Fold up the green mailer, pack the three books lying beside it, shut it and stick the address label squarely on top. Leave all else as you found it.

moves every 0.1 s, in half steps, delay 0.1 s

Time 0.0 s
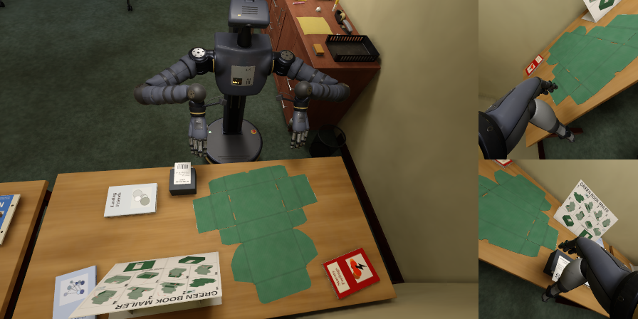C560 R477703382500600500508500400096t515488623i521606624m504606625r487607622l472604602e407688435 L580709402500600500492500600096t515512623i521394624m504394625r487393622l472396602e645689462

hold
R500496500 L500496500
R500486500e500488500 L500488500e500488500
R500474500e500474500 L500474500e500474500
R502464501e500462500 L499462502e500462500
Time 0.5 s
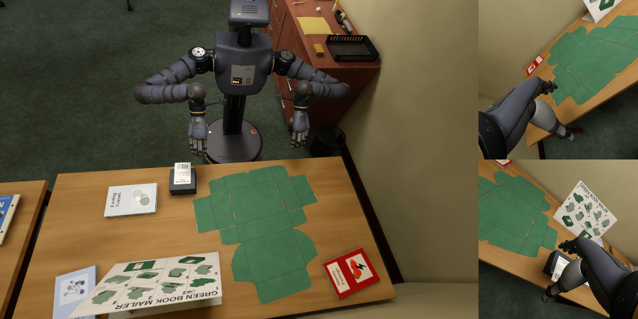C560 R477700382500600500508500400096t515488623i521606624m504606625r487607622l472604602e407686435 L580706402500600500492500600096t515512623i521394624m504394625r487393622l472396602e645687461

R500454503e500456500 L499454502e500456500
R500444500e501450498 L500446500e498450499
R500446500e501452498 L500448500e498452499
R500452500e501454498 L500452500e498454499
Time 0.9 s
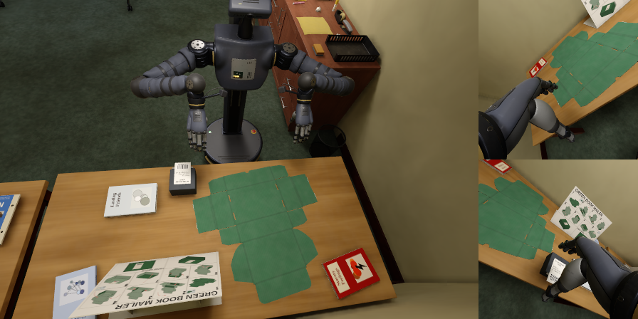C560 R477689382500600500508500400096t515488623i521606624m504606625r487607622l472604602e407675435 L580695402500600500492500600096t515512623i521394624m504394625r487393622l472396602e645676461

R500458500e500456500 L500456500e500456500
R500458500e500458500 L500456500e500458500
R500458500e499458502 L500458500e500458500
R500456500e500456500 L500456500e500456500
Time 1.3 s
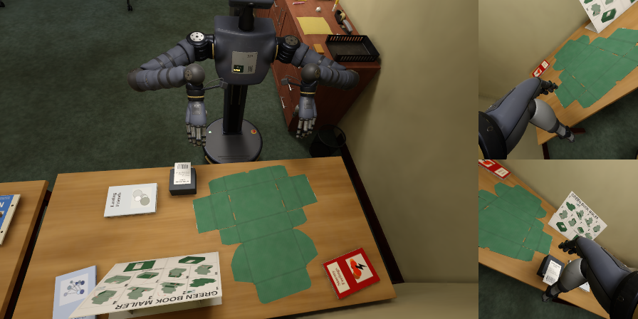C560 R477680382500600500508500400096t515488623i521606624m504606625r487607622l472604602e407666435 L580685402500600500492500600096t515512623i521394624m504394625r487393622l472396602e645667461

R499456502e500456500 L499456502e500456500
R499456502e500456500 L500456500e500456500
R500462500e500460500 L500462500e502460501
R500468500e500466500 L502468501e500466503
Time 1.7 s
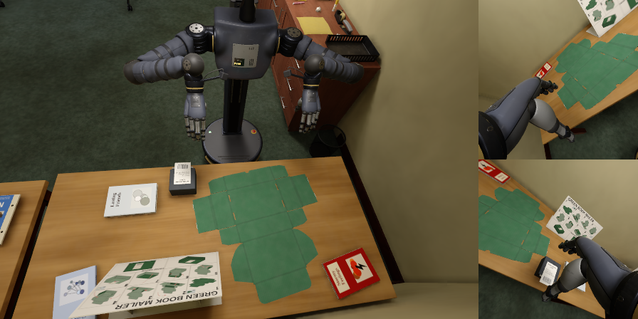C560 R477670382500600500508500400096t515488623i521606624m504606625r487607622l472604602e407656435 L580676402500600500492500600096t515512623i521394624m504394625r487393622l472396602e645657461

R500464500e500464500 L500464500e500464500
R500464500e500464500 L500464500e500464500
R500472500e499468502 L499472502e502470501
R500486500e497480503 L499486502e503482503
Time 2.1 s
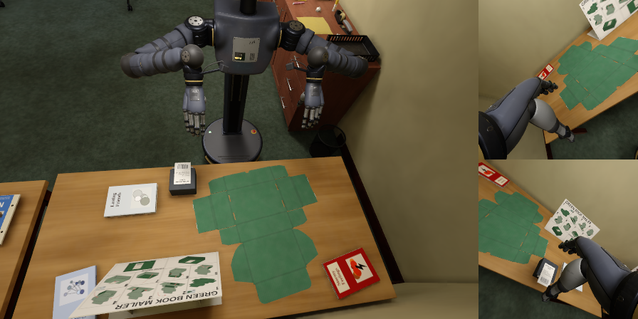C560 R477663382500600500508500400096t515488623i521606624m504606625r487607622l472604602e407649435 L580669402500600500492500600096t515512623i521394624m504394625r487393622l472396602e645650461

Re499492502 Le503494503
hold
L501500498
hold
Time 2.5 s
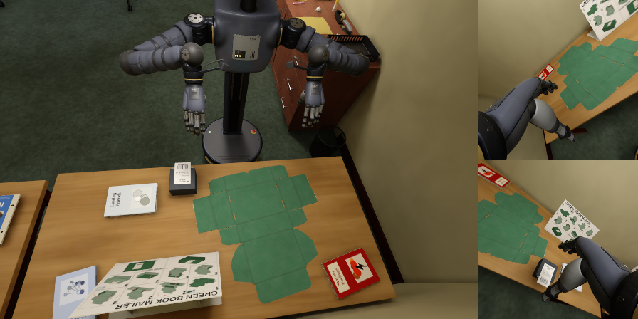C560 R477663382500600500508500400096t515488623i521606624m504606625r487607622l472604602e407648435 L580668402500600500492500600096t515512623i521394624m504394625r487393622l472396602e645649462

hold
B503500496
B512500486
B524499472
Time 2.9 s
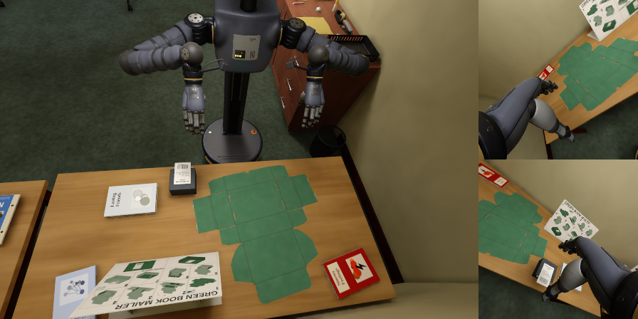C560 R475662382500600500507500400096t515488623i521606624m504606625r487607622l472604602e406648435 L578668400500600500493500600096t515512623i521394624m504394625r487393622l472396602e644649457

R497504492 B535499459
L495504488 B545498449
R495504493 L494502492 B553497439
R496502499 B559496431
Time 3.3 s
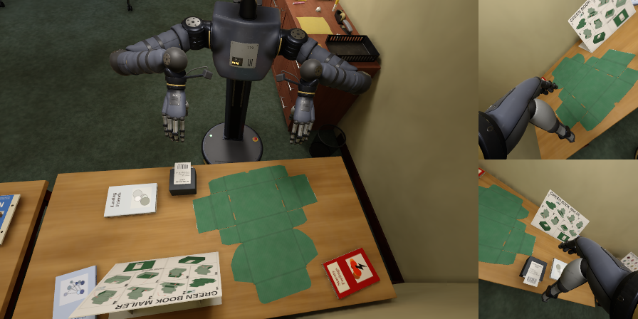C560 R455663370500600500491500400096t515488623i521606624m504606625r487607622l472604602e394648434 L559668372500600500509500600096t515512623i521394624m504394625r487393622l472396602e634649420

B563496428
B564496428
B563496428
B559496431
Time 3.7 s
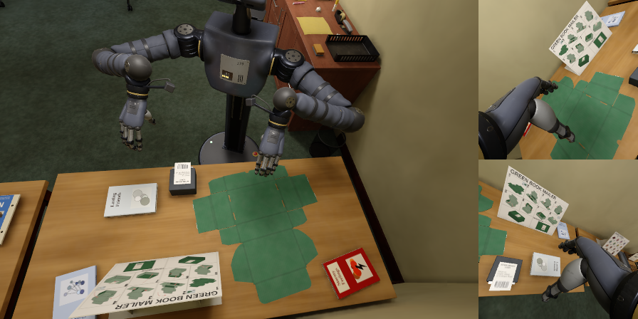C560 R423663360500600500469500405096t515488623i521606624m504606625r487607622l472604602e378648436 L525668339500600500531500595096t515512623i521394624m504394625r487393622l472396602e608649369

B554497438
B546497448
B536498459
R505496504 B525499472
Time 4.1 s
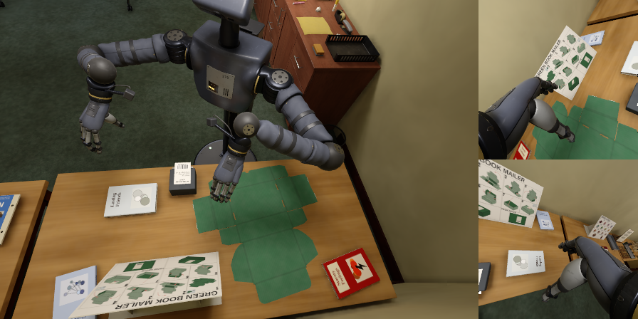C560 R397663357500600500454500411096t515488623i521606624m504606625r487607622l472604602e366648440 L494669319500600501546499589096t515512623i521394624m504394625r488393622l472396602e582649335

L508496507 B514499486
R509494502 L509496505 B504499498
R507496504 B498499510
L506498502 B495499521
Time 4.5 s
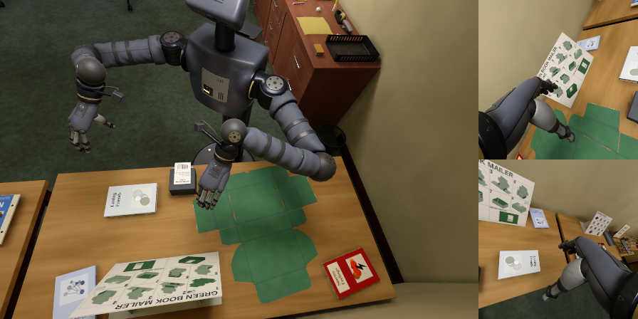C560 R395663355500600500453500412096t515488623i521606624m504606625r487607622l472604602e365648438 L492668317500600500547500588096t515512623i521394624m504394625r487393622l472396602e579649331

L504500501 B493499532
R503500497 B491499543
L503500500 B489499552
B488499559
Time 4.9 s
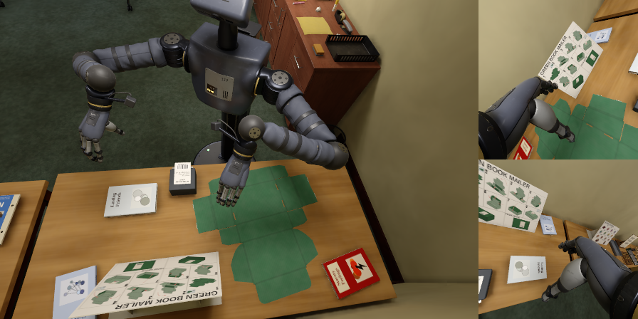C560 R410663345500600500465500406096t515488623i521606624m504606625r487607622l472604602e369648424 L511668320500600500535500594096t515512623i521394624m504394625r487393622l472396602e596649346

B487499566
R502498501 B486499571
L502500501 B485499575
B484498576
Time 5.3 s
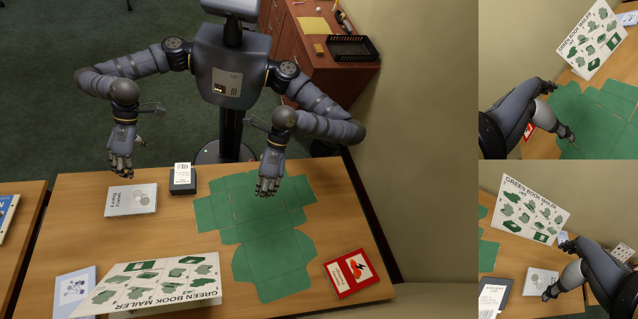C560 R436663334500600500486500401096t515488623i521606624m504606625r487607622l472604602e380648401 L541668331500600500514500599096t515512623i521394624m504394625r487393622l472396602e618649374

B485498577
B485499574
B486499570
B487499566
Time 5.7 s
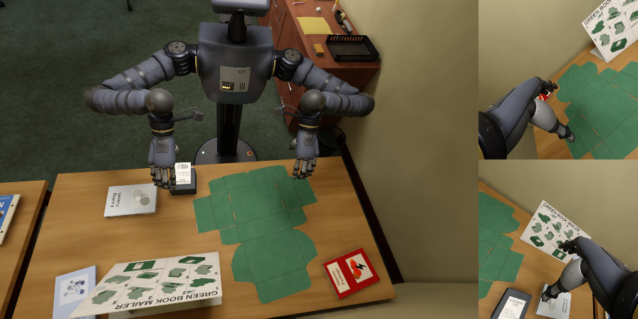C560 R467663328500600500509500400096t515488623i521606624m504606625r487607622l472604602e396648381 L569668349500600500491500600096t515512623i521394624m504394625r487393622l472396602e634649409

B489499560
B490499552
L498500499 B492499542
B494499532
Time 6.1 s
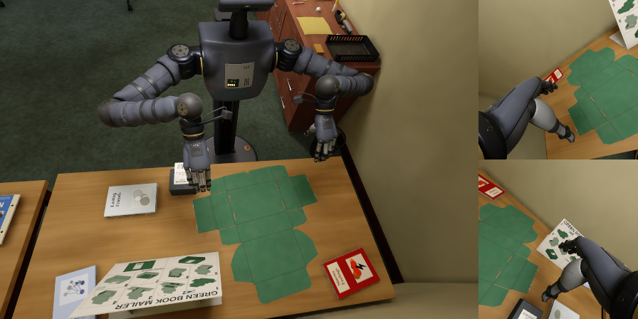C560 R489663328500600500525500403096t515488623i521606624m504606625r487607622l472604602e410648369 L586668365500600500476500597096t515512623i521394624m504394625r487393622l472396602e641649435

R496500499 B496499521
L497500497 B499499511
R496502499 L497500497
L498500496
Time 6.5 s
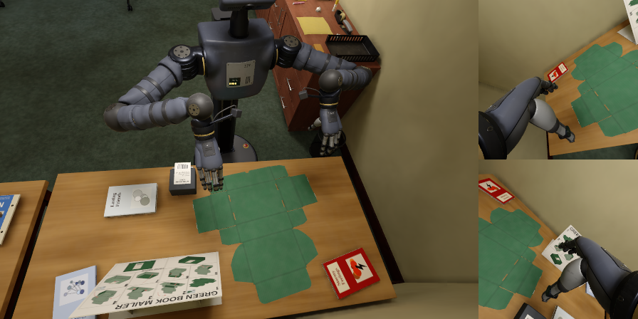C560 R493663329500600500528500404096t515488623i521606624m504606625r487607622l472604602e413648366 L589668369500600500472500596096t515512623i521394624m504394625r487393622l472396602e642649440

hold
hold
hold
hold
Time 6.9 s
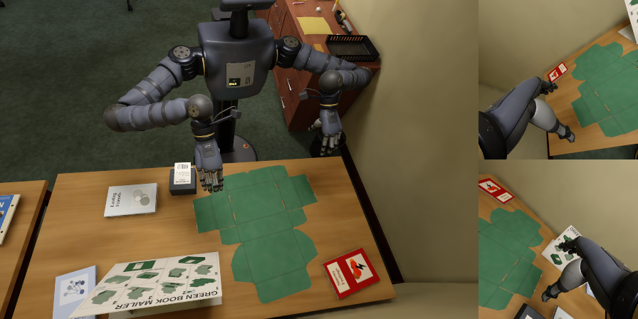C560 R493663328500600500528500404096t515488623i521606624m504606625r487607622l472604602e414648366 L590668369500600500472500596096t515512623i521394624m504394625r487393622l472396602e642649440

hold
B500500500
Rt500498499i500503498m500501499
Rt500491496i500511495m500507497r500504498l500501499
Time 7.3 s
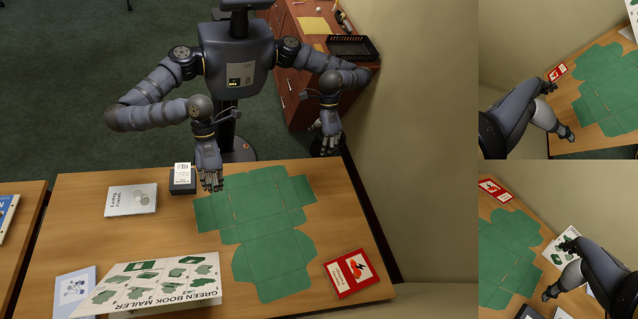C560 R493663328500600500528500404096t515487623i521606624m504606625r487607622l472604602e414648366 L590668369500600500472500596096t515512623i521394624m504394625r487393622l472396602e642649440

Rt500483491i500518489m500514492r500510494l499507495
Rt500480486i500521486m500520486r500519488l498514489
Rt500484487i500516487m500514489r500519486l498518485
Rt499491491i500509491m500511490
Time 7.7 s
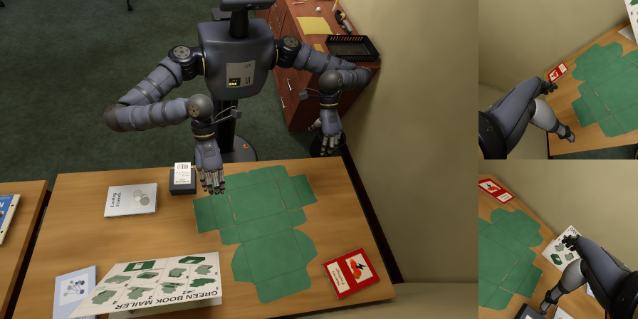C560 R493663328500600500528500404096t515467610i521626611m504625613r487624611l471616594e414648366 L590668369500600500472500596096t515512623i521394624m504394625r487393622l472396602e642649440

Rr500507493
Rt500499498l499505494
hold
Li499500500m500504500
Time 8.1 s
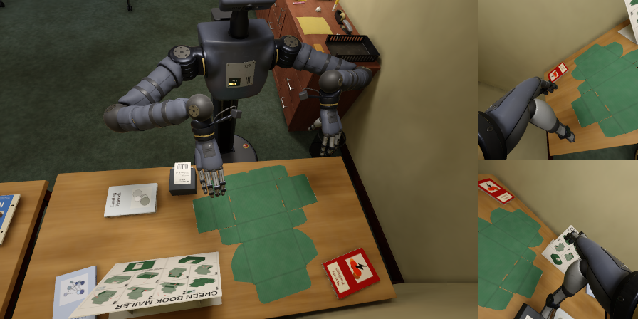C560 R493663328500600500528500404096t515464606i521630607m504630608r487630604l469624584e414648366 L590668369500600500472500596096t515512623i521394624m504394625r487393622l472396602e642649440

Li498500500m500524497r500516501l500505502
Li496500500m501551480r500544493l502529507
Li495500500m502556456r502563465l506558492
Lm502536456r503550448l507560464
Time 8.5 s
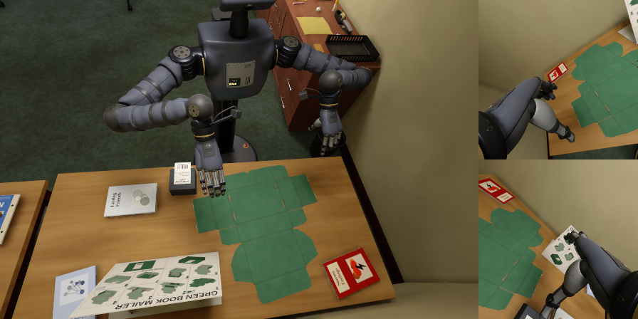C560 R493663328500600500528500404096t515464606i521630607m504630608r487631604l469625583e414648366 L590668369500600500472500596078t515512623i517394624m505443606r488437614l474425609e642649440

Lm501514472r502522456l505536452
Lr501504479l502510466
Lm500501495l499498488
R500502500 L500502500t500498501i500502501r500500495l500499496
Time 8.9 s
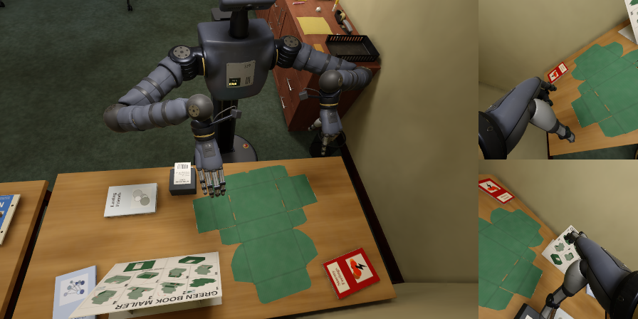C560 R493663328500600500528500404096t515464606i521630607m504630608r487631604l469625583e414648366 L590668369500600500472500596071t515512623i515396624m506457578r490460570l479462562e642649440

R513522501500488500500 L489522504500502500500t500490501i500511501
R527548500500472500500 L475546507498504499500t500489501i500512501
R534564498500464500500 L466560508497504500500t500486501i500512497r500500499
R534568498500462500500 L465564506497504500500i500510490
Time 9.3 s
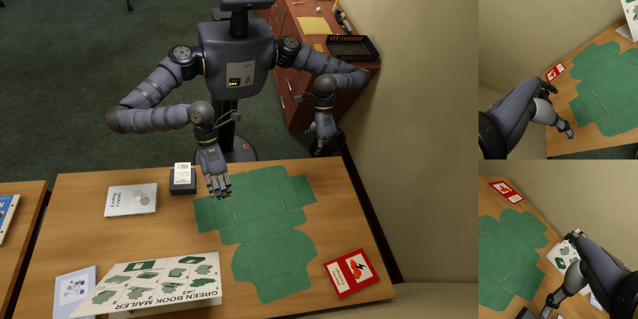C560 R498672328500600500544500410096t515464606i521630607m504630608r487631604l469625583e413653367 L585677370500600499474501596054t515502625i515409625m506456575r490460566l478461560e641653440

R535566499500462500500 L465564509498504499500t500495499i501512482
R535564499498464499500 L465562509497504500500t500499497i501509485
R535564499500464497500 L466562508497504500500t500496493i500503492
R535566499501464498500 L466562508497504500500t501490486i500501498
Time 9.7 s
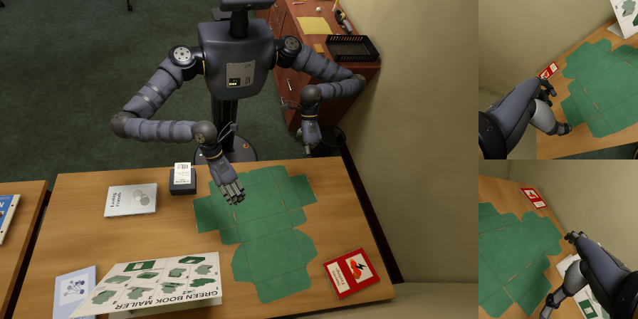C560 R506686328500600500568500427096t515464606i521630607m504630608r487631604l469625583e415660367 L578691372501600497477503597041t516495623i516422608m506456575r490460566l478461560e640660439

R534566498500464500500 L465562509497506500500t500489484
R535564499498462499500 L466562508t501489494i501506498m500500499r500500499l501500499e489528491
R535564499498462499500e520522496 L466562508498504499500t499505505i500501500r500501500l501500500
R535566499500464500500 L465562509498504499500t500501499r500501500
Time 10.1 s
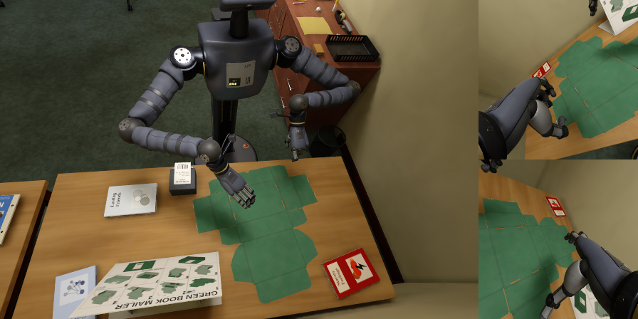C560 R514701328500600500586500449096t515464606i521630607m504630608r487631604l469625583e419666366 L570704374501600496480504598028t516483613i517425607m506456574r490460566l479461559e637667437

R534566498500464500500 L467562511497504500500t499497497i500503500r500500499l500500499
R535566499501464498500 L468562509497504500500t499501496i500499500r500499500l500499500
R535564499498464499500 L466562508497506500500t499500499i500501499l500499500
R535564499498464499500 L466562508t500501496i499497500r500500501l500500501
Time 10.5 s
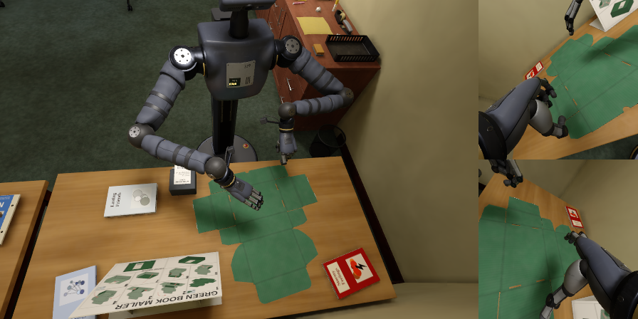C560 R522715327500600500597500475096t515464606i521630607m504630608r487631604l469625583e426672365 L563718376501600494484506598030t515485611i516425607m506456574r490460566l479460559e633676435

R535564499500462500500 L466564508498504499500
R535566499500462500500 L465564509497504500500
R535564499498464499500 L467562511497504500500e479534497
R535564499498464499500 L468562509497504500500e477530496
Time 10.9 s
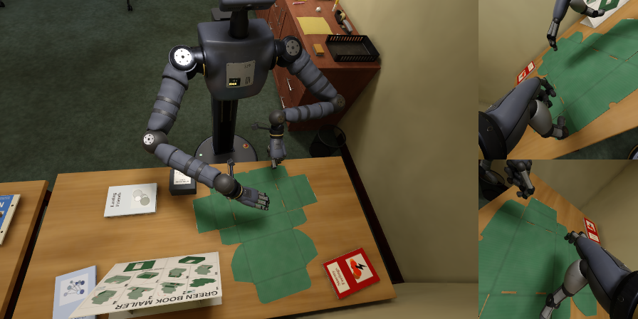C560 R530730327500600500600500503096t515464606i521630607m504630608r487631604l469625583e438679364 L555732377501600493487507599029t516484607i516423607m506456574r490460566l479461560e628685435

R534564498500462500500 L466562508497504500500
R534562498500464500500 L468560509498504499500
R524542500498476499500 L478540507500504500500
hold
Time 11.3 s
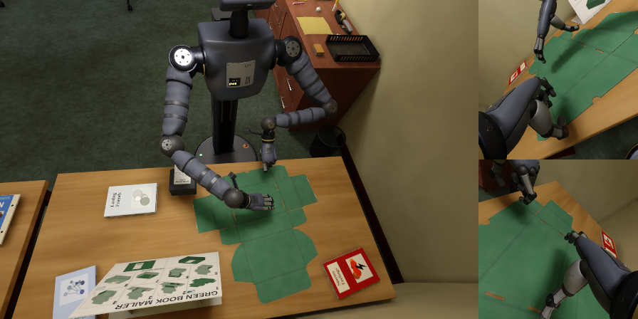C560 R536742327500600501596500527096t515464606i521630607m504630608r487631604l469625583e452683364 L549744379501600492490508599029t516484607i516423607m506456574r490460566l479461560e623692435

R500500500 L499502502
hold
R498504499 L500500500
R497536500
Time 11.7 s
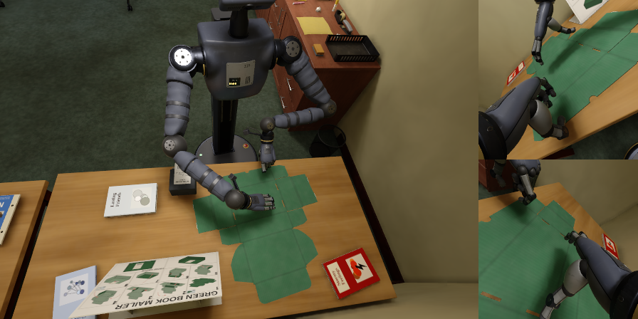C560 R536743327500600500596500527096t515464606i521630607m504630608r487631604l469625583e452684364 L549744379501600492490508599029t516484607i516423607m506456574r490460566l479461560e623692435

R494574500
R496580502
R498562499
R500546500
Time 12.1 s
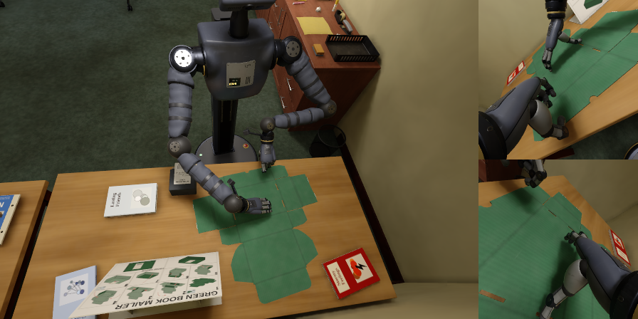C560 R536758327500600500596500527096t515464606i521630607m504630608r487631604l469625583e457690367 L549744379501600492490508599029t516484607i516423607m506456574r490460566l479461560e623692435

R500540500
R499532502t500500501
R497530503m499499503
L502502494500500500500
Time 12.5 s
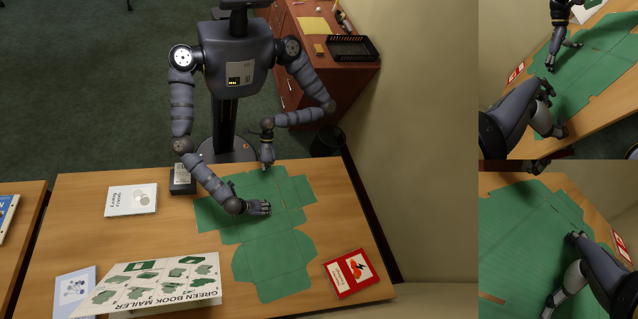C560 R536760326502600499596498527096t515463605i521630607m505632606r487631604l469625583e459691368 L548744380501600491490509599029t516484607i516423607m506456574r490460566l479461560e623692435

Rm499498504
Rt499502502 L501504496
Rt499502503m499496505 L500528497
L498558496
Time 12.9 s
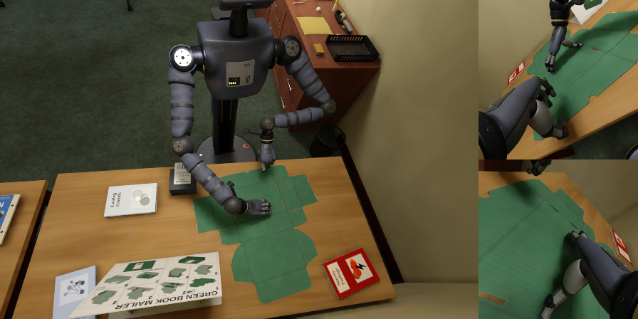C560 R536760326502600499596498527096t516462605i521630607m504633606r487631604l469625583e459691368 L548746380501600491490509599029t516484607i516423607m506456574r490460566l479461560e622693435

Rt499503504m499495505 L498562496e489518506
Rm499494505e506502500 L501546496e493510502
Rm498494505 L502534494
Ri499499501 L502532494
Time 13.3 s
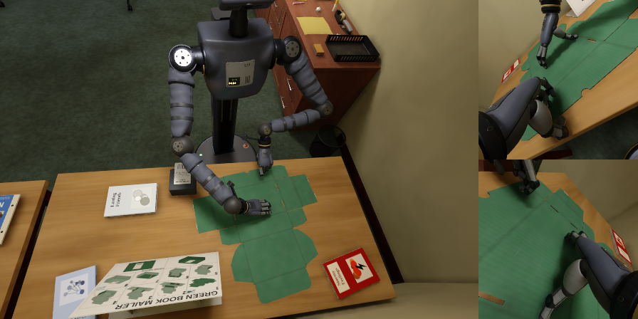C560 R536760326502600499596498527096t516463605i521630607m505633607r487631604l469625583e458690368 L548757379501600491490509599029t516484607i516423607m506456574r490460566l479461560e620696436

Rt498504504m498493506 L502522491
L505510488
Rm499492506 L507506483t501500500
L509504478
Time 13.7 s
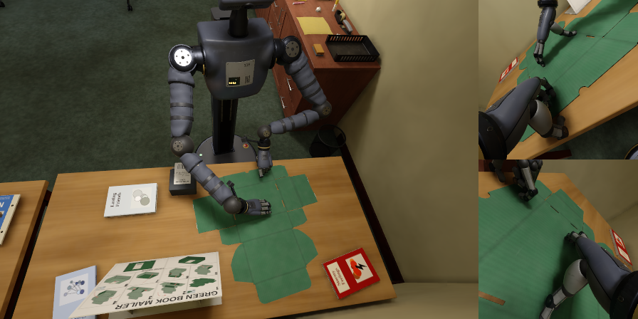C560 R536760326502600499596498527096t515463605i520630607m504633607r487631604l469625583e458690368 L548759378501600491490509599029t516484607i516423607m506456574r490460566l479461560e619697436

Rm499491505 L510504477
Rm499491506 L509502478
Rt498505504i501500500 L506500484
Rm499490506 L506498487
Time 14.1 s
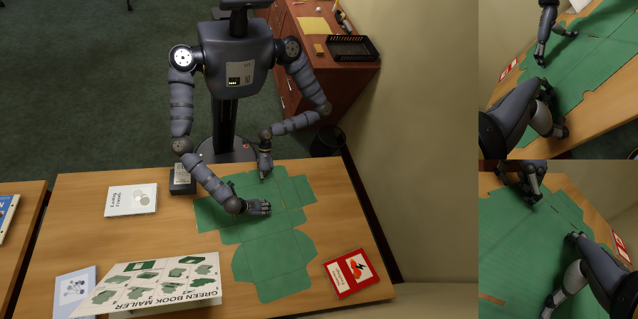C560 R536760326502600499596498527096t515463605i521629607m504632607r487631604l469625583e458690368 L549759376501600492490509599030t517485607i516423607m506456574r490460566l479461560e619696435

L506498487
Rm499489506 L505496488t499498499
L505494488t499497499
L505492488
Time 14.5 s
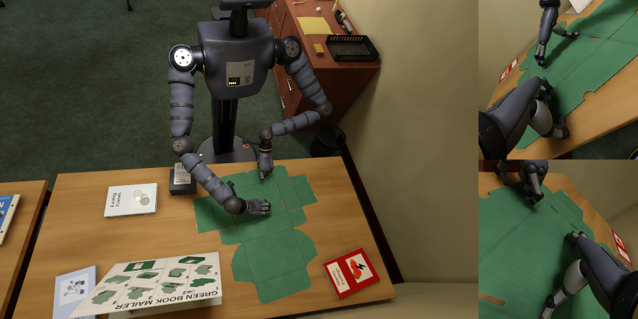C560 R536760326503600499596498527096t515463605i521630607m504632607r487631604l469625583e458690368 L549758375501600491490509599031t517486608i516423607m506456574r490460566l479461560e620696435

Rt499505505m499489507 L506490487t499496498
Rm499488507 L506486487
Rm500488507 L505480486t499495497
L505476483t498495497e506484487
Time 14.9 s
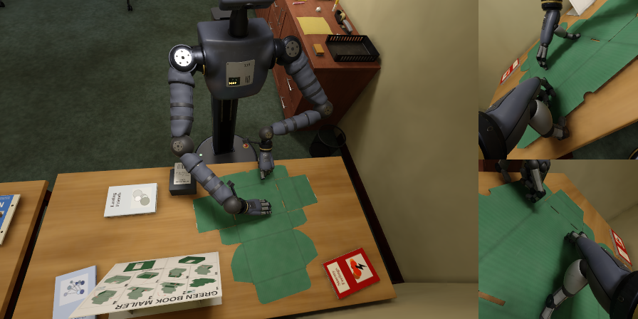C560 R536760326503600499596498527096t515463605i521630607m503632607r487631604l469625583e458690368 L549755375501600491490509599029t516483607i516423607m506456574r490460566l479461560e620695435

Ri500500499m501487507 L506472481t499498499
L507470480t500502501
L508466475
Rm500486507 L510468471
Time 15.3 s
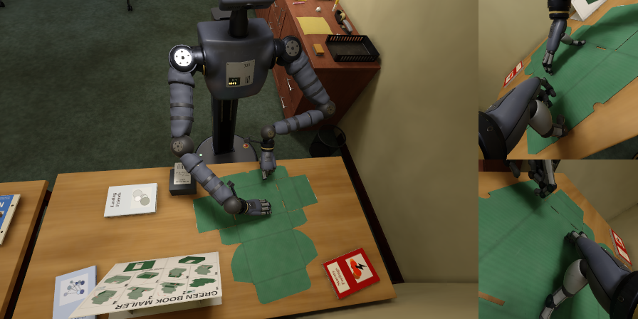C560 R536760326503600499596498527096t515463605i521630606m504632607r487631604l469625583e458690368 L551748371501600491490509599028t516482606i516423607m506456574r490460566l479461560e622691432

L509472465t500501500
Rt498506505m501486507 L509476465
L508484470
Rm501485507 L508492473
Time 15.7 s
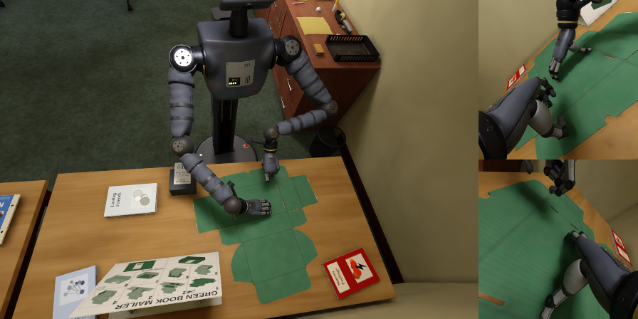C560 R536760326503600499596498527096t515463605i521630606m504632607r487631604l469625583e458690368 L552742365501600491490509599029t516483607i516423607m506456574r490460566l479461560e622688429

Ri500500501m501485508 L508500475
L508504473e501490490
Rt497506506 L511504467
Rm501484508 L513502458
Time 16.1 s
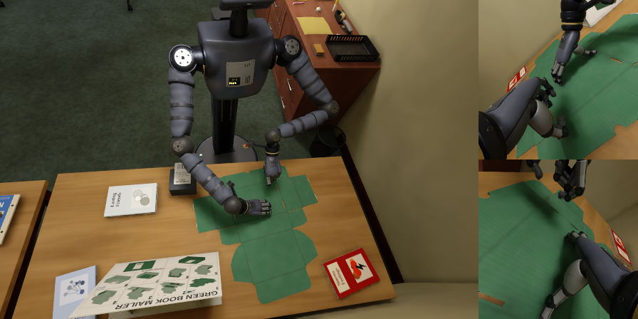C560 R536760326503600499596498527096t515463605i521630607m504632607r487631604l469625583e458690368 L554742359501600491490509599029t516483607i516423607m506456574r490460566l479461560e622686427

L515504452
L515506449
L514512451
Rm501483508 L514518454
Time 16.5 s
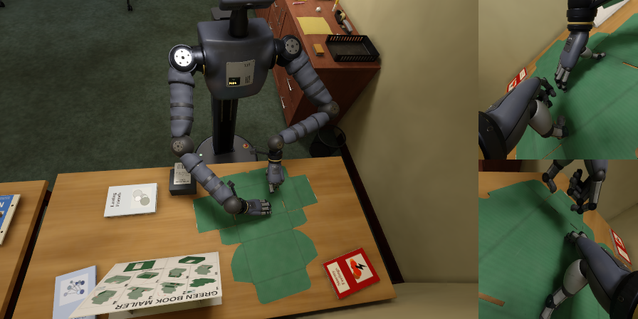C560 R536760326503600499596498527096t515463605i521630607m504632607r487631604l469625583e458690368 L556743349501600491490509599029t516483607i516423607m506456574r490460566l479461560e620686424

L514524457e489498485
L510526461
L503492487
L494450522
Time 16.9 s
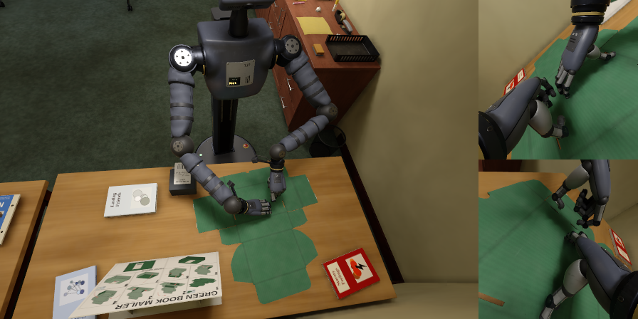C560 R536760326503600499596498527096t515463605i521630607m504632607r487631604l469625583e458690368 L558745343501600491490509599029t516483607i516423607m506456574r490460566l479461560e618685421

Rm501482508 L489434546
Rt497507505 L484444561e523482513
L479468572e518492516
Rm501482509 L478492582e511508523
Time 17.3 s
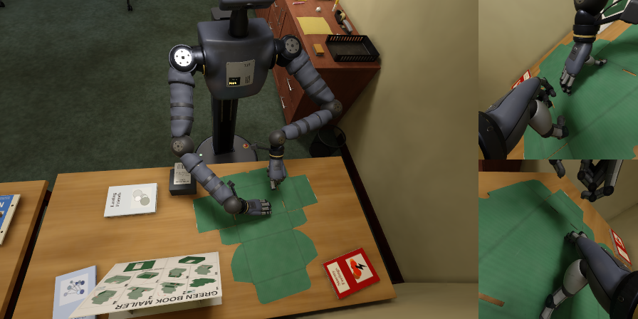C560 R536760326503600499596498527096t515463605i521630607m504631607r487631604l469625583e458690368 L554733357501600490490510599029t516483607i516423607m506456574r490460566l479461560e623682424

L497500585504496501500e518510534
R493532505502498507500m501481509 L522492581507490501500e530500542
L544486574507486501500e539486550
L558482567509484502500
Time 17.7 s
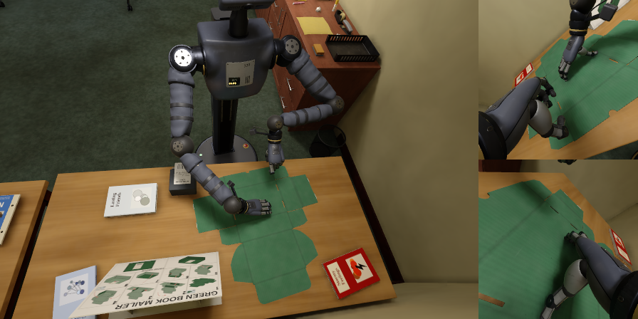C560 R536760326503600499596497527096t514463605i521630607m504631608r487631604l469625583e458690368 L558730375501600493484507598029t516483607i516423607m506456574r490460566l479461560e629682434

L564482564511484502500
L563482561511484502500
R493532502 L542488540507488501500
Rm501480509 L518496513
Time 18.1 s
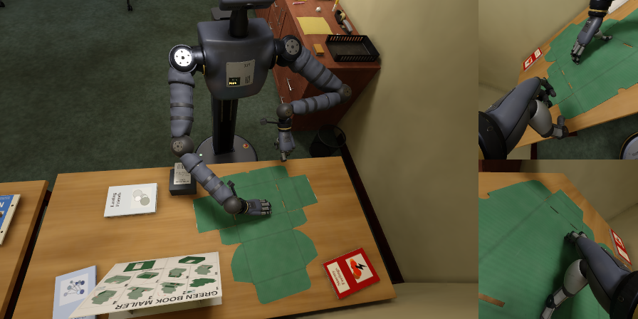C560 R536760326503600499596498526096t514463605i521630607m504631608r487631604l469625583e458690368 L569726389500600499473501596029t516483607i516423607m506456574r490460566l479461560e637676446

Rt499507506
hold
hold
Rm501480509
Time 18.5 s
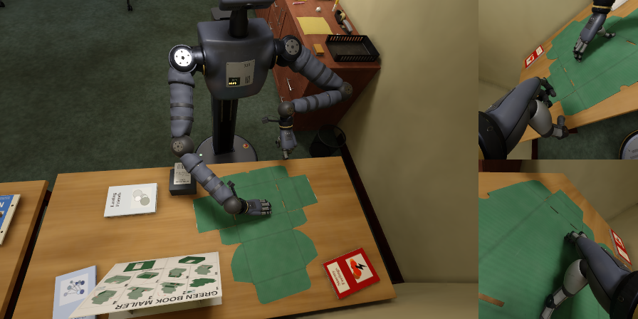C560 R537760326503600499596497527096t515463605i521630607m504631608r487631604l469625583e458690368 L570726389500600499472500596029t516483607i516423607m506456574r490460566l479461560e637676447

L502504494
L504506490
hold
hold
Rm502479509
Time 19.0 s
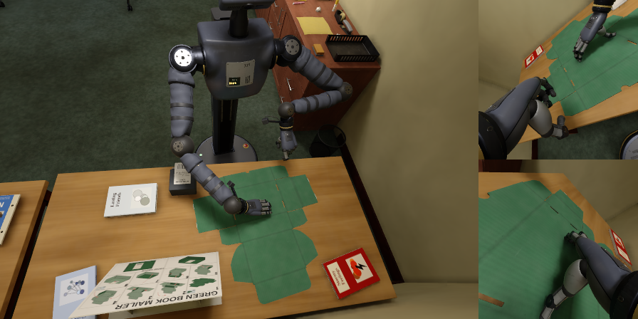C560 R537760326503600499596497527096t515463605i521630607m504631608r487631604l469625583e458690368 L570726388500600500472500596029t516483607i516423607m506456574r490460566l479461560e637676447

hold
L500504494
L481528486498506499500
L457558476496510499500
L446572471494514500500e464546465
Rt498508506 L444574470493514499500e462544467
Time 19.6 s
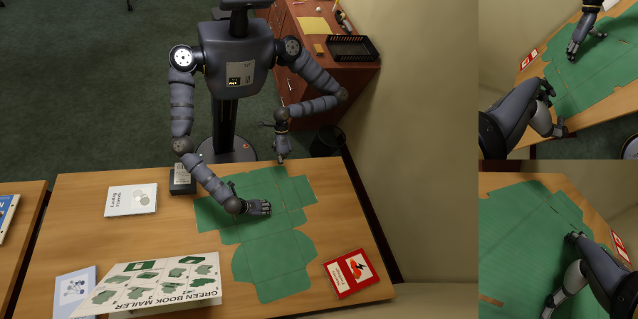C560 R537760326503600499596497527096t515463605i521630607m504631608r487631604l469625583e458690368 L562736385500600497479503598029t516483607i516423607m506456574r490460566l479461560e632683442

L446574471493514499500e457546470
Rm501479509 L444574472494514500500e456546474
L457566476496512499500e462538483
L472558483496508499500e473528492
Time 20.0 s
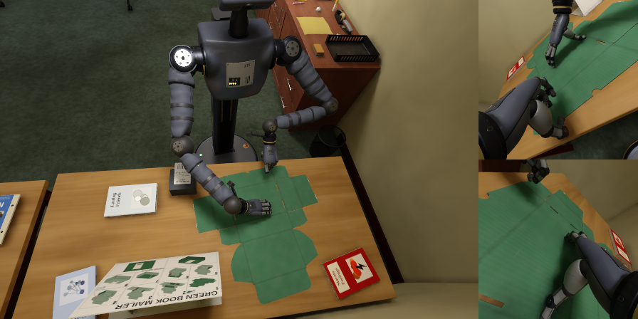C560 R537760326503600499596497527096t515463605i521630607m504631608r487631604l469625583e458690368 L551752380501600492489508599029t516483607i516423607m506456574r490460566l479461560e623693436

L485550490
L495540493
L502526491
L505512488
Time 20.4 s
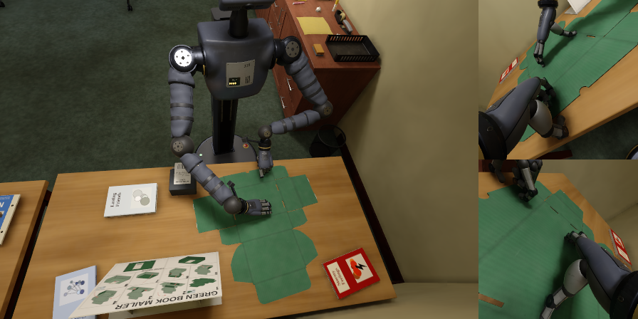C560 R537759326503600499596497527096t514463605i521630607m504631608r487631604l469625583e458690368 L549759378501600491491509599029t515483606i516423607m506456574r490460566l479461560e620696436

L507510483
Rm502479509 L510510477t501501500
L510508477
Rt499508507 L509508478
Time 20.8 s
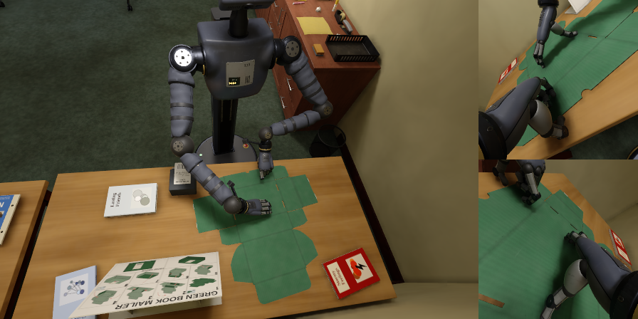C560 R537760326503600499596497527096t514463605i521630607m503631608r487631604l469625583e458690368 L549759376501600492491508599029t516484607i516423607m506456574r490460566l479461560e620695435

L507506483
Rt500508507 L507504483
L506502484
L508500485t500497499
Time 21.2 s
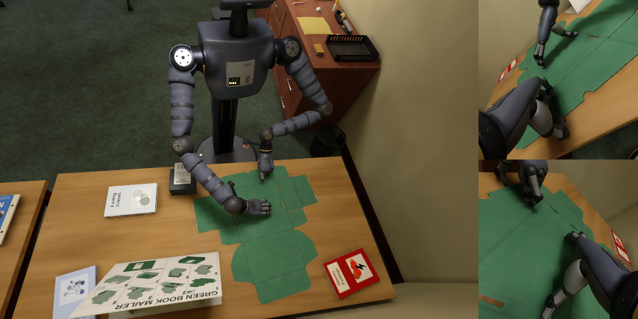C560 R537759326503600499596497527096t514463605i521630607m503631608r487631604l469625583e458690368 L550759375501600492491508599032t517486607i516423607m506456574r490460566l479461560e620695435

L508496485
L506492484t499496499
Rm503478509 L506488484t499495498
Rm503479508 L505486483t498494497
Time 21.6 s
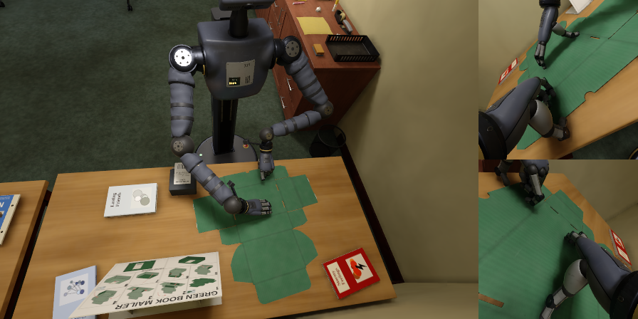C560 R537759326503600499596497527096t515463605i521630607m503630608r487631604l469625583e458690368 L550758375501600492491508599032t518487609i516423607m506456574r490460566l479461560e620695435

L506480481e505486488
Rm503479508 L506474478t498494496
Rt500508506m503481508 L507470474t498494497
L508464470
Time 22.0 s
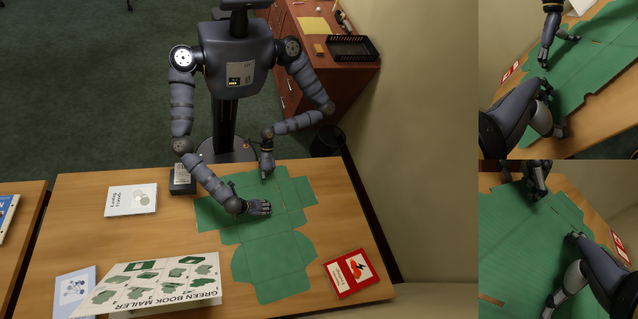C560 R537759326503600499596497527096t514463605i521630607m504628609r487631604l469625583e458690368 L551752372501600491490510599027t516481606i516423607m506456574r490460566l479461560e621692433

L507466474t500501500
Rm502483508 L510466471t501503501
Rm502484508 L509470468t501504501
L509476465
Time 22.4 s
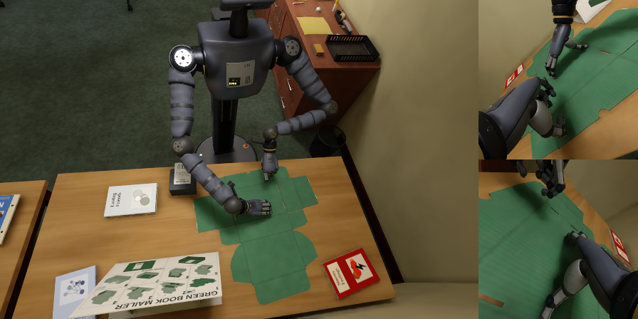C560 R537759326503600499596497526096t515463605i521630607m505628609r487631604l469625583e458690368 L552745367501600491490509599028t516482606i516423607m506456574r490460566l479461560e622689430

Rm502485508 L509486468e502482486
L508492473t500501500
Rt500508506m501486508 L506498476
L507504474
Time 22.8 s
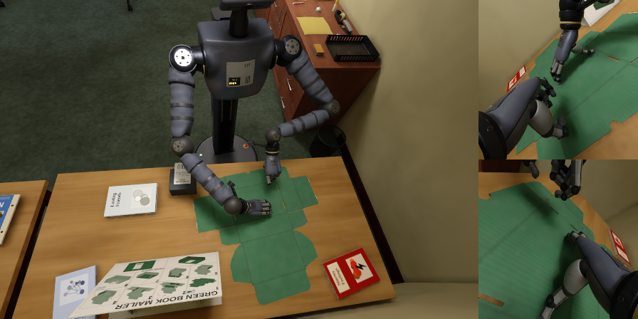C560 R537759326503600499596497526096t515463605i521630607m505628609r487631604l469625583e458690368 L554742361501600491490509599029t516483607i516423607m506456574r490460566l479461560e622686427

Rm501487507 L511504467
L513502458
Rm502488507 L513502452
Rt501507506 L514506451
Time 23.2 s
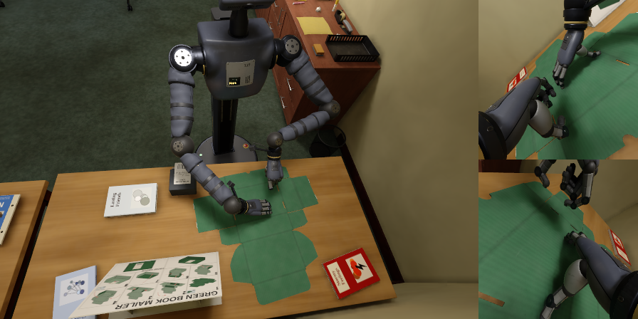C560 R537759326503600499596497527096t514463605i521630607m504628609r487631604l469625583e458690368 L556742354501600491490509599029t516483607i516423607m506456574r490460566l479461560e621685425

L514512451e492492482
Rm501489507 L513518452
Rm501489506 L513524455
Rm501490506 L512526462
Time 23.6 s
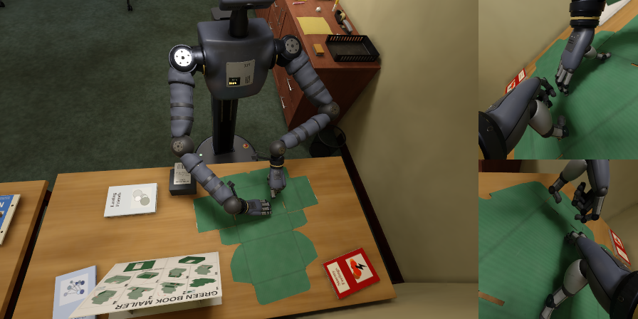C560 R537759326503600499596497527096t515464606i521630607m504629609r487631604l469625583e458690368 L558745344501600491491509599029t516483607i516423607m506456574r490460566l479461560e619684421

L505494488
L496448520
Rm501491506 L487432545e526474510
Rm501491505 L483444562e523480513
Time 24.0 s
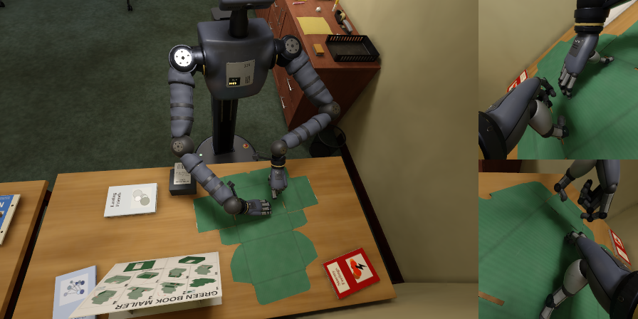C560 R537759326503600499596497527096t515464606i521630607m504629609r487631604l469625583e458690368 L557737348501600490490510599029t516483607i516423607m506456574r490460566l479461560e621682422

Rm501492505 L479470575e518496519
L478492582e513510525
Rt500507505m501493505 L497500585504496501500e518508534
L521494582507490501500e527500542
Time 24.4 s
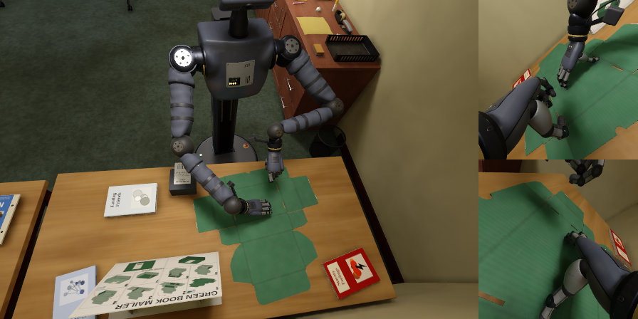C560 R537759326503600499596497527096t515464606i521630607m504629609r487631604l469625583e458690368 L554733366501600491489509599029t516483607i516423607m506456574r490460566l479461560e625682428

Rm501493505 L543486575509486502500e536488550
Rt501506505 L557484569509484502500e543476557
Rm501493505 L562482565510482501500
Rm501494505 L562480563510482501500
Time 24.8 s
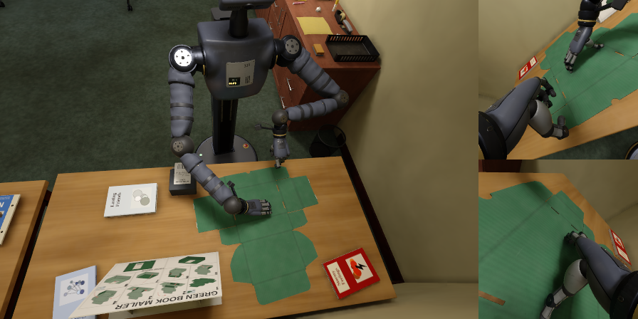C560 R537759326503600499596497527096t515464606i521630607m504629609r487631604l469625583e458690368 L565728382500600496477504597029t516483607i516423607m506456574r490460566l479461560e634678440

Rt501505505 L541488541507488501500
L518498513
Rt501505504m501495504 L505502497503500500500
hold
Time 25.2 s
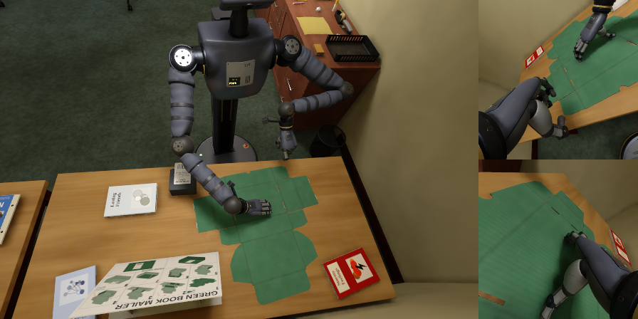C560 R537759326503600499596497527096t515463606i521630607m504629609r487631604l469625583e458690368 L570726388500600499473501596029t516483607i516423607m506456574r490460566l479461560e638675446

L500506494
L482528487500506500500
Rm501496504 L460556476497512500500
L448572468494514498500
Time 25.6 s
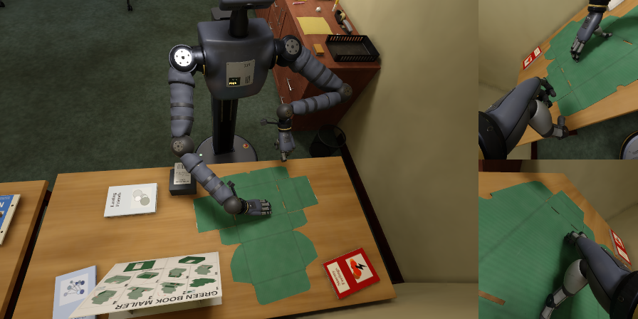C560 R537759326503600499596498527096t515464606i521630607m504629608r487631604l469625583e458690368 L566732386500600498477502597029t516483607i516423607m506456574r490460566l479461560e635679443

Rt501505504 L447574467493514499500e462546467
L448574468493514499500e463542470
Rm501497504 L450572469493514499500e460542476
Rt501504504 L457568476494512500500e465536482
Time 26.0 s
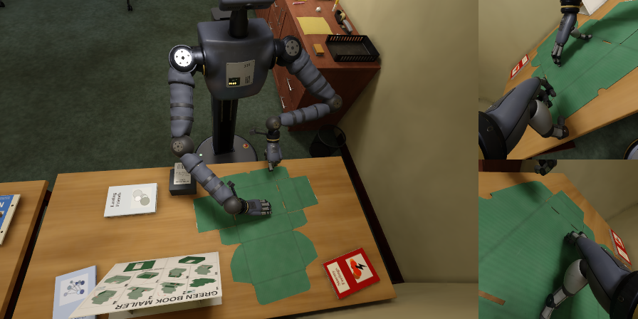C560 R536759326503600499596498527096t515464606i521630607m504629608r487631604l469625583e458690368 L554748380501600493488507599029t516483607i516423607m506456574r490460566l479461560e626689436

L471560482497508500500
Rm501497504 L486550488499504502500
L498540493499502502500
L504526493
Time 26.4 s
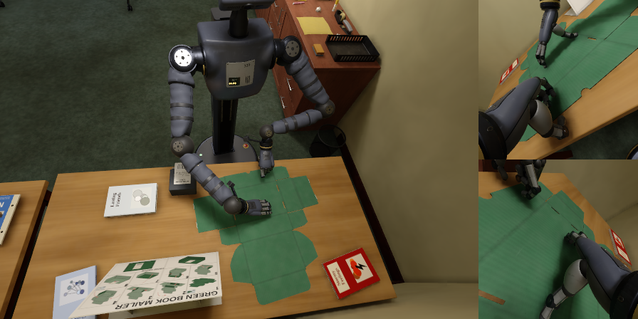C560 R536759326503600499596498527096t515464606i521630607m504629608r487631604l469625583e458690368 L550759378501600491492509599029t516483607i516423607m506456574r490460566l479461560e621694436

Rm501498504 L503510487
L506508481
L509508478
Rt502504503 L509508481
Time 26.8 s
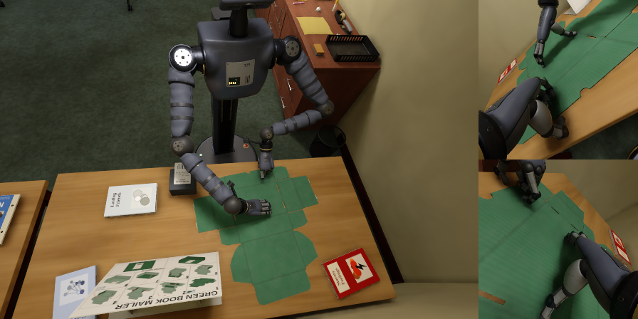C560 R536759326503600499596498527096t515464606i521630607m504630609r487631604l469625583e458690368 L550759376500600491492509599029t516484607i516423607m506456574r490460566l479461560e621694435

Rm501498503
hold
hold
Rt502503503 L504506493
L505506488
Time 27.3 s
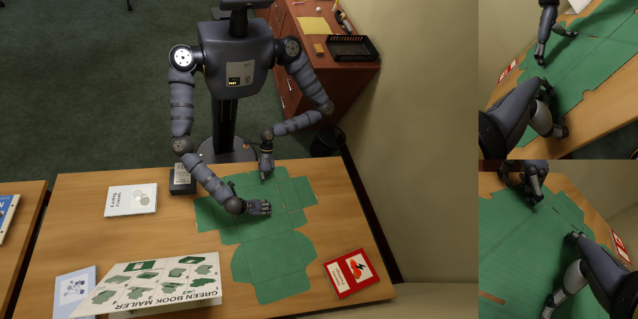C560 R536759326503600499596498527096t515464606i521630607m504632608r487631604l469625583e459690368 L550759375500600491492509599029t516484607i516423607m506456574r490460566l479461560e621694435

L506506487
Rm501496504 L506506487
Rm502495504 L506506487
Lt499498499
hold
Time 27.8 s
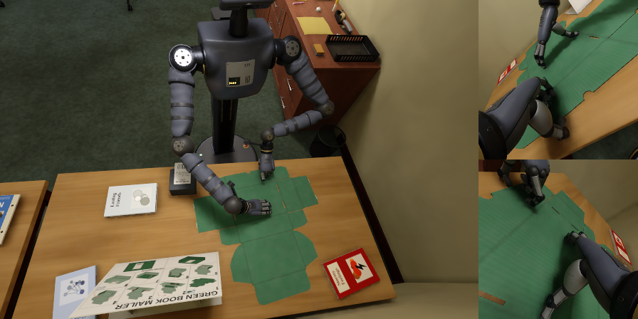C560 R537760326502600499596498527096t515463605i521630607m504632607r487631604l469625583e459690368 L550759375500600492492508599030t517485607i516423607m506456574r490460566l479461560e621694434

Rm502494504 Lt499497499
hold
L506506487
Lt499496499
Rm502493505 L506504487
Lt498496499
Rt503503504 L506502484
Lt498495498
Rm502492505 L506500484
hold
L506498484
Rt503504503 L505496486t498495498
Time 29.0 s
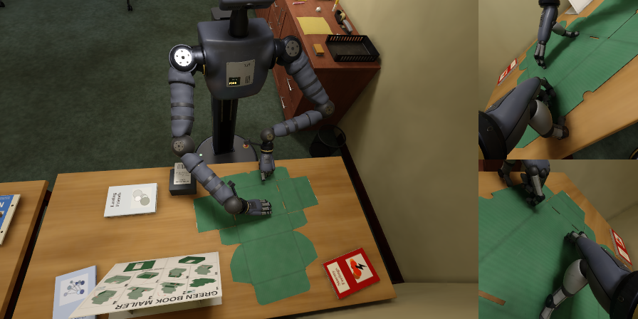C560 R537759326502600499596498527096t515463606i521630607m503632607r487631604l469625583e459690368 L551759374500600492492508599029t516484607i516423607m506456574r490460566l479461560e621694434

L505494486
Rm503491506 L505494486
hold
L505496486t499495497
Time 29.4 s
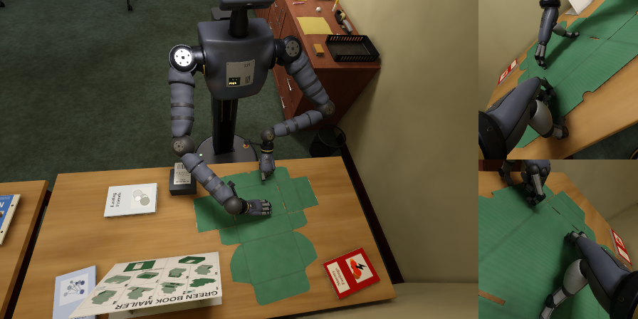C560 R537760326502600499596498527096t515463605i521630607m504632607r487631604l469625583e459690368 L551758374500600491492509599029t516484608i516423607m506456574r490460566l479461560e621694434

Rt502504503m503490506
hold
Ri499500499
L503496484
L505492483
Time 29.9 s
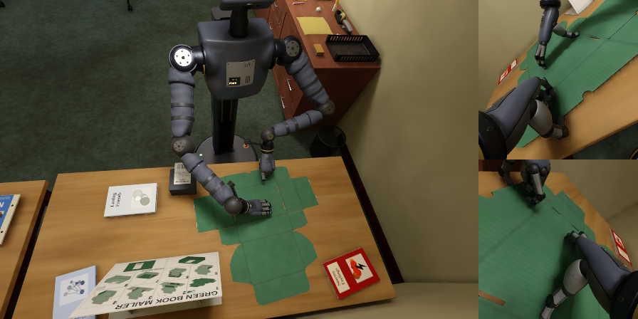C560 R537760326503600499596498527096t515463605i521630607m504631607r487631604l469625583e459690368 L551758374500600492492508599029t516483607i516423607m506456574r490460566l479461560e621694434

Rm503490507 L505488483t499496496
Ri501500501 L505488483
Rm504489507 L506486481e502488489
L504482480t499497497
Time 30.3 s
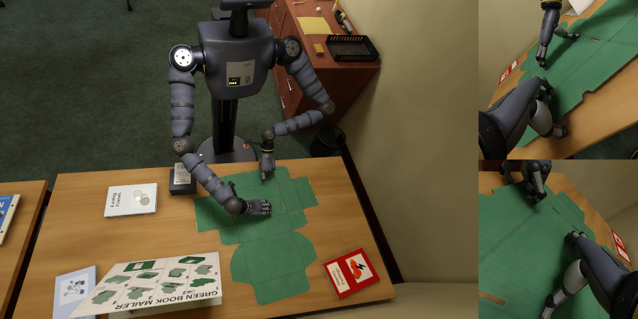C560 R537760326503600499596498527096t515463605i521630607m503631608r487631604l469625583e459690368 L551756374500600492492508599028t516483607i516423607m506456574r490460566l479461560e622692434

L506480478
L506478478
L506474476t500499497
Rm504488507 L507474474t500499498
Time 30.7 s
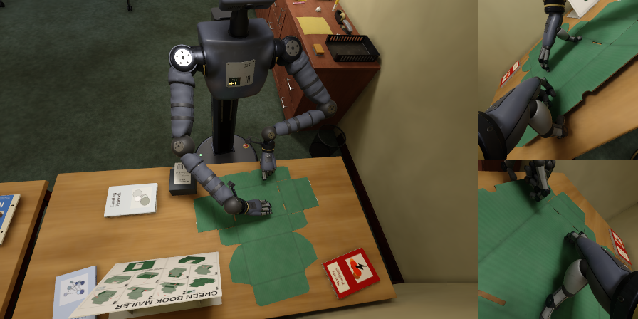C560 R537760326503600499596498526096t515463605i521630607m503631608r487631604l469625583e459690368 L551753373500600491492509599028t515482606i516423607m506456574r490460566l479461560e623691433

L506482476
Lt500499498
Lt500499498
hold
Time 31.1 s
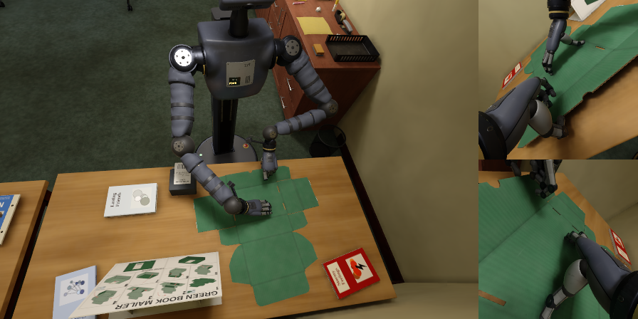C560 R537760326503600499596498526096t515463605i521630607m503631608r487631604l469625583e459690368 L552750371500600491492509599028t515483606i516423607m506456574r490460566l479461560e623690432

L505496486
Rm505487507 L509490478
L512484471
L515478465
L513478461
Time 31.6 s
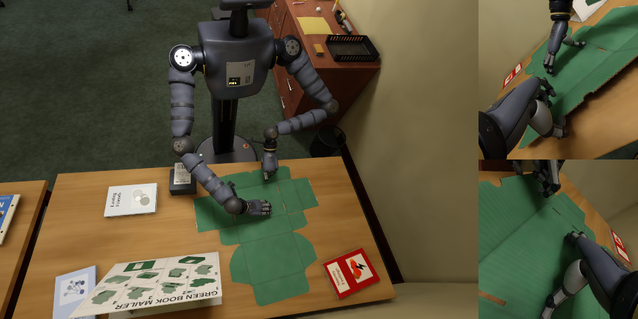C560 R537760326503600499596498526096t515463605i521630607m503631608r487631604l469625583e459690368 L552747369500600492492508599029t517484607i516423607m506456574r490460566l479461560e624688431

L513482458500502497500
L513486455e503478481
Rm505486507 L514494457500502500500t498498498
L513502461
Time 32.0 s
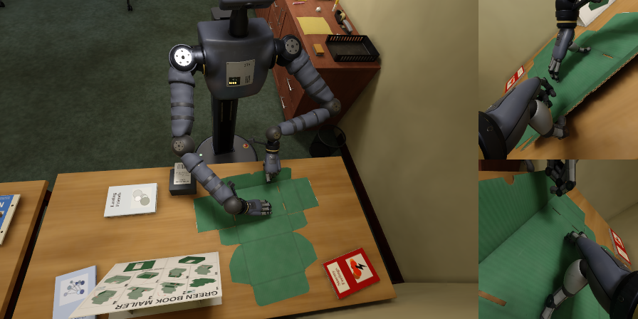C560 R537759326503600499596498526096t514463605i521630607m503631608r487631604l469625583e459690368 L554742364500600492494508599029t517483607i516423607m506456574r490460566l479461560e624684428

L513510464
Rm506486507 L513514464
L513510458
Rt503505504 L513502452t499501499
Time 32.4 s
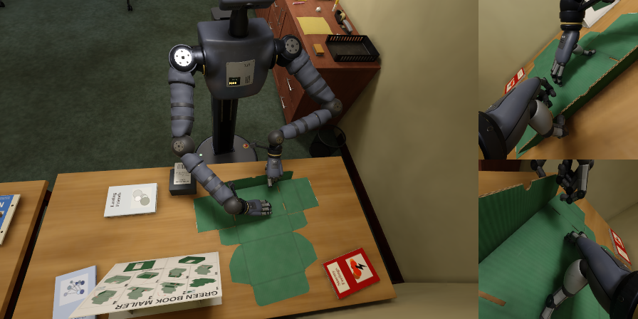C560 R537760325503600499596497526096t515463605i521630607m505631608r487631604l469625583e459690368 L555743357500600492494508600027t516482606i516423607m506456574r490460566l479461560e623683426

Rt502505504m505485507 L512502450
L515504447
Rm504485507 L515510447t499501499e490494481
L514516448e487496481
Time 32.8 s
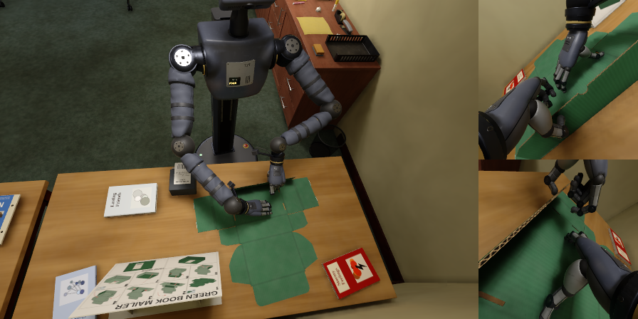C560 R537760325503600499596497526096t515463605i521630607m505631608r487631604l469625583e459690368 L558743348500600492494508599028t516483606i516423607m506456574r490460566l479461560e621682422

L513522452t498501499e485502484
L510518461e488502487
L504482493t499501499e505490497
Rt502505504 L497444521e522478509
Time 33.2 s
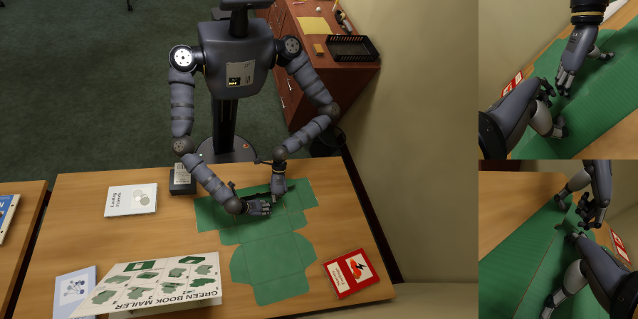C560 R537760326503600499596497526096t515463605i521630607m504631608r487631604l469625583e459690368 L559746341500600492494508599030t515485607i516423607m506456574r490460566l479461560e620682420

L490436547e526476515
Rt501505504m504485507 L484446566t500500499e525484520
L481470579t501500500e520498526
L483492586e516508530
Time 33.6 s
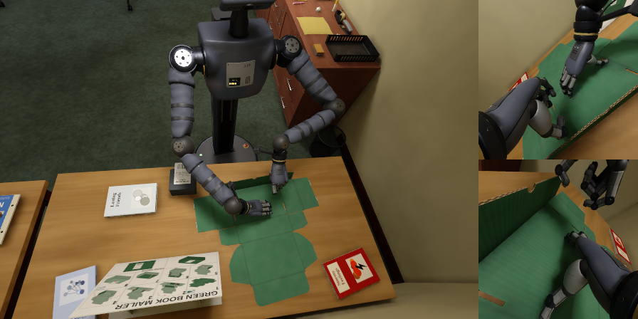C560 R537760326503600499596497526096t515463605i521630607m504631608r487631604l469625583e459690368 L557733352500600491494509599028t515483606i516423607m506456574r490460566l479461560e625679424

L504496586503494500500e524504540
L529490579507490501500e533494548
Rm504484507 L550484571510486501500e540480554
Rt501506504 L561480567510484501500e543472560
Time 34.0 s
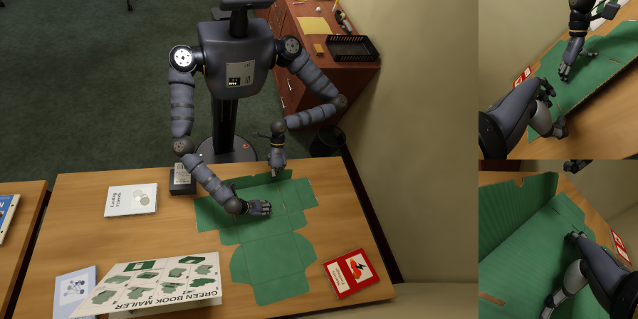C560 R537760326503600499596497526096t515463605i521630607m504631608r487631604l469625583e459690368 L560731371500600493489507599029t516483607i516423607m506456574r490460566l479461560e632678434

L566478564510484501500e542466567
L562480557510484501500e538466566
L536488535
Rt500506504m503484508 L512498511
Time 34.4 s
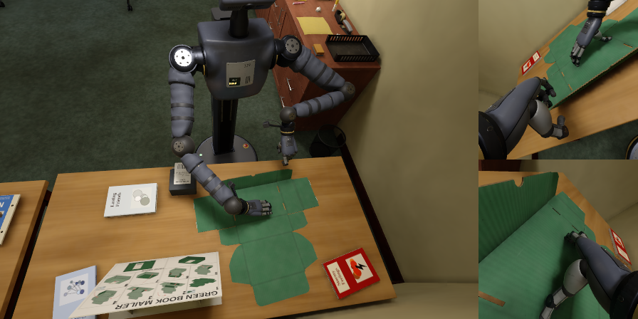C560 R537760326503600499596498526096t515463605i521630607m504631607r487631604l469625583e459690368 L573727385500600499477501597029t516483607i516423607m506456574r490460566l479461560e639671447

hold
hold
hold
hold
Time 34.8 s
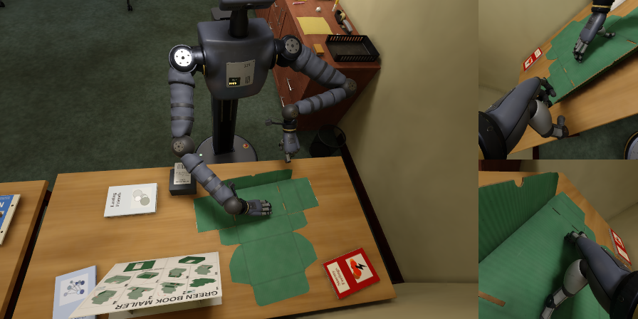C560 R537760326503600499596498526096t515463605i521630607m504631608r487631604l469625583e459690368 L573726385500600500477500597029t516483607i516423607m506456574r490460566l479461560e639671447

Lt501502504i500497506m500500504r500500501
Lt503509513i500488515m499499521r500502512l501501504
Lt500519516i502478516m498478542r498491538l501500525
Lt497525512i504476510m498445546r496459553l497476546
Rm504483509 Lt499519505i505485503m499446530r496432541l492442540
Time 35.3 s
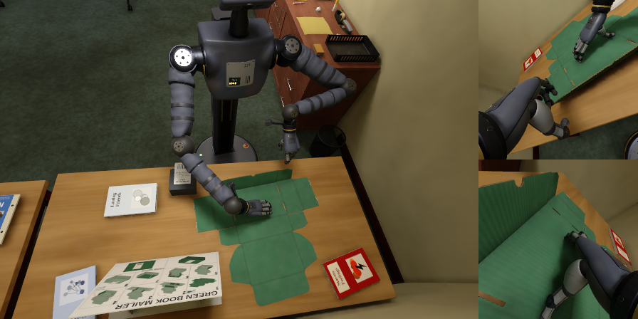C560 R537760326503600499596498526096t515463605i521630607m504631607r487631604l469625583e459690368 L573726385500600500477500597055t517496621i516405623m505448606r490460591l480464575e639671447

Lt500511500m500459510l492437518
Lt500504499i502499500m500481500r502474502l496460499
Lr502490498l499483493
L501502496r501496499l500493497
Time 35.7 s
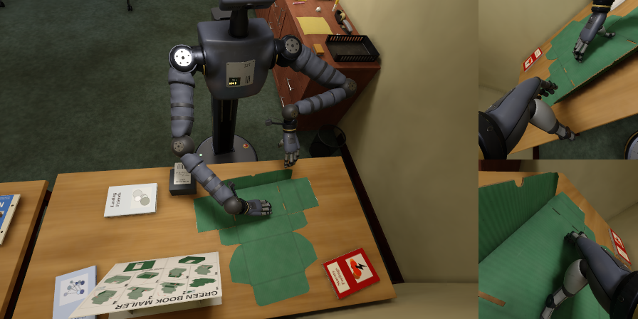C560 R537759326503600499596497526096t515463605i521630607m504631608r487631604l469625583e459690368 L573726385500600500477500597096t516511623i521395624m504396626r487398622l472401605e639671447

Rt501506505 Ll500496498
Ll500498499
hold
hold
Rm504483508
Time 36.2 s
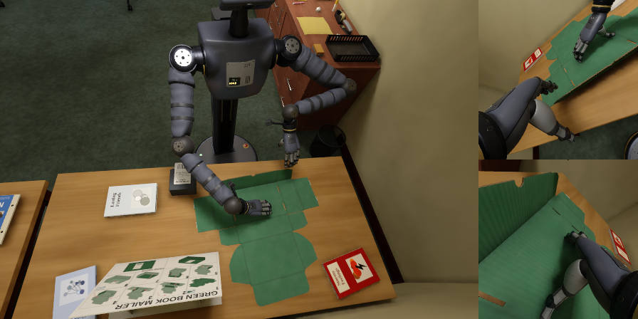C560 R537759326503600499596497526096t515463605i521630607m504631608r487631604l469625583e459690368 L573726385500600500477500597096t515512623i521394624m504394625r488393621l471396602e639671447

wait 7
Rt502506505m504482508
L521508497t500486502i500508501m500508500r500509500l501506503
L555522498t500483502i500512501m500512500r500513500l501509505
L577532501t500484501i500513501m500512500r500512500
L581538502t500494500i500511500m500512500r500512500
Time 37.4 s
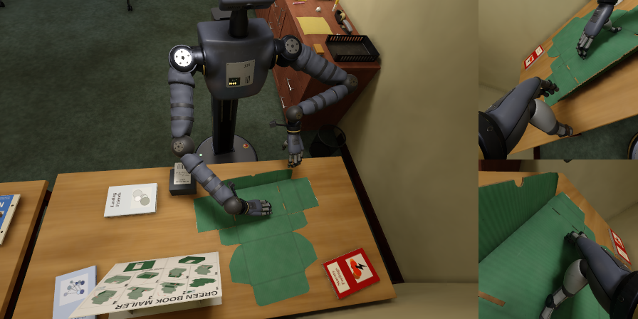C560 R537759326503600499596497526096t515463605i521630607m504631608r487631604l469625583e459690368 L583730386500600500477500597077t515497625i521406625m504405625r488405621l472403606e642668456

Rt501506505 L562544502t500496500i500505500m500505500r500506500l500508503
L535548499500498500500i500504500m500505500r500505500l500504502
L513552498t500496500i500499500m500500499r500502500l500506502
L503554497t500488499i500504500m500502499r500502500
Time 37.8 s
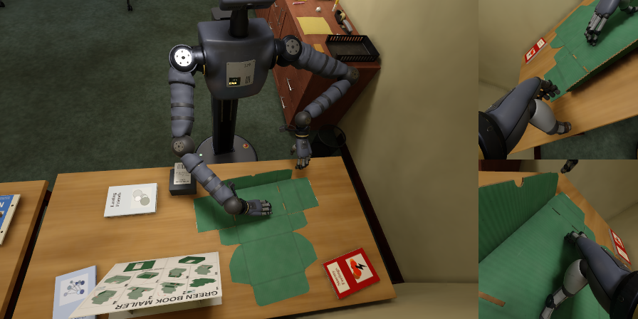C560 R537759326503600499596497526096t515463605i521630607m504631608r487631604l469625583e459690368 L592740386500600500476500597067t515493625i521412626m504411625r488412621l472409609e643667462

L494542495t500498500i500502500m500501500e496516489
L485520492t500488499i500508500m500505500e496510480
Rt501507505 L484504488t500506500i500500499m500502501e498508485
L486500488i500499500
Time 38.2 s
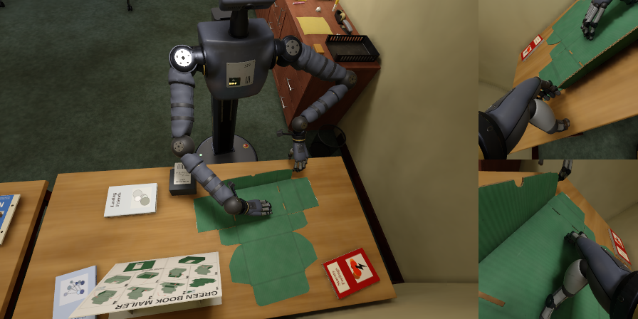C560 R537759326503600499596497526096t515463605i521630607m504631608r487631604l469625583e459690368 L590746385500600500476500597053t515484624i520417625m504415625r488413621l472411609e642670459

Rm503482507 L491498486
L496494483i502497500
L497494479497502500500
L497492473491502498500
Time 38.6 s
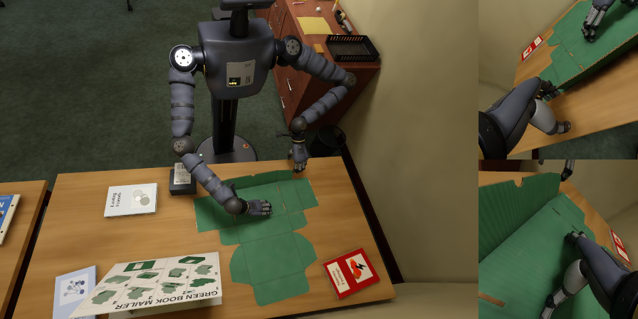C560 R537760326503600499596497526096t515463605i521630607m504630608r487631604l469625583e459690368 L590745383501600499475501597064t515492624i520413625m504414626r488413621l472411609e642671458

L497492468486502498500
L495490463481502497500i503500501
Rt500507505m503483508 L491490462478502494500
L485492463478502494500i502501501
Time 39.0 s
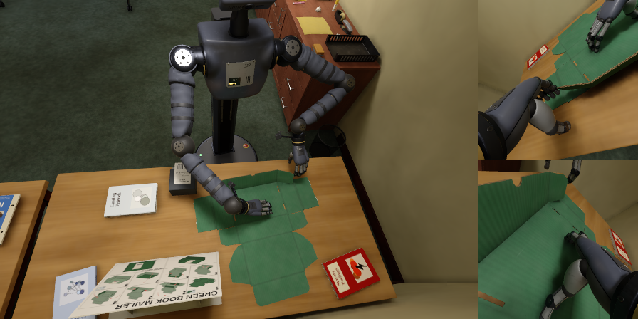C560 R537760326503600499596497526096t515463605i521630607m504630608r487631604l469625583e459690368 L589742376503599485476515596064t515492624i522412626m504414626r488413621l472411609e640673456

L477496469478500494500i501501500
L468502479477500493500
L459508486474500493500
Rm504482509 L455512490474502493500i500502500e475544486
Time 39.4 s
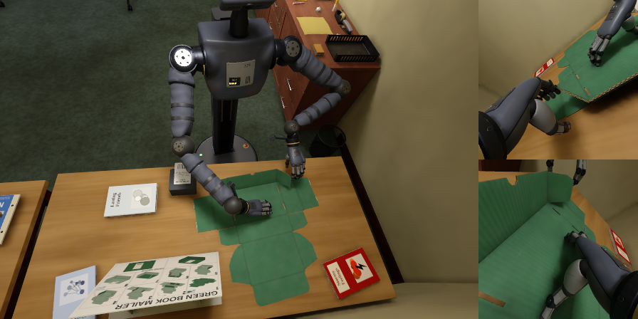C560 R537760326503600499596497526096t515463605i521630607m504630608r487631604l469625583e459690368 L582741370508594468477533592064t515492624i522412626m504414626r488413621l472411609e637681454

L457512491477502493500e475540483
R489532506 L463510491481500494500
L464508492489500498500
L464506492i499501500
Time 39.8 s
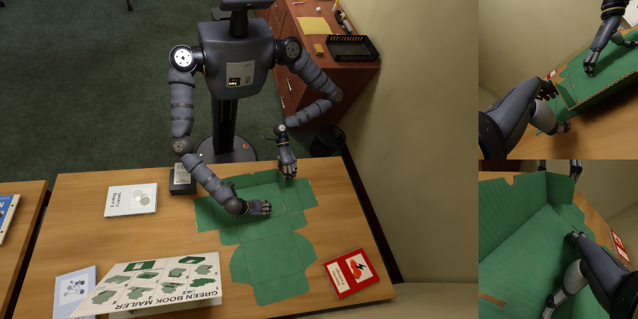C560 R537759326503600499596497526096t515463605i521630607m504631608r487631604l469625583e458690368 L574743369511588455479547586064t515492624i522414626m504414626r488413621l472411609e631689450

L473504495
L488502495
Rt501507506 L498502496500500500500
hold
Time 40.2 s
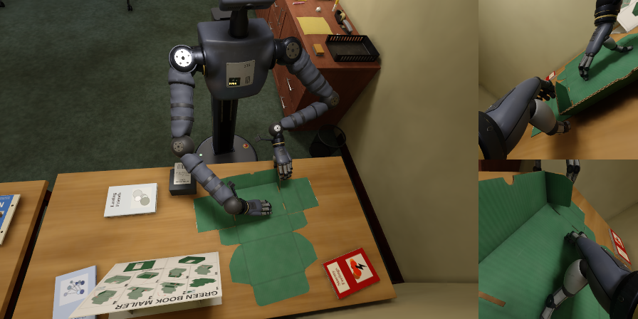C560 R537759326503600499596497526096t515463605i521630607m504631608r487631604l469625583e458690368 L570743368511588454479547586063t515492624i521414626m504414626r488413621l472411609e629692449

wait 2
L500502497i501500499
hold
Rm504482508
Rt502507505
hold
Li500499501
L498502496t500495500i500505501m500504500r500504500l500504500
Rt501507506 L492500493i500507501m500505500r500505500l500505500
L487500491t500495500i500505500m500505500r500505500
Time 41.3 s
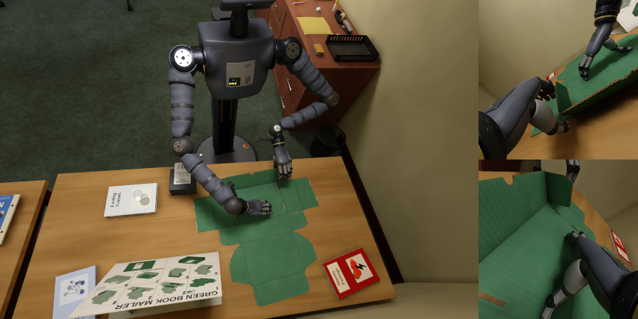C560 R537759326503600499596497526096t515463605i521630607m504631608r487631604l469625583e458690368 L569743368511588454479547586057t515489624i521417626m504417626r488416621l472415609e629692448

L484502491t500495500i500505500m500505500r500505500l500504500
L484502491t500496500i500505500m500505500r500505500l500505500
L485502492t500496500i500505500m500506500r500505500
L487502494t500496500i500505500m500506500r500505500l500504500
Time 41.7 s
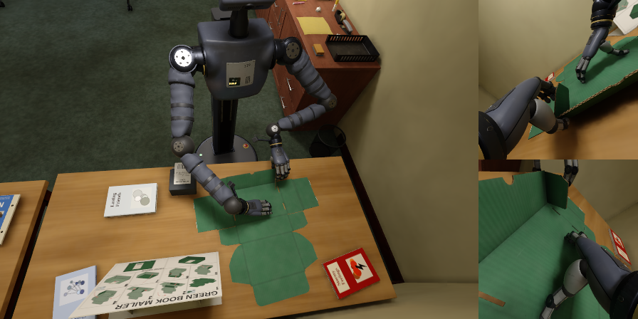C560 R537759326503600499596497526096t515463605i521630607m504631608r487631604l469625583e458690368 L566743367511588454479547586046t515484624i521423626m504423626r488422621l472421609e626694446

L494500489507500501500t500496500i500506500m500506500r500505500l500504500e497494482
L500498482516500503500t500496500i500501500m500506500r500505500l500504500
L504496477517500505500t500501500i500499500m500506500r500505500l500504500
L504496480517500505500m500506500r500505500l500505500
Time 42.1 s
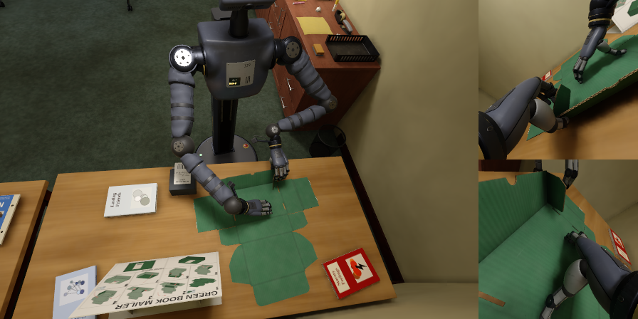C560 R537759326503600499596497526096t515463605i521630607m504631608r487631604l469625583e458690368 L565742365509592462478539589040t515483624i521425626m504430626r488428621l472425609e626692442

L499498483517500505500m500506500r500505500l500505500
L490500484517500505500m500506500r500505500l500505500
L488502487517500505500m500506500r500505500l500505500
L488502487516500503500m500506500r500505500l500505500
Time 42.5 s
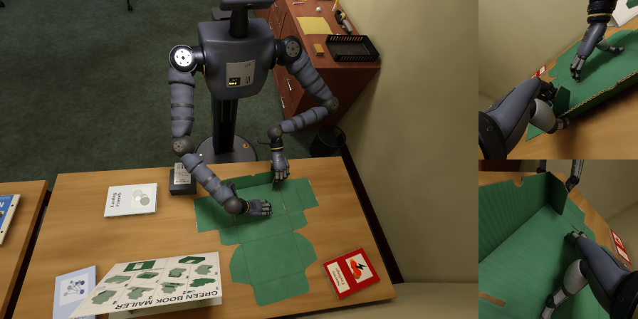C560 R537759326503600499596497526096t515463605i521630607m504631608r487631604l469625583e458690368 L564742363506596474477527594039t515485624i521425626m504437626r488434621l472431609e625691438

Rt502508506 L492502488516500503500m500506500r500505500l500505500
L492502488517500505500t501486498i500507499m500502498r500502500l500503500
L494502489517500505500t502478496i500511498m500503497
L494502489517502505500t502476495i500512497m500503497
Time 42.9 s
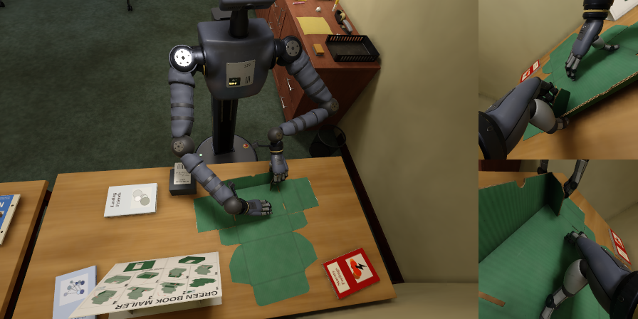C560 R537759326503600499596497526096t515463605i521630607m504630608r487631604l469625583e458690368 L562742362503599486476514596027t514478624i521429625m504442624r488438621l472436609e624690434

L496502489517502505500t503480495i500510498m500506497
L496500489517500505500t503484495i500508498m500508496e496486478
Rt501508506 L496500489513500503500t503486495i500507498m501508496
L498500490509500502500t502485495i500506498m501507497
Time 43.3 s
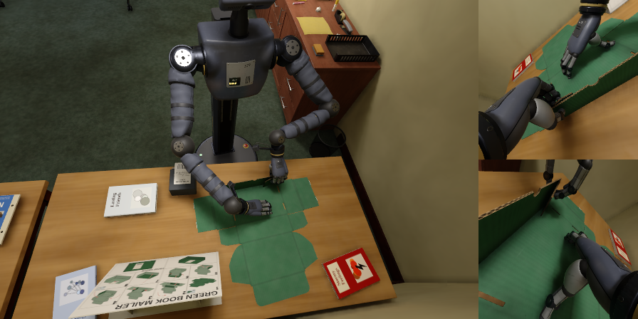C560 R537759326503600499596497526096t515463605i521630607m504631608r487631604l469625583e459690368 L561743361500600498477502597005t515463620i521441622m504445622r488438621l472436609e623687430

L498500493t503483493i500506498m501507497
Lt503482492m500509496
Lt504476489i499513496m500517494r500507500l500506500
Lr500508500l500508500
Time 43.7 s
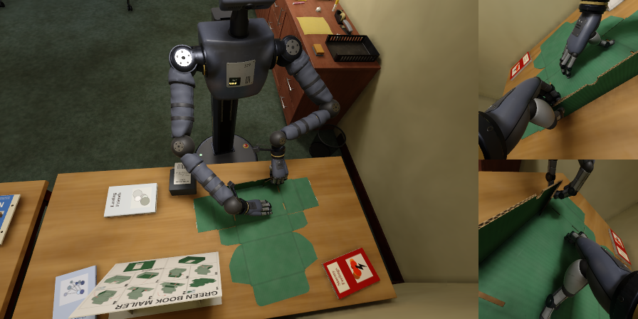C560 R537759326503600499596497526096t515463605i521630607m504630608r487631604l469625583e458690368 L561742360500600500477500597003t515462620i520442622m505445623r488439622l472437609e623687429

Lt502481492i500509497m500514495l500506500
Lt502485496i501498500m498508496l501504500
Lt501512505i501469502m498491501r499489502l499496501
Lt500546502i501447497m499458501r498460501l496479501
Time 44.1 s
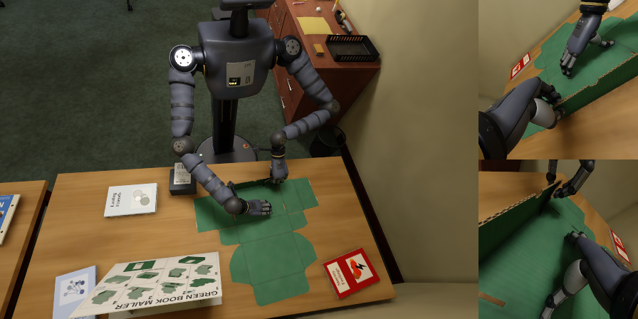C560 R537759326503600499596497526096t515463605i521630607m504630608r487631604l469625583e459690368 L561742360500600499477501597007t515464623i521438623m505445625r488444622l472443610e623687429

Lt502564491i500433485m498430488r499438492l493454493
Lt499557484i500453483m499434482r501438482l497442479
Rm504482508 Lt497533484l499455476
Lt498515489i500492494l502475480
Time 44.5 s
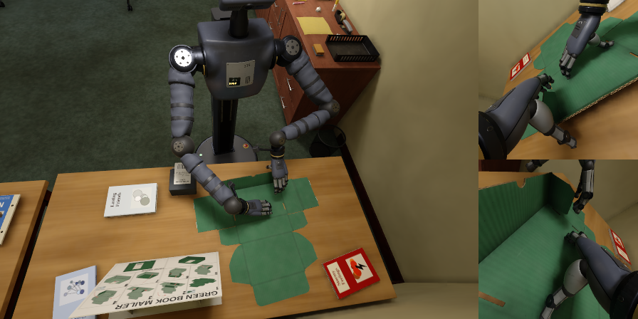C560 R537759326503600499596497526096t515463605i521630607m504630608r487631604l469625583e458690368 L561742360500600499477501597096t515529613i521373609m504374611r487375610l467385594e623687429

Lt500506495r500494495l503491490
Lt501504496l502496495
R489512506t501509509i500492507m501486509r500493507l502494508 L501484496
R489468506t500514512i500487510m500486511r500488510l503490511 L501444496
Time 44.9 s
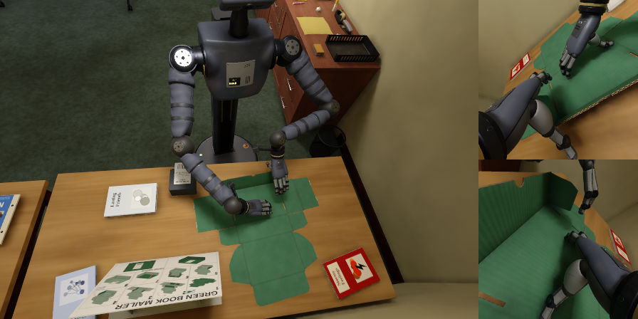C560 R537759326502600500596498527096t514464606i521629608m504629609r487630605l470624585e458690368 L561741360500600499477501597096t515536607i521370607m504370608r487369605l469376585e623687429

R492426503t501512510i500487510r500488510l502490510 L502420491501508498500
R499394502t500508506i500487509m499490508r500487509l501490509 L506428487501522498500
R490390502500504500500t500505503i500488508m500489507r500488508l500489509e459454477 L509450481502536501500l500499499e527452500
R472402502500514500500i500487507m500488506r500488506l500490508 L513472474502546501500
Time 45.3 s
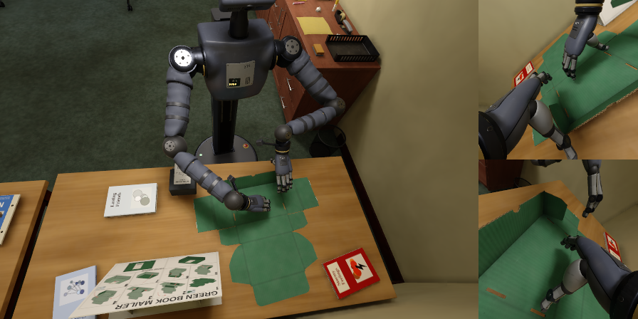C560 R535740327501600499597500526096t515478618i521612621m504612622r487614618l472611598e449682363 L562726357500600500492500600096t515536606i521370607m504370608r487369605l469376584e627678427

R445424502502526501500t500503501i500486504m500488503r500487504l500490506 L515486468500552500500
R417452504502540501500t500504502i500487502m500488501r500488501l501489506 L513492467500554500500
R397470505500548500500t500508504i500490500m500487500r500488500l501490505 L511494467500554500500
R393478507501550498500t500508504i500488500m500488500r500488500l500490504 L511496467499554502500
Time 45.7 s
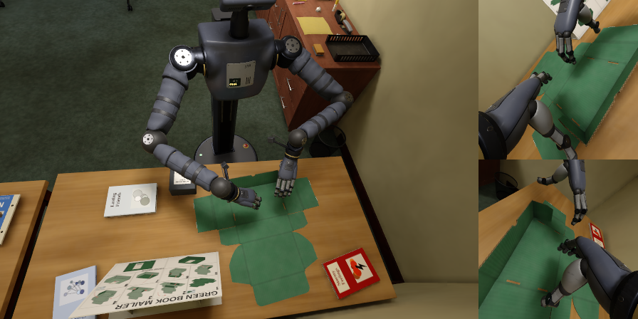C560 R518727327500600499600500498096t515483620i521596625m504597625r488598621l473596607e427677367 L565724350501600501532499595096t515536606i521370607m504370608r487369605l469375583e631671428

R397480511503552500500t500511504i500494500m500490500r500489500l500495502 L509500465499554502500
R408486520502556501500t500510502i500494500m500495500r500494500l500496501 L506504466500554500500
R420492531502558501500t500509501i500497500m500497500r500496500 L498506463500554500500
R435498541501558498500t500511500 L488510463499554502500
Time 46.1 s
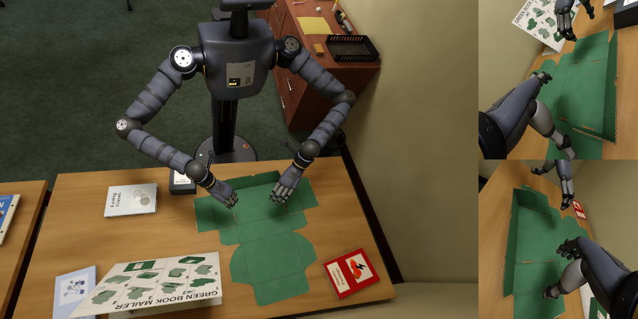C560 R498724332500600500591500458077t515495624i521587625m504588625r488588621l473589609e405672378 L566724342500600501567499574096t515536606i521370607m504370608r487369605l469375583e629668423

R446504549500560500500t500508501i500496500m500498500 L478514462499552502500
R455508554502560501500t501526500i499487499m500492499 L471520461500552500500
R460508555502560501500t500506500i500501500m500499500 L468522461498554499500
R461510556502560501500t501513499i500496500m500497500 L465524461498552499500
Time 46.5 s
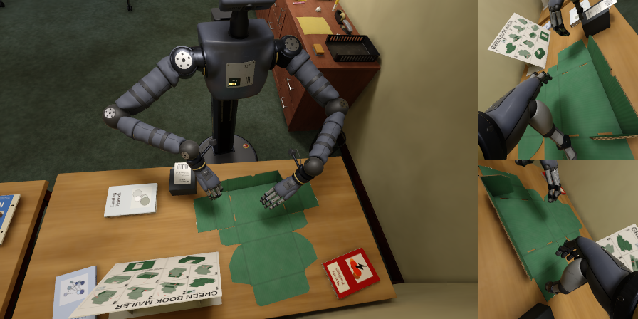C560 R487725343500600500563500423051t515515625i521579625m504582625r488587621l473589609e395671388 L560728333500600500591500542096t515536606i521370607m504370608r487369605l469375583e617672411

R463508558500560500500t500493500i500508501m500504501e483502525 L471518469500542500500e434504447
R463508558500558500500i500504500 L483508485500522500500
R469506547500548500500
R486504525500526500500
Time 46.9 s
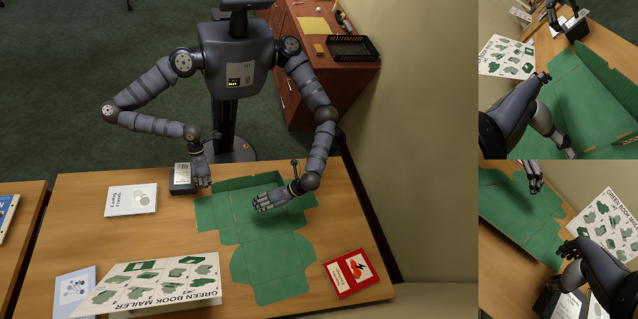C560 R479726355501600499526499404062t515509625i521586625m504586626r488587621l473589609e392672393 L555730329500600501597500523096t515536606i521370607m504370608r487369605l469375583e608672404

hold
hold
hold
hold
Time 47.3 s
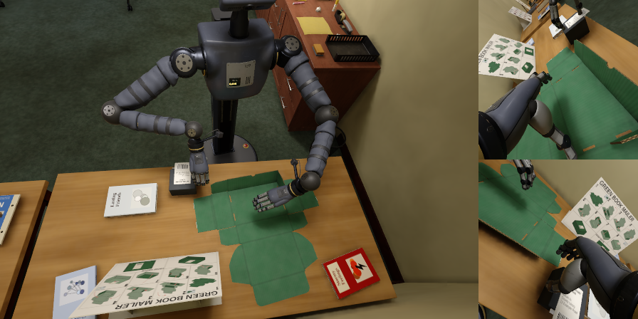C560 R479726355500600499523499403063t515508625i521586625m504586626r488587621l473589609e392673393 L556730329500600500597500524096t515536606i521370607m504370608r487369605l469375583e608672404

R500500503
L500498503
R500502503 L500498503
L500498503
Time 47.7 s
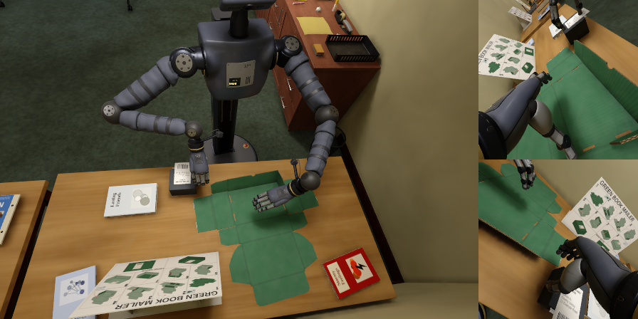C560 R479727356500600500523499403063t515508625i521586625m504586626r488587621l473589609e392673393 L556730330500600500597500524096t515536606i521370607m504370608r487369605l469375583e608672405

hold
R500500500
hold
R499512504 L500524500
R497534513 L500568500
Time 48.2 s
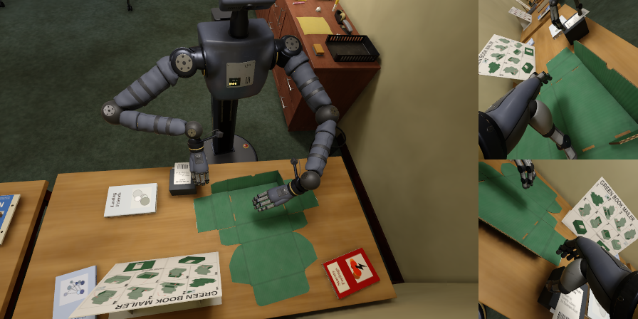C560 R479727356500600499523499403063t515508625i521586625m504586626r488587621l473589609e392673393 L556730330500600500597500524096t515536606i521370607m504370608r487369605l469375583e608673405

R497548516 L499598502
R498548511 L497604500
R498542509 L499592502
R499538504 L499572502e470526498
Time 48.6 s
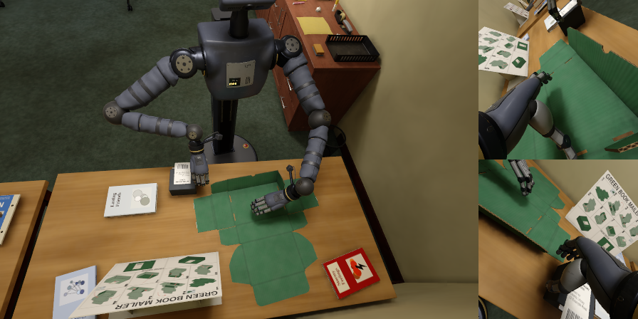C560 R478737359500600500523500403063t515508625i521586625m504586626r488587621l473589609e392677395 L555751330500600501597500524096t515536606i521370607m504370608r487369605l469375583e600683405

R499536502 L500554500e474516496
R500538500 L501544498e473516497
R506528502 L502534501e477514499
R514514502 L502532504e486510501
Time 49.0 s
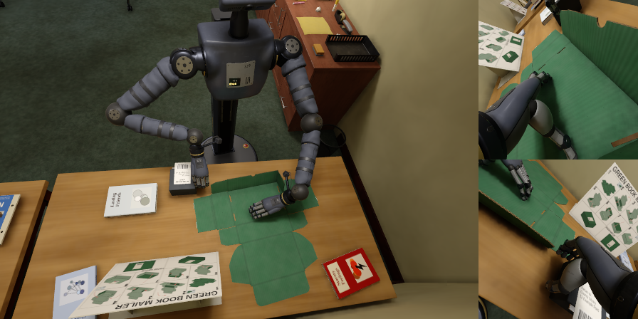C560 R478744360500600499523499403063t515508625i521586625m504586626r488587621l473589609e394680396 L555760330499600499597501524096t516537605i521370607m505368606r487369605l469375583e595685404

R520504496502500501500 Lt499499501m498502503e490508502
R518500492 L502530504m498502504
R512498489
R510496485 Lt498498502i499501501m498503505
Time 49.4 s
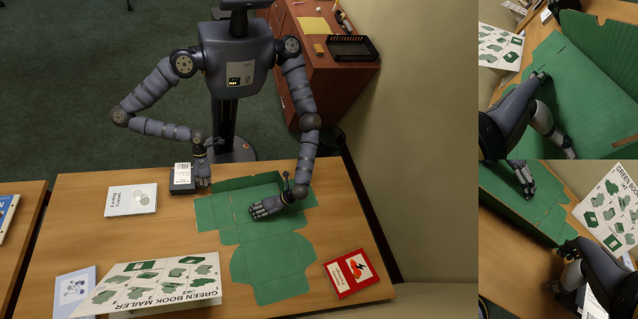C560 R481745360500600500523500403063t515508625i519586625m504586626r488587621l473589609e396683395 L555760330499600499597501524096t516537605i521370607m505368605r487369605l469375583e595685404

R510496480498498499500 Lm498504505
R513494474493498496500i503501501 Lt499498503
R517492472487498497500 Lm498506506
R522492469483498495500 Lt499497503i500501500
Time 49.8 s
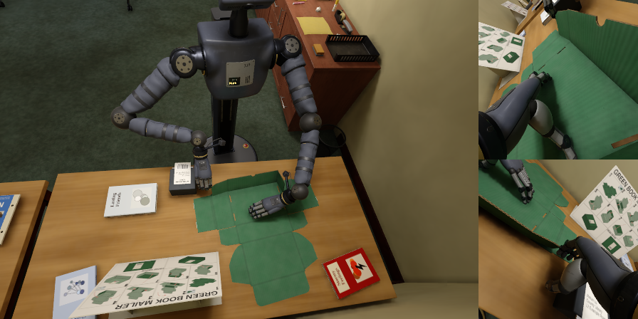C560 R482743356501600495523495403064t515508625i520587626m504586626r488587621l473589609e397684394 L555760330499600499597502524096t516537605i521370607m504367606r487369605l469375583e595685404

R528492468480498496500i503500500e514514493 Lt498497503m498507506
R531492474478498494500e515516495
R534496482478500494500i502499500 Lm498508506
R539504495478500494500i501499500 Lt498497504m498509506
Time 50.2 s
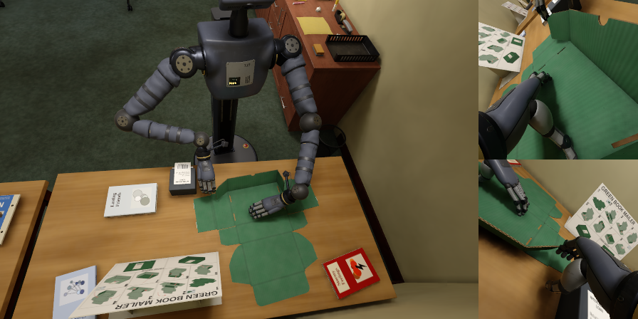C560 R488741350505598480523479405064t515508625i522587626m504586626r488587621l473589609e401688393 L555760330498600498597502524096t516537605i521371607m504367607r487369605l469375583e595685404

R543508503476500494500i500499499 Lt498496504
R543510506476500494500 Lm498510506
R540510509478498494500
R537510509483498495500i499501500 Lm498511507
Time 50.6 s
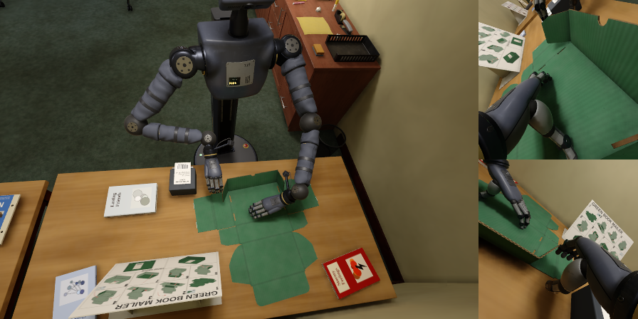C560 R497742351509592463521461410063t515508625i522585625m504586626r488587621l473589609e407697396 L555760330499600498597502524096t516537605i521371607m504367607r487369605l469375583e595685404

R536508508487500497500
R535506509e531524498 Lt497495505
R527504505 Li500500501m498512507
hold
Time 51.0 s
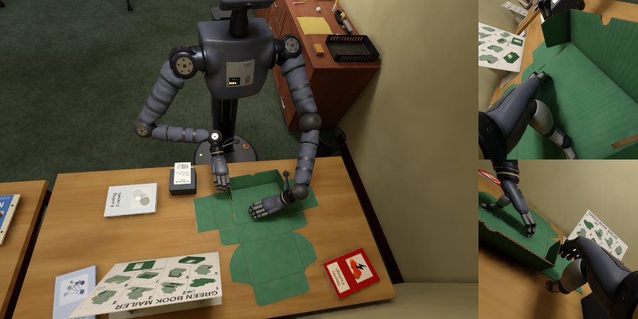C560 R504743354511589455521454414064t515508625i521587625m504586626r488587621l473589609e413703396 L555760330498600498597502524096t515537605i521371607m504367607r487369605l469375583e595686404

R504504495 Lm498513507
hold
Li501500500m498514507
Lm498514508
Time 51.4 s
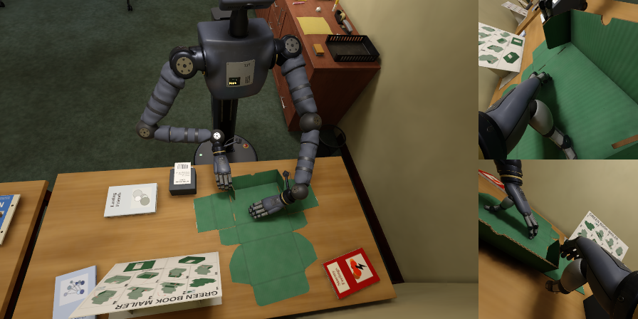C560 R505743354511589455521454414063t515508625i521586625m504586626r488587621l473589609e414703396 L555760330499600498597502524096t515537605i521370607m504368607r487369605l469375583e595686404

hold
R502504491 Lm498515508
R502506489 Lt497495504
Lm498516508
hold
Li500500499
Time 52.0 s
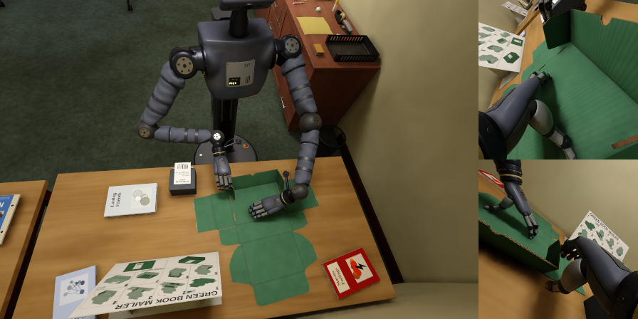C560 R505743353511589455521454414063t515508625i521586625m504586626r488587621l473589609e414703396 L555760330498600498597502524096t515537605i521370607m504368607r487369605l469375583e595686404

Lm498517509
R502504494t500503500i500494501m500495500r500495500l500494500 Lt497494505
R510502495
R517502496i500495500m500495500r500495500l500494500 L505532504504500495500m498518509
R520504496t500503500i500496500m500495500r500495500l500494500
R518504497t500503500i500495500m500495500r500495500l500494500
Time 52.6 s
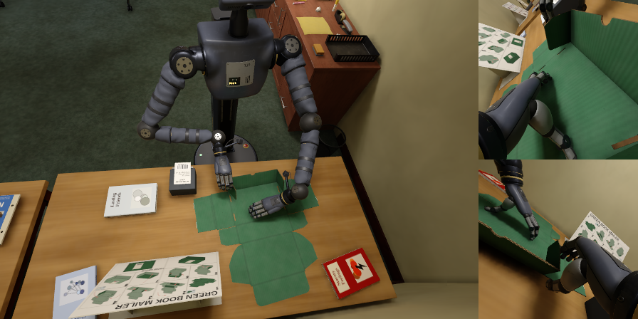C560 R507743353511589455521454414056t515510625i521581626m504581626r488582621l473583609e416705396 L555760330498600498597502524096t515537605i521370606m504368607r487369605l469375583e596686404

R517502499t500503500i500495500m500494500r500495500l500494500
R515502498502500501500t499504500i500494500m500494500r500495500l500494500 Li500500501m499519509
R512502489509500502500t499504500i501499500m500494500r500495500l500494500
R507498480514500505500t500504500m500494500r500495500l500494500
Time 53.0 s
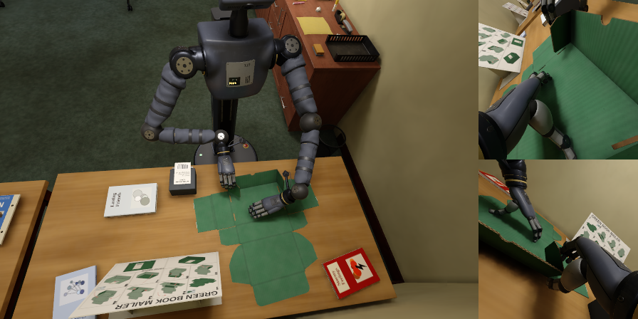C560 R511743354510589456521455413045t515514625i520575626m504574626r488576622l473575609e419706395 L555760330498600498597502524096t515537605i521370607m504368607r487369605l469375583e596686404

R506498478517500505500t500505500m500494500r500495500l500495500 Lm499520509
R507500480517500505500t500505500m500494500r500495500l500495500
R512500484516500503500t500501500m500494500r500495500l500495500
R515502489516500503500m500494500r500495500l500495500e517492478
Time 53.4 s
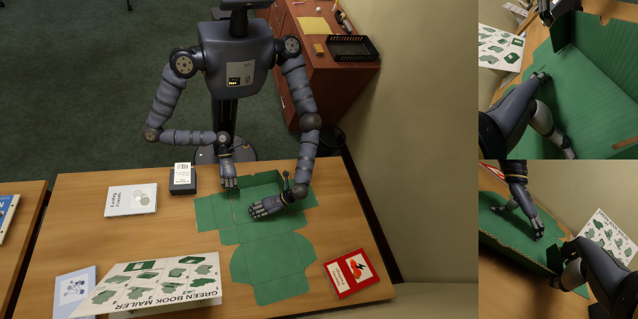C560 R512742351507594467522466408039t515518625i521576626m504567626r488569622l473568609e422705391 L555760330498600498597502524096t515537605i521370607m504368607r487369605l469375583e596686404

R516502490517500505500m500494500r500495500l500496500e519494479 Lm499521509
R516502490517500505500m500494500r500495500l500496500e520496483
R515504492517500505500m500494500r500495500l500496500 Li499500499
R512504492517500505500t502516497i500492498m500498498r500499500l500501500
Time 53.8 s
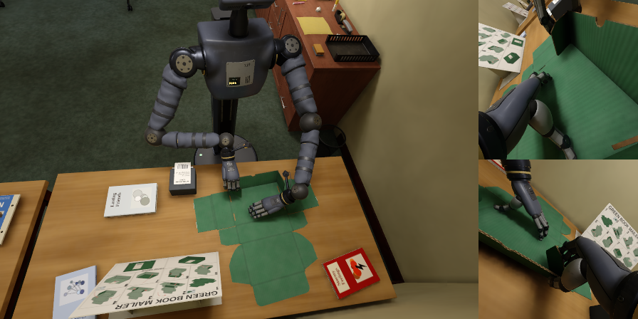C560 R515742350505598479523478405036t514517625i521576626m504559626r488563622l473563609e426704387 L555760330498600498597502524096t515537605i521370607m504368607r487369605l469375583e595686404

R511504491517500505500t502524495i499488498m500497498
R511504491517500505500r500501500 Lm499522509
R509502492516500503500i500493499m500495497 Lt497493506i501500501
R508500491516500503500t503511497i500495499m500492496
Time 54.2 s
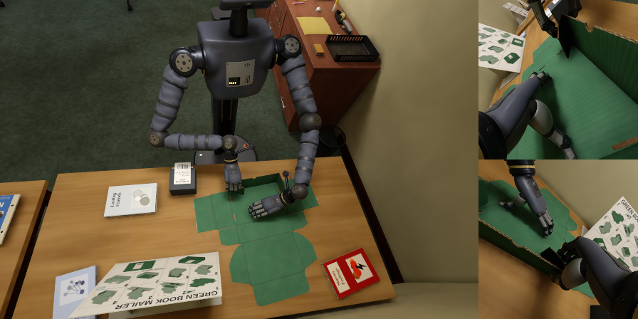C560 R516743350502600492523491403014t514533622i520566624m504558625r488563622l473564609e429703385 L554760330498600498597502524096t515537605i520370606m504369607r487369605l469375583e595686404

R506502490514500502500t503512496i500494498m500491495 Lm499522510
R506502490510500501500t503515494i500493498
Rt503517493i500493498m501494497
Rt504520491i500494498m501493496
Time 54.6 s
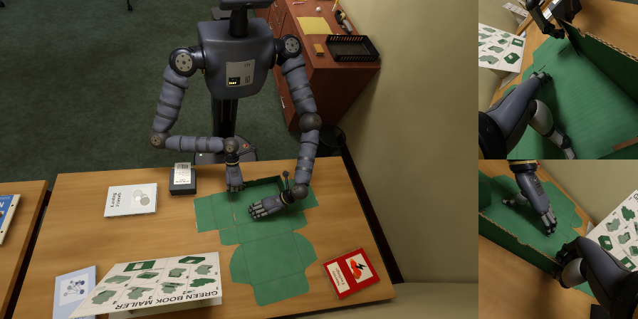C560 R517743350500600500523500403004t515537621i521559622m503555623r488563622l473564609e431702384 L554760330498600498597503523096t515537605i521370607m504369608r487369605l469375583e595686404

Rt504520491m501491496 L507532504
Rt504525488i499488496m501484494r500493500l500493500
Rt503518493i500492497m501488496r500495500l500495500 Lm500522509
R505502494t501505498i500498499m501497498r500499500l500499500
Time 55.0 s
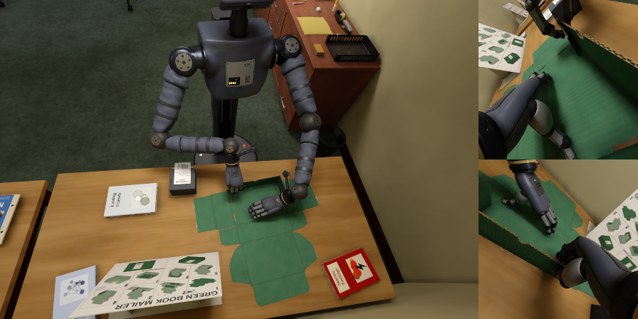C560 R517743350500600500523500403002t514538621i520557622m503555624r488560622l473561609e431702383 L554760330498600498597503523096t515537605i521370607m504369608r487369605l469375583e595686404

Rt501499500i501502500m501502499r500505500l500506500
R504504493t500499499i500504500m500504499r500507500l500507500
Rt500497500i500504501m500504500r500507500l500507500
R504504493t501497500i500506501m500506500r500507500l500507500
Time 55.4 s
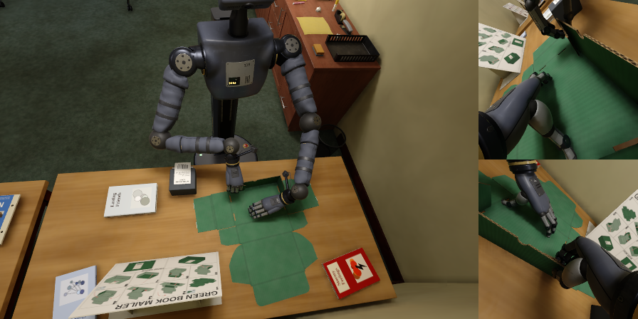C560 R517742349501600500523500403009t514535621i521560622m504557623r488564622l473566609e431702383 L554760330498600498597503524096t515537605i521370607m504370608r487369605l469375583e595686404

R502498491t501488502i500515502m500514501r500510500l500510500
R501478493t502485502i500518502m500514501 L507530504
R501460493t502484502i500518502m500511502 L507528504t498493506
R498454490500496500500t502489501i500511501m500505501l500502500 L509516505
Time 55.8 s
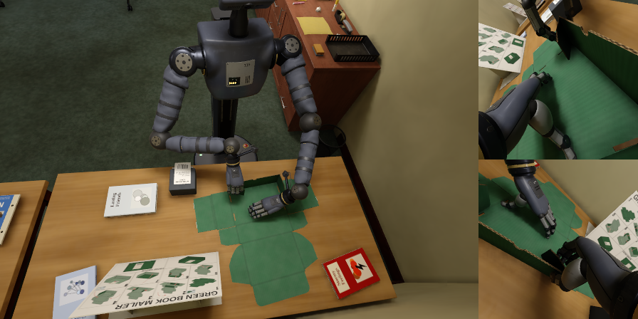C560 R518739349501600500523500403038t515521624i521577625m504571624r488574622l473576609e432701382 L554759330498600498597503524096t515537605i521370607m504370608r487369605l469375583e595686404

R488454487500490500500t501493501i500500501e482474481 L509502505m499522509
R460464478497474500500t500500501i500496500e437456490 L507490504
R437474471496458499500t499505500 L506482502m500514506
R423480469495450496500i500495500 L503474503t501502499m500507503
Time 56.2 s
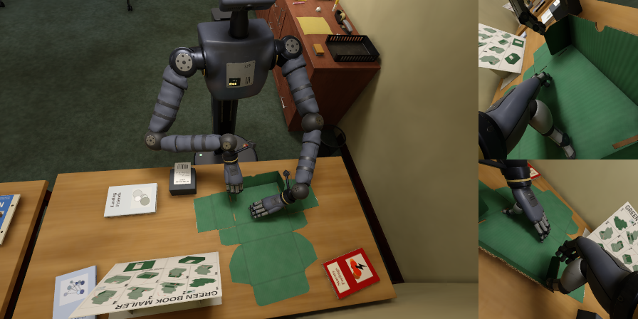C560 R512730345501600498537498407049t516513625i521580626m504574625r488574622l473577609e419693380 L555757330498600499597502524096t513531610i521370607m503386615r487369605l469375583e599684405

R420484470494446495500t499503500i500499500 L500470503t502505497m500493498
R420486470494446495500t500510498i500495499m500498499 L500480500t502505496m501483493
R430488470494454495500t500501500i500499500m500501500 Lm501482492
R459492480495474496500t500508499i500495500m500498500
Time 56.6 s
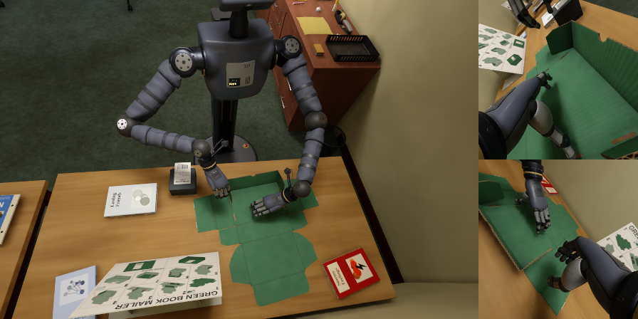C560 R495726339505600495570493429038t515521624i521576625m504573625r488574622l473577609e398676387 L555752330500600500597500524096t515535607i521370607m504378613r487369605l469375583e601682405

Rt500497501i500499501m500501501 L500500500t500501499
Ri500499500 Lm500498499
R500502500 Lm500499499
hold
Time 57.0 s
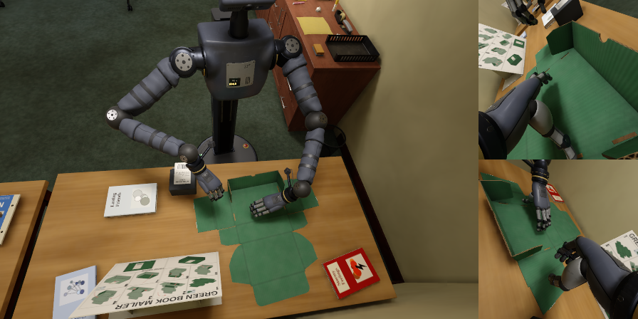C560 R492725337506600494575491434038t515521625i521574626m504574625r488574622l473577609e397675388 L555752330500600500597500524096t515536606i521370607m504370609r487369605l469375583e601682405

hold
R497500503
R498498506 L500502500
hold
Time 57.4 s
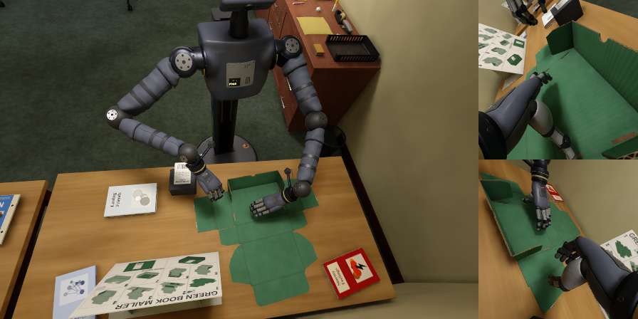C560 R491725337506600494574491434039t515520625i521574625m504574626r488574622l473577609e396674388 L555752330500600500597500524096t515536606i521370607m504370608r487369605l469375583e600682405

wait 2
Rt500498500i500502500m500500499
Rt500492501i499509502m500491495r500495498l500499500
Rt500481501i497520501m501475477r501480487l502485496
Rt500473499i495523499m502473462r502469468l506466481
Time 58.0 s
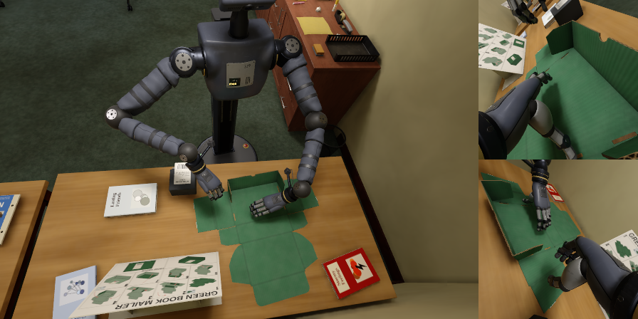C560 R491725338506600494574491434044t515516625i520580627m504569622r488572621l473576609e396674388 L555753330500600500597500524096t515536606i521370607m504370608r487369605l469375583e600682405

Rt500475497i495522496m502481458r502472453l506465463
Rm501493475r502485462l504478459
Rm500498487l500495471
Ri500502500m500499494l500500486
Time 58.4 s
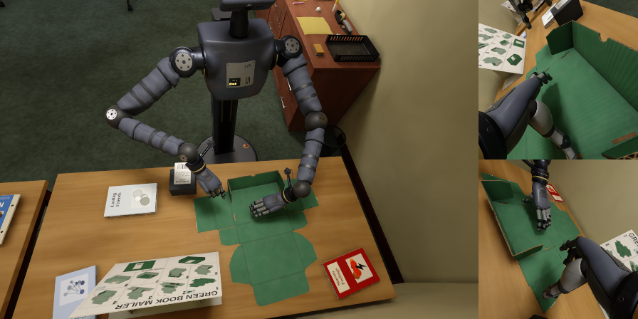C560 R491725338506600494574491434071t515489623i515605624m506544579r490540573l479538569e396674388 L555753330500600500597500524096t515536606i521370607m504370608r487369605l469375583e600682405

Rr500500495
Rl501500497
R499500504 L500500503 B501500500
R499500507 L498500506 B503500500
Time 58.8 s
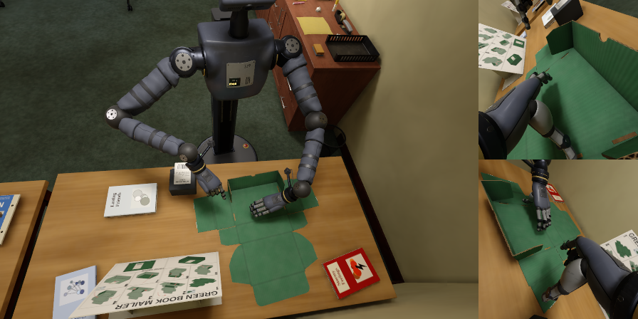C560 R491725338506600494574491434072t515488623i515606624m506544574r490540567l479539560e396674388 L555753330500600500597500524096t515536606i521370607m504370608r487369605l469375583e601682405

R498500509 L498500509 B505500500
R497500513 L497502513 B507500500
R497500516 L497502516 B508500500
R494500519 L496500520 B510500500
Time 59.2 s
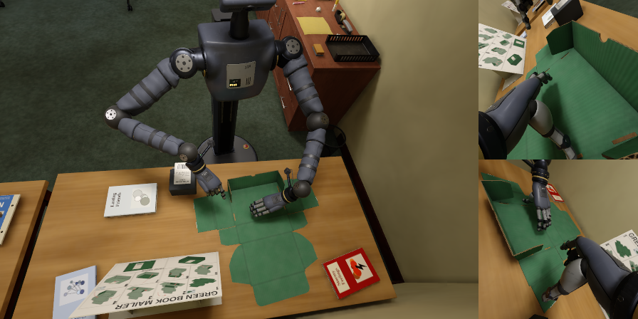C560 R491725338506600494574491434072t515487623i515606624m506543574r490540567l479539560e396674387 L555753330500600500597500524096t515536606i521370607m504370608r487369605l469375583e604683404

R491500522 L493498523 B512500500
R492500525 L492500525 B513500500
R493502526 L493502526 B514500500
R493500529 L493500529e522496514 B515500500
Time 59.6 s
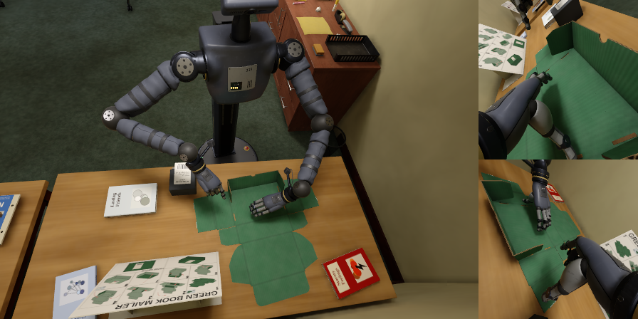C560 R491725338506600494574491434072t515487623i515606624m506543574r490540567l479539560e394672384 L555753330500600500597500524096t515536606i521370607m504370608r487369605l469375583e610684402

R492500530 L492500530 B516500500
R490500529 L490500529 B516500500
R490500529 L489502530 B516500500
R492500530 L490500529 B515500500
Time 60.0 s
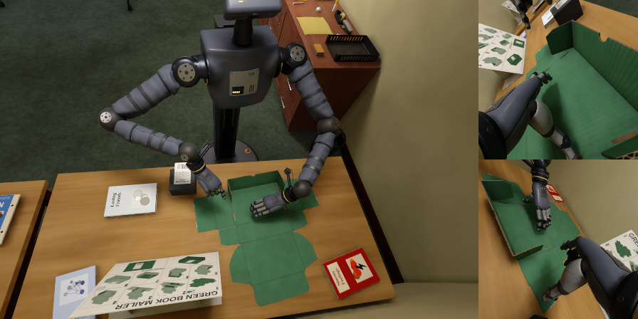C560 R491725338507600494574491434072t515487623i515606624m506543574r490540567l479539560e394670381 L555753330500600500597500524096t515536606i521370607m504370608r487369605l469375583e616683399

R492500530 L492498530 B515500500
R490500529 L492498527 B515500500
R490500526 L493500526 B514500500
R493500523 L493502523 B512500500
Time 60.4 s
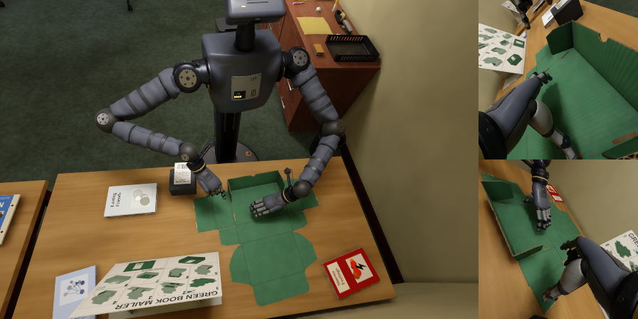C560 R491725338506600494574491434072t515487623i515606624m506543574r490540567l479539560e393668378 L555753330500600500597500524096t515536606i521370607m504370608r487369605l469375583e621684396

R494500522 L494500522 B511500500
R494500519 L494498519 B510500500
R497500516 L494500516 B508500500
R498500511 L497500513 B506500500
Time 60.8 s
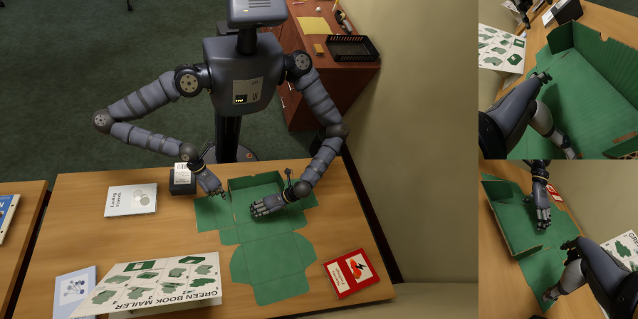C560 R491725337507600494574491434072t515487623i515606624m506543574r490540567l479539560e393666375 L555753330500600500597500524096t515536606i521370607m504370608r487369605l469375583e624684394

R498500509 L498500509 B504500500
hold
L500500503
hold
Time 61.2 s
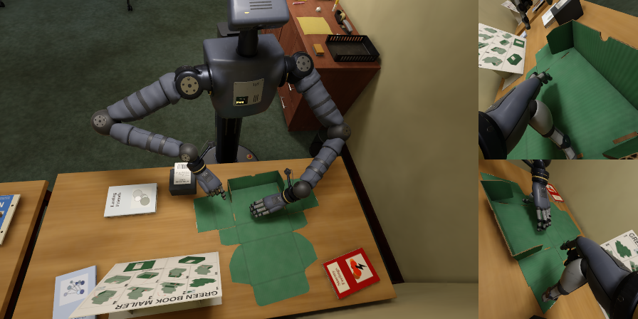C560 R491725337506600494574491434072t515487623i515606624m506543574r490540567l479539560e393666375 L555753330500600500597500524096t515536606i521370607m504370608r487369605l469375583e625684393

hold
R500500500
hold
hold
R485510490498484499500t500514502i500492502 L500506500
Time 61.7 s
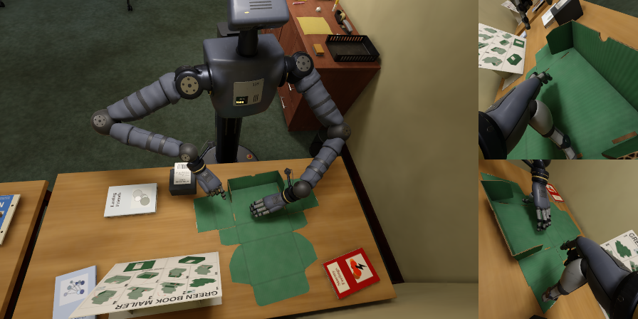C560 R491725338506600494574491434072t515487623i515606624m506543574r490540567l479539560e392666375 L555753330500600500597500524096t515536606i521370607m504370608r487369605l469375583e625684393

R470518476500468497500t500517500i500489502 L500512500
R461520468498462496500t500516497i500487501 L500514500
R464520468498464496500t500511491i500488495 L500512500
R465518470498466496500t501512484i500489490 L500512500
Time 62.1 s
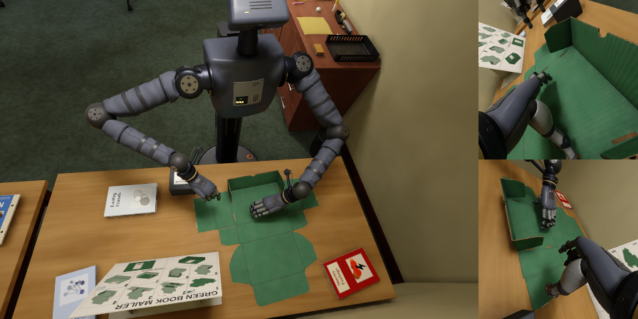C560 R484730332510599495589489455046t515506621i515590625m506543574r490540567l479539560e390658377 L555755330500600500597500524096t515536606i521370607m504370608r487369605l469375583e624685394

R468518472498466496500t501509488i501488483 L502512501
R468520472498466496500t500505491i501491486 L502512501
R470524471498464496500t500503496i500497492 L500514500
R475532470500462494500t499502500i499500501 L500514500
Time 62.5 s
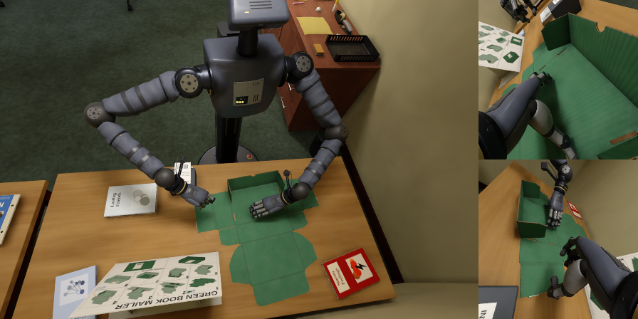C560 R477734325514599497597486479030t516515607i516577608m506543574r490540567l479539560e391659375 L556758330500600500597500524096t515536606i521370607m504370608r487369605l469375583e624687394

R481540470500460494500t500508498i500494499m500500498r500500498l500500498 L500512500
R488548468500460494500t500500499i500499499m501500500r500501499l500500499 L500512500
R494558468500462494500t500499499m500500501l500499500 L500516500
R498564472500466494500l500500501 L500518500m499501502
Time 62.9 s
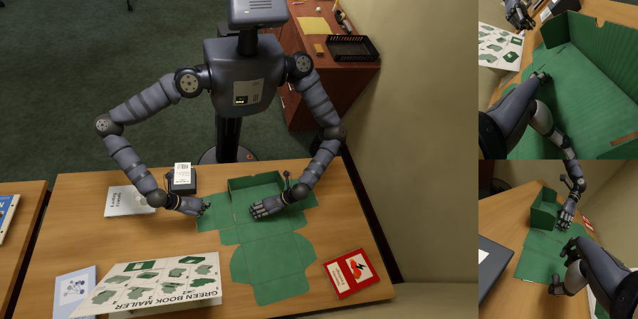C560 R475745319519598502598481508027t516518606i516576607m506543574r490540565l479539559e398671369 L555759330499600499597501524096t515537606i522370607m505369607r487369605l469375583e623688394

R500562476500470497500 L500522503
R500556482498480499500 L500526503t500499501
R499548489500492500500 L500530503i499500499m498502503
R503534497 L502532504
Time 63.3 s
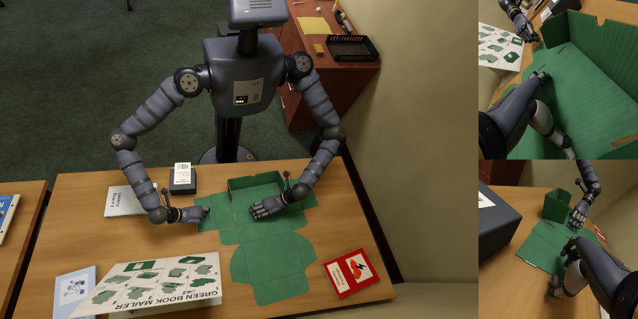C560 R475757316521598505595479523029t516517607i516577607m506543575r490541566l479539560e406681364 L555760330499600498597502524096t516537605i522370607m505368606r487369605l469375583e623688394

R507516498 L502532504t499498502m497503504
R511504499
R517504499 Lt499498503m497504505
R515504498 Li499501501
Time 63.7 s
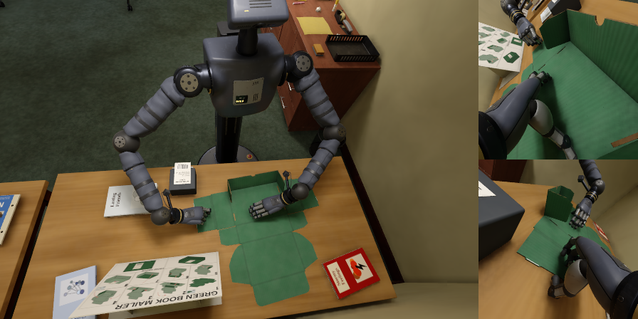C560 R477758316520598504595480523029t516517607i516577607m506543575r490541566l479539560e407682364 L555760330499600498597502524096t515538605i521370606m505368606r487369605l469375583e623688394

R511504499 Lm497505506
R511504499 Lt499497504
R513504501 Lm497506506
R514504499
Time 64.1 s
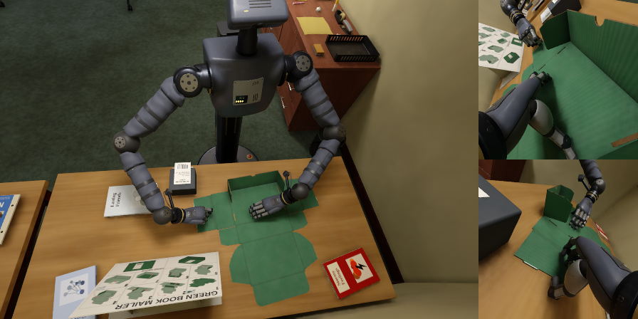C560 R478758316519598504595480523031t516515607i516577607m506543575r490541566l479539560e407682364 L555760330498600498597502523096t516537605i520371607m505368607r487369605l469375583e623688394

Lt498496504i501500500
R511504499 Lm497506505
Rt500503499 Lm496507506
R511502499
R513502501t500504499 Lt498495504
R513500501e501496496 Lm496508506
Rt500505498
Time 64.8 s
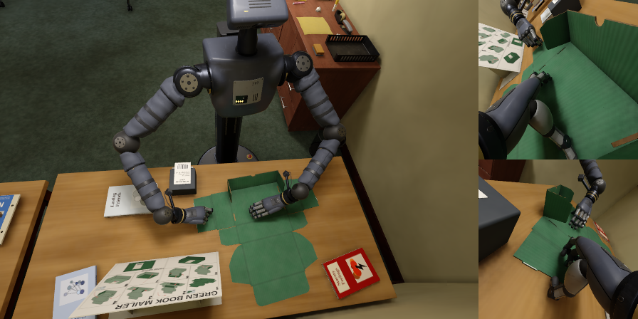C560 R478758316519598504595480523031t516514608i516577607m506543575r490541566l479539560e407682364 L555760330498600498597502523096t515537605i521370607m504368607r487369605l469375583e623688395

R513500501 Lt498495505
R513498501t500506497 Lm496508506
R516496500 Lm496509506
R516496500t500506497 Lt497495505
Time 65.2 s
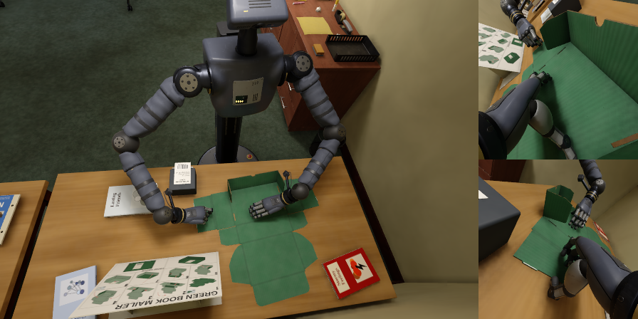C560 R478757316519598504595480522031t516515608i516577607m506543575r490541566l479539560e407681363 L555760330498600498597502523096t515537605i521371607m504368607r487369605l469375583e623688395

R516494500
R516492500
R517494502t500507496 Lm496509506
hold
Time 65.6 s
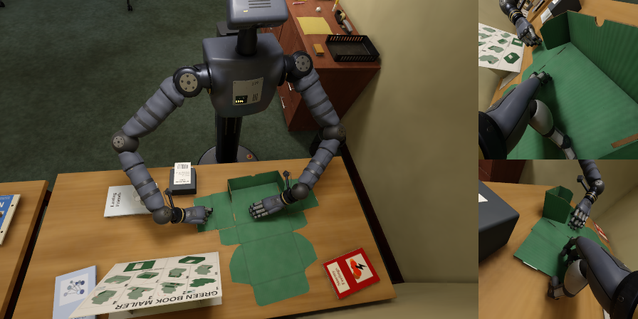C560 R478756316519598504595480523030t516515608i516577607m506543575r490541566l479539560e407681363 L555760330498600498597502523096t515537605i521371607m504368607r487369605l469375583e623688395

Lm496510507
hold
Lt497494505
R519496503t499506496
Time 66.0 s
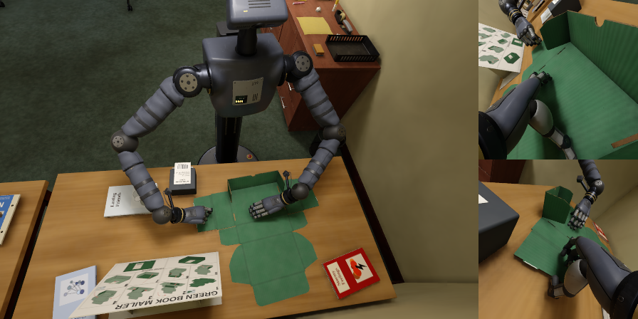C560 R477756316519598504595480522029t516516607i516577607m506543575r490541566l479539560e406681364 L555760330498600498597502523096t515537605i521371607m504369607r487369605l469375583e623688395

R521492503 Lm496511507
R524484503
R527478505
R530476505t499506496
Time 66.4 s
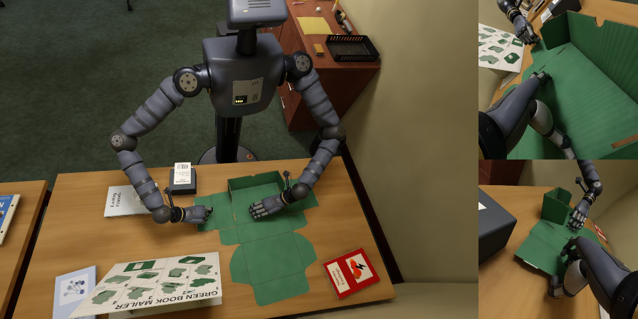C560 R478752316519598504596480522029t516517607i516577607m506543575r490541566l479539560e405679364 L555760330498600498597503523096t514537605i521371607m504369607r487369605l469375583e623688395

R534474506t499505496 Lm497511507
R542470507503498497500
R547470510
R549476511 Lt499494505
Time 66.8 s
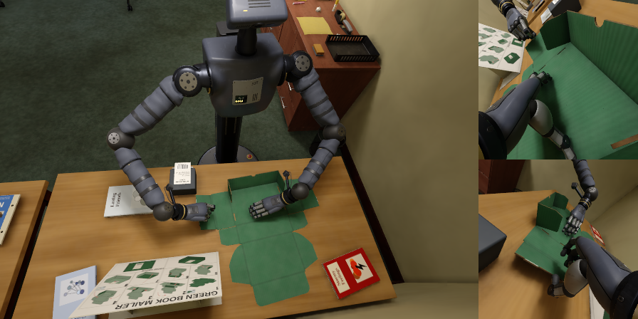C560 R482744317519598503595480522026t517519605i516577607m506543575r490541566l479539560e404676363 L555760330498600498597503523096t514537605i521371607m503369608r487369605l469375583e623688395

R549484511 Lm497512507
R542494507t499499499 Lm498512507
R533502505t499496500
R527508503t499494501 Lt500494506
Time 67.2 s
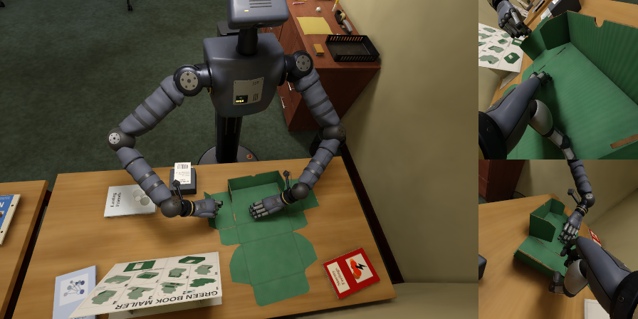C560 R490740320520598504595480523022t516523604i516577607m506543575r490541566l479539560e405676362 L555760330498600498597503523096t514537605i521371607m503369607r487369605l469375583e623688395

R526512501t499493501
R533514502t499493502e513506488 Lm498513508
R543516506t500493502
R547520507t500492501 Lt501494506
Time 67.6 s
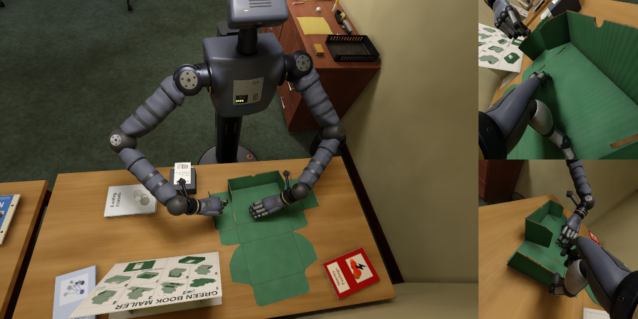C560 R496738321520598504595480523025t515521605i516577607m506543575r490541566l479539560e408677359 L555760330498600498597502523096t514537605i521371607m503369608r487369605l469375583e623688394

R550524507t500492501
R546528506t500491501 Lm499514507
R543530506t500491501
R543526506t500495500
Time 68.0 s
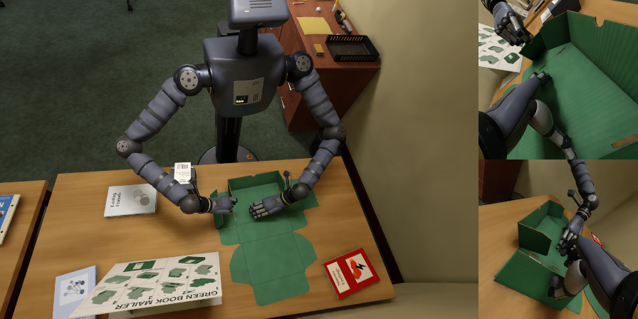C560 R506742324520598505595480523032t515513608i516577607m506543575r490541566l479539560e413681357 L555760329498600498597502523096t516538605i521371607m505369608r487369605l469375583e623688394

R540528506t500498499
R536534505 Lt499493505
R531540504t501501498
R526544501t501502498 Lm497514508
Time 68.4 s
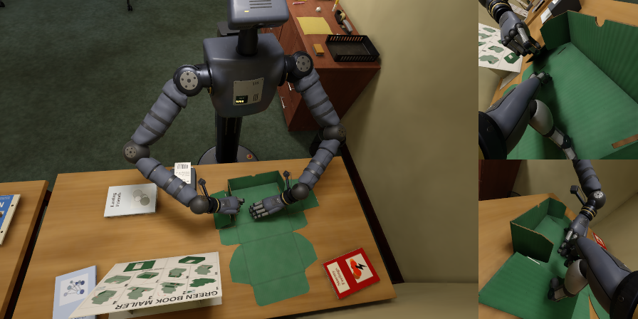C560 R514749326520598505595479523033t515512608i516577607m506544575r490541566l479539560e419686355 L555760329498600498597503523096t515538605i521371607m504369608r487369605l469375583e623688394

R518546500t501502498
R507514498t501502498e507500495
R497460495 Lt499493506
R482426490
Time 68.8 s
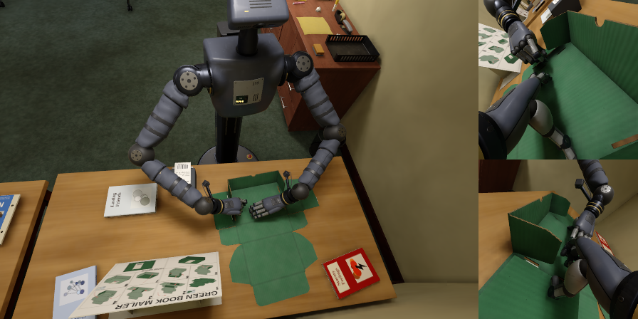C560 R516750326520598505595479523029t516516607i516577607m506543575r490541566l479539560e420686354 L555760330498600498597503523096t515537605i521371607m504369608r487369605l469375583e623688394

R468424488 Lm497515508
R454432483t500499499
R443440479
R432458477t499500500
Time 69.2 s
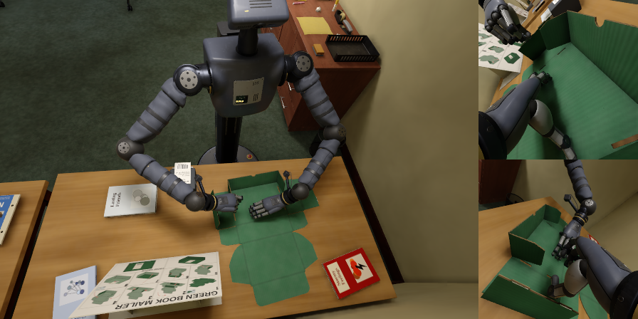C560 R506734324520598504595479523029t517517607i516577607m506543575r490541566l479539560e411678356 L555760330498600498597503523096t515537605i521371607m504369608r487369605l469375583e623688394

R423480475
R416496474
R415506473e467472522
R439508478e480480514
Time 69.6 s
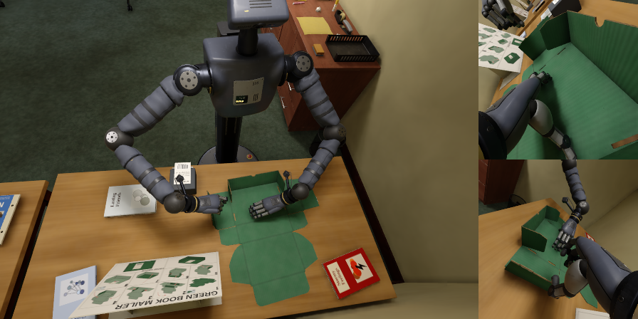C560 R489731319521598504595479523029t516517607i516577607m506543575r490541566l479539560e403671362 L555760330498600498597503523096t515537605i521371607m504369608r487369605l469375583e623688395

R474506487 Lt499492506
Lm498516508
hold
hold
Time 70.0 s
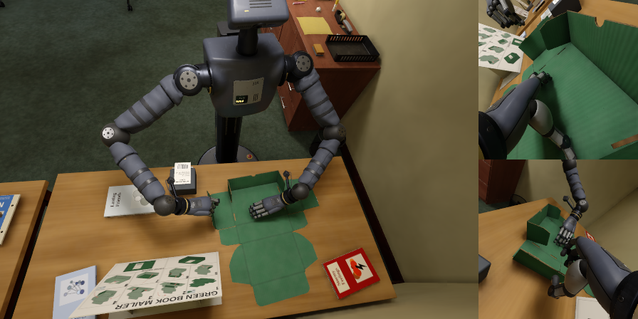C560 R485731319520598505595479523029t516517607i516577607m506543575r490541566l479539560e402671363 L555760330498600498597503523096t515537605i521371607m504369608r487369605l469375583e623688394

hold
hold
R502504491
R504506490
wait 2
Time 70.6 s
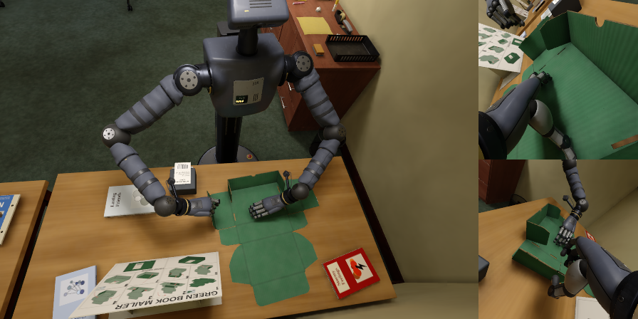C560 R486731318520598505595479523029t516517607i516577607m506543575r490541566l479539560e402671362 L555760330498600498597503523096t515537605i521371607m504369608r487369605l469375583e623688394

hold
R504498456
R510494416
R519504402 Lt500492507m498517509
R527520412
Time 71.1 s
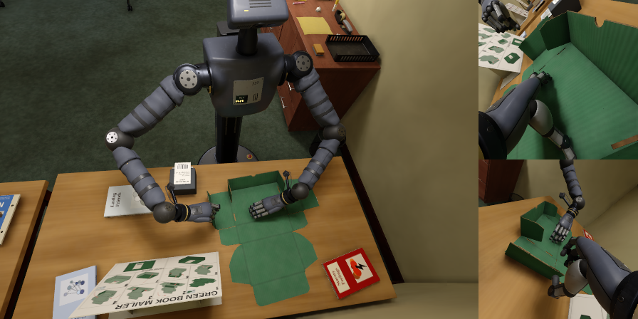C560 R487730307521598505595479523029t516517607i516577607m506543575r490541566l479539560e411675355 L555760330498600498597503523096t514537605i521371607m504369608r487369605l469375583e623688395

R540544437
R550566461e562530472
R554580475e562532478
R550580480
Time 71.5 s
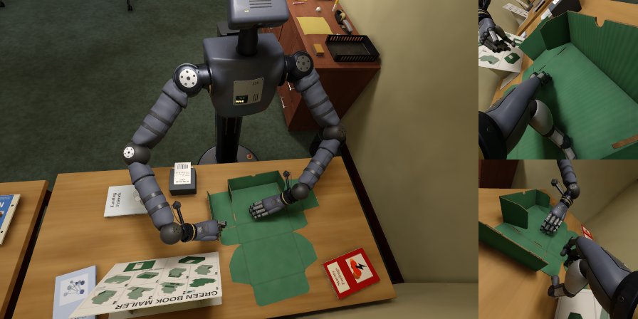C560 R496741296521598505595479523029t516517607i516577607m506543575r490541566l479539560e426682347 L555760330498600498597503523096t515537605i521371607m504369608r487369605l469375583e623688395

R540572485
R528562490
R515552492 Lt499491507
R505540494
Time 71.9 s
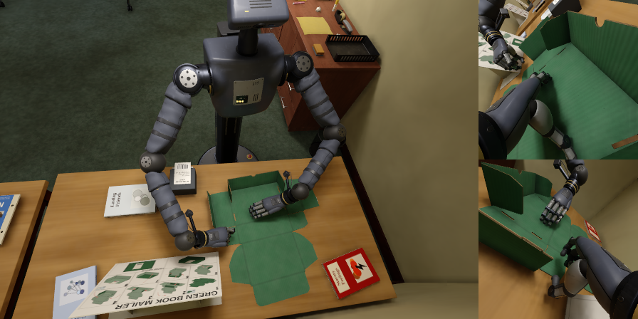C560 R504755294521598505595479523029t516517607i516577607m506543575r490541566l479539560e437688346 L555760330498600498597503523096t515537605i521371607m504369608r487369605l469375583e623688394

R504524495
R508512497
R514508499 Lm498517508
R517506502 Lm498517508
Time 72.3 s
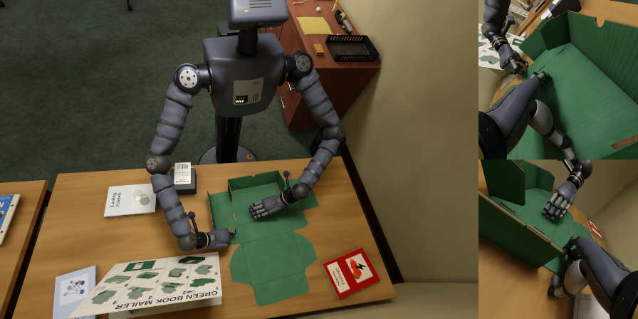C560 R505758293520598504595479523029t516517607i516577607m506543575r490541566l479539560e439689346 L555760330498600498597503523096t514537605i521371607m504369608r487369605l469375583e623688395

R516506500
R511506499t501499500
R513506501 Lt500491507
R513506501
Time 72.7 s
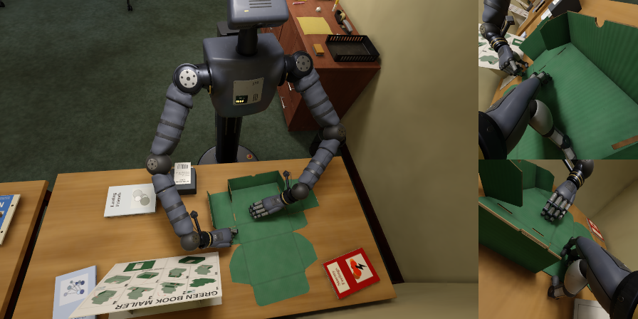C560 R507758294520598504595480523030t516515607i516577607m506543575r490541566l479539560e439689346 L555760330498600498597503523096t514537605i521371607m504370608r487369605l469375583e623688395

R513506501t500501500
R513506501 Lm498516508
Rt500503499
hold
R513504501t500504499
Lm498515508
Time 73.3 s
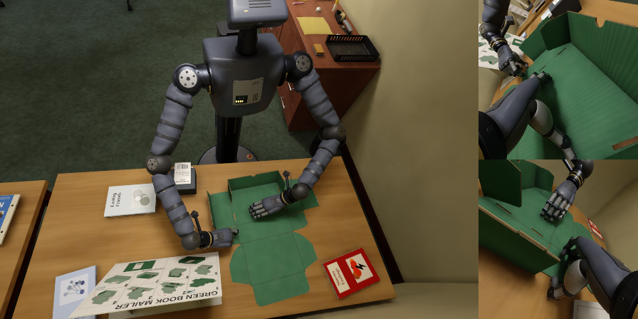C560 R507758294520598504595480523031t516514608i516577607m506543575r490541566l479539560e439689346 L555760330497600498597503523096t515537605i521371607m504370608r487369605l469375583e623688395

R514502502t500505498
Rt499505498
R514502502
R514500502t499506498
R514498502
R516496500t500506497 Lt501491508
R517494502 Lm498514508
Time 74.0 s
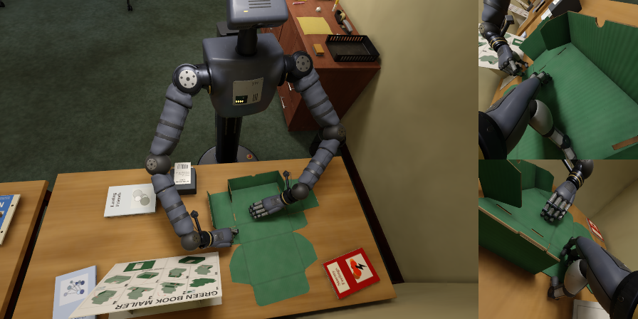C560 R507757294520598504595480523031t516515608i516577607m506543575r490541566l479539560e439689346 L555760330497600498597503523096t515537605i521371607m504370608r487369605l469375583e623688395

R517492502
R519490503t499506496
R521488503t499506496 Lt500490507
R523482504e497490495
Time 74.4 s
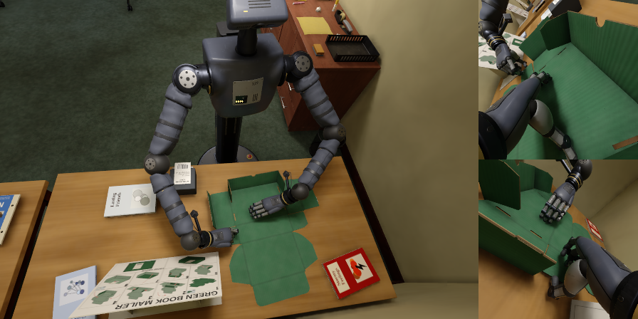C560 R507755294520598504595480523027t516518606i516577607m506543575r490541566l479539560e438688346 L555759329498600498597503523096t516537605i521371607m504371608r487369605l469375583e623688395

R523480504t500503498e492488493 Lt499490507
R511476496t500496501
R510476498t501495502 Lm499513507
R505484497 Lt499491507
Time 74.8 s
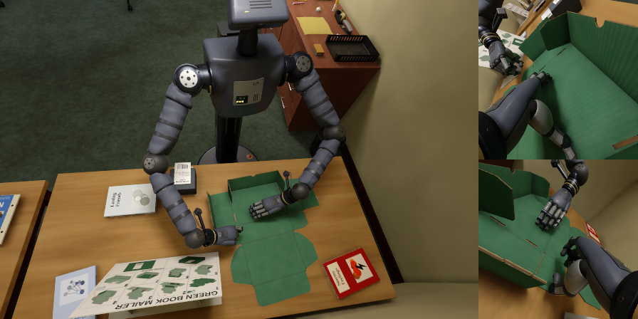C560 R512749295520598505595479523027t516519606i516577607m506544575r490541566l479539560e436686344 L555759329498600498597503524096t515537605i521371607m503370608r487369605l469375583e623688395

hold
R501504496
Rt500499500 Lm499512507
R504502495
R514490499
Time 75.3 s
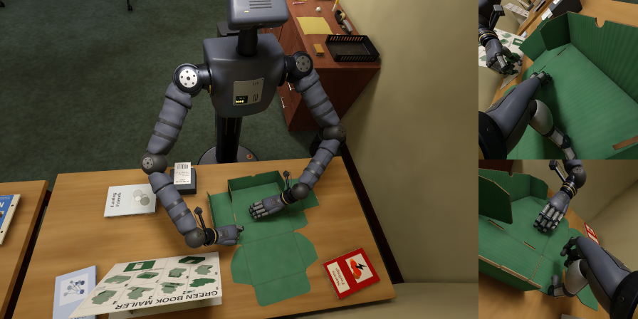C560 R512748295520598505595479523029t516517607i516577607m506544575r490541566l479539560e436686344 L555759329497600498597503524096t515537605i521371607m503371608r487369605l469375583e623688395

R526476501
R528474501
R528480501
R526488501 Lm500511506
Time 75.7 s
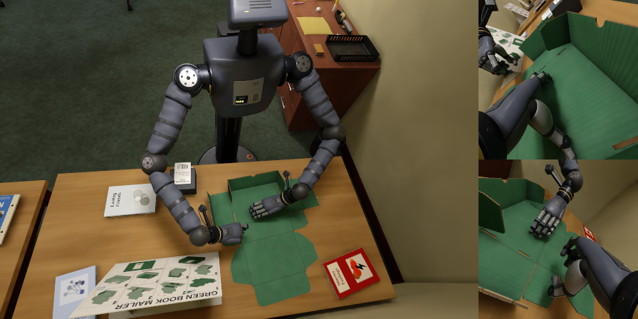C560 R517743297520598505595479523029t516517607i516577607m506543575r490541566l479539560e437684343 L555759329497600498597503524096t515537605i521371607m503370608r487369605l469375583e623688395

R523496501
R521502500
R523506501
R531506504 Lm499510507
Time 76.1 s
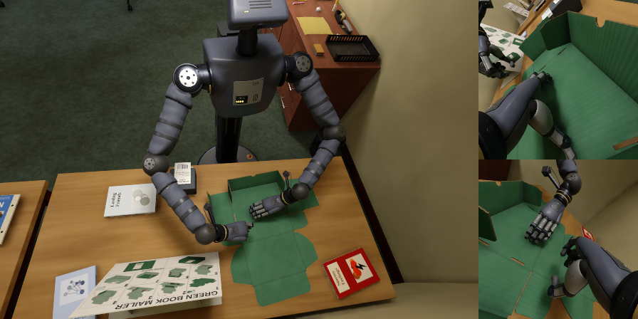C560 R522742298520598505595479523029t516517607i516577607m506544575r490541566l479539560e439684343 L555760329498600498597503524096t515537605i521371607m504370608r487369605l469375583e623688395

R540504506
R546504506
R546508506e525498493
R543514506
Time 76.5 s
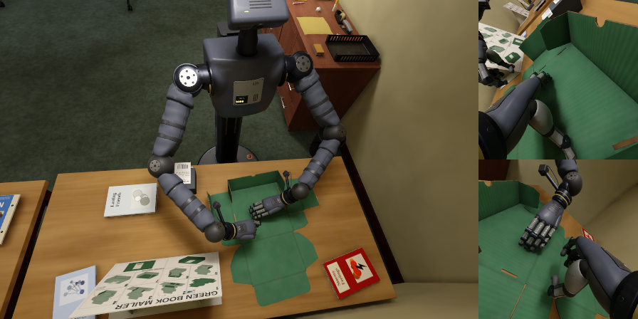C560 R532742300520598505595479523029t516517607i516577607m506543575r490541566l479539560e444685341 L555759329498600498597503524096t515537605i521371607m504370608r487369605l469375583e623688395

R541520504
R540528506 Lm500510506
R537532503 Lt499491507
R530538502
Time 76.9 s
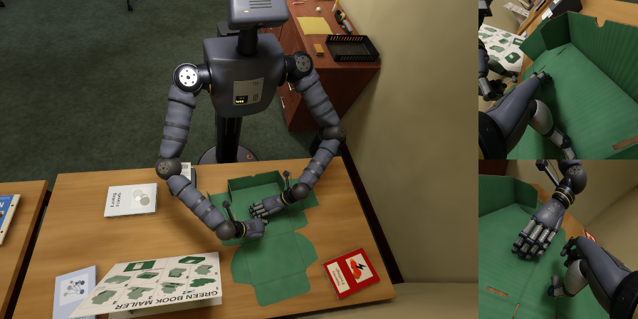C560 R540747302520598505595479523029t516517607i516577607m506543575r490541566l479539560e451687341 L555759329498600498597503524096t515537605i521371607m504370608r487369605l469375583e623688395

R526542501 Lm499509506
R518544500
R513536498
R501484496
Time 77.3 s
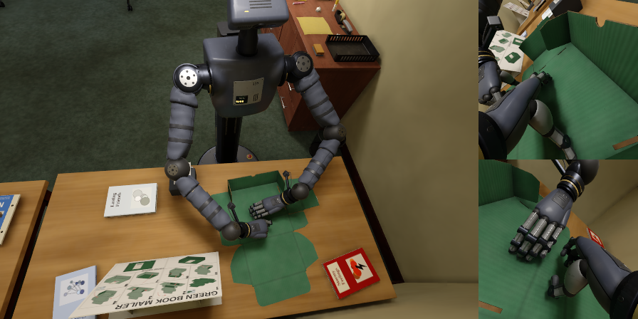C560 R544755303520598505595479523029t516517607i516577607m506544575r490541566l479539560e458691343 L555759329498600498597503524096t515537605i521371607m504370608r487369605l469375583e623688395

R488428492e459464483
R464408487
R444416482
R425438476
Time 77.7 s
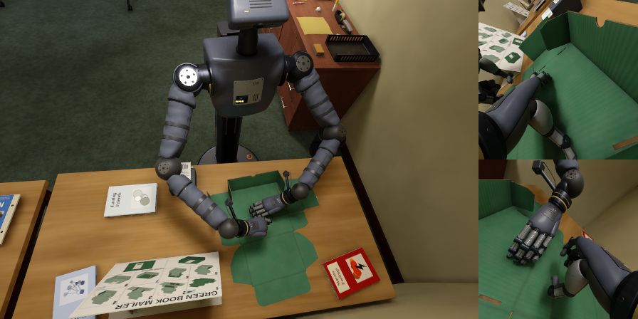C560 R537738302520598504595479523029t516517607i516577607m506543575r490541566l479539560e446683340 L555759329498600498597503524096t515537605i521371607m504370608r487369605l469375583e623688395

R412460473 L503528505m499508506
R402486472e438482512 L503494505
R405500472e448486513 L503454503t499491507m500508506
R441502482 L500418500t500495504
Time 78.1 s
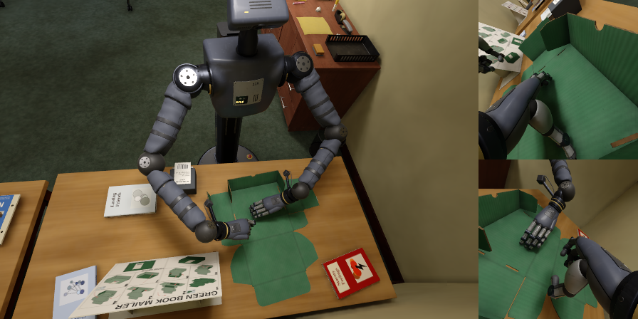C560 R517732296521598505595479523029t516517607i516577607m506543575r490541566l479539560e433679342 L555755330499600500597501524096t514530611i521371607m503377613r487369605l469375583e625686394

R481500497 L502402501t501505497m501495496e526448491
L515408508t501507495m501493495
L530420511500500503500t501507495m501493495
L555448519500500506500
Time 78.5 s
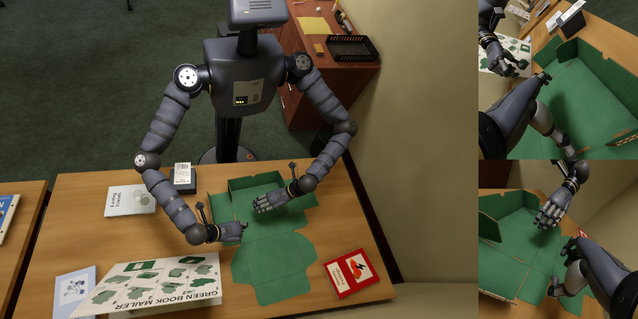C560 R515732296520598505595479523029t516517607i516577607m506543575r490541566l479539560e432679343 L558735331499600499597501524096t515535608i521371607m504371609r487369605l469375583e632676395

L578474529499500507500
L590490534499500507500
L593494534498500509500
L590496534499500510500e535486563
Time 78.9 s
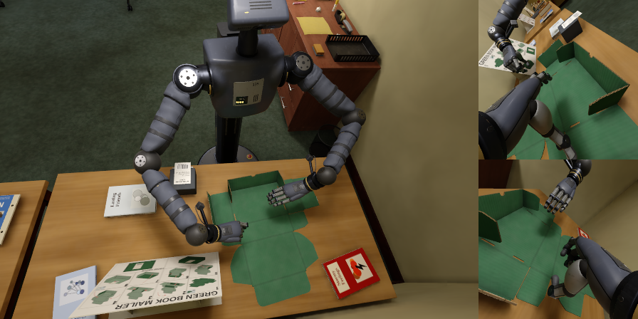C560 R515732295520598505595479523029t516517607i516577607m506543575r490541566l479539560e432679343 L577731338493600498597507524096t515536607i521371607m504370608r487369605l469375583e642674410

L590498534501500508500e531484562
L591498532499500507500e526484558
L584496532499500507500
L552498519
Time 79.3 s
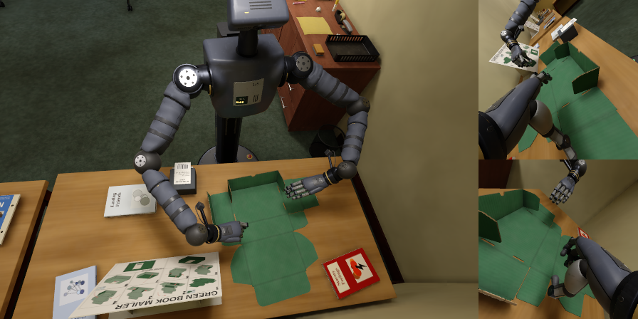C560 R515732295520598505595479523029t516517607i516577607m506543575r490541566l479539560e432679343 L596730345487599497596513524096t515536607i521371607m504370608r487369605l469375583e648670423

hold
R498502499 L500502500500500500500
hold
hold
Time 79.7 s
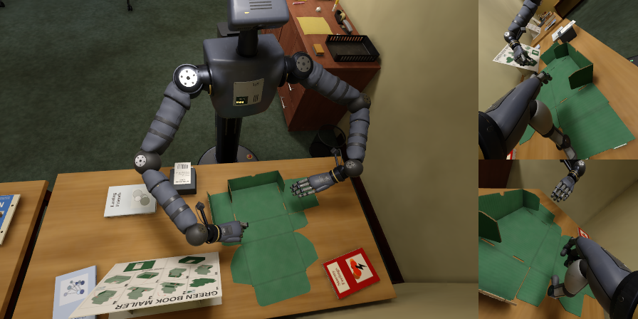C560 R514733295520598505595479523029t516517607i516577607m506543575r490541566l479539560e432679343 L598730346486599497596514524096t515536607i521371607m504370608r487369605l469375583e648670424

L500500500
hold
R499500502
R499498504
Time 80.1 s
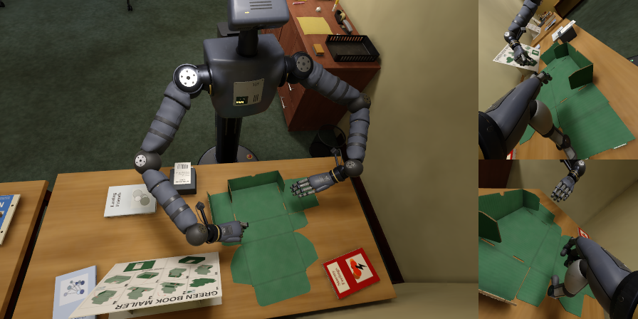C560 R515732296520598505595479523029t516517607i516577607m506543575r490541566l479539560e432679343 L598730345486599497596514524096t515536607i521371607m504370608r487369605l469375583e648670424

hold
R500498503
hold
hold
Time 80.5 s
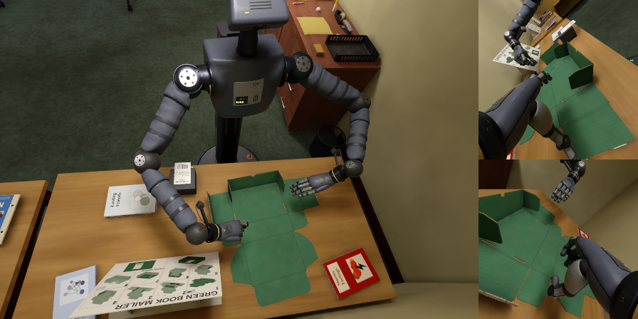C560 R515732296520598505595479523029t516517607i516577607m506543575r490541566l479539560e431679343 L598730346486599497596514524096t515536607i521371607m504370608r487369605l469375583e648670424

R490520496 L467520487501500496500
R480540493 L433538476502500494500
R475548492 L417546470502500494500
R475548492 L420546470501500493500
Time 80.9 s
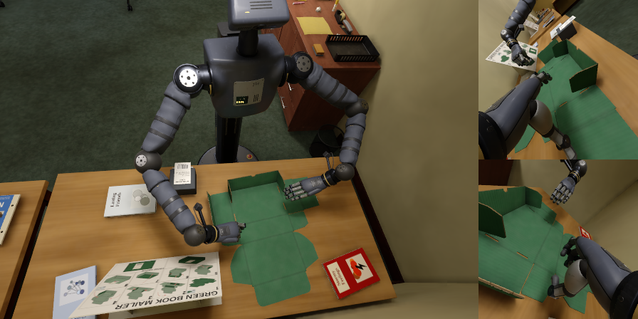C560 R511739295520598505595479523029t516517607i516577607m506543575r490541566l479539560e432682344 L587737341490599498597510524096t515536607i521371607m504370608r487369605l469375583e644675416

R477546493500498500500 L422544471501500493500e465522443
R478544494 L423542472501500493500
R483540495 L422544471501498493500
R486538495 L422546471501498493500
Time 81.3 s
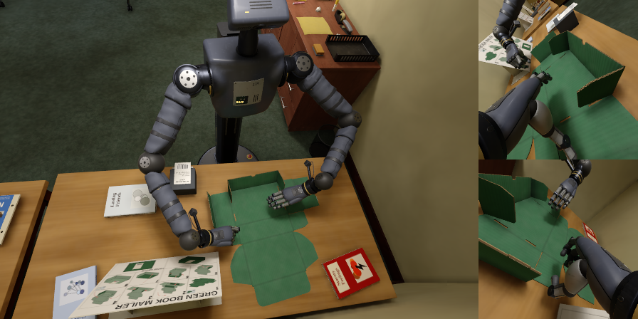C560 R506749294520598505595479524029t516517607i516577607m506543575r490541566l479539560e434685345 L570747335496600500597504524096t515536607i521371607m504370608r487369605l469375583e635680403

R488532495 L423544472501500493500
R491528498 L430544476500500494500
R496524499 L458542484498500496500
R499522502 L486540495
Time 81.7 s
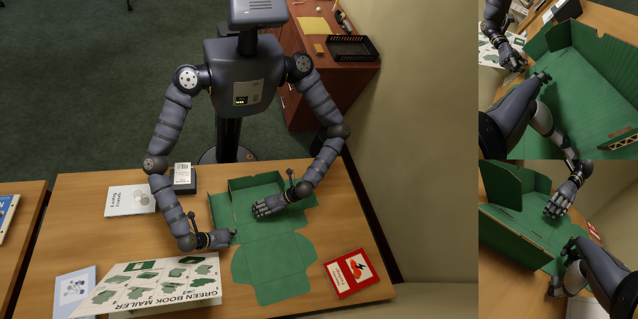C560 R504755293521598505595479524029t516517607i516577607m506543575r490541566l479539560e437688346 L556757330500600501597500524096t515536607i521371607m504370608r487369605l469375583e624686394

R502520501 L500538500e489512498
R500518500 L502536501
R506512500 L502534504m498501502
R510508498
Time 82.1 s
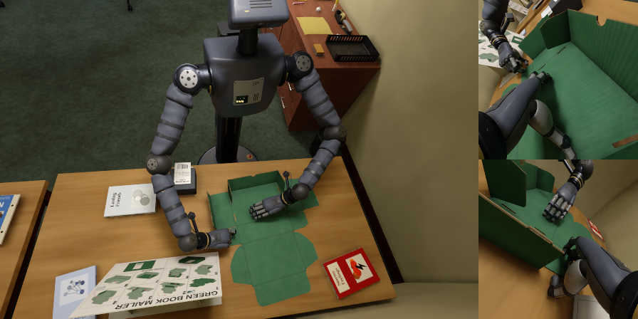C560 R505758294521598505595479524029t516517607i516577607m506543575r490541566l479539560e439689346 L555760329499600498597501525096t515537605i521370607m505368606r487369605l469375583e623687394

R514506499 Lm498502503
R516506500e501496496 L505532504m498503504
R516506500
R511504499 Lm498504505
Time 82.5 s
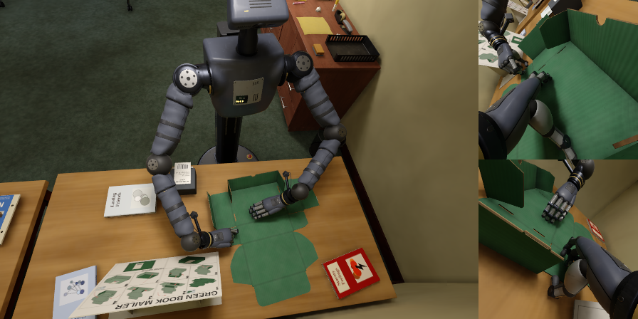C560 R507758294520598504595480524030t516516607i516577607m506543575r490541566l479539560e439688345 L555760329499600498597501524096t515537605i521370607m505367606r487369605l469375583e623688394

R513504501t499500500 Lt500498502m498505505
R514506499 Lt500498503i499500501m497505506
R514506499t499502499
R513506501t499503499 Lm497506506
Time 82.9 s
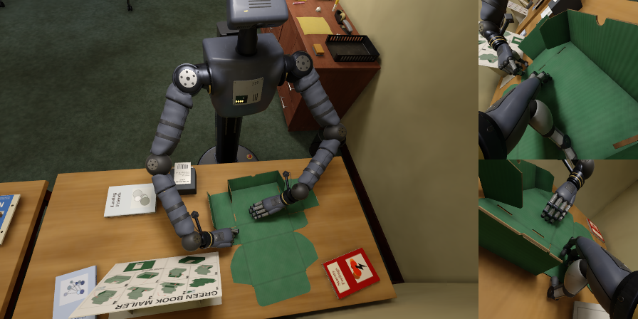C560 R508758294520598504595480523032t516514607i516577607m506543575r490541566l479539560e439688345 L555760329499600498597502524096t515537605i521370607m505368607r487369605l469375583e623688394

R513506501501498498500 Lt500497503
R513504501t499504499
Lt499497504m497507506
R513502501t499505498
Lt499496504i500500499
R516500500t499506498 Lt499496504m497508506
R516498500 Li501500499
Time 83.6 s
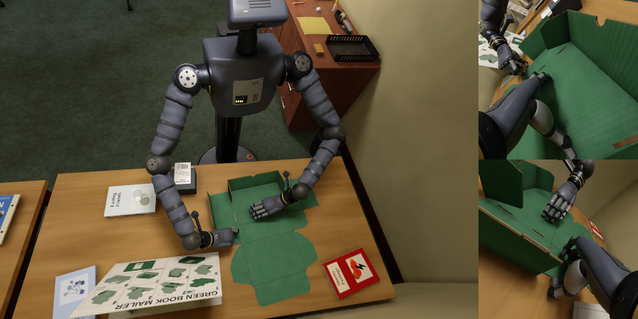C560 R507758294520598504595480524031t516515608i516577607m506543575r490541566l479539560e439688345 L555760329499600498597502524096t516537605i521370607m505368607r487369605l469375583e623688394

R516496500t499506497
R516496500 Lm497509506
R517496502 Lm497509507
R518494500t499506496 Lt499495505
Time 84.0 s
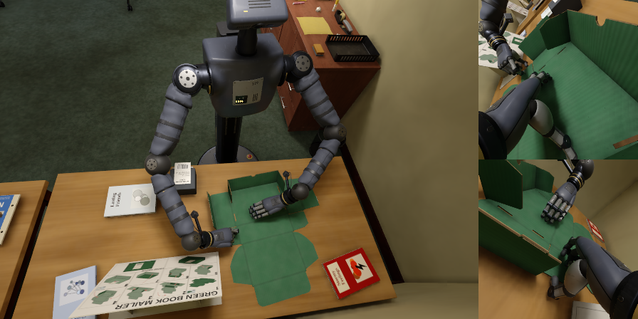C560 R507757294520598504595480524030t516515608i516577607m506543575r490541566l479539560e439688345 L555760329498600498597502524096t516537605i521370606m505368607r487369605l469375583e623688394

R520492502 Lm496510507
R520490502t499506496
R521488503 Lt498495505
R526484504
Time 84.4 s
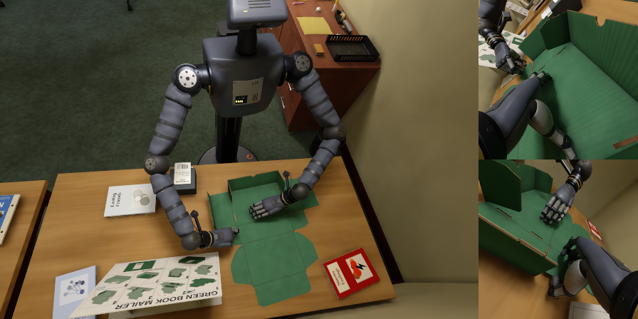C560 R507754294520598504595480524029t516517607i516577607m506543575r490541566l479539560e438687345 L555760329498600498597502524096t515537605i521370606m504368607r487369605l469375583e623688394

R527480505 Lm497510507
R532476507 Lm497511507
R534476506
R532488507 Lt498495504
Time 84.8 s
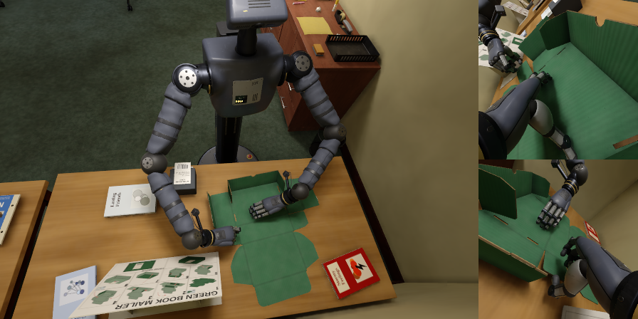C560 R510748294520598504595480523028t516518606i516577607m506543575r490541566l479539560e436685344 L555760329498600498597502524096t515537605i521370606m503369608r487369605l469375583e623688394

hold
Rt500502498
Rt500501499 Lm498512507
R520512504 Lt499494505
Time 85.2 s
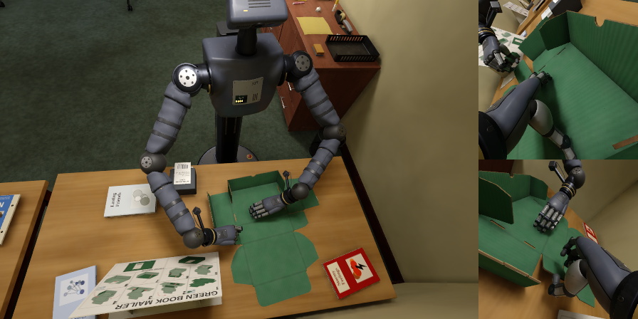C560 R510747294520598504595480523027t516519606i516577607m506543575r490541566l479539560e436685344 L555760329498600497597502524096t515537605i521370606m503369607r487369605l469375583e623688394

R530500508 Lm499512507
R540486509t500501499
R546484511t500501499
R546492511t499500500
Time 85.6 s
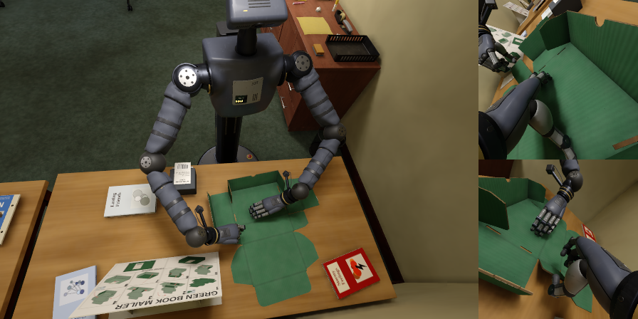C560 R515742296520598504595480524026t516519606i516577607m506543575r490541566l479539560e436683343 L555760329498600497597503524096t514537605i521370606m503369607r487369605l469375583e623688394

R539502507t500499500
R530512505t500498501 Lm499513507
R527518505t500497501
R529522504t500496501
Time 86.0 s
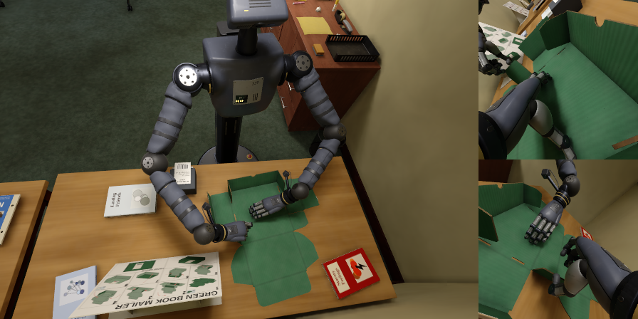C560 R521739297520598504595480524026t515520605i516577607m506543575r490541566l479539560e438683342 L555760329498600497597502525096t514537605i521370606m503369607r487369605l469375583e623688394

R537524506t500495501e521504494 Lm500513508
R543528509t500495502 Lm500514508
R546532508t500494502
R544534507t501491502 Lt501494506
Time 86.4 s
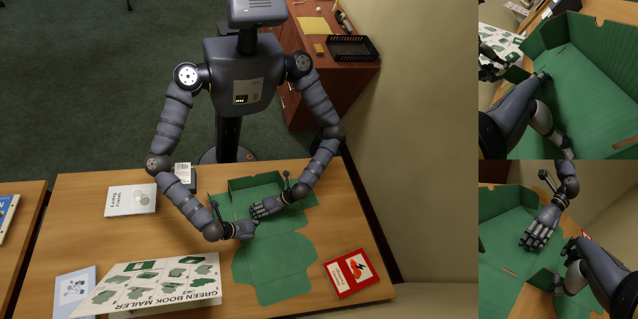C560 R530739300520598504595479524023t515523605i516577607m506543575r490541566l479539560e443683341 L555760329498600497597503525096t514537605i521370606m503368608r487369605l469375583e623688394

R540536506t501489502 Lm500515508
R544522507 Lt500494505
R540526509
R537530506t500500499
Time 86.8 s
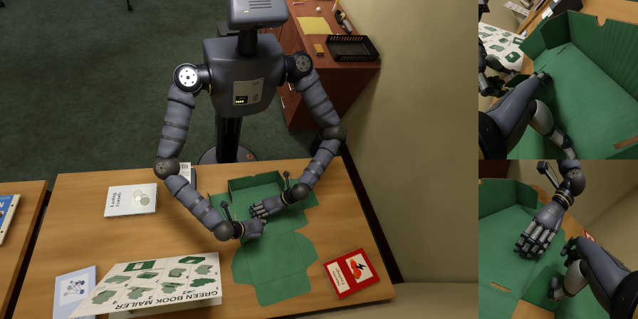C560 R539745302520598505595479524033t516512608i516577607m506544575r490541566l479539560e450687341 L555760329498600498597503524096t516537605i521370606m504369608r487369605l469375583e623688394

R531536501t500501499 Lm499515508
R526542501t500502499 Lt499494505
R520546502t500502499
R514538499t500502499 Lm499516508
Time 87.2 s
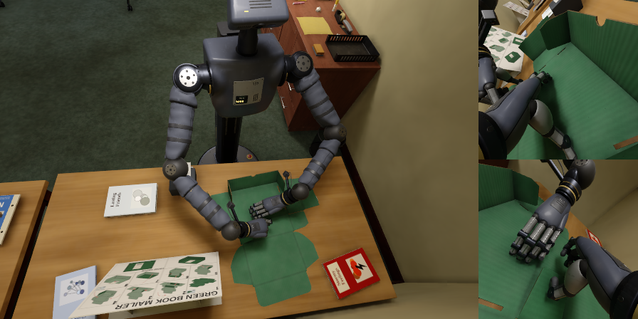C560 R544753304520598505595479524031t516514607i516577607m506543575r490541566l479539560e457690342 L555760329498600498597503525096t515537605i521370606m504369608r487369605l469375583e623688394

R502484494e491486492
R488428492t500501499 Lt498493505m498516508
R465408485
R444418482 Lt498493506
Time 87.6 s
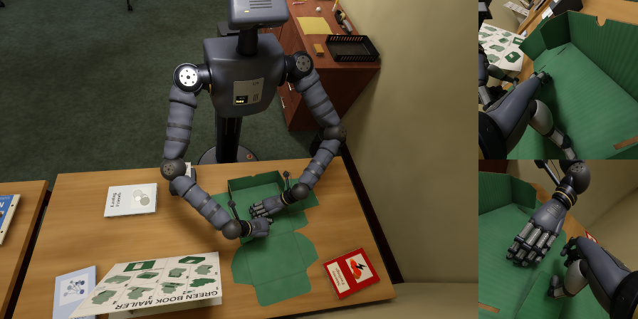C560 R542742303520598504595479524029t516516607i516577607m506544575r490541566l479539560e450685340 L555760329498600498597503524096t515537605i521370606m504369608r487369605l469375583e623688394

R425438476
R413460471 L505526504
R402486469e440480511 L505492504m499517509
R406500471e448484513 L505452504
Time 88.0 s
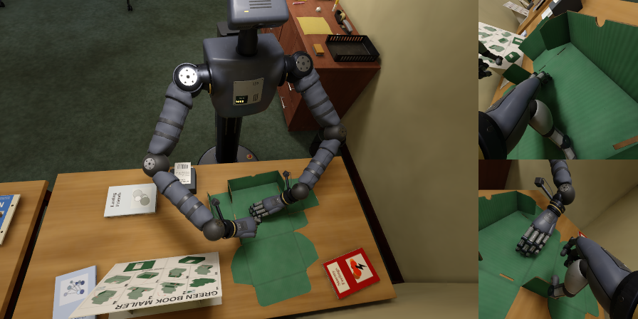C560 R523732298520598505595479524029t516517607i516577607m506544575r490541566l479539560e436680341 L555758330499600499597502524096t514534608i521370606m503374611r487369605l469375583e624687394

R441502482 L503420500t500498502m500511505
L503404503t501504497m501494497
R500500503 L513406509500502500500m501486493
L529418512500502503500t501504497m501486493e533458513
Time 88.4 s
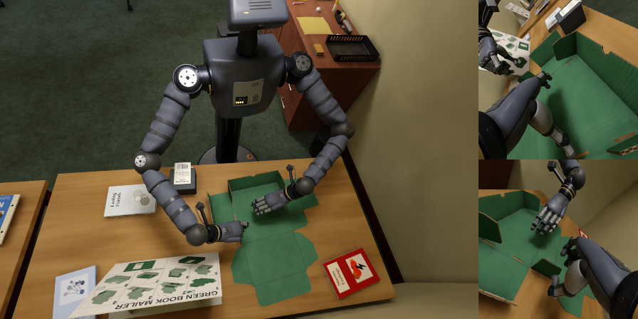C560 R515732296521598505595479524029t516517607i516577607m506544575r490541566l479539560e432679342 L557740330500600499597500524096t514534608i521370606m503378613r487369605l469375583e630678394

L554446521500500506500t501502498e543468536
L577474528499500507500e548484558
L590492534501500508500m500499499e545492567
L592496535501500508500e540490567
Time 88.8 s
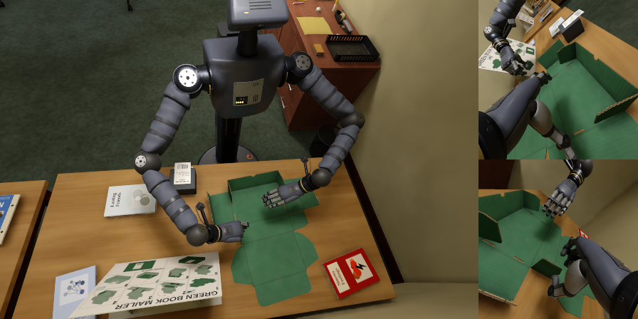C560 R515732296520598505595479524029t516517607i516577607m506544575r490541566l479539560e432679342 L572732336495600499597505524096t515536606i521370606m504370609r487369605l469375583e640673405

L590498534499500507500e534490564
R498502499 L590496531498500509500e530488563
L591496532498500509500
L584496532499500507500
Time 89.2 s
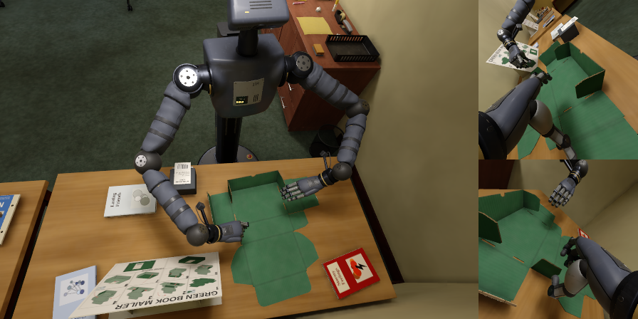C560 R515732295520598505595479524029t516517607i516577607m506544575r490541566l479539560e432678342 L591730343488599497596512524096t515536606i521370606m504370608r487369605l469375583e647671420

L554500521
hold
hold
L497500497500500500500
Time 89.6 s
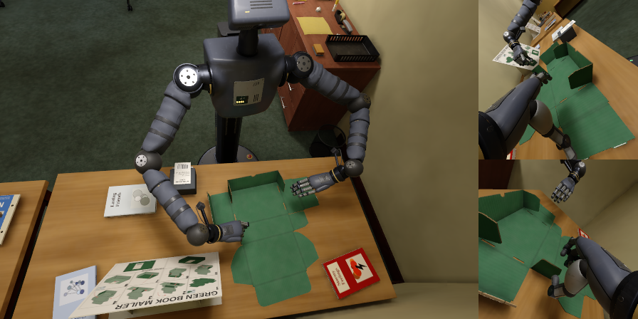C560 R515732295520598505595479524029t516517607i516577607m506544575r490541566l479539560e432679342 L598730346487599497596514524096t515536606i521370606m504370608r487369605l469375583e648670424

hold
hold
hold
hold
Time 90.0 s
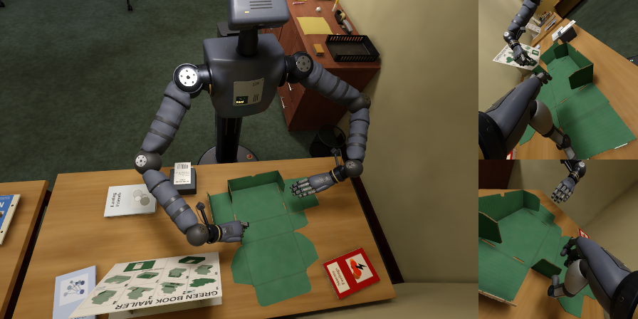C560 R515732296520598505595479524029t516517607i516577607m506544575r490541566l479539560e432679342 L598730345486599497596514524096t515536606i521370606m504370608r487369605l469375583e648670424

Rt500499501i500502501
Rt501490509i500512504m500504511r500499505l500500501
Rt501475513i501533506m498525533r498509529l501498514
Rt500460507i503544501m498565539r495543548l497519540
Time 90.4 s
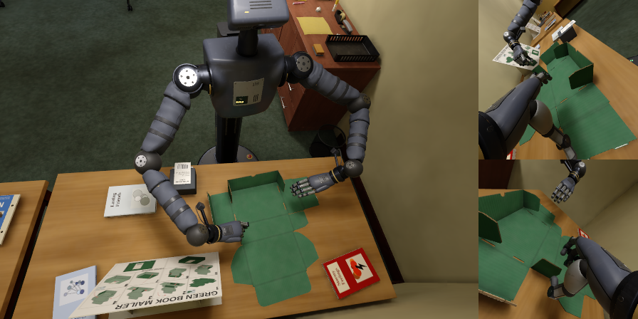C560 R515732295520598505595479524047t517507615i516590612m506548587r490540574l479538562e432679342 L598730345486599497596514524096t515536606i521370606m504370608r487369605l469375583e648670424

Rt498457492i505539495m498579522r495575538l492561540
Rm500560503r496575514l488584512
Rm501528494r501549495l493566489
Rm500511495r503523491l499530482
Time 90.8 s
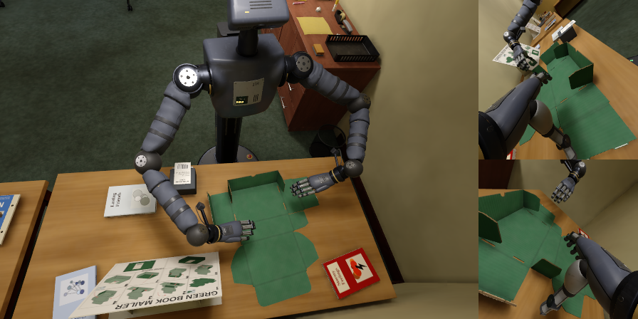C560 R515732295520598505595479524096t515466609i520629608m504624611r485619611l469615594e432679342 L598730345486599497596514524096t515536606i521370606m504370608r487369605l469375583e648670424

Rt500498497m500506497r503512494l501509491
Rt500499499l500505494 Lt500500501i499501502m500501501
Rr500503498 Lt500495506i497506507m500520507r500509505l500501502
Lt501489511i495514512m500556503r500544510l502521517
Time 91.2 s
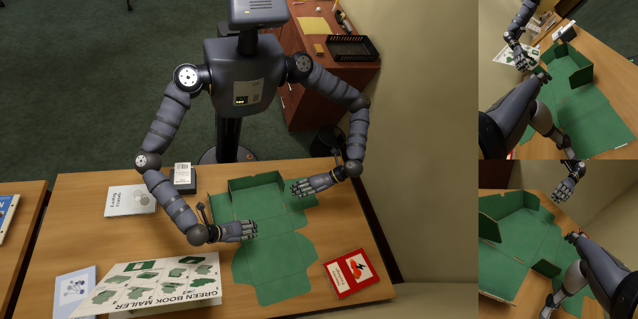C560 R515732295520598505595479524096t515464607i521629608m504630608r488631605l469624584e432679342 L598730345486599497596514524096t515535608i520371608m504374610r487371605l469375584e648670424

Lt500483513i495518513m502578478r501581488l506558519
Lt498482511i496518511m502564462r502577465l509581491
Lt500486507r505546456l507564462
Li499507503l506531461
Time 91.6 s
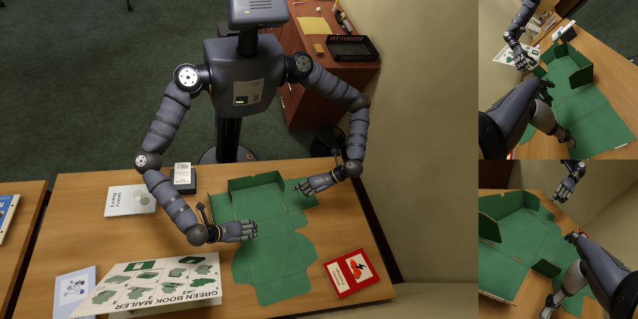C560 R515732295520598505595479524096t515464606i521629608m504630608r487631605l469625584e432679342 L598730345486599497596514524079t514516622i515391622m506454581r490457580l477456584e648670424

Li500503501m500502494l502505477
Lm500501496r500501494l501500492
R507494519499500504500 L519514506499500502500t500491502i500514502
R516482551497500513500 L550538512499500504500t500488502i500518498
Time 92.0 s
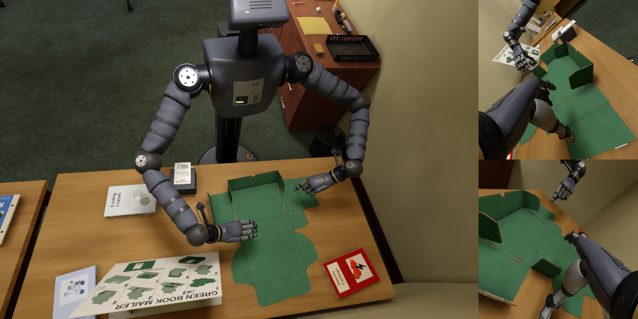C560 R516732297519598505595480524096t515464606i521629608m504630608r487631605l469625584e432678343 L599731346486599496596514524070t515511623i515397624m506456574r490460567l479461560e648670424

R523474576495500517500 L574556519498500509500t500489501i500517496
R527472585495500517500 L579562522498498509500t500490499i500513486
R529482582495500517500 L561548516499498507500t500490493i501510485
R536498574497500516500 L526522507t500488487i500503492
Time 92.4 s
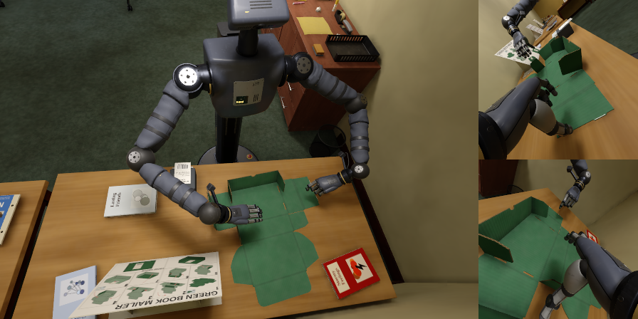C560 R521727314506600501597494524096t515464606i521629608m504630608r487631605l469625584e427674343 L615743350480598495595521524043t516496623i515420613m506456574r490460567l479461560e647675428

R545522561498500511500e528504487 L504504501t501488484i501503495
R551546539e540516488 Lt500493491i500500499e503494497
R554562524 L500500500t499494502i501509496m501500499r500500498l500500499
R555568516500500500500 Lt499502501i500501499m501500500r500500499l500500499
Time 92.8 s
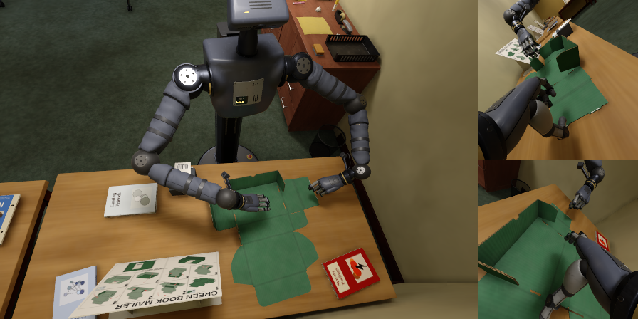C560 R531736324500600500597500524096t515464606i521629608m504630608r487631605l469625584e435677341 L615744350480598495595521524030t516484611i516423608m506456574r490460566l479461560e647674427

R540552512 Lt500498498i501503499
R519526506500500500500 Lt501500494i500497500m500500501l500500501
Li500498500
hold
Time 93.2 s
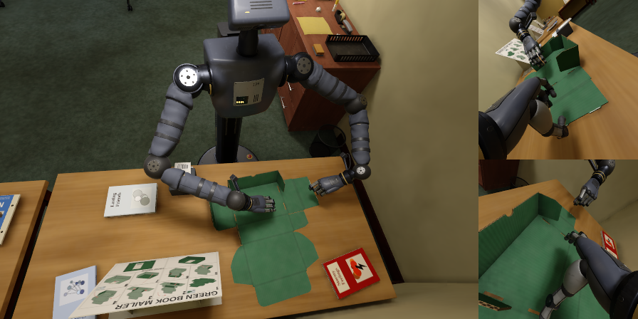C560 R537743325500600500597500524096t515464606i521629608m504630608r487631605l469625584e440681340 L615744350480598495595521524028t516483608i516424607m507456574r490460566l479461560e647674427

hold
hold
R502542501 L503534500
R503582500 L503562500
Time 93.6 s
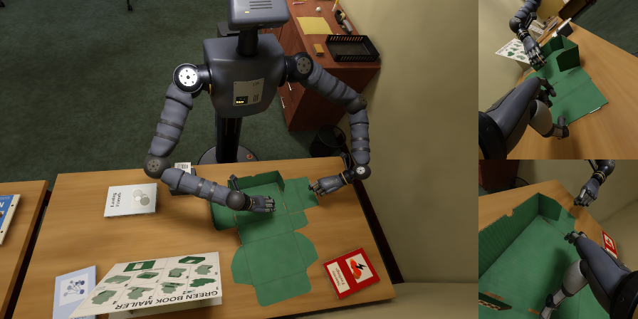C560 R537746325500600500597500524096t515464606i521629607m504630608r487631605l469625583e441683341 L615746350480598495595521524029t516484607i516423607m506456574r490460566l479461560e647675427

R503580500 L502558501
R501556498 L503540500
R499546502 L500530500
R499540502e509512505 L499526502
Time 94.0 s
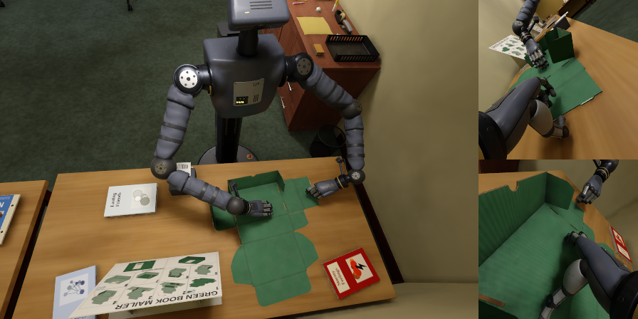C560 R538759325501600500597499524096t515463606i521629607m504632606r487631605l469625583e444689344 L616757350480598495595521524029t516484607i516423607m506456574r490460566l479461560e644681424

R497532503 L496516499
Rt500501501 L491510495
Rm500498503 L488506492
Rt500502502i501500500m500497504 L487506494
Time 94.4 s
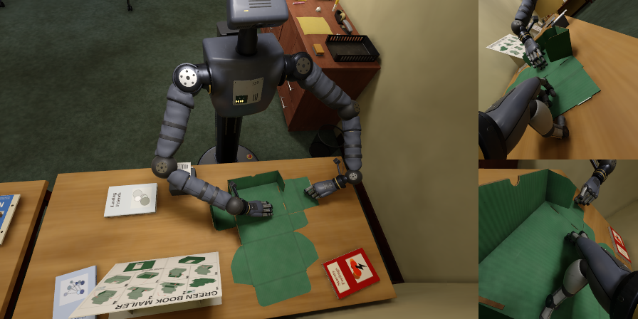C560 R538760325502600499597499524096t515463605i521630607m504632606r487631605l469625583e445689344 L614758350480598495595520524029t516484607i516423607m506456574r490460566l479461560e643682424

L487506494
Rm499496505 L488504495
Rt500502503 L491504495
Rm499496505 L490504494t500499499e501496496
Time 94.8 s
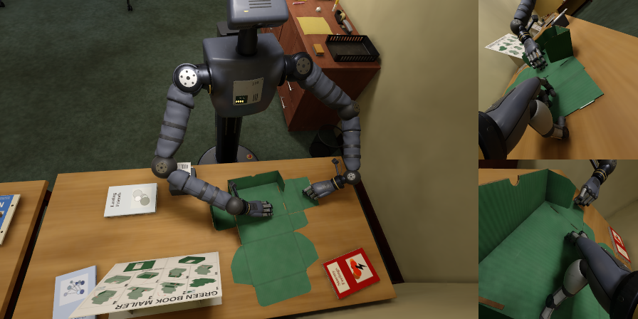C560 R538760325502600499597498524096t515463605i521630607m505632606r487631605l469625583e444689344 L612758349481598495595520524030t516485607i516423607m506456574r490460566l479461560e643682424

Rt500503503 L488504495
Rm499495505 Lt500498499
Rt500503504 Lt499497499
Rm498495506
Rt499504504 L491502495t500496498
Ri499500500m498494506 L490500494t500496498
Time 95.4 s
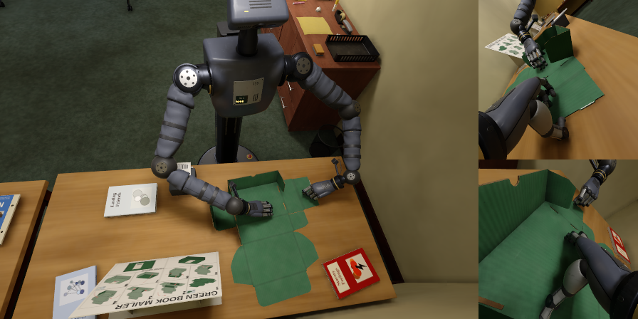C560 R538760325503600499597498524096t515463605i522630607m505632608r487631605l469625583e444689344 L612758349481598495595520525031t516485607i516423607m506456574r490460566l479461560e644681423

Rt499504504 Lt500495498
hold
Rm498493505 L487498494
L487496494
L487496494t499495497
Rt499505504 L487496494t499494497
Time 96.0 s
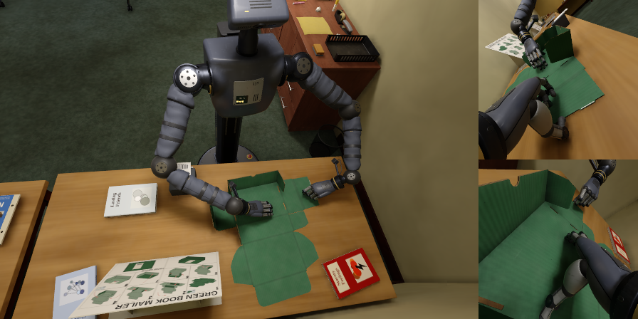C560 R538760325503600499597498524096t515463605i521630607m505632608r487631605l469625583e444689344 L612757349481598495595520525031t516485608i516423607m506456574r490460566l479461560e644681424

L487494494
Rm498493505 L485492492
Rm497492506 L483490493t500494496
Rt499505505 L481486491
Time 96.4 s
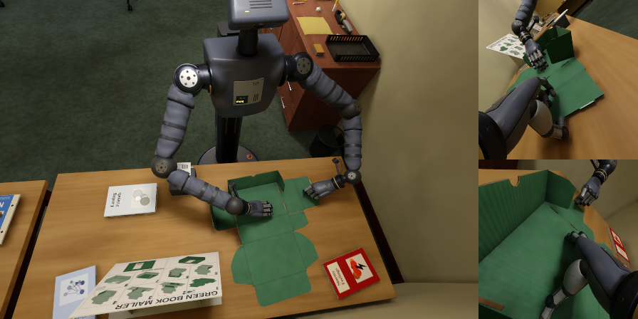C560 R538760325503600499597497524096t515463605i521630607m504631608r487631605l469625583e444689344 L612756349481598495595520525030t516484608i516423607m506456574r490460566l479461560e644680424

L478480491
L475478492
L477486493t499495496
hold
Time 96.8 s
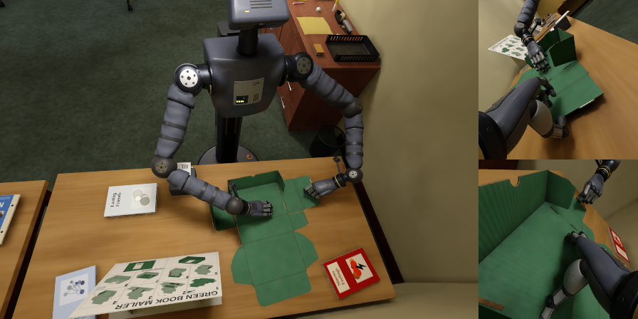C560 R538760325503600499597497525096t515463605i521630607m504631608r487631605l469625583e444689344 L612752349481598495595519525029t516483607i516423607m506456574r490460566l479461560e645678425

Rt499505505m498492506
hold
Rm498491506 L478502491
L474492490
L467478489
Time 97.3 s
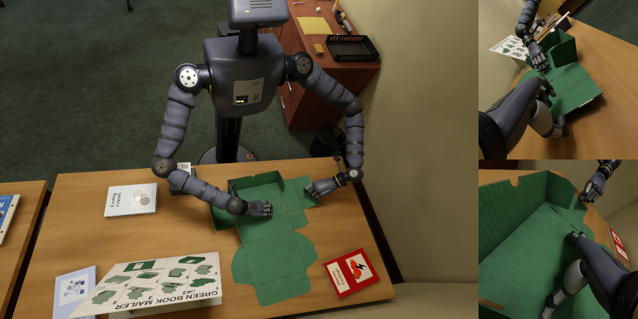C560 R538760325503600499597497525096t515463605i521630607m504631608r487631605l469625583e444689344 L612751349481598495595519525028t516483606i516423607m506456574r490460566l479461560e646678425

L458472487t499497498
Rt499506505 L454472486
L449478485
L452486485
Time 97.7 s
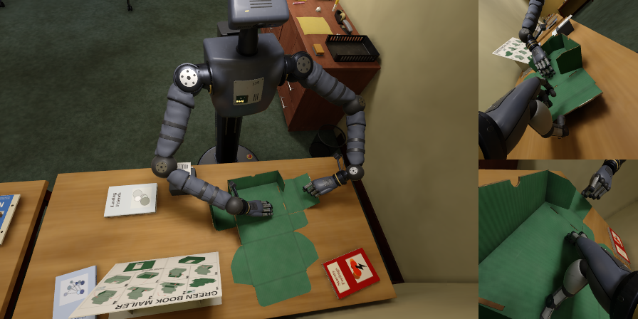C560 R538760325503600499597497525096t514463605i521630607m503631608r487631605l469625583e444689344 L606743348481598494595519525027t516482606i516423607m506456574r490460566l479461560e647675425

Rm499490506 L460498488t499499499
L470506489t499502500
L474512490
Rt500506505 L474516490t500505501e495504488
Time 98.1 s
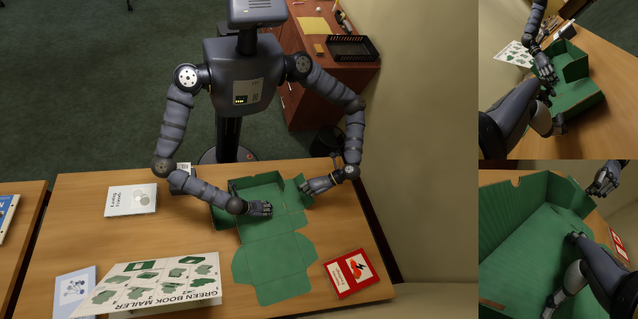C560 R538760325503600499597498524096t514463605i521630607m503631608r487631605l469625583e444689344 L599739346481598494595520524024t516478604i516423607m506456574r490460566l479461560e646675424

Rm500489506 L465516488t500506501
Rt501506505 L458518484t500507502
L454522483t500507502
L455524484t500509502
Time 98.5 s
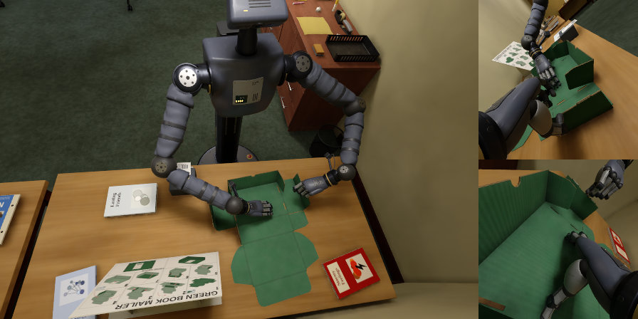C560 R538760325503600499597498524096t514463605i521630607m503631607r487631605l469625583e444689344 L591739344481598494595520524024t515479605i516423607m506456574r490460566l479461560e645676420

L457528486
Rm500488507 L459528486t500508500
Rt501506506 L459526486
L461530487t501501499
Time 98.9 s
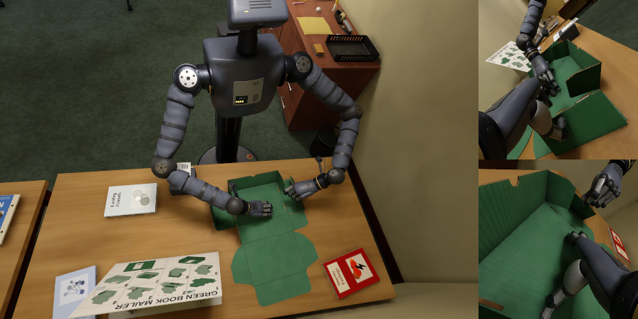C560 R538760325503600499597498524096t515463605i521630607m504631607r487631605l469625583e444689344 L582743341480598495595520524033t515488608i516423607m506456574r490460566l479461560e641680416

L468536488t501500499e483516480
Rm499488507 L474542490t501499499e483516483
Rt500506505 L480546490t501498498
Rm499487507 L487538494
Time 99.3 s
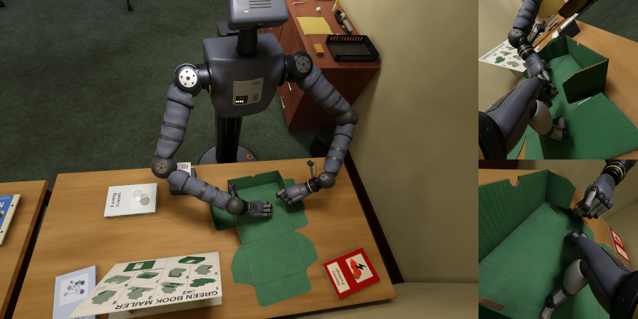C560 R538760325503600499597498525096t516463605i521630607m504631607r487631605l469625583e444689344 L575751340480598495595520524032t516487608i516423607m506456574r490460566l479461560e637684412

Rt499506505 L498492496t500498498
L510442498
Rm499487508 L526422501
L540426506
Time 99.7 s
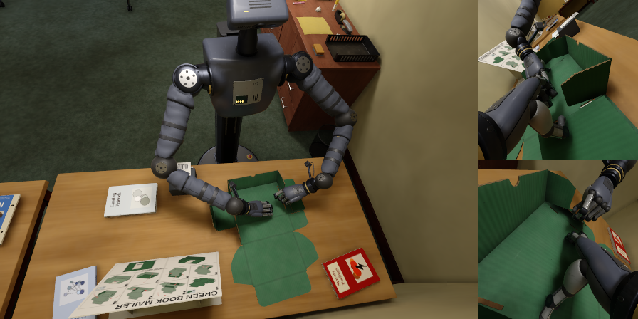C560 R538760325503600499597498525096t515463605i521630607m504631607r487631605l469625583e444689344 L575745340480598495595520524029t516483607i516423607m506456574r490460566l479461560e640680414

L553434509e530458526
Rt499507506m498486508 L564444512t500501500e529458531
L575466515
L582488516
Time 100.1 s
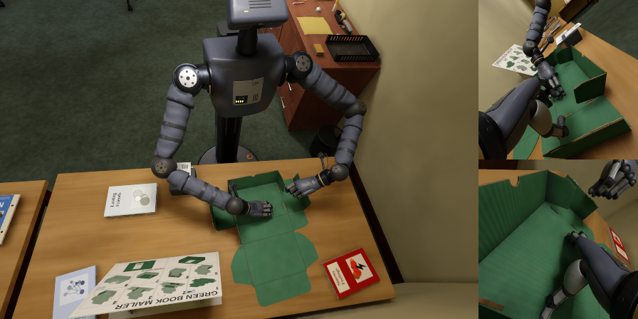C560 R538760325503600499597497524096t515463605i521630607m504631608r487631605l469625583e444689344 L587732343480598494595520524029t516483607i516423607m506456574r490460566l479461560e647672421

L586502517
L582506516
L552506508
hold
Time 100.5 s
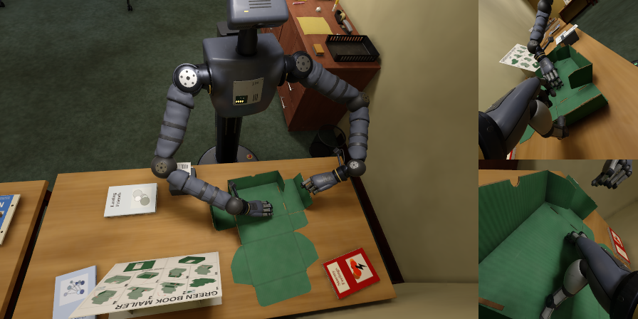C560 R538760325503600499597497525096t515463605i521630607m504631608r487631605l469625583e444689344 L604731347480598495595521524029t516484607i516423607m506456574r490460566l479461560e649670427

hold
hold
hold
Rm499485508
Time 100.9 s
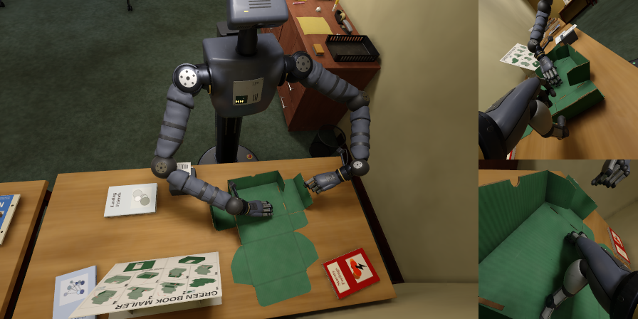C560 R538760325503600499597497525096t515463605i521630607m504631608r487631605l469625583e444689344 L605731347480598495595521524029t516484607i516423607m506456574r490460566l479461560e649670427

L504506493
Rm499485507
L504504493
hold
hold
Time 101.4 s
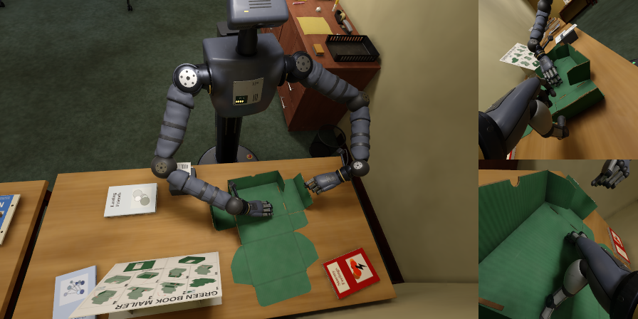C560 R538760325503600499597497525096t515463605i521630607m504631608r487631605l469625583e444689344 L605731347480598495595521524029t516484607i516423607m506456574r490460566l479461560e648671426

hold
L516498458
L529496422e480506435
L527504406
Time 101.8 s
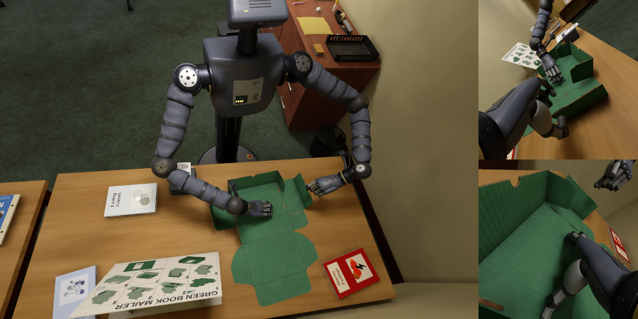C560 R538760325503600499597497525096t515463605i521630607m504631608r487631605l469625583e444689344 L608731339480598495595521524029t516484607i516423607m506456574r490460566l479461560e646672419

L517518411
Rm499485508 L494544428
Rt499508506 L475568443
L466580454
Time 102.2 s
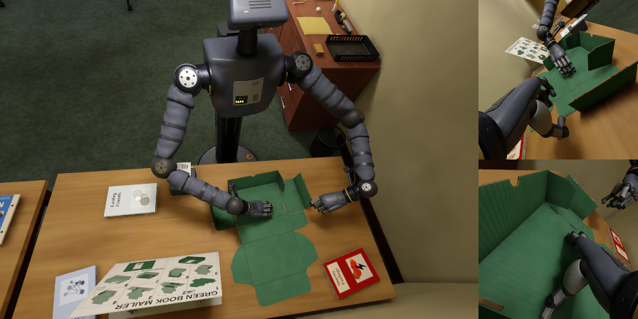C560 R538760325503600499597497525096t515463605i521630607m504631608r487631605l469625583e444689344 L607739324479598495595521524029t516484607i516423607m506456574r490460566l479461560e636677403

L465580458498498499500
Rm499484508 L472572468
L481562476e458518466
L491550486
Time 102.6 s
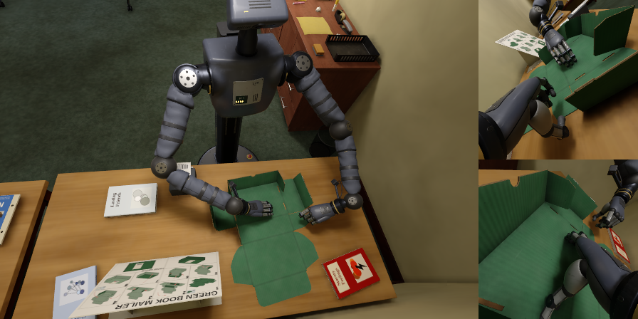C560 R538760325503600499597497524096t515463605i521630607m504631608r487631605l469625583e444689344 L600754317480598495595521525029t516484607i516423607m506456574r490460566l479461560e626684394

L498540493
Rt499508507 L498526496
L492512493
L487510494t499500500
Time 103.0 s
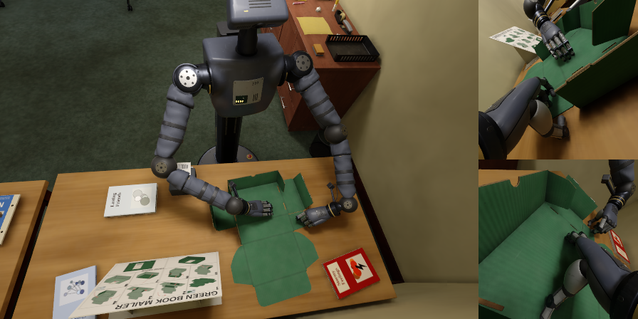C560 R538760325503600499597497524096t514463605i521630607m504631608r487631605l469625583e444689344 L600758316480598494595520525029t516484607i516423607m506456574r490460566l479461560e622685392

L484508494
Rt500508507 L487508494
L490508494
Rm500484508 L488508495
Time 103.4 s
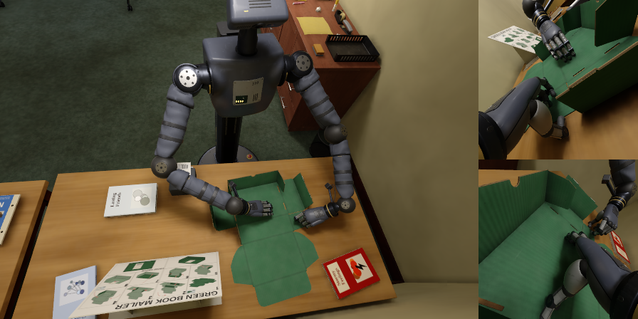C560 R538760325503600499597497525096t515463605i521630607m504631608r487631605l469625583e444689344 L597758316481598494595520525030t516484607i516423607m506456574r490460566l479461560e622686392

L488508495
Rm500484508 L488508495
L488508495t500498499
Lt500497499
L488506495
Lt500496499
L488504495
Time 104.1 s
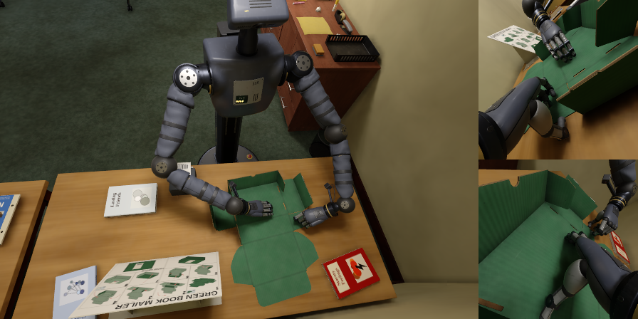C560 R538760325503600499597497524096t515463605i521630607m504631608r487631605l469625583e444689344 L597758316481598494595520525031t516485607i516423607m506456574r490460566l479461560e622686392

hold
Rt499509507 L486502495t500495498
hold
L486500495
Rm499484508 Lt500495498
L484496494
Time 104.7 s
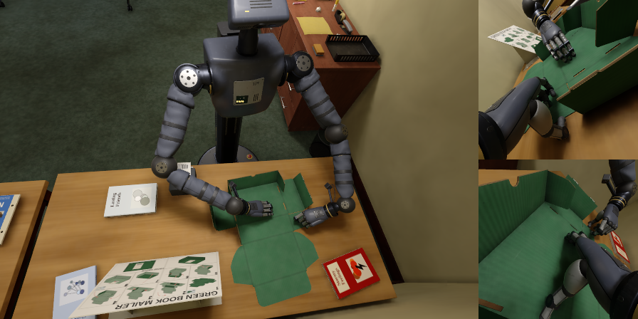C560 R538760325503600499597497524096t515463605i521630607m505630608r487631605l469625583e444689344 L597758316481598494595520525030t516485608i516423607m506456574r490460566l479461560e623686392

L484494494t500494497
L484492494
L483490493
L480488493
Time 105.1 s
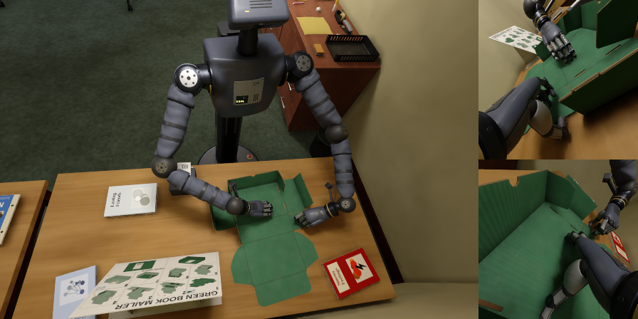C560 R538760325503600499597497524096t515463605i521630607m504630608r487631605l469625583e444689344 L597756316481598494595520525030t516484608i516423607m506456574r490460566l479461560e624685393

Rm498484509 Lt500494496
hold
hold
hold
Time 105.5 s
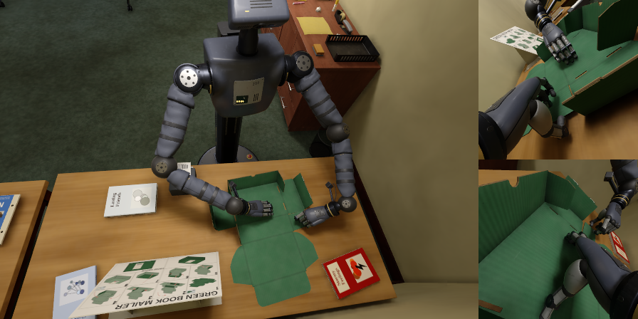C560 R538759325504600499597497524096t515463605i521630607m504628609r487631605l469625583e444689344 L597755316481598494595520525028t516483606i516423607m506456574r490460566l479461560e624685393

Rm499487507 L478492494
Rt498509507 L474480493
Rm499488507 L470474492
L465472491t501497498
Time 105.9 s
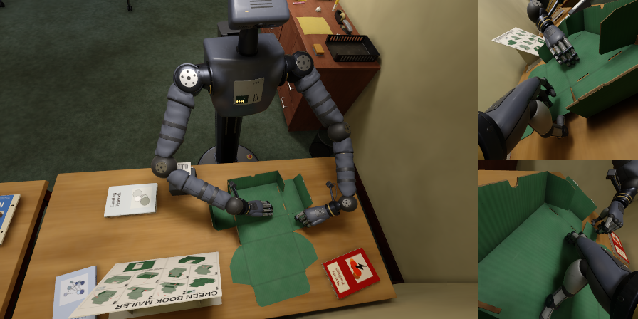C560 R538759325504600499597496524096t515463605i521630607m504628609r487631605l469625583e444689344 L596751315481598494595520525028t515482606i516423607m506456574r490460566l479461560e626683394

Rm499489507 L460472488
Rm499489506 L455474487
Rm499490506 L452482487e499490492
L452490487t500499499
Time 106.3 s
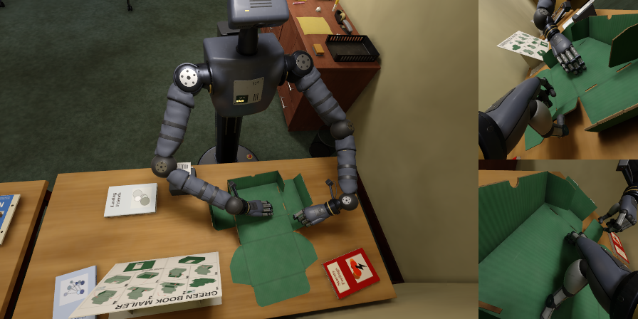C560 R538759325504600499597497524096t514463605i521630607m503628609r487631605l469625583e444689344 L590742314481598493595520525026t516480605i516423607m506456574r490460566l479461560e628680394

Rm500491506 L458502490
Rt500509507 L467512492t500503500
Rm500491506 L473520492t501504501
L473524492t501505502
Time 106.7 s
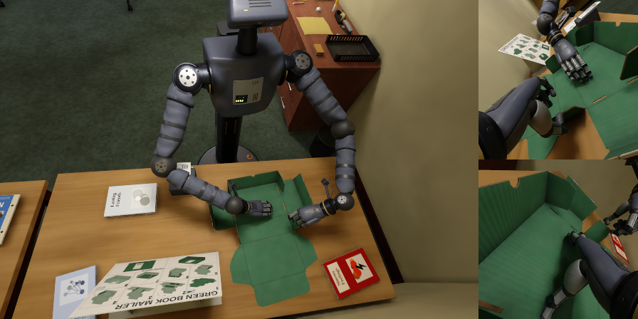C560 R538759325504600499597497524096t514463605i521630607m503629609r487631605l469625583e444689344 L583739312481598493595520525024t516478604i516423607m506456574r490460566l479461560e627679392

Rm501492505 L467528489t501507502
Rt501509507 L458530487t501508502
L455534487t500510503
L458536487t500512503
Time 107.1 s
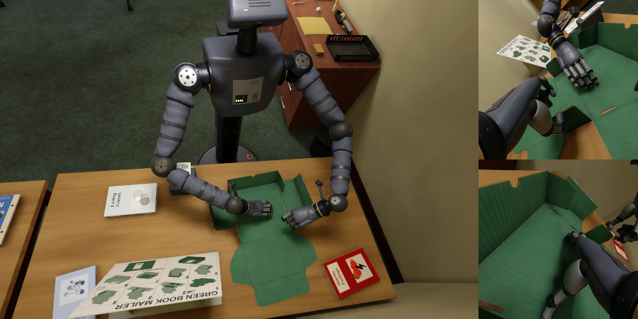C560 R538759325503600499597497524096t514463605i521630607m503630609r487631605l469625583e444689344 L575740310481598494595520524025t516479606i516423607m506456574r490460566l479461560e624680389

Rt501509507m501492505 L458534487t500510501
L459518486t500504500
Rt500509507m499493505 L462524488e476506484
L464530487t500500499
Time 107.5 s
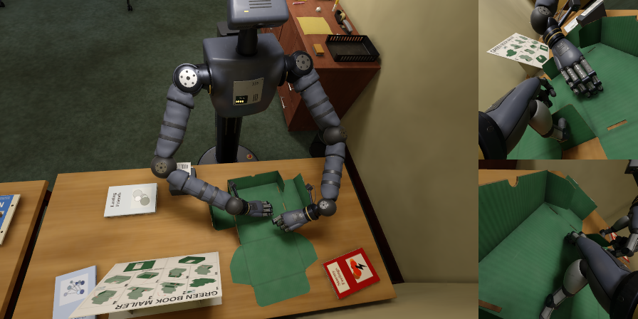C560 R538759325503600499597497524096t515463605i521630607m504629608r487631605l469625583e444689344 L566746308480598495595520525034t516489608i516423607m506456574r490460566l479461560e618683386

L469536486t500499499
Rm500493505 L477542490t500497498
Rm499494505 L484546491
L490538494t500497498
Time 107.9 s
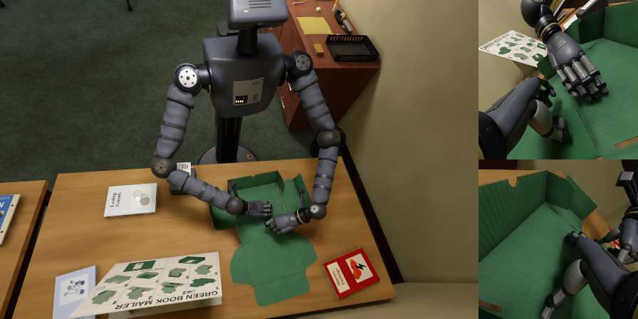C560 R538759325503600499597497524096t515463605i521630607m504629608r487631605l469625583e444689344 L560754306480598494595521525031t516486607i516423607m506456574r490460566l479461560e611687383

Rt499509507 L501484496
L514432499
Rm499494505 L539410505e565454517
Rm499495505 L559418512t500501500e565454523
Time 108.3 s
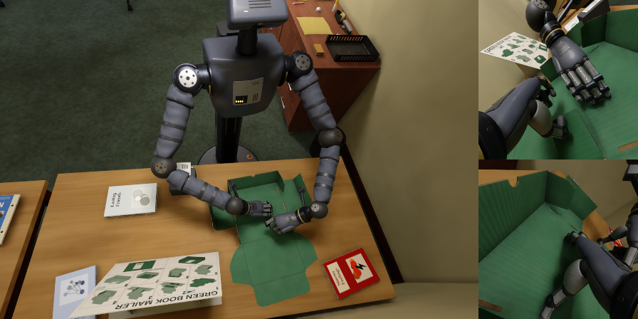C560 R538759325503600499597497524096t515463605i521630607m504630608r487631605l469625583e444689344 L563743307481598494595520525029t516483607i516423607m506456574r490460566l479461560e618682385

L578438518e558464527
R495528503 L590460518
R495506503t499508506 L599482521
R496480502 L596500521
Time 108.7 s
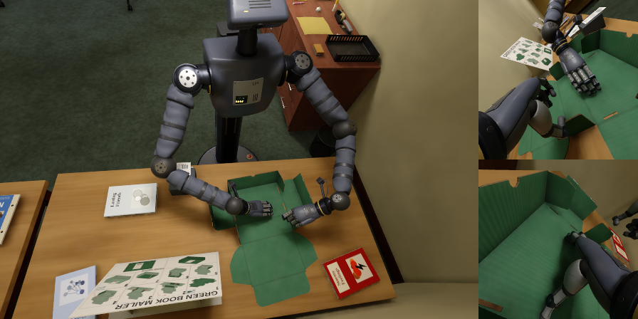C560 R538759325502600499597498524096t514465607i521630607m503631609r487631605l469625583e444689344 L582732312480598494595521525029t516484607i516423607m506456574r490460566l479461560e630676393

R500458500m501494503 L562506515
R500444500t501499500m501500499 L519500506
R496462502t501494496m501504496
Rt501493495m500505496 L497500500
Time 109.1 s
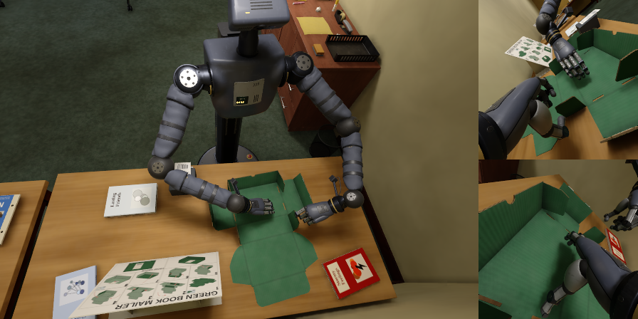C560 R537750325500600500597500524096t515469610i521630607m504626611r487631605l469625583e442685342 L590732314480598494595521525029t516484607i516423607m506456574r490460566l479461560e632676395

Rm500504497
R501500498
hold
hold
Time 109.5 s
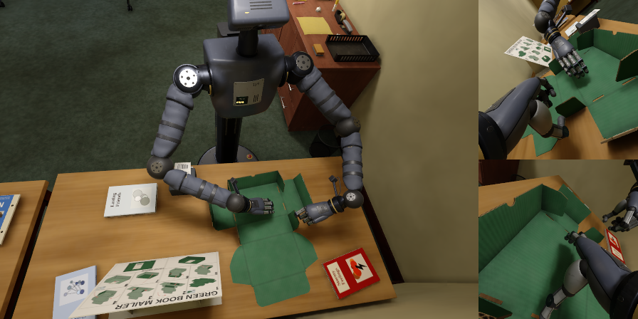C560 R537750325500600500597500524096t515464606i521630607m504630608r487631605l469625583e442685342 L590733314480598495595521525029t516484607i516423607m506456574r490460566l479461560e632676395

L497500503
L496498505
hold
hold
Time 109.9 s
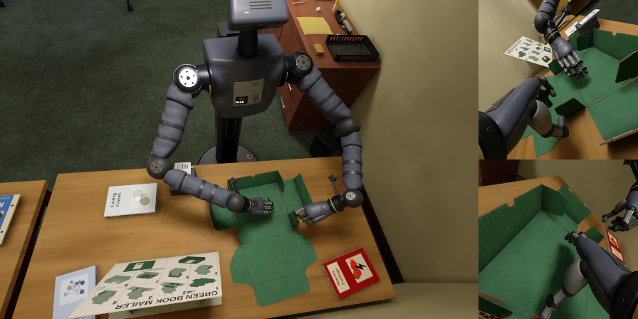C560 R537750325500600500597500524096t515464606i521630607m504630608r487631605l469625583e442685342 L589732314480598494595521525029t516484607i516423607m506456574r490460566l479461560e632676396

hold
Lt500501502i499498504m500500502r500500501
Lt502507511i500490513m499499517r500503508l501501503
Lt501516516i502480517m498480540r499495533l502502519
Lt499524514i503479513m498456547r496468553l498483543
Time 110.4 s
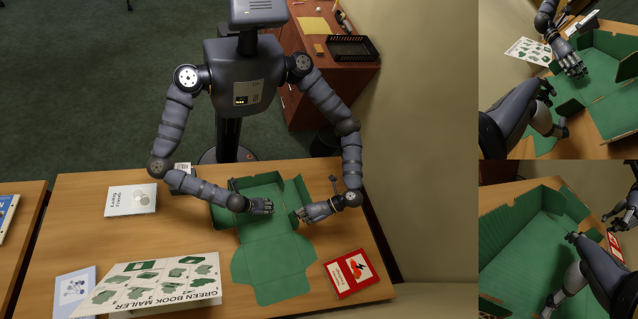C560 R537750325500600500597500524096t515464606i521630607m504630608r487631605l469625583e442685342 L589732314480598495595521525042t518491617i516412620m505455593r489463576l480463565e632676396

Lt500521506i505483504m499445534r498436546l493447543
Lt499513500m500457513r499437523l490437524
Lt499505499m500475501r499466504l493450500
Li501497499r500486498l500480494
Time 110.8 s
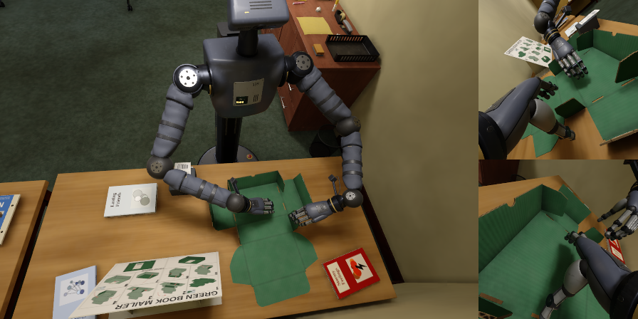C560 R537750325500600500597500524096t515464606i521630607m504630608r487631605l469625583e442685342 L589732314480598495595521525096t516511623i521398625m504399626r488398622l471404606e632676396

Lr500495499l502494497
R500498500 L500498500l502498499
R500486500e500482497 L500486500l500497499e501480498
R500468500e500464497 L500468500e501464498
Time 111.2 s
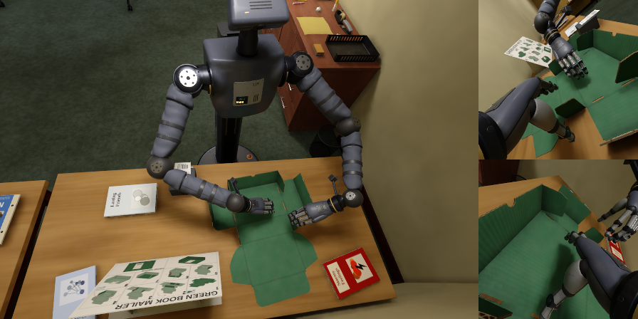C560 R537749325500600500597500524096t515464606i521630607m504630608r487631605l469625583e442683342 L589731314480598495595521525096t515512623i521396625m504394626r488394621l472396603e632674396

R499456502e498456499 L500454500e500456500
R499450502e498456499 L500450503e502456501
R500450500e498456499 L500452503e502456501
R500456500e500458500 L500456500e500456500
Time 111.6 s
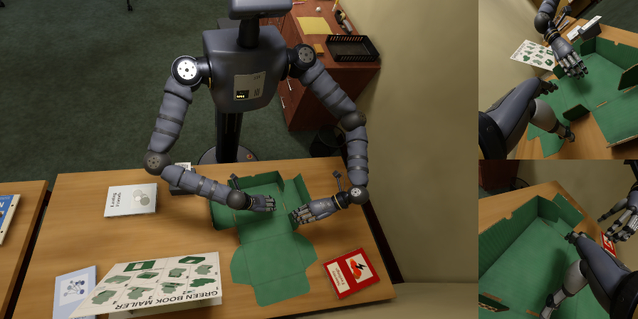C560 R537738325500600500597500524096t515464606i521630607m504630608r487631605l469625583e441673341 L589721314480598495595521525096t515512623i521396625m504394626r488393621l472397603e633664396

R500468500e502462501 L500468500e497460497
R500484500e503476503 L500482500e495474496
L500496500
R500500500
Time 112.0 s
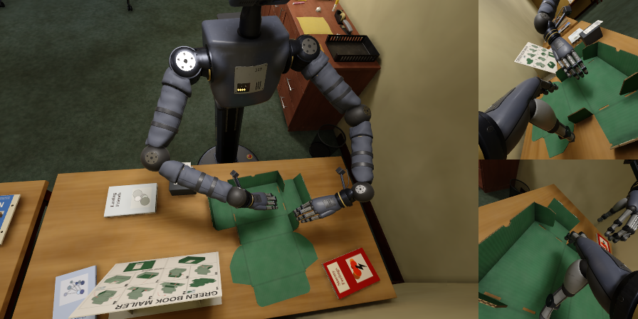C560 R537734325500600500597500524096t515464606i521630607m504630608r487631605l469625583e442668342 L589716314480598495595521525096t515512623i521396625m504394626r488393621l472397603e632659396

hold
hold
R499530531 L497510497501500496500t500499501i500501501m500501500r500502500l500502501
R500560561500498500500 L492520493501500490500t500491502i500509501m500510500r500510500l500508504
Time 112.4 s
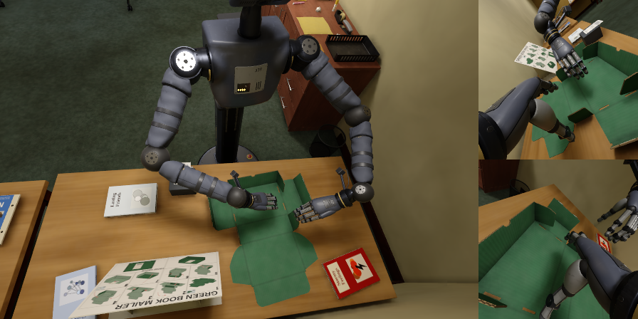C560 R537736327500600500597500524096t515464606i521630607m504630608r487631605l469625583e441669342 L589717314481598495595519525096t515512623i521396625m504394626r488394621l473398603e632659395

R500574572 L489524491501500490500t500489501i500511500m500511499r500512500l500510505
R503570566 L492524491501500490500t500487501i500512500m500511500r500512500l500511504
R501560544 L491526492502500489500t500490500i500510500m500512500r500512500l500512502
R501548520 L491524492501500487500i500512500m500513500r500512500l500511501
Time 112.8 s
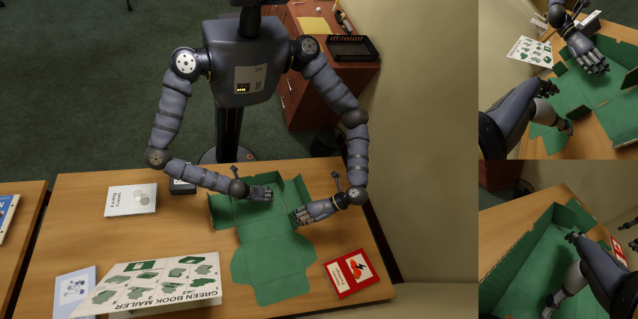C560 R538751341500600500597500525096t515464606i521630607m504630608r487631605l469625583e442677348 L587723312489599496596511525073t515497626i521411626m504408625r488408622l473412609e629660392

R499544504 L492524491499500489500t500497498i500511500m500512500r500512500l500512500
R499542502 L492524491501500490500t500492499i500511500m500512500r500512500l500510500
R501540498 L491526492502500489500t500489500i500510500m500512500r500512500l500505500
R500538500e514512505 L491524492501500490500t500488500i500505500m500505500r500505500l500503500
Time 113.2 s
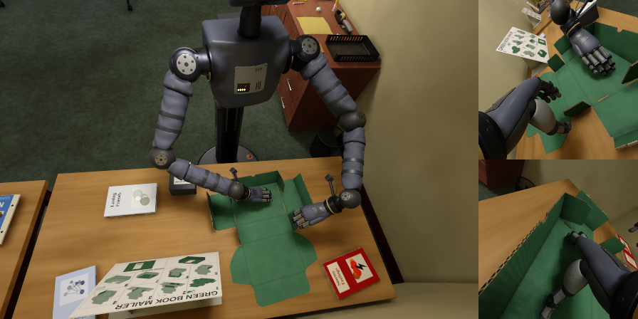C560 R538759341501600500597499525096t515463606i521630607m505632606r487631605l469625583e444681350 L586728310498600497597503525051t515490624i521424626m504424625r488424622l473425609e625660389

R496532502 L497514495500500494500t500488500i500504500m500505500r500504500
Rm499498503 L500506497500500497500t500496500i500504500m500501500r500502500
Rt500501502i501500500 L504504495t501485497i500511498m500507499
Rt500502502m499497504 Lt500499500i500501500m500501500
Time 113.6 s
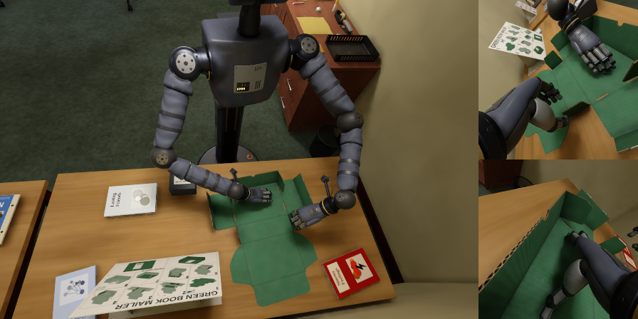C560 R538760341502600499597498525096t516462605i521630607m505632606r487631605l469625583e445681350 L585730310501600496597500525035t516479624i521431625m504428625r488428622l473426609e624661388

Rt499502503 L501504496t500488498i500506499m500504499r500507500l500507500
Rm498495505 L501518496t499500502i500502501m500504501r500505500l500505500
L501534493t499498501r500505500l500505500
Rt498503504i500499501m498494506 L501542493502500501500t500500501i500503500m500504500r500505500l500505500
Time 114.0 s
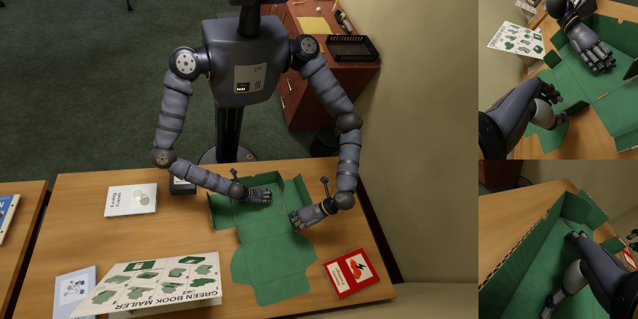C560 R538760341502600499597498525096t516462605i521630607m505633606r487631605l469625583e445681350 L585733310501600496597500525023t515473624i521436625m504433626r488433622l473431609e623663387

L501542493t500496500i500505500m500506500r500505500l500505500
L501544493t500495500i500505500r500505500l500505500
Rm497493506 L501540493t500495500i500505500m500505500r500505500l500505500
Rt498504503 L502524494t500495500i500505500m500505500r500505500l500505500
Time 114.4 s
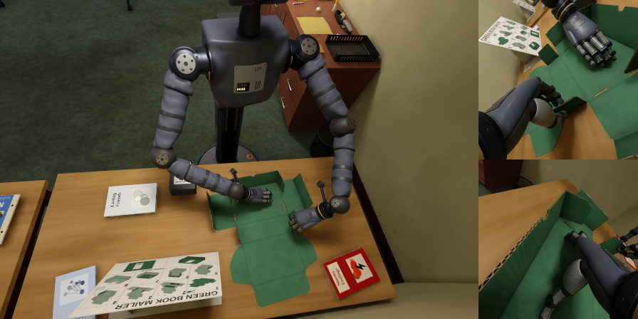C560 R538760341502600499597498525096t516463605i521630607m505633607r487631605l469625583e445681350 L585742309500600497597500525014t515469625i521441625m504439626r488439622l472437609e617667385

Rt498504504i499499500m497492506 L501510496t500495500i500505500m500505500r500505500l500505500
Lt500495500i500505500m500505500r500505500l500506500
Rm497491507 Lt500495500i500506500m500505500r500505500l500506500
Rt498505505 Lt500495500m500505500r500505500
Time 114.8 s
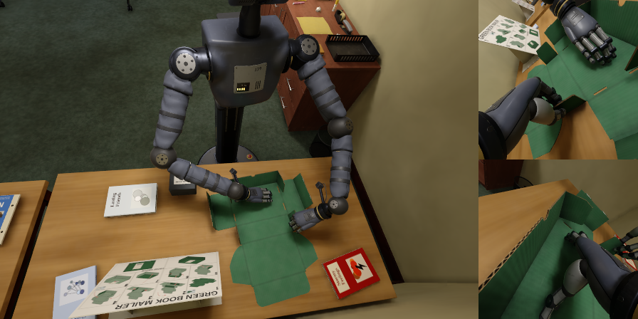C560 R538760341502600499597498525096t515463605i521629607m504632607r487631605l469625583e445681350 L585743309501600497597500525003t515463625i521446626m504445626r488445622l472444609e617667385

Rm497490507 Lt500497499i500503499m500503499r500505500l500504500
Ri501500500 Lt501483493i499510495m500503497r500505500l500504500
Ri501501500 Lt504469484i499517491m500507495
Rt498505505m498489507 Lt506460477i498522489m500509495r501506497
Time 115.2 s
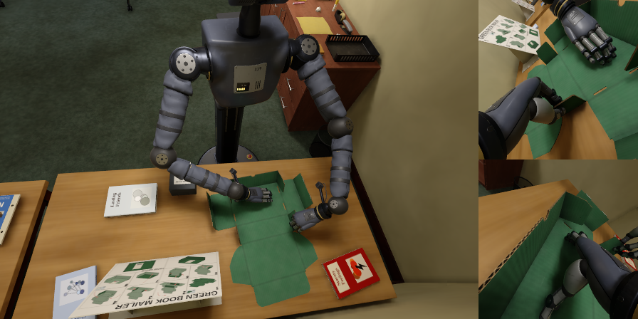C560 R538760341503600499597498525096t515463605i521629607m504632607r487631605l469625583e445681350 L585743309501600497597500525000t515461624i520448625m504447624r487449623l472449609e617667385

Lt505462478i499522489r501508496
L505502494l501501500
Rt497505505m498488507 L505504491
L505504491
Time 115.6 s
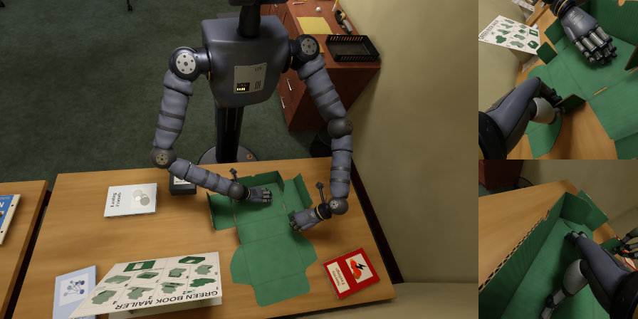C560 R538760341503600499597498525096t515463605i521630607m504632607r487631605l469625583e445681350 L585743309500600497597501525000t516460624i521448626m503448624r487452621l472450609e616667385

Lm501510495
Rm498487507 Li497523488r501503499
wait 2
Rm498486507 L502496504497500497500e525488514
Rt498506505m498486508 L498486520491500495500
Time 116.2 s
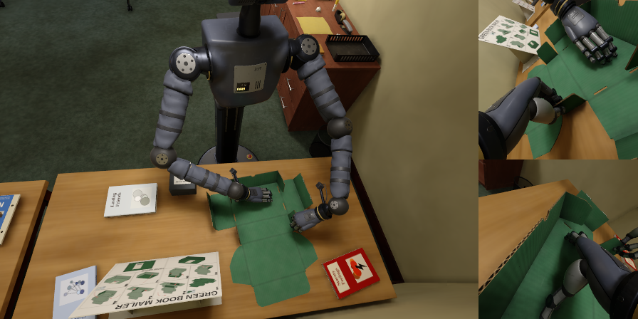C560 R538760341503600499597498525096t515463605i521630607m504632607r487631605l469625583e445681350 L585743309501600496597500525000t516460624i522448626m502448625r487453621l473451609e618666386

L495482533490500496500
L491482543490500496500
Rm497485508 L489486546491500495500
Rm495484508 L486490546491500495500
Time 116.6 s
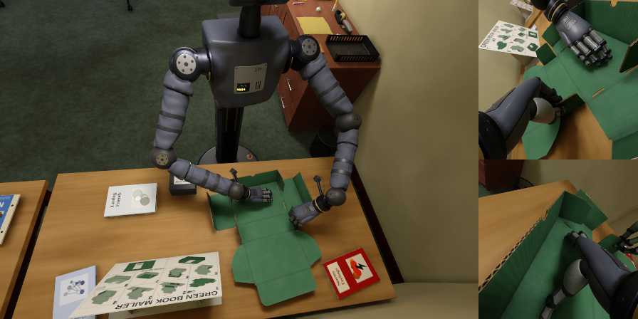C560 R539760342503600500596498526096t515463605i521630607m508632607r487631605l469625583e445681350 L584739315505599486597498525000t517460624i522448626m502448624r487454620l473451609e630664396

L483498546491500495500t502463479i497524487r501500501
L482504551494500495500
Rm493483508 L481514555495502493500e525488530
Rm492483508 L481526558498502493500t501463478r500497502
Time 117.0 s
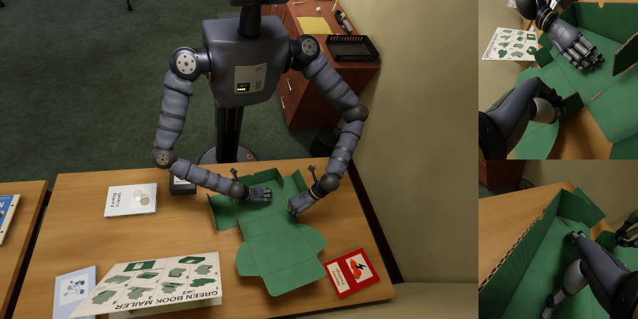C560 R539760342503600499596498527096t515463605i522630607m509632607r487631605l469625583e445681350 L582737323511596475597496525000t518460624i521448626m503449624r488456619l473451609e636661403

L484540558501500493500t503463478i498522489m502507496r500499501
Rm491482508 L487552558504500493500
L490562550507500495500r500496504
Rm491481508 L498568538508498497500
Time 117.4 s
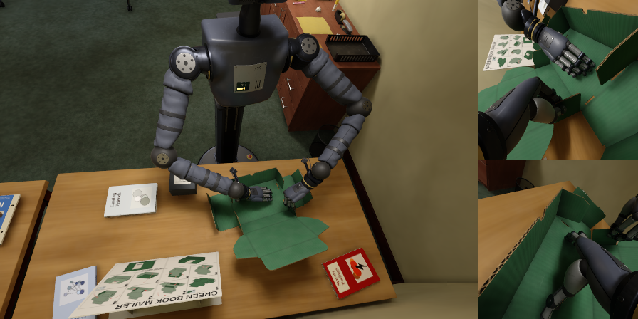C560 R539760342503600499596498527096t514463605i521630607m506632607r487631605l469625583e445681350 L578738331517593466597491524000t519459624i521447626m504450623r490462613l473451609e639661408

L507566525
Rt501506505 L514560515514498499500i498523488r498488509
Rt502506505m495482509
Rm496482509
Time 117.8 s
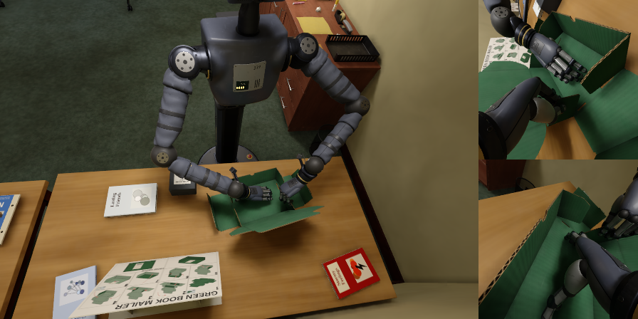C560 R539760343503600499596498527096t512463605i521630607m502631607r487631605l469625583e445681350 L577740334518592465597490524000t520457623i521445626m504449623r490466610l473451609e639662409

Rt503506505
R492528488
R492496491502502507500t504506505
R490452494502500507500m497482508
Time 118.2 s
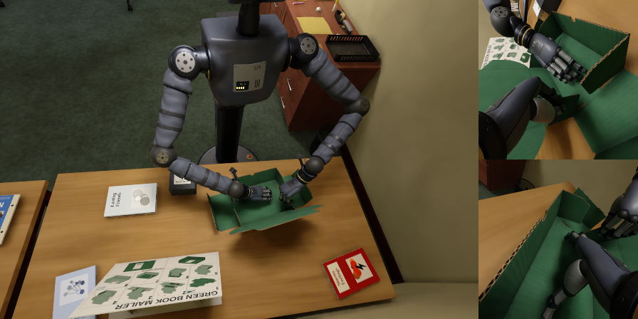C560 R538758343502600499596498527096t514466608i521630607m500624612r487630605l469625583e444680350 L577740334518592466597490524000t520457622i522445626m504449623r491467609l473451609e639662409

R497416497503498505500t502501501m499488504
R501396498t500496498m501509496
R494400500502504501500t499495497m502515493
R483408498502512501500m502515493e458454487
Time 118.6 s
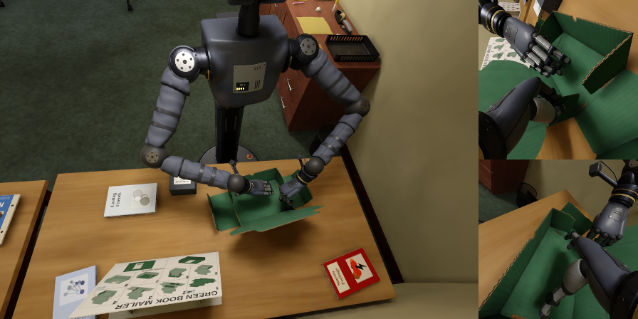C560 R536737344501600499596499527096t516465608i521630607m500622613r487631605l469625583e437672346 L576740334518592466597490524000t520456622i522445627m504449623r491466609l473451609e639662409

R466432494502528501500m503509495
R450458490502544501500m503504498
R448476489502552501500
R457484489503554500500
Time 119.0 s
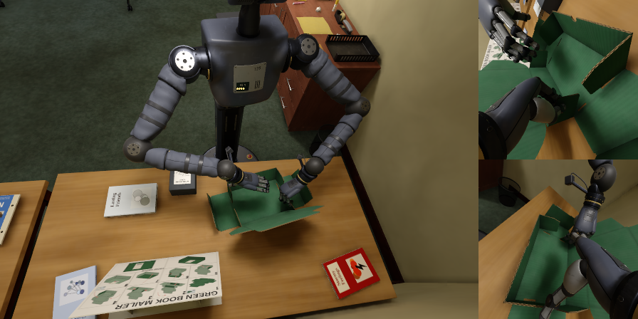C560 R525725343501600499600499498096t515464607i521630607m504630608r487631605l469625583e424666349 L576740334518592466597490524000t520456622i522445627m504449623r491467609l473451609e639662409

R472490489503554500500
R485496490502552501500
R492500491499552502500
R496502489500554500500
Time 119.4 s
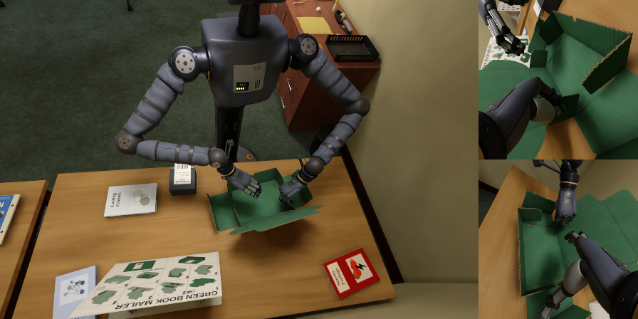C560 R520723343501600498591499459096t515464607i521630607m504630608r487631605l469625583e418670356 L576740334518592466597490524000t520456622i522445627m504449623r491466609l473451609e639662409

R499504489500554500500
R501504490500552500500
R504506493500552500500
R505508491499552502500e533542513
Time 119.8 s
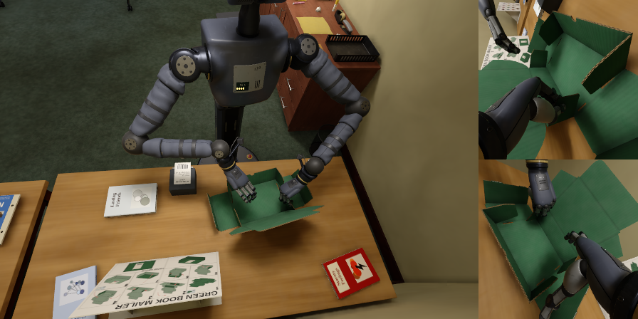C560 R518723342501600498568497426096t515464607i521630607m504630608r487631605l469625583e421678362 L576740334518592466597490524000t520456622i522445627m504449623r491467609l473451609e639662409

R505508491499552502500e539542510
R507508492500552500500e545544513
R508508491500554500500e551544515
R508508491499554502500
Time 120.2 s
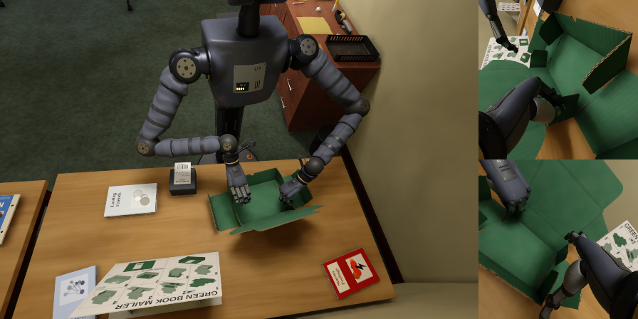C560 R518723341502600496533496406096t515464607i521630607m504630608r487631605l469625583e430688364 L576740334518592466597490524000t520456622i522445627m504449623r491466609l473451609e639662409

R507508492499552502500
R507508492499552502500
R508510491502552501500
R508510491502550501500e559528512
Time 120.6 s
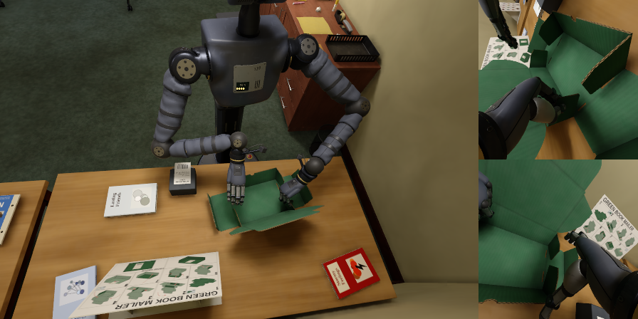C560 R518724341500600495493495400096t515464607i521630607m504630608r487631605l469625583e442696369 L576740334518592466597490524000t520456622i522445627m504449623r491466609l473451609e639662409

R507508492500534503500
R507504492
hold
hold
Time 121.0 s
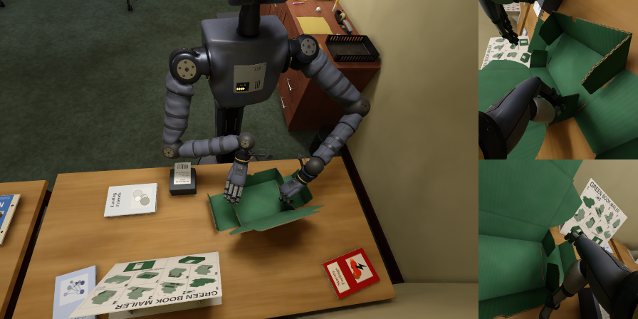C560 R519724341499600494478494403096t515464607i521630607m504630608r487631605l469625583e447698370 L576740334518592466597490524000t520456622i522445627m504449623r491467609l473451609e639663409

hold
R507504492500500500500
R505514494
R504538501497500503500
R505556504495500503500
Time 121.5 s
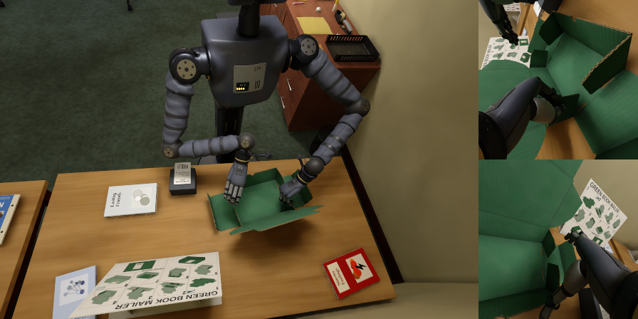C560 R519726341499600494478494403096t515464607i521630607m504630608r487631605l469625583e447699371 L576740334518592466597490524000t520456622i522445627m504449623r491467609l473451609e639663409

R505560504493500502500
R504552501493500502500
R507538492494500500500e498502506
R509524481496500502500e502498494
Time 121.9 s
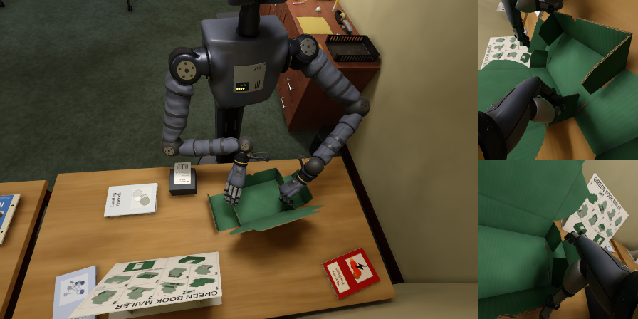C560 R518737343497599488478488403096t515464607i521630607m504630608r487631605l469625583e445700375 L576740334518592466597490524000t520456622i522445627m504449623r491467609l473451609e639663409

R512508471
R515500465
R513502461
R512502465502502501500
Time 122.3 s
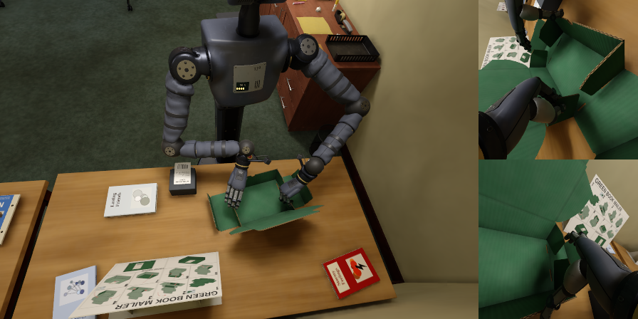C560 R520738338497599487478487403096t514463606i521630607m504630608r487631605l469625583e447699372 L576740334518592466597490524000t520456622i522445627m504449623r491467609l473451609e639663409

R510504471503502500500t502501500
R509508478507500498500
R507512483513500498500
R506514487515500498500
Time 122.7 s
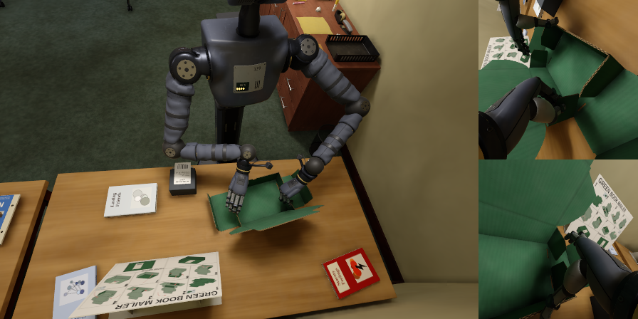C560 R521738334498600492478492403096t515463605i521630607m504630608r487631605l469625583e448699371 L576740334518592466597490524000t520456622i522445627m504449623r491467609l473451609e639663409

R508518491515500498500t501502502
R507522492515500498500
R508528497518500497500i500497502
R508532497517500499500t502501501
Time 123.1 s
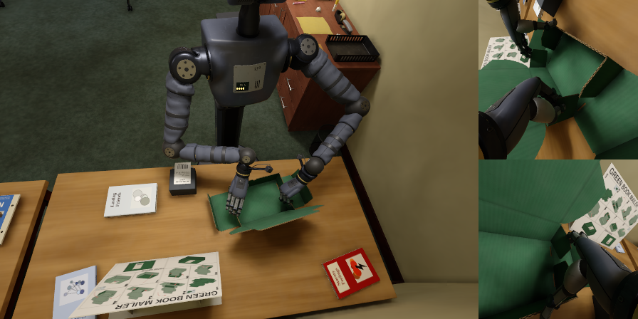C560 R522740334501600500478501403096t515464606i521635603m502633606r487631605l469625583e448699371 L577740334518592466597490524000t520456622i522445627m504449624r491466609l473451609e639663409

R507530495514500499500t502501501i500491507m504495503
Ri501489509
R504528495i501487510m505493504
Ri501485511m506492504
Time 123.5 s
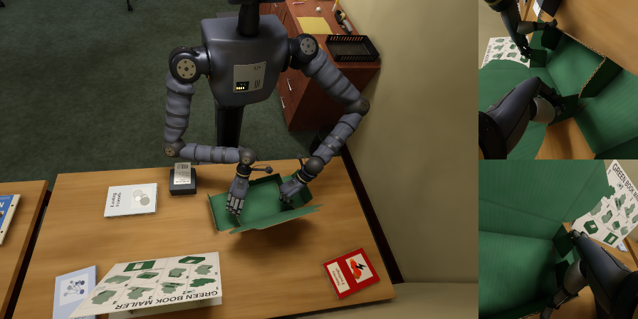C560 R522740334502600501477501403096t514463606i521637601m501634606r487631605l469625583e448699371 L577740334518592466597490524000t520456622i522445627m504449624r491467609l473451609e639663409

Rt503502502i501484512m506492505 Lt500479490i498516494m501505498r499492507
Ri501483513m506492505 L518542497t500496499i500503499m500501500r500498501
Ri500482513m506493504 L518538495t500501500i500499500m500499500r500498500l500499500
Ri500482513m507494503 Lt499503500i501498500m499498500r499496502l500497500
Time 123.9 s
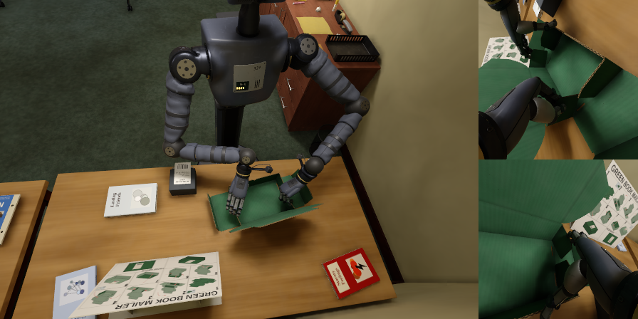C560 R522740334502600500477500403096t514463606i522635603m502630609r487631605l469625583e448699371 L577741335518592467596490524000t521457623i521444627m504448624r491468607l473451609e639663409

Ri500481512 Lt499503500i500496500m500497500r499494504l500496500
Rt504502502i500481512m507496501 Lt498505500i500492499m500493500r498484510l500493500
Ri499480512m506497501 Lt495515501i499487499m500486501r498469516l500480500
Ri499480512 L507526498t494517501m500487501r495462518
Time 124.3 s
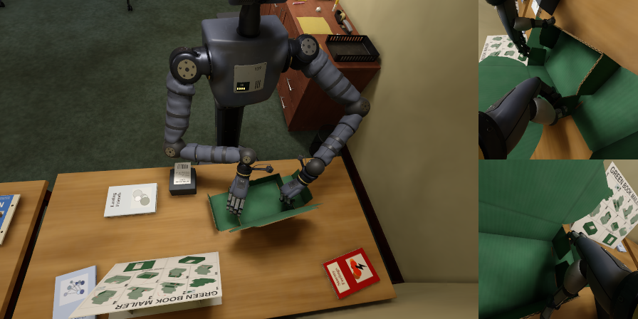C560 R523740334502600499477500403096t514464606i522633605m504627610r487631605l469625583e448699371 L578742334519593467596489524007t521463623i522439626m504443624r491469602l473445609e639663408

Rt505502502i498479512m506499500 L506506502t496511501i500494500m500490501r497458517l498487500
Rm506501499 L505480510i500501499r498456514l500495499
Ri498479512 L501458514507500504500t499499500i500506499r499460511
Ri499478512m506502499 L501444520509502508500i500510498r499460507l501499500
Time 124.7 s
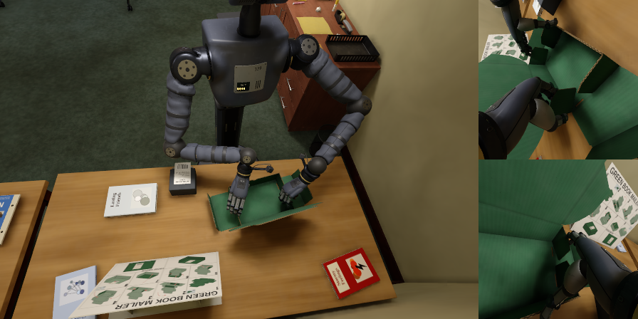C560 R523739334502600499477499403096t514463606i521632605m504627610r487631605l469625583e448699371 L580737336519593469596489525035t516476624i521424626m504429626r488439617l472429609e642660411

Rt504502502i499477512m505502499 L525456541514500515500i500504499r499491502
L548478561519498524500i500501500r499510501
Ri498476513m504502499 L561494573522496530500i500499500r500519500
Rt500503502 L564498572523494531500
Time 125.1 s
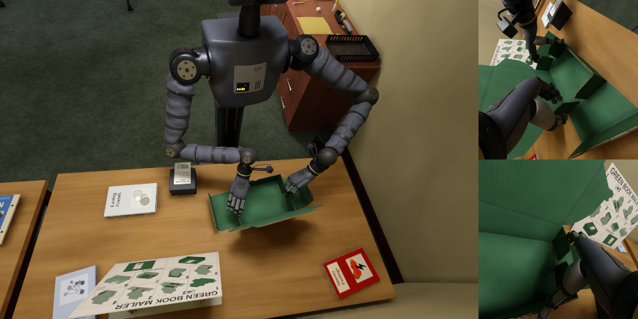C560 R523739334502600499477499403096t518463606i521632605m506629609r487631605l469625583e448699371 L586729348506597478597500526029t515475624i521432625m504431625r487419623l472428609e649653425

Rt500503502i499476513m503502499 L563498571523494531500i500499500
Rt500503502m503501499 L560498568522496530500r500503500
Ri500475513 L540500546515498519500r500501500e507484538
Rt499503503m502500499
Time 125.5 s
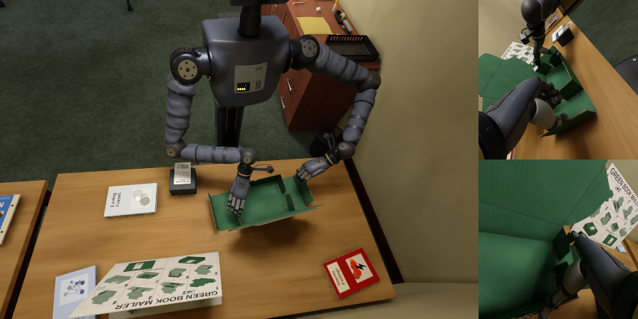C560 R523739334502600499477499403096t517463605i520631606m506631608r487631605l469625583e448699371 L598728365485599493594517530030t515475624i521431625m504431625r487430622l472428609e652650438

L502506494503500503500
Ri501475513
Rm502500500
Rt499503502
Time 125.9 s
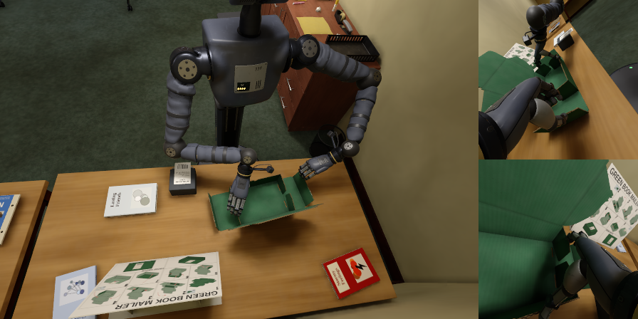C560 R523739334502600499477499403096t516463606i519630607m505631607r487631605l469625583e448699371 L599728366483598495593518531030t515475624i521431625m504431625r487430622l472428609e651650438

Rm501499501
Ri504478511
Rt499503502i505479510m500499501 L499504492
Ri505480510m499499501
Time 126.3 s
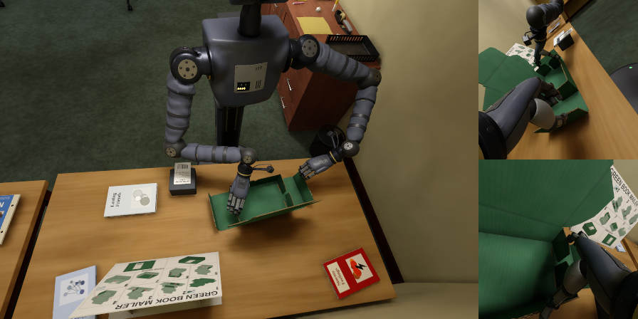C560 R523739334502600498476499403096t516463606i517627609m506631608r487631605l469625583e449699371 L599728366483598495593518531030t515475624i521431625m504431625r487430622l472428609e651650438

Rt499503502i506481509 L499504492
Ri507483509m499500500
Ri507484509m499500500
Ri508485509
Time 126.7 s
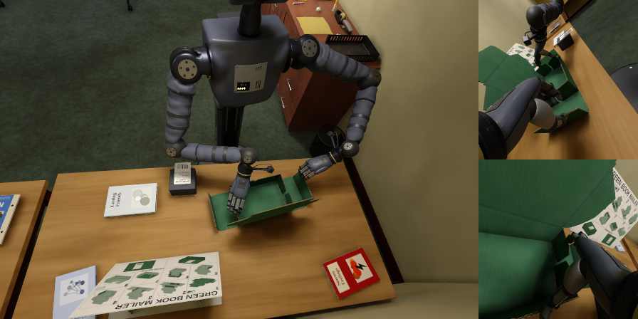C560 R523739334501600498476499403096t515464606i517625609m505630608r487631605l469625583e449699371 L599728366483598495593518531030t515475624i521431625m504431625r487430622l472428609e651650438

Ri508486508 L501512490501502498500t500496500i500504500m500505500r500505500l500505500
Rt499502502i509486508 L502532483501504498500
Ri510486509 L503550479501504498500i500504500m500505500r500505500l500505500
Ri510486509 L499558483t500497500i500504500m500505500r500505500l500506500
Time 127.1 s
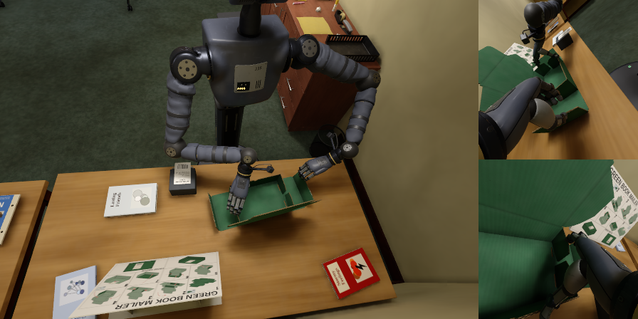C560 R523739334501600498476499403096t515464606i519628608m504630608r487631605l469625583e449699371 L599732364483598495594517529023t515472624i521434625m504435625r487434622l472432609e650653435

Ri509485509 L494560489t500497500i500504500m500505500r500505500l500506500
L492560491t500497500i500504500m500505500r500505500l500506500
Ri505480511 L494552492t500496500i500504500m500505500r500505500l500506500
L497528495i500504500m500505500r500505500l500506500
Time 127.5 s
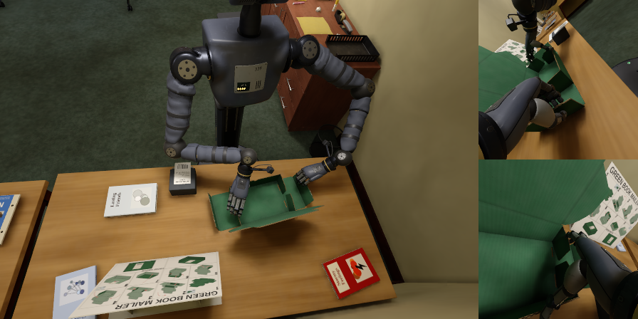C560 R523740334502600499476500403096t515463606i526634605m504630608r487631605l469625583e449699371 L597744363484599495594517528015t515469624i521438625m504440625r487440622l472439609e647660431

Ri501477512 Lt500496500i500504500m500505500r500505500l500506500
L501502496t500496500i500505500m500505500r500505500l501505500
Ri499476513 Lt500496500i500505500m500505500r500505500
Ri498477512 Lt500496500i500505500r500504500
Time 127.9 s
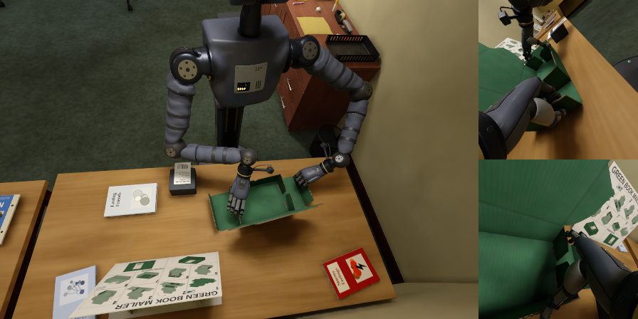C560 R523740334502600500477500403096t514463606i528631606m504630608r487631605l469625583e448699371 L598746363484599495594517528005t516465624i521444625m504446625r487446622l472446610e647661431

Rt501502502i497477512 Lt499500500i500505500
Ri497477512 Lt500491497i500504498m500503498r500504500l500503500
Ri496478512 Lt502478491i499509495m501506497r501503498
Ri496479511 L498502496t504467483i499514492m501509495r501505498
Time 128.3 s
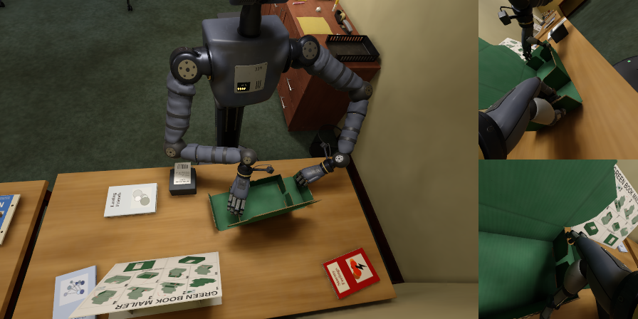C560 R523740334502600500477500403096t515463606i524629607m504630608r487631605l469625583e448699371 L597746363484599495594517528000t515463624i521449625m504449625r487449622l473448610e647661431

Ri497480510 Lt504467483r501506497
Lt504468484m501509495r501505498l501503499
Ri502497502
Ri501516493 Lr501505498
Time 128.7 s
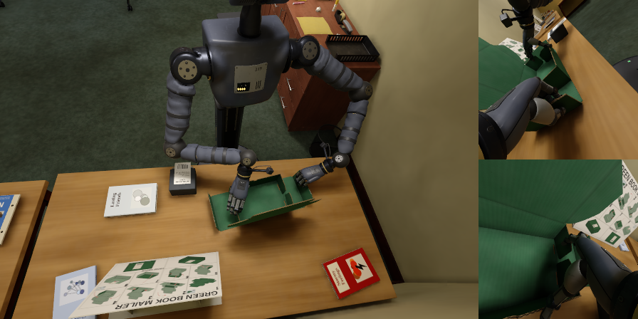C560 R523742334502600506478506403096t514463606i520610617m504630608r487631605l469625583e448699371 L597746363484599495594517528000t516462624i526450624m505450625r488450622l473450609e647661432

Rt501502502i501519491 Li494514494r500503498
Rt501502501i500513492 L500498500i494514493e502494494
L497490500
Ri500502498 L494482498
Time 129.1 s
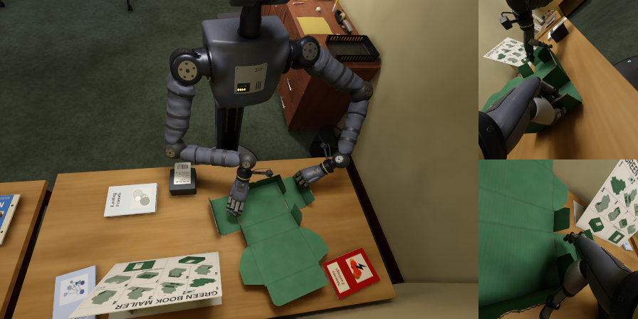C560 R523743334502600508477508403096t515464606i521628608m504630608r487631605l469625583e448699371 L597746363484599495594517528000t516461624i521449624m505449625r487450621l473451609e648659431

L490476494
L483470493500500500500i503513494r501504498l502502499
L475466492501500498500
Rt502502502 L471464490501500496500
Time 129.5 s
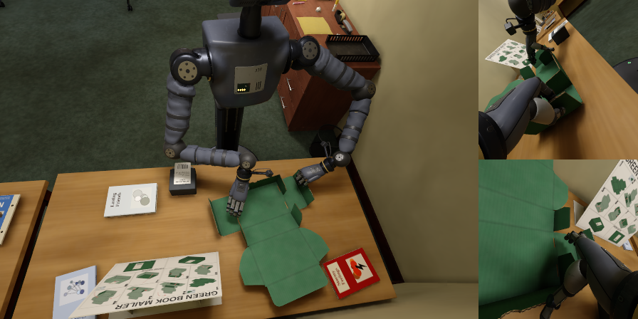C560 R523743334502600508478508403096t514464606i521630607m504630608r487631605l469625583e448699371 L594740362484599496595516528000t517461624i520449624m505449625r487450621l473450609e648657431

L467462489t502469484i498515492
Rt503501501 L462464488501498496500
L460468488502498494500
Rt503500500 L458474487502500491500
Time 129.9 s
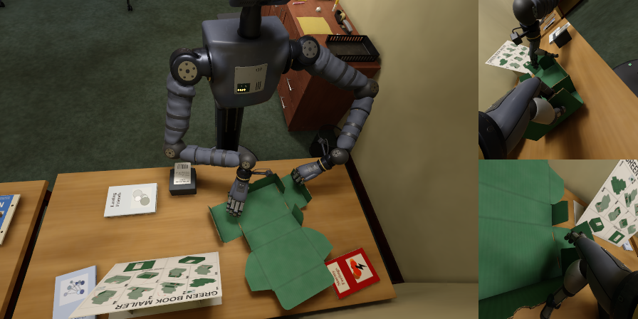C560 R523743334502600508478508403096t514465607i521630607m504630608r487631605l469625583e448699371 L587732359488599497595512528000t517460623i517448624m505449625r488451621l473451609e649654427

Rt503500500 L458480487502500491500e497488468
Rt503500500 L459482486502500491500t502471485i503517492m500509495e495488463
L458486487501500493500
L468492491501498496500
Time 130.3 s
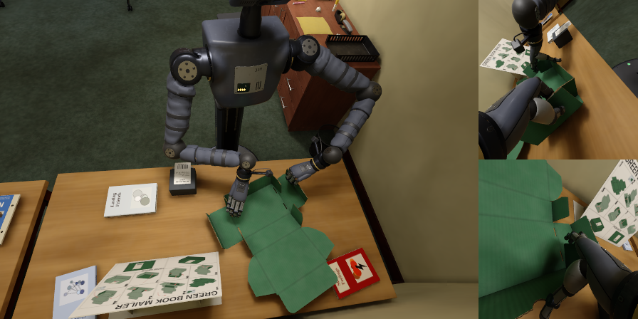C560 R523743334502600508478508403096t515464607i521630607m504630608r487631604l469625583e448699371 L579728357495600499596505528000t517460623i518447624m505449625r488451620l473451609e647652420

Rt502500500 L484496497500498497500
L496498499t500472485r500502499
Rt500499500
hold
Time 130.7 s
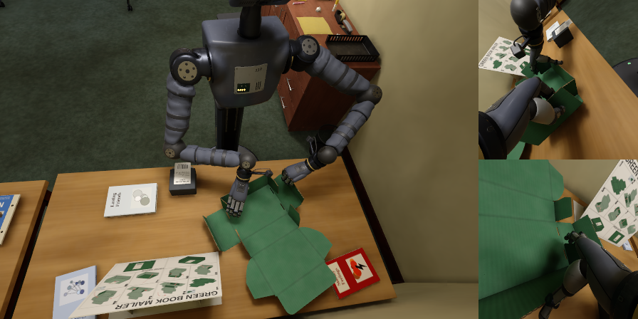C560 R523743334502600508478508403096t516464606i521630607m504630608r487631604l469625583e448699371 L576727356497600500596503528000t517459623i519447625m505450625r488451620l474452609e647652418

L509502502499500504500t500484494i501511496m500505498r500501500
Rt500499499 L527506508496500510500t500499500i500501500m500501500r501500500l501500500
Rt500500499 L542510513495500514500t500502500i500499500m500499500r500499500l500499500
L546512514495500517500t500502500i499498500m500497500r500497500l500497500
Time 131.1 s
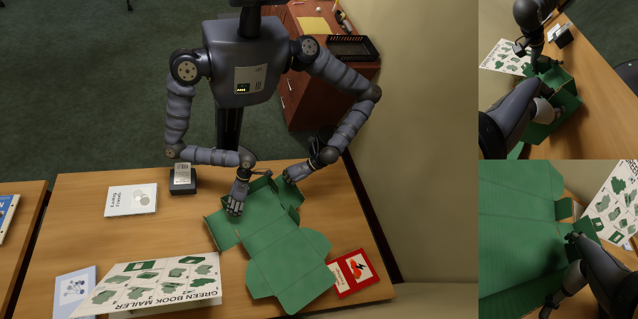C560 R523743334502600507478508403096t516463606i521630607m504630608r487631604l469625583e448699371 L579728357492600498596508528000t517461624i519446625m505449625r488451621l474452609e648653424

Rt499500500 L539506513494500519500t500503499i499496499m500496499r500496500l499495500
L525490508494500519500t499507500i500492500m500489500r500489500l498490501
L514472505494500519500t499516501i501484500m500482500r500484500l499479501
L514456505492500525500t498523501i501480501m500480501r500475501l499474501
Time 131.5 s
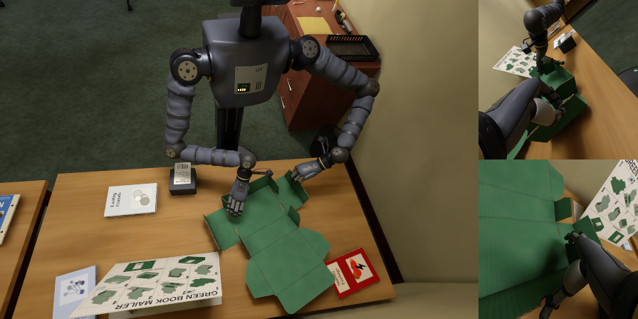C560 R523744334502600507477508403096t515463606i521630607m504630608r487631604l469625583e448699371 L586727359478597494593523527010t517466623i518440625m505441625r488444620l473444609e650654432

L523456507489498530500t499522501i502479500m500480500r500480502l500475500
L535476512488494532500m499485500r500486501
L542498516488492532500i502492500r500490500l501492499
L546512517486492531500l500496499
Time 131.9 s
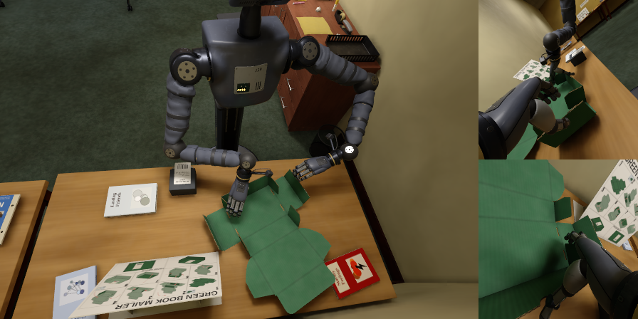C560 R523744334502600507477508403096t515463606i521630607m504630608r487631604l469625583e448699372 L591720360458589485585545527056t515489624i520417625m504418625r488421622l472417610e650654440

L545522516485492529500
L539530513485490529500l500498500e483544522
L530538511485488526500e474560520
L523548510483486525500e464572519
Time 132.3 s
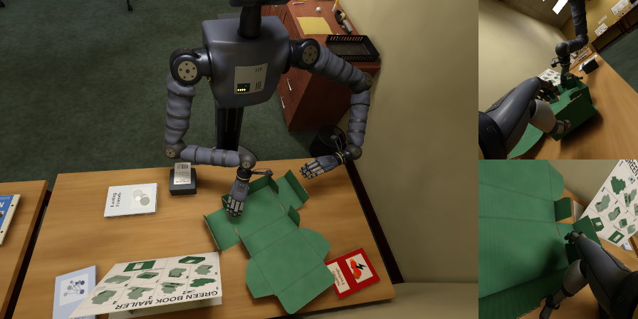C560 R523744334502600507477508403096t515463606i521630607m504630608r487631604l469625583e448699371 L600724363441575472571566526060t515491624i521416625m504416625r488416622l472413609e647663446

L515556508483484525500e453582514
L506560505484484524500e442586508
L486556498486484522500e438584501
L457548489488486519500e435578498
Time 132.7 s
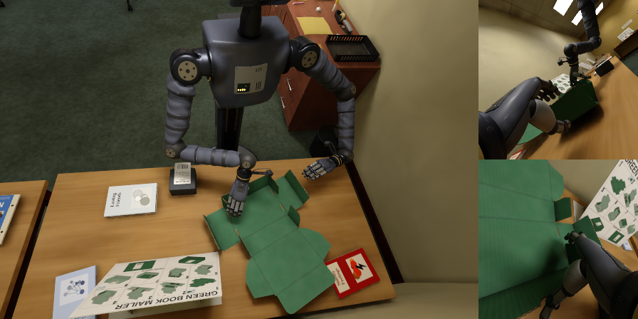C560 R523743334502600507477508403096t515463606i521630607m504630608r487631604l469625583e448699372 L602735364432558455554581525060t515491624i521416625m504416625r488415622l473413609e635681448

L438534480491492513500e436566500
L433520479495496506500e445550502
L445510484e459534507
L467500489e476518509
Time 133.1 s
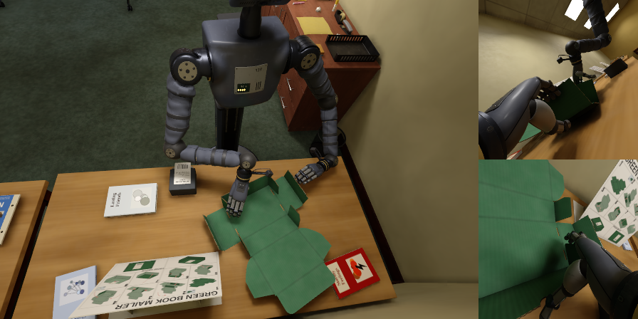C560 R523743334502600507477508403096t515463606i521630607m504630608r487631604l469625583e448699371 L589741360430550448545587522060t515491624i521416625m504416625r488415622l473413609e623693448

L481492494e488508508
L484488497e492504509
L483486495e491504511
L483486495e492506509
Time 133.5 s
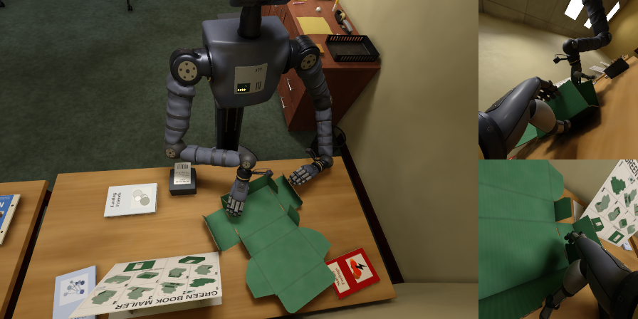C560 R523743334502600507477508403096t515463606i521630607m504630608r487631604l469625583e448699371 L585740358430550448545586523060t515491624i521416625m504416625r488415622l473413609e621695450

L481486494503502497500e493504508
L475486492505506491500e498502506
L471486488510510485500e503498500
L467488487514514481500e512492492
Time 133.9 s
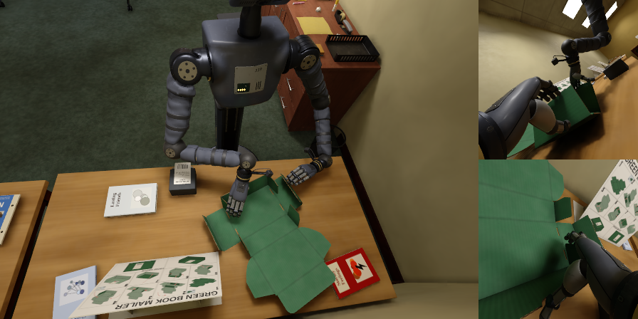C560 R523744334502600507477508403096t515463606i521630607m504630608r487631604l469625583e448699371 L580737357431555452550583524060t515491624i521416625m504416625r488415622l473413609e620695451

L467490487514516478500
L468494488516516476500
L471498490516514476500t499500500
L474500490516514476500
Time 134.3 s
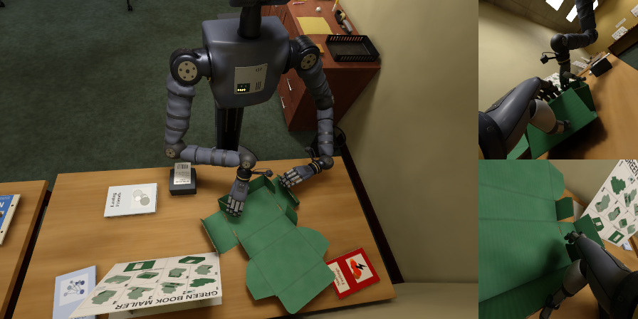C560 R523744334502600507477508403096t515463606i521630607m504630608r487631604l469625583e448699371 L573736355437571467566571526060t515491624i521416625m504416625r488415622l473413609e625691446

L481500494513512482500
L490500496
L497500500501500498500t500498500
Lt500497500
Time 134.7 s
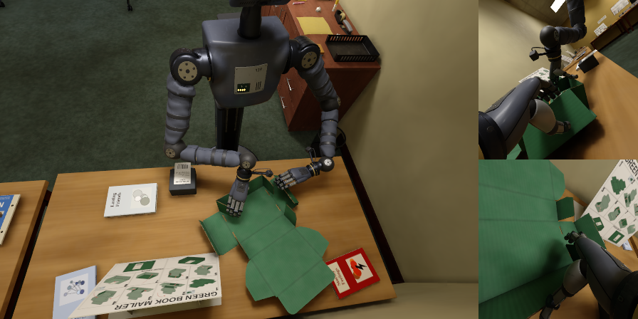C560 R523744334502600507477508403096t515463606i521630607m504630608r487631604l469625583e448699371 L570736354443579477575561526062t515492624i521416625m504416625r488415622l473413609e628689442

Rt500501500
hold
Lt500497500
L499500502
L497498503
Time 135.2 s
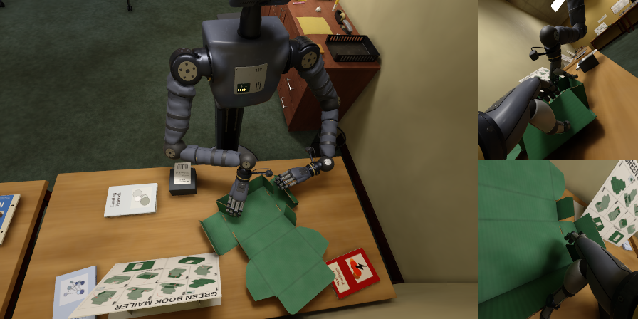C560 R523744334502600507477508403096t515464606i521630607m504630608r487631604l469625583e448699371 L570736354444579476575561527060t515491624i521416625m504416625r488415622l473413609e628689443

hold
Rt501500501 Lt501498500
hold
hold
L496506499508508488500t500494500i500508500m500508500r500508500l500508500
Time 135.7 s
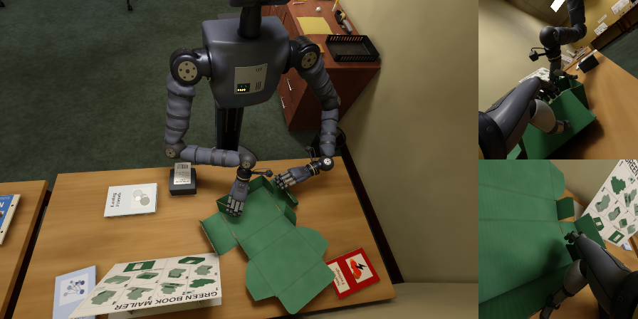C560 R523744334502600507477508403096t515464606i521630607m504630608r487631604l469625583e448699371 L570736355444579476575561527059t515490624i521416625m504416625r488415622l473413609e628689443

L491512498514514475500t500495500i500510500m500510500r500510500l500511500
L490514496514510472500t500495500i500505500m500505500r500505500l500505500
L491516498512504471500t500495500i500501500m500504500r500504500l500504500
L493516499512502468500i500499500
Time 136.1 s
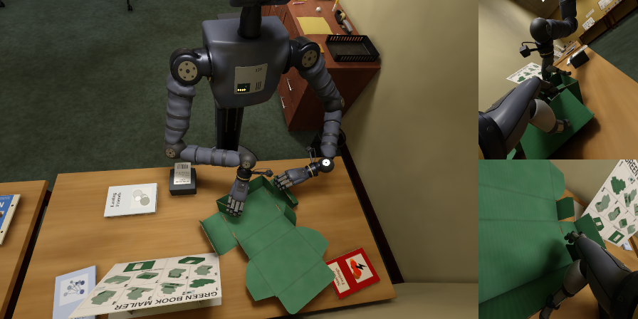C560 R523744334502600507477508403096t515464606i521630607m504630608r487631604l469625583e448699371 L569739355457589487586545526050t515488624i521423625m504424625r488423622l473421609e631685436

L496518499511502467500
L496520499509500468500t500495500
L496520499508500470500t500499500i500501500r500502500l500502500e507486471
Rt501500499 L496516499506500476500t500492499i500504499m500502499r500504500l500504500
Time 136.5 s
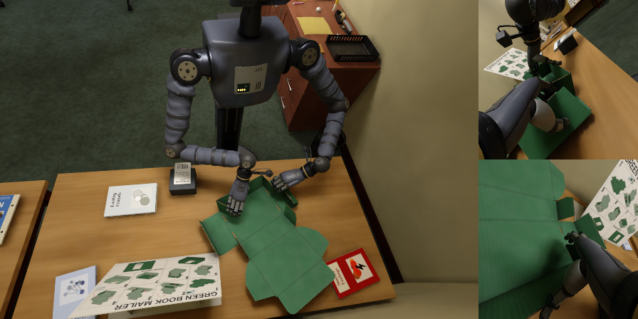C560 R523743334502600507477508403096t515464607i521630607m504630608r487631604l469625583e448699371 L569743355480598495594520528045t515485624i521422625m504426625r488425622l473424609e633682430

L497512497505500483500i500505499r500505500l500504500
L498508499504500490500t500492499m500503500l500503500
Li500503500r500503500l500502500
Lt500494499m500502500r500502500l500502500
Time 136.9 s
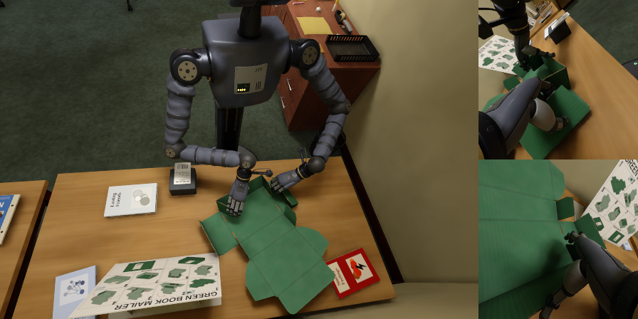C560 R523744334502600507477508403096t516463605i521630607m504630608r487631604l469625583e448699371 L570746355492600498596508528038t516480624i521427625m504428625r488430622l472428609e633682427

Rt500500501 Li500502501m500502500r500502500l500503500
Lt500494500i500502500m500502500r500502500
L503504503501500496500m500502500r500502500
L506508505504500490500t500493500i500503500m500502500r500502500l500502500
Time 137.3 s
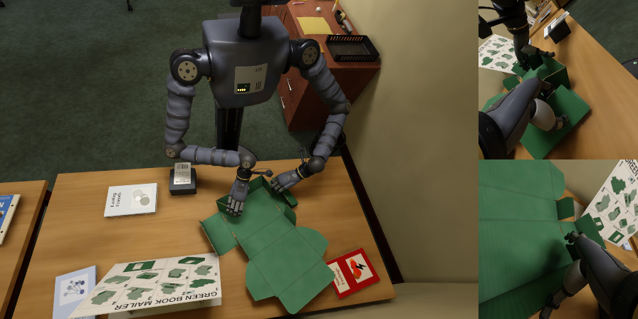C560 R523743334502600507477508403096t515463606i521630607m504630608r487631604l469625583e448699371 L570746355493600498596508528034t516479624i521429625m504431625r488433622l472431609e633681427

Rt500501500 L508512507503500487500t500494499i500503500m500502500r500502500l500502500
L508512507502500489500t500494499i500503500m500503500r500503500l500503500
L508510507504500490500i500503500m500503500r500503500l500503500
L508508507504500490500t500496500
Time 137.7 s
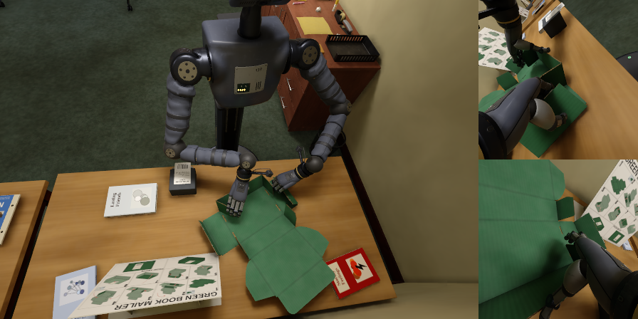C560 R523743334502600507477508403096t515464606i521630607m504630608r487631604l469625583e448699371 L572748356501600501596498528025t515473623i521432625m504434625r488436622l472433609e633681426

L505508504t501496500i500503500m500502500r500502500l500502500
L502506501m500502500r500502500l500502500
L500506500t501496499i500503499m500503499r500503500l500503500
L498506499t500496499m500503500r500503500l500503500
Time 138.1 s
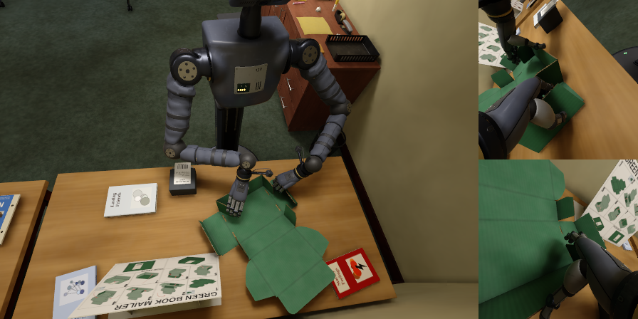C560 R523743334502600507477508403096t515464606i521630607m504630608r487631604l469625583e448699371 L573749357505600502596495528020t515471624i521435625m504436625r488438622l472436609e633681426

Lt500495499i500502500
Rt500500501
L500500500i500501500m500501500r500501500
R499488502 L502498501t500498500i500499500m500499500r500498500l500498500
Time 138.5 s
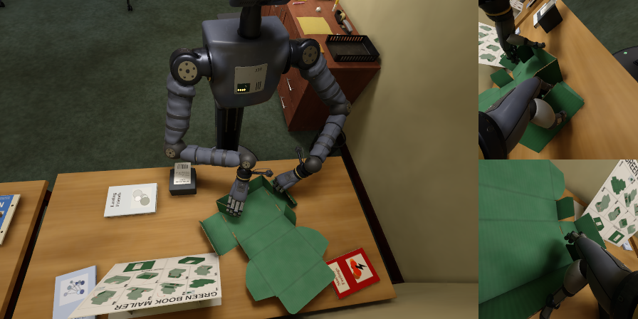C560 R523743334502600507477508403096t515464606i521630607m504630608r487631604l469625583e448699371 L573750357505600502596495528017t515470624i521437625m504439625r488441622l472439609e633681426

R497472503 L505494504t500506501i500492501m500491501r500490501l500490501
R496456505 L507490504t500514501i500485501m500484501r500486500l500485501
R497444503 L509490505t500516500i500485500m500484500r500483500l500487500
R500428500 L509486505t500513500i500490500l501489499
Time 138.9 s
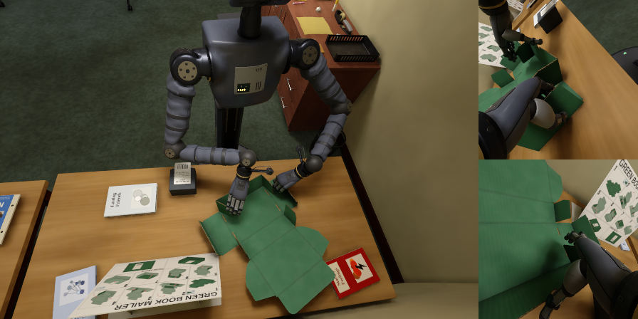C560 R522736335502600507477508403096t515464607i521630607m504630608r487631604l469625583e448699370 L574749358505600502596495528035t515478624i521427626m504428626r488430622l472427611e634680427

R504412495t500500499e518484468 L508482507t500506500i500496500r500492500l501493499
R504430495 L507474504
R503468497 L507462504t500499500
R500494500 L506454502t500499500
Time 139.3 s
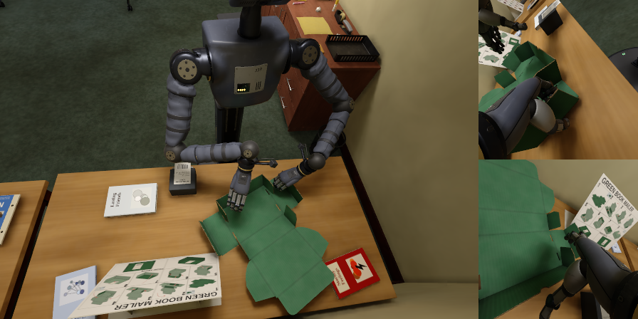C560 R523721334502600507477507403096t515464606i521630607m504630608r487631604l469625583e451696365 L576744359505600502596495528051t515487624i521421625m504421625r488420622l473419610e637677428

L505452504
L506446500
L510438495
L512426486
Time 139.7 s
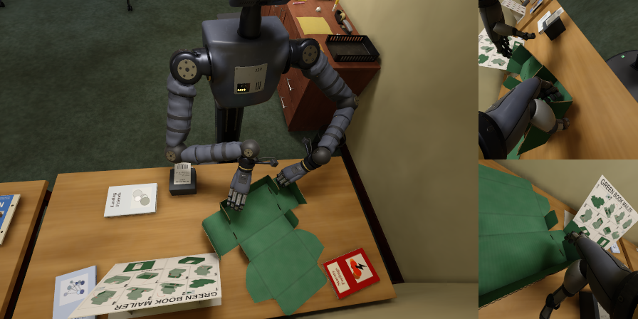C560 R523721334502600507477508403096t515464606i521630607m504630608r487631604l469625583e451696365 L577732359505600502596495529050t515486624i521421625m504421625r488420622l473419609e640673429

L514416478
L512436481
L504472493
L500494500
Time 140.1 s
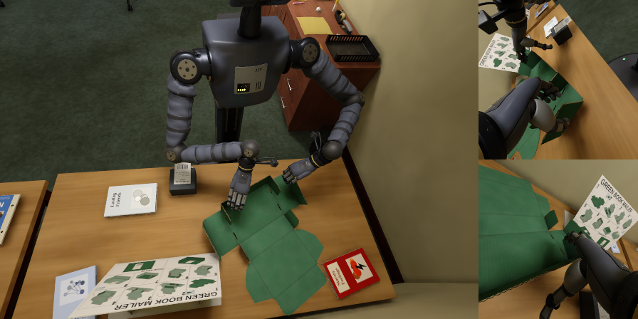C560 R523721334502600507477508403096t515464606i521630607m504630608r487631604l469625583e451696365 L580718355505600502596495528050t515486624i521421625m504421625r488420622l473419609e642669426

hold
hold
hold
R498474499500490500500 L502472480499492502500t500495500i500505500m500505500r500505500l500503500
R497450500500480500500 L503448457499484504500
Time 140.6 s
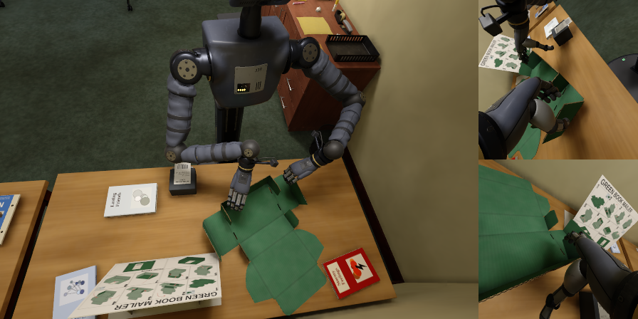C560 R523721334501600508478508403096t515464606i521630607m504630608r487631605l469625583e451696364 L580717355505600502596495529050t515486624i521421625m504421625r488420622l473419609e642668425

R497458500498472499500 L507460432498476506500t500495500i500505500r500505500l500504500
R497480500498464499500 L508488422496470507500t500496500i500505500m500504500r500505500l500504500
R496490499500458497500 L504500447498480506500i500502500m500501500l500504500
R494492500500454497500 L500500482t501485497i500508498m500504499l500503500
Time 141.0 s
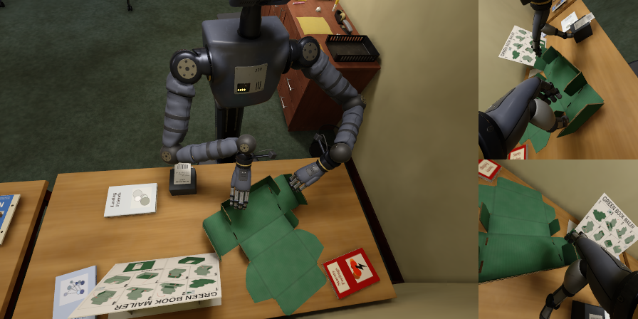C560 R522713334500600507502507400096t515464606i521630607m504630608r487631605l469625583e445692361 L581710341500600501589500546038t515480624i521427626m504427625r488427622l473424609e640669419

R495492503498450499500e444470488 L501498498t500497500i500503500m500501500
R495494503498446499500 L500500503498500499500t501487497i500508498m500504499
R494494500500446497500 Lt499506501i500497501m500500501
R494494498500446497500
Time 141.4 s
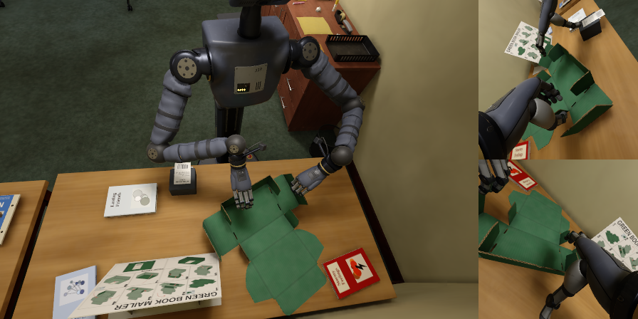C560 R521712334499600506540506409096t515464606i521630607m504630608r487631605l469625583e433685359 L581710340500600500588500547023t516470623i521434624m504430624r488428622l473426609e640669419

R494496498498446496500 L500500500
R494496500498446496500
R494496500500446497500
R494496500500446497500
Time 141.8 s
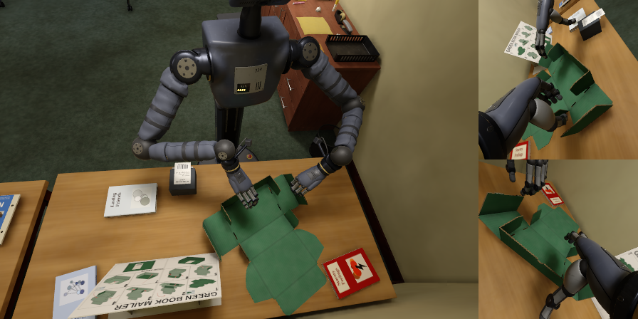C560 R520711334498600504574504433096t515464606i521630607m504630608r487631605l469625583e423678358 L581710340500600500588500547033t515477624i521429625m504429625r488428622l473426609e640669419

R494498500500446497500
R494498500500446497500
R494498500500448497500
R494498500498446499500
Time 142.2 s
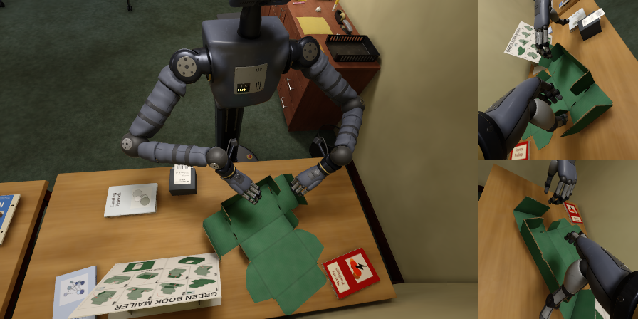C560 R519710334498600503595502468096t515464606i521630607m504630608r487631605l469625583e419671356 L581710340500600500588500547033t515477624i521429625m504429625r488428622l473426609e640669419

R494496500498446499500
R494496500500446497500
R494498500500446497500
R494498500498446499500
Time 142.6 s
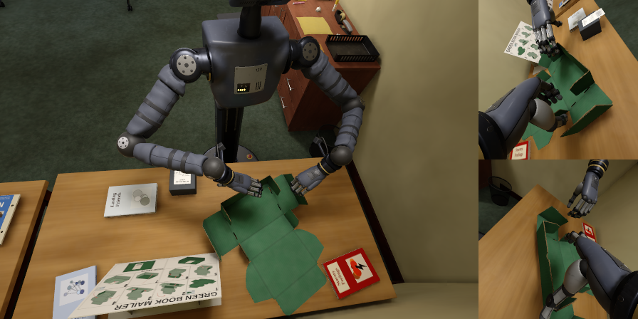C560 R517709334499600501600501509096t515464606i521630607m504630608r487631605l469625583e420668353 L581710340500600500588500547033t515477624i521429625m504429625r488428622l473426609e640669419

R494496500498444499500
R494498500498448499500
R497498500498468499500
hold
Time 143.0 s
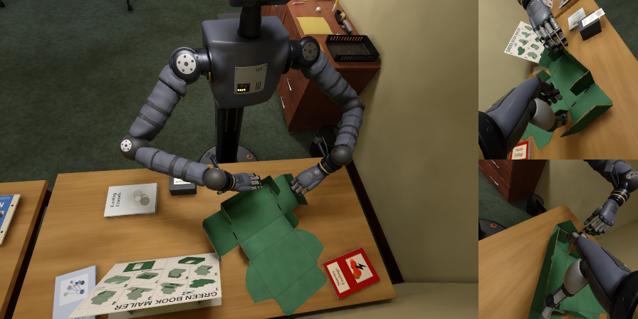C560 R516709334500600500589500546096t515464606i521630607m504630608r487631605l469625583e424667350 L581710340500600500588500547033t515477624i521429625m504429625r488428622l473426609e640669419

hold
hold
B504500504
B516500516
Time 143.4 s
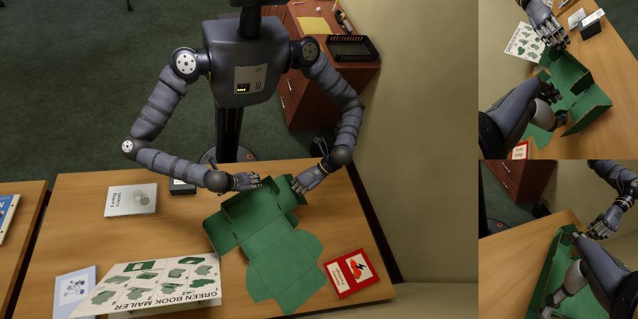C560 R516709334500600500588500547096t515464606i521630607m504630608r487631605l469625583e424667349 L581710340500600500588500547033t515477624i521429625m504429625r488428622l473426609e640669418

B528501529
L507504492 B532501533
B524501523
hold
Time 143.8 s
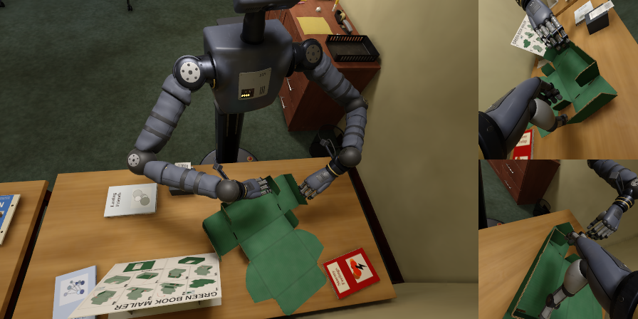C560 R529709323500600500584500554096t515464606i521630607m504630608r487631605l469625583e436667331 L593711334500600500584500554033t515477624i521429625m504429625r488428622l473426609e645669418

L491494511
hold
hold
hold
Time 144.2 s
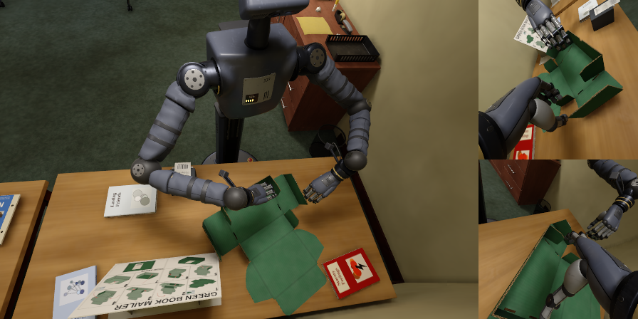C560 R529708324500600499584500555096t515464606i521630607m504630608r487631605l469625583e436667331 L593710336500600500584500554033t515477624i521429625m504429625r488428622l473426609e645669418

hold
hold
hold
hold
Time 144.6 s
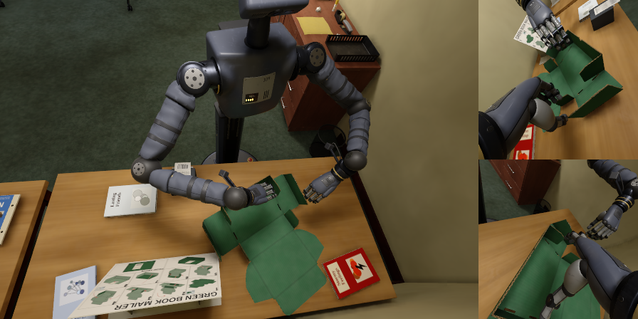C560 R530709322500600500584500555096t515464606i521630607m504630608r487631605l469625583e436667331 L594711334500600500584500554033t515477624i521429625m504429625r488428622l473426609e645669418

hold
R501542498
R503586497
R499602502
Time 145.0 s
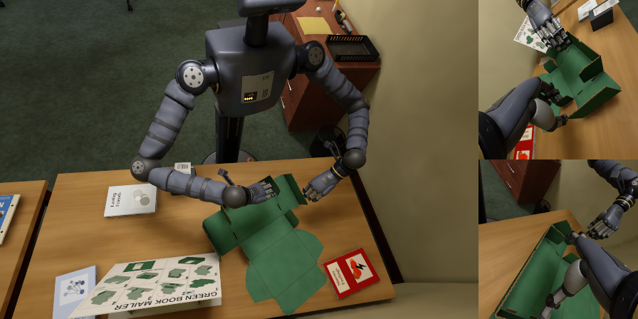C560 R530715323500600500584500554096t515464606i521630607m504630608r487631605l469625583e437671333 L594710334500600500584500554033t515477624i521429625m504429625r488428622l473426609e645669418

R497598503
R497596503
R500592503
R500574503
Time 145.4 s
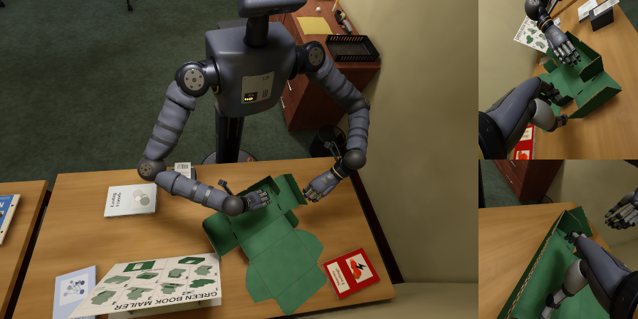C560 R529737324500600500584500555096t515464606i521630607m504630608r487631605l469625583e439678337 L594710335500600500584500554033t515477624i521429625m504429625r488428622l473426609e645669418

R499552504
R496540505
R496538505
R495540506
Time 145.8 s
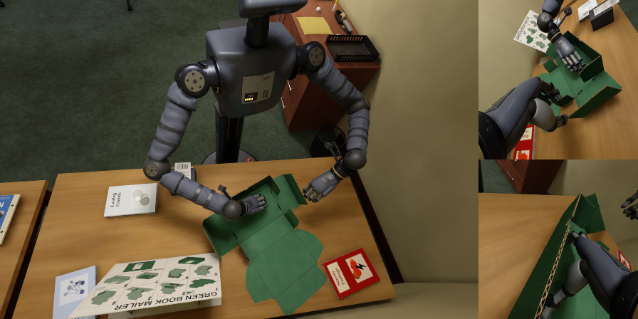C560 R529748324500600500584500555096t515464606i521630607m504630608r487631605l469625583e441682340 L594710334500600500584500554033t515477624i521429625m504429625r488428622l473426609e645669418

R496540505
R498536506
R499532504
R499528502
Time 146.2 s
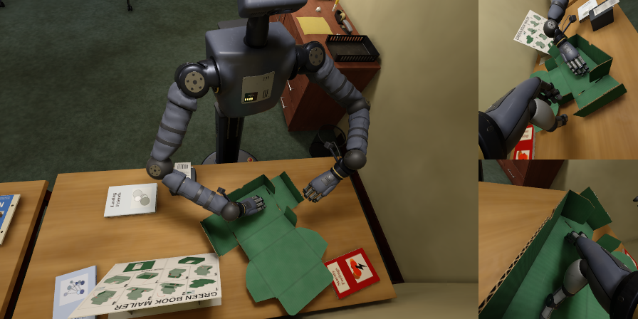C560 R528757326500600500584500555096t515464606i521630607m504630608r487631605l469625583e442685342 L594710334500600500584500554033t515477624i521429625m504429625r488428622l473426609e645669418

R500522503
R508514509500502500500
R517512520e508504499
R523510525
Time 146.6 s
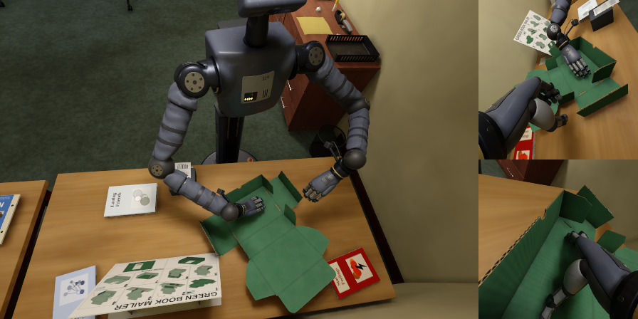C560 R529760327502600500584498554096t515463605i521630607m504631607r487631605l469625583e443686342 L593710335500600500584500554033t515477624i521429625m504429625r488428622l473426609e645669418

R526510525499502504500t501501502
R524510527m500499502
R523510525m500498503 L501502498
R523510525500502503500t501501502m500498503 L505514494495502496500
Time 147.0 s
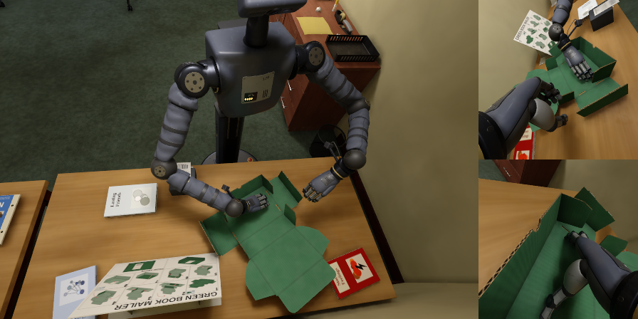C560 R534759331501600500585499553096t515463606i521630607m504632607r487631605l469625583e446687342 L594710335500600500584500554033t515477624i521429625m504429625r488428622l473426609e645669418

R523510525 L509528489490504494500
R523510528t500502502 L512532489488504492500
R522512527m500498503 L512530489490504494500
R514512518 L507520492494504495500
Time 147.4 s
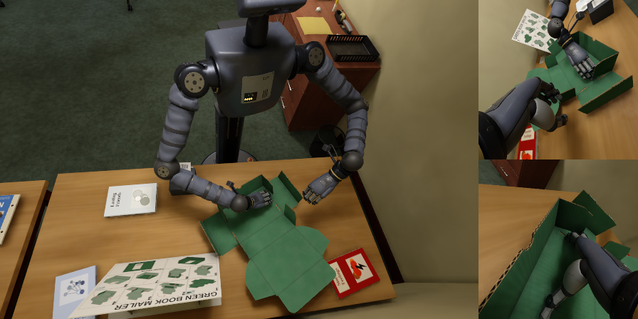C560 R539759335502600500586499552096t515463606i521630607m503631608r487631605l469625583e449689343 L596716332505600493585500552033t515477624i521429625m504429625r488428622l473426609e644671419

R505510510500500503500
Rm501498502
hold
hold
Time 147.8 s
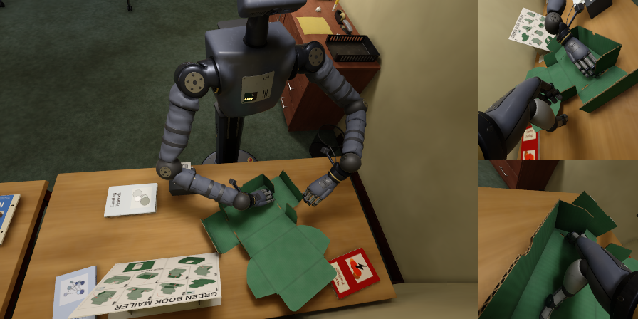C560 R541759336502600500586499551096t515463606i521630607m504631608r487631605l469625583e449689343 L596717332506599491586499551033t515477624i521429625m504429625r488428622l473426609e644671419

hold
L503500500
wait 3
Rt500502502 L471520472499504502500
Rm501498501 L441542443497508500500
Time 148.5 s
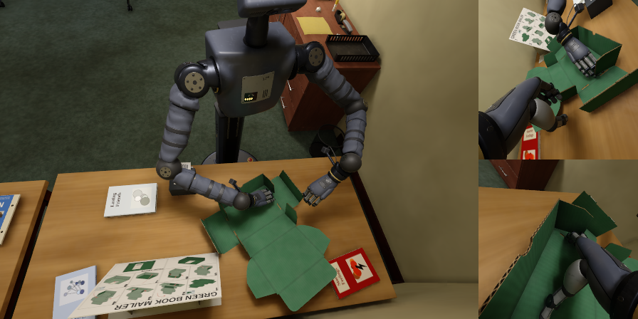C560 R541759336502600500586499551096t515463606i521630607m504630608r487631605l469625583e449689343 L596718331506599491586499551033t515477624i521429625m504429625r488428622l473426609e643673417

L432552435498510499500
L441552446500508497500
L464550468498506499500
Rt499503502 L488546489
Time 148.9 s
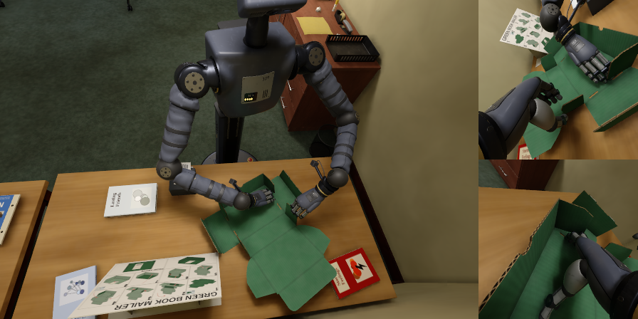C560 R541759336501600500586499551096t516463606i521630607m504631608r487631605l469625583e449689343 L582729319506599490589499545033t515477624i521429625m504429625r488428622l473426609e632679404

Rm500497502 L500546500
L500542500
L500526500
hold
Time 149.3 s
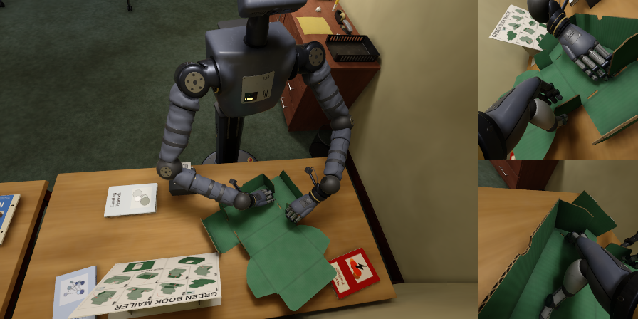C560 R541759337501600500586499551096t516463606i521630607m504631608r487631605l469625583e449689343 L582738318506599490590499544033t515477624i521429625m504429625r488428622l473426609e630682404

hold
Rt499503503m500497503
Rm500496503 Lt500496500i500504500m500505500r500505500l500503500
Rt498503503 Li500505500r500506500l500504500
Lt500496500i500505500m500505500r500506500l500504500
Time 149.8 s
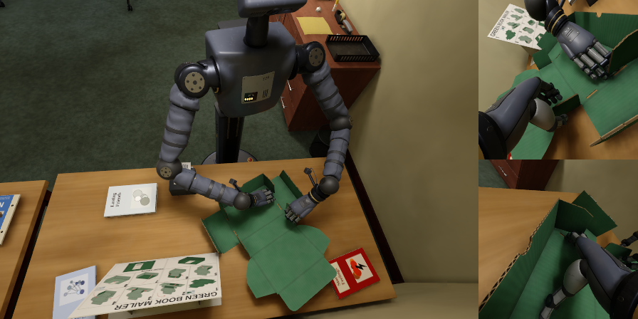C560 R541759336502600500586499551096t516463606i521630607m505631608r487631605l469625583e449689343 L582738318506599489590499544030t515476624i521431625m504431626r488431622l473427609e630682405

Lt500497500i500505500m500506500r500506500l500505500
Lt500497500i500505500m500505500r500506500l500505500
Rm499496502 Lt500497500i500505500m500506500r500506500l500505500
Lt500497500i500505500m500506500r500506499l500505500
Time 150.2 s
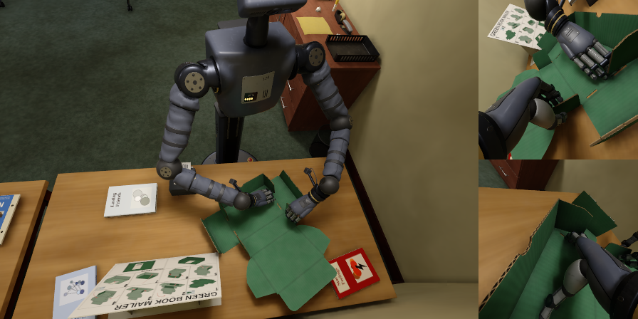C560 R541759336502600500586499551096t516463606i521630607m505631608r487631605l469625583e449689343 L582738318506599489590499545019t515472624i521437626m504438626r488438622l473433610e630682405

Lt500496500i500505500m500506500r500506499l500506500
Lt500496500i500506500m500506500r500506500l500506500
Lt500496501i500506500m500506500r500505500l500506500
Rt497504503 Lt500496501i500506500m500506500r500505500l500506500
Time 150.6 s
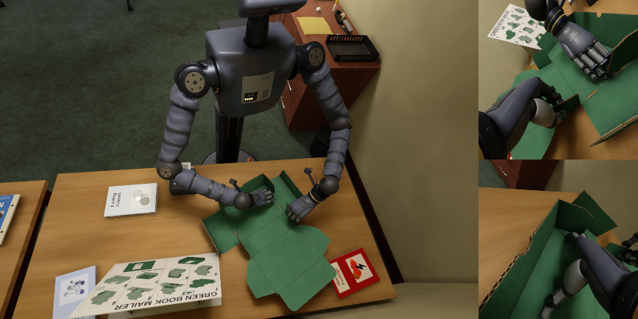C560 R541759337501600500586499551096t516463606i521630607m504631608r487631605l469625583e449689343 L582738318506599489590499545009t515468624i521443626m504445626r488445622l472440610e630682405

Rm499495503 Lt500495500i500505500l500506500
Lt500493499
Lt500496499r500501500l500504500
Lt501487496i499507497m500505498r500504500l500505500
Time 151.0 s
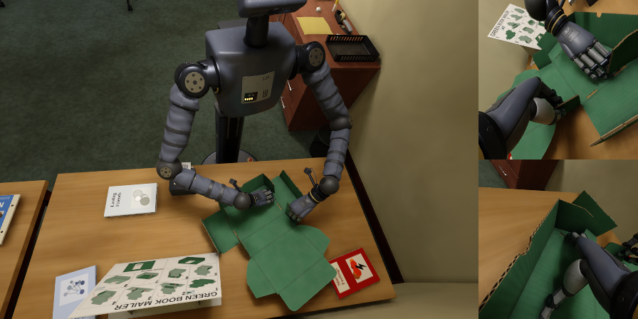C560 R541759337501600500586499551096t515463606i521630607m504631608r487631605l469625583e449689343 L582738318506599489590499545001t515464625i521448626m504449626r488449621l472446610e630682405

Lt502476491i499514494m501508496
Lt504469485i498518491m501510494
Li498517492r501504498
Rm498495503 Lt503469485i497517492m501510494r501505498
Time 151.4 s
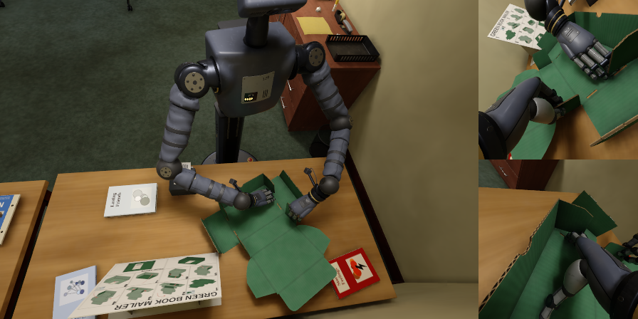C560 R541759337501600500586499551096t515463606i521630607m504631608r487631605l469625583e449689343 L582738318506599489590499544000t516462624i523449625m504450626r487452622l472451610e630682405

hold
Li497518492
Rt497504503
Rm498494503
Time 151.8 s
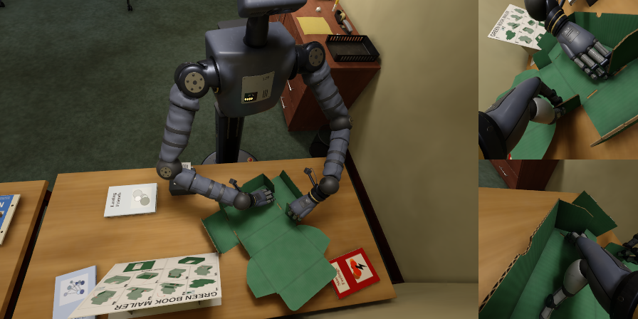C560 R541759337501600500586499551096t515463606i521630607m504631608r487631605l469625583e449689343 L582738318506599489590499544000t516462624i521450626m508450625r487452622l472451610e630682404

hold
hold
R496502502 Li499517492m497511495r501505497
R496494502 L503502500
R497492500 L510500506
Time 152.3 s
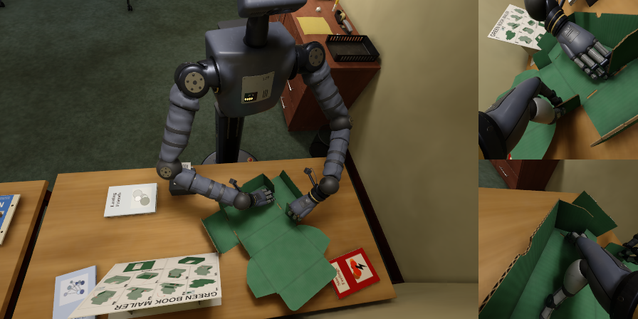C560 R541759337501600500586499552096t514464607i521630607m504630608r487631605l469625583e449689343 L582739318506599489590499544000t515462624i521450626m504450626r487452622l472451610e630682405

R499496502 L521498513500500500500m502509495
Rt500501501 L527500518
Rt501500500 L528500519500502497500
Rt502499499 L528500519
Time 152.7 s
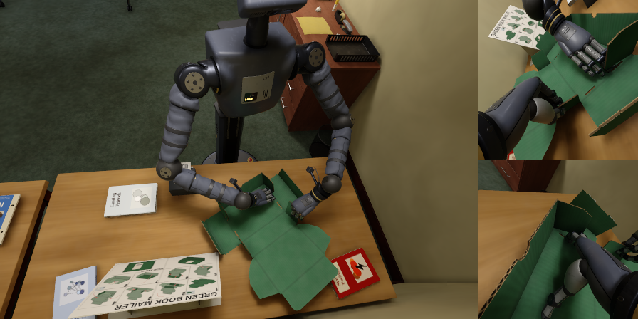C560 R541758337500600500585500553096t512467608i521630607m506631609r487631605l469625583e449689343 L585739321505599489590500544000t515462624i521449626m503450626r487453621l472451610e633681408

Rm495494502 L529500518
Rt503498499m494492503 L529502518501500498500
Rt502498499 L529502518501502498500i498520491m502510494r501503499
Rt502498499m493489504 L523502513
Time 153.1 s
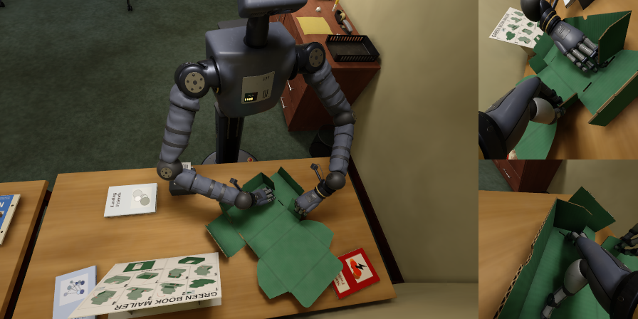C560 R541758337501600500584500554096t514465607i522631606m509635606r487631605l469625583e450689343 L590738325504599489591501542000t516461624i521447626m503450626r487454621l472451610e635681412

Rm492487505
R491502495m489486505 L510500501t501471486i498520491m502512494
Ri498498502m488485506
Ri498497502m488484505 Lt500471486i498523489m501512493
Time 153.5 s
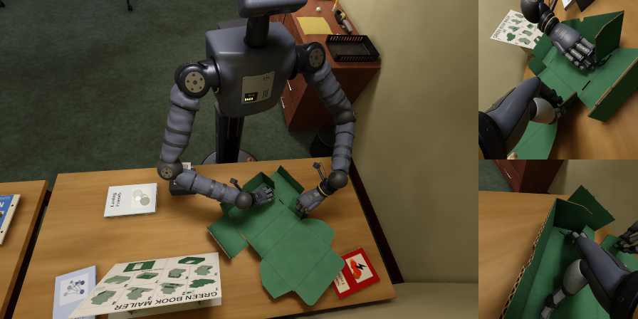C560 R542758338501600500584499555096t516464606i522631606m510635606r487631605l469625583e450689343 L591738326503599489591502542000t517461624i521447626m506449627r488455621l472451610e636680413

R496502499m487483505 Li499521490m497514492
R499500504t499500500i498497502m486482506
R500500506m488481506
R500498506m488481506
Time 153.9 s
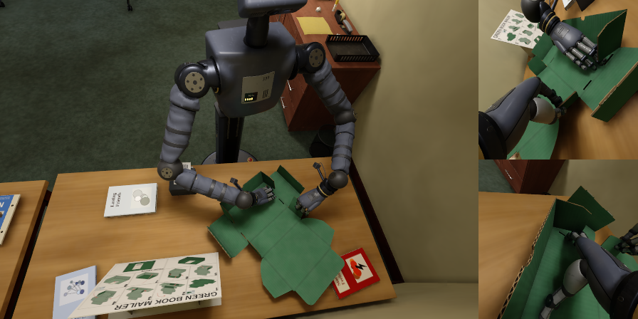C560 R542758339501600500584499555096t516463606i521630607m508634607r487631605l469625583e450689343 L591738325504599489591502542000t517461624i521447626m508448627r488456620l472451610e636680413

R500494503m488481505 L506500505500506494500
R497488497m487481505 L503500508500510494500
R495484493m487481504 L503500508t499472487
R492482491
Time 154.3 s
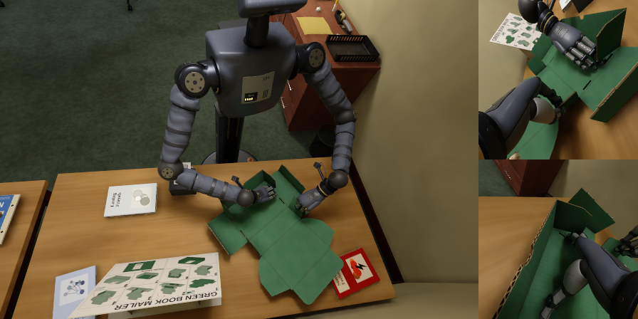C560 R543756340500600500584500555096t515463606i520628608m507631608r487631605l469625583e450689342 L591738326504599487592501538000t517461624i521447626m508448627r488456620l472451610e636680413

R489484482m486481504 L507504504502502494500m498515491r500501499
R486486477i501501499m486481503
R486490480m485481503 Li499520491
L508506507m502512494
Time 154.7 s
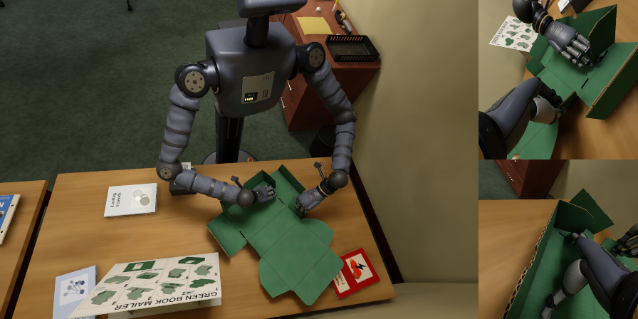C560 R541753338499600501583500556096t514464606i521628608m508631608r487631605l469625583e449687341 L590737326503599487593502537000t517461624i520446627m503449626r488456620l472451610e636680413

Ri500501499m484481503
hold
Rt501500499 Lt497473488i499522490m497516491r500500501
Ri500501500m483480503 Lm496517490
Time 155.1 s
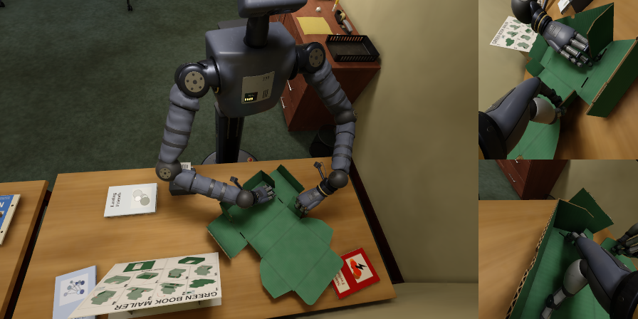C560 R541753338499600501582500557096t514464606i521629607m509631608r487631605l469625583e449687341 L590737326503599486593502537000t518461624i520446626m509447627r488457619l472451610e636680413

R495502493m482480503 L505506504504496495500i499521491m497517490
R494508500 L500506503504490495500
R496510505t501501501m481481503 L496504502504488495500m500514492r501501499
R495510506m481481503 L494504500504488495500i499523490
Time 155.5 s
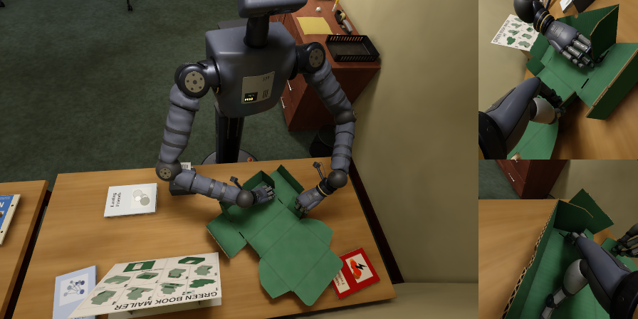C560 R541755339499600501583500556096t515463605i521630607m507630608r487631605l469625583e449688342 L589738326503599487591502541000t516461624i519446626m504449626r488456621l472451610e635681413

R495510506 L493502499504488495500m501512493r501503498
R495510506m483481502 L492502501504488495500
R498510506t499501501m484482502 L492502501504488495500t499472487i498519491m502510495
R498510506t499501502 L493502499503488497500
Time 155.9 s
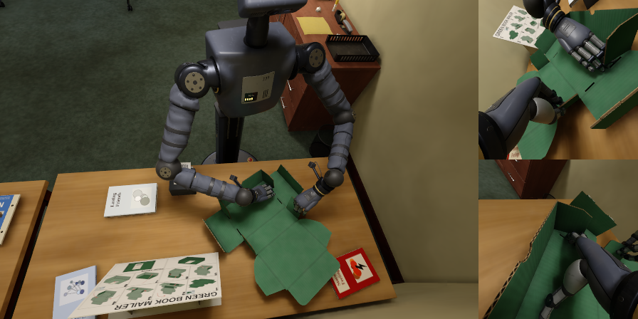C560 R541757342499600500583500556096t516463605i521630607m502628609r487631605l469625583e449689343 L587737325505599489588501548000t516462625i522449626m501450625r488454621l472451610e634682413

R496508502m486484502 L497502500
Rt499501501
Rm487486503 Li499516493r502506497
Rt499501501m488486503
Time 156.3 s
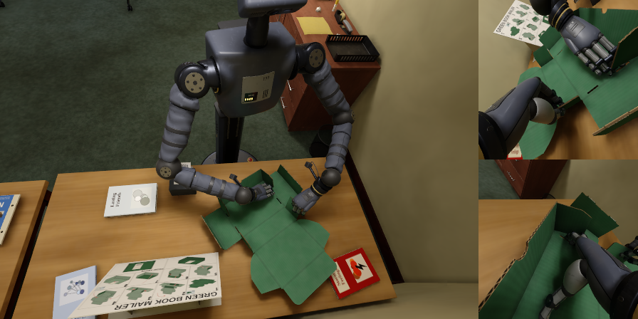C560 R541758343500600500583500555096t516464606i521630607m500627609r487631605l469625583e448689344 L585738325505599489586501551000t515463625i521449626m501450626r487453621l472451610e634682413

Rt500500501i502495506m494498501r498495506
Rt500500501m501512493 Lt499471487i501518491
R497500495i501494506m504507499r499495506
Rt500500499i500494505m503504500r500495506
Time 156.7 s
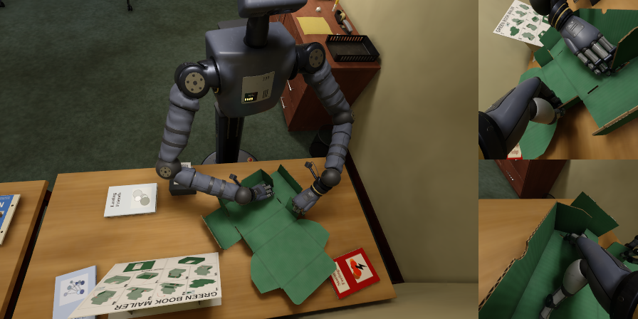C560 R541758343500600500584500555096t516464607i524630610m503631608r486629608l469625583e448689344 L586738325506599490586500551000t515463625i519450625m501450626r488453621l472451610e634682413

Ri499494505m501501502r499494506 Li499515493r501506496
Ri498494505m497502501r498494506 L502498501501498498500
Ri497494505m494504500r497494506
Ri496494504m491507497r496493506 L501498498
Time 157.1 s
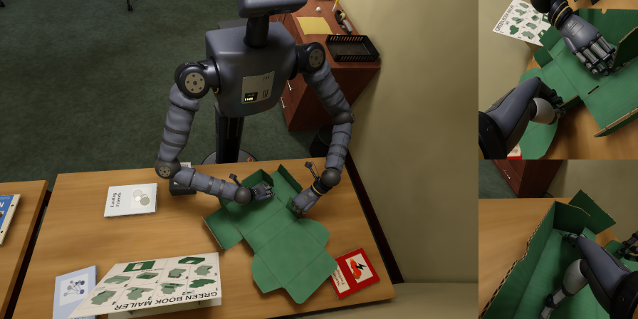C560 R541758342501600500585500553096t516464606i524628612m506632612r486628612l469625583e447689344 L586738325506599490585500552000t515463625i522450625m502450626r488454620l472451610e634682413

Ri496494504m488510493r496491506
Ri497492505m487514488
Ri499492505m487514488
Rr500490506
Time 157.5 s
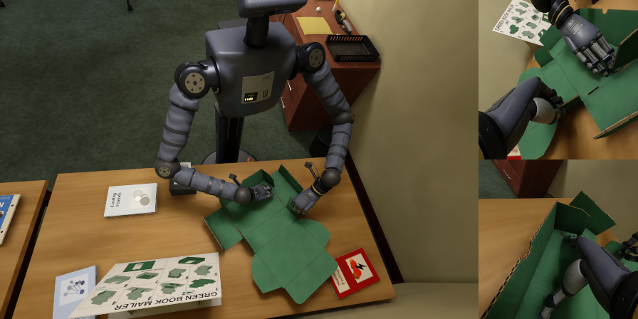C560 R540758343501600500585499553096t516464606i520627613m502633612r483629612l469625583e447689344 L586738325506599490585500552000t515463625i522450625m502450626r488453620l472451610e634682412

Ri501492505m488514488 Li498514494r501505497
Rm489514488 Lt498476490i498511495m503509495r501504498
Rm490514488 Lt499491497i498504498m501503498r500502499
Ri501492505m491514488 Lt500501500i497499500m500499500r500499500l500499500
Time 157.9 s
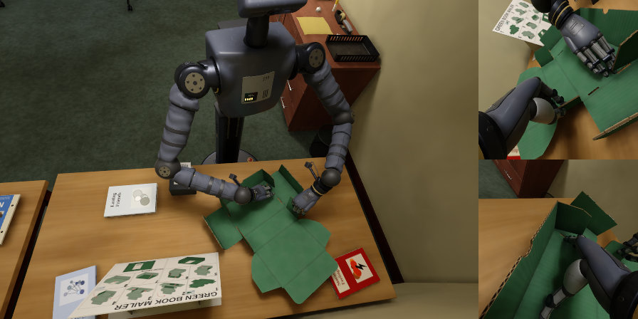C560 R540758343500600500585500553096t516464606i520627613m501634612r483629612l469625583e448689344 L586738325506599490585500552000t515463625i522450625m502450626r488453620l472451610e634682412

Rm492514488 Lt500502500i500498500m499498500r500498500l500498500
Rm493514488 Lt500503500i500497500m499497500r500497500l500496500
Rm495514488 Lt500503499i500496499m499497499r500496500l499495500
Rm497515488 Lt500509499i500488500m500486499r500489501l500484500
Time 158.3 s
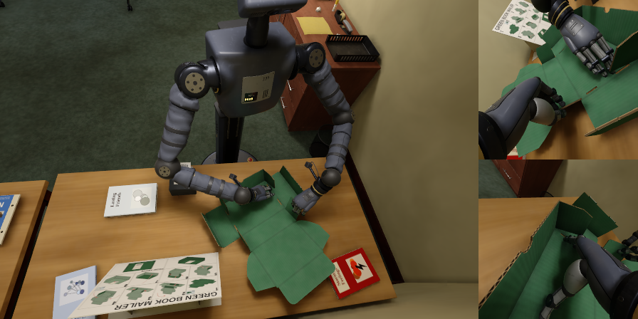C560 R540758342500600500585500552096t516464606i520627612m500634612r482628613l469625583e447689344 L586738325507599490585499552006t515467625i522447625m501446626r488449620l472447610e634682412

Rm499515488 Lt500517499i500481500m502475500r499479501l499480500
Rm501515488r501491505 Lt500517500i499479501m502480500r499477501l500480500
Rm503515489 Lt500510500m503488499r500485500
Ri500492505m504515489 Lt500503500m502497499r500491500l501491499
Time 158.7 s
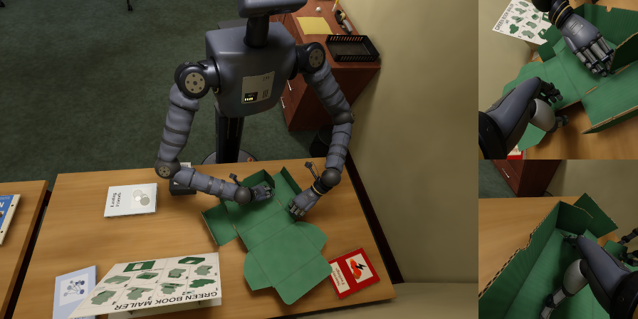C560 R540758342500600500586500552096t516464606i521627613m502634612r483628613l469625583e447689344 L586738325507599490585499552044t515484624i521425626m503424625r487426622l471426610e634682412

Rm504515489r500492505 Lm501499500
Rm504515489 Lt500499500
Ri498492505r499493504
hold
Rm502515488
L500498500
L499480502
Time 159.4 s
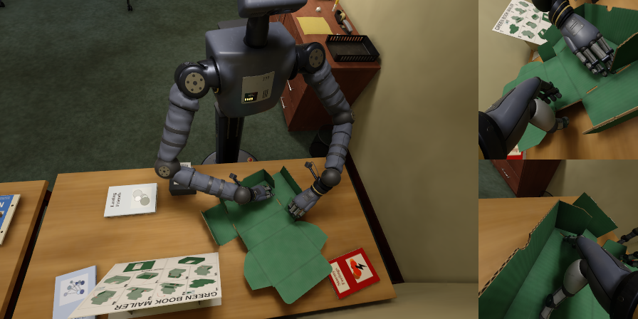C560 R540758342500600500586500552096t516464606i522627613m503634612r484627613l469625583e447689344 L586738325507599490585499552045t515483624i521424626m504423625r487423622l472421609e634682412

Rm501515488 L500458503
L502448504500498500500e518478500
Ri498491505m500515488 L502450507502492501500
L500462530502476507500
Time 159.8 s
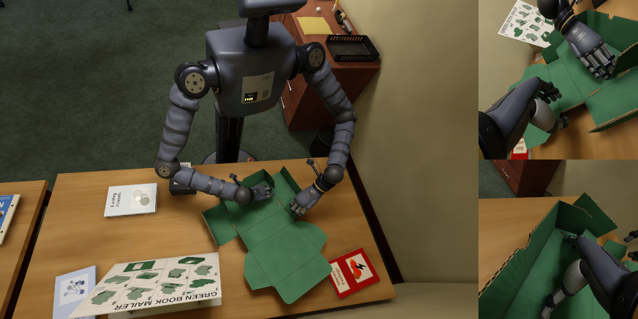C560 R540758342500600500586500552096t516464606i521627613m502634612r484627613l469625583e447689344 L586729326507599491585499553045t515483624i521424626m504423625r487423622l472421609e637678413

Rr500494504 L500474551501460511500
L501486565501450511500
L501490565501448511500
L494494558501448511500
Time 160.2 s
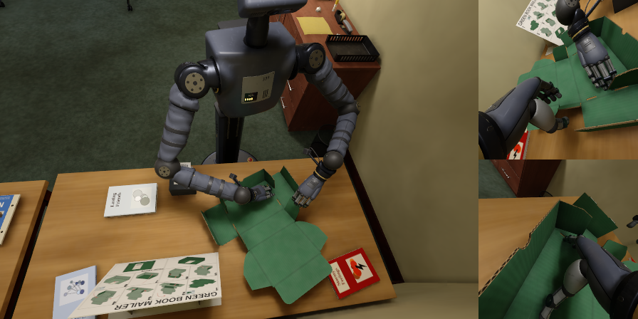C560 R540758342500600500586500552096t516464606i521626613m502634612r484628613l469625583e447689344 L586724337502600493564504577045t515483624i521424626m504423625r487423622l472421609e641678429

Ri499492505 L488496550501448508500
Rm501515488 L481498542500448506500
L475498534499446504500
Rm502515488 L469500526496446502500
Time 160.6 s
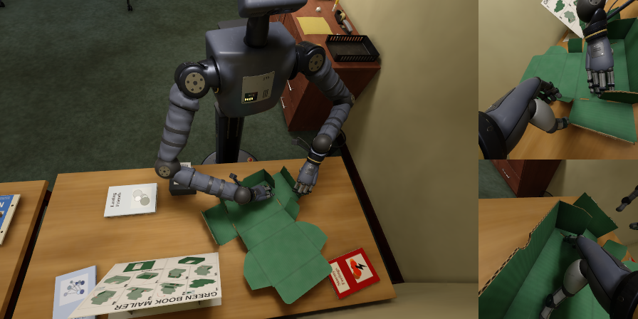C560 R540758342500600500586500552096t516464606i521627613m502634612r484628613l469625583e447689344 L583723347499600492529508595045t515483624i521424626m504423625r487423622l472421609e636685441

L467502522496446499500
L464504519498446499500
L463504518498446499500
L462504519497448500500
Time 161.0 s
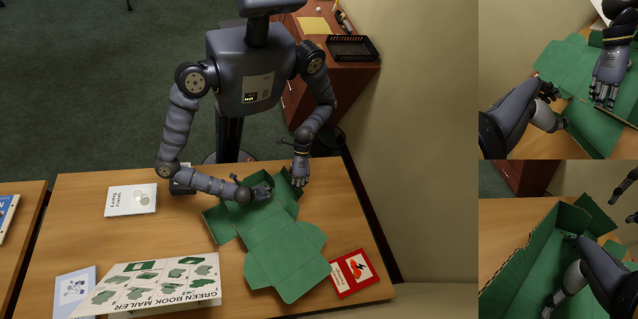C560 R540758342500600500586500552096t516464606i521627613m503634612r484628613l469625583e447689344 L576723352502599489488511599045t515483624i521424626m504423625r487423622l472421609e618699444

Rr499494504 L463504521496448499500
L463504521497446497500e398542495
L463504518498448499500e403534489
Rm501515488 L475502510500468500500
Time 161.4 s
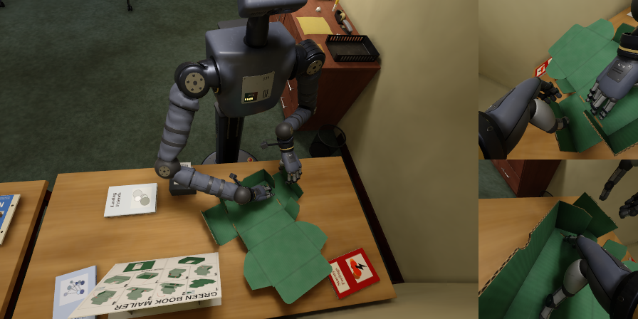C560 R540758342500600500586500552096t516464606i521627613m503634612r484628613l469625583e447689344 L569723357506599487450514586045t515483624i521424626m504423625r487423622l472421609e597708445

Ri499491505 L489502504501490498500
Ri499491506
hold
Rm500515488
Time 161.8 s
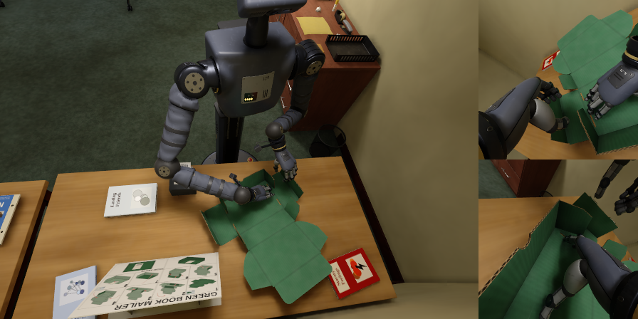C560 R540758342500600500586500552096t516464606i521627613m502634612r484628613l469625583e447689344 L567724358508599488442514581045t515483624i521424626m504423625r487423622l472421609e594709444

hold
hold
Ri499494503m500510491 L497500500
Ri500497502m500503499r499498501
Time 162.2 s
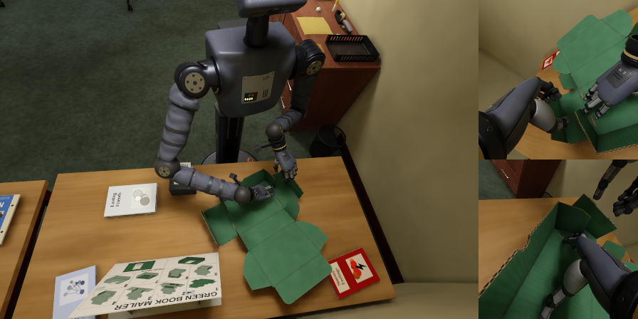C560 R541757343501600500586499552096t516464606i520622616m502648601r483624616l469625583e447689345 L567724358508599488443514581045t515483624i521424626m504423625r487423622l472421609e594709444

Rm500500502r499498502
Rm500497504r498497502
hold
R497500497r498496503 L507500495500510500500t500495500i500505500m500505500r500505500l500506500
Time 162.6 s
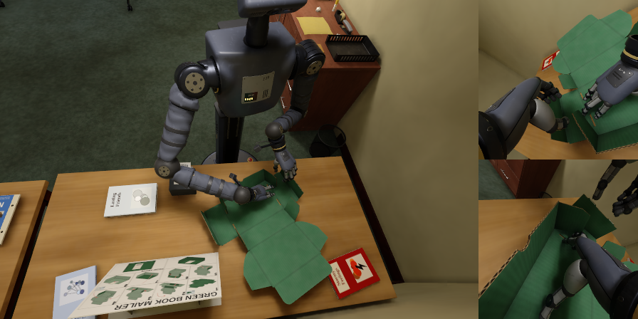C560 R541757343501600500586499552096t516464606i520622616m502649602r482624616l469625583e447689345 L567724358508599488443514581045t515483624i521424626m504423625r487423622l472421609e594709444

R495492496i499496502 L520500483503530500500
R489486491i499495503m500500501 L531500477504546501500t500495500m500505500
R481488486i499495502r498493504 L534498474504550501500t500493499i500504499m500502499
R472492481m501500502 L534496477502552501500t500499500i500501500m500501500
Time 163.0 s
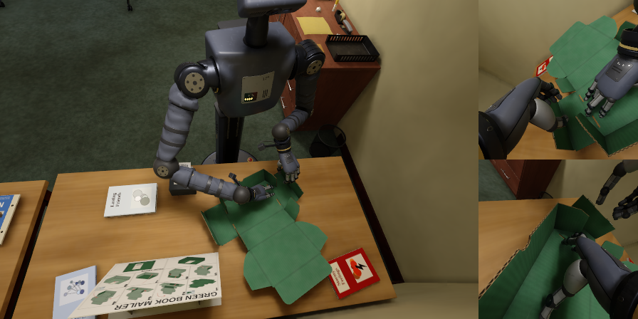C560 R539755341501600500586500552096t516464606i520618618m502648603r481620619l469625583e445688344 L571724354505599489464512593035t515478624i521428626m504428625r487428622l472426609e608704443

R468494479500502500500m501499504 L531496477502552501500e599448491
R466496478m501498504 L531498477504552501500i500499500
R468498479m501500502 L534498474504552501500
R475498483 L532498472503552500500
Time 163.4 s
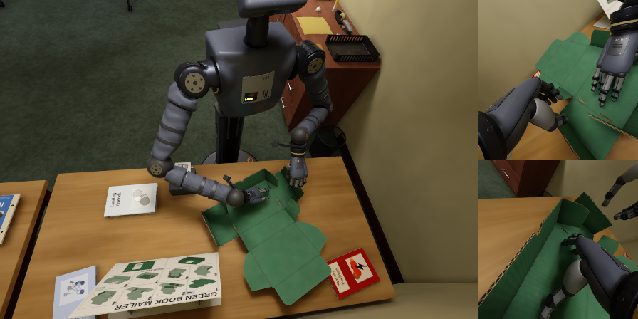C560 R532754337501600500586500551096t516464606i519615619m503647607r479615622l469625583e439685344 L578723349501600491503509600034t515477624i521429625m504428625r487428622l472426609e628692440

R487500491m501501500 L528500471503552500500
R497500497 L522502469503552500500
L518502465501550498500
R500500500500502500500 L509504460501550496500
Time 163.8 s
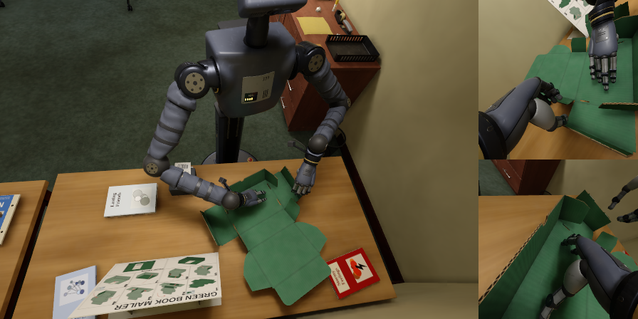C560 R529754335500600500586500551096t516464606i519615619m504649607r479615622l469625583e438684344 L583723342499600493541507591034t515478624i521429625m504428625r487428622l472426609e639681433

R500500500 L500506455501552493500
L494508449498552493500
L490508448497550492500
L490510448498550490500
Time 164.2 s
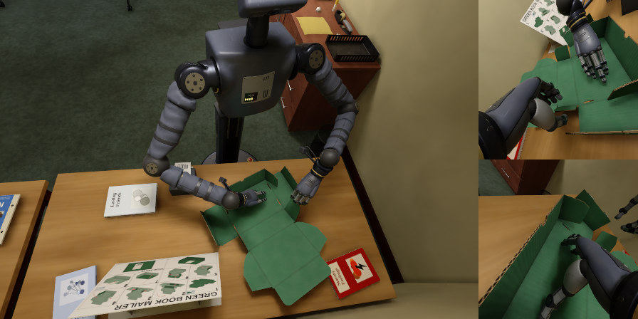C560 R529754335500600500587500550096t516464606i519615619m504648607r479615622l469625583e438685344 L583725332501600493572504569034t515478624i521429625m504428625r487428622l472426609e639678418

L490510448498550490500
L490506460498542493500
L496502480498522496500
hold
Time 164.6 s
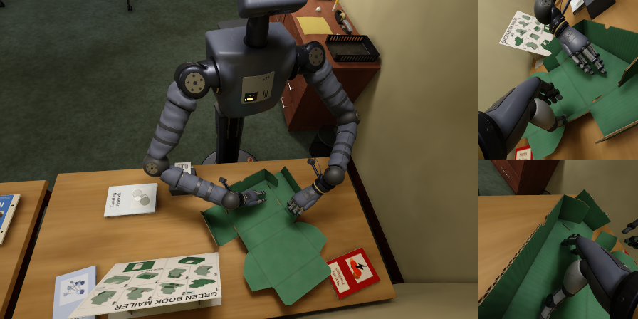C560 R529754335500600500587500550096t516464606i519615619m504648607r479615622l469625583e438685344 L581727322505599490591500542034t515478624i521429625m504428625r487428622l472426609e635677405

hold
hold
hold
hold
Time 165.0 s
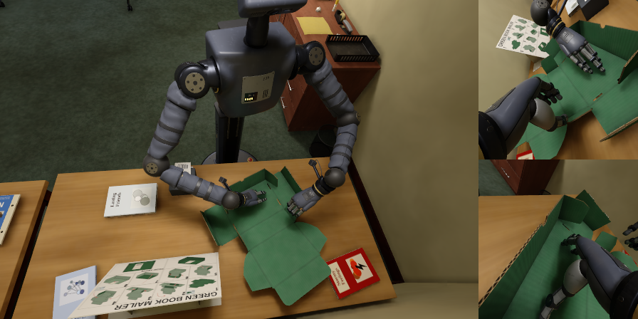C560 R529754335500600500587500550096t516464606i519615619m504648607r479615622l469625583e438685344 L581727322505599490591500541034t515478624i521429625m504428625r487428622l472426609e635677406

R501500498
R501500498
L500500500
hold
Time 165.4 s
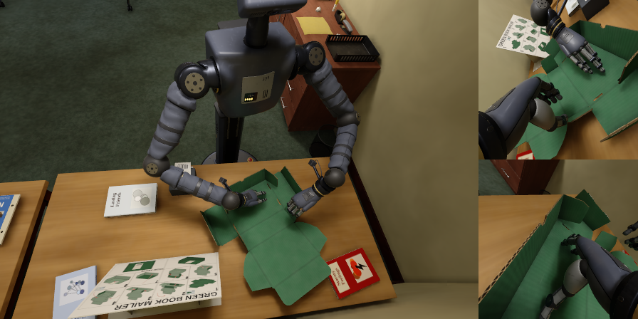C560 R530754335500600500587500550096t516464606i519615619m504648607r479615622l469625583e438685344 L581727322505599490591499541034t515478624i521429625m504428625r487428622l472426609e635677406

hold
Rt500503503i501504498m500491505r504504496l502496505
Rt499500500i502517487m500478504r507513486l501500500
Ri502514488m500484500r506515484l500501499
Rm500491497r502512487l500501498
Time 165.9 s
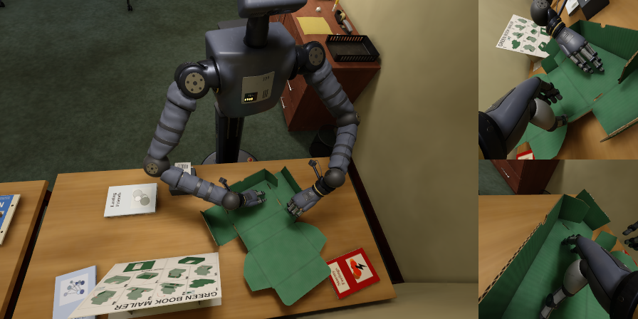C560 R530754335500600500587500550096t515465607i521624613m504633613r484621615l470623585e438685344 L581727322505599490591499541034t515478624i521429625m504428625r487428622l472426609e635677405

Rt500499499m500501496r503505494l500501498
Rr502502497
Rl500501500
Rl500501500
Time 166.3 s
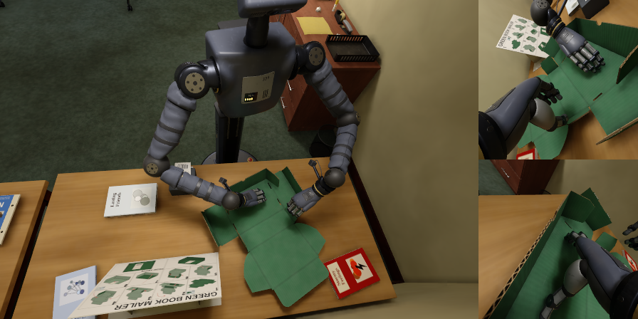C560 R530754335500600500587500550096t515464606i521630607m504630608r487630605l469625583e438685344 L581727322505599490591499541034t515478624i521429625m504428625r487428622l472426609e635677405

hold
R500502500
R500512500
R499524502
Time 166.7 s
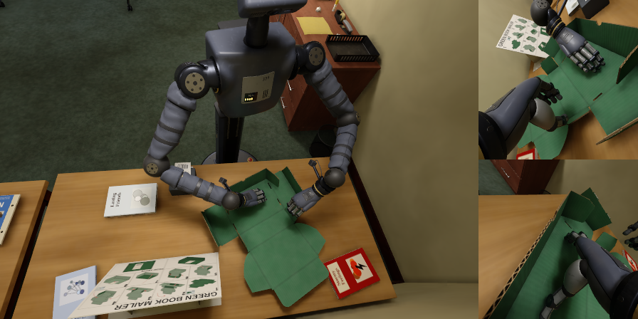C560 R530755335500600500587500550096t515464606i521630607m504630608r487630604l470624584e439685344 L581727322505599490591499541034t515478624i521429625m504428625r487428622l472426609e635677405

R499528502
R500528500
R500530500
R499534502
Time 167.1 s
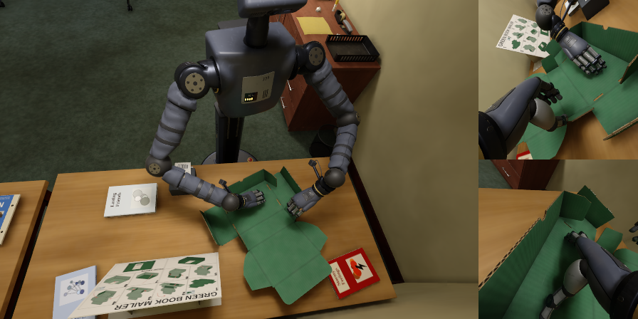C560 R530760335502600500587499550096t516463605i522630607m505632606r487630604l470624585e440687345 L581727322505599490591499541034t515478624i521429625m504428625r487428622l472426609e635677405

R497534500m498498503
R496534502i499500500
Rt499502502
Rm497496505
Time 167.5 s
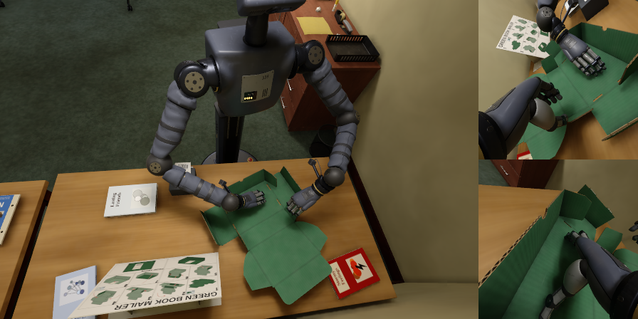C560 R530760335502600499587499550096t516462604i522630606m505633605r487630604l470624585e440687345 L581726323505599490591499541034t515478624i521429625m504428625r487428622l472426609e635677405

Rt498502503i499499501m497495506 L503502497t500502500i500498500m500498500r500498500l500498500
Rt498503503m497494506 L513506503
Ri499499501m497493506 L525514511
Rt497503504m497493507 L526522510
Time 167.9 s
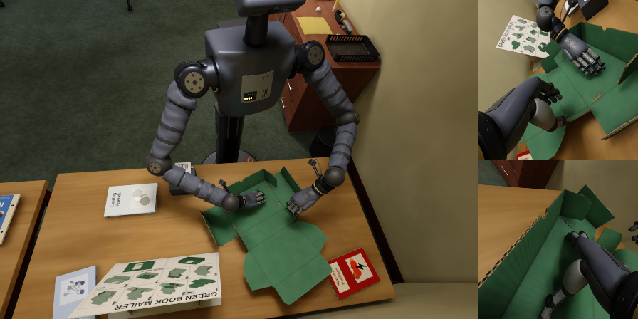C560 R530760335502600499586498550096t516462604i521630607m505633606r487630604l470624585e440687345 L583727324505599490591499541037t515479624i521427625m504427625r487426622l472425609e636677408

Ri499499501m497492507 L519528506
Rt497504504m497492507 L510534501
Rm496491507 L505538497
Rt497504504 L502540494
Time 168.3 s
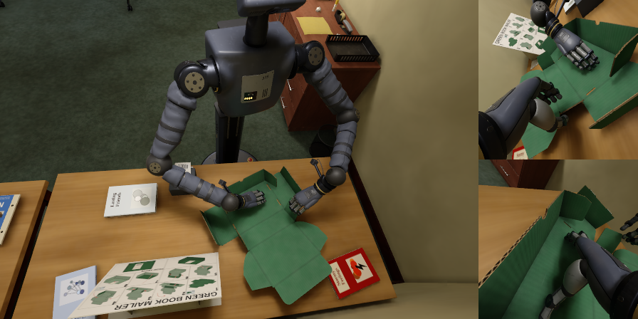C560 R530760335503600499586498550096t516462605i521630607m505633606r487630604l470624585e440687345 L586733326505599490591499541038t515479624i521427625m504426625r487426622l472425609e636679410

Rt497505505m496490508 L500538494
Ri499499500 L501526496
Rt496505505m496489508
hold
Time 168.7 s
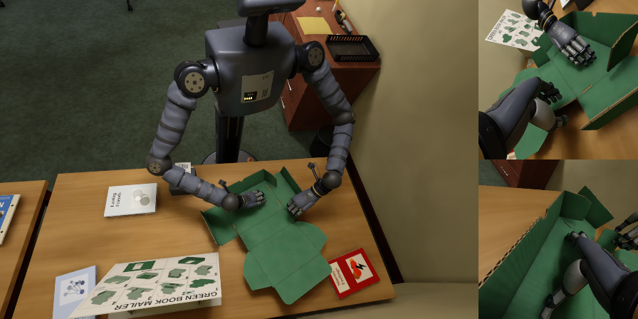C560 R530760335503600499586498550096t516462605i521630607m504633607r487630604l470624584e440687345 L586739326505599490591499541038t515479624i521427625m504426625r487426622l472425609e634680410

Rm496488507
hold
Rm496487508
L502504494
Rt496506505i501500500 L505504491
Rm496486508 L505504491
hold
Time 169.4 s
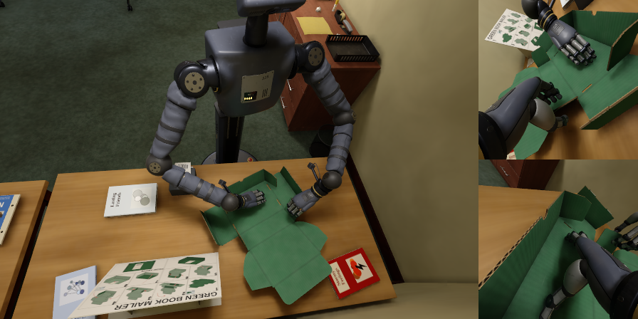C560 R530760335503600499586498550096t515462604i521629607m504633607r487630604l470624584e440687345 L586739325505599490591499541038t515479624i521427625m504426625r487426622l472425609e634680410

Rt495506506 L502504494
Rm497485509
Lt500498500i500501500m500502500r500502500l500503500
Rm497484509 L500504494t500495500i500504500m500505500r500505500l500506500
L497502492t500495500
Rm497483509 L495502490t500495500i500505500m500505500r500505500l501506500
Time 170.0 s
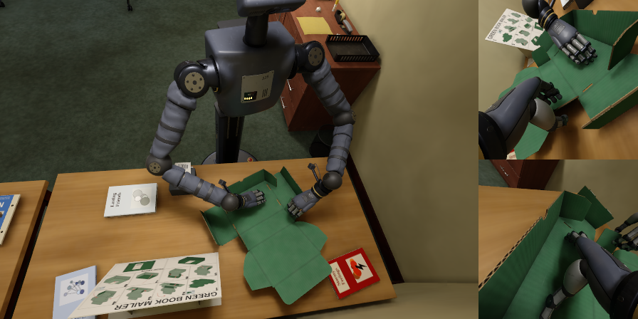C560 R530760335503600499587498550096t515462605i521629607m504632607r487630604l470624584e440687345 L585739325505599490591499541032t515477624i521429625m504429625r487429622l472428609e634681409

L495502490t500496500i500505500m500505500r500505500l501505500
L495504490t500496500m500505500r500505500l500505500
Ri501500501m497482509 L495504490t500496500i500505500m500505500r500505500l500504500
L495502490t500496500i500505500m500505500r500505500l500504500
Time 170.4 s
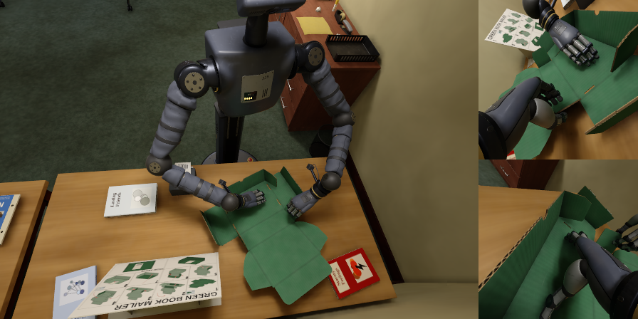C560 R530760335503600499587498550096t515462605i521629607m504632607r487630604l470624584e440687345 L584739324505599490591499541022t515472624i521435625m504435625r487435622l472435609e633681408

Rt496507506 L495502490t500496500i500505500m500505500r500505500l500504500
Rm497481509 L494502492t500496500i500505500m500505500r500505500l500504500
L494502492t500496500i500505500m500505500r500505500l500504500
Rm497480510 L497502492t500495500i500505500m500505500r500505500l500504500
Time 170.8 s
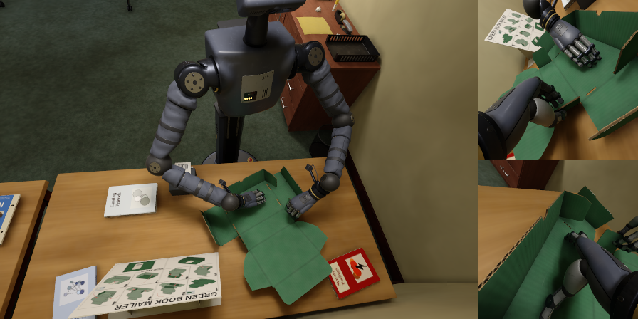C560 R530760335503600499586498550096t515462605i521630607m504632607r487630604l470624584e440687345 L582739323505599490591499541011t515467624i521441625m504441625r487441622l472439609e632681407

Lt500495500i500505500m500505500r500506500l500504500
Rt495507506 Lt499495500i500505500m500506500r500506500l500504500
Ri500500499m497479510 Lt499495500i500505500l500504500
Lt500498499i500503499m500501499r500504500l500505500
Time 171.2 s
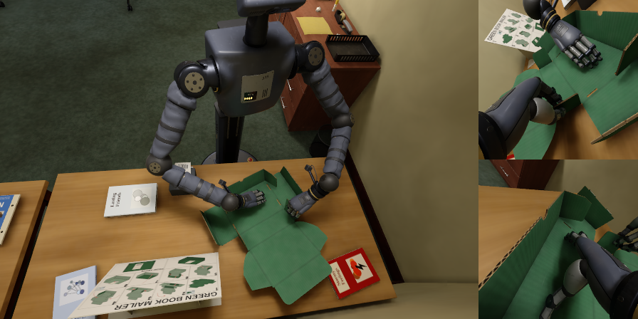C560 R530760335503600500586498550096t515462604i521630608m504632607r487630604l470624584e440687345 L582739323505599490591499541001t515463625i521446626m504447626r487448622l472444609e632681406

Lt502486495i499507497m501503498r500504500l500505500
Lt503475488i499512494m501506496
Rm497478510 Lt504469485i499515493m501508496r501505498
Rt495508506 Lt504471486r502506497
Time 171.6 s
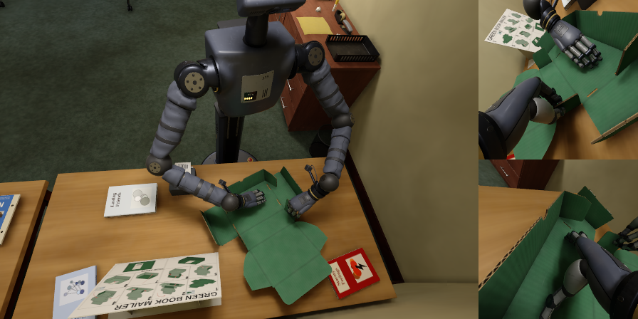C560 R530760335503600500586497550096t515462604i521630607m504632607r487630604l470624584e440687345 L582739322505599490591499541000t516460624i521447625m504448625r487450623l472450609e632681406

L495500503498500499500i498516493m500509496r502507497l500501500
Rm497477510 L484498518495500496500m500508496r501505497
L479498527492500493500t502471486
L475502531492500493500r501504498
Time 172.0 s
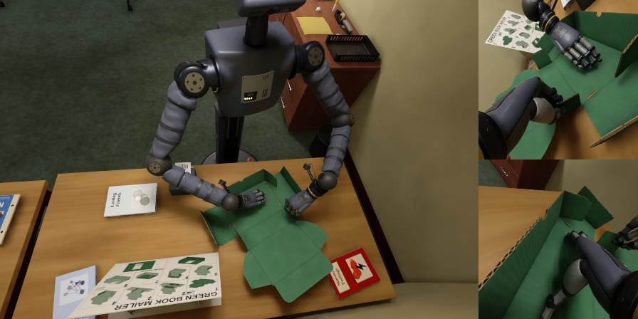C560 R530760335503600500586497550096t515462604i521630607m504632607r487630604l470624584e440687345 L580738325508599486591499541000t516461624i522448625m504449625r487452621l472451609e633682410

Rm497476510 L475508531494500492500
L477512533495500490500
L478516534495500490500
Rt496508507 L481522537494500492500m501505498r501504498
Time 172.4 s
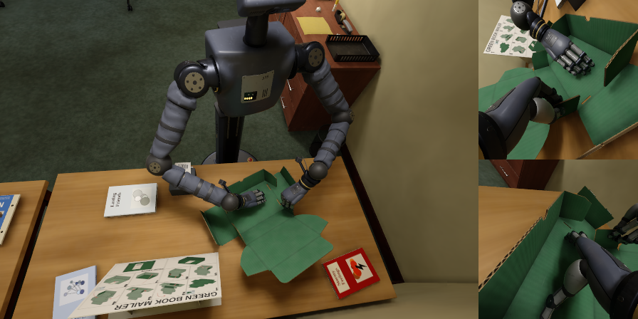C560 R530760335503600500586497550096t515462604i521630607m504632607r487630604l470624584e440687345 L575738331515597479591495541000t515461624i522448625m504450624r488451621l472451609e634683415

Rm497475511 L485526535497500492500
L489530530498500490500
L493532526498500493500t505470485r500503498
Rm497474511 L494534522500500494500
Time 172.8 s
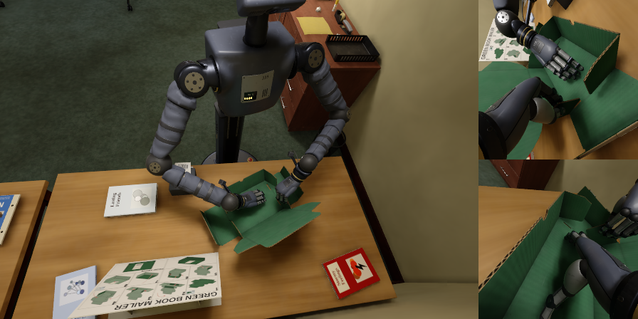C560 R530760335503600499586497550096t515462604i521630607m504632607r487630604l470624584e440687345 L571741338522594473591491541000t515461624i522448625m505449624r488451621l472451609e633686420

L498528514501500496500
Rt496509507
Rm498474510
hold
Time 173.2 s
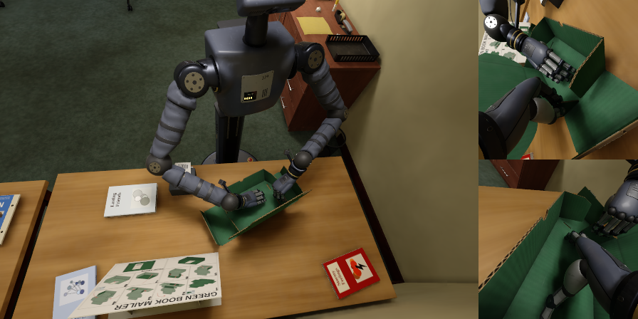C560 R530760335503600500586497550096t515462604i521630607m503632607r487630604l470624584e440687345 L570744341524593471591489541000t515460624i522448625m505449625r487450621l472451609e632687422

Rm498473510
R494508498 L505514497
R494464498e488478484 L505518497
R494426495m500479507 L507518498t506471486i497516492r501503499
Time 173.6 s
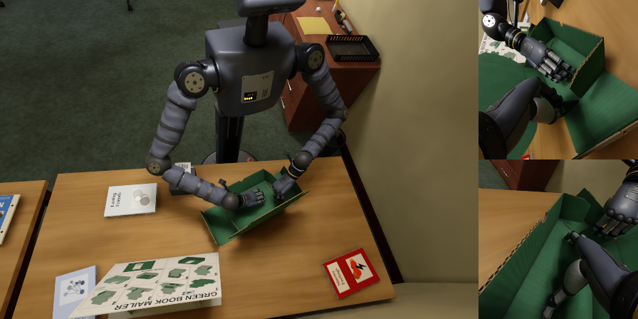C560 R529756335502600500586498550096t511469610i521630607m501611616r487630604l470624584e438685344 L570744341523593472591490541000t515460624i522448625m505449625r487450621l472451609e632687422

R498398496t503497498m502504500
R491396498500504503500t504494496m502517495
R483402495500512503500t504493495m502520493 Li495517491
R468422491502528501500m501514494
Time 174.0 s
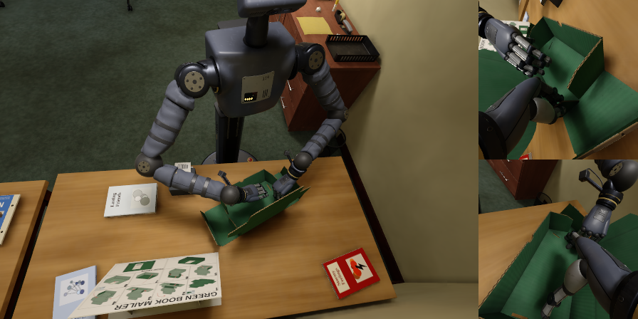C560 R527734335500600499589500546096t514466608i521630607m503621613r487630604l470624584e432677340 L571745340523593472591489541000t517460624i524448625m505449625r487450621l472451609e632687422

R451448483502542501500m501510495
R446468482500550500500 Li500516493
R452478485500554500500
R465486488501554498500
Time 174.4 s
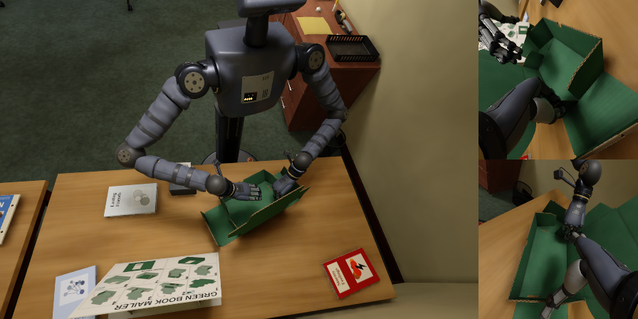C560 R516725331500600499599500512096t515464606i521630607m504630608r487630604l470624584e417668346 L570745341523593472591489541000t516460624i519447625m505448625r487450621l472451609e632687422

R478492489501552498500
R487496491500552500500
R491500495498554499500
R493502496498554499500
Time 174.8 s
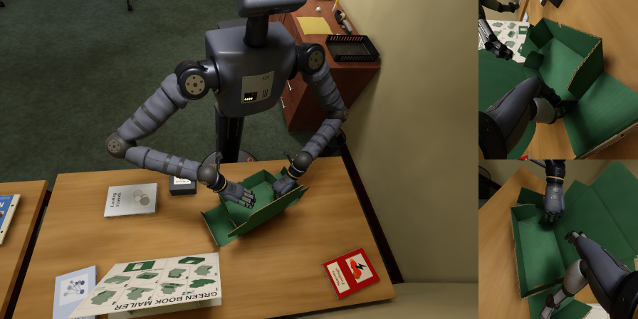C560 R513723329501600499596498472096t515464606i521630607m504631608r487630604l470624584e411667352 L570745341523593472591489541000t516460624i519447625m505448625r487450621l472451609e632687422

R495502496500552500500
R498502496500552500500
R500504494497554500500
R501504496497554500500
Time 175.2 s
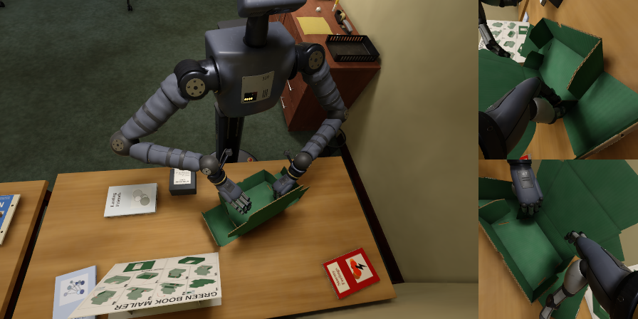C560 R511724329501600498577498436096t515464606i521630607m504631608r487630604l470624584e412674359 L570745341523593472591489541000t516460624i519447625m505448625r487450621l472451609e632687422

R501504496498554499500
R501504496498554499500 Lt504472486i501517492m500507497
R503504497498552499500
R503506497499552502500e551556524
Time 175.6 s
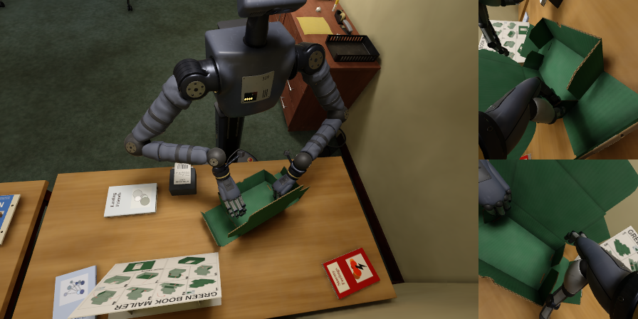C560 R511724328502600496545495411096t515464606i521630607m504631608r487630604l470624584e420686366 L570745340523593472591489541000t516460624i516447625m505448625r488451621l472451609e632687422

R503506497499554502500
R503506497500554500500
R503506500500552500500
R503504500499538502500 Lt504472486i503518492m500507497
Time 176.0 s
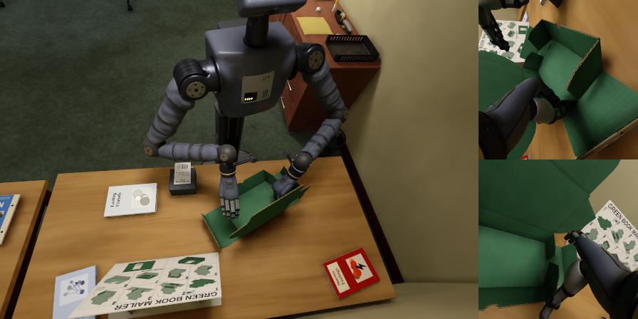C560 R511725327501600495506495400096t515464606i521630607m504631608r487630604l470624584e432697372 L570745340523593472591489541000t516460624i517447625m505448625r488451621l472451609e632687422

hold
hold
R501502498502500501500
hold
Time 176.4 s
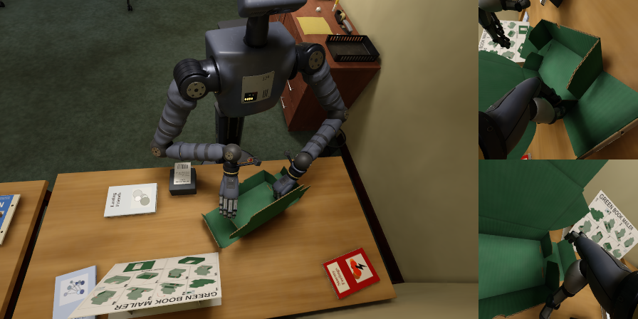C560 R511725327500600494499494400096t515464606i521630607m504631608r487630604l470624584e435699372 L571745340523593472591489541000t516460624i520447625m504449625r488451621l472451609e632687422

hold
R502516504497498500500
R501540508494496500500
R502552510493496499500e480496517 Lt502472486i500517492r500502499
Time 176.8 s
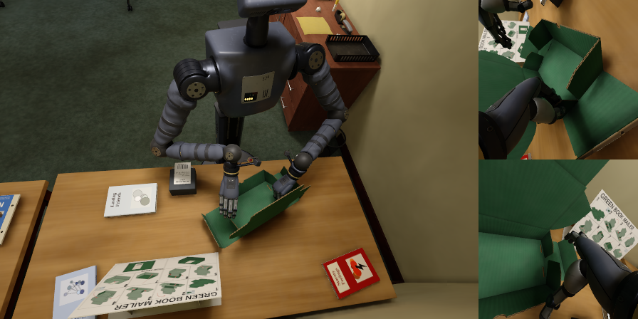C560 R512729328500600493500493400096t515464606i521630607m504631608r487630604l470624584e434699374 L571745340523593472591489541000t516460624i520447625m504449625r488451621l472451609e632687422

R502550510493496499500
R502542504492496501500
R503536500493498499500 Li502519491
R507520492496500499500
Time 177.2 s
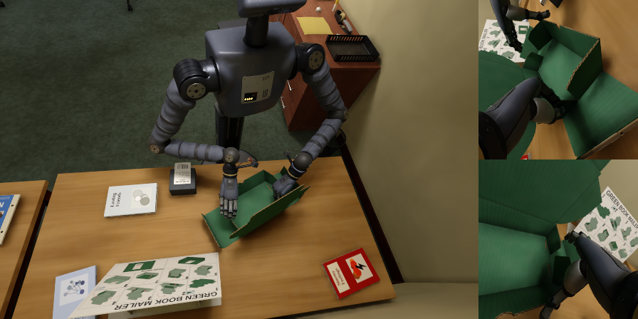C560 R512739329501599487502487401096t515464606i521630607m504631608r487630604l470624584e432699377 L570745340523593472591489541000t515460624i517447625m504449625r487451621l472451609e632687422

R512502484
R516494476
R515494474 Li500517492r501502500
R514496475502500501500
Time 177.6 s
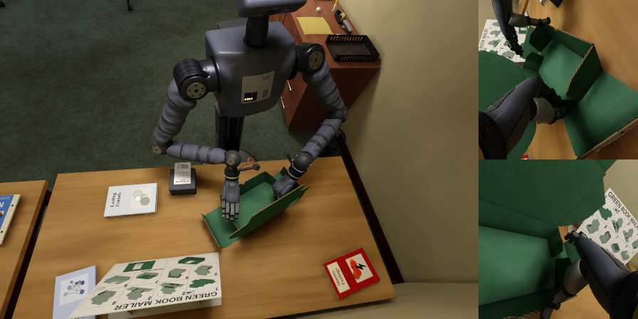C560 R515738325501599486502486401096t514463606i521630607m504631608r487630604l470624584e435700375 L571745340523593472591489541000t516460624i519447625m504449625r487451621l472451609e632687422

R513498479507500501500
R510502485511500499500 Li502520491
R505508491514502499500t501501501
R503514497516502500500
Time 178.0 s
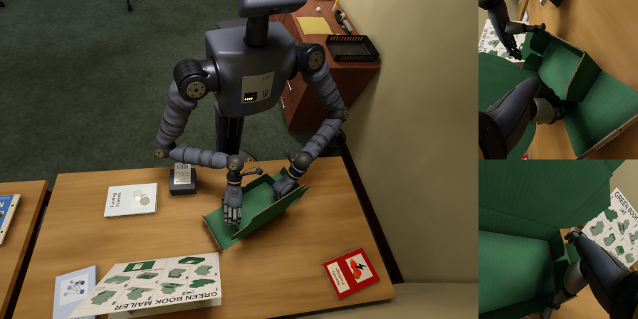C560 R516739322501600494502494400096t514463606i521630607m504631608r487630604l470624584e438701372 L571745340523593472591489541000t516460624i520447625m504449625r488451622l472451609e632687422

R503514500517500502500t502501501 Li499517492m500506497r500502499
R502516501516500500500e505498488
R503520503511500499500 Lt501472486i498515492
R502520504509500502500i500499501m500499500
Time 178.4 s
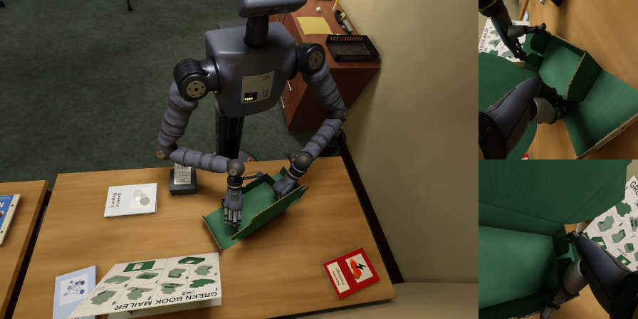C560 R517741323501600504502504400096t515463606i520632605m503632607r487630604l470624584e439701370 L571745340524593472591490541000t517460624i523447626m504449625r487451621l472451609e632687422

Ri501498503
R500518500507500501500i501496504m501496502
Rt502501501
Ri502495505m502495503 Lt500474488i497515494m500505498
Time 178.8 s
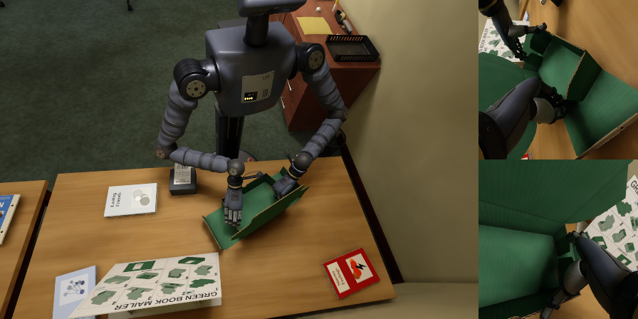C560 R517741323501600503502503400096t514463606i520633604m503633606r487630604l470624584e439701371 L571745340524593472591489541000t517460624i523447625m504449625r487451621l472451609e632687422

Ri502494505 L502508501t500487495i498507497m500503499r500501500
Ri502493505m503494503 L503504500t500501500i499500500m501500500r500499500
R500518500t503501502m503494503 L503502497t500502500i500499500m500498500r500498500l500498500
Ri503493505m503494503 Lt500503500i501498500m500497500r500497500l500496500
Ri503493506 Lt500503500i501497500m500496500r500496500l499495500
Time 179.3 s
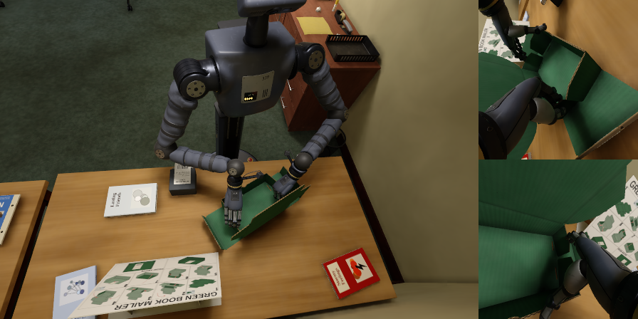C560 R517741323501600503502503400096t515463606i521631606m504631607r487630604l470624584e439701371 L571745340524593473591489541002t517462624i524444626m504446625r487449622l472449609e632687422

Rm502494503 Lt500508500i500491499m500489500r500486500l500486500
Rt502501501i502492506 Lt499512500i500484499m500485500r500482500l500485500
Ri502492505 Li498488500m500488500r500486500l501485500
Lt499507500i498494500r500493500l500490500
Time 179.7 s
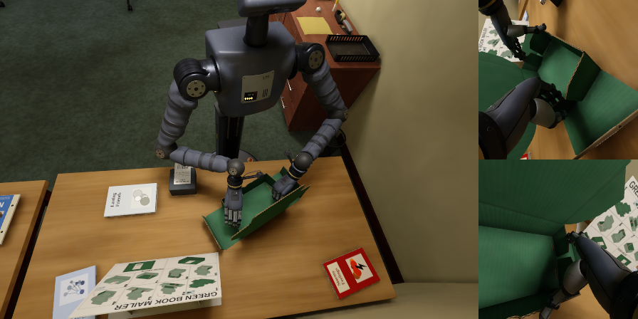C560 R517740323501600503502503400096t515464607i521631607m504630608r487630604l470624584e439701371 L571745340524593473591489541026t516472624i524431625m504433625r487432622l472434609e632687422

Rm501496503 L500500497i498500500r500498500l501495500
Rt502501500
Ri502492505
Rm501497502
hold
Rm501497501 L500496497
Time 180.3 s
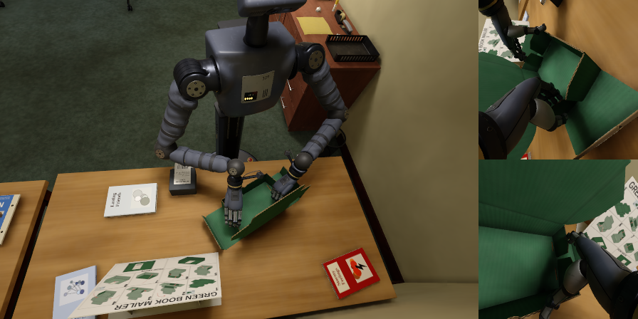C560 R517740323501600502502502400096t515463606i521630607m504629609r487630604l470624584e439701371 L571745341524593473591489541030t516475624i522430625m504431625r487430622l473428609e632687422

R502520501m501498501 L497470500
R501520498i501493505 L499444504
R503520497 L502436513502500504500
R503522497m501499500 L509444526506500511500
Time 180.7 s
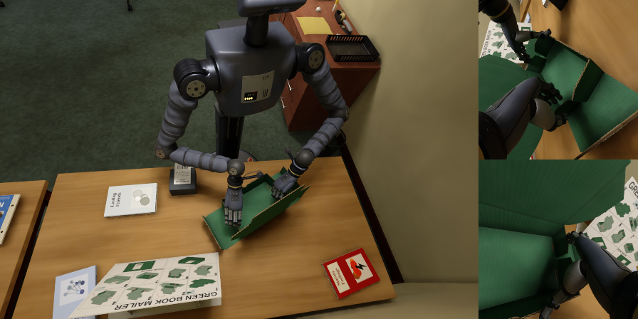C560 R517740322501600502502502400096t515463605i521629607m504629609r487630604l470624584e439701370 L571736342523593473591489541030t516475624i522430625m504431625r487430622l473428609e635684422

R503520497 L524462545511500521500
Rt501502502m501499500 L539482564515500529500
L546492572518498531500
L544496574518498534500
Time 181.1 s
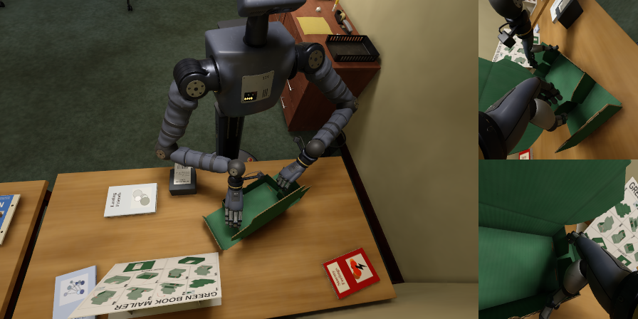C560 R518740322501600502502502400096t516463606i520630607m504629608r487630604l470624584e440701370 L576729354507598481591501541030t516475624i522430625m504431625r487430622l473428609e645673435

Ri503493506m501500501 L543498572516500533500
Rt501502502 L539498564516500530500
Rm502500500 L525500535511498518500
hold
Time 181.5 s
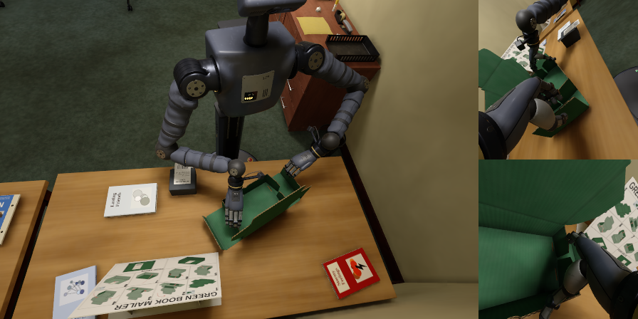C560 R518740322501600502502502400096t515463606i520630607m503630609r487630604l470624584e440701370 L584728370485599492589517543030t516475624i522430625m504431625r487430622l473429609e650662448

L500502494502500501500
Ri504492505 L500502494
hold
Lm500501500r500501500l500501500
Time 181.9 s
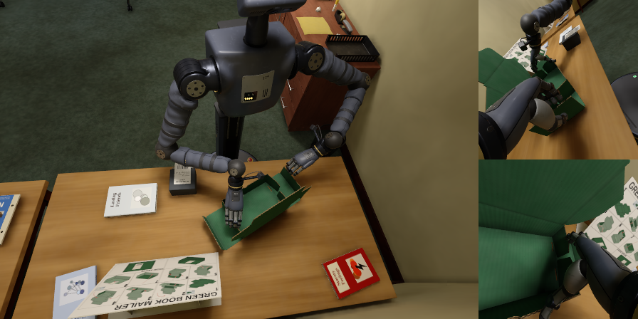C560 R518740322501600502502502400096t515464606i520630607m504630608r487630604l470624584e440701370 L584728370484598492589518543030t516475624i522430625m504431625r487430622l473429609e650662448

Ri504491505 L489498482t499496500i499504500m500505500r500505500l500505500
L468490464
L468502464501502498500m500505500r500505500l500505500
L486528480t500497500i500504500m500505500r500506500l500505500
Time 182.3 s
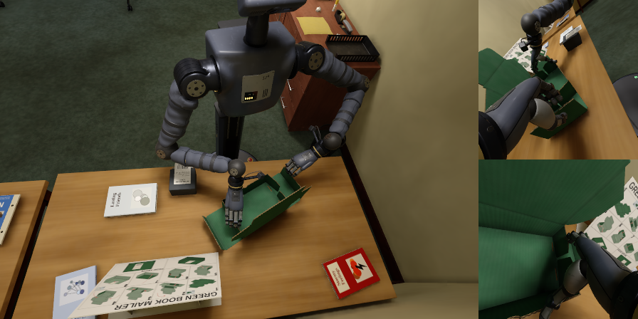C560 R518740322501600502502502400096t515464606i521630606m505630608r487630604l470624584e440701370 L580726366484598492589518543023t515472624i521434625m504435625r487435622l473433609e649666442

Rt501502501i503492506 L501546493t500497501m500505500l500505500
L506550500i500504501m500505500r500506500l500505500
L506550500t500496500i500504500m500505500r500506500l500505500
Rm500500501 L504550498t500494500i500505500m500505500r500506500l500505500
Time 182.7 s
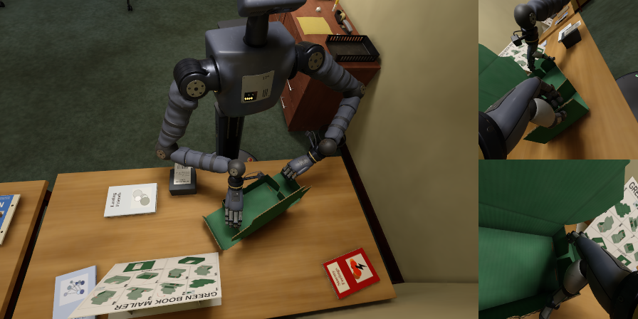C560 R518740322501600502502502400096t515464606i521630607m505630608r487630604l470624584e440701370 L579736366485599493589517542015t515469625i521437626m504441625r487441622l472439609e646671442

L504538498t500494500i500506500m500505500r500506500l500505500
Lt500495500i500505500m500506500r500505500l500505500
Lt500499500i500506500l500505500
L501502496i500506500l500503500
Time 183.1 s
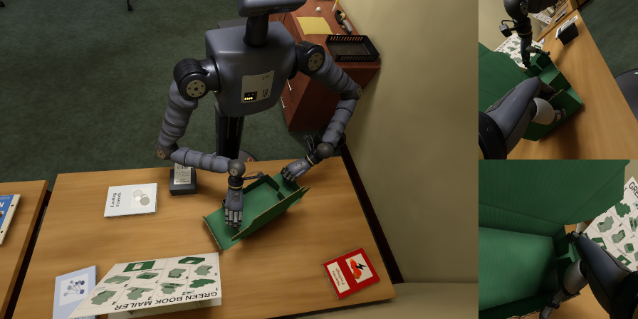C560 R518740322501600502501502400096t515464606i521630607m504631609r487630604l470624584e440701370 L580742366485599493589517542003t515464625i521444626m504447626r487448622l472445609e645673442

Rm501500500 Lt501494498i500503499m500501499r500503500l500504500
Ri504491507 Lt501485495i500506497m500503498
Lt502477491i499508495m500505497
Lt502477491i499510495m501506497r501504498
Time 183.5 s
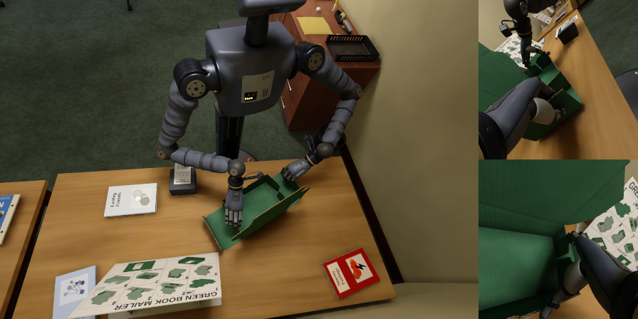C560 R518740322501600502501502400096t515464606i521630607m504631608r487630604l470624584e440701370 L580742366485599492589517542000t515462624i521447625m504449625r487450622l472449609e645673442

Rt500501501 Li499511495r501505497l501501500
Rm500499500 Lm501507497l501502499
Ri504491506
Lr501504498
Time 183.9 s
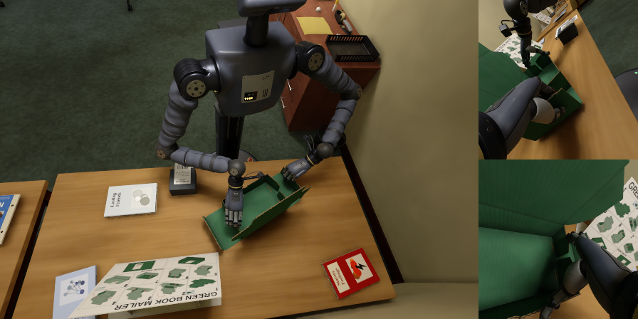C560 R518740322501600502501502400096t515464606i521630607m504630608r487630604l470624584e440701370 L580742366485599493589517542000t515461624i521447625m504449625r487451622l472450609e645673442

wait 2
L503498497
Ri504491505 L505494497
Rt501501501 L497482492
Ri504490505 L483468483501500498500
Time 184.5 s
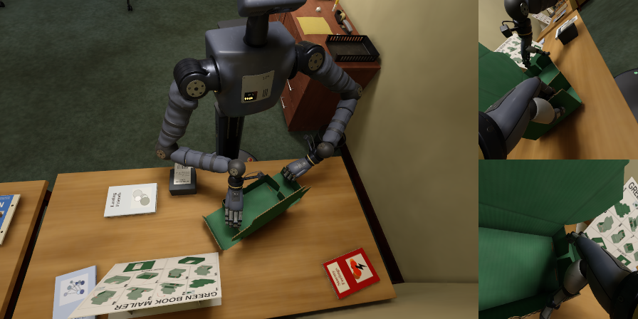C560 R518740322501600502501502400096t515464606i521630607m504630608r487630604l470624584e440701370 L580741366485599493589517542000t515461624i521447625m504449625r487451622l472450609e646672442

L474464478501500496500
L469464475502498494500
Ri503490507 L467468474504498495500i500510496l501501500
L464474471504498493500
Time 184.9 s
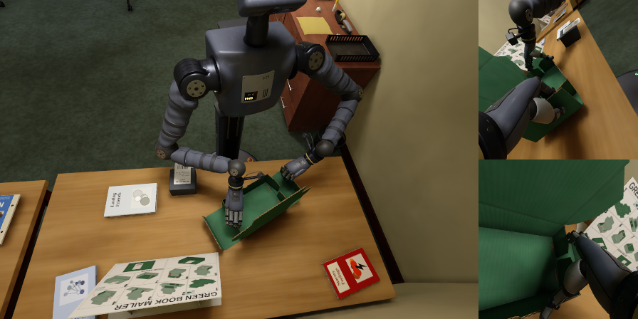C560 R518741322501600502502502400096t515463606i522630606m504630608r487630604l470624584e440701370 L575733363488599494590513542000t515461624i521447625m504449625r487451622l472449609e645673436

L464478471504500493500e489514455
L461482471504500493500e486516453
L461490471504500493500
Rt502501501i502490507 L464494474502500494500
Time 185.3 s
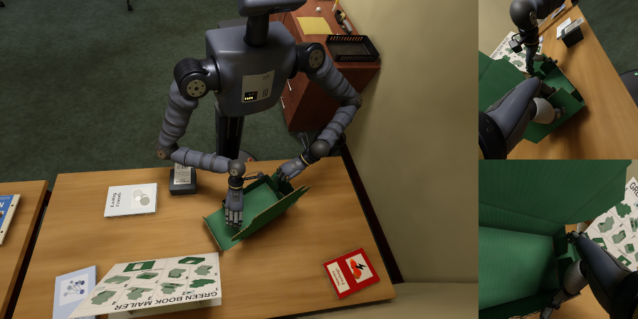C560 R518741322501600502502502400096t514463606i522630606m504630608r487630604l470624584e440701370 L567727358495600497590506542000t516462624i522447625m504450625r487451622l472449610e642676426

L477500480t500478491i498509497m500505497r501504498l501503499
L491506489500498500500
hold
L500510494499500502500
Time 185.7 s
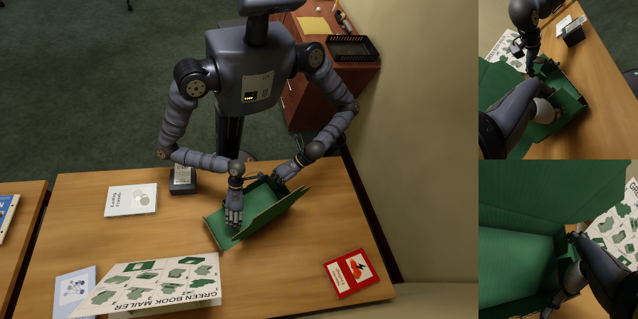C560 R518741322501600502502502400096t514463606i522631606m504630608r487630604l470624584e440701370 L564726356498600499590503543000t516462624i521448625m504450625r487451622l472449610e640678423

Rt502501501i501489508
hold
R500520497i501488508
R502520494t503501500m500501500
R504520493
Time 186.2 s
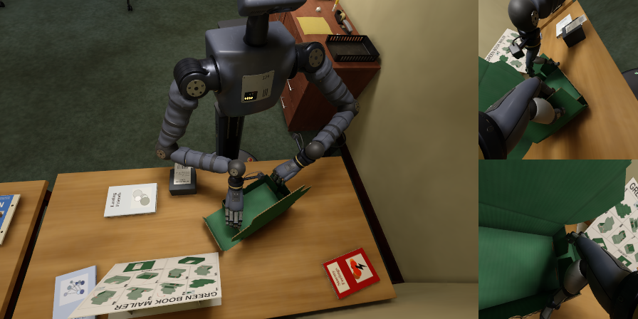C560 R518740321501600502502502400096t514463606i520630608m504630608r487630604l470624584e440701370 L564726356497600499590503543000t515462624i521447625m504450625r487451622l472449610e640678423

R504522493 Lt500478491i500508496l503503499
Ri504490506
Rm500499500
hold
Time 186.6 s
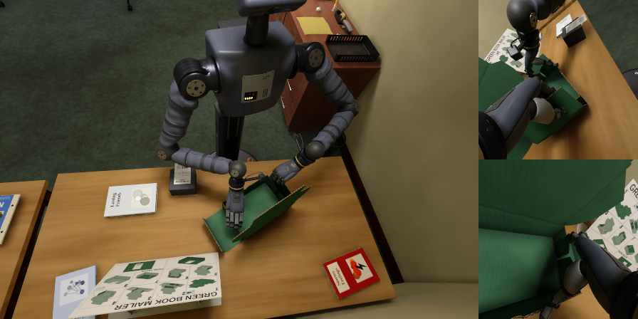C560 R519740320501600502502502400096t515464605i520629608m504631608r487630604l470624584e441701369 L564726355497600499590503543000t516461624i521447625m504450625r487451622l473449610e640678423

Rt502500500i504490505
Ri504490506 L503508497t500484494i499506498m500504498r501503499l501502499
Rm501499501 L514512502496498507500t500494498i500502499m500501499r500501500l500501500
Ri504491506 L527516508492496515500t500501500i500499500m500499500r500499500l500499500
Rm501498501 L536520516491496519500t500502500i500498500m500498500r500498500l500498500
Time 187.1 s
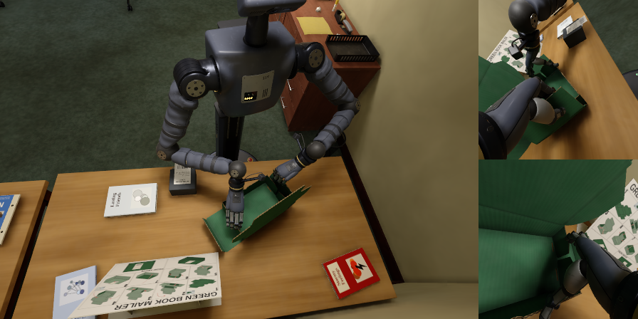C560 R519740320501600502502502400096t516463605i520629607m504631608r487630604l470624584e441701369 L566727357492600496590508544000t516463624i521446625m504449625r487451622l472448610e642676428

Ri504491506 L539518519491498519500t499503500i500496500m500496500r500496500l500497500
Rt501500500 L529504512493500517500t499503500i500496500m500495500r500495500l501498499
Ri505491506 L519486506491498516500t499511499i500487500m500486500r500484500l501483500
L513468503488488519500t499519499i500480500m500478500r500474500l499480500
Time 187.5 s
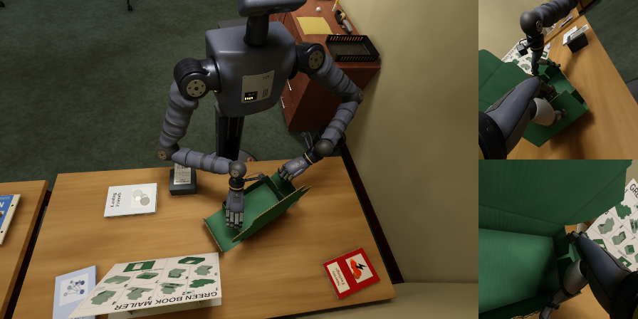C560 R519740320501600502502502400096t515463605i521629607m504630608r487630604l470624584e441701370 L572727360480597490587523543011t516468624i521441625m504443625r487444622l473443610e646672438

L513460506489480522500t500524500i500474501m500476501r500472500l499475501
Ri505492506 L518468513486480525500t500517500i500482500m500482500l499482500
L527484518480482525500i500491500m500489500r500490499l500487499
L535502520479486524500t500502500l501493499
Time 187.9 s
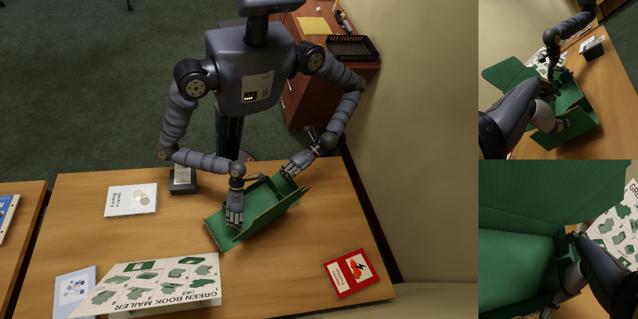C560 R519740320501600502502502400096t515463605i521629607m504630608r487630604l470624584e441701370 L575719363465590474574543551058t515490624i521416625m504418625r487416622l472417610e648665451

Rt500501501 L541516523479490524500
L540526522477490523500e449540583
L537534522476488524500
L529544518475486523500
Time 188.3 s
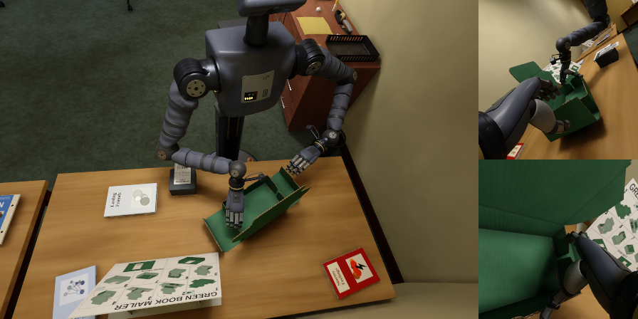C560 R519740320501600502501502400096t515463605i521629607m504630608r487630604l470624584e441701370 L583723368453577456561564547060t515491624i521416625m504416625r487415621l473413610e638672468

Ri505492505m500498501 L522554514474484520500e398582552
L513560509474484520500e380590536
L503564503477484520500e382584510
L479558484480484517500e387578486
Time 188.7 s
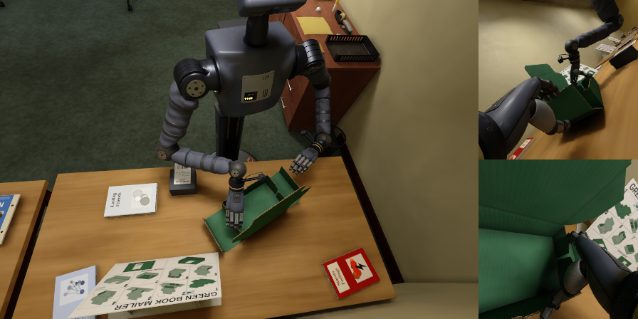C560 R519740320501600502501502400096t515463605i521629607m504630608r487630604l470624584e441701370 L586734370449559437544581540060t515491624i521416625m504416625r487415621l473413610e615689476

Ri504493505 L454550465482488514500e400570468
L443534455489492509500
L445520457
Rt502501500 L460506467i499499500
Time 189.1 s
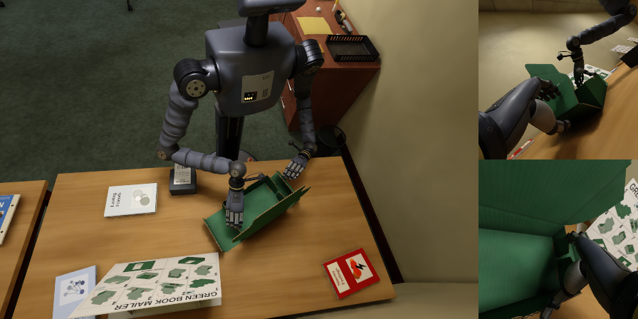C560 R519740320501600502502502400096t515463605i521629607m504630608r487630604l470624584e441701370 L575741362450549429535587535060t515491624i521416625m504416625r487415621l473413610e599701469

L477498480
L486492485
L488488487
Rt501500500 L488488487
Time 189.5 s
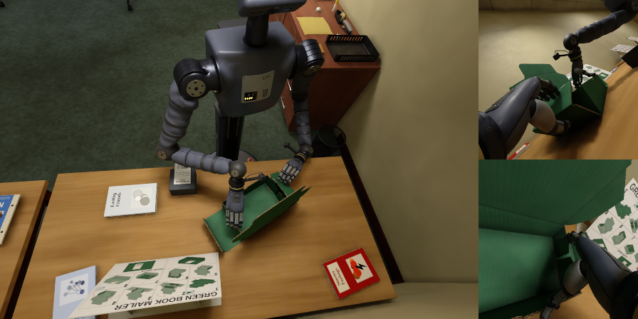C560 R519740321501600502502502400096t515463605i521630607m504630608r487630604l470624584e441701370 L571739359450549429536587535060t515491624i520415625m504416625r487415621l473413610e597702468

Rm500499502 L485488487
L483488483505504497500i501500500
L479486479512508492500e538492491
L474488475518512486500
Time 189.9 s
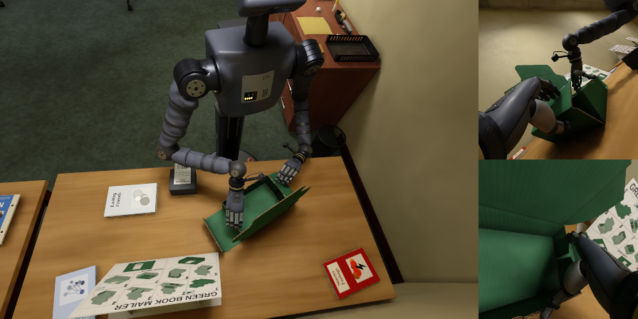C560 R519740321501600502502502400096t515463605i521630607m504631609r487630604l470624584e441701370 L567736356449554433539584537061t515492624i521415625m504416625r487415621l473413610e600701467

Ri504493505 L471492472522516484500
Rt502500500 L473494473522516484500
Rm501498500 L474496475523516483500
L476500479523514483500t501498500
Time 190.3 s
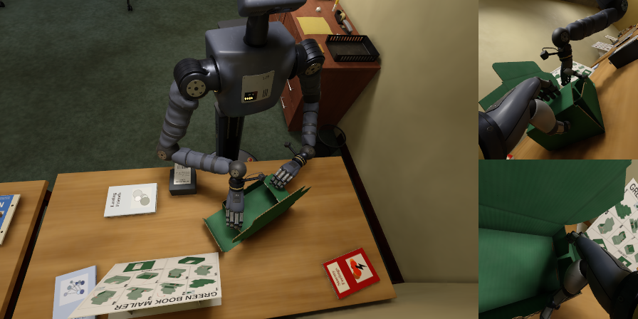C560 R519740321501600502502502400096t515463605i521630607m504631609r487630604l470624584e441701370 L561735352450570449555571545062t514493624i521415625m504416625r487415621l473413610e616697459

L482504481522514484500t501497500
L489504488514508491500t501496500
hold
Ri503493506
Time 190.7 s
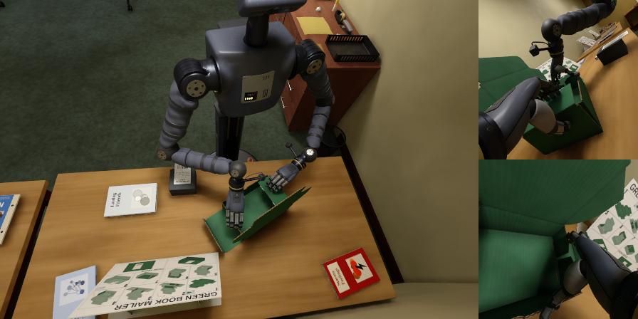C560 R519741320501600502502502400096t515463605i522630607m504630608r487630604l470624584e441701370 L559736351454579459563561548062t515492624i521415625m504416625r487415621l473413610e625693451

L498502496t501496500
Ri503492506 L498502496503502500500t501497500i500504500m500503500r501504500l500502500
L495506496509506492500t501499500i500511500m500510500r501511500l500511500
Rt501500500m501497501 L491512498519510485500t501491500i500504500m500502500r500506500l499506500e546470450
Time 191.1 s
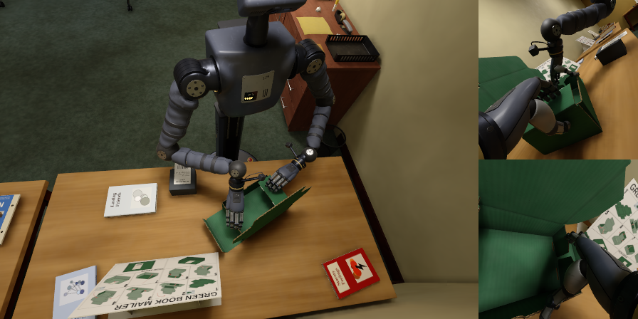C560 R519741320501600502502502400096t515463605i522631607m504631608r487630604l470624584e441701370 L558736351455581462565558548058t514492624i521419625m504418625r488419621l473417610e627692448

L493516496524508479500
Ri502491505 L494518495523504477500t501487500i500501500m501499500r500502500l500501499
L494518495522502474500t501491500m501502500
L492520493522502472500t501494500i499504500
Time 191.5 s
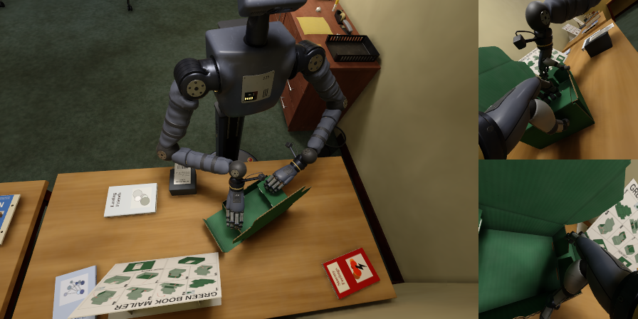C560 R519741320501600502502502400096t515463605i522630607m504630608r487630604l470624584e441701370 L558740352470593479576537553049t514485624i521422625m504420625r488424621l473422609e635686436

L494522492519500472500
R497520500m500499502 L495524493518498473500t501493500i500504500m500503500r500503500l499503500
L497522495517500478500t500492499i500504499m500503499
L500518494515500483500t500495500i500504500m500503500r500503500l500504500
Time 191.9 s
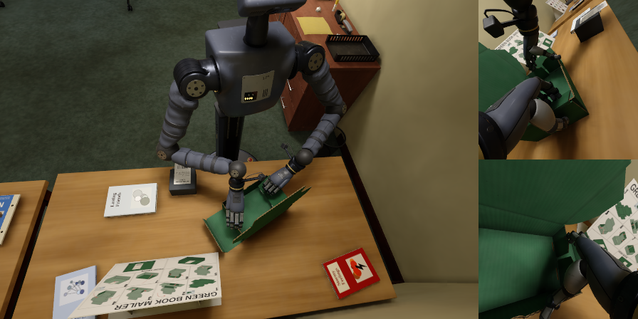C560 R519741320501600502502502400096t515463605i522630607m504630608r487630604l470624584e441701369 L558744352488599492581514557042t515481624i521426625m504423625r488426621l472424609e631689430

Rt501501500i501491506 L500512494508500491500t500494499i500505499m500503499r500503500l500503500
Lt500494499m500503500r500503500l500503500
Lt500492499i500505500m500504500r500503500
Rm501498501 Lt500491499i500505500l500502500
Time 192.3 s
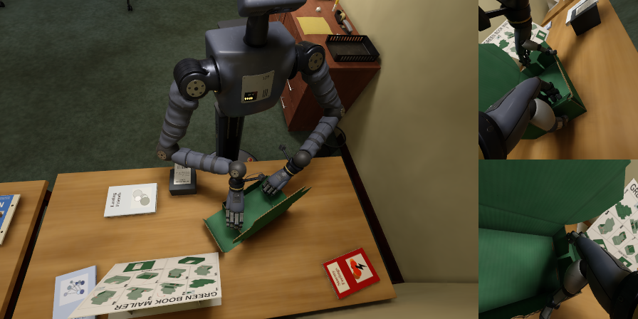C560 R519740320501600502502502400096t515463605i522630607m503630609r487630604l470624584e441701369 L558745352493600495582509557037t515479624i521428625m505427625r488429621l472428609e630690428

Rt501500500 Lt500490499i500506500m500503500r500502500
L501504498501502498500t500487498i500507499m500504499r500503500l500503500
Rm502499500 L502508501504504493500t500486497i500508498m500504499l500503500
Rt500500499i500490506 L505510504506508490500t500486497i500508498m500504499r500503500l500503500
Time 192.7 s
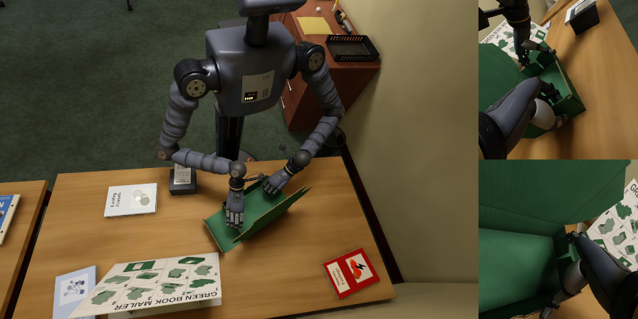C560 R519740320501600502502502400096t515463605i522630607m504630608r487630604l470624584e441701369 L558746352495600496583506556028t515474624i521431625m505431624r488432622l472430609e630690427

L506512505508510491500t500486497i500510498m500504500r500503500l500503500
L505516507508510491500i500511497m500505499r500503500
L505518510508510491500t501488497i500513497m500506499r500503499
L506518511508508491500t501487496i500514496m500506498r500504499l500502500
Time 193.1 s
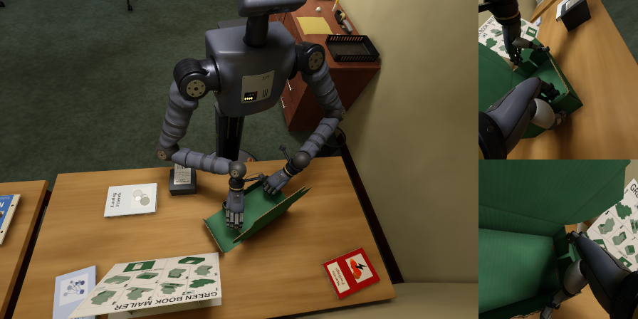C560 R519740320501600502502502400096t515463605i521630607m504630608r487630604l470624584e441701369 L560747353502600500586498550020t514468623i521433625m504433624r488435621l472433609e630689424

L503516508t501488497m500506499
L502516507t501488497i500514497
Rt501499500i500490507 L502518507t501488496i500514496r500502500
Rt501499499 L502518507t501485495i500515496m500506498r500502500l500502500
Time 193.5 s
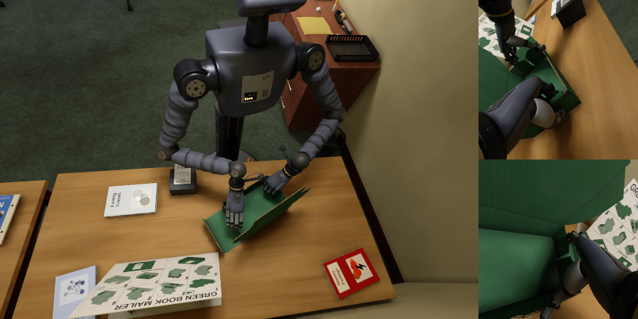C560 R519740320501600502502502400096t515463605i522630607m504630608r487630604l470624584e441701369 L560748353504600501587496549014t515466622i521436624m504437624r488438621l473435609e630689423

L502520507t501484495l500503500
L502520507t501484495i499514496r500502500
L500522506t501482494i499514495m500505499
Rm502499501 L500524506t501481493i499514495r500502500l500501500
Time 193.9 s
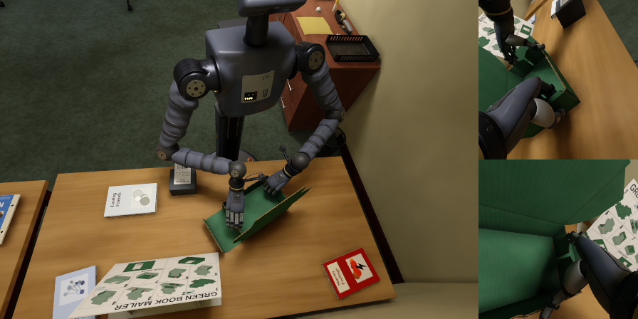C560 R519740320501600502502502400096t515463605i521630607m504630608r487630604l470624584e441701369 L560749354504600501587496549010t514464622i520439624m504440623r488440621l473438609e630689423

L500524506t502479492i500514495r500502499
L500524506
Rt500500499 Lt505476490i500511497m500503500r500502500l500501500
Lt505475489i499512496m500503499r500501500l500502500
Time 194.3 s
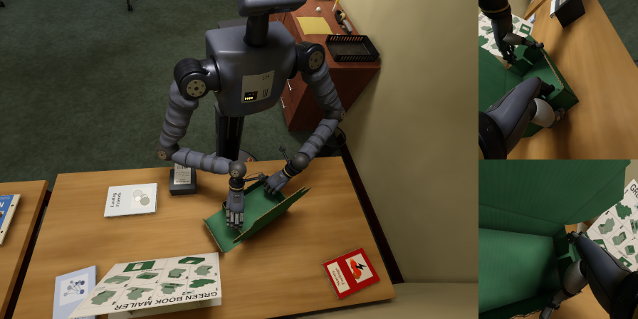C560 R519741320501600502502502400096t515463605i521630607m504631608r487630604l470624584e441701369 L560750354504600501587496549006t514463622i521442623m504442623r488442620l473438609e630690424

Lt505474488m500504499
Ri500489507 Lt505474488i499514496r500502500
Rt501499499m502498501 Lt505473487i500514495
Ri499488507
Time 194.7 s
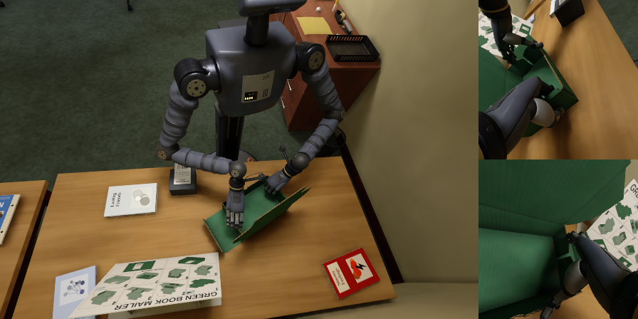C560 R519741320501600502502502400096t514463605i521630607m504631608r487630604l470624584e441701369 L561750354504600501587496549004t514461622i520442624m504442623r488443621l473440609e630690424

Lt505471486i500515494m501505498r500503499
R497508500 Lt506471485
R497480500 Lt506470484i500516493r501503499
R499458502511496502500t500500501m502499501
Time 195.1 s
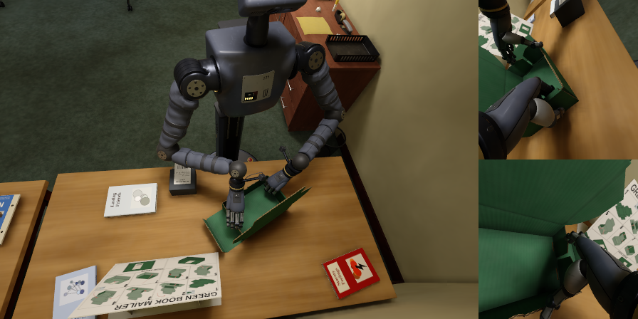C560 R519739321500600504502504400096t515463605i521622612m505629609r487630604l470624584e441701369 L561750354504600502587496549003t515461621i521443623m505443623r487444620l473440609e630690424

R501444498506490500500i500503498m499501500
R503450500503478500500t500501501i500509494
R504466501501466498500i501510494m498501499e477478472
R507478501501458498500e467472471
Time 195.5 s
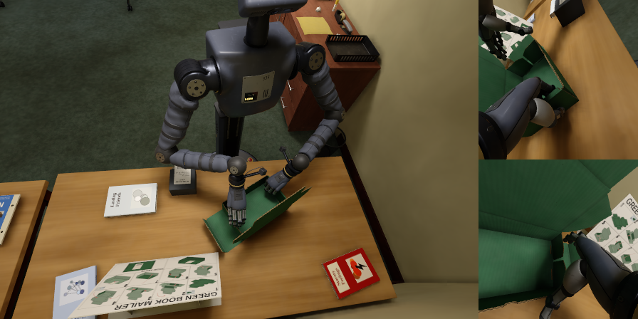C560 R520728321500600506518506402096t515463606i521627608m505630609r487630604l470624584e439698364 L561750354504600502587496549003t515461621i523443623m505443623r488444620l473440609e630690424

R509484502498452499500
R511486502498448499500
R510488504500446497500
R509490502500446497500
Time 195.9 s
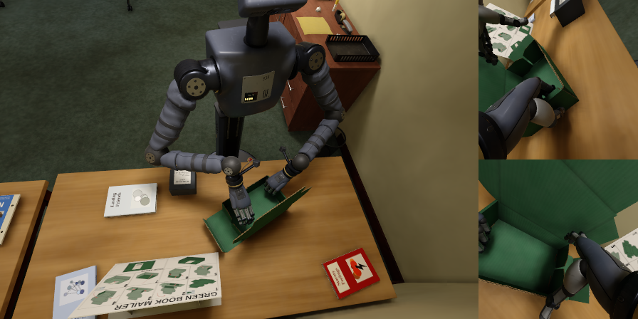C560 R522725322498600505554505416096t515464606i521630607m504630608r487630604l470624584e432691358 L561750354504600502587496549003t515461621i523443623m505443623r488444620l473440609e630690424

R509492502500446497500
R510492501500446497500
R510490501500446497500
R510490504500446497500
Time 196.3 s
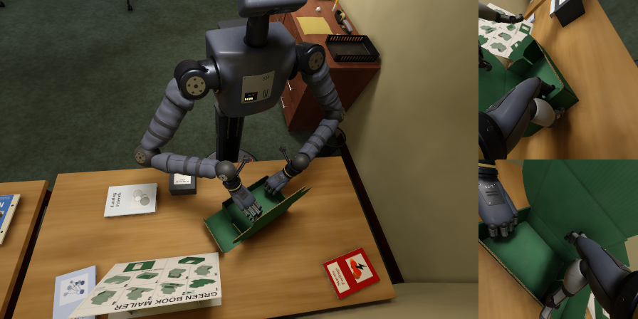C560 R524722323497600503584504445096t515464606i521630607m504630608r487630604l470624584e427684352 L561750354504600502587496549003t515461621i523443623m505443623r488444620l473440609e630690424

R510492504500446497500
R510492501500446497500
R510492501500446497500
R509492502500446497500
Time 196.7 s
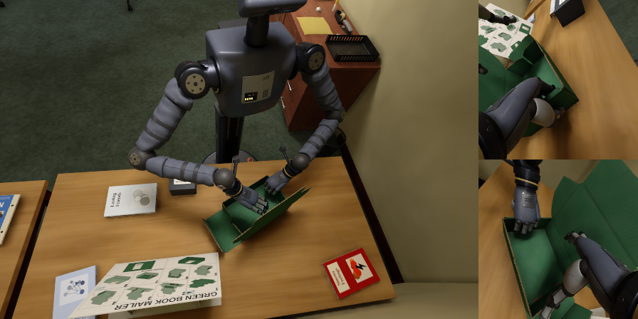C560 R527720324498600501599502484096t515464606i521630607m504630608r487630604l470624584e427678345 L561750354504600502587496549003t515461621i523443623m505443623r488444620l473440609e630690424

R510490504500446497500
R511490502500446497500
R511490502500446497500
R507494501500456497500
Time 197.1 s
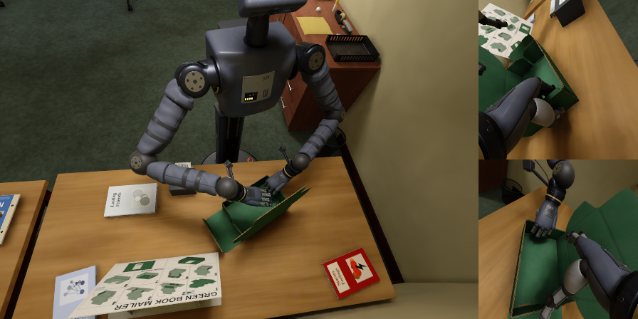C560 R529718325500600500597500525096t515464606i521630607m504630608r487630604l470624584e431675339 L561750354504600502587496549003t515461621i523443623m505443623r488444620l473440609e630690424

R503498500500478497500
R498500499500494500500
hold
hold
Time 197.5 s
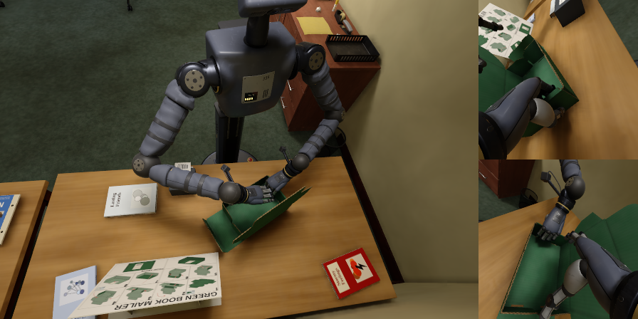C560 R530717325500600500594500534096t515464606i521630607m504630608r487630604l470624584e433675338 L561750354504600502587496549003t515461621i523443623m505443623r488444620l473440609e630690424

hold
hold
R500502497
hold
R500502497
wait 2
Rt503502502i500501499
Rt530521511i501504498m500503501r500501500
Rt558553507i503509494m500510500r499505499l498501499
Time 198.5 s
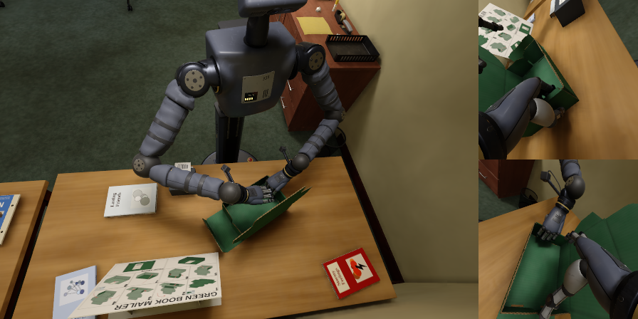C560 R530718325500600500594500534096t522467609i522631606m504631608r487631604l470624584e433675338 L561750354504600502587496549003t515461621i523443623m505443623r488444620l473440609e630690424

Rt564586489i504511492m500519496r497507498l495501499
Rt535603467i504507494m500517495r496511495l492501499
Rt493593459i503504496m500509497r496507497l492500499
Rt473560471i501503497r498504498
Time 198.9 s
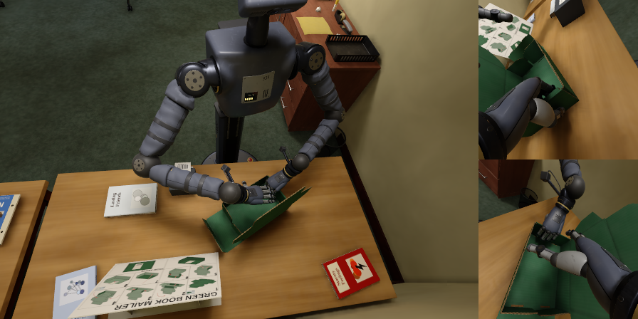C560 R530718325500600500594500534056t584575585i526641599m504651604r483642600l462624584e433675338 L561750354504600502587496549003t515461621i523443623m505443623r488444620l473440609e630690424

Rt477526489i500497503m501501500r499502498
Rt490502505i498464521m500484512r500494505l499501498
Rt495486516i496416510m501427520r503452522l502480515
Rt487475523i495406470m501393486r506405503l510437515
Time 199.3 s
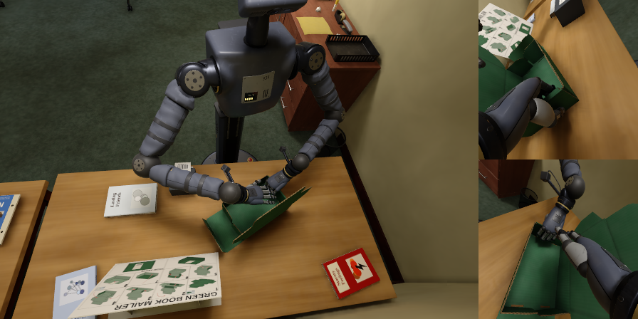C560 R530718325500600500594500534005t561597581i525605618m504629619r483632608l461620589e433675338 L561750354504600502587496549003t515461621i523443623m505443623r488444620l473440609e630690424

Rt475470521i495435448m501411449r507405462l517416484
Rt478478513i498479457m501457445r505442438l514436457
R500502497t486490504l509474454
Rt496495501i500500494m500499493r500500482l504498477
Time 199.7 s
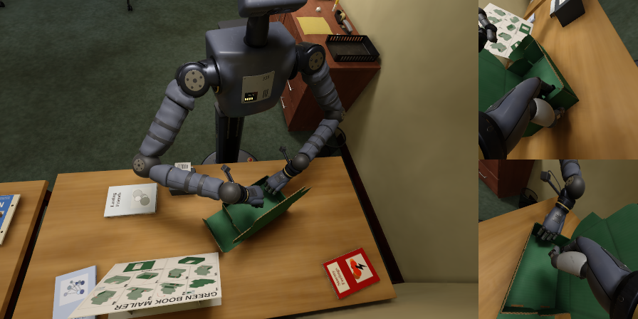C560 R530718325500600500594500534000t536569602i521541567m506540570r490538563l477537563e433675338 L561750354504600502587496549003t515461621i523443623m505443623r488444620l473440609e630690424

Rt499497501i500501497m500500494
R518508500500496500500t499497501m500501495l501501497
R557520508500488500500
R590530513500482500500t499499500
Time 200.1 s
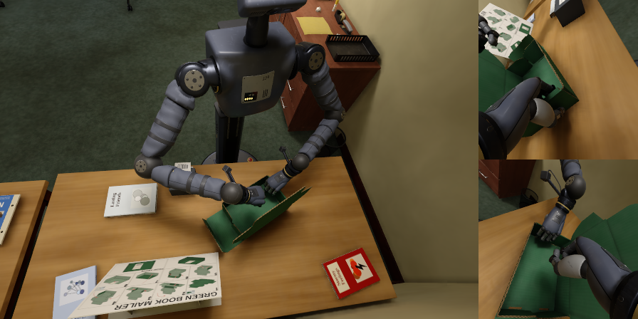C560 R535720326500600500592500538000t535566602i520542564m506540564r490538559l478538555e439677337 L561750354504600502587495549003t515461621i523443623m505443623r488444620l473440609e630690424

R602534515500480500500
R600534516500478500500
R599534518500478500500
R592534523500484500500
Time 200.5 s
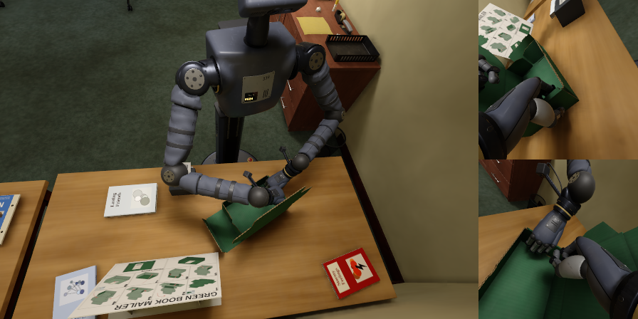C560 R557727330500600500585500553000t535565602i520542564m506540564r490538559l478538554e463683333 L561750354504600502587496549003t515461621i523443623m505443623r488444620l473440609e630690424

R583532530498490499500
R561534527
R529540515500498500500
R506542502
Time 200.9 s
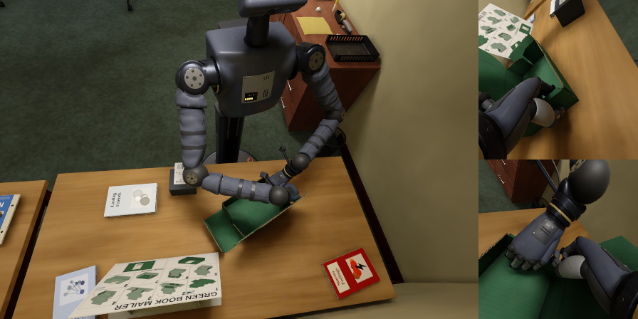C560 R571735335500600500582500557000t535565602i520542564m506540564r490538559l478538554e476686336 L561750354504600502587496549003t515461621i523443623m505443623r488444621l473440609e630690424

R494536495
R494530492
R492528491l500500501
R492532491
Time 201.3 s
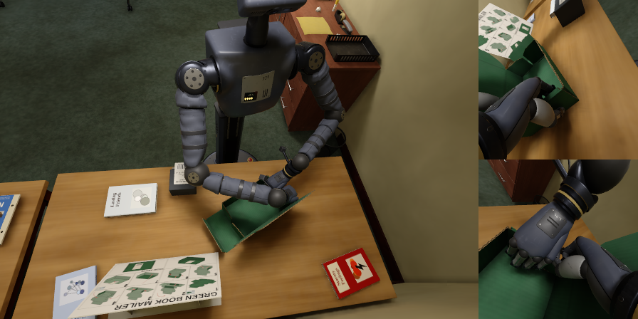C560 R570740335501600499582500557000t535567599i520542564m506540564r490538559l478538554e476687337 L561750354504600501587496549003t515461621i523443623m505443623r488444621l473440609e630690424

R492536491 L497518503503502500500
R492538493
Rt498496506
Rt497494509
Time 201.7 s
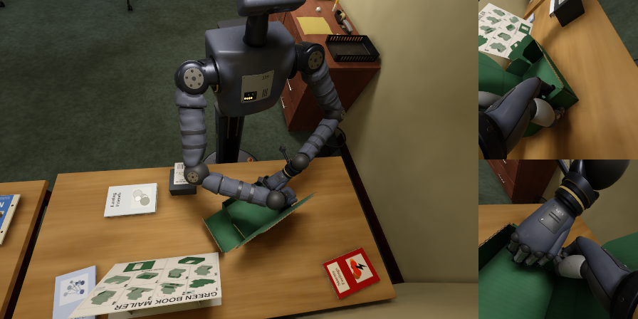C560 R569741334502600501582498557000t536571594i521543564m506540564r490538559l478538555e476687337 L561750354505600502587495549003t515461621i523442623m505443623r488444621l473440609e630690423

Rt497493510
Rt496492511
Rt496491512 L497516503t502482493i498509497m500503499r500502499
Rt495490513 L496514502t500498500i500501500m500501500r500501500
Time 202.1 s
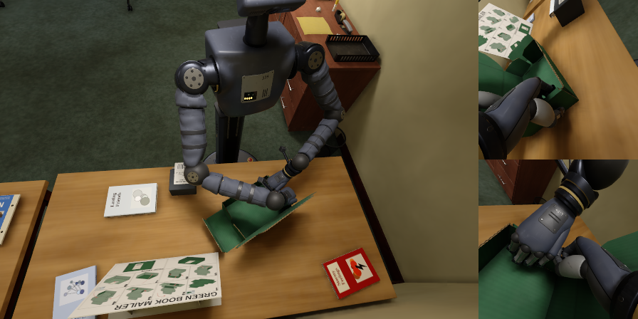C560 R569741334502600502582498557000t535570594i521543564m506540564r490538559l478538555e476688337 L561750354505600501587495549004t515461621i522442624m505443623r488444621l473440609e630690423

Rt495489514i500500499 Lt500501500i500499500m500499500r500499500l500499500
Rt495488515 L497512500t500502500i501497500m500497500r500497500l500497500
Rt494487515 L498504499t501502499i501496500m500495500r500495500l500495500
Rt494486516 Lt501508501i500492501m500492501r500490500l500490500
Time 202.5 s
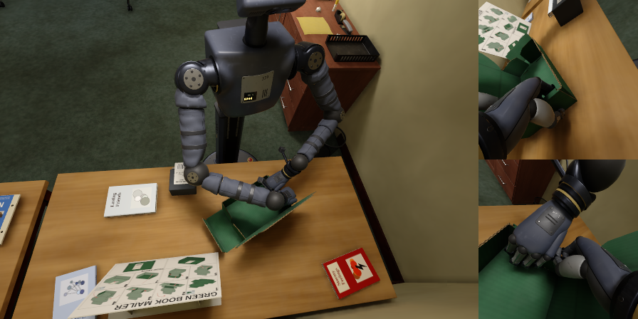C560 R569741334502600502582498557000t535570596i521543563m506540564r490538559l478538555e476688337 L560752355505600503587495549010t514465622i523439624m505440623r488442621l473437609e629690423

Rt494485517 L501498496t501513501i499491501m500491501r500489501l500489500
Rt493484517 L501498496t500512502m500492502r500490501
Rt493483517 L501498493t500507502i499495501r499494501
Rt493482517 Lt500502501m499497501r499497500
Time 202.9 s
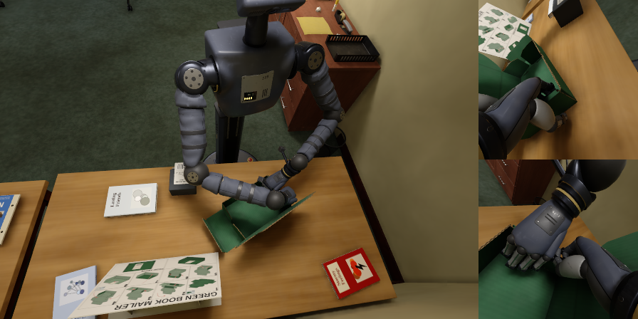C560 R569740335502600502582498557000t535569599i521543563m506540564r490538559l478538555e476688337 L559751355505600502587495548032t515477624i522431625m505431625r488430622l473427609e629690423

R495534493t493481518 L502500494
Rt493480518 Lr500499500
Lm500499500
Rt492479517
Rt492479517
Rt492479517
Rt492478518
hold
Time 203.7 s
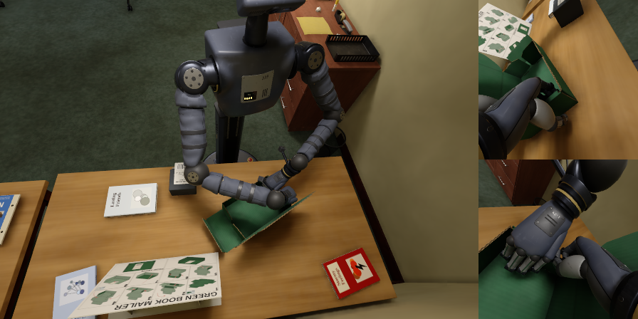C560 R570740335502600502582497557000t534567601i521543563m506540564r490538559l478538555e476688337 L559751354505600502587495549034t515477624i522429625m504429625r487428622l473427609e629690423

Rt492477518 L504504495
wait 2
Rt492476517
R494536492 Lt500497500i499504500m500503500r500503500l500504500
R498524493i500499499 Lt500496500i499505500m500505500r500505500l500505500
R501508496 Lt500496500i500506500r500505500l500505500
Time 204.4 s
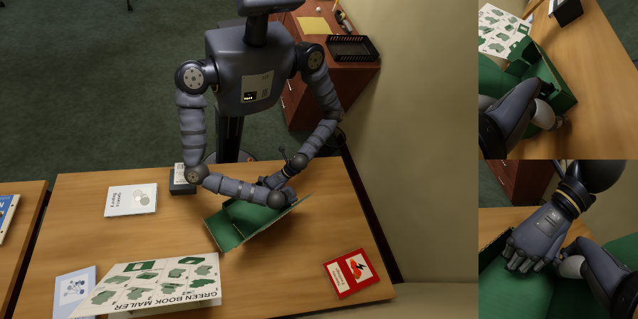C560 R570740335501600502582498557000t534565602i521543563m506540564r490538559l478538555e476688337 L560751354505600502587495549029t515475624i521432626m504431625r487431622l473429609e629690423

R501482496i500499500 L503502497t500496500i500506500m500505500r500505500l500505500
R494460500t494484511e488484484 Lt500497500i500506500m500505500r500505500l500504500
R476444500497502500500t496488505i500500501e469480481 Lt500497500i500501499m500505500r500505500l500504500
R453438502498504499500t505506495 Lt500496500m500505500r500505500l500504500
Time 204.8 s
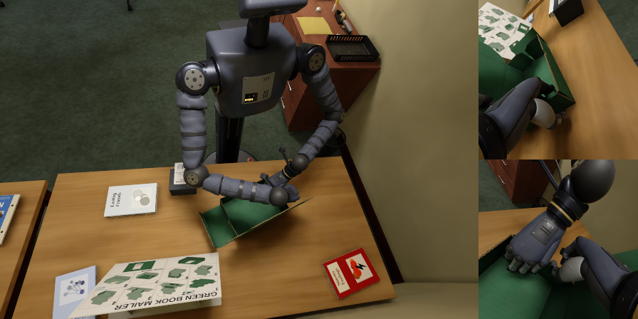C560 R569732335500600500583500556000t526544617i521542563m506540564r490538559l478538555e473685334 L560751354504600503587495548019t515471624i521438625m504437625r487437622l473435609e629690423

R428448498500506500500t508515490 Li500497500m500505500r500505500l500504500
R410460490500506500500t508516489 Lt500496500m500505500r500505500l500504500
R401470488502506501500t504513490 Lt500496500i500499500m500505500r500506500l500504500
R401474485503506500500t501509493 L501502498500502500500t500496500m500505500r500506500l499504500
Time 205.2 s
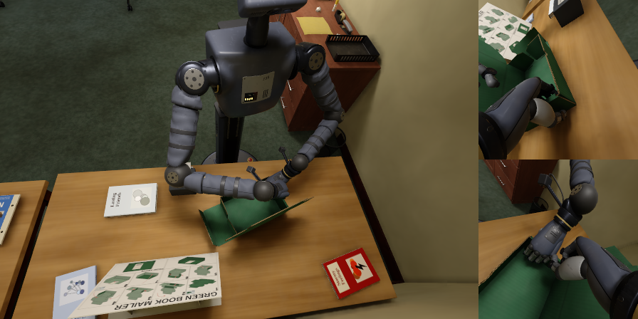C560 R550722333500600499585500553000t534560606i521542563m506540564r490538559l478538555e454681334 L560751354504600503587495548014t516467624i521435625m504442625r487442622l473439609e629690423

R402484481503502497500 L510500504500504500500t499501500m500505500r500501500l499504500
R402494475503498497500t500503498 L519500509500506500500t500492498i500504499m500501499r500501499l500502500
R404506466505496497500 L523502510500506500500t501483494i500509498m500503498r500500499
R404514461505494494500 L523502510500506500500t503474489i499513496m501505496r501503499
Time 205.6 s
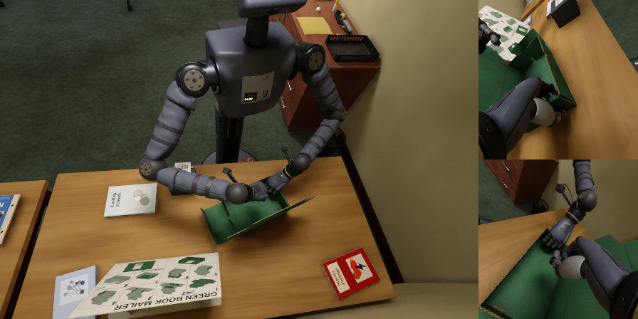C560 R529720328503600502585496553000t534564603i521542564m506540564r490538559l478538555e434676338 L563751355504600502589495545009t515464624i521438624m504443626r487443622l473443609e631688424

R405520459507492492500 L523500510500508500500t502478491m501507496r501505498
R405522459507492492500 L523500510500508500500i500508498m501510495r501506498l500501500
R407522458507492492500 L523500510500508500500
R407520458505492494500 L523500510500506500500i500509497m500510496
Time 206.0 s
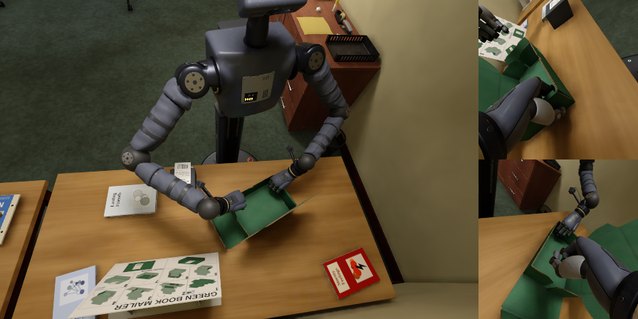C560 R508724319510599507581488557000t534564603i521542564m506540564r490538559l478538555e422670343 L568751357504600502592495539004t517462623i521441624m504444625r488446621l473443609e635685426

R405520459505492494500 L514500505500504500500
R410520460505492494500
R443514474504496495500
R481506491501498498500
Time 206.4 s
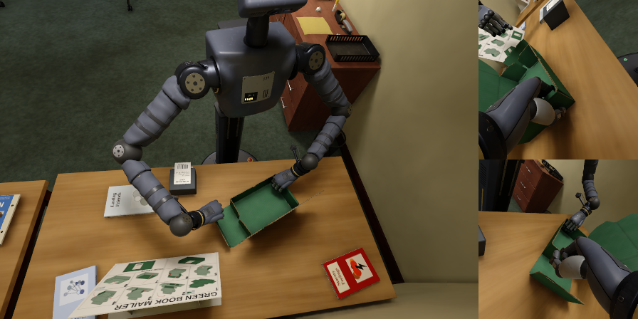C560 R490728312514598511578482560000t534564603i521542564m506540564r490538559l478538555e417668346 L570751358504600502593495537004t517462623i521442624m504444625r488447621l473444609e636684426

L502500501
hold
R502500501
Lt499480492r500502499
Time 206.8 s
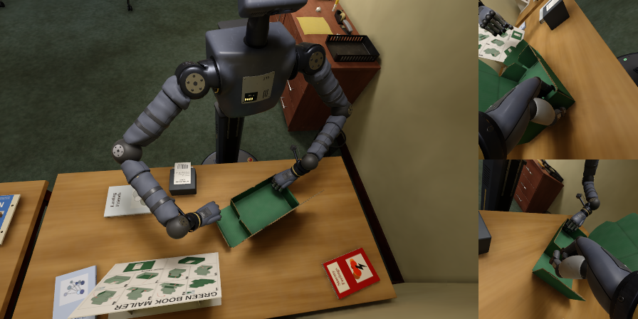C560 R490728312514598511578483561000t534564603i521542564m506540564r490538559l478538555e417668346 L570751358504600502593495537004t517462623i521442624m504444625r488447621l473444609e636684427

R499500502 L499500502
L497500503
R500500503 L499498504
hold
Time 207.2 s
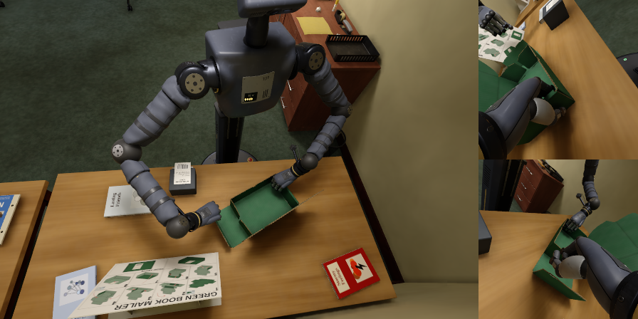C560 R490728312514598511578483561000t534564603i521542564m506540564r490538559l478538555e417668346 L570751359504600502593495537004t517462623i521442624m503444625r488447621l473444609e636684427

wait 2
Lt499488495i500506498m501505497r500501500
Lt500498500i500501500m500501500r500501500
Lt500501500i500499500m500499500r500499500l500499500
Lt500502500i500497500m500497500r500497500l500497500
Lt500503500i500496500m500496500r500495500l500495500
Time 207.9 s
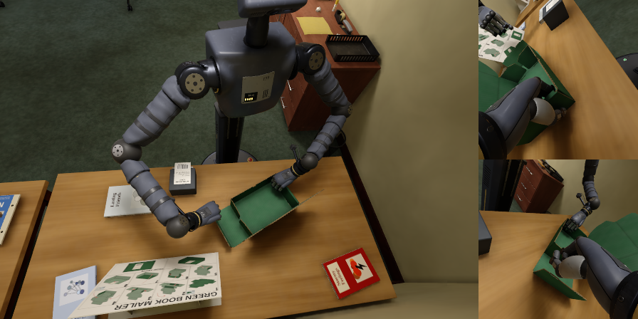C560 R490728312514598511578483561000t534564603i521542564m506540564r490538559l478538555e417668346 L570751359504600502593495538008t517464624i521440624m504443626r487446621l473443609e636684427

Lt499507500i500493501m500492500r500491500l500492500
Lt499513500i500487501m500487500r500489500l499487500
Lt499511500i500491501r500489500l499488500
Li500496501r500490500l500491500
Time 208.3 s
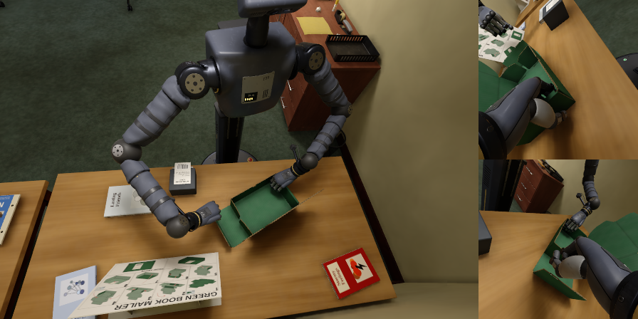C560 R490728312514598511578483561000t534564603i521542564m506540564r490538559l478538555e417668346 L570751359505600502593495538030t516475624i521428625m504431625r487434621l472430609e636684427

Lt499503501
Li500501500
hold
hold
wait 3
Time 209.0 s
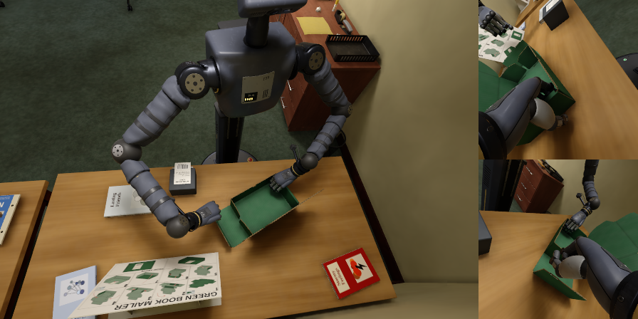C560 R490728312514598511578483561000t534564603i521542564m506540564r490538559l478538555e417668346 L570751359504600502593495538034t515478625i521429625m504428625r487428621l473426609e636684427

L500486500
L500452500
L500424500
L499416502
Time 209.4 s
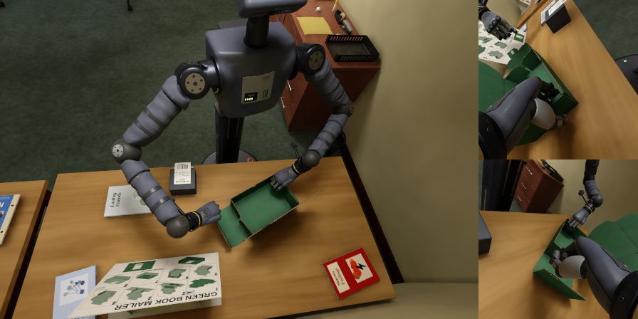C560 R490728312514598511578483561000t534564603i521542564m506540564r490538559l478538555e417668346 L570741359504600502593495538034t515478625i521429625m504428625r487428621l473426609e638681427

L500418494500498500500
L497426479500490503500
L493442462499482504500
L492462445498476506500
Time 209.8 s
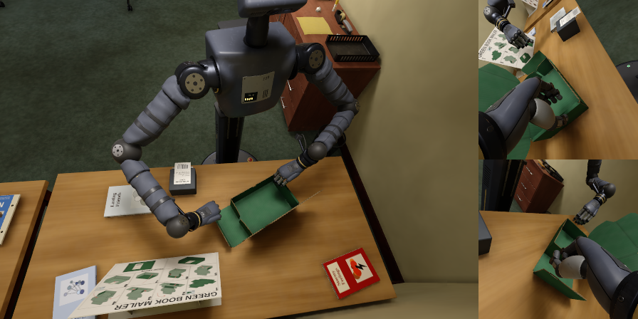C560 R490728312514598511578483561000t534564603i521542564m506540564r490538559l478538555e417668346 L569725354503600501590497544034t515478625i521429625m504428625r487428621l473426609e640678423

L491480447498478506500
L495492469499488504500
L499498492499496502500
hold
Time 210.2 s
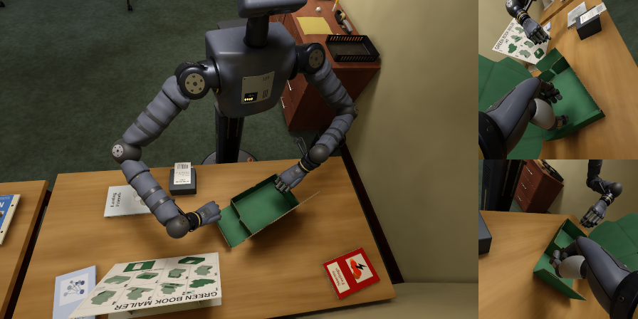C560 R490728312514598511578483561000t534564603i521542564m506540564r490538559l478538555e417668346 L568723347500600500585500553034t515478625i521429625m504428625r487428621l473426609e638679420

hold
hold
hold
Rt500497503i500496508m500499502
Rt499483514i500496533m500497516r500495507l500499501 L499500502
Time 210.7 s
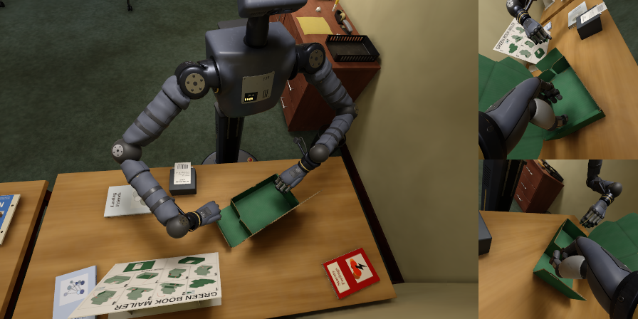C560 R490728312514598511578483561000t534564603i521542564m506540564r490538559l478538555e417668346 L568723347500600500584500554034t515478625i521429625m504428625r487428621l473426609e639679420

Rt493459524i501520557m499519548r499503537l502495519
Rt487440519i502554555m499549557r497532560l499513546
Rt484447509i501563533m499561544r498571553l493550551
Rt488463499i500545506m499551516r498567528l490568530
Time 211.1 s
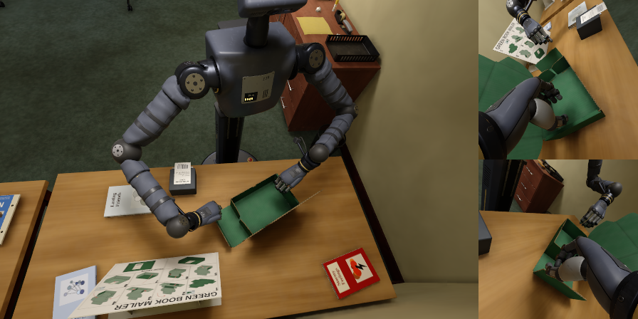C560 R490728312514598511578483561036t526518627i522571626m504566619r489548608l478537588e417668346 L568723347500600500584500553034t515478625i521429625m504428625r487428621l473426609e639680420

Rt491479496i499519497l496552505
Ri499510497m500512499r500514498l499525493
Ri500505498l501510495
Lt502499500i500497500
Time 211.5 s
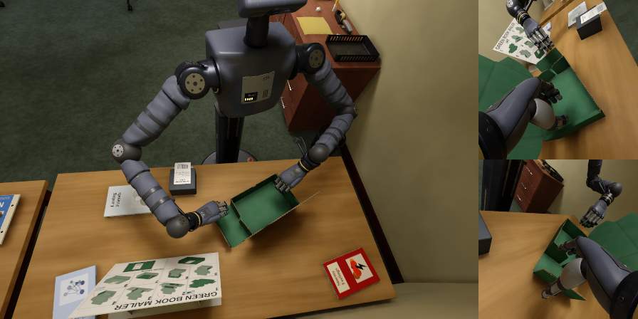C560 R490728312514598511578483561096t515489623i521601626m504605626r487605622l472600605e417668346 L568723347500600500584500553034t515478625i521429625m504428625r487428621l473426609e639680420

Lt523488499i501485501m500491502r500497501
Lt545468488i503455492m500468503r499484502l497493500
Lt550449471i504444482m500436490r498462499l493480497
Lt529438457i505446473m501436481r496445487l489463486
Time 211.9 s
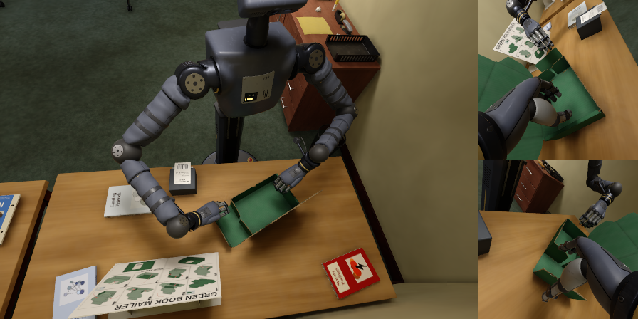C560 R490728312514598511578483561096t515488623i521601626m504606626r487606622l472605602e417668346 L568723347500600500584500553041t548461621i523401624m504409629r487419623l472422609e638680420

Lt498445458i503472482m501452475r496445475l491463481
Lt487465473
Lt493488490i500501501m500492493
Lt498502504i499534517m500513510r500501501
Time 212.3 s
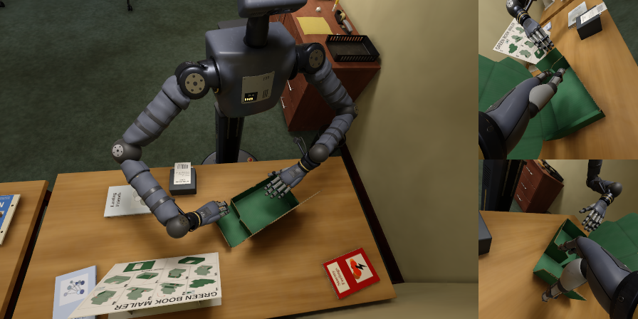C560 R490728312514598511578483561096t515488623i521601626m504606626r487606622l472605602e417668346 L568723347500600500584500553028t560399575i526362602m504350605r483358601l462383591e638680420

Lt498515515i496580506m500570521r502542522l501515510
Lt488525522i495592468m501606488r506592506l509558511
Lt476530520i496561447m501590451r507599461l516579483
Lt478522513i498521457m501545440r506564441l514563457
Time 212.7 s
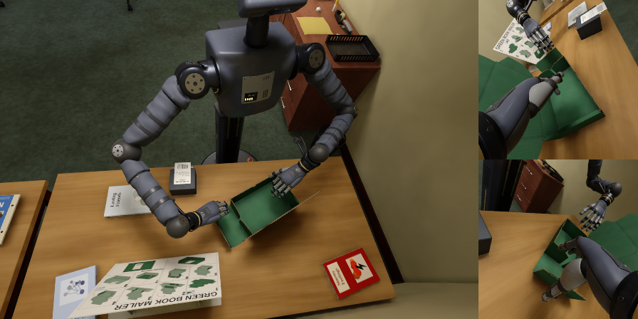C560 R490728312514598511578483561096t515488623i521601626m504606626r487606622l472605602e417668346 L568723347500600500584500553000t554416593i521452596m505438615r486424619l467418605e639680420

Lt485511506r502518454
Lt496505501i500500494l504503478
Lt499504502m500500496r500499494
R501502498t500506502i500496500m500493500r500494500l501495503 L496512486t500503501r500499496l500499495
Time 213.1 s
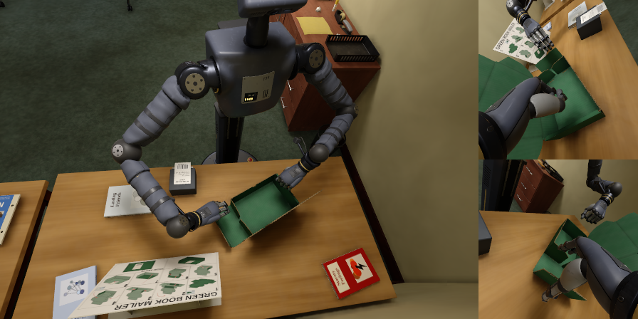C560 R490728312514598511578483561096t515488623i521601626m504606626r487606622l472605602e417668346 L568723347500600500584500553000t535432601i521458565m505460565r490463562l478464559e639680420

R503506497t500511502i500491500m500488500r500489500l501491505 L487538457t499502501r500500498l500500498
R504510495500498500500t500511501r500489500 L480562435r500500499l500500498
R504512493t500511500m500489499r500489499l500491504 L479578433t499500499l500500499
R504512493t500509500i500494499m500489500r500489500l500491503 L482586447
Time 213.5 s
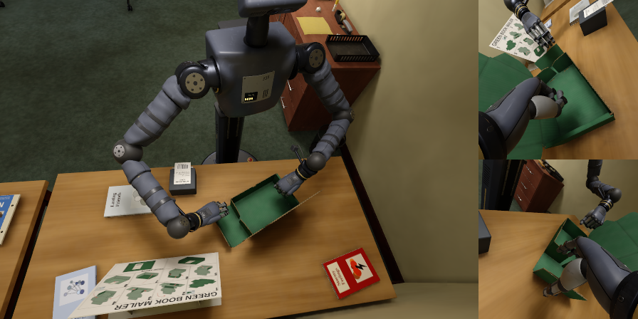C560 R491729311514598511577483561080t515499625i521592626m504595626r488595622l472596606e419669346 L565732337500600500585500553000t535435602i521458564m505460564r490463559l478463556e631685411

R505510494500498500500t500510500i500490500m500488500r500489500l500491502 L490596472
R505510497t500511500i500490500m500488500r500488500l500488501e509502492 L494598492
R505510497t500509500i500490500m500488500r500488500l500488500 L497588500
R504510493500498500500t500509500i500489500m500488500r500488500l500488500 L498570499
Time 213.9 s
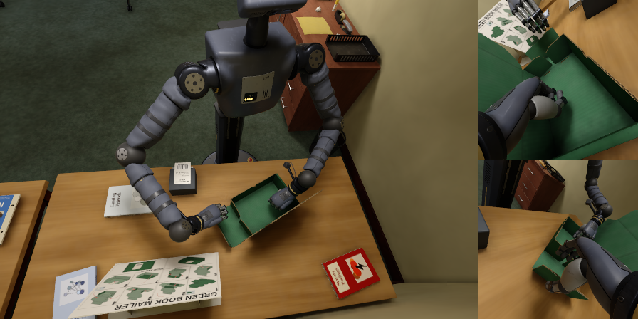C560 R492732310514598511576482562056t515511625i521582626m504581625r488581622l472583609e421670344 L562753332500600501585500553000t535435602i521458564m505460564r490463559l478463555e623691409

R505512494t500509500i500488500m500495500r500495500l500495500 L500554500
R505512494t500510500i500494500m500495500r500495500l500495500 L499538502
R504510495500498500500t500501499i500497499r500497500 L500524503
R502510494t501508498i500494498m500494499
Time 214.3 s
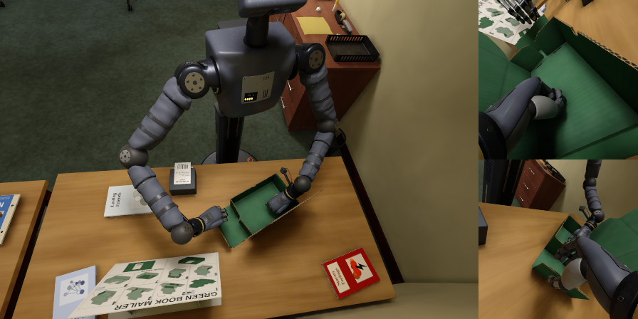C560 R493734309514598511576482563035t515521625i521571626m504572625r488572622l472574609e423672343 L562761331499600499584501554000t535433598i521458564m505460564r490463559l478463555e620693409

Rt500502500i500498500m500499500
Rt501511498i500494499m500498499 Lt499503504
R501500496t500499501i500502501m500501500 L500520506t499503505
Rt500499500
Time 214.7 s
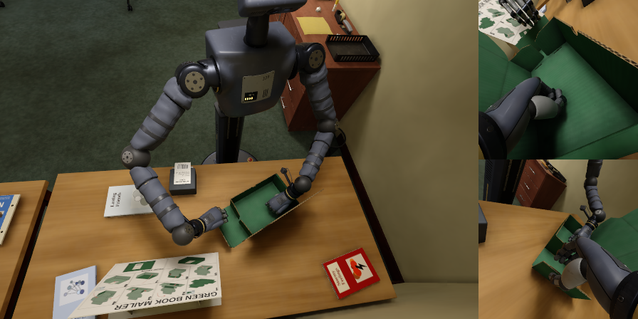C560 R493735309513598511575482563025t516527624i521566625m504569625r488570622l472572609e424672343 L562761331498600500585502553000t535433598i521458564m505460564r490463559l478463555e620693409

Rt499496501 Lt499503506
Lt498504506
R501500496 Lt498504507
Lt498505508
R500502494 Lt498506508
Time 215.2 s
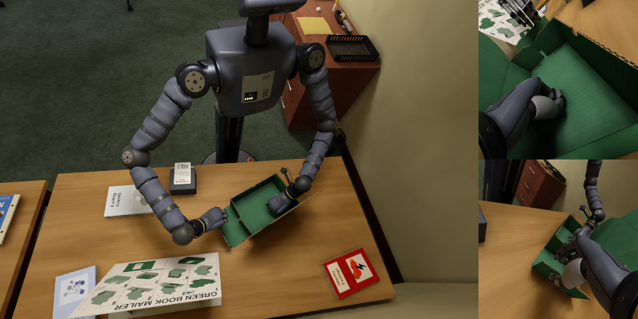C560 R493735308513598511575482563030t515524624i521569625m504569625r488570622l472572609e424672343 L562761331498600499585502553000t534432599i521458564m505460564r490463559l478463555e620693409

Lt498506509
Lt498507509
Rt500503500i500497500m500498500r500497500l500497500 Lt498507510
R503520500t500505500i500495500m500496500r500495500l500495500 Lt498508510
R504542501t500505500i500494500r500495500l500495500
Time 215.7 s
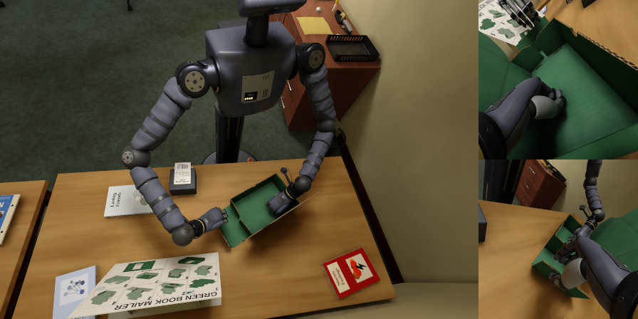C560 R493735308514598511575482563028t515525624i521568626m504568625r488569622l472571609e425673343 L562761331498600499585502553000t534433599i521458564m505460564r490463559l478463555e620693409

R506552500t500504500i500494500m500496500r500495500l500495500 Lt499509511
R506550500t500504500i500494500m500496500r500495500l500495500
R503534500t500504500i500494500m500496500r500495500l500495500 Lt499510511
R501514498t500504500i500494500m500496500r500494500l500495500 Lt499510511
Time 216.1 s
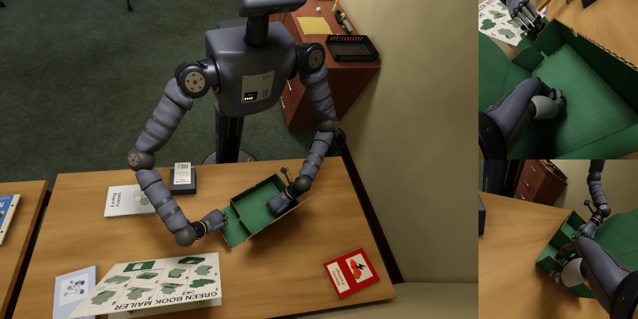C560 R494746309514598512575482563016t515531624i521560626m504563625r488562622l472564609e428677343 L562761331498600499585503553000t534433600i521458564m505460564r490463559l478463555e620693409

Rt500504500i500494500m500496500r500494500l500495500 Lt499510512
Rt500504500i500494500m500496500r500494500l500495500 Lt499511512
Rt500504500i500494499m500496500r500494500l501495500
Rt500504500m500496500r500495500l501495500 Lt499512512
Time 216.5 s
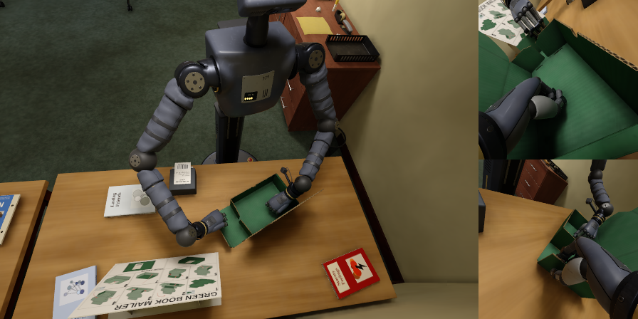C560 R495746309514598511575482563006t515535624i521554626m504558625r488555622l472558609e428677343 L562761331497600499585503553000t534433600i521458564m505460564r490463559l478463555e620693409

Rt499500500i500498499m500496500l500496500
Ri500499500m500496500l500497500
Rm500496501 Lt499513513
Rt500506499i500497499m499500500r500497500l500497500
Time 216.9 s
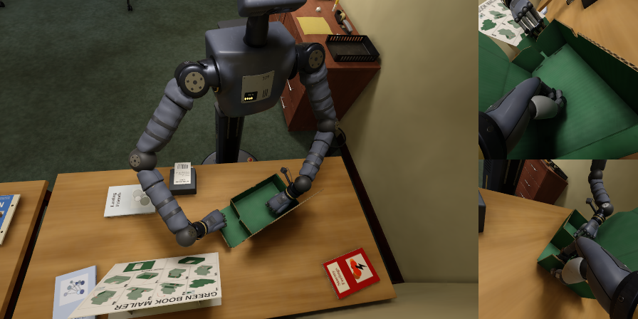C560 R494746309514598511575482563003t515535625i521553626m504554625r488551622l472553609e428677343 L562761331497600499585503553000t534433600i521458564m505460564r490463559l478463555e620693409

Rt502518494i499491496m500498498
Rt503529488i499485493m500496496
Rt504532484i498482491m501494496 Lt499513512
Rt504530485i497480491m500494497r501494497l500499500
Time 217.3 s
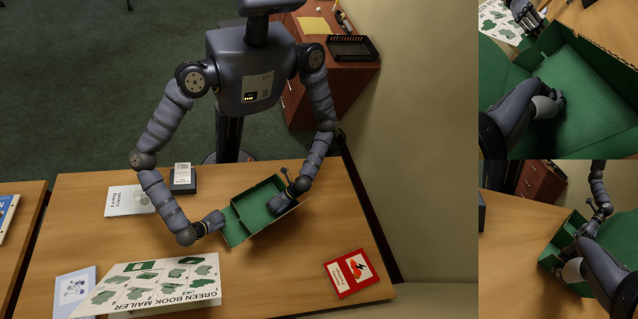C560 R495746309514598511575482563000t516539624i523553626m504552624r487549622l472551609e429677343 L562760331497600499584503553000t534434601i521458564m505460564r490463559l478463555e620693409

Rm500495498 Lt499514512
Rt502529486i496480490
hold
hold
R501496498
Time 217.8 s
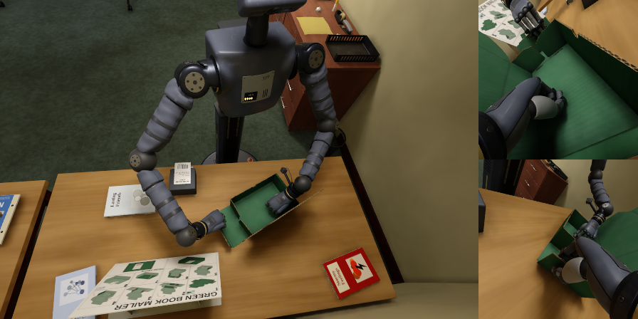C560 R494746309514598511575482563000t515540624i521552626m504551624r487549622l472550609e429677343 L562760331497600499584503553000t534434601i521458564m505460564r490463559l478463555e620693409

R504488498
R507480501
R512474505
R519468509499500502500
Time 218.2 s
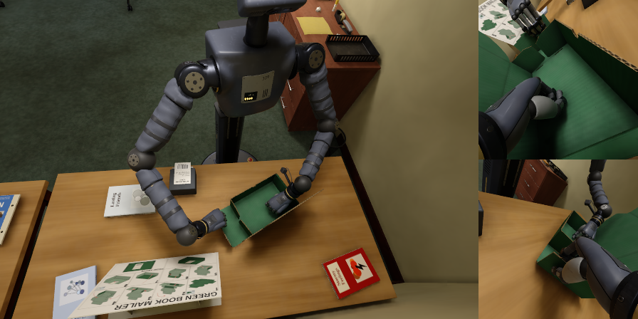C560 R496742310513598511575483563000t515540624i521552626m504551624r487549622l472550609e427676343 L562760331497600499584503553000t534434601i521458564m505460564r490463559l478463555e620693409

R522464511497500503500
R528462514497500503500
R532462518499500502500r502494497l501498499
R535468520497500503500e495488493
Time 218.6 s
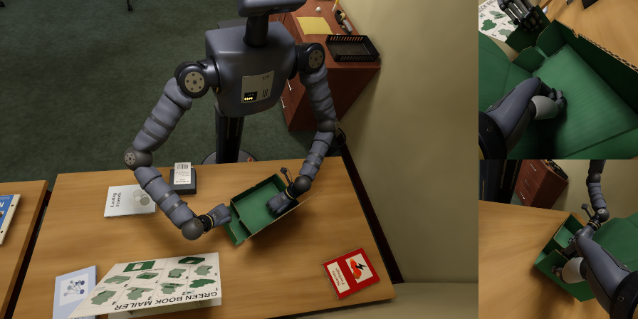C560 R501734313511599509576486564000t515539624i521552625m504551624r487549622l471551610e425674343 L561760331497600499584503553000t534434601i521458564m505460564r490463559l478463555e620693409

R538472520496500505500
R540478522496500505500
R541484523496500505500
R543490524496502505500
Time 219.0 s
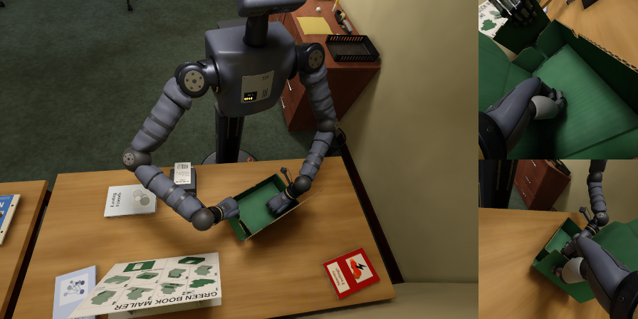C560 R508728317505600504576493565000t516539624i521552625m504551624r488549622l471550609e426672341 L561760331498600499584503553000t534435601i521458564m505460564r490463559l478463555e620693409

R541496523496502505500
R529502515499500502500
Rr500495497l503497499
hold
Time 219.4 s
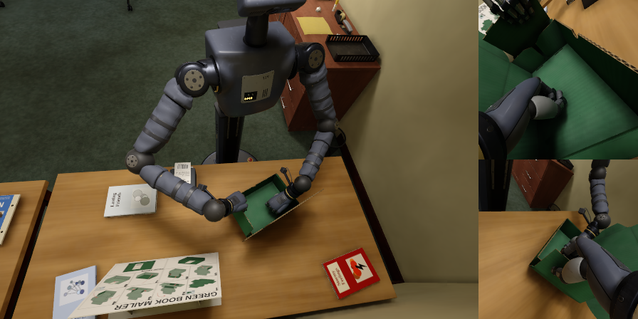C560 R513725321502600501576498564000t516539624i521552625m504551624r488549622l472551610e428672339 L561760331497600499584503553000t534434601i521458564m505460564r490463559l478463555e620693409

Lt499514511
Rt502526489i499484493m501496498l502497499
R492516488505500494500t500511496i499493497m500499499r501498499l501499500
R477520475511500488500t500499500i501500500m500501500r500501500l500501500 Lt500513511
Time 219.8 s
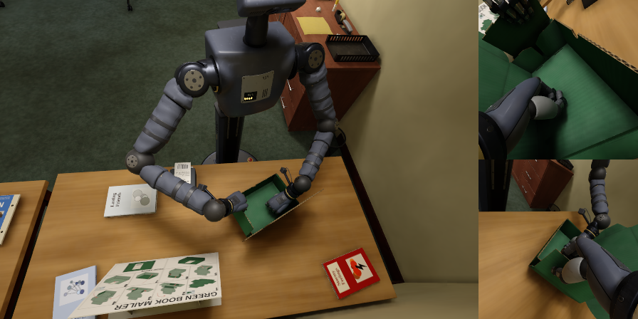C560 R512725320503600503576496565000t516539624i517552625m504551624r487549622l472551610e428672340 L561761331498600499584503554000t534435601i521458564m505460564r490463559l478463555e620693409

R467524468512502484500t500498500i502502500m499502500r500502500l500502500
R467522468513502482500t500498500i501503500m500503500r500503500l498505501
R474508475515500483500t499498499i501504500m500505500r500505500l500504500
R485488484513500485500t498491500i501513500m500511501r500514500l500515500
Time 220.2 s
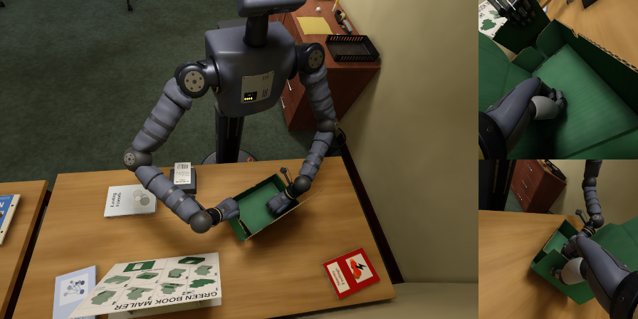C560 R506728315515598512575481563005t516535624i520555625m504554624r487552622l471555611e426673342 L561761331498600499584503554000t534435600i521458564m505460564r490463559l478463555e620693409

R488472489515508483500t498481499i501520500m500516501r500523500l501520499 Lt500512512
R487460491514518481500t499476500i500524500m500525501r500526500l500525499
R481466486516522476500i500520500m500521501l500516500
R473480482517520475500m500515500r500513500l501514499
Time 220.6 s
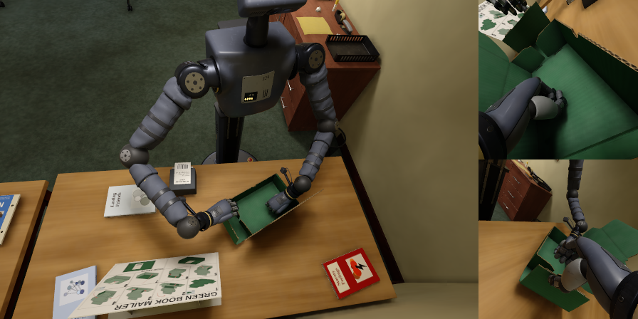C560 R503720314531593519577464552051t515513624i521580625m504578625r487579622l472580610e421672345 L562761331498600499584503554000t534435600i521458564m505460564r490463559l478463555e620693409

R464498474515514471500i500505500
R457512470514510469500e498512514
R459524471514510469500l500501500e506518511
R464532474512512468500
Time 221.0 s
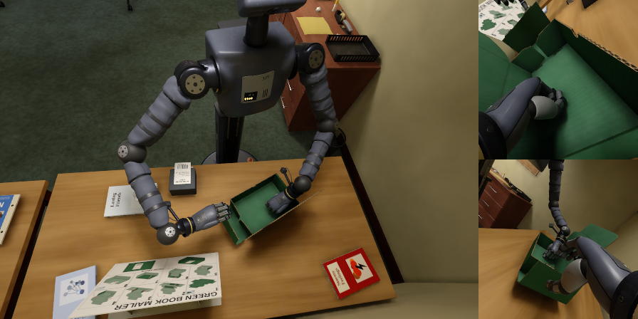C560 R495721308553581525571442540061t515509624i521584625m504585625r487585622l473587609e420674349 L561761331498600499584503554000t534435600i521458564m505460564r490463559l478463555e620693409

R470544479511514470500
R476552484511514470500
R485560492508516470500
R495562496507516471500
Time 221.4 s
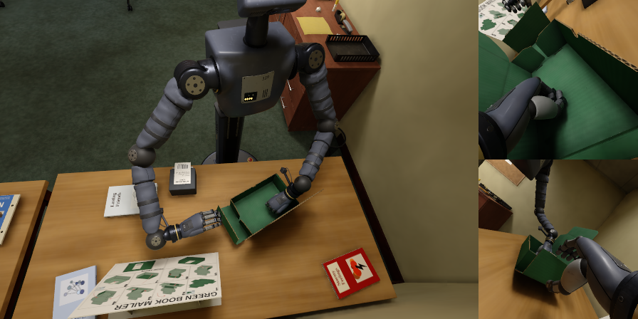C560 R490731305574564523558423528061t515509624i521584625m504585625r487585622l473587609e428683351 L561761331498600499584503554000t534435600i521458564m505460564r490463559l478463555e620693409

R519558509507514474500
R547548523506512478500
R562534533505508488500
R560520534504504495500
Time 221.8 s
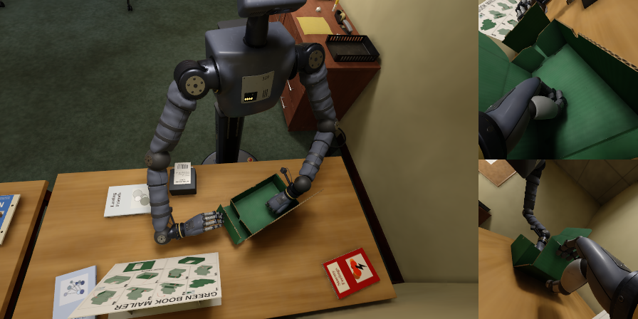C560 R499740310585550518547414519061t515509624i521585625m504585625r487585622l473587609e437692354 L562761331498600499584503553000t534435600i521458564m505460564r490463559l478463555e620693409

R544508526 Lt500513513
R526498513
R516492506
R514490505
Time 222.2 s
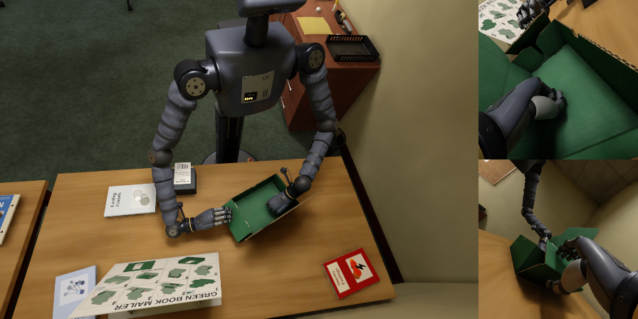C560 R506740314585549518546413519061t515509624i521585625m504585625r487585622l473587609e437694359 L561761331498600499584503554000t534435601i521458564m505460564r490463559l478463555e620693409

R513488506500500500500
R516486506
R519486509498496506500
R525488511497492513500
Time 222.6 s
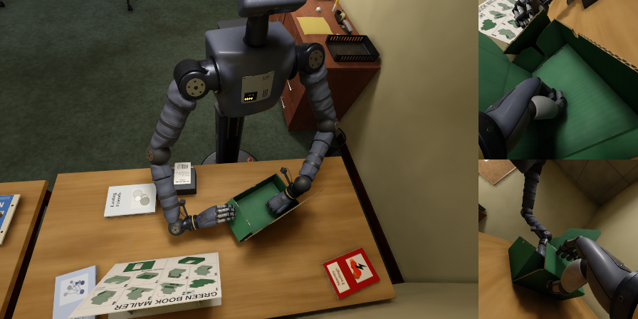C560 R509737316584551518548414520062t515508624i521585625m504585625r487585622l473587609e434694361 L561761331497600499584503553000t534435601i521458564m505460564r490463559l478463555e620693409

R531490514496488520500t500502501
R533490513494486524500t501502501
R533494513493486526500t501503501
R531498514493486526500t501503500
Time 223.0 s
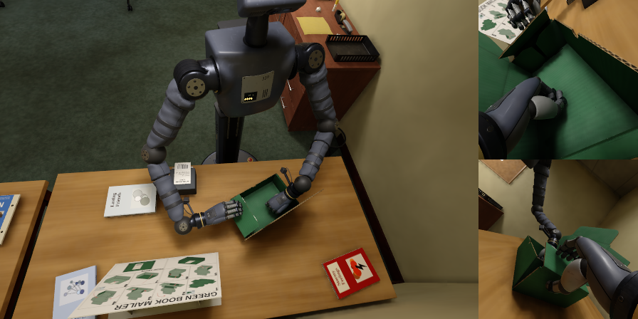C560 R515735320572566523560425529062t515508625i521585625m504585625r487585622l473587609e430691359 L561761331498600499584503553000t534435601i521458564m505460564r490463559l478463555e620693409

R526500513493484526500i500498500m500499500r500495500l500495500
R523502510493486526500t501507500i500496500m500498500r500494500
R516502506495492517500t500501500i501500500m501500500r500501500l500499500
R507502501499496507500t501501500i500501500l500504500
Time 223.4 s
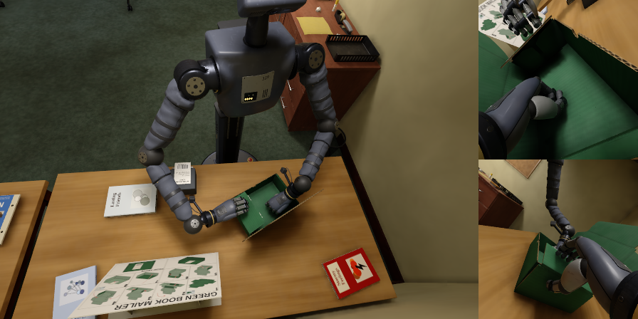C560 R519736323556578526569438538058t515510625i521582625m504583625r487581622l473582609e430688354 L562761331497600499584503553000t534435601i521458564m505460564r490463559l478463555e620693409

Rl500504500
hold
hold
R502508504497494513500t501500500i500492500m499493500r500493500l500493500
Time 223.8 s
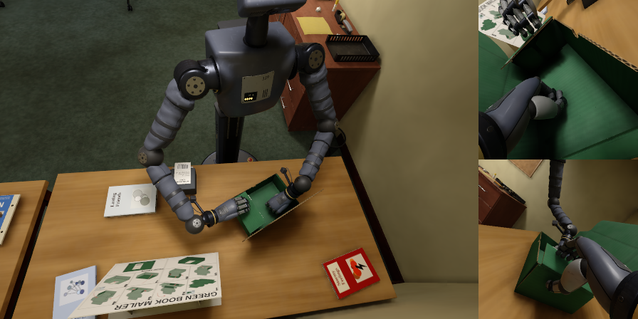C560 R519736323556579526569439539061t515508624i521584625m505584625r487585622l473587609e430688354 L562761331497600499584503553000t534435601i521458564m505460564r490463559l478463555e620693409

R503514508493488526500t501507500i500496500m499498500r500494500l500494500
R506516505488490529500t501508500
R507516501485494529500t501511500i500499500m501500500r500496500l500498500
R506518502484498531500i500497500m500498500l500498500
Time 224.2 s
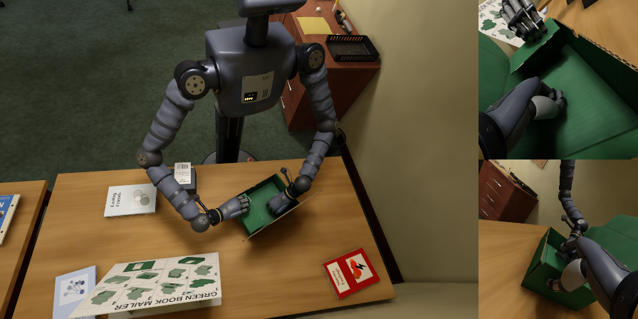C560 R519739324536591522577458548052t515514625i521580625m504582625r487579622l473580609e430685350 L562761331497600499584503553000t534435601i521458564m505460564r490463559l478463555e620693409

R504520501484500531500i500495499m500497500r500496500l500497500
R503522500483500528500t500504499i500493499m500497500r500496500l500496500
R504522498483500525500t500504499m500496500r500496499l500496500
R504520498486500522500t499504499i500496500r500496499l500496500
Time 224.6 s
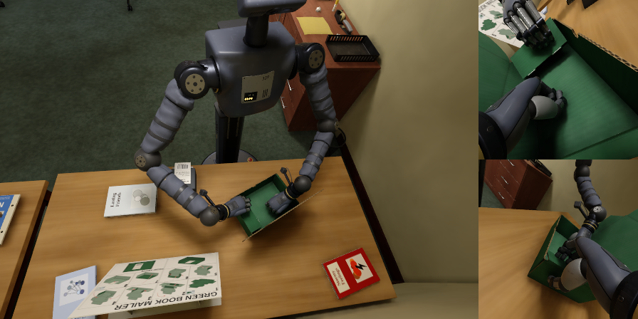C560 R519743324515598510583482552042t515519624i521574625m504578625r487574622l473576609e431682347 L562761331497600499584503554000t534434601i521458564m505460564r490463559l478463555e620693409

R504516498488500516500t500504500i500497500m500497500
R503510497495500509500t500505500i500497500m500497500r500498500l500498500e502492491
Rt500507500i500497500m500497500r500498500l500498500
R500502497500500500500t500509499i500496500m500497500r500498500l500497500
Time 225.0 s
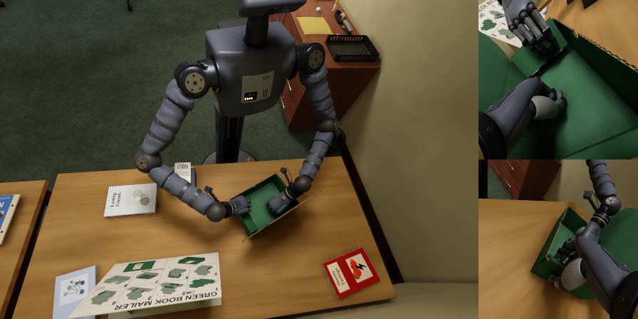C560 R519745324507600505584491553037t515521624i521572625m504574625r487571621l473573609e431681345 L562761331498600499584503553000t534434601i521458564m505460564r490463559l478463555e620693409

Rt500509499i500494500m500497500r500497500
Rt500511498m500496499r500497500l500497500
Rt501511498i500494499r500497500l500497500
R501506498499498502500t501513497i500494498m500497499
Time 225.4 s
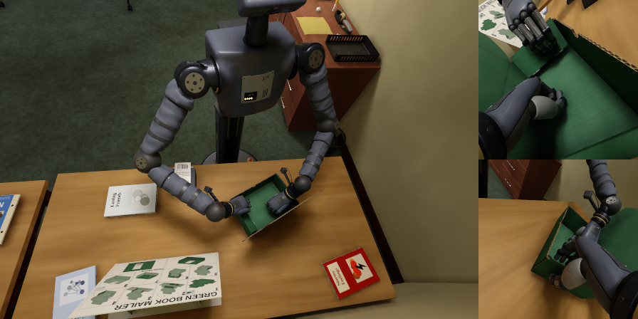C560 R518745324508600504584491553031t515523624i521569625m504570624r487568621l473570609e431681345 L562761331498600499584503553000t534435601i521458564m505460564r490463559l478463555e620693409

R497510497496494507500t501515497i500493498m500497500r500498500l500498500 Lt500513512
R494512498494490510500t501515497i500493499m500497500r500498500
R493512496494490510500t501514497i500492499m500497500l500498500
R491514498494490510500t501513497i500490498m500496499r500498500
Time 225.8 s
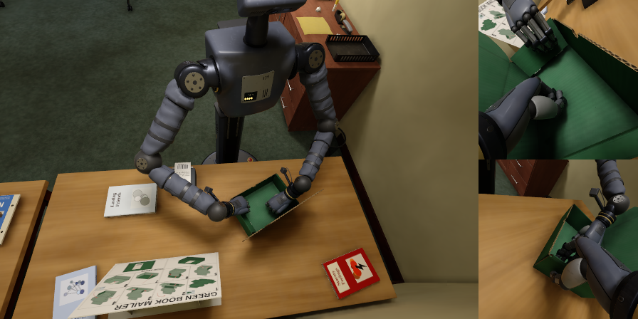C560 R517746323502600500582499558023t515530623i521568625m504568624r487566621l473568609e432680344 L562761331497600499584503553000t534434601i521458564m505460564r490463559l478463555e620693409

R489518498494490510500t501514496i500487497m500494499r500497500l500497500
R487520499496492510500i500486496
R490518499t501513496i500486496m500494499r500498500
R492518501t501513496i500486496r500498500l499498500
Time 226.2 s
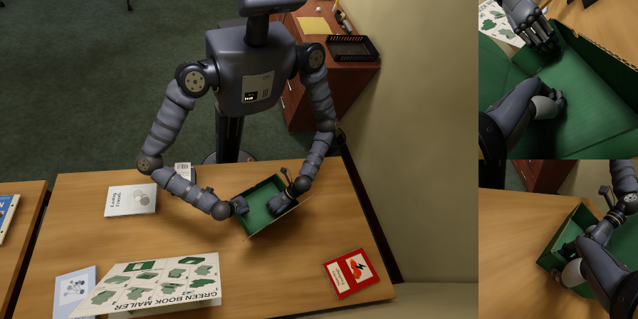C560 R516748323497600496579505561015t515534622i521564624m504564624r487563621l473565609e434680342 L562761331497600499584503554000t534434601i521458564m505460564r490463559l478463555e620693409

Rt501514496m500496499
R492518501t501516495i499487496m501496499r500498500
R492520501t502517494i499487496m501496498l500498500
R493520502t502518494i499486496m501495499r500498500
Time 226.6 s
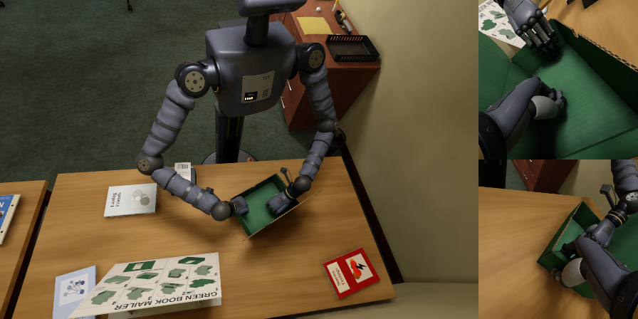C560 R516749323497600496579505561010t515536622i520561624m504561623r487561621l472563609e434680343 L562761331497600499584503554000t534434601i521458564m505460564r490463559l478463555e620693409

R494522500
R494524500t502519493i500486496m500496499l500499500
R496524502t502521492i500487496m500496499r500498500l500498500
Rt503522491i500486495m500495498
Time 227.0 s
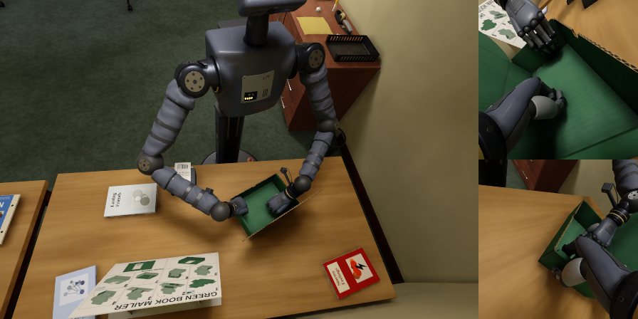C560 R515750323496600496579505561005t515538622i520558623m505558622r487559621l472561609e434681343 L561761331498600499584503554000t534434601i521458564m505460564r490463559l478463555e620693409

hold
Rt504526488m500496499r500498500l500498500 Lt500513511
Rt504527487i500486495
hold
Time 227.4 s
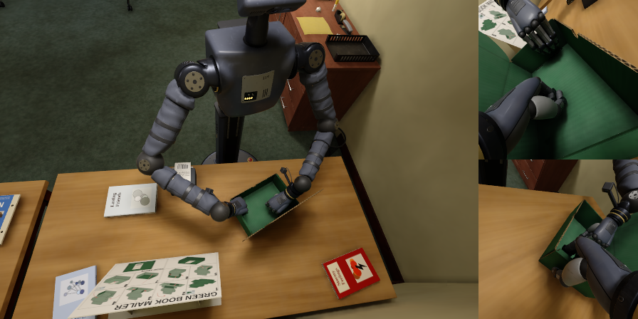C560 R515750323496600496579505561003t515539622i520557623m505557622r487557621l472559609e434681343 L561761331498600499584503554000t534435601i521458564m505460564r490463559l478463555e620693409

Rt504528486i500485494m500495499 L506518505
L503478505
Rt505530484i500484493m500495498 L505432504
R497518503 L503398500t500503503
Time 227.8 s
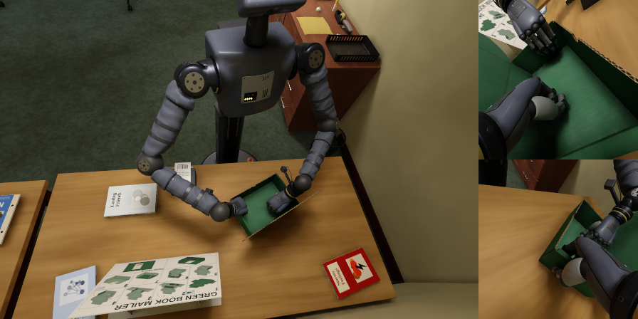C560 R515750323496600497579505562003t515539622i520558623m504557623r487557621l472559609e434681343 L562754332499600500585501553000t534446611i521458564m505460564r490463559l478463555e623691410

L495392496t500492494
L476410479t500489492
L455430458t500491492
L434456442e458490426
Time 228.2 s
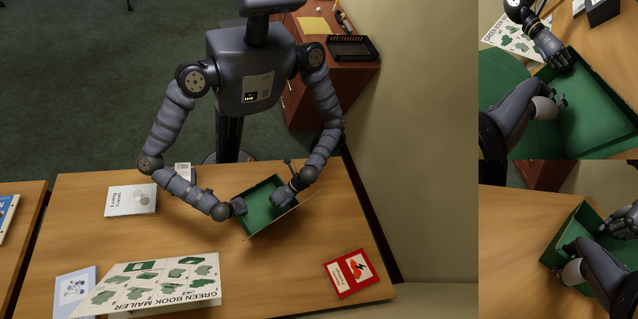C560 R515750323496600496579505561003t515539621i520558623m504557623r487557621l472559609e434681343 L557734328500600499584500554000t534437604i521458564m505460564r490463559l478463555e624687403

L422480431
L417490427
L419492429
L421502436t500499499
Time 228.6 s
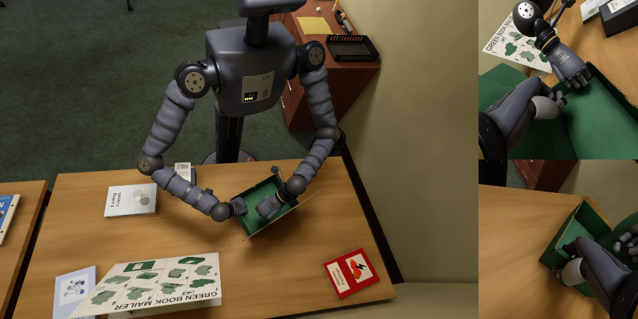C560 R515750323496600496579505562003t515539621i520558623m504557623r487557621l472559609e434681343 L539730313500600500585500553000t534436603i521458564m505460564r490463559l478463555e609685386

L428516445
L455530466
L483540485
R499518504 L501542498
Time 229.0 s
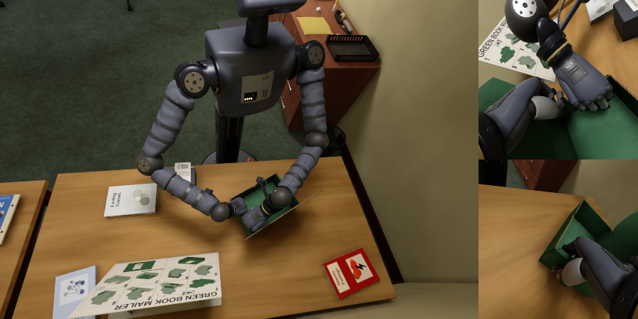C560 R515750323497600497579505562003t515539621i520558623m504557623r487557621l472559609e434681343 L529735305500600500585500553000t534436602i521458564m505460564r490463559l478463555e597685379

L506536502
L507532504
L509530502
L510534504
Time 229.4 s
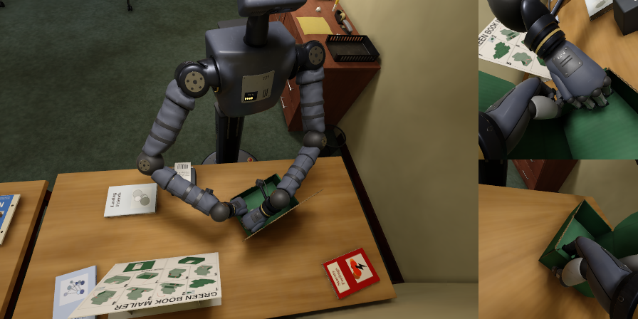C560 R515750323496600496579505561003t515539621i520558623m504557623r487557621l472559609e434681343 L529740306499600499585501553000t535433598i521458564m505460564r490463559l478463555e596686381

L507538504t500501503
L506536502t500503506
Lt499504507
Lt499505508
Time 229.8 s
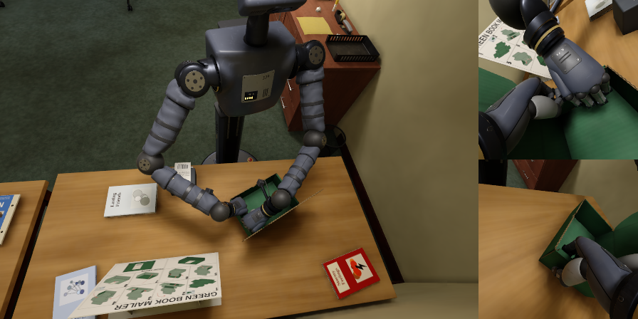C560 R515750323496600496579506561003t515539621i520558623m504557623r487557621l472559609e434681343 L530740306497600499585503553000t535431596i521457564m505460564r490463559l478463555e597687382

Lt499506509
Rt503524488i500487495m500496498 Lt498506510
Rt501508497i500495499m500498500 Lt498507510
R499514504t500499500i500501500m500501500r500501500l500501500 Lt498508511
Rt500498500i500502500m500502500r500503500l500503500 Lt498507510
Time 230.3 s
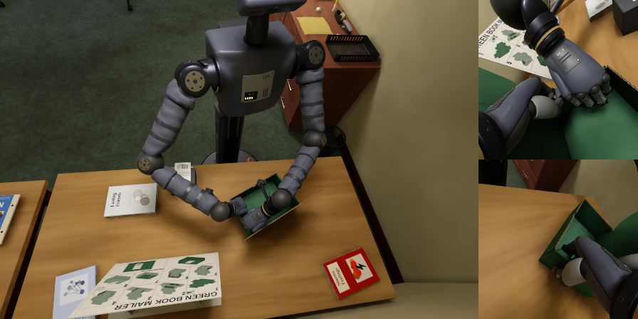C560 R515750323496600496579506561005t515538622i521558624m504557623r487557621l472559609e434681343 L530740306497600499585503553000t535431597i521457564m505460564r490463559l478463555e597687382

R499508502t500498500i500504500m500504500r500504500l500504500 Lt498508511
Rt501498500i500504500m500505500r500505500l500505500 L507532504t497509511
R501498496t501489501i500510501m500510501r500511500l500512500 Lt497510512
R501498496t501486502m500509502r500511500l500512500 Lt497510512
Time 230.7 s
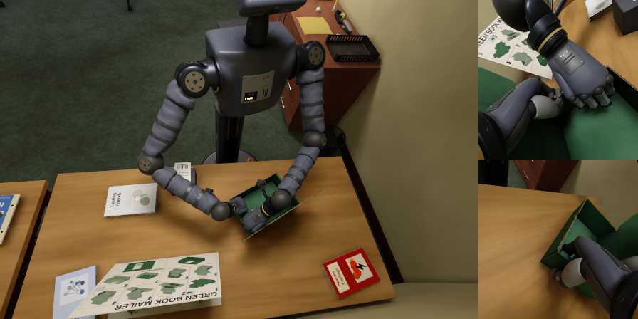C560 R515751324496600497578506562013t515534622i521562624m504562623r487561621l472563609e434681343 L530741306497600499585503553000t534432598i521457564m505460564r490463559l478463555e597687382

R501498496t500489502i500507501m500507502 Lt497511513
Rm500504501 Lt497512513
Lt497513513
Lt497513513
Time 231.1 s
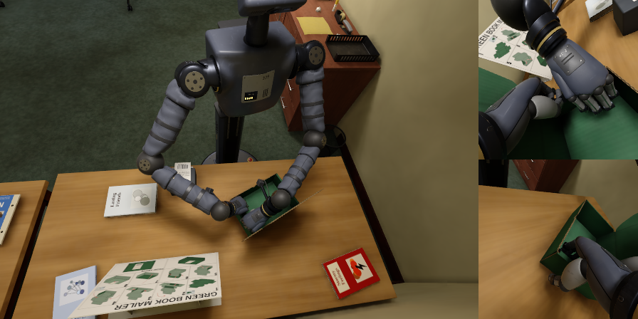C560 R515750324496600497578506562033t515522624i521570625m504570625r487571621l473574609e434681343 L529740306497600499585503553000t534432600i521457564m505460564r490463559l478463555e597687382

Lt497513513
Ri500501500 Lt497514513
Lt497514513
R500504494 Lt497515513
Lt497515514
hold
Lt497516514
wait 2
L504522501t497516514
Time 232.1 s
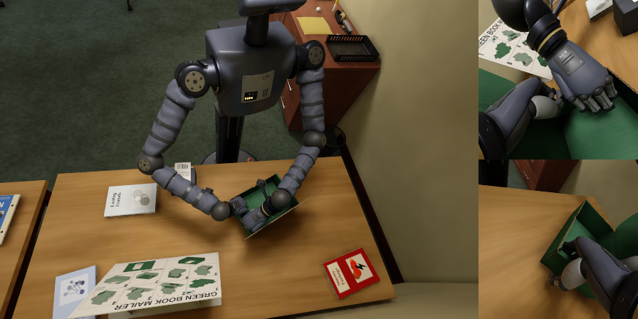C560 R515751323496600496578506562034t515522624i521571625m504571625r487571621l473574609e434681343 L529740306497600499585503553000t534433601i521458564m505460564r490463559l478463555e597687382

L500504497t497517514
L497478497
R500502497 L502456504t498513509
L513440522500494497500
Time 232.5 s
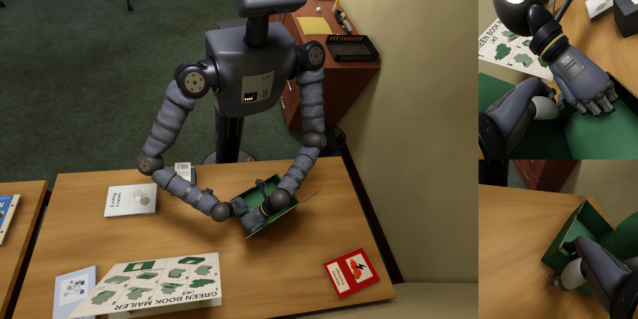C560 R515751323496600497578505562034t515522624i521571625m504571625r487571621l473574609e434681343 L528736305499600500585500553000t532447613i521458564m505460564r490463559l478463555e598685380

L527436539500488500500t502490492
L542448558500482500500t503486488
R500494500 L554460572500478500500
R500460500 L559464576500476500500t501493493
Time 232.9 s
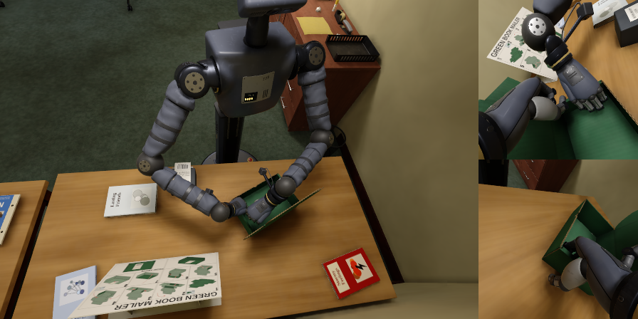C560 R515751323496600497578505562034t515522624i521571625m504571625r487571621l473574609e434681343 L536724315500600499578501562000t534439606i521458564m505460564r490463559l478463555e610687389

R500422500 L559464578501474498500e566504564
R498404499498502499500 L559466578503474500500
R497406500501506498500 L559466578502474501500
R491418498502518494500 L560468577500472500500
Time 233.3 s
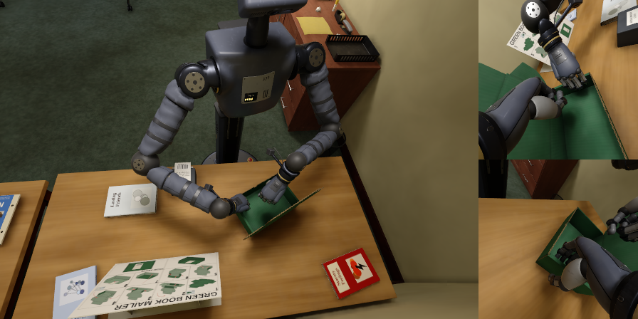C560 R515734323496600496579505561034t515522624i521571625m504571625r487571621l473574609e429674340 L549716332499600499565501576000t534436602i521458564m505460564r490463559l478463555e624687404

R487432497502532491500 L562472578497466500500
R481448494504542490500 L562478578493458502500
R478460494505546488500 L561484575492454503500
R480466496503548487500 L560490568490452502500
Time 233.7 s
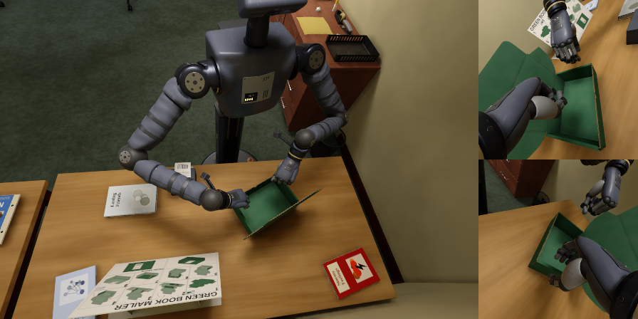C560 R512720322502600498592499539034t515522624i521571625m504571625r487571621l473574609e418667345 L562710349498600495541506591000t534436602i521458564m505460564r490463559l478463555e633687425

R483470495502544489500 L549494554490458502500
R487484497501526493500 L526498528494476500500
L509502508498492499500
R500502497
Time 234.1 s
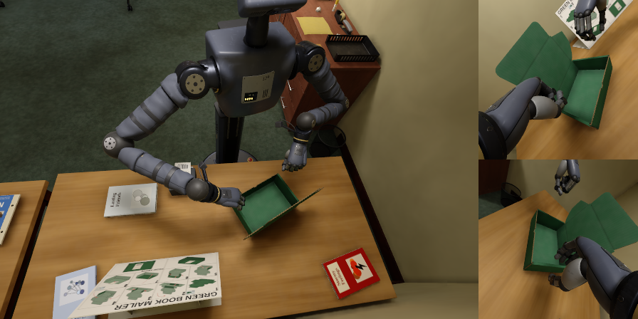C560 R509714321509600498599492514034t515522624i521571625m504571625r487571621l473574609e411662350 L570708358499599488518512598000t534436602i521458564m505460564r490463559l478463555e635686437

L500502497
hold
R500500503500500500500
hold
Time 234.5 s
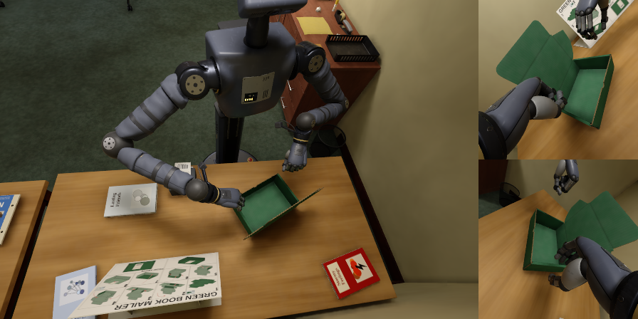C560 R509715321509600498599492514034t515522624i521571625m504571625r487571621l473574609e411662350 L570708357499599489518511598000t534436602i521458564m505460564r490463559l478463555e635686437

L500502500
L500502500
hold
R500500500
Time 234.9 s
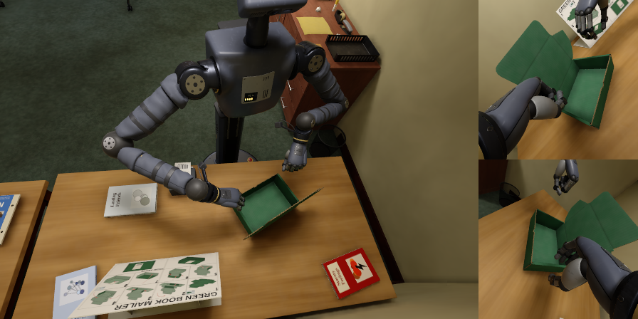C560 R509715321509600499599492514034t515522624i521571625m504571625r487571621l473574609e411662350 L570709357499599489518511598000t534436602i521458564m505460564r490463559l478463555e635686437

hold
B499500502
B493500508
B485500518
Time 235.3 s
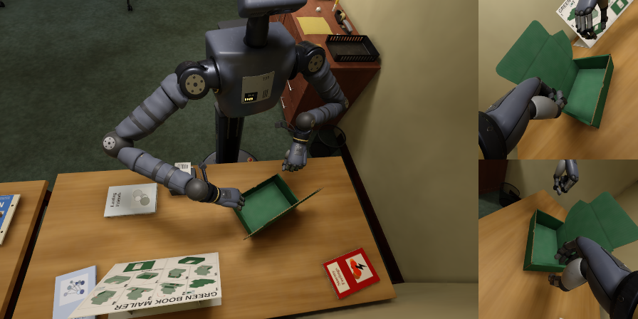C560 R509715321509600499599492514034t515522624i521571625m504571625r487571621l473574609e410662350 L570709358499599489517511598000t534436602i521458564m505460564r490463559l478463555e634686438

R499498504 B477499532
B470498545
B463498554
R503498503 L503500503 B457497561
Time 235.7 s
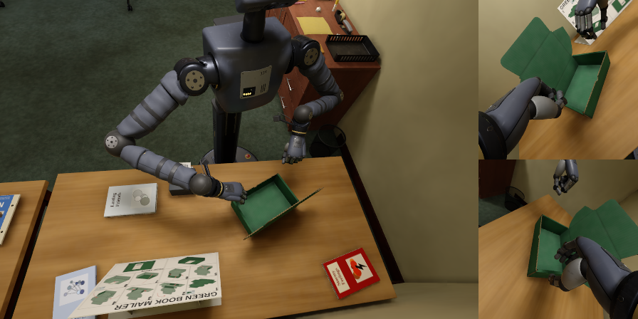C560 R514715331509600499597491522034t515522624i521571625m504571625r487571621l473574609e414663352 L572709373500599489510511599000t534435602i521458564m505460564r490463559l478463555e628686461

B451496568
B446495573
B441494576
B438494579
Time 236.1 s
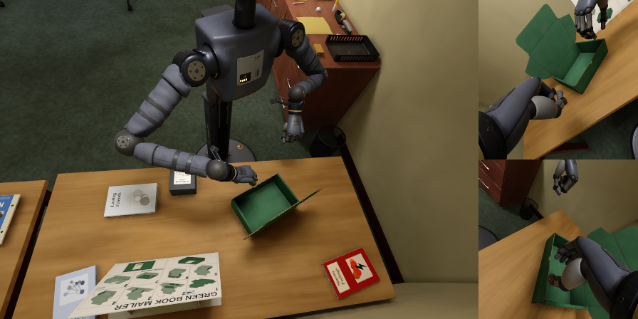C560 R524715352509600501591492541034t515522624i521571625m504571625r487571621l473574609e423663353 L573709404502599489490511599000t534435602i521458564m505460564r490463559l478463555e610686505

B435493580
B433493581
B432493580
B433493578
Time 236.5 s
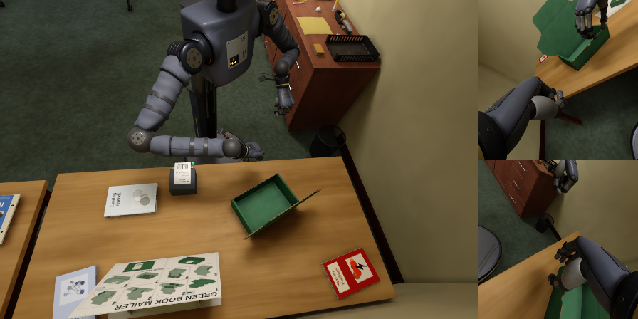C560 R530715382508600503578492562034t515522624i521571625m504571625r487571621l473574609e432663358 L565709445505599490466511593000t534435602i521458564m505460564r490463559l478463555e575686551

B435493576
B437494572
B439494568
B443495564
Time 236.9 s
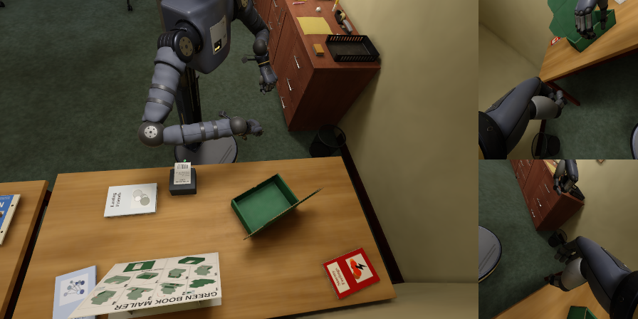C560 R528715412507600505561492579034t515522624i521571625m504571625r487571621l473574609e438663365 L547709481507599491445511583000t534435602i521458564m505460564r490463559l478463555e532686586

B448496558
B454496552
B460497546
R503502497 L503502497 B466497536
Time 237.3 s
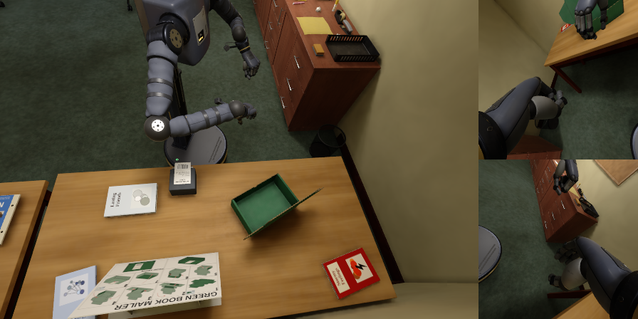C560 R522714434506600506545492589034t515522624i521571625m504571625r487571621l473574609e442663371 L527709506509599493430512571000t534436602i521458564m505460564r490463559l478463555e495686605

B473498527
B481498517
R501502496 L503500497 B489498507
L503500497
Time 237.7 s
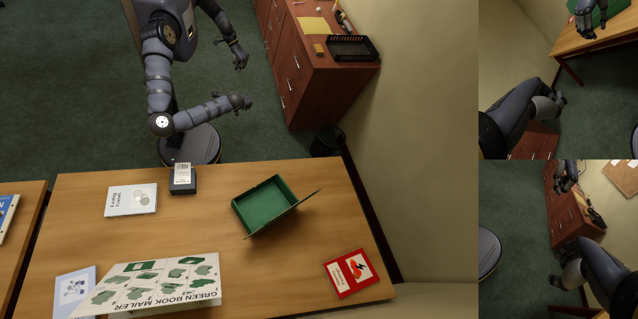C560 R516714444506600507537492592034t515522624i521571625m504571625r487571621l473574609e442662373 L515709515510599494424512564000t534436602i521458564m505460564r490463559l478463555e479686611

B499499494
B499499489
B498499481
L497498500 B497499471
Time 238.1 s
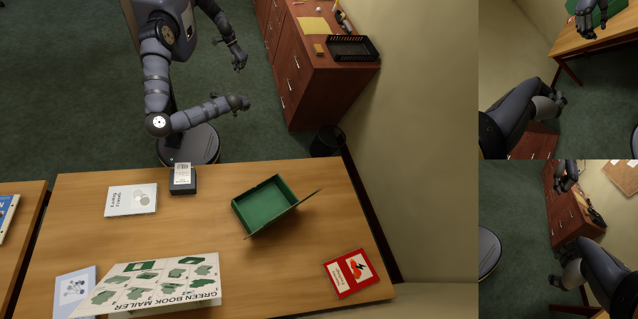C560 R514715441506600507540492591034t515522624i521571625m504571625r487571621l473574609e436662373 L515709513509599493426511567000t534435602i521458564m505460564r490463559l478463555e483686609

B495499462
R498500499 L500500497 B494499453
R498500499 B493499445
R498500499 B493499438
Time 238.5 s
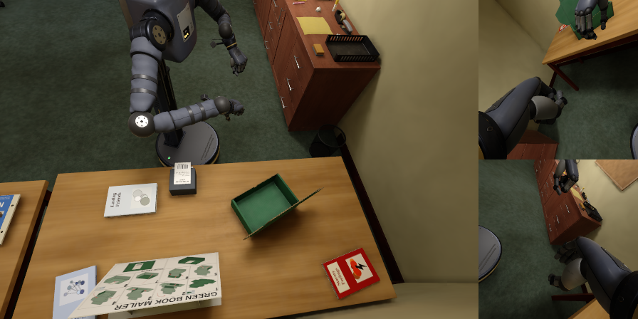C560 R504715431507600506550492586034t515522624i521571625m504571625r487571621l473574609e416662373 L513709502508599492435511575000t534435602i521458564m505460564r490463559l478463555e493686600

R498500499500502500500 B492499432
B491499427
L498500499 B490499422
B490499417
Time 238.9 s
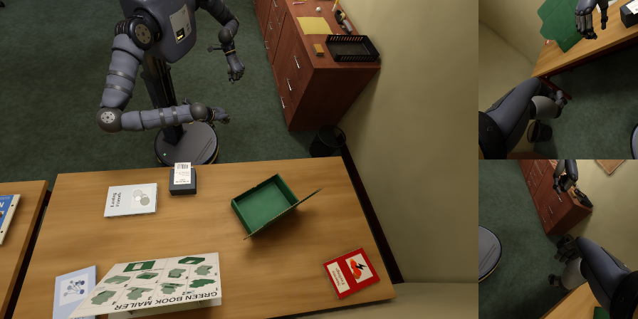C560 R484715418507600504567492574034t515522624i521571625m504571625r487571621l473574609e386662378 L508709485507599491451511586000t534435602i521458564m505460564r490463559l478463555e507687585

B490499414
B489500412
R499500502 B489500411
B489500411
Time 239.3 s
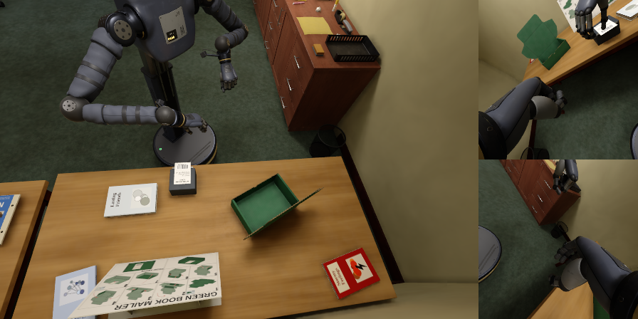C560 R457715407508600503583492556034t515522624i521571625m504571625r487571621l473574609e352662392 L496709467504599490473511596000t534435602i521458564m505460564r490463559l478463555e520687563

B489500414
B489500416
B490499418
B490499423
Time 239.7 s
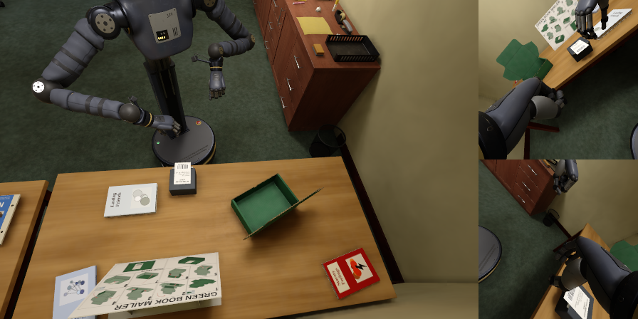C560 R428715403509600500594492534034t515522624i521571625m504571625r487571621l473574609e323662414 L480709452502599489497511599000t534435602i521458564m505460564r490463559l478463555e527687540

B490499429
B491499434
R502498501 B492499441
B493499450
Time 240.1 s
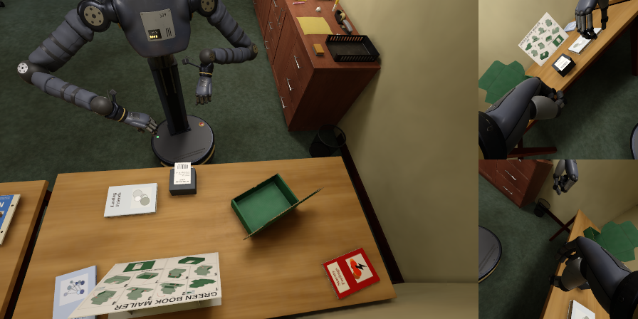C560 R404715406509600499599492515034t515522624i521571625m504571625r487571621l473574609e304662436 L465709443500599489516511598000t534435602i521458564m505460564r490463559l478463555e529687521

L503500500 B493499458
B494499466
R503500500 B496499475
B498499485
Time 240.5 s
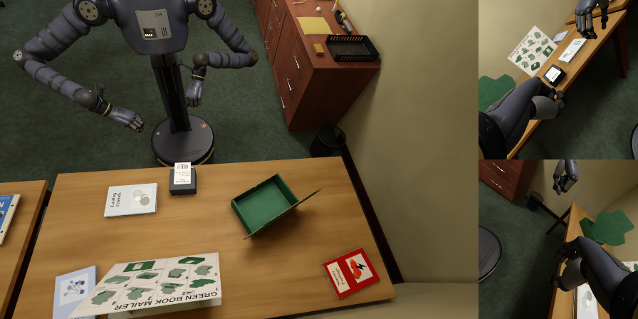C560 R391715409509600498600492503034t515522624i521571625m504571625r487571621l473574609e296662449 L456709439498599489528511595000t534435602i521458564m505460564r490463559l478463555e528686510

R503500497500498500500 L503500500
hold
R502500501
hold
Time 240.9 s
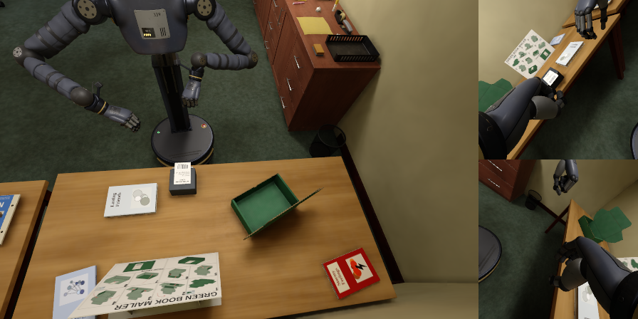C560 R389715409509600498600491502034t515522624i521571625m504571625r487571621l473574609e295662450 L455709438498599489529511595000t534435602i521458564m505460564r490463559l478463555e528686510

R499500502
hold
hold
hold
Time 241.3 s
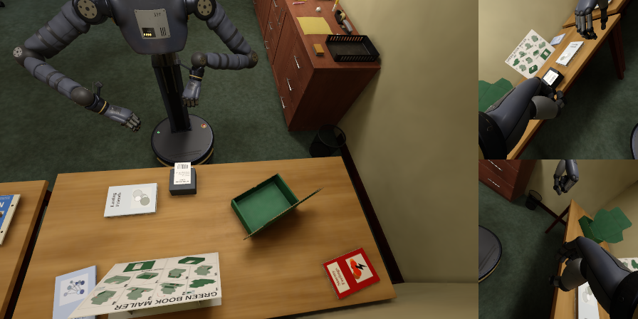C560 R389715410509600497600492502034t515522624i521571625m504571625r487571621l473574609e295662450 L455709439498599489529511595000t534435602i521458564m505460564r490463559l478463555e528686510

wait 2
B500500500
Rt500494502i500510501m500504501r500501500
Rt499475500i501529497m500520500r500511501l499504500
Rt500455492i500545490m500536496r500527499l498517498
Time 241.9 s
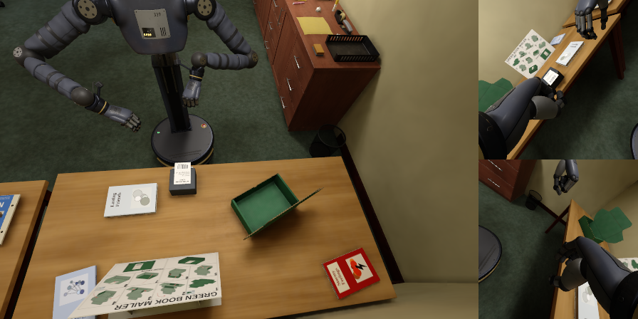C560 R390715410509600497600492503041t515519625i521576626m504573625r487572621l473574609e295662450 L455709439498599489529511595000t534435602i521458564m505460564r490463559l478463555e528686510

Rt499452483i500543485m500549486r500546490l497532490
Rt498465483i500532484m500541483r501544485l496541480
Rt499482487r501530487l498533478
Rt501493494l501518484
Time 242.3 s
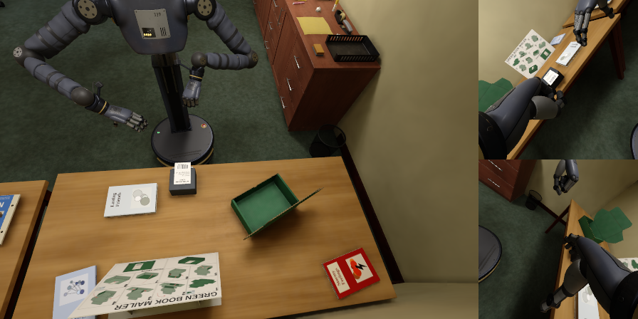C560 R390715410509600497600492503096t514468611i521625610m504625612r488620612l469612597e295662450 L455709439498599489529511595000t534435602i521458564m505460564r490463559l478463555e528686510

Rt502497497m500503498r500508495l501508491
R501502496500502500500
R503508473502514501500
R505512449502528501500
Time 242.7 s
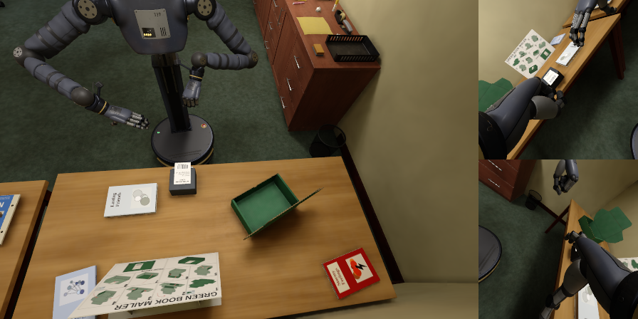C560 R390715409508600497600492501096t515463606i521629607m504630608r488631605l469625583e296663449 L455709439498599489529511595000t534435602i521458564m505460564r490463559l478463555e528686510

R507516437502534501500
R506516436502536501500
R507516437502536501500
R507516437500534500500
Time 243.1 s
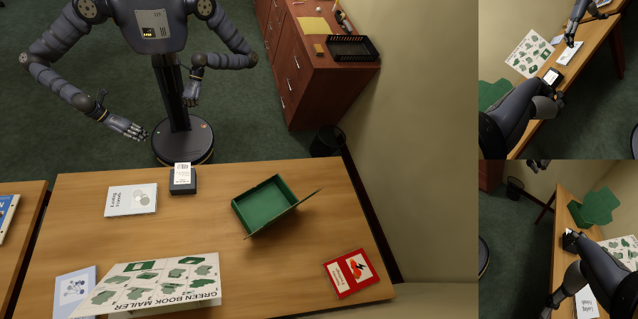C560 R391719395507600498597493475096t515463606i521629607m504630608r488631605l469625583e301668446 L455709439498599489529511595000t534435602i521458564m505460564r490463559l478463555e528686510

R506516439500534500500
R505516437500536503500
R506516436500536503500
R507516437502534501500
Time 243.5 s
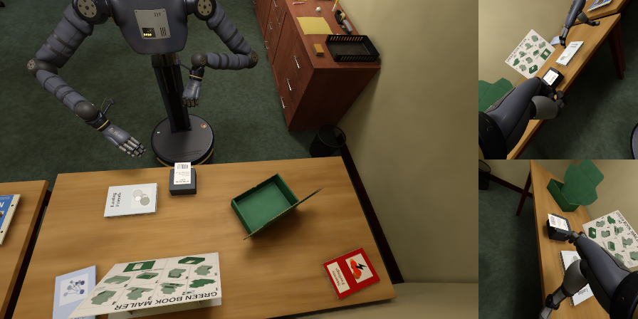C560 R392722381505600497586494450096t515463606i521629607m504630608r488631605l469625583e308673443 L455709439498599489529511595000t534435602i521458564m505460564r490463559l478463555e528686510

R507516437502534501500
R507516437502534501500
R507516437500534503500
R507516437499536502500
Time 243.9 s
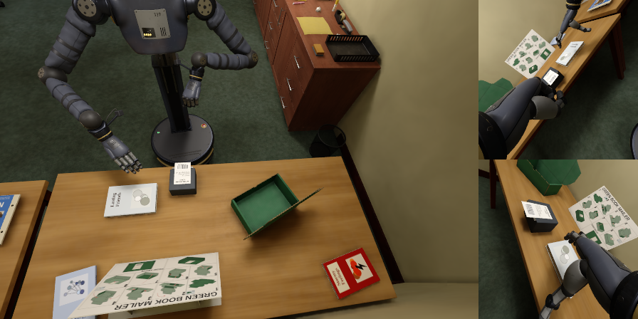C560 R394726367504600498571496429096t515463606i521629607m504630608r488631605l469625583e317678438 L455709439498599489529511595000t534435602i521458564m505460564r490463559l478463555e528686510

R507516437499536502500
R506516436502534501500
R506516436502534501500
R507516437500534503500
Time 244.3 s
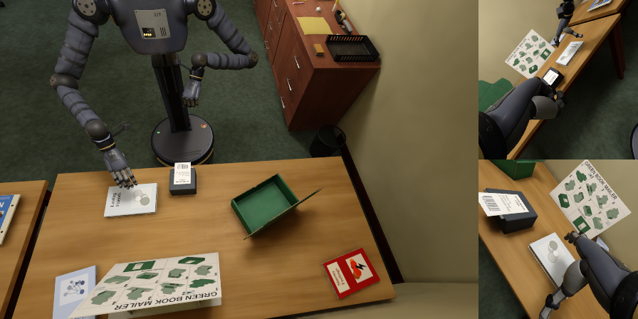C560 R395730353502600499550498413096t515463606i521629607m504630608r488631605l469625583e329682433 L455709439498599489529511595000t534435602i521458564m505460564r490463559l478463555e528686510

R506516439500536503500
R507516437500536503500
R507516437502534501500
R506516442502532501500
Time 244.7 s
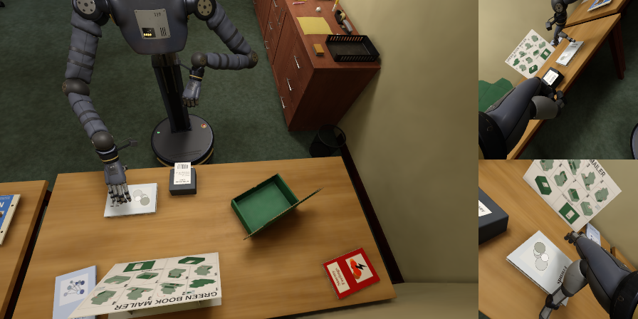C560 R396733339501600500525500403096t515463606i521629607m504630608r488631605l469625583e344682427 L455709439498599489529511595000t534435602i521458564m505460564r490463559l478463555e528686510

R503510463499520502500
hold
hold
hold
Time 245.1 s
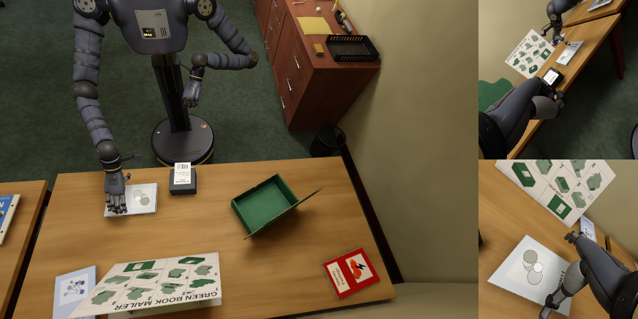C560 R397735333500600500513500401096t515463606i521629607m504630608r488631605l469625583e349681424 L455709439498599489529511595000t534435602i521458564m505460564r490463559l478463555e528686510

hold
hold
R502500501
R500498506
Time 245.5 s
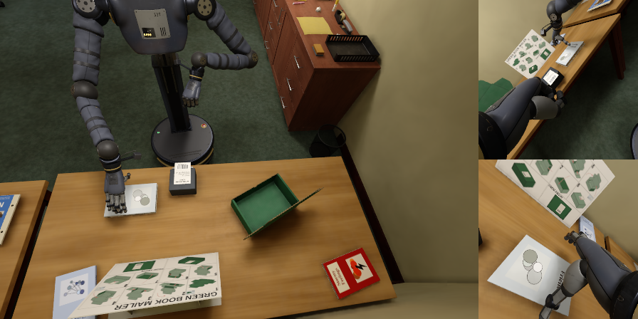C560 R397735333500600500513500401096t515463606i521629607m504630608r488631605l469625583e349681425 L455709439498599489529511595000t534435602i521458564m505460564r490463559l478463555e528686510

R499498504
hold
hold
R500506500
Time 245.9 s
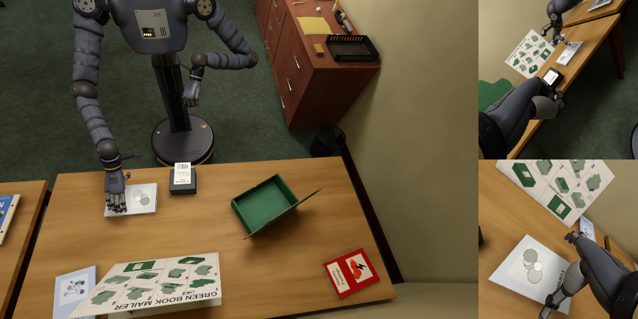C560 R397735334500600500513500401096t515463606i521629607m504630608r488631605l469625583e349681425 L455709439498599489529511595000t534435602i521458564m505460564r490463559l478463555e528686510

R497536500
R494570500
R494578500
R496568499
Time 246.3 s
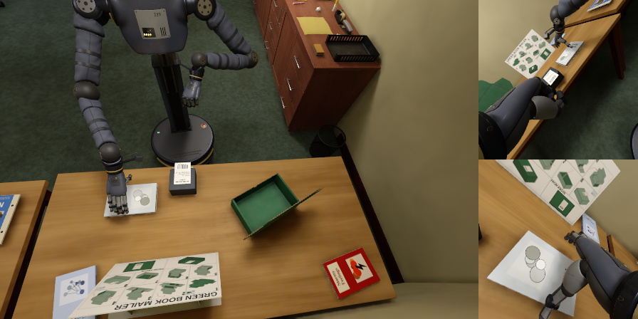C560 R396745334500600500513500401096t515463606i521629607m504630608r488631605l469625583e353683426 L455709439498599489529511595000t534435602i521458564m505460564r490463559l478463555e528686510

R497558500
R500546500
R500526500
hold
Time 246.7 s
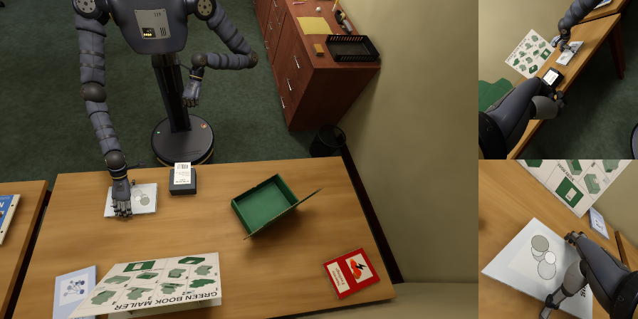C560 R396757333500600500513500401096t515463606i521630607m504630608r488631605l469625583e358683426 L455709439498599489529511595000t534435602i521458564m505460564r490463559l478463555e528686510

R499504502
hold
Rm500496504r500494504l501496505
Rt500501500m500492507r500494505l502495505
Rt500505503i500497502m500499500
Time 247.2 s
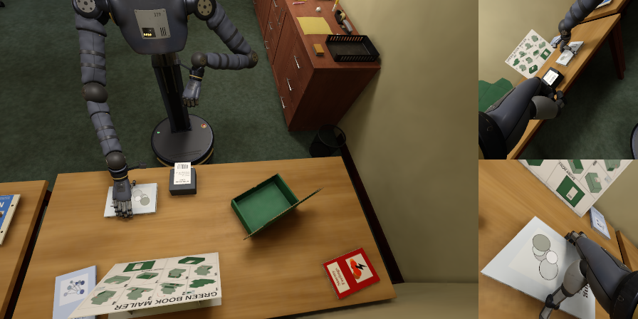C560 R396757333500600500513500401096t515463606i521630607m504629610r488629606l470623586e358683426 L455709439498599489529511595000t534435602i521458564m505460564r490463559l478463555e528686510

Rt500506504r500499500
R499506504t500507506i500496503r500498501l500499501
R497504513m500499500r500498501
R495504527m500498501r500499500
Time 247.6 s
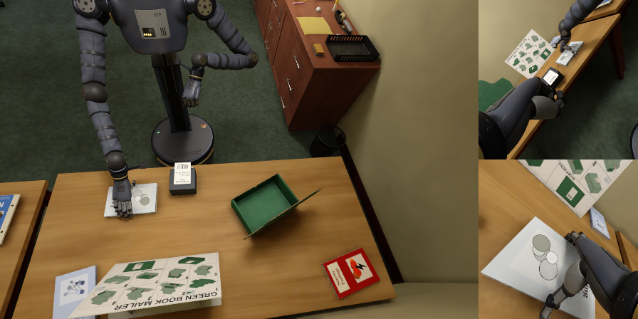C560 R396756334500600500513500401096t515465607i521629607m504630608r488629607l471620589e357684426 L455709439498599489529511595000t534435602i521458564m505460564r490463559l478463555e528686510

R492506549r500498501e447528533
R489506567500502500500t500505503e436532542
R488506574r500499500
R489506576
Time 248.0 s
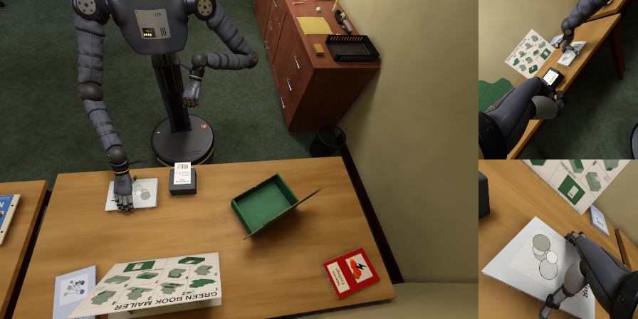C560 R394756344500600500512500401096t516465608i521629607m504630609r487629606l471619590e345690434 L455709439498599489529511595000t534435602i521458564m505460564r490463559l478463555e528686510

R489506576
R489506576
R489506576t499504503r501499500
R489506570
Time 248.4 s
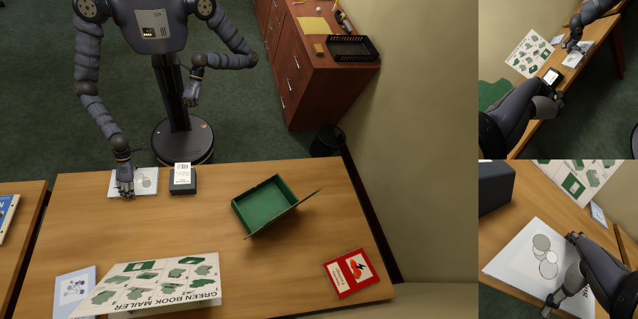C560 R393756360500600500512500401096t515465608i521630607m504630609r487630605l471619590e335694445 L455709439498599489529511595000t534435602i521458564m505460564r490463559l478463555e528686510

R493506544
R497506519
hold
hold
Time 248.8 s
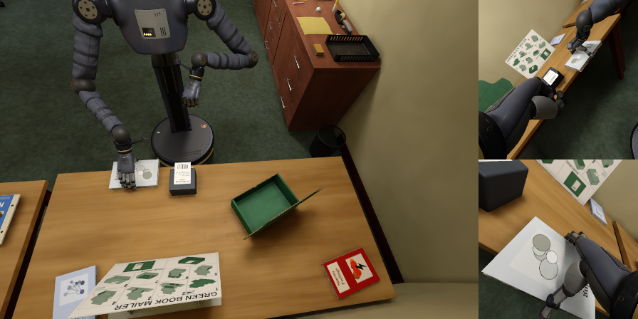C560 R392756367500600500512500401096t515465608i521630607m504630609r488630605l471619590e332695448 L455709439498599489529511595000t534435602i521458564m505460564r490463559l478463555e528686510

R499496504t500503501i500497502r500500501
R499488504t500501501i500499501m500499501r500500501
R497484503t500499499i500501499m500501499r500500499l500501499
R499480502r500500499
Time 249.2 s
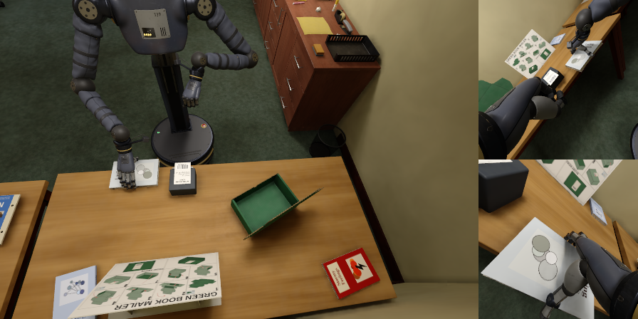C560 R392755367500600500512500401096t515466608i521628608m504629609r488630606l471619590e331695448 L455709439498599489529511595000t534435602i521458564m505460564r490463559l478463555e528686510

R500478500t500497498l499503496
R500482500r500501500l499504496e491492492
R500490500t500499499
Rl499503497
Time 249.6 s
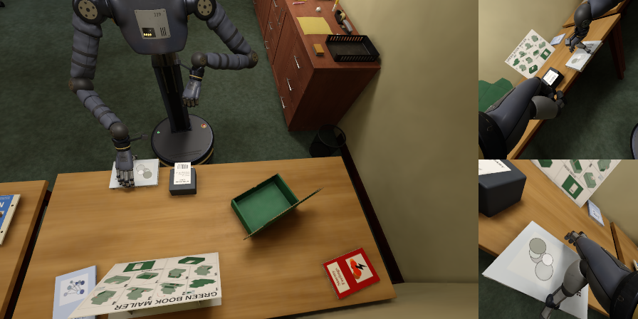C560 R391751367500600500512500401096t515463606i521630607m504630608r488630605l470623585e330694447 L455709439498599489529511595000t534435602i521458564m505460564r490463559l478463555e528686510

hold
hold
R498480509483500498500t500507507i500491508m500492508r499492507l502492508
R496464520469500496500t500512510i500488510m500488510r499488510l502490511
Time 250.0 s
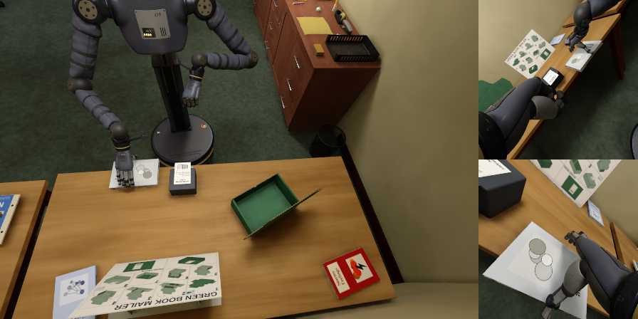C560 R391749367501600495512495401096t515464607i521629608m504629609r488629606l470624585e328694449 L455709439498599489529511595000t534435602i521458564m505460564r490463559l478463555e528686510

R493466532461500495500i500488510m500488510r500488510l502490510
R495478536461500495500t500509506i500487509m500486509r500487509l501491508
R496494544461500495500t500506503i500487508m500487508r500487508l501489508
R496504547461500495500t500504502i500486507m500487506r500487506l500490508
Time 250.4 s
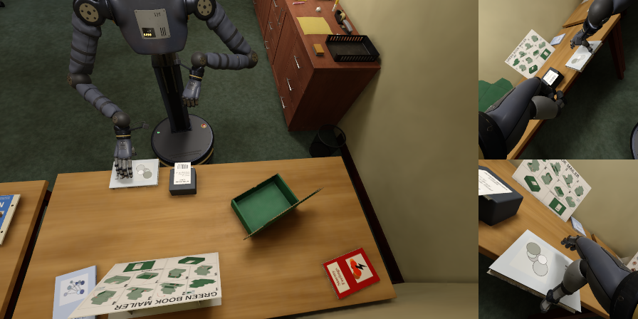C560 R390744374504594467512467406096t515477617i521613621m504613622r487613619l472610598e322698463 L455709439498599489529511595000t534435602i521458564m505460564r490463559l478463555e528686510

R496510550461500495500t500504502i500486505m500487503r500487503l500490507
R493510550460500494500t500505503i500488502m500488501r500488501l500492505
R492512552460500494500t500507504i500491501m500487500r500488500l500493504e511516590
R495512549464500495500t500508504i500488500m500488500r500488500l500494503
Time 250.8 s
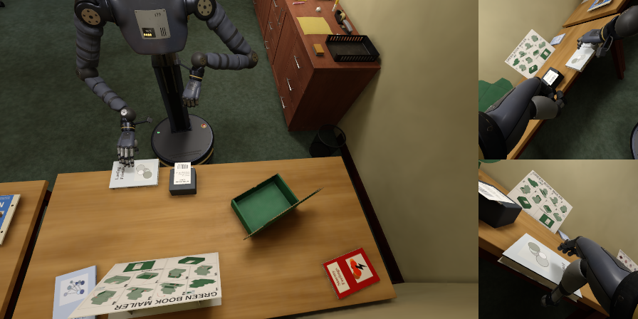C560 R389745384507581441510441420096t515483621i521596625m504597625r487597622l472599605e323702483 L455709439498599489529511595000t534435602i521458564m505460564r490463559l478463555e528686510

R499508531479498497500t500511504i500488500m500488500r500488500l500490504
Rt500512502i500495500m500495500r500495500l501490503
R500502500498500499500t500510501i500495500m500495500r500496500
Rt500511500i500498500r500498500
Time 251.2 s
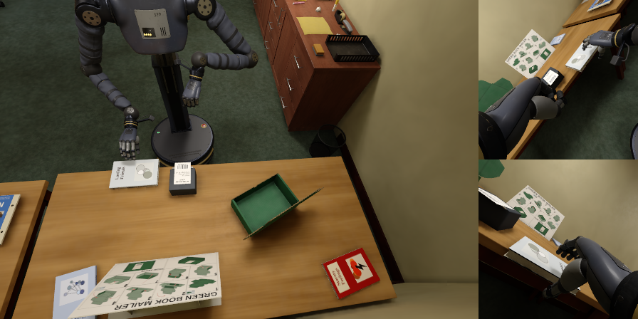C560 R389746387509574434510433426075t515497624i521587625m504587625r488587622l473588609e324703488 L455709439498599489529511595000t534435602i521458564m505460564r490463559l478463555e528686510

Rt500512500l500499500
Rt500506501i500497500m500498500
Rt501515500i500491499m500495499
R499506502493500499500t500505500i500495500m500495500r500495500l500495500
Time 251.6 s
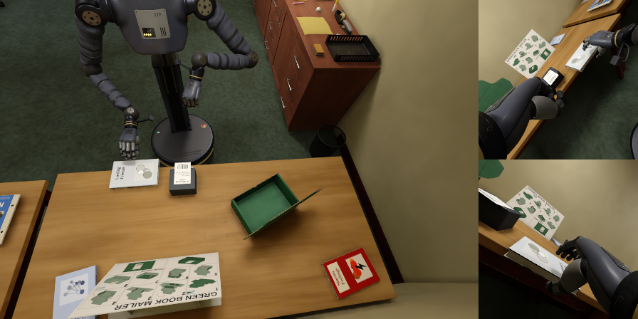C560 R389746387509574434509433426060t515507625i521582625m504583625r488585622l473587609e324703488 L455709439498599489529511595000t534435602i521458564m505460564r490463559l478463555e528686510

R498516506480502498500t500502499i500495500m500495500
R499526510473502497500t500503500i500496501m500496501r500495500l500495500
R501526508469500496500t500504500i500495500m500495500r500495500l499495500
R500526506469498496500i500495500m500495500r500495500l499495500
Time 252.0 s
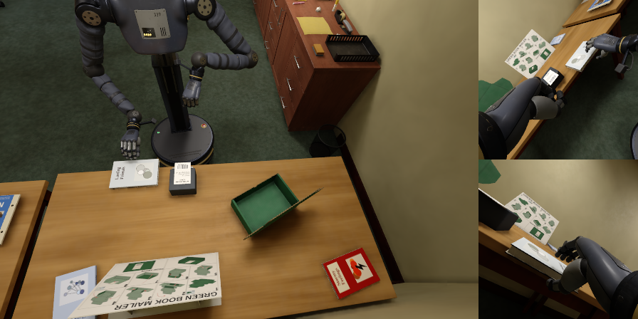C560 R388750389509561421507421440048t515514625i521575626m504577625r488579622l473581609e327704487 L455709439498599489529511595000t534435602i521458564m505460564r490463559l478463555e528686510

R502526504469498496500t500504500i500494500m500495500r500495500l500495500
R502522494473500495500t500504500m500495500r500495500l500495500
R504516477481500497500t500504500i500495500m500495500r500495500l500495500
R506510463490500499500t500505500i500494500m500495500r500495500l500495500
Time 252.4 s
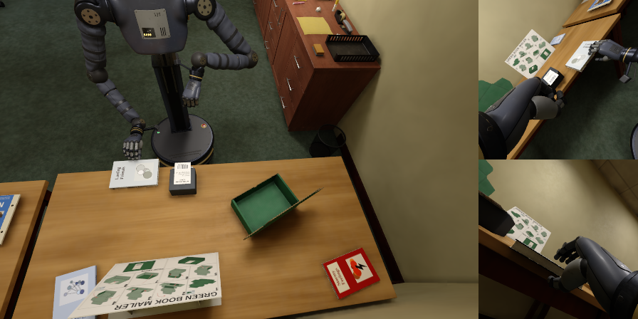C560 R389754386512543411505410457037t515518625i521569626m504571625r488573622l472574609e334706480 L455709439498599489529511595000t534435602i521458564m505460564r490463559l478463555e528686510

R506506457t500505500i500494500m500495500r500495500l500495500
R505504467t500505500i500494500m500495500r500495500l500495500
R500502484t500505500i500499500m500495500r500495500l500495500
Rt500505500m500495500r500495500l500495500
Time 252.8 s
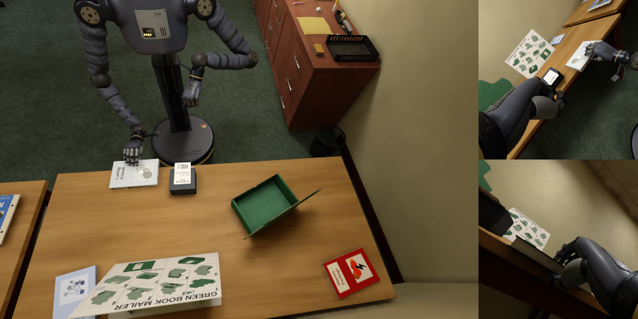C560 R390755380512542410505409459026t515524625i521565626m504565625r488567622l472568609e338707475 L455709439498599489529511595000t534435602i521458564m505460564r490463559l478463555e528686510

Rt500505500m500501500r500495500l500495500
Rt500510498i500492498m500497499r500493500l500494500
Rt502527490i499483494m500492496l500495500
Rt505541480i499474489m500486494r500493498
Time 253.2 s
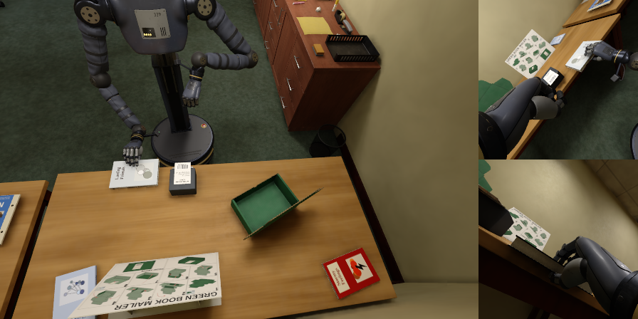C560 R390755380511542410505409458023t515527624i521564626m504565625r487563623l472561609e338707475 L455709439498599489529511595000t534435602i521458564m505460564r490463559l478463555e528686510

Rt505544478i499474489m500486494r501491497
Ri498474489m500486494l500499500
hold
hold
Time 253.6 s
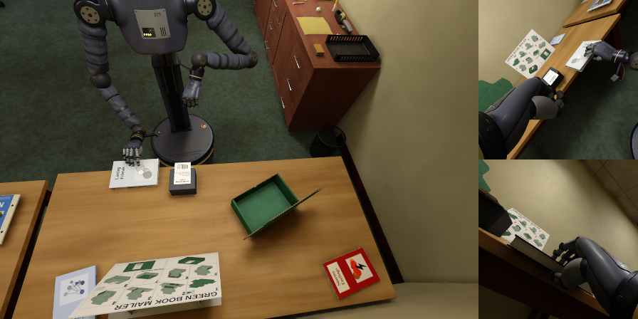C560 R390754380511540409505408460021t516528624i524563625m503564625r488562622l473560609e338707474 L455709439498599489529511595000t534435602i521458564m505460564r490463559l478463555e528686510

R499480502m502485494r501491496
R497458503
R498446506
R499438507504500498500
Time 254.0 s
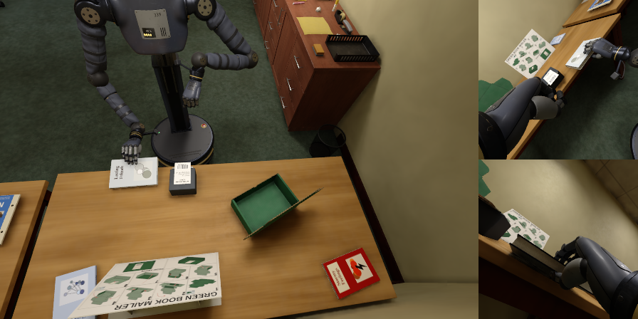C560 R390748380511542410506409458018t515529624i522561625m505562625r488561622l473560609e333706478 L455709439498599489529511595000t534435602i521458564m505460564r490463559l478463555e528686510

R498422509508500499500t506541479m500489495r500493497e463490539
R499406510513502501500l500497499e464488550
R499396513517502502500
R498392514517500502500t503538481i499473488r501495498
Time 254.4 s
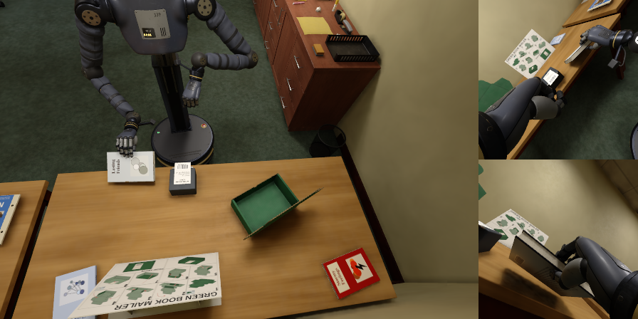C560 R389730382510552415506415448016t518531623i521563626m505562625r487560621l472558609e325703488 L455709439498599489529511595000t534435602i521458564m505460564r490463559l478463555e528686510

R500390516514500502500e481490531
R498390514514500502500e479488508
R499392513517500502500m500489495r500497499l500501501e472486483
R499402513516498503500t501537481i504472487e472484465
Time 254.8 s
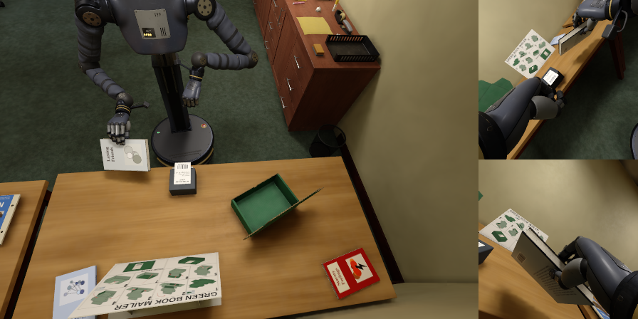C560 R389707386509564423507423437016t518532623i516563626m504561625r488557620l472557608e320700490 L455709439498599489529511595000t534435602i521458564m505460564r490463559l478463555e528686510

R502440510509498502500e483490474
R503478505
hold
Rt500537481i502471487l500501500
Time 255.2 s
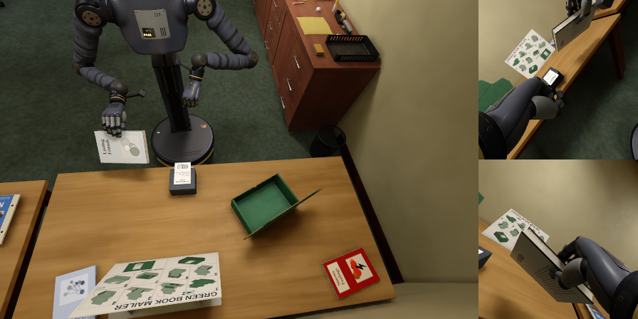C560 R389700387509567427508426433016t518532623i518564626m504561625r488558620l472558609e318699486 L455709439498599489529511595000t534435602i521458564m505460564r490463559l478463555e528686510

hold
R499498502
Rt499537482i500472487l500499500
R499496502
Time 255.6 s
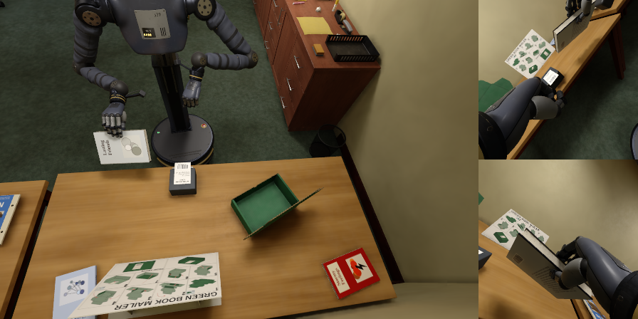C560 R389700387509567426508426433016t517531623i520563626m504561625r487559621l472559609e318699486 L455709439498599489529511595000t534435602i521458564m505460564r490463559l478463555e528686510

R499496502
hold
hold
Rt499537481l500501500
B502500506
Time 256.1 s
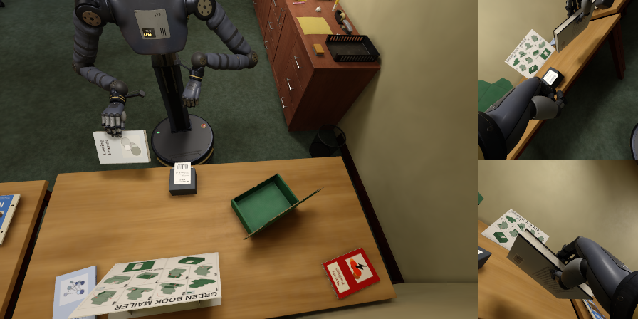C560 R389700387509567426508426433016t517531623i520563626m504561625r487559621l472558609e317699486 L455709439498599489529511595000t534435602i521458564m505460564r490463559l478463555e528686510

B506500516
Rl500499499 B509500529
R504498498 L503502497 B513500540
L504502498 B517501550
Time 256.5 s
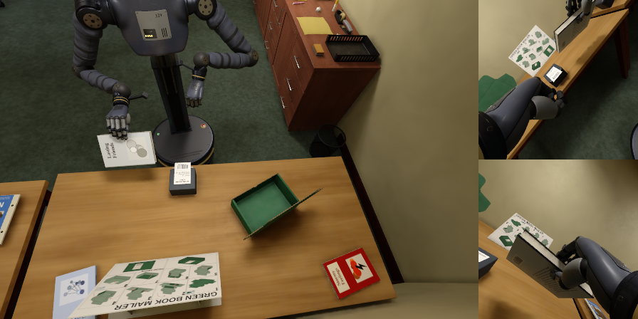C560 R400700382515567427513426434016t516531623i520563626m504562625r487560621l472559609e321699476 L462709439499599489522511597000t534435602i521458564m505460564r490463559l478463555e530686515

Rl501498500 B520501558
R504498501 B522501565
B523502571
B525502576
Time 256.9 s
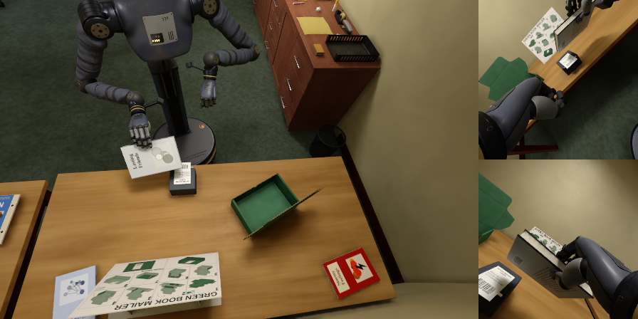C560 R430700374529567432526426438016t516531623i520563626m504562625r487560621l472559609e335699450 L480709441501599489502511599000t534435602i521458564m505460564r490463559l478463555e531686530

B526502577
Rt499537482l500499500 B526502577
B526502576
B525502572
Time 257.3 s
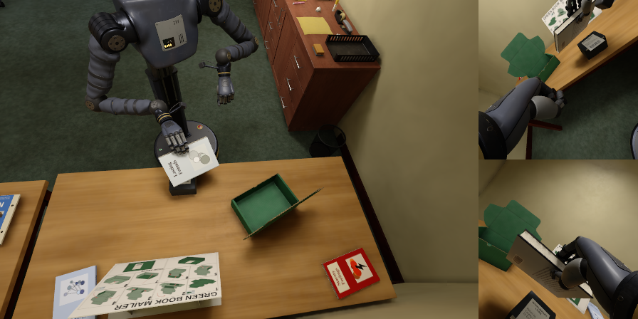C560 R468700372544567440540426446016t516531623i520563626m504562625r487560621l472559609e357699424 L500709449504599489479511597000t534435602i521458564m505460564r490463559l478463555e529686547

B523502568
B521502562
B518501553
B515501543
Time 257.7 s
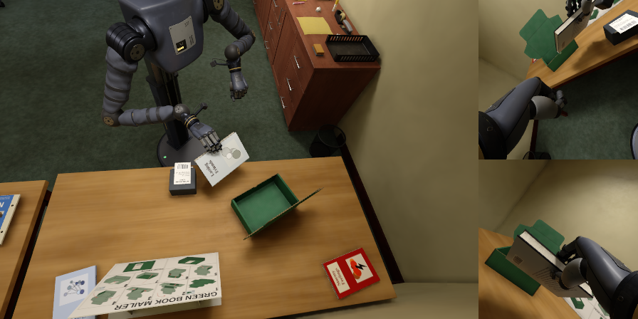C560 R498700377555567450549426455016t515531623i520563626m504562625r487560621l472559609e380699407 L515709459506599490461511591000t534435602i521458564m505460564r490463559l478463555e525686561

R494496500 B512501534
B508501524
B504501512
R494496500 L496498502
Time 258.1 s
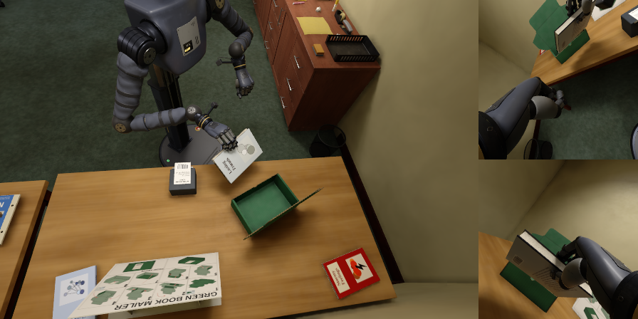C560 R510700380558567454553426458016t515531623i520563626m504562625r487560621l472559609e389699401 L521709463506599491454511588000t534435602i521458564m505460564r490463559l478463555e523686566

hold
hold
hold
Rt498537482l501499499 L500500500
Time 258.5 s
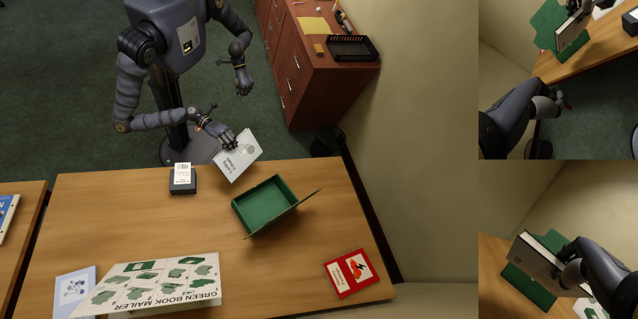C560 R509700380558567454553426458016t515531623i520563626m504562625r487560621l472559609e389699401 L520709463507599491454511588000t534435602i521458564m505460564r490463559l478463555e523686566

hold
hold
R503498497498502499500l501497499 B500500500
R528500471498510499500
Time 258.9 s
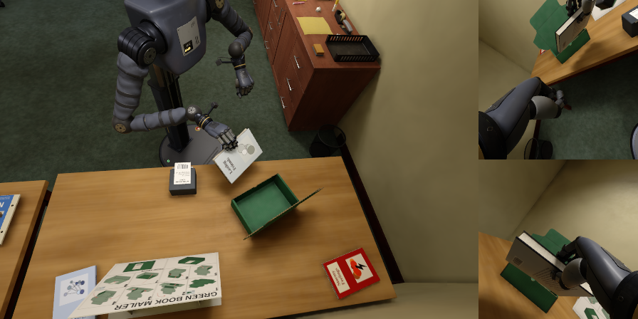C560 R510700380558567454552426458016t514530623i520562626m504562625r487560621l472559609e389699401 L520709463507599491454511588000t534435602i521458564m505460564r490463559l478463555e523686566

R557504444497518497500
R572506430495522496500e592526501
R572506430495522496500
R569504430495522496500
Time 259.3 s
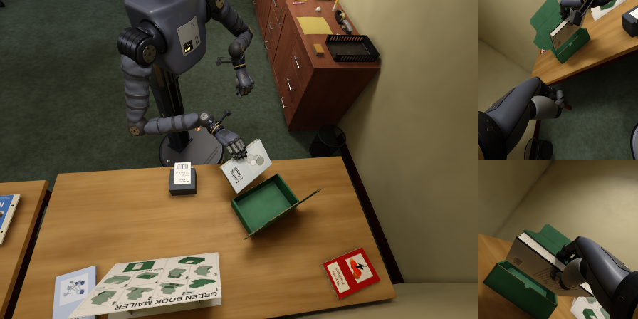C560 R524702365551565444544424452016t514530623i520562626m504561625r487560621l472559609e408705402 L521709463506599491454511588000t534435602i521458564m505460564r490463559l478463555e523686566

R568504432497522497500
R568502432495524496500e601500501
R565504438495522496500
R542502462497512497500
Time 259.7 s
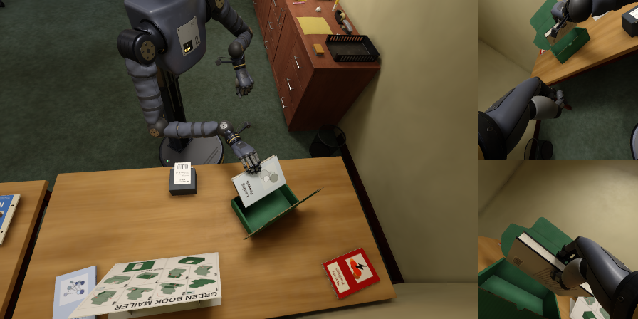C560 R538703350542563435535422447016t514530623i520562626m504561625r487560621l472559609e429705402 L520709463507599491454511588000t534435602i521458564m505460564r490463559l478463555e523686565

hold
R497494500
hold
R500498497497500500500
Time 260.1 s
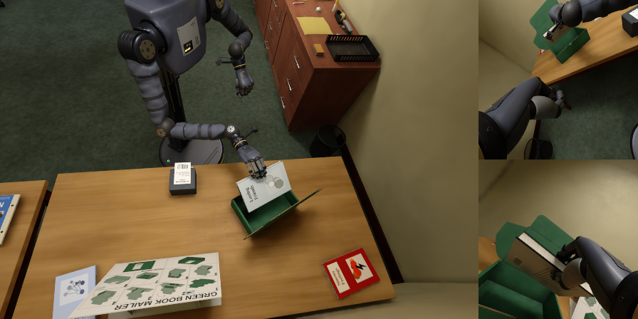C560 R540703348542563434533422447016t514530623i520562626m504561625r487560621l472559609e432705402 L520709463507599491454511588000t534435602i521458564m505460564r490463559l478463555e523686565

R518516476495496506500
R534536455492490509500
R533550454493492508500
R522560466495494503500
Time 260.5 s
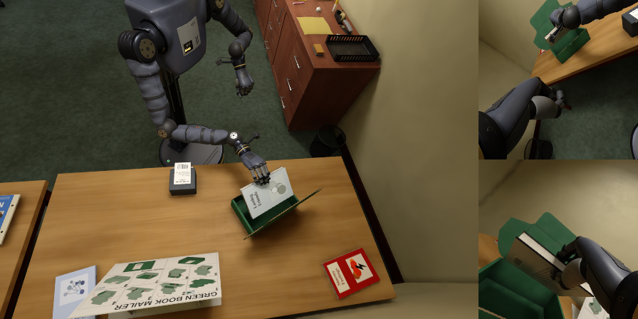C560 R546711340541563434540422451016t514530623i520562626m504561625r487560621l472559609e436702398 L520709463506599491454511588000t534435602i521458564m505460564r490463559l478463555e523686566

R513564479494496500500
R506566490496498499500
R505566494497500497500
R504562495497500497500
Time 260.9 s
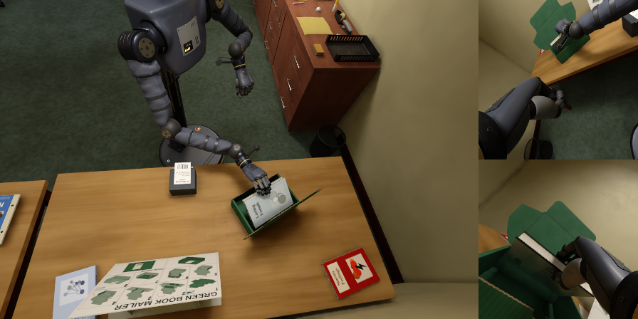C560 R548726337542561433541421454016t514530623i520562625m504561625r487560621l472559609e440701398 L520709463507599491454511588000t534435602i521458564m505460564r490463559l478463555e523686566

R502548494
R500534497t500537482i500473487l500497499
R498514499
R499500502
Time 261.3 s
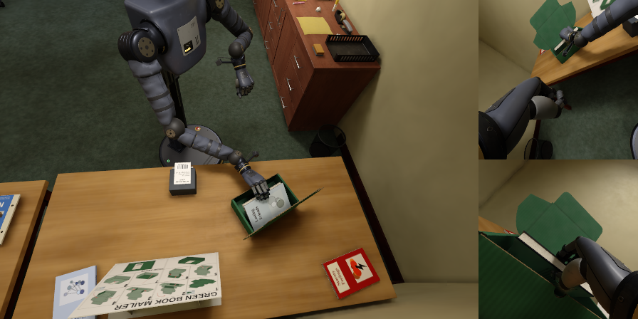C560 R549734336543560433540421454016t514530623i520562625m504561625r487560621l472559609e443700398 L520709463506599491454511588000t534435602i521458564m505460564r490463559l478463555e523686566

hold
Ri499474487l500498500
hold
hold
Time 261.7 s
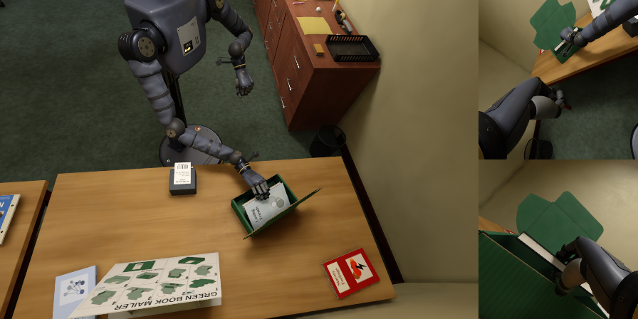C560 R549734336543561433540421454017t514529623i523561625m504561625r487560621l472559609e443700398 L520709463506599491454511588000t534435602i521458564m505460564r490463559l478463555e523686566

Rt501538482i497476489l500499500
R500496503
R500496503497500500500
Rt501539482i496478490m500490495l501499499
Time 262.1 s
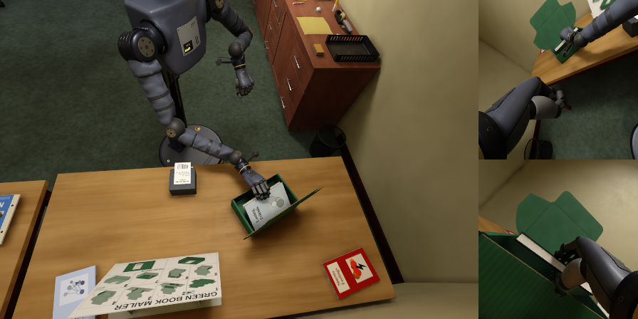C560 R549734336542560432540421454017t514529623i525561625m504561625r487560621l472559609e444700398 L520709463506599491454511588000t534435602i521458564m505460564r490463559l478463555e523686566

R499498502
hold
R500500500502500501500t501534487i492484493m500493497r500497499l500497500
R501500493514506502500t500514496i495495498m500498499r500499500l500499500
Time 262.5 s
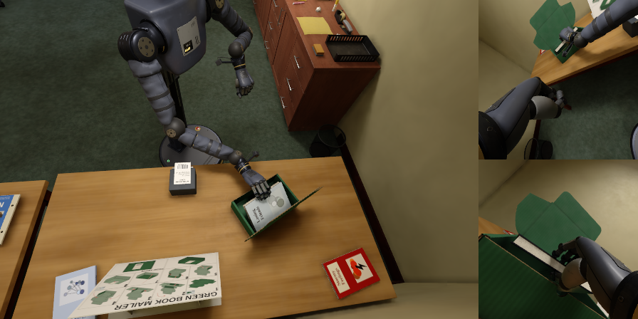C560 R549734336542560432540421454017t514527624i529559625m504560624r487560621l473559609e444700398 L520709463506599491454511588000t534435602i521458564m505460564r490463559l478463555e523686566

R503498487530512502500t500500499i500501500m500501500r500501500l500501500
R504496490524508503500t501499499i502502500m501502500r500502500l500503500
R500502494511502502500t501498499i503504500m500504500r500504500l500503500
R498504499506500502500t501498499i502505500m500505500r500505500l500505500
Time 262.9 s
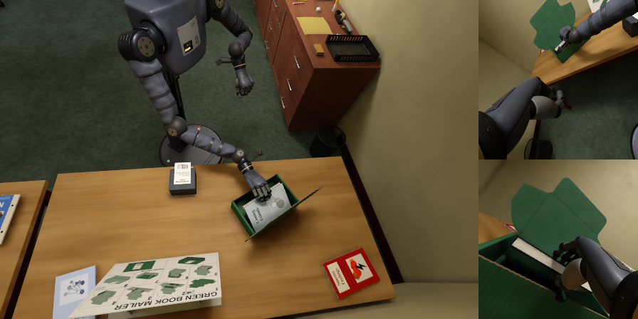C560 R549734334538571441538430440023t514524624i528562625m504562624r487562621l473561609e446700400 L520709463506599491454511588000t534435602i521458564m505460564r490463559l478463555e523686566

R499506502505500504500t501492501i499512501m500512501r500512500l499514500
R499506502505500504500t501485500i498518501m500518501r500518501l499520501
R500506500507500504500t501476500i497524501m500523501r500524501l500523500
R503510497516502509500t501475498i495522500m500521500r500519501l499522497e508494494
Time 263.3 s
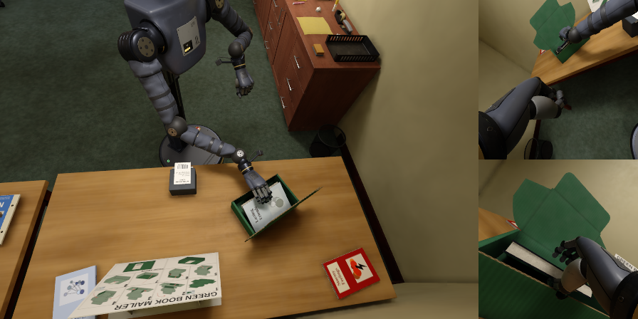C560 R549736334536575444540433437058t515507624i527580626m504580625r487580622l472582610e446700400 L520709463506599491454511588000t534435602i521458564m505460564r490463559l478463555e523686566

R504516495525500517500t501480498m500514500r500514499l500514497
R504518495527500518500t501488498i496506500r500507499l500507498
R504518498525500517500t501495499i498502500
R503520500525500517500t501500500l501500500
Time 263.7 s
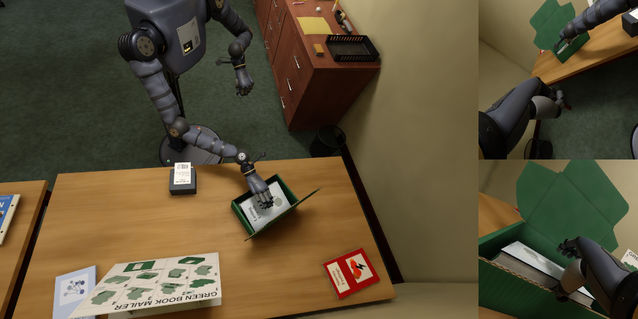C560 R549740333526588459547452426091t515488622i522594626m504594625r487594621l472595607e450697398 L520709463507599491454511588000t534435602i521458564m505460564r490463559l478463555e523686565

R501522498524500516500t501503501
R501522498522500514500t500506501i499500500
R500524500521500513500t500506501
R500524500518500510500t500507501
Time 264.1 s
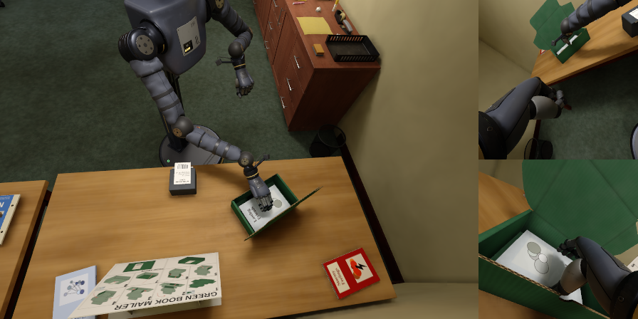C560 R549746334516596475551471419086t516494624i521594626m504594625r487594621l473595607e455693396 L520709463507599491454511588000t534435602i521458564m505460564r490463559l478463555e523686566

R499522502513500509500t500506501
R497506503509500505500
R495488506t499504500
R493466505
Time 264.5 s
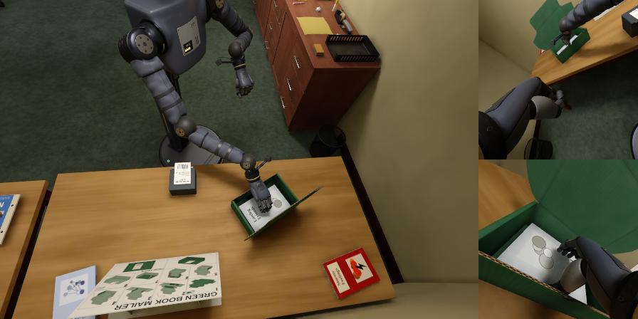C560 R549747335512598482552479418079t515500625i521594626m504594625r487594621l473595607e456692395 L520709463506599491454511588000t534435602i521458564m505460564r490463559l478463555e523686566

R496446505
R497436503t500499500
R498436506
R495436509
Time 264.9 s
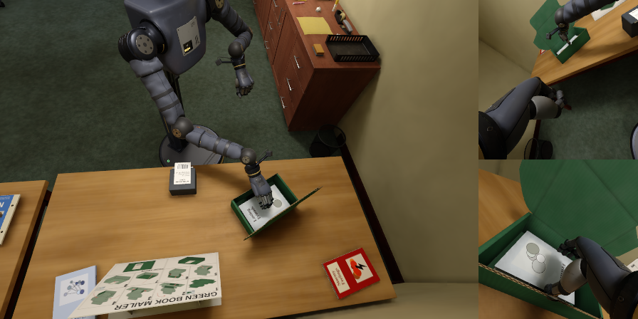C560 R548735336512598482552478418079t515500624i521594626m504594625r487594621l473595607e453693394 L520709463506599491454511588000t534435602i521458564m505460564r490463559l478463555e523686566

R491434513t500499500e487500491
R483432525497500500500e478506494
R476428540496500499500
R470428546494500498500
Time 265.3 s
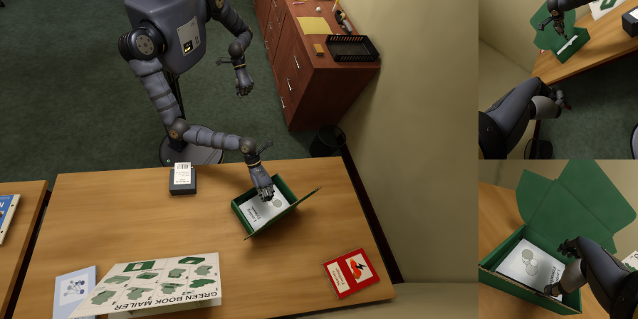C560 R544720341513597480552477418080t515499624i521594626m504594625r487594621l473595607e449695393 L520709463506599491454511588000t534435602i521458564m505460564r490463559l478463555e523686566

R472430544
R481456528498500499500
R492486509
hold
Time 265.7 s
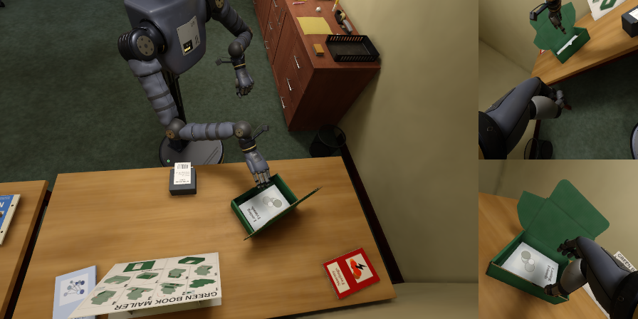C560 R540710348514597478552474419080t515499624i521594626m504594625r487594621l473595607e446697395 L520709464507599491454511588000t534435602i521458564m505460564r490463559l478463555e523686566

hold
hold
hold
B500500499
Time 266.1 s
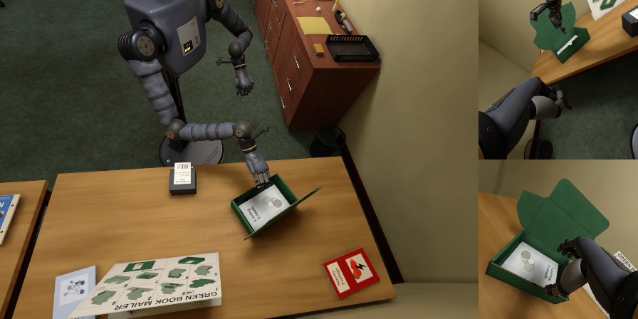C560 R540710348514597478552474418080t515499624i521594626m504594625r487594621l473595607e446697394 L520709463507599491454511588000t534435602i521458564m505460564r490463559l478463555e523686566

B498500495
R500500500 B495500488
B492500482
B490500476
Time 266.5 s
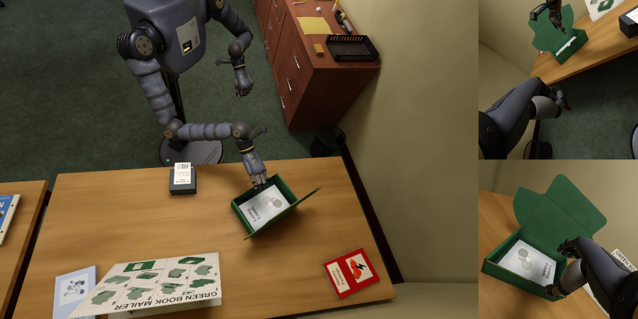C560 R534710345513597478549474417080t515499624i521594626m504594625r487594621l473595607e441697395 L518709462506599490457511590000t534435602i521458564m505460564r490463559l478463555e523686564

B488500470
R497500500 L498500499 B485501463
R498500499 B482501458
R496498499500502500500 B480501453
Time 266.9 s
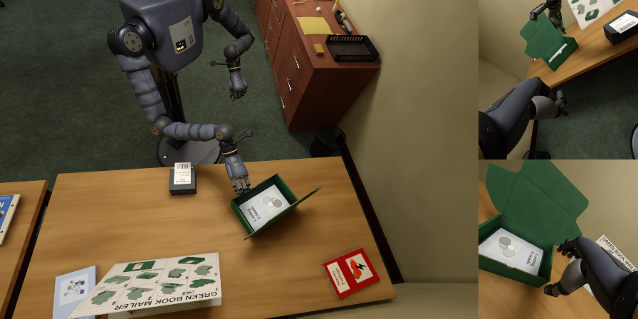C560 R512710338511597477540474412080t515499624i521594626m504594625r487594621l473595607e425697398 L509709456505599490467511594000t534435602i521458564m505460564r490463559l478463555e525686557

B479501449
B477501443
R500500500 B474501438
B472502434
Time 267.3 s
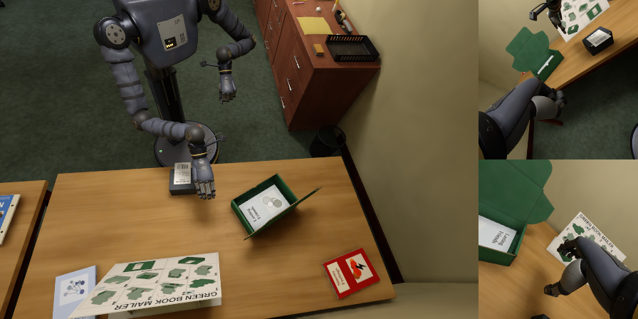C560 R477710333506597475523474406080t515499624i521594626m504594625r487594621l473595607e402697407 L494709449503599489483511598000t534435602i521458564m505460564r490463559l478463555e527686546

B471502430
L497498500 B470502428
B469502425
R500500500 B468503421
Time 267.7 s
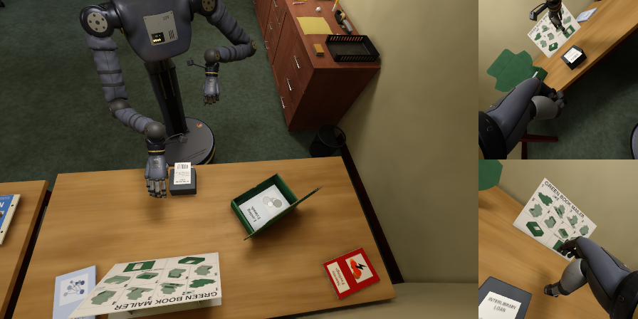C560 R430710335501597474502474403080t515499624i521594626m504594625r487594621l473595607e374697424 L472709444501599489506511599000t534435602i521458564m505460564r490463559l478463555e527687531

B467503419
B466503419
R500498503 B465503419
B465503417
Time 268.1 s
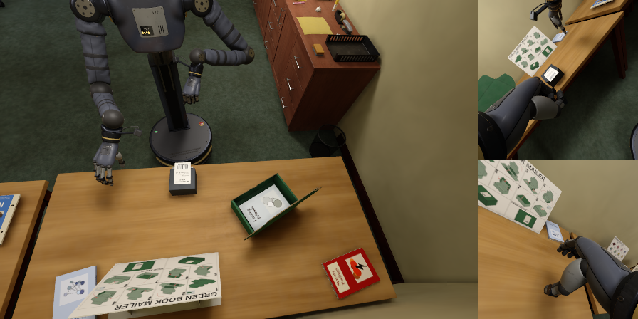C560 R379710350494597475478474406080t515499624i521594626m504594625r487594621l473595607e347697450 L448709445498599489530511595000t534435602i521458564m505460564r490463559l478463555e522687515

B465503417
B466503417
B466503418
B467503420
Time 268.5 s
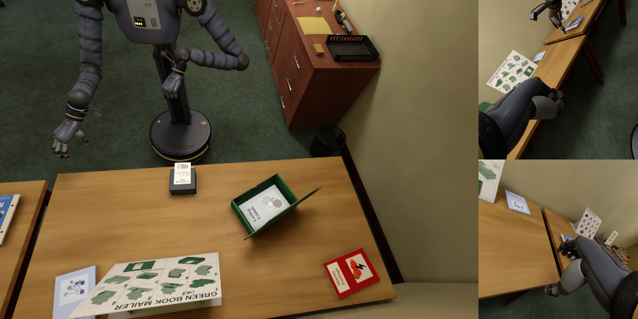C560 R334710377488597477454474415080t515499624i521594626m504594625r487594621l473595607e328697482 L424709452495599490554511584000t534435602i521458564m505460564r490463559l478463555e514687501

B467503422
B468503424
B469503427
B471503430
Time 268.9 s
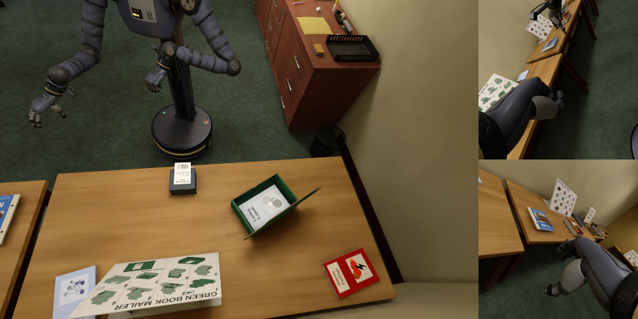C560 R299710413483597481435474428080t515499624i521594626m504594625r487594621l473595607e318697516 L404709464493599491572511569000t534435602i521458564m505460564r490463559l478463555e503687490

B472502434
R501500498 B474502438
L503500500 B476502441
B478502446
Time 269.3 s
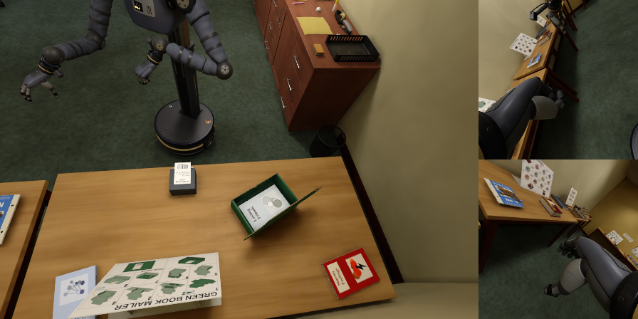C560 R277710448479597484423474442080t515499624i521594626m504594625r487594621l473595607e316697545 L391709477491599493584511553000t534435602i521458564m505460564r490463559l478463555e492687483

B480502452
R501500498 B482502457
B484502462
B487501468
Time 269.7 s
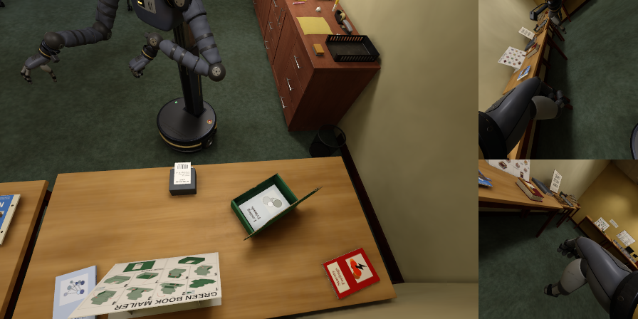C560 R266710475477597487415474454080t515499624i521594626m504594625r487594621l473595607e318697566 L383709488490599494591511541000t534435602i521458564m505460564r490463559l478463555e484687479

R501500498 B489501474
R501500496 B491501479
B494501485
L501500498 B497501491
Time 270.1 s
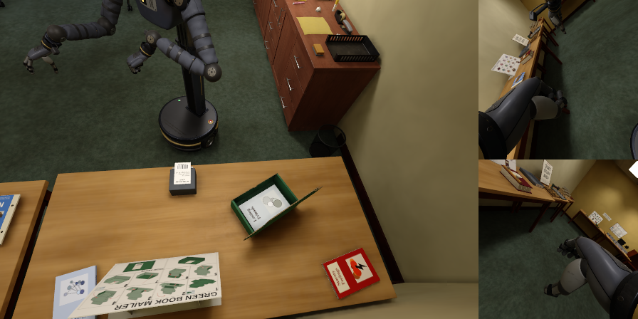C560 R263710487477597489413474459080t515499624i521594626m504594625r487594621l473595607e320697575 L380709493490599495593511535000t534435602i521458564m505460564r490463559l478463555e481687479

B500501496
R500502497 B505501501
B512501505
B518501508
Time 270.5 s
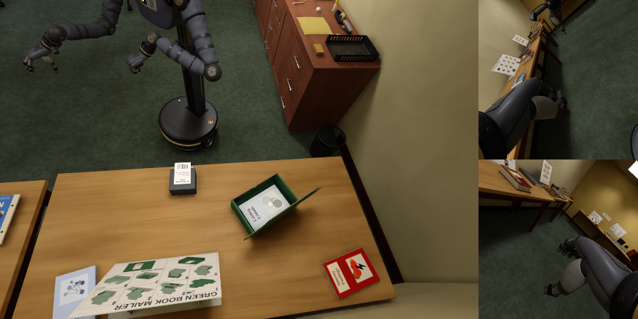C560 R263710483477597488413474458080t515499624i521594626m504594625r487594621l473595607e319697571 L380708491490599494592512537000t534435602i521458564m505460564r490463559l478463555e481686478

L498502496 B524501511
B531501515
B537501518
B542501522
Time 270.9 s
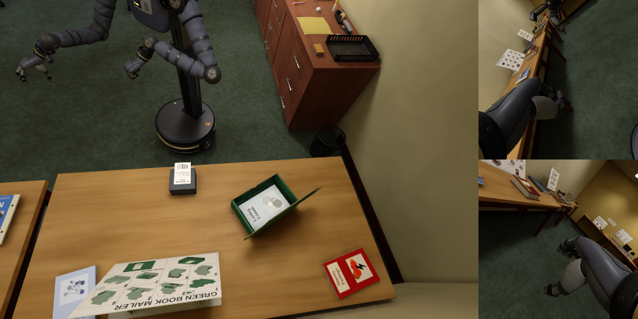C560 R262710462478597487416474452080t515499624i521594626m504594625r487594621l473595607e312697554 L379708478490599494590511543000t534435602i521458564m505460564r490463559l478463555e480686472

R500502497500498500500 L498502496 B547501526
L500502497 B552501530
R500500497 B556501535
B560501539
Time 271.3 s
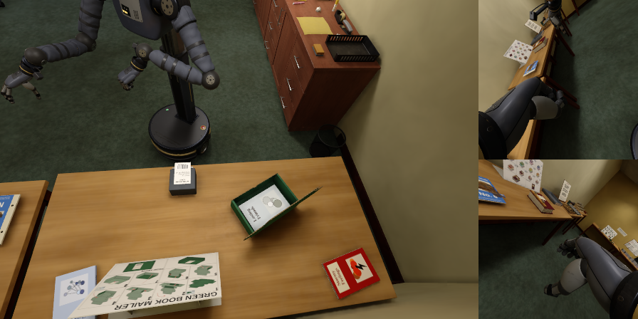C560 R263710427479597484423474442080t515499624i521594626m504594625r487594621l473595607e303697524 L377709456491599493584511552000t534435602i521458564m505460564r490463559l478463555e479686461

R503500497 B564502542
B567502546
B569502548
B570502549
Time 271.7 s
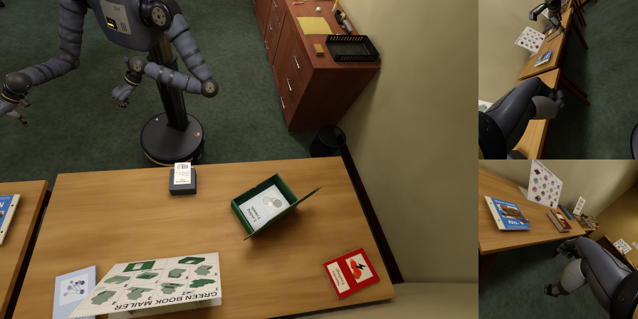C560 R270710382482597481432474432080t515499624i521594626m504594625r487594621l473595607e296697484 L379709427492599492576511564000t534435602i521458564m505460564r490463559l478463555e479686447

B571502552
L503500500 B572503553
B572503554
B571503552
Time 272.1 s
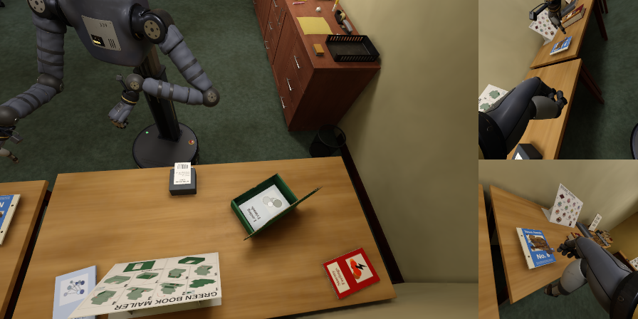C560 R286710334485597479444474422080t515499624i521594626m504594625r487594621l473595607e295697439 L386709396494599490565511575000t534435602i521458564m505460564r490463559l478463555e482686432

B569503551
B567503550
B565503548
B562503546
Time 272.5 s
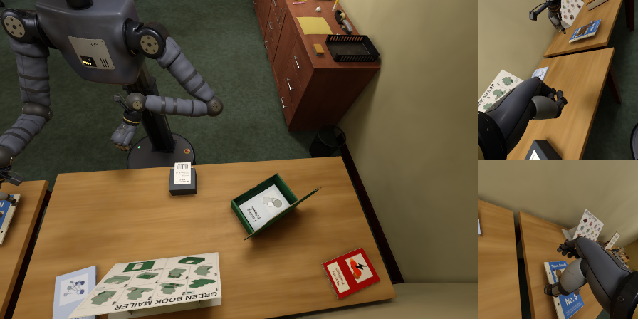C560 R308710292488597477456474414080t515499624i521594626m504594625r487594621l473595607e301697397 L397709368495599490552511584000t534435602i521458564m505460564r490463559l478463555e487686419

B558502543
B554502539
B550502537
B545502534
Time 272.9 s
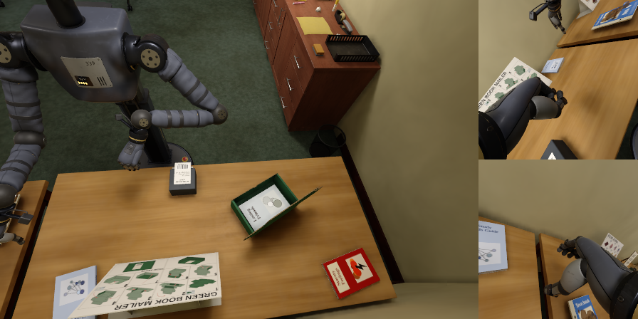C560 R331710261491597476468474409080t515499624i521594626m504594625r487594621l473595607e310697364 L410709348497599489541511590000t534435602i521458564m505460564r490463559l478463555e492686409

B539501528
B533501523
R497498503 L497498503 B527501520
B521501515
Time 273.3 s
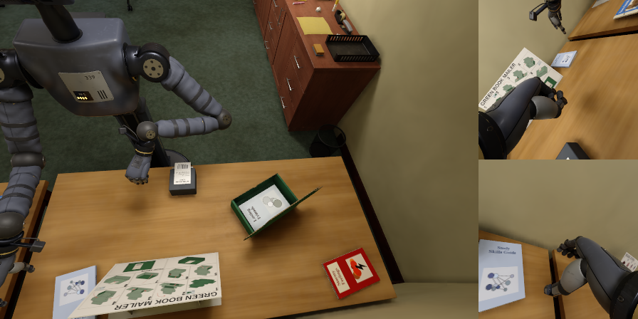C560 R347710243493597475475474407080t515499624i521594626m504594625r487594621l473595607e318697344 L419709335497599489534511593000t534435602i521458564m505460564r490463559l478463555e496686403

R496498505 B514500509
B508500505
hold
hold
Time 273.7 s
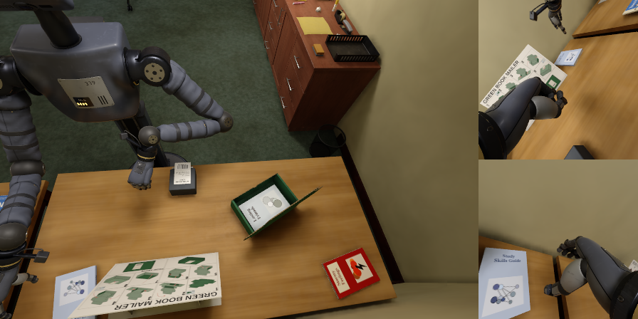C560 R350710238494597475476474406080t515499624i521594626m504594625r487594621l473595607e320697339 L421709332498599489533511594000t534435602i521458564m505460564r490463559l478463555e497686401

hold
hold
L500500500
hold
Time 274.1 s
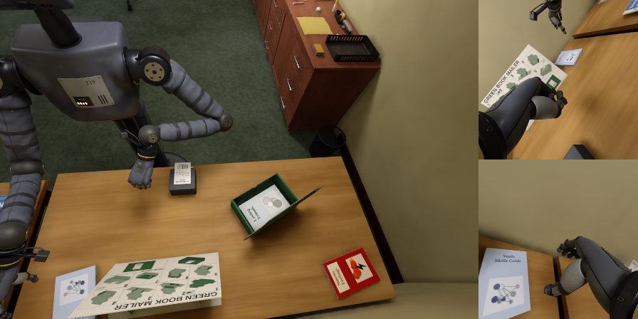C560 R351710239494597475476474406080t515499624i521594626m504594625r487594621l473595607e320697339 L421709332498599489532511594000t534435602i521458564m505460564r490463559l478463555e497686401

hold
hold
R505506504499484504500t500492500i500507500m500508500r500508500l499506497
R508512507499470507500t500485497i500516496m500516498r500514498l500511494
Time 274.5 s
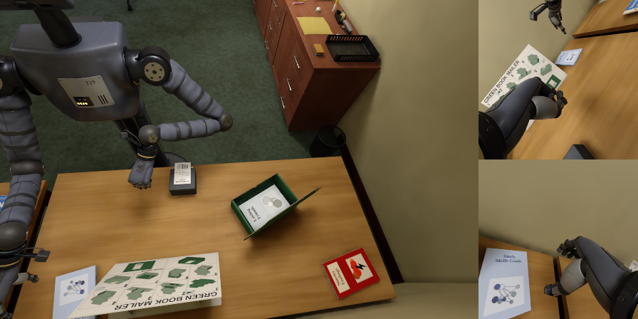C560 R351710239494596474481473405083t515498624i521596626m504595625r487596622l473596607e319697340 L421709333498599489532511594000t534435602i521458564m505460564r490463559l478463555e497686401

R508516507498466509500t500480493i500522490m500520494r500521494l499520487
R508516507498464509500t501478489i500525485m500523488r500526486l499521484
R509516508499464507500t499478485i500520486m500521486r501519488l497519483
R509514508499464507500t499485489i500514488m500515489
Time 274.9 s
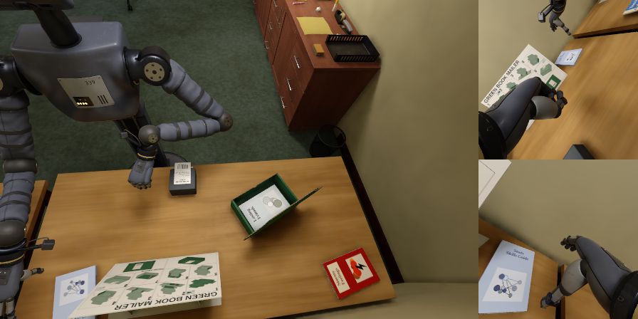C560 R353714240494596472509472404096t515472614i521624613m504622615r487624610l471619590e310697342 L421709333498599489532511594000t534435602i521458564m505460564r490463559l478463555e497686401

R510516506498464509500t500492492i500506494m500509493r500507494l498506493
R509516505498464509500
R508514507498464509500m500501499
R508514507499466507500
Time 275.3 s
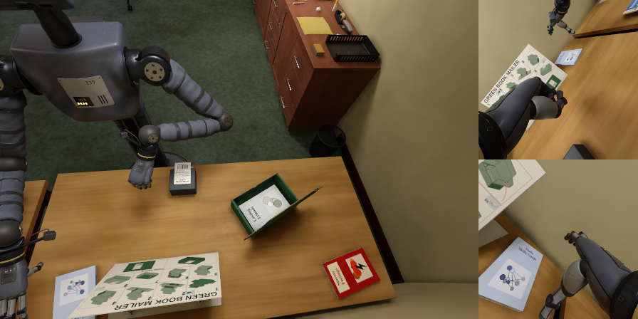C560 R355717242496595469536472411096t515464607i521630607m504631608r487630605l469625583e302694342 L421709333498599489532511594000t534435602i521458564m505460564r490463559l478463555e497686401

R508516507499466507500
R508514507498464509500
R508514507499464510500
R508514507501464508500
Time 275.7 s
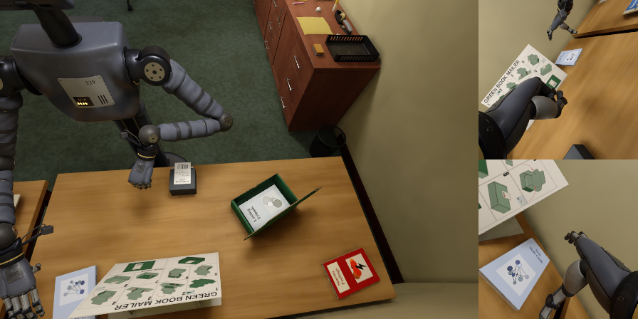C560 R357720243498594467561475424096t515464607i521630607m504630608r487631604l469625583e295689340 L421709333498599489532511594000t534435602i521458564m505460564r490463559l478463555e497686401

R509514505499464507500
R509514505499466507500
R508516507499466507500
R509514508498464509500
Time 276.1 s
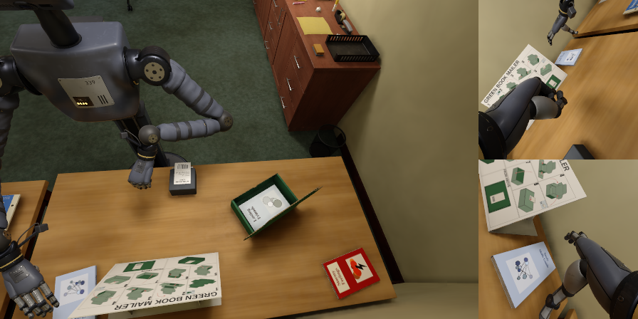C560 R359724244501594466580479444096t515464607i521630607m504630608r487631604l469625583e291684336 L421709333498599489532511594000t534435602i521458564m505460564r490463559l478463555e497686401

R508514507498464509500
R509514505499464507500
R508516507501464508500
R509516508499464510500
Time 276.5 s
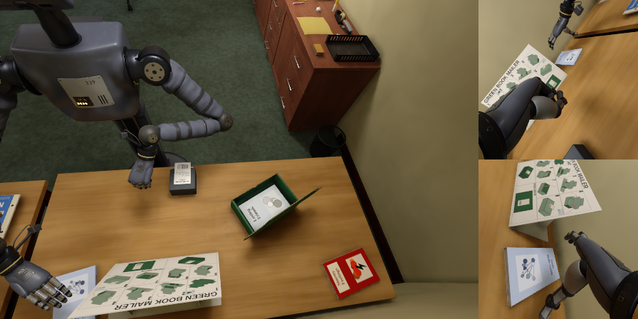C560 R361727246504594466593485468096t515464607i521630607m504630608r487631604l469625583e290680332 L421709333498599489532511594000t534435602i521458564m505460564r490463559l478463555e497686401

R510514506498464509500
R509514505498464509500
R508514507498464509500
R508514507498466509500
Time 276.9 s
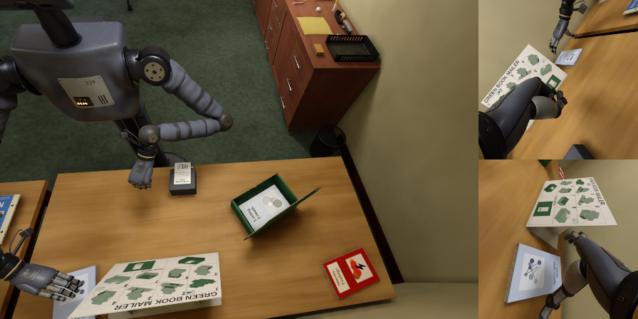C560 R363730247507594465599491495096t515464607i521630607m504630608r487631604l469625583e294678328 L421709333498599489532511594000t534435602i521458564m505460564r490463559l478463555e497686401

R509514505499466510500
R509514505499464510500
R510516506501464508500
R508514507499468507500
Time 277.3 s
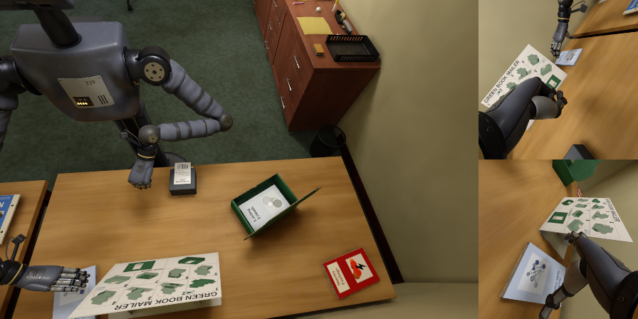C560 R365734248509594467598498522096t515464607i521630607m504630608r487631604l469625583e301677324 L421709333498599489532511594000t534435602i521458564m505460564r490463559l478463555e497686401

R505508504499480504500
hold
hold
hold
hold
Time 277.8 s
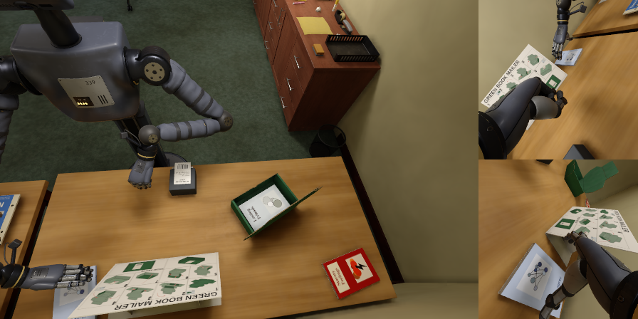C560 R366735249511594467595500530096t515464607i521630607m504630608r487631604l469625583e303677323 L421709333498599489532511594000t534435602i521458564m505460564r490463559l478463555e497686401

hold
R500500497
hold
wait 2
R491538498
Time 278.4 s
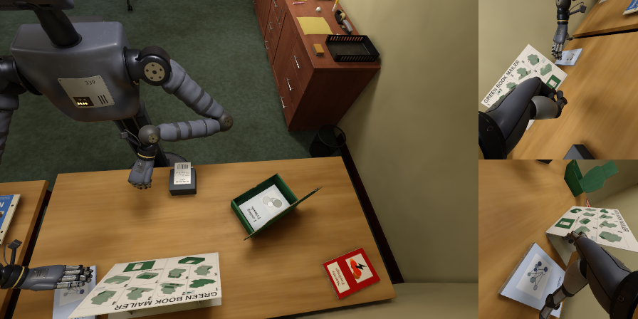C560 R366735248511594467595500530096t515464607i521630607m504630608r487631604l469625583e303677322 L421709333498599489532511594000t534435602i521458564m505460564r490463559l478463555e497686401

R486574495
R487580497
R490568496
R494560500
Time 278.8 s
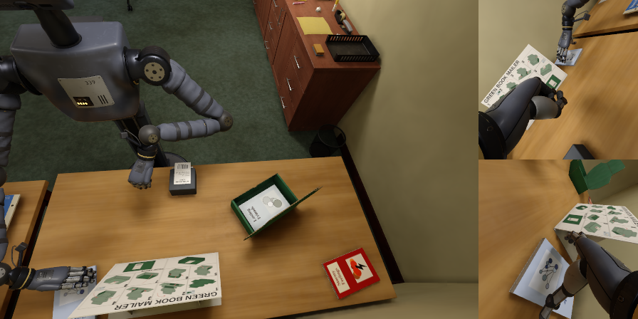C560 R363749248511594468595499530096t515464607i521630607m504630608r487631604l469625583e311680322 L421709333498599489532511594000t534435602i521458564m505460564r490463559l478463555e497686401

R499548502
R500526500
hold
hold
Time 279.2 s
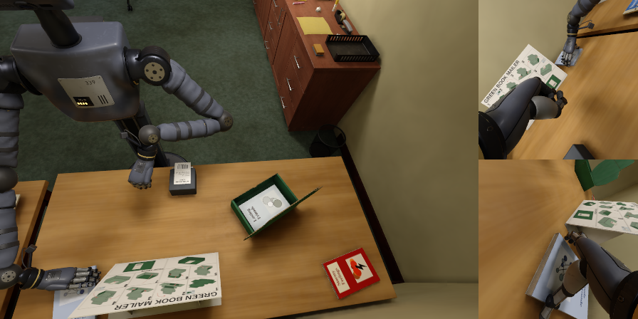C560 R363757248511594468595500530096t515464606i521630607m504630608r487631604l469625583e316681322 L421709333498599489532511594000t534435602i521458564m505460564r490463559l478463555e497686401

R500502500
hold
hold
Ri500496504m500496504r500496504l501496505
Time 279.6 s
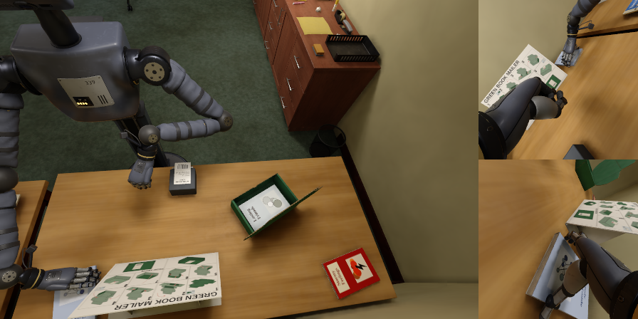C560 R363757248510594467595500530096t515464606i521630607m504630608r487631604l469625583e316681322 L421709333498599489532511594000t534435602i521458564m505460564r490463559l478463555e497686401

Ri500488510m500488510r500488510l503490511
Ri500488510m500488510
Rt500505504i500499500m500501498r500497503l501498502
Rt500506505i500502497m500506494
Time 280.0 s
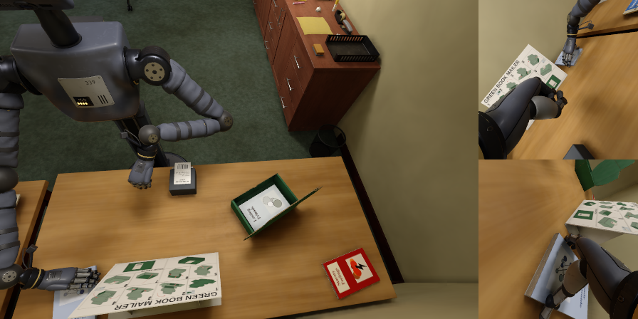C560 R363757248511594467595500530096t515464607i521623614m504622616r487620613l472616593e316681322 L421709333498599489532511594000t534435602i521458564m505460564r490463559l478463555e497686401

Rt500510507i500499499m500502497r501500500l500501500
R499502502t501509507i500496502m500497502r500496502l500498502
R498502514500500500500t500507505
R497502527t500505504i500495504
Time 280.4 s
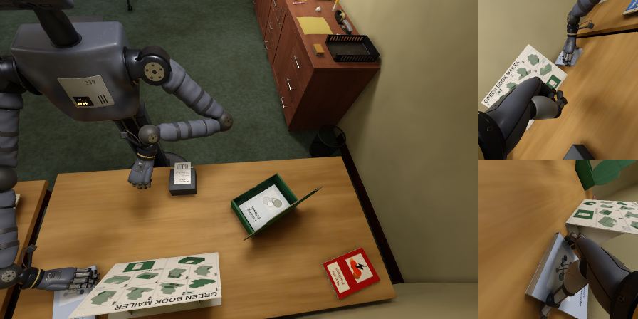C560 R362757248510594467596501530096t514468611i521624612m504624613r487620613l472616593e314681323 L421709333498599489532511594000t534435602i521458564m505460564r490463559l478463555e497686401

R497504537t501504503i500495503
R494504543t503504503e451514529
R491504559t503503502e436514539
R489506576e428516551
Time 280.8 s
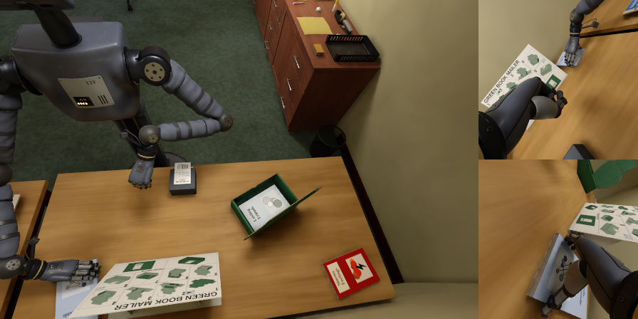C560 R361757257509594467595501530096t513470613i520624612m504624614r487619614l472615594e303685330 L421709333498599489532511594000t534435602i521458564m505460564r490463559l478463555e497686401

R488506586e430512555
R489504589
R490504587i500494503m499497501
R490504587
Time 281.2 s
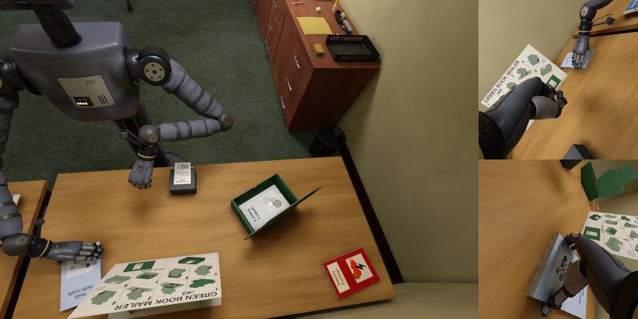C560 R359757275509594466595501530096t513471613i520624612m504624614r487619614l472615594e288686341 L421709333498599489532511594000t534435602i521458564m505460564r490463559l478463555e497686401

R490504587t504502501i500493504m499496501
R490506587
R490506587
R489506589i500491505m500495502r500498501
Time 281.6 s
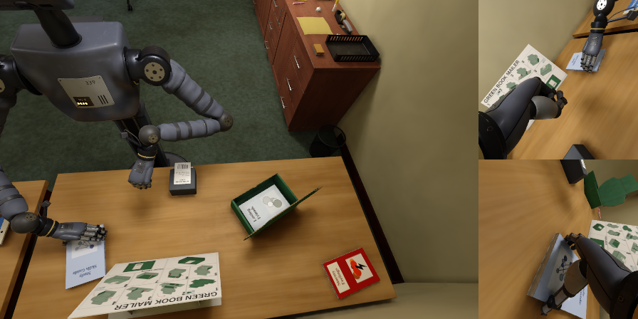C560 R357757293509594466595501530096t513472613i520625612m503625613r487620614l472615594e278684351 L421709333498599489532511594000t534435602i521458564m505460564r490463559l478463555e497686401

R489506589
R490506587
R489506589
R489506589
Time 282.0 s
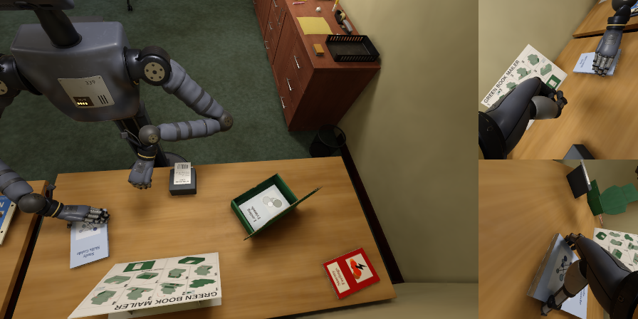C560 R355757310509594466595501530096t513472613i520624612m503624614r487619614l472615594e269681360 L421709333498599489532511594000t534435602i521458564m505460564r490463559l478463555e497686401

R490506590m500495502r501497501
R490506584
R494506556
hold
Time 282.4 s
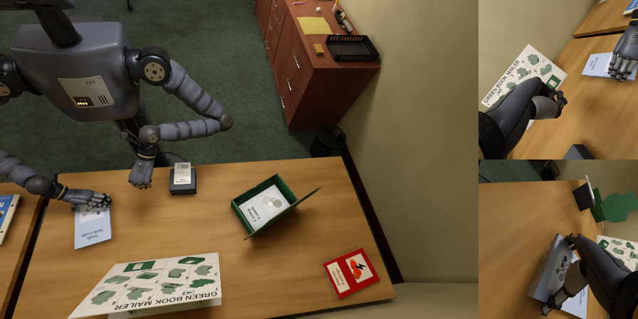C560 R353757325510594466595501530096t513471613i520624612m503624614r487618614l472615594e264677367 L421709333498599489532511594000t534435602i521458564m505460564r490463559l478463555e497686401

hold
hold
R500496506t502501501i500496503m500498501r500499500
R499486507t499500500i499500500m499500500r499500500
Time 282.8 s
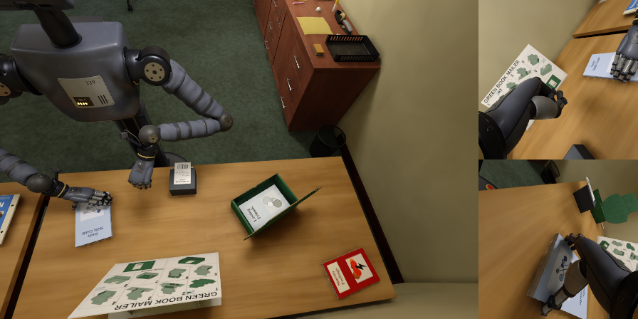C560 R353756326509594467595501530096t514472613i520624613m503624614r487618614l472615594e264677367 L421709333498599489532511594000t534435602i521458564m505460564r490463559l478463555e497686401

R500480503t499498499i500502499m500502499r500502499l500501499
R500478500t499496497i500504497m500504497r500504497l500503497
R501486498t501493494i501507494m501507494r500511491l499506494
R500494500i501505495r500510493l497509490
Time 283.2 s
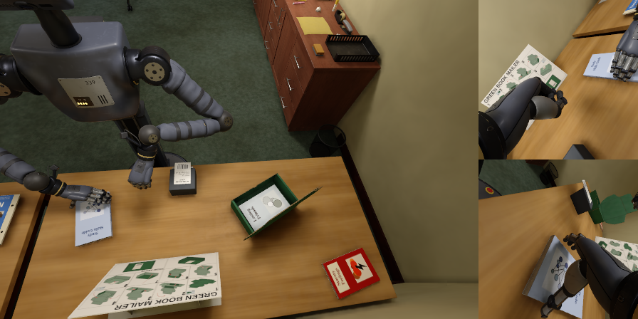C560 R353752327510594467595500530096t513468611i520627610m503627611r487622611l472617592e262675367 L421709333498599489532511594000t534435602i521458564m505460564r490463559l478463555e497686401

Rt502496496r500508494
Rr501504497
R500496500t501499499l499503496
R500476500
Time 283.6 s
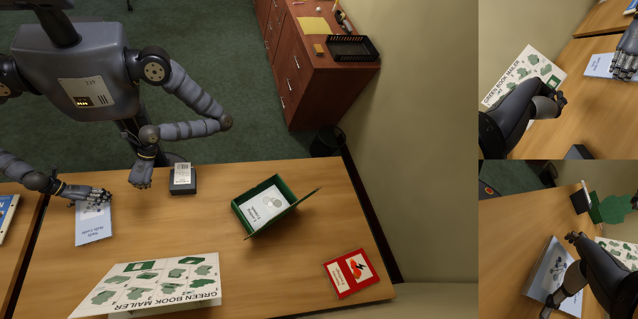C560 R353752327510594467595500530096t515464607i521630607m503631608r487631605l470623586e262674367 L421709333498599489532511594000t534435602i521458564m505460564r490463559l478463555e497686401

R500454500i500499500
R500446500
R500448500
R500468500
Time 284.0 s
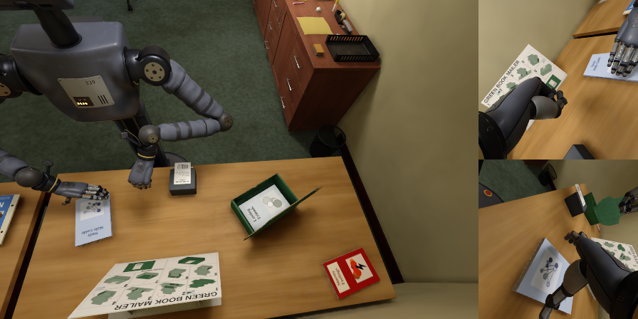C560 R353741327510594467595500530096t515463606i521629607m503631608r488631604l470623585e259669366 L421709333498599489532511594000t534435602i521458564m505460564r490463559l478463555e497686401

R500490500
hold
hold
B497500501
B486500506
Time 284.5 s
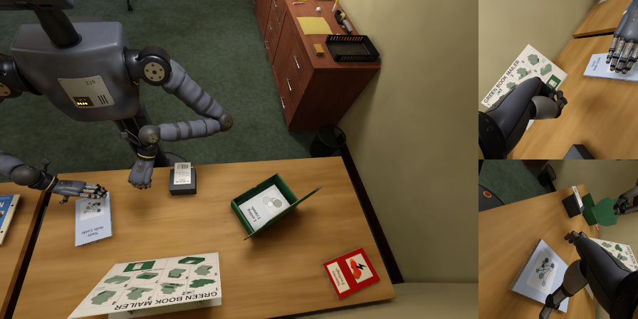C560 R353740327510594467595500530096t515463606i521629607m503631608r488631604l470624585e259668366 L421709333498599489532511594000t534435602i521458564m505460564r490463559l478463555e497686402

B472500514
B459499521
R499494510 L499496510 B449499525
B443499527
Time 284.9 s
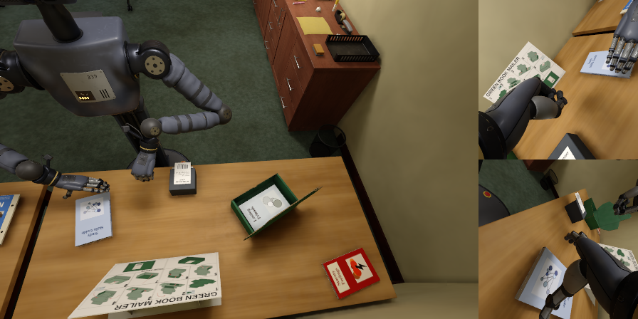C560 R354740338512594468594500534096t515463606i521629607m503631608r488631604l470624585e258669375 L422709348498599489528511595000t534435602i521458564m505460564r490463559l478463555e493686424

B441499528
B444498528
B451499524
B461499517
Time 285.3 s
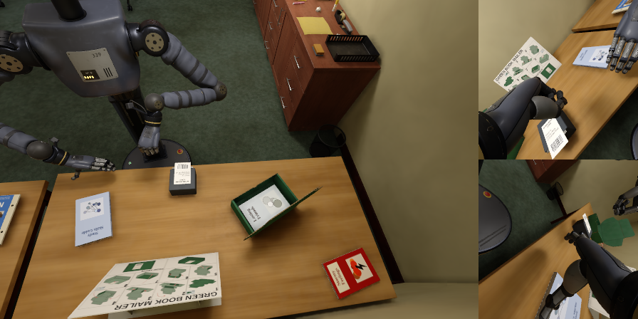C560 R354739361515594469591500542096t515463606i521629607m503631608r488631604l470624585e255669388 L421709376499599488520511597000t534435602i521458564m505460564r490463559l478463555e486686457

L500500497 B474500512
B488500506
hold
hold
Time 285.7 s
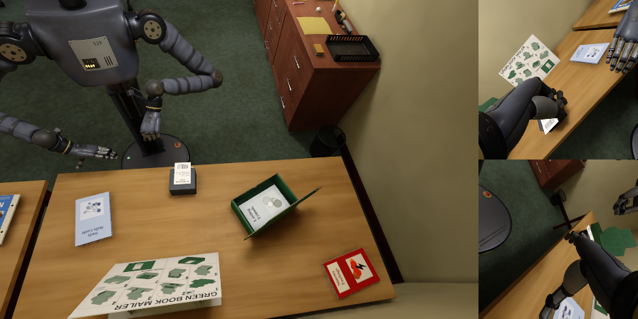C560 R353739370515594469589500545096t515463606i521629607m503631608r488631604l470624585e254669393 L419708387500599488517512598000t534435602i521458564m505460564r490463559l478463555e483686466

hold
hold
hold
hold
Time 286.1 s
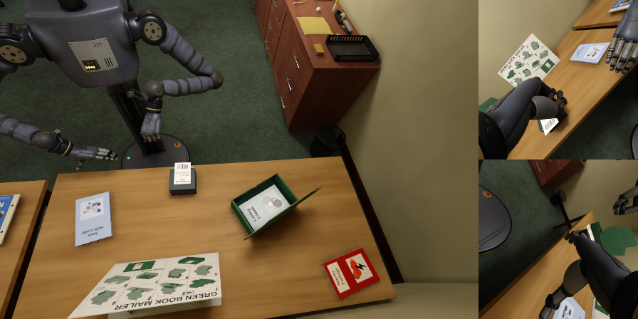C560 R353740369515594469589500545096t515463606i521629607m503631608r488631604l470624584e254669393 L419709386499599489517511598000t534435602i521458564m505460564r490463559l478463555e483686466

hold
R505498451507502504500
R510494407513506506500
R513490389517508507500
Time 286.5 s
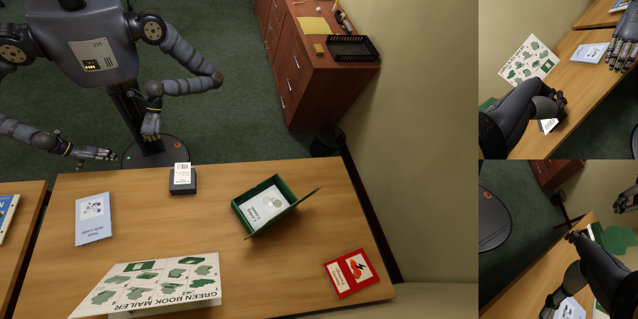C560 R354739362513595472590500544096t515463606i521629607m504631608r488631604l470624584e258671388 L419709386500599489517511598000t534435602i521458564m505460564r490463559l478463555e483686466

R511490390517506507500
R511490390517506507500
R510490392517508507500
R512490393516508506500
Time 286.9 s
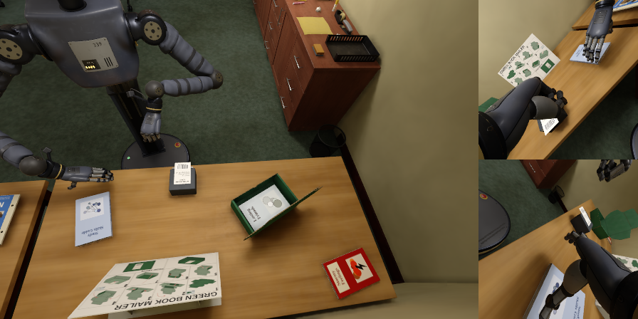C560 R356738339507599485592499539096t515463606i521629607m504631608r488631604l470624584e270676376 L419709386500599489517511598000t534435602i521458564m505460564r490463559l478463555e483686466

R513492391515506508500
R511492390516506509500
R510492397515508508500
R506494439509504505500
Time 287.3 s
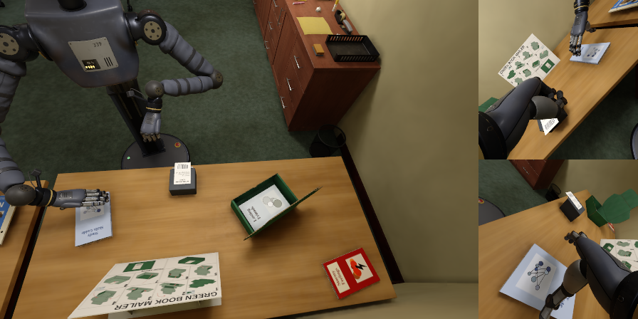C560 R358736315501600498594499534096t515463606i521629607m504631608r488631604l470624584e289677363 L419709386500599489517511598000t534435602i521458564m505460564r490463559l478463555e483686466

R500498482
R497500500
hold
hold
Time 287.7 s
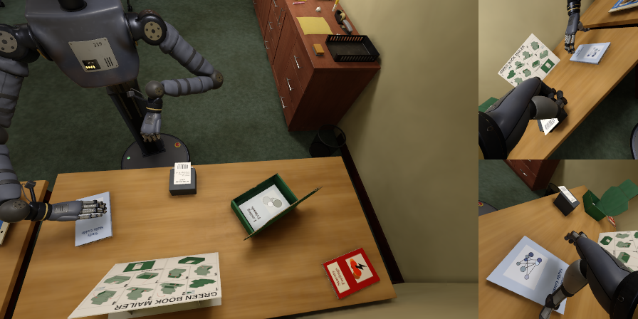C560 R359735311500600500594500534096t515463606i521629607m504631608r488631604l470624584e292676361 L419709386500599489517511598000t534435602i521458564m505460564r490463559l478463555e483686466

hold
hold
R502502501
hold
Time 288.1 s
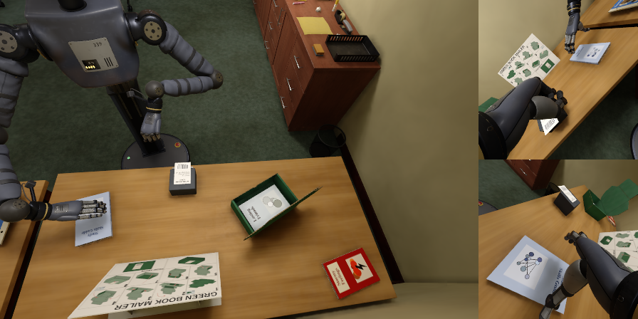C560 R359735310500600500594500533096t515463606i521629607m504631608r488631604l470624584e291676361 L419709386499599489517511598000t534435602i521458564m505460564r490463559l478463555e483686466

hold
hold
R500538500500502500500
R500572500
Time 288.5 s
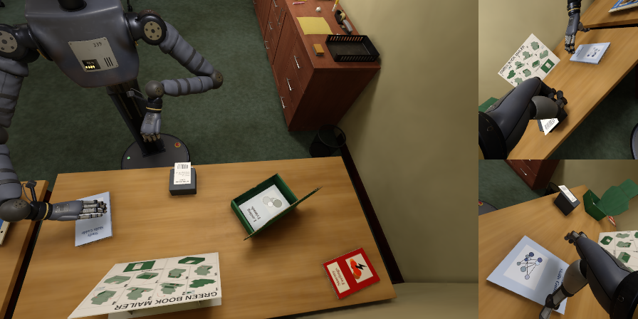C560 R359739311500600500594500533096t515463606i521629607m504631608r488631604l470624584e292677362 L419709386500599489517511598000t534435602i521458564m505460564r490463559l478463555e483686466

R500580500
R500568500
R500558500
R500548500
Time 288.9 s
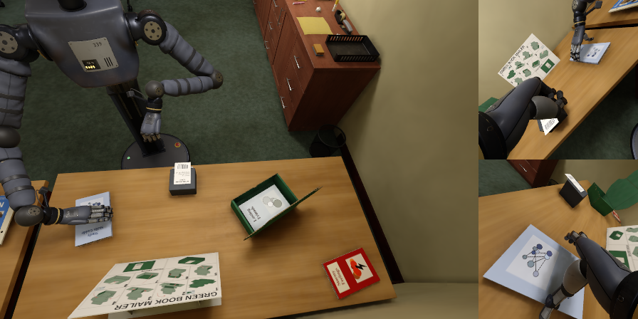C560 R359754311500600501595500533096t515463606i521629607m504631608r488631604l470624584e299682363 L419709386500599489517511598000t534435602i521458564m505460564r490463559l478463555e483686466

R500526500
hold
R500500500t499500500
hold
Rt500501500i500496504m500495504r500496504l501496505
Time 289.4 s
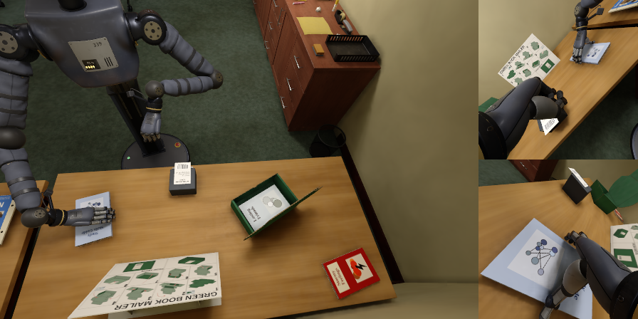C560 R359758311500600500595500533096t515463606i521629607m504631608r488631604l470624584e301683363 L419709386499599489517511598000t534435602i521458564m505460564r490463559l478463555e483686466

Ri500488510m500487510r500488510l502490510
Rl502494507
Rt500503502i500500499m500501499r500496503l501498502
R497502503t500506505
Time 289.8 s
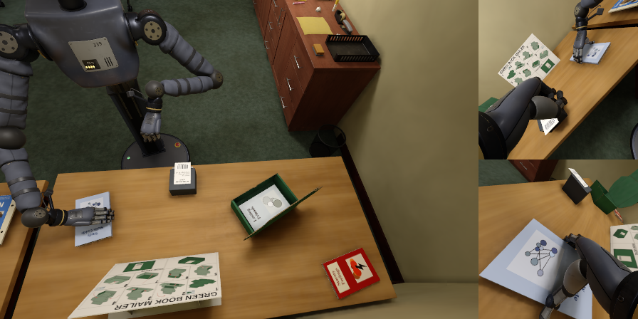C560 R359757311500600500595500533096t515463606i521622614m504621616r488621613l471617592e301683363 L419709386499599489517511598000t534435602i521458564m505460564r490463559l478463555e483686466

R495502512500506500500t500508507i500500499m500502498r500499500l501500500
R496502526500512500500t500508507m500498501r500499500l500498502
R495504533500520500500i500497503
R495504536501528498500
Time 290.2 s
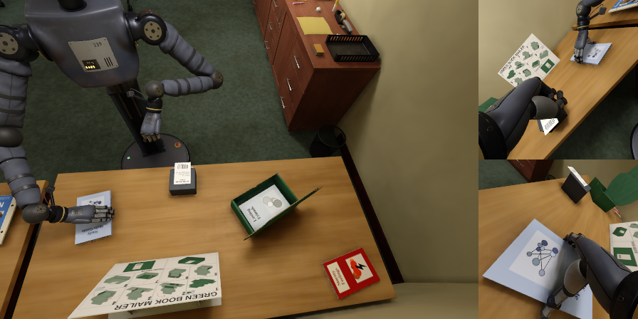C560 R358757315499600500597501525096t513468611i521624612m504624613r487624610l472617593e295684367 L419709386499599489517511598000t534435602i521458564m505460564r490463559l478463555e483686466

R495504536501534498500t502504502e443504535
R494504534501536498500
R494504534500536497500t504504502
R495504536500538497500i500499500
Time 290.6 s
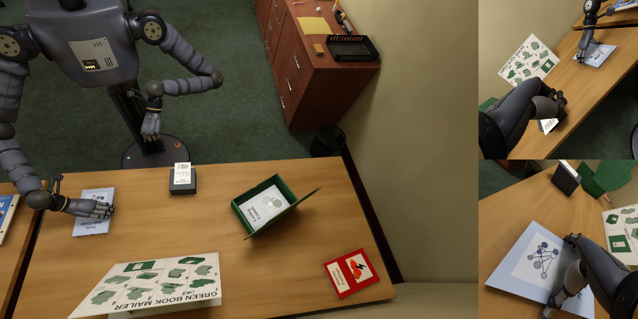C560 R357757322499600500600501500096t512467609i521623613m504624614r488624610l472616593e283685374 L419709386499599489517511598000t534435602i521458564m505460564r490463559l478463555e483686466

R497504537501538498500
R495504536501538498500
R495504536500538497500i499499501
R495504536500538497500
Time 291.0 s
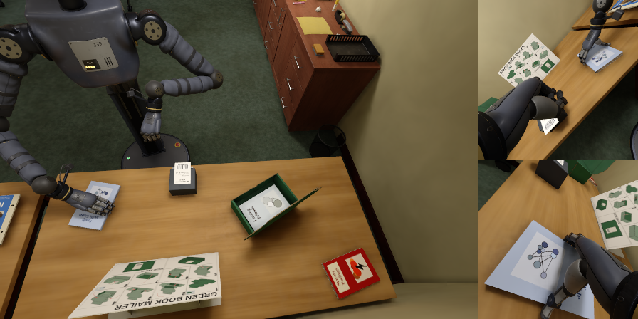C560 R356757329499600500596501473096t513467609i521624612m504624613r488624610l472616593e275685381 L419709386499599489517511598000t534435602i521458564m505460564r490463559l478463555e483686466

R497504537501538498500t504505504
R497504537501538498500r499496502
R498504536500538497500t505504503
R497504534498538499500
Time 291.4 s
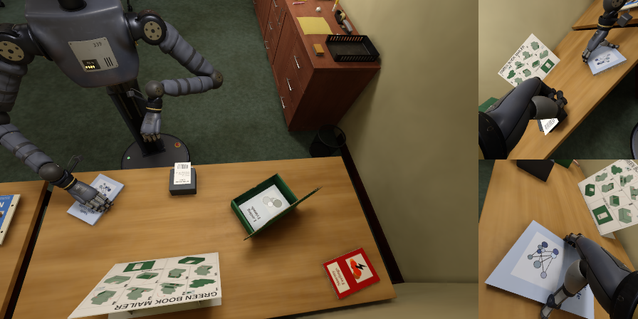C560 R356757336499600500586501449096t514467610i520624612m504624613r487624610l472616593e272688391 L419709386499599489517511598000t534435602i521458564m505460564r490463559l478463555e483686466

R497504534498538499500i500499500r500496502
R497504534498538499500t503505503
R495504536498538499500t502505503
R495504536498538499500
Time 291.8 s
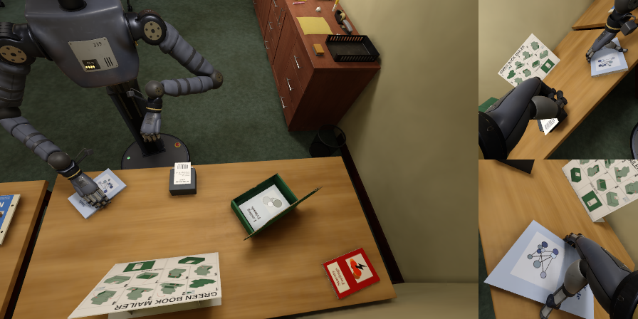C560 R355757343499600500569501428096t514466609i521624612m504624614r487624610l472616593e273694404 L419709386499599489517511598000t534435602i521458564m505460564r490463559l478463555e483686466

R497504534498538499500
R497504534498538499500
R497504534498538499500
R497504534500538500500
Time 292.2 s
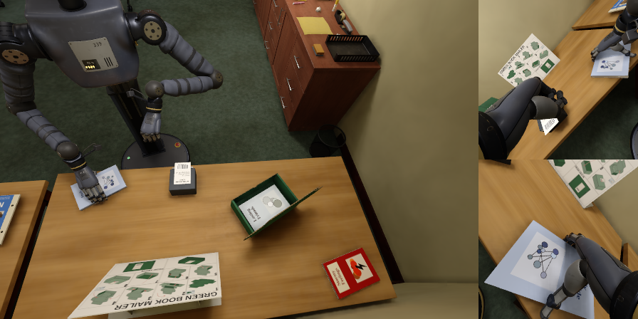C560 R354757350500600501547501412096t514467609i521624612m504624614r487624610l472616593e278700420 L419709386499599489517511598000t534435602i521458564m505460564r490463559l478463555e483686466

R497504534500538500500
R495504536497538500500
R494504546497538500500t502504503
R495504551497536500500
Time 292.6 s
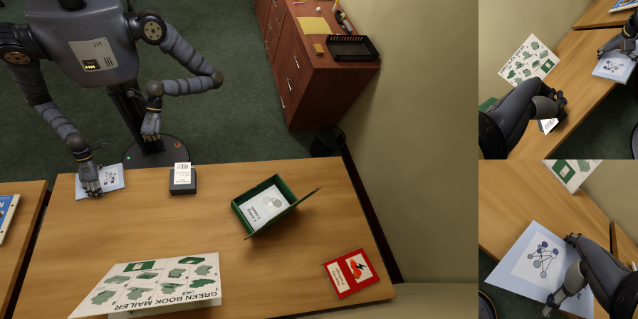C560 R353757358500600501522501402096t515467610i520624612m503624614r487624610l472616593e287703435 L419709386499599489517511598000t534435602i521458564m505460564r490463559l478463555e483686466

R495504536499522502500i501500500r501496502
R498504514500508500500t500504502
Rt498504502i501499501
hold
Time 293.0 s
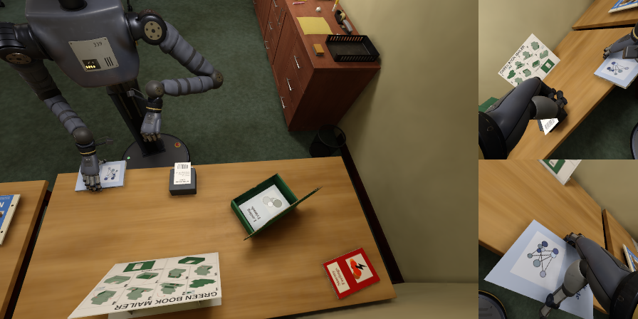C560 R353757362500600501513501401096t515467609i521624611m503624613r487624610l472616593e290703442 L419709386499599489517511598000t534435602i521458564m505460564r490463559l478463555e483686466

R499502502t499503503r501497502
R499494502t500501501i499500500m500499500r500499501
R499484502t500499499i500501499m500501499r500501499l500501499
R498478499t501497497i500503497m500503498r500503497l500502498
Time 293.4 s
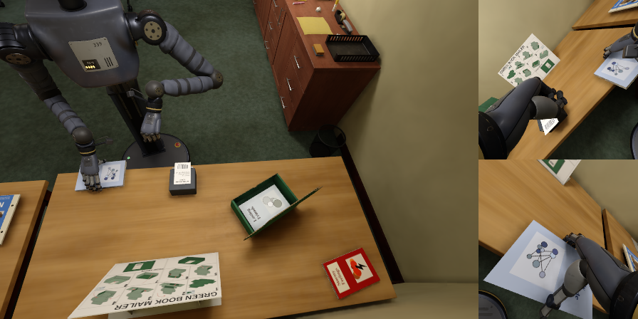C560 R353756363500600501512501401096t515467610i521624612m503624613r488624611l472616593e290703442 L419709386499599489517511598000t534435602i521458564m505460564r490463559l478463555e483686466

R498478499t500496496i500504496m500505497r500505496l499503497
R500486500i500504496m500505495r500506495l498507493
Rl498507493
Ri500502499l498506493
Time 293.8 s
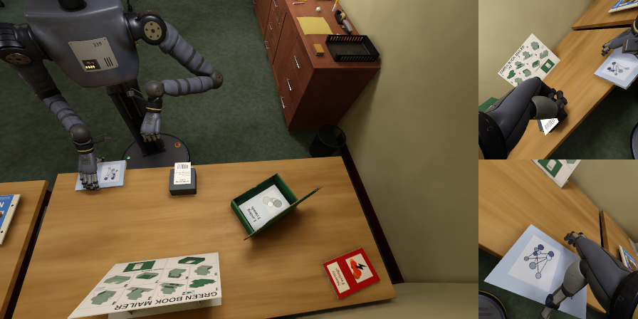C560 R353752362500600500512500401096t515463606i521629607m503629609r487630606l470623586e290703442 L419709386499599489517511598000t534435602i521458564m505460564r490463559l478463555e483686466

R500500500r500501499
Rl500501498
Rm501501500
hold
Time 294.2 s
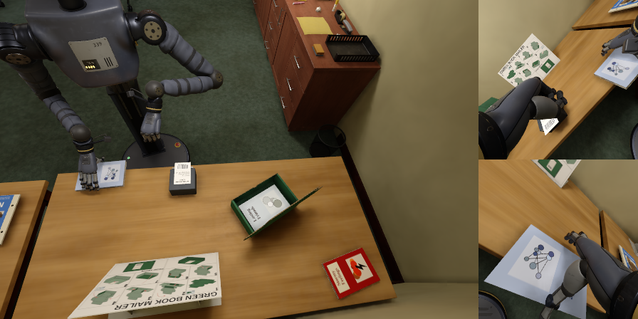C560 R353752362500600500512500401096t515463606i521630607m504630608r487631605l469625583e290703442 L419709386499599489517511598000t534435602i521458564m505460564r490463559l478463555e483686466

R500498500
Rl500499501
hold
Rl500499502
hold
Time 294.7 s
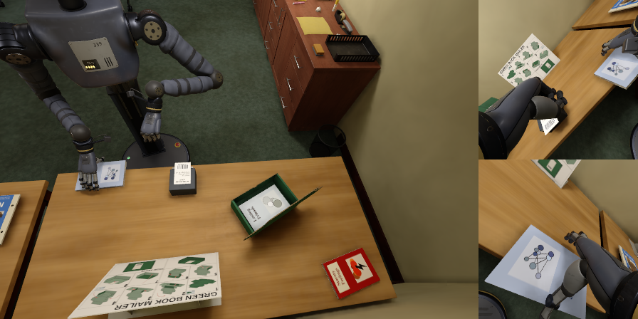C560 R353752362500600500512500401096t515463606i521630607m504631608r487631605l469624584e290703442 L419709386499599489517511598000t534435602i521458564m505460564r490463559l478463555e483686466

R500488500t500507507i500491508m500491508r500491507l502495507
R500464500t500512510i500487510m500488510r500488510l503491509
R500446500i500487510m500488510r500488510l502490510e494500492
R500442500t500509506i500486509m500487509r500488508l501490509e496500489
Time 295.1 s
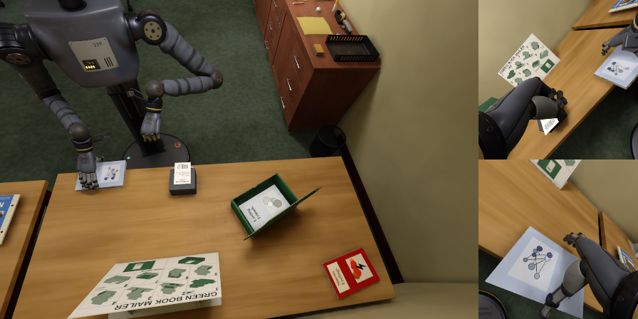C560 R353747362500600500512500401096t515471614i521621615m504622616r487622612l472618591e290703441 L419709386499599489517511598000t534435602i521458564m505460564r490463559l478463555e483686466

R500456500t500506503i500488508m500488508r500487508l500490508e501502493
R500480500t500505502i500488507m500487506r500487506l500490508e501502496
Rt500504502i500487504m500487503r500488504l500491506
Rt500505503i500487502m500487501r500488501l500490506
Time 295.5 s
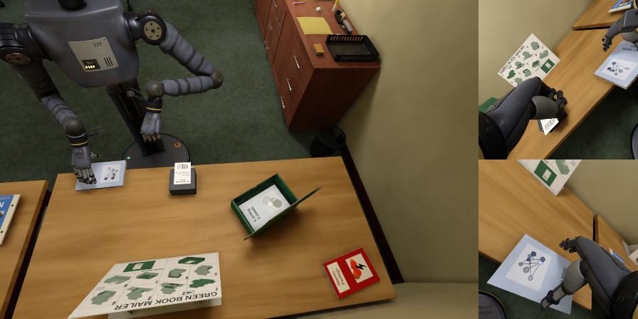C560 R352740362500600500512500401096t515479618i521607624m504607625r488607621l472606601e290703440 L419709386499599489517511598000t534435602i521458564m505460564r490463559l478463555e483686466

Rt500508504i500491500m500494500r500495500l500491504
Rt500508504i500498499m500495500r500495500l500496502
Rt500511503i500500499m500496500r500496500l500498501 B496500504
Rt500511502 B487500512
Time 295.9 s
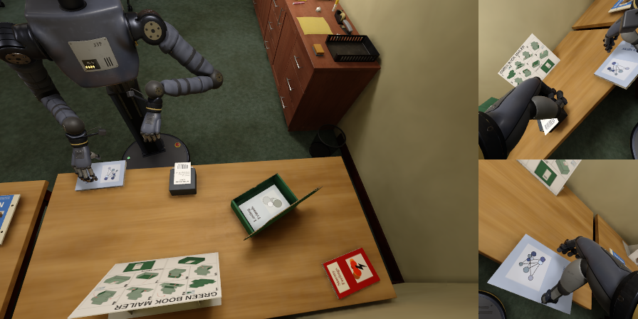C560 R353740363500600500512500401094t515487623i521595625m504597625r488598622l472597606e290703441 L419709386499599489517511598000t534435602i521458564m505460564r490463559l478463555e483686467

Rt500509501 B477500522
Rt500503500i500499500 L499498507 B468499531
Rt500505501i500497500m500498500 B459498540
R500498503t500502500i500499500m499500500 B451498546
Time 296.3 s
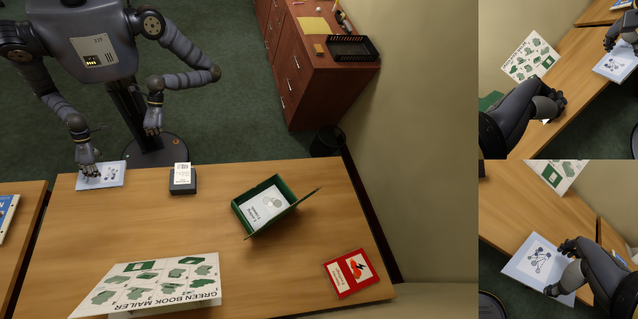C560 R355740372500600501520501402082t515497624i521594625m505594625r488595622l472596607e286703446 L420709400500599489510511599000t534435602i521458564m505460564r490463559l478463555e476686490

B445497550
Ri500502500 B440497555
Ri500501500 B436496559
B433496561
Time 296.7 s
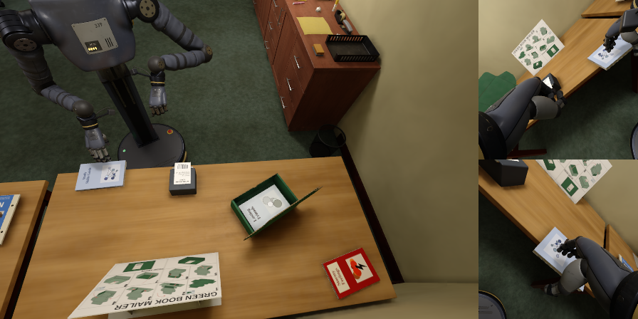C560 R359740394500600501535501406080t515499624i521594625m504594625r488595622l472596607e278704456 L418709432502599489494511599000t534435602i521458564m505460564r490463559l478463555e458686531

B432496562
B433496561
B435496560
B437497556
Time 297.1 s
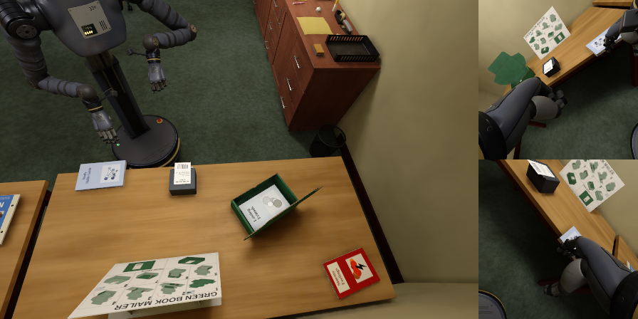C560 R358740420500600500553500415080t515499624i521594625m504594625r488595622l472596607e267704466 L409709470504599489475511596000t534435602i521458564m505460564r490463559l478463555e430686574

B442497552
B448497548
B456498541
B464498532
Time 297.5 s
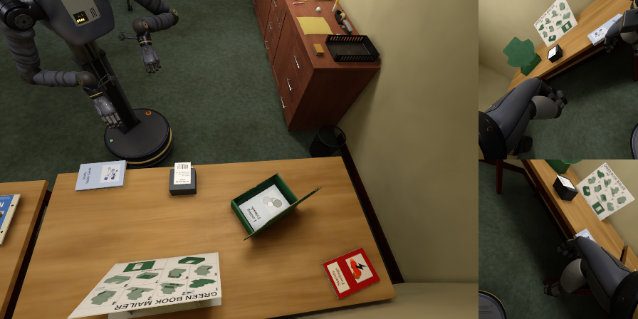C560 R353739442500600500565500424080t515499624i521594625m504594625r488595622l472596607e257703472 L396709499506599490460512591000t534435602i521458564m505460564r490463559l478463555e402686603

R503502497500500500500 B473499524
R503502497 B482499515
R500502497 L501500496 B492499506
hold
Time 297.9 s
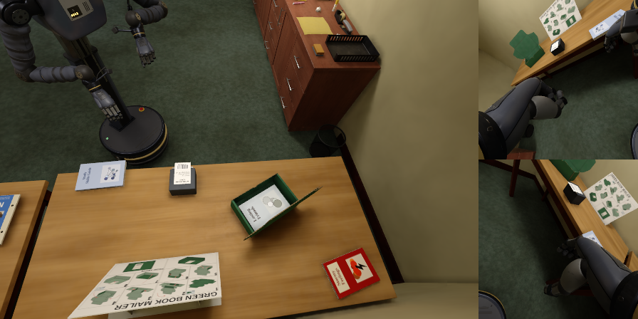C560 R350740450500600500570500429080t515499624i521594625m504594625r488595622l472596607e252703474 L388709510507599490454512588000t534435602i521458564m505460564r490463559l478463555e391686612

hold
hold
hold
R499498502
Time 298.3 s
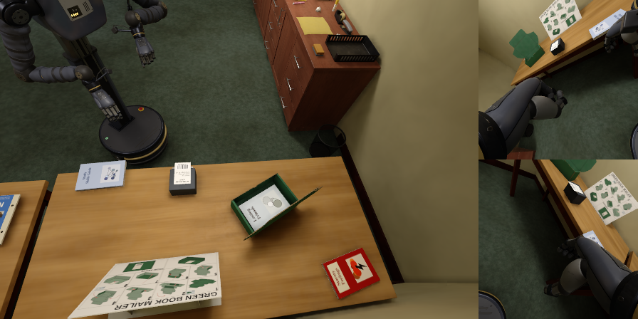C560 R350740450500600500570500428080t515499624i521594625m504594625r488595622l472596607e252703474 L389709509506599491454511588000t534435602i521458564m505460564r490463559l478463555e391686611

hold
hold
R500504463490510494500t500503500i500497500m500497500r500497500l500498501 B500500500
R497508428480518490500t500506500i500495500m500495500r500495500l500491503
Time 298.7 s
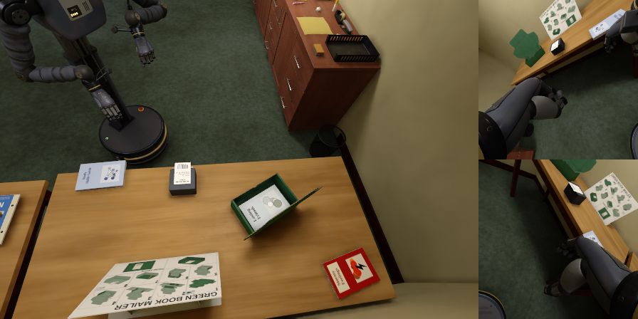C560 R350740449501600499569499428080t515499624i521594625m504594625r488595622l472596607e252703474 L389709509506599491454511588000t534435602i521458564m505460564r490463559l478463555e391686611

R495510418475520489500i500495500r500495500l500492502
R496510417474522487500t500506500i500495500m500495500r500495500l500496501
R497510415475522486500t500505500i500495500m500495500r500495500l500498500
R497510415475522486500i500498500m500499500e510504504
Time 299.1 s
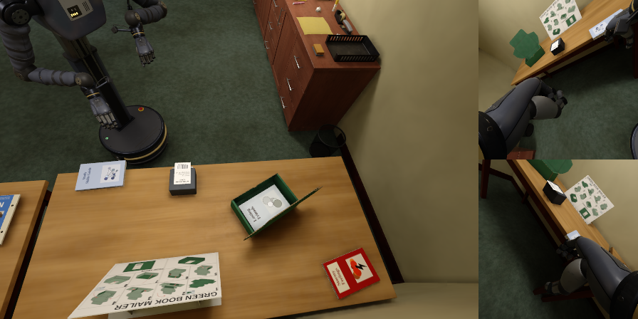C560 R349742430508598480556479420067t515506624i521588625m504588625r488589622l472588609e252703476 L389709509507599491454511588000t534435602i521458564m505460564r490463559l478463555e391686611

R496510417474522487500t500514500i500492500m500496500r500497500e517508505
R498510418474522487500t500505500i500497500m500498500e525512508
R499512416475522486500t501514499i500492500m500495500e530512502
R499512416475522486500t500494500i500503500m500499500e527508476
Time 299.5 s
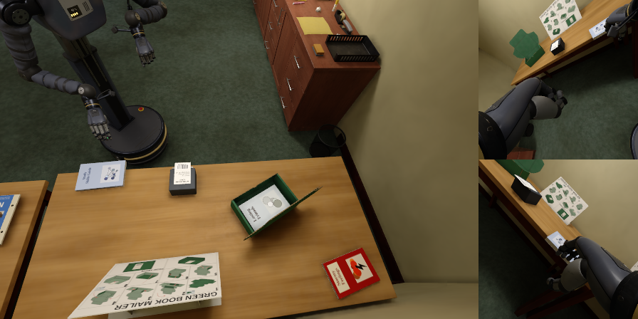C560 R349744411512591461539459418053t515515624i521582625m504585625r488585622l472587609e257705476 L389709509507599491454511588000t534435602i521458564m505460564r490463559l478463555e391686611

R499510416474522487500i500503500e532510470
R497510415474522487500e540512479
R499512416474522487500m500501500e548512481
R501510423477520487500
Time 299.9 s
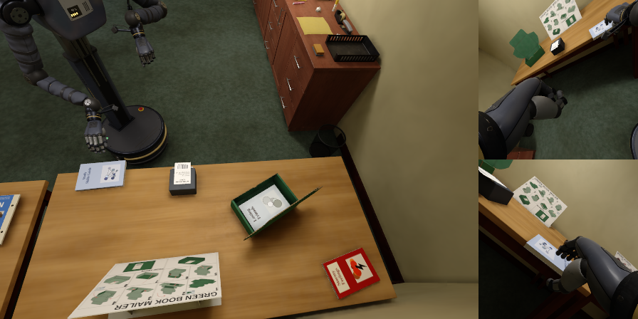C560 R349746391513580442521440422059t515510624i521584625m504584625r488585622l472587609e266708470 L389709509507599491454511588000t534435602i521458564m505460564r490463559l478463555e391686611

R500504452485514492500
hold
R499500502500500500500
hold
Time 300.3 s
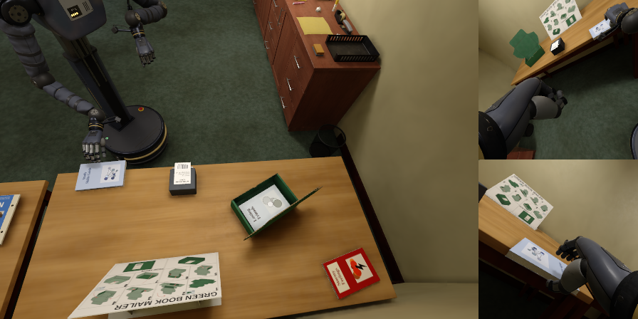C560 R349747382511574434512433427059t515510624i521584625m504584625r488585622l472587609e270708468 L389709509506599491454511588000t534435602i521458564m505460564r490463559l478463555e391686612

R500502500497500500500t500504500i500496500m500496500r500496500l500495500
R502512501487500499500t500505500i500495500m500495500r500495500
R503522505477500496500t500505500i500495500r500495500l500495500
R503526508470500495500t500504500i500495500m500495500r500495500l500495500
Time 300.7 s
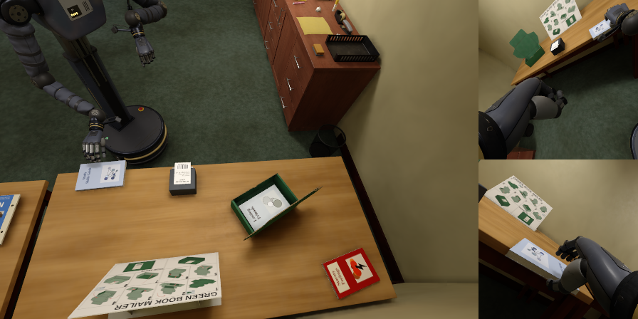C560 R349749383512570429512428431052t515513624i521580625m504580625r488581622l472582609e271709468 L389709509507599491454511588000t534435602i521458564m505460564r490463559l478463555e391686612

R505526510468500493500t500504500i500495500m500495500r500495500l500495500
R505526507468500493500t500504500i500495500m500495500r500495500l500495500
R506526500470500495500t500504500i500495500m500495500r500495500l500495500
R508520485479500497500t500504500i500495500m500495500r500495500l500495500
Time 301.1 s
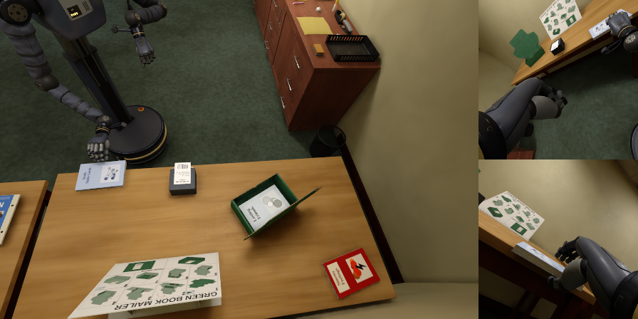C560 R350753384514550415508414451042t515518624i521575625m504575625r488575622l473576609e279709464 L389709509507599491454511588000t534435602i521458564m505460564r490463559l478463555e391686612

R508514470489500498500t500504500i500495500m500495500r500495500l500495500
R506508460494500498500t500504500i500495500m500495500r500495500l500495500
R506504460t500504500i500495500m500495500r500495500l500495500
R504500474t500505500i500495500m500495500r500495500l500495500
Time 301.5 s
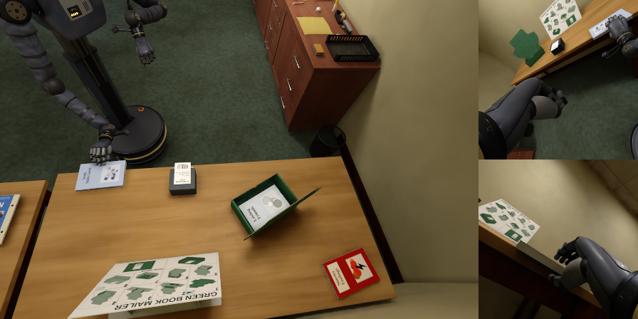C560 R351756377515542410507409459032t515522624i521569625m504569625r488569622l473570609e287708458 L389709509507599491454511588000t534435602i521458564m505460564r490463559l478463555e391686612

Rt500505500i500495500m500495500r500495500l500495500
Rt500505500i500495500m500495500r500495500l500495500
Rt500505500i500495500m500495500r500495500l500495500
Rt500505500i500495500m500495500r500495500l500495500
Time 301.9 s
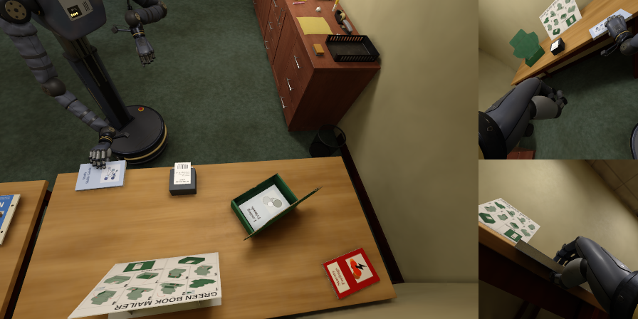C560 R352756375515542411507409458021t516527625i521563626m504563625r488563622l473564609e287708457 L389709509507599491454511588000t534435602i521458564m505460564r490463559l478463555e391686612

R500502500t500501500i500499500m500499500r500494500l500495500
Rt501518494i500491496m501495497
Rt503534485i499482492m501491495r500495498
R500498500t506544476i499475489m501487494r501492497
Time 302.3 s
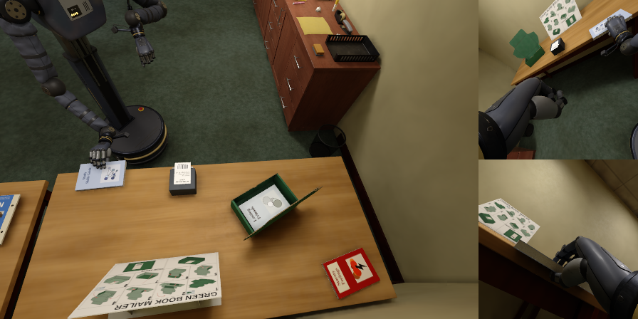C560 R352756375515542410507409459017t516530624i521561625m504562625r487560623l473559609e287708457 L389709509507599491454511588000t534435602i521458564m505460564r490463559l478463555e391686612

R502478501t505541478m500486494
R499458504r501492497
R498448506503500500500r501491496
R498440506503500500500i498475489r501490496
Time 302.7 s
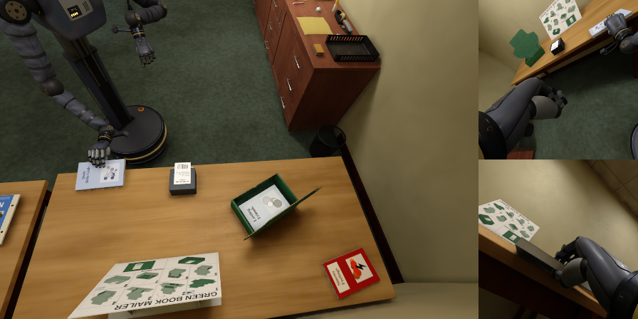C560 R352750375515542411507409458012t516534623i521561625m503561625r488560622l473558609e281708458 L389709509506599491454511588000t534435602i521458564m505460564r490463559l478463555e391686612

R499422507507500501500t504537480i498475488r501491496
R498406511513500501500
R498396514517500502500
R500394516517500502500
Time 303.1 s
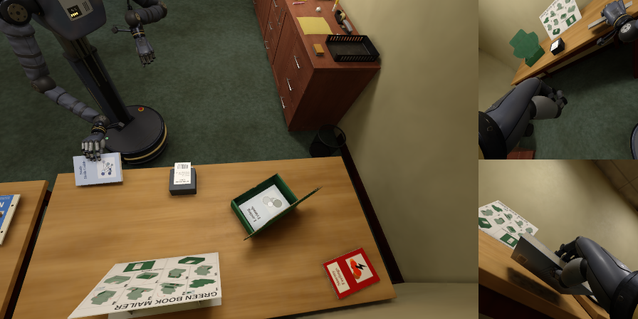C560 R351733377514550415508413451010t519535622i525561626m503559625r488558621l473558609e270708464 L389709509506599491454511588000t534435602i521458564m505460564r490463559l478463555e391686611

R498392514516500503500i494474487r500494498
R498394514516500503500t500536481
R498396514517500505500
R498402511516500503500
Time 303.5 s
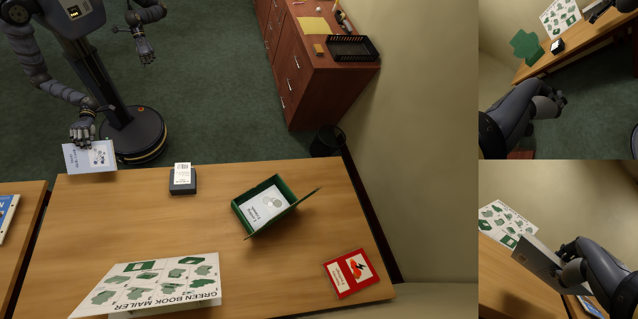C560 R351711381513562423510422439010t519535622i523561626m503559625r487557621l473558609e269708468 L389709509506599491454511588000t534435602i521458564m505460564r490463559l478463555e391686611

R499438507509500502500
R499478504
hold
Rt500535481i497473486r501494497
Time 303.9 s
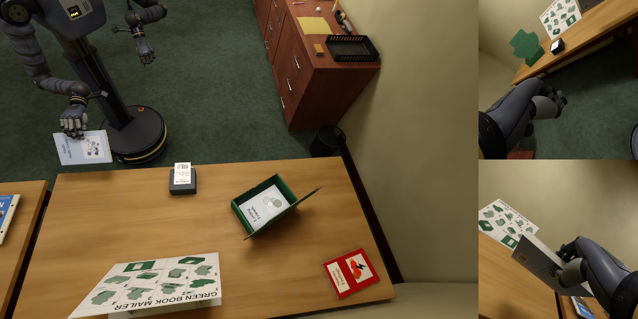C560 R350701382512567427511426434010t519535622i523561626m503559625r487557621l473558609e271709468 L389709509506599491454511588000t534435602i521458564m505460564r490463559l478463555e391686612

R500498500498500499500
B504500502
B512500506
Rt499534482m502490495r500497499 B522500511
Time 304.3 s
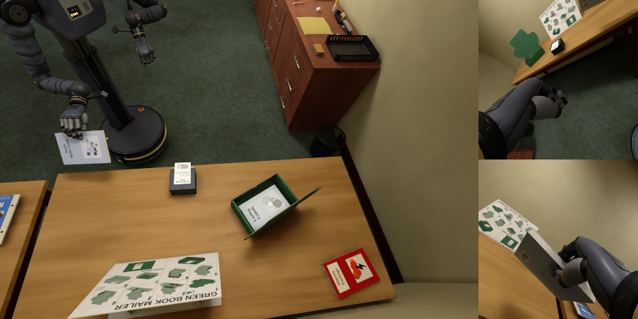C560 R351700382513567427511426434009t518536622i518562625m503558624r488555620l473558609e273709466 L389708509507599491454512588000t534435602i521458564m505460564r490463559l478463555e393686611

B530500516
R507502498 B538501521
R504500501 B545501525
R503498503t498535482r501497499 B551501526
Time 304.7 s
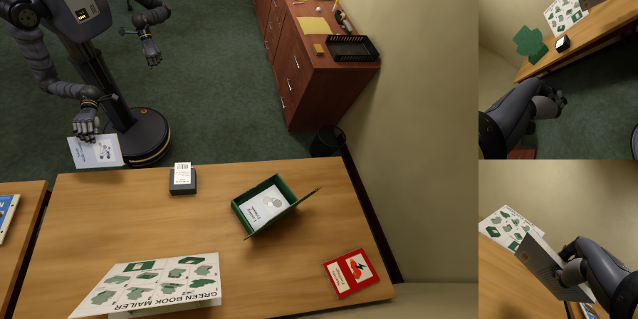C560 R372701377516567428514426435010t518536622i518562625m504559624r487555620l473558609e291709457 L403709506507599491449511586000t534435602i521458564m505460564r490463559l478463555e402686608

B557502528
L503502500 B562502531
B565502531
B567502533
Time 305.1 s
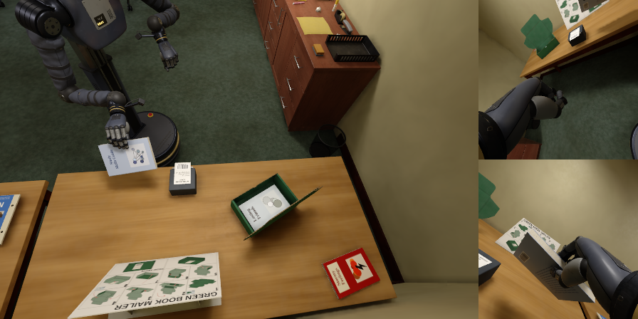C560 R408701372523567429520426436010t517535622i518561625m505559624r488555620l473558609e322709444 L428709503508599492442511581000t534435602i521458564m505460564r490463559l478463555e418686604

Rt497535482 B569503534
R500496503 B570502534
B569502532
B566502532
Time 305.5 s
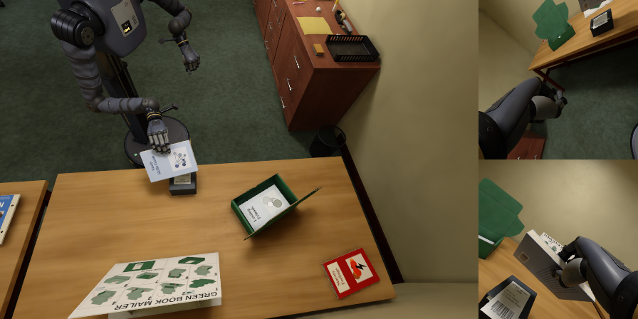C560 R452701370530567432527426438010t517535623i518561625m505559624r488556621l473558609e358709433 L458709502509599493434511574000t534435602i521458564m505460564r490463559l478463555e437686602

B563502531
B559502528
B554502526
B547501522
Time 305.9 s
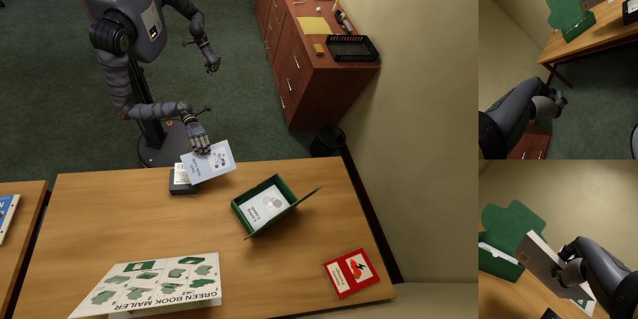C560 R491701372536567435533426441010t516535623i518561625m505559624r488556621l473558609e391709426 L484709504509599493427511568000t534435602i521458564m505460564r490463559l478463555e453686602

B540501518
R494496500 B533501516
R492496501 L494496500 B525501512
B516501507
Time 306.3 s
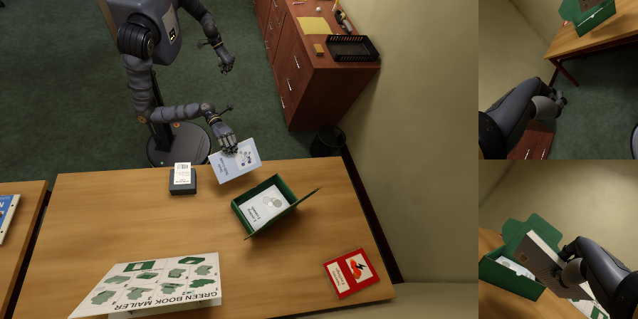C560 R515701375540567437536426443010t516535623i518561625m505559624r488556621l473558609e409709423 L500709507509599494424511563000t534435602i521458564m505460564r490463559l478463555e463686602

B507501503
Rt497535483i501473487r501495498
hold
hold
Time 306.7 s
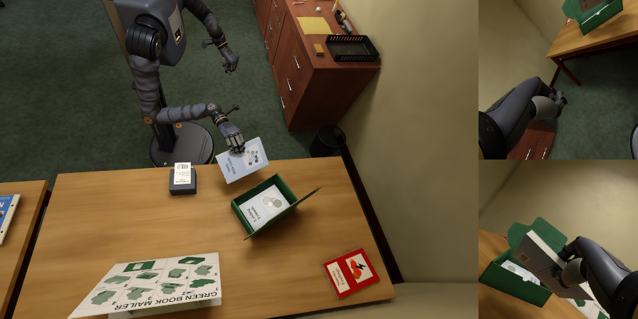C560 R518701375540567438536426443010t516534623i520561625m505559624r488556621l473558609e411709423 L503709507510599494423511563000t534435602i521458564m505460564r490463559l478463555e464686602

Rt498536481i499475488
hold
hold
Rt501537481m500490495r500493497
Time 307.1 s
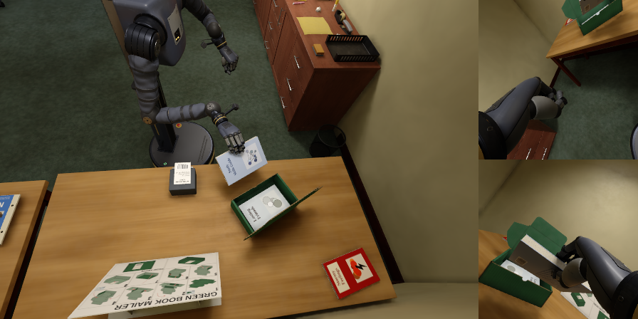C560 R518701375540567438536426444011t513533623i519559625m505559624r488558621l473559609e411709423 L503709507510599494423511563000t534435602i521458564m505460564r490463559l478463555e464686602

hold
hold
R522502474498500499500 B500500500
R543508448
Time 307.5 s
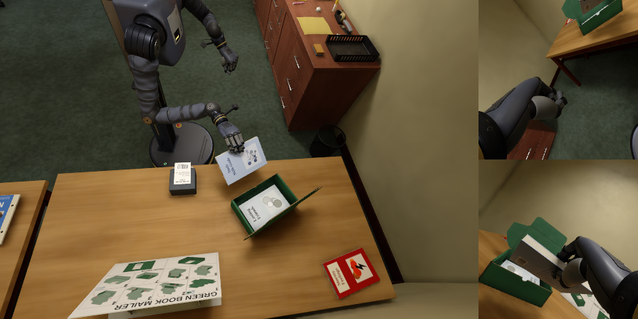C560 R518701375540567438536426444011t513533623i519559625m504559624r487558621l473558609e412709422 L502709507510599494423511563000t534435602i521458564m505460564r490463559l478463555e464686602

R551510436497500497500t502537481r501493497
R551510436
R550508437496500499500
R549508439e547486462
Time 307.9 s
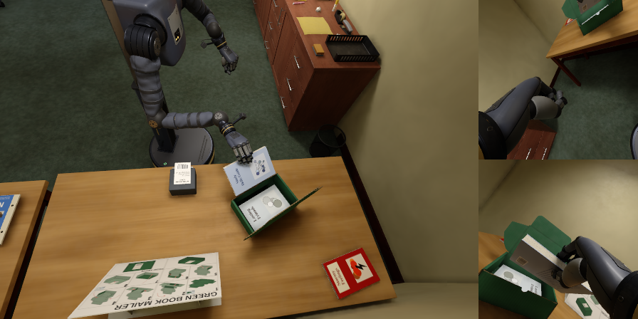C560 R530704361541566437535425445011t513533623i519559625m504559624r488558621l473558609e423707415 L503709507510599494423511563000t534435602i521458564m505460564r490463559l478463555e464686602

R550508440497498497500
R549506442
R529504464t503537481i501476488m500491495
R508500488498500499500
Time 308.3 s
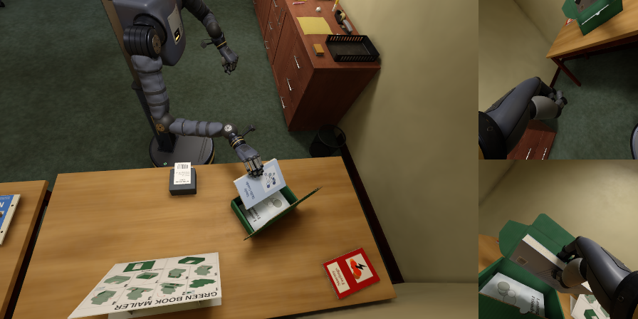C560 R540706348542564436535423446011t513533623i519559625m504559624r488558621l473558609e432704408 L503709507510599494423511563000t534435602i521458564m505460564r490463559l478463555e464686602

hold
hold
hold
hold
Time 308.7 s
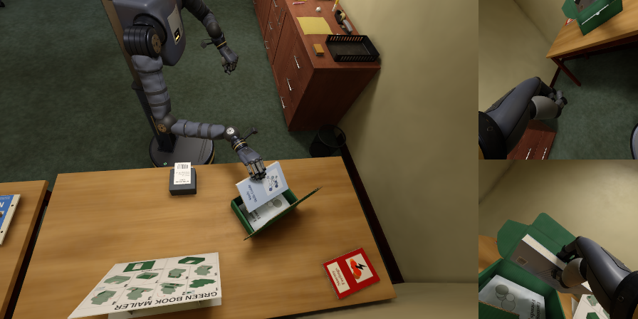C560 R540706347542564436535423446011t514533623i520559625m504559624r488558621l473558609e432704408 L502709507510599494423511563000t534435602i521458564m505460564r490463559l478463555e464686602

R520512480499498504500
R539524459498496509500t504537481m501491496
R542534455496496510500
R537544461496498507500
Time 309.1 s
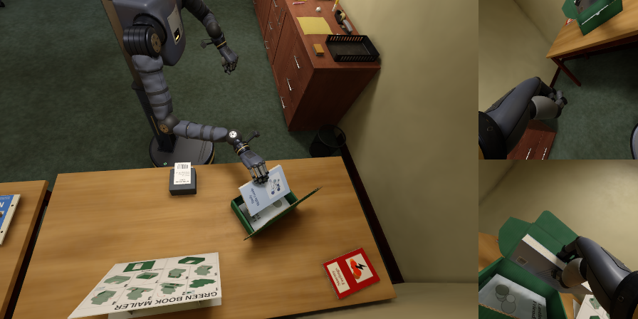C560 R546710342540565436539424448011t514533623i520559625m504559624r488557621l473558609e439702405 L502709507510599494423511563000t534435602i521458564m505460564r490463559l478463555e464686602

R525552471
R513556482496500499500
R506556490
R505550494496498499500
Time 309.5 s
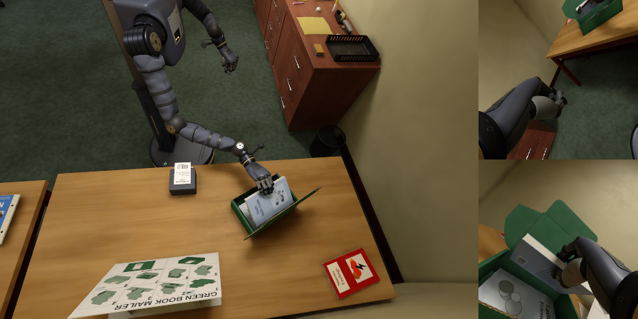C560 R550722336539565435541424449011t514533623i520559625m505559624r488557621l473558609e446700405 L503709507510599494423511563000t534435602i521458564m505460564r490463559l478463555e464686602

R504540495
R501530496
R500514497
hold
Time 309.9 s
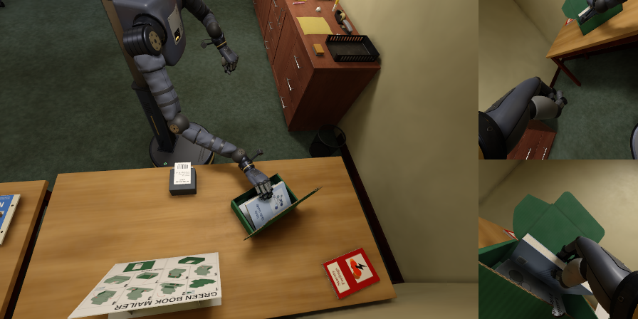C560 R551730334540564434541423451011t514533623i520559625m505559624r488557621l473558609e448698404 L503709507510599494423511563000t534435602i521458564m505460564r490463559l478463555e464686602

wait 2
R499498502
Rt505537481m500491496
R497498503
hold
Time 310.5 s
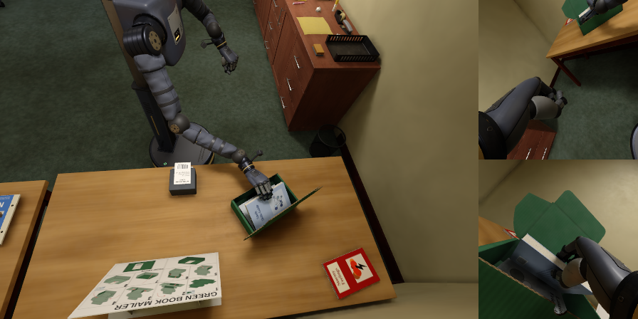C560 R551731334540564434541423451011t515533623i520559625m504559624r488557621l473558609e448698404 L503709507510599494423511563000t534435602i521458564m505460564r490463559l478463555e464686602

hold
hold
R494494492514504499500t502520493i500487495m500496498r500496498
R488492487524506497500t499500500i500499500m500499500r500500501
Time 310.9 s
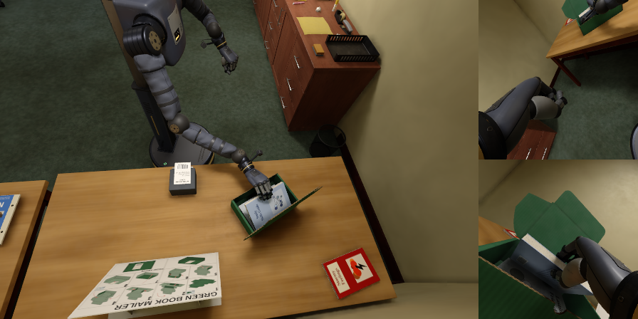C560 R551730334539566436540425447011t515533623i520559625m504559624r488557621l473558609e448699404 L503709507510599494423511563000t534435602i521458564m505460564r490463559l478463555e464686602

R489494491517504499500t500499500i500502500m500502500r500502500l500502500
R495500496507502501500t500499499i500503500m500503500r500503500l500503500
R500502500506500502500t501499499i500505500m500505500r500504499l500505500
R500504503506500502500t501494499i500509500m500508500r500511500l500509500
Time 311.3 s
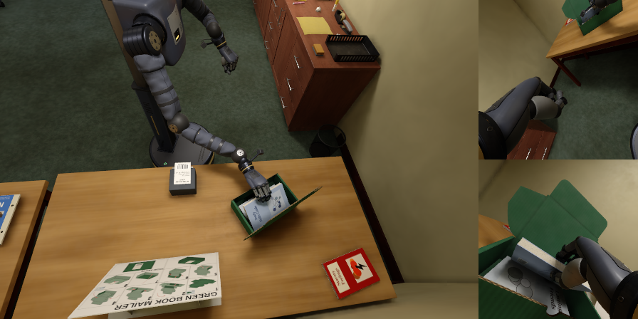C560 R549730333538572442540431440018t514528624i520562625m504562624r488560621l473561609e447699405 L502709507510599494423511563000t534435602i521458564m505460564r490463559l478463555e464686602

R499506502505500504500t501485500i500516501m500516501r500514501l498517500
R500506500505500504500t501475500i501523501m500519501r500519501l499524500
R501506498506500502500t501468498i501526500m500524501r500522501l498525498
R500508500506500502500t501472497m500519500l501516498
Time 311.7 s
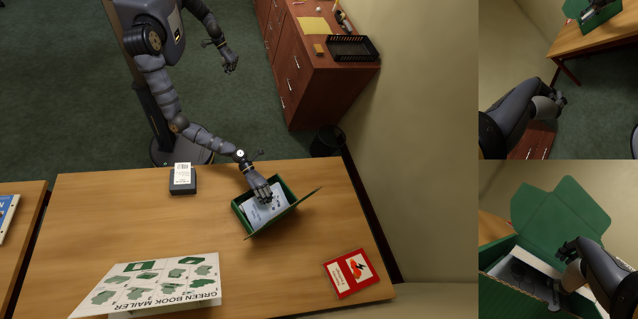C560 R549732333536575445541434437066t515503624i520585626m504582626r488581622l471586609e448699405 L502709507510599494423511563000t534435602i521458564m505460564r490463559l478463555e464686602

R500510500506500505500t501481497r500514499l502507498
R500510500506500505500t502492499i500502500l502503499
R500510497506500502500t502501500l500502499
R498512499506500502500t500507501
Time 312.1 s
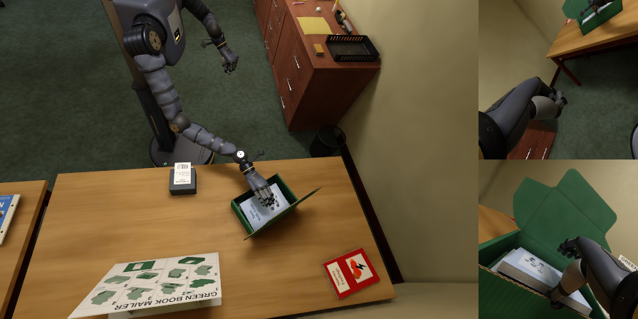C560 R549734333534578448543438434095t517484621i521594625m504594625r487594621l473595607e449699405 L502709507510599494423511563000t534435602i521458564m505460564r490463559l478463555e464686602

R499516502506500505500t498512502
R499520502508500507500t497512503l500502499
R501524498516502512500
R501528496527502518500t499506502
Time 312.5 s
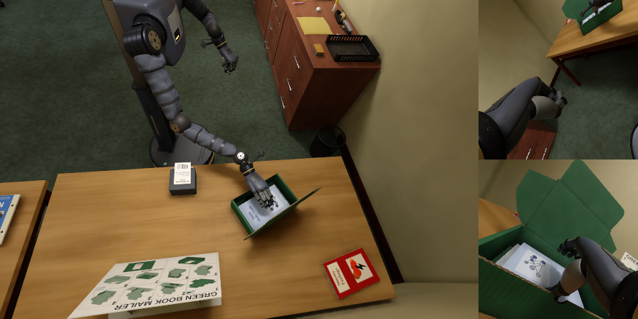C560 R549738333529584454546446430082t515497624i521594625m504594625r487595621l473593608e451697404 L502708508510599494423511563000t534435602i521458564m505460564r490463559l478463555e464686602

R501534496527500518500t500504501
R501536496524498516500
R498534496515500510500
R498532496506500505500t502497500
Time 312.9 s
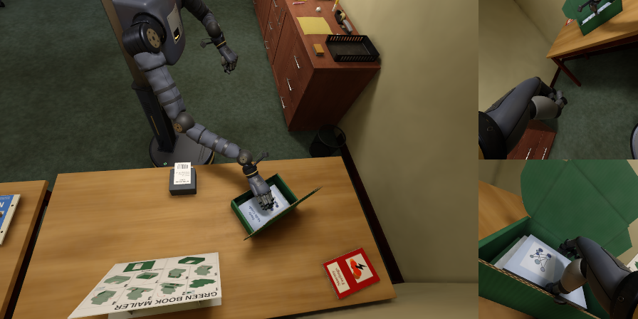C560 R550741334520593470551463422075t514504625i521594625m504594625r487595621l473593608e455693401 L502708508510599494423512563000t534435602i521458564m505460564r490463559l478463555e464686602

Rt502495500
R497528497t503494500
R493522502t503493499
R490510505t503492499
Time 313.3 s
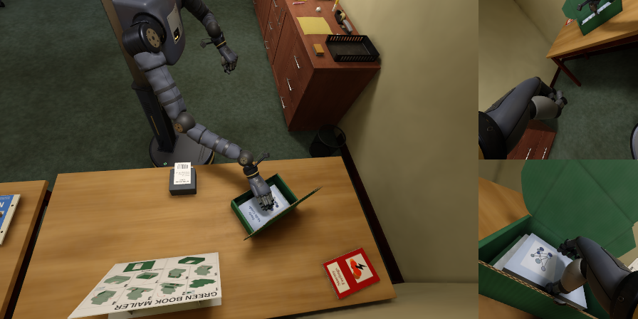C560 R549741334519594471552465422074t514505625i521594625m504594625r487595621l473593608e455693400 L502709508510599494423512563000t534435602i521458564m505460564r490463559l478463555e464686602

R489486509t503490499e476512497
R491456513t502488499e473510495
R490432515498500499500t500498500e475506492
R484428521502500501500t499502500
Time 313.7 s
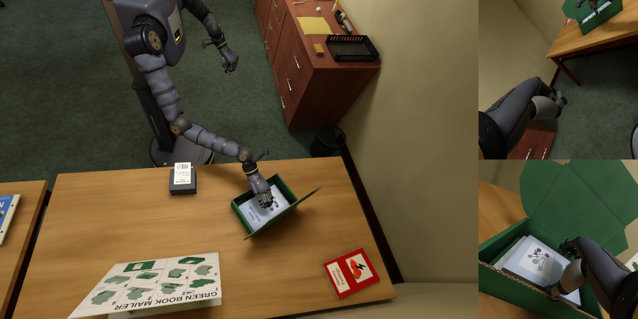C560 R547733336519594471551465422084t517495624i521594625m504594625r487595621l473593608e450696399 L503709507510599494423511563000t534435602i521458564m505460564r490463559l478463555e464686602

R481424528505500504500t498504500
R477422535509500505500
R474420541510500506500
R473424543510500506500
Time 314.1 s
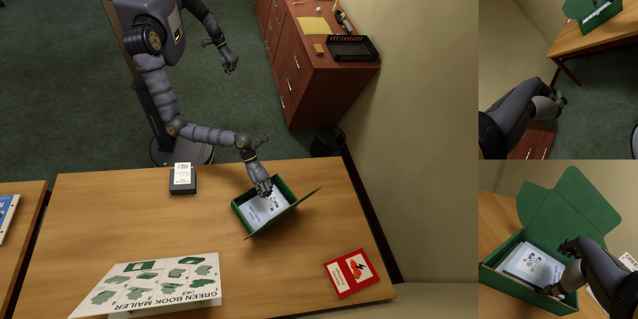C560 R542716344516596475552470420080t515499624i521594625m504594625r487595621l473593608e446696398 L503709507510599494423511563000t534435602i521458564m505460564r490463559l478463555e464686602

R482452527506500505500
hold
R500500500502500501500
hold
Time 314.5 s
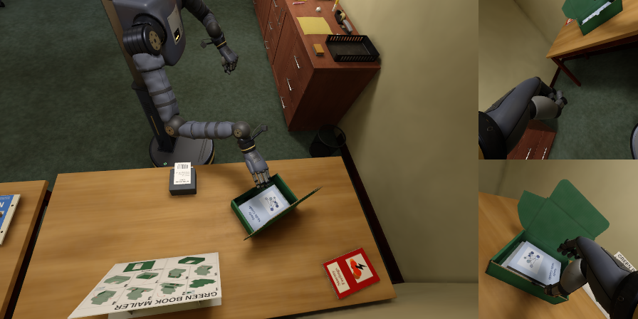C560 R540710348514597478553474419080t515499624i521594625m504594625r487595621l473593608e446696398 L502709507510599494423511563000t534435602i521458564m505460564r490463559l478463555e464686602

R497494503500498500500 L505498504
R476466521500484500500 L527490524
R453438538500470500500 L552480543
R442424548500462500500e434492463 L563474553
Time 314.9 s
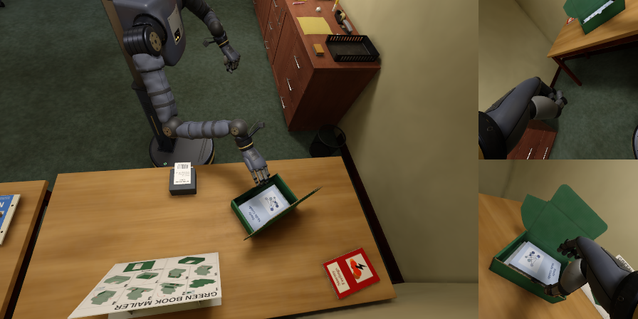C560 R535703352517596480562474426080t515499624i521594625m504594625r487595621l473593608e440697396 L509706512510599494423511563000t534435602i521458564m505460564r490463559l478463555e466681606

R442422548502462501500e439486460 L564474554
R442424548502462501500 L566476553
R444426549502462501500 L566476553
R444424549502462501500 L567476554
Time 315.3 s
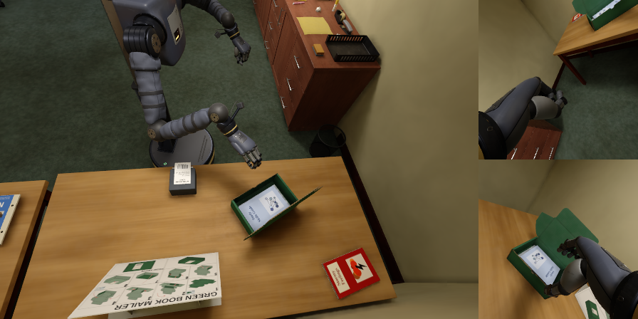C560 R523687363522596485580474446080t515499624i521594625m504594625r487595621l473593608e428693388 L523701524509599494423511563000t534435602i521458564m505460564r490463559l478463555e467669615

R444424549502460501500 L567476554
R442424548502460501500 L566474553
R442424548502462501500 L561476549
R445424547502462501500 L537486530
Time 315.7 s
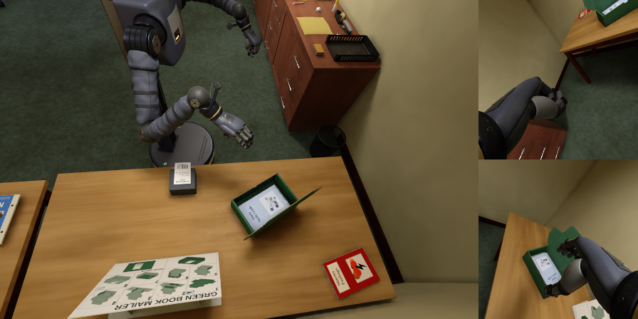C560 R510670373525597492592474471080t515499624i521594625m504594625r487595621l473593608e422688382 L537696535509599494423511563000t534435602i521458564m505460564r490463559l478463555e469661619

R448430544502464501500
R466456526500476500500
R488484508
hold
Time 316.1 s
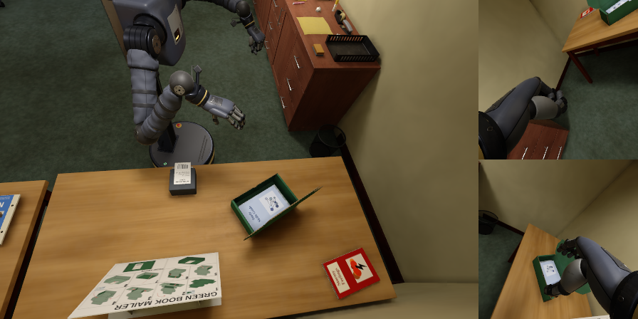C560 R503660380526596496596474488080t515499624i521594625m504594625r487595621l473593608e422685378 L539695536510599494423511563000t534435602i521458564m505460564r490463559l478463555e469661619

hold
hold
R499500502
B501500499
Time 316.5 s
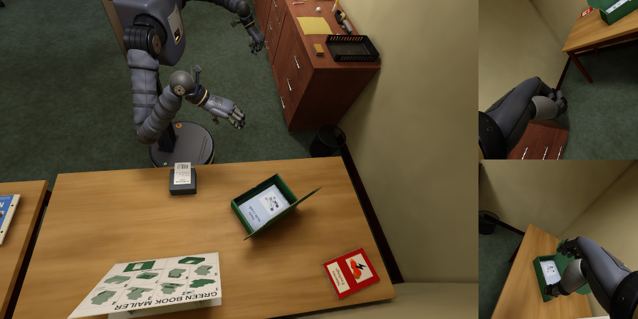C560 R503660380526597496596474488080t515499624i521594625m504594625r487595621l473593608e422685378 L539695536510599494423511563000t534435602i521458564m505460564r490463559l478463555e469661619

B506500498
B513500495
B519500492
R507502498502500501500 B525500489
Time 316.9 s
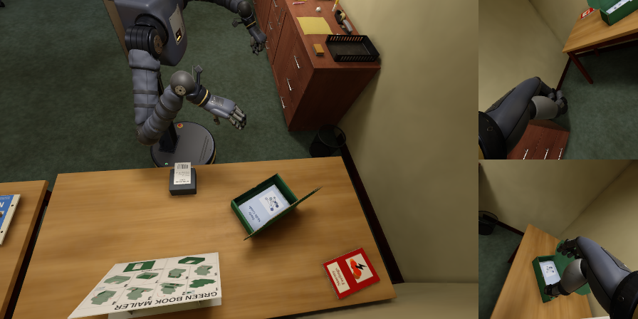C560 R506660378526596496596474487080t515499624i521594625m504594625r487595621l473593608e426685377 L544695534510599494424512564000t534435602i521458564m505460564r490463559l478463555e475661618

B532500486
B538499483
B543499481
R504502498 B548499481
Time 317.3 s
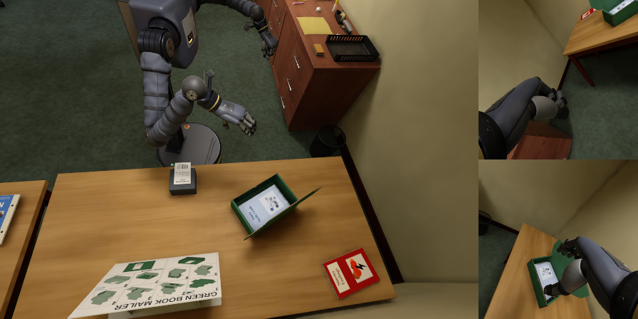C560 R516660371526597495595474482080t515499624i521594625m504594625r487595621l473593608e436684374 L561695525509599493427512567000t534435602i521458564m505460564r490463559l478463555e497661612

B553499480
B557499477
R501502498 B561498475
B564498474
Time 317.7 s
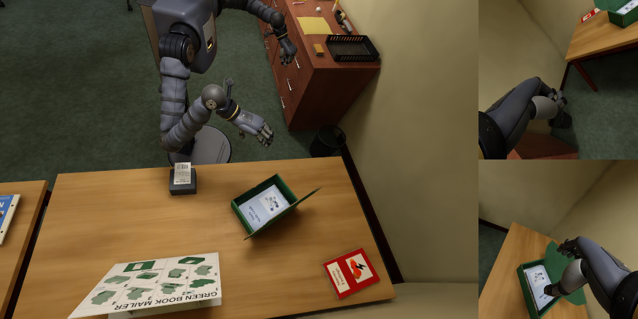C560 R532660360525597493593474475080t515499624i521594625m504594625r487595621l473593608e452685369 L587695511509599493432511572000t534435602i521458564m505460564r490463559l478463555e529661602

B567498474
L501500498 B569498474
B571498472
B572498472
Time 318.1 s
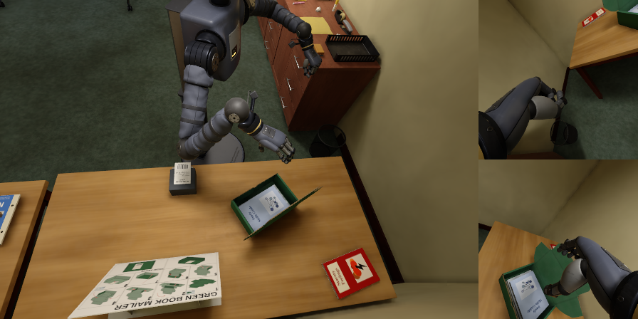C560 R550660345524597491591474468080t515499624i521594625m504594625r487595621l473593608e470685361 L618695490508599492438511578000t534435602i521458564m505460564r490463559l478463555e567661586

B573498471
B572498471
B571498471
B570498472
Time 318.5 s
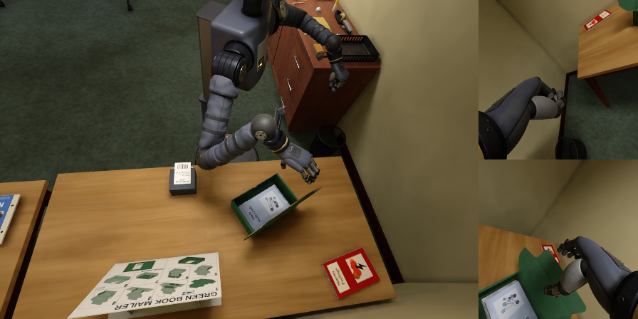C560 R567660328523597489588474460080t515499624i521594625m504594625r487595621l473593608e489685350 L648695466507599491445511583000t534435602i521458564m505460564r490463559l478463555e606661566

B568498473
B565498475
B562498476
B559499477
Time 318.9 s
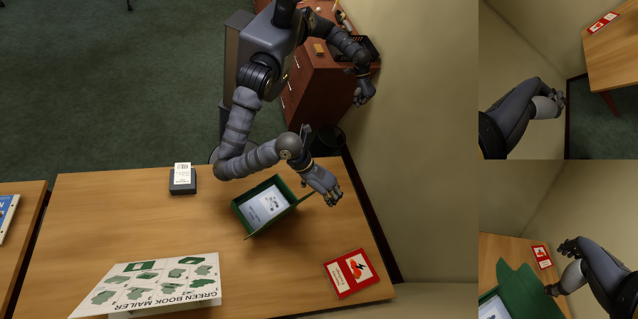C560 R581660310522597487584474453080t515499624i521594625m504594625r487595621l473593608e505685340 L673695442506599491452511587000t534435602i521458564m505460564r490463559l478463555e640661545

B555499479
B550499480
B545499481
R497498503 B539499484
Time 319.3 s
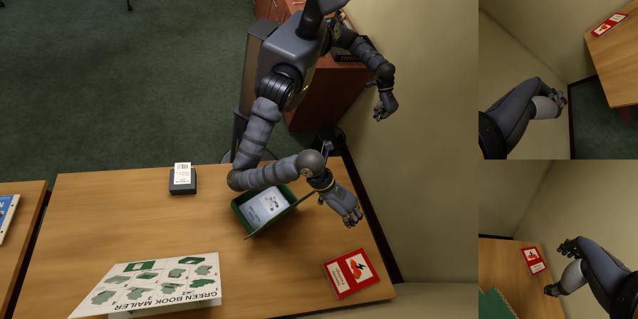C560 R591660296522597486581474447080t515499624i521594625m504594625r487595621l473593608e518685330 L692695422506599490458511590000t534435602i521458564m505460564r490463559l478463555e664661527

B534499487
L497498503 B528499490
B521500493
B515500495
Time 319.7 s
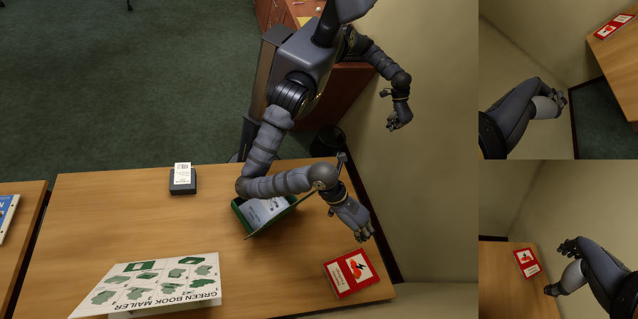C560 R597660288521597485579474445080t515499624i521594625m504594625r487595621l473593608e524685325 L701695410506599490461511591000t534435602i521458564m505460564r490463559l478463555e677661516

B509500496
B503500496
B500500492
B499500484
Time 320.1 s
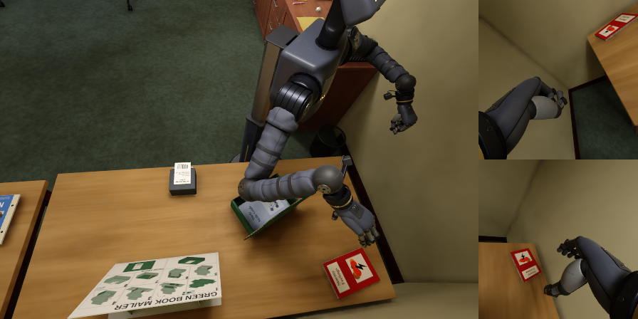C560 R597660287521597485579474444080t515499624i521594625m504594625r487595621l473593608e525685324 L703695408506599490462511592000t534435602i521458564m505460564r490463559l478463555e680660514

B499500474
R498500496 L500500497 B499500466
B500500458
B500500451
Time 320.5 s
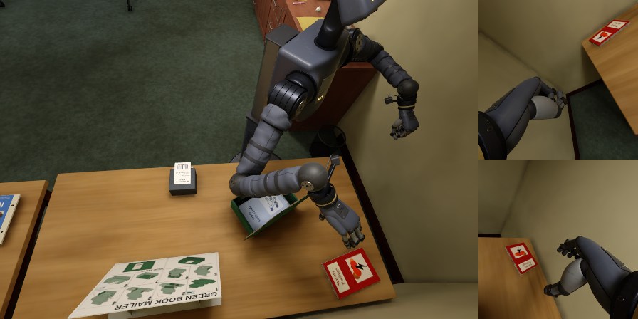C560 R582660285519597483573474436080t515499624i521594625m504594625r487595621l473593608e514684329 L699695395505599490471511595000t534435602i521458564m505460564r490463559l478463555e687661503

R499500502 L498500499 B499500444
B499500438
R496500502 B499500433
L498498499 B499500429
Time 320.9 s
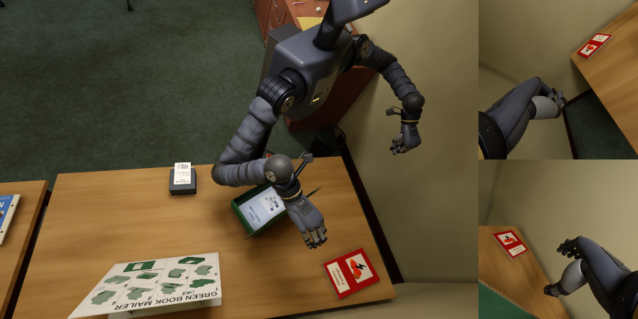C560 R554660286516597480560474424080t515499624i521594625m504594625r487595621l473593608e496685342 L690695372503599489489511599000t534435602i521458564m505460564r490463559l478463555e698661480

B499500425
B500500421
R500500500500502500500 B499500419
B499500419
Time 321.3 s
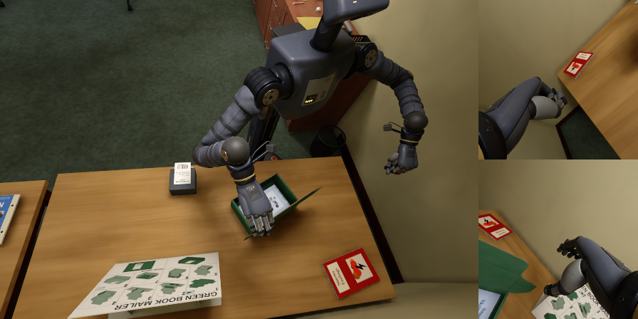C560 R520660294511597477540474412080t515499624i521594625m504594625r487595621l473593608e476685363 L672695346500599489513511599000t534435602i521458564m505460564r490463559l478463555e705661449

B499500419
B499500419
L500500500 B499500421
B499500425
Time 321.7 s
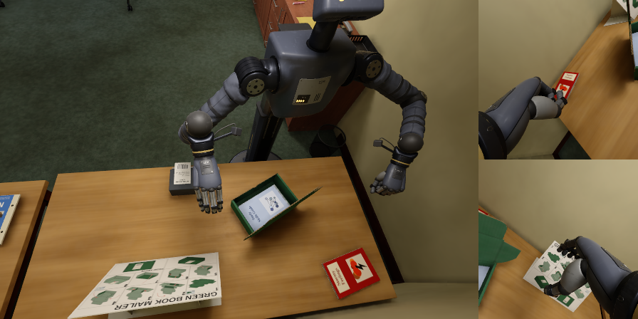C560 R487660312505597475517474405080t515499624i521594625m504594625r487595621l473593608e462685388 L647695325497599489537511592000t534435602i521458564m505460564r490463559l478463555e705661416

B499500429
B499500433
B500500439
B500500446
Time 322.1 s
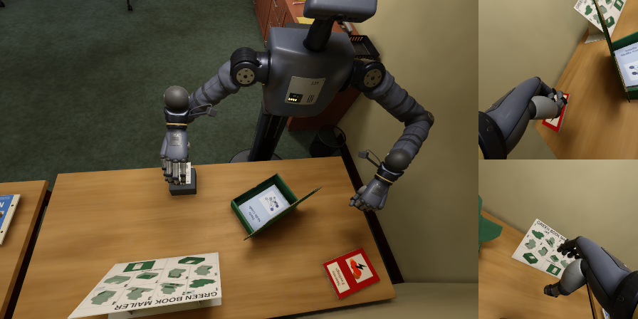C560 R464660332499597474497474403080t515499624i521594625m504594625r487595621l473593608e454685412 L623695312495599490555511583000t534435602i521458564m505460564r490463559l478463555e698661390

B499500453
L503500500 B499500460
R503498500 L503500503 B500500468
B500500477
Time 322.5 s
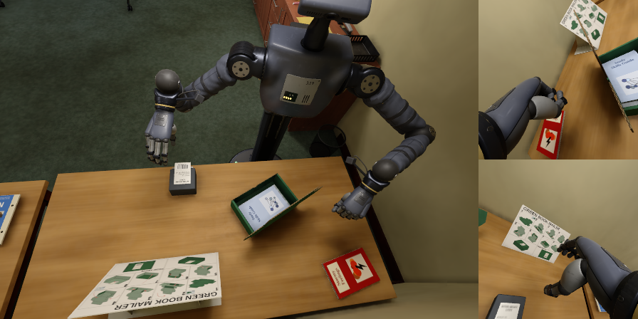C560 R452660346496597474485474405080t515499624i521594625m504594625r487595621l473593608e452685427 L607695307494599490565511575000t534435602i521458564m505460564r490463559l478463555e692661374

B500500486
R503500497500498500500 L503500500
hold
hold
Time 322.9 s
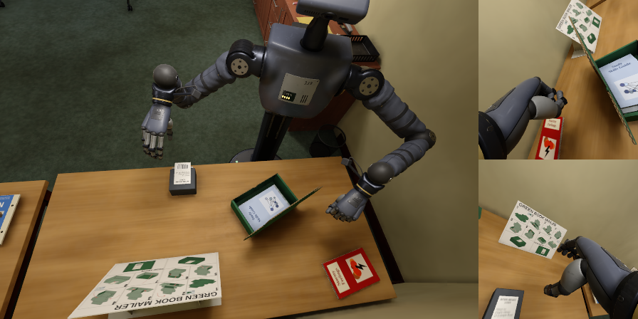C560 R450660349496597474483474405080t515499624i521594625m504594625r487595621l473593608e452685430 L604695306494599491567511574000t534435602i521458564m505460564r490463559l478463555e691661371

hold
hold
hold
Lt500501502i500501504m500500501
Lt500519516i500497526m500499514r500500505l501500501
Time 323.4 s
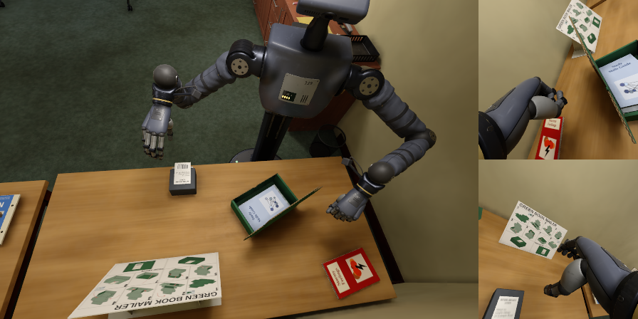C560 R450660349496597475483474405080t515499624i521594625m504594625r487595621l473593608e452685430 L605695306493599491566511574000t534436603i521458564m505460564r490463559l478463555e691661372

Lt494551525i501463552m500480541r499494531l501502516
Lt486583512i502421543m499440550r496459555l497482544
Lt482582491i502419520m499419533r495420546l493438545
Lt486556480i499444493m499432508r498418518l490413514
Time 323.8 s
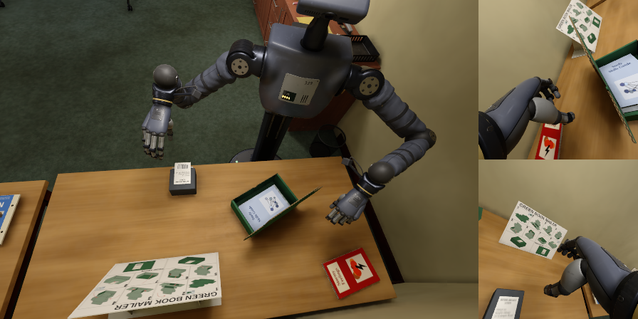C560 R450660349496597475483474405080t515499624i521594625m504594625r487595621l473593608e452685430 L605695306493599491566511574093t523510623i523392618m505411617r487430614l475448598e691661372

Lt493526484i498478490m499464494r501446494l492431490
Lm500483493r502479492l499468482
Lt501503498i499497498r501488494l501491491
Lt501501499i500499499m500495497l501496496
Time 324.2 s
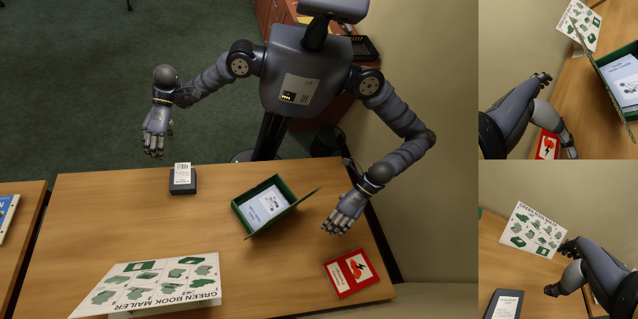C560 R450660349496597475483474405080t515499624i521594625m504594625r487595621l473593608e452685430 L605695306493599491566511574096t516536607i521371608m504371609r488374608l470379588e691661372

L503500497500498500500l500497497
L519500479503486500500
L536500457503472500500t498500499l500499498
L545500446503464500500
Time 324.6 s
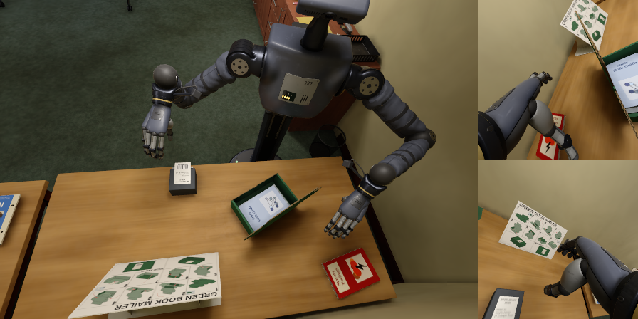C560 R450660349496597474483474405080t515499624i521594625m504594625r487595621l473593608e452684430 L609695301494599491558510581096t517536607i521370607m504370608r488369605l470376585e690661371

L547500443503464500500
L547504443504464498500
L546512445504464498500
L546524445503464500500
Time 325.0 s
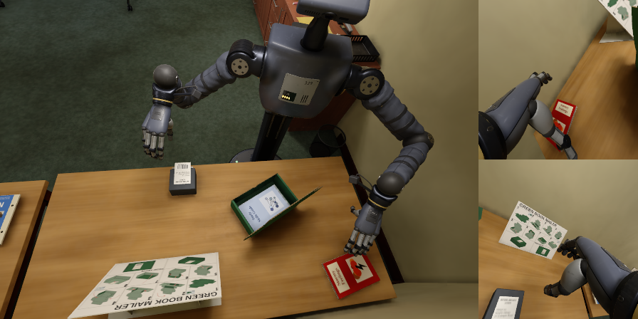C560 R450660349496597474483474405080t515499624i521594625m504594625r487595621l473593608e452685430 L619696289497600494534507594096t515536607i521370607m504370608r488369605l470377586e688663368

L547536443503464500500
L546548445504464498500
L546560445504464498500
L545570446503464500500
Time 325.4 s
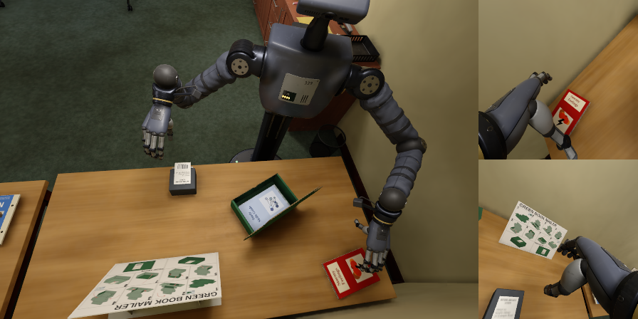C560 R450660349496597474483474405080t515499624i521594625m504594625r487595621l473593608e452685430 L629707276498600496507504600096t515536607i521370607m504370608r488369605l470377586e682668365

L542576449501466498500
L541582451501468498500
L541584451503468500500
L541584451503468500500
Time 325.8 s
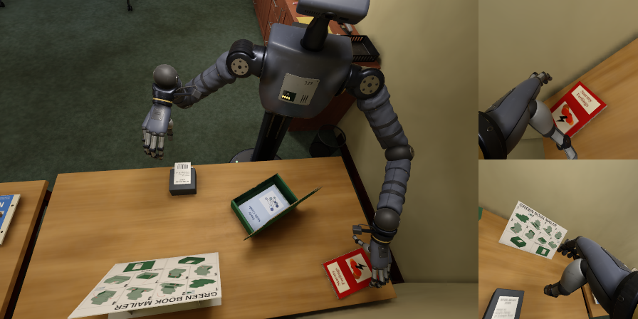C560 R450660349496597474483474405080t515499624i521594625m504594625r487595621l473593608e452685430 L639724265499600499482501598096t515536607i521370607m504370608r488369605l470377586e673676361

L538578454503470497500
L524550470500482497500
L508518491498494499500
hold
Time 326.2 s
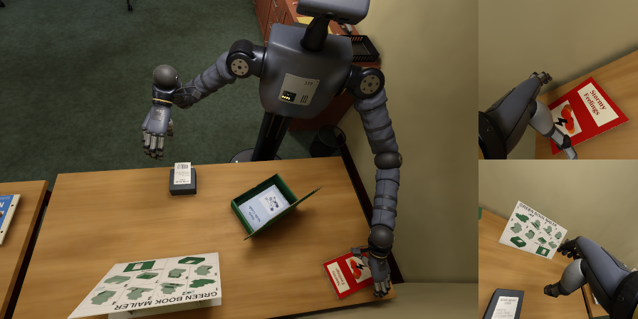C560 R450660348496597475483474405080t515499624i521594625m504594625r487595621l473593608e452685430 L644735259500600500468500595096t515536607i521370607m504370608r488369605l470377586e666679357

hold
hold
hold
L500502497
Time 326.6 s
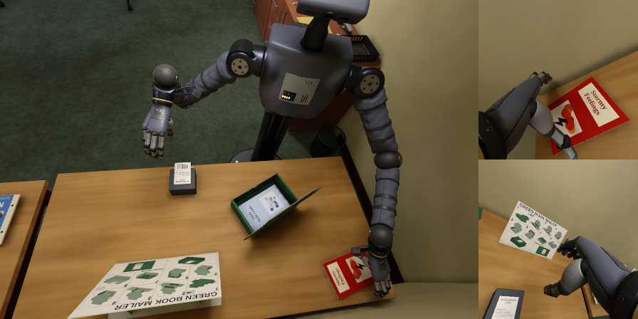C560 R450660349496597475483474405080t515499624i521594625m504594625r487595621l473593608e452685430 L644735259500600500468500595096t515536607i521370607m504370608r488369605l470377586e666679357

L498500496
hold
hold
hold
L500538500
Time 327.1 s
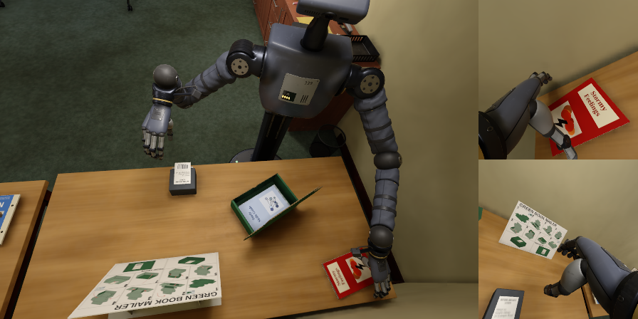C560 R450660349496597475483474405080t515499624i521594625m504594625r487595621l473593608e452685430 L644735258500600500468500595096t515536607i521370607m504370608r488369605l470377586e665679357

L499574502500498500500e477516499
L499582502
L500568500
L500558503
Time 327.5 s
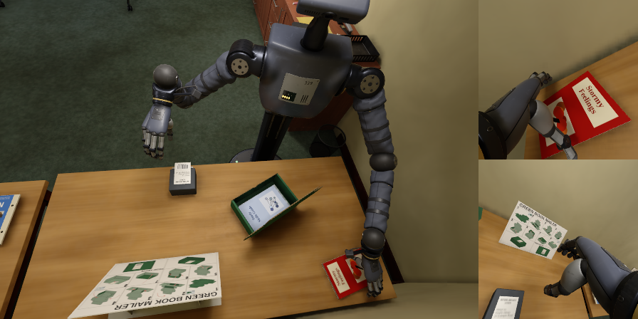C560 R450660349496597475483474405080t515499624i521594625m504594625r487595621l473593608e452684430 L644749258500600500467500594096t515536607i521370607m504370608r488369605l470377586e660683356

L500548503
L500528500
hold
hold
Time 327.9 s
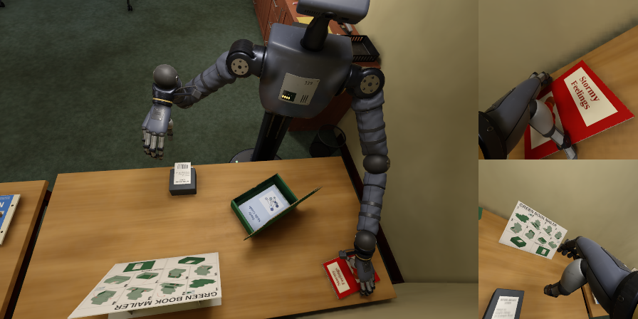C560 R450660349496597475483474405080t515499624i521594625m504594625r487595621l473593608e452684430 L644758258500600500467500594096t515537606i521370607m504370608r488369605l470377586e656684356

hold
hold
hold
L502500501
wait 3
Lt500493506i500509507m500509507r500509508l502506506
Lt500488509i500513510m500512510r500513510
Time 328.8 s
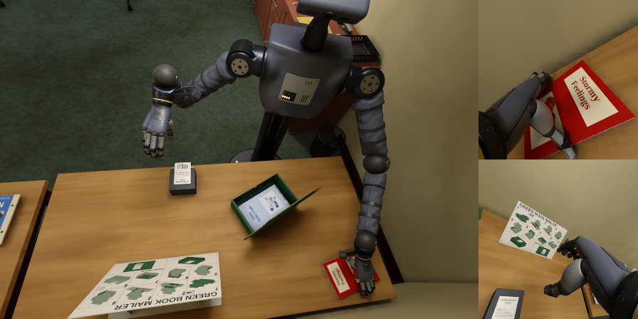C560 R450660349496597475483474405080t515499624i521594625m504594625r487595621l473593608e452684430 L644757259500600500467500594096t515536607i521372608m504371609r488370606l471379588e657684356

Lt500490508i500512510m500512510r500513510l501505506
Lt500497502i500498498m500497497r500502501l500498498
Li500498497
Lr500498498
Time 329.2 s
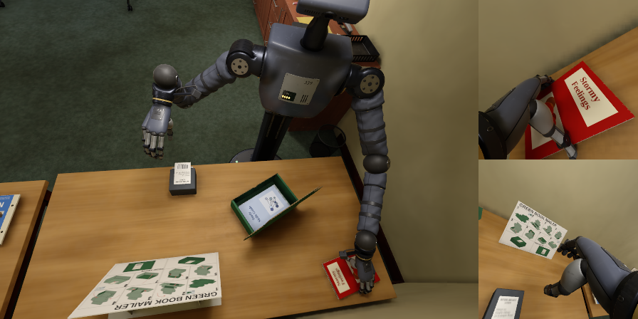C560 R450660349496597474483474405080t515499624i521594625m504594625r487595621l473593608e452684430 L644757259500600500467500594096t515533610i521377613m504375613r488378612l472382592e657684356

L501502508t500492505i500505503m500504502r500502501l500504503
L501500520m500505504r500501501
L502502528r500502501
L502504531t499494504r500503501
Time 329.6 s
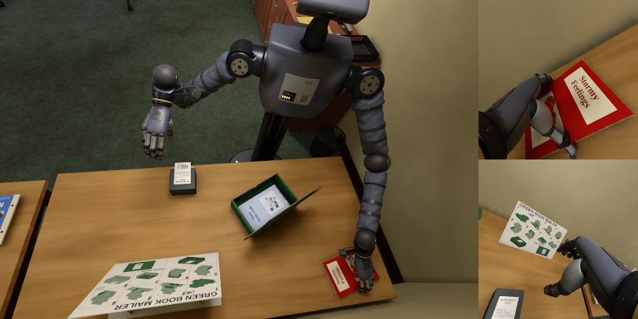C560 R450660349496597475483474405080t515499624i521594625m504594625r487595621l473593608e452684430 L644757262500600500467500594096t516531612i521377613m504376614r488377612l472386594e660685359

L503504540t499493504i500506503r500504502
L503504554t499493504m500503501
L504504568t499492504i500507503
L505504576i500508504m500504501r500505502e550498555
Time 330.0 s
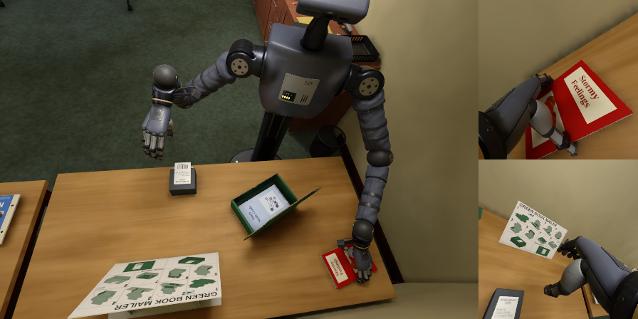C560 R450660349496597475483474405080t515499624i521594625m504594625r487595621l473593608e452684430 L644757273500600500467500594096t516528613i521376612m504376614r488377612l472386595e667686368

L505504579t498493504i500509505m500505502r500506503
L505504579
L504504578t497492504i500511505
L504506581t496490505i500510505
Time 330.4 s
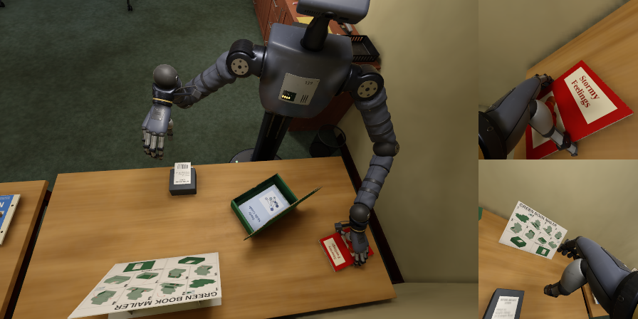C560 R450660349496597475483474405080t515499624i521594625m504594625r487595621l473593608e452684430 L645757289500600500467500594096t517529613i521377613m504377615r488378612l472386595e677685379

L504506581
L504506581t496488506i500510505m501504501r501506503
L504506581t497487506i500511505m501505501e534478546
L504506581t497486506i500512505r501507503
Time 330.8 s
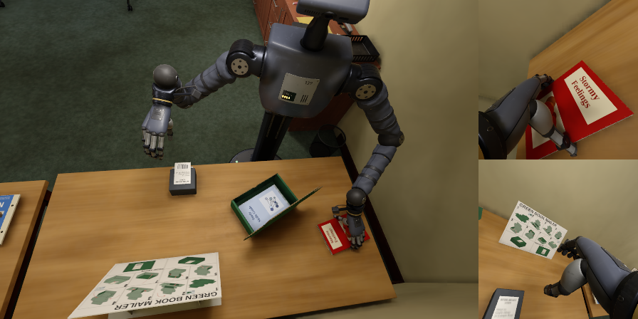C560 R450660349496597475483474405080t515499624i521594625m504594625r487595621l473593608e452684430 L646757306500600500467500594096t515529613i521378614m504377615r488378613l472386595e685681390

L504506581t497485507
L504506581
L504506581t498483508i500513506m500506502r500507503
L505506582
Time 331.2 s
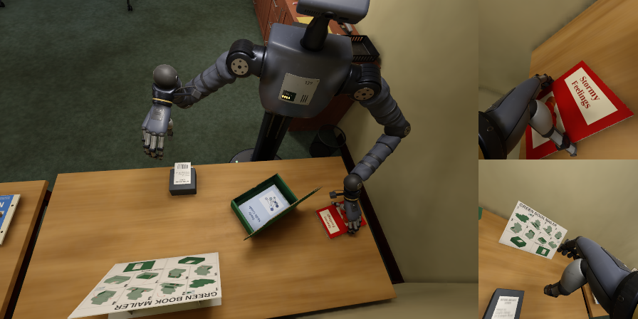C560 R450660349496597475483474405080t515499624i521594625m504594625r487595621l473593608e452684430 L647756323500600500467500594096t515529613i521378614m504378615r488378613l472386595e691676399

L505508582t498481508i500514506r500508503e524472537
L504508581
L504508581t497480509i500515506m500506502
L504508583t497479509m500507502
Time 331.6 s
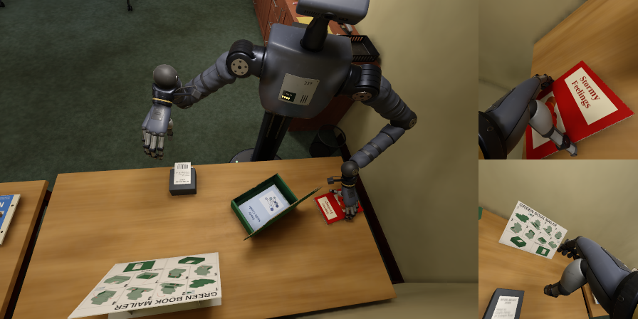C560 R450660349496597475483474405080t515499624i521594625m504594625r487595621l473593608e452685429 L647757339499600500467499594096t515529613i521378614m504378615r488379613l472386595e695669407

L504506565t498478509i500516506
L502508534t497477510
Lt497476510i500517507
hold
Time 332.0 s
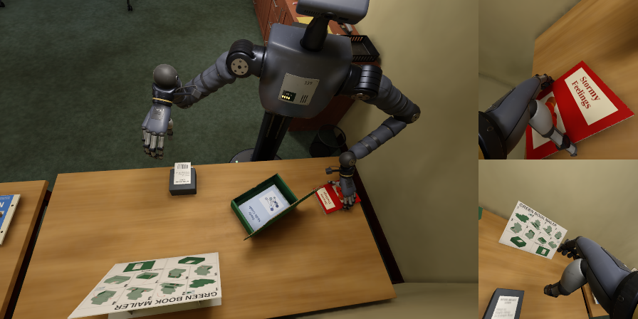C560 R450660349496597474483474405080t515499624i521594625m504594625r487595621l473593608e452685429 L648756347499600501467499594096t515529613i521379614m504379615r488379613l472386595e697666410

hold
L502498504t499488506i500508504m500503501r500504502
L502490504t501500500i500500499m500499500r500499500
L502484501t500502498i500498498m500498498r500498498l500498499
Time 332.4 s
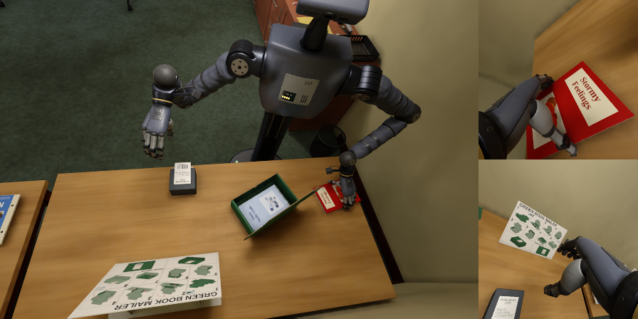C560 R450660349496597475483474405080t515499624i521594625m504594625r487595621l473593608e452685429 L648755348499600501467499594096t515529614i521379614m504379615r488379613l472386595e697665410

L500482500t500503497i500496497m500496497r500496497l500497497
L500488500t500506495i500492494m500493494r500492493l499493493
Lt500505495i500493495m500493495r500492493l498493492
Lt500504496i500495496m500495496l498492492
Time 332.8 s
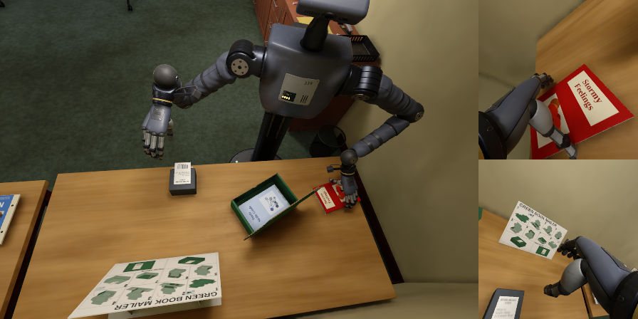C560 R450660349496597474483474405080t515499624i521594625m504594625r487595621l473593608e452685429 L648753348500600500467500594096t515534609i521373609m504372610r488372607l471380589e698663410

hold
L500496500r500499499l499497497
L500476500
L500454500
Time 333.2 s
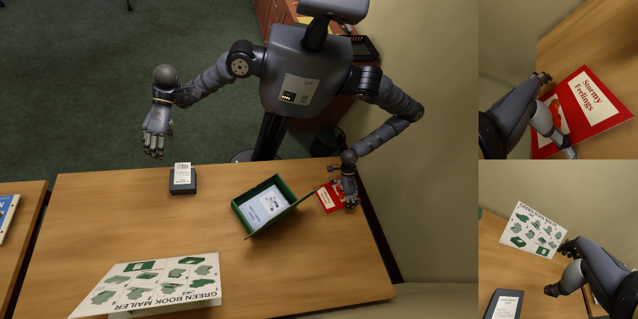C560 R450660349496597474483474405080t515499624i521594625m504594625r487595621l473593608e452685429 L648751348500600500467500594096t515536607i521371607m504370608r488370604l469375583e699662409

L500444500t500500499e519448469
L500448500e518448468
L500468500
hold
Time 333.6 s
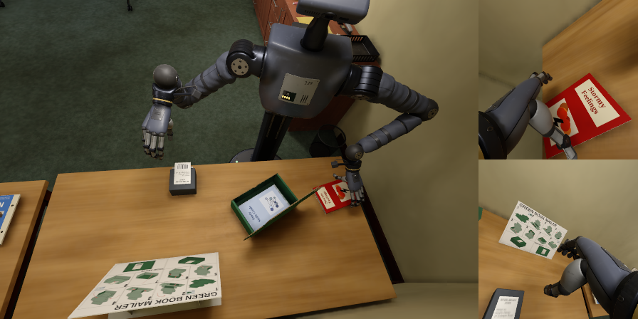C560 R450660349496597475483474405080t515499624i521594625m504594625r487595621l473593608e452685430 L648741348500600500467500594096t515536606i521371607m504370608r488369604l469375583e703652404

hold
hold
B497500500
B489500500
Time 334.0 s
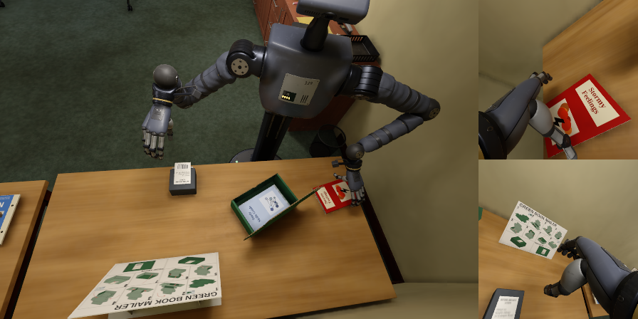C560 R450660349496597475483474405080t515499624i521594625m504594625r487595621l473593608e452685430 L648740348500600500467500594096t515536606i521371607m504370608r488369604l469375583e703652404

B478500501
B467500502
B457500503
B448500504
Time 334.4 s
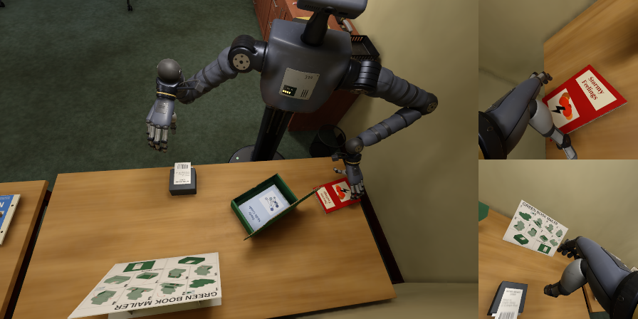C560 R453660361496597475484474405080t515499624i521594625m504594625r487595621l473593608e455684443 L651741361500600500466500594096t515536606i521371607m504370608r488369604l469375583e705652418

B442500505
B437500505
B435500505
B435500505
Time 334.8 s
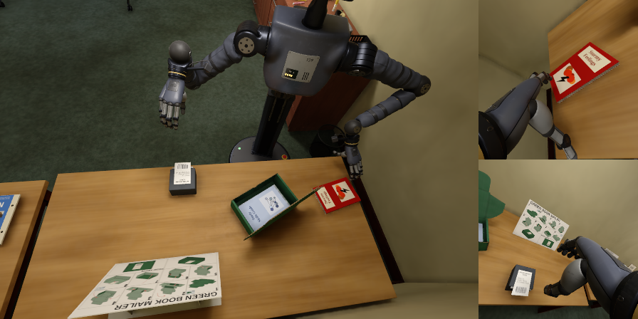C560 R459660387496597475485474405080t515499624i521594625m504594625r487595621l473593608e459685468 L656740389500600500465500594096t515536606i521371607m504370608r488369604l469375583e710652446

B438500505
B442500504
B448500504
B456500503
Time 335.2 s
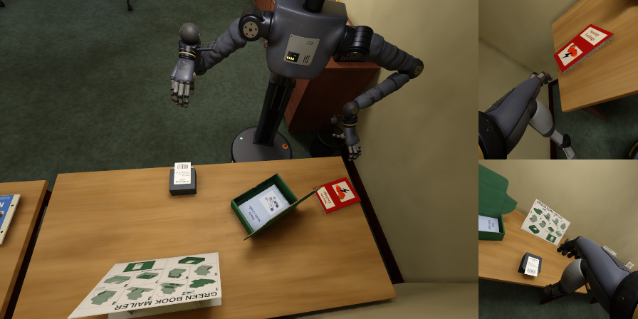C560 R464660411496597474486474404080t515499624i521594625m504594625r487595621l473593608e463685492 L662740416500600500464500593096t515536606i521371607m504370608r488369604l469375583e714652473

B467500502
B478500502
B489500501
hold
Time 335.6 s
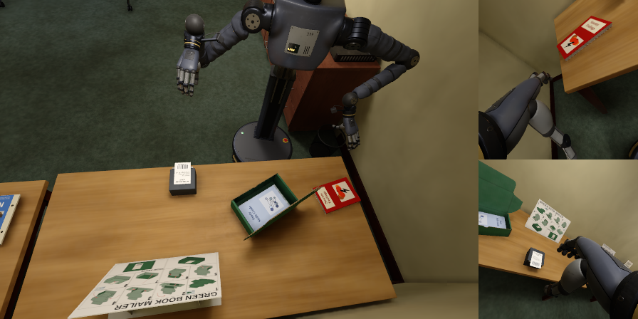C560 R466660421497596474487474404080t515499624i521594625m504594625r487595621l473593608e465685501 L664740427500600499463501593096t515536606i521371607m504370608r488369604l469375583e716652485

hold
hold
hold
hold
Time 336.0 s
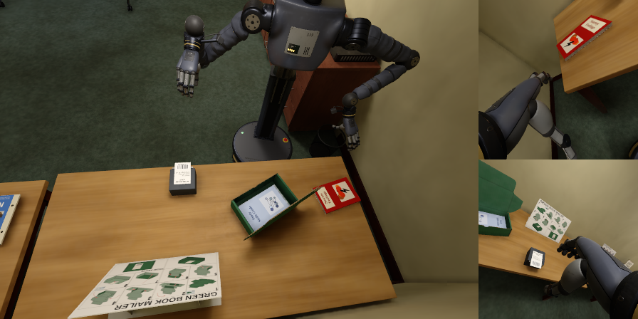C560 R466660420497597474487474404080t515499624i521594625m504594625r487595621l473593608e465685501 L664740426500600500463500593096t515536606i521371607m504370608r488369604l469375583e716652484

hold
hold
L491498455
L483494413
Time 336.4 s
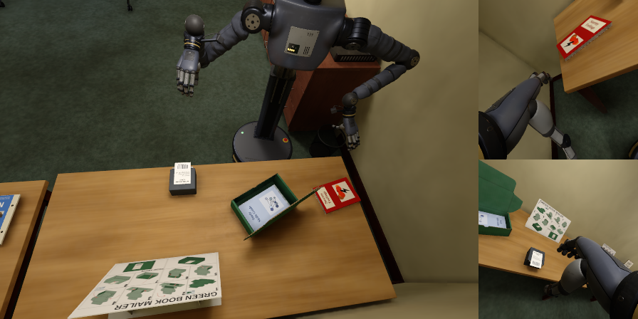C560 R466660420497597474487474404080t515499624i521594625m504594625r487595621l473593608e465685501 L663740423500600500464500593096t515536606i521371607m504370608r488369604l469375583e715655484

L479492396
L478492398500502500500
L478494398
L481492398e460556446
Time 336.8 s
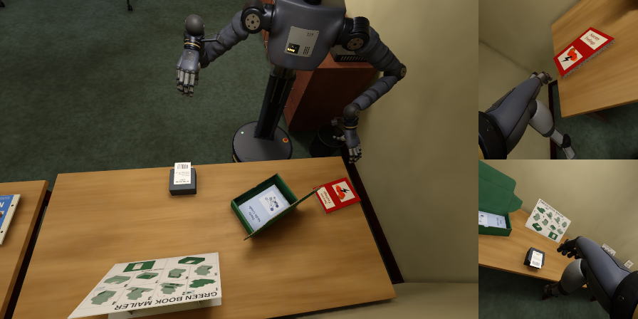C560 R466660420497597474487474404080t515499624i521594625m504594625r487595621l473593608e465685501 L658739400500600500464500593096t515536606i521371607m504370608r488369604l469375583e707671477

L479492399e458548439
L479492399
L479492399500502500500
L479492399
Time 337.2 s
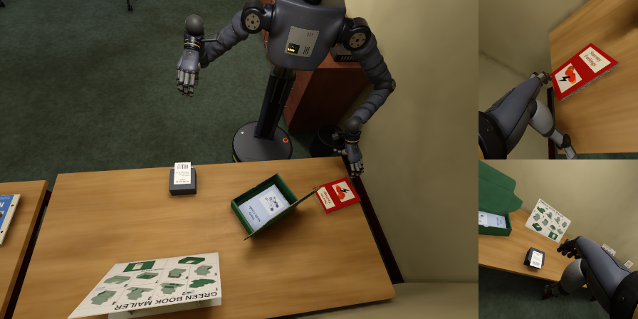C560 R466660420497597474487474404080t515499624i521594625m504594625r487595621l473593608e465685501 L653737378500600501465499594096t515536606i521371607m504370608r488369604l469375583e697681463

L481492398
L481494398
L479494399
L481492406497502500500
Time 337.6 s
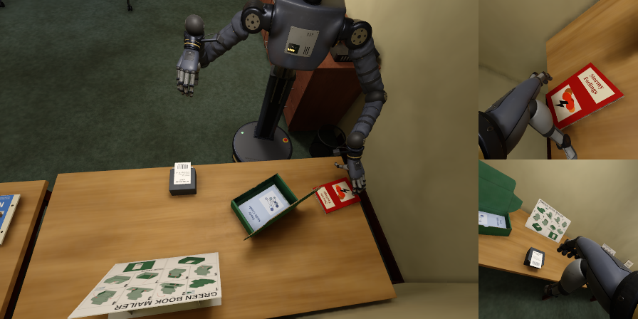C560 R466660420496597474487474404080t515499624i521594625m504594625r487595621l473593608e465685501 L649736355500600501465499594096t515536606i521371607m504370608r488369604l469375583e684685447

L489494443
L497498482
hold
hold
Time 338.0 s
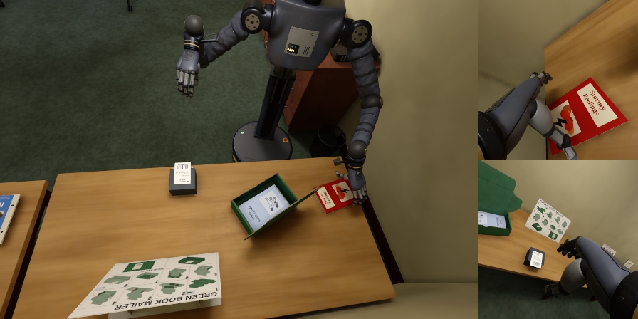C560 R466660420497597474487474404080t515499624i521594625m504594625r487595621l473593608e465685501 L647735348500600500466500594096t515536606i521371607m504370608r488369604l469375583e679685442

hold
L500502500
L500504500
L502504501
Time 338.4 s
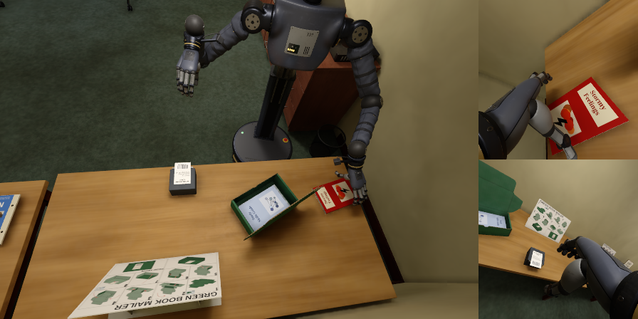C560 R466660420497597474487474404080t515499624i521594625m504594625r487595621l473593608e465685501 L647735348500600500466500594096t515536606i521371607m504370608r488369604l469375583e679685442

hold
hold
hold
hold
L500536500e494504500
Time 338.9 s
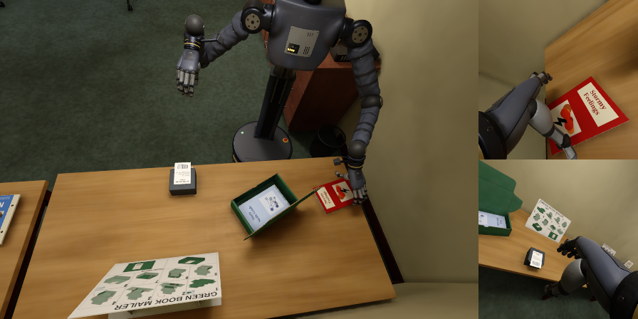C560 R466660420497597474487474404080t515499624i521594625m504594625r487595621l473593608e465685501 L647736348500600500466500594096t515536606i521371607m504370608r488369604l469375583e679685442

L501572498e483514501
L500580500e476518503
L500570500e477516501
L500558500
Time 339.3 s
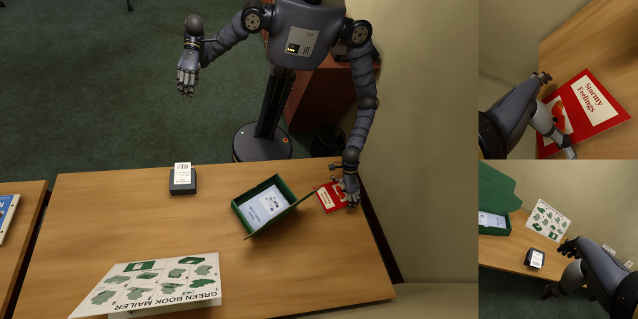C560 R466660420497597474487474404080t515499624i521594625m504594625r487595621l473593608e465684501 L648751348500600500466500594096t515536606i521371607m504370608r488369604l469375583e675688442

L499546502
L500526500
hold
L500500500
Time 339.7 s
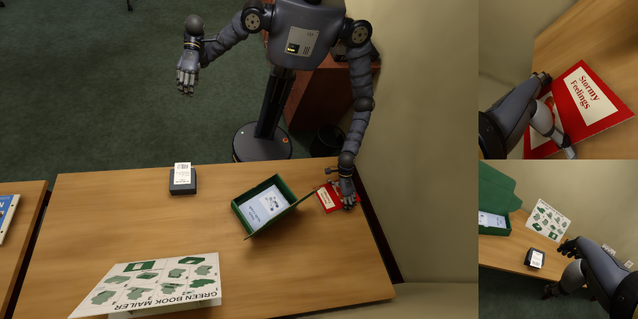C560 R466660420497597474487474404080t515499624i521594625m504594625r487595621l473593608e465685501 L647758348500600500466500594096t515536606i521371607m504370608r488369604l469375583e672690443

hold
Lt500500501
hold
hold
L500498500
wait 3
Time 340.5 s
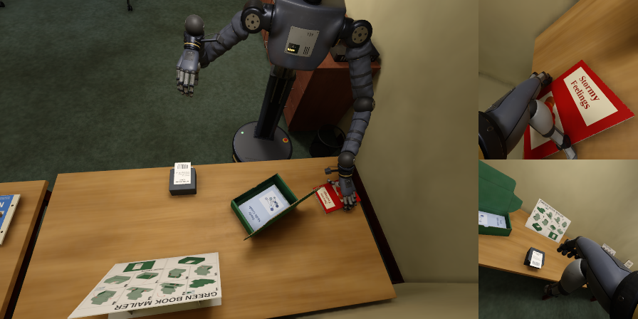C560 R466660420497597474487474404080t515499624i521594625m504594625r487595621l473593608e465685501 L647758348500600500466500594096t515536607i521371607m504370608r488369604l469375583e672690443

Lt500493506i500508507m500508507r500508507l503507508
Lt500488510i500512510m500512510r500512510l503510511
Lt500490508i500512509m500512509l502510511
Lt500497502i500499498m500497497r500502502l501502502
Lt500497500i500499497l500498498
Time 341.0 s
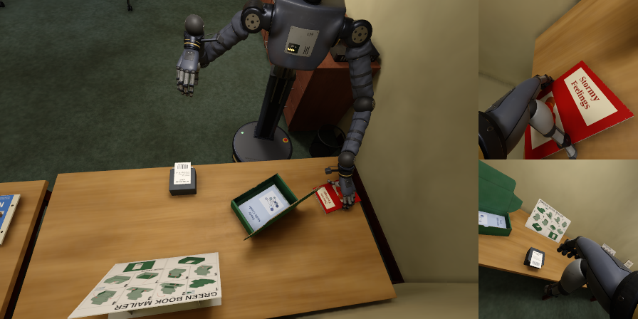C560 R466660421497597474487474404080t515499624i521594625m504594625r487595621l473593608e465684501 L647757348500600500466500594096t515533610i521378614m504378616r488379613l472385594e673690442

Lt500497501
L501502508t500492505i500504503m500503502r500502501l500502502
L500502518
L497502534500502500500t500495504
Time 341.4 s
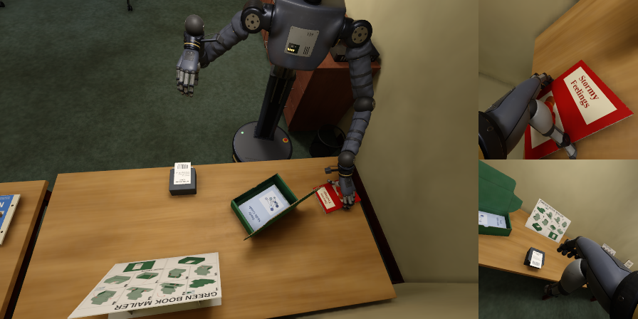C560 R466660420497597474487474404080t515499624i521594625m504594625r487595621l473593608e465685501 L647757349500600500466500594096t516531611i521376612m504376613r488377612l472384593e674690444

L493504550498506499500t499496503m500502501
L493504563498508499500t499496503i500506503r500504502
L493504571500510500500t499494503
L492504576500512500500t498494503i500507503m500503501
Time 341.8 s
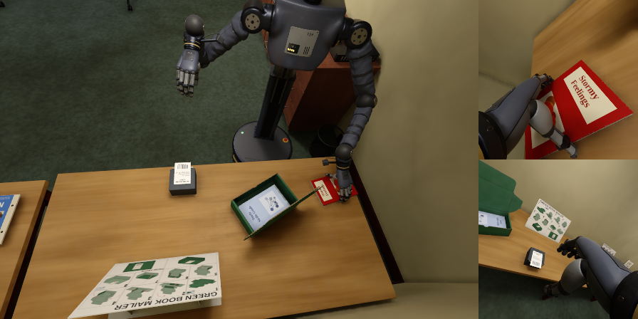C560 R466660420497597474487474404080t515499624i521594625m504594625r487595621l473593608e465685501 L646757362500600500471500596096t516530613i521376612m504376614r487377612l472385594e681691453

L491504577501512498500e541492547
L492504576500510500500t497495502i500510505m500505502r501506503e540488546
L492504576500510500500
L491504577500510500500t498495503i499511506r501507503
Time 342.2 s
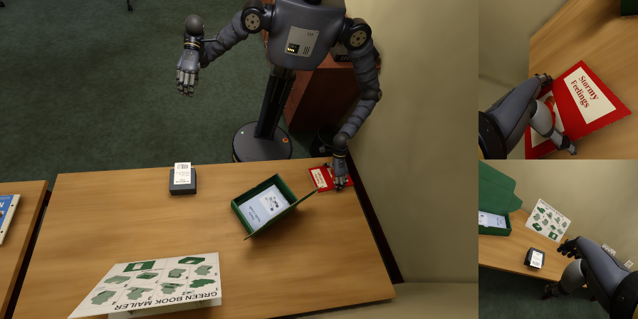C560 R466660420497597474487474404080t515499624i521594625m504594625r487595621l473593608e465684501 L644757378500600500479500598096t516527614i522376612m504375613r488376611l472385594e689689463

L491504577500512500500t498495503m500506502r500508504
L491504577500510500500
L491506577500508500500t497492504i500511505
L492506560500506500500t498490505
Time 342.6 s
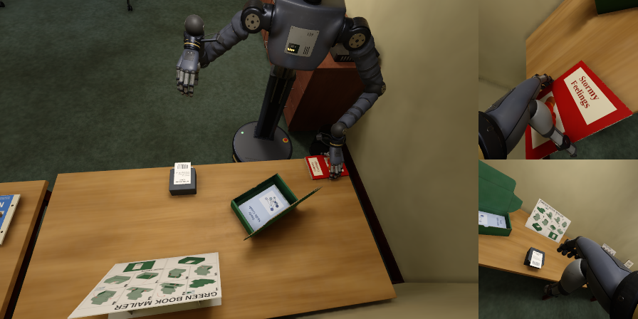C560 R466660420497597474487474404080t515499624i521594625m504594625r487595621l473593608e465685501 L642757394500600500486500599096t515530613i521377613m504377614r487378613l472385594e695686473

L496506531t497489506i500511505r501507503
hold
Lt498487506i500512505m501505502
hold
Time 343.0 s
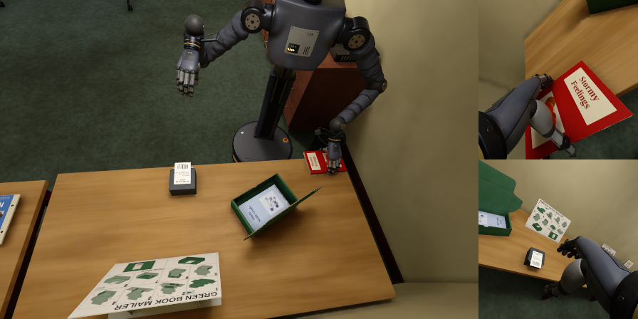C560 R466660420497597474487474404080t515499624i521594625m504594625r487595621l473593608e465685501 L641757397500600500488500599096t514529613i521378613m504378614r487378613l472385594e696685475

L502502504t499493503i500506503m500503501r500504502
L502494504t500500501i500499500m499500500r500499500
L500488503t500502499i500498498m500498498r500498499l500499499
L500482500t500503498i500497497m500496497r500497497l500497497e510488495
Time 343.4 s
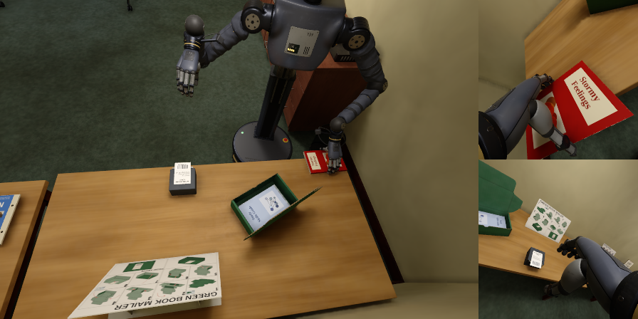C560 R466660420497597474487474404080t515499624i521594625m504594625r487595621l473593608e465685501 L642755398500600501488499599096t515529614i521377613m504377614r487377613l472385594e697685475

L500482500t500504496i500496496m500495496r500496496l499496496
Lt500505495i500494495m500494496r500492493l498492492
Lt500504495r500493494l498494493
Lm500497498l499495495
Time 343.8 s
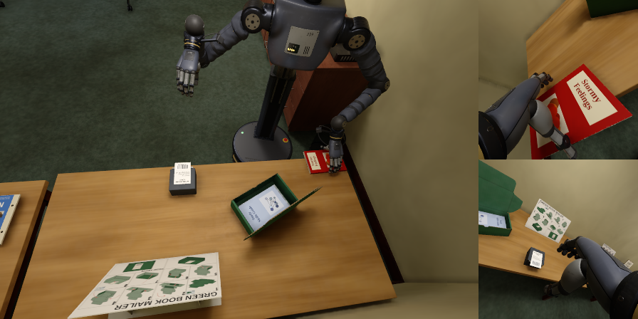C560 R466660420497597474487474404080t515499624i521594625m504594625r487595621l473593608e465684501 L642753398500600500488500599096t515535608i521371608m504371609r487370606l470379588e698683474

Lt500501498l499496495
L500486500t500493507i500508507m500509507r500511508l502508508
L500464500t500488510i500512510m500512510r500513510
L500448500m500512510r500513510
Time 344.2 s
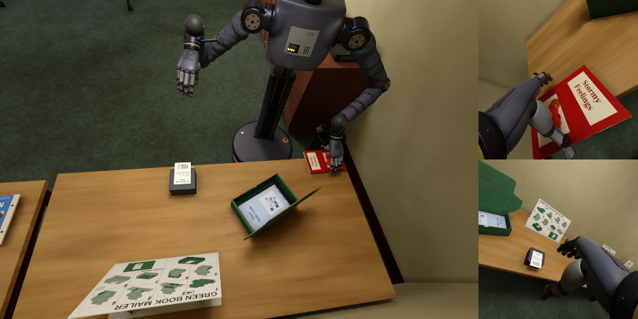C560 R466660420497597474487474404080t515499624i521594625m504594625r487595621l473593608e465684501 L641749398500600500488500599096t515531612i521377613m504377614r487377611l471383592e699682474

L500442500t500491506i500512509m500512509r500511508l500510508
L500456500t500495503i500512508m500513508r500511507l500511508
L500480500t500496502i500513507m500514505r500512506l500510508
Lt500496502i500517505m500514503r500512503l501510506
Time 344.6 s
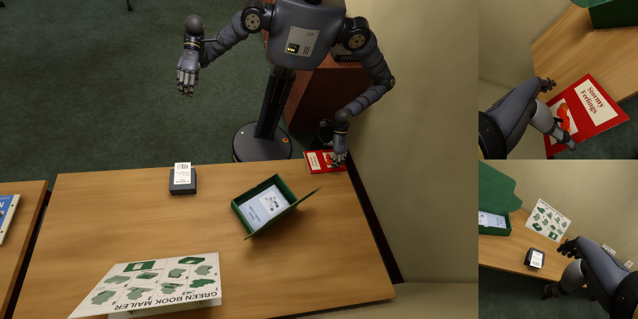C560 R466660420497597474487474404080t515499624i521594625m504594625r487595621l473593608e465684501 L642741398500600500488500599096t515521618i521391623m504392625r487391620l472395602e701678473

L500500500t500495503i500514503m500512501r500511502l500508504
Lt500492505i500508501m500506501r500506500l500504502
Lt500492504i500504500m500505500r500506500l500502501
Lt500487504m500503500r500505500 B492500504
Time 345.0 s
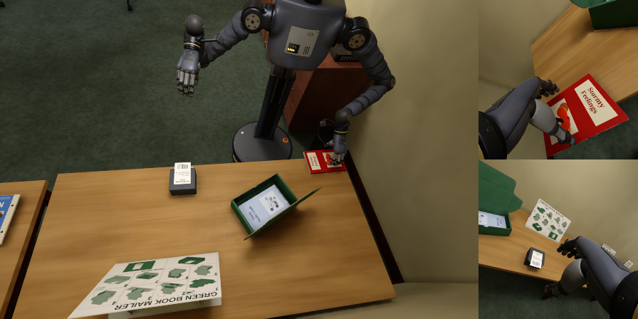C560 R466660420497597474487474404080t515499624i521594625m504594625r487595621l473593608e465684501 L641740398500600500488500599095t515514622i521405626m504403626r487401621l473405607e701678473

Lt500487502 B479500511
B464499519
Lt500496500 B453499525
R504494511 Li500501500m500501500 B446499527
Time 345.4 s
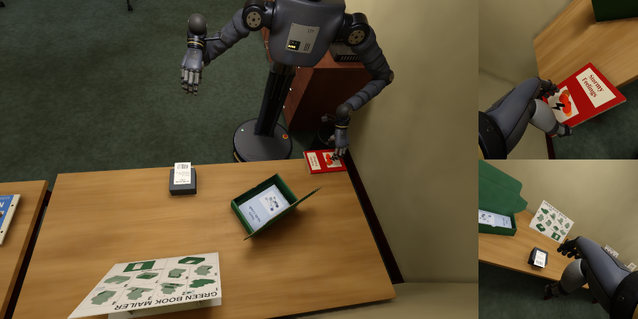C560 R472660428498597475491474404080t515499624i521594625m504594625r487595621l473593608e467684509 L649741414500600500483500598081t515501625i521406626m504405626r487405622l473404607e705678492

L502498504t500494501i500504500m500503500 B445499527
Lt500498500i500501500m500500499 B450499526
Lt500500499i500499500 B459499521
Lt500503499i500497500m500499500 B472499514
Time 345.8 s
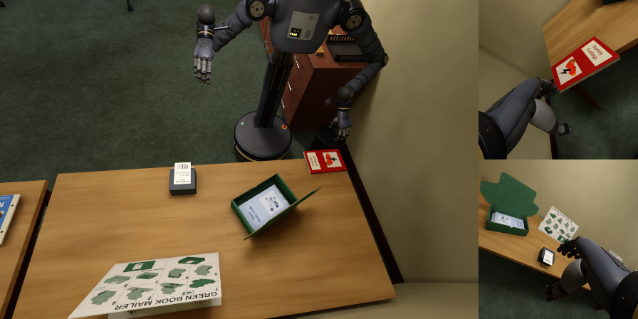C560 R481660442500597474499474403080t515499624i521594625m504594625r487595621l473593608e470684522 L658740442500600500475500597077t515499625i521408626m504406625r487405622l473404607e708678523

R498502496 L500502494 B487500506
L498502493
hold
hold
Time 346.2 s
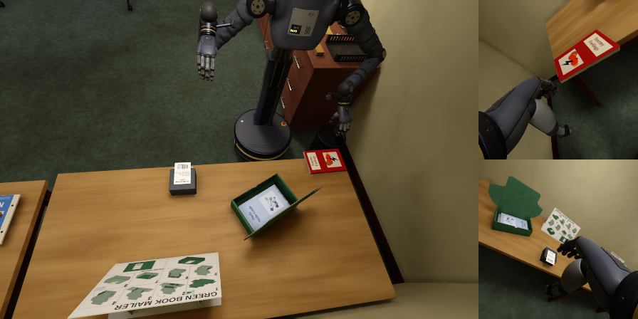C560 R482660444500597474500474403080t515499624i521594625m504594625r487595621l473593608e471684524 L659741445500600500474500597080t515501624i521406626m504406625r487405622l473404607e709678528

hold
hold
hold
hold
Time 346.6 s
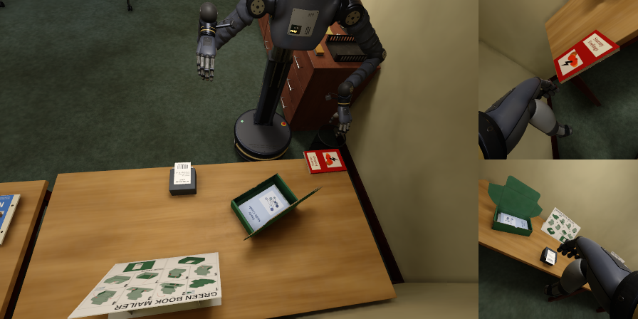C560 R482660444500597474500474403080t515499624i521594625m504594625r487595621l473593608e470684524 L659740446500600500474500597080t515501624i521406626m504406625r487405622l473404607e709678528

hold
hold
L486504485487502497500t500496500i500503500m500503500r500503500l500503501
L474508469473504495500t500494500i500510500m500505500r500510500l500504502
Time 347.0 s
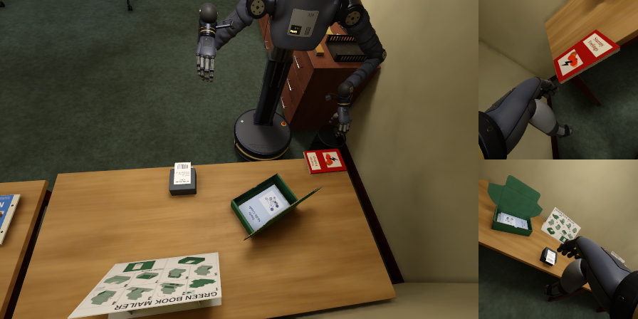C560 R482660444500597474500474403080t515499624i521594625m504594625r487595621l473593608e470684524 L658741444501600496475504597079t515500624i521406626m504406625r487406622l473405607e707680528

L468510464468504493500t500494500m500505500r500505500l500505502
L466510462468506493500t500494500i500504500m500505500r500505500l500506501
L468512464468506493500t500495500i500502500m500505500r500503500l500505501
L469512462468504493500t500496500i500502500m500501500
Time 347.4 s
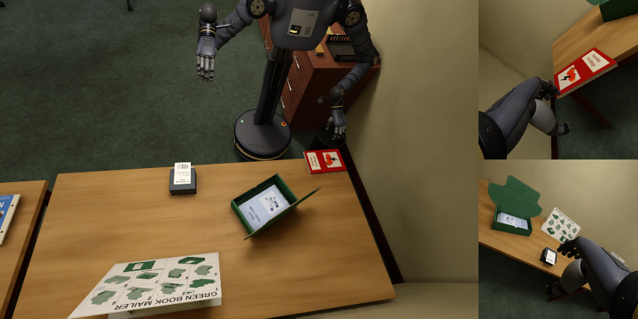C560 R482660444500597474500474403080t515499624i521594625m504594625r487595621l473593608e470684524 L651743435505596473479528594064t515493624i521414626m504413625r487413622l473413609e699689530

L468512464468504493500t501486500i500508500m500503500
L468512464468506493500t500495500i500502500
L469512462466506494500t500501500i500499500m500502500e453532502
L469512462466504494500i500496500e453530496
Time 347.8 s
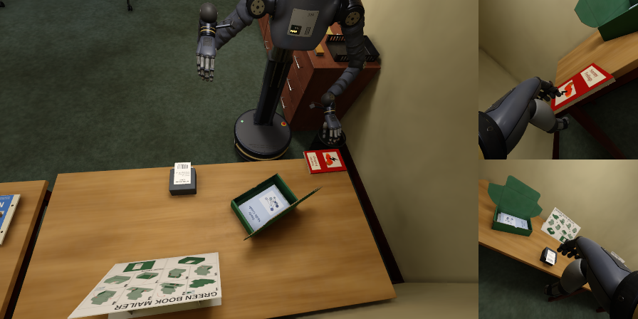C560 R482660444500597474500474403080t515499624i521594625m504594625r487595621l473593608e470684524 L645745426508586450485550585054t515486624i521418626m504415625r487415622l473413609e688697531

L469512462468504493500t500505500e450530493
L471512466471506493500
L482506478481504497500
hold
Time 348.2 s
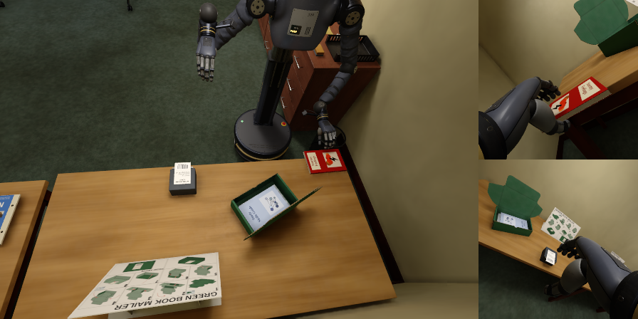C560 R482660444500597474500474403080t515499624i521594625m504594625r487595621l473593608e471684524 L639747418509575434490567574060t515490624i521416626m504416625r487415622l473413609e679702529

hold
hold
hold
L500512503487500497500t500495500i500503500m500504500r500504500l500504500
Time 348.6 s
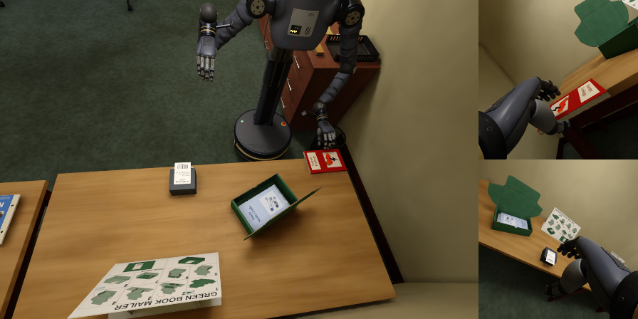C560 R482660444500597474500474403080t515499624i521594625m504594625r487595621l473593608e471684524 L639747418509574434489567574060t515490624i521416626m504416625r487415622l473413609e679702529

L500524506473498495500i500504500m500505500r500505500l500505500
L498528509470498495500t500495500i500504500m500505500r500505500l500505500
L496526507469500496500t500496500i500505500m500505500r500505500l500505500
L497526503469500496500t500496500i500505500m500505500r500505500l500505500
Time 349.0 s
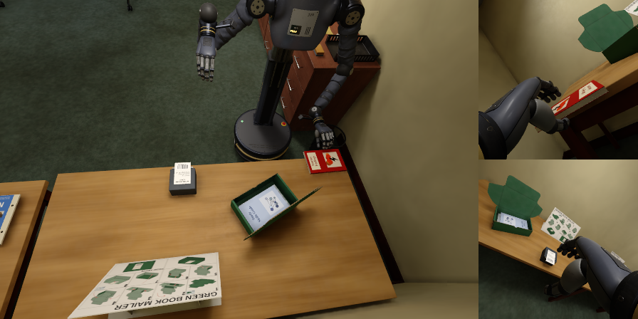C560 R482660444500597474500474403080t515499624i521594625m504594625r487595621l473593608e470684524 L639752419512558419492581557050t515485624i521420626m504421625r488421622l473419609e674705527

L497524497470500495500t500496500i500505500m500505500r500505500l500505500
L499518483477500496500t500496500i500506500m500505500r500505500l500505500
L504514469486500498500t500496500i500506500m500505500r500505500l500505500
L506508460t500496500i500506500m500505500r500505500l500505500
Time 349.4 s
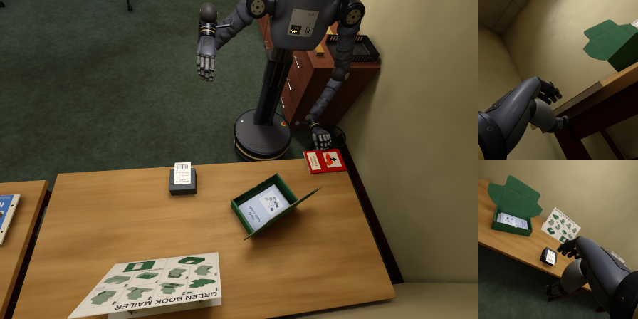C560 R482660444500597474500474403080t515499624i521594625m504594625r487595621l473593608e470684524 L639756415513542410494591542038t515481624i521427626m504427625r488427622l472426609e667706518

L506504460t500496500i500506500m500505500r500505500l500505500
L506502476t500496500i500506500m500505500r500505500l500505500
Lt500496500i500506500m500505500r500505500l500505500
L500498500t499496500i500506500m500505500r500505500l500505500
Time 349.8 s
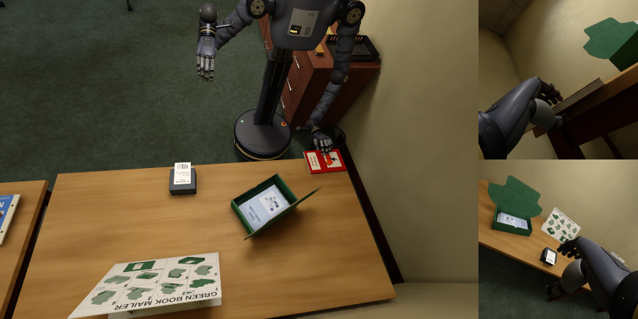C560 R482660444500597474500474403080t515499624i521594625m504594625r487595621l473593608e470684524 L640756410513542410494591542027t516476624i521435626m504433625r488433622l472432609e664706513

Lt499496500i500506500m500505500r500505500l500505500
Lt500495500i500507500m500505500r500505500l500505500
Lt500495500i500503500m500505500r500505500l500505500
Lt500495500i500501499m500506500r500505500l500505500
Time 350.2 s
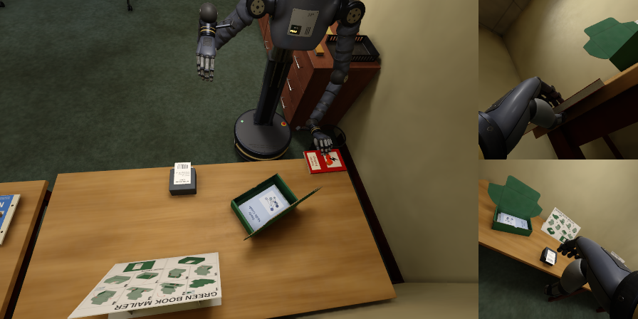C560 R482660444500597474500474403080t515499624i521594625m504594625r487595621l473593608e471684524 L640756410513542410494591542018t515472625i521439627m504439626r488439622l472438609e665706514

Lt501492498i499508498m500502499r500508500l500507500
Lt503475491i499518494m500507497
Lt505460480i498526489m500511493r501506497
L500498500t506456476i498527487m500513493r501509496
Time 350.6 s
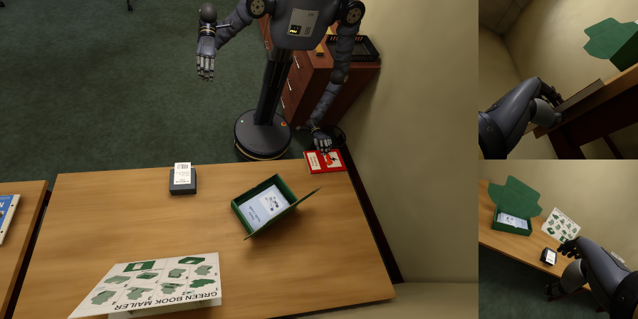C560 R482660444500597474500474403080t515499624i521594625m504594625r487595621l473593608e471684524 L640756410514542410494591541014t515469624i522441626m504440625r487442623l472444609e665706513

L500480500i497528486m501514493l501501500
L500460503t505458477r501508497
L500448506t505460478r501509496
L499442507503500503500l501503499
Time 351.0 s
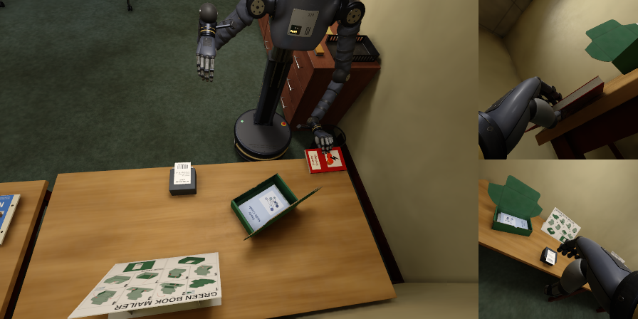C560 R482660444500597474500474403080t515499624i521594625m504594625r487595621l473593608e471684524 L639748410513542410495591542010t516466623i522441626m505441625r487442622l473445610e670705518

L499424510509498502500
L501406511513498503500
L499396513516500503500t502462479i497530485m500511495
L497394513516502503500
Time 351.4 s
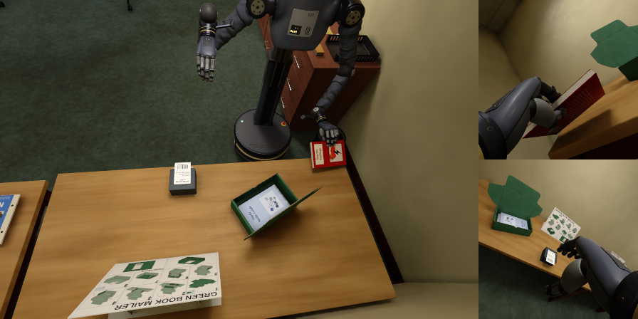C560 R482660444500597474500474403080t515499624i521594625m504594625r487595621l473593608e470684524 L640731413513552415492586551009t518465622i522440627m505442625r487445621l473447609e678703527

L495394514516500503500
L497394513517500502500t500464480i498531484r501505498e525488511
L497394513517500502500e531484490
L497402513516500503500e530482478
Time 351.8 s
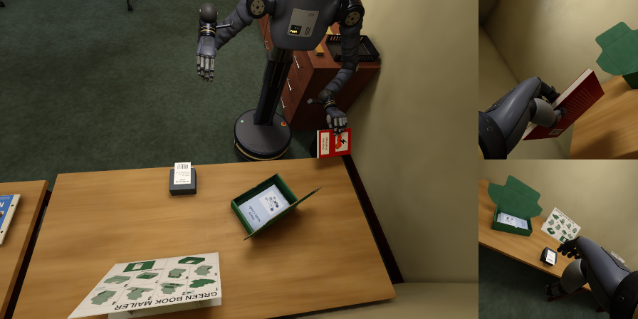C560 R482660444500597474500474403080t515499624i521594625m504594625r487595621l473593608e470684524 L639708416512563423490577562008t518464622i521440627m504442625r488446621l473448609e684700530

L498440509510502501500e517488483
hold
L499498502500500500500t499464481i498532484m501512494
hold
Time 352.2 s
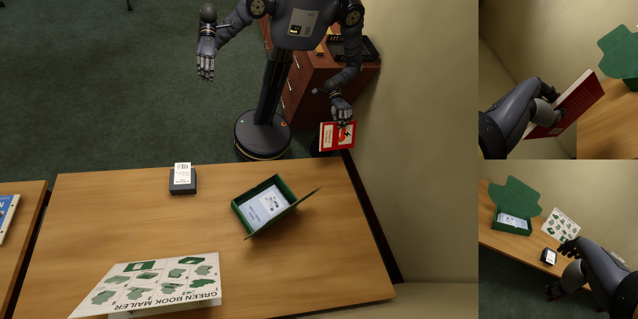C560 R482660444500597474500474403080t515499624i521594625m504594625r487595621l473593608e470684524 L638701417511567427490574567008t518464622i521440627m504442625r488445621l473447609e687698527

hold
hold
B501500497
B503500492
Lt498464481i498532483 B506500486
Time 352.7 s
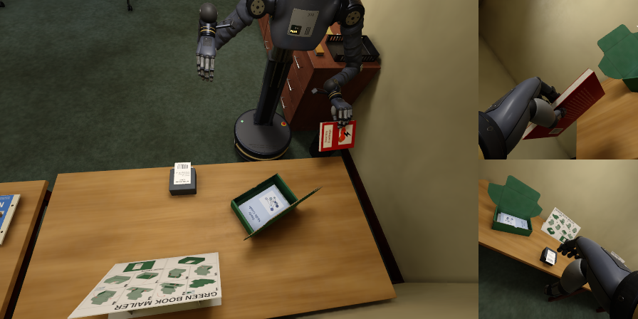C560 R482660444500597474499474403080t515499624i521594625m504594625r487595621l473593608e470684525 L638701417510567427491574566008t518464622i521440627m505442625r488445621l473447609e686698526

B509500480
B512500474
R497500500 Lt497464481l501501500 B514500468
L498498499 B516499463
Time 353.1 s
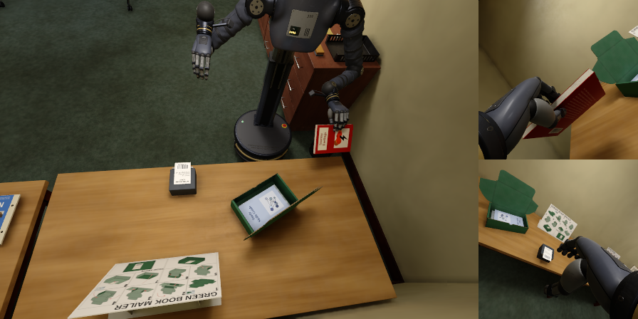C560 R475660447498597474493474404080t515499624i521594625m504594625r487595621l473593608e469684528 L629701409506567426495574567008t517465622i521440627m505442625r488445621l473447609e684698514

B518499458
B520499454
B522499449
B525499444
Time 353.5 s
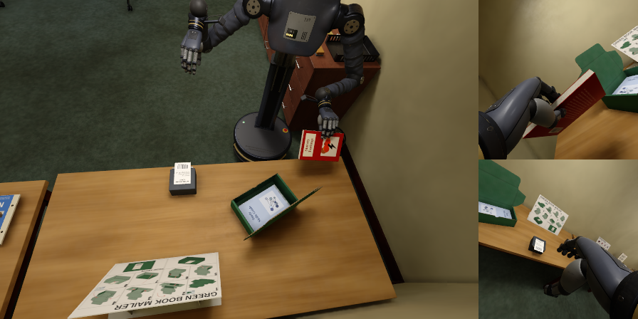C560 R462660455495597475480474405080t515499624i521594625m504594625r487595621l473593608e466684537 L609701397496567426504574567009t517465623i521440626m505442625r488445621l473447609e677698492

R499500502 B527498440
L497498500t497464482m500511494l502501499 B528498436
R499502502 B530498434
B531498431
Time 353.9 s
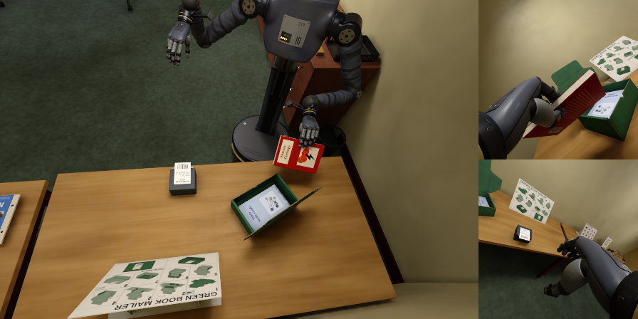C560 R445660468490597476463474411080t515499624i521594625m504594625r487595621l473593608e465685548 L579701383482567428516574565009t517465623i521441626m505442625r488445621l474447609e663699463

B533498426
Lt498463481i498529485m500510495 B534497423
R499500502 B535497421
B536497421
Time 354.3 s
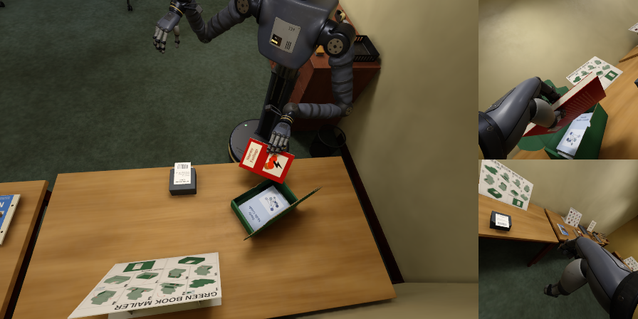C560 R428660488485597479443474422080t515499624i521594625m504594625r487595621l473593608e466685562 L539701375466567434531574560009t515467623i521442626m505443625r488445621l474447609e639699433

B536497420
B537497417
L500498503 B537497416
B538497416
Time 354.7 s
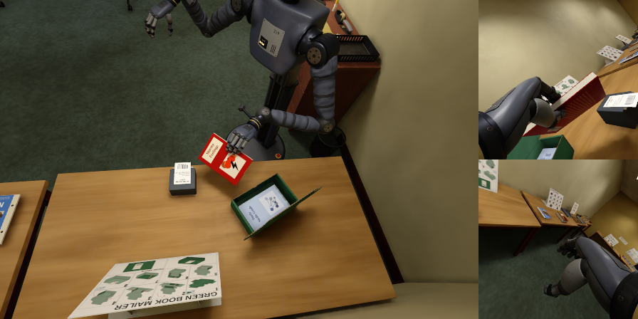C560 R416660514480597483426474438080t515499624i521594625m504594625r487595621l473593608e471685576 L495701376451567445545574550009t515467623i521442626m505443625r488445621l474447609e606699408

Ll500501499 B538497416
R500500503 B538496416
B537496416
B536497419
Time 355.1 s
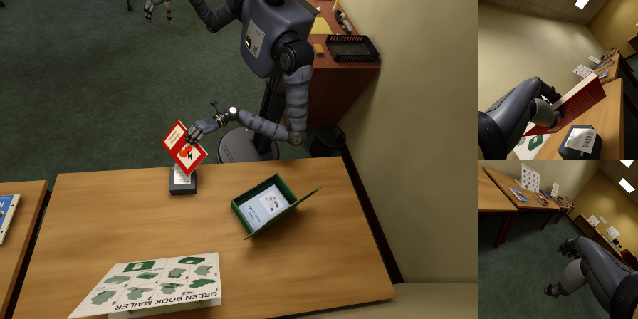C560 R410660543477597489412474460080t515499624i521594625m504594625r487595621l473593608e480685588 L451701390438567460556574537009t515467623i521442626m505443625r487445621l474446608e566699391

B536497422
B535497421
B534497423
B533497427
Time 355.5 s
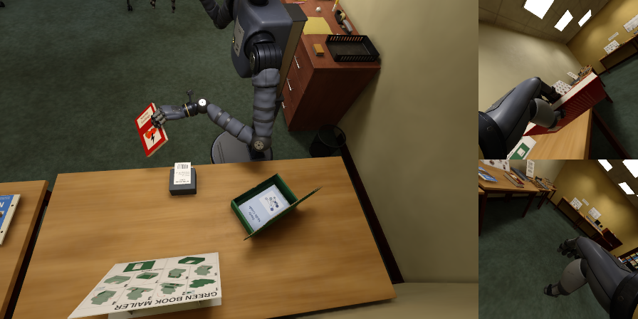C560 R412660571475597495405474483080t515499624i521594625m504594625r487595621l473593608e490685598 L414701412430567476564574522009t515467623i521442626m505443625r487445621l474446608e526699385

B532497430
B530497433
B529497436
B527497441
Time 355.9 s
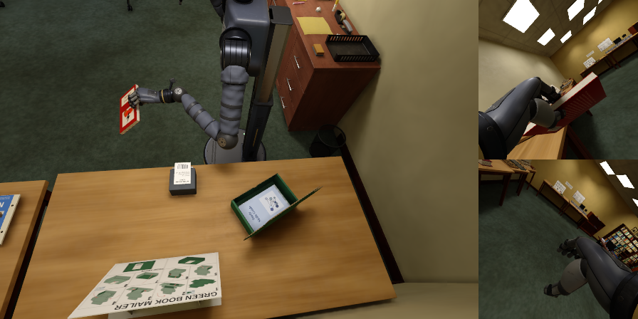C560 R420660595474597501403474504080t515499624i521594625m504594625r487595621l473593608e501685604 L387701440426567492567574507009t515467623i521442626m505443625r487445621l474446608e491699388

R500500500 B525498446
B523498451
L503496497 B521498454
B519498458
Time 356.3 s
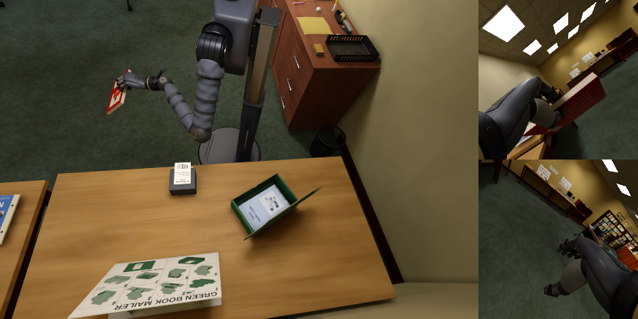C560 R428660612475597505405474520080t515499624i521594625m504594625r487595621l473593608e510685607 L370701465426567505567574496009t515467623i521442626m505443625r487445621l474446608e465699396

B517498464
R501498498 L503498500 B514498469
B512499475
B509499479
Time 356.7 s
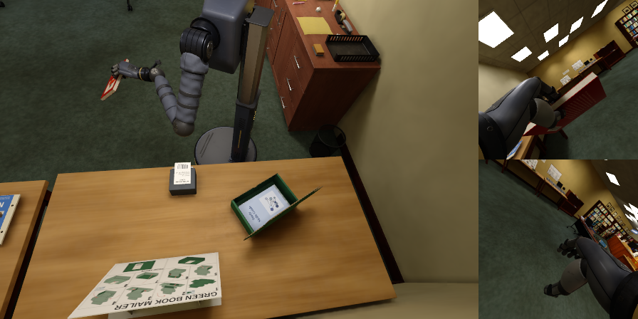C560 R436660622475597508408474531080t515499624i521594625m504594625r487595621l473593608e516684608 L361701482427567513566574488009t515467623i521442626m505443625r487445621l474446608e450699402

L503498497 B507499484
R500500497 B505499488
hold
B500499499
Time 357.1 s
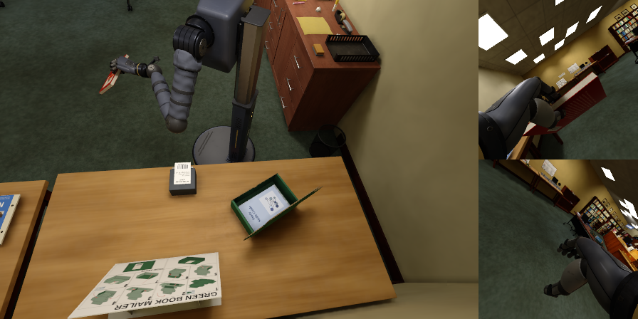C560 R438660625476597509410474534080t515499624i521594625m504594625r487595621l473593608e517684608 L358701488428567516566574486009t515467623i521442626m505443625r487445621l474446608e445698405

B500499503
R503498500 Lt498463481m500509496r501507497l500501500 B501499507
B502499513
B503499519
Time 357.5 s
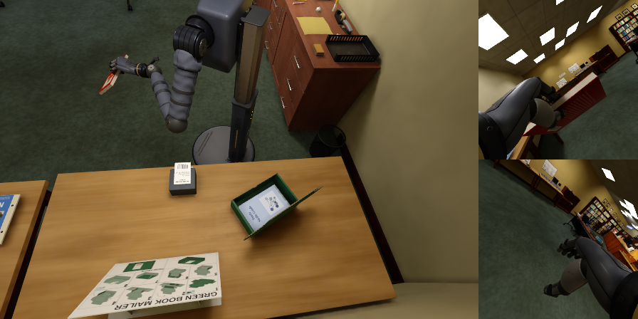C560 R436660624476597509409474533080t515499624i521594625m504594625r487595621l473593608e514684609 L358701486427567515566574487009t515467623i521442626m504443625r487445621l473446608e446698404

B504499525
R498500499 L500498497 B505499530
B506499534
B507499538
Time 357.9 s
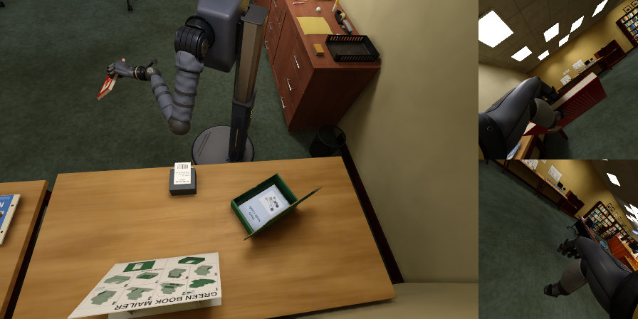C560 R424660620475597507407474526080t515499624i521594625m504594625r487595621l473593608e503684610 L357701476426567509567574492009t515467623i521442626m504443625r487445621l473446609e452698400

B507499543
R498500499 L501498498 B508499548
Ll501503499 B509499551
B509499556
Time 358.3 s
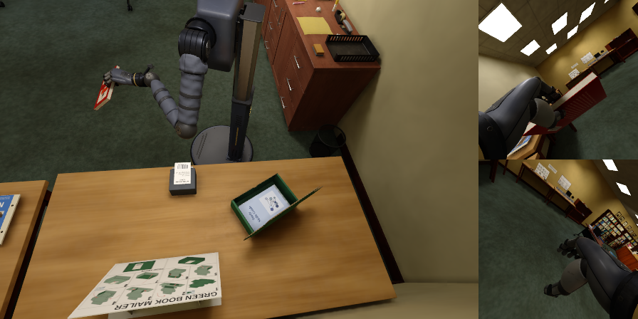C560 R406660610474597504404474514080t515499624i521594625m504594625r487595621l473593608e484684610 L357701459426567500567574500009t515467623i521442626m504443625r487445621l473446609e461698395

B510499561
B511499564
B512499568
L501500498 B512500572
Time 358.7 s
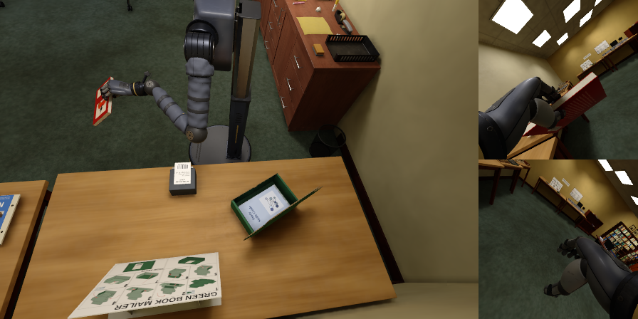C560 R382660593474597499403474497080t515499624i521594625m504594625r487595621l473593608e459684607 L361701436427567487566574512009t515467623i521442626m504443625r487445621l473447608e475698391

B512500575
R500498497 B513500578
B513500580
L500498500499498502500 B514500583
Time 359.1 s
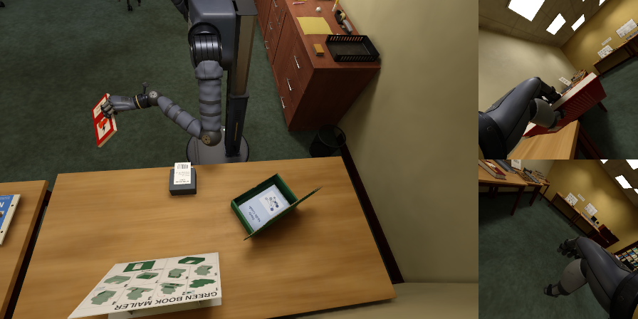C560 R358660567475597494406474477080t515499624i521594625m504594625r487595621l473593608e430684597 L371701409431567472562574525009t515467623i521442626m504443625r487445621l473447608e492698389

B514500585
B514500588
B515500590
B515500590
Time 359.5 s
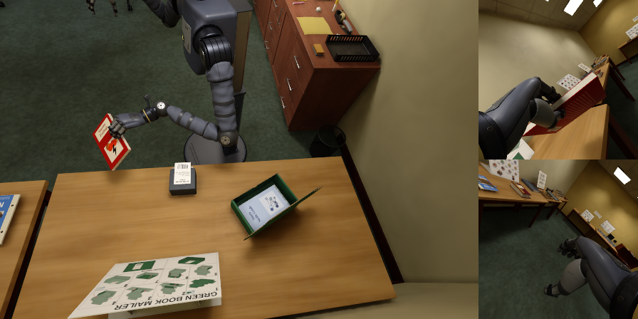C560 R338660533477597488414474455080t515499624i521594625m504594625r487595621l473593608e401684578 L388701382440567455554574540009t515467623i521442626m504443625r487445621l473447608e510699392

L503498500 B515500593
B515500594
B516500595
B516501595
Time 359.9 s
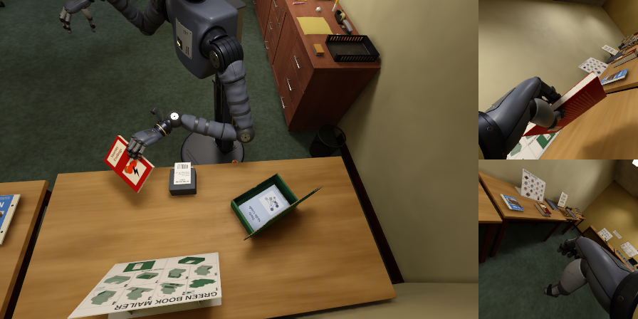C560 R327660491481597483429474435080t515499624i521594625m504594625r487595621l473593608e375684551 L414701358454567442542574552009t515467623i521442626m504443625r487445621l473447608e530698399

B516501596
B515501596
B515501595
B516501593
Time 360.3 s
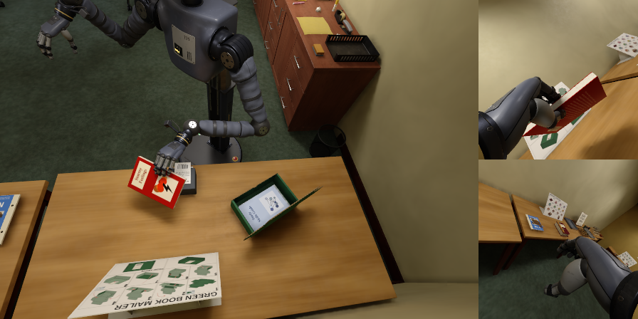C560 R327660447487597478448474418080t515499624i521594625m504594625r487595621l473593608e358684517 L446701342471567432527574561009t515467623i521442626m504443625r487445621l473447608e547698412

Lt499463482i498529484l501503499 B516501592
B515501592
L500498500 B515501590
B515501587
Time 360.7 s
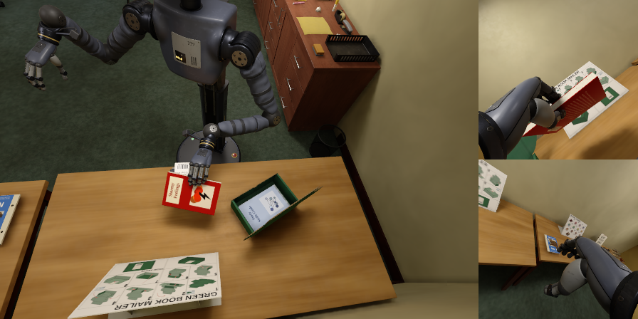C560 R338660405493597475471474408080t515499624i521594625m504594625r487595621l473593608e350684482 L479701334489567426510574566009t515467623i521443626m504443625r488445621l473447608e559698428

B514501586
B513501584
B513501580
B513501577
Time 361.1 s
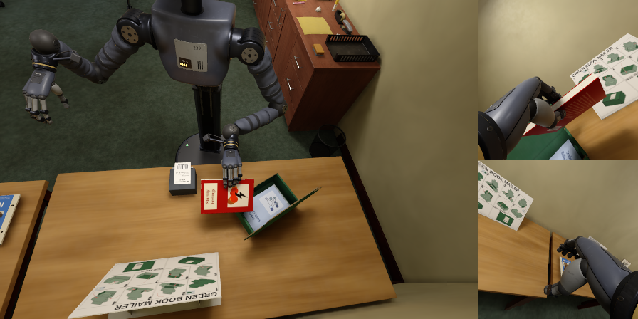C560 R357660371499597474494474404080t515499624i521594625m504594625r487595621l473593608e350684448 L512701335507567426494574567009t515467624i521443626m504443625r488445621l473447608e567698445

Lt500462481i498528485m501507497 B513501574
B512500571
B512500567
L499498502 B511500564
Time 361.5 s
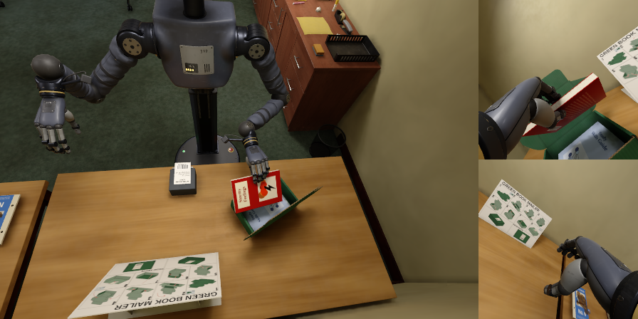C560 R380660345504597475514474404080t515499624i521594625m504594625r487595621l473593608e358684419 L539701342522567429480574564009t515467623i521443626m505443625r488445621l473447608e570698460

B510500561
R497500503 B509500557
B509500552
B508500548
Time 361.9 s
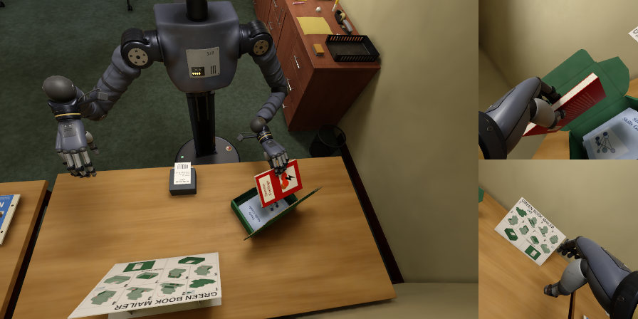C560 R403660328508597476530474408080t515499624i521594625m504594625r487595621l473593608e368684398 L560701352534567434470574560009t515467623i521443626m505443625r488445621l473447608e570699474

B508500544
B507500539
L497498500l502503499 B506500534
B505500529
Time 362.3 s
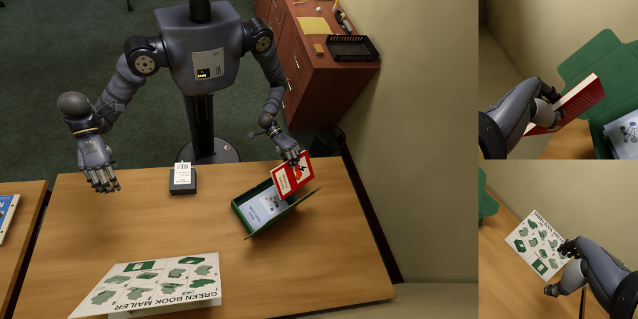C560 R421660318511597477541474413080t515499624i521594625m504594625r487595621l473593608e377684384 L574701362542567439462574555009t515467623i521443626m505443625r488445621l473447608e568699483

B504500524
B504500519
B503500514
R496500502 L498498499500502500500 B502500510
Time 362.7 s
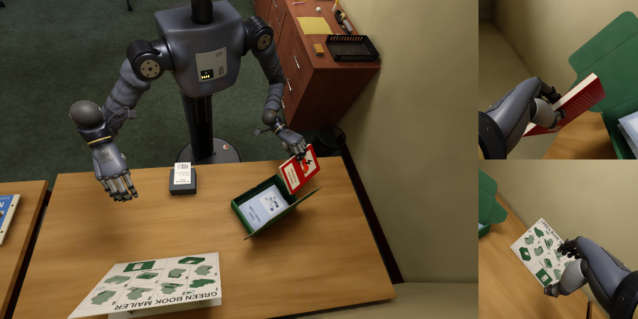C560 R432660313513597478547474416080t515499624i521594625m504594625r487595621l473593608e382684377 L581701367546567442459574553009t515467624i521443626m505443625r488445621l474448608e567699487

hold
hold
hold
hold
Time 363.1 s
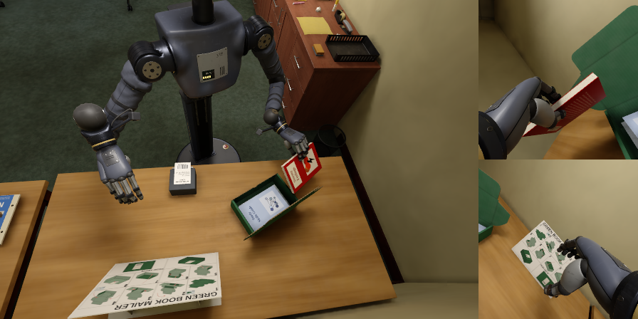C560 R434660313513597478549474416080t515499624i521594625m504594625r487595621l473593608e383684376 L582701369546567442458574552009t515467624i521443626m505443625r488445621l474448608e568698488

hold
hold
hold
hold
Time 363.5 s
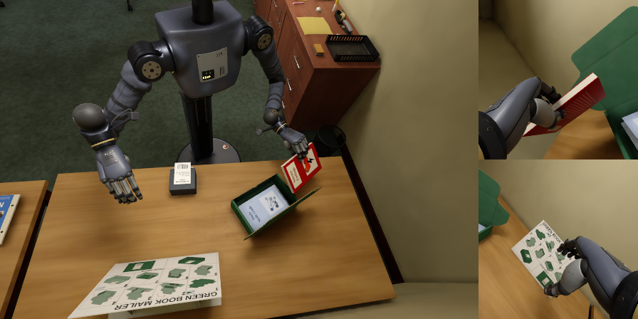C560 R433660313513597478548474416080t515499624i521594625m504594625r487595621l473593608e383684376 L582701368546567442458574553009t515467624i521443626m505443625r488445621l474448608e568698488

L459502480498502499500
L418508460498506499500
L400508450497506497500e444536445
L400508450497506497500e444530445
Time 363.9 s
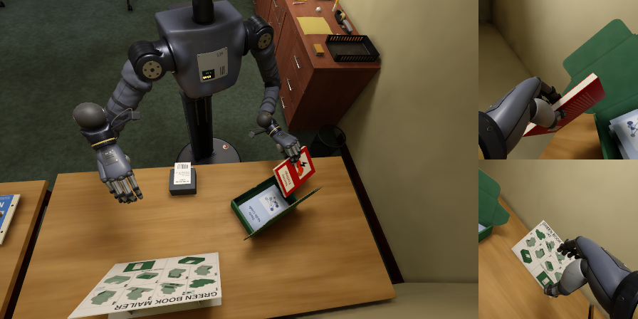C560 R433660313513597478548474416080t515499624i521594625m504594625r487595621l473593608e383684376 L568703361545566440461575553009t515467624i521443626m505443625r488445621l474448608e559704480

L402508451496508499500e441526446
L403510452497508497500e441520448
L403510452498506499500e443516447
L411508456497506500500
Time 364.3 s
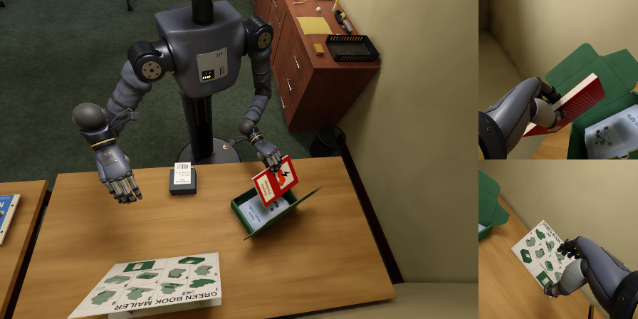C560 R433660313513597478548474416080t515499624i521594625m504594625r487595621l473593608e383684376 L547705350543565437464576554009t515467624i521443626m505443625r488445621l474448608e546709468

L443504474
L481498491498502499500
L502498501
hold
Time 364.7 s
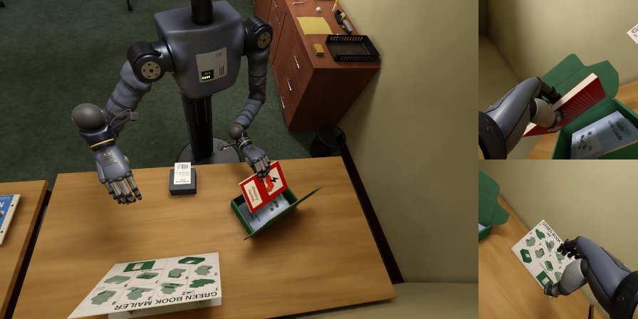C560 R433660313513597478548474416080t515499624i521594625m504594625r487595621l473593608e383684376 L539706346542564436465577554009t515467624i521443626m505443625r488445621l473448608e542710464

hold
hold
L517512472507506498500
L535528445514510496500
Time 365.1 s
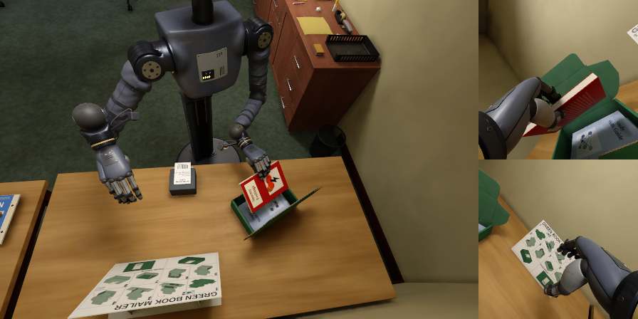C560 R433660313513597478548474416080t515499624i521594625m504594625r487595621l473593608e383684376 L540707344541565436467576556009t515467624i521443626m505443625r488446621l473448608e543709463

L539540441514508496500
L532550451508506497500
L522556466501504496500t501462481e514494478
L512558481e506496487
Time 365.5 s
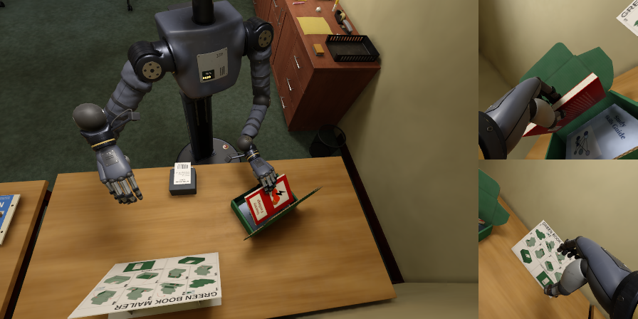C560 R433660312513597478548474416080t515499624i521594625m504594625r487595621l473593608e383685376 L548718333540568439471573562009t515467624i521443626m505443625r488446621l474448608e547708455

L505550491
L504536495
L501518498498500499500
hold
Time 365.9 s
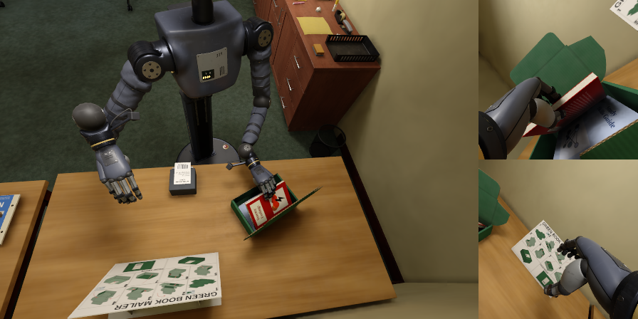C560 R433660313513597478548474416080t515499624i521594625m504594625r487595621l473593608e383684376 L549726332541567438472573562009t515467624i521443626m505443625r488446621l474448608e547707454

hold
L500498503
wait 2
L502498501499492510500t500479493i499515494m500504498r501503499l501502499
L504496501497486519500t500499500i500501500m500501500r500501500l499500500
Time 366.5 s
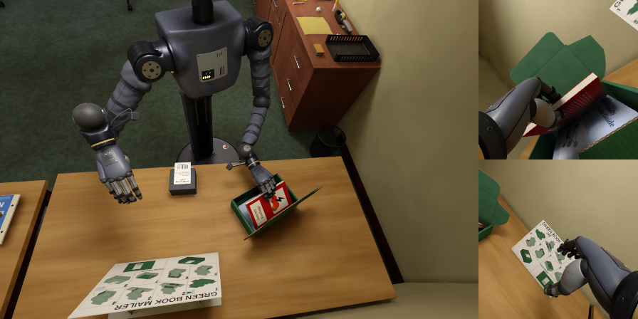C560 R433660313513597478548474416080t515499624i521594625m504594625r487595621l473593608e383684376 L549726332541568439471573562009t515467624i521443626m505443625r488446621l474448608e545708454

L503496500500490516500t500501500i500498500m500498500r500498500l500498500
L501498498502496507500t500501499i500496500m500497500r500497500l499497500
L501502498503498503500t500501499i500495500m500495500r500496500l501497500
L502506501506500502500t500505499i500490500m500491500r500490500l499489501
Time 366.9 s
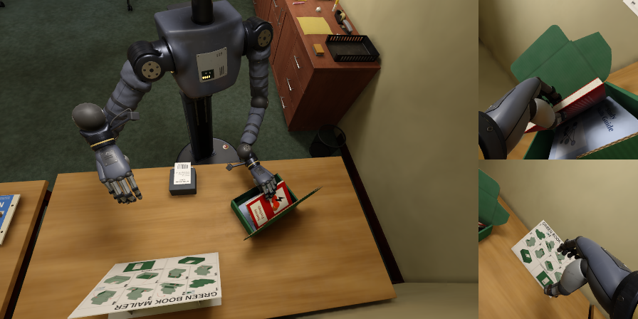C560 R433660313513597478548474416080t515499624i521594625m504594625r487595621l473593608e383684376 L549726332538572441461570560016t515472624i521441625m505441625r488443621l473445608e543708453

L500506500506500502500t500514500i500484500m500484500r500482500l499479501
L500506500505500504500t501523500i500478500m500480501r500477500l498476502
L500508500505500504500t501531498i500475500m499477501r500474500l499472499
L500508500506500502500t501529497i500480500m499479500r500480500l499479497
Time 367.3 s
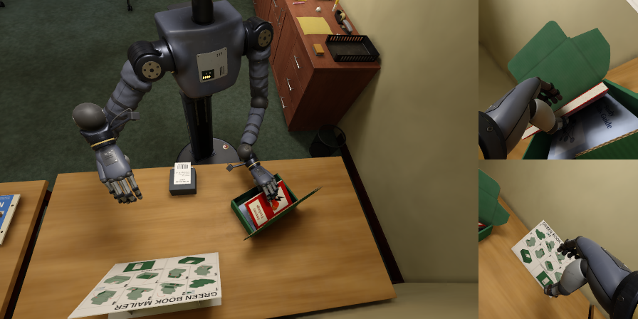C560 R433660313513597478548474416080t515499624i521594625m504594625r487595621l473593608e383684376 L549728332536575444459566563053t515491624i521422626m505423626r488423622l472422611e543708453

L500510500507500504500t501521496r500487500l501487497
L500510500506500505500l501495498
L501510498505500504500t501501500
L501510498505500504500t501493502
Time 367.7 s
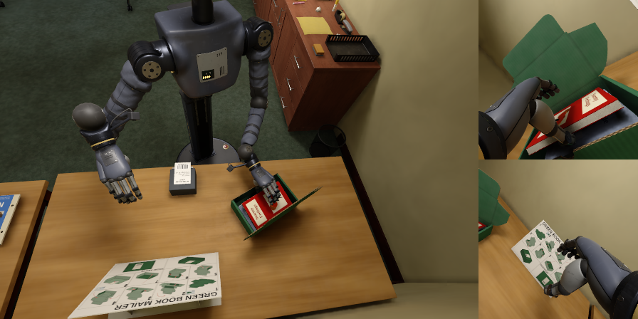C560 R433660313513597478548474416080t515499624i521594625m504594625r487595621l473593608e383684376 L549730332534578448457562565096t516517620i521406626m504406625r488406622l472405607e543708452

L500516500507500504500t499486504
L499518502507500504500t498487503
L500518503506500505500t498490502
L500520503506500505500
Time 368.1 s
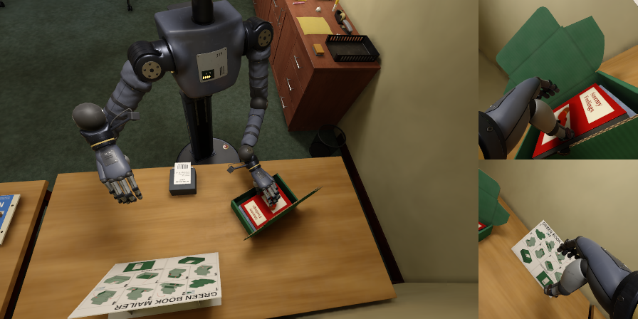C560 R433660313513597478548474416080t515499624i521594625m504594625r487595621l473593608e383684376 L549733332532581451455558568083t516504624i521406626m504406625r488406622l472405607e542708451

L500524503506500502500t499497500
L503528500506500502500
L506528500506500502500t500502500
L507526498506498502500t501504500
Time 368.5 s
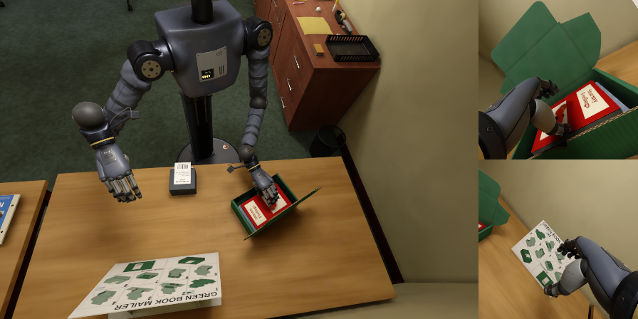C560 R433660313513597477548474416080t515499624i521594625m504594625r487595621l473593608e383684376 L548735333528585455454553571075t514496624i521406626m504406625r488406622l472405607e542707450

L508526497506498500500t501506500
L507524498504500501500t502508500
L505516504503500500500t502509500
L501504508t502512499
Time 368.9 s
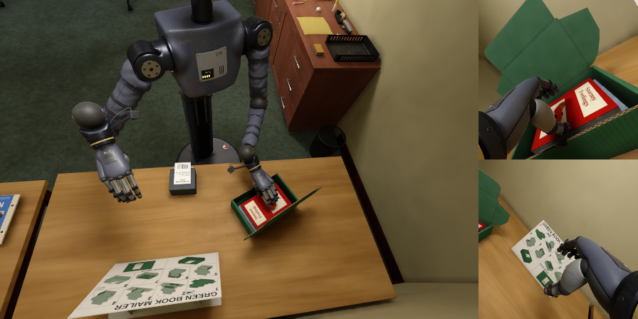C560 R433660313513597478548474416080t515499624i521594625m504594625r487595621l473593608e383685376 L548735333526587459452549573073t514493625i521406626m504406625r488406622l472405607e543707450

L494478516t501514499e507502514
L486448525501498498500t500514498e512500513
L481422531509500505500t500502500e528492498
L475414537518500513500t499496500e543484482
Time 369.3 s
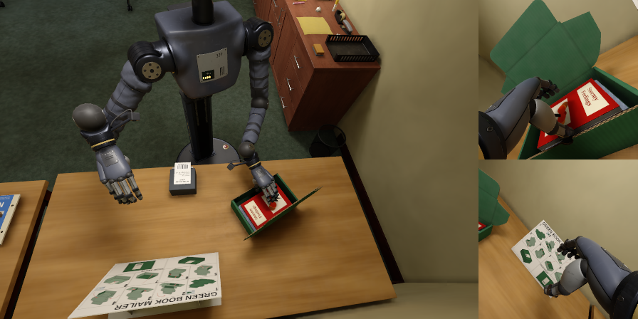C560 R433660313513597478548474416080t515499624i521594625m504594625r487595621l473593608e383684376 L546728337526588460452547574086t516506624i521406626m504406625r488406622l472405607e546707451

L474414541527500518500e543480463
L471420541529500518500t499496500e539476452
L481450528519502512500e526480464
L494482510
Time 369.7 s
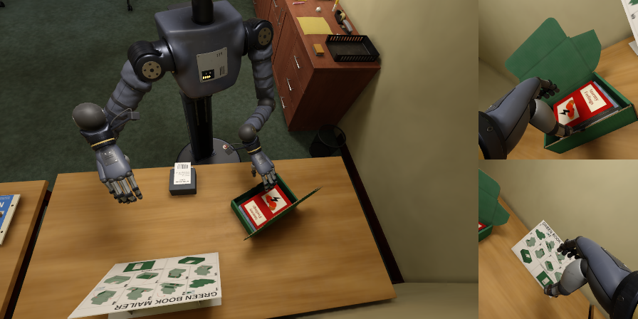C560 R433660313513597478548474416080t515499624i521594625m504594625r487595621l473593608e383684376 L540711346515596476447528580081t515501624i521406626m504406625r488406622l472405607e554703444

hold
hold
R544502507t500505500i500496500m500496500r500495500l499495502 L507496498491492508500t500495500i500503500m500504500r500504500l500503501e506500508
R587504513t500506500i500490500m500495500r500494500 L513492498480486517500t500494500m500505500l500504502e522498517
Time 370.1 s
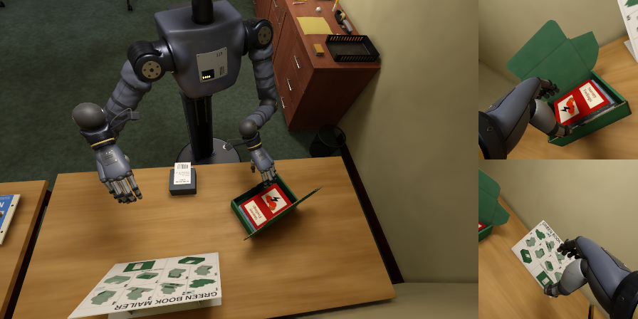C560 R434660313513597478548474416080t515499624i521594625m504594625r487595621l473593608e383684375 L539710347514596477447527580080t515501624i521406626m504406625r488406622l472405607e554703444

R604504515500498500500t500506500i500496500m500495500r500494500l500495501 L518492497474484520500t500494500i500503500m500505500r500504500e519502527
R606504516t500506500i500496500m500495500r500494500l500497500 L520494499473484522500t500494500i500503500m500505500r500505500l500507501e502508531
R602504518t500505500i500498500m500495500 L517494499473484522500t500494500i500503500m500505500l500505501e492512533
R599504515498498499500t500505500m500499500e562496445 L514492499473484519500t500495500i500503500m500505500r500505500l500503500e488512532
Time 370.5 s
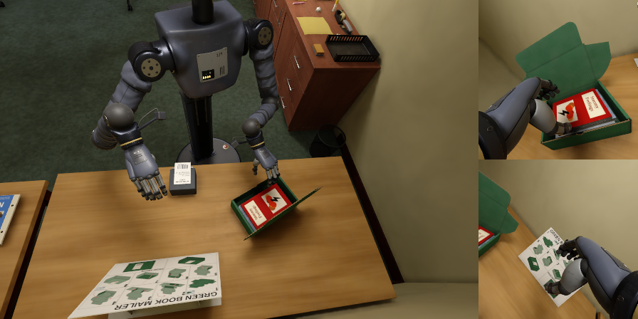C560 R457661316513597478549475417066t515506624i521587626m504588625r488587621l473587609e390680364 L543708345503592460433532567068t515493624i521410626m504412625r488412622l473413610e556704451

R600502513t501516500i500491500m500496500e577502448 L514492499473484519500t500495500i500503500m500505500r500505500l499499499e486512531
R602504515t500505500i500498500m500498500 L515494498474484520500t500495500i500503500m500505500r500505500l499498498e483510528
R603504516500498500500t500498500i500501500m500498500 L517494499474484520500i500504500m500505500r500505500e479510527
R603504516 L514494499473484519500t500496500m500505500r500505500e478510526
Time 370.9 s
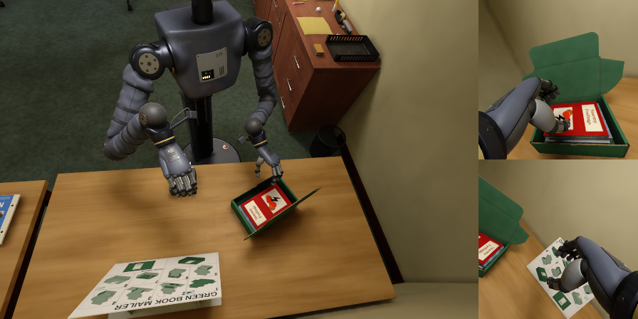C560 R479662319513597478550474417051t516517624i521581626m504584625r488585621l472587609e408681354 L546706344496582443421532552057t515487624i521413626m504418625r488417622l473416610e552706457

R600504516i500502500 L513494498473484519500t500496500i500504500m500505500r500505500l500502499e486508522
R600504516501498498500 L513494498474484520500t500496500i500504500m500505500r500505500l500506500e502502515
R602504515 L515494498474484520500t500497500i500504500m500505500r500505500l500506500e498502514
R602504515498498499500 L515496498474484520500t500497500i500504500m500505500r500505500l500506500e484506515
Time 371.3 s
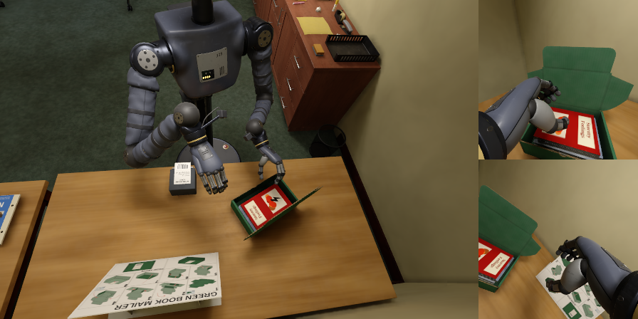C560 R501663322513597479551475418059t515510624i521584626m504584625r488585621l472587609e429680349 L549704343492568427411528536047t515483624i521418626m504424625r488423622l473419609e551707461

R600504516498498499500 L513496498474484520500t500497500i500505500m500505500r500505500l500506500e487504512
R600504516 L511494496473484519500t500497500i500505500m500505500r500505500l500506500e495502509
R600504516500498500500 L511494496473484519500t500497500i500505500m500505500r500505500l500506500e489502506
R602504515e572474500 L513496498474484520500t500496500i500506500m500505500r500505500l500505500e489504504
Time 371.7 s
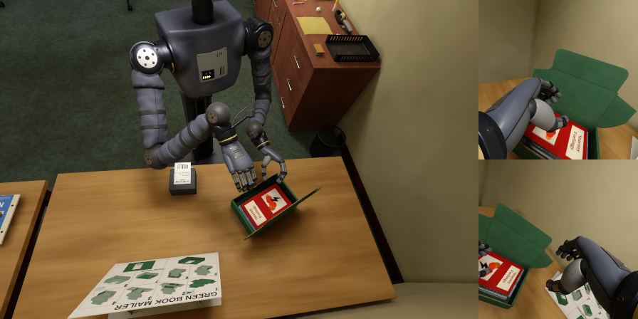C560 R523664326513597478551475418060t515510624i521584626m504584625r488585621l472587609e447677349 L552702342493550414404520519038t515480624i521424626m504430625r488429622l473426609e548708463

R602502515498498499500e559454485 L513494498473484522500i500506500m500505500r500505500l500505500e496502499
R600504516e550438477 L512496495474482520500t500496500i500506500m500505500r500505500l500505500e501500496
R599504515e556442488 L512494495473482519500t500496500i500506500m500505500r500505500l500505500e499498492
R593504513501498498500e561462506 L511494496476486519500t500496500i500506500m500505500r500506500l500504500e490502494
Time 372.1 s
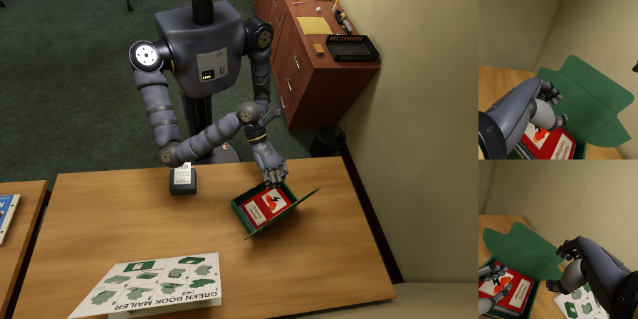C560 R546665329513597478552474419060t515510624i521584626m504584625r488585621l472587609e461666346 L555700341498532405400507504027t515476624i521431626m504436625r488436622l473432609e548708462

R559502509 L507496498484492512500t500496500i500506500m500505500r500505500l500504500e489502498
Lt500496500i500506500m500505500r500506500l500504500
R497498500 Lt500496500i500507500m500505500r500506500l500504500
Lt500495500i500507500m500505500r500506500l500504500
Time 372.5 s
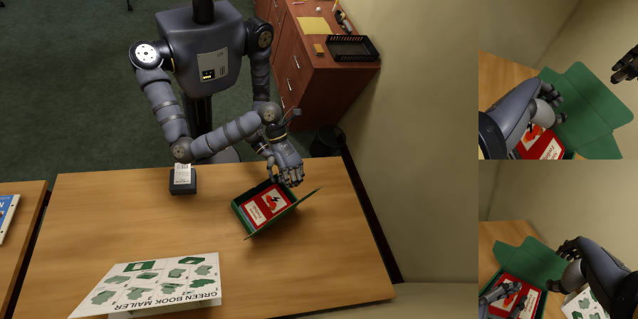C560 R556665331513597478553475419060t515510624i521584626m504584625r488585621l472587609e466663347 L556700340502522402400500498016t515471624i521438626m504442625r488442622l473438609e546708462

Lt500495500i500507500m500505500r500506500l500504500
Lt500495500i500507500m500505500l500504500
R503500500 Lt500495500i500507499l500504500
R501500498 Lt500495500i500505499l500504500
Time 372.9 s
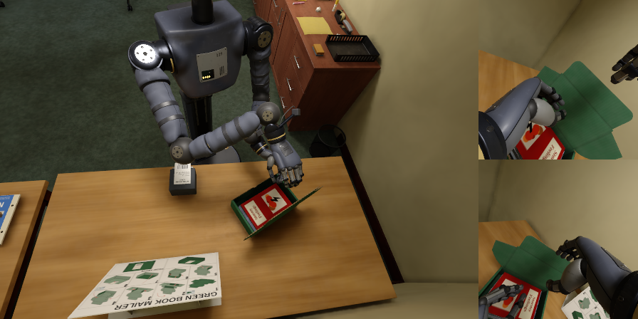C560 R556665330514597479553474419060t515510624i521584626m504584625r488585621l472587609e466664348 L556700340502522403400500498003t515466624i521446626m504448626r488449622l473442609e546708462

Lt500495500l500504500
Lt500495500
Lt500495500
Lt500494498i500504499m500502499
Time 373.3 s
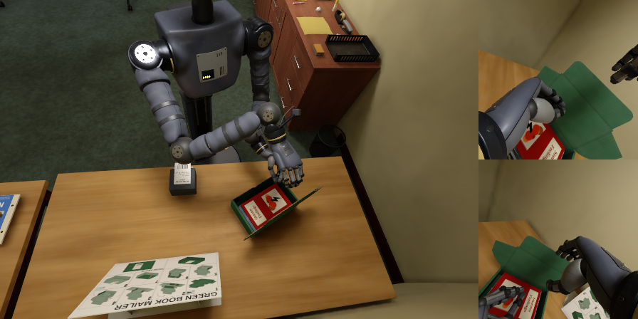C560 R556665330514597479553474419060t515510624i521584626m504584625r488585621l472587609e466663348 L556700340502522403400500498000t515461625i521449626m504450625r488449622l473447609e546708462

R512498484 L508500488t502479491i499512495m500505497
R531494456 L521500468500498500500t501488495i499508497m500503498
R547496435500498500500 L531498453t500496499i499503499m500501500
R551504427 L534500453t501499500m500500501
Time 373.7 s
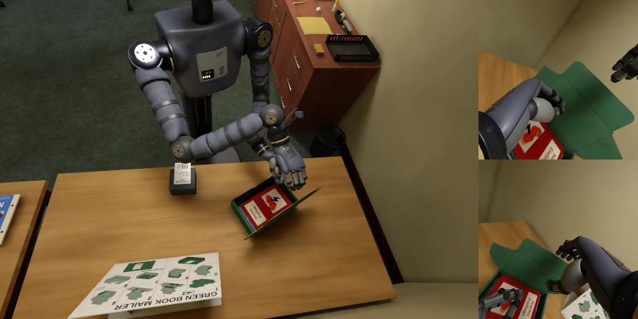C560 R560664324514597479553475419060t515510624i521584626m504584625r488585621l472587609e469660348 L559699336502522402400500498000t515457623i521449626m504451624r488449622l473447609e547708456

R549508426 L531500458t501499499i500503499e517490462
R549506429e528454498 L526498464e518488465
R544512435e524444494 L523498467i500502499m500500499
R537520442e520446496 L519500469i500502499
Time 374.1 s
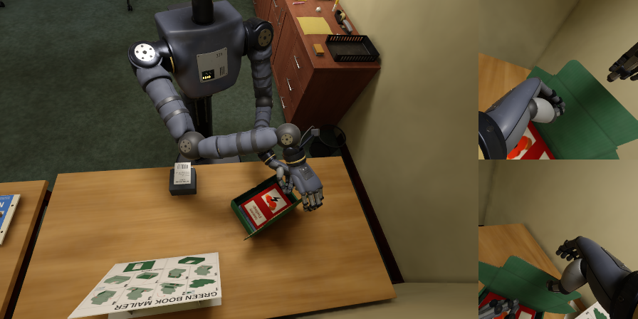C560 R571666308513597479554475420060t515510624i521584626m504584625r488585621l472587609e476650348 L565699326502522403400500497000t515459624i521449626m504451625r488449622l473447609e550705449

R523530462e510468498 L517502472
R505538491e494498495 L517500475
R491536513e481516491 L513498482
R483518522e478520491 L505498491
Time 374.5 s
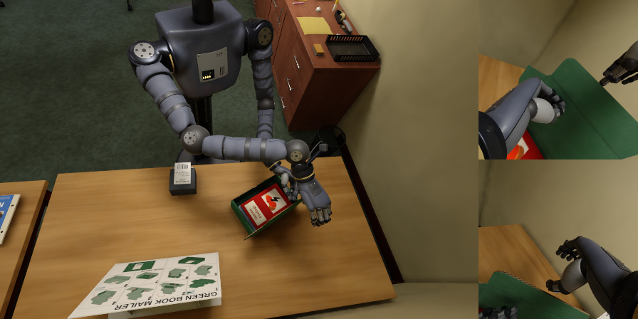C560 R575673302514597479554475420060t515510624i521584626m504584625r488585621l472587609e476648347 L569700320502522403400500498000t515459623i521449626m504451625r488449622l473447609e551704444

R482504524t500499500
R482504527
R482508527t499496500
R482512527
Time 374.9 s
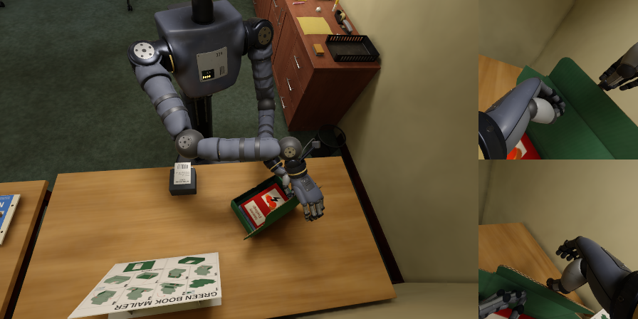C560 R571675308514597478554474420056t515514624i521584626m504584625r488585621l472587609e471651345 L570700320502522403400500498000t514460624i521451625m504451624r488449622l473447609e551703444

R482518527t499493500
R482524527t500492500 L500502497
R484530524503500503500t500491500 L500510497t500497499
R486538519509500505500t500491500 L501522496
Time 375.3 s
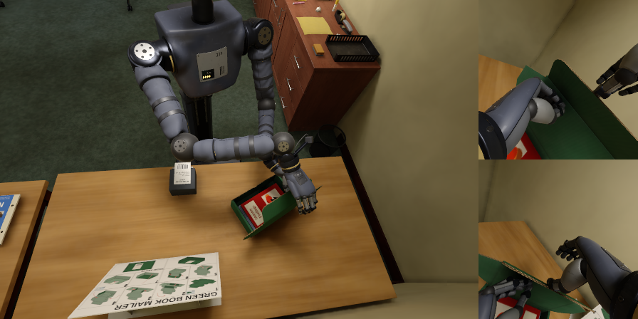C560 R568678314514597479554474420056t515513624i521584626m504584625r488585621l472587609e468655345 L570700320502522402400500498000t514460624i521451625m504451624r488449622l473447609e551704444

R489544512510500506500t500491500 L501534496i500499500
R493550508512500508500t500491500 L501540496
R496550505512500511500t500492500e503508505 L503540497
R500548500511500509500t499493500e506504505 L504532498
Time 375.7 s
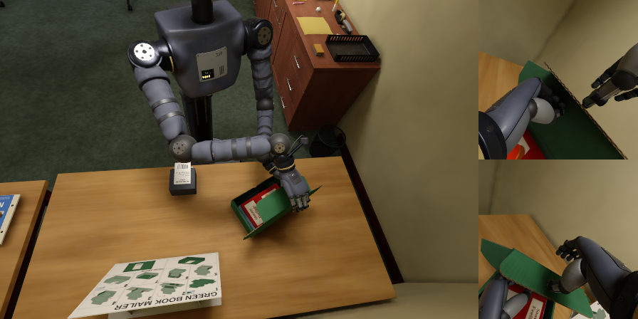C560 R565686317510599486555483418060t515509625i521584626m504584625r488585621l472587609e468658346 L569706320502522402400500498000t514460624i521451624m504451624r488449622l473447609e549704445

R501538498509500505500 L503522500
Rt499494499
R501510498502500501500
Rt499498499 L503502497
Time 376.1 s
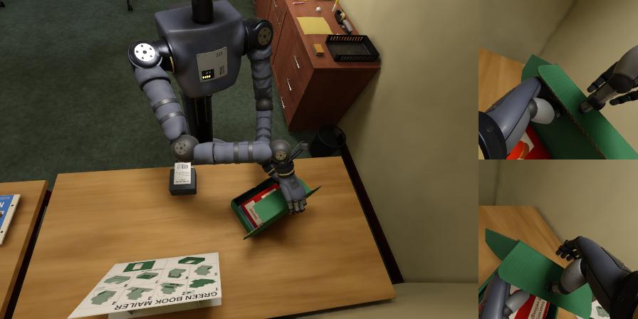C560 R565692317506599491555489417064t515505624i521584626m504584625r488585621l472587609e468659346 L569710320502522402400500498000t514460624i521451624m504451624r488449622l473447609e549704445

Rt499499500
R500506500t500505501i500496500m500495500r500495500l500495500 L491506513t501499499i501497501m500498500r500498500l499499500
R500510500502500501500t500506501 L472512544t500507500i501489502m500490501r499491500l499492501e493514542
R499512502i500496500m500495500r500495500l500495500 L475512571506504500500t500516501i502482501m499482501r500486500l499486501e507516570
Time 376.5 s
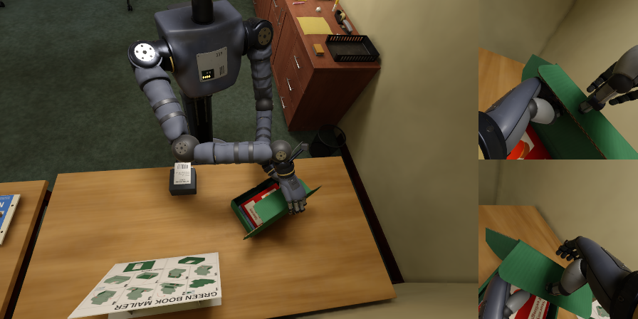C560 R565692317506600492555490417063t515505624i521583626m504582625r488583621l473584609e469659347 L568711323502522403400500498000t514460623i522448625m504450624r488448622l473446609e548706449

R499510502i500495500m500495500r500495500l500495500 L497504585513512498500t500518501i500480501m500486500r500483500l500484500e534508589
R499512502t500504500i500495500m500495500r500495500l500495500 L524494588517518496500i499487499m500488500l500491500e568490595
R500514500t500504500i500495500m500495500r500495500l500495500 L546484584522524496500m501494500r500493500l500493499e599466593
R501514498t500504500i500495500m500495500r500495500l500495500 L560480580525528496500t501501500e619442586
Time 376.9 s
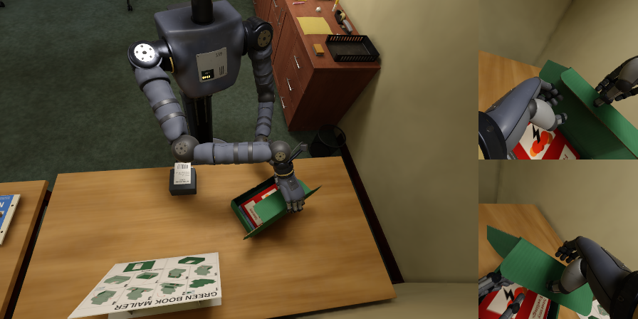C560 R565694318505600493555491417052t515509625i521577626m504576625r488577621l473578609e468660347 L568711341494532406400502507031t514477624i522429626m504432625r488431622l472431610e562704469

R501514498t500505500i500494500m500495500r500495500l500495500 L563478577525528496500e624422583
R501514498t500505500i500494500m500495500r500495500l500495500 L560478568525528496500i500501500e619406570
R501518496t500506500i500494500m500495500r500495500l500495500 L557478556527528494500e608394553
R502520494i500499500m499500500r500495500l500495500 L555478535526528491500e591394530
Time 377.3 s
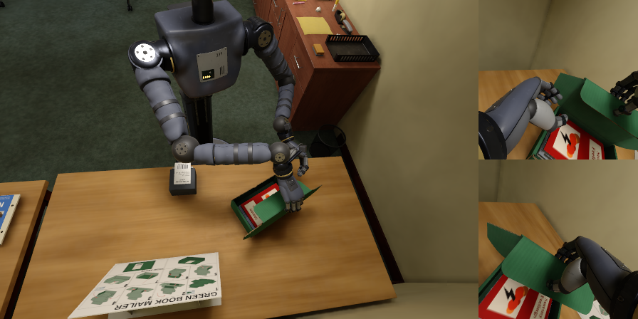C560 R565696318505600493555491417045t514510625i521571626m504571625r488571621l473572609e468661347 L581707357476550417404502528033t515477624i521429625m504430625r487429622l472428609e587685484

R502520494t501507500r500495500l500495500 L549478508525528490500e575404502
R504518493t501507500m500502500r500501500l500495500 L547476486523526489500
R504518493t501507500l500501500 L545476467522526487500
R504516493t501508500l500501500 L541476456522528487500
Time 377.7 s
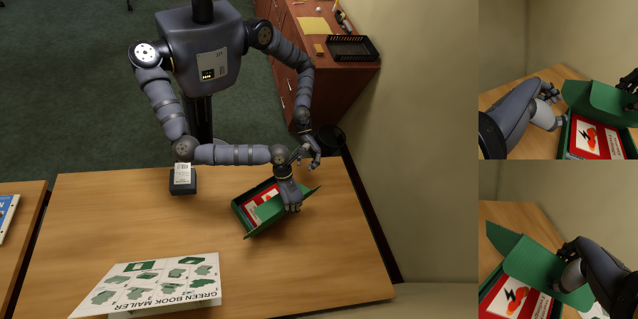C560 R565699317505600493555491417043t514513625i521570626m504571625r488568622l472567609e469662348 L591703359466566433412503547033t515477624i521430625m504430625r487429622l472428609e600667481

R502514494t501510499i500495499m500497499r500499500l500499500 L539476449522528484500
R502512494r500499500l500499500 L539474447522526484500
R504512493 L535476445522526484500
R504512493r500499500 L535476445522528484500
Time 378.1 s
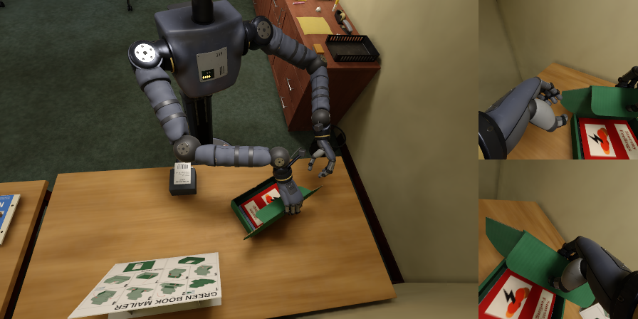C560 R566701316505600493555491417034t514519624i521567625m504569625r488569621l472568609e469662348 L600698349462579452424503565033t515477624i521430625m504430625r487429622l472428609e605658466

R504512493l500499500 L533476444522528484500
R502512494 L526480456516520488500
R502510494t501502500 L513492479508510494500
R502510494
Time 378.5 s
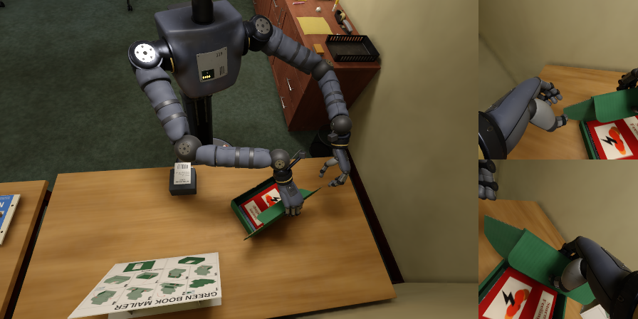C560 R566703315505600493555491417030t515522624i521566625m504568625r488568621l472567609e470662349 L606694339464588470436500577033t515477624i521430625m504430625r487429622l472428609e605654453

R504508495l500499500 L499500502
R504508495
R504508493
hold
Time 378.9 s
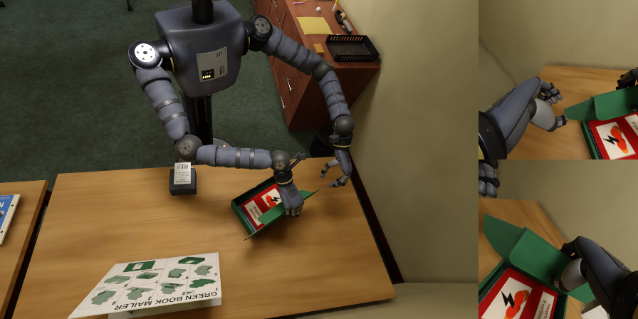C560 R567704315505600492555491417030t515522624i521566625m504568625r488568621l472567609e470662349 L606694339464588470436500577033t515477624i521430625m504430625r487429622l472428609e605654453

hold
Rt500505500i500496500m500497500l500499500
hold
Rm500497500
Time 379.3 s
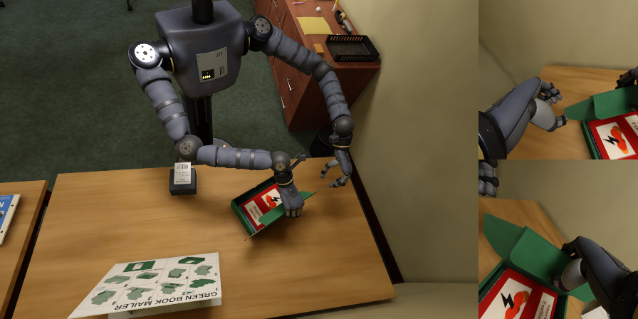C560 R567704314505600492555491417027t515523624i521564625m504566625r488568621l472566609e470662349 L606694339464588470436500577033t515477624i521430625m504430625r487429622l472428609e605654453

Rt501506499i500495499m500497500r500499500
Rt501508499i500494499m500497500l500499500
Rt501509499i500494499m500497500
Rt501511498i500493499m500497500r500499500
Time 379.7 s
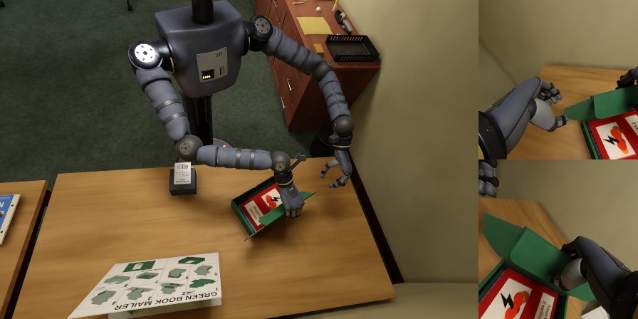C560 R567704314505600492555491417024t515524624i521563625m504564625r488567621l472566609e470662349 L606694339464588470436500577033t515477624i521430625m504430625r487429622l472428609e605654453

R501502498t501512497i500492498m500496499l500499500
Rt501513497i500491498m500495499r500499500
Rt501513497i499491498m500495499r500499500l500499500
Rt501513497i499491497r500498500l500499500
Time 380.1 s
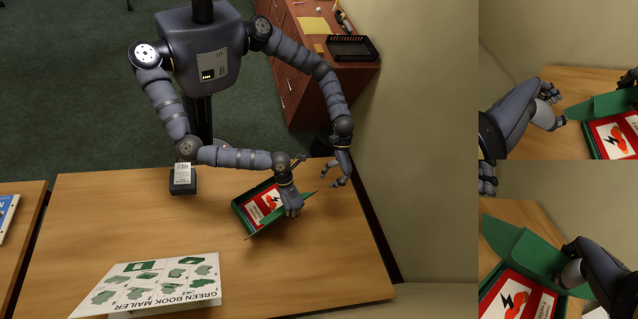C560 R567704314505600492555491417015t515529623i521559625m504560624r488566621l473565609e471662350 L606694339464588470436500577033t515477624i521430625m504430625r487429622l472428609e605654453

Rt501513497i499491497m500496499l500499500
Rt501514496i500490497m500495499l500499500
R500498500t500506499i500496499m500498500
R500494500t500498500i500502500m500502500r500501500l500501500
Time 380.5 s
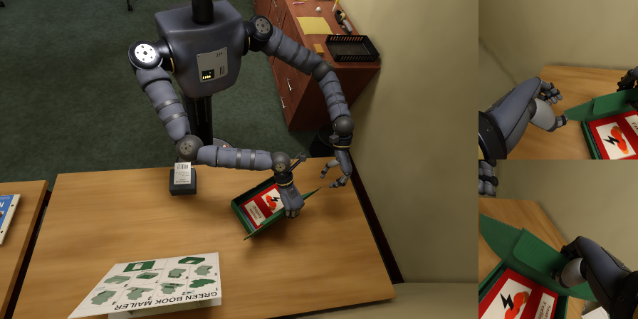C560 R567704314505600492555491417007t515534623i521556624m504557624r488564621l473564609e471662350 L606694339464588470436500577033t515477624i521430625m504430625r487429622l472428609e605654453

R500490500t500495500i500504500m500504500r500503500l500502500
R500488500t500495500i500505500m500505500r500504500l500504500
R498490499t500496500i500504500m500504500r500505500l500505500
R498492499t500496500i500509500m500508500r500505500l500508500
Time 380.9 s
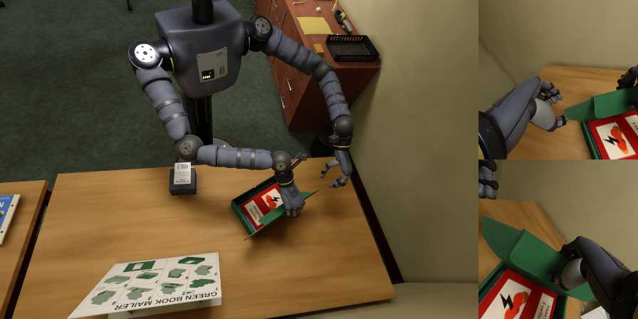C560 R567702314505600492555491417023t515525624i521563625m504563625r488568621l473567609e471662349 L606694339464588470436500577033t515477624i521430625m504430625r487429622l472428609e605654453

R500482500t500495500i500509500m500509500r500503500l500506500 L500500500
R500464500t500495500i500508500
R498450499i500503500m500503500
R497446497t500502500
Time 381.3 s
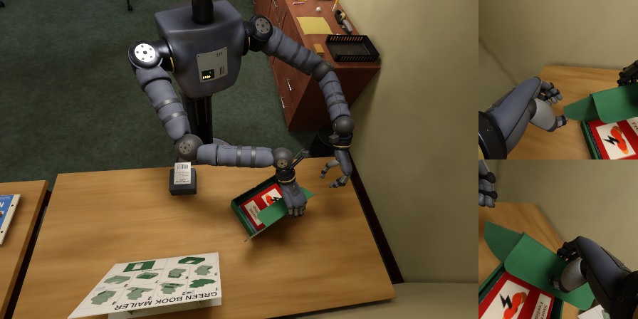C560 R567695314505600492555491417038t515519624i521572625m504572625r488571621l473573609e471659348 L606694339464588470436500577033t515477624i521430625m504430625r487429622l472428609e605654453

R484452488503500497500t501511499i500495500m500498500
R460460473508502491500t501513499m500497500e454490470
R433468455513504485500t501511498i500495499
R417478443516504482500t499496501i500502500m500500501
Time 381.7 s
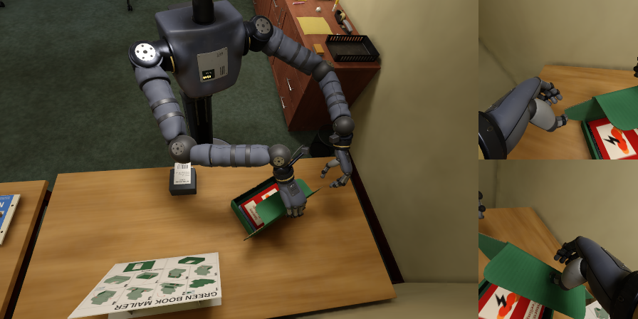C560 R560686309511599497553491416023t516530623i521567625m504569625r488571621l473573609e462657342 L606694339464588470436500577033t515477624i521430625m504430625r487429622l472428609e605654453

R410486439517504480500
R410488436519504479500
R411488438519504479500
R411488440520504480500e416504490
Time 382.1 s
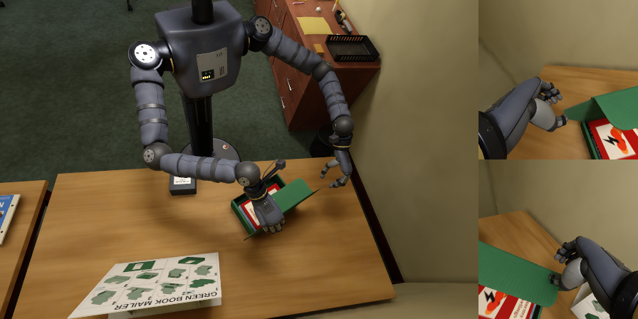C560 R540683295527596510549495413032t515523624i521570625m504570626r488571621l473573609e442661338 L606694339464588470436500577033t515477624i521430625m504430625r487429622l472428609e605654453

R410494439519504482500
R411502438517504480500
R429530451515502483500
R461568471508502491500
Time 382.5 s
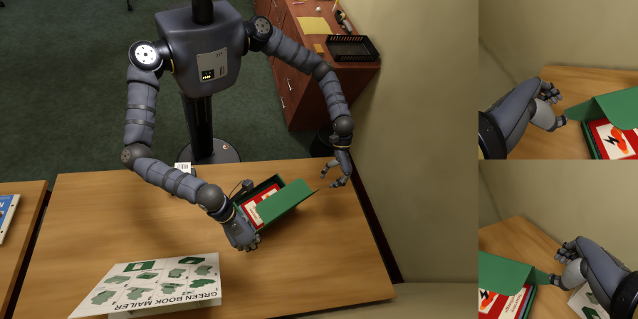C560 R522684283540589521547499412032t515523624i521570625m504570626r488571621l473573609e427663338 L606694339464588470436500577033t515477624i521430625m504430625r487429622l472428609e605654453

R487572491503502497500
R498538499
hold
hold
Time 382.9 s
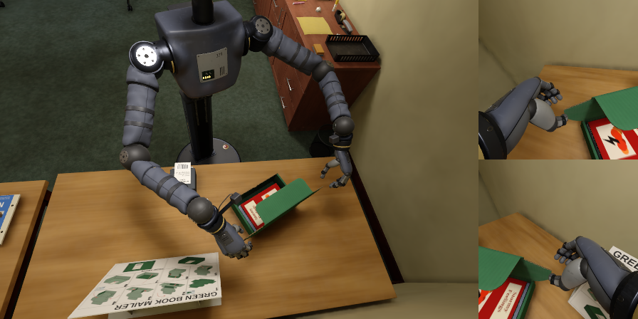C560 R521694282542588522546500411032t515523624i521570625m504570626r488571621l473573609e425667340 L606694339464588470436500577033t515477624i521430625m504430625r487429622l472428609e605654453

R499500502
hold
R502504501t500504500i500497500m500495499r500496500l500496500 L500502500t500496500i500503500m500504500r500505500l500505500
R509516505t500505500i500496500m500494499r500495500 L494516495i500504500m500505500r500506500
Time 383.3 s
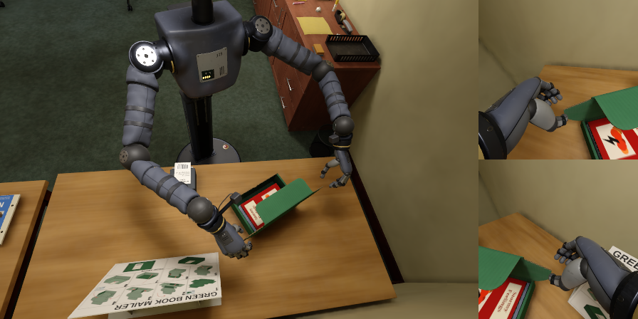C560 R521694282542588522546500411031t515524624i521570625m504569626r488571621l473573609e425667341 L606694339464588470436500577032t515477624i521430625m504430625r487430622l472428609e605654453

R515530510t500505500m500494500l500495500 L488530489t500496500i500504500m500505500r500506500l500506500
R518538510t500504500i500496500m500495500r500495500l500495500 L485538487t500496500i500504500m500505500r500506500l500505500
R518538510t500504500i500496500m500496500r500495500l500495500 L485538487i500504500m500505500r500506500l500505500e492512488
R519536512t500504500i500496500m500495500r500495500l500495500 L482540487t500497500i500504500m500505500r500506500l500505500e492512488
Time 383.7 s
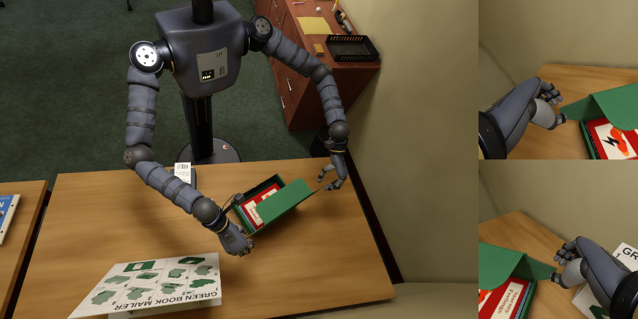C560 R524701284542588522546500411019t515529624i521565625m504562625r488564621l473566609e428670342 L603701336464588471436499577020t515472624i521435625m504437625r487438622l472436609e604657451

R515534510t500504500i500496500m500495500r500495500l500495500 L486534488t500496500i500504500m500505500r500506500l500505500
R509522508t500504500i500496500m500495500r500495500l500495500 L490522494i500504500m500505500r500506500l500505500
Rt500504500i500496500m500495500r500495500l500495500 Lt500496500i500504500m500505500r500506500l500505500
R500500500t500504500i500496500m500495500r500495500l500495500 Lt500496500i500505500m500505500r500505499l500505500
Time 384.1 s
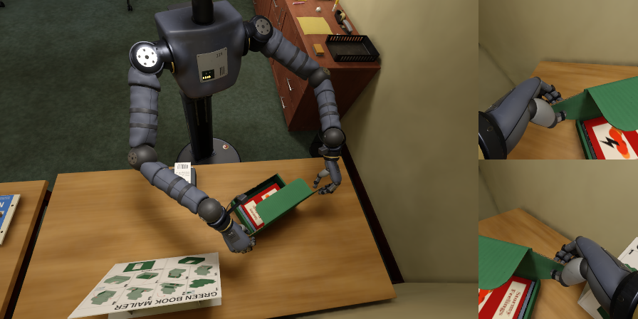C560 R527706286542588522546500411009t515534624i521560625m504556625r488558622l473560609e430672343 L601706335464588470436500577011t515468624i521440625m504443625r487445622l472442609e602659449

Rt500504500i500496500m500495500r500495500l500495500 Lt500496500i500505500m500505500l500505500
Rt500504500i500496500m500496500r500495500l500495500 Lt500496500i500505500m500505500r500501500
R499498502500502500500t499500500i500495500m500499500r500496500l500496500 Lt500496500i500505500
R496500505501508498500i500495500 L498500506497494503500t500498500i500505500m500501499
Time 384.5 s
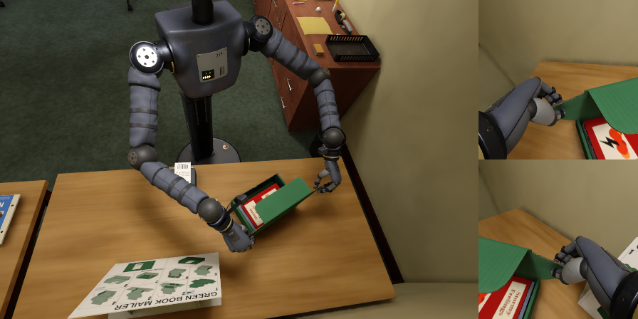C560 R527706286542588521546500411003t515536625i521555625m504553626r488552622l473554609e429672343 L601706335464588470436500577003t515464624i521446625m504448626r487448622l472446609e602659449

R492500512502516494500t500500499i500495500 L492500512496484505500t500496499i500501499m500502499r500501499l500504500
R488500519504524493500t501509498i500499499m501496499r500496500l500496500 L487502518495476506500t501490497i499503498m500504498r500502499
R489502525504532490500t502515496i500497498m501495498r500498499e473522519 L480500520492470506500t501484494i499505497m500506497r501503499
R490502529505536488500t502518494i500496497m501494497r500497499e476530524 L476502521491464508500t502484494
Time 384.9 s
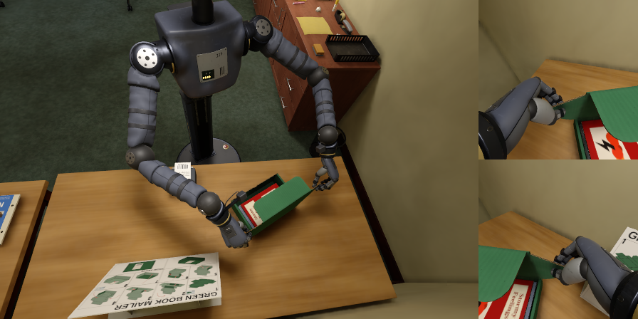C560 R525706289550586515529500404000t515538624i521552625m504553626r487551622l473551610e424676346 L599706338466586461424500565000t515462624i521448624m504447626r487448622l472450609e602662454

R494502534503538487500t502518494i499494497m500493497r501496498e485538532 L472502520491460508500t502484494i500507498m501508497l500501500
R498502538502540486500t502516494m500492496r501496498e495546539 L467502516488458508500
R504502541502542486500e507548541 L463502512486458507500i499507497
R510502540500538484500i500493497r501498499 L460502510486462507500m500506497r500502499
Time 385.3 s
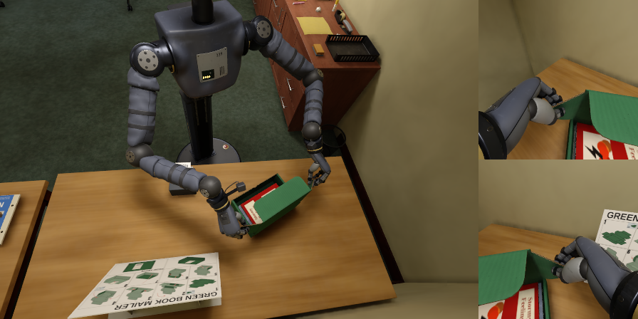C560 R523706296560580499500500400000t515539624i520552625m504552626r487549621l473550609e422685354 L593706342477580445408501539000t516462624i521448625m505449626r488450621l472451609e599670457

R512502537499534483500m501494497 L459502504486468507500
R516504536499532483500i500492497r500501501 L462502501485470505500
R519504536498530485500 L462504498485470502500
R522504533498530485500i499491496m500496499 L461504493485470502500i500510496m500503499e461538471
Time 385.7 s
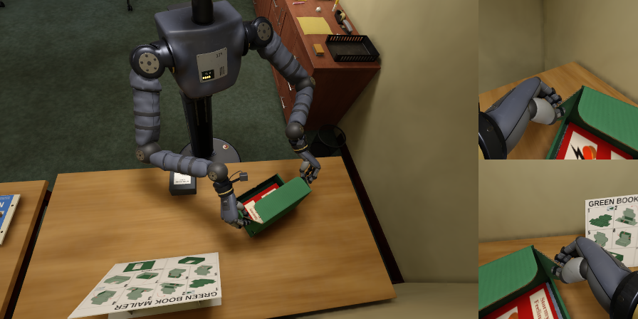C560 R526707302566573482475499403000t516539624i521554625m505550624r488549621l473550609e427694364 L586707342490573432401501515000t516461624i520446625m504450624r488451621l472451609e592680455

R525504530496530486500 L461504490485470502500
R527504527495528488500 L467504487486472501500
R526504525495522488500 L468504488487478502500t498486494i500510496
R513514530496512489500t498515494i500490496m500496498r500499500e510516528 L465512501489488501500
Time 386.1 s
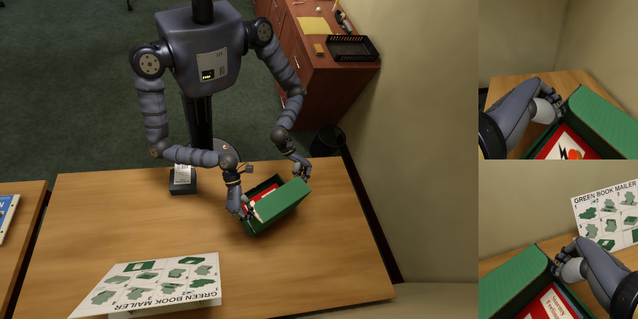C560 R529707306567565465454499411000t518540624i520556625m504552626r488549621l473550609e436700372 L581707341505565424400500493000t519461624i520445626m504449625r488451621l472451609e583687449

R500524537496502489500 L463522515489498501500t496487495
R491532540495496488500t496513495i500490497 L463530524486504501500
R490536539495496488500 L468536525486506501500e492516536
R490542536498496487500m501493496r500499500 L469542523489506501500t496488496m501507497e494512534
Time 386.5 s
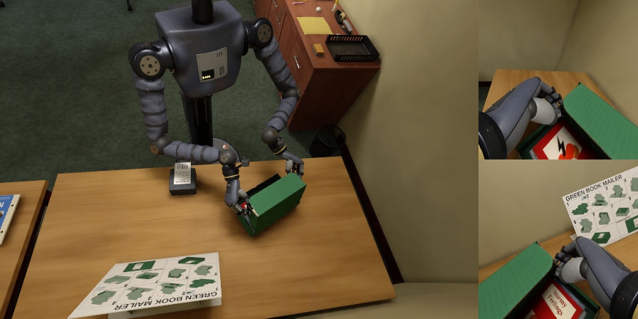C560 R526711313571558460452498413001t517540624i521558626m503554627r488548621l473550609e430704379 L576711346509557419400501490001t517461623i521443626m503447627r488451621l472451609e580691454

R492546533498494487500 L472546520489506501500
R493548526498494490500 L474548517490506502500
R494548522499494492500 L480550514492506503500
R497546516499496492500 L486548509493506502500e482518527
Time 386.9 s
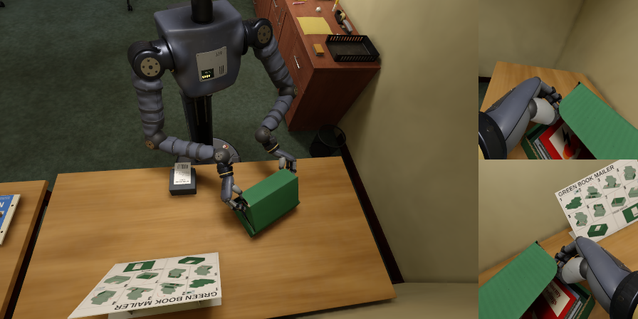C560 R522719319576550458452499412002t515540624i521558626m504555626r488547621l473550609e423706387 L572718352509549413400501490003t515462624i521443626m504447627r488451621l472451609e578694462

R498542511498496493500 L491542508494504500500e476520527
R502528507 L494528500e483514517
L494514495
Ri499487495m501491496r500499500
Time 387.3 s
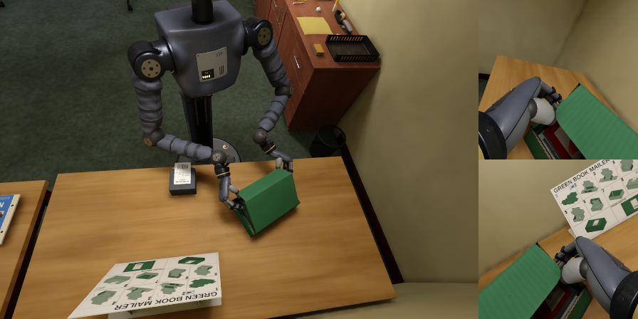C560 R521723321578546457452499412002t514539624i521558626m504555626r488547621l473550609e421707390 L571723354509546412400501490002t514462624i521443626m504447627r488451621l472451609e574697465

hold
Rt500510497i499490497m500493497
Rt500503499i500497499m500498499
R506508500t500499500i500501500m500501500r500502500l500501500
Rt500498500i500502500m500503500r500503500l500503500 Lt501486495i499513495
R503506500t500497500i500503500m500504500r500505500l500504500
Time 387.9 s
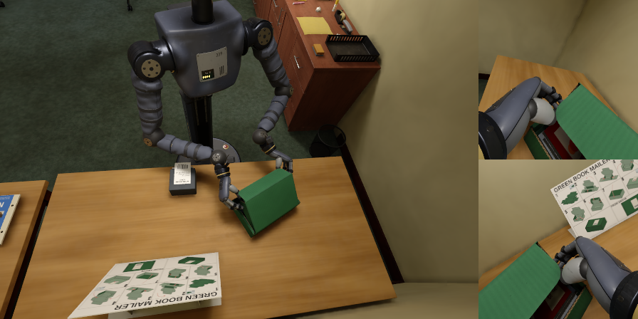C560 R521723321578546458453499412005t515538624i521560626m504555626r488547621l473550609e421707390 L571723354509546412400501491002t514462624i521443626m504447627r488451621l472451609e574697465

Rt499496500i500504500m500505500r500505500l500505500
R499504502t500487500i500510499m500513499r500516500l499516500
R485502508t500480500i499519498m500514499r500525501l500524500e482496500
R468498512t501483500i499519497m500514499l500522500
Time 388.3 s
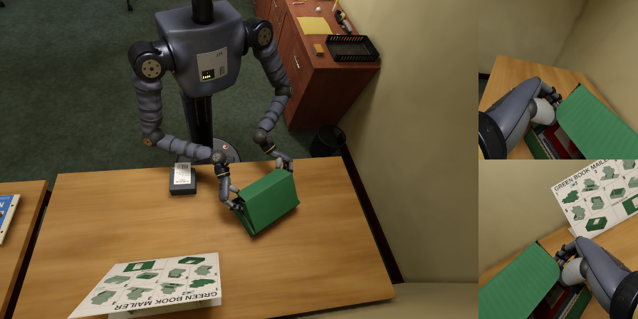C560 R521724322578547459453500411021t514530624i521568626m504565626r488558621l472561610e419707390 L571723354509546412400501491002t514463624i522444626m504447627r488451621l472451609e574697465

R448492508i500510499m500511500r500514500l500514500 Lt501486495i498515494m500507496
R435486504i500500501m500506500r500506500l500506499 L495506496502504501500
R436474503499494507500i500496501e430478489
R448462502497488516500i500496501e433468470
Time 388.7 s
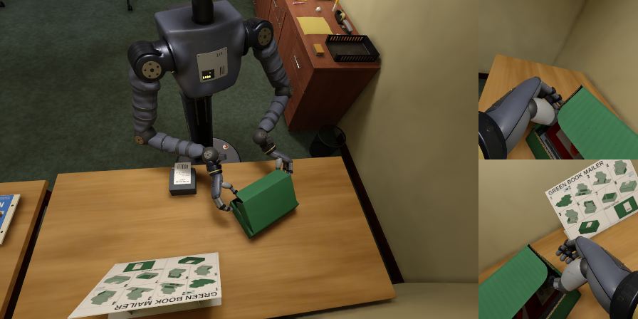C560 R509721324578548459454500411048t515516624i521580625m504577625r488577622l473579609e406704390 L571723353508546412400500492001t514462624i521445625m503448626r488451621l472451609e574697465

R478448504492480527500e457466452
R509438511488472538500e487470436 Lt503486496
R529436515488468540500e510472429
R535438518490468542500e525472429
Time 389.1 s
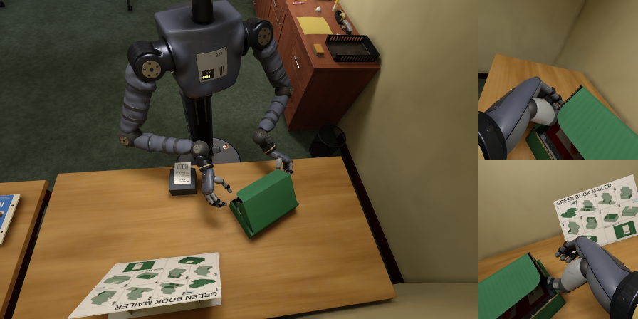C560 R506710326571562469472485405046t515516624i521577626m504577625r488578622l473580609e401697378 L571723353508546412400500492001t514463624i520446625m503448626r488451621l472451609e574697465

R539444519489468543500e541474432
R549450520489468543500e558478434
R565460523489468543500e578480438
R577472525489468543500e596480446
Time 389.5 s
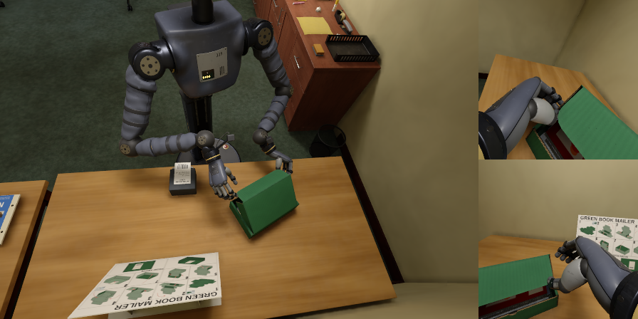C560 R515699331554581477502472404046t515516624i521577626m504577625r488578622l473580609e414692363 L571723353508546412400500492001t514462624i520446625m503448626r488451621l472451609e574697465

R591482527488468540500e609478455
R600490529488470540500e620474464
R604494530490470542500e624466471
R600498529488470540500
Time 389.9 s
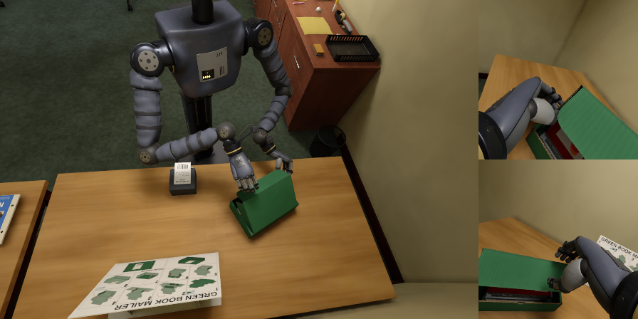C560 R535696337531593480533470411046t515516624i521577626m504577625r488578622l473580609e440686355 L571723353508546412400500492001t514462624i520446625m503448626r488451621l472451609e574697465

R579512519492476530500
R556532506496484520500
R531544495498492509500
R511546491
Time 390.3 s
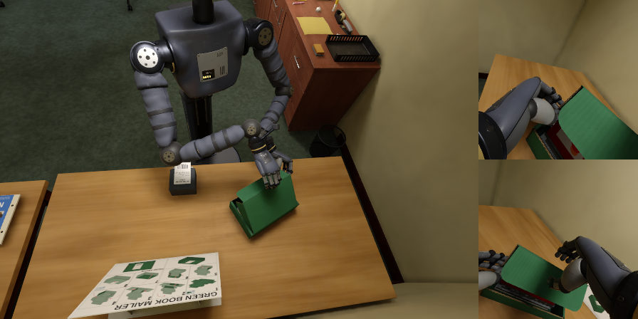C560 R550700341514597478553474419046t515516624i521577626m504577625r488578622l473580609e453682355 L571723353508546412400500492001t514462624i520446625m503448626r488451621l472451609e574697465

R501532493
hold
hold
R500500497500500500500
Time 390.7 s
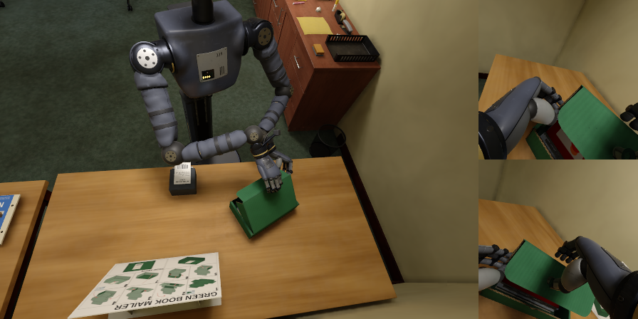C560 R551705340514597478553474419046t515516624i521577626m504577625r488578622l473580609e452684356 L571723353508546412400500492001t514463624i520446625m503448626r488451621l472451609e574697465

Lt502489497i500510496m501505498
R500502497 Lt501496499i500503499m500502499
R497504497 L498504499t500501500i500499500m500499500r500499500l500499500
R497504497 L498504499t500502500i499498500m500498500r500497500l500497500
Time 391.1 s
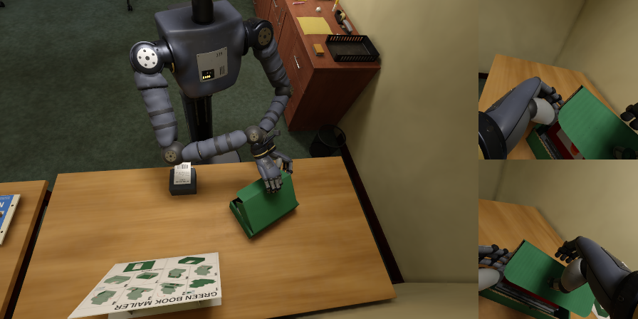C560 R551706339514597478553474419046t515516624i521577626m504577625r488578622l473580609e452684356 L571723353507546412400500492003t515463624i521444625m503447626r488451621l472451609e574697466

R498504496 L498504499t500503500i499497500m500496500r500496500l500496500
L497504500t500504500i500496500m500496500r500495500l499495500
R497504497 L499502504t500511500i500489500m500485500r500486501l499485500
R496504499 L498498520t500508500i501488499m501487499l500485500e493504523
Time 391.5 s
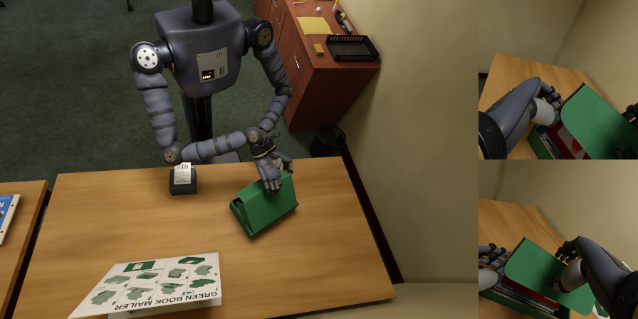C560 R550706339514597478553474419046t515516624i521577626m504577625r488578622l473580609e452684356 L570724354507547412400500493013t514468624i520439625m503441626r488444621l472444609e574697466

R497504497 L500494537i500493500m501491499r500489501e489508543
R498504499 L509490553r500494500l501493500
R498504499 L521486561501500498500i500501500
R498504499t499501501 L528484559507502492500
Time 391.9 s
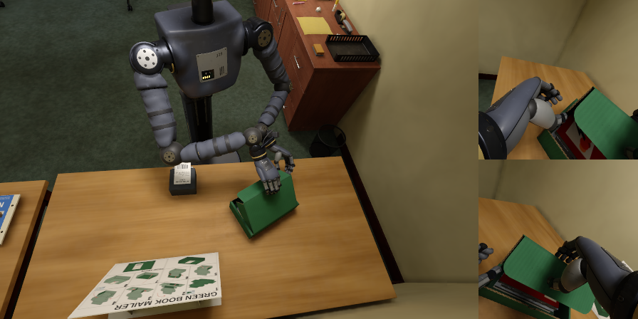C560 R550707338514597478553474419046t516516624i521577626m504577625r488578622l473580609e451684356 L573722364507547412400501493027t515474624i521432625m504432625r488432621l472431609e575696477

R498508499 L529484552515506486500
R497520500e494502500 L524480540523508477500
R496532502t499500500e492506503 L517480529529510470500
R495538503e491512508 L513482519533512468500
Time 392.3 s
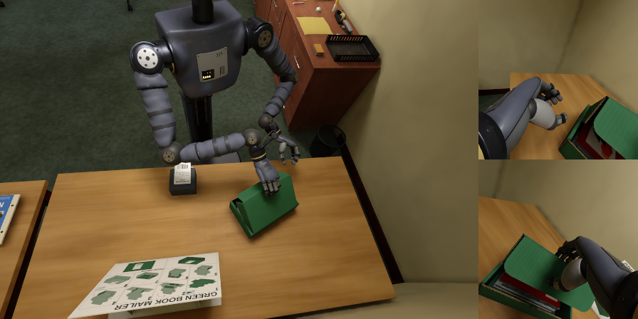C560 R549710338514597478553474419046t515517625i521578626m504578625r488578622l473580609e450685356 L578718374511559420402517500027t515474624i521432625m504432625r488432621l473430609e583689484

R495542506e491514511 L512484513533512468500
R495540506498502499500i500499499e489514512 L511484512535512467500
R495538506497502497500t499501499 L509484511535512467500
R493536508491500495500t499502499 L508484509533512465500e520482486
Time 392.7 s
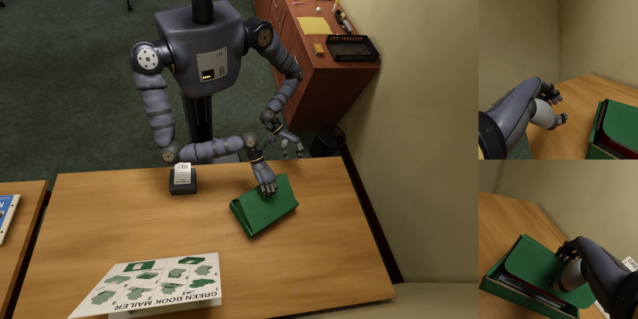C560 R548718340515596477552472419049t515514625i521578625m504579625r488578622l473580609e448688359 L581715378521574436409539516027t515474624i521432625m504432625r488432621l473430609e588684482

R492536509488500492500i500499500m501498500 L508486509533512465500e519482485
R491536511487500491500t500506500i500498501m500499500r500495500l500495500 L508486509535512467500
R492534509487500491500t501509499i500497500m500498499 L508486509533512468500
R492532509488500492500m500498500 L508486509533512468500
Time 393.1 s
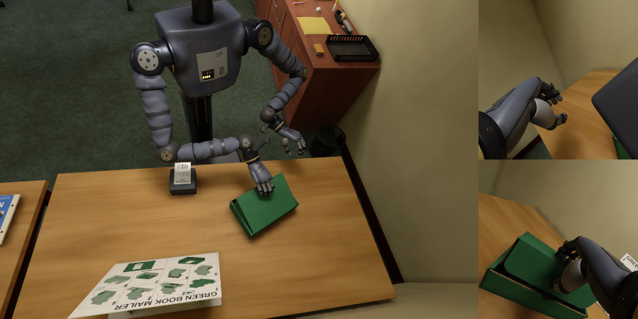C560 R547724342522592467550460423048t515515624i521577625m504578625r488575622l473576609e444692362 L583712381536581454424554536027t515474624i521432625m504432625r488432621l473430609e591681480

R493530508491500495500 L508488509535512467500
R496520505i500497500m500498500r500498499 L508488509535512467500
Rr500498499 L506490511535512467500e515484486
Rt500504500i500498500 L508488509533512465500
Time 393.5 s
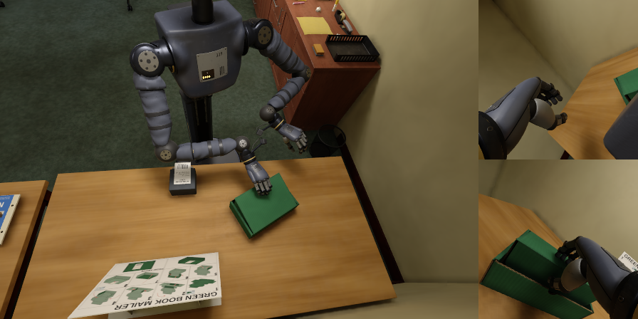C560 R546728343524590463549456425045t515518624i521576625m504578625r488574622l473575609e442694364 L585709384553579471443559557027t515474624i521432625m504432625r488432621l473430609e594678477

Rt500503500m500499500r500499500 L508490509531510468500
Rt500501500i500499500 L505494507519506482500
Rt500501500i499500500r500501500
Rt500500501i500501500
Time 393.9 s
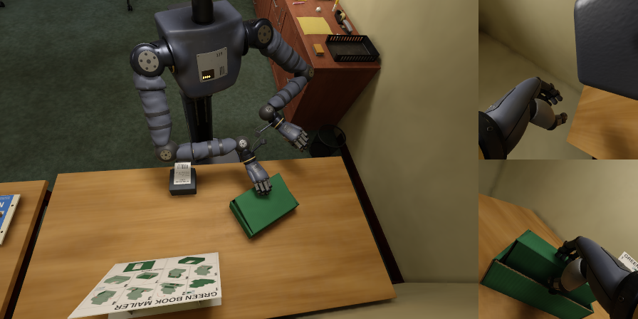C560 R546728343524590463549456425045t515517624i521577625m504578625r488574622l473575609e442694364 L587708386564574479455558569027t515474624i521432625m504432625r488432621l473430609e595676476

L500500500500500500500
Rm499500500
R499500502507500504500t500500499
R493494508516500512500t500500499
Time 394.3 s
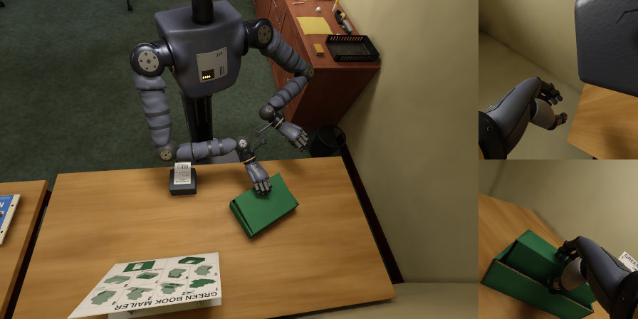C560 R546728343523591465549458424048t515516625i521578625m504579625r488575621l473575609e442694364 L587708386564574479456558569027t515474624i521432625m504432625r488432621l473430609e595676476

R490494515524500516500m500499500
R487502521525500517500t500504500i500497500m501498500e508492491
R487512521522500514500t500500501i500499500m501496500r500503500l500505500e505494494 L500500500
R490518518515500510500i500499500
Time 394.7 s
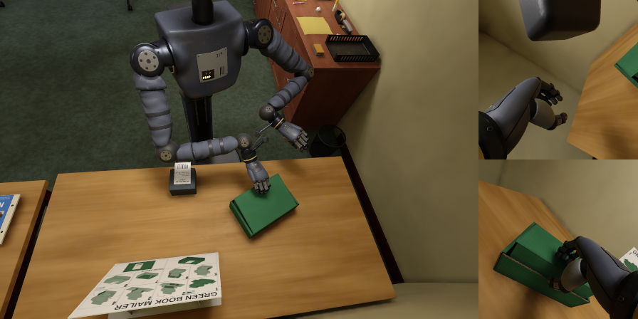C560 R543728347512597481553477418046t515518624i521577625m504580626r488575621l473576609e444692363 L587708386564574479455558569027t515474624i521432625m504432625r488432621l473430609e595676476

R492522515510500506500t500498500m500495499
R495524509507500504500
R496522505506500502500m500496499
R497518503505500504500
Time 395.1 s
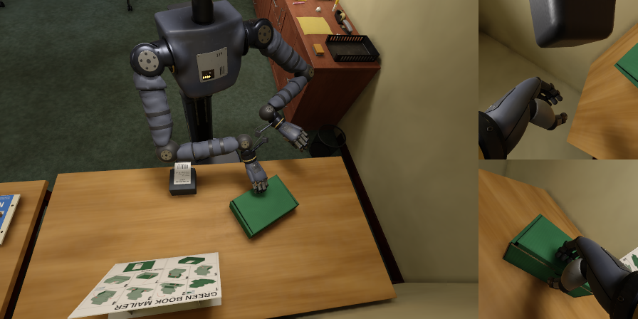C560 R542733350509599487554484417046t515516624i521577625m504577625r488578621l473580609e444693364 L587708386564574479455558569027t515474624i521432625m504432625r488432621l473430609e595676476

R499512502503500503500m500497500
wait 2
Rm501499501
hold
R498482499
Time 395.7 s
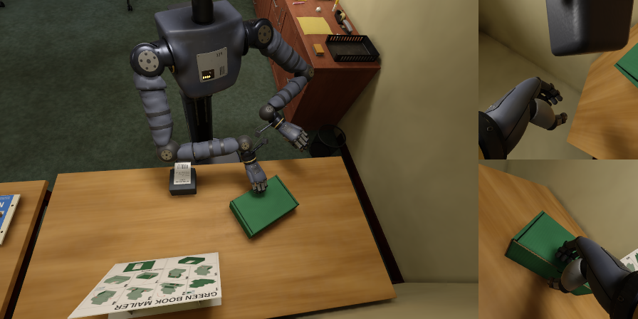C560 R542734350508599488554486417046t515516624i521577625m504576625r488578621l473580609e444693364 L587708386564574479455558569027t515474624i521432625m504432625r488432621l473430609e595676476

R501446498
R501416498m499501500e513478477
R500408500m499502500e515474474
R500430500
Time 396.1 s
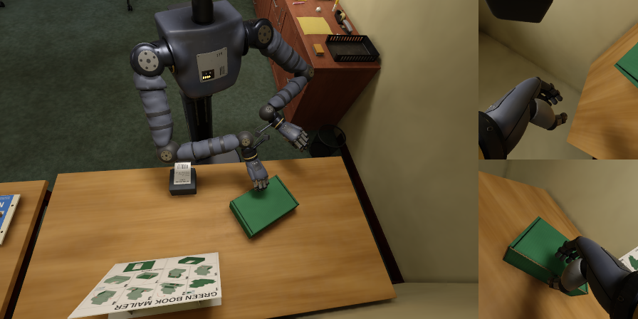C560 R542722350508599488554486417046t515516624i521577625m504576626r488578621l473580609e446690360 L587708386564574479455558569027t515474624i521432625m504432625r488432621l473430609e595676476

R502468501
hold
hold
hold
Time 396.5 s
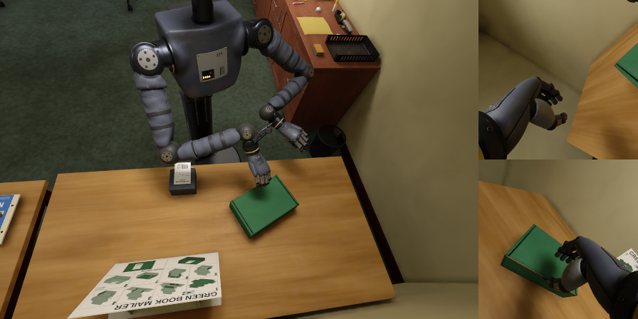C560 R542715350508599488554486417046t515516624i521577625m504577626r488578621l473580609e447689359 L587708386564574479455558569027t515474624i521432625m504432625r488432621l473430609e595676476

hold
R498500499
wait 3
B497500498
B489500491
B477500480
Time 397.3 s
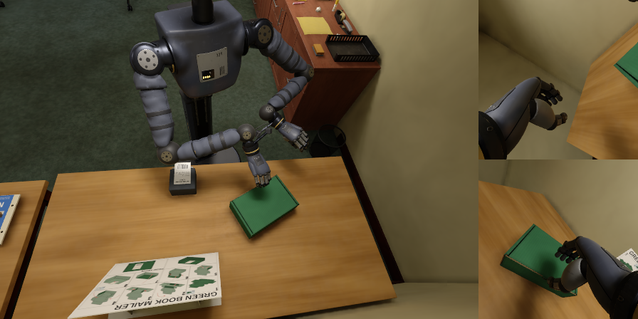C560 R541716350508599488554486417046t515516624i521577625m504577626r488578621l473580609e445689361 L586708386564574479456557569027t515474624i521432625m504432625r488432621l473430609e594676477

R493494505 L495496503 B465501469
B454502460
R493496505 B446502454
L497498503 B441503450
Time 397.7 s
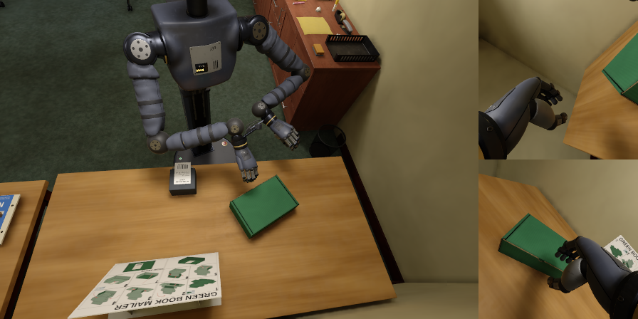C560 R522715358506599487545486412046t515516624i521577625m504577626r488578621l473580609e425689382 L571708389561574473463557573027t515474624i521432625m504432625r488432621l473430609e587677479

B438503446
B436503446
B438503448
B442503451
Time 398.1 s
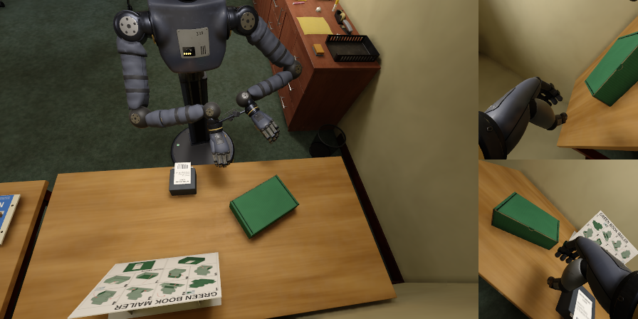C560 R493715376504599487530486406046t515516624i521577625m504577626r488578621l473580609e402689415 L547708399556574463475557578027t515474624i521432625m504432625r488432621l473430609e578677484

B449502458
B457502466
B468501473
B480501483
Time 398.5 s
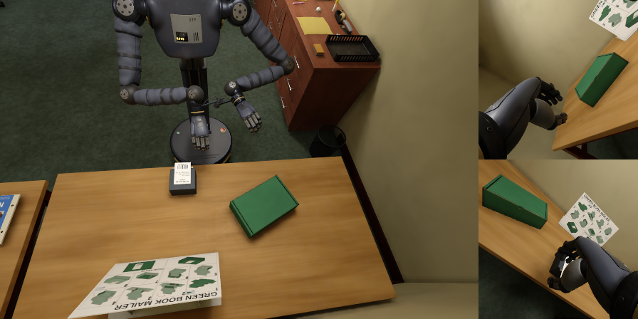C560 R474715394503599486518485403046t515516624i521577625m504577626r488578621l473580609e389689440 L529707409551574456485558580027t515474624i521432625m504432625r488432621l473430609e572677489

R504502495 L503502497 B492500494
hold
hold
hold
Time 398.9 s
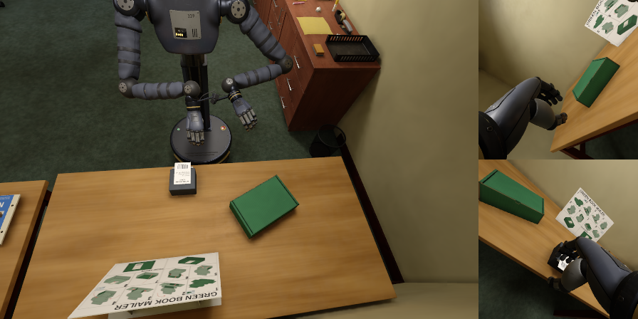C560 R472715396502599486516486402046t515516624i521577625m504577626r488578621l473580609e389689443 L527708411550574455487558581027t515474624i521432625m504432625r488432621l473430609e571676490

hold
R497498503
hold
hold
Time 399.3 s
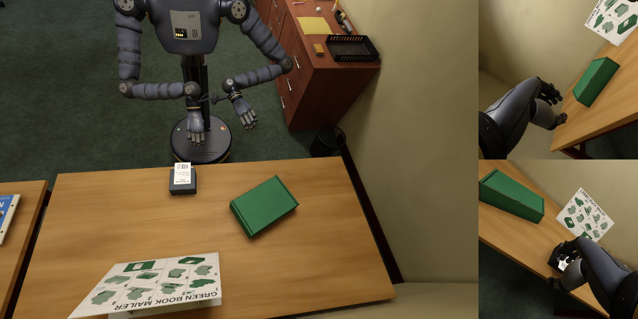C560 R472715396502599486516486402046t515516624i521577625m504577626r488578621l473580609e389689443 L527707411550574455487558581027t515474624i521432625m504432625r488432621l473430609e571676490

hold
L500500500
R496500502497500500500t500504500i500496500m500495500r500496500l500495500
R485500502486502498500t500505500m500494500r500495500l500494500
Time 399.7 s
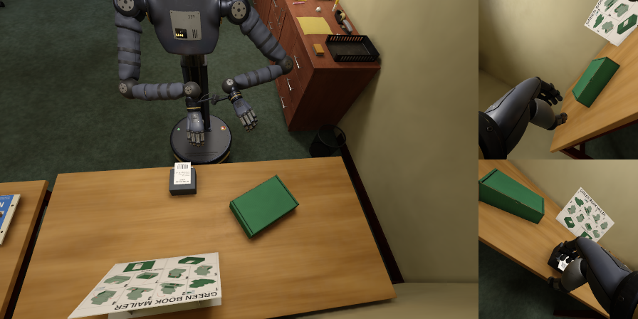C560 R472715396502599486516486402046t515516624i521577625m504577626r488578621l473580609e388689443 L527708411550574455487558581027t515474624i521432625m504432625r488432621l473430609e571676490

R472502502471502496500t500505500i500495500l500494500
R465504504467502495500t500504500i500496500m500496500r500495500l500496500
R463502502466502494500t500504500i500496500
R463502502464502495500t500502500i500499500
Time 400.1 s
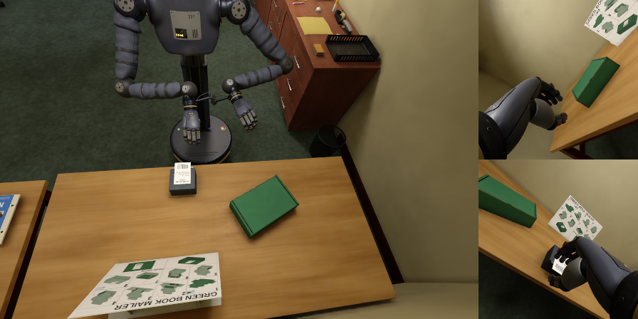C560 R466715396505594466514466407035t515521624i521571625m504571626r488571621l473573609e379691448 L527708411550574455487558581027t515474624i521432625m504432625r488432621l473430609e571676490

R465504504466502497500t501508499i500497500m500497499e458506524
R466506502466502497500t500502500i500499500m500499500e460504524
R465506501464502495500t500507498i500496499m500498499e463504526
R465506501466504494500t499498500i500501500m500501500e468504525
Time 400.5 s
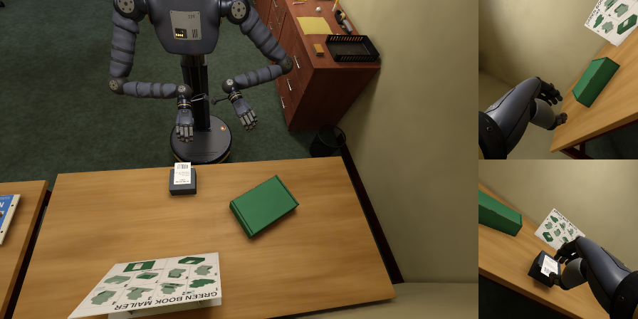C560 R458716395507581442511442419027t516527624i521569625m504568625r488570621l473572609e370693454 L527708411550574455487558581027t515474624i521432625m504432625r488432621l473430609e571676490

R463506502466504494500i500501500
R465504501466502497500
R469504502469502496500
R480504501479502497500
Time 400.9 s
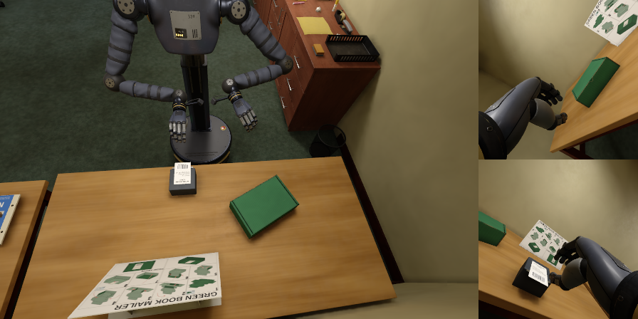C560 R450716395508564423507423437029t515525624i521569625m504569625r488570621l473572609e364693459 L527708411550574455487558581027t515474624i521432625m504432625r488432621l473430609e571676490

hold
hold
hold
R503528484496500499500t500501500r500498500l500497500
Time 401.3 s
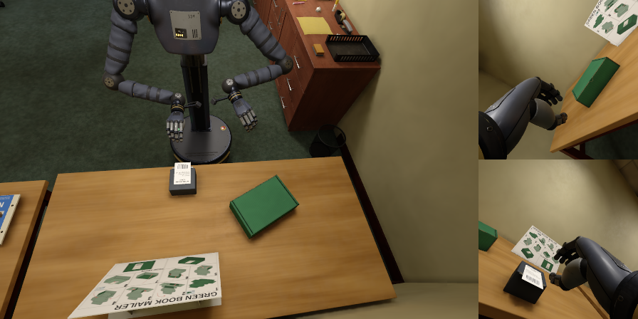C560 R449716395508558419506419442029t515525624i521569625m504569625r488570621l473572609e364694460 L527708411550574455487558581027t515474624i521432625m504432625r488432621l473430609e571676490

R502556470490500499500t501506499i500497500m500498500
R503568466489500498500t500501500i500500501m500499500e532510494
R505566464489500498500t501507499i500497500m500498500 L500500500
R505562461489500501500t500500501i500499500
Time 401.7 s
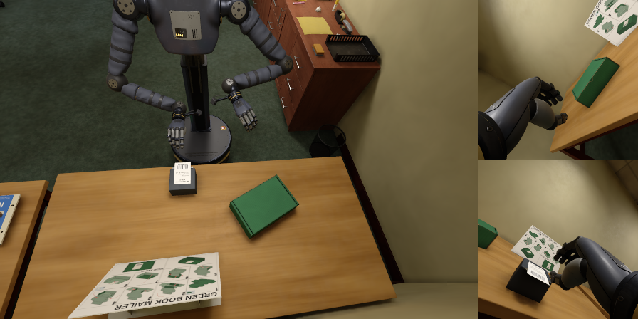C560 R449727389509552415505415448025t515528624i521568626m504568625r488568621l473570609e371696459 L527708411550574455487558581027t515474624i521432625m504432625r488432621l473430609e571676490

R503558463490500499500t500506499i500495499m500498500
R503540466t499496501i500501500m500500501
R504520469497500500500i500501500m500501500
R504508469t500495501m500501500
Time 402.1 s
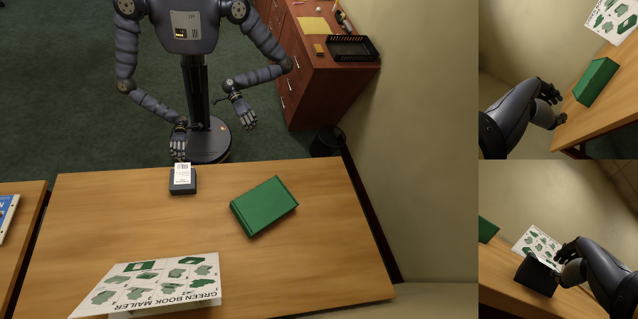C560 R450738380509547412505412453021t515530624i521566625m504567626r488568621l473570609e379698457 L527708411550574455487558581027t515474624i521432625m504432625r488432621l473430609e571676490

R502504470
R500500482
R500500494
hold
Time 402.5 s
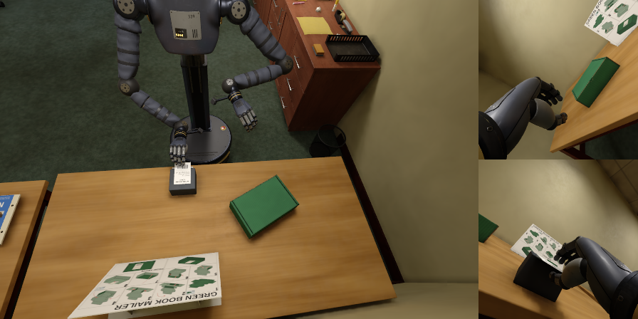C560 R451739375509547412505412454026t515527624i521567625m504568625r488568621l473570609e381697456 L527708411550574455487558581027t515474624i521432625m504432625r488432621l473430609e571676490

hold
Rt500505500i500497500m500496500r500496500l500496500
Ri500496500m500495500
Rt500505500i500496500m500495500r500495500l500495500
Rt500504500i500496500m500495500r500495500l500496500
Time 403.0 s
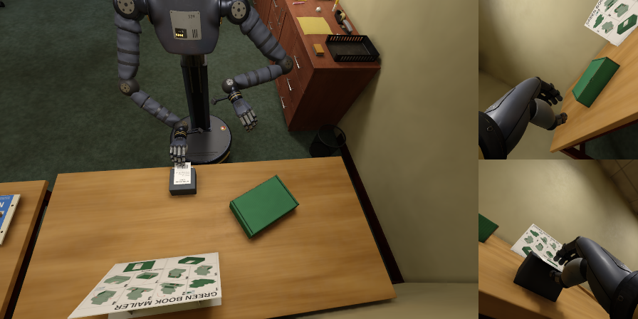C560 R451739375509547412505412454018t515531624i521564625m504563625r488564621l473566609e381697456 L527708411550574455487558581027t515474624i521432625m504432625r488432621l473430609e571676490

Rt500504500i500496500m500495500l500496500
Rt500504500i500496500m500495500r500495500l500496500
Rt500504500i500495500m500495500r500495500l500496500
Rt500505500i500495500m500495500r500495500l500496500
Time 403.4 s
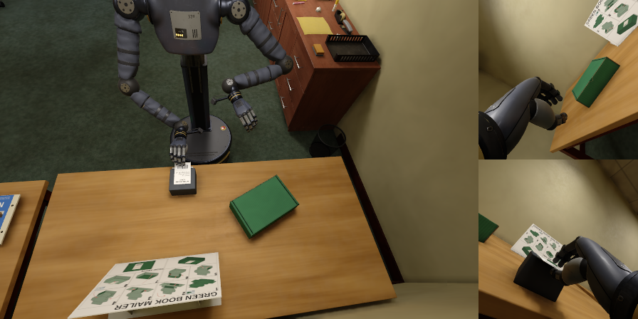C560 R451739375509547412505412454008t515535624i521559625m504557625r488558622l473561609e381697456 L527708411550574455487558581027t515474624i521432625m504432625r488432621l473430609e571676490

Rt500505500i500495500m500495500r500495500l500496500
Rt500505500i500495500m500495500r500495500l500496500
Ri500495500m500499500r500496500l500496500
Rt500504498i500498499m500498498r500495500l500493500
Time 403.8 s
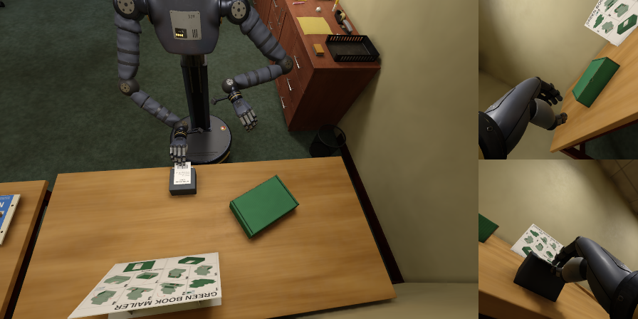C560 R451738376509547412505412454001t515538625i521554626m504554626r488552622l473556609e381697456 L527708411550574455487558581027t515474624i521432625m504432625r488432621l473430609e571676490

Rt501513495i500495497m500496497
Rt502520492i499492496m501493497r500497499
Rt502522491i499491496r501496498l500499500
hold
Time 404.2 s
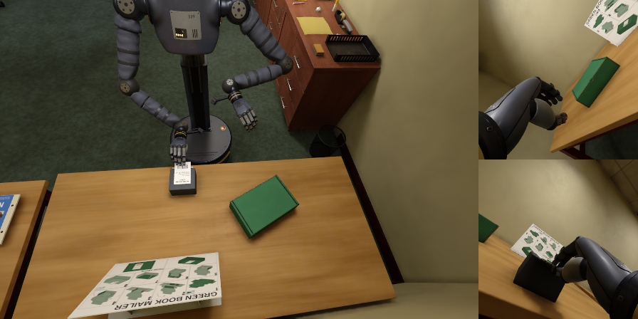C560 R451738375509546412505411454000t515541624i521553625m504553626r487552622l473550609e381697456 L527708411550574455487558581027t515474624i521432625m504432625r488432621l473430609e571676490

Rm500493497
R500500500t502519492
R500498500i499491496
hold
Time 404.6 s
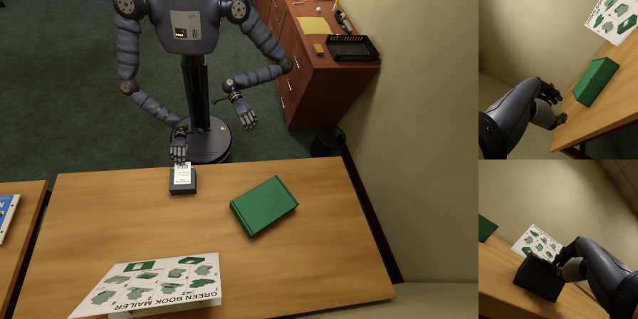C560 R451738375509546412505411454000t515541624i521553625m504553626r488551622l473551609e381697456 L527708411550574455487558581027t515474624i521432625m504432625r488432621l473430609e571676490

R500498500
R499498502
R499494502
R499488504
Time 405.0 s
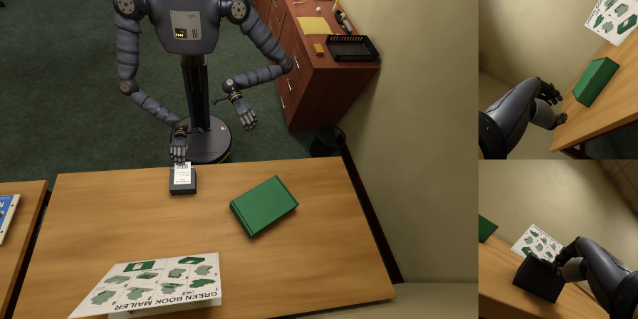C560 R451737375509547412505412454000t515541624i520552624m504553625r488551622l473551609e380697456 L527708411550574455487558581027t515474624i521432625m504432625r488432621l473430609e571676490

R498478509
R498470514e480494496
R498464517
R498456520
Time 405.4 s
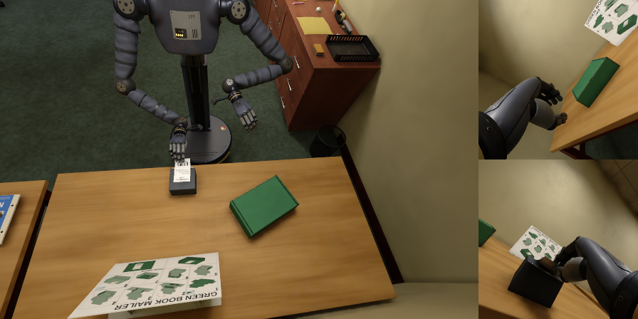C560 R450731378509547412505412454000t515543623i520554625m504552625r488548620l473551609e376696455 L527708411550574455487558581027t515474624i521432625m504432625r488432621l473430609e571677490

R499448523
R497438527
R495430530e467488501
R496426531e470486498
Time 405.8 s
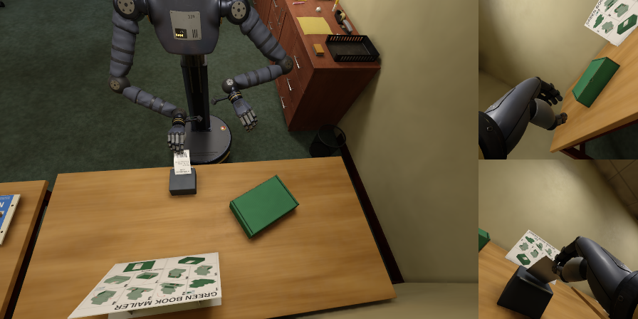C560 R450718384509547412505412453000t515543623i520554625m504552625r488547620l473551609e369694456 L527708411550574455487558581027t515474624i521432625m504432625r488432621l473430609e571676490

R499430528t501516493i500490496m501494497e477488499
R498458517
hold
hold
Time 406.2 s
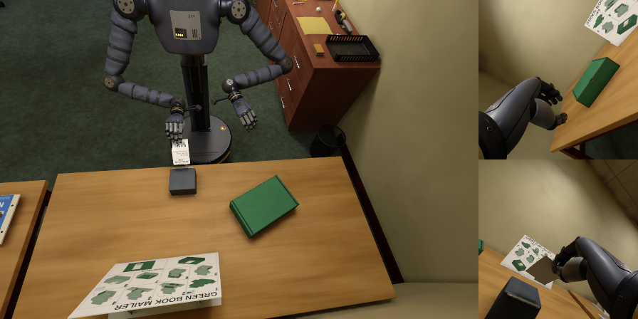C560 R449709388509547412505412453000t516543623i521554625m504552625r488547620l473551609e365692456 L527708411550574455487558581027t515474624i521432625m504432625r488432621l473430609e571676490

R500500500
hold
B506500504
B517500510
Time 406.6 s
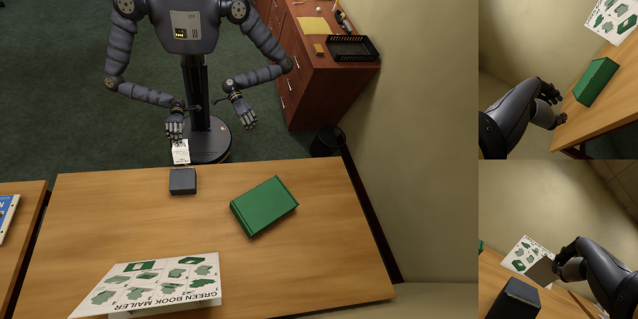C560 R450708388509546412505411454000t516543623i521554625m505552625r488547620l473551609e366692455 L528707411550574455486558580027t515474624i521432625m504432625r488432621l473430609e571676490

B530500517
B541501524
B550501530
R504502495 L503502497 B556502533
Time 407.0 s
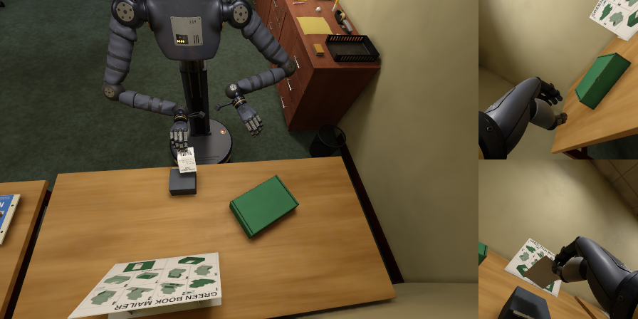C560 R461709371515547413508412454000t516543623i521554625m505552625r488547620l473551609e373692433 L537708399553574459481558580027t515474624i521432625m504432625r488432621l473430609e576676481

B561502535
B564502536
B564502535
L501502498 B560502535
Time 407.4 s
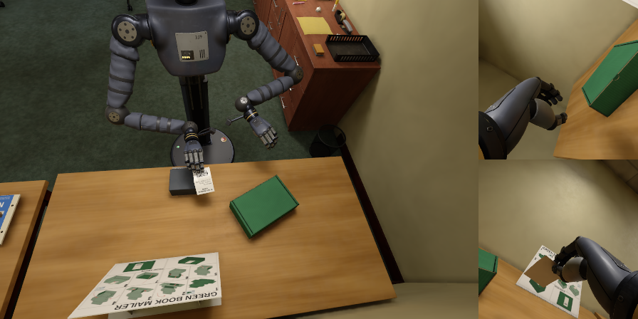C560 R482709346524547415513412455000t516543623i521554625m505552625r488547620l473551609e387692398 L554708382557574465472558577027t515474624i521432625m504432625r488432621l473430609e584676468

L502500501 B555502532
B548502527
B538501521
R497498503m500493496 B527501513
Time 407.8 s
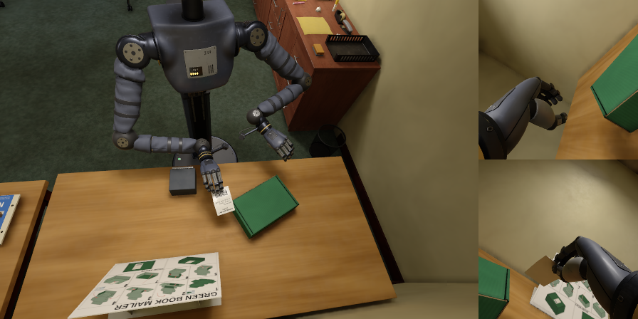C560 R501709328532547418517412456000t516543623i521554625m505552625r488547620l473551609e401692372 L570708371560574470466557574027t515474624i521432625m504432625r488432621l473430609e591676459

R495498503 L496496502 B515500507
hold
hold
L498498506
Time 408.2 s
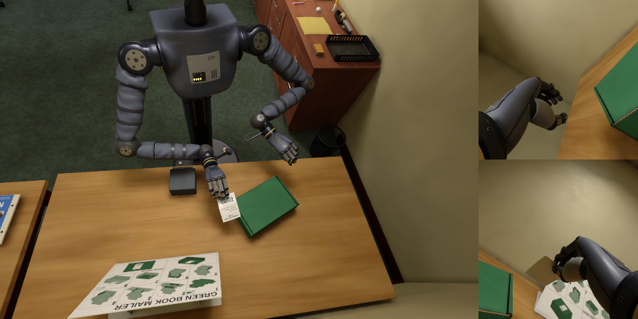C560 R503709325533547418517412457000t516543623i521554625m504552625r488547620l473551609e404692368 L572708369560574471465558574027t515474624i521432625m504432625r488432621l473430609e592676457

hold
hold
hold
hold
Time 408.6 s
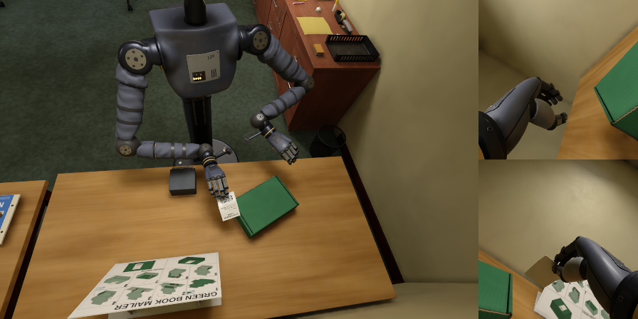C560 R503709325533547418518412457000t516543623i521554625m504552625r488547620l473551609e404692368 L572708369560574471465557574027t515474624i521432625m504432625r488432621l473430609e592676457

hold
R513498503500498500500 L498484496504506514500t501497499r500501500l500501500
R529498504500496500500 L498468490509514526500t501493499i500502500m500501500
R534498503502496501500t500515494 L496462489511516533500t501498500i500499500m500501500
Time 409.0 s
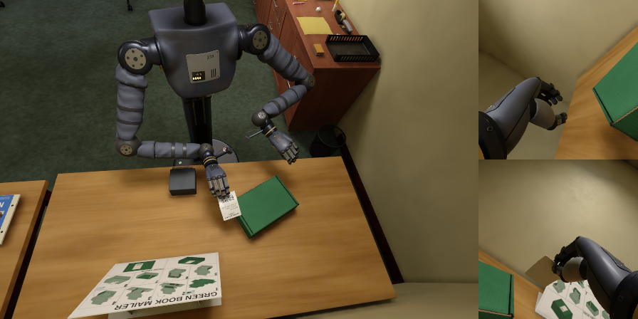C560 R506708326534547418518412457000t516543623i521554625m504552625r488547620l473551609e406693368 L571705368552581471463552577024t515472624i521433625m504432625r488433621l473431609e595672459

R533498505502494501500 L496464489511516533500t500495499i500502500
R533498505500494500500 L496466486510518531500t500504500i500500501
R533498505500494500500 L497472482507522528500i500501500
R531498504 L501484477506526524500t500504501
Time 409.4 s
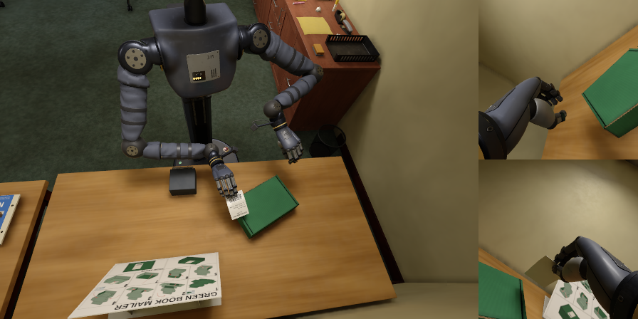C560 R513708327537547420520412457000t515543623i521554625m504552625r488547620l473551609e411693367 L569698365527592472465537586023t515471624i521433626m504433625r488433621l473431609e600662462

R533498505501496498500 L504492474506530521500
R533498505503494500500e524496491 L505500473504534517500
R532496507502494501500 L507508468502536513500
R530498505500494500500 L508514467502536510500
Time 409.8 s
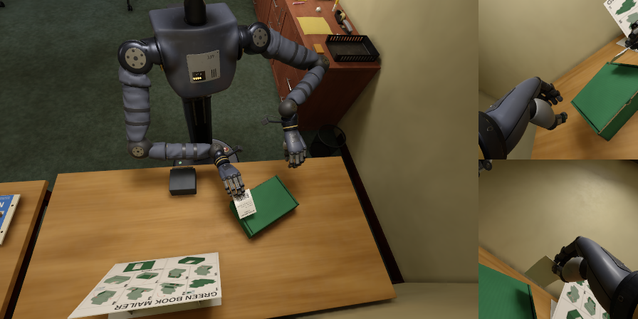C560 R521708328540548422522412457000t515543623i521554625m504552625r488547620l473551609e416693366 L570698358508595471483530594025t515473624i521434625m504433625r488433621l473431609e603654465

R533500505500494500500 L508518467499536507500
R533498505502496501500 L509522465498538506500
R533498505502496501500 L509524465497538503500
R531496504500494500500 L509526465496536502500
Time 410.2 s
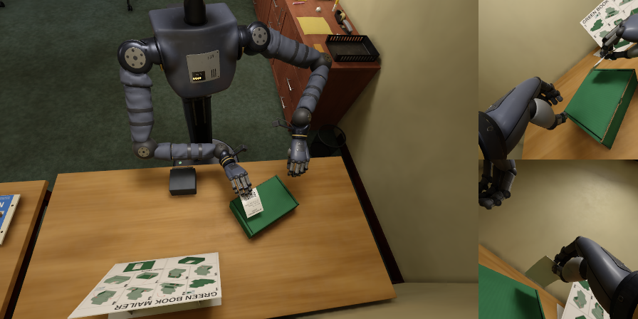C560 R528708329542549424524413457000t515543623i521554625m504552625r488547620l473551609e422694367 L571702351496595470508530595025t515473624i521434625m504433625r488433621l473431609e604652462

R529498504500494500500 L508526467496536502500
R526498504 L508524470497532500500
R526498504500496500500 L510520471497528500500
R526498504500496500500e521494494 L508522473497528500500e492522466
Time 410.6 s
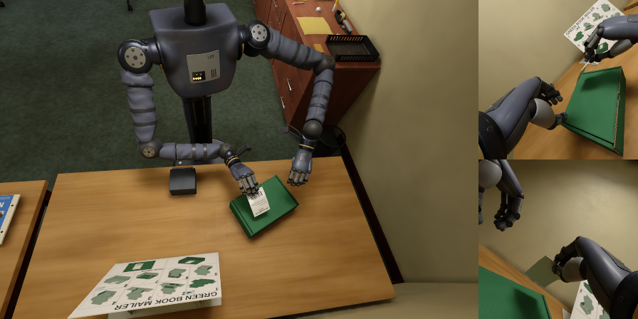C560 R534707330545549425525413458000t515543623i521554625m504552625r488547620l473551609e427694367 L572707344488595470531533589025t515473624i521434625m504433625r488433621l473431609e605649454

R527498505502496501500 L509524468497532500500e479554466
R530498505503494500500 L506526466496538502500e472566456
R531498504 L508526464496538502500
R531498504500496500500 L508526464494538500500
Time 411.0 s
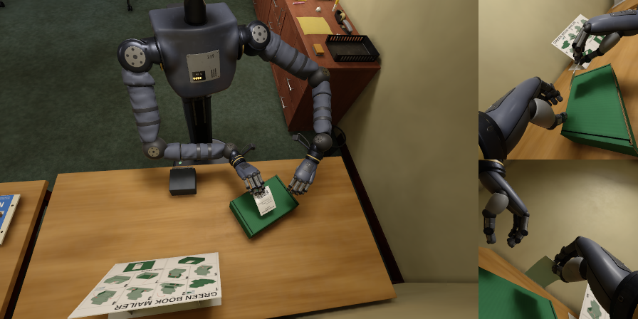C560 R541707331547550427527413458000t515543623i521554625m504552625r488547620l473551609e432692366 L574713336479594472552535578025t515473624i521434625m504433625r488433621l473431609e599661444

R533498505500494500500 L508526464494538500500
R529498504 L505524470497532500500
R514498502500498500500 L503512481498518499500
hold
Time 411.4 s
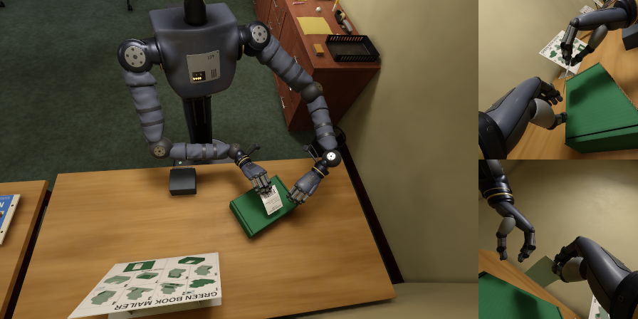C560 R547707332549550429528413459000t515543623i521554625m504552625r488547620l473551609e436692367 L575717330472593475568537563025t515473624i521434625m504433625r488433621l473431609e593666431

hold
hold
hold
hold
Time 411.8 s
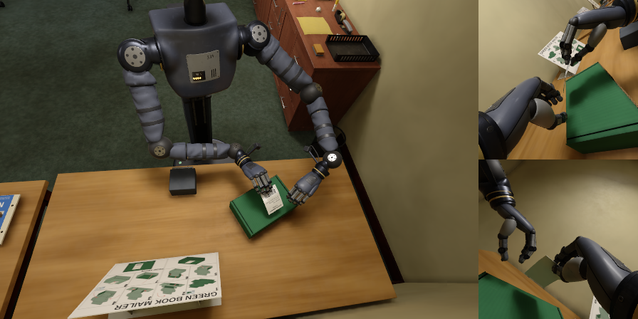C560 R547706332549550429528413459000t515543623i521554625m504552625r488547620l473551609e436692367 L575717330473593475568537563025t515473624i521434625m504433625r488433621l473431609e593666431

L498502499
R498500499 L498500499
hold
hold
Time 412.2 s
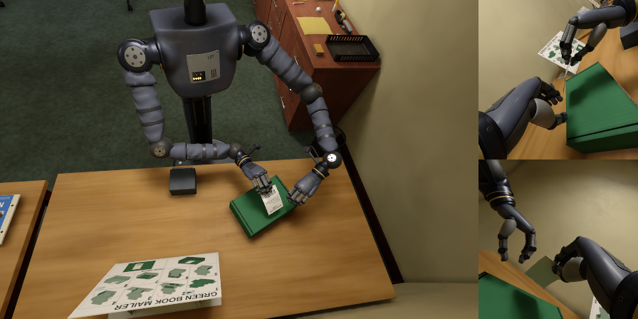C560 R547707332549550429528413459000t515543623i521554625m504552625r488547620l473551609e436692367 L575717330473593475568537563025t515473624i521434625m504433625r488433621l473431609e593666431

hold
R500528500498498506500
R500554503494496510500
R499556504495496509500
R497546503500498506500e506502505
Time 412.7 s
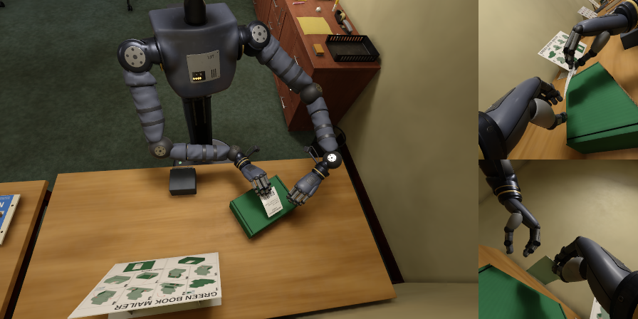C560 R547714332548550428533413462000t515543623i521554625m504552625r488547620l473551609e436693368 L575717330473593475568537563025t515473624i521434625m504433625r488433621l473431609e593666431

R495536506506500505500
R494528510508500507500
R491526513509500508500
R491524513512500508500 L496502499
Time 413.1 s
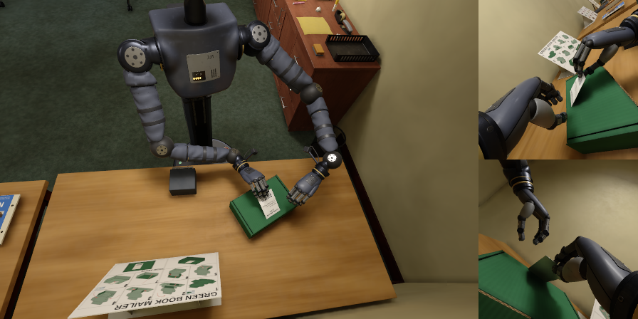C560 R546722334546555430537417459000t515543623i521554625m504552625r488547620l473551609e436694370 L575717330473593475568537563025t515473624i521434625m504433625r488433621l473431609e593666431

R492524512515500510500 L474512487
R492524509515500510500t499514494 L453522475
R493524508516500512500 L444528470
R496524505516500512500 L444528470
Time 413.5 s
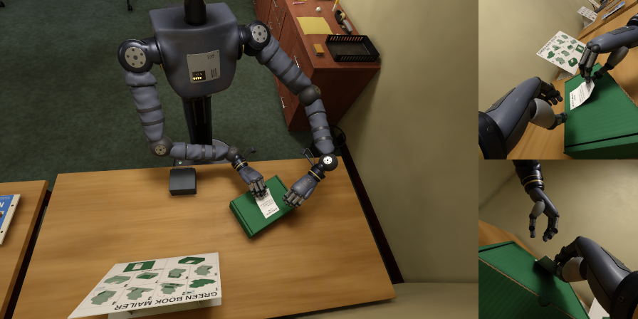C560 R544728336542565437543424451000t515543623i521554625m504552625r488547620l473551609e434695371 L568721326473593475568537563025t515473624i521434625m504433625r488433621l473431609e589669427

R499514504 L443528471e477514472
L446528474499500502500e475512470
R500502500 L463528481
L482528490
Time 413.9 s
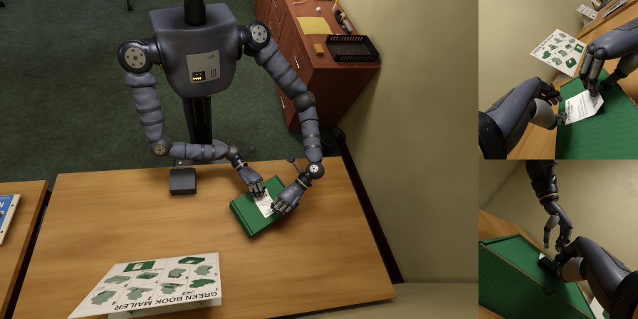C560 R543730337539570440546429446000t515542623i521554625m504552625r488548621l473551609e434695371 L556727320472593475568538563025t515473624i521434625m504433625r488433621l473431609e583672421

L493526496
L496524499
L498516499
hold
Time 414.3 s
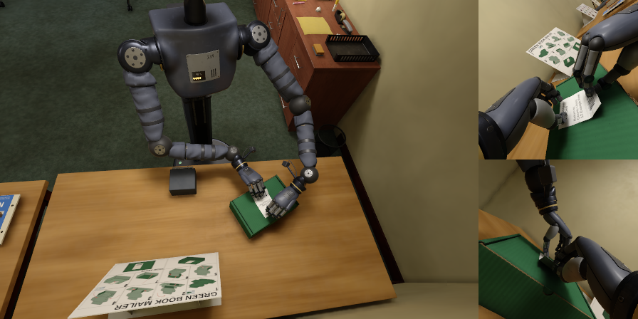C560 R543730337539570440546429446000t515542623i521553625m504552625r488548621l473551609e434695371 L555732319472593474568538563023t516472624i521434625m504433625r488433621l473431609e581674419

Lt499502500
Lt499503500
Rt500511496i500492497m500495497 Lt499503501
Rt500504499i500497499m500498499 Lt499504501
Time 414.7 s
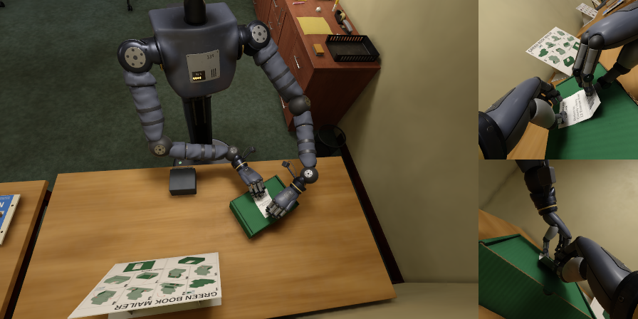C560 R543730337539570440546429447000t515542623i521553625m504552625r488548620l473551609e434695371 L555732319472593474568538563023t516471623i521434625m504433625r488433621l473431609e581674419

Rt500499500i500501500m500501500r500501500l500501500
Rt500498500i500502500m500502500r500503500l500503500
Rt500497500i500504500m500504500r500504500l500504500 Lt499504501
Rt500496500i500505500m500505500r500505500l500505500 Lt498505501
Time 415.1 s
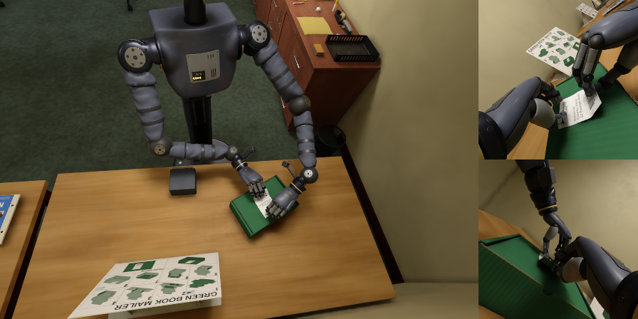C560 R543730337539570440546429447000t515541624i521555625m504553625r488549620l473552609e434695371 L555732319472593474568538563023t515472624i521434625m504433625r488433621l473431609e581674419

Rt500493500i500505500m500507500r500510501l500510500
Rt500492500r499510501
Rt500492500l500507500 Lt498505501
Rt499493501i500501501 Lt498506501
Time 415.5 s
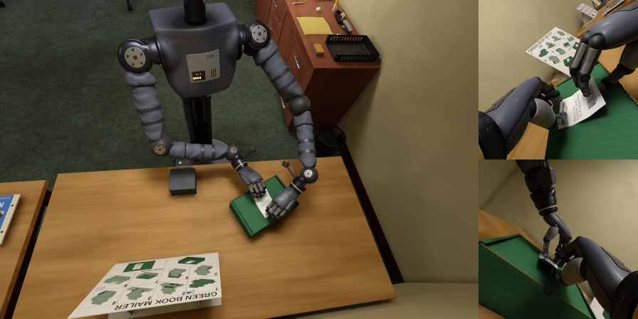C560 R543730337539570440546429446011t516534624i521560625m504560625r488559621l473562609e434695371 L555732319472593474568538563024t515472624i521434625m504433625r488433621l473431609e581674419

hold
Rr500501500
R497500500502500501500
R495498506t499500500
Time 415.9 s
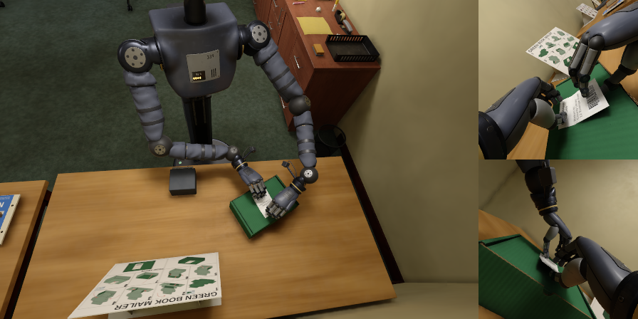C560 R543730337539570441546429446017t516529625i521561626m504561625r487561621l473564609e434695371 L555732319472593474568538563024t515472624i521434625m504433625r488433621l473431609e581674419

R489494512502500501500t498500500 Lt498507501
R484490518506500502500t500503500e484500494
R477486517507500504500 Lt498507502
R457480500505500504500
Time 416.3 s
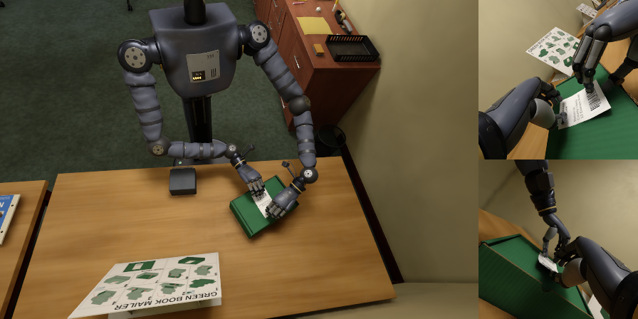C560 R541729340538573443547431444016t515530625i521561626m504561625r487562621l473564609e431695370 L555732319472593474568538563024t515473624i521434625m504433625r488433621l473431609e581674419

R436478481503500503500
R427478471t500501500e425484474
R427478468e425478474 L500510500503500497500
R428476466e426474478 L498512499511500488500
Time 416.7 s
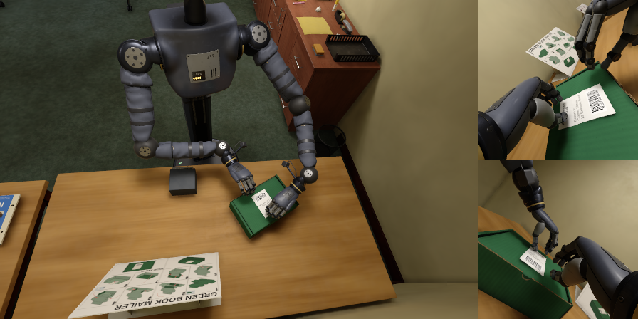C560 R527724337537574444548433443014t515532625i521561626m504561625r487562621l473564609e415692365 L554732319472593475568538563024t515473625i521434625m504433625r488433621l473431609e581674419

R428476466e425472482 L497514497521500479500
R427478468e425470485 L495514496527500473500t498508500
R431480469e431470490 L495514496525500471500
R459488480 L493514502522500474500
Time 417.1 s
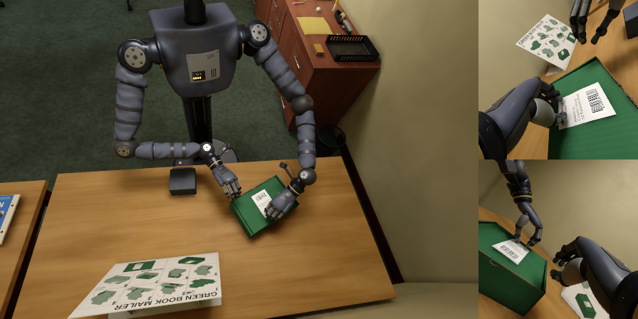C560 R510718330537574444548433443014t515532625i521561626m504561625r487562621l473564609e399686362 L554733319488599489572516567023t514472624i521434625m504433625r488433621l473431609e581666412

R488496492 L492512512519500479500
L489510525512500489500t501507501
L484508536
L480506541t503503501
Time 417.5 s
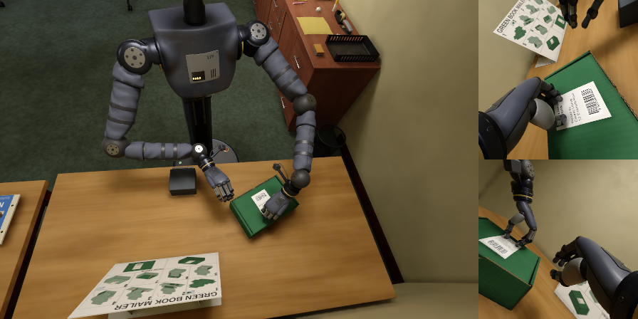C560 R507717328537574444548433443014t515532625i521561626m504561625r487562621l473564609e397685362 L552734322500600500573500568029t512477624i521434625m504433625r488433621l473431609e583663412

L476506540500500500500t503500500
L475506537t503498500
L477506538t503489498i500503499m500502499e520494523
L477506538t503484497i500506499m500503499
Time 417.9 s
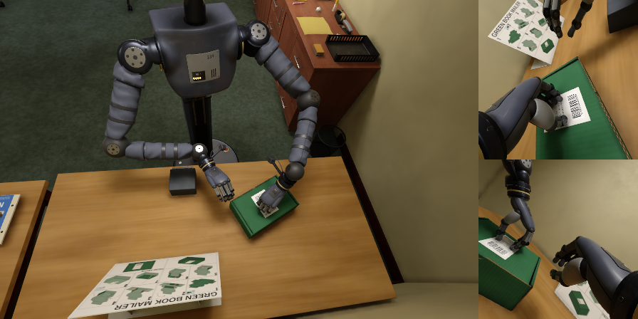C560 R507717328537574444548433443014t515532625i521561626m504561625r487562621l473564609e397685362 L547734330501600500573500568029t513478625i521434625m504433625r488433621l473431609e588662417

L480504535t502482495i500507498m500504499
L484502524t502488497i500505499
L495500509t501497499i500501500m500501500
Lt499513504i500493502m500496502
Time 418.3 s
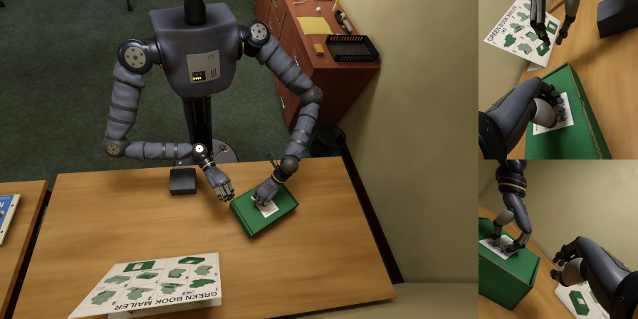C560 R507717328537574444548433443014t515532625i521561626m504561625r487562621l473564609e397685362 L543735336500600500573500568006t516460620i521441623m504437624r488433621l473431609e590662420

hold
R499498502t500496500i500504500m500504501r500504500l499504500 L500496500t499514503i500491502m500492502r500497500l500497500
R486494504t500488500i500512500m500513501r500512500l500511500 L502474501t500517501i500483501m500484501r500489500l500489500
R473488506t500480500i500520500m500517500r500518500l499517501 L505450507499496502500t500520500i500481500m500477500r500483500l501486500
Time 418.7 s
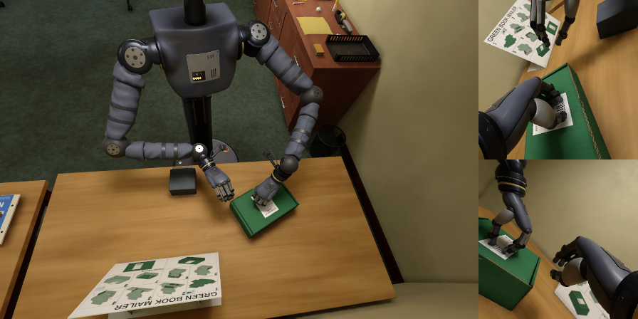C560 R507717329537574444548433443017t515531625i521563626m504563625r487564621l473566609e396685362 L543734336500600500573500568027t515474624i521432626m504432626r488431621l473430609e591661421

R468482506t500481500i500519500m500517500r500515501l499519500 L523440525496486502500t500515500i500486500m500485500
R469482508m500513500r500513500l500513500 L538446547493476505500m500494500
R469482508r500507500 L550450558492468506500t500502500m500501500l499496500
R469482508 L554458563491466508500
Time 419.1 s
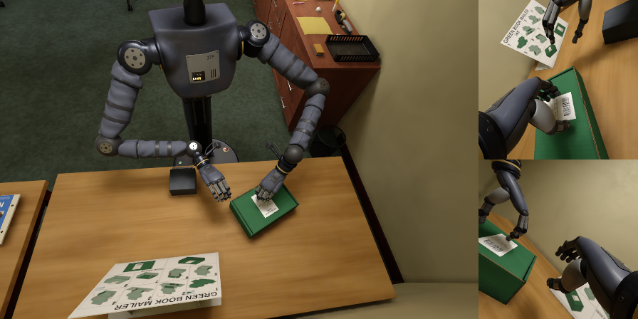C560 R500714330537574444548433443057t515511625i521583626m504582626r487582622l472586609e389682363 L549722342498600496564504577060t515491625i521416626m504415626r488416621l474417609e600654435

R469484508t500499500 L554460563489466506500l499497500e535464600
R471486506 L554460563490466505500
R479490503 L552460562492466506500
Re495492496 L548464558492468506500
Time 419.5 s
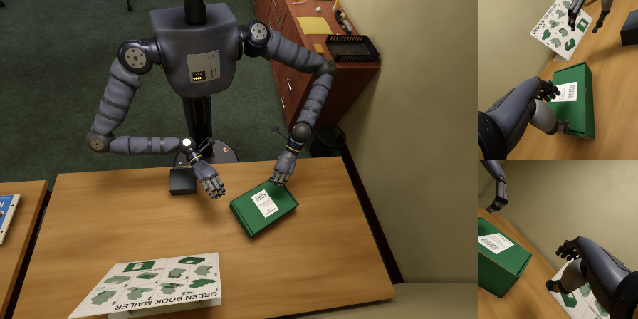C560 R494710331537574444548433443060t515509625i521584626m504584626r487585622l473587610e383679364 L561712356496599487541514590060t515491625i521416626m504416626r488416621l472413609e606647457

L529478536495480506500
L511494512
hold
L498500496501500498500
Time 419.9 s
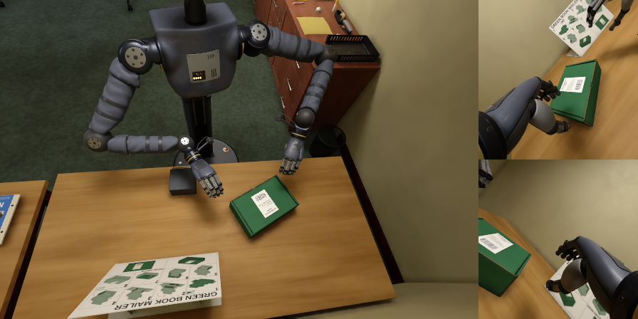C560 R493710332537574444548433443060t515509625i521584626m504584626r487585622l473587610e384678363 L567708362494598483529518594060t515491625i521416626m504416626r488416621l472413609e606644464

L498500499
hold
hold
hold
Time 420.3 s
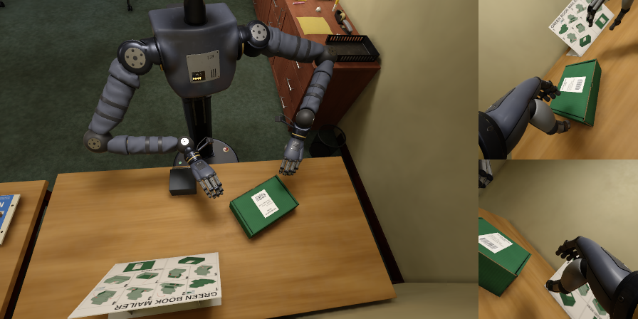C560 R493710331537574444548433443060t515509625i521584626m504584626r487585622l473587610e384678363 L566708362495598483529517594060t515491625i521416626m504416626r488416621l472413609e606644464

hold
R500500500
hold
hold
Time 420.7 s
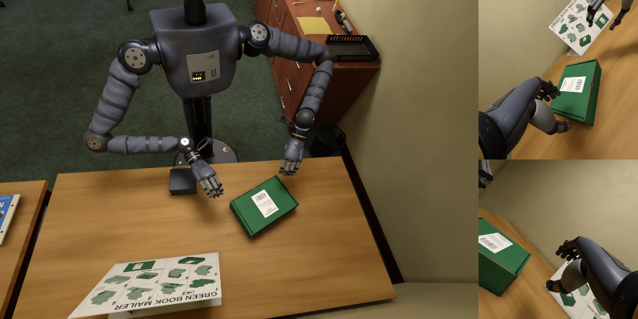C560 R493710331537574444548433443060t515509625i521584626m504584626r487585622l473587610e384678363 L566708362495599484529517594060t515491625i521416626m504416626r488416621l472413609e606644464

hold
hold
hold
hold
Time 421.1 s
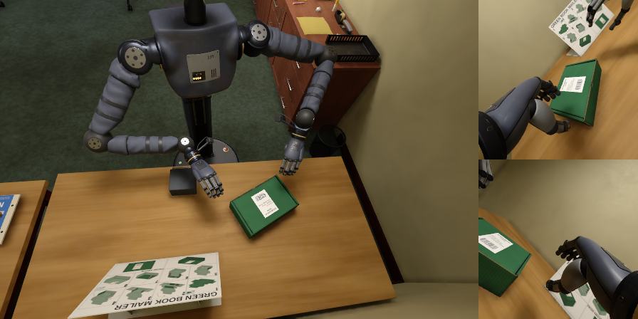C560 R493710331537574444548433443060t515509625i521584626m504584626r487585622l473587610e384678363 L566708362495599484529517594060t515491625i521416626m504416626r488416621l472413609e606644464

hold
hold
hold
hold
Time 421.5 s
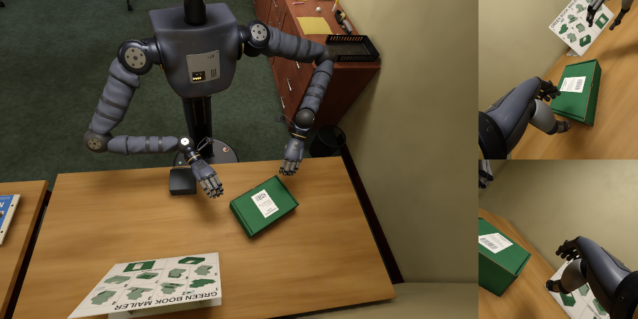C560 R493710331537574444548433443060t515509625i521584626m504584626r487585622l473587610e384678363 L566708362495599484529517594060t515491625i521416626m504416626r488416621l472413609e606644464

done
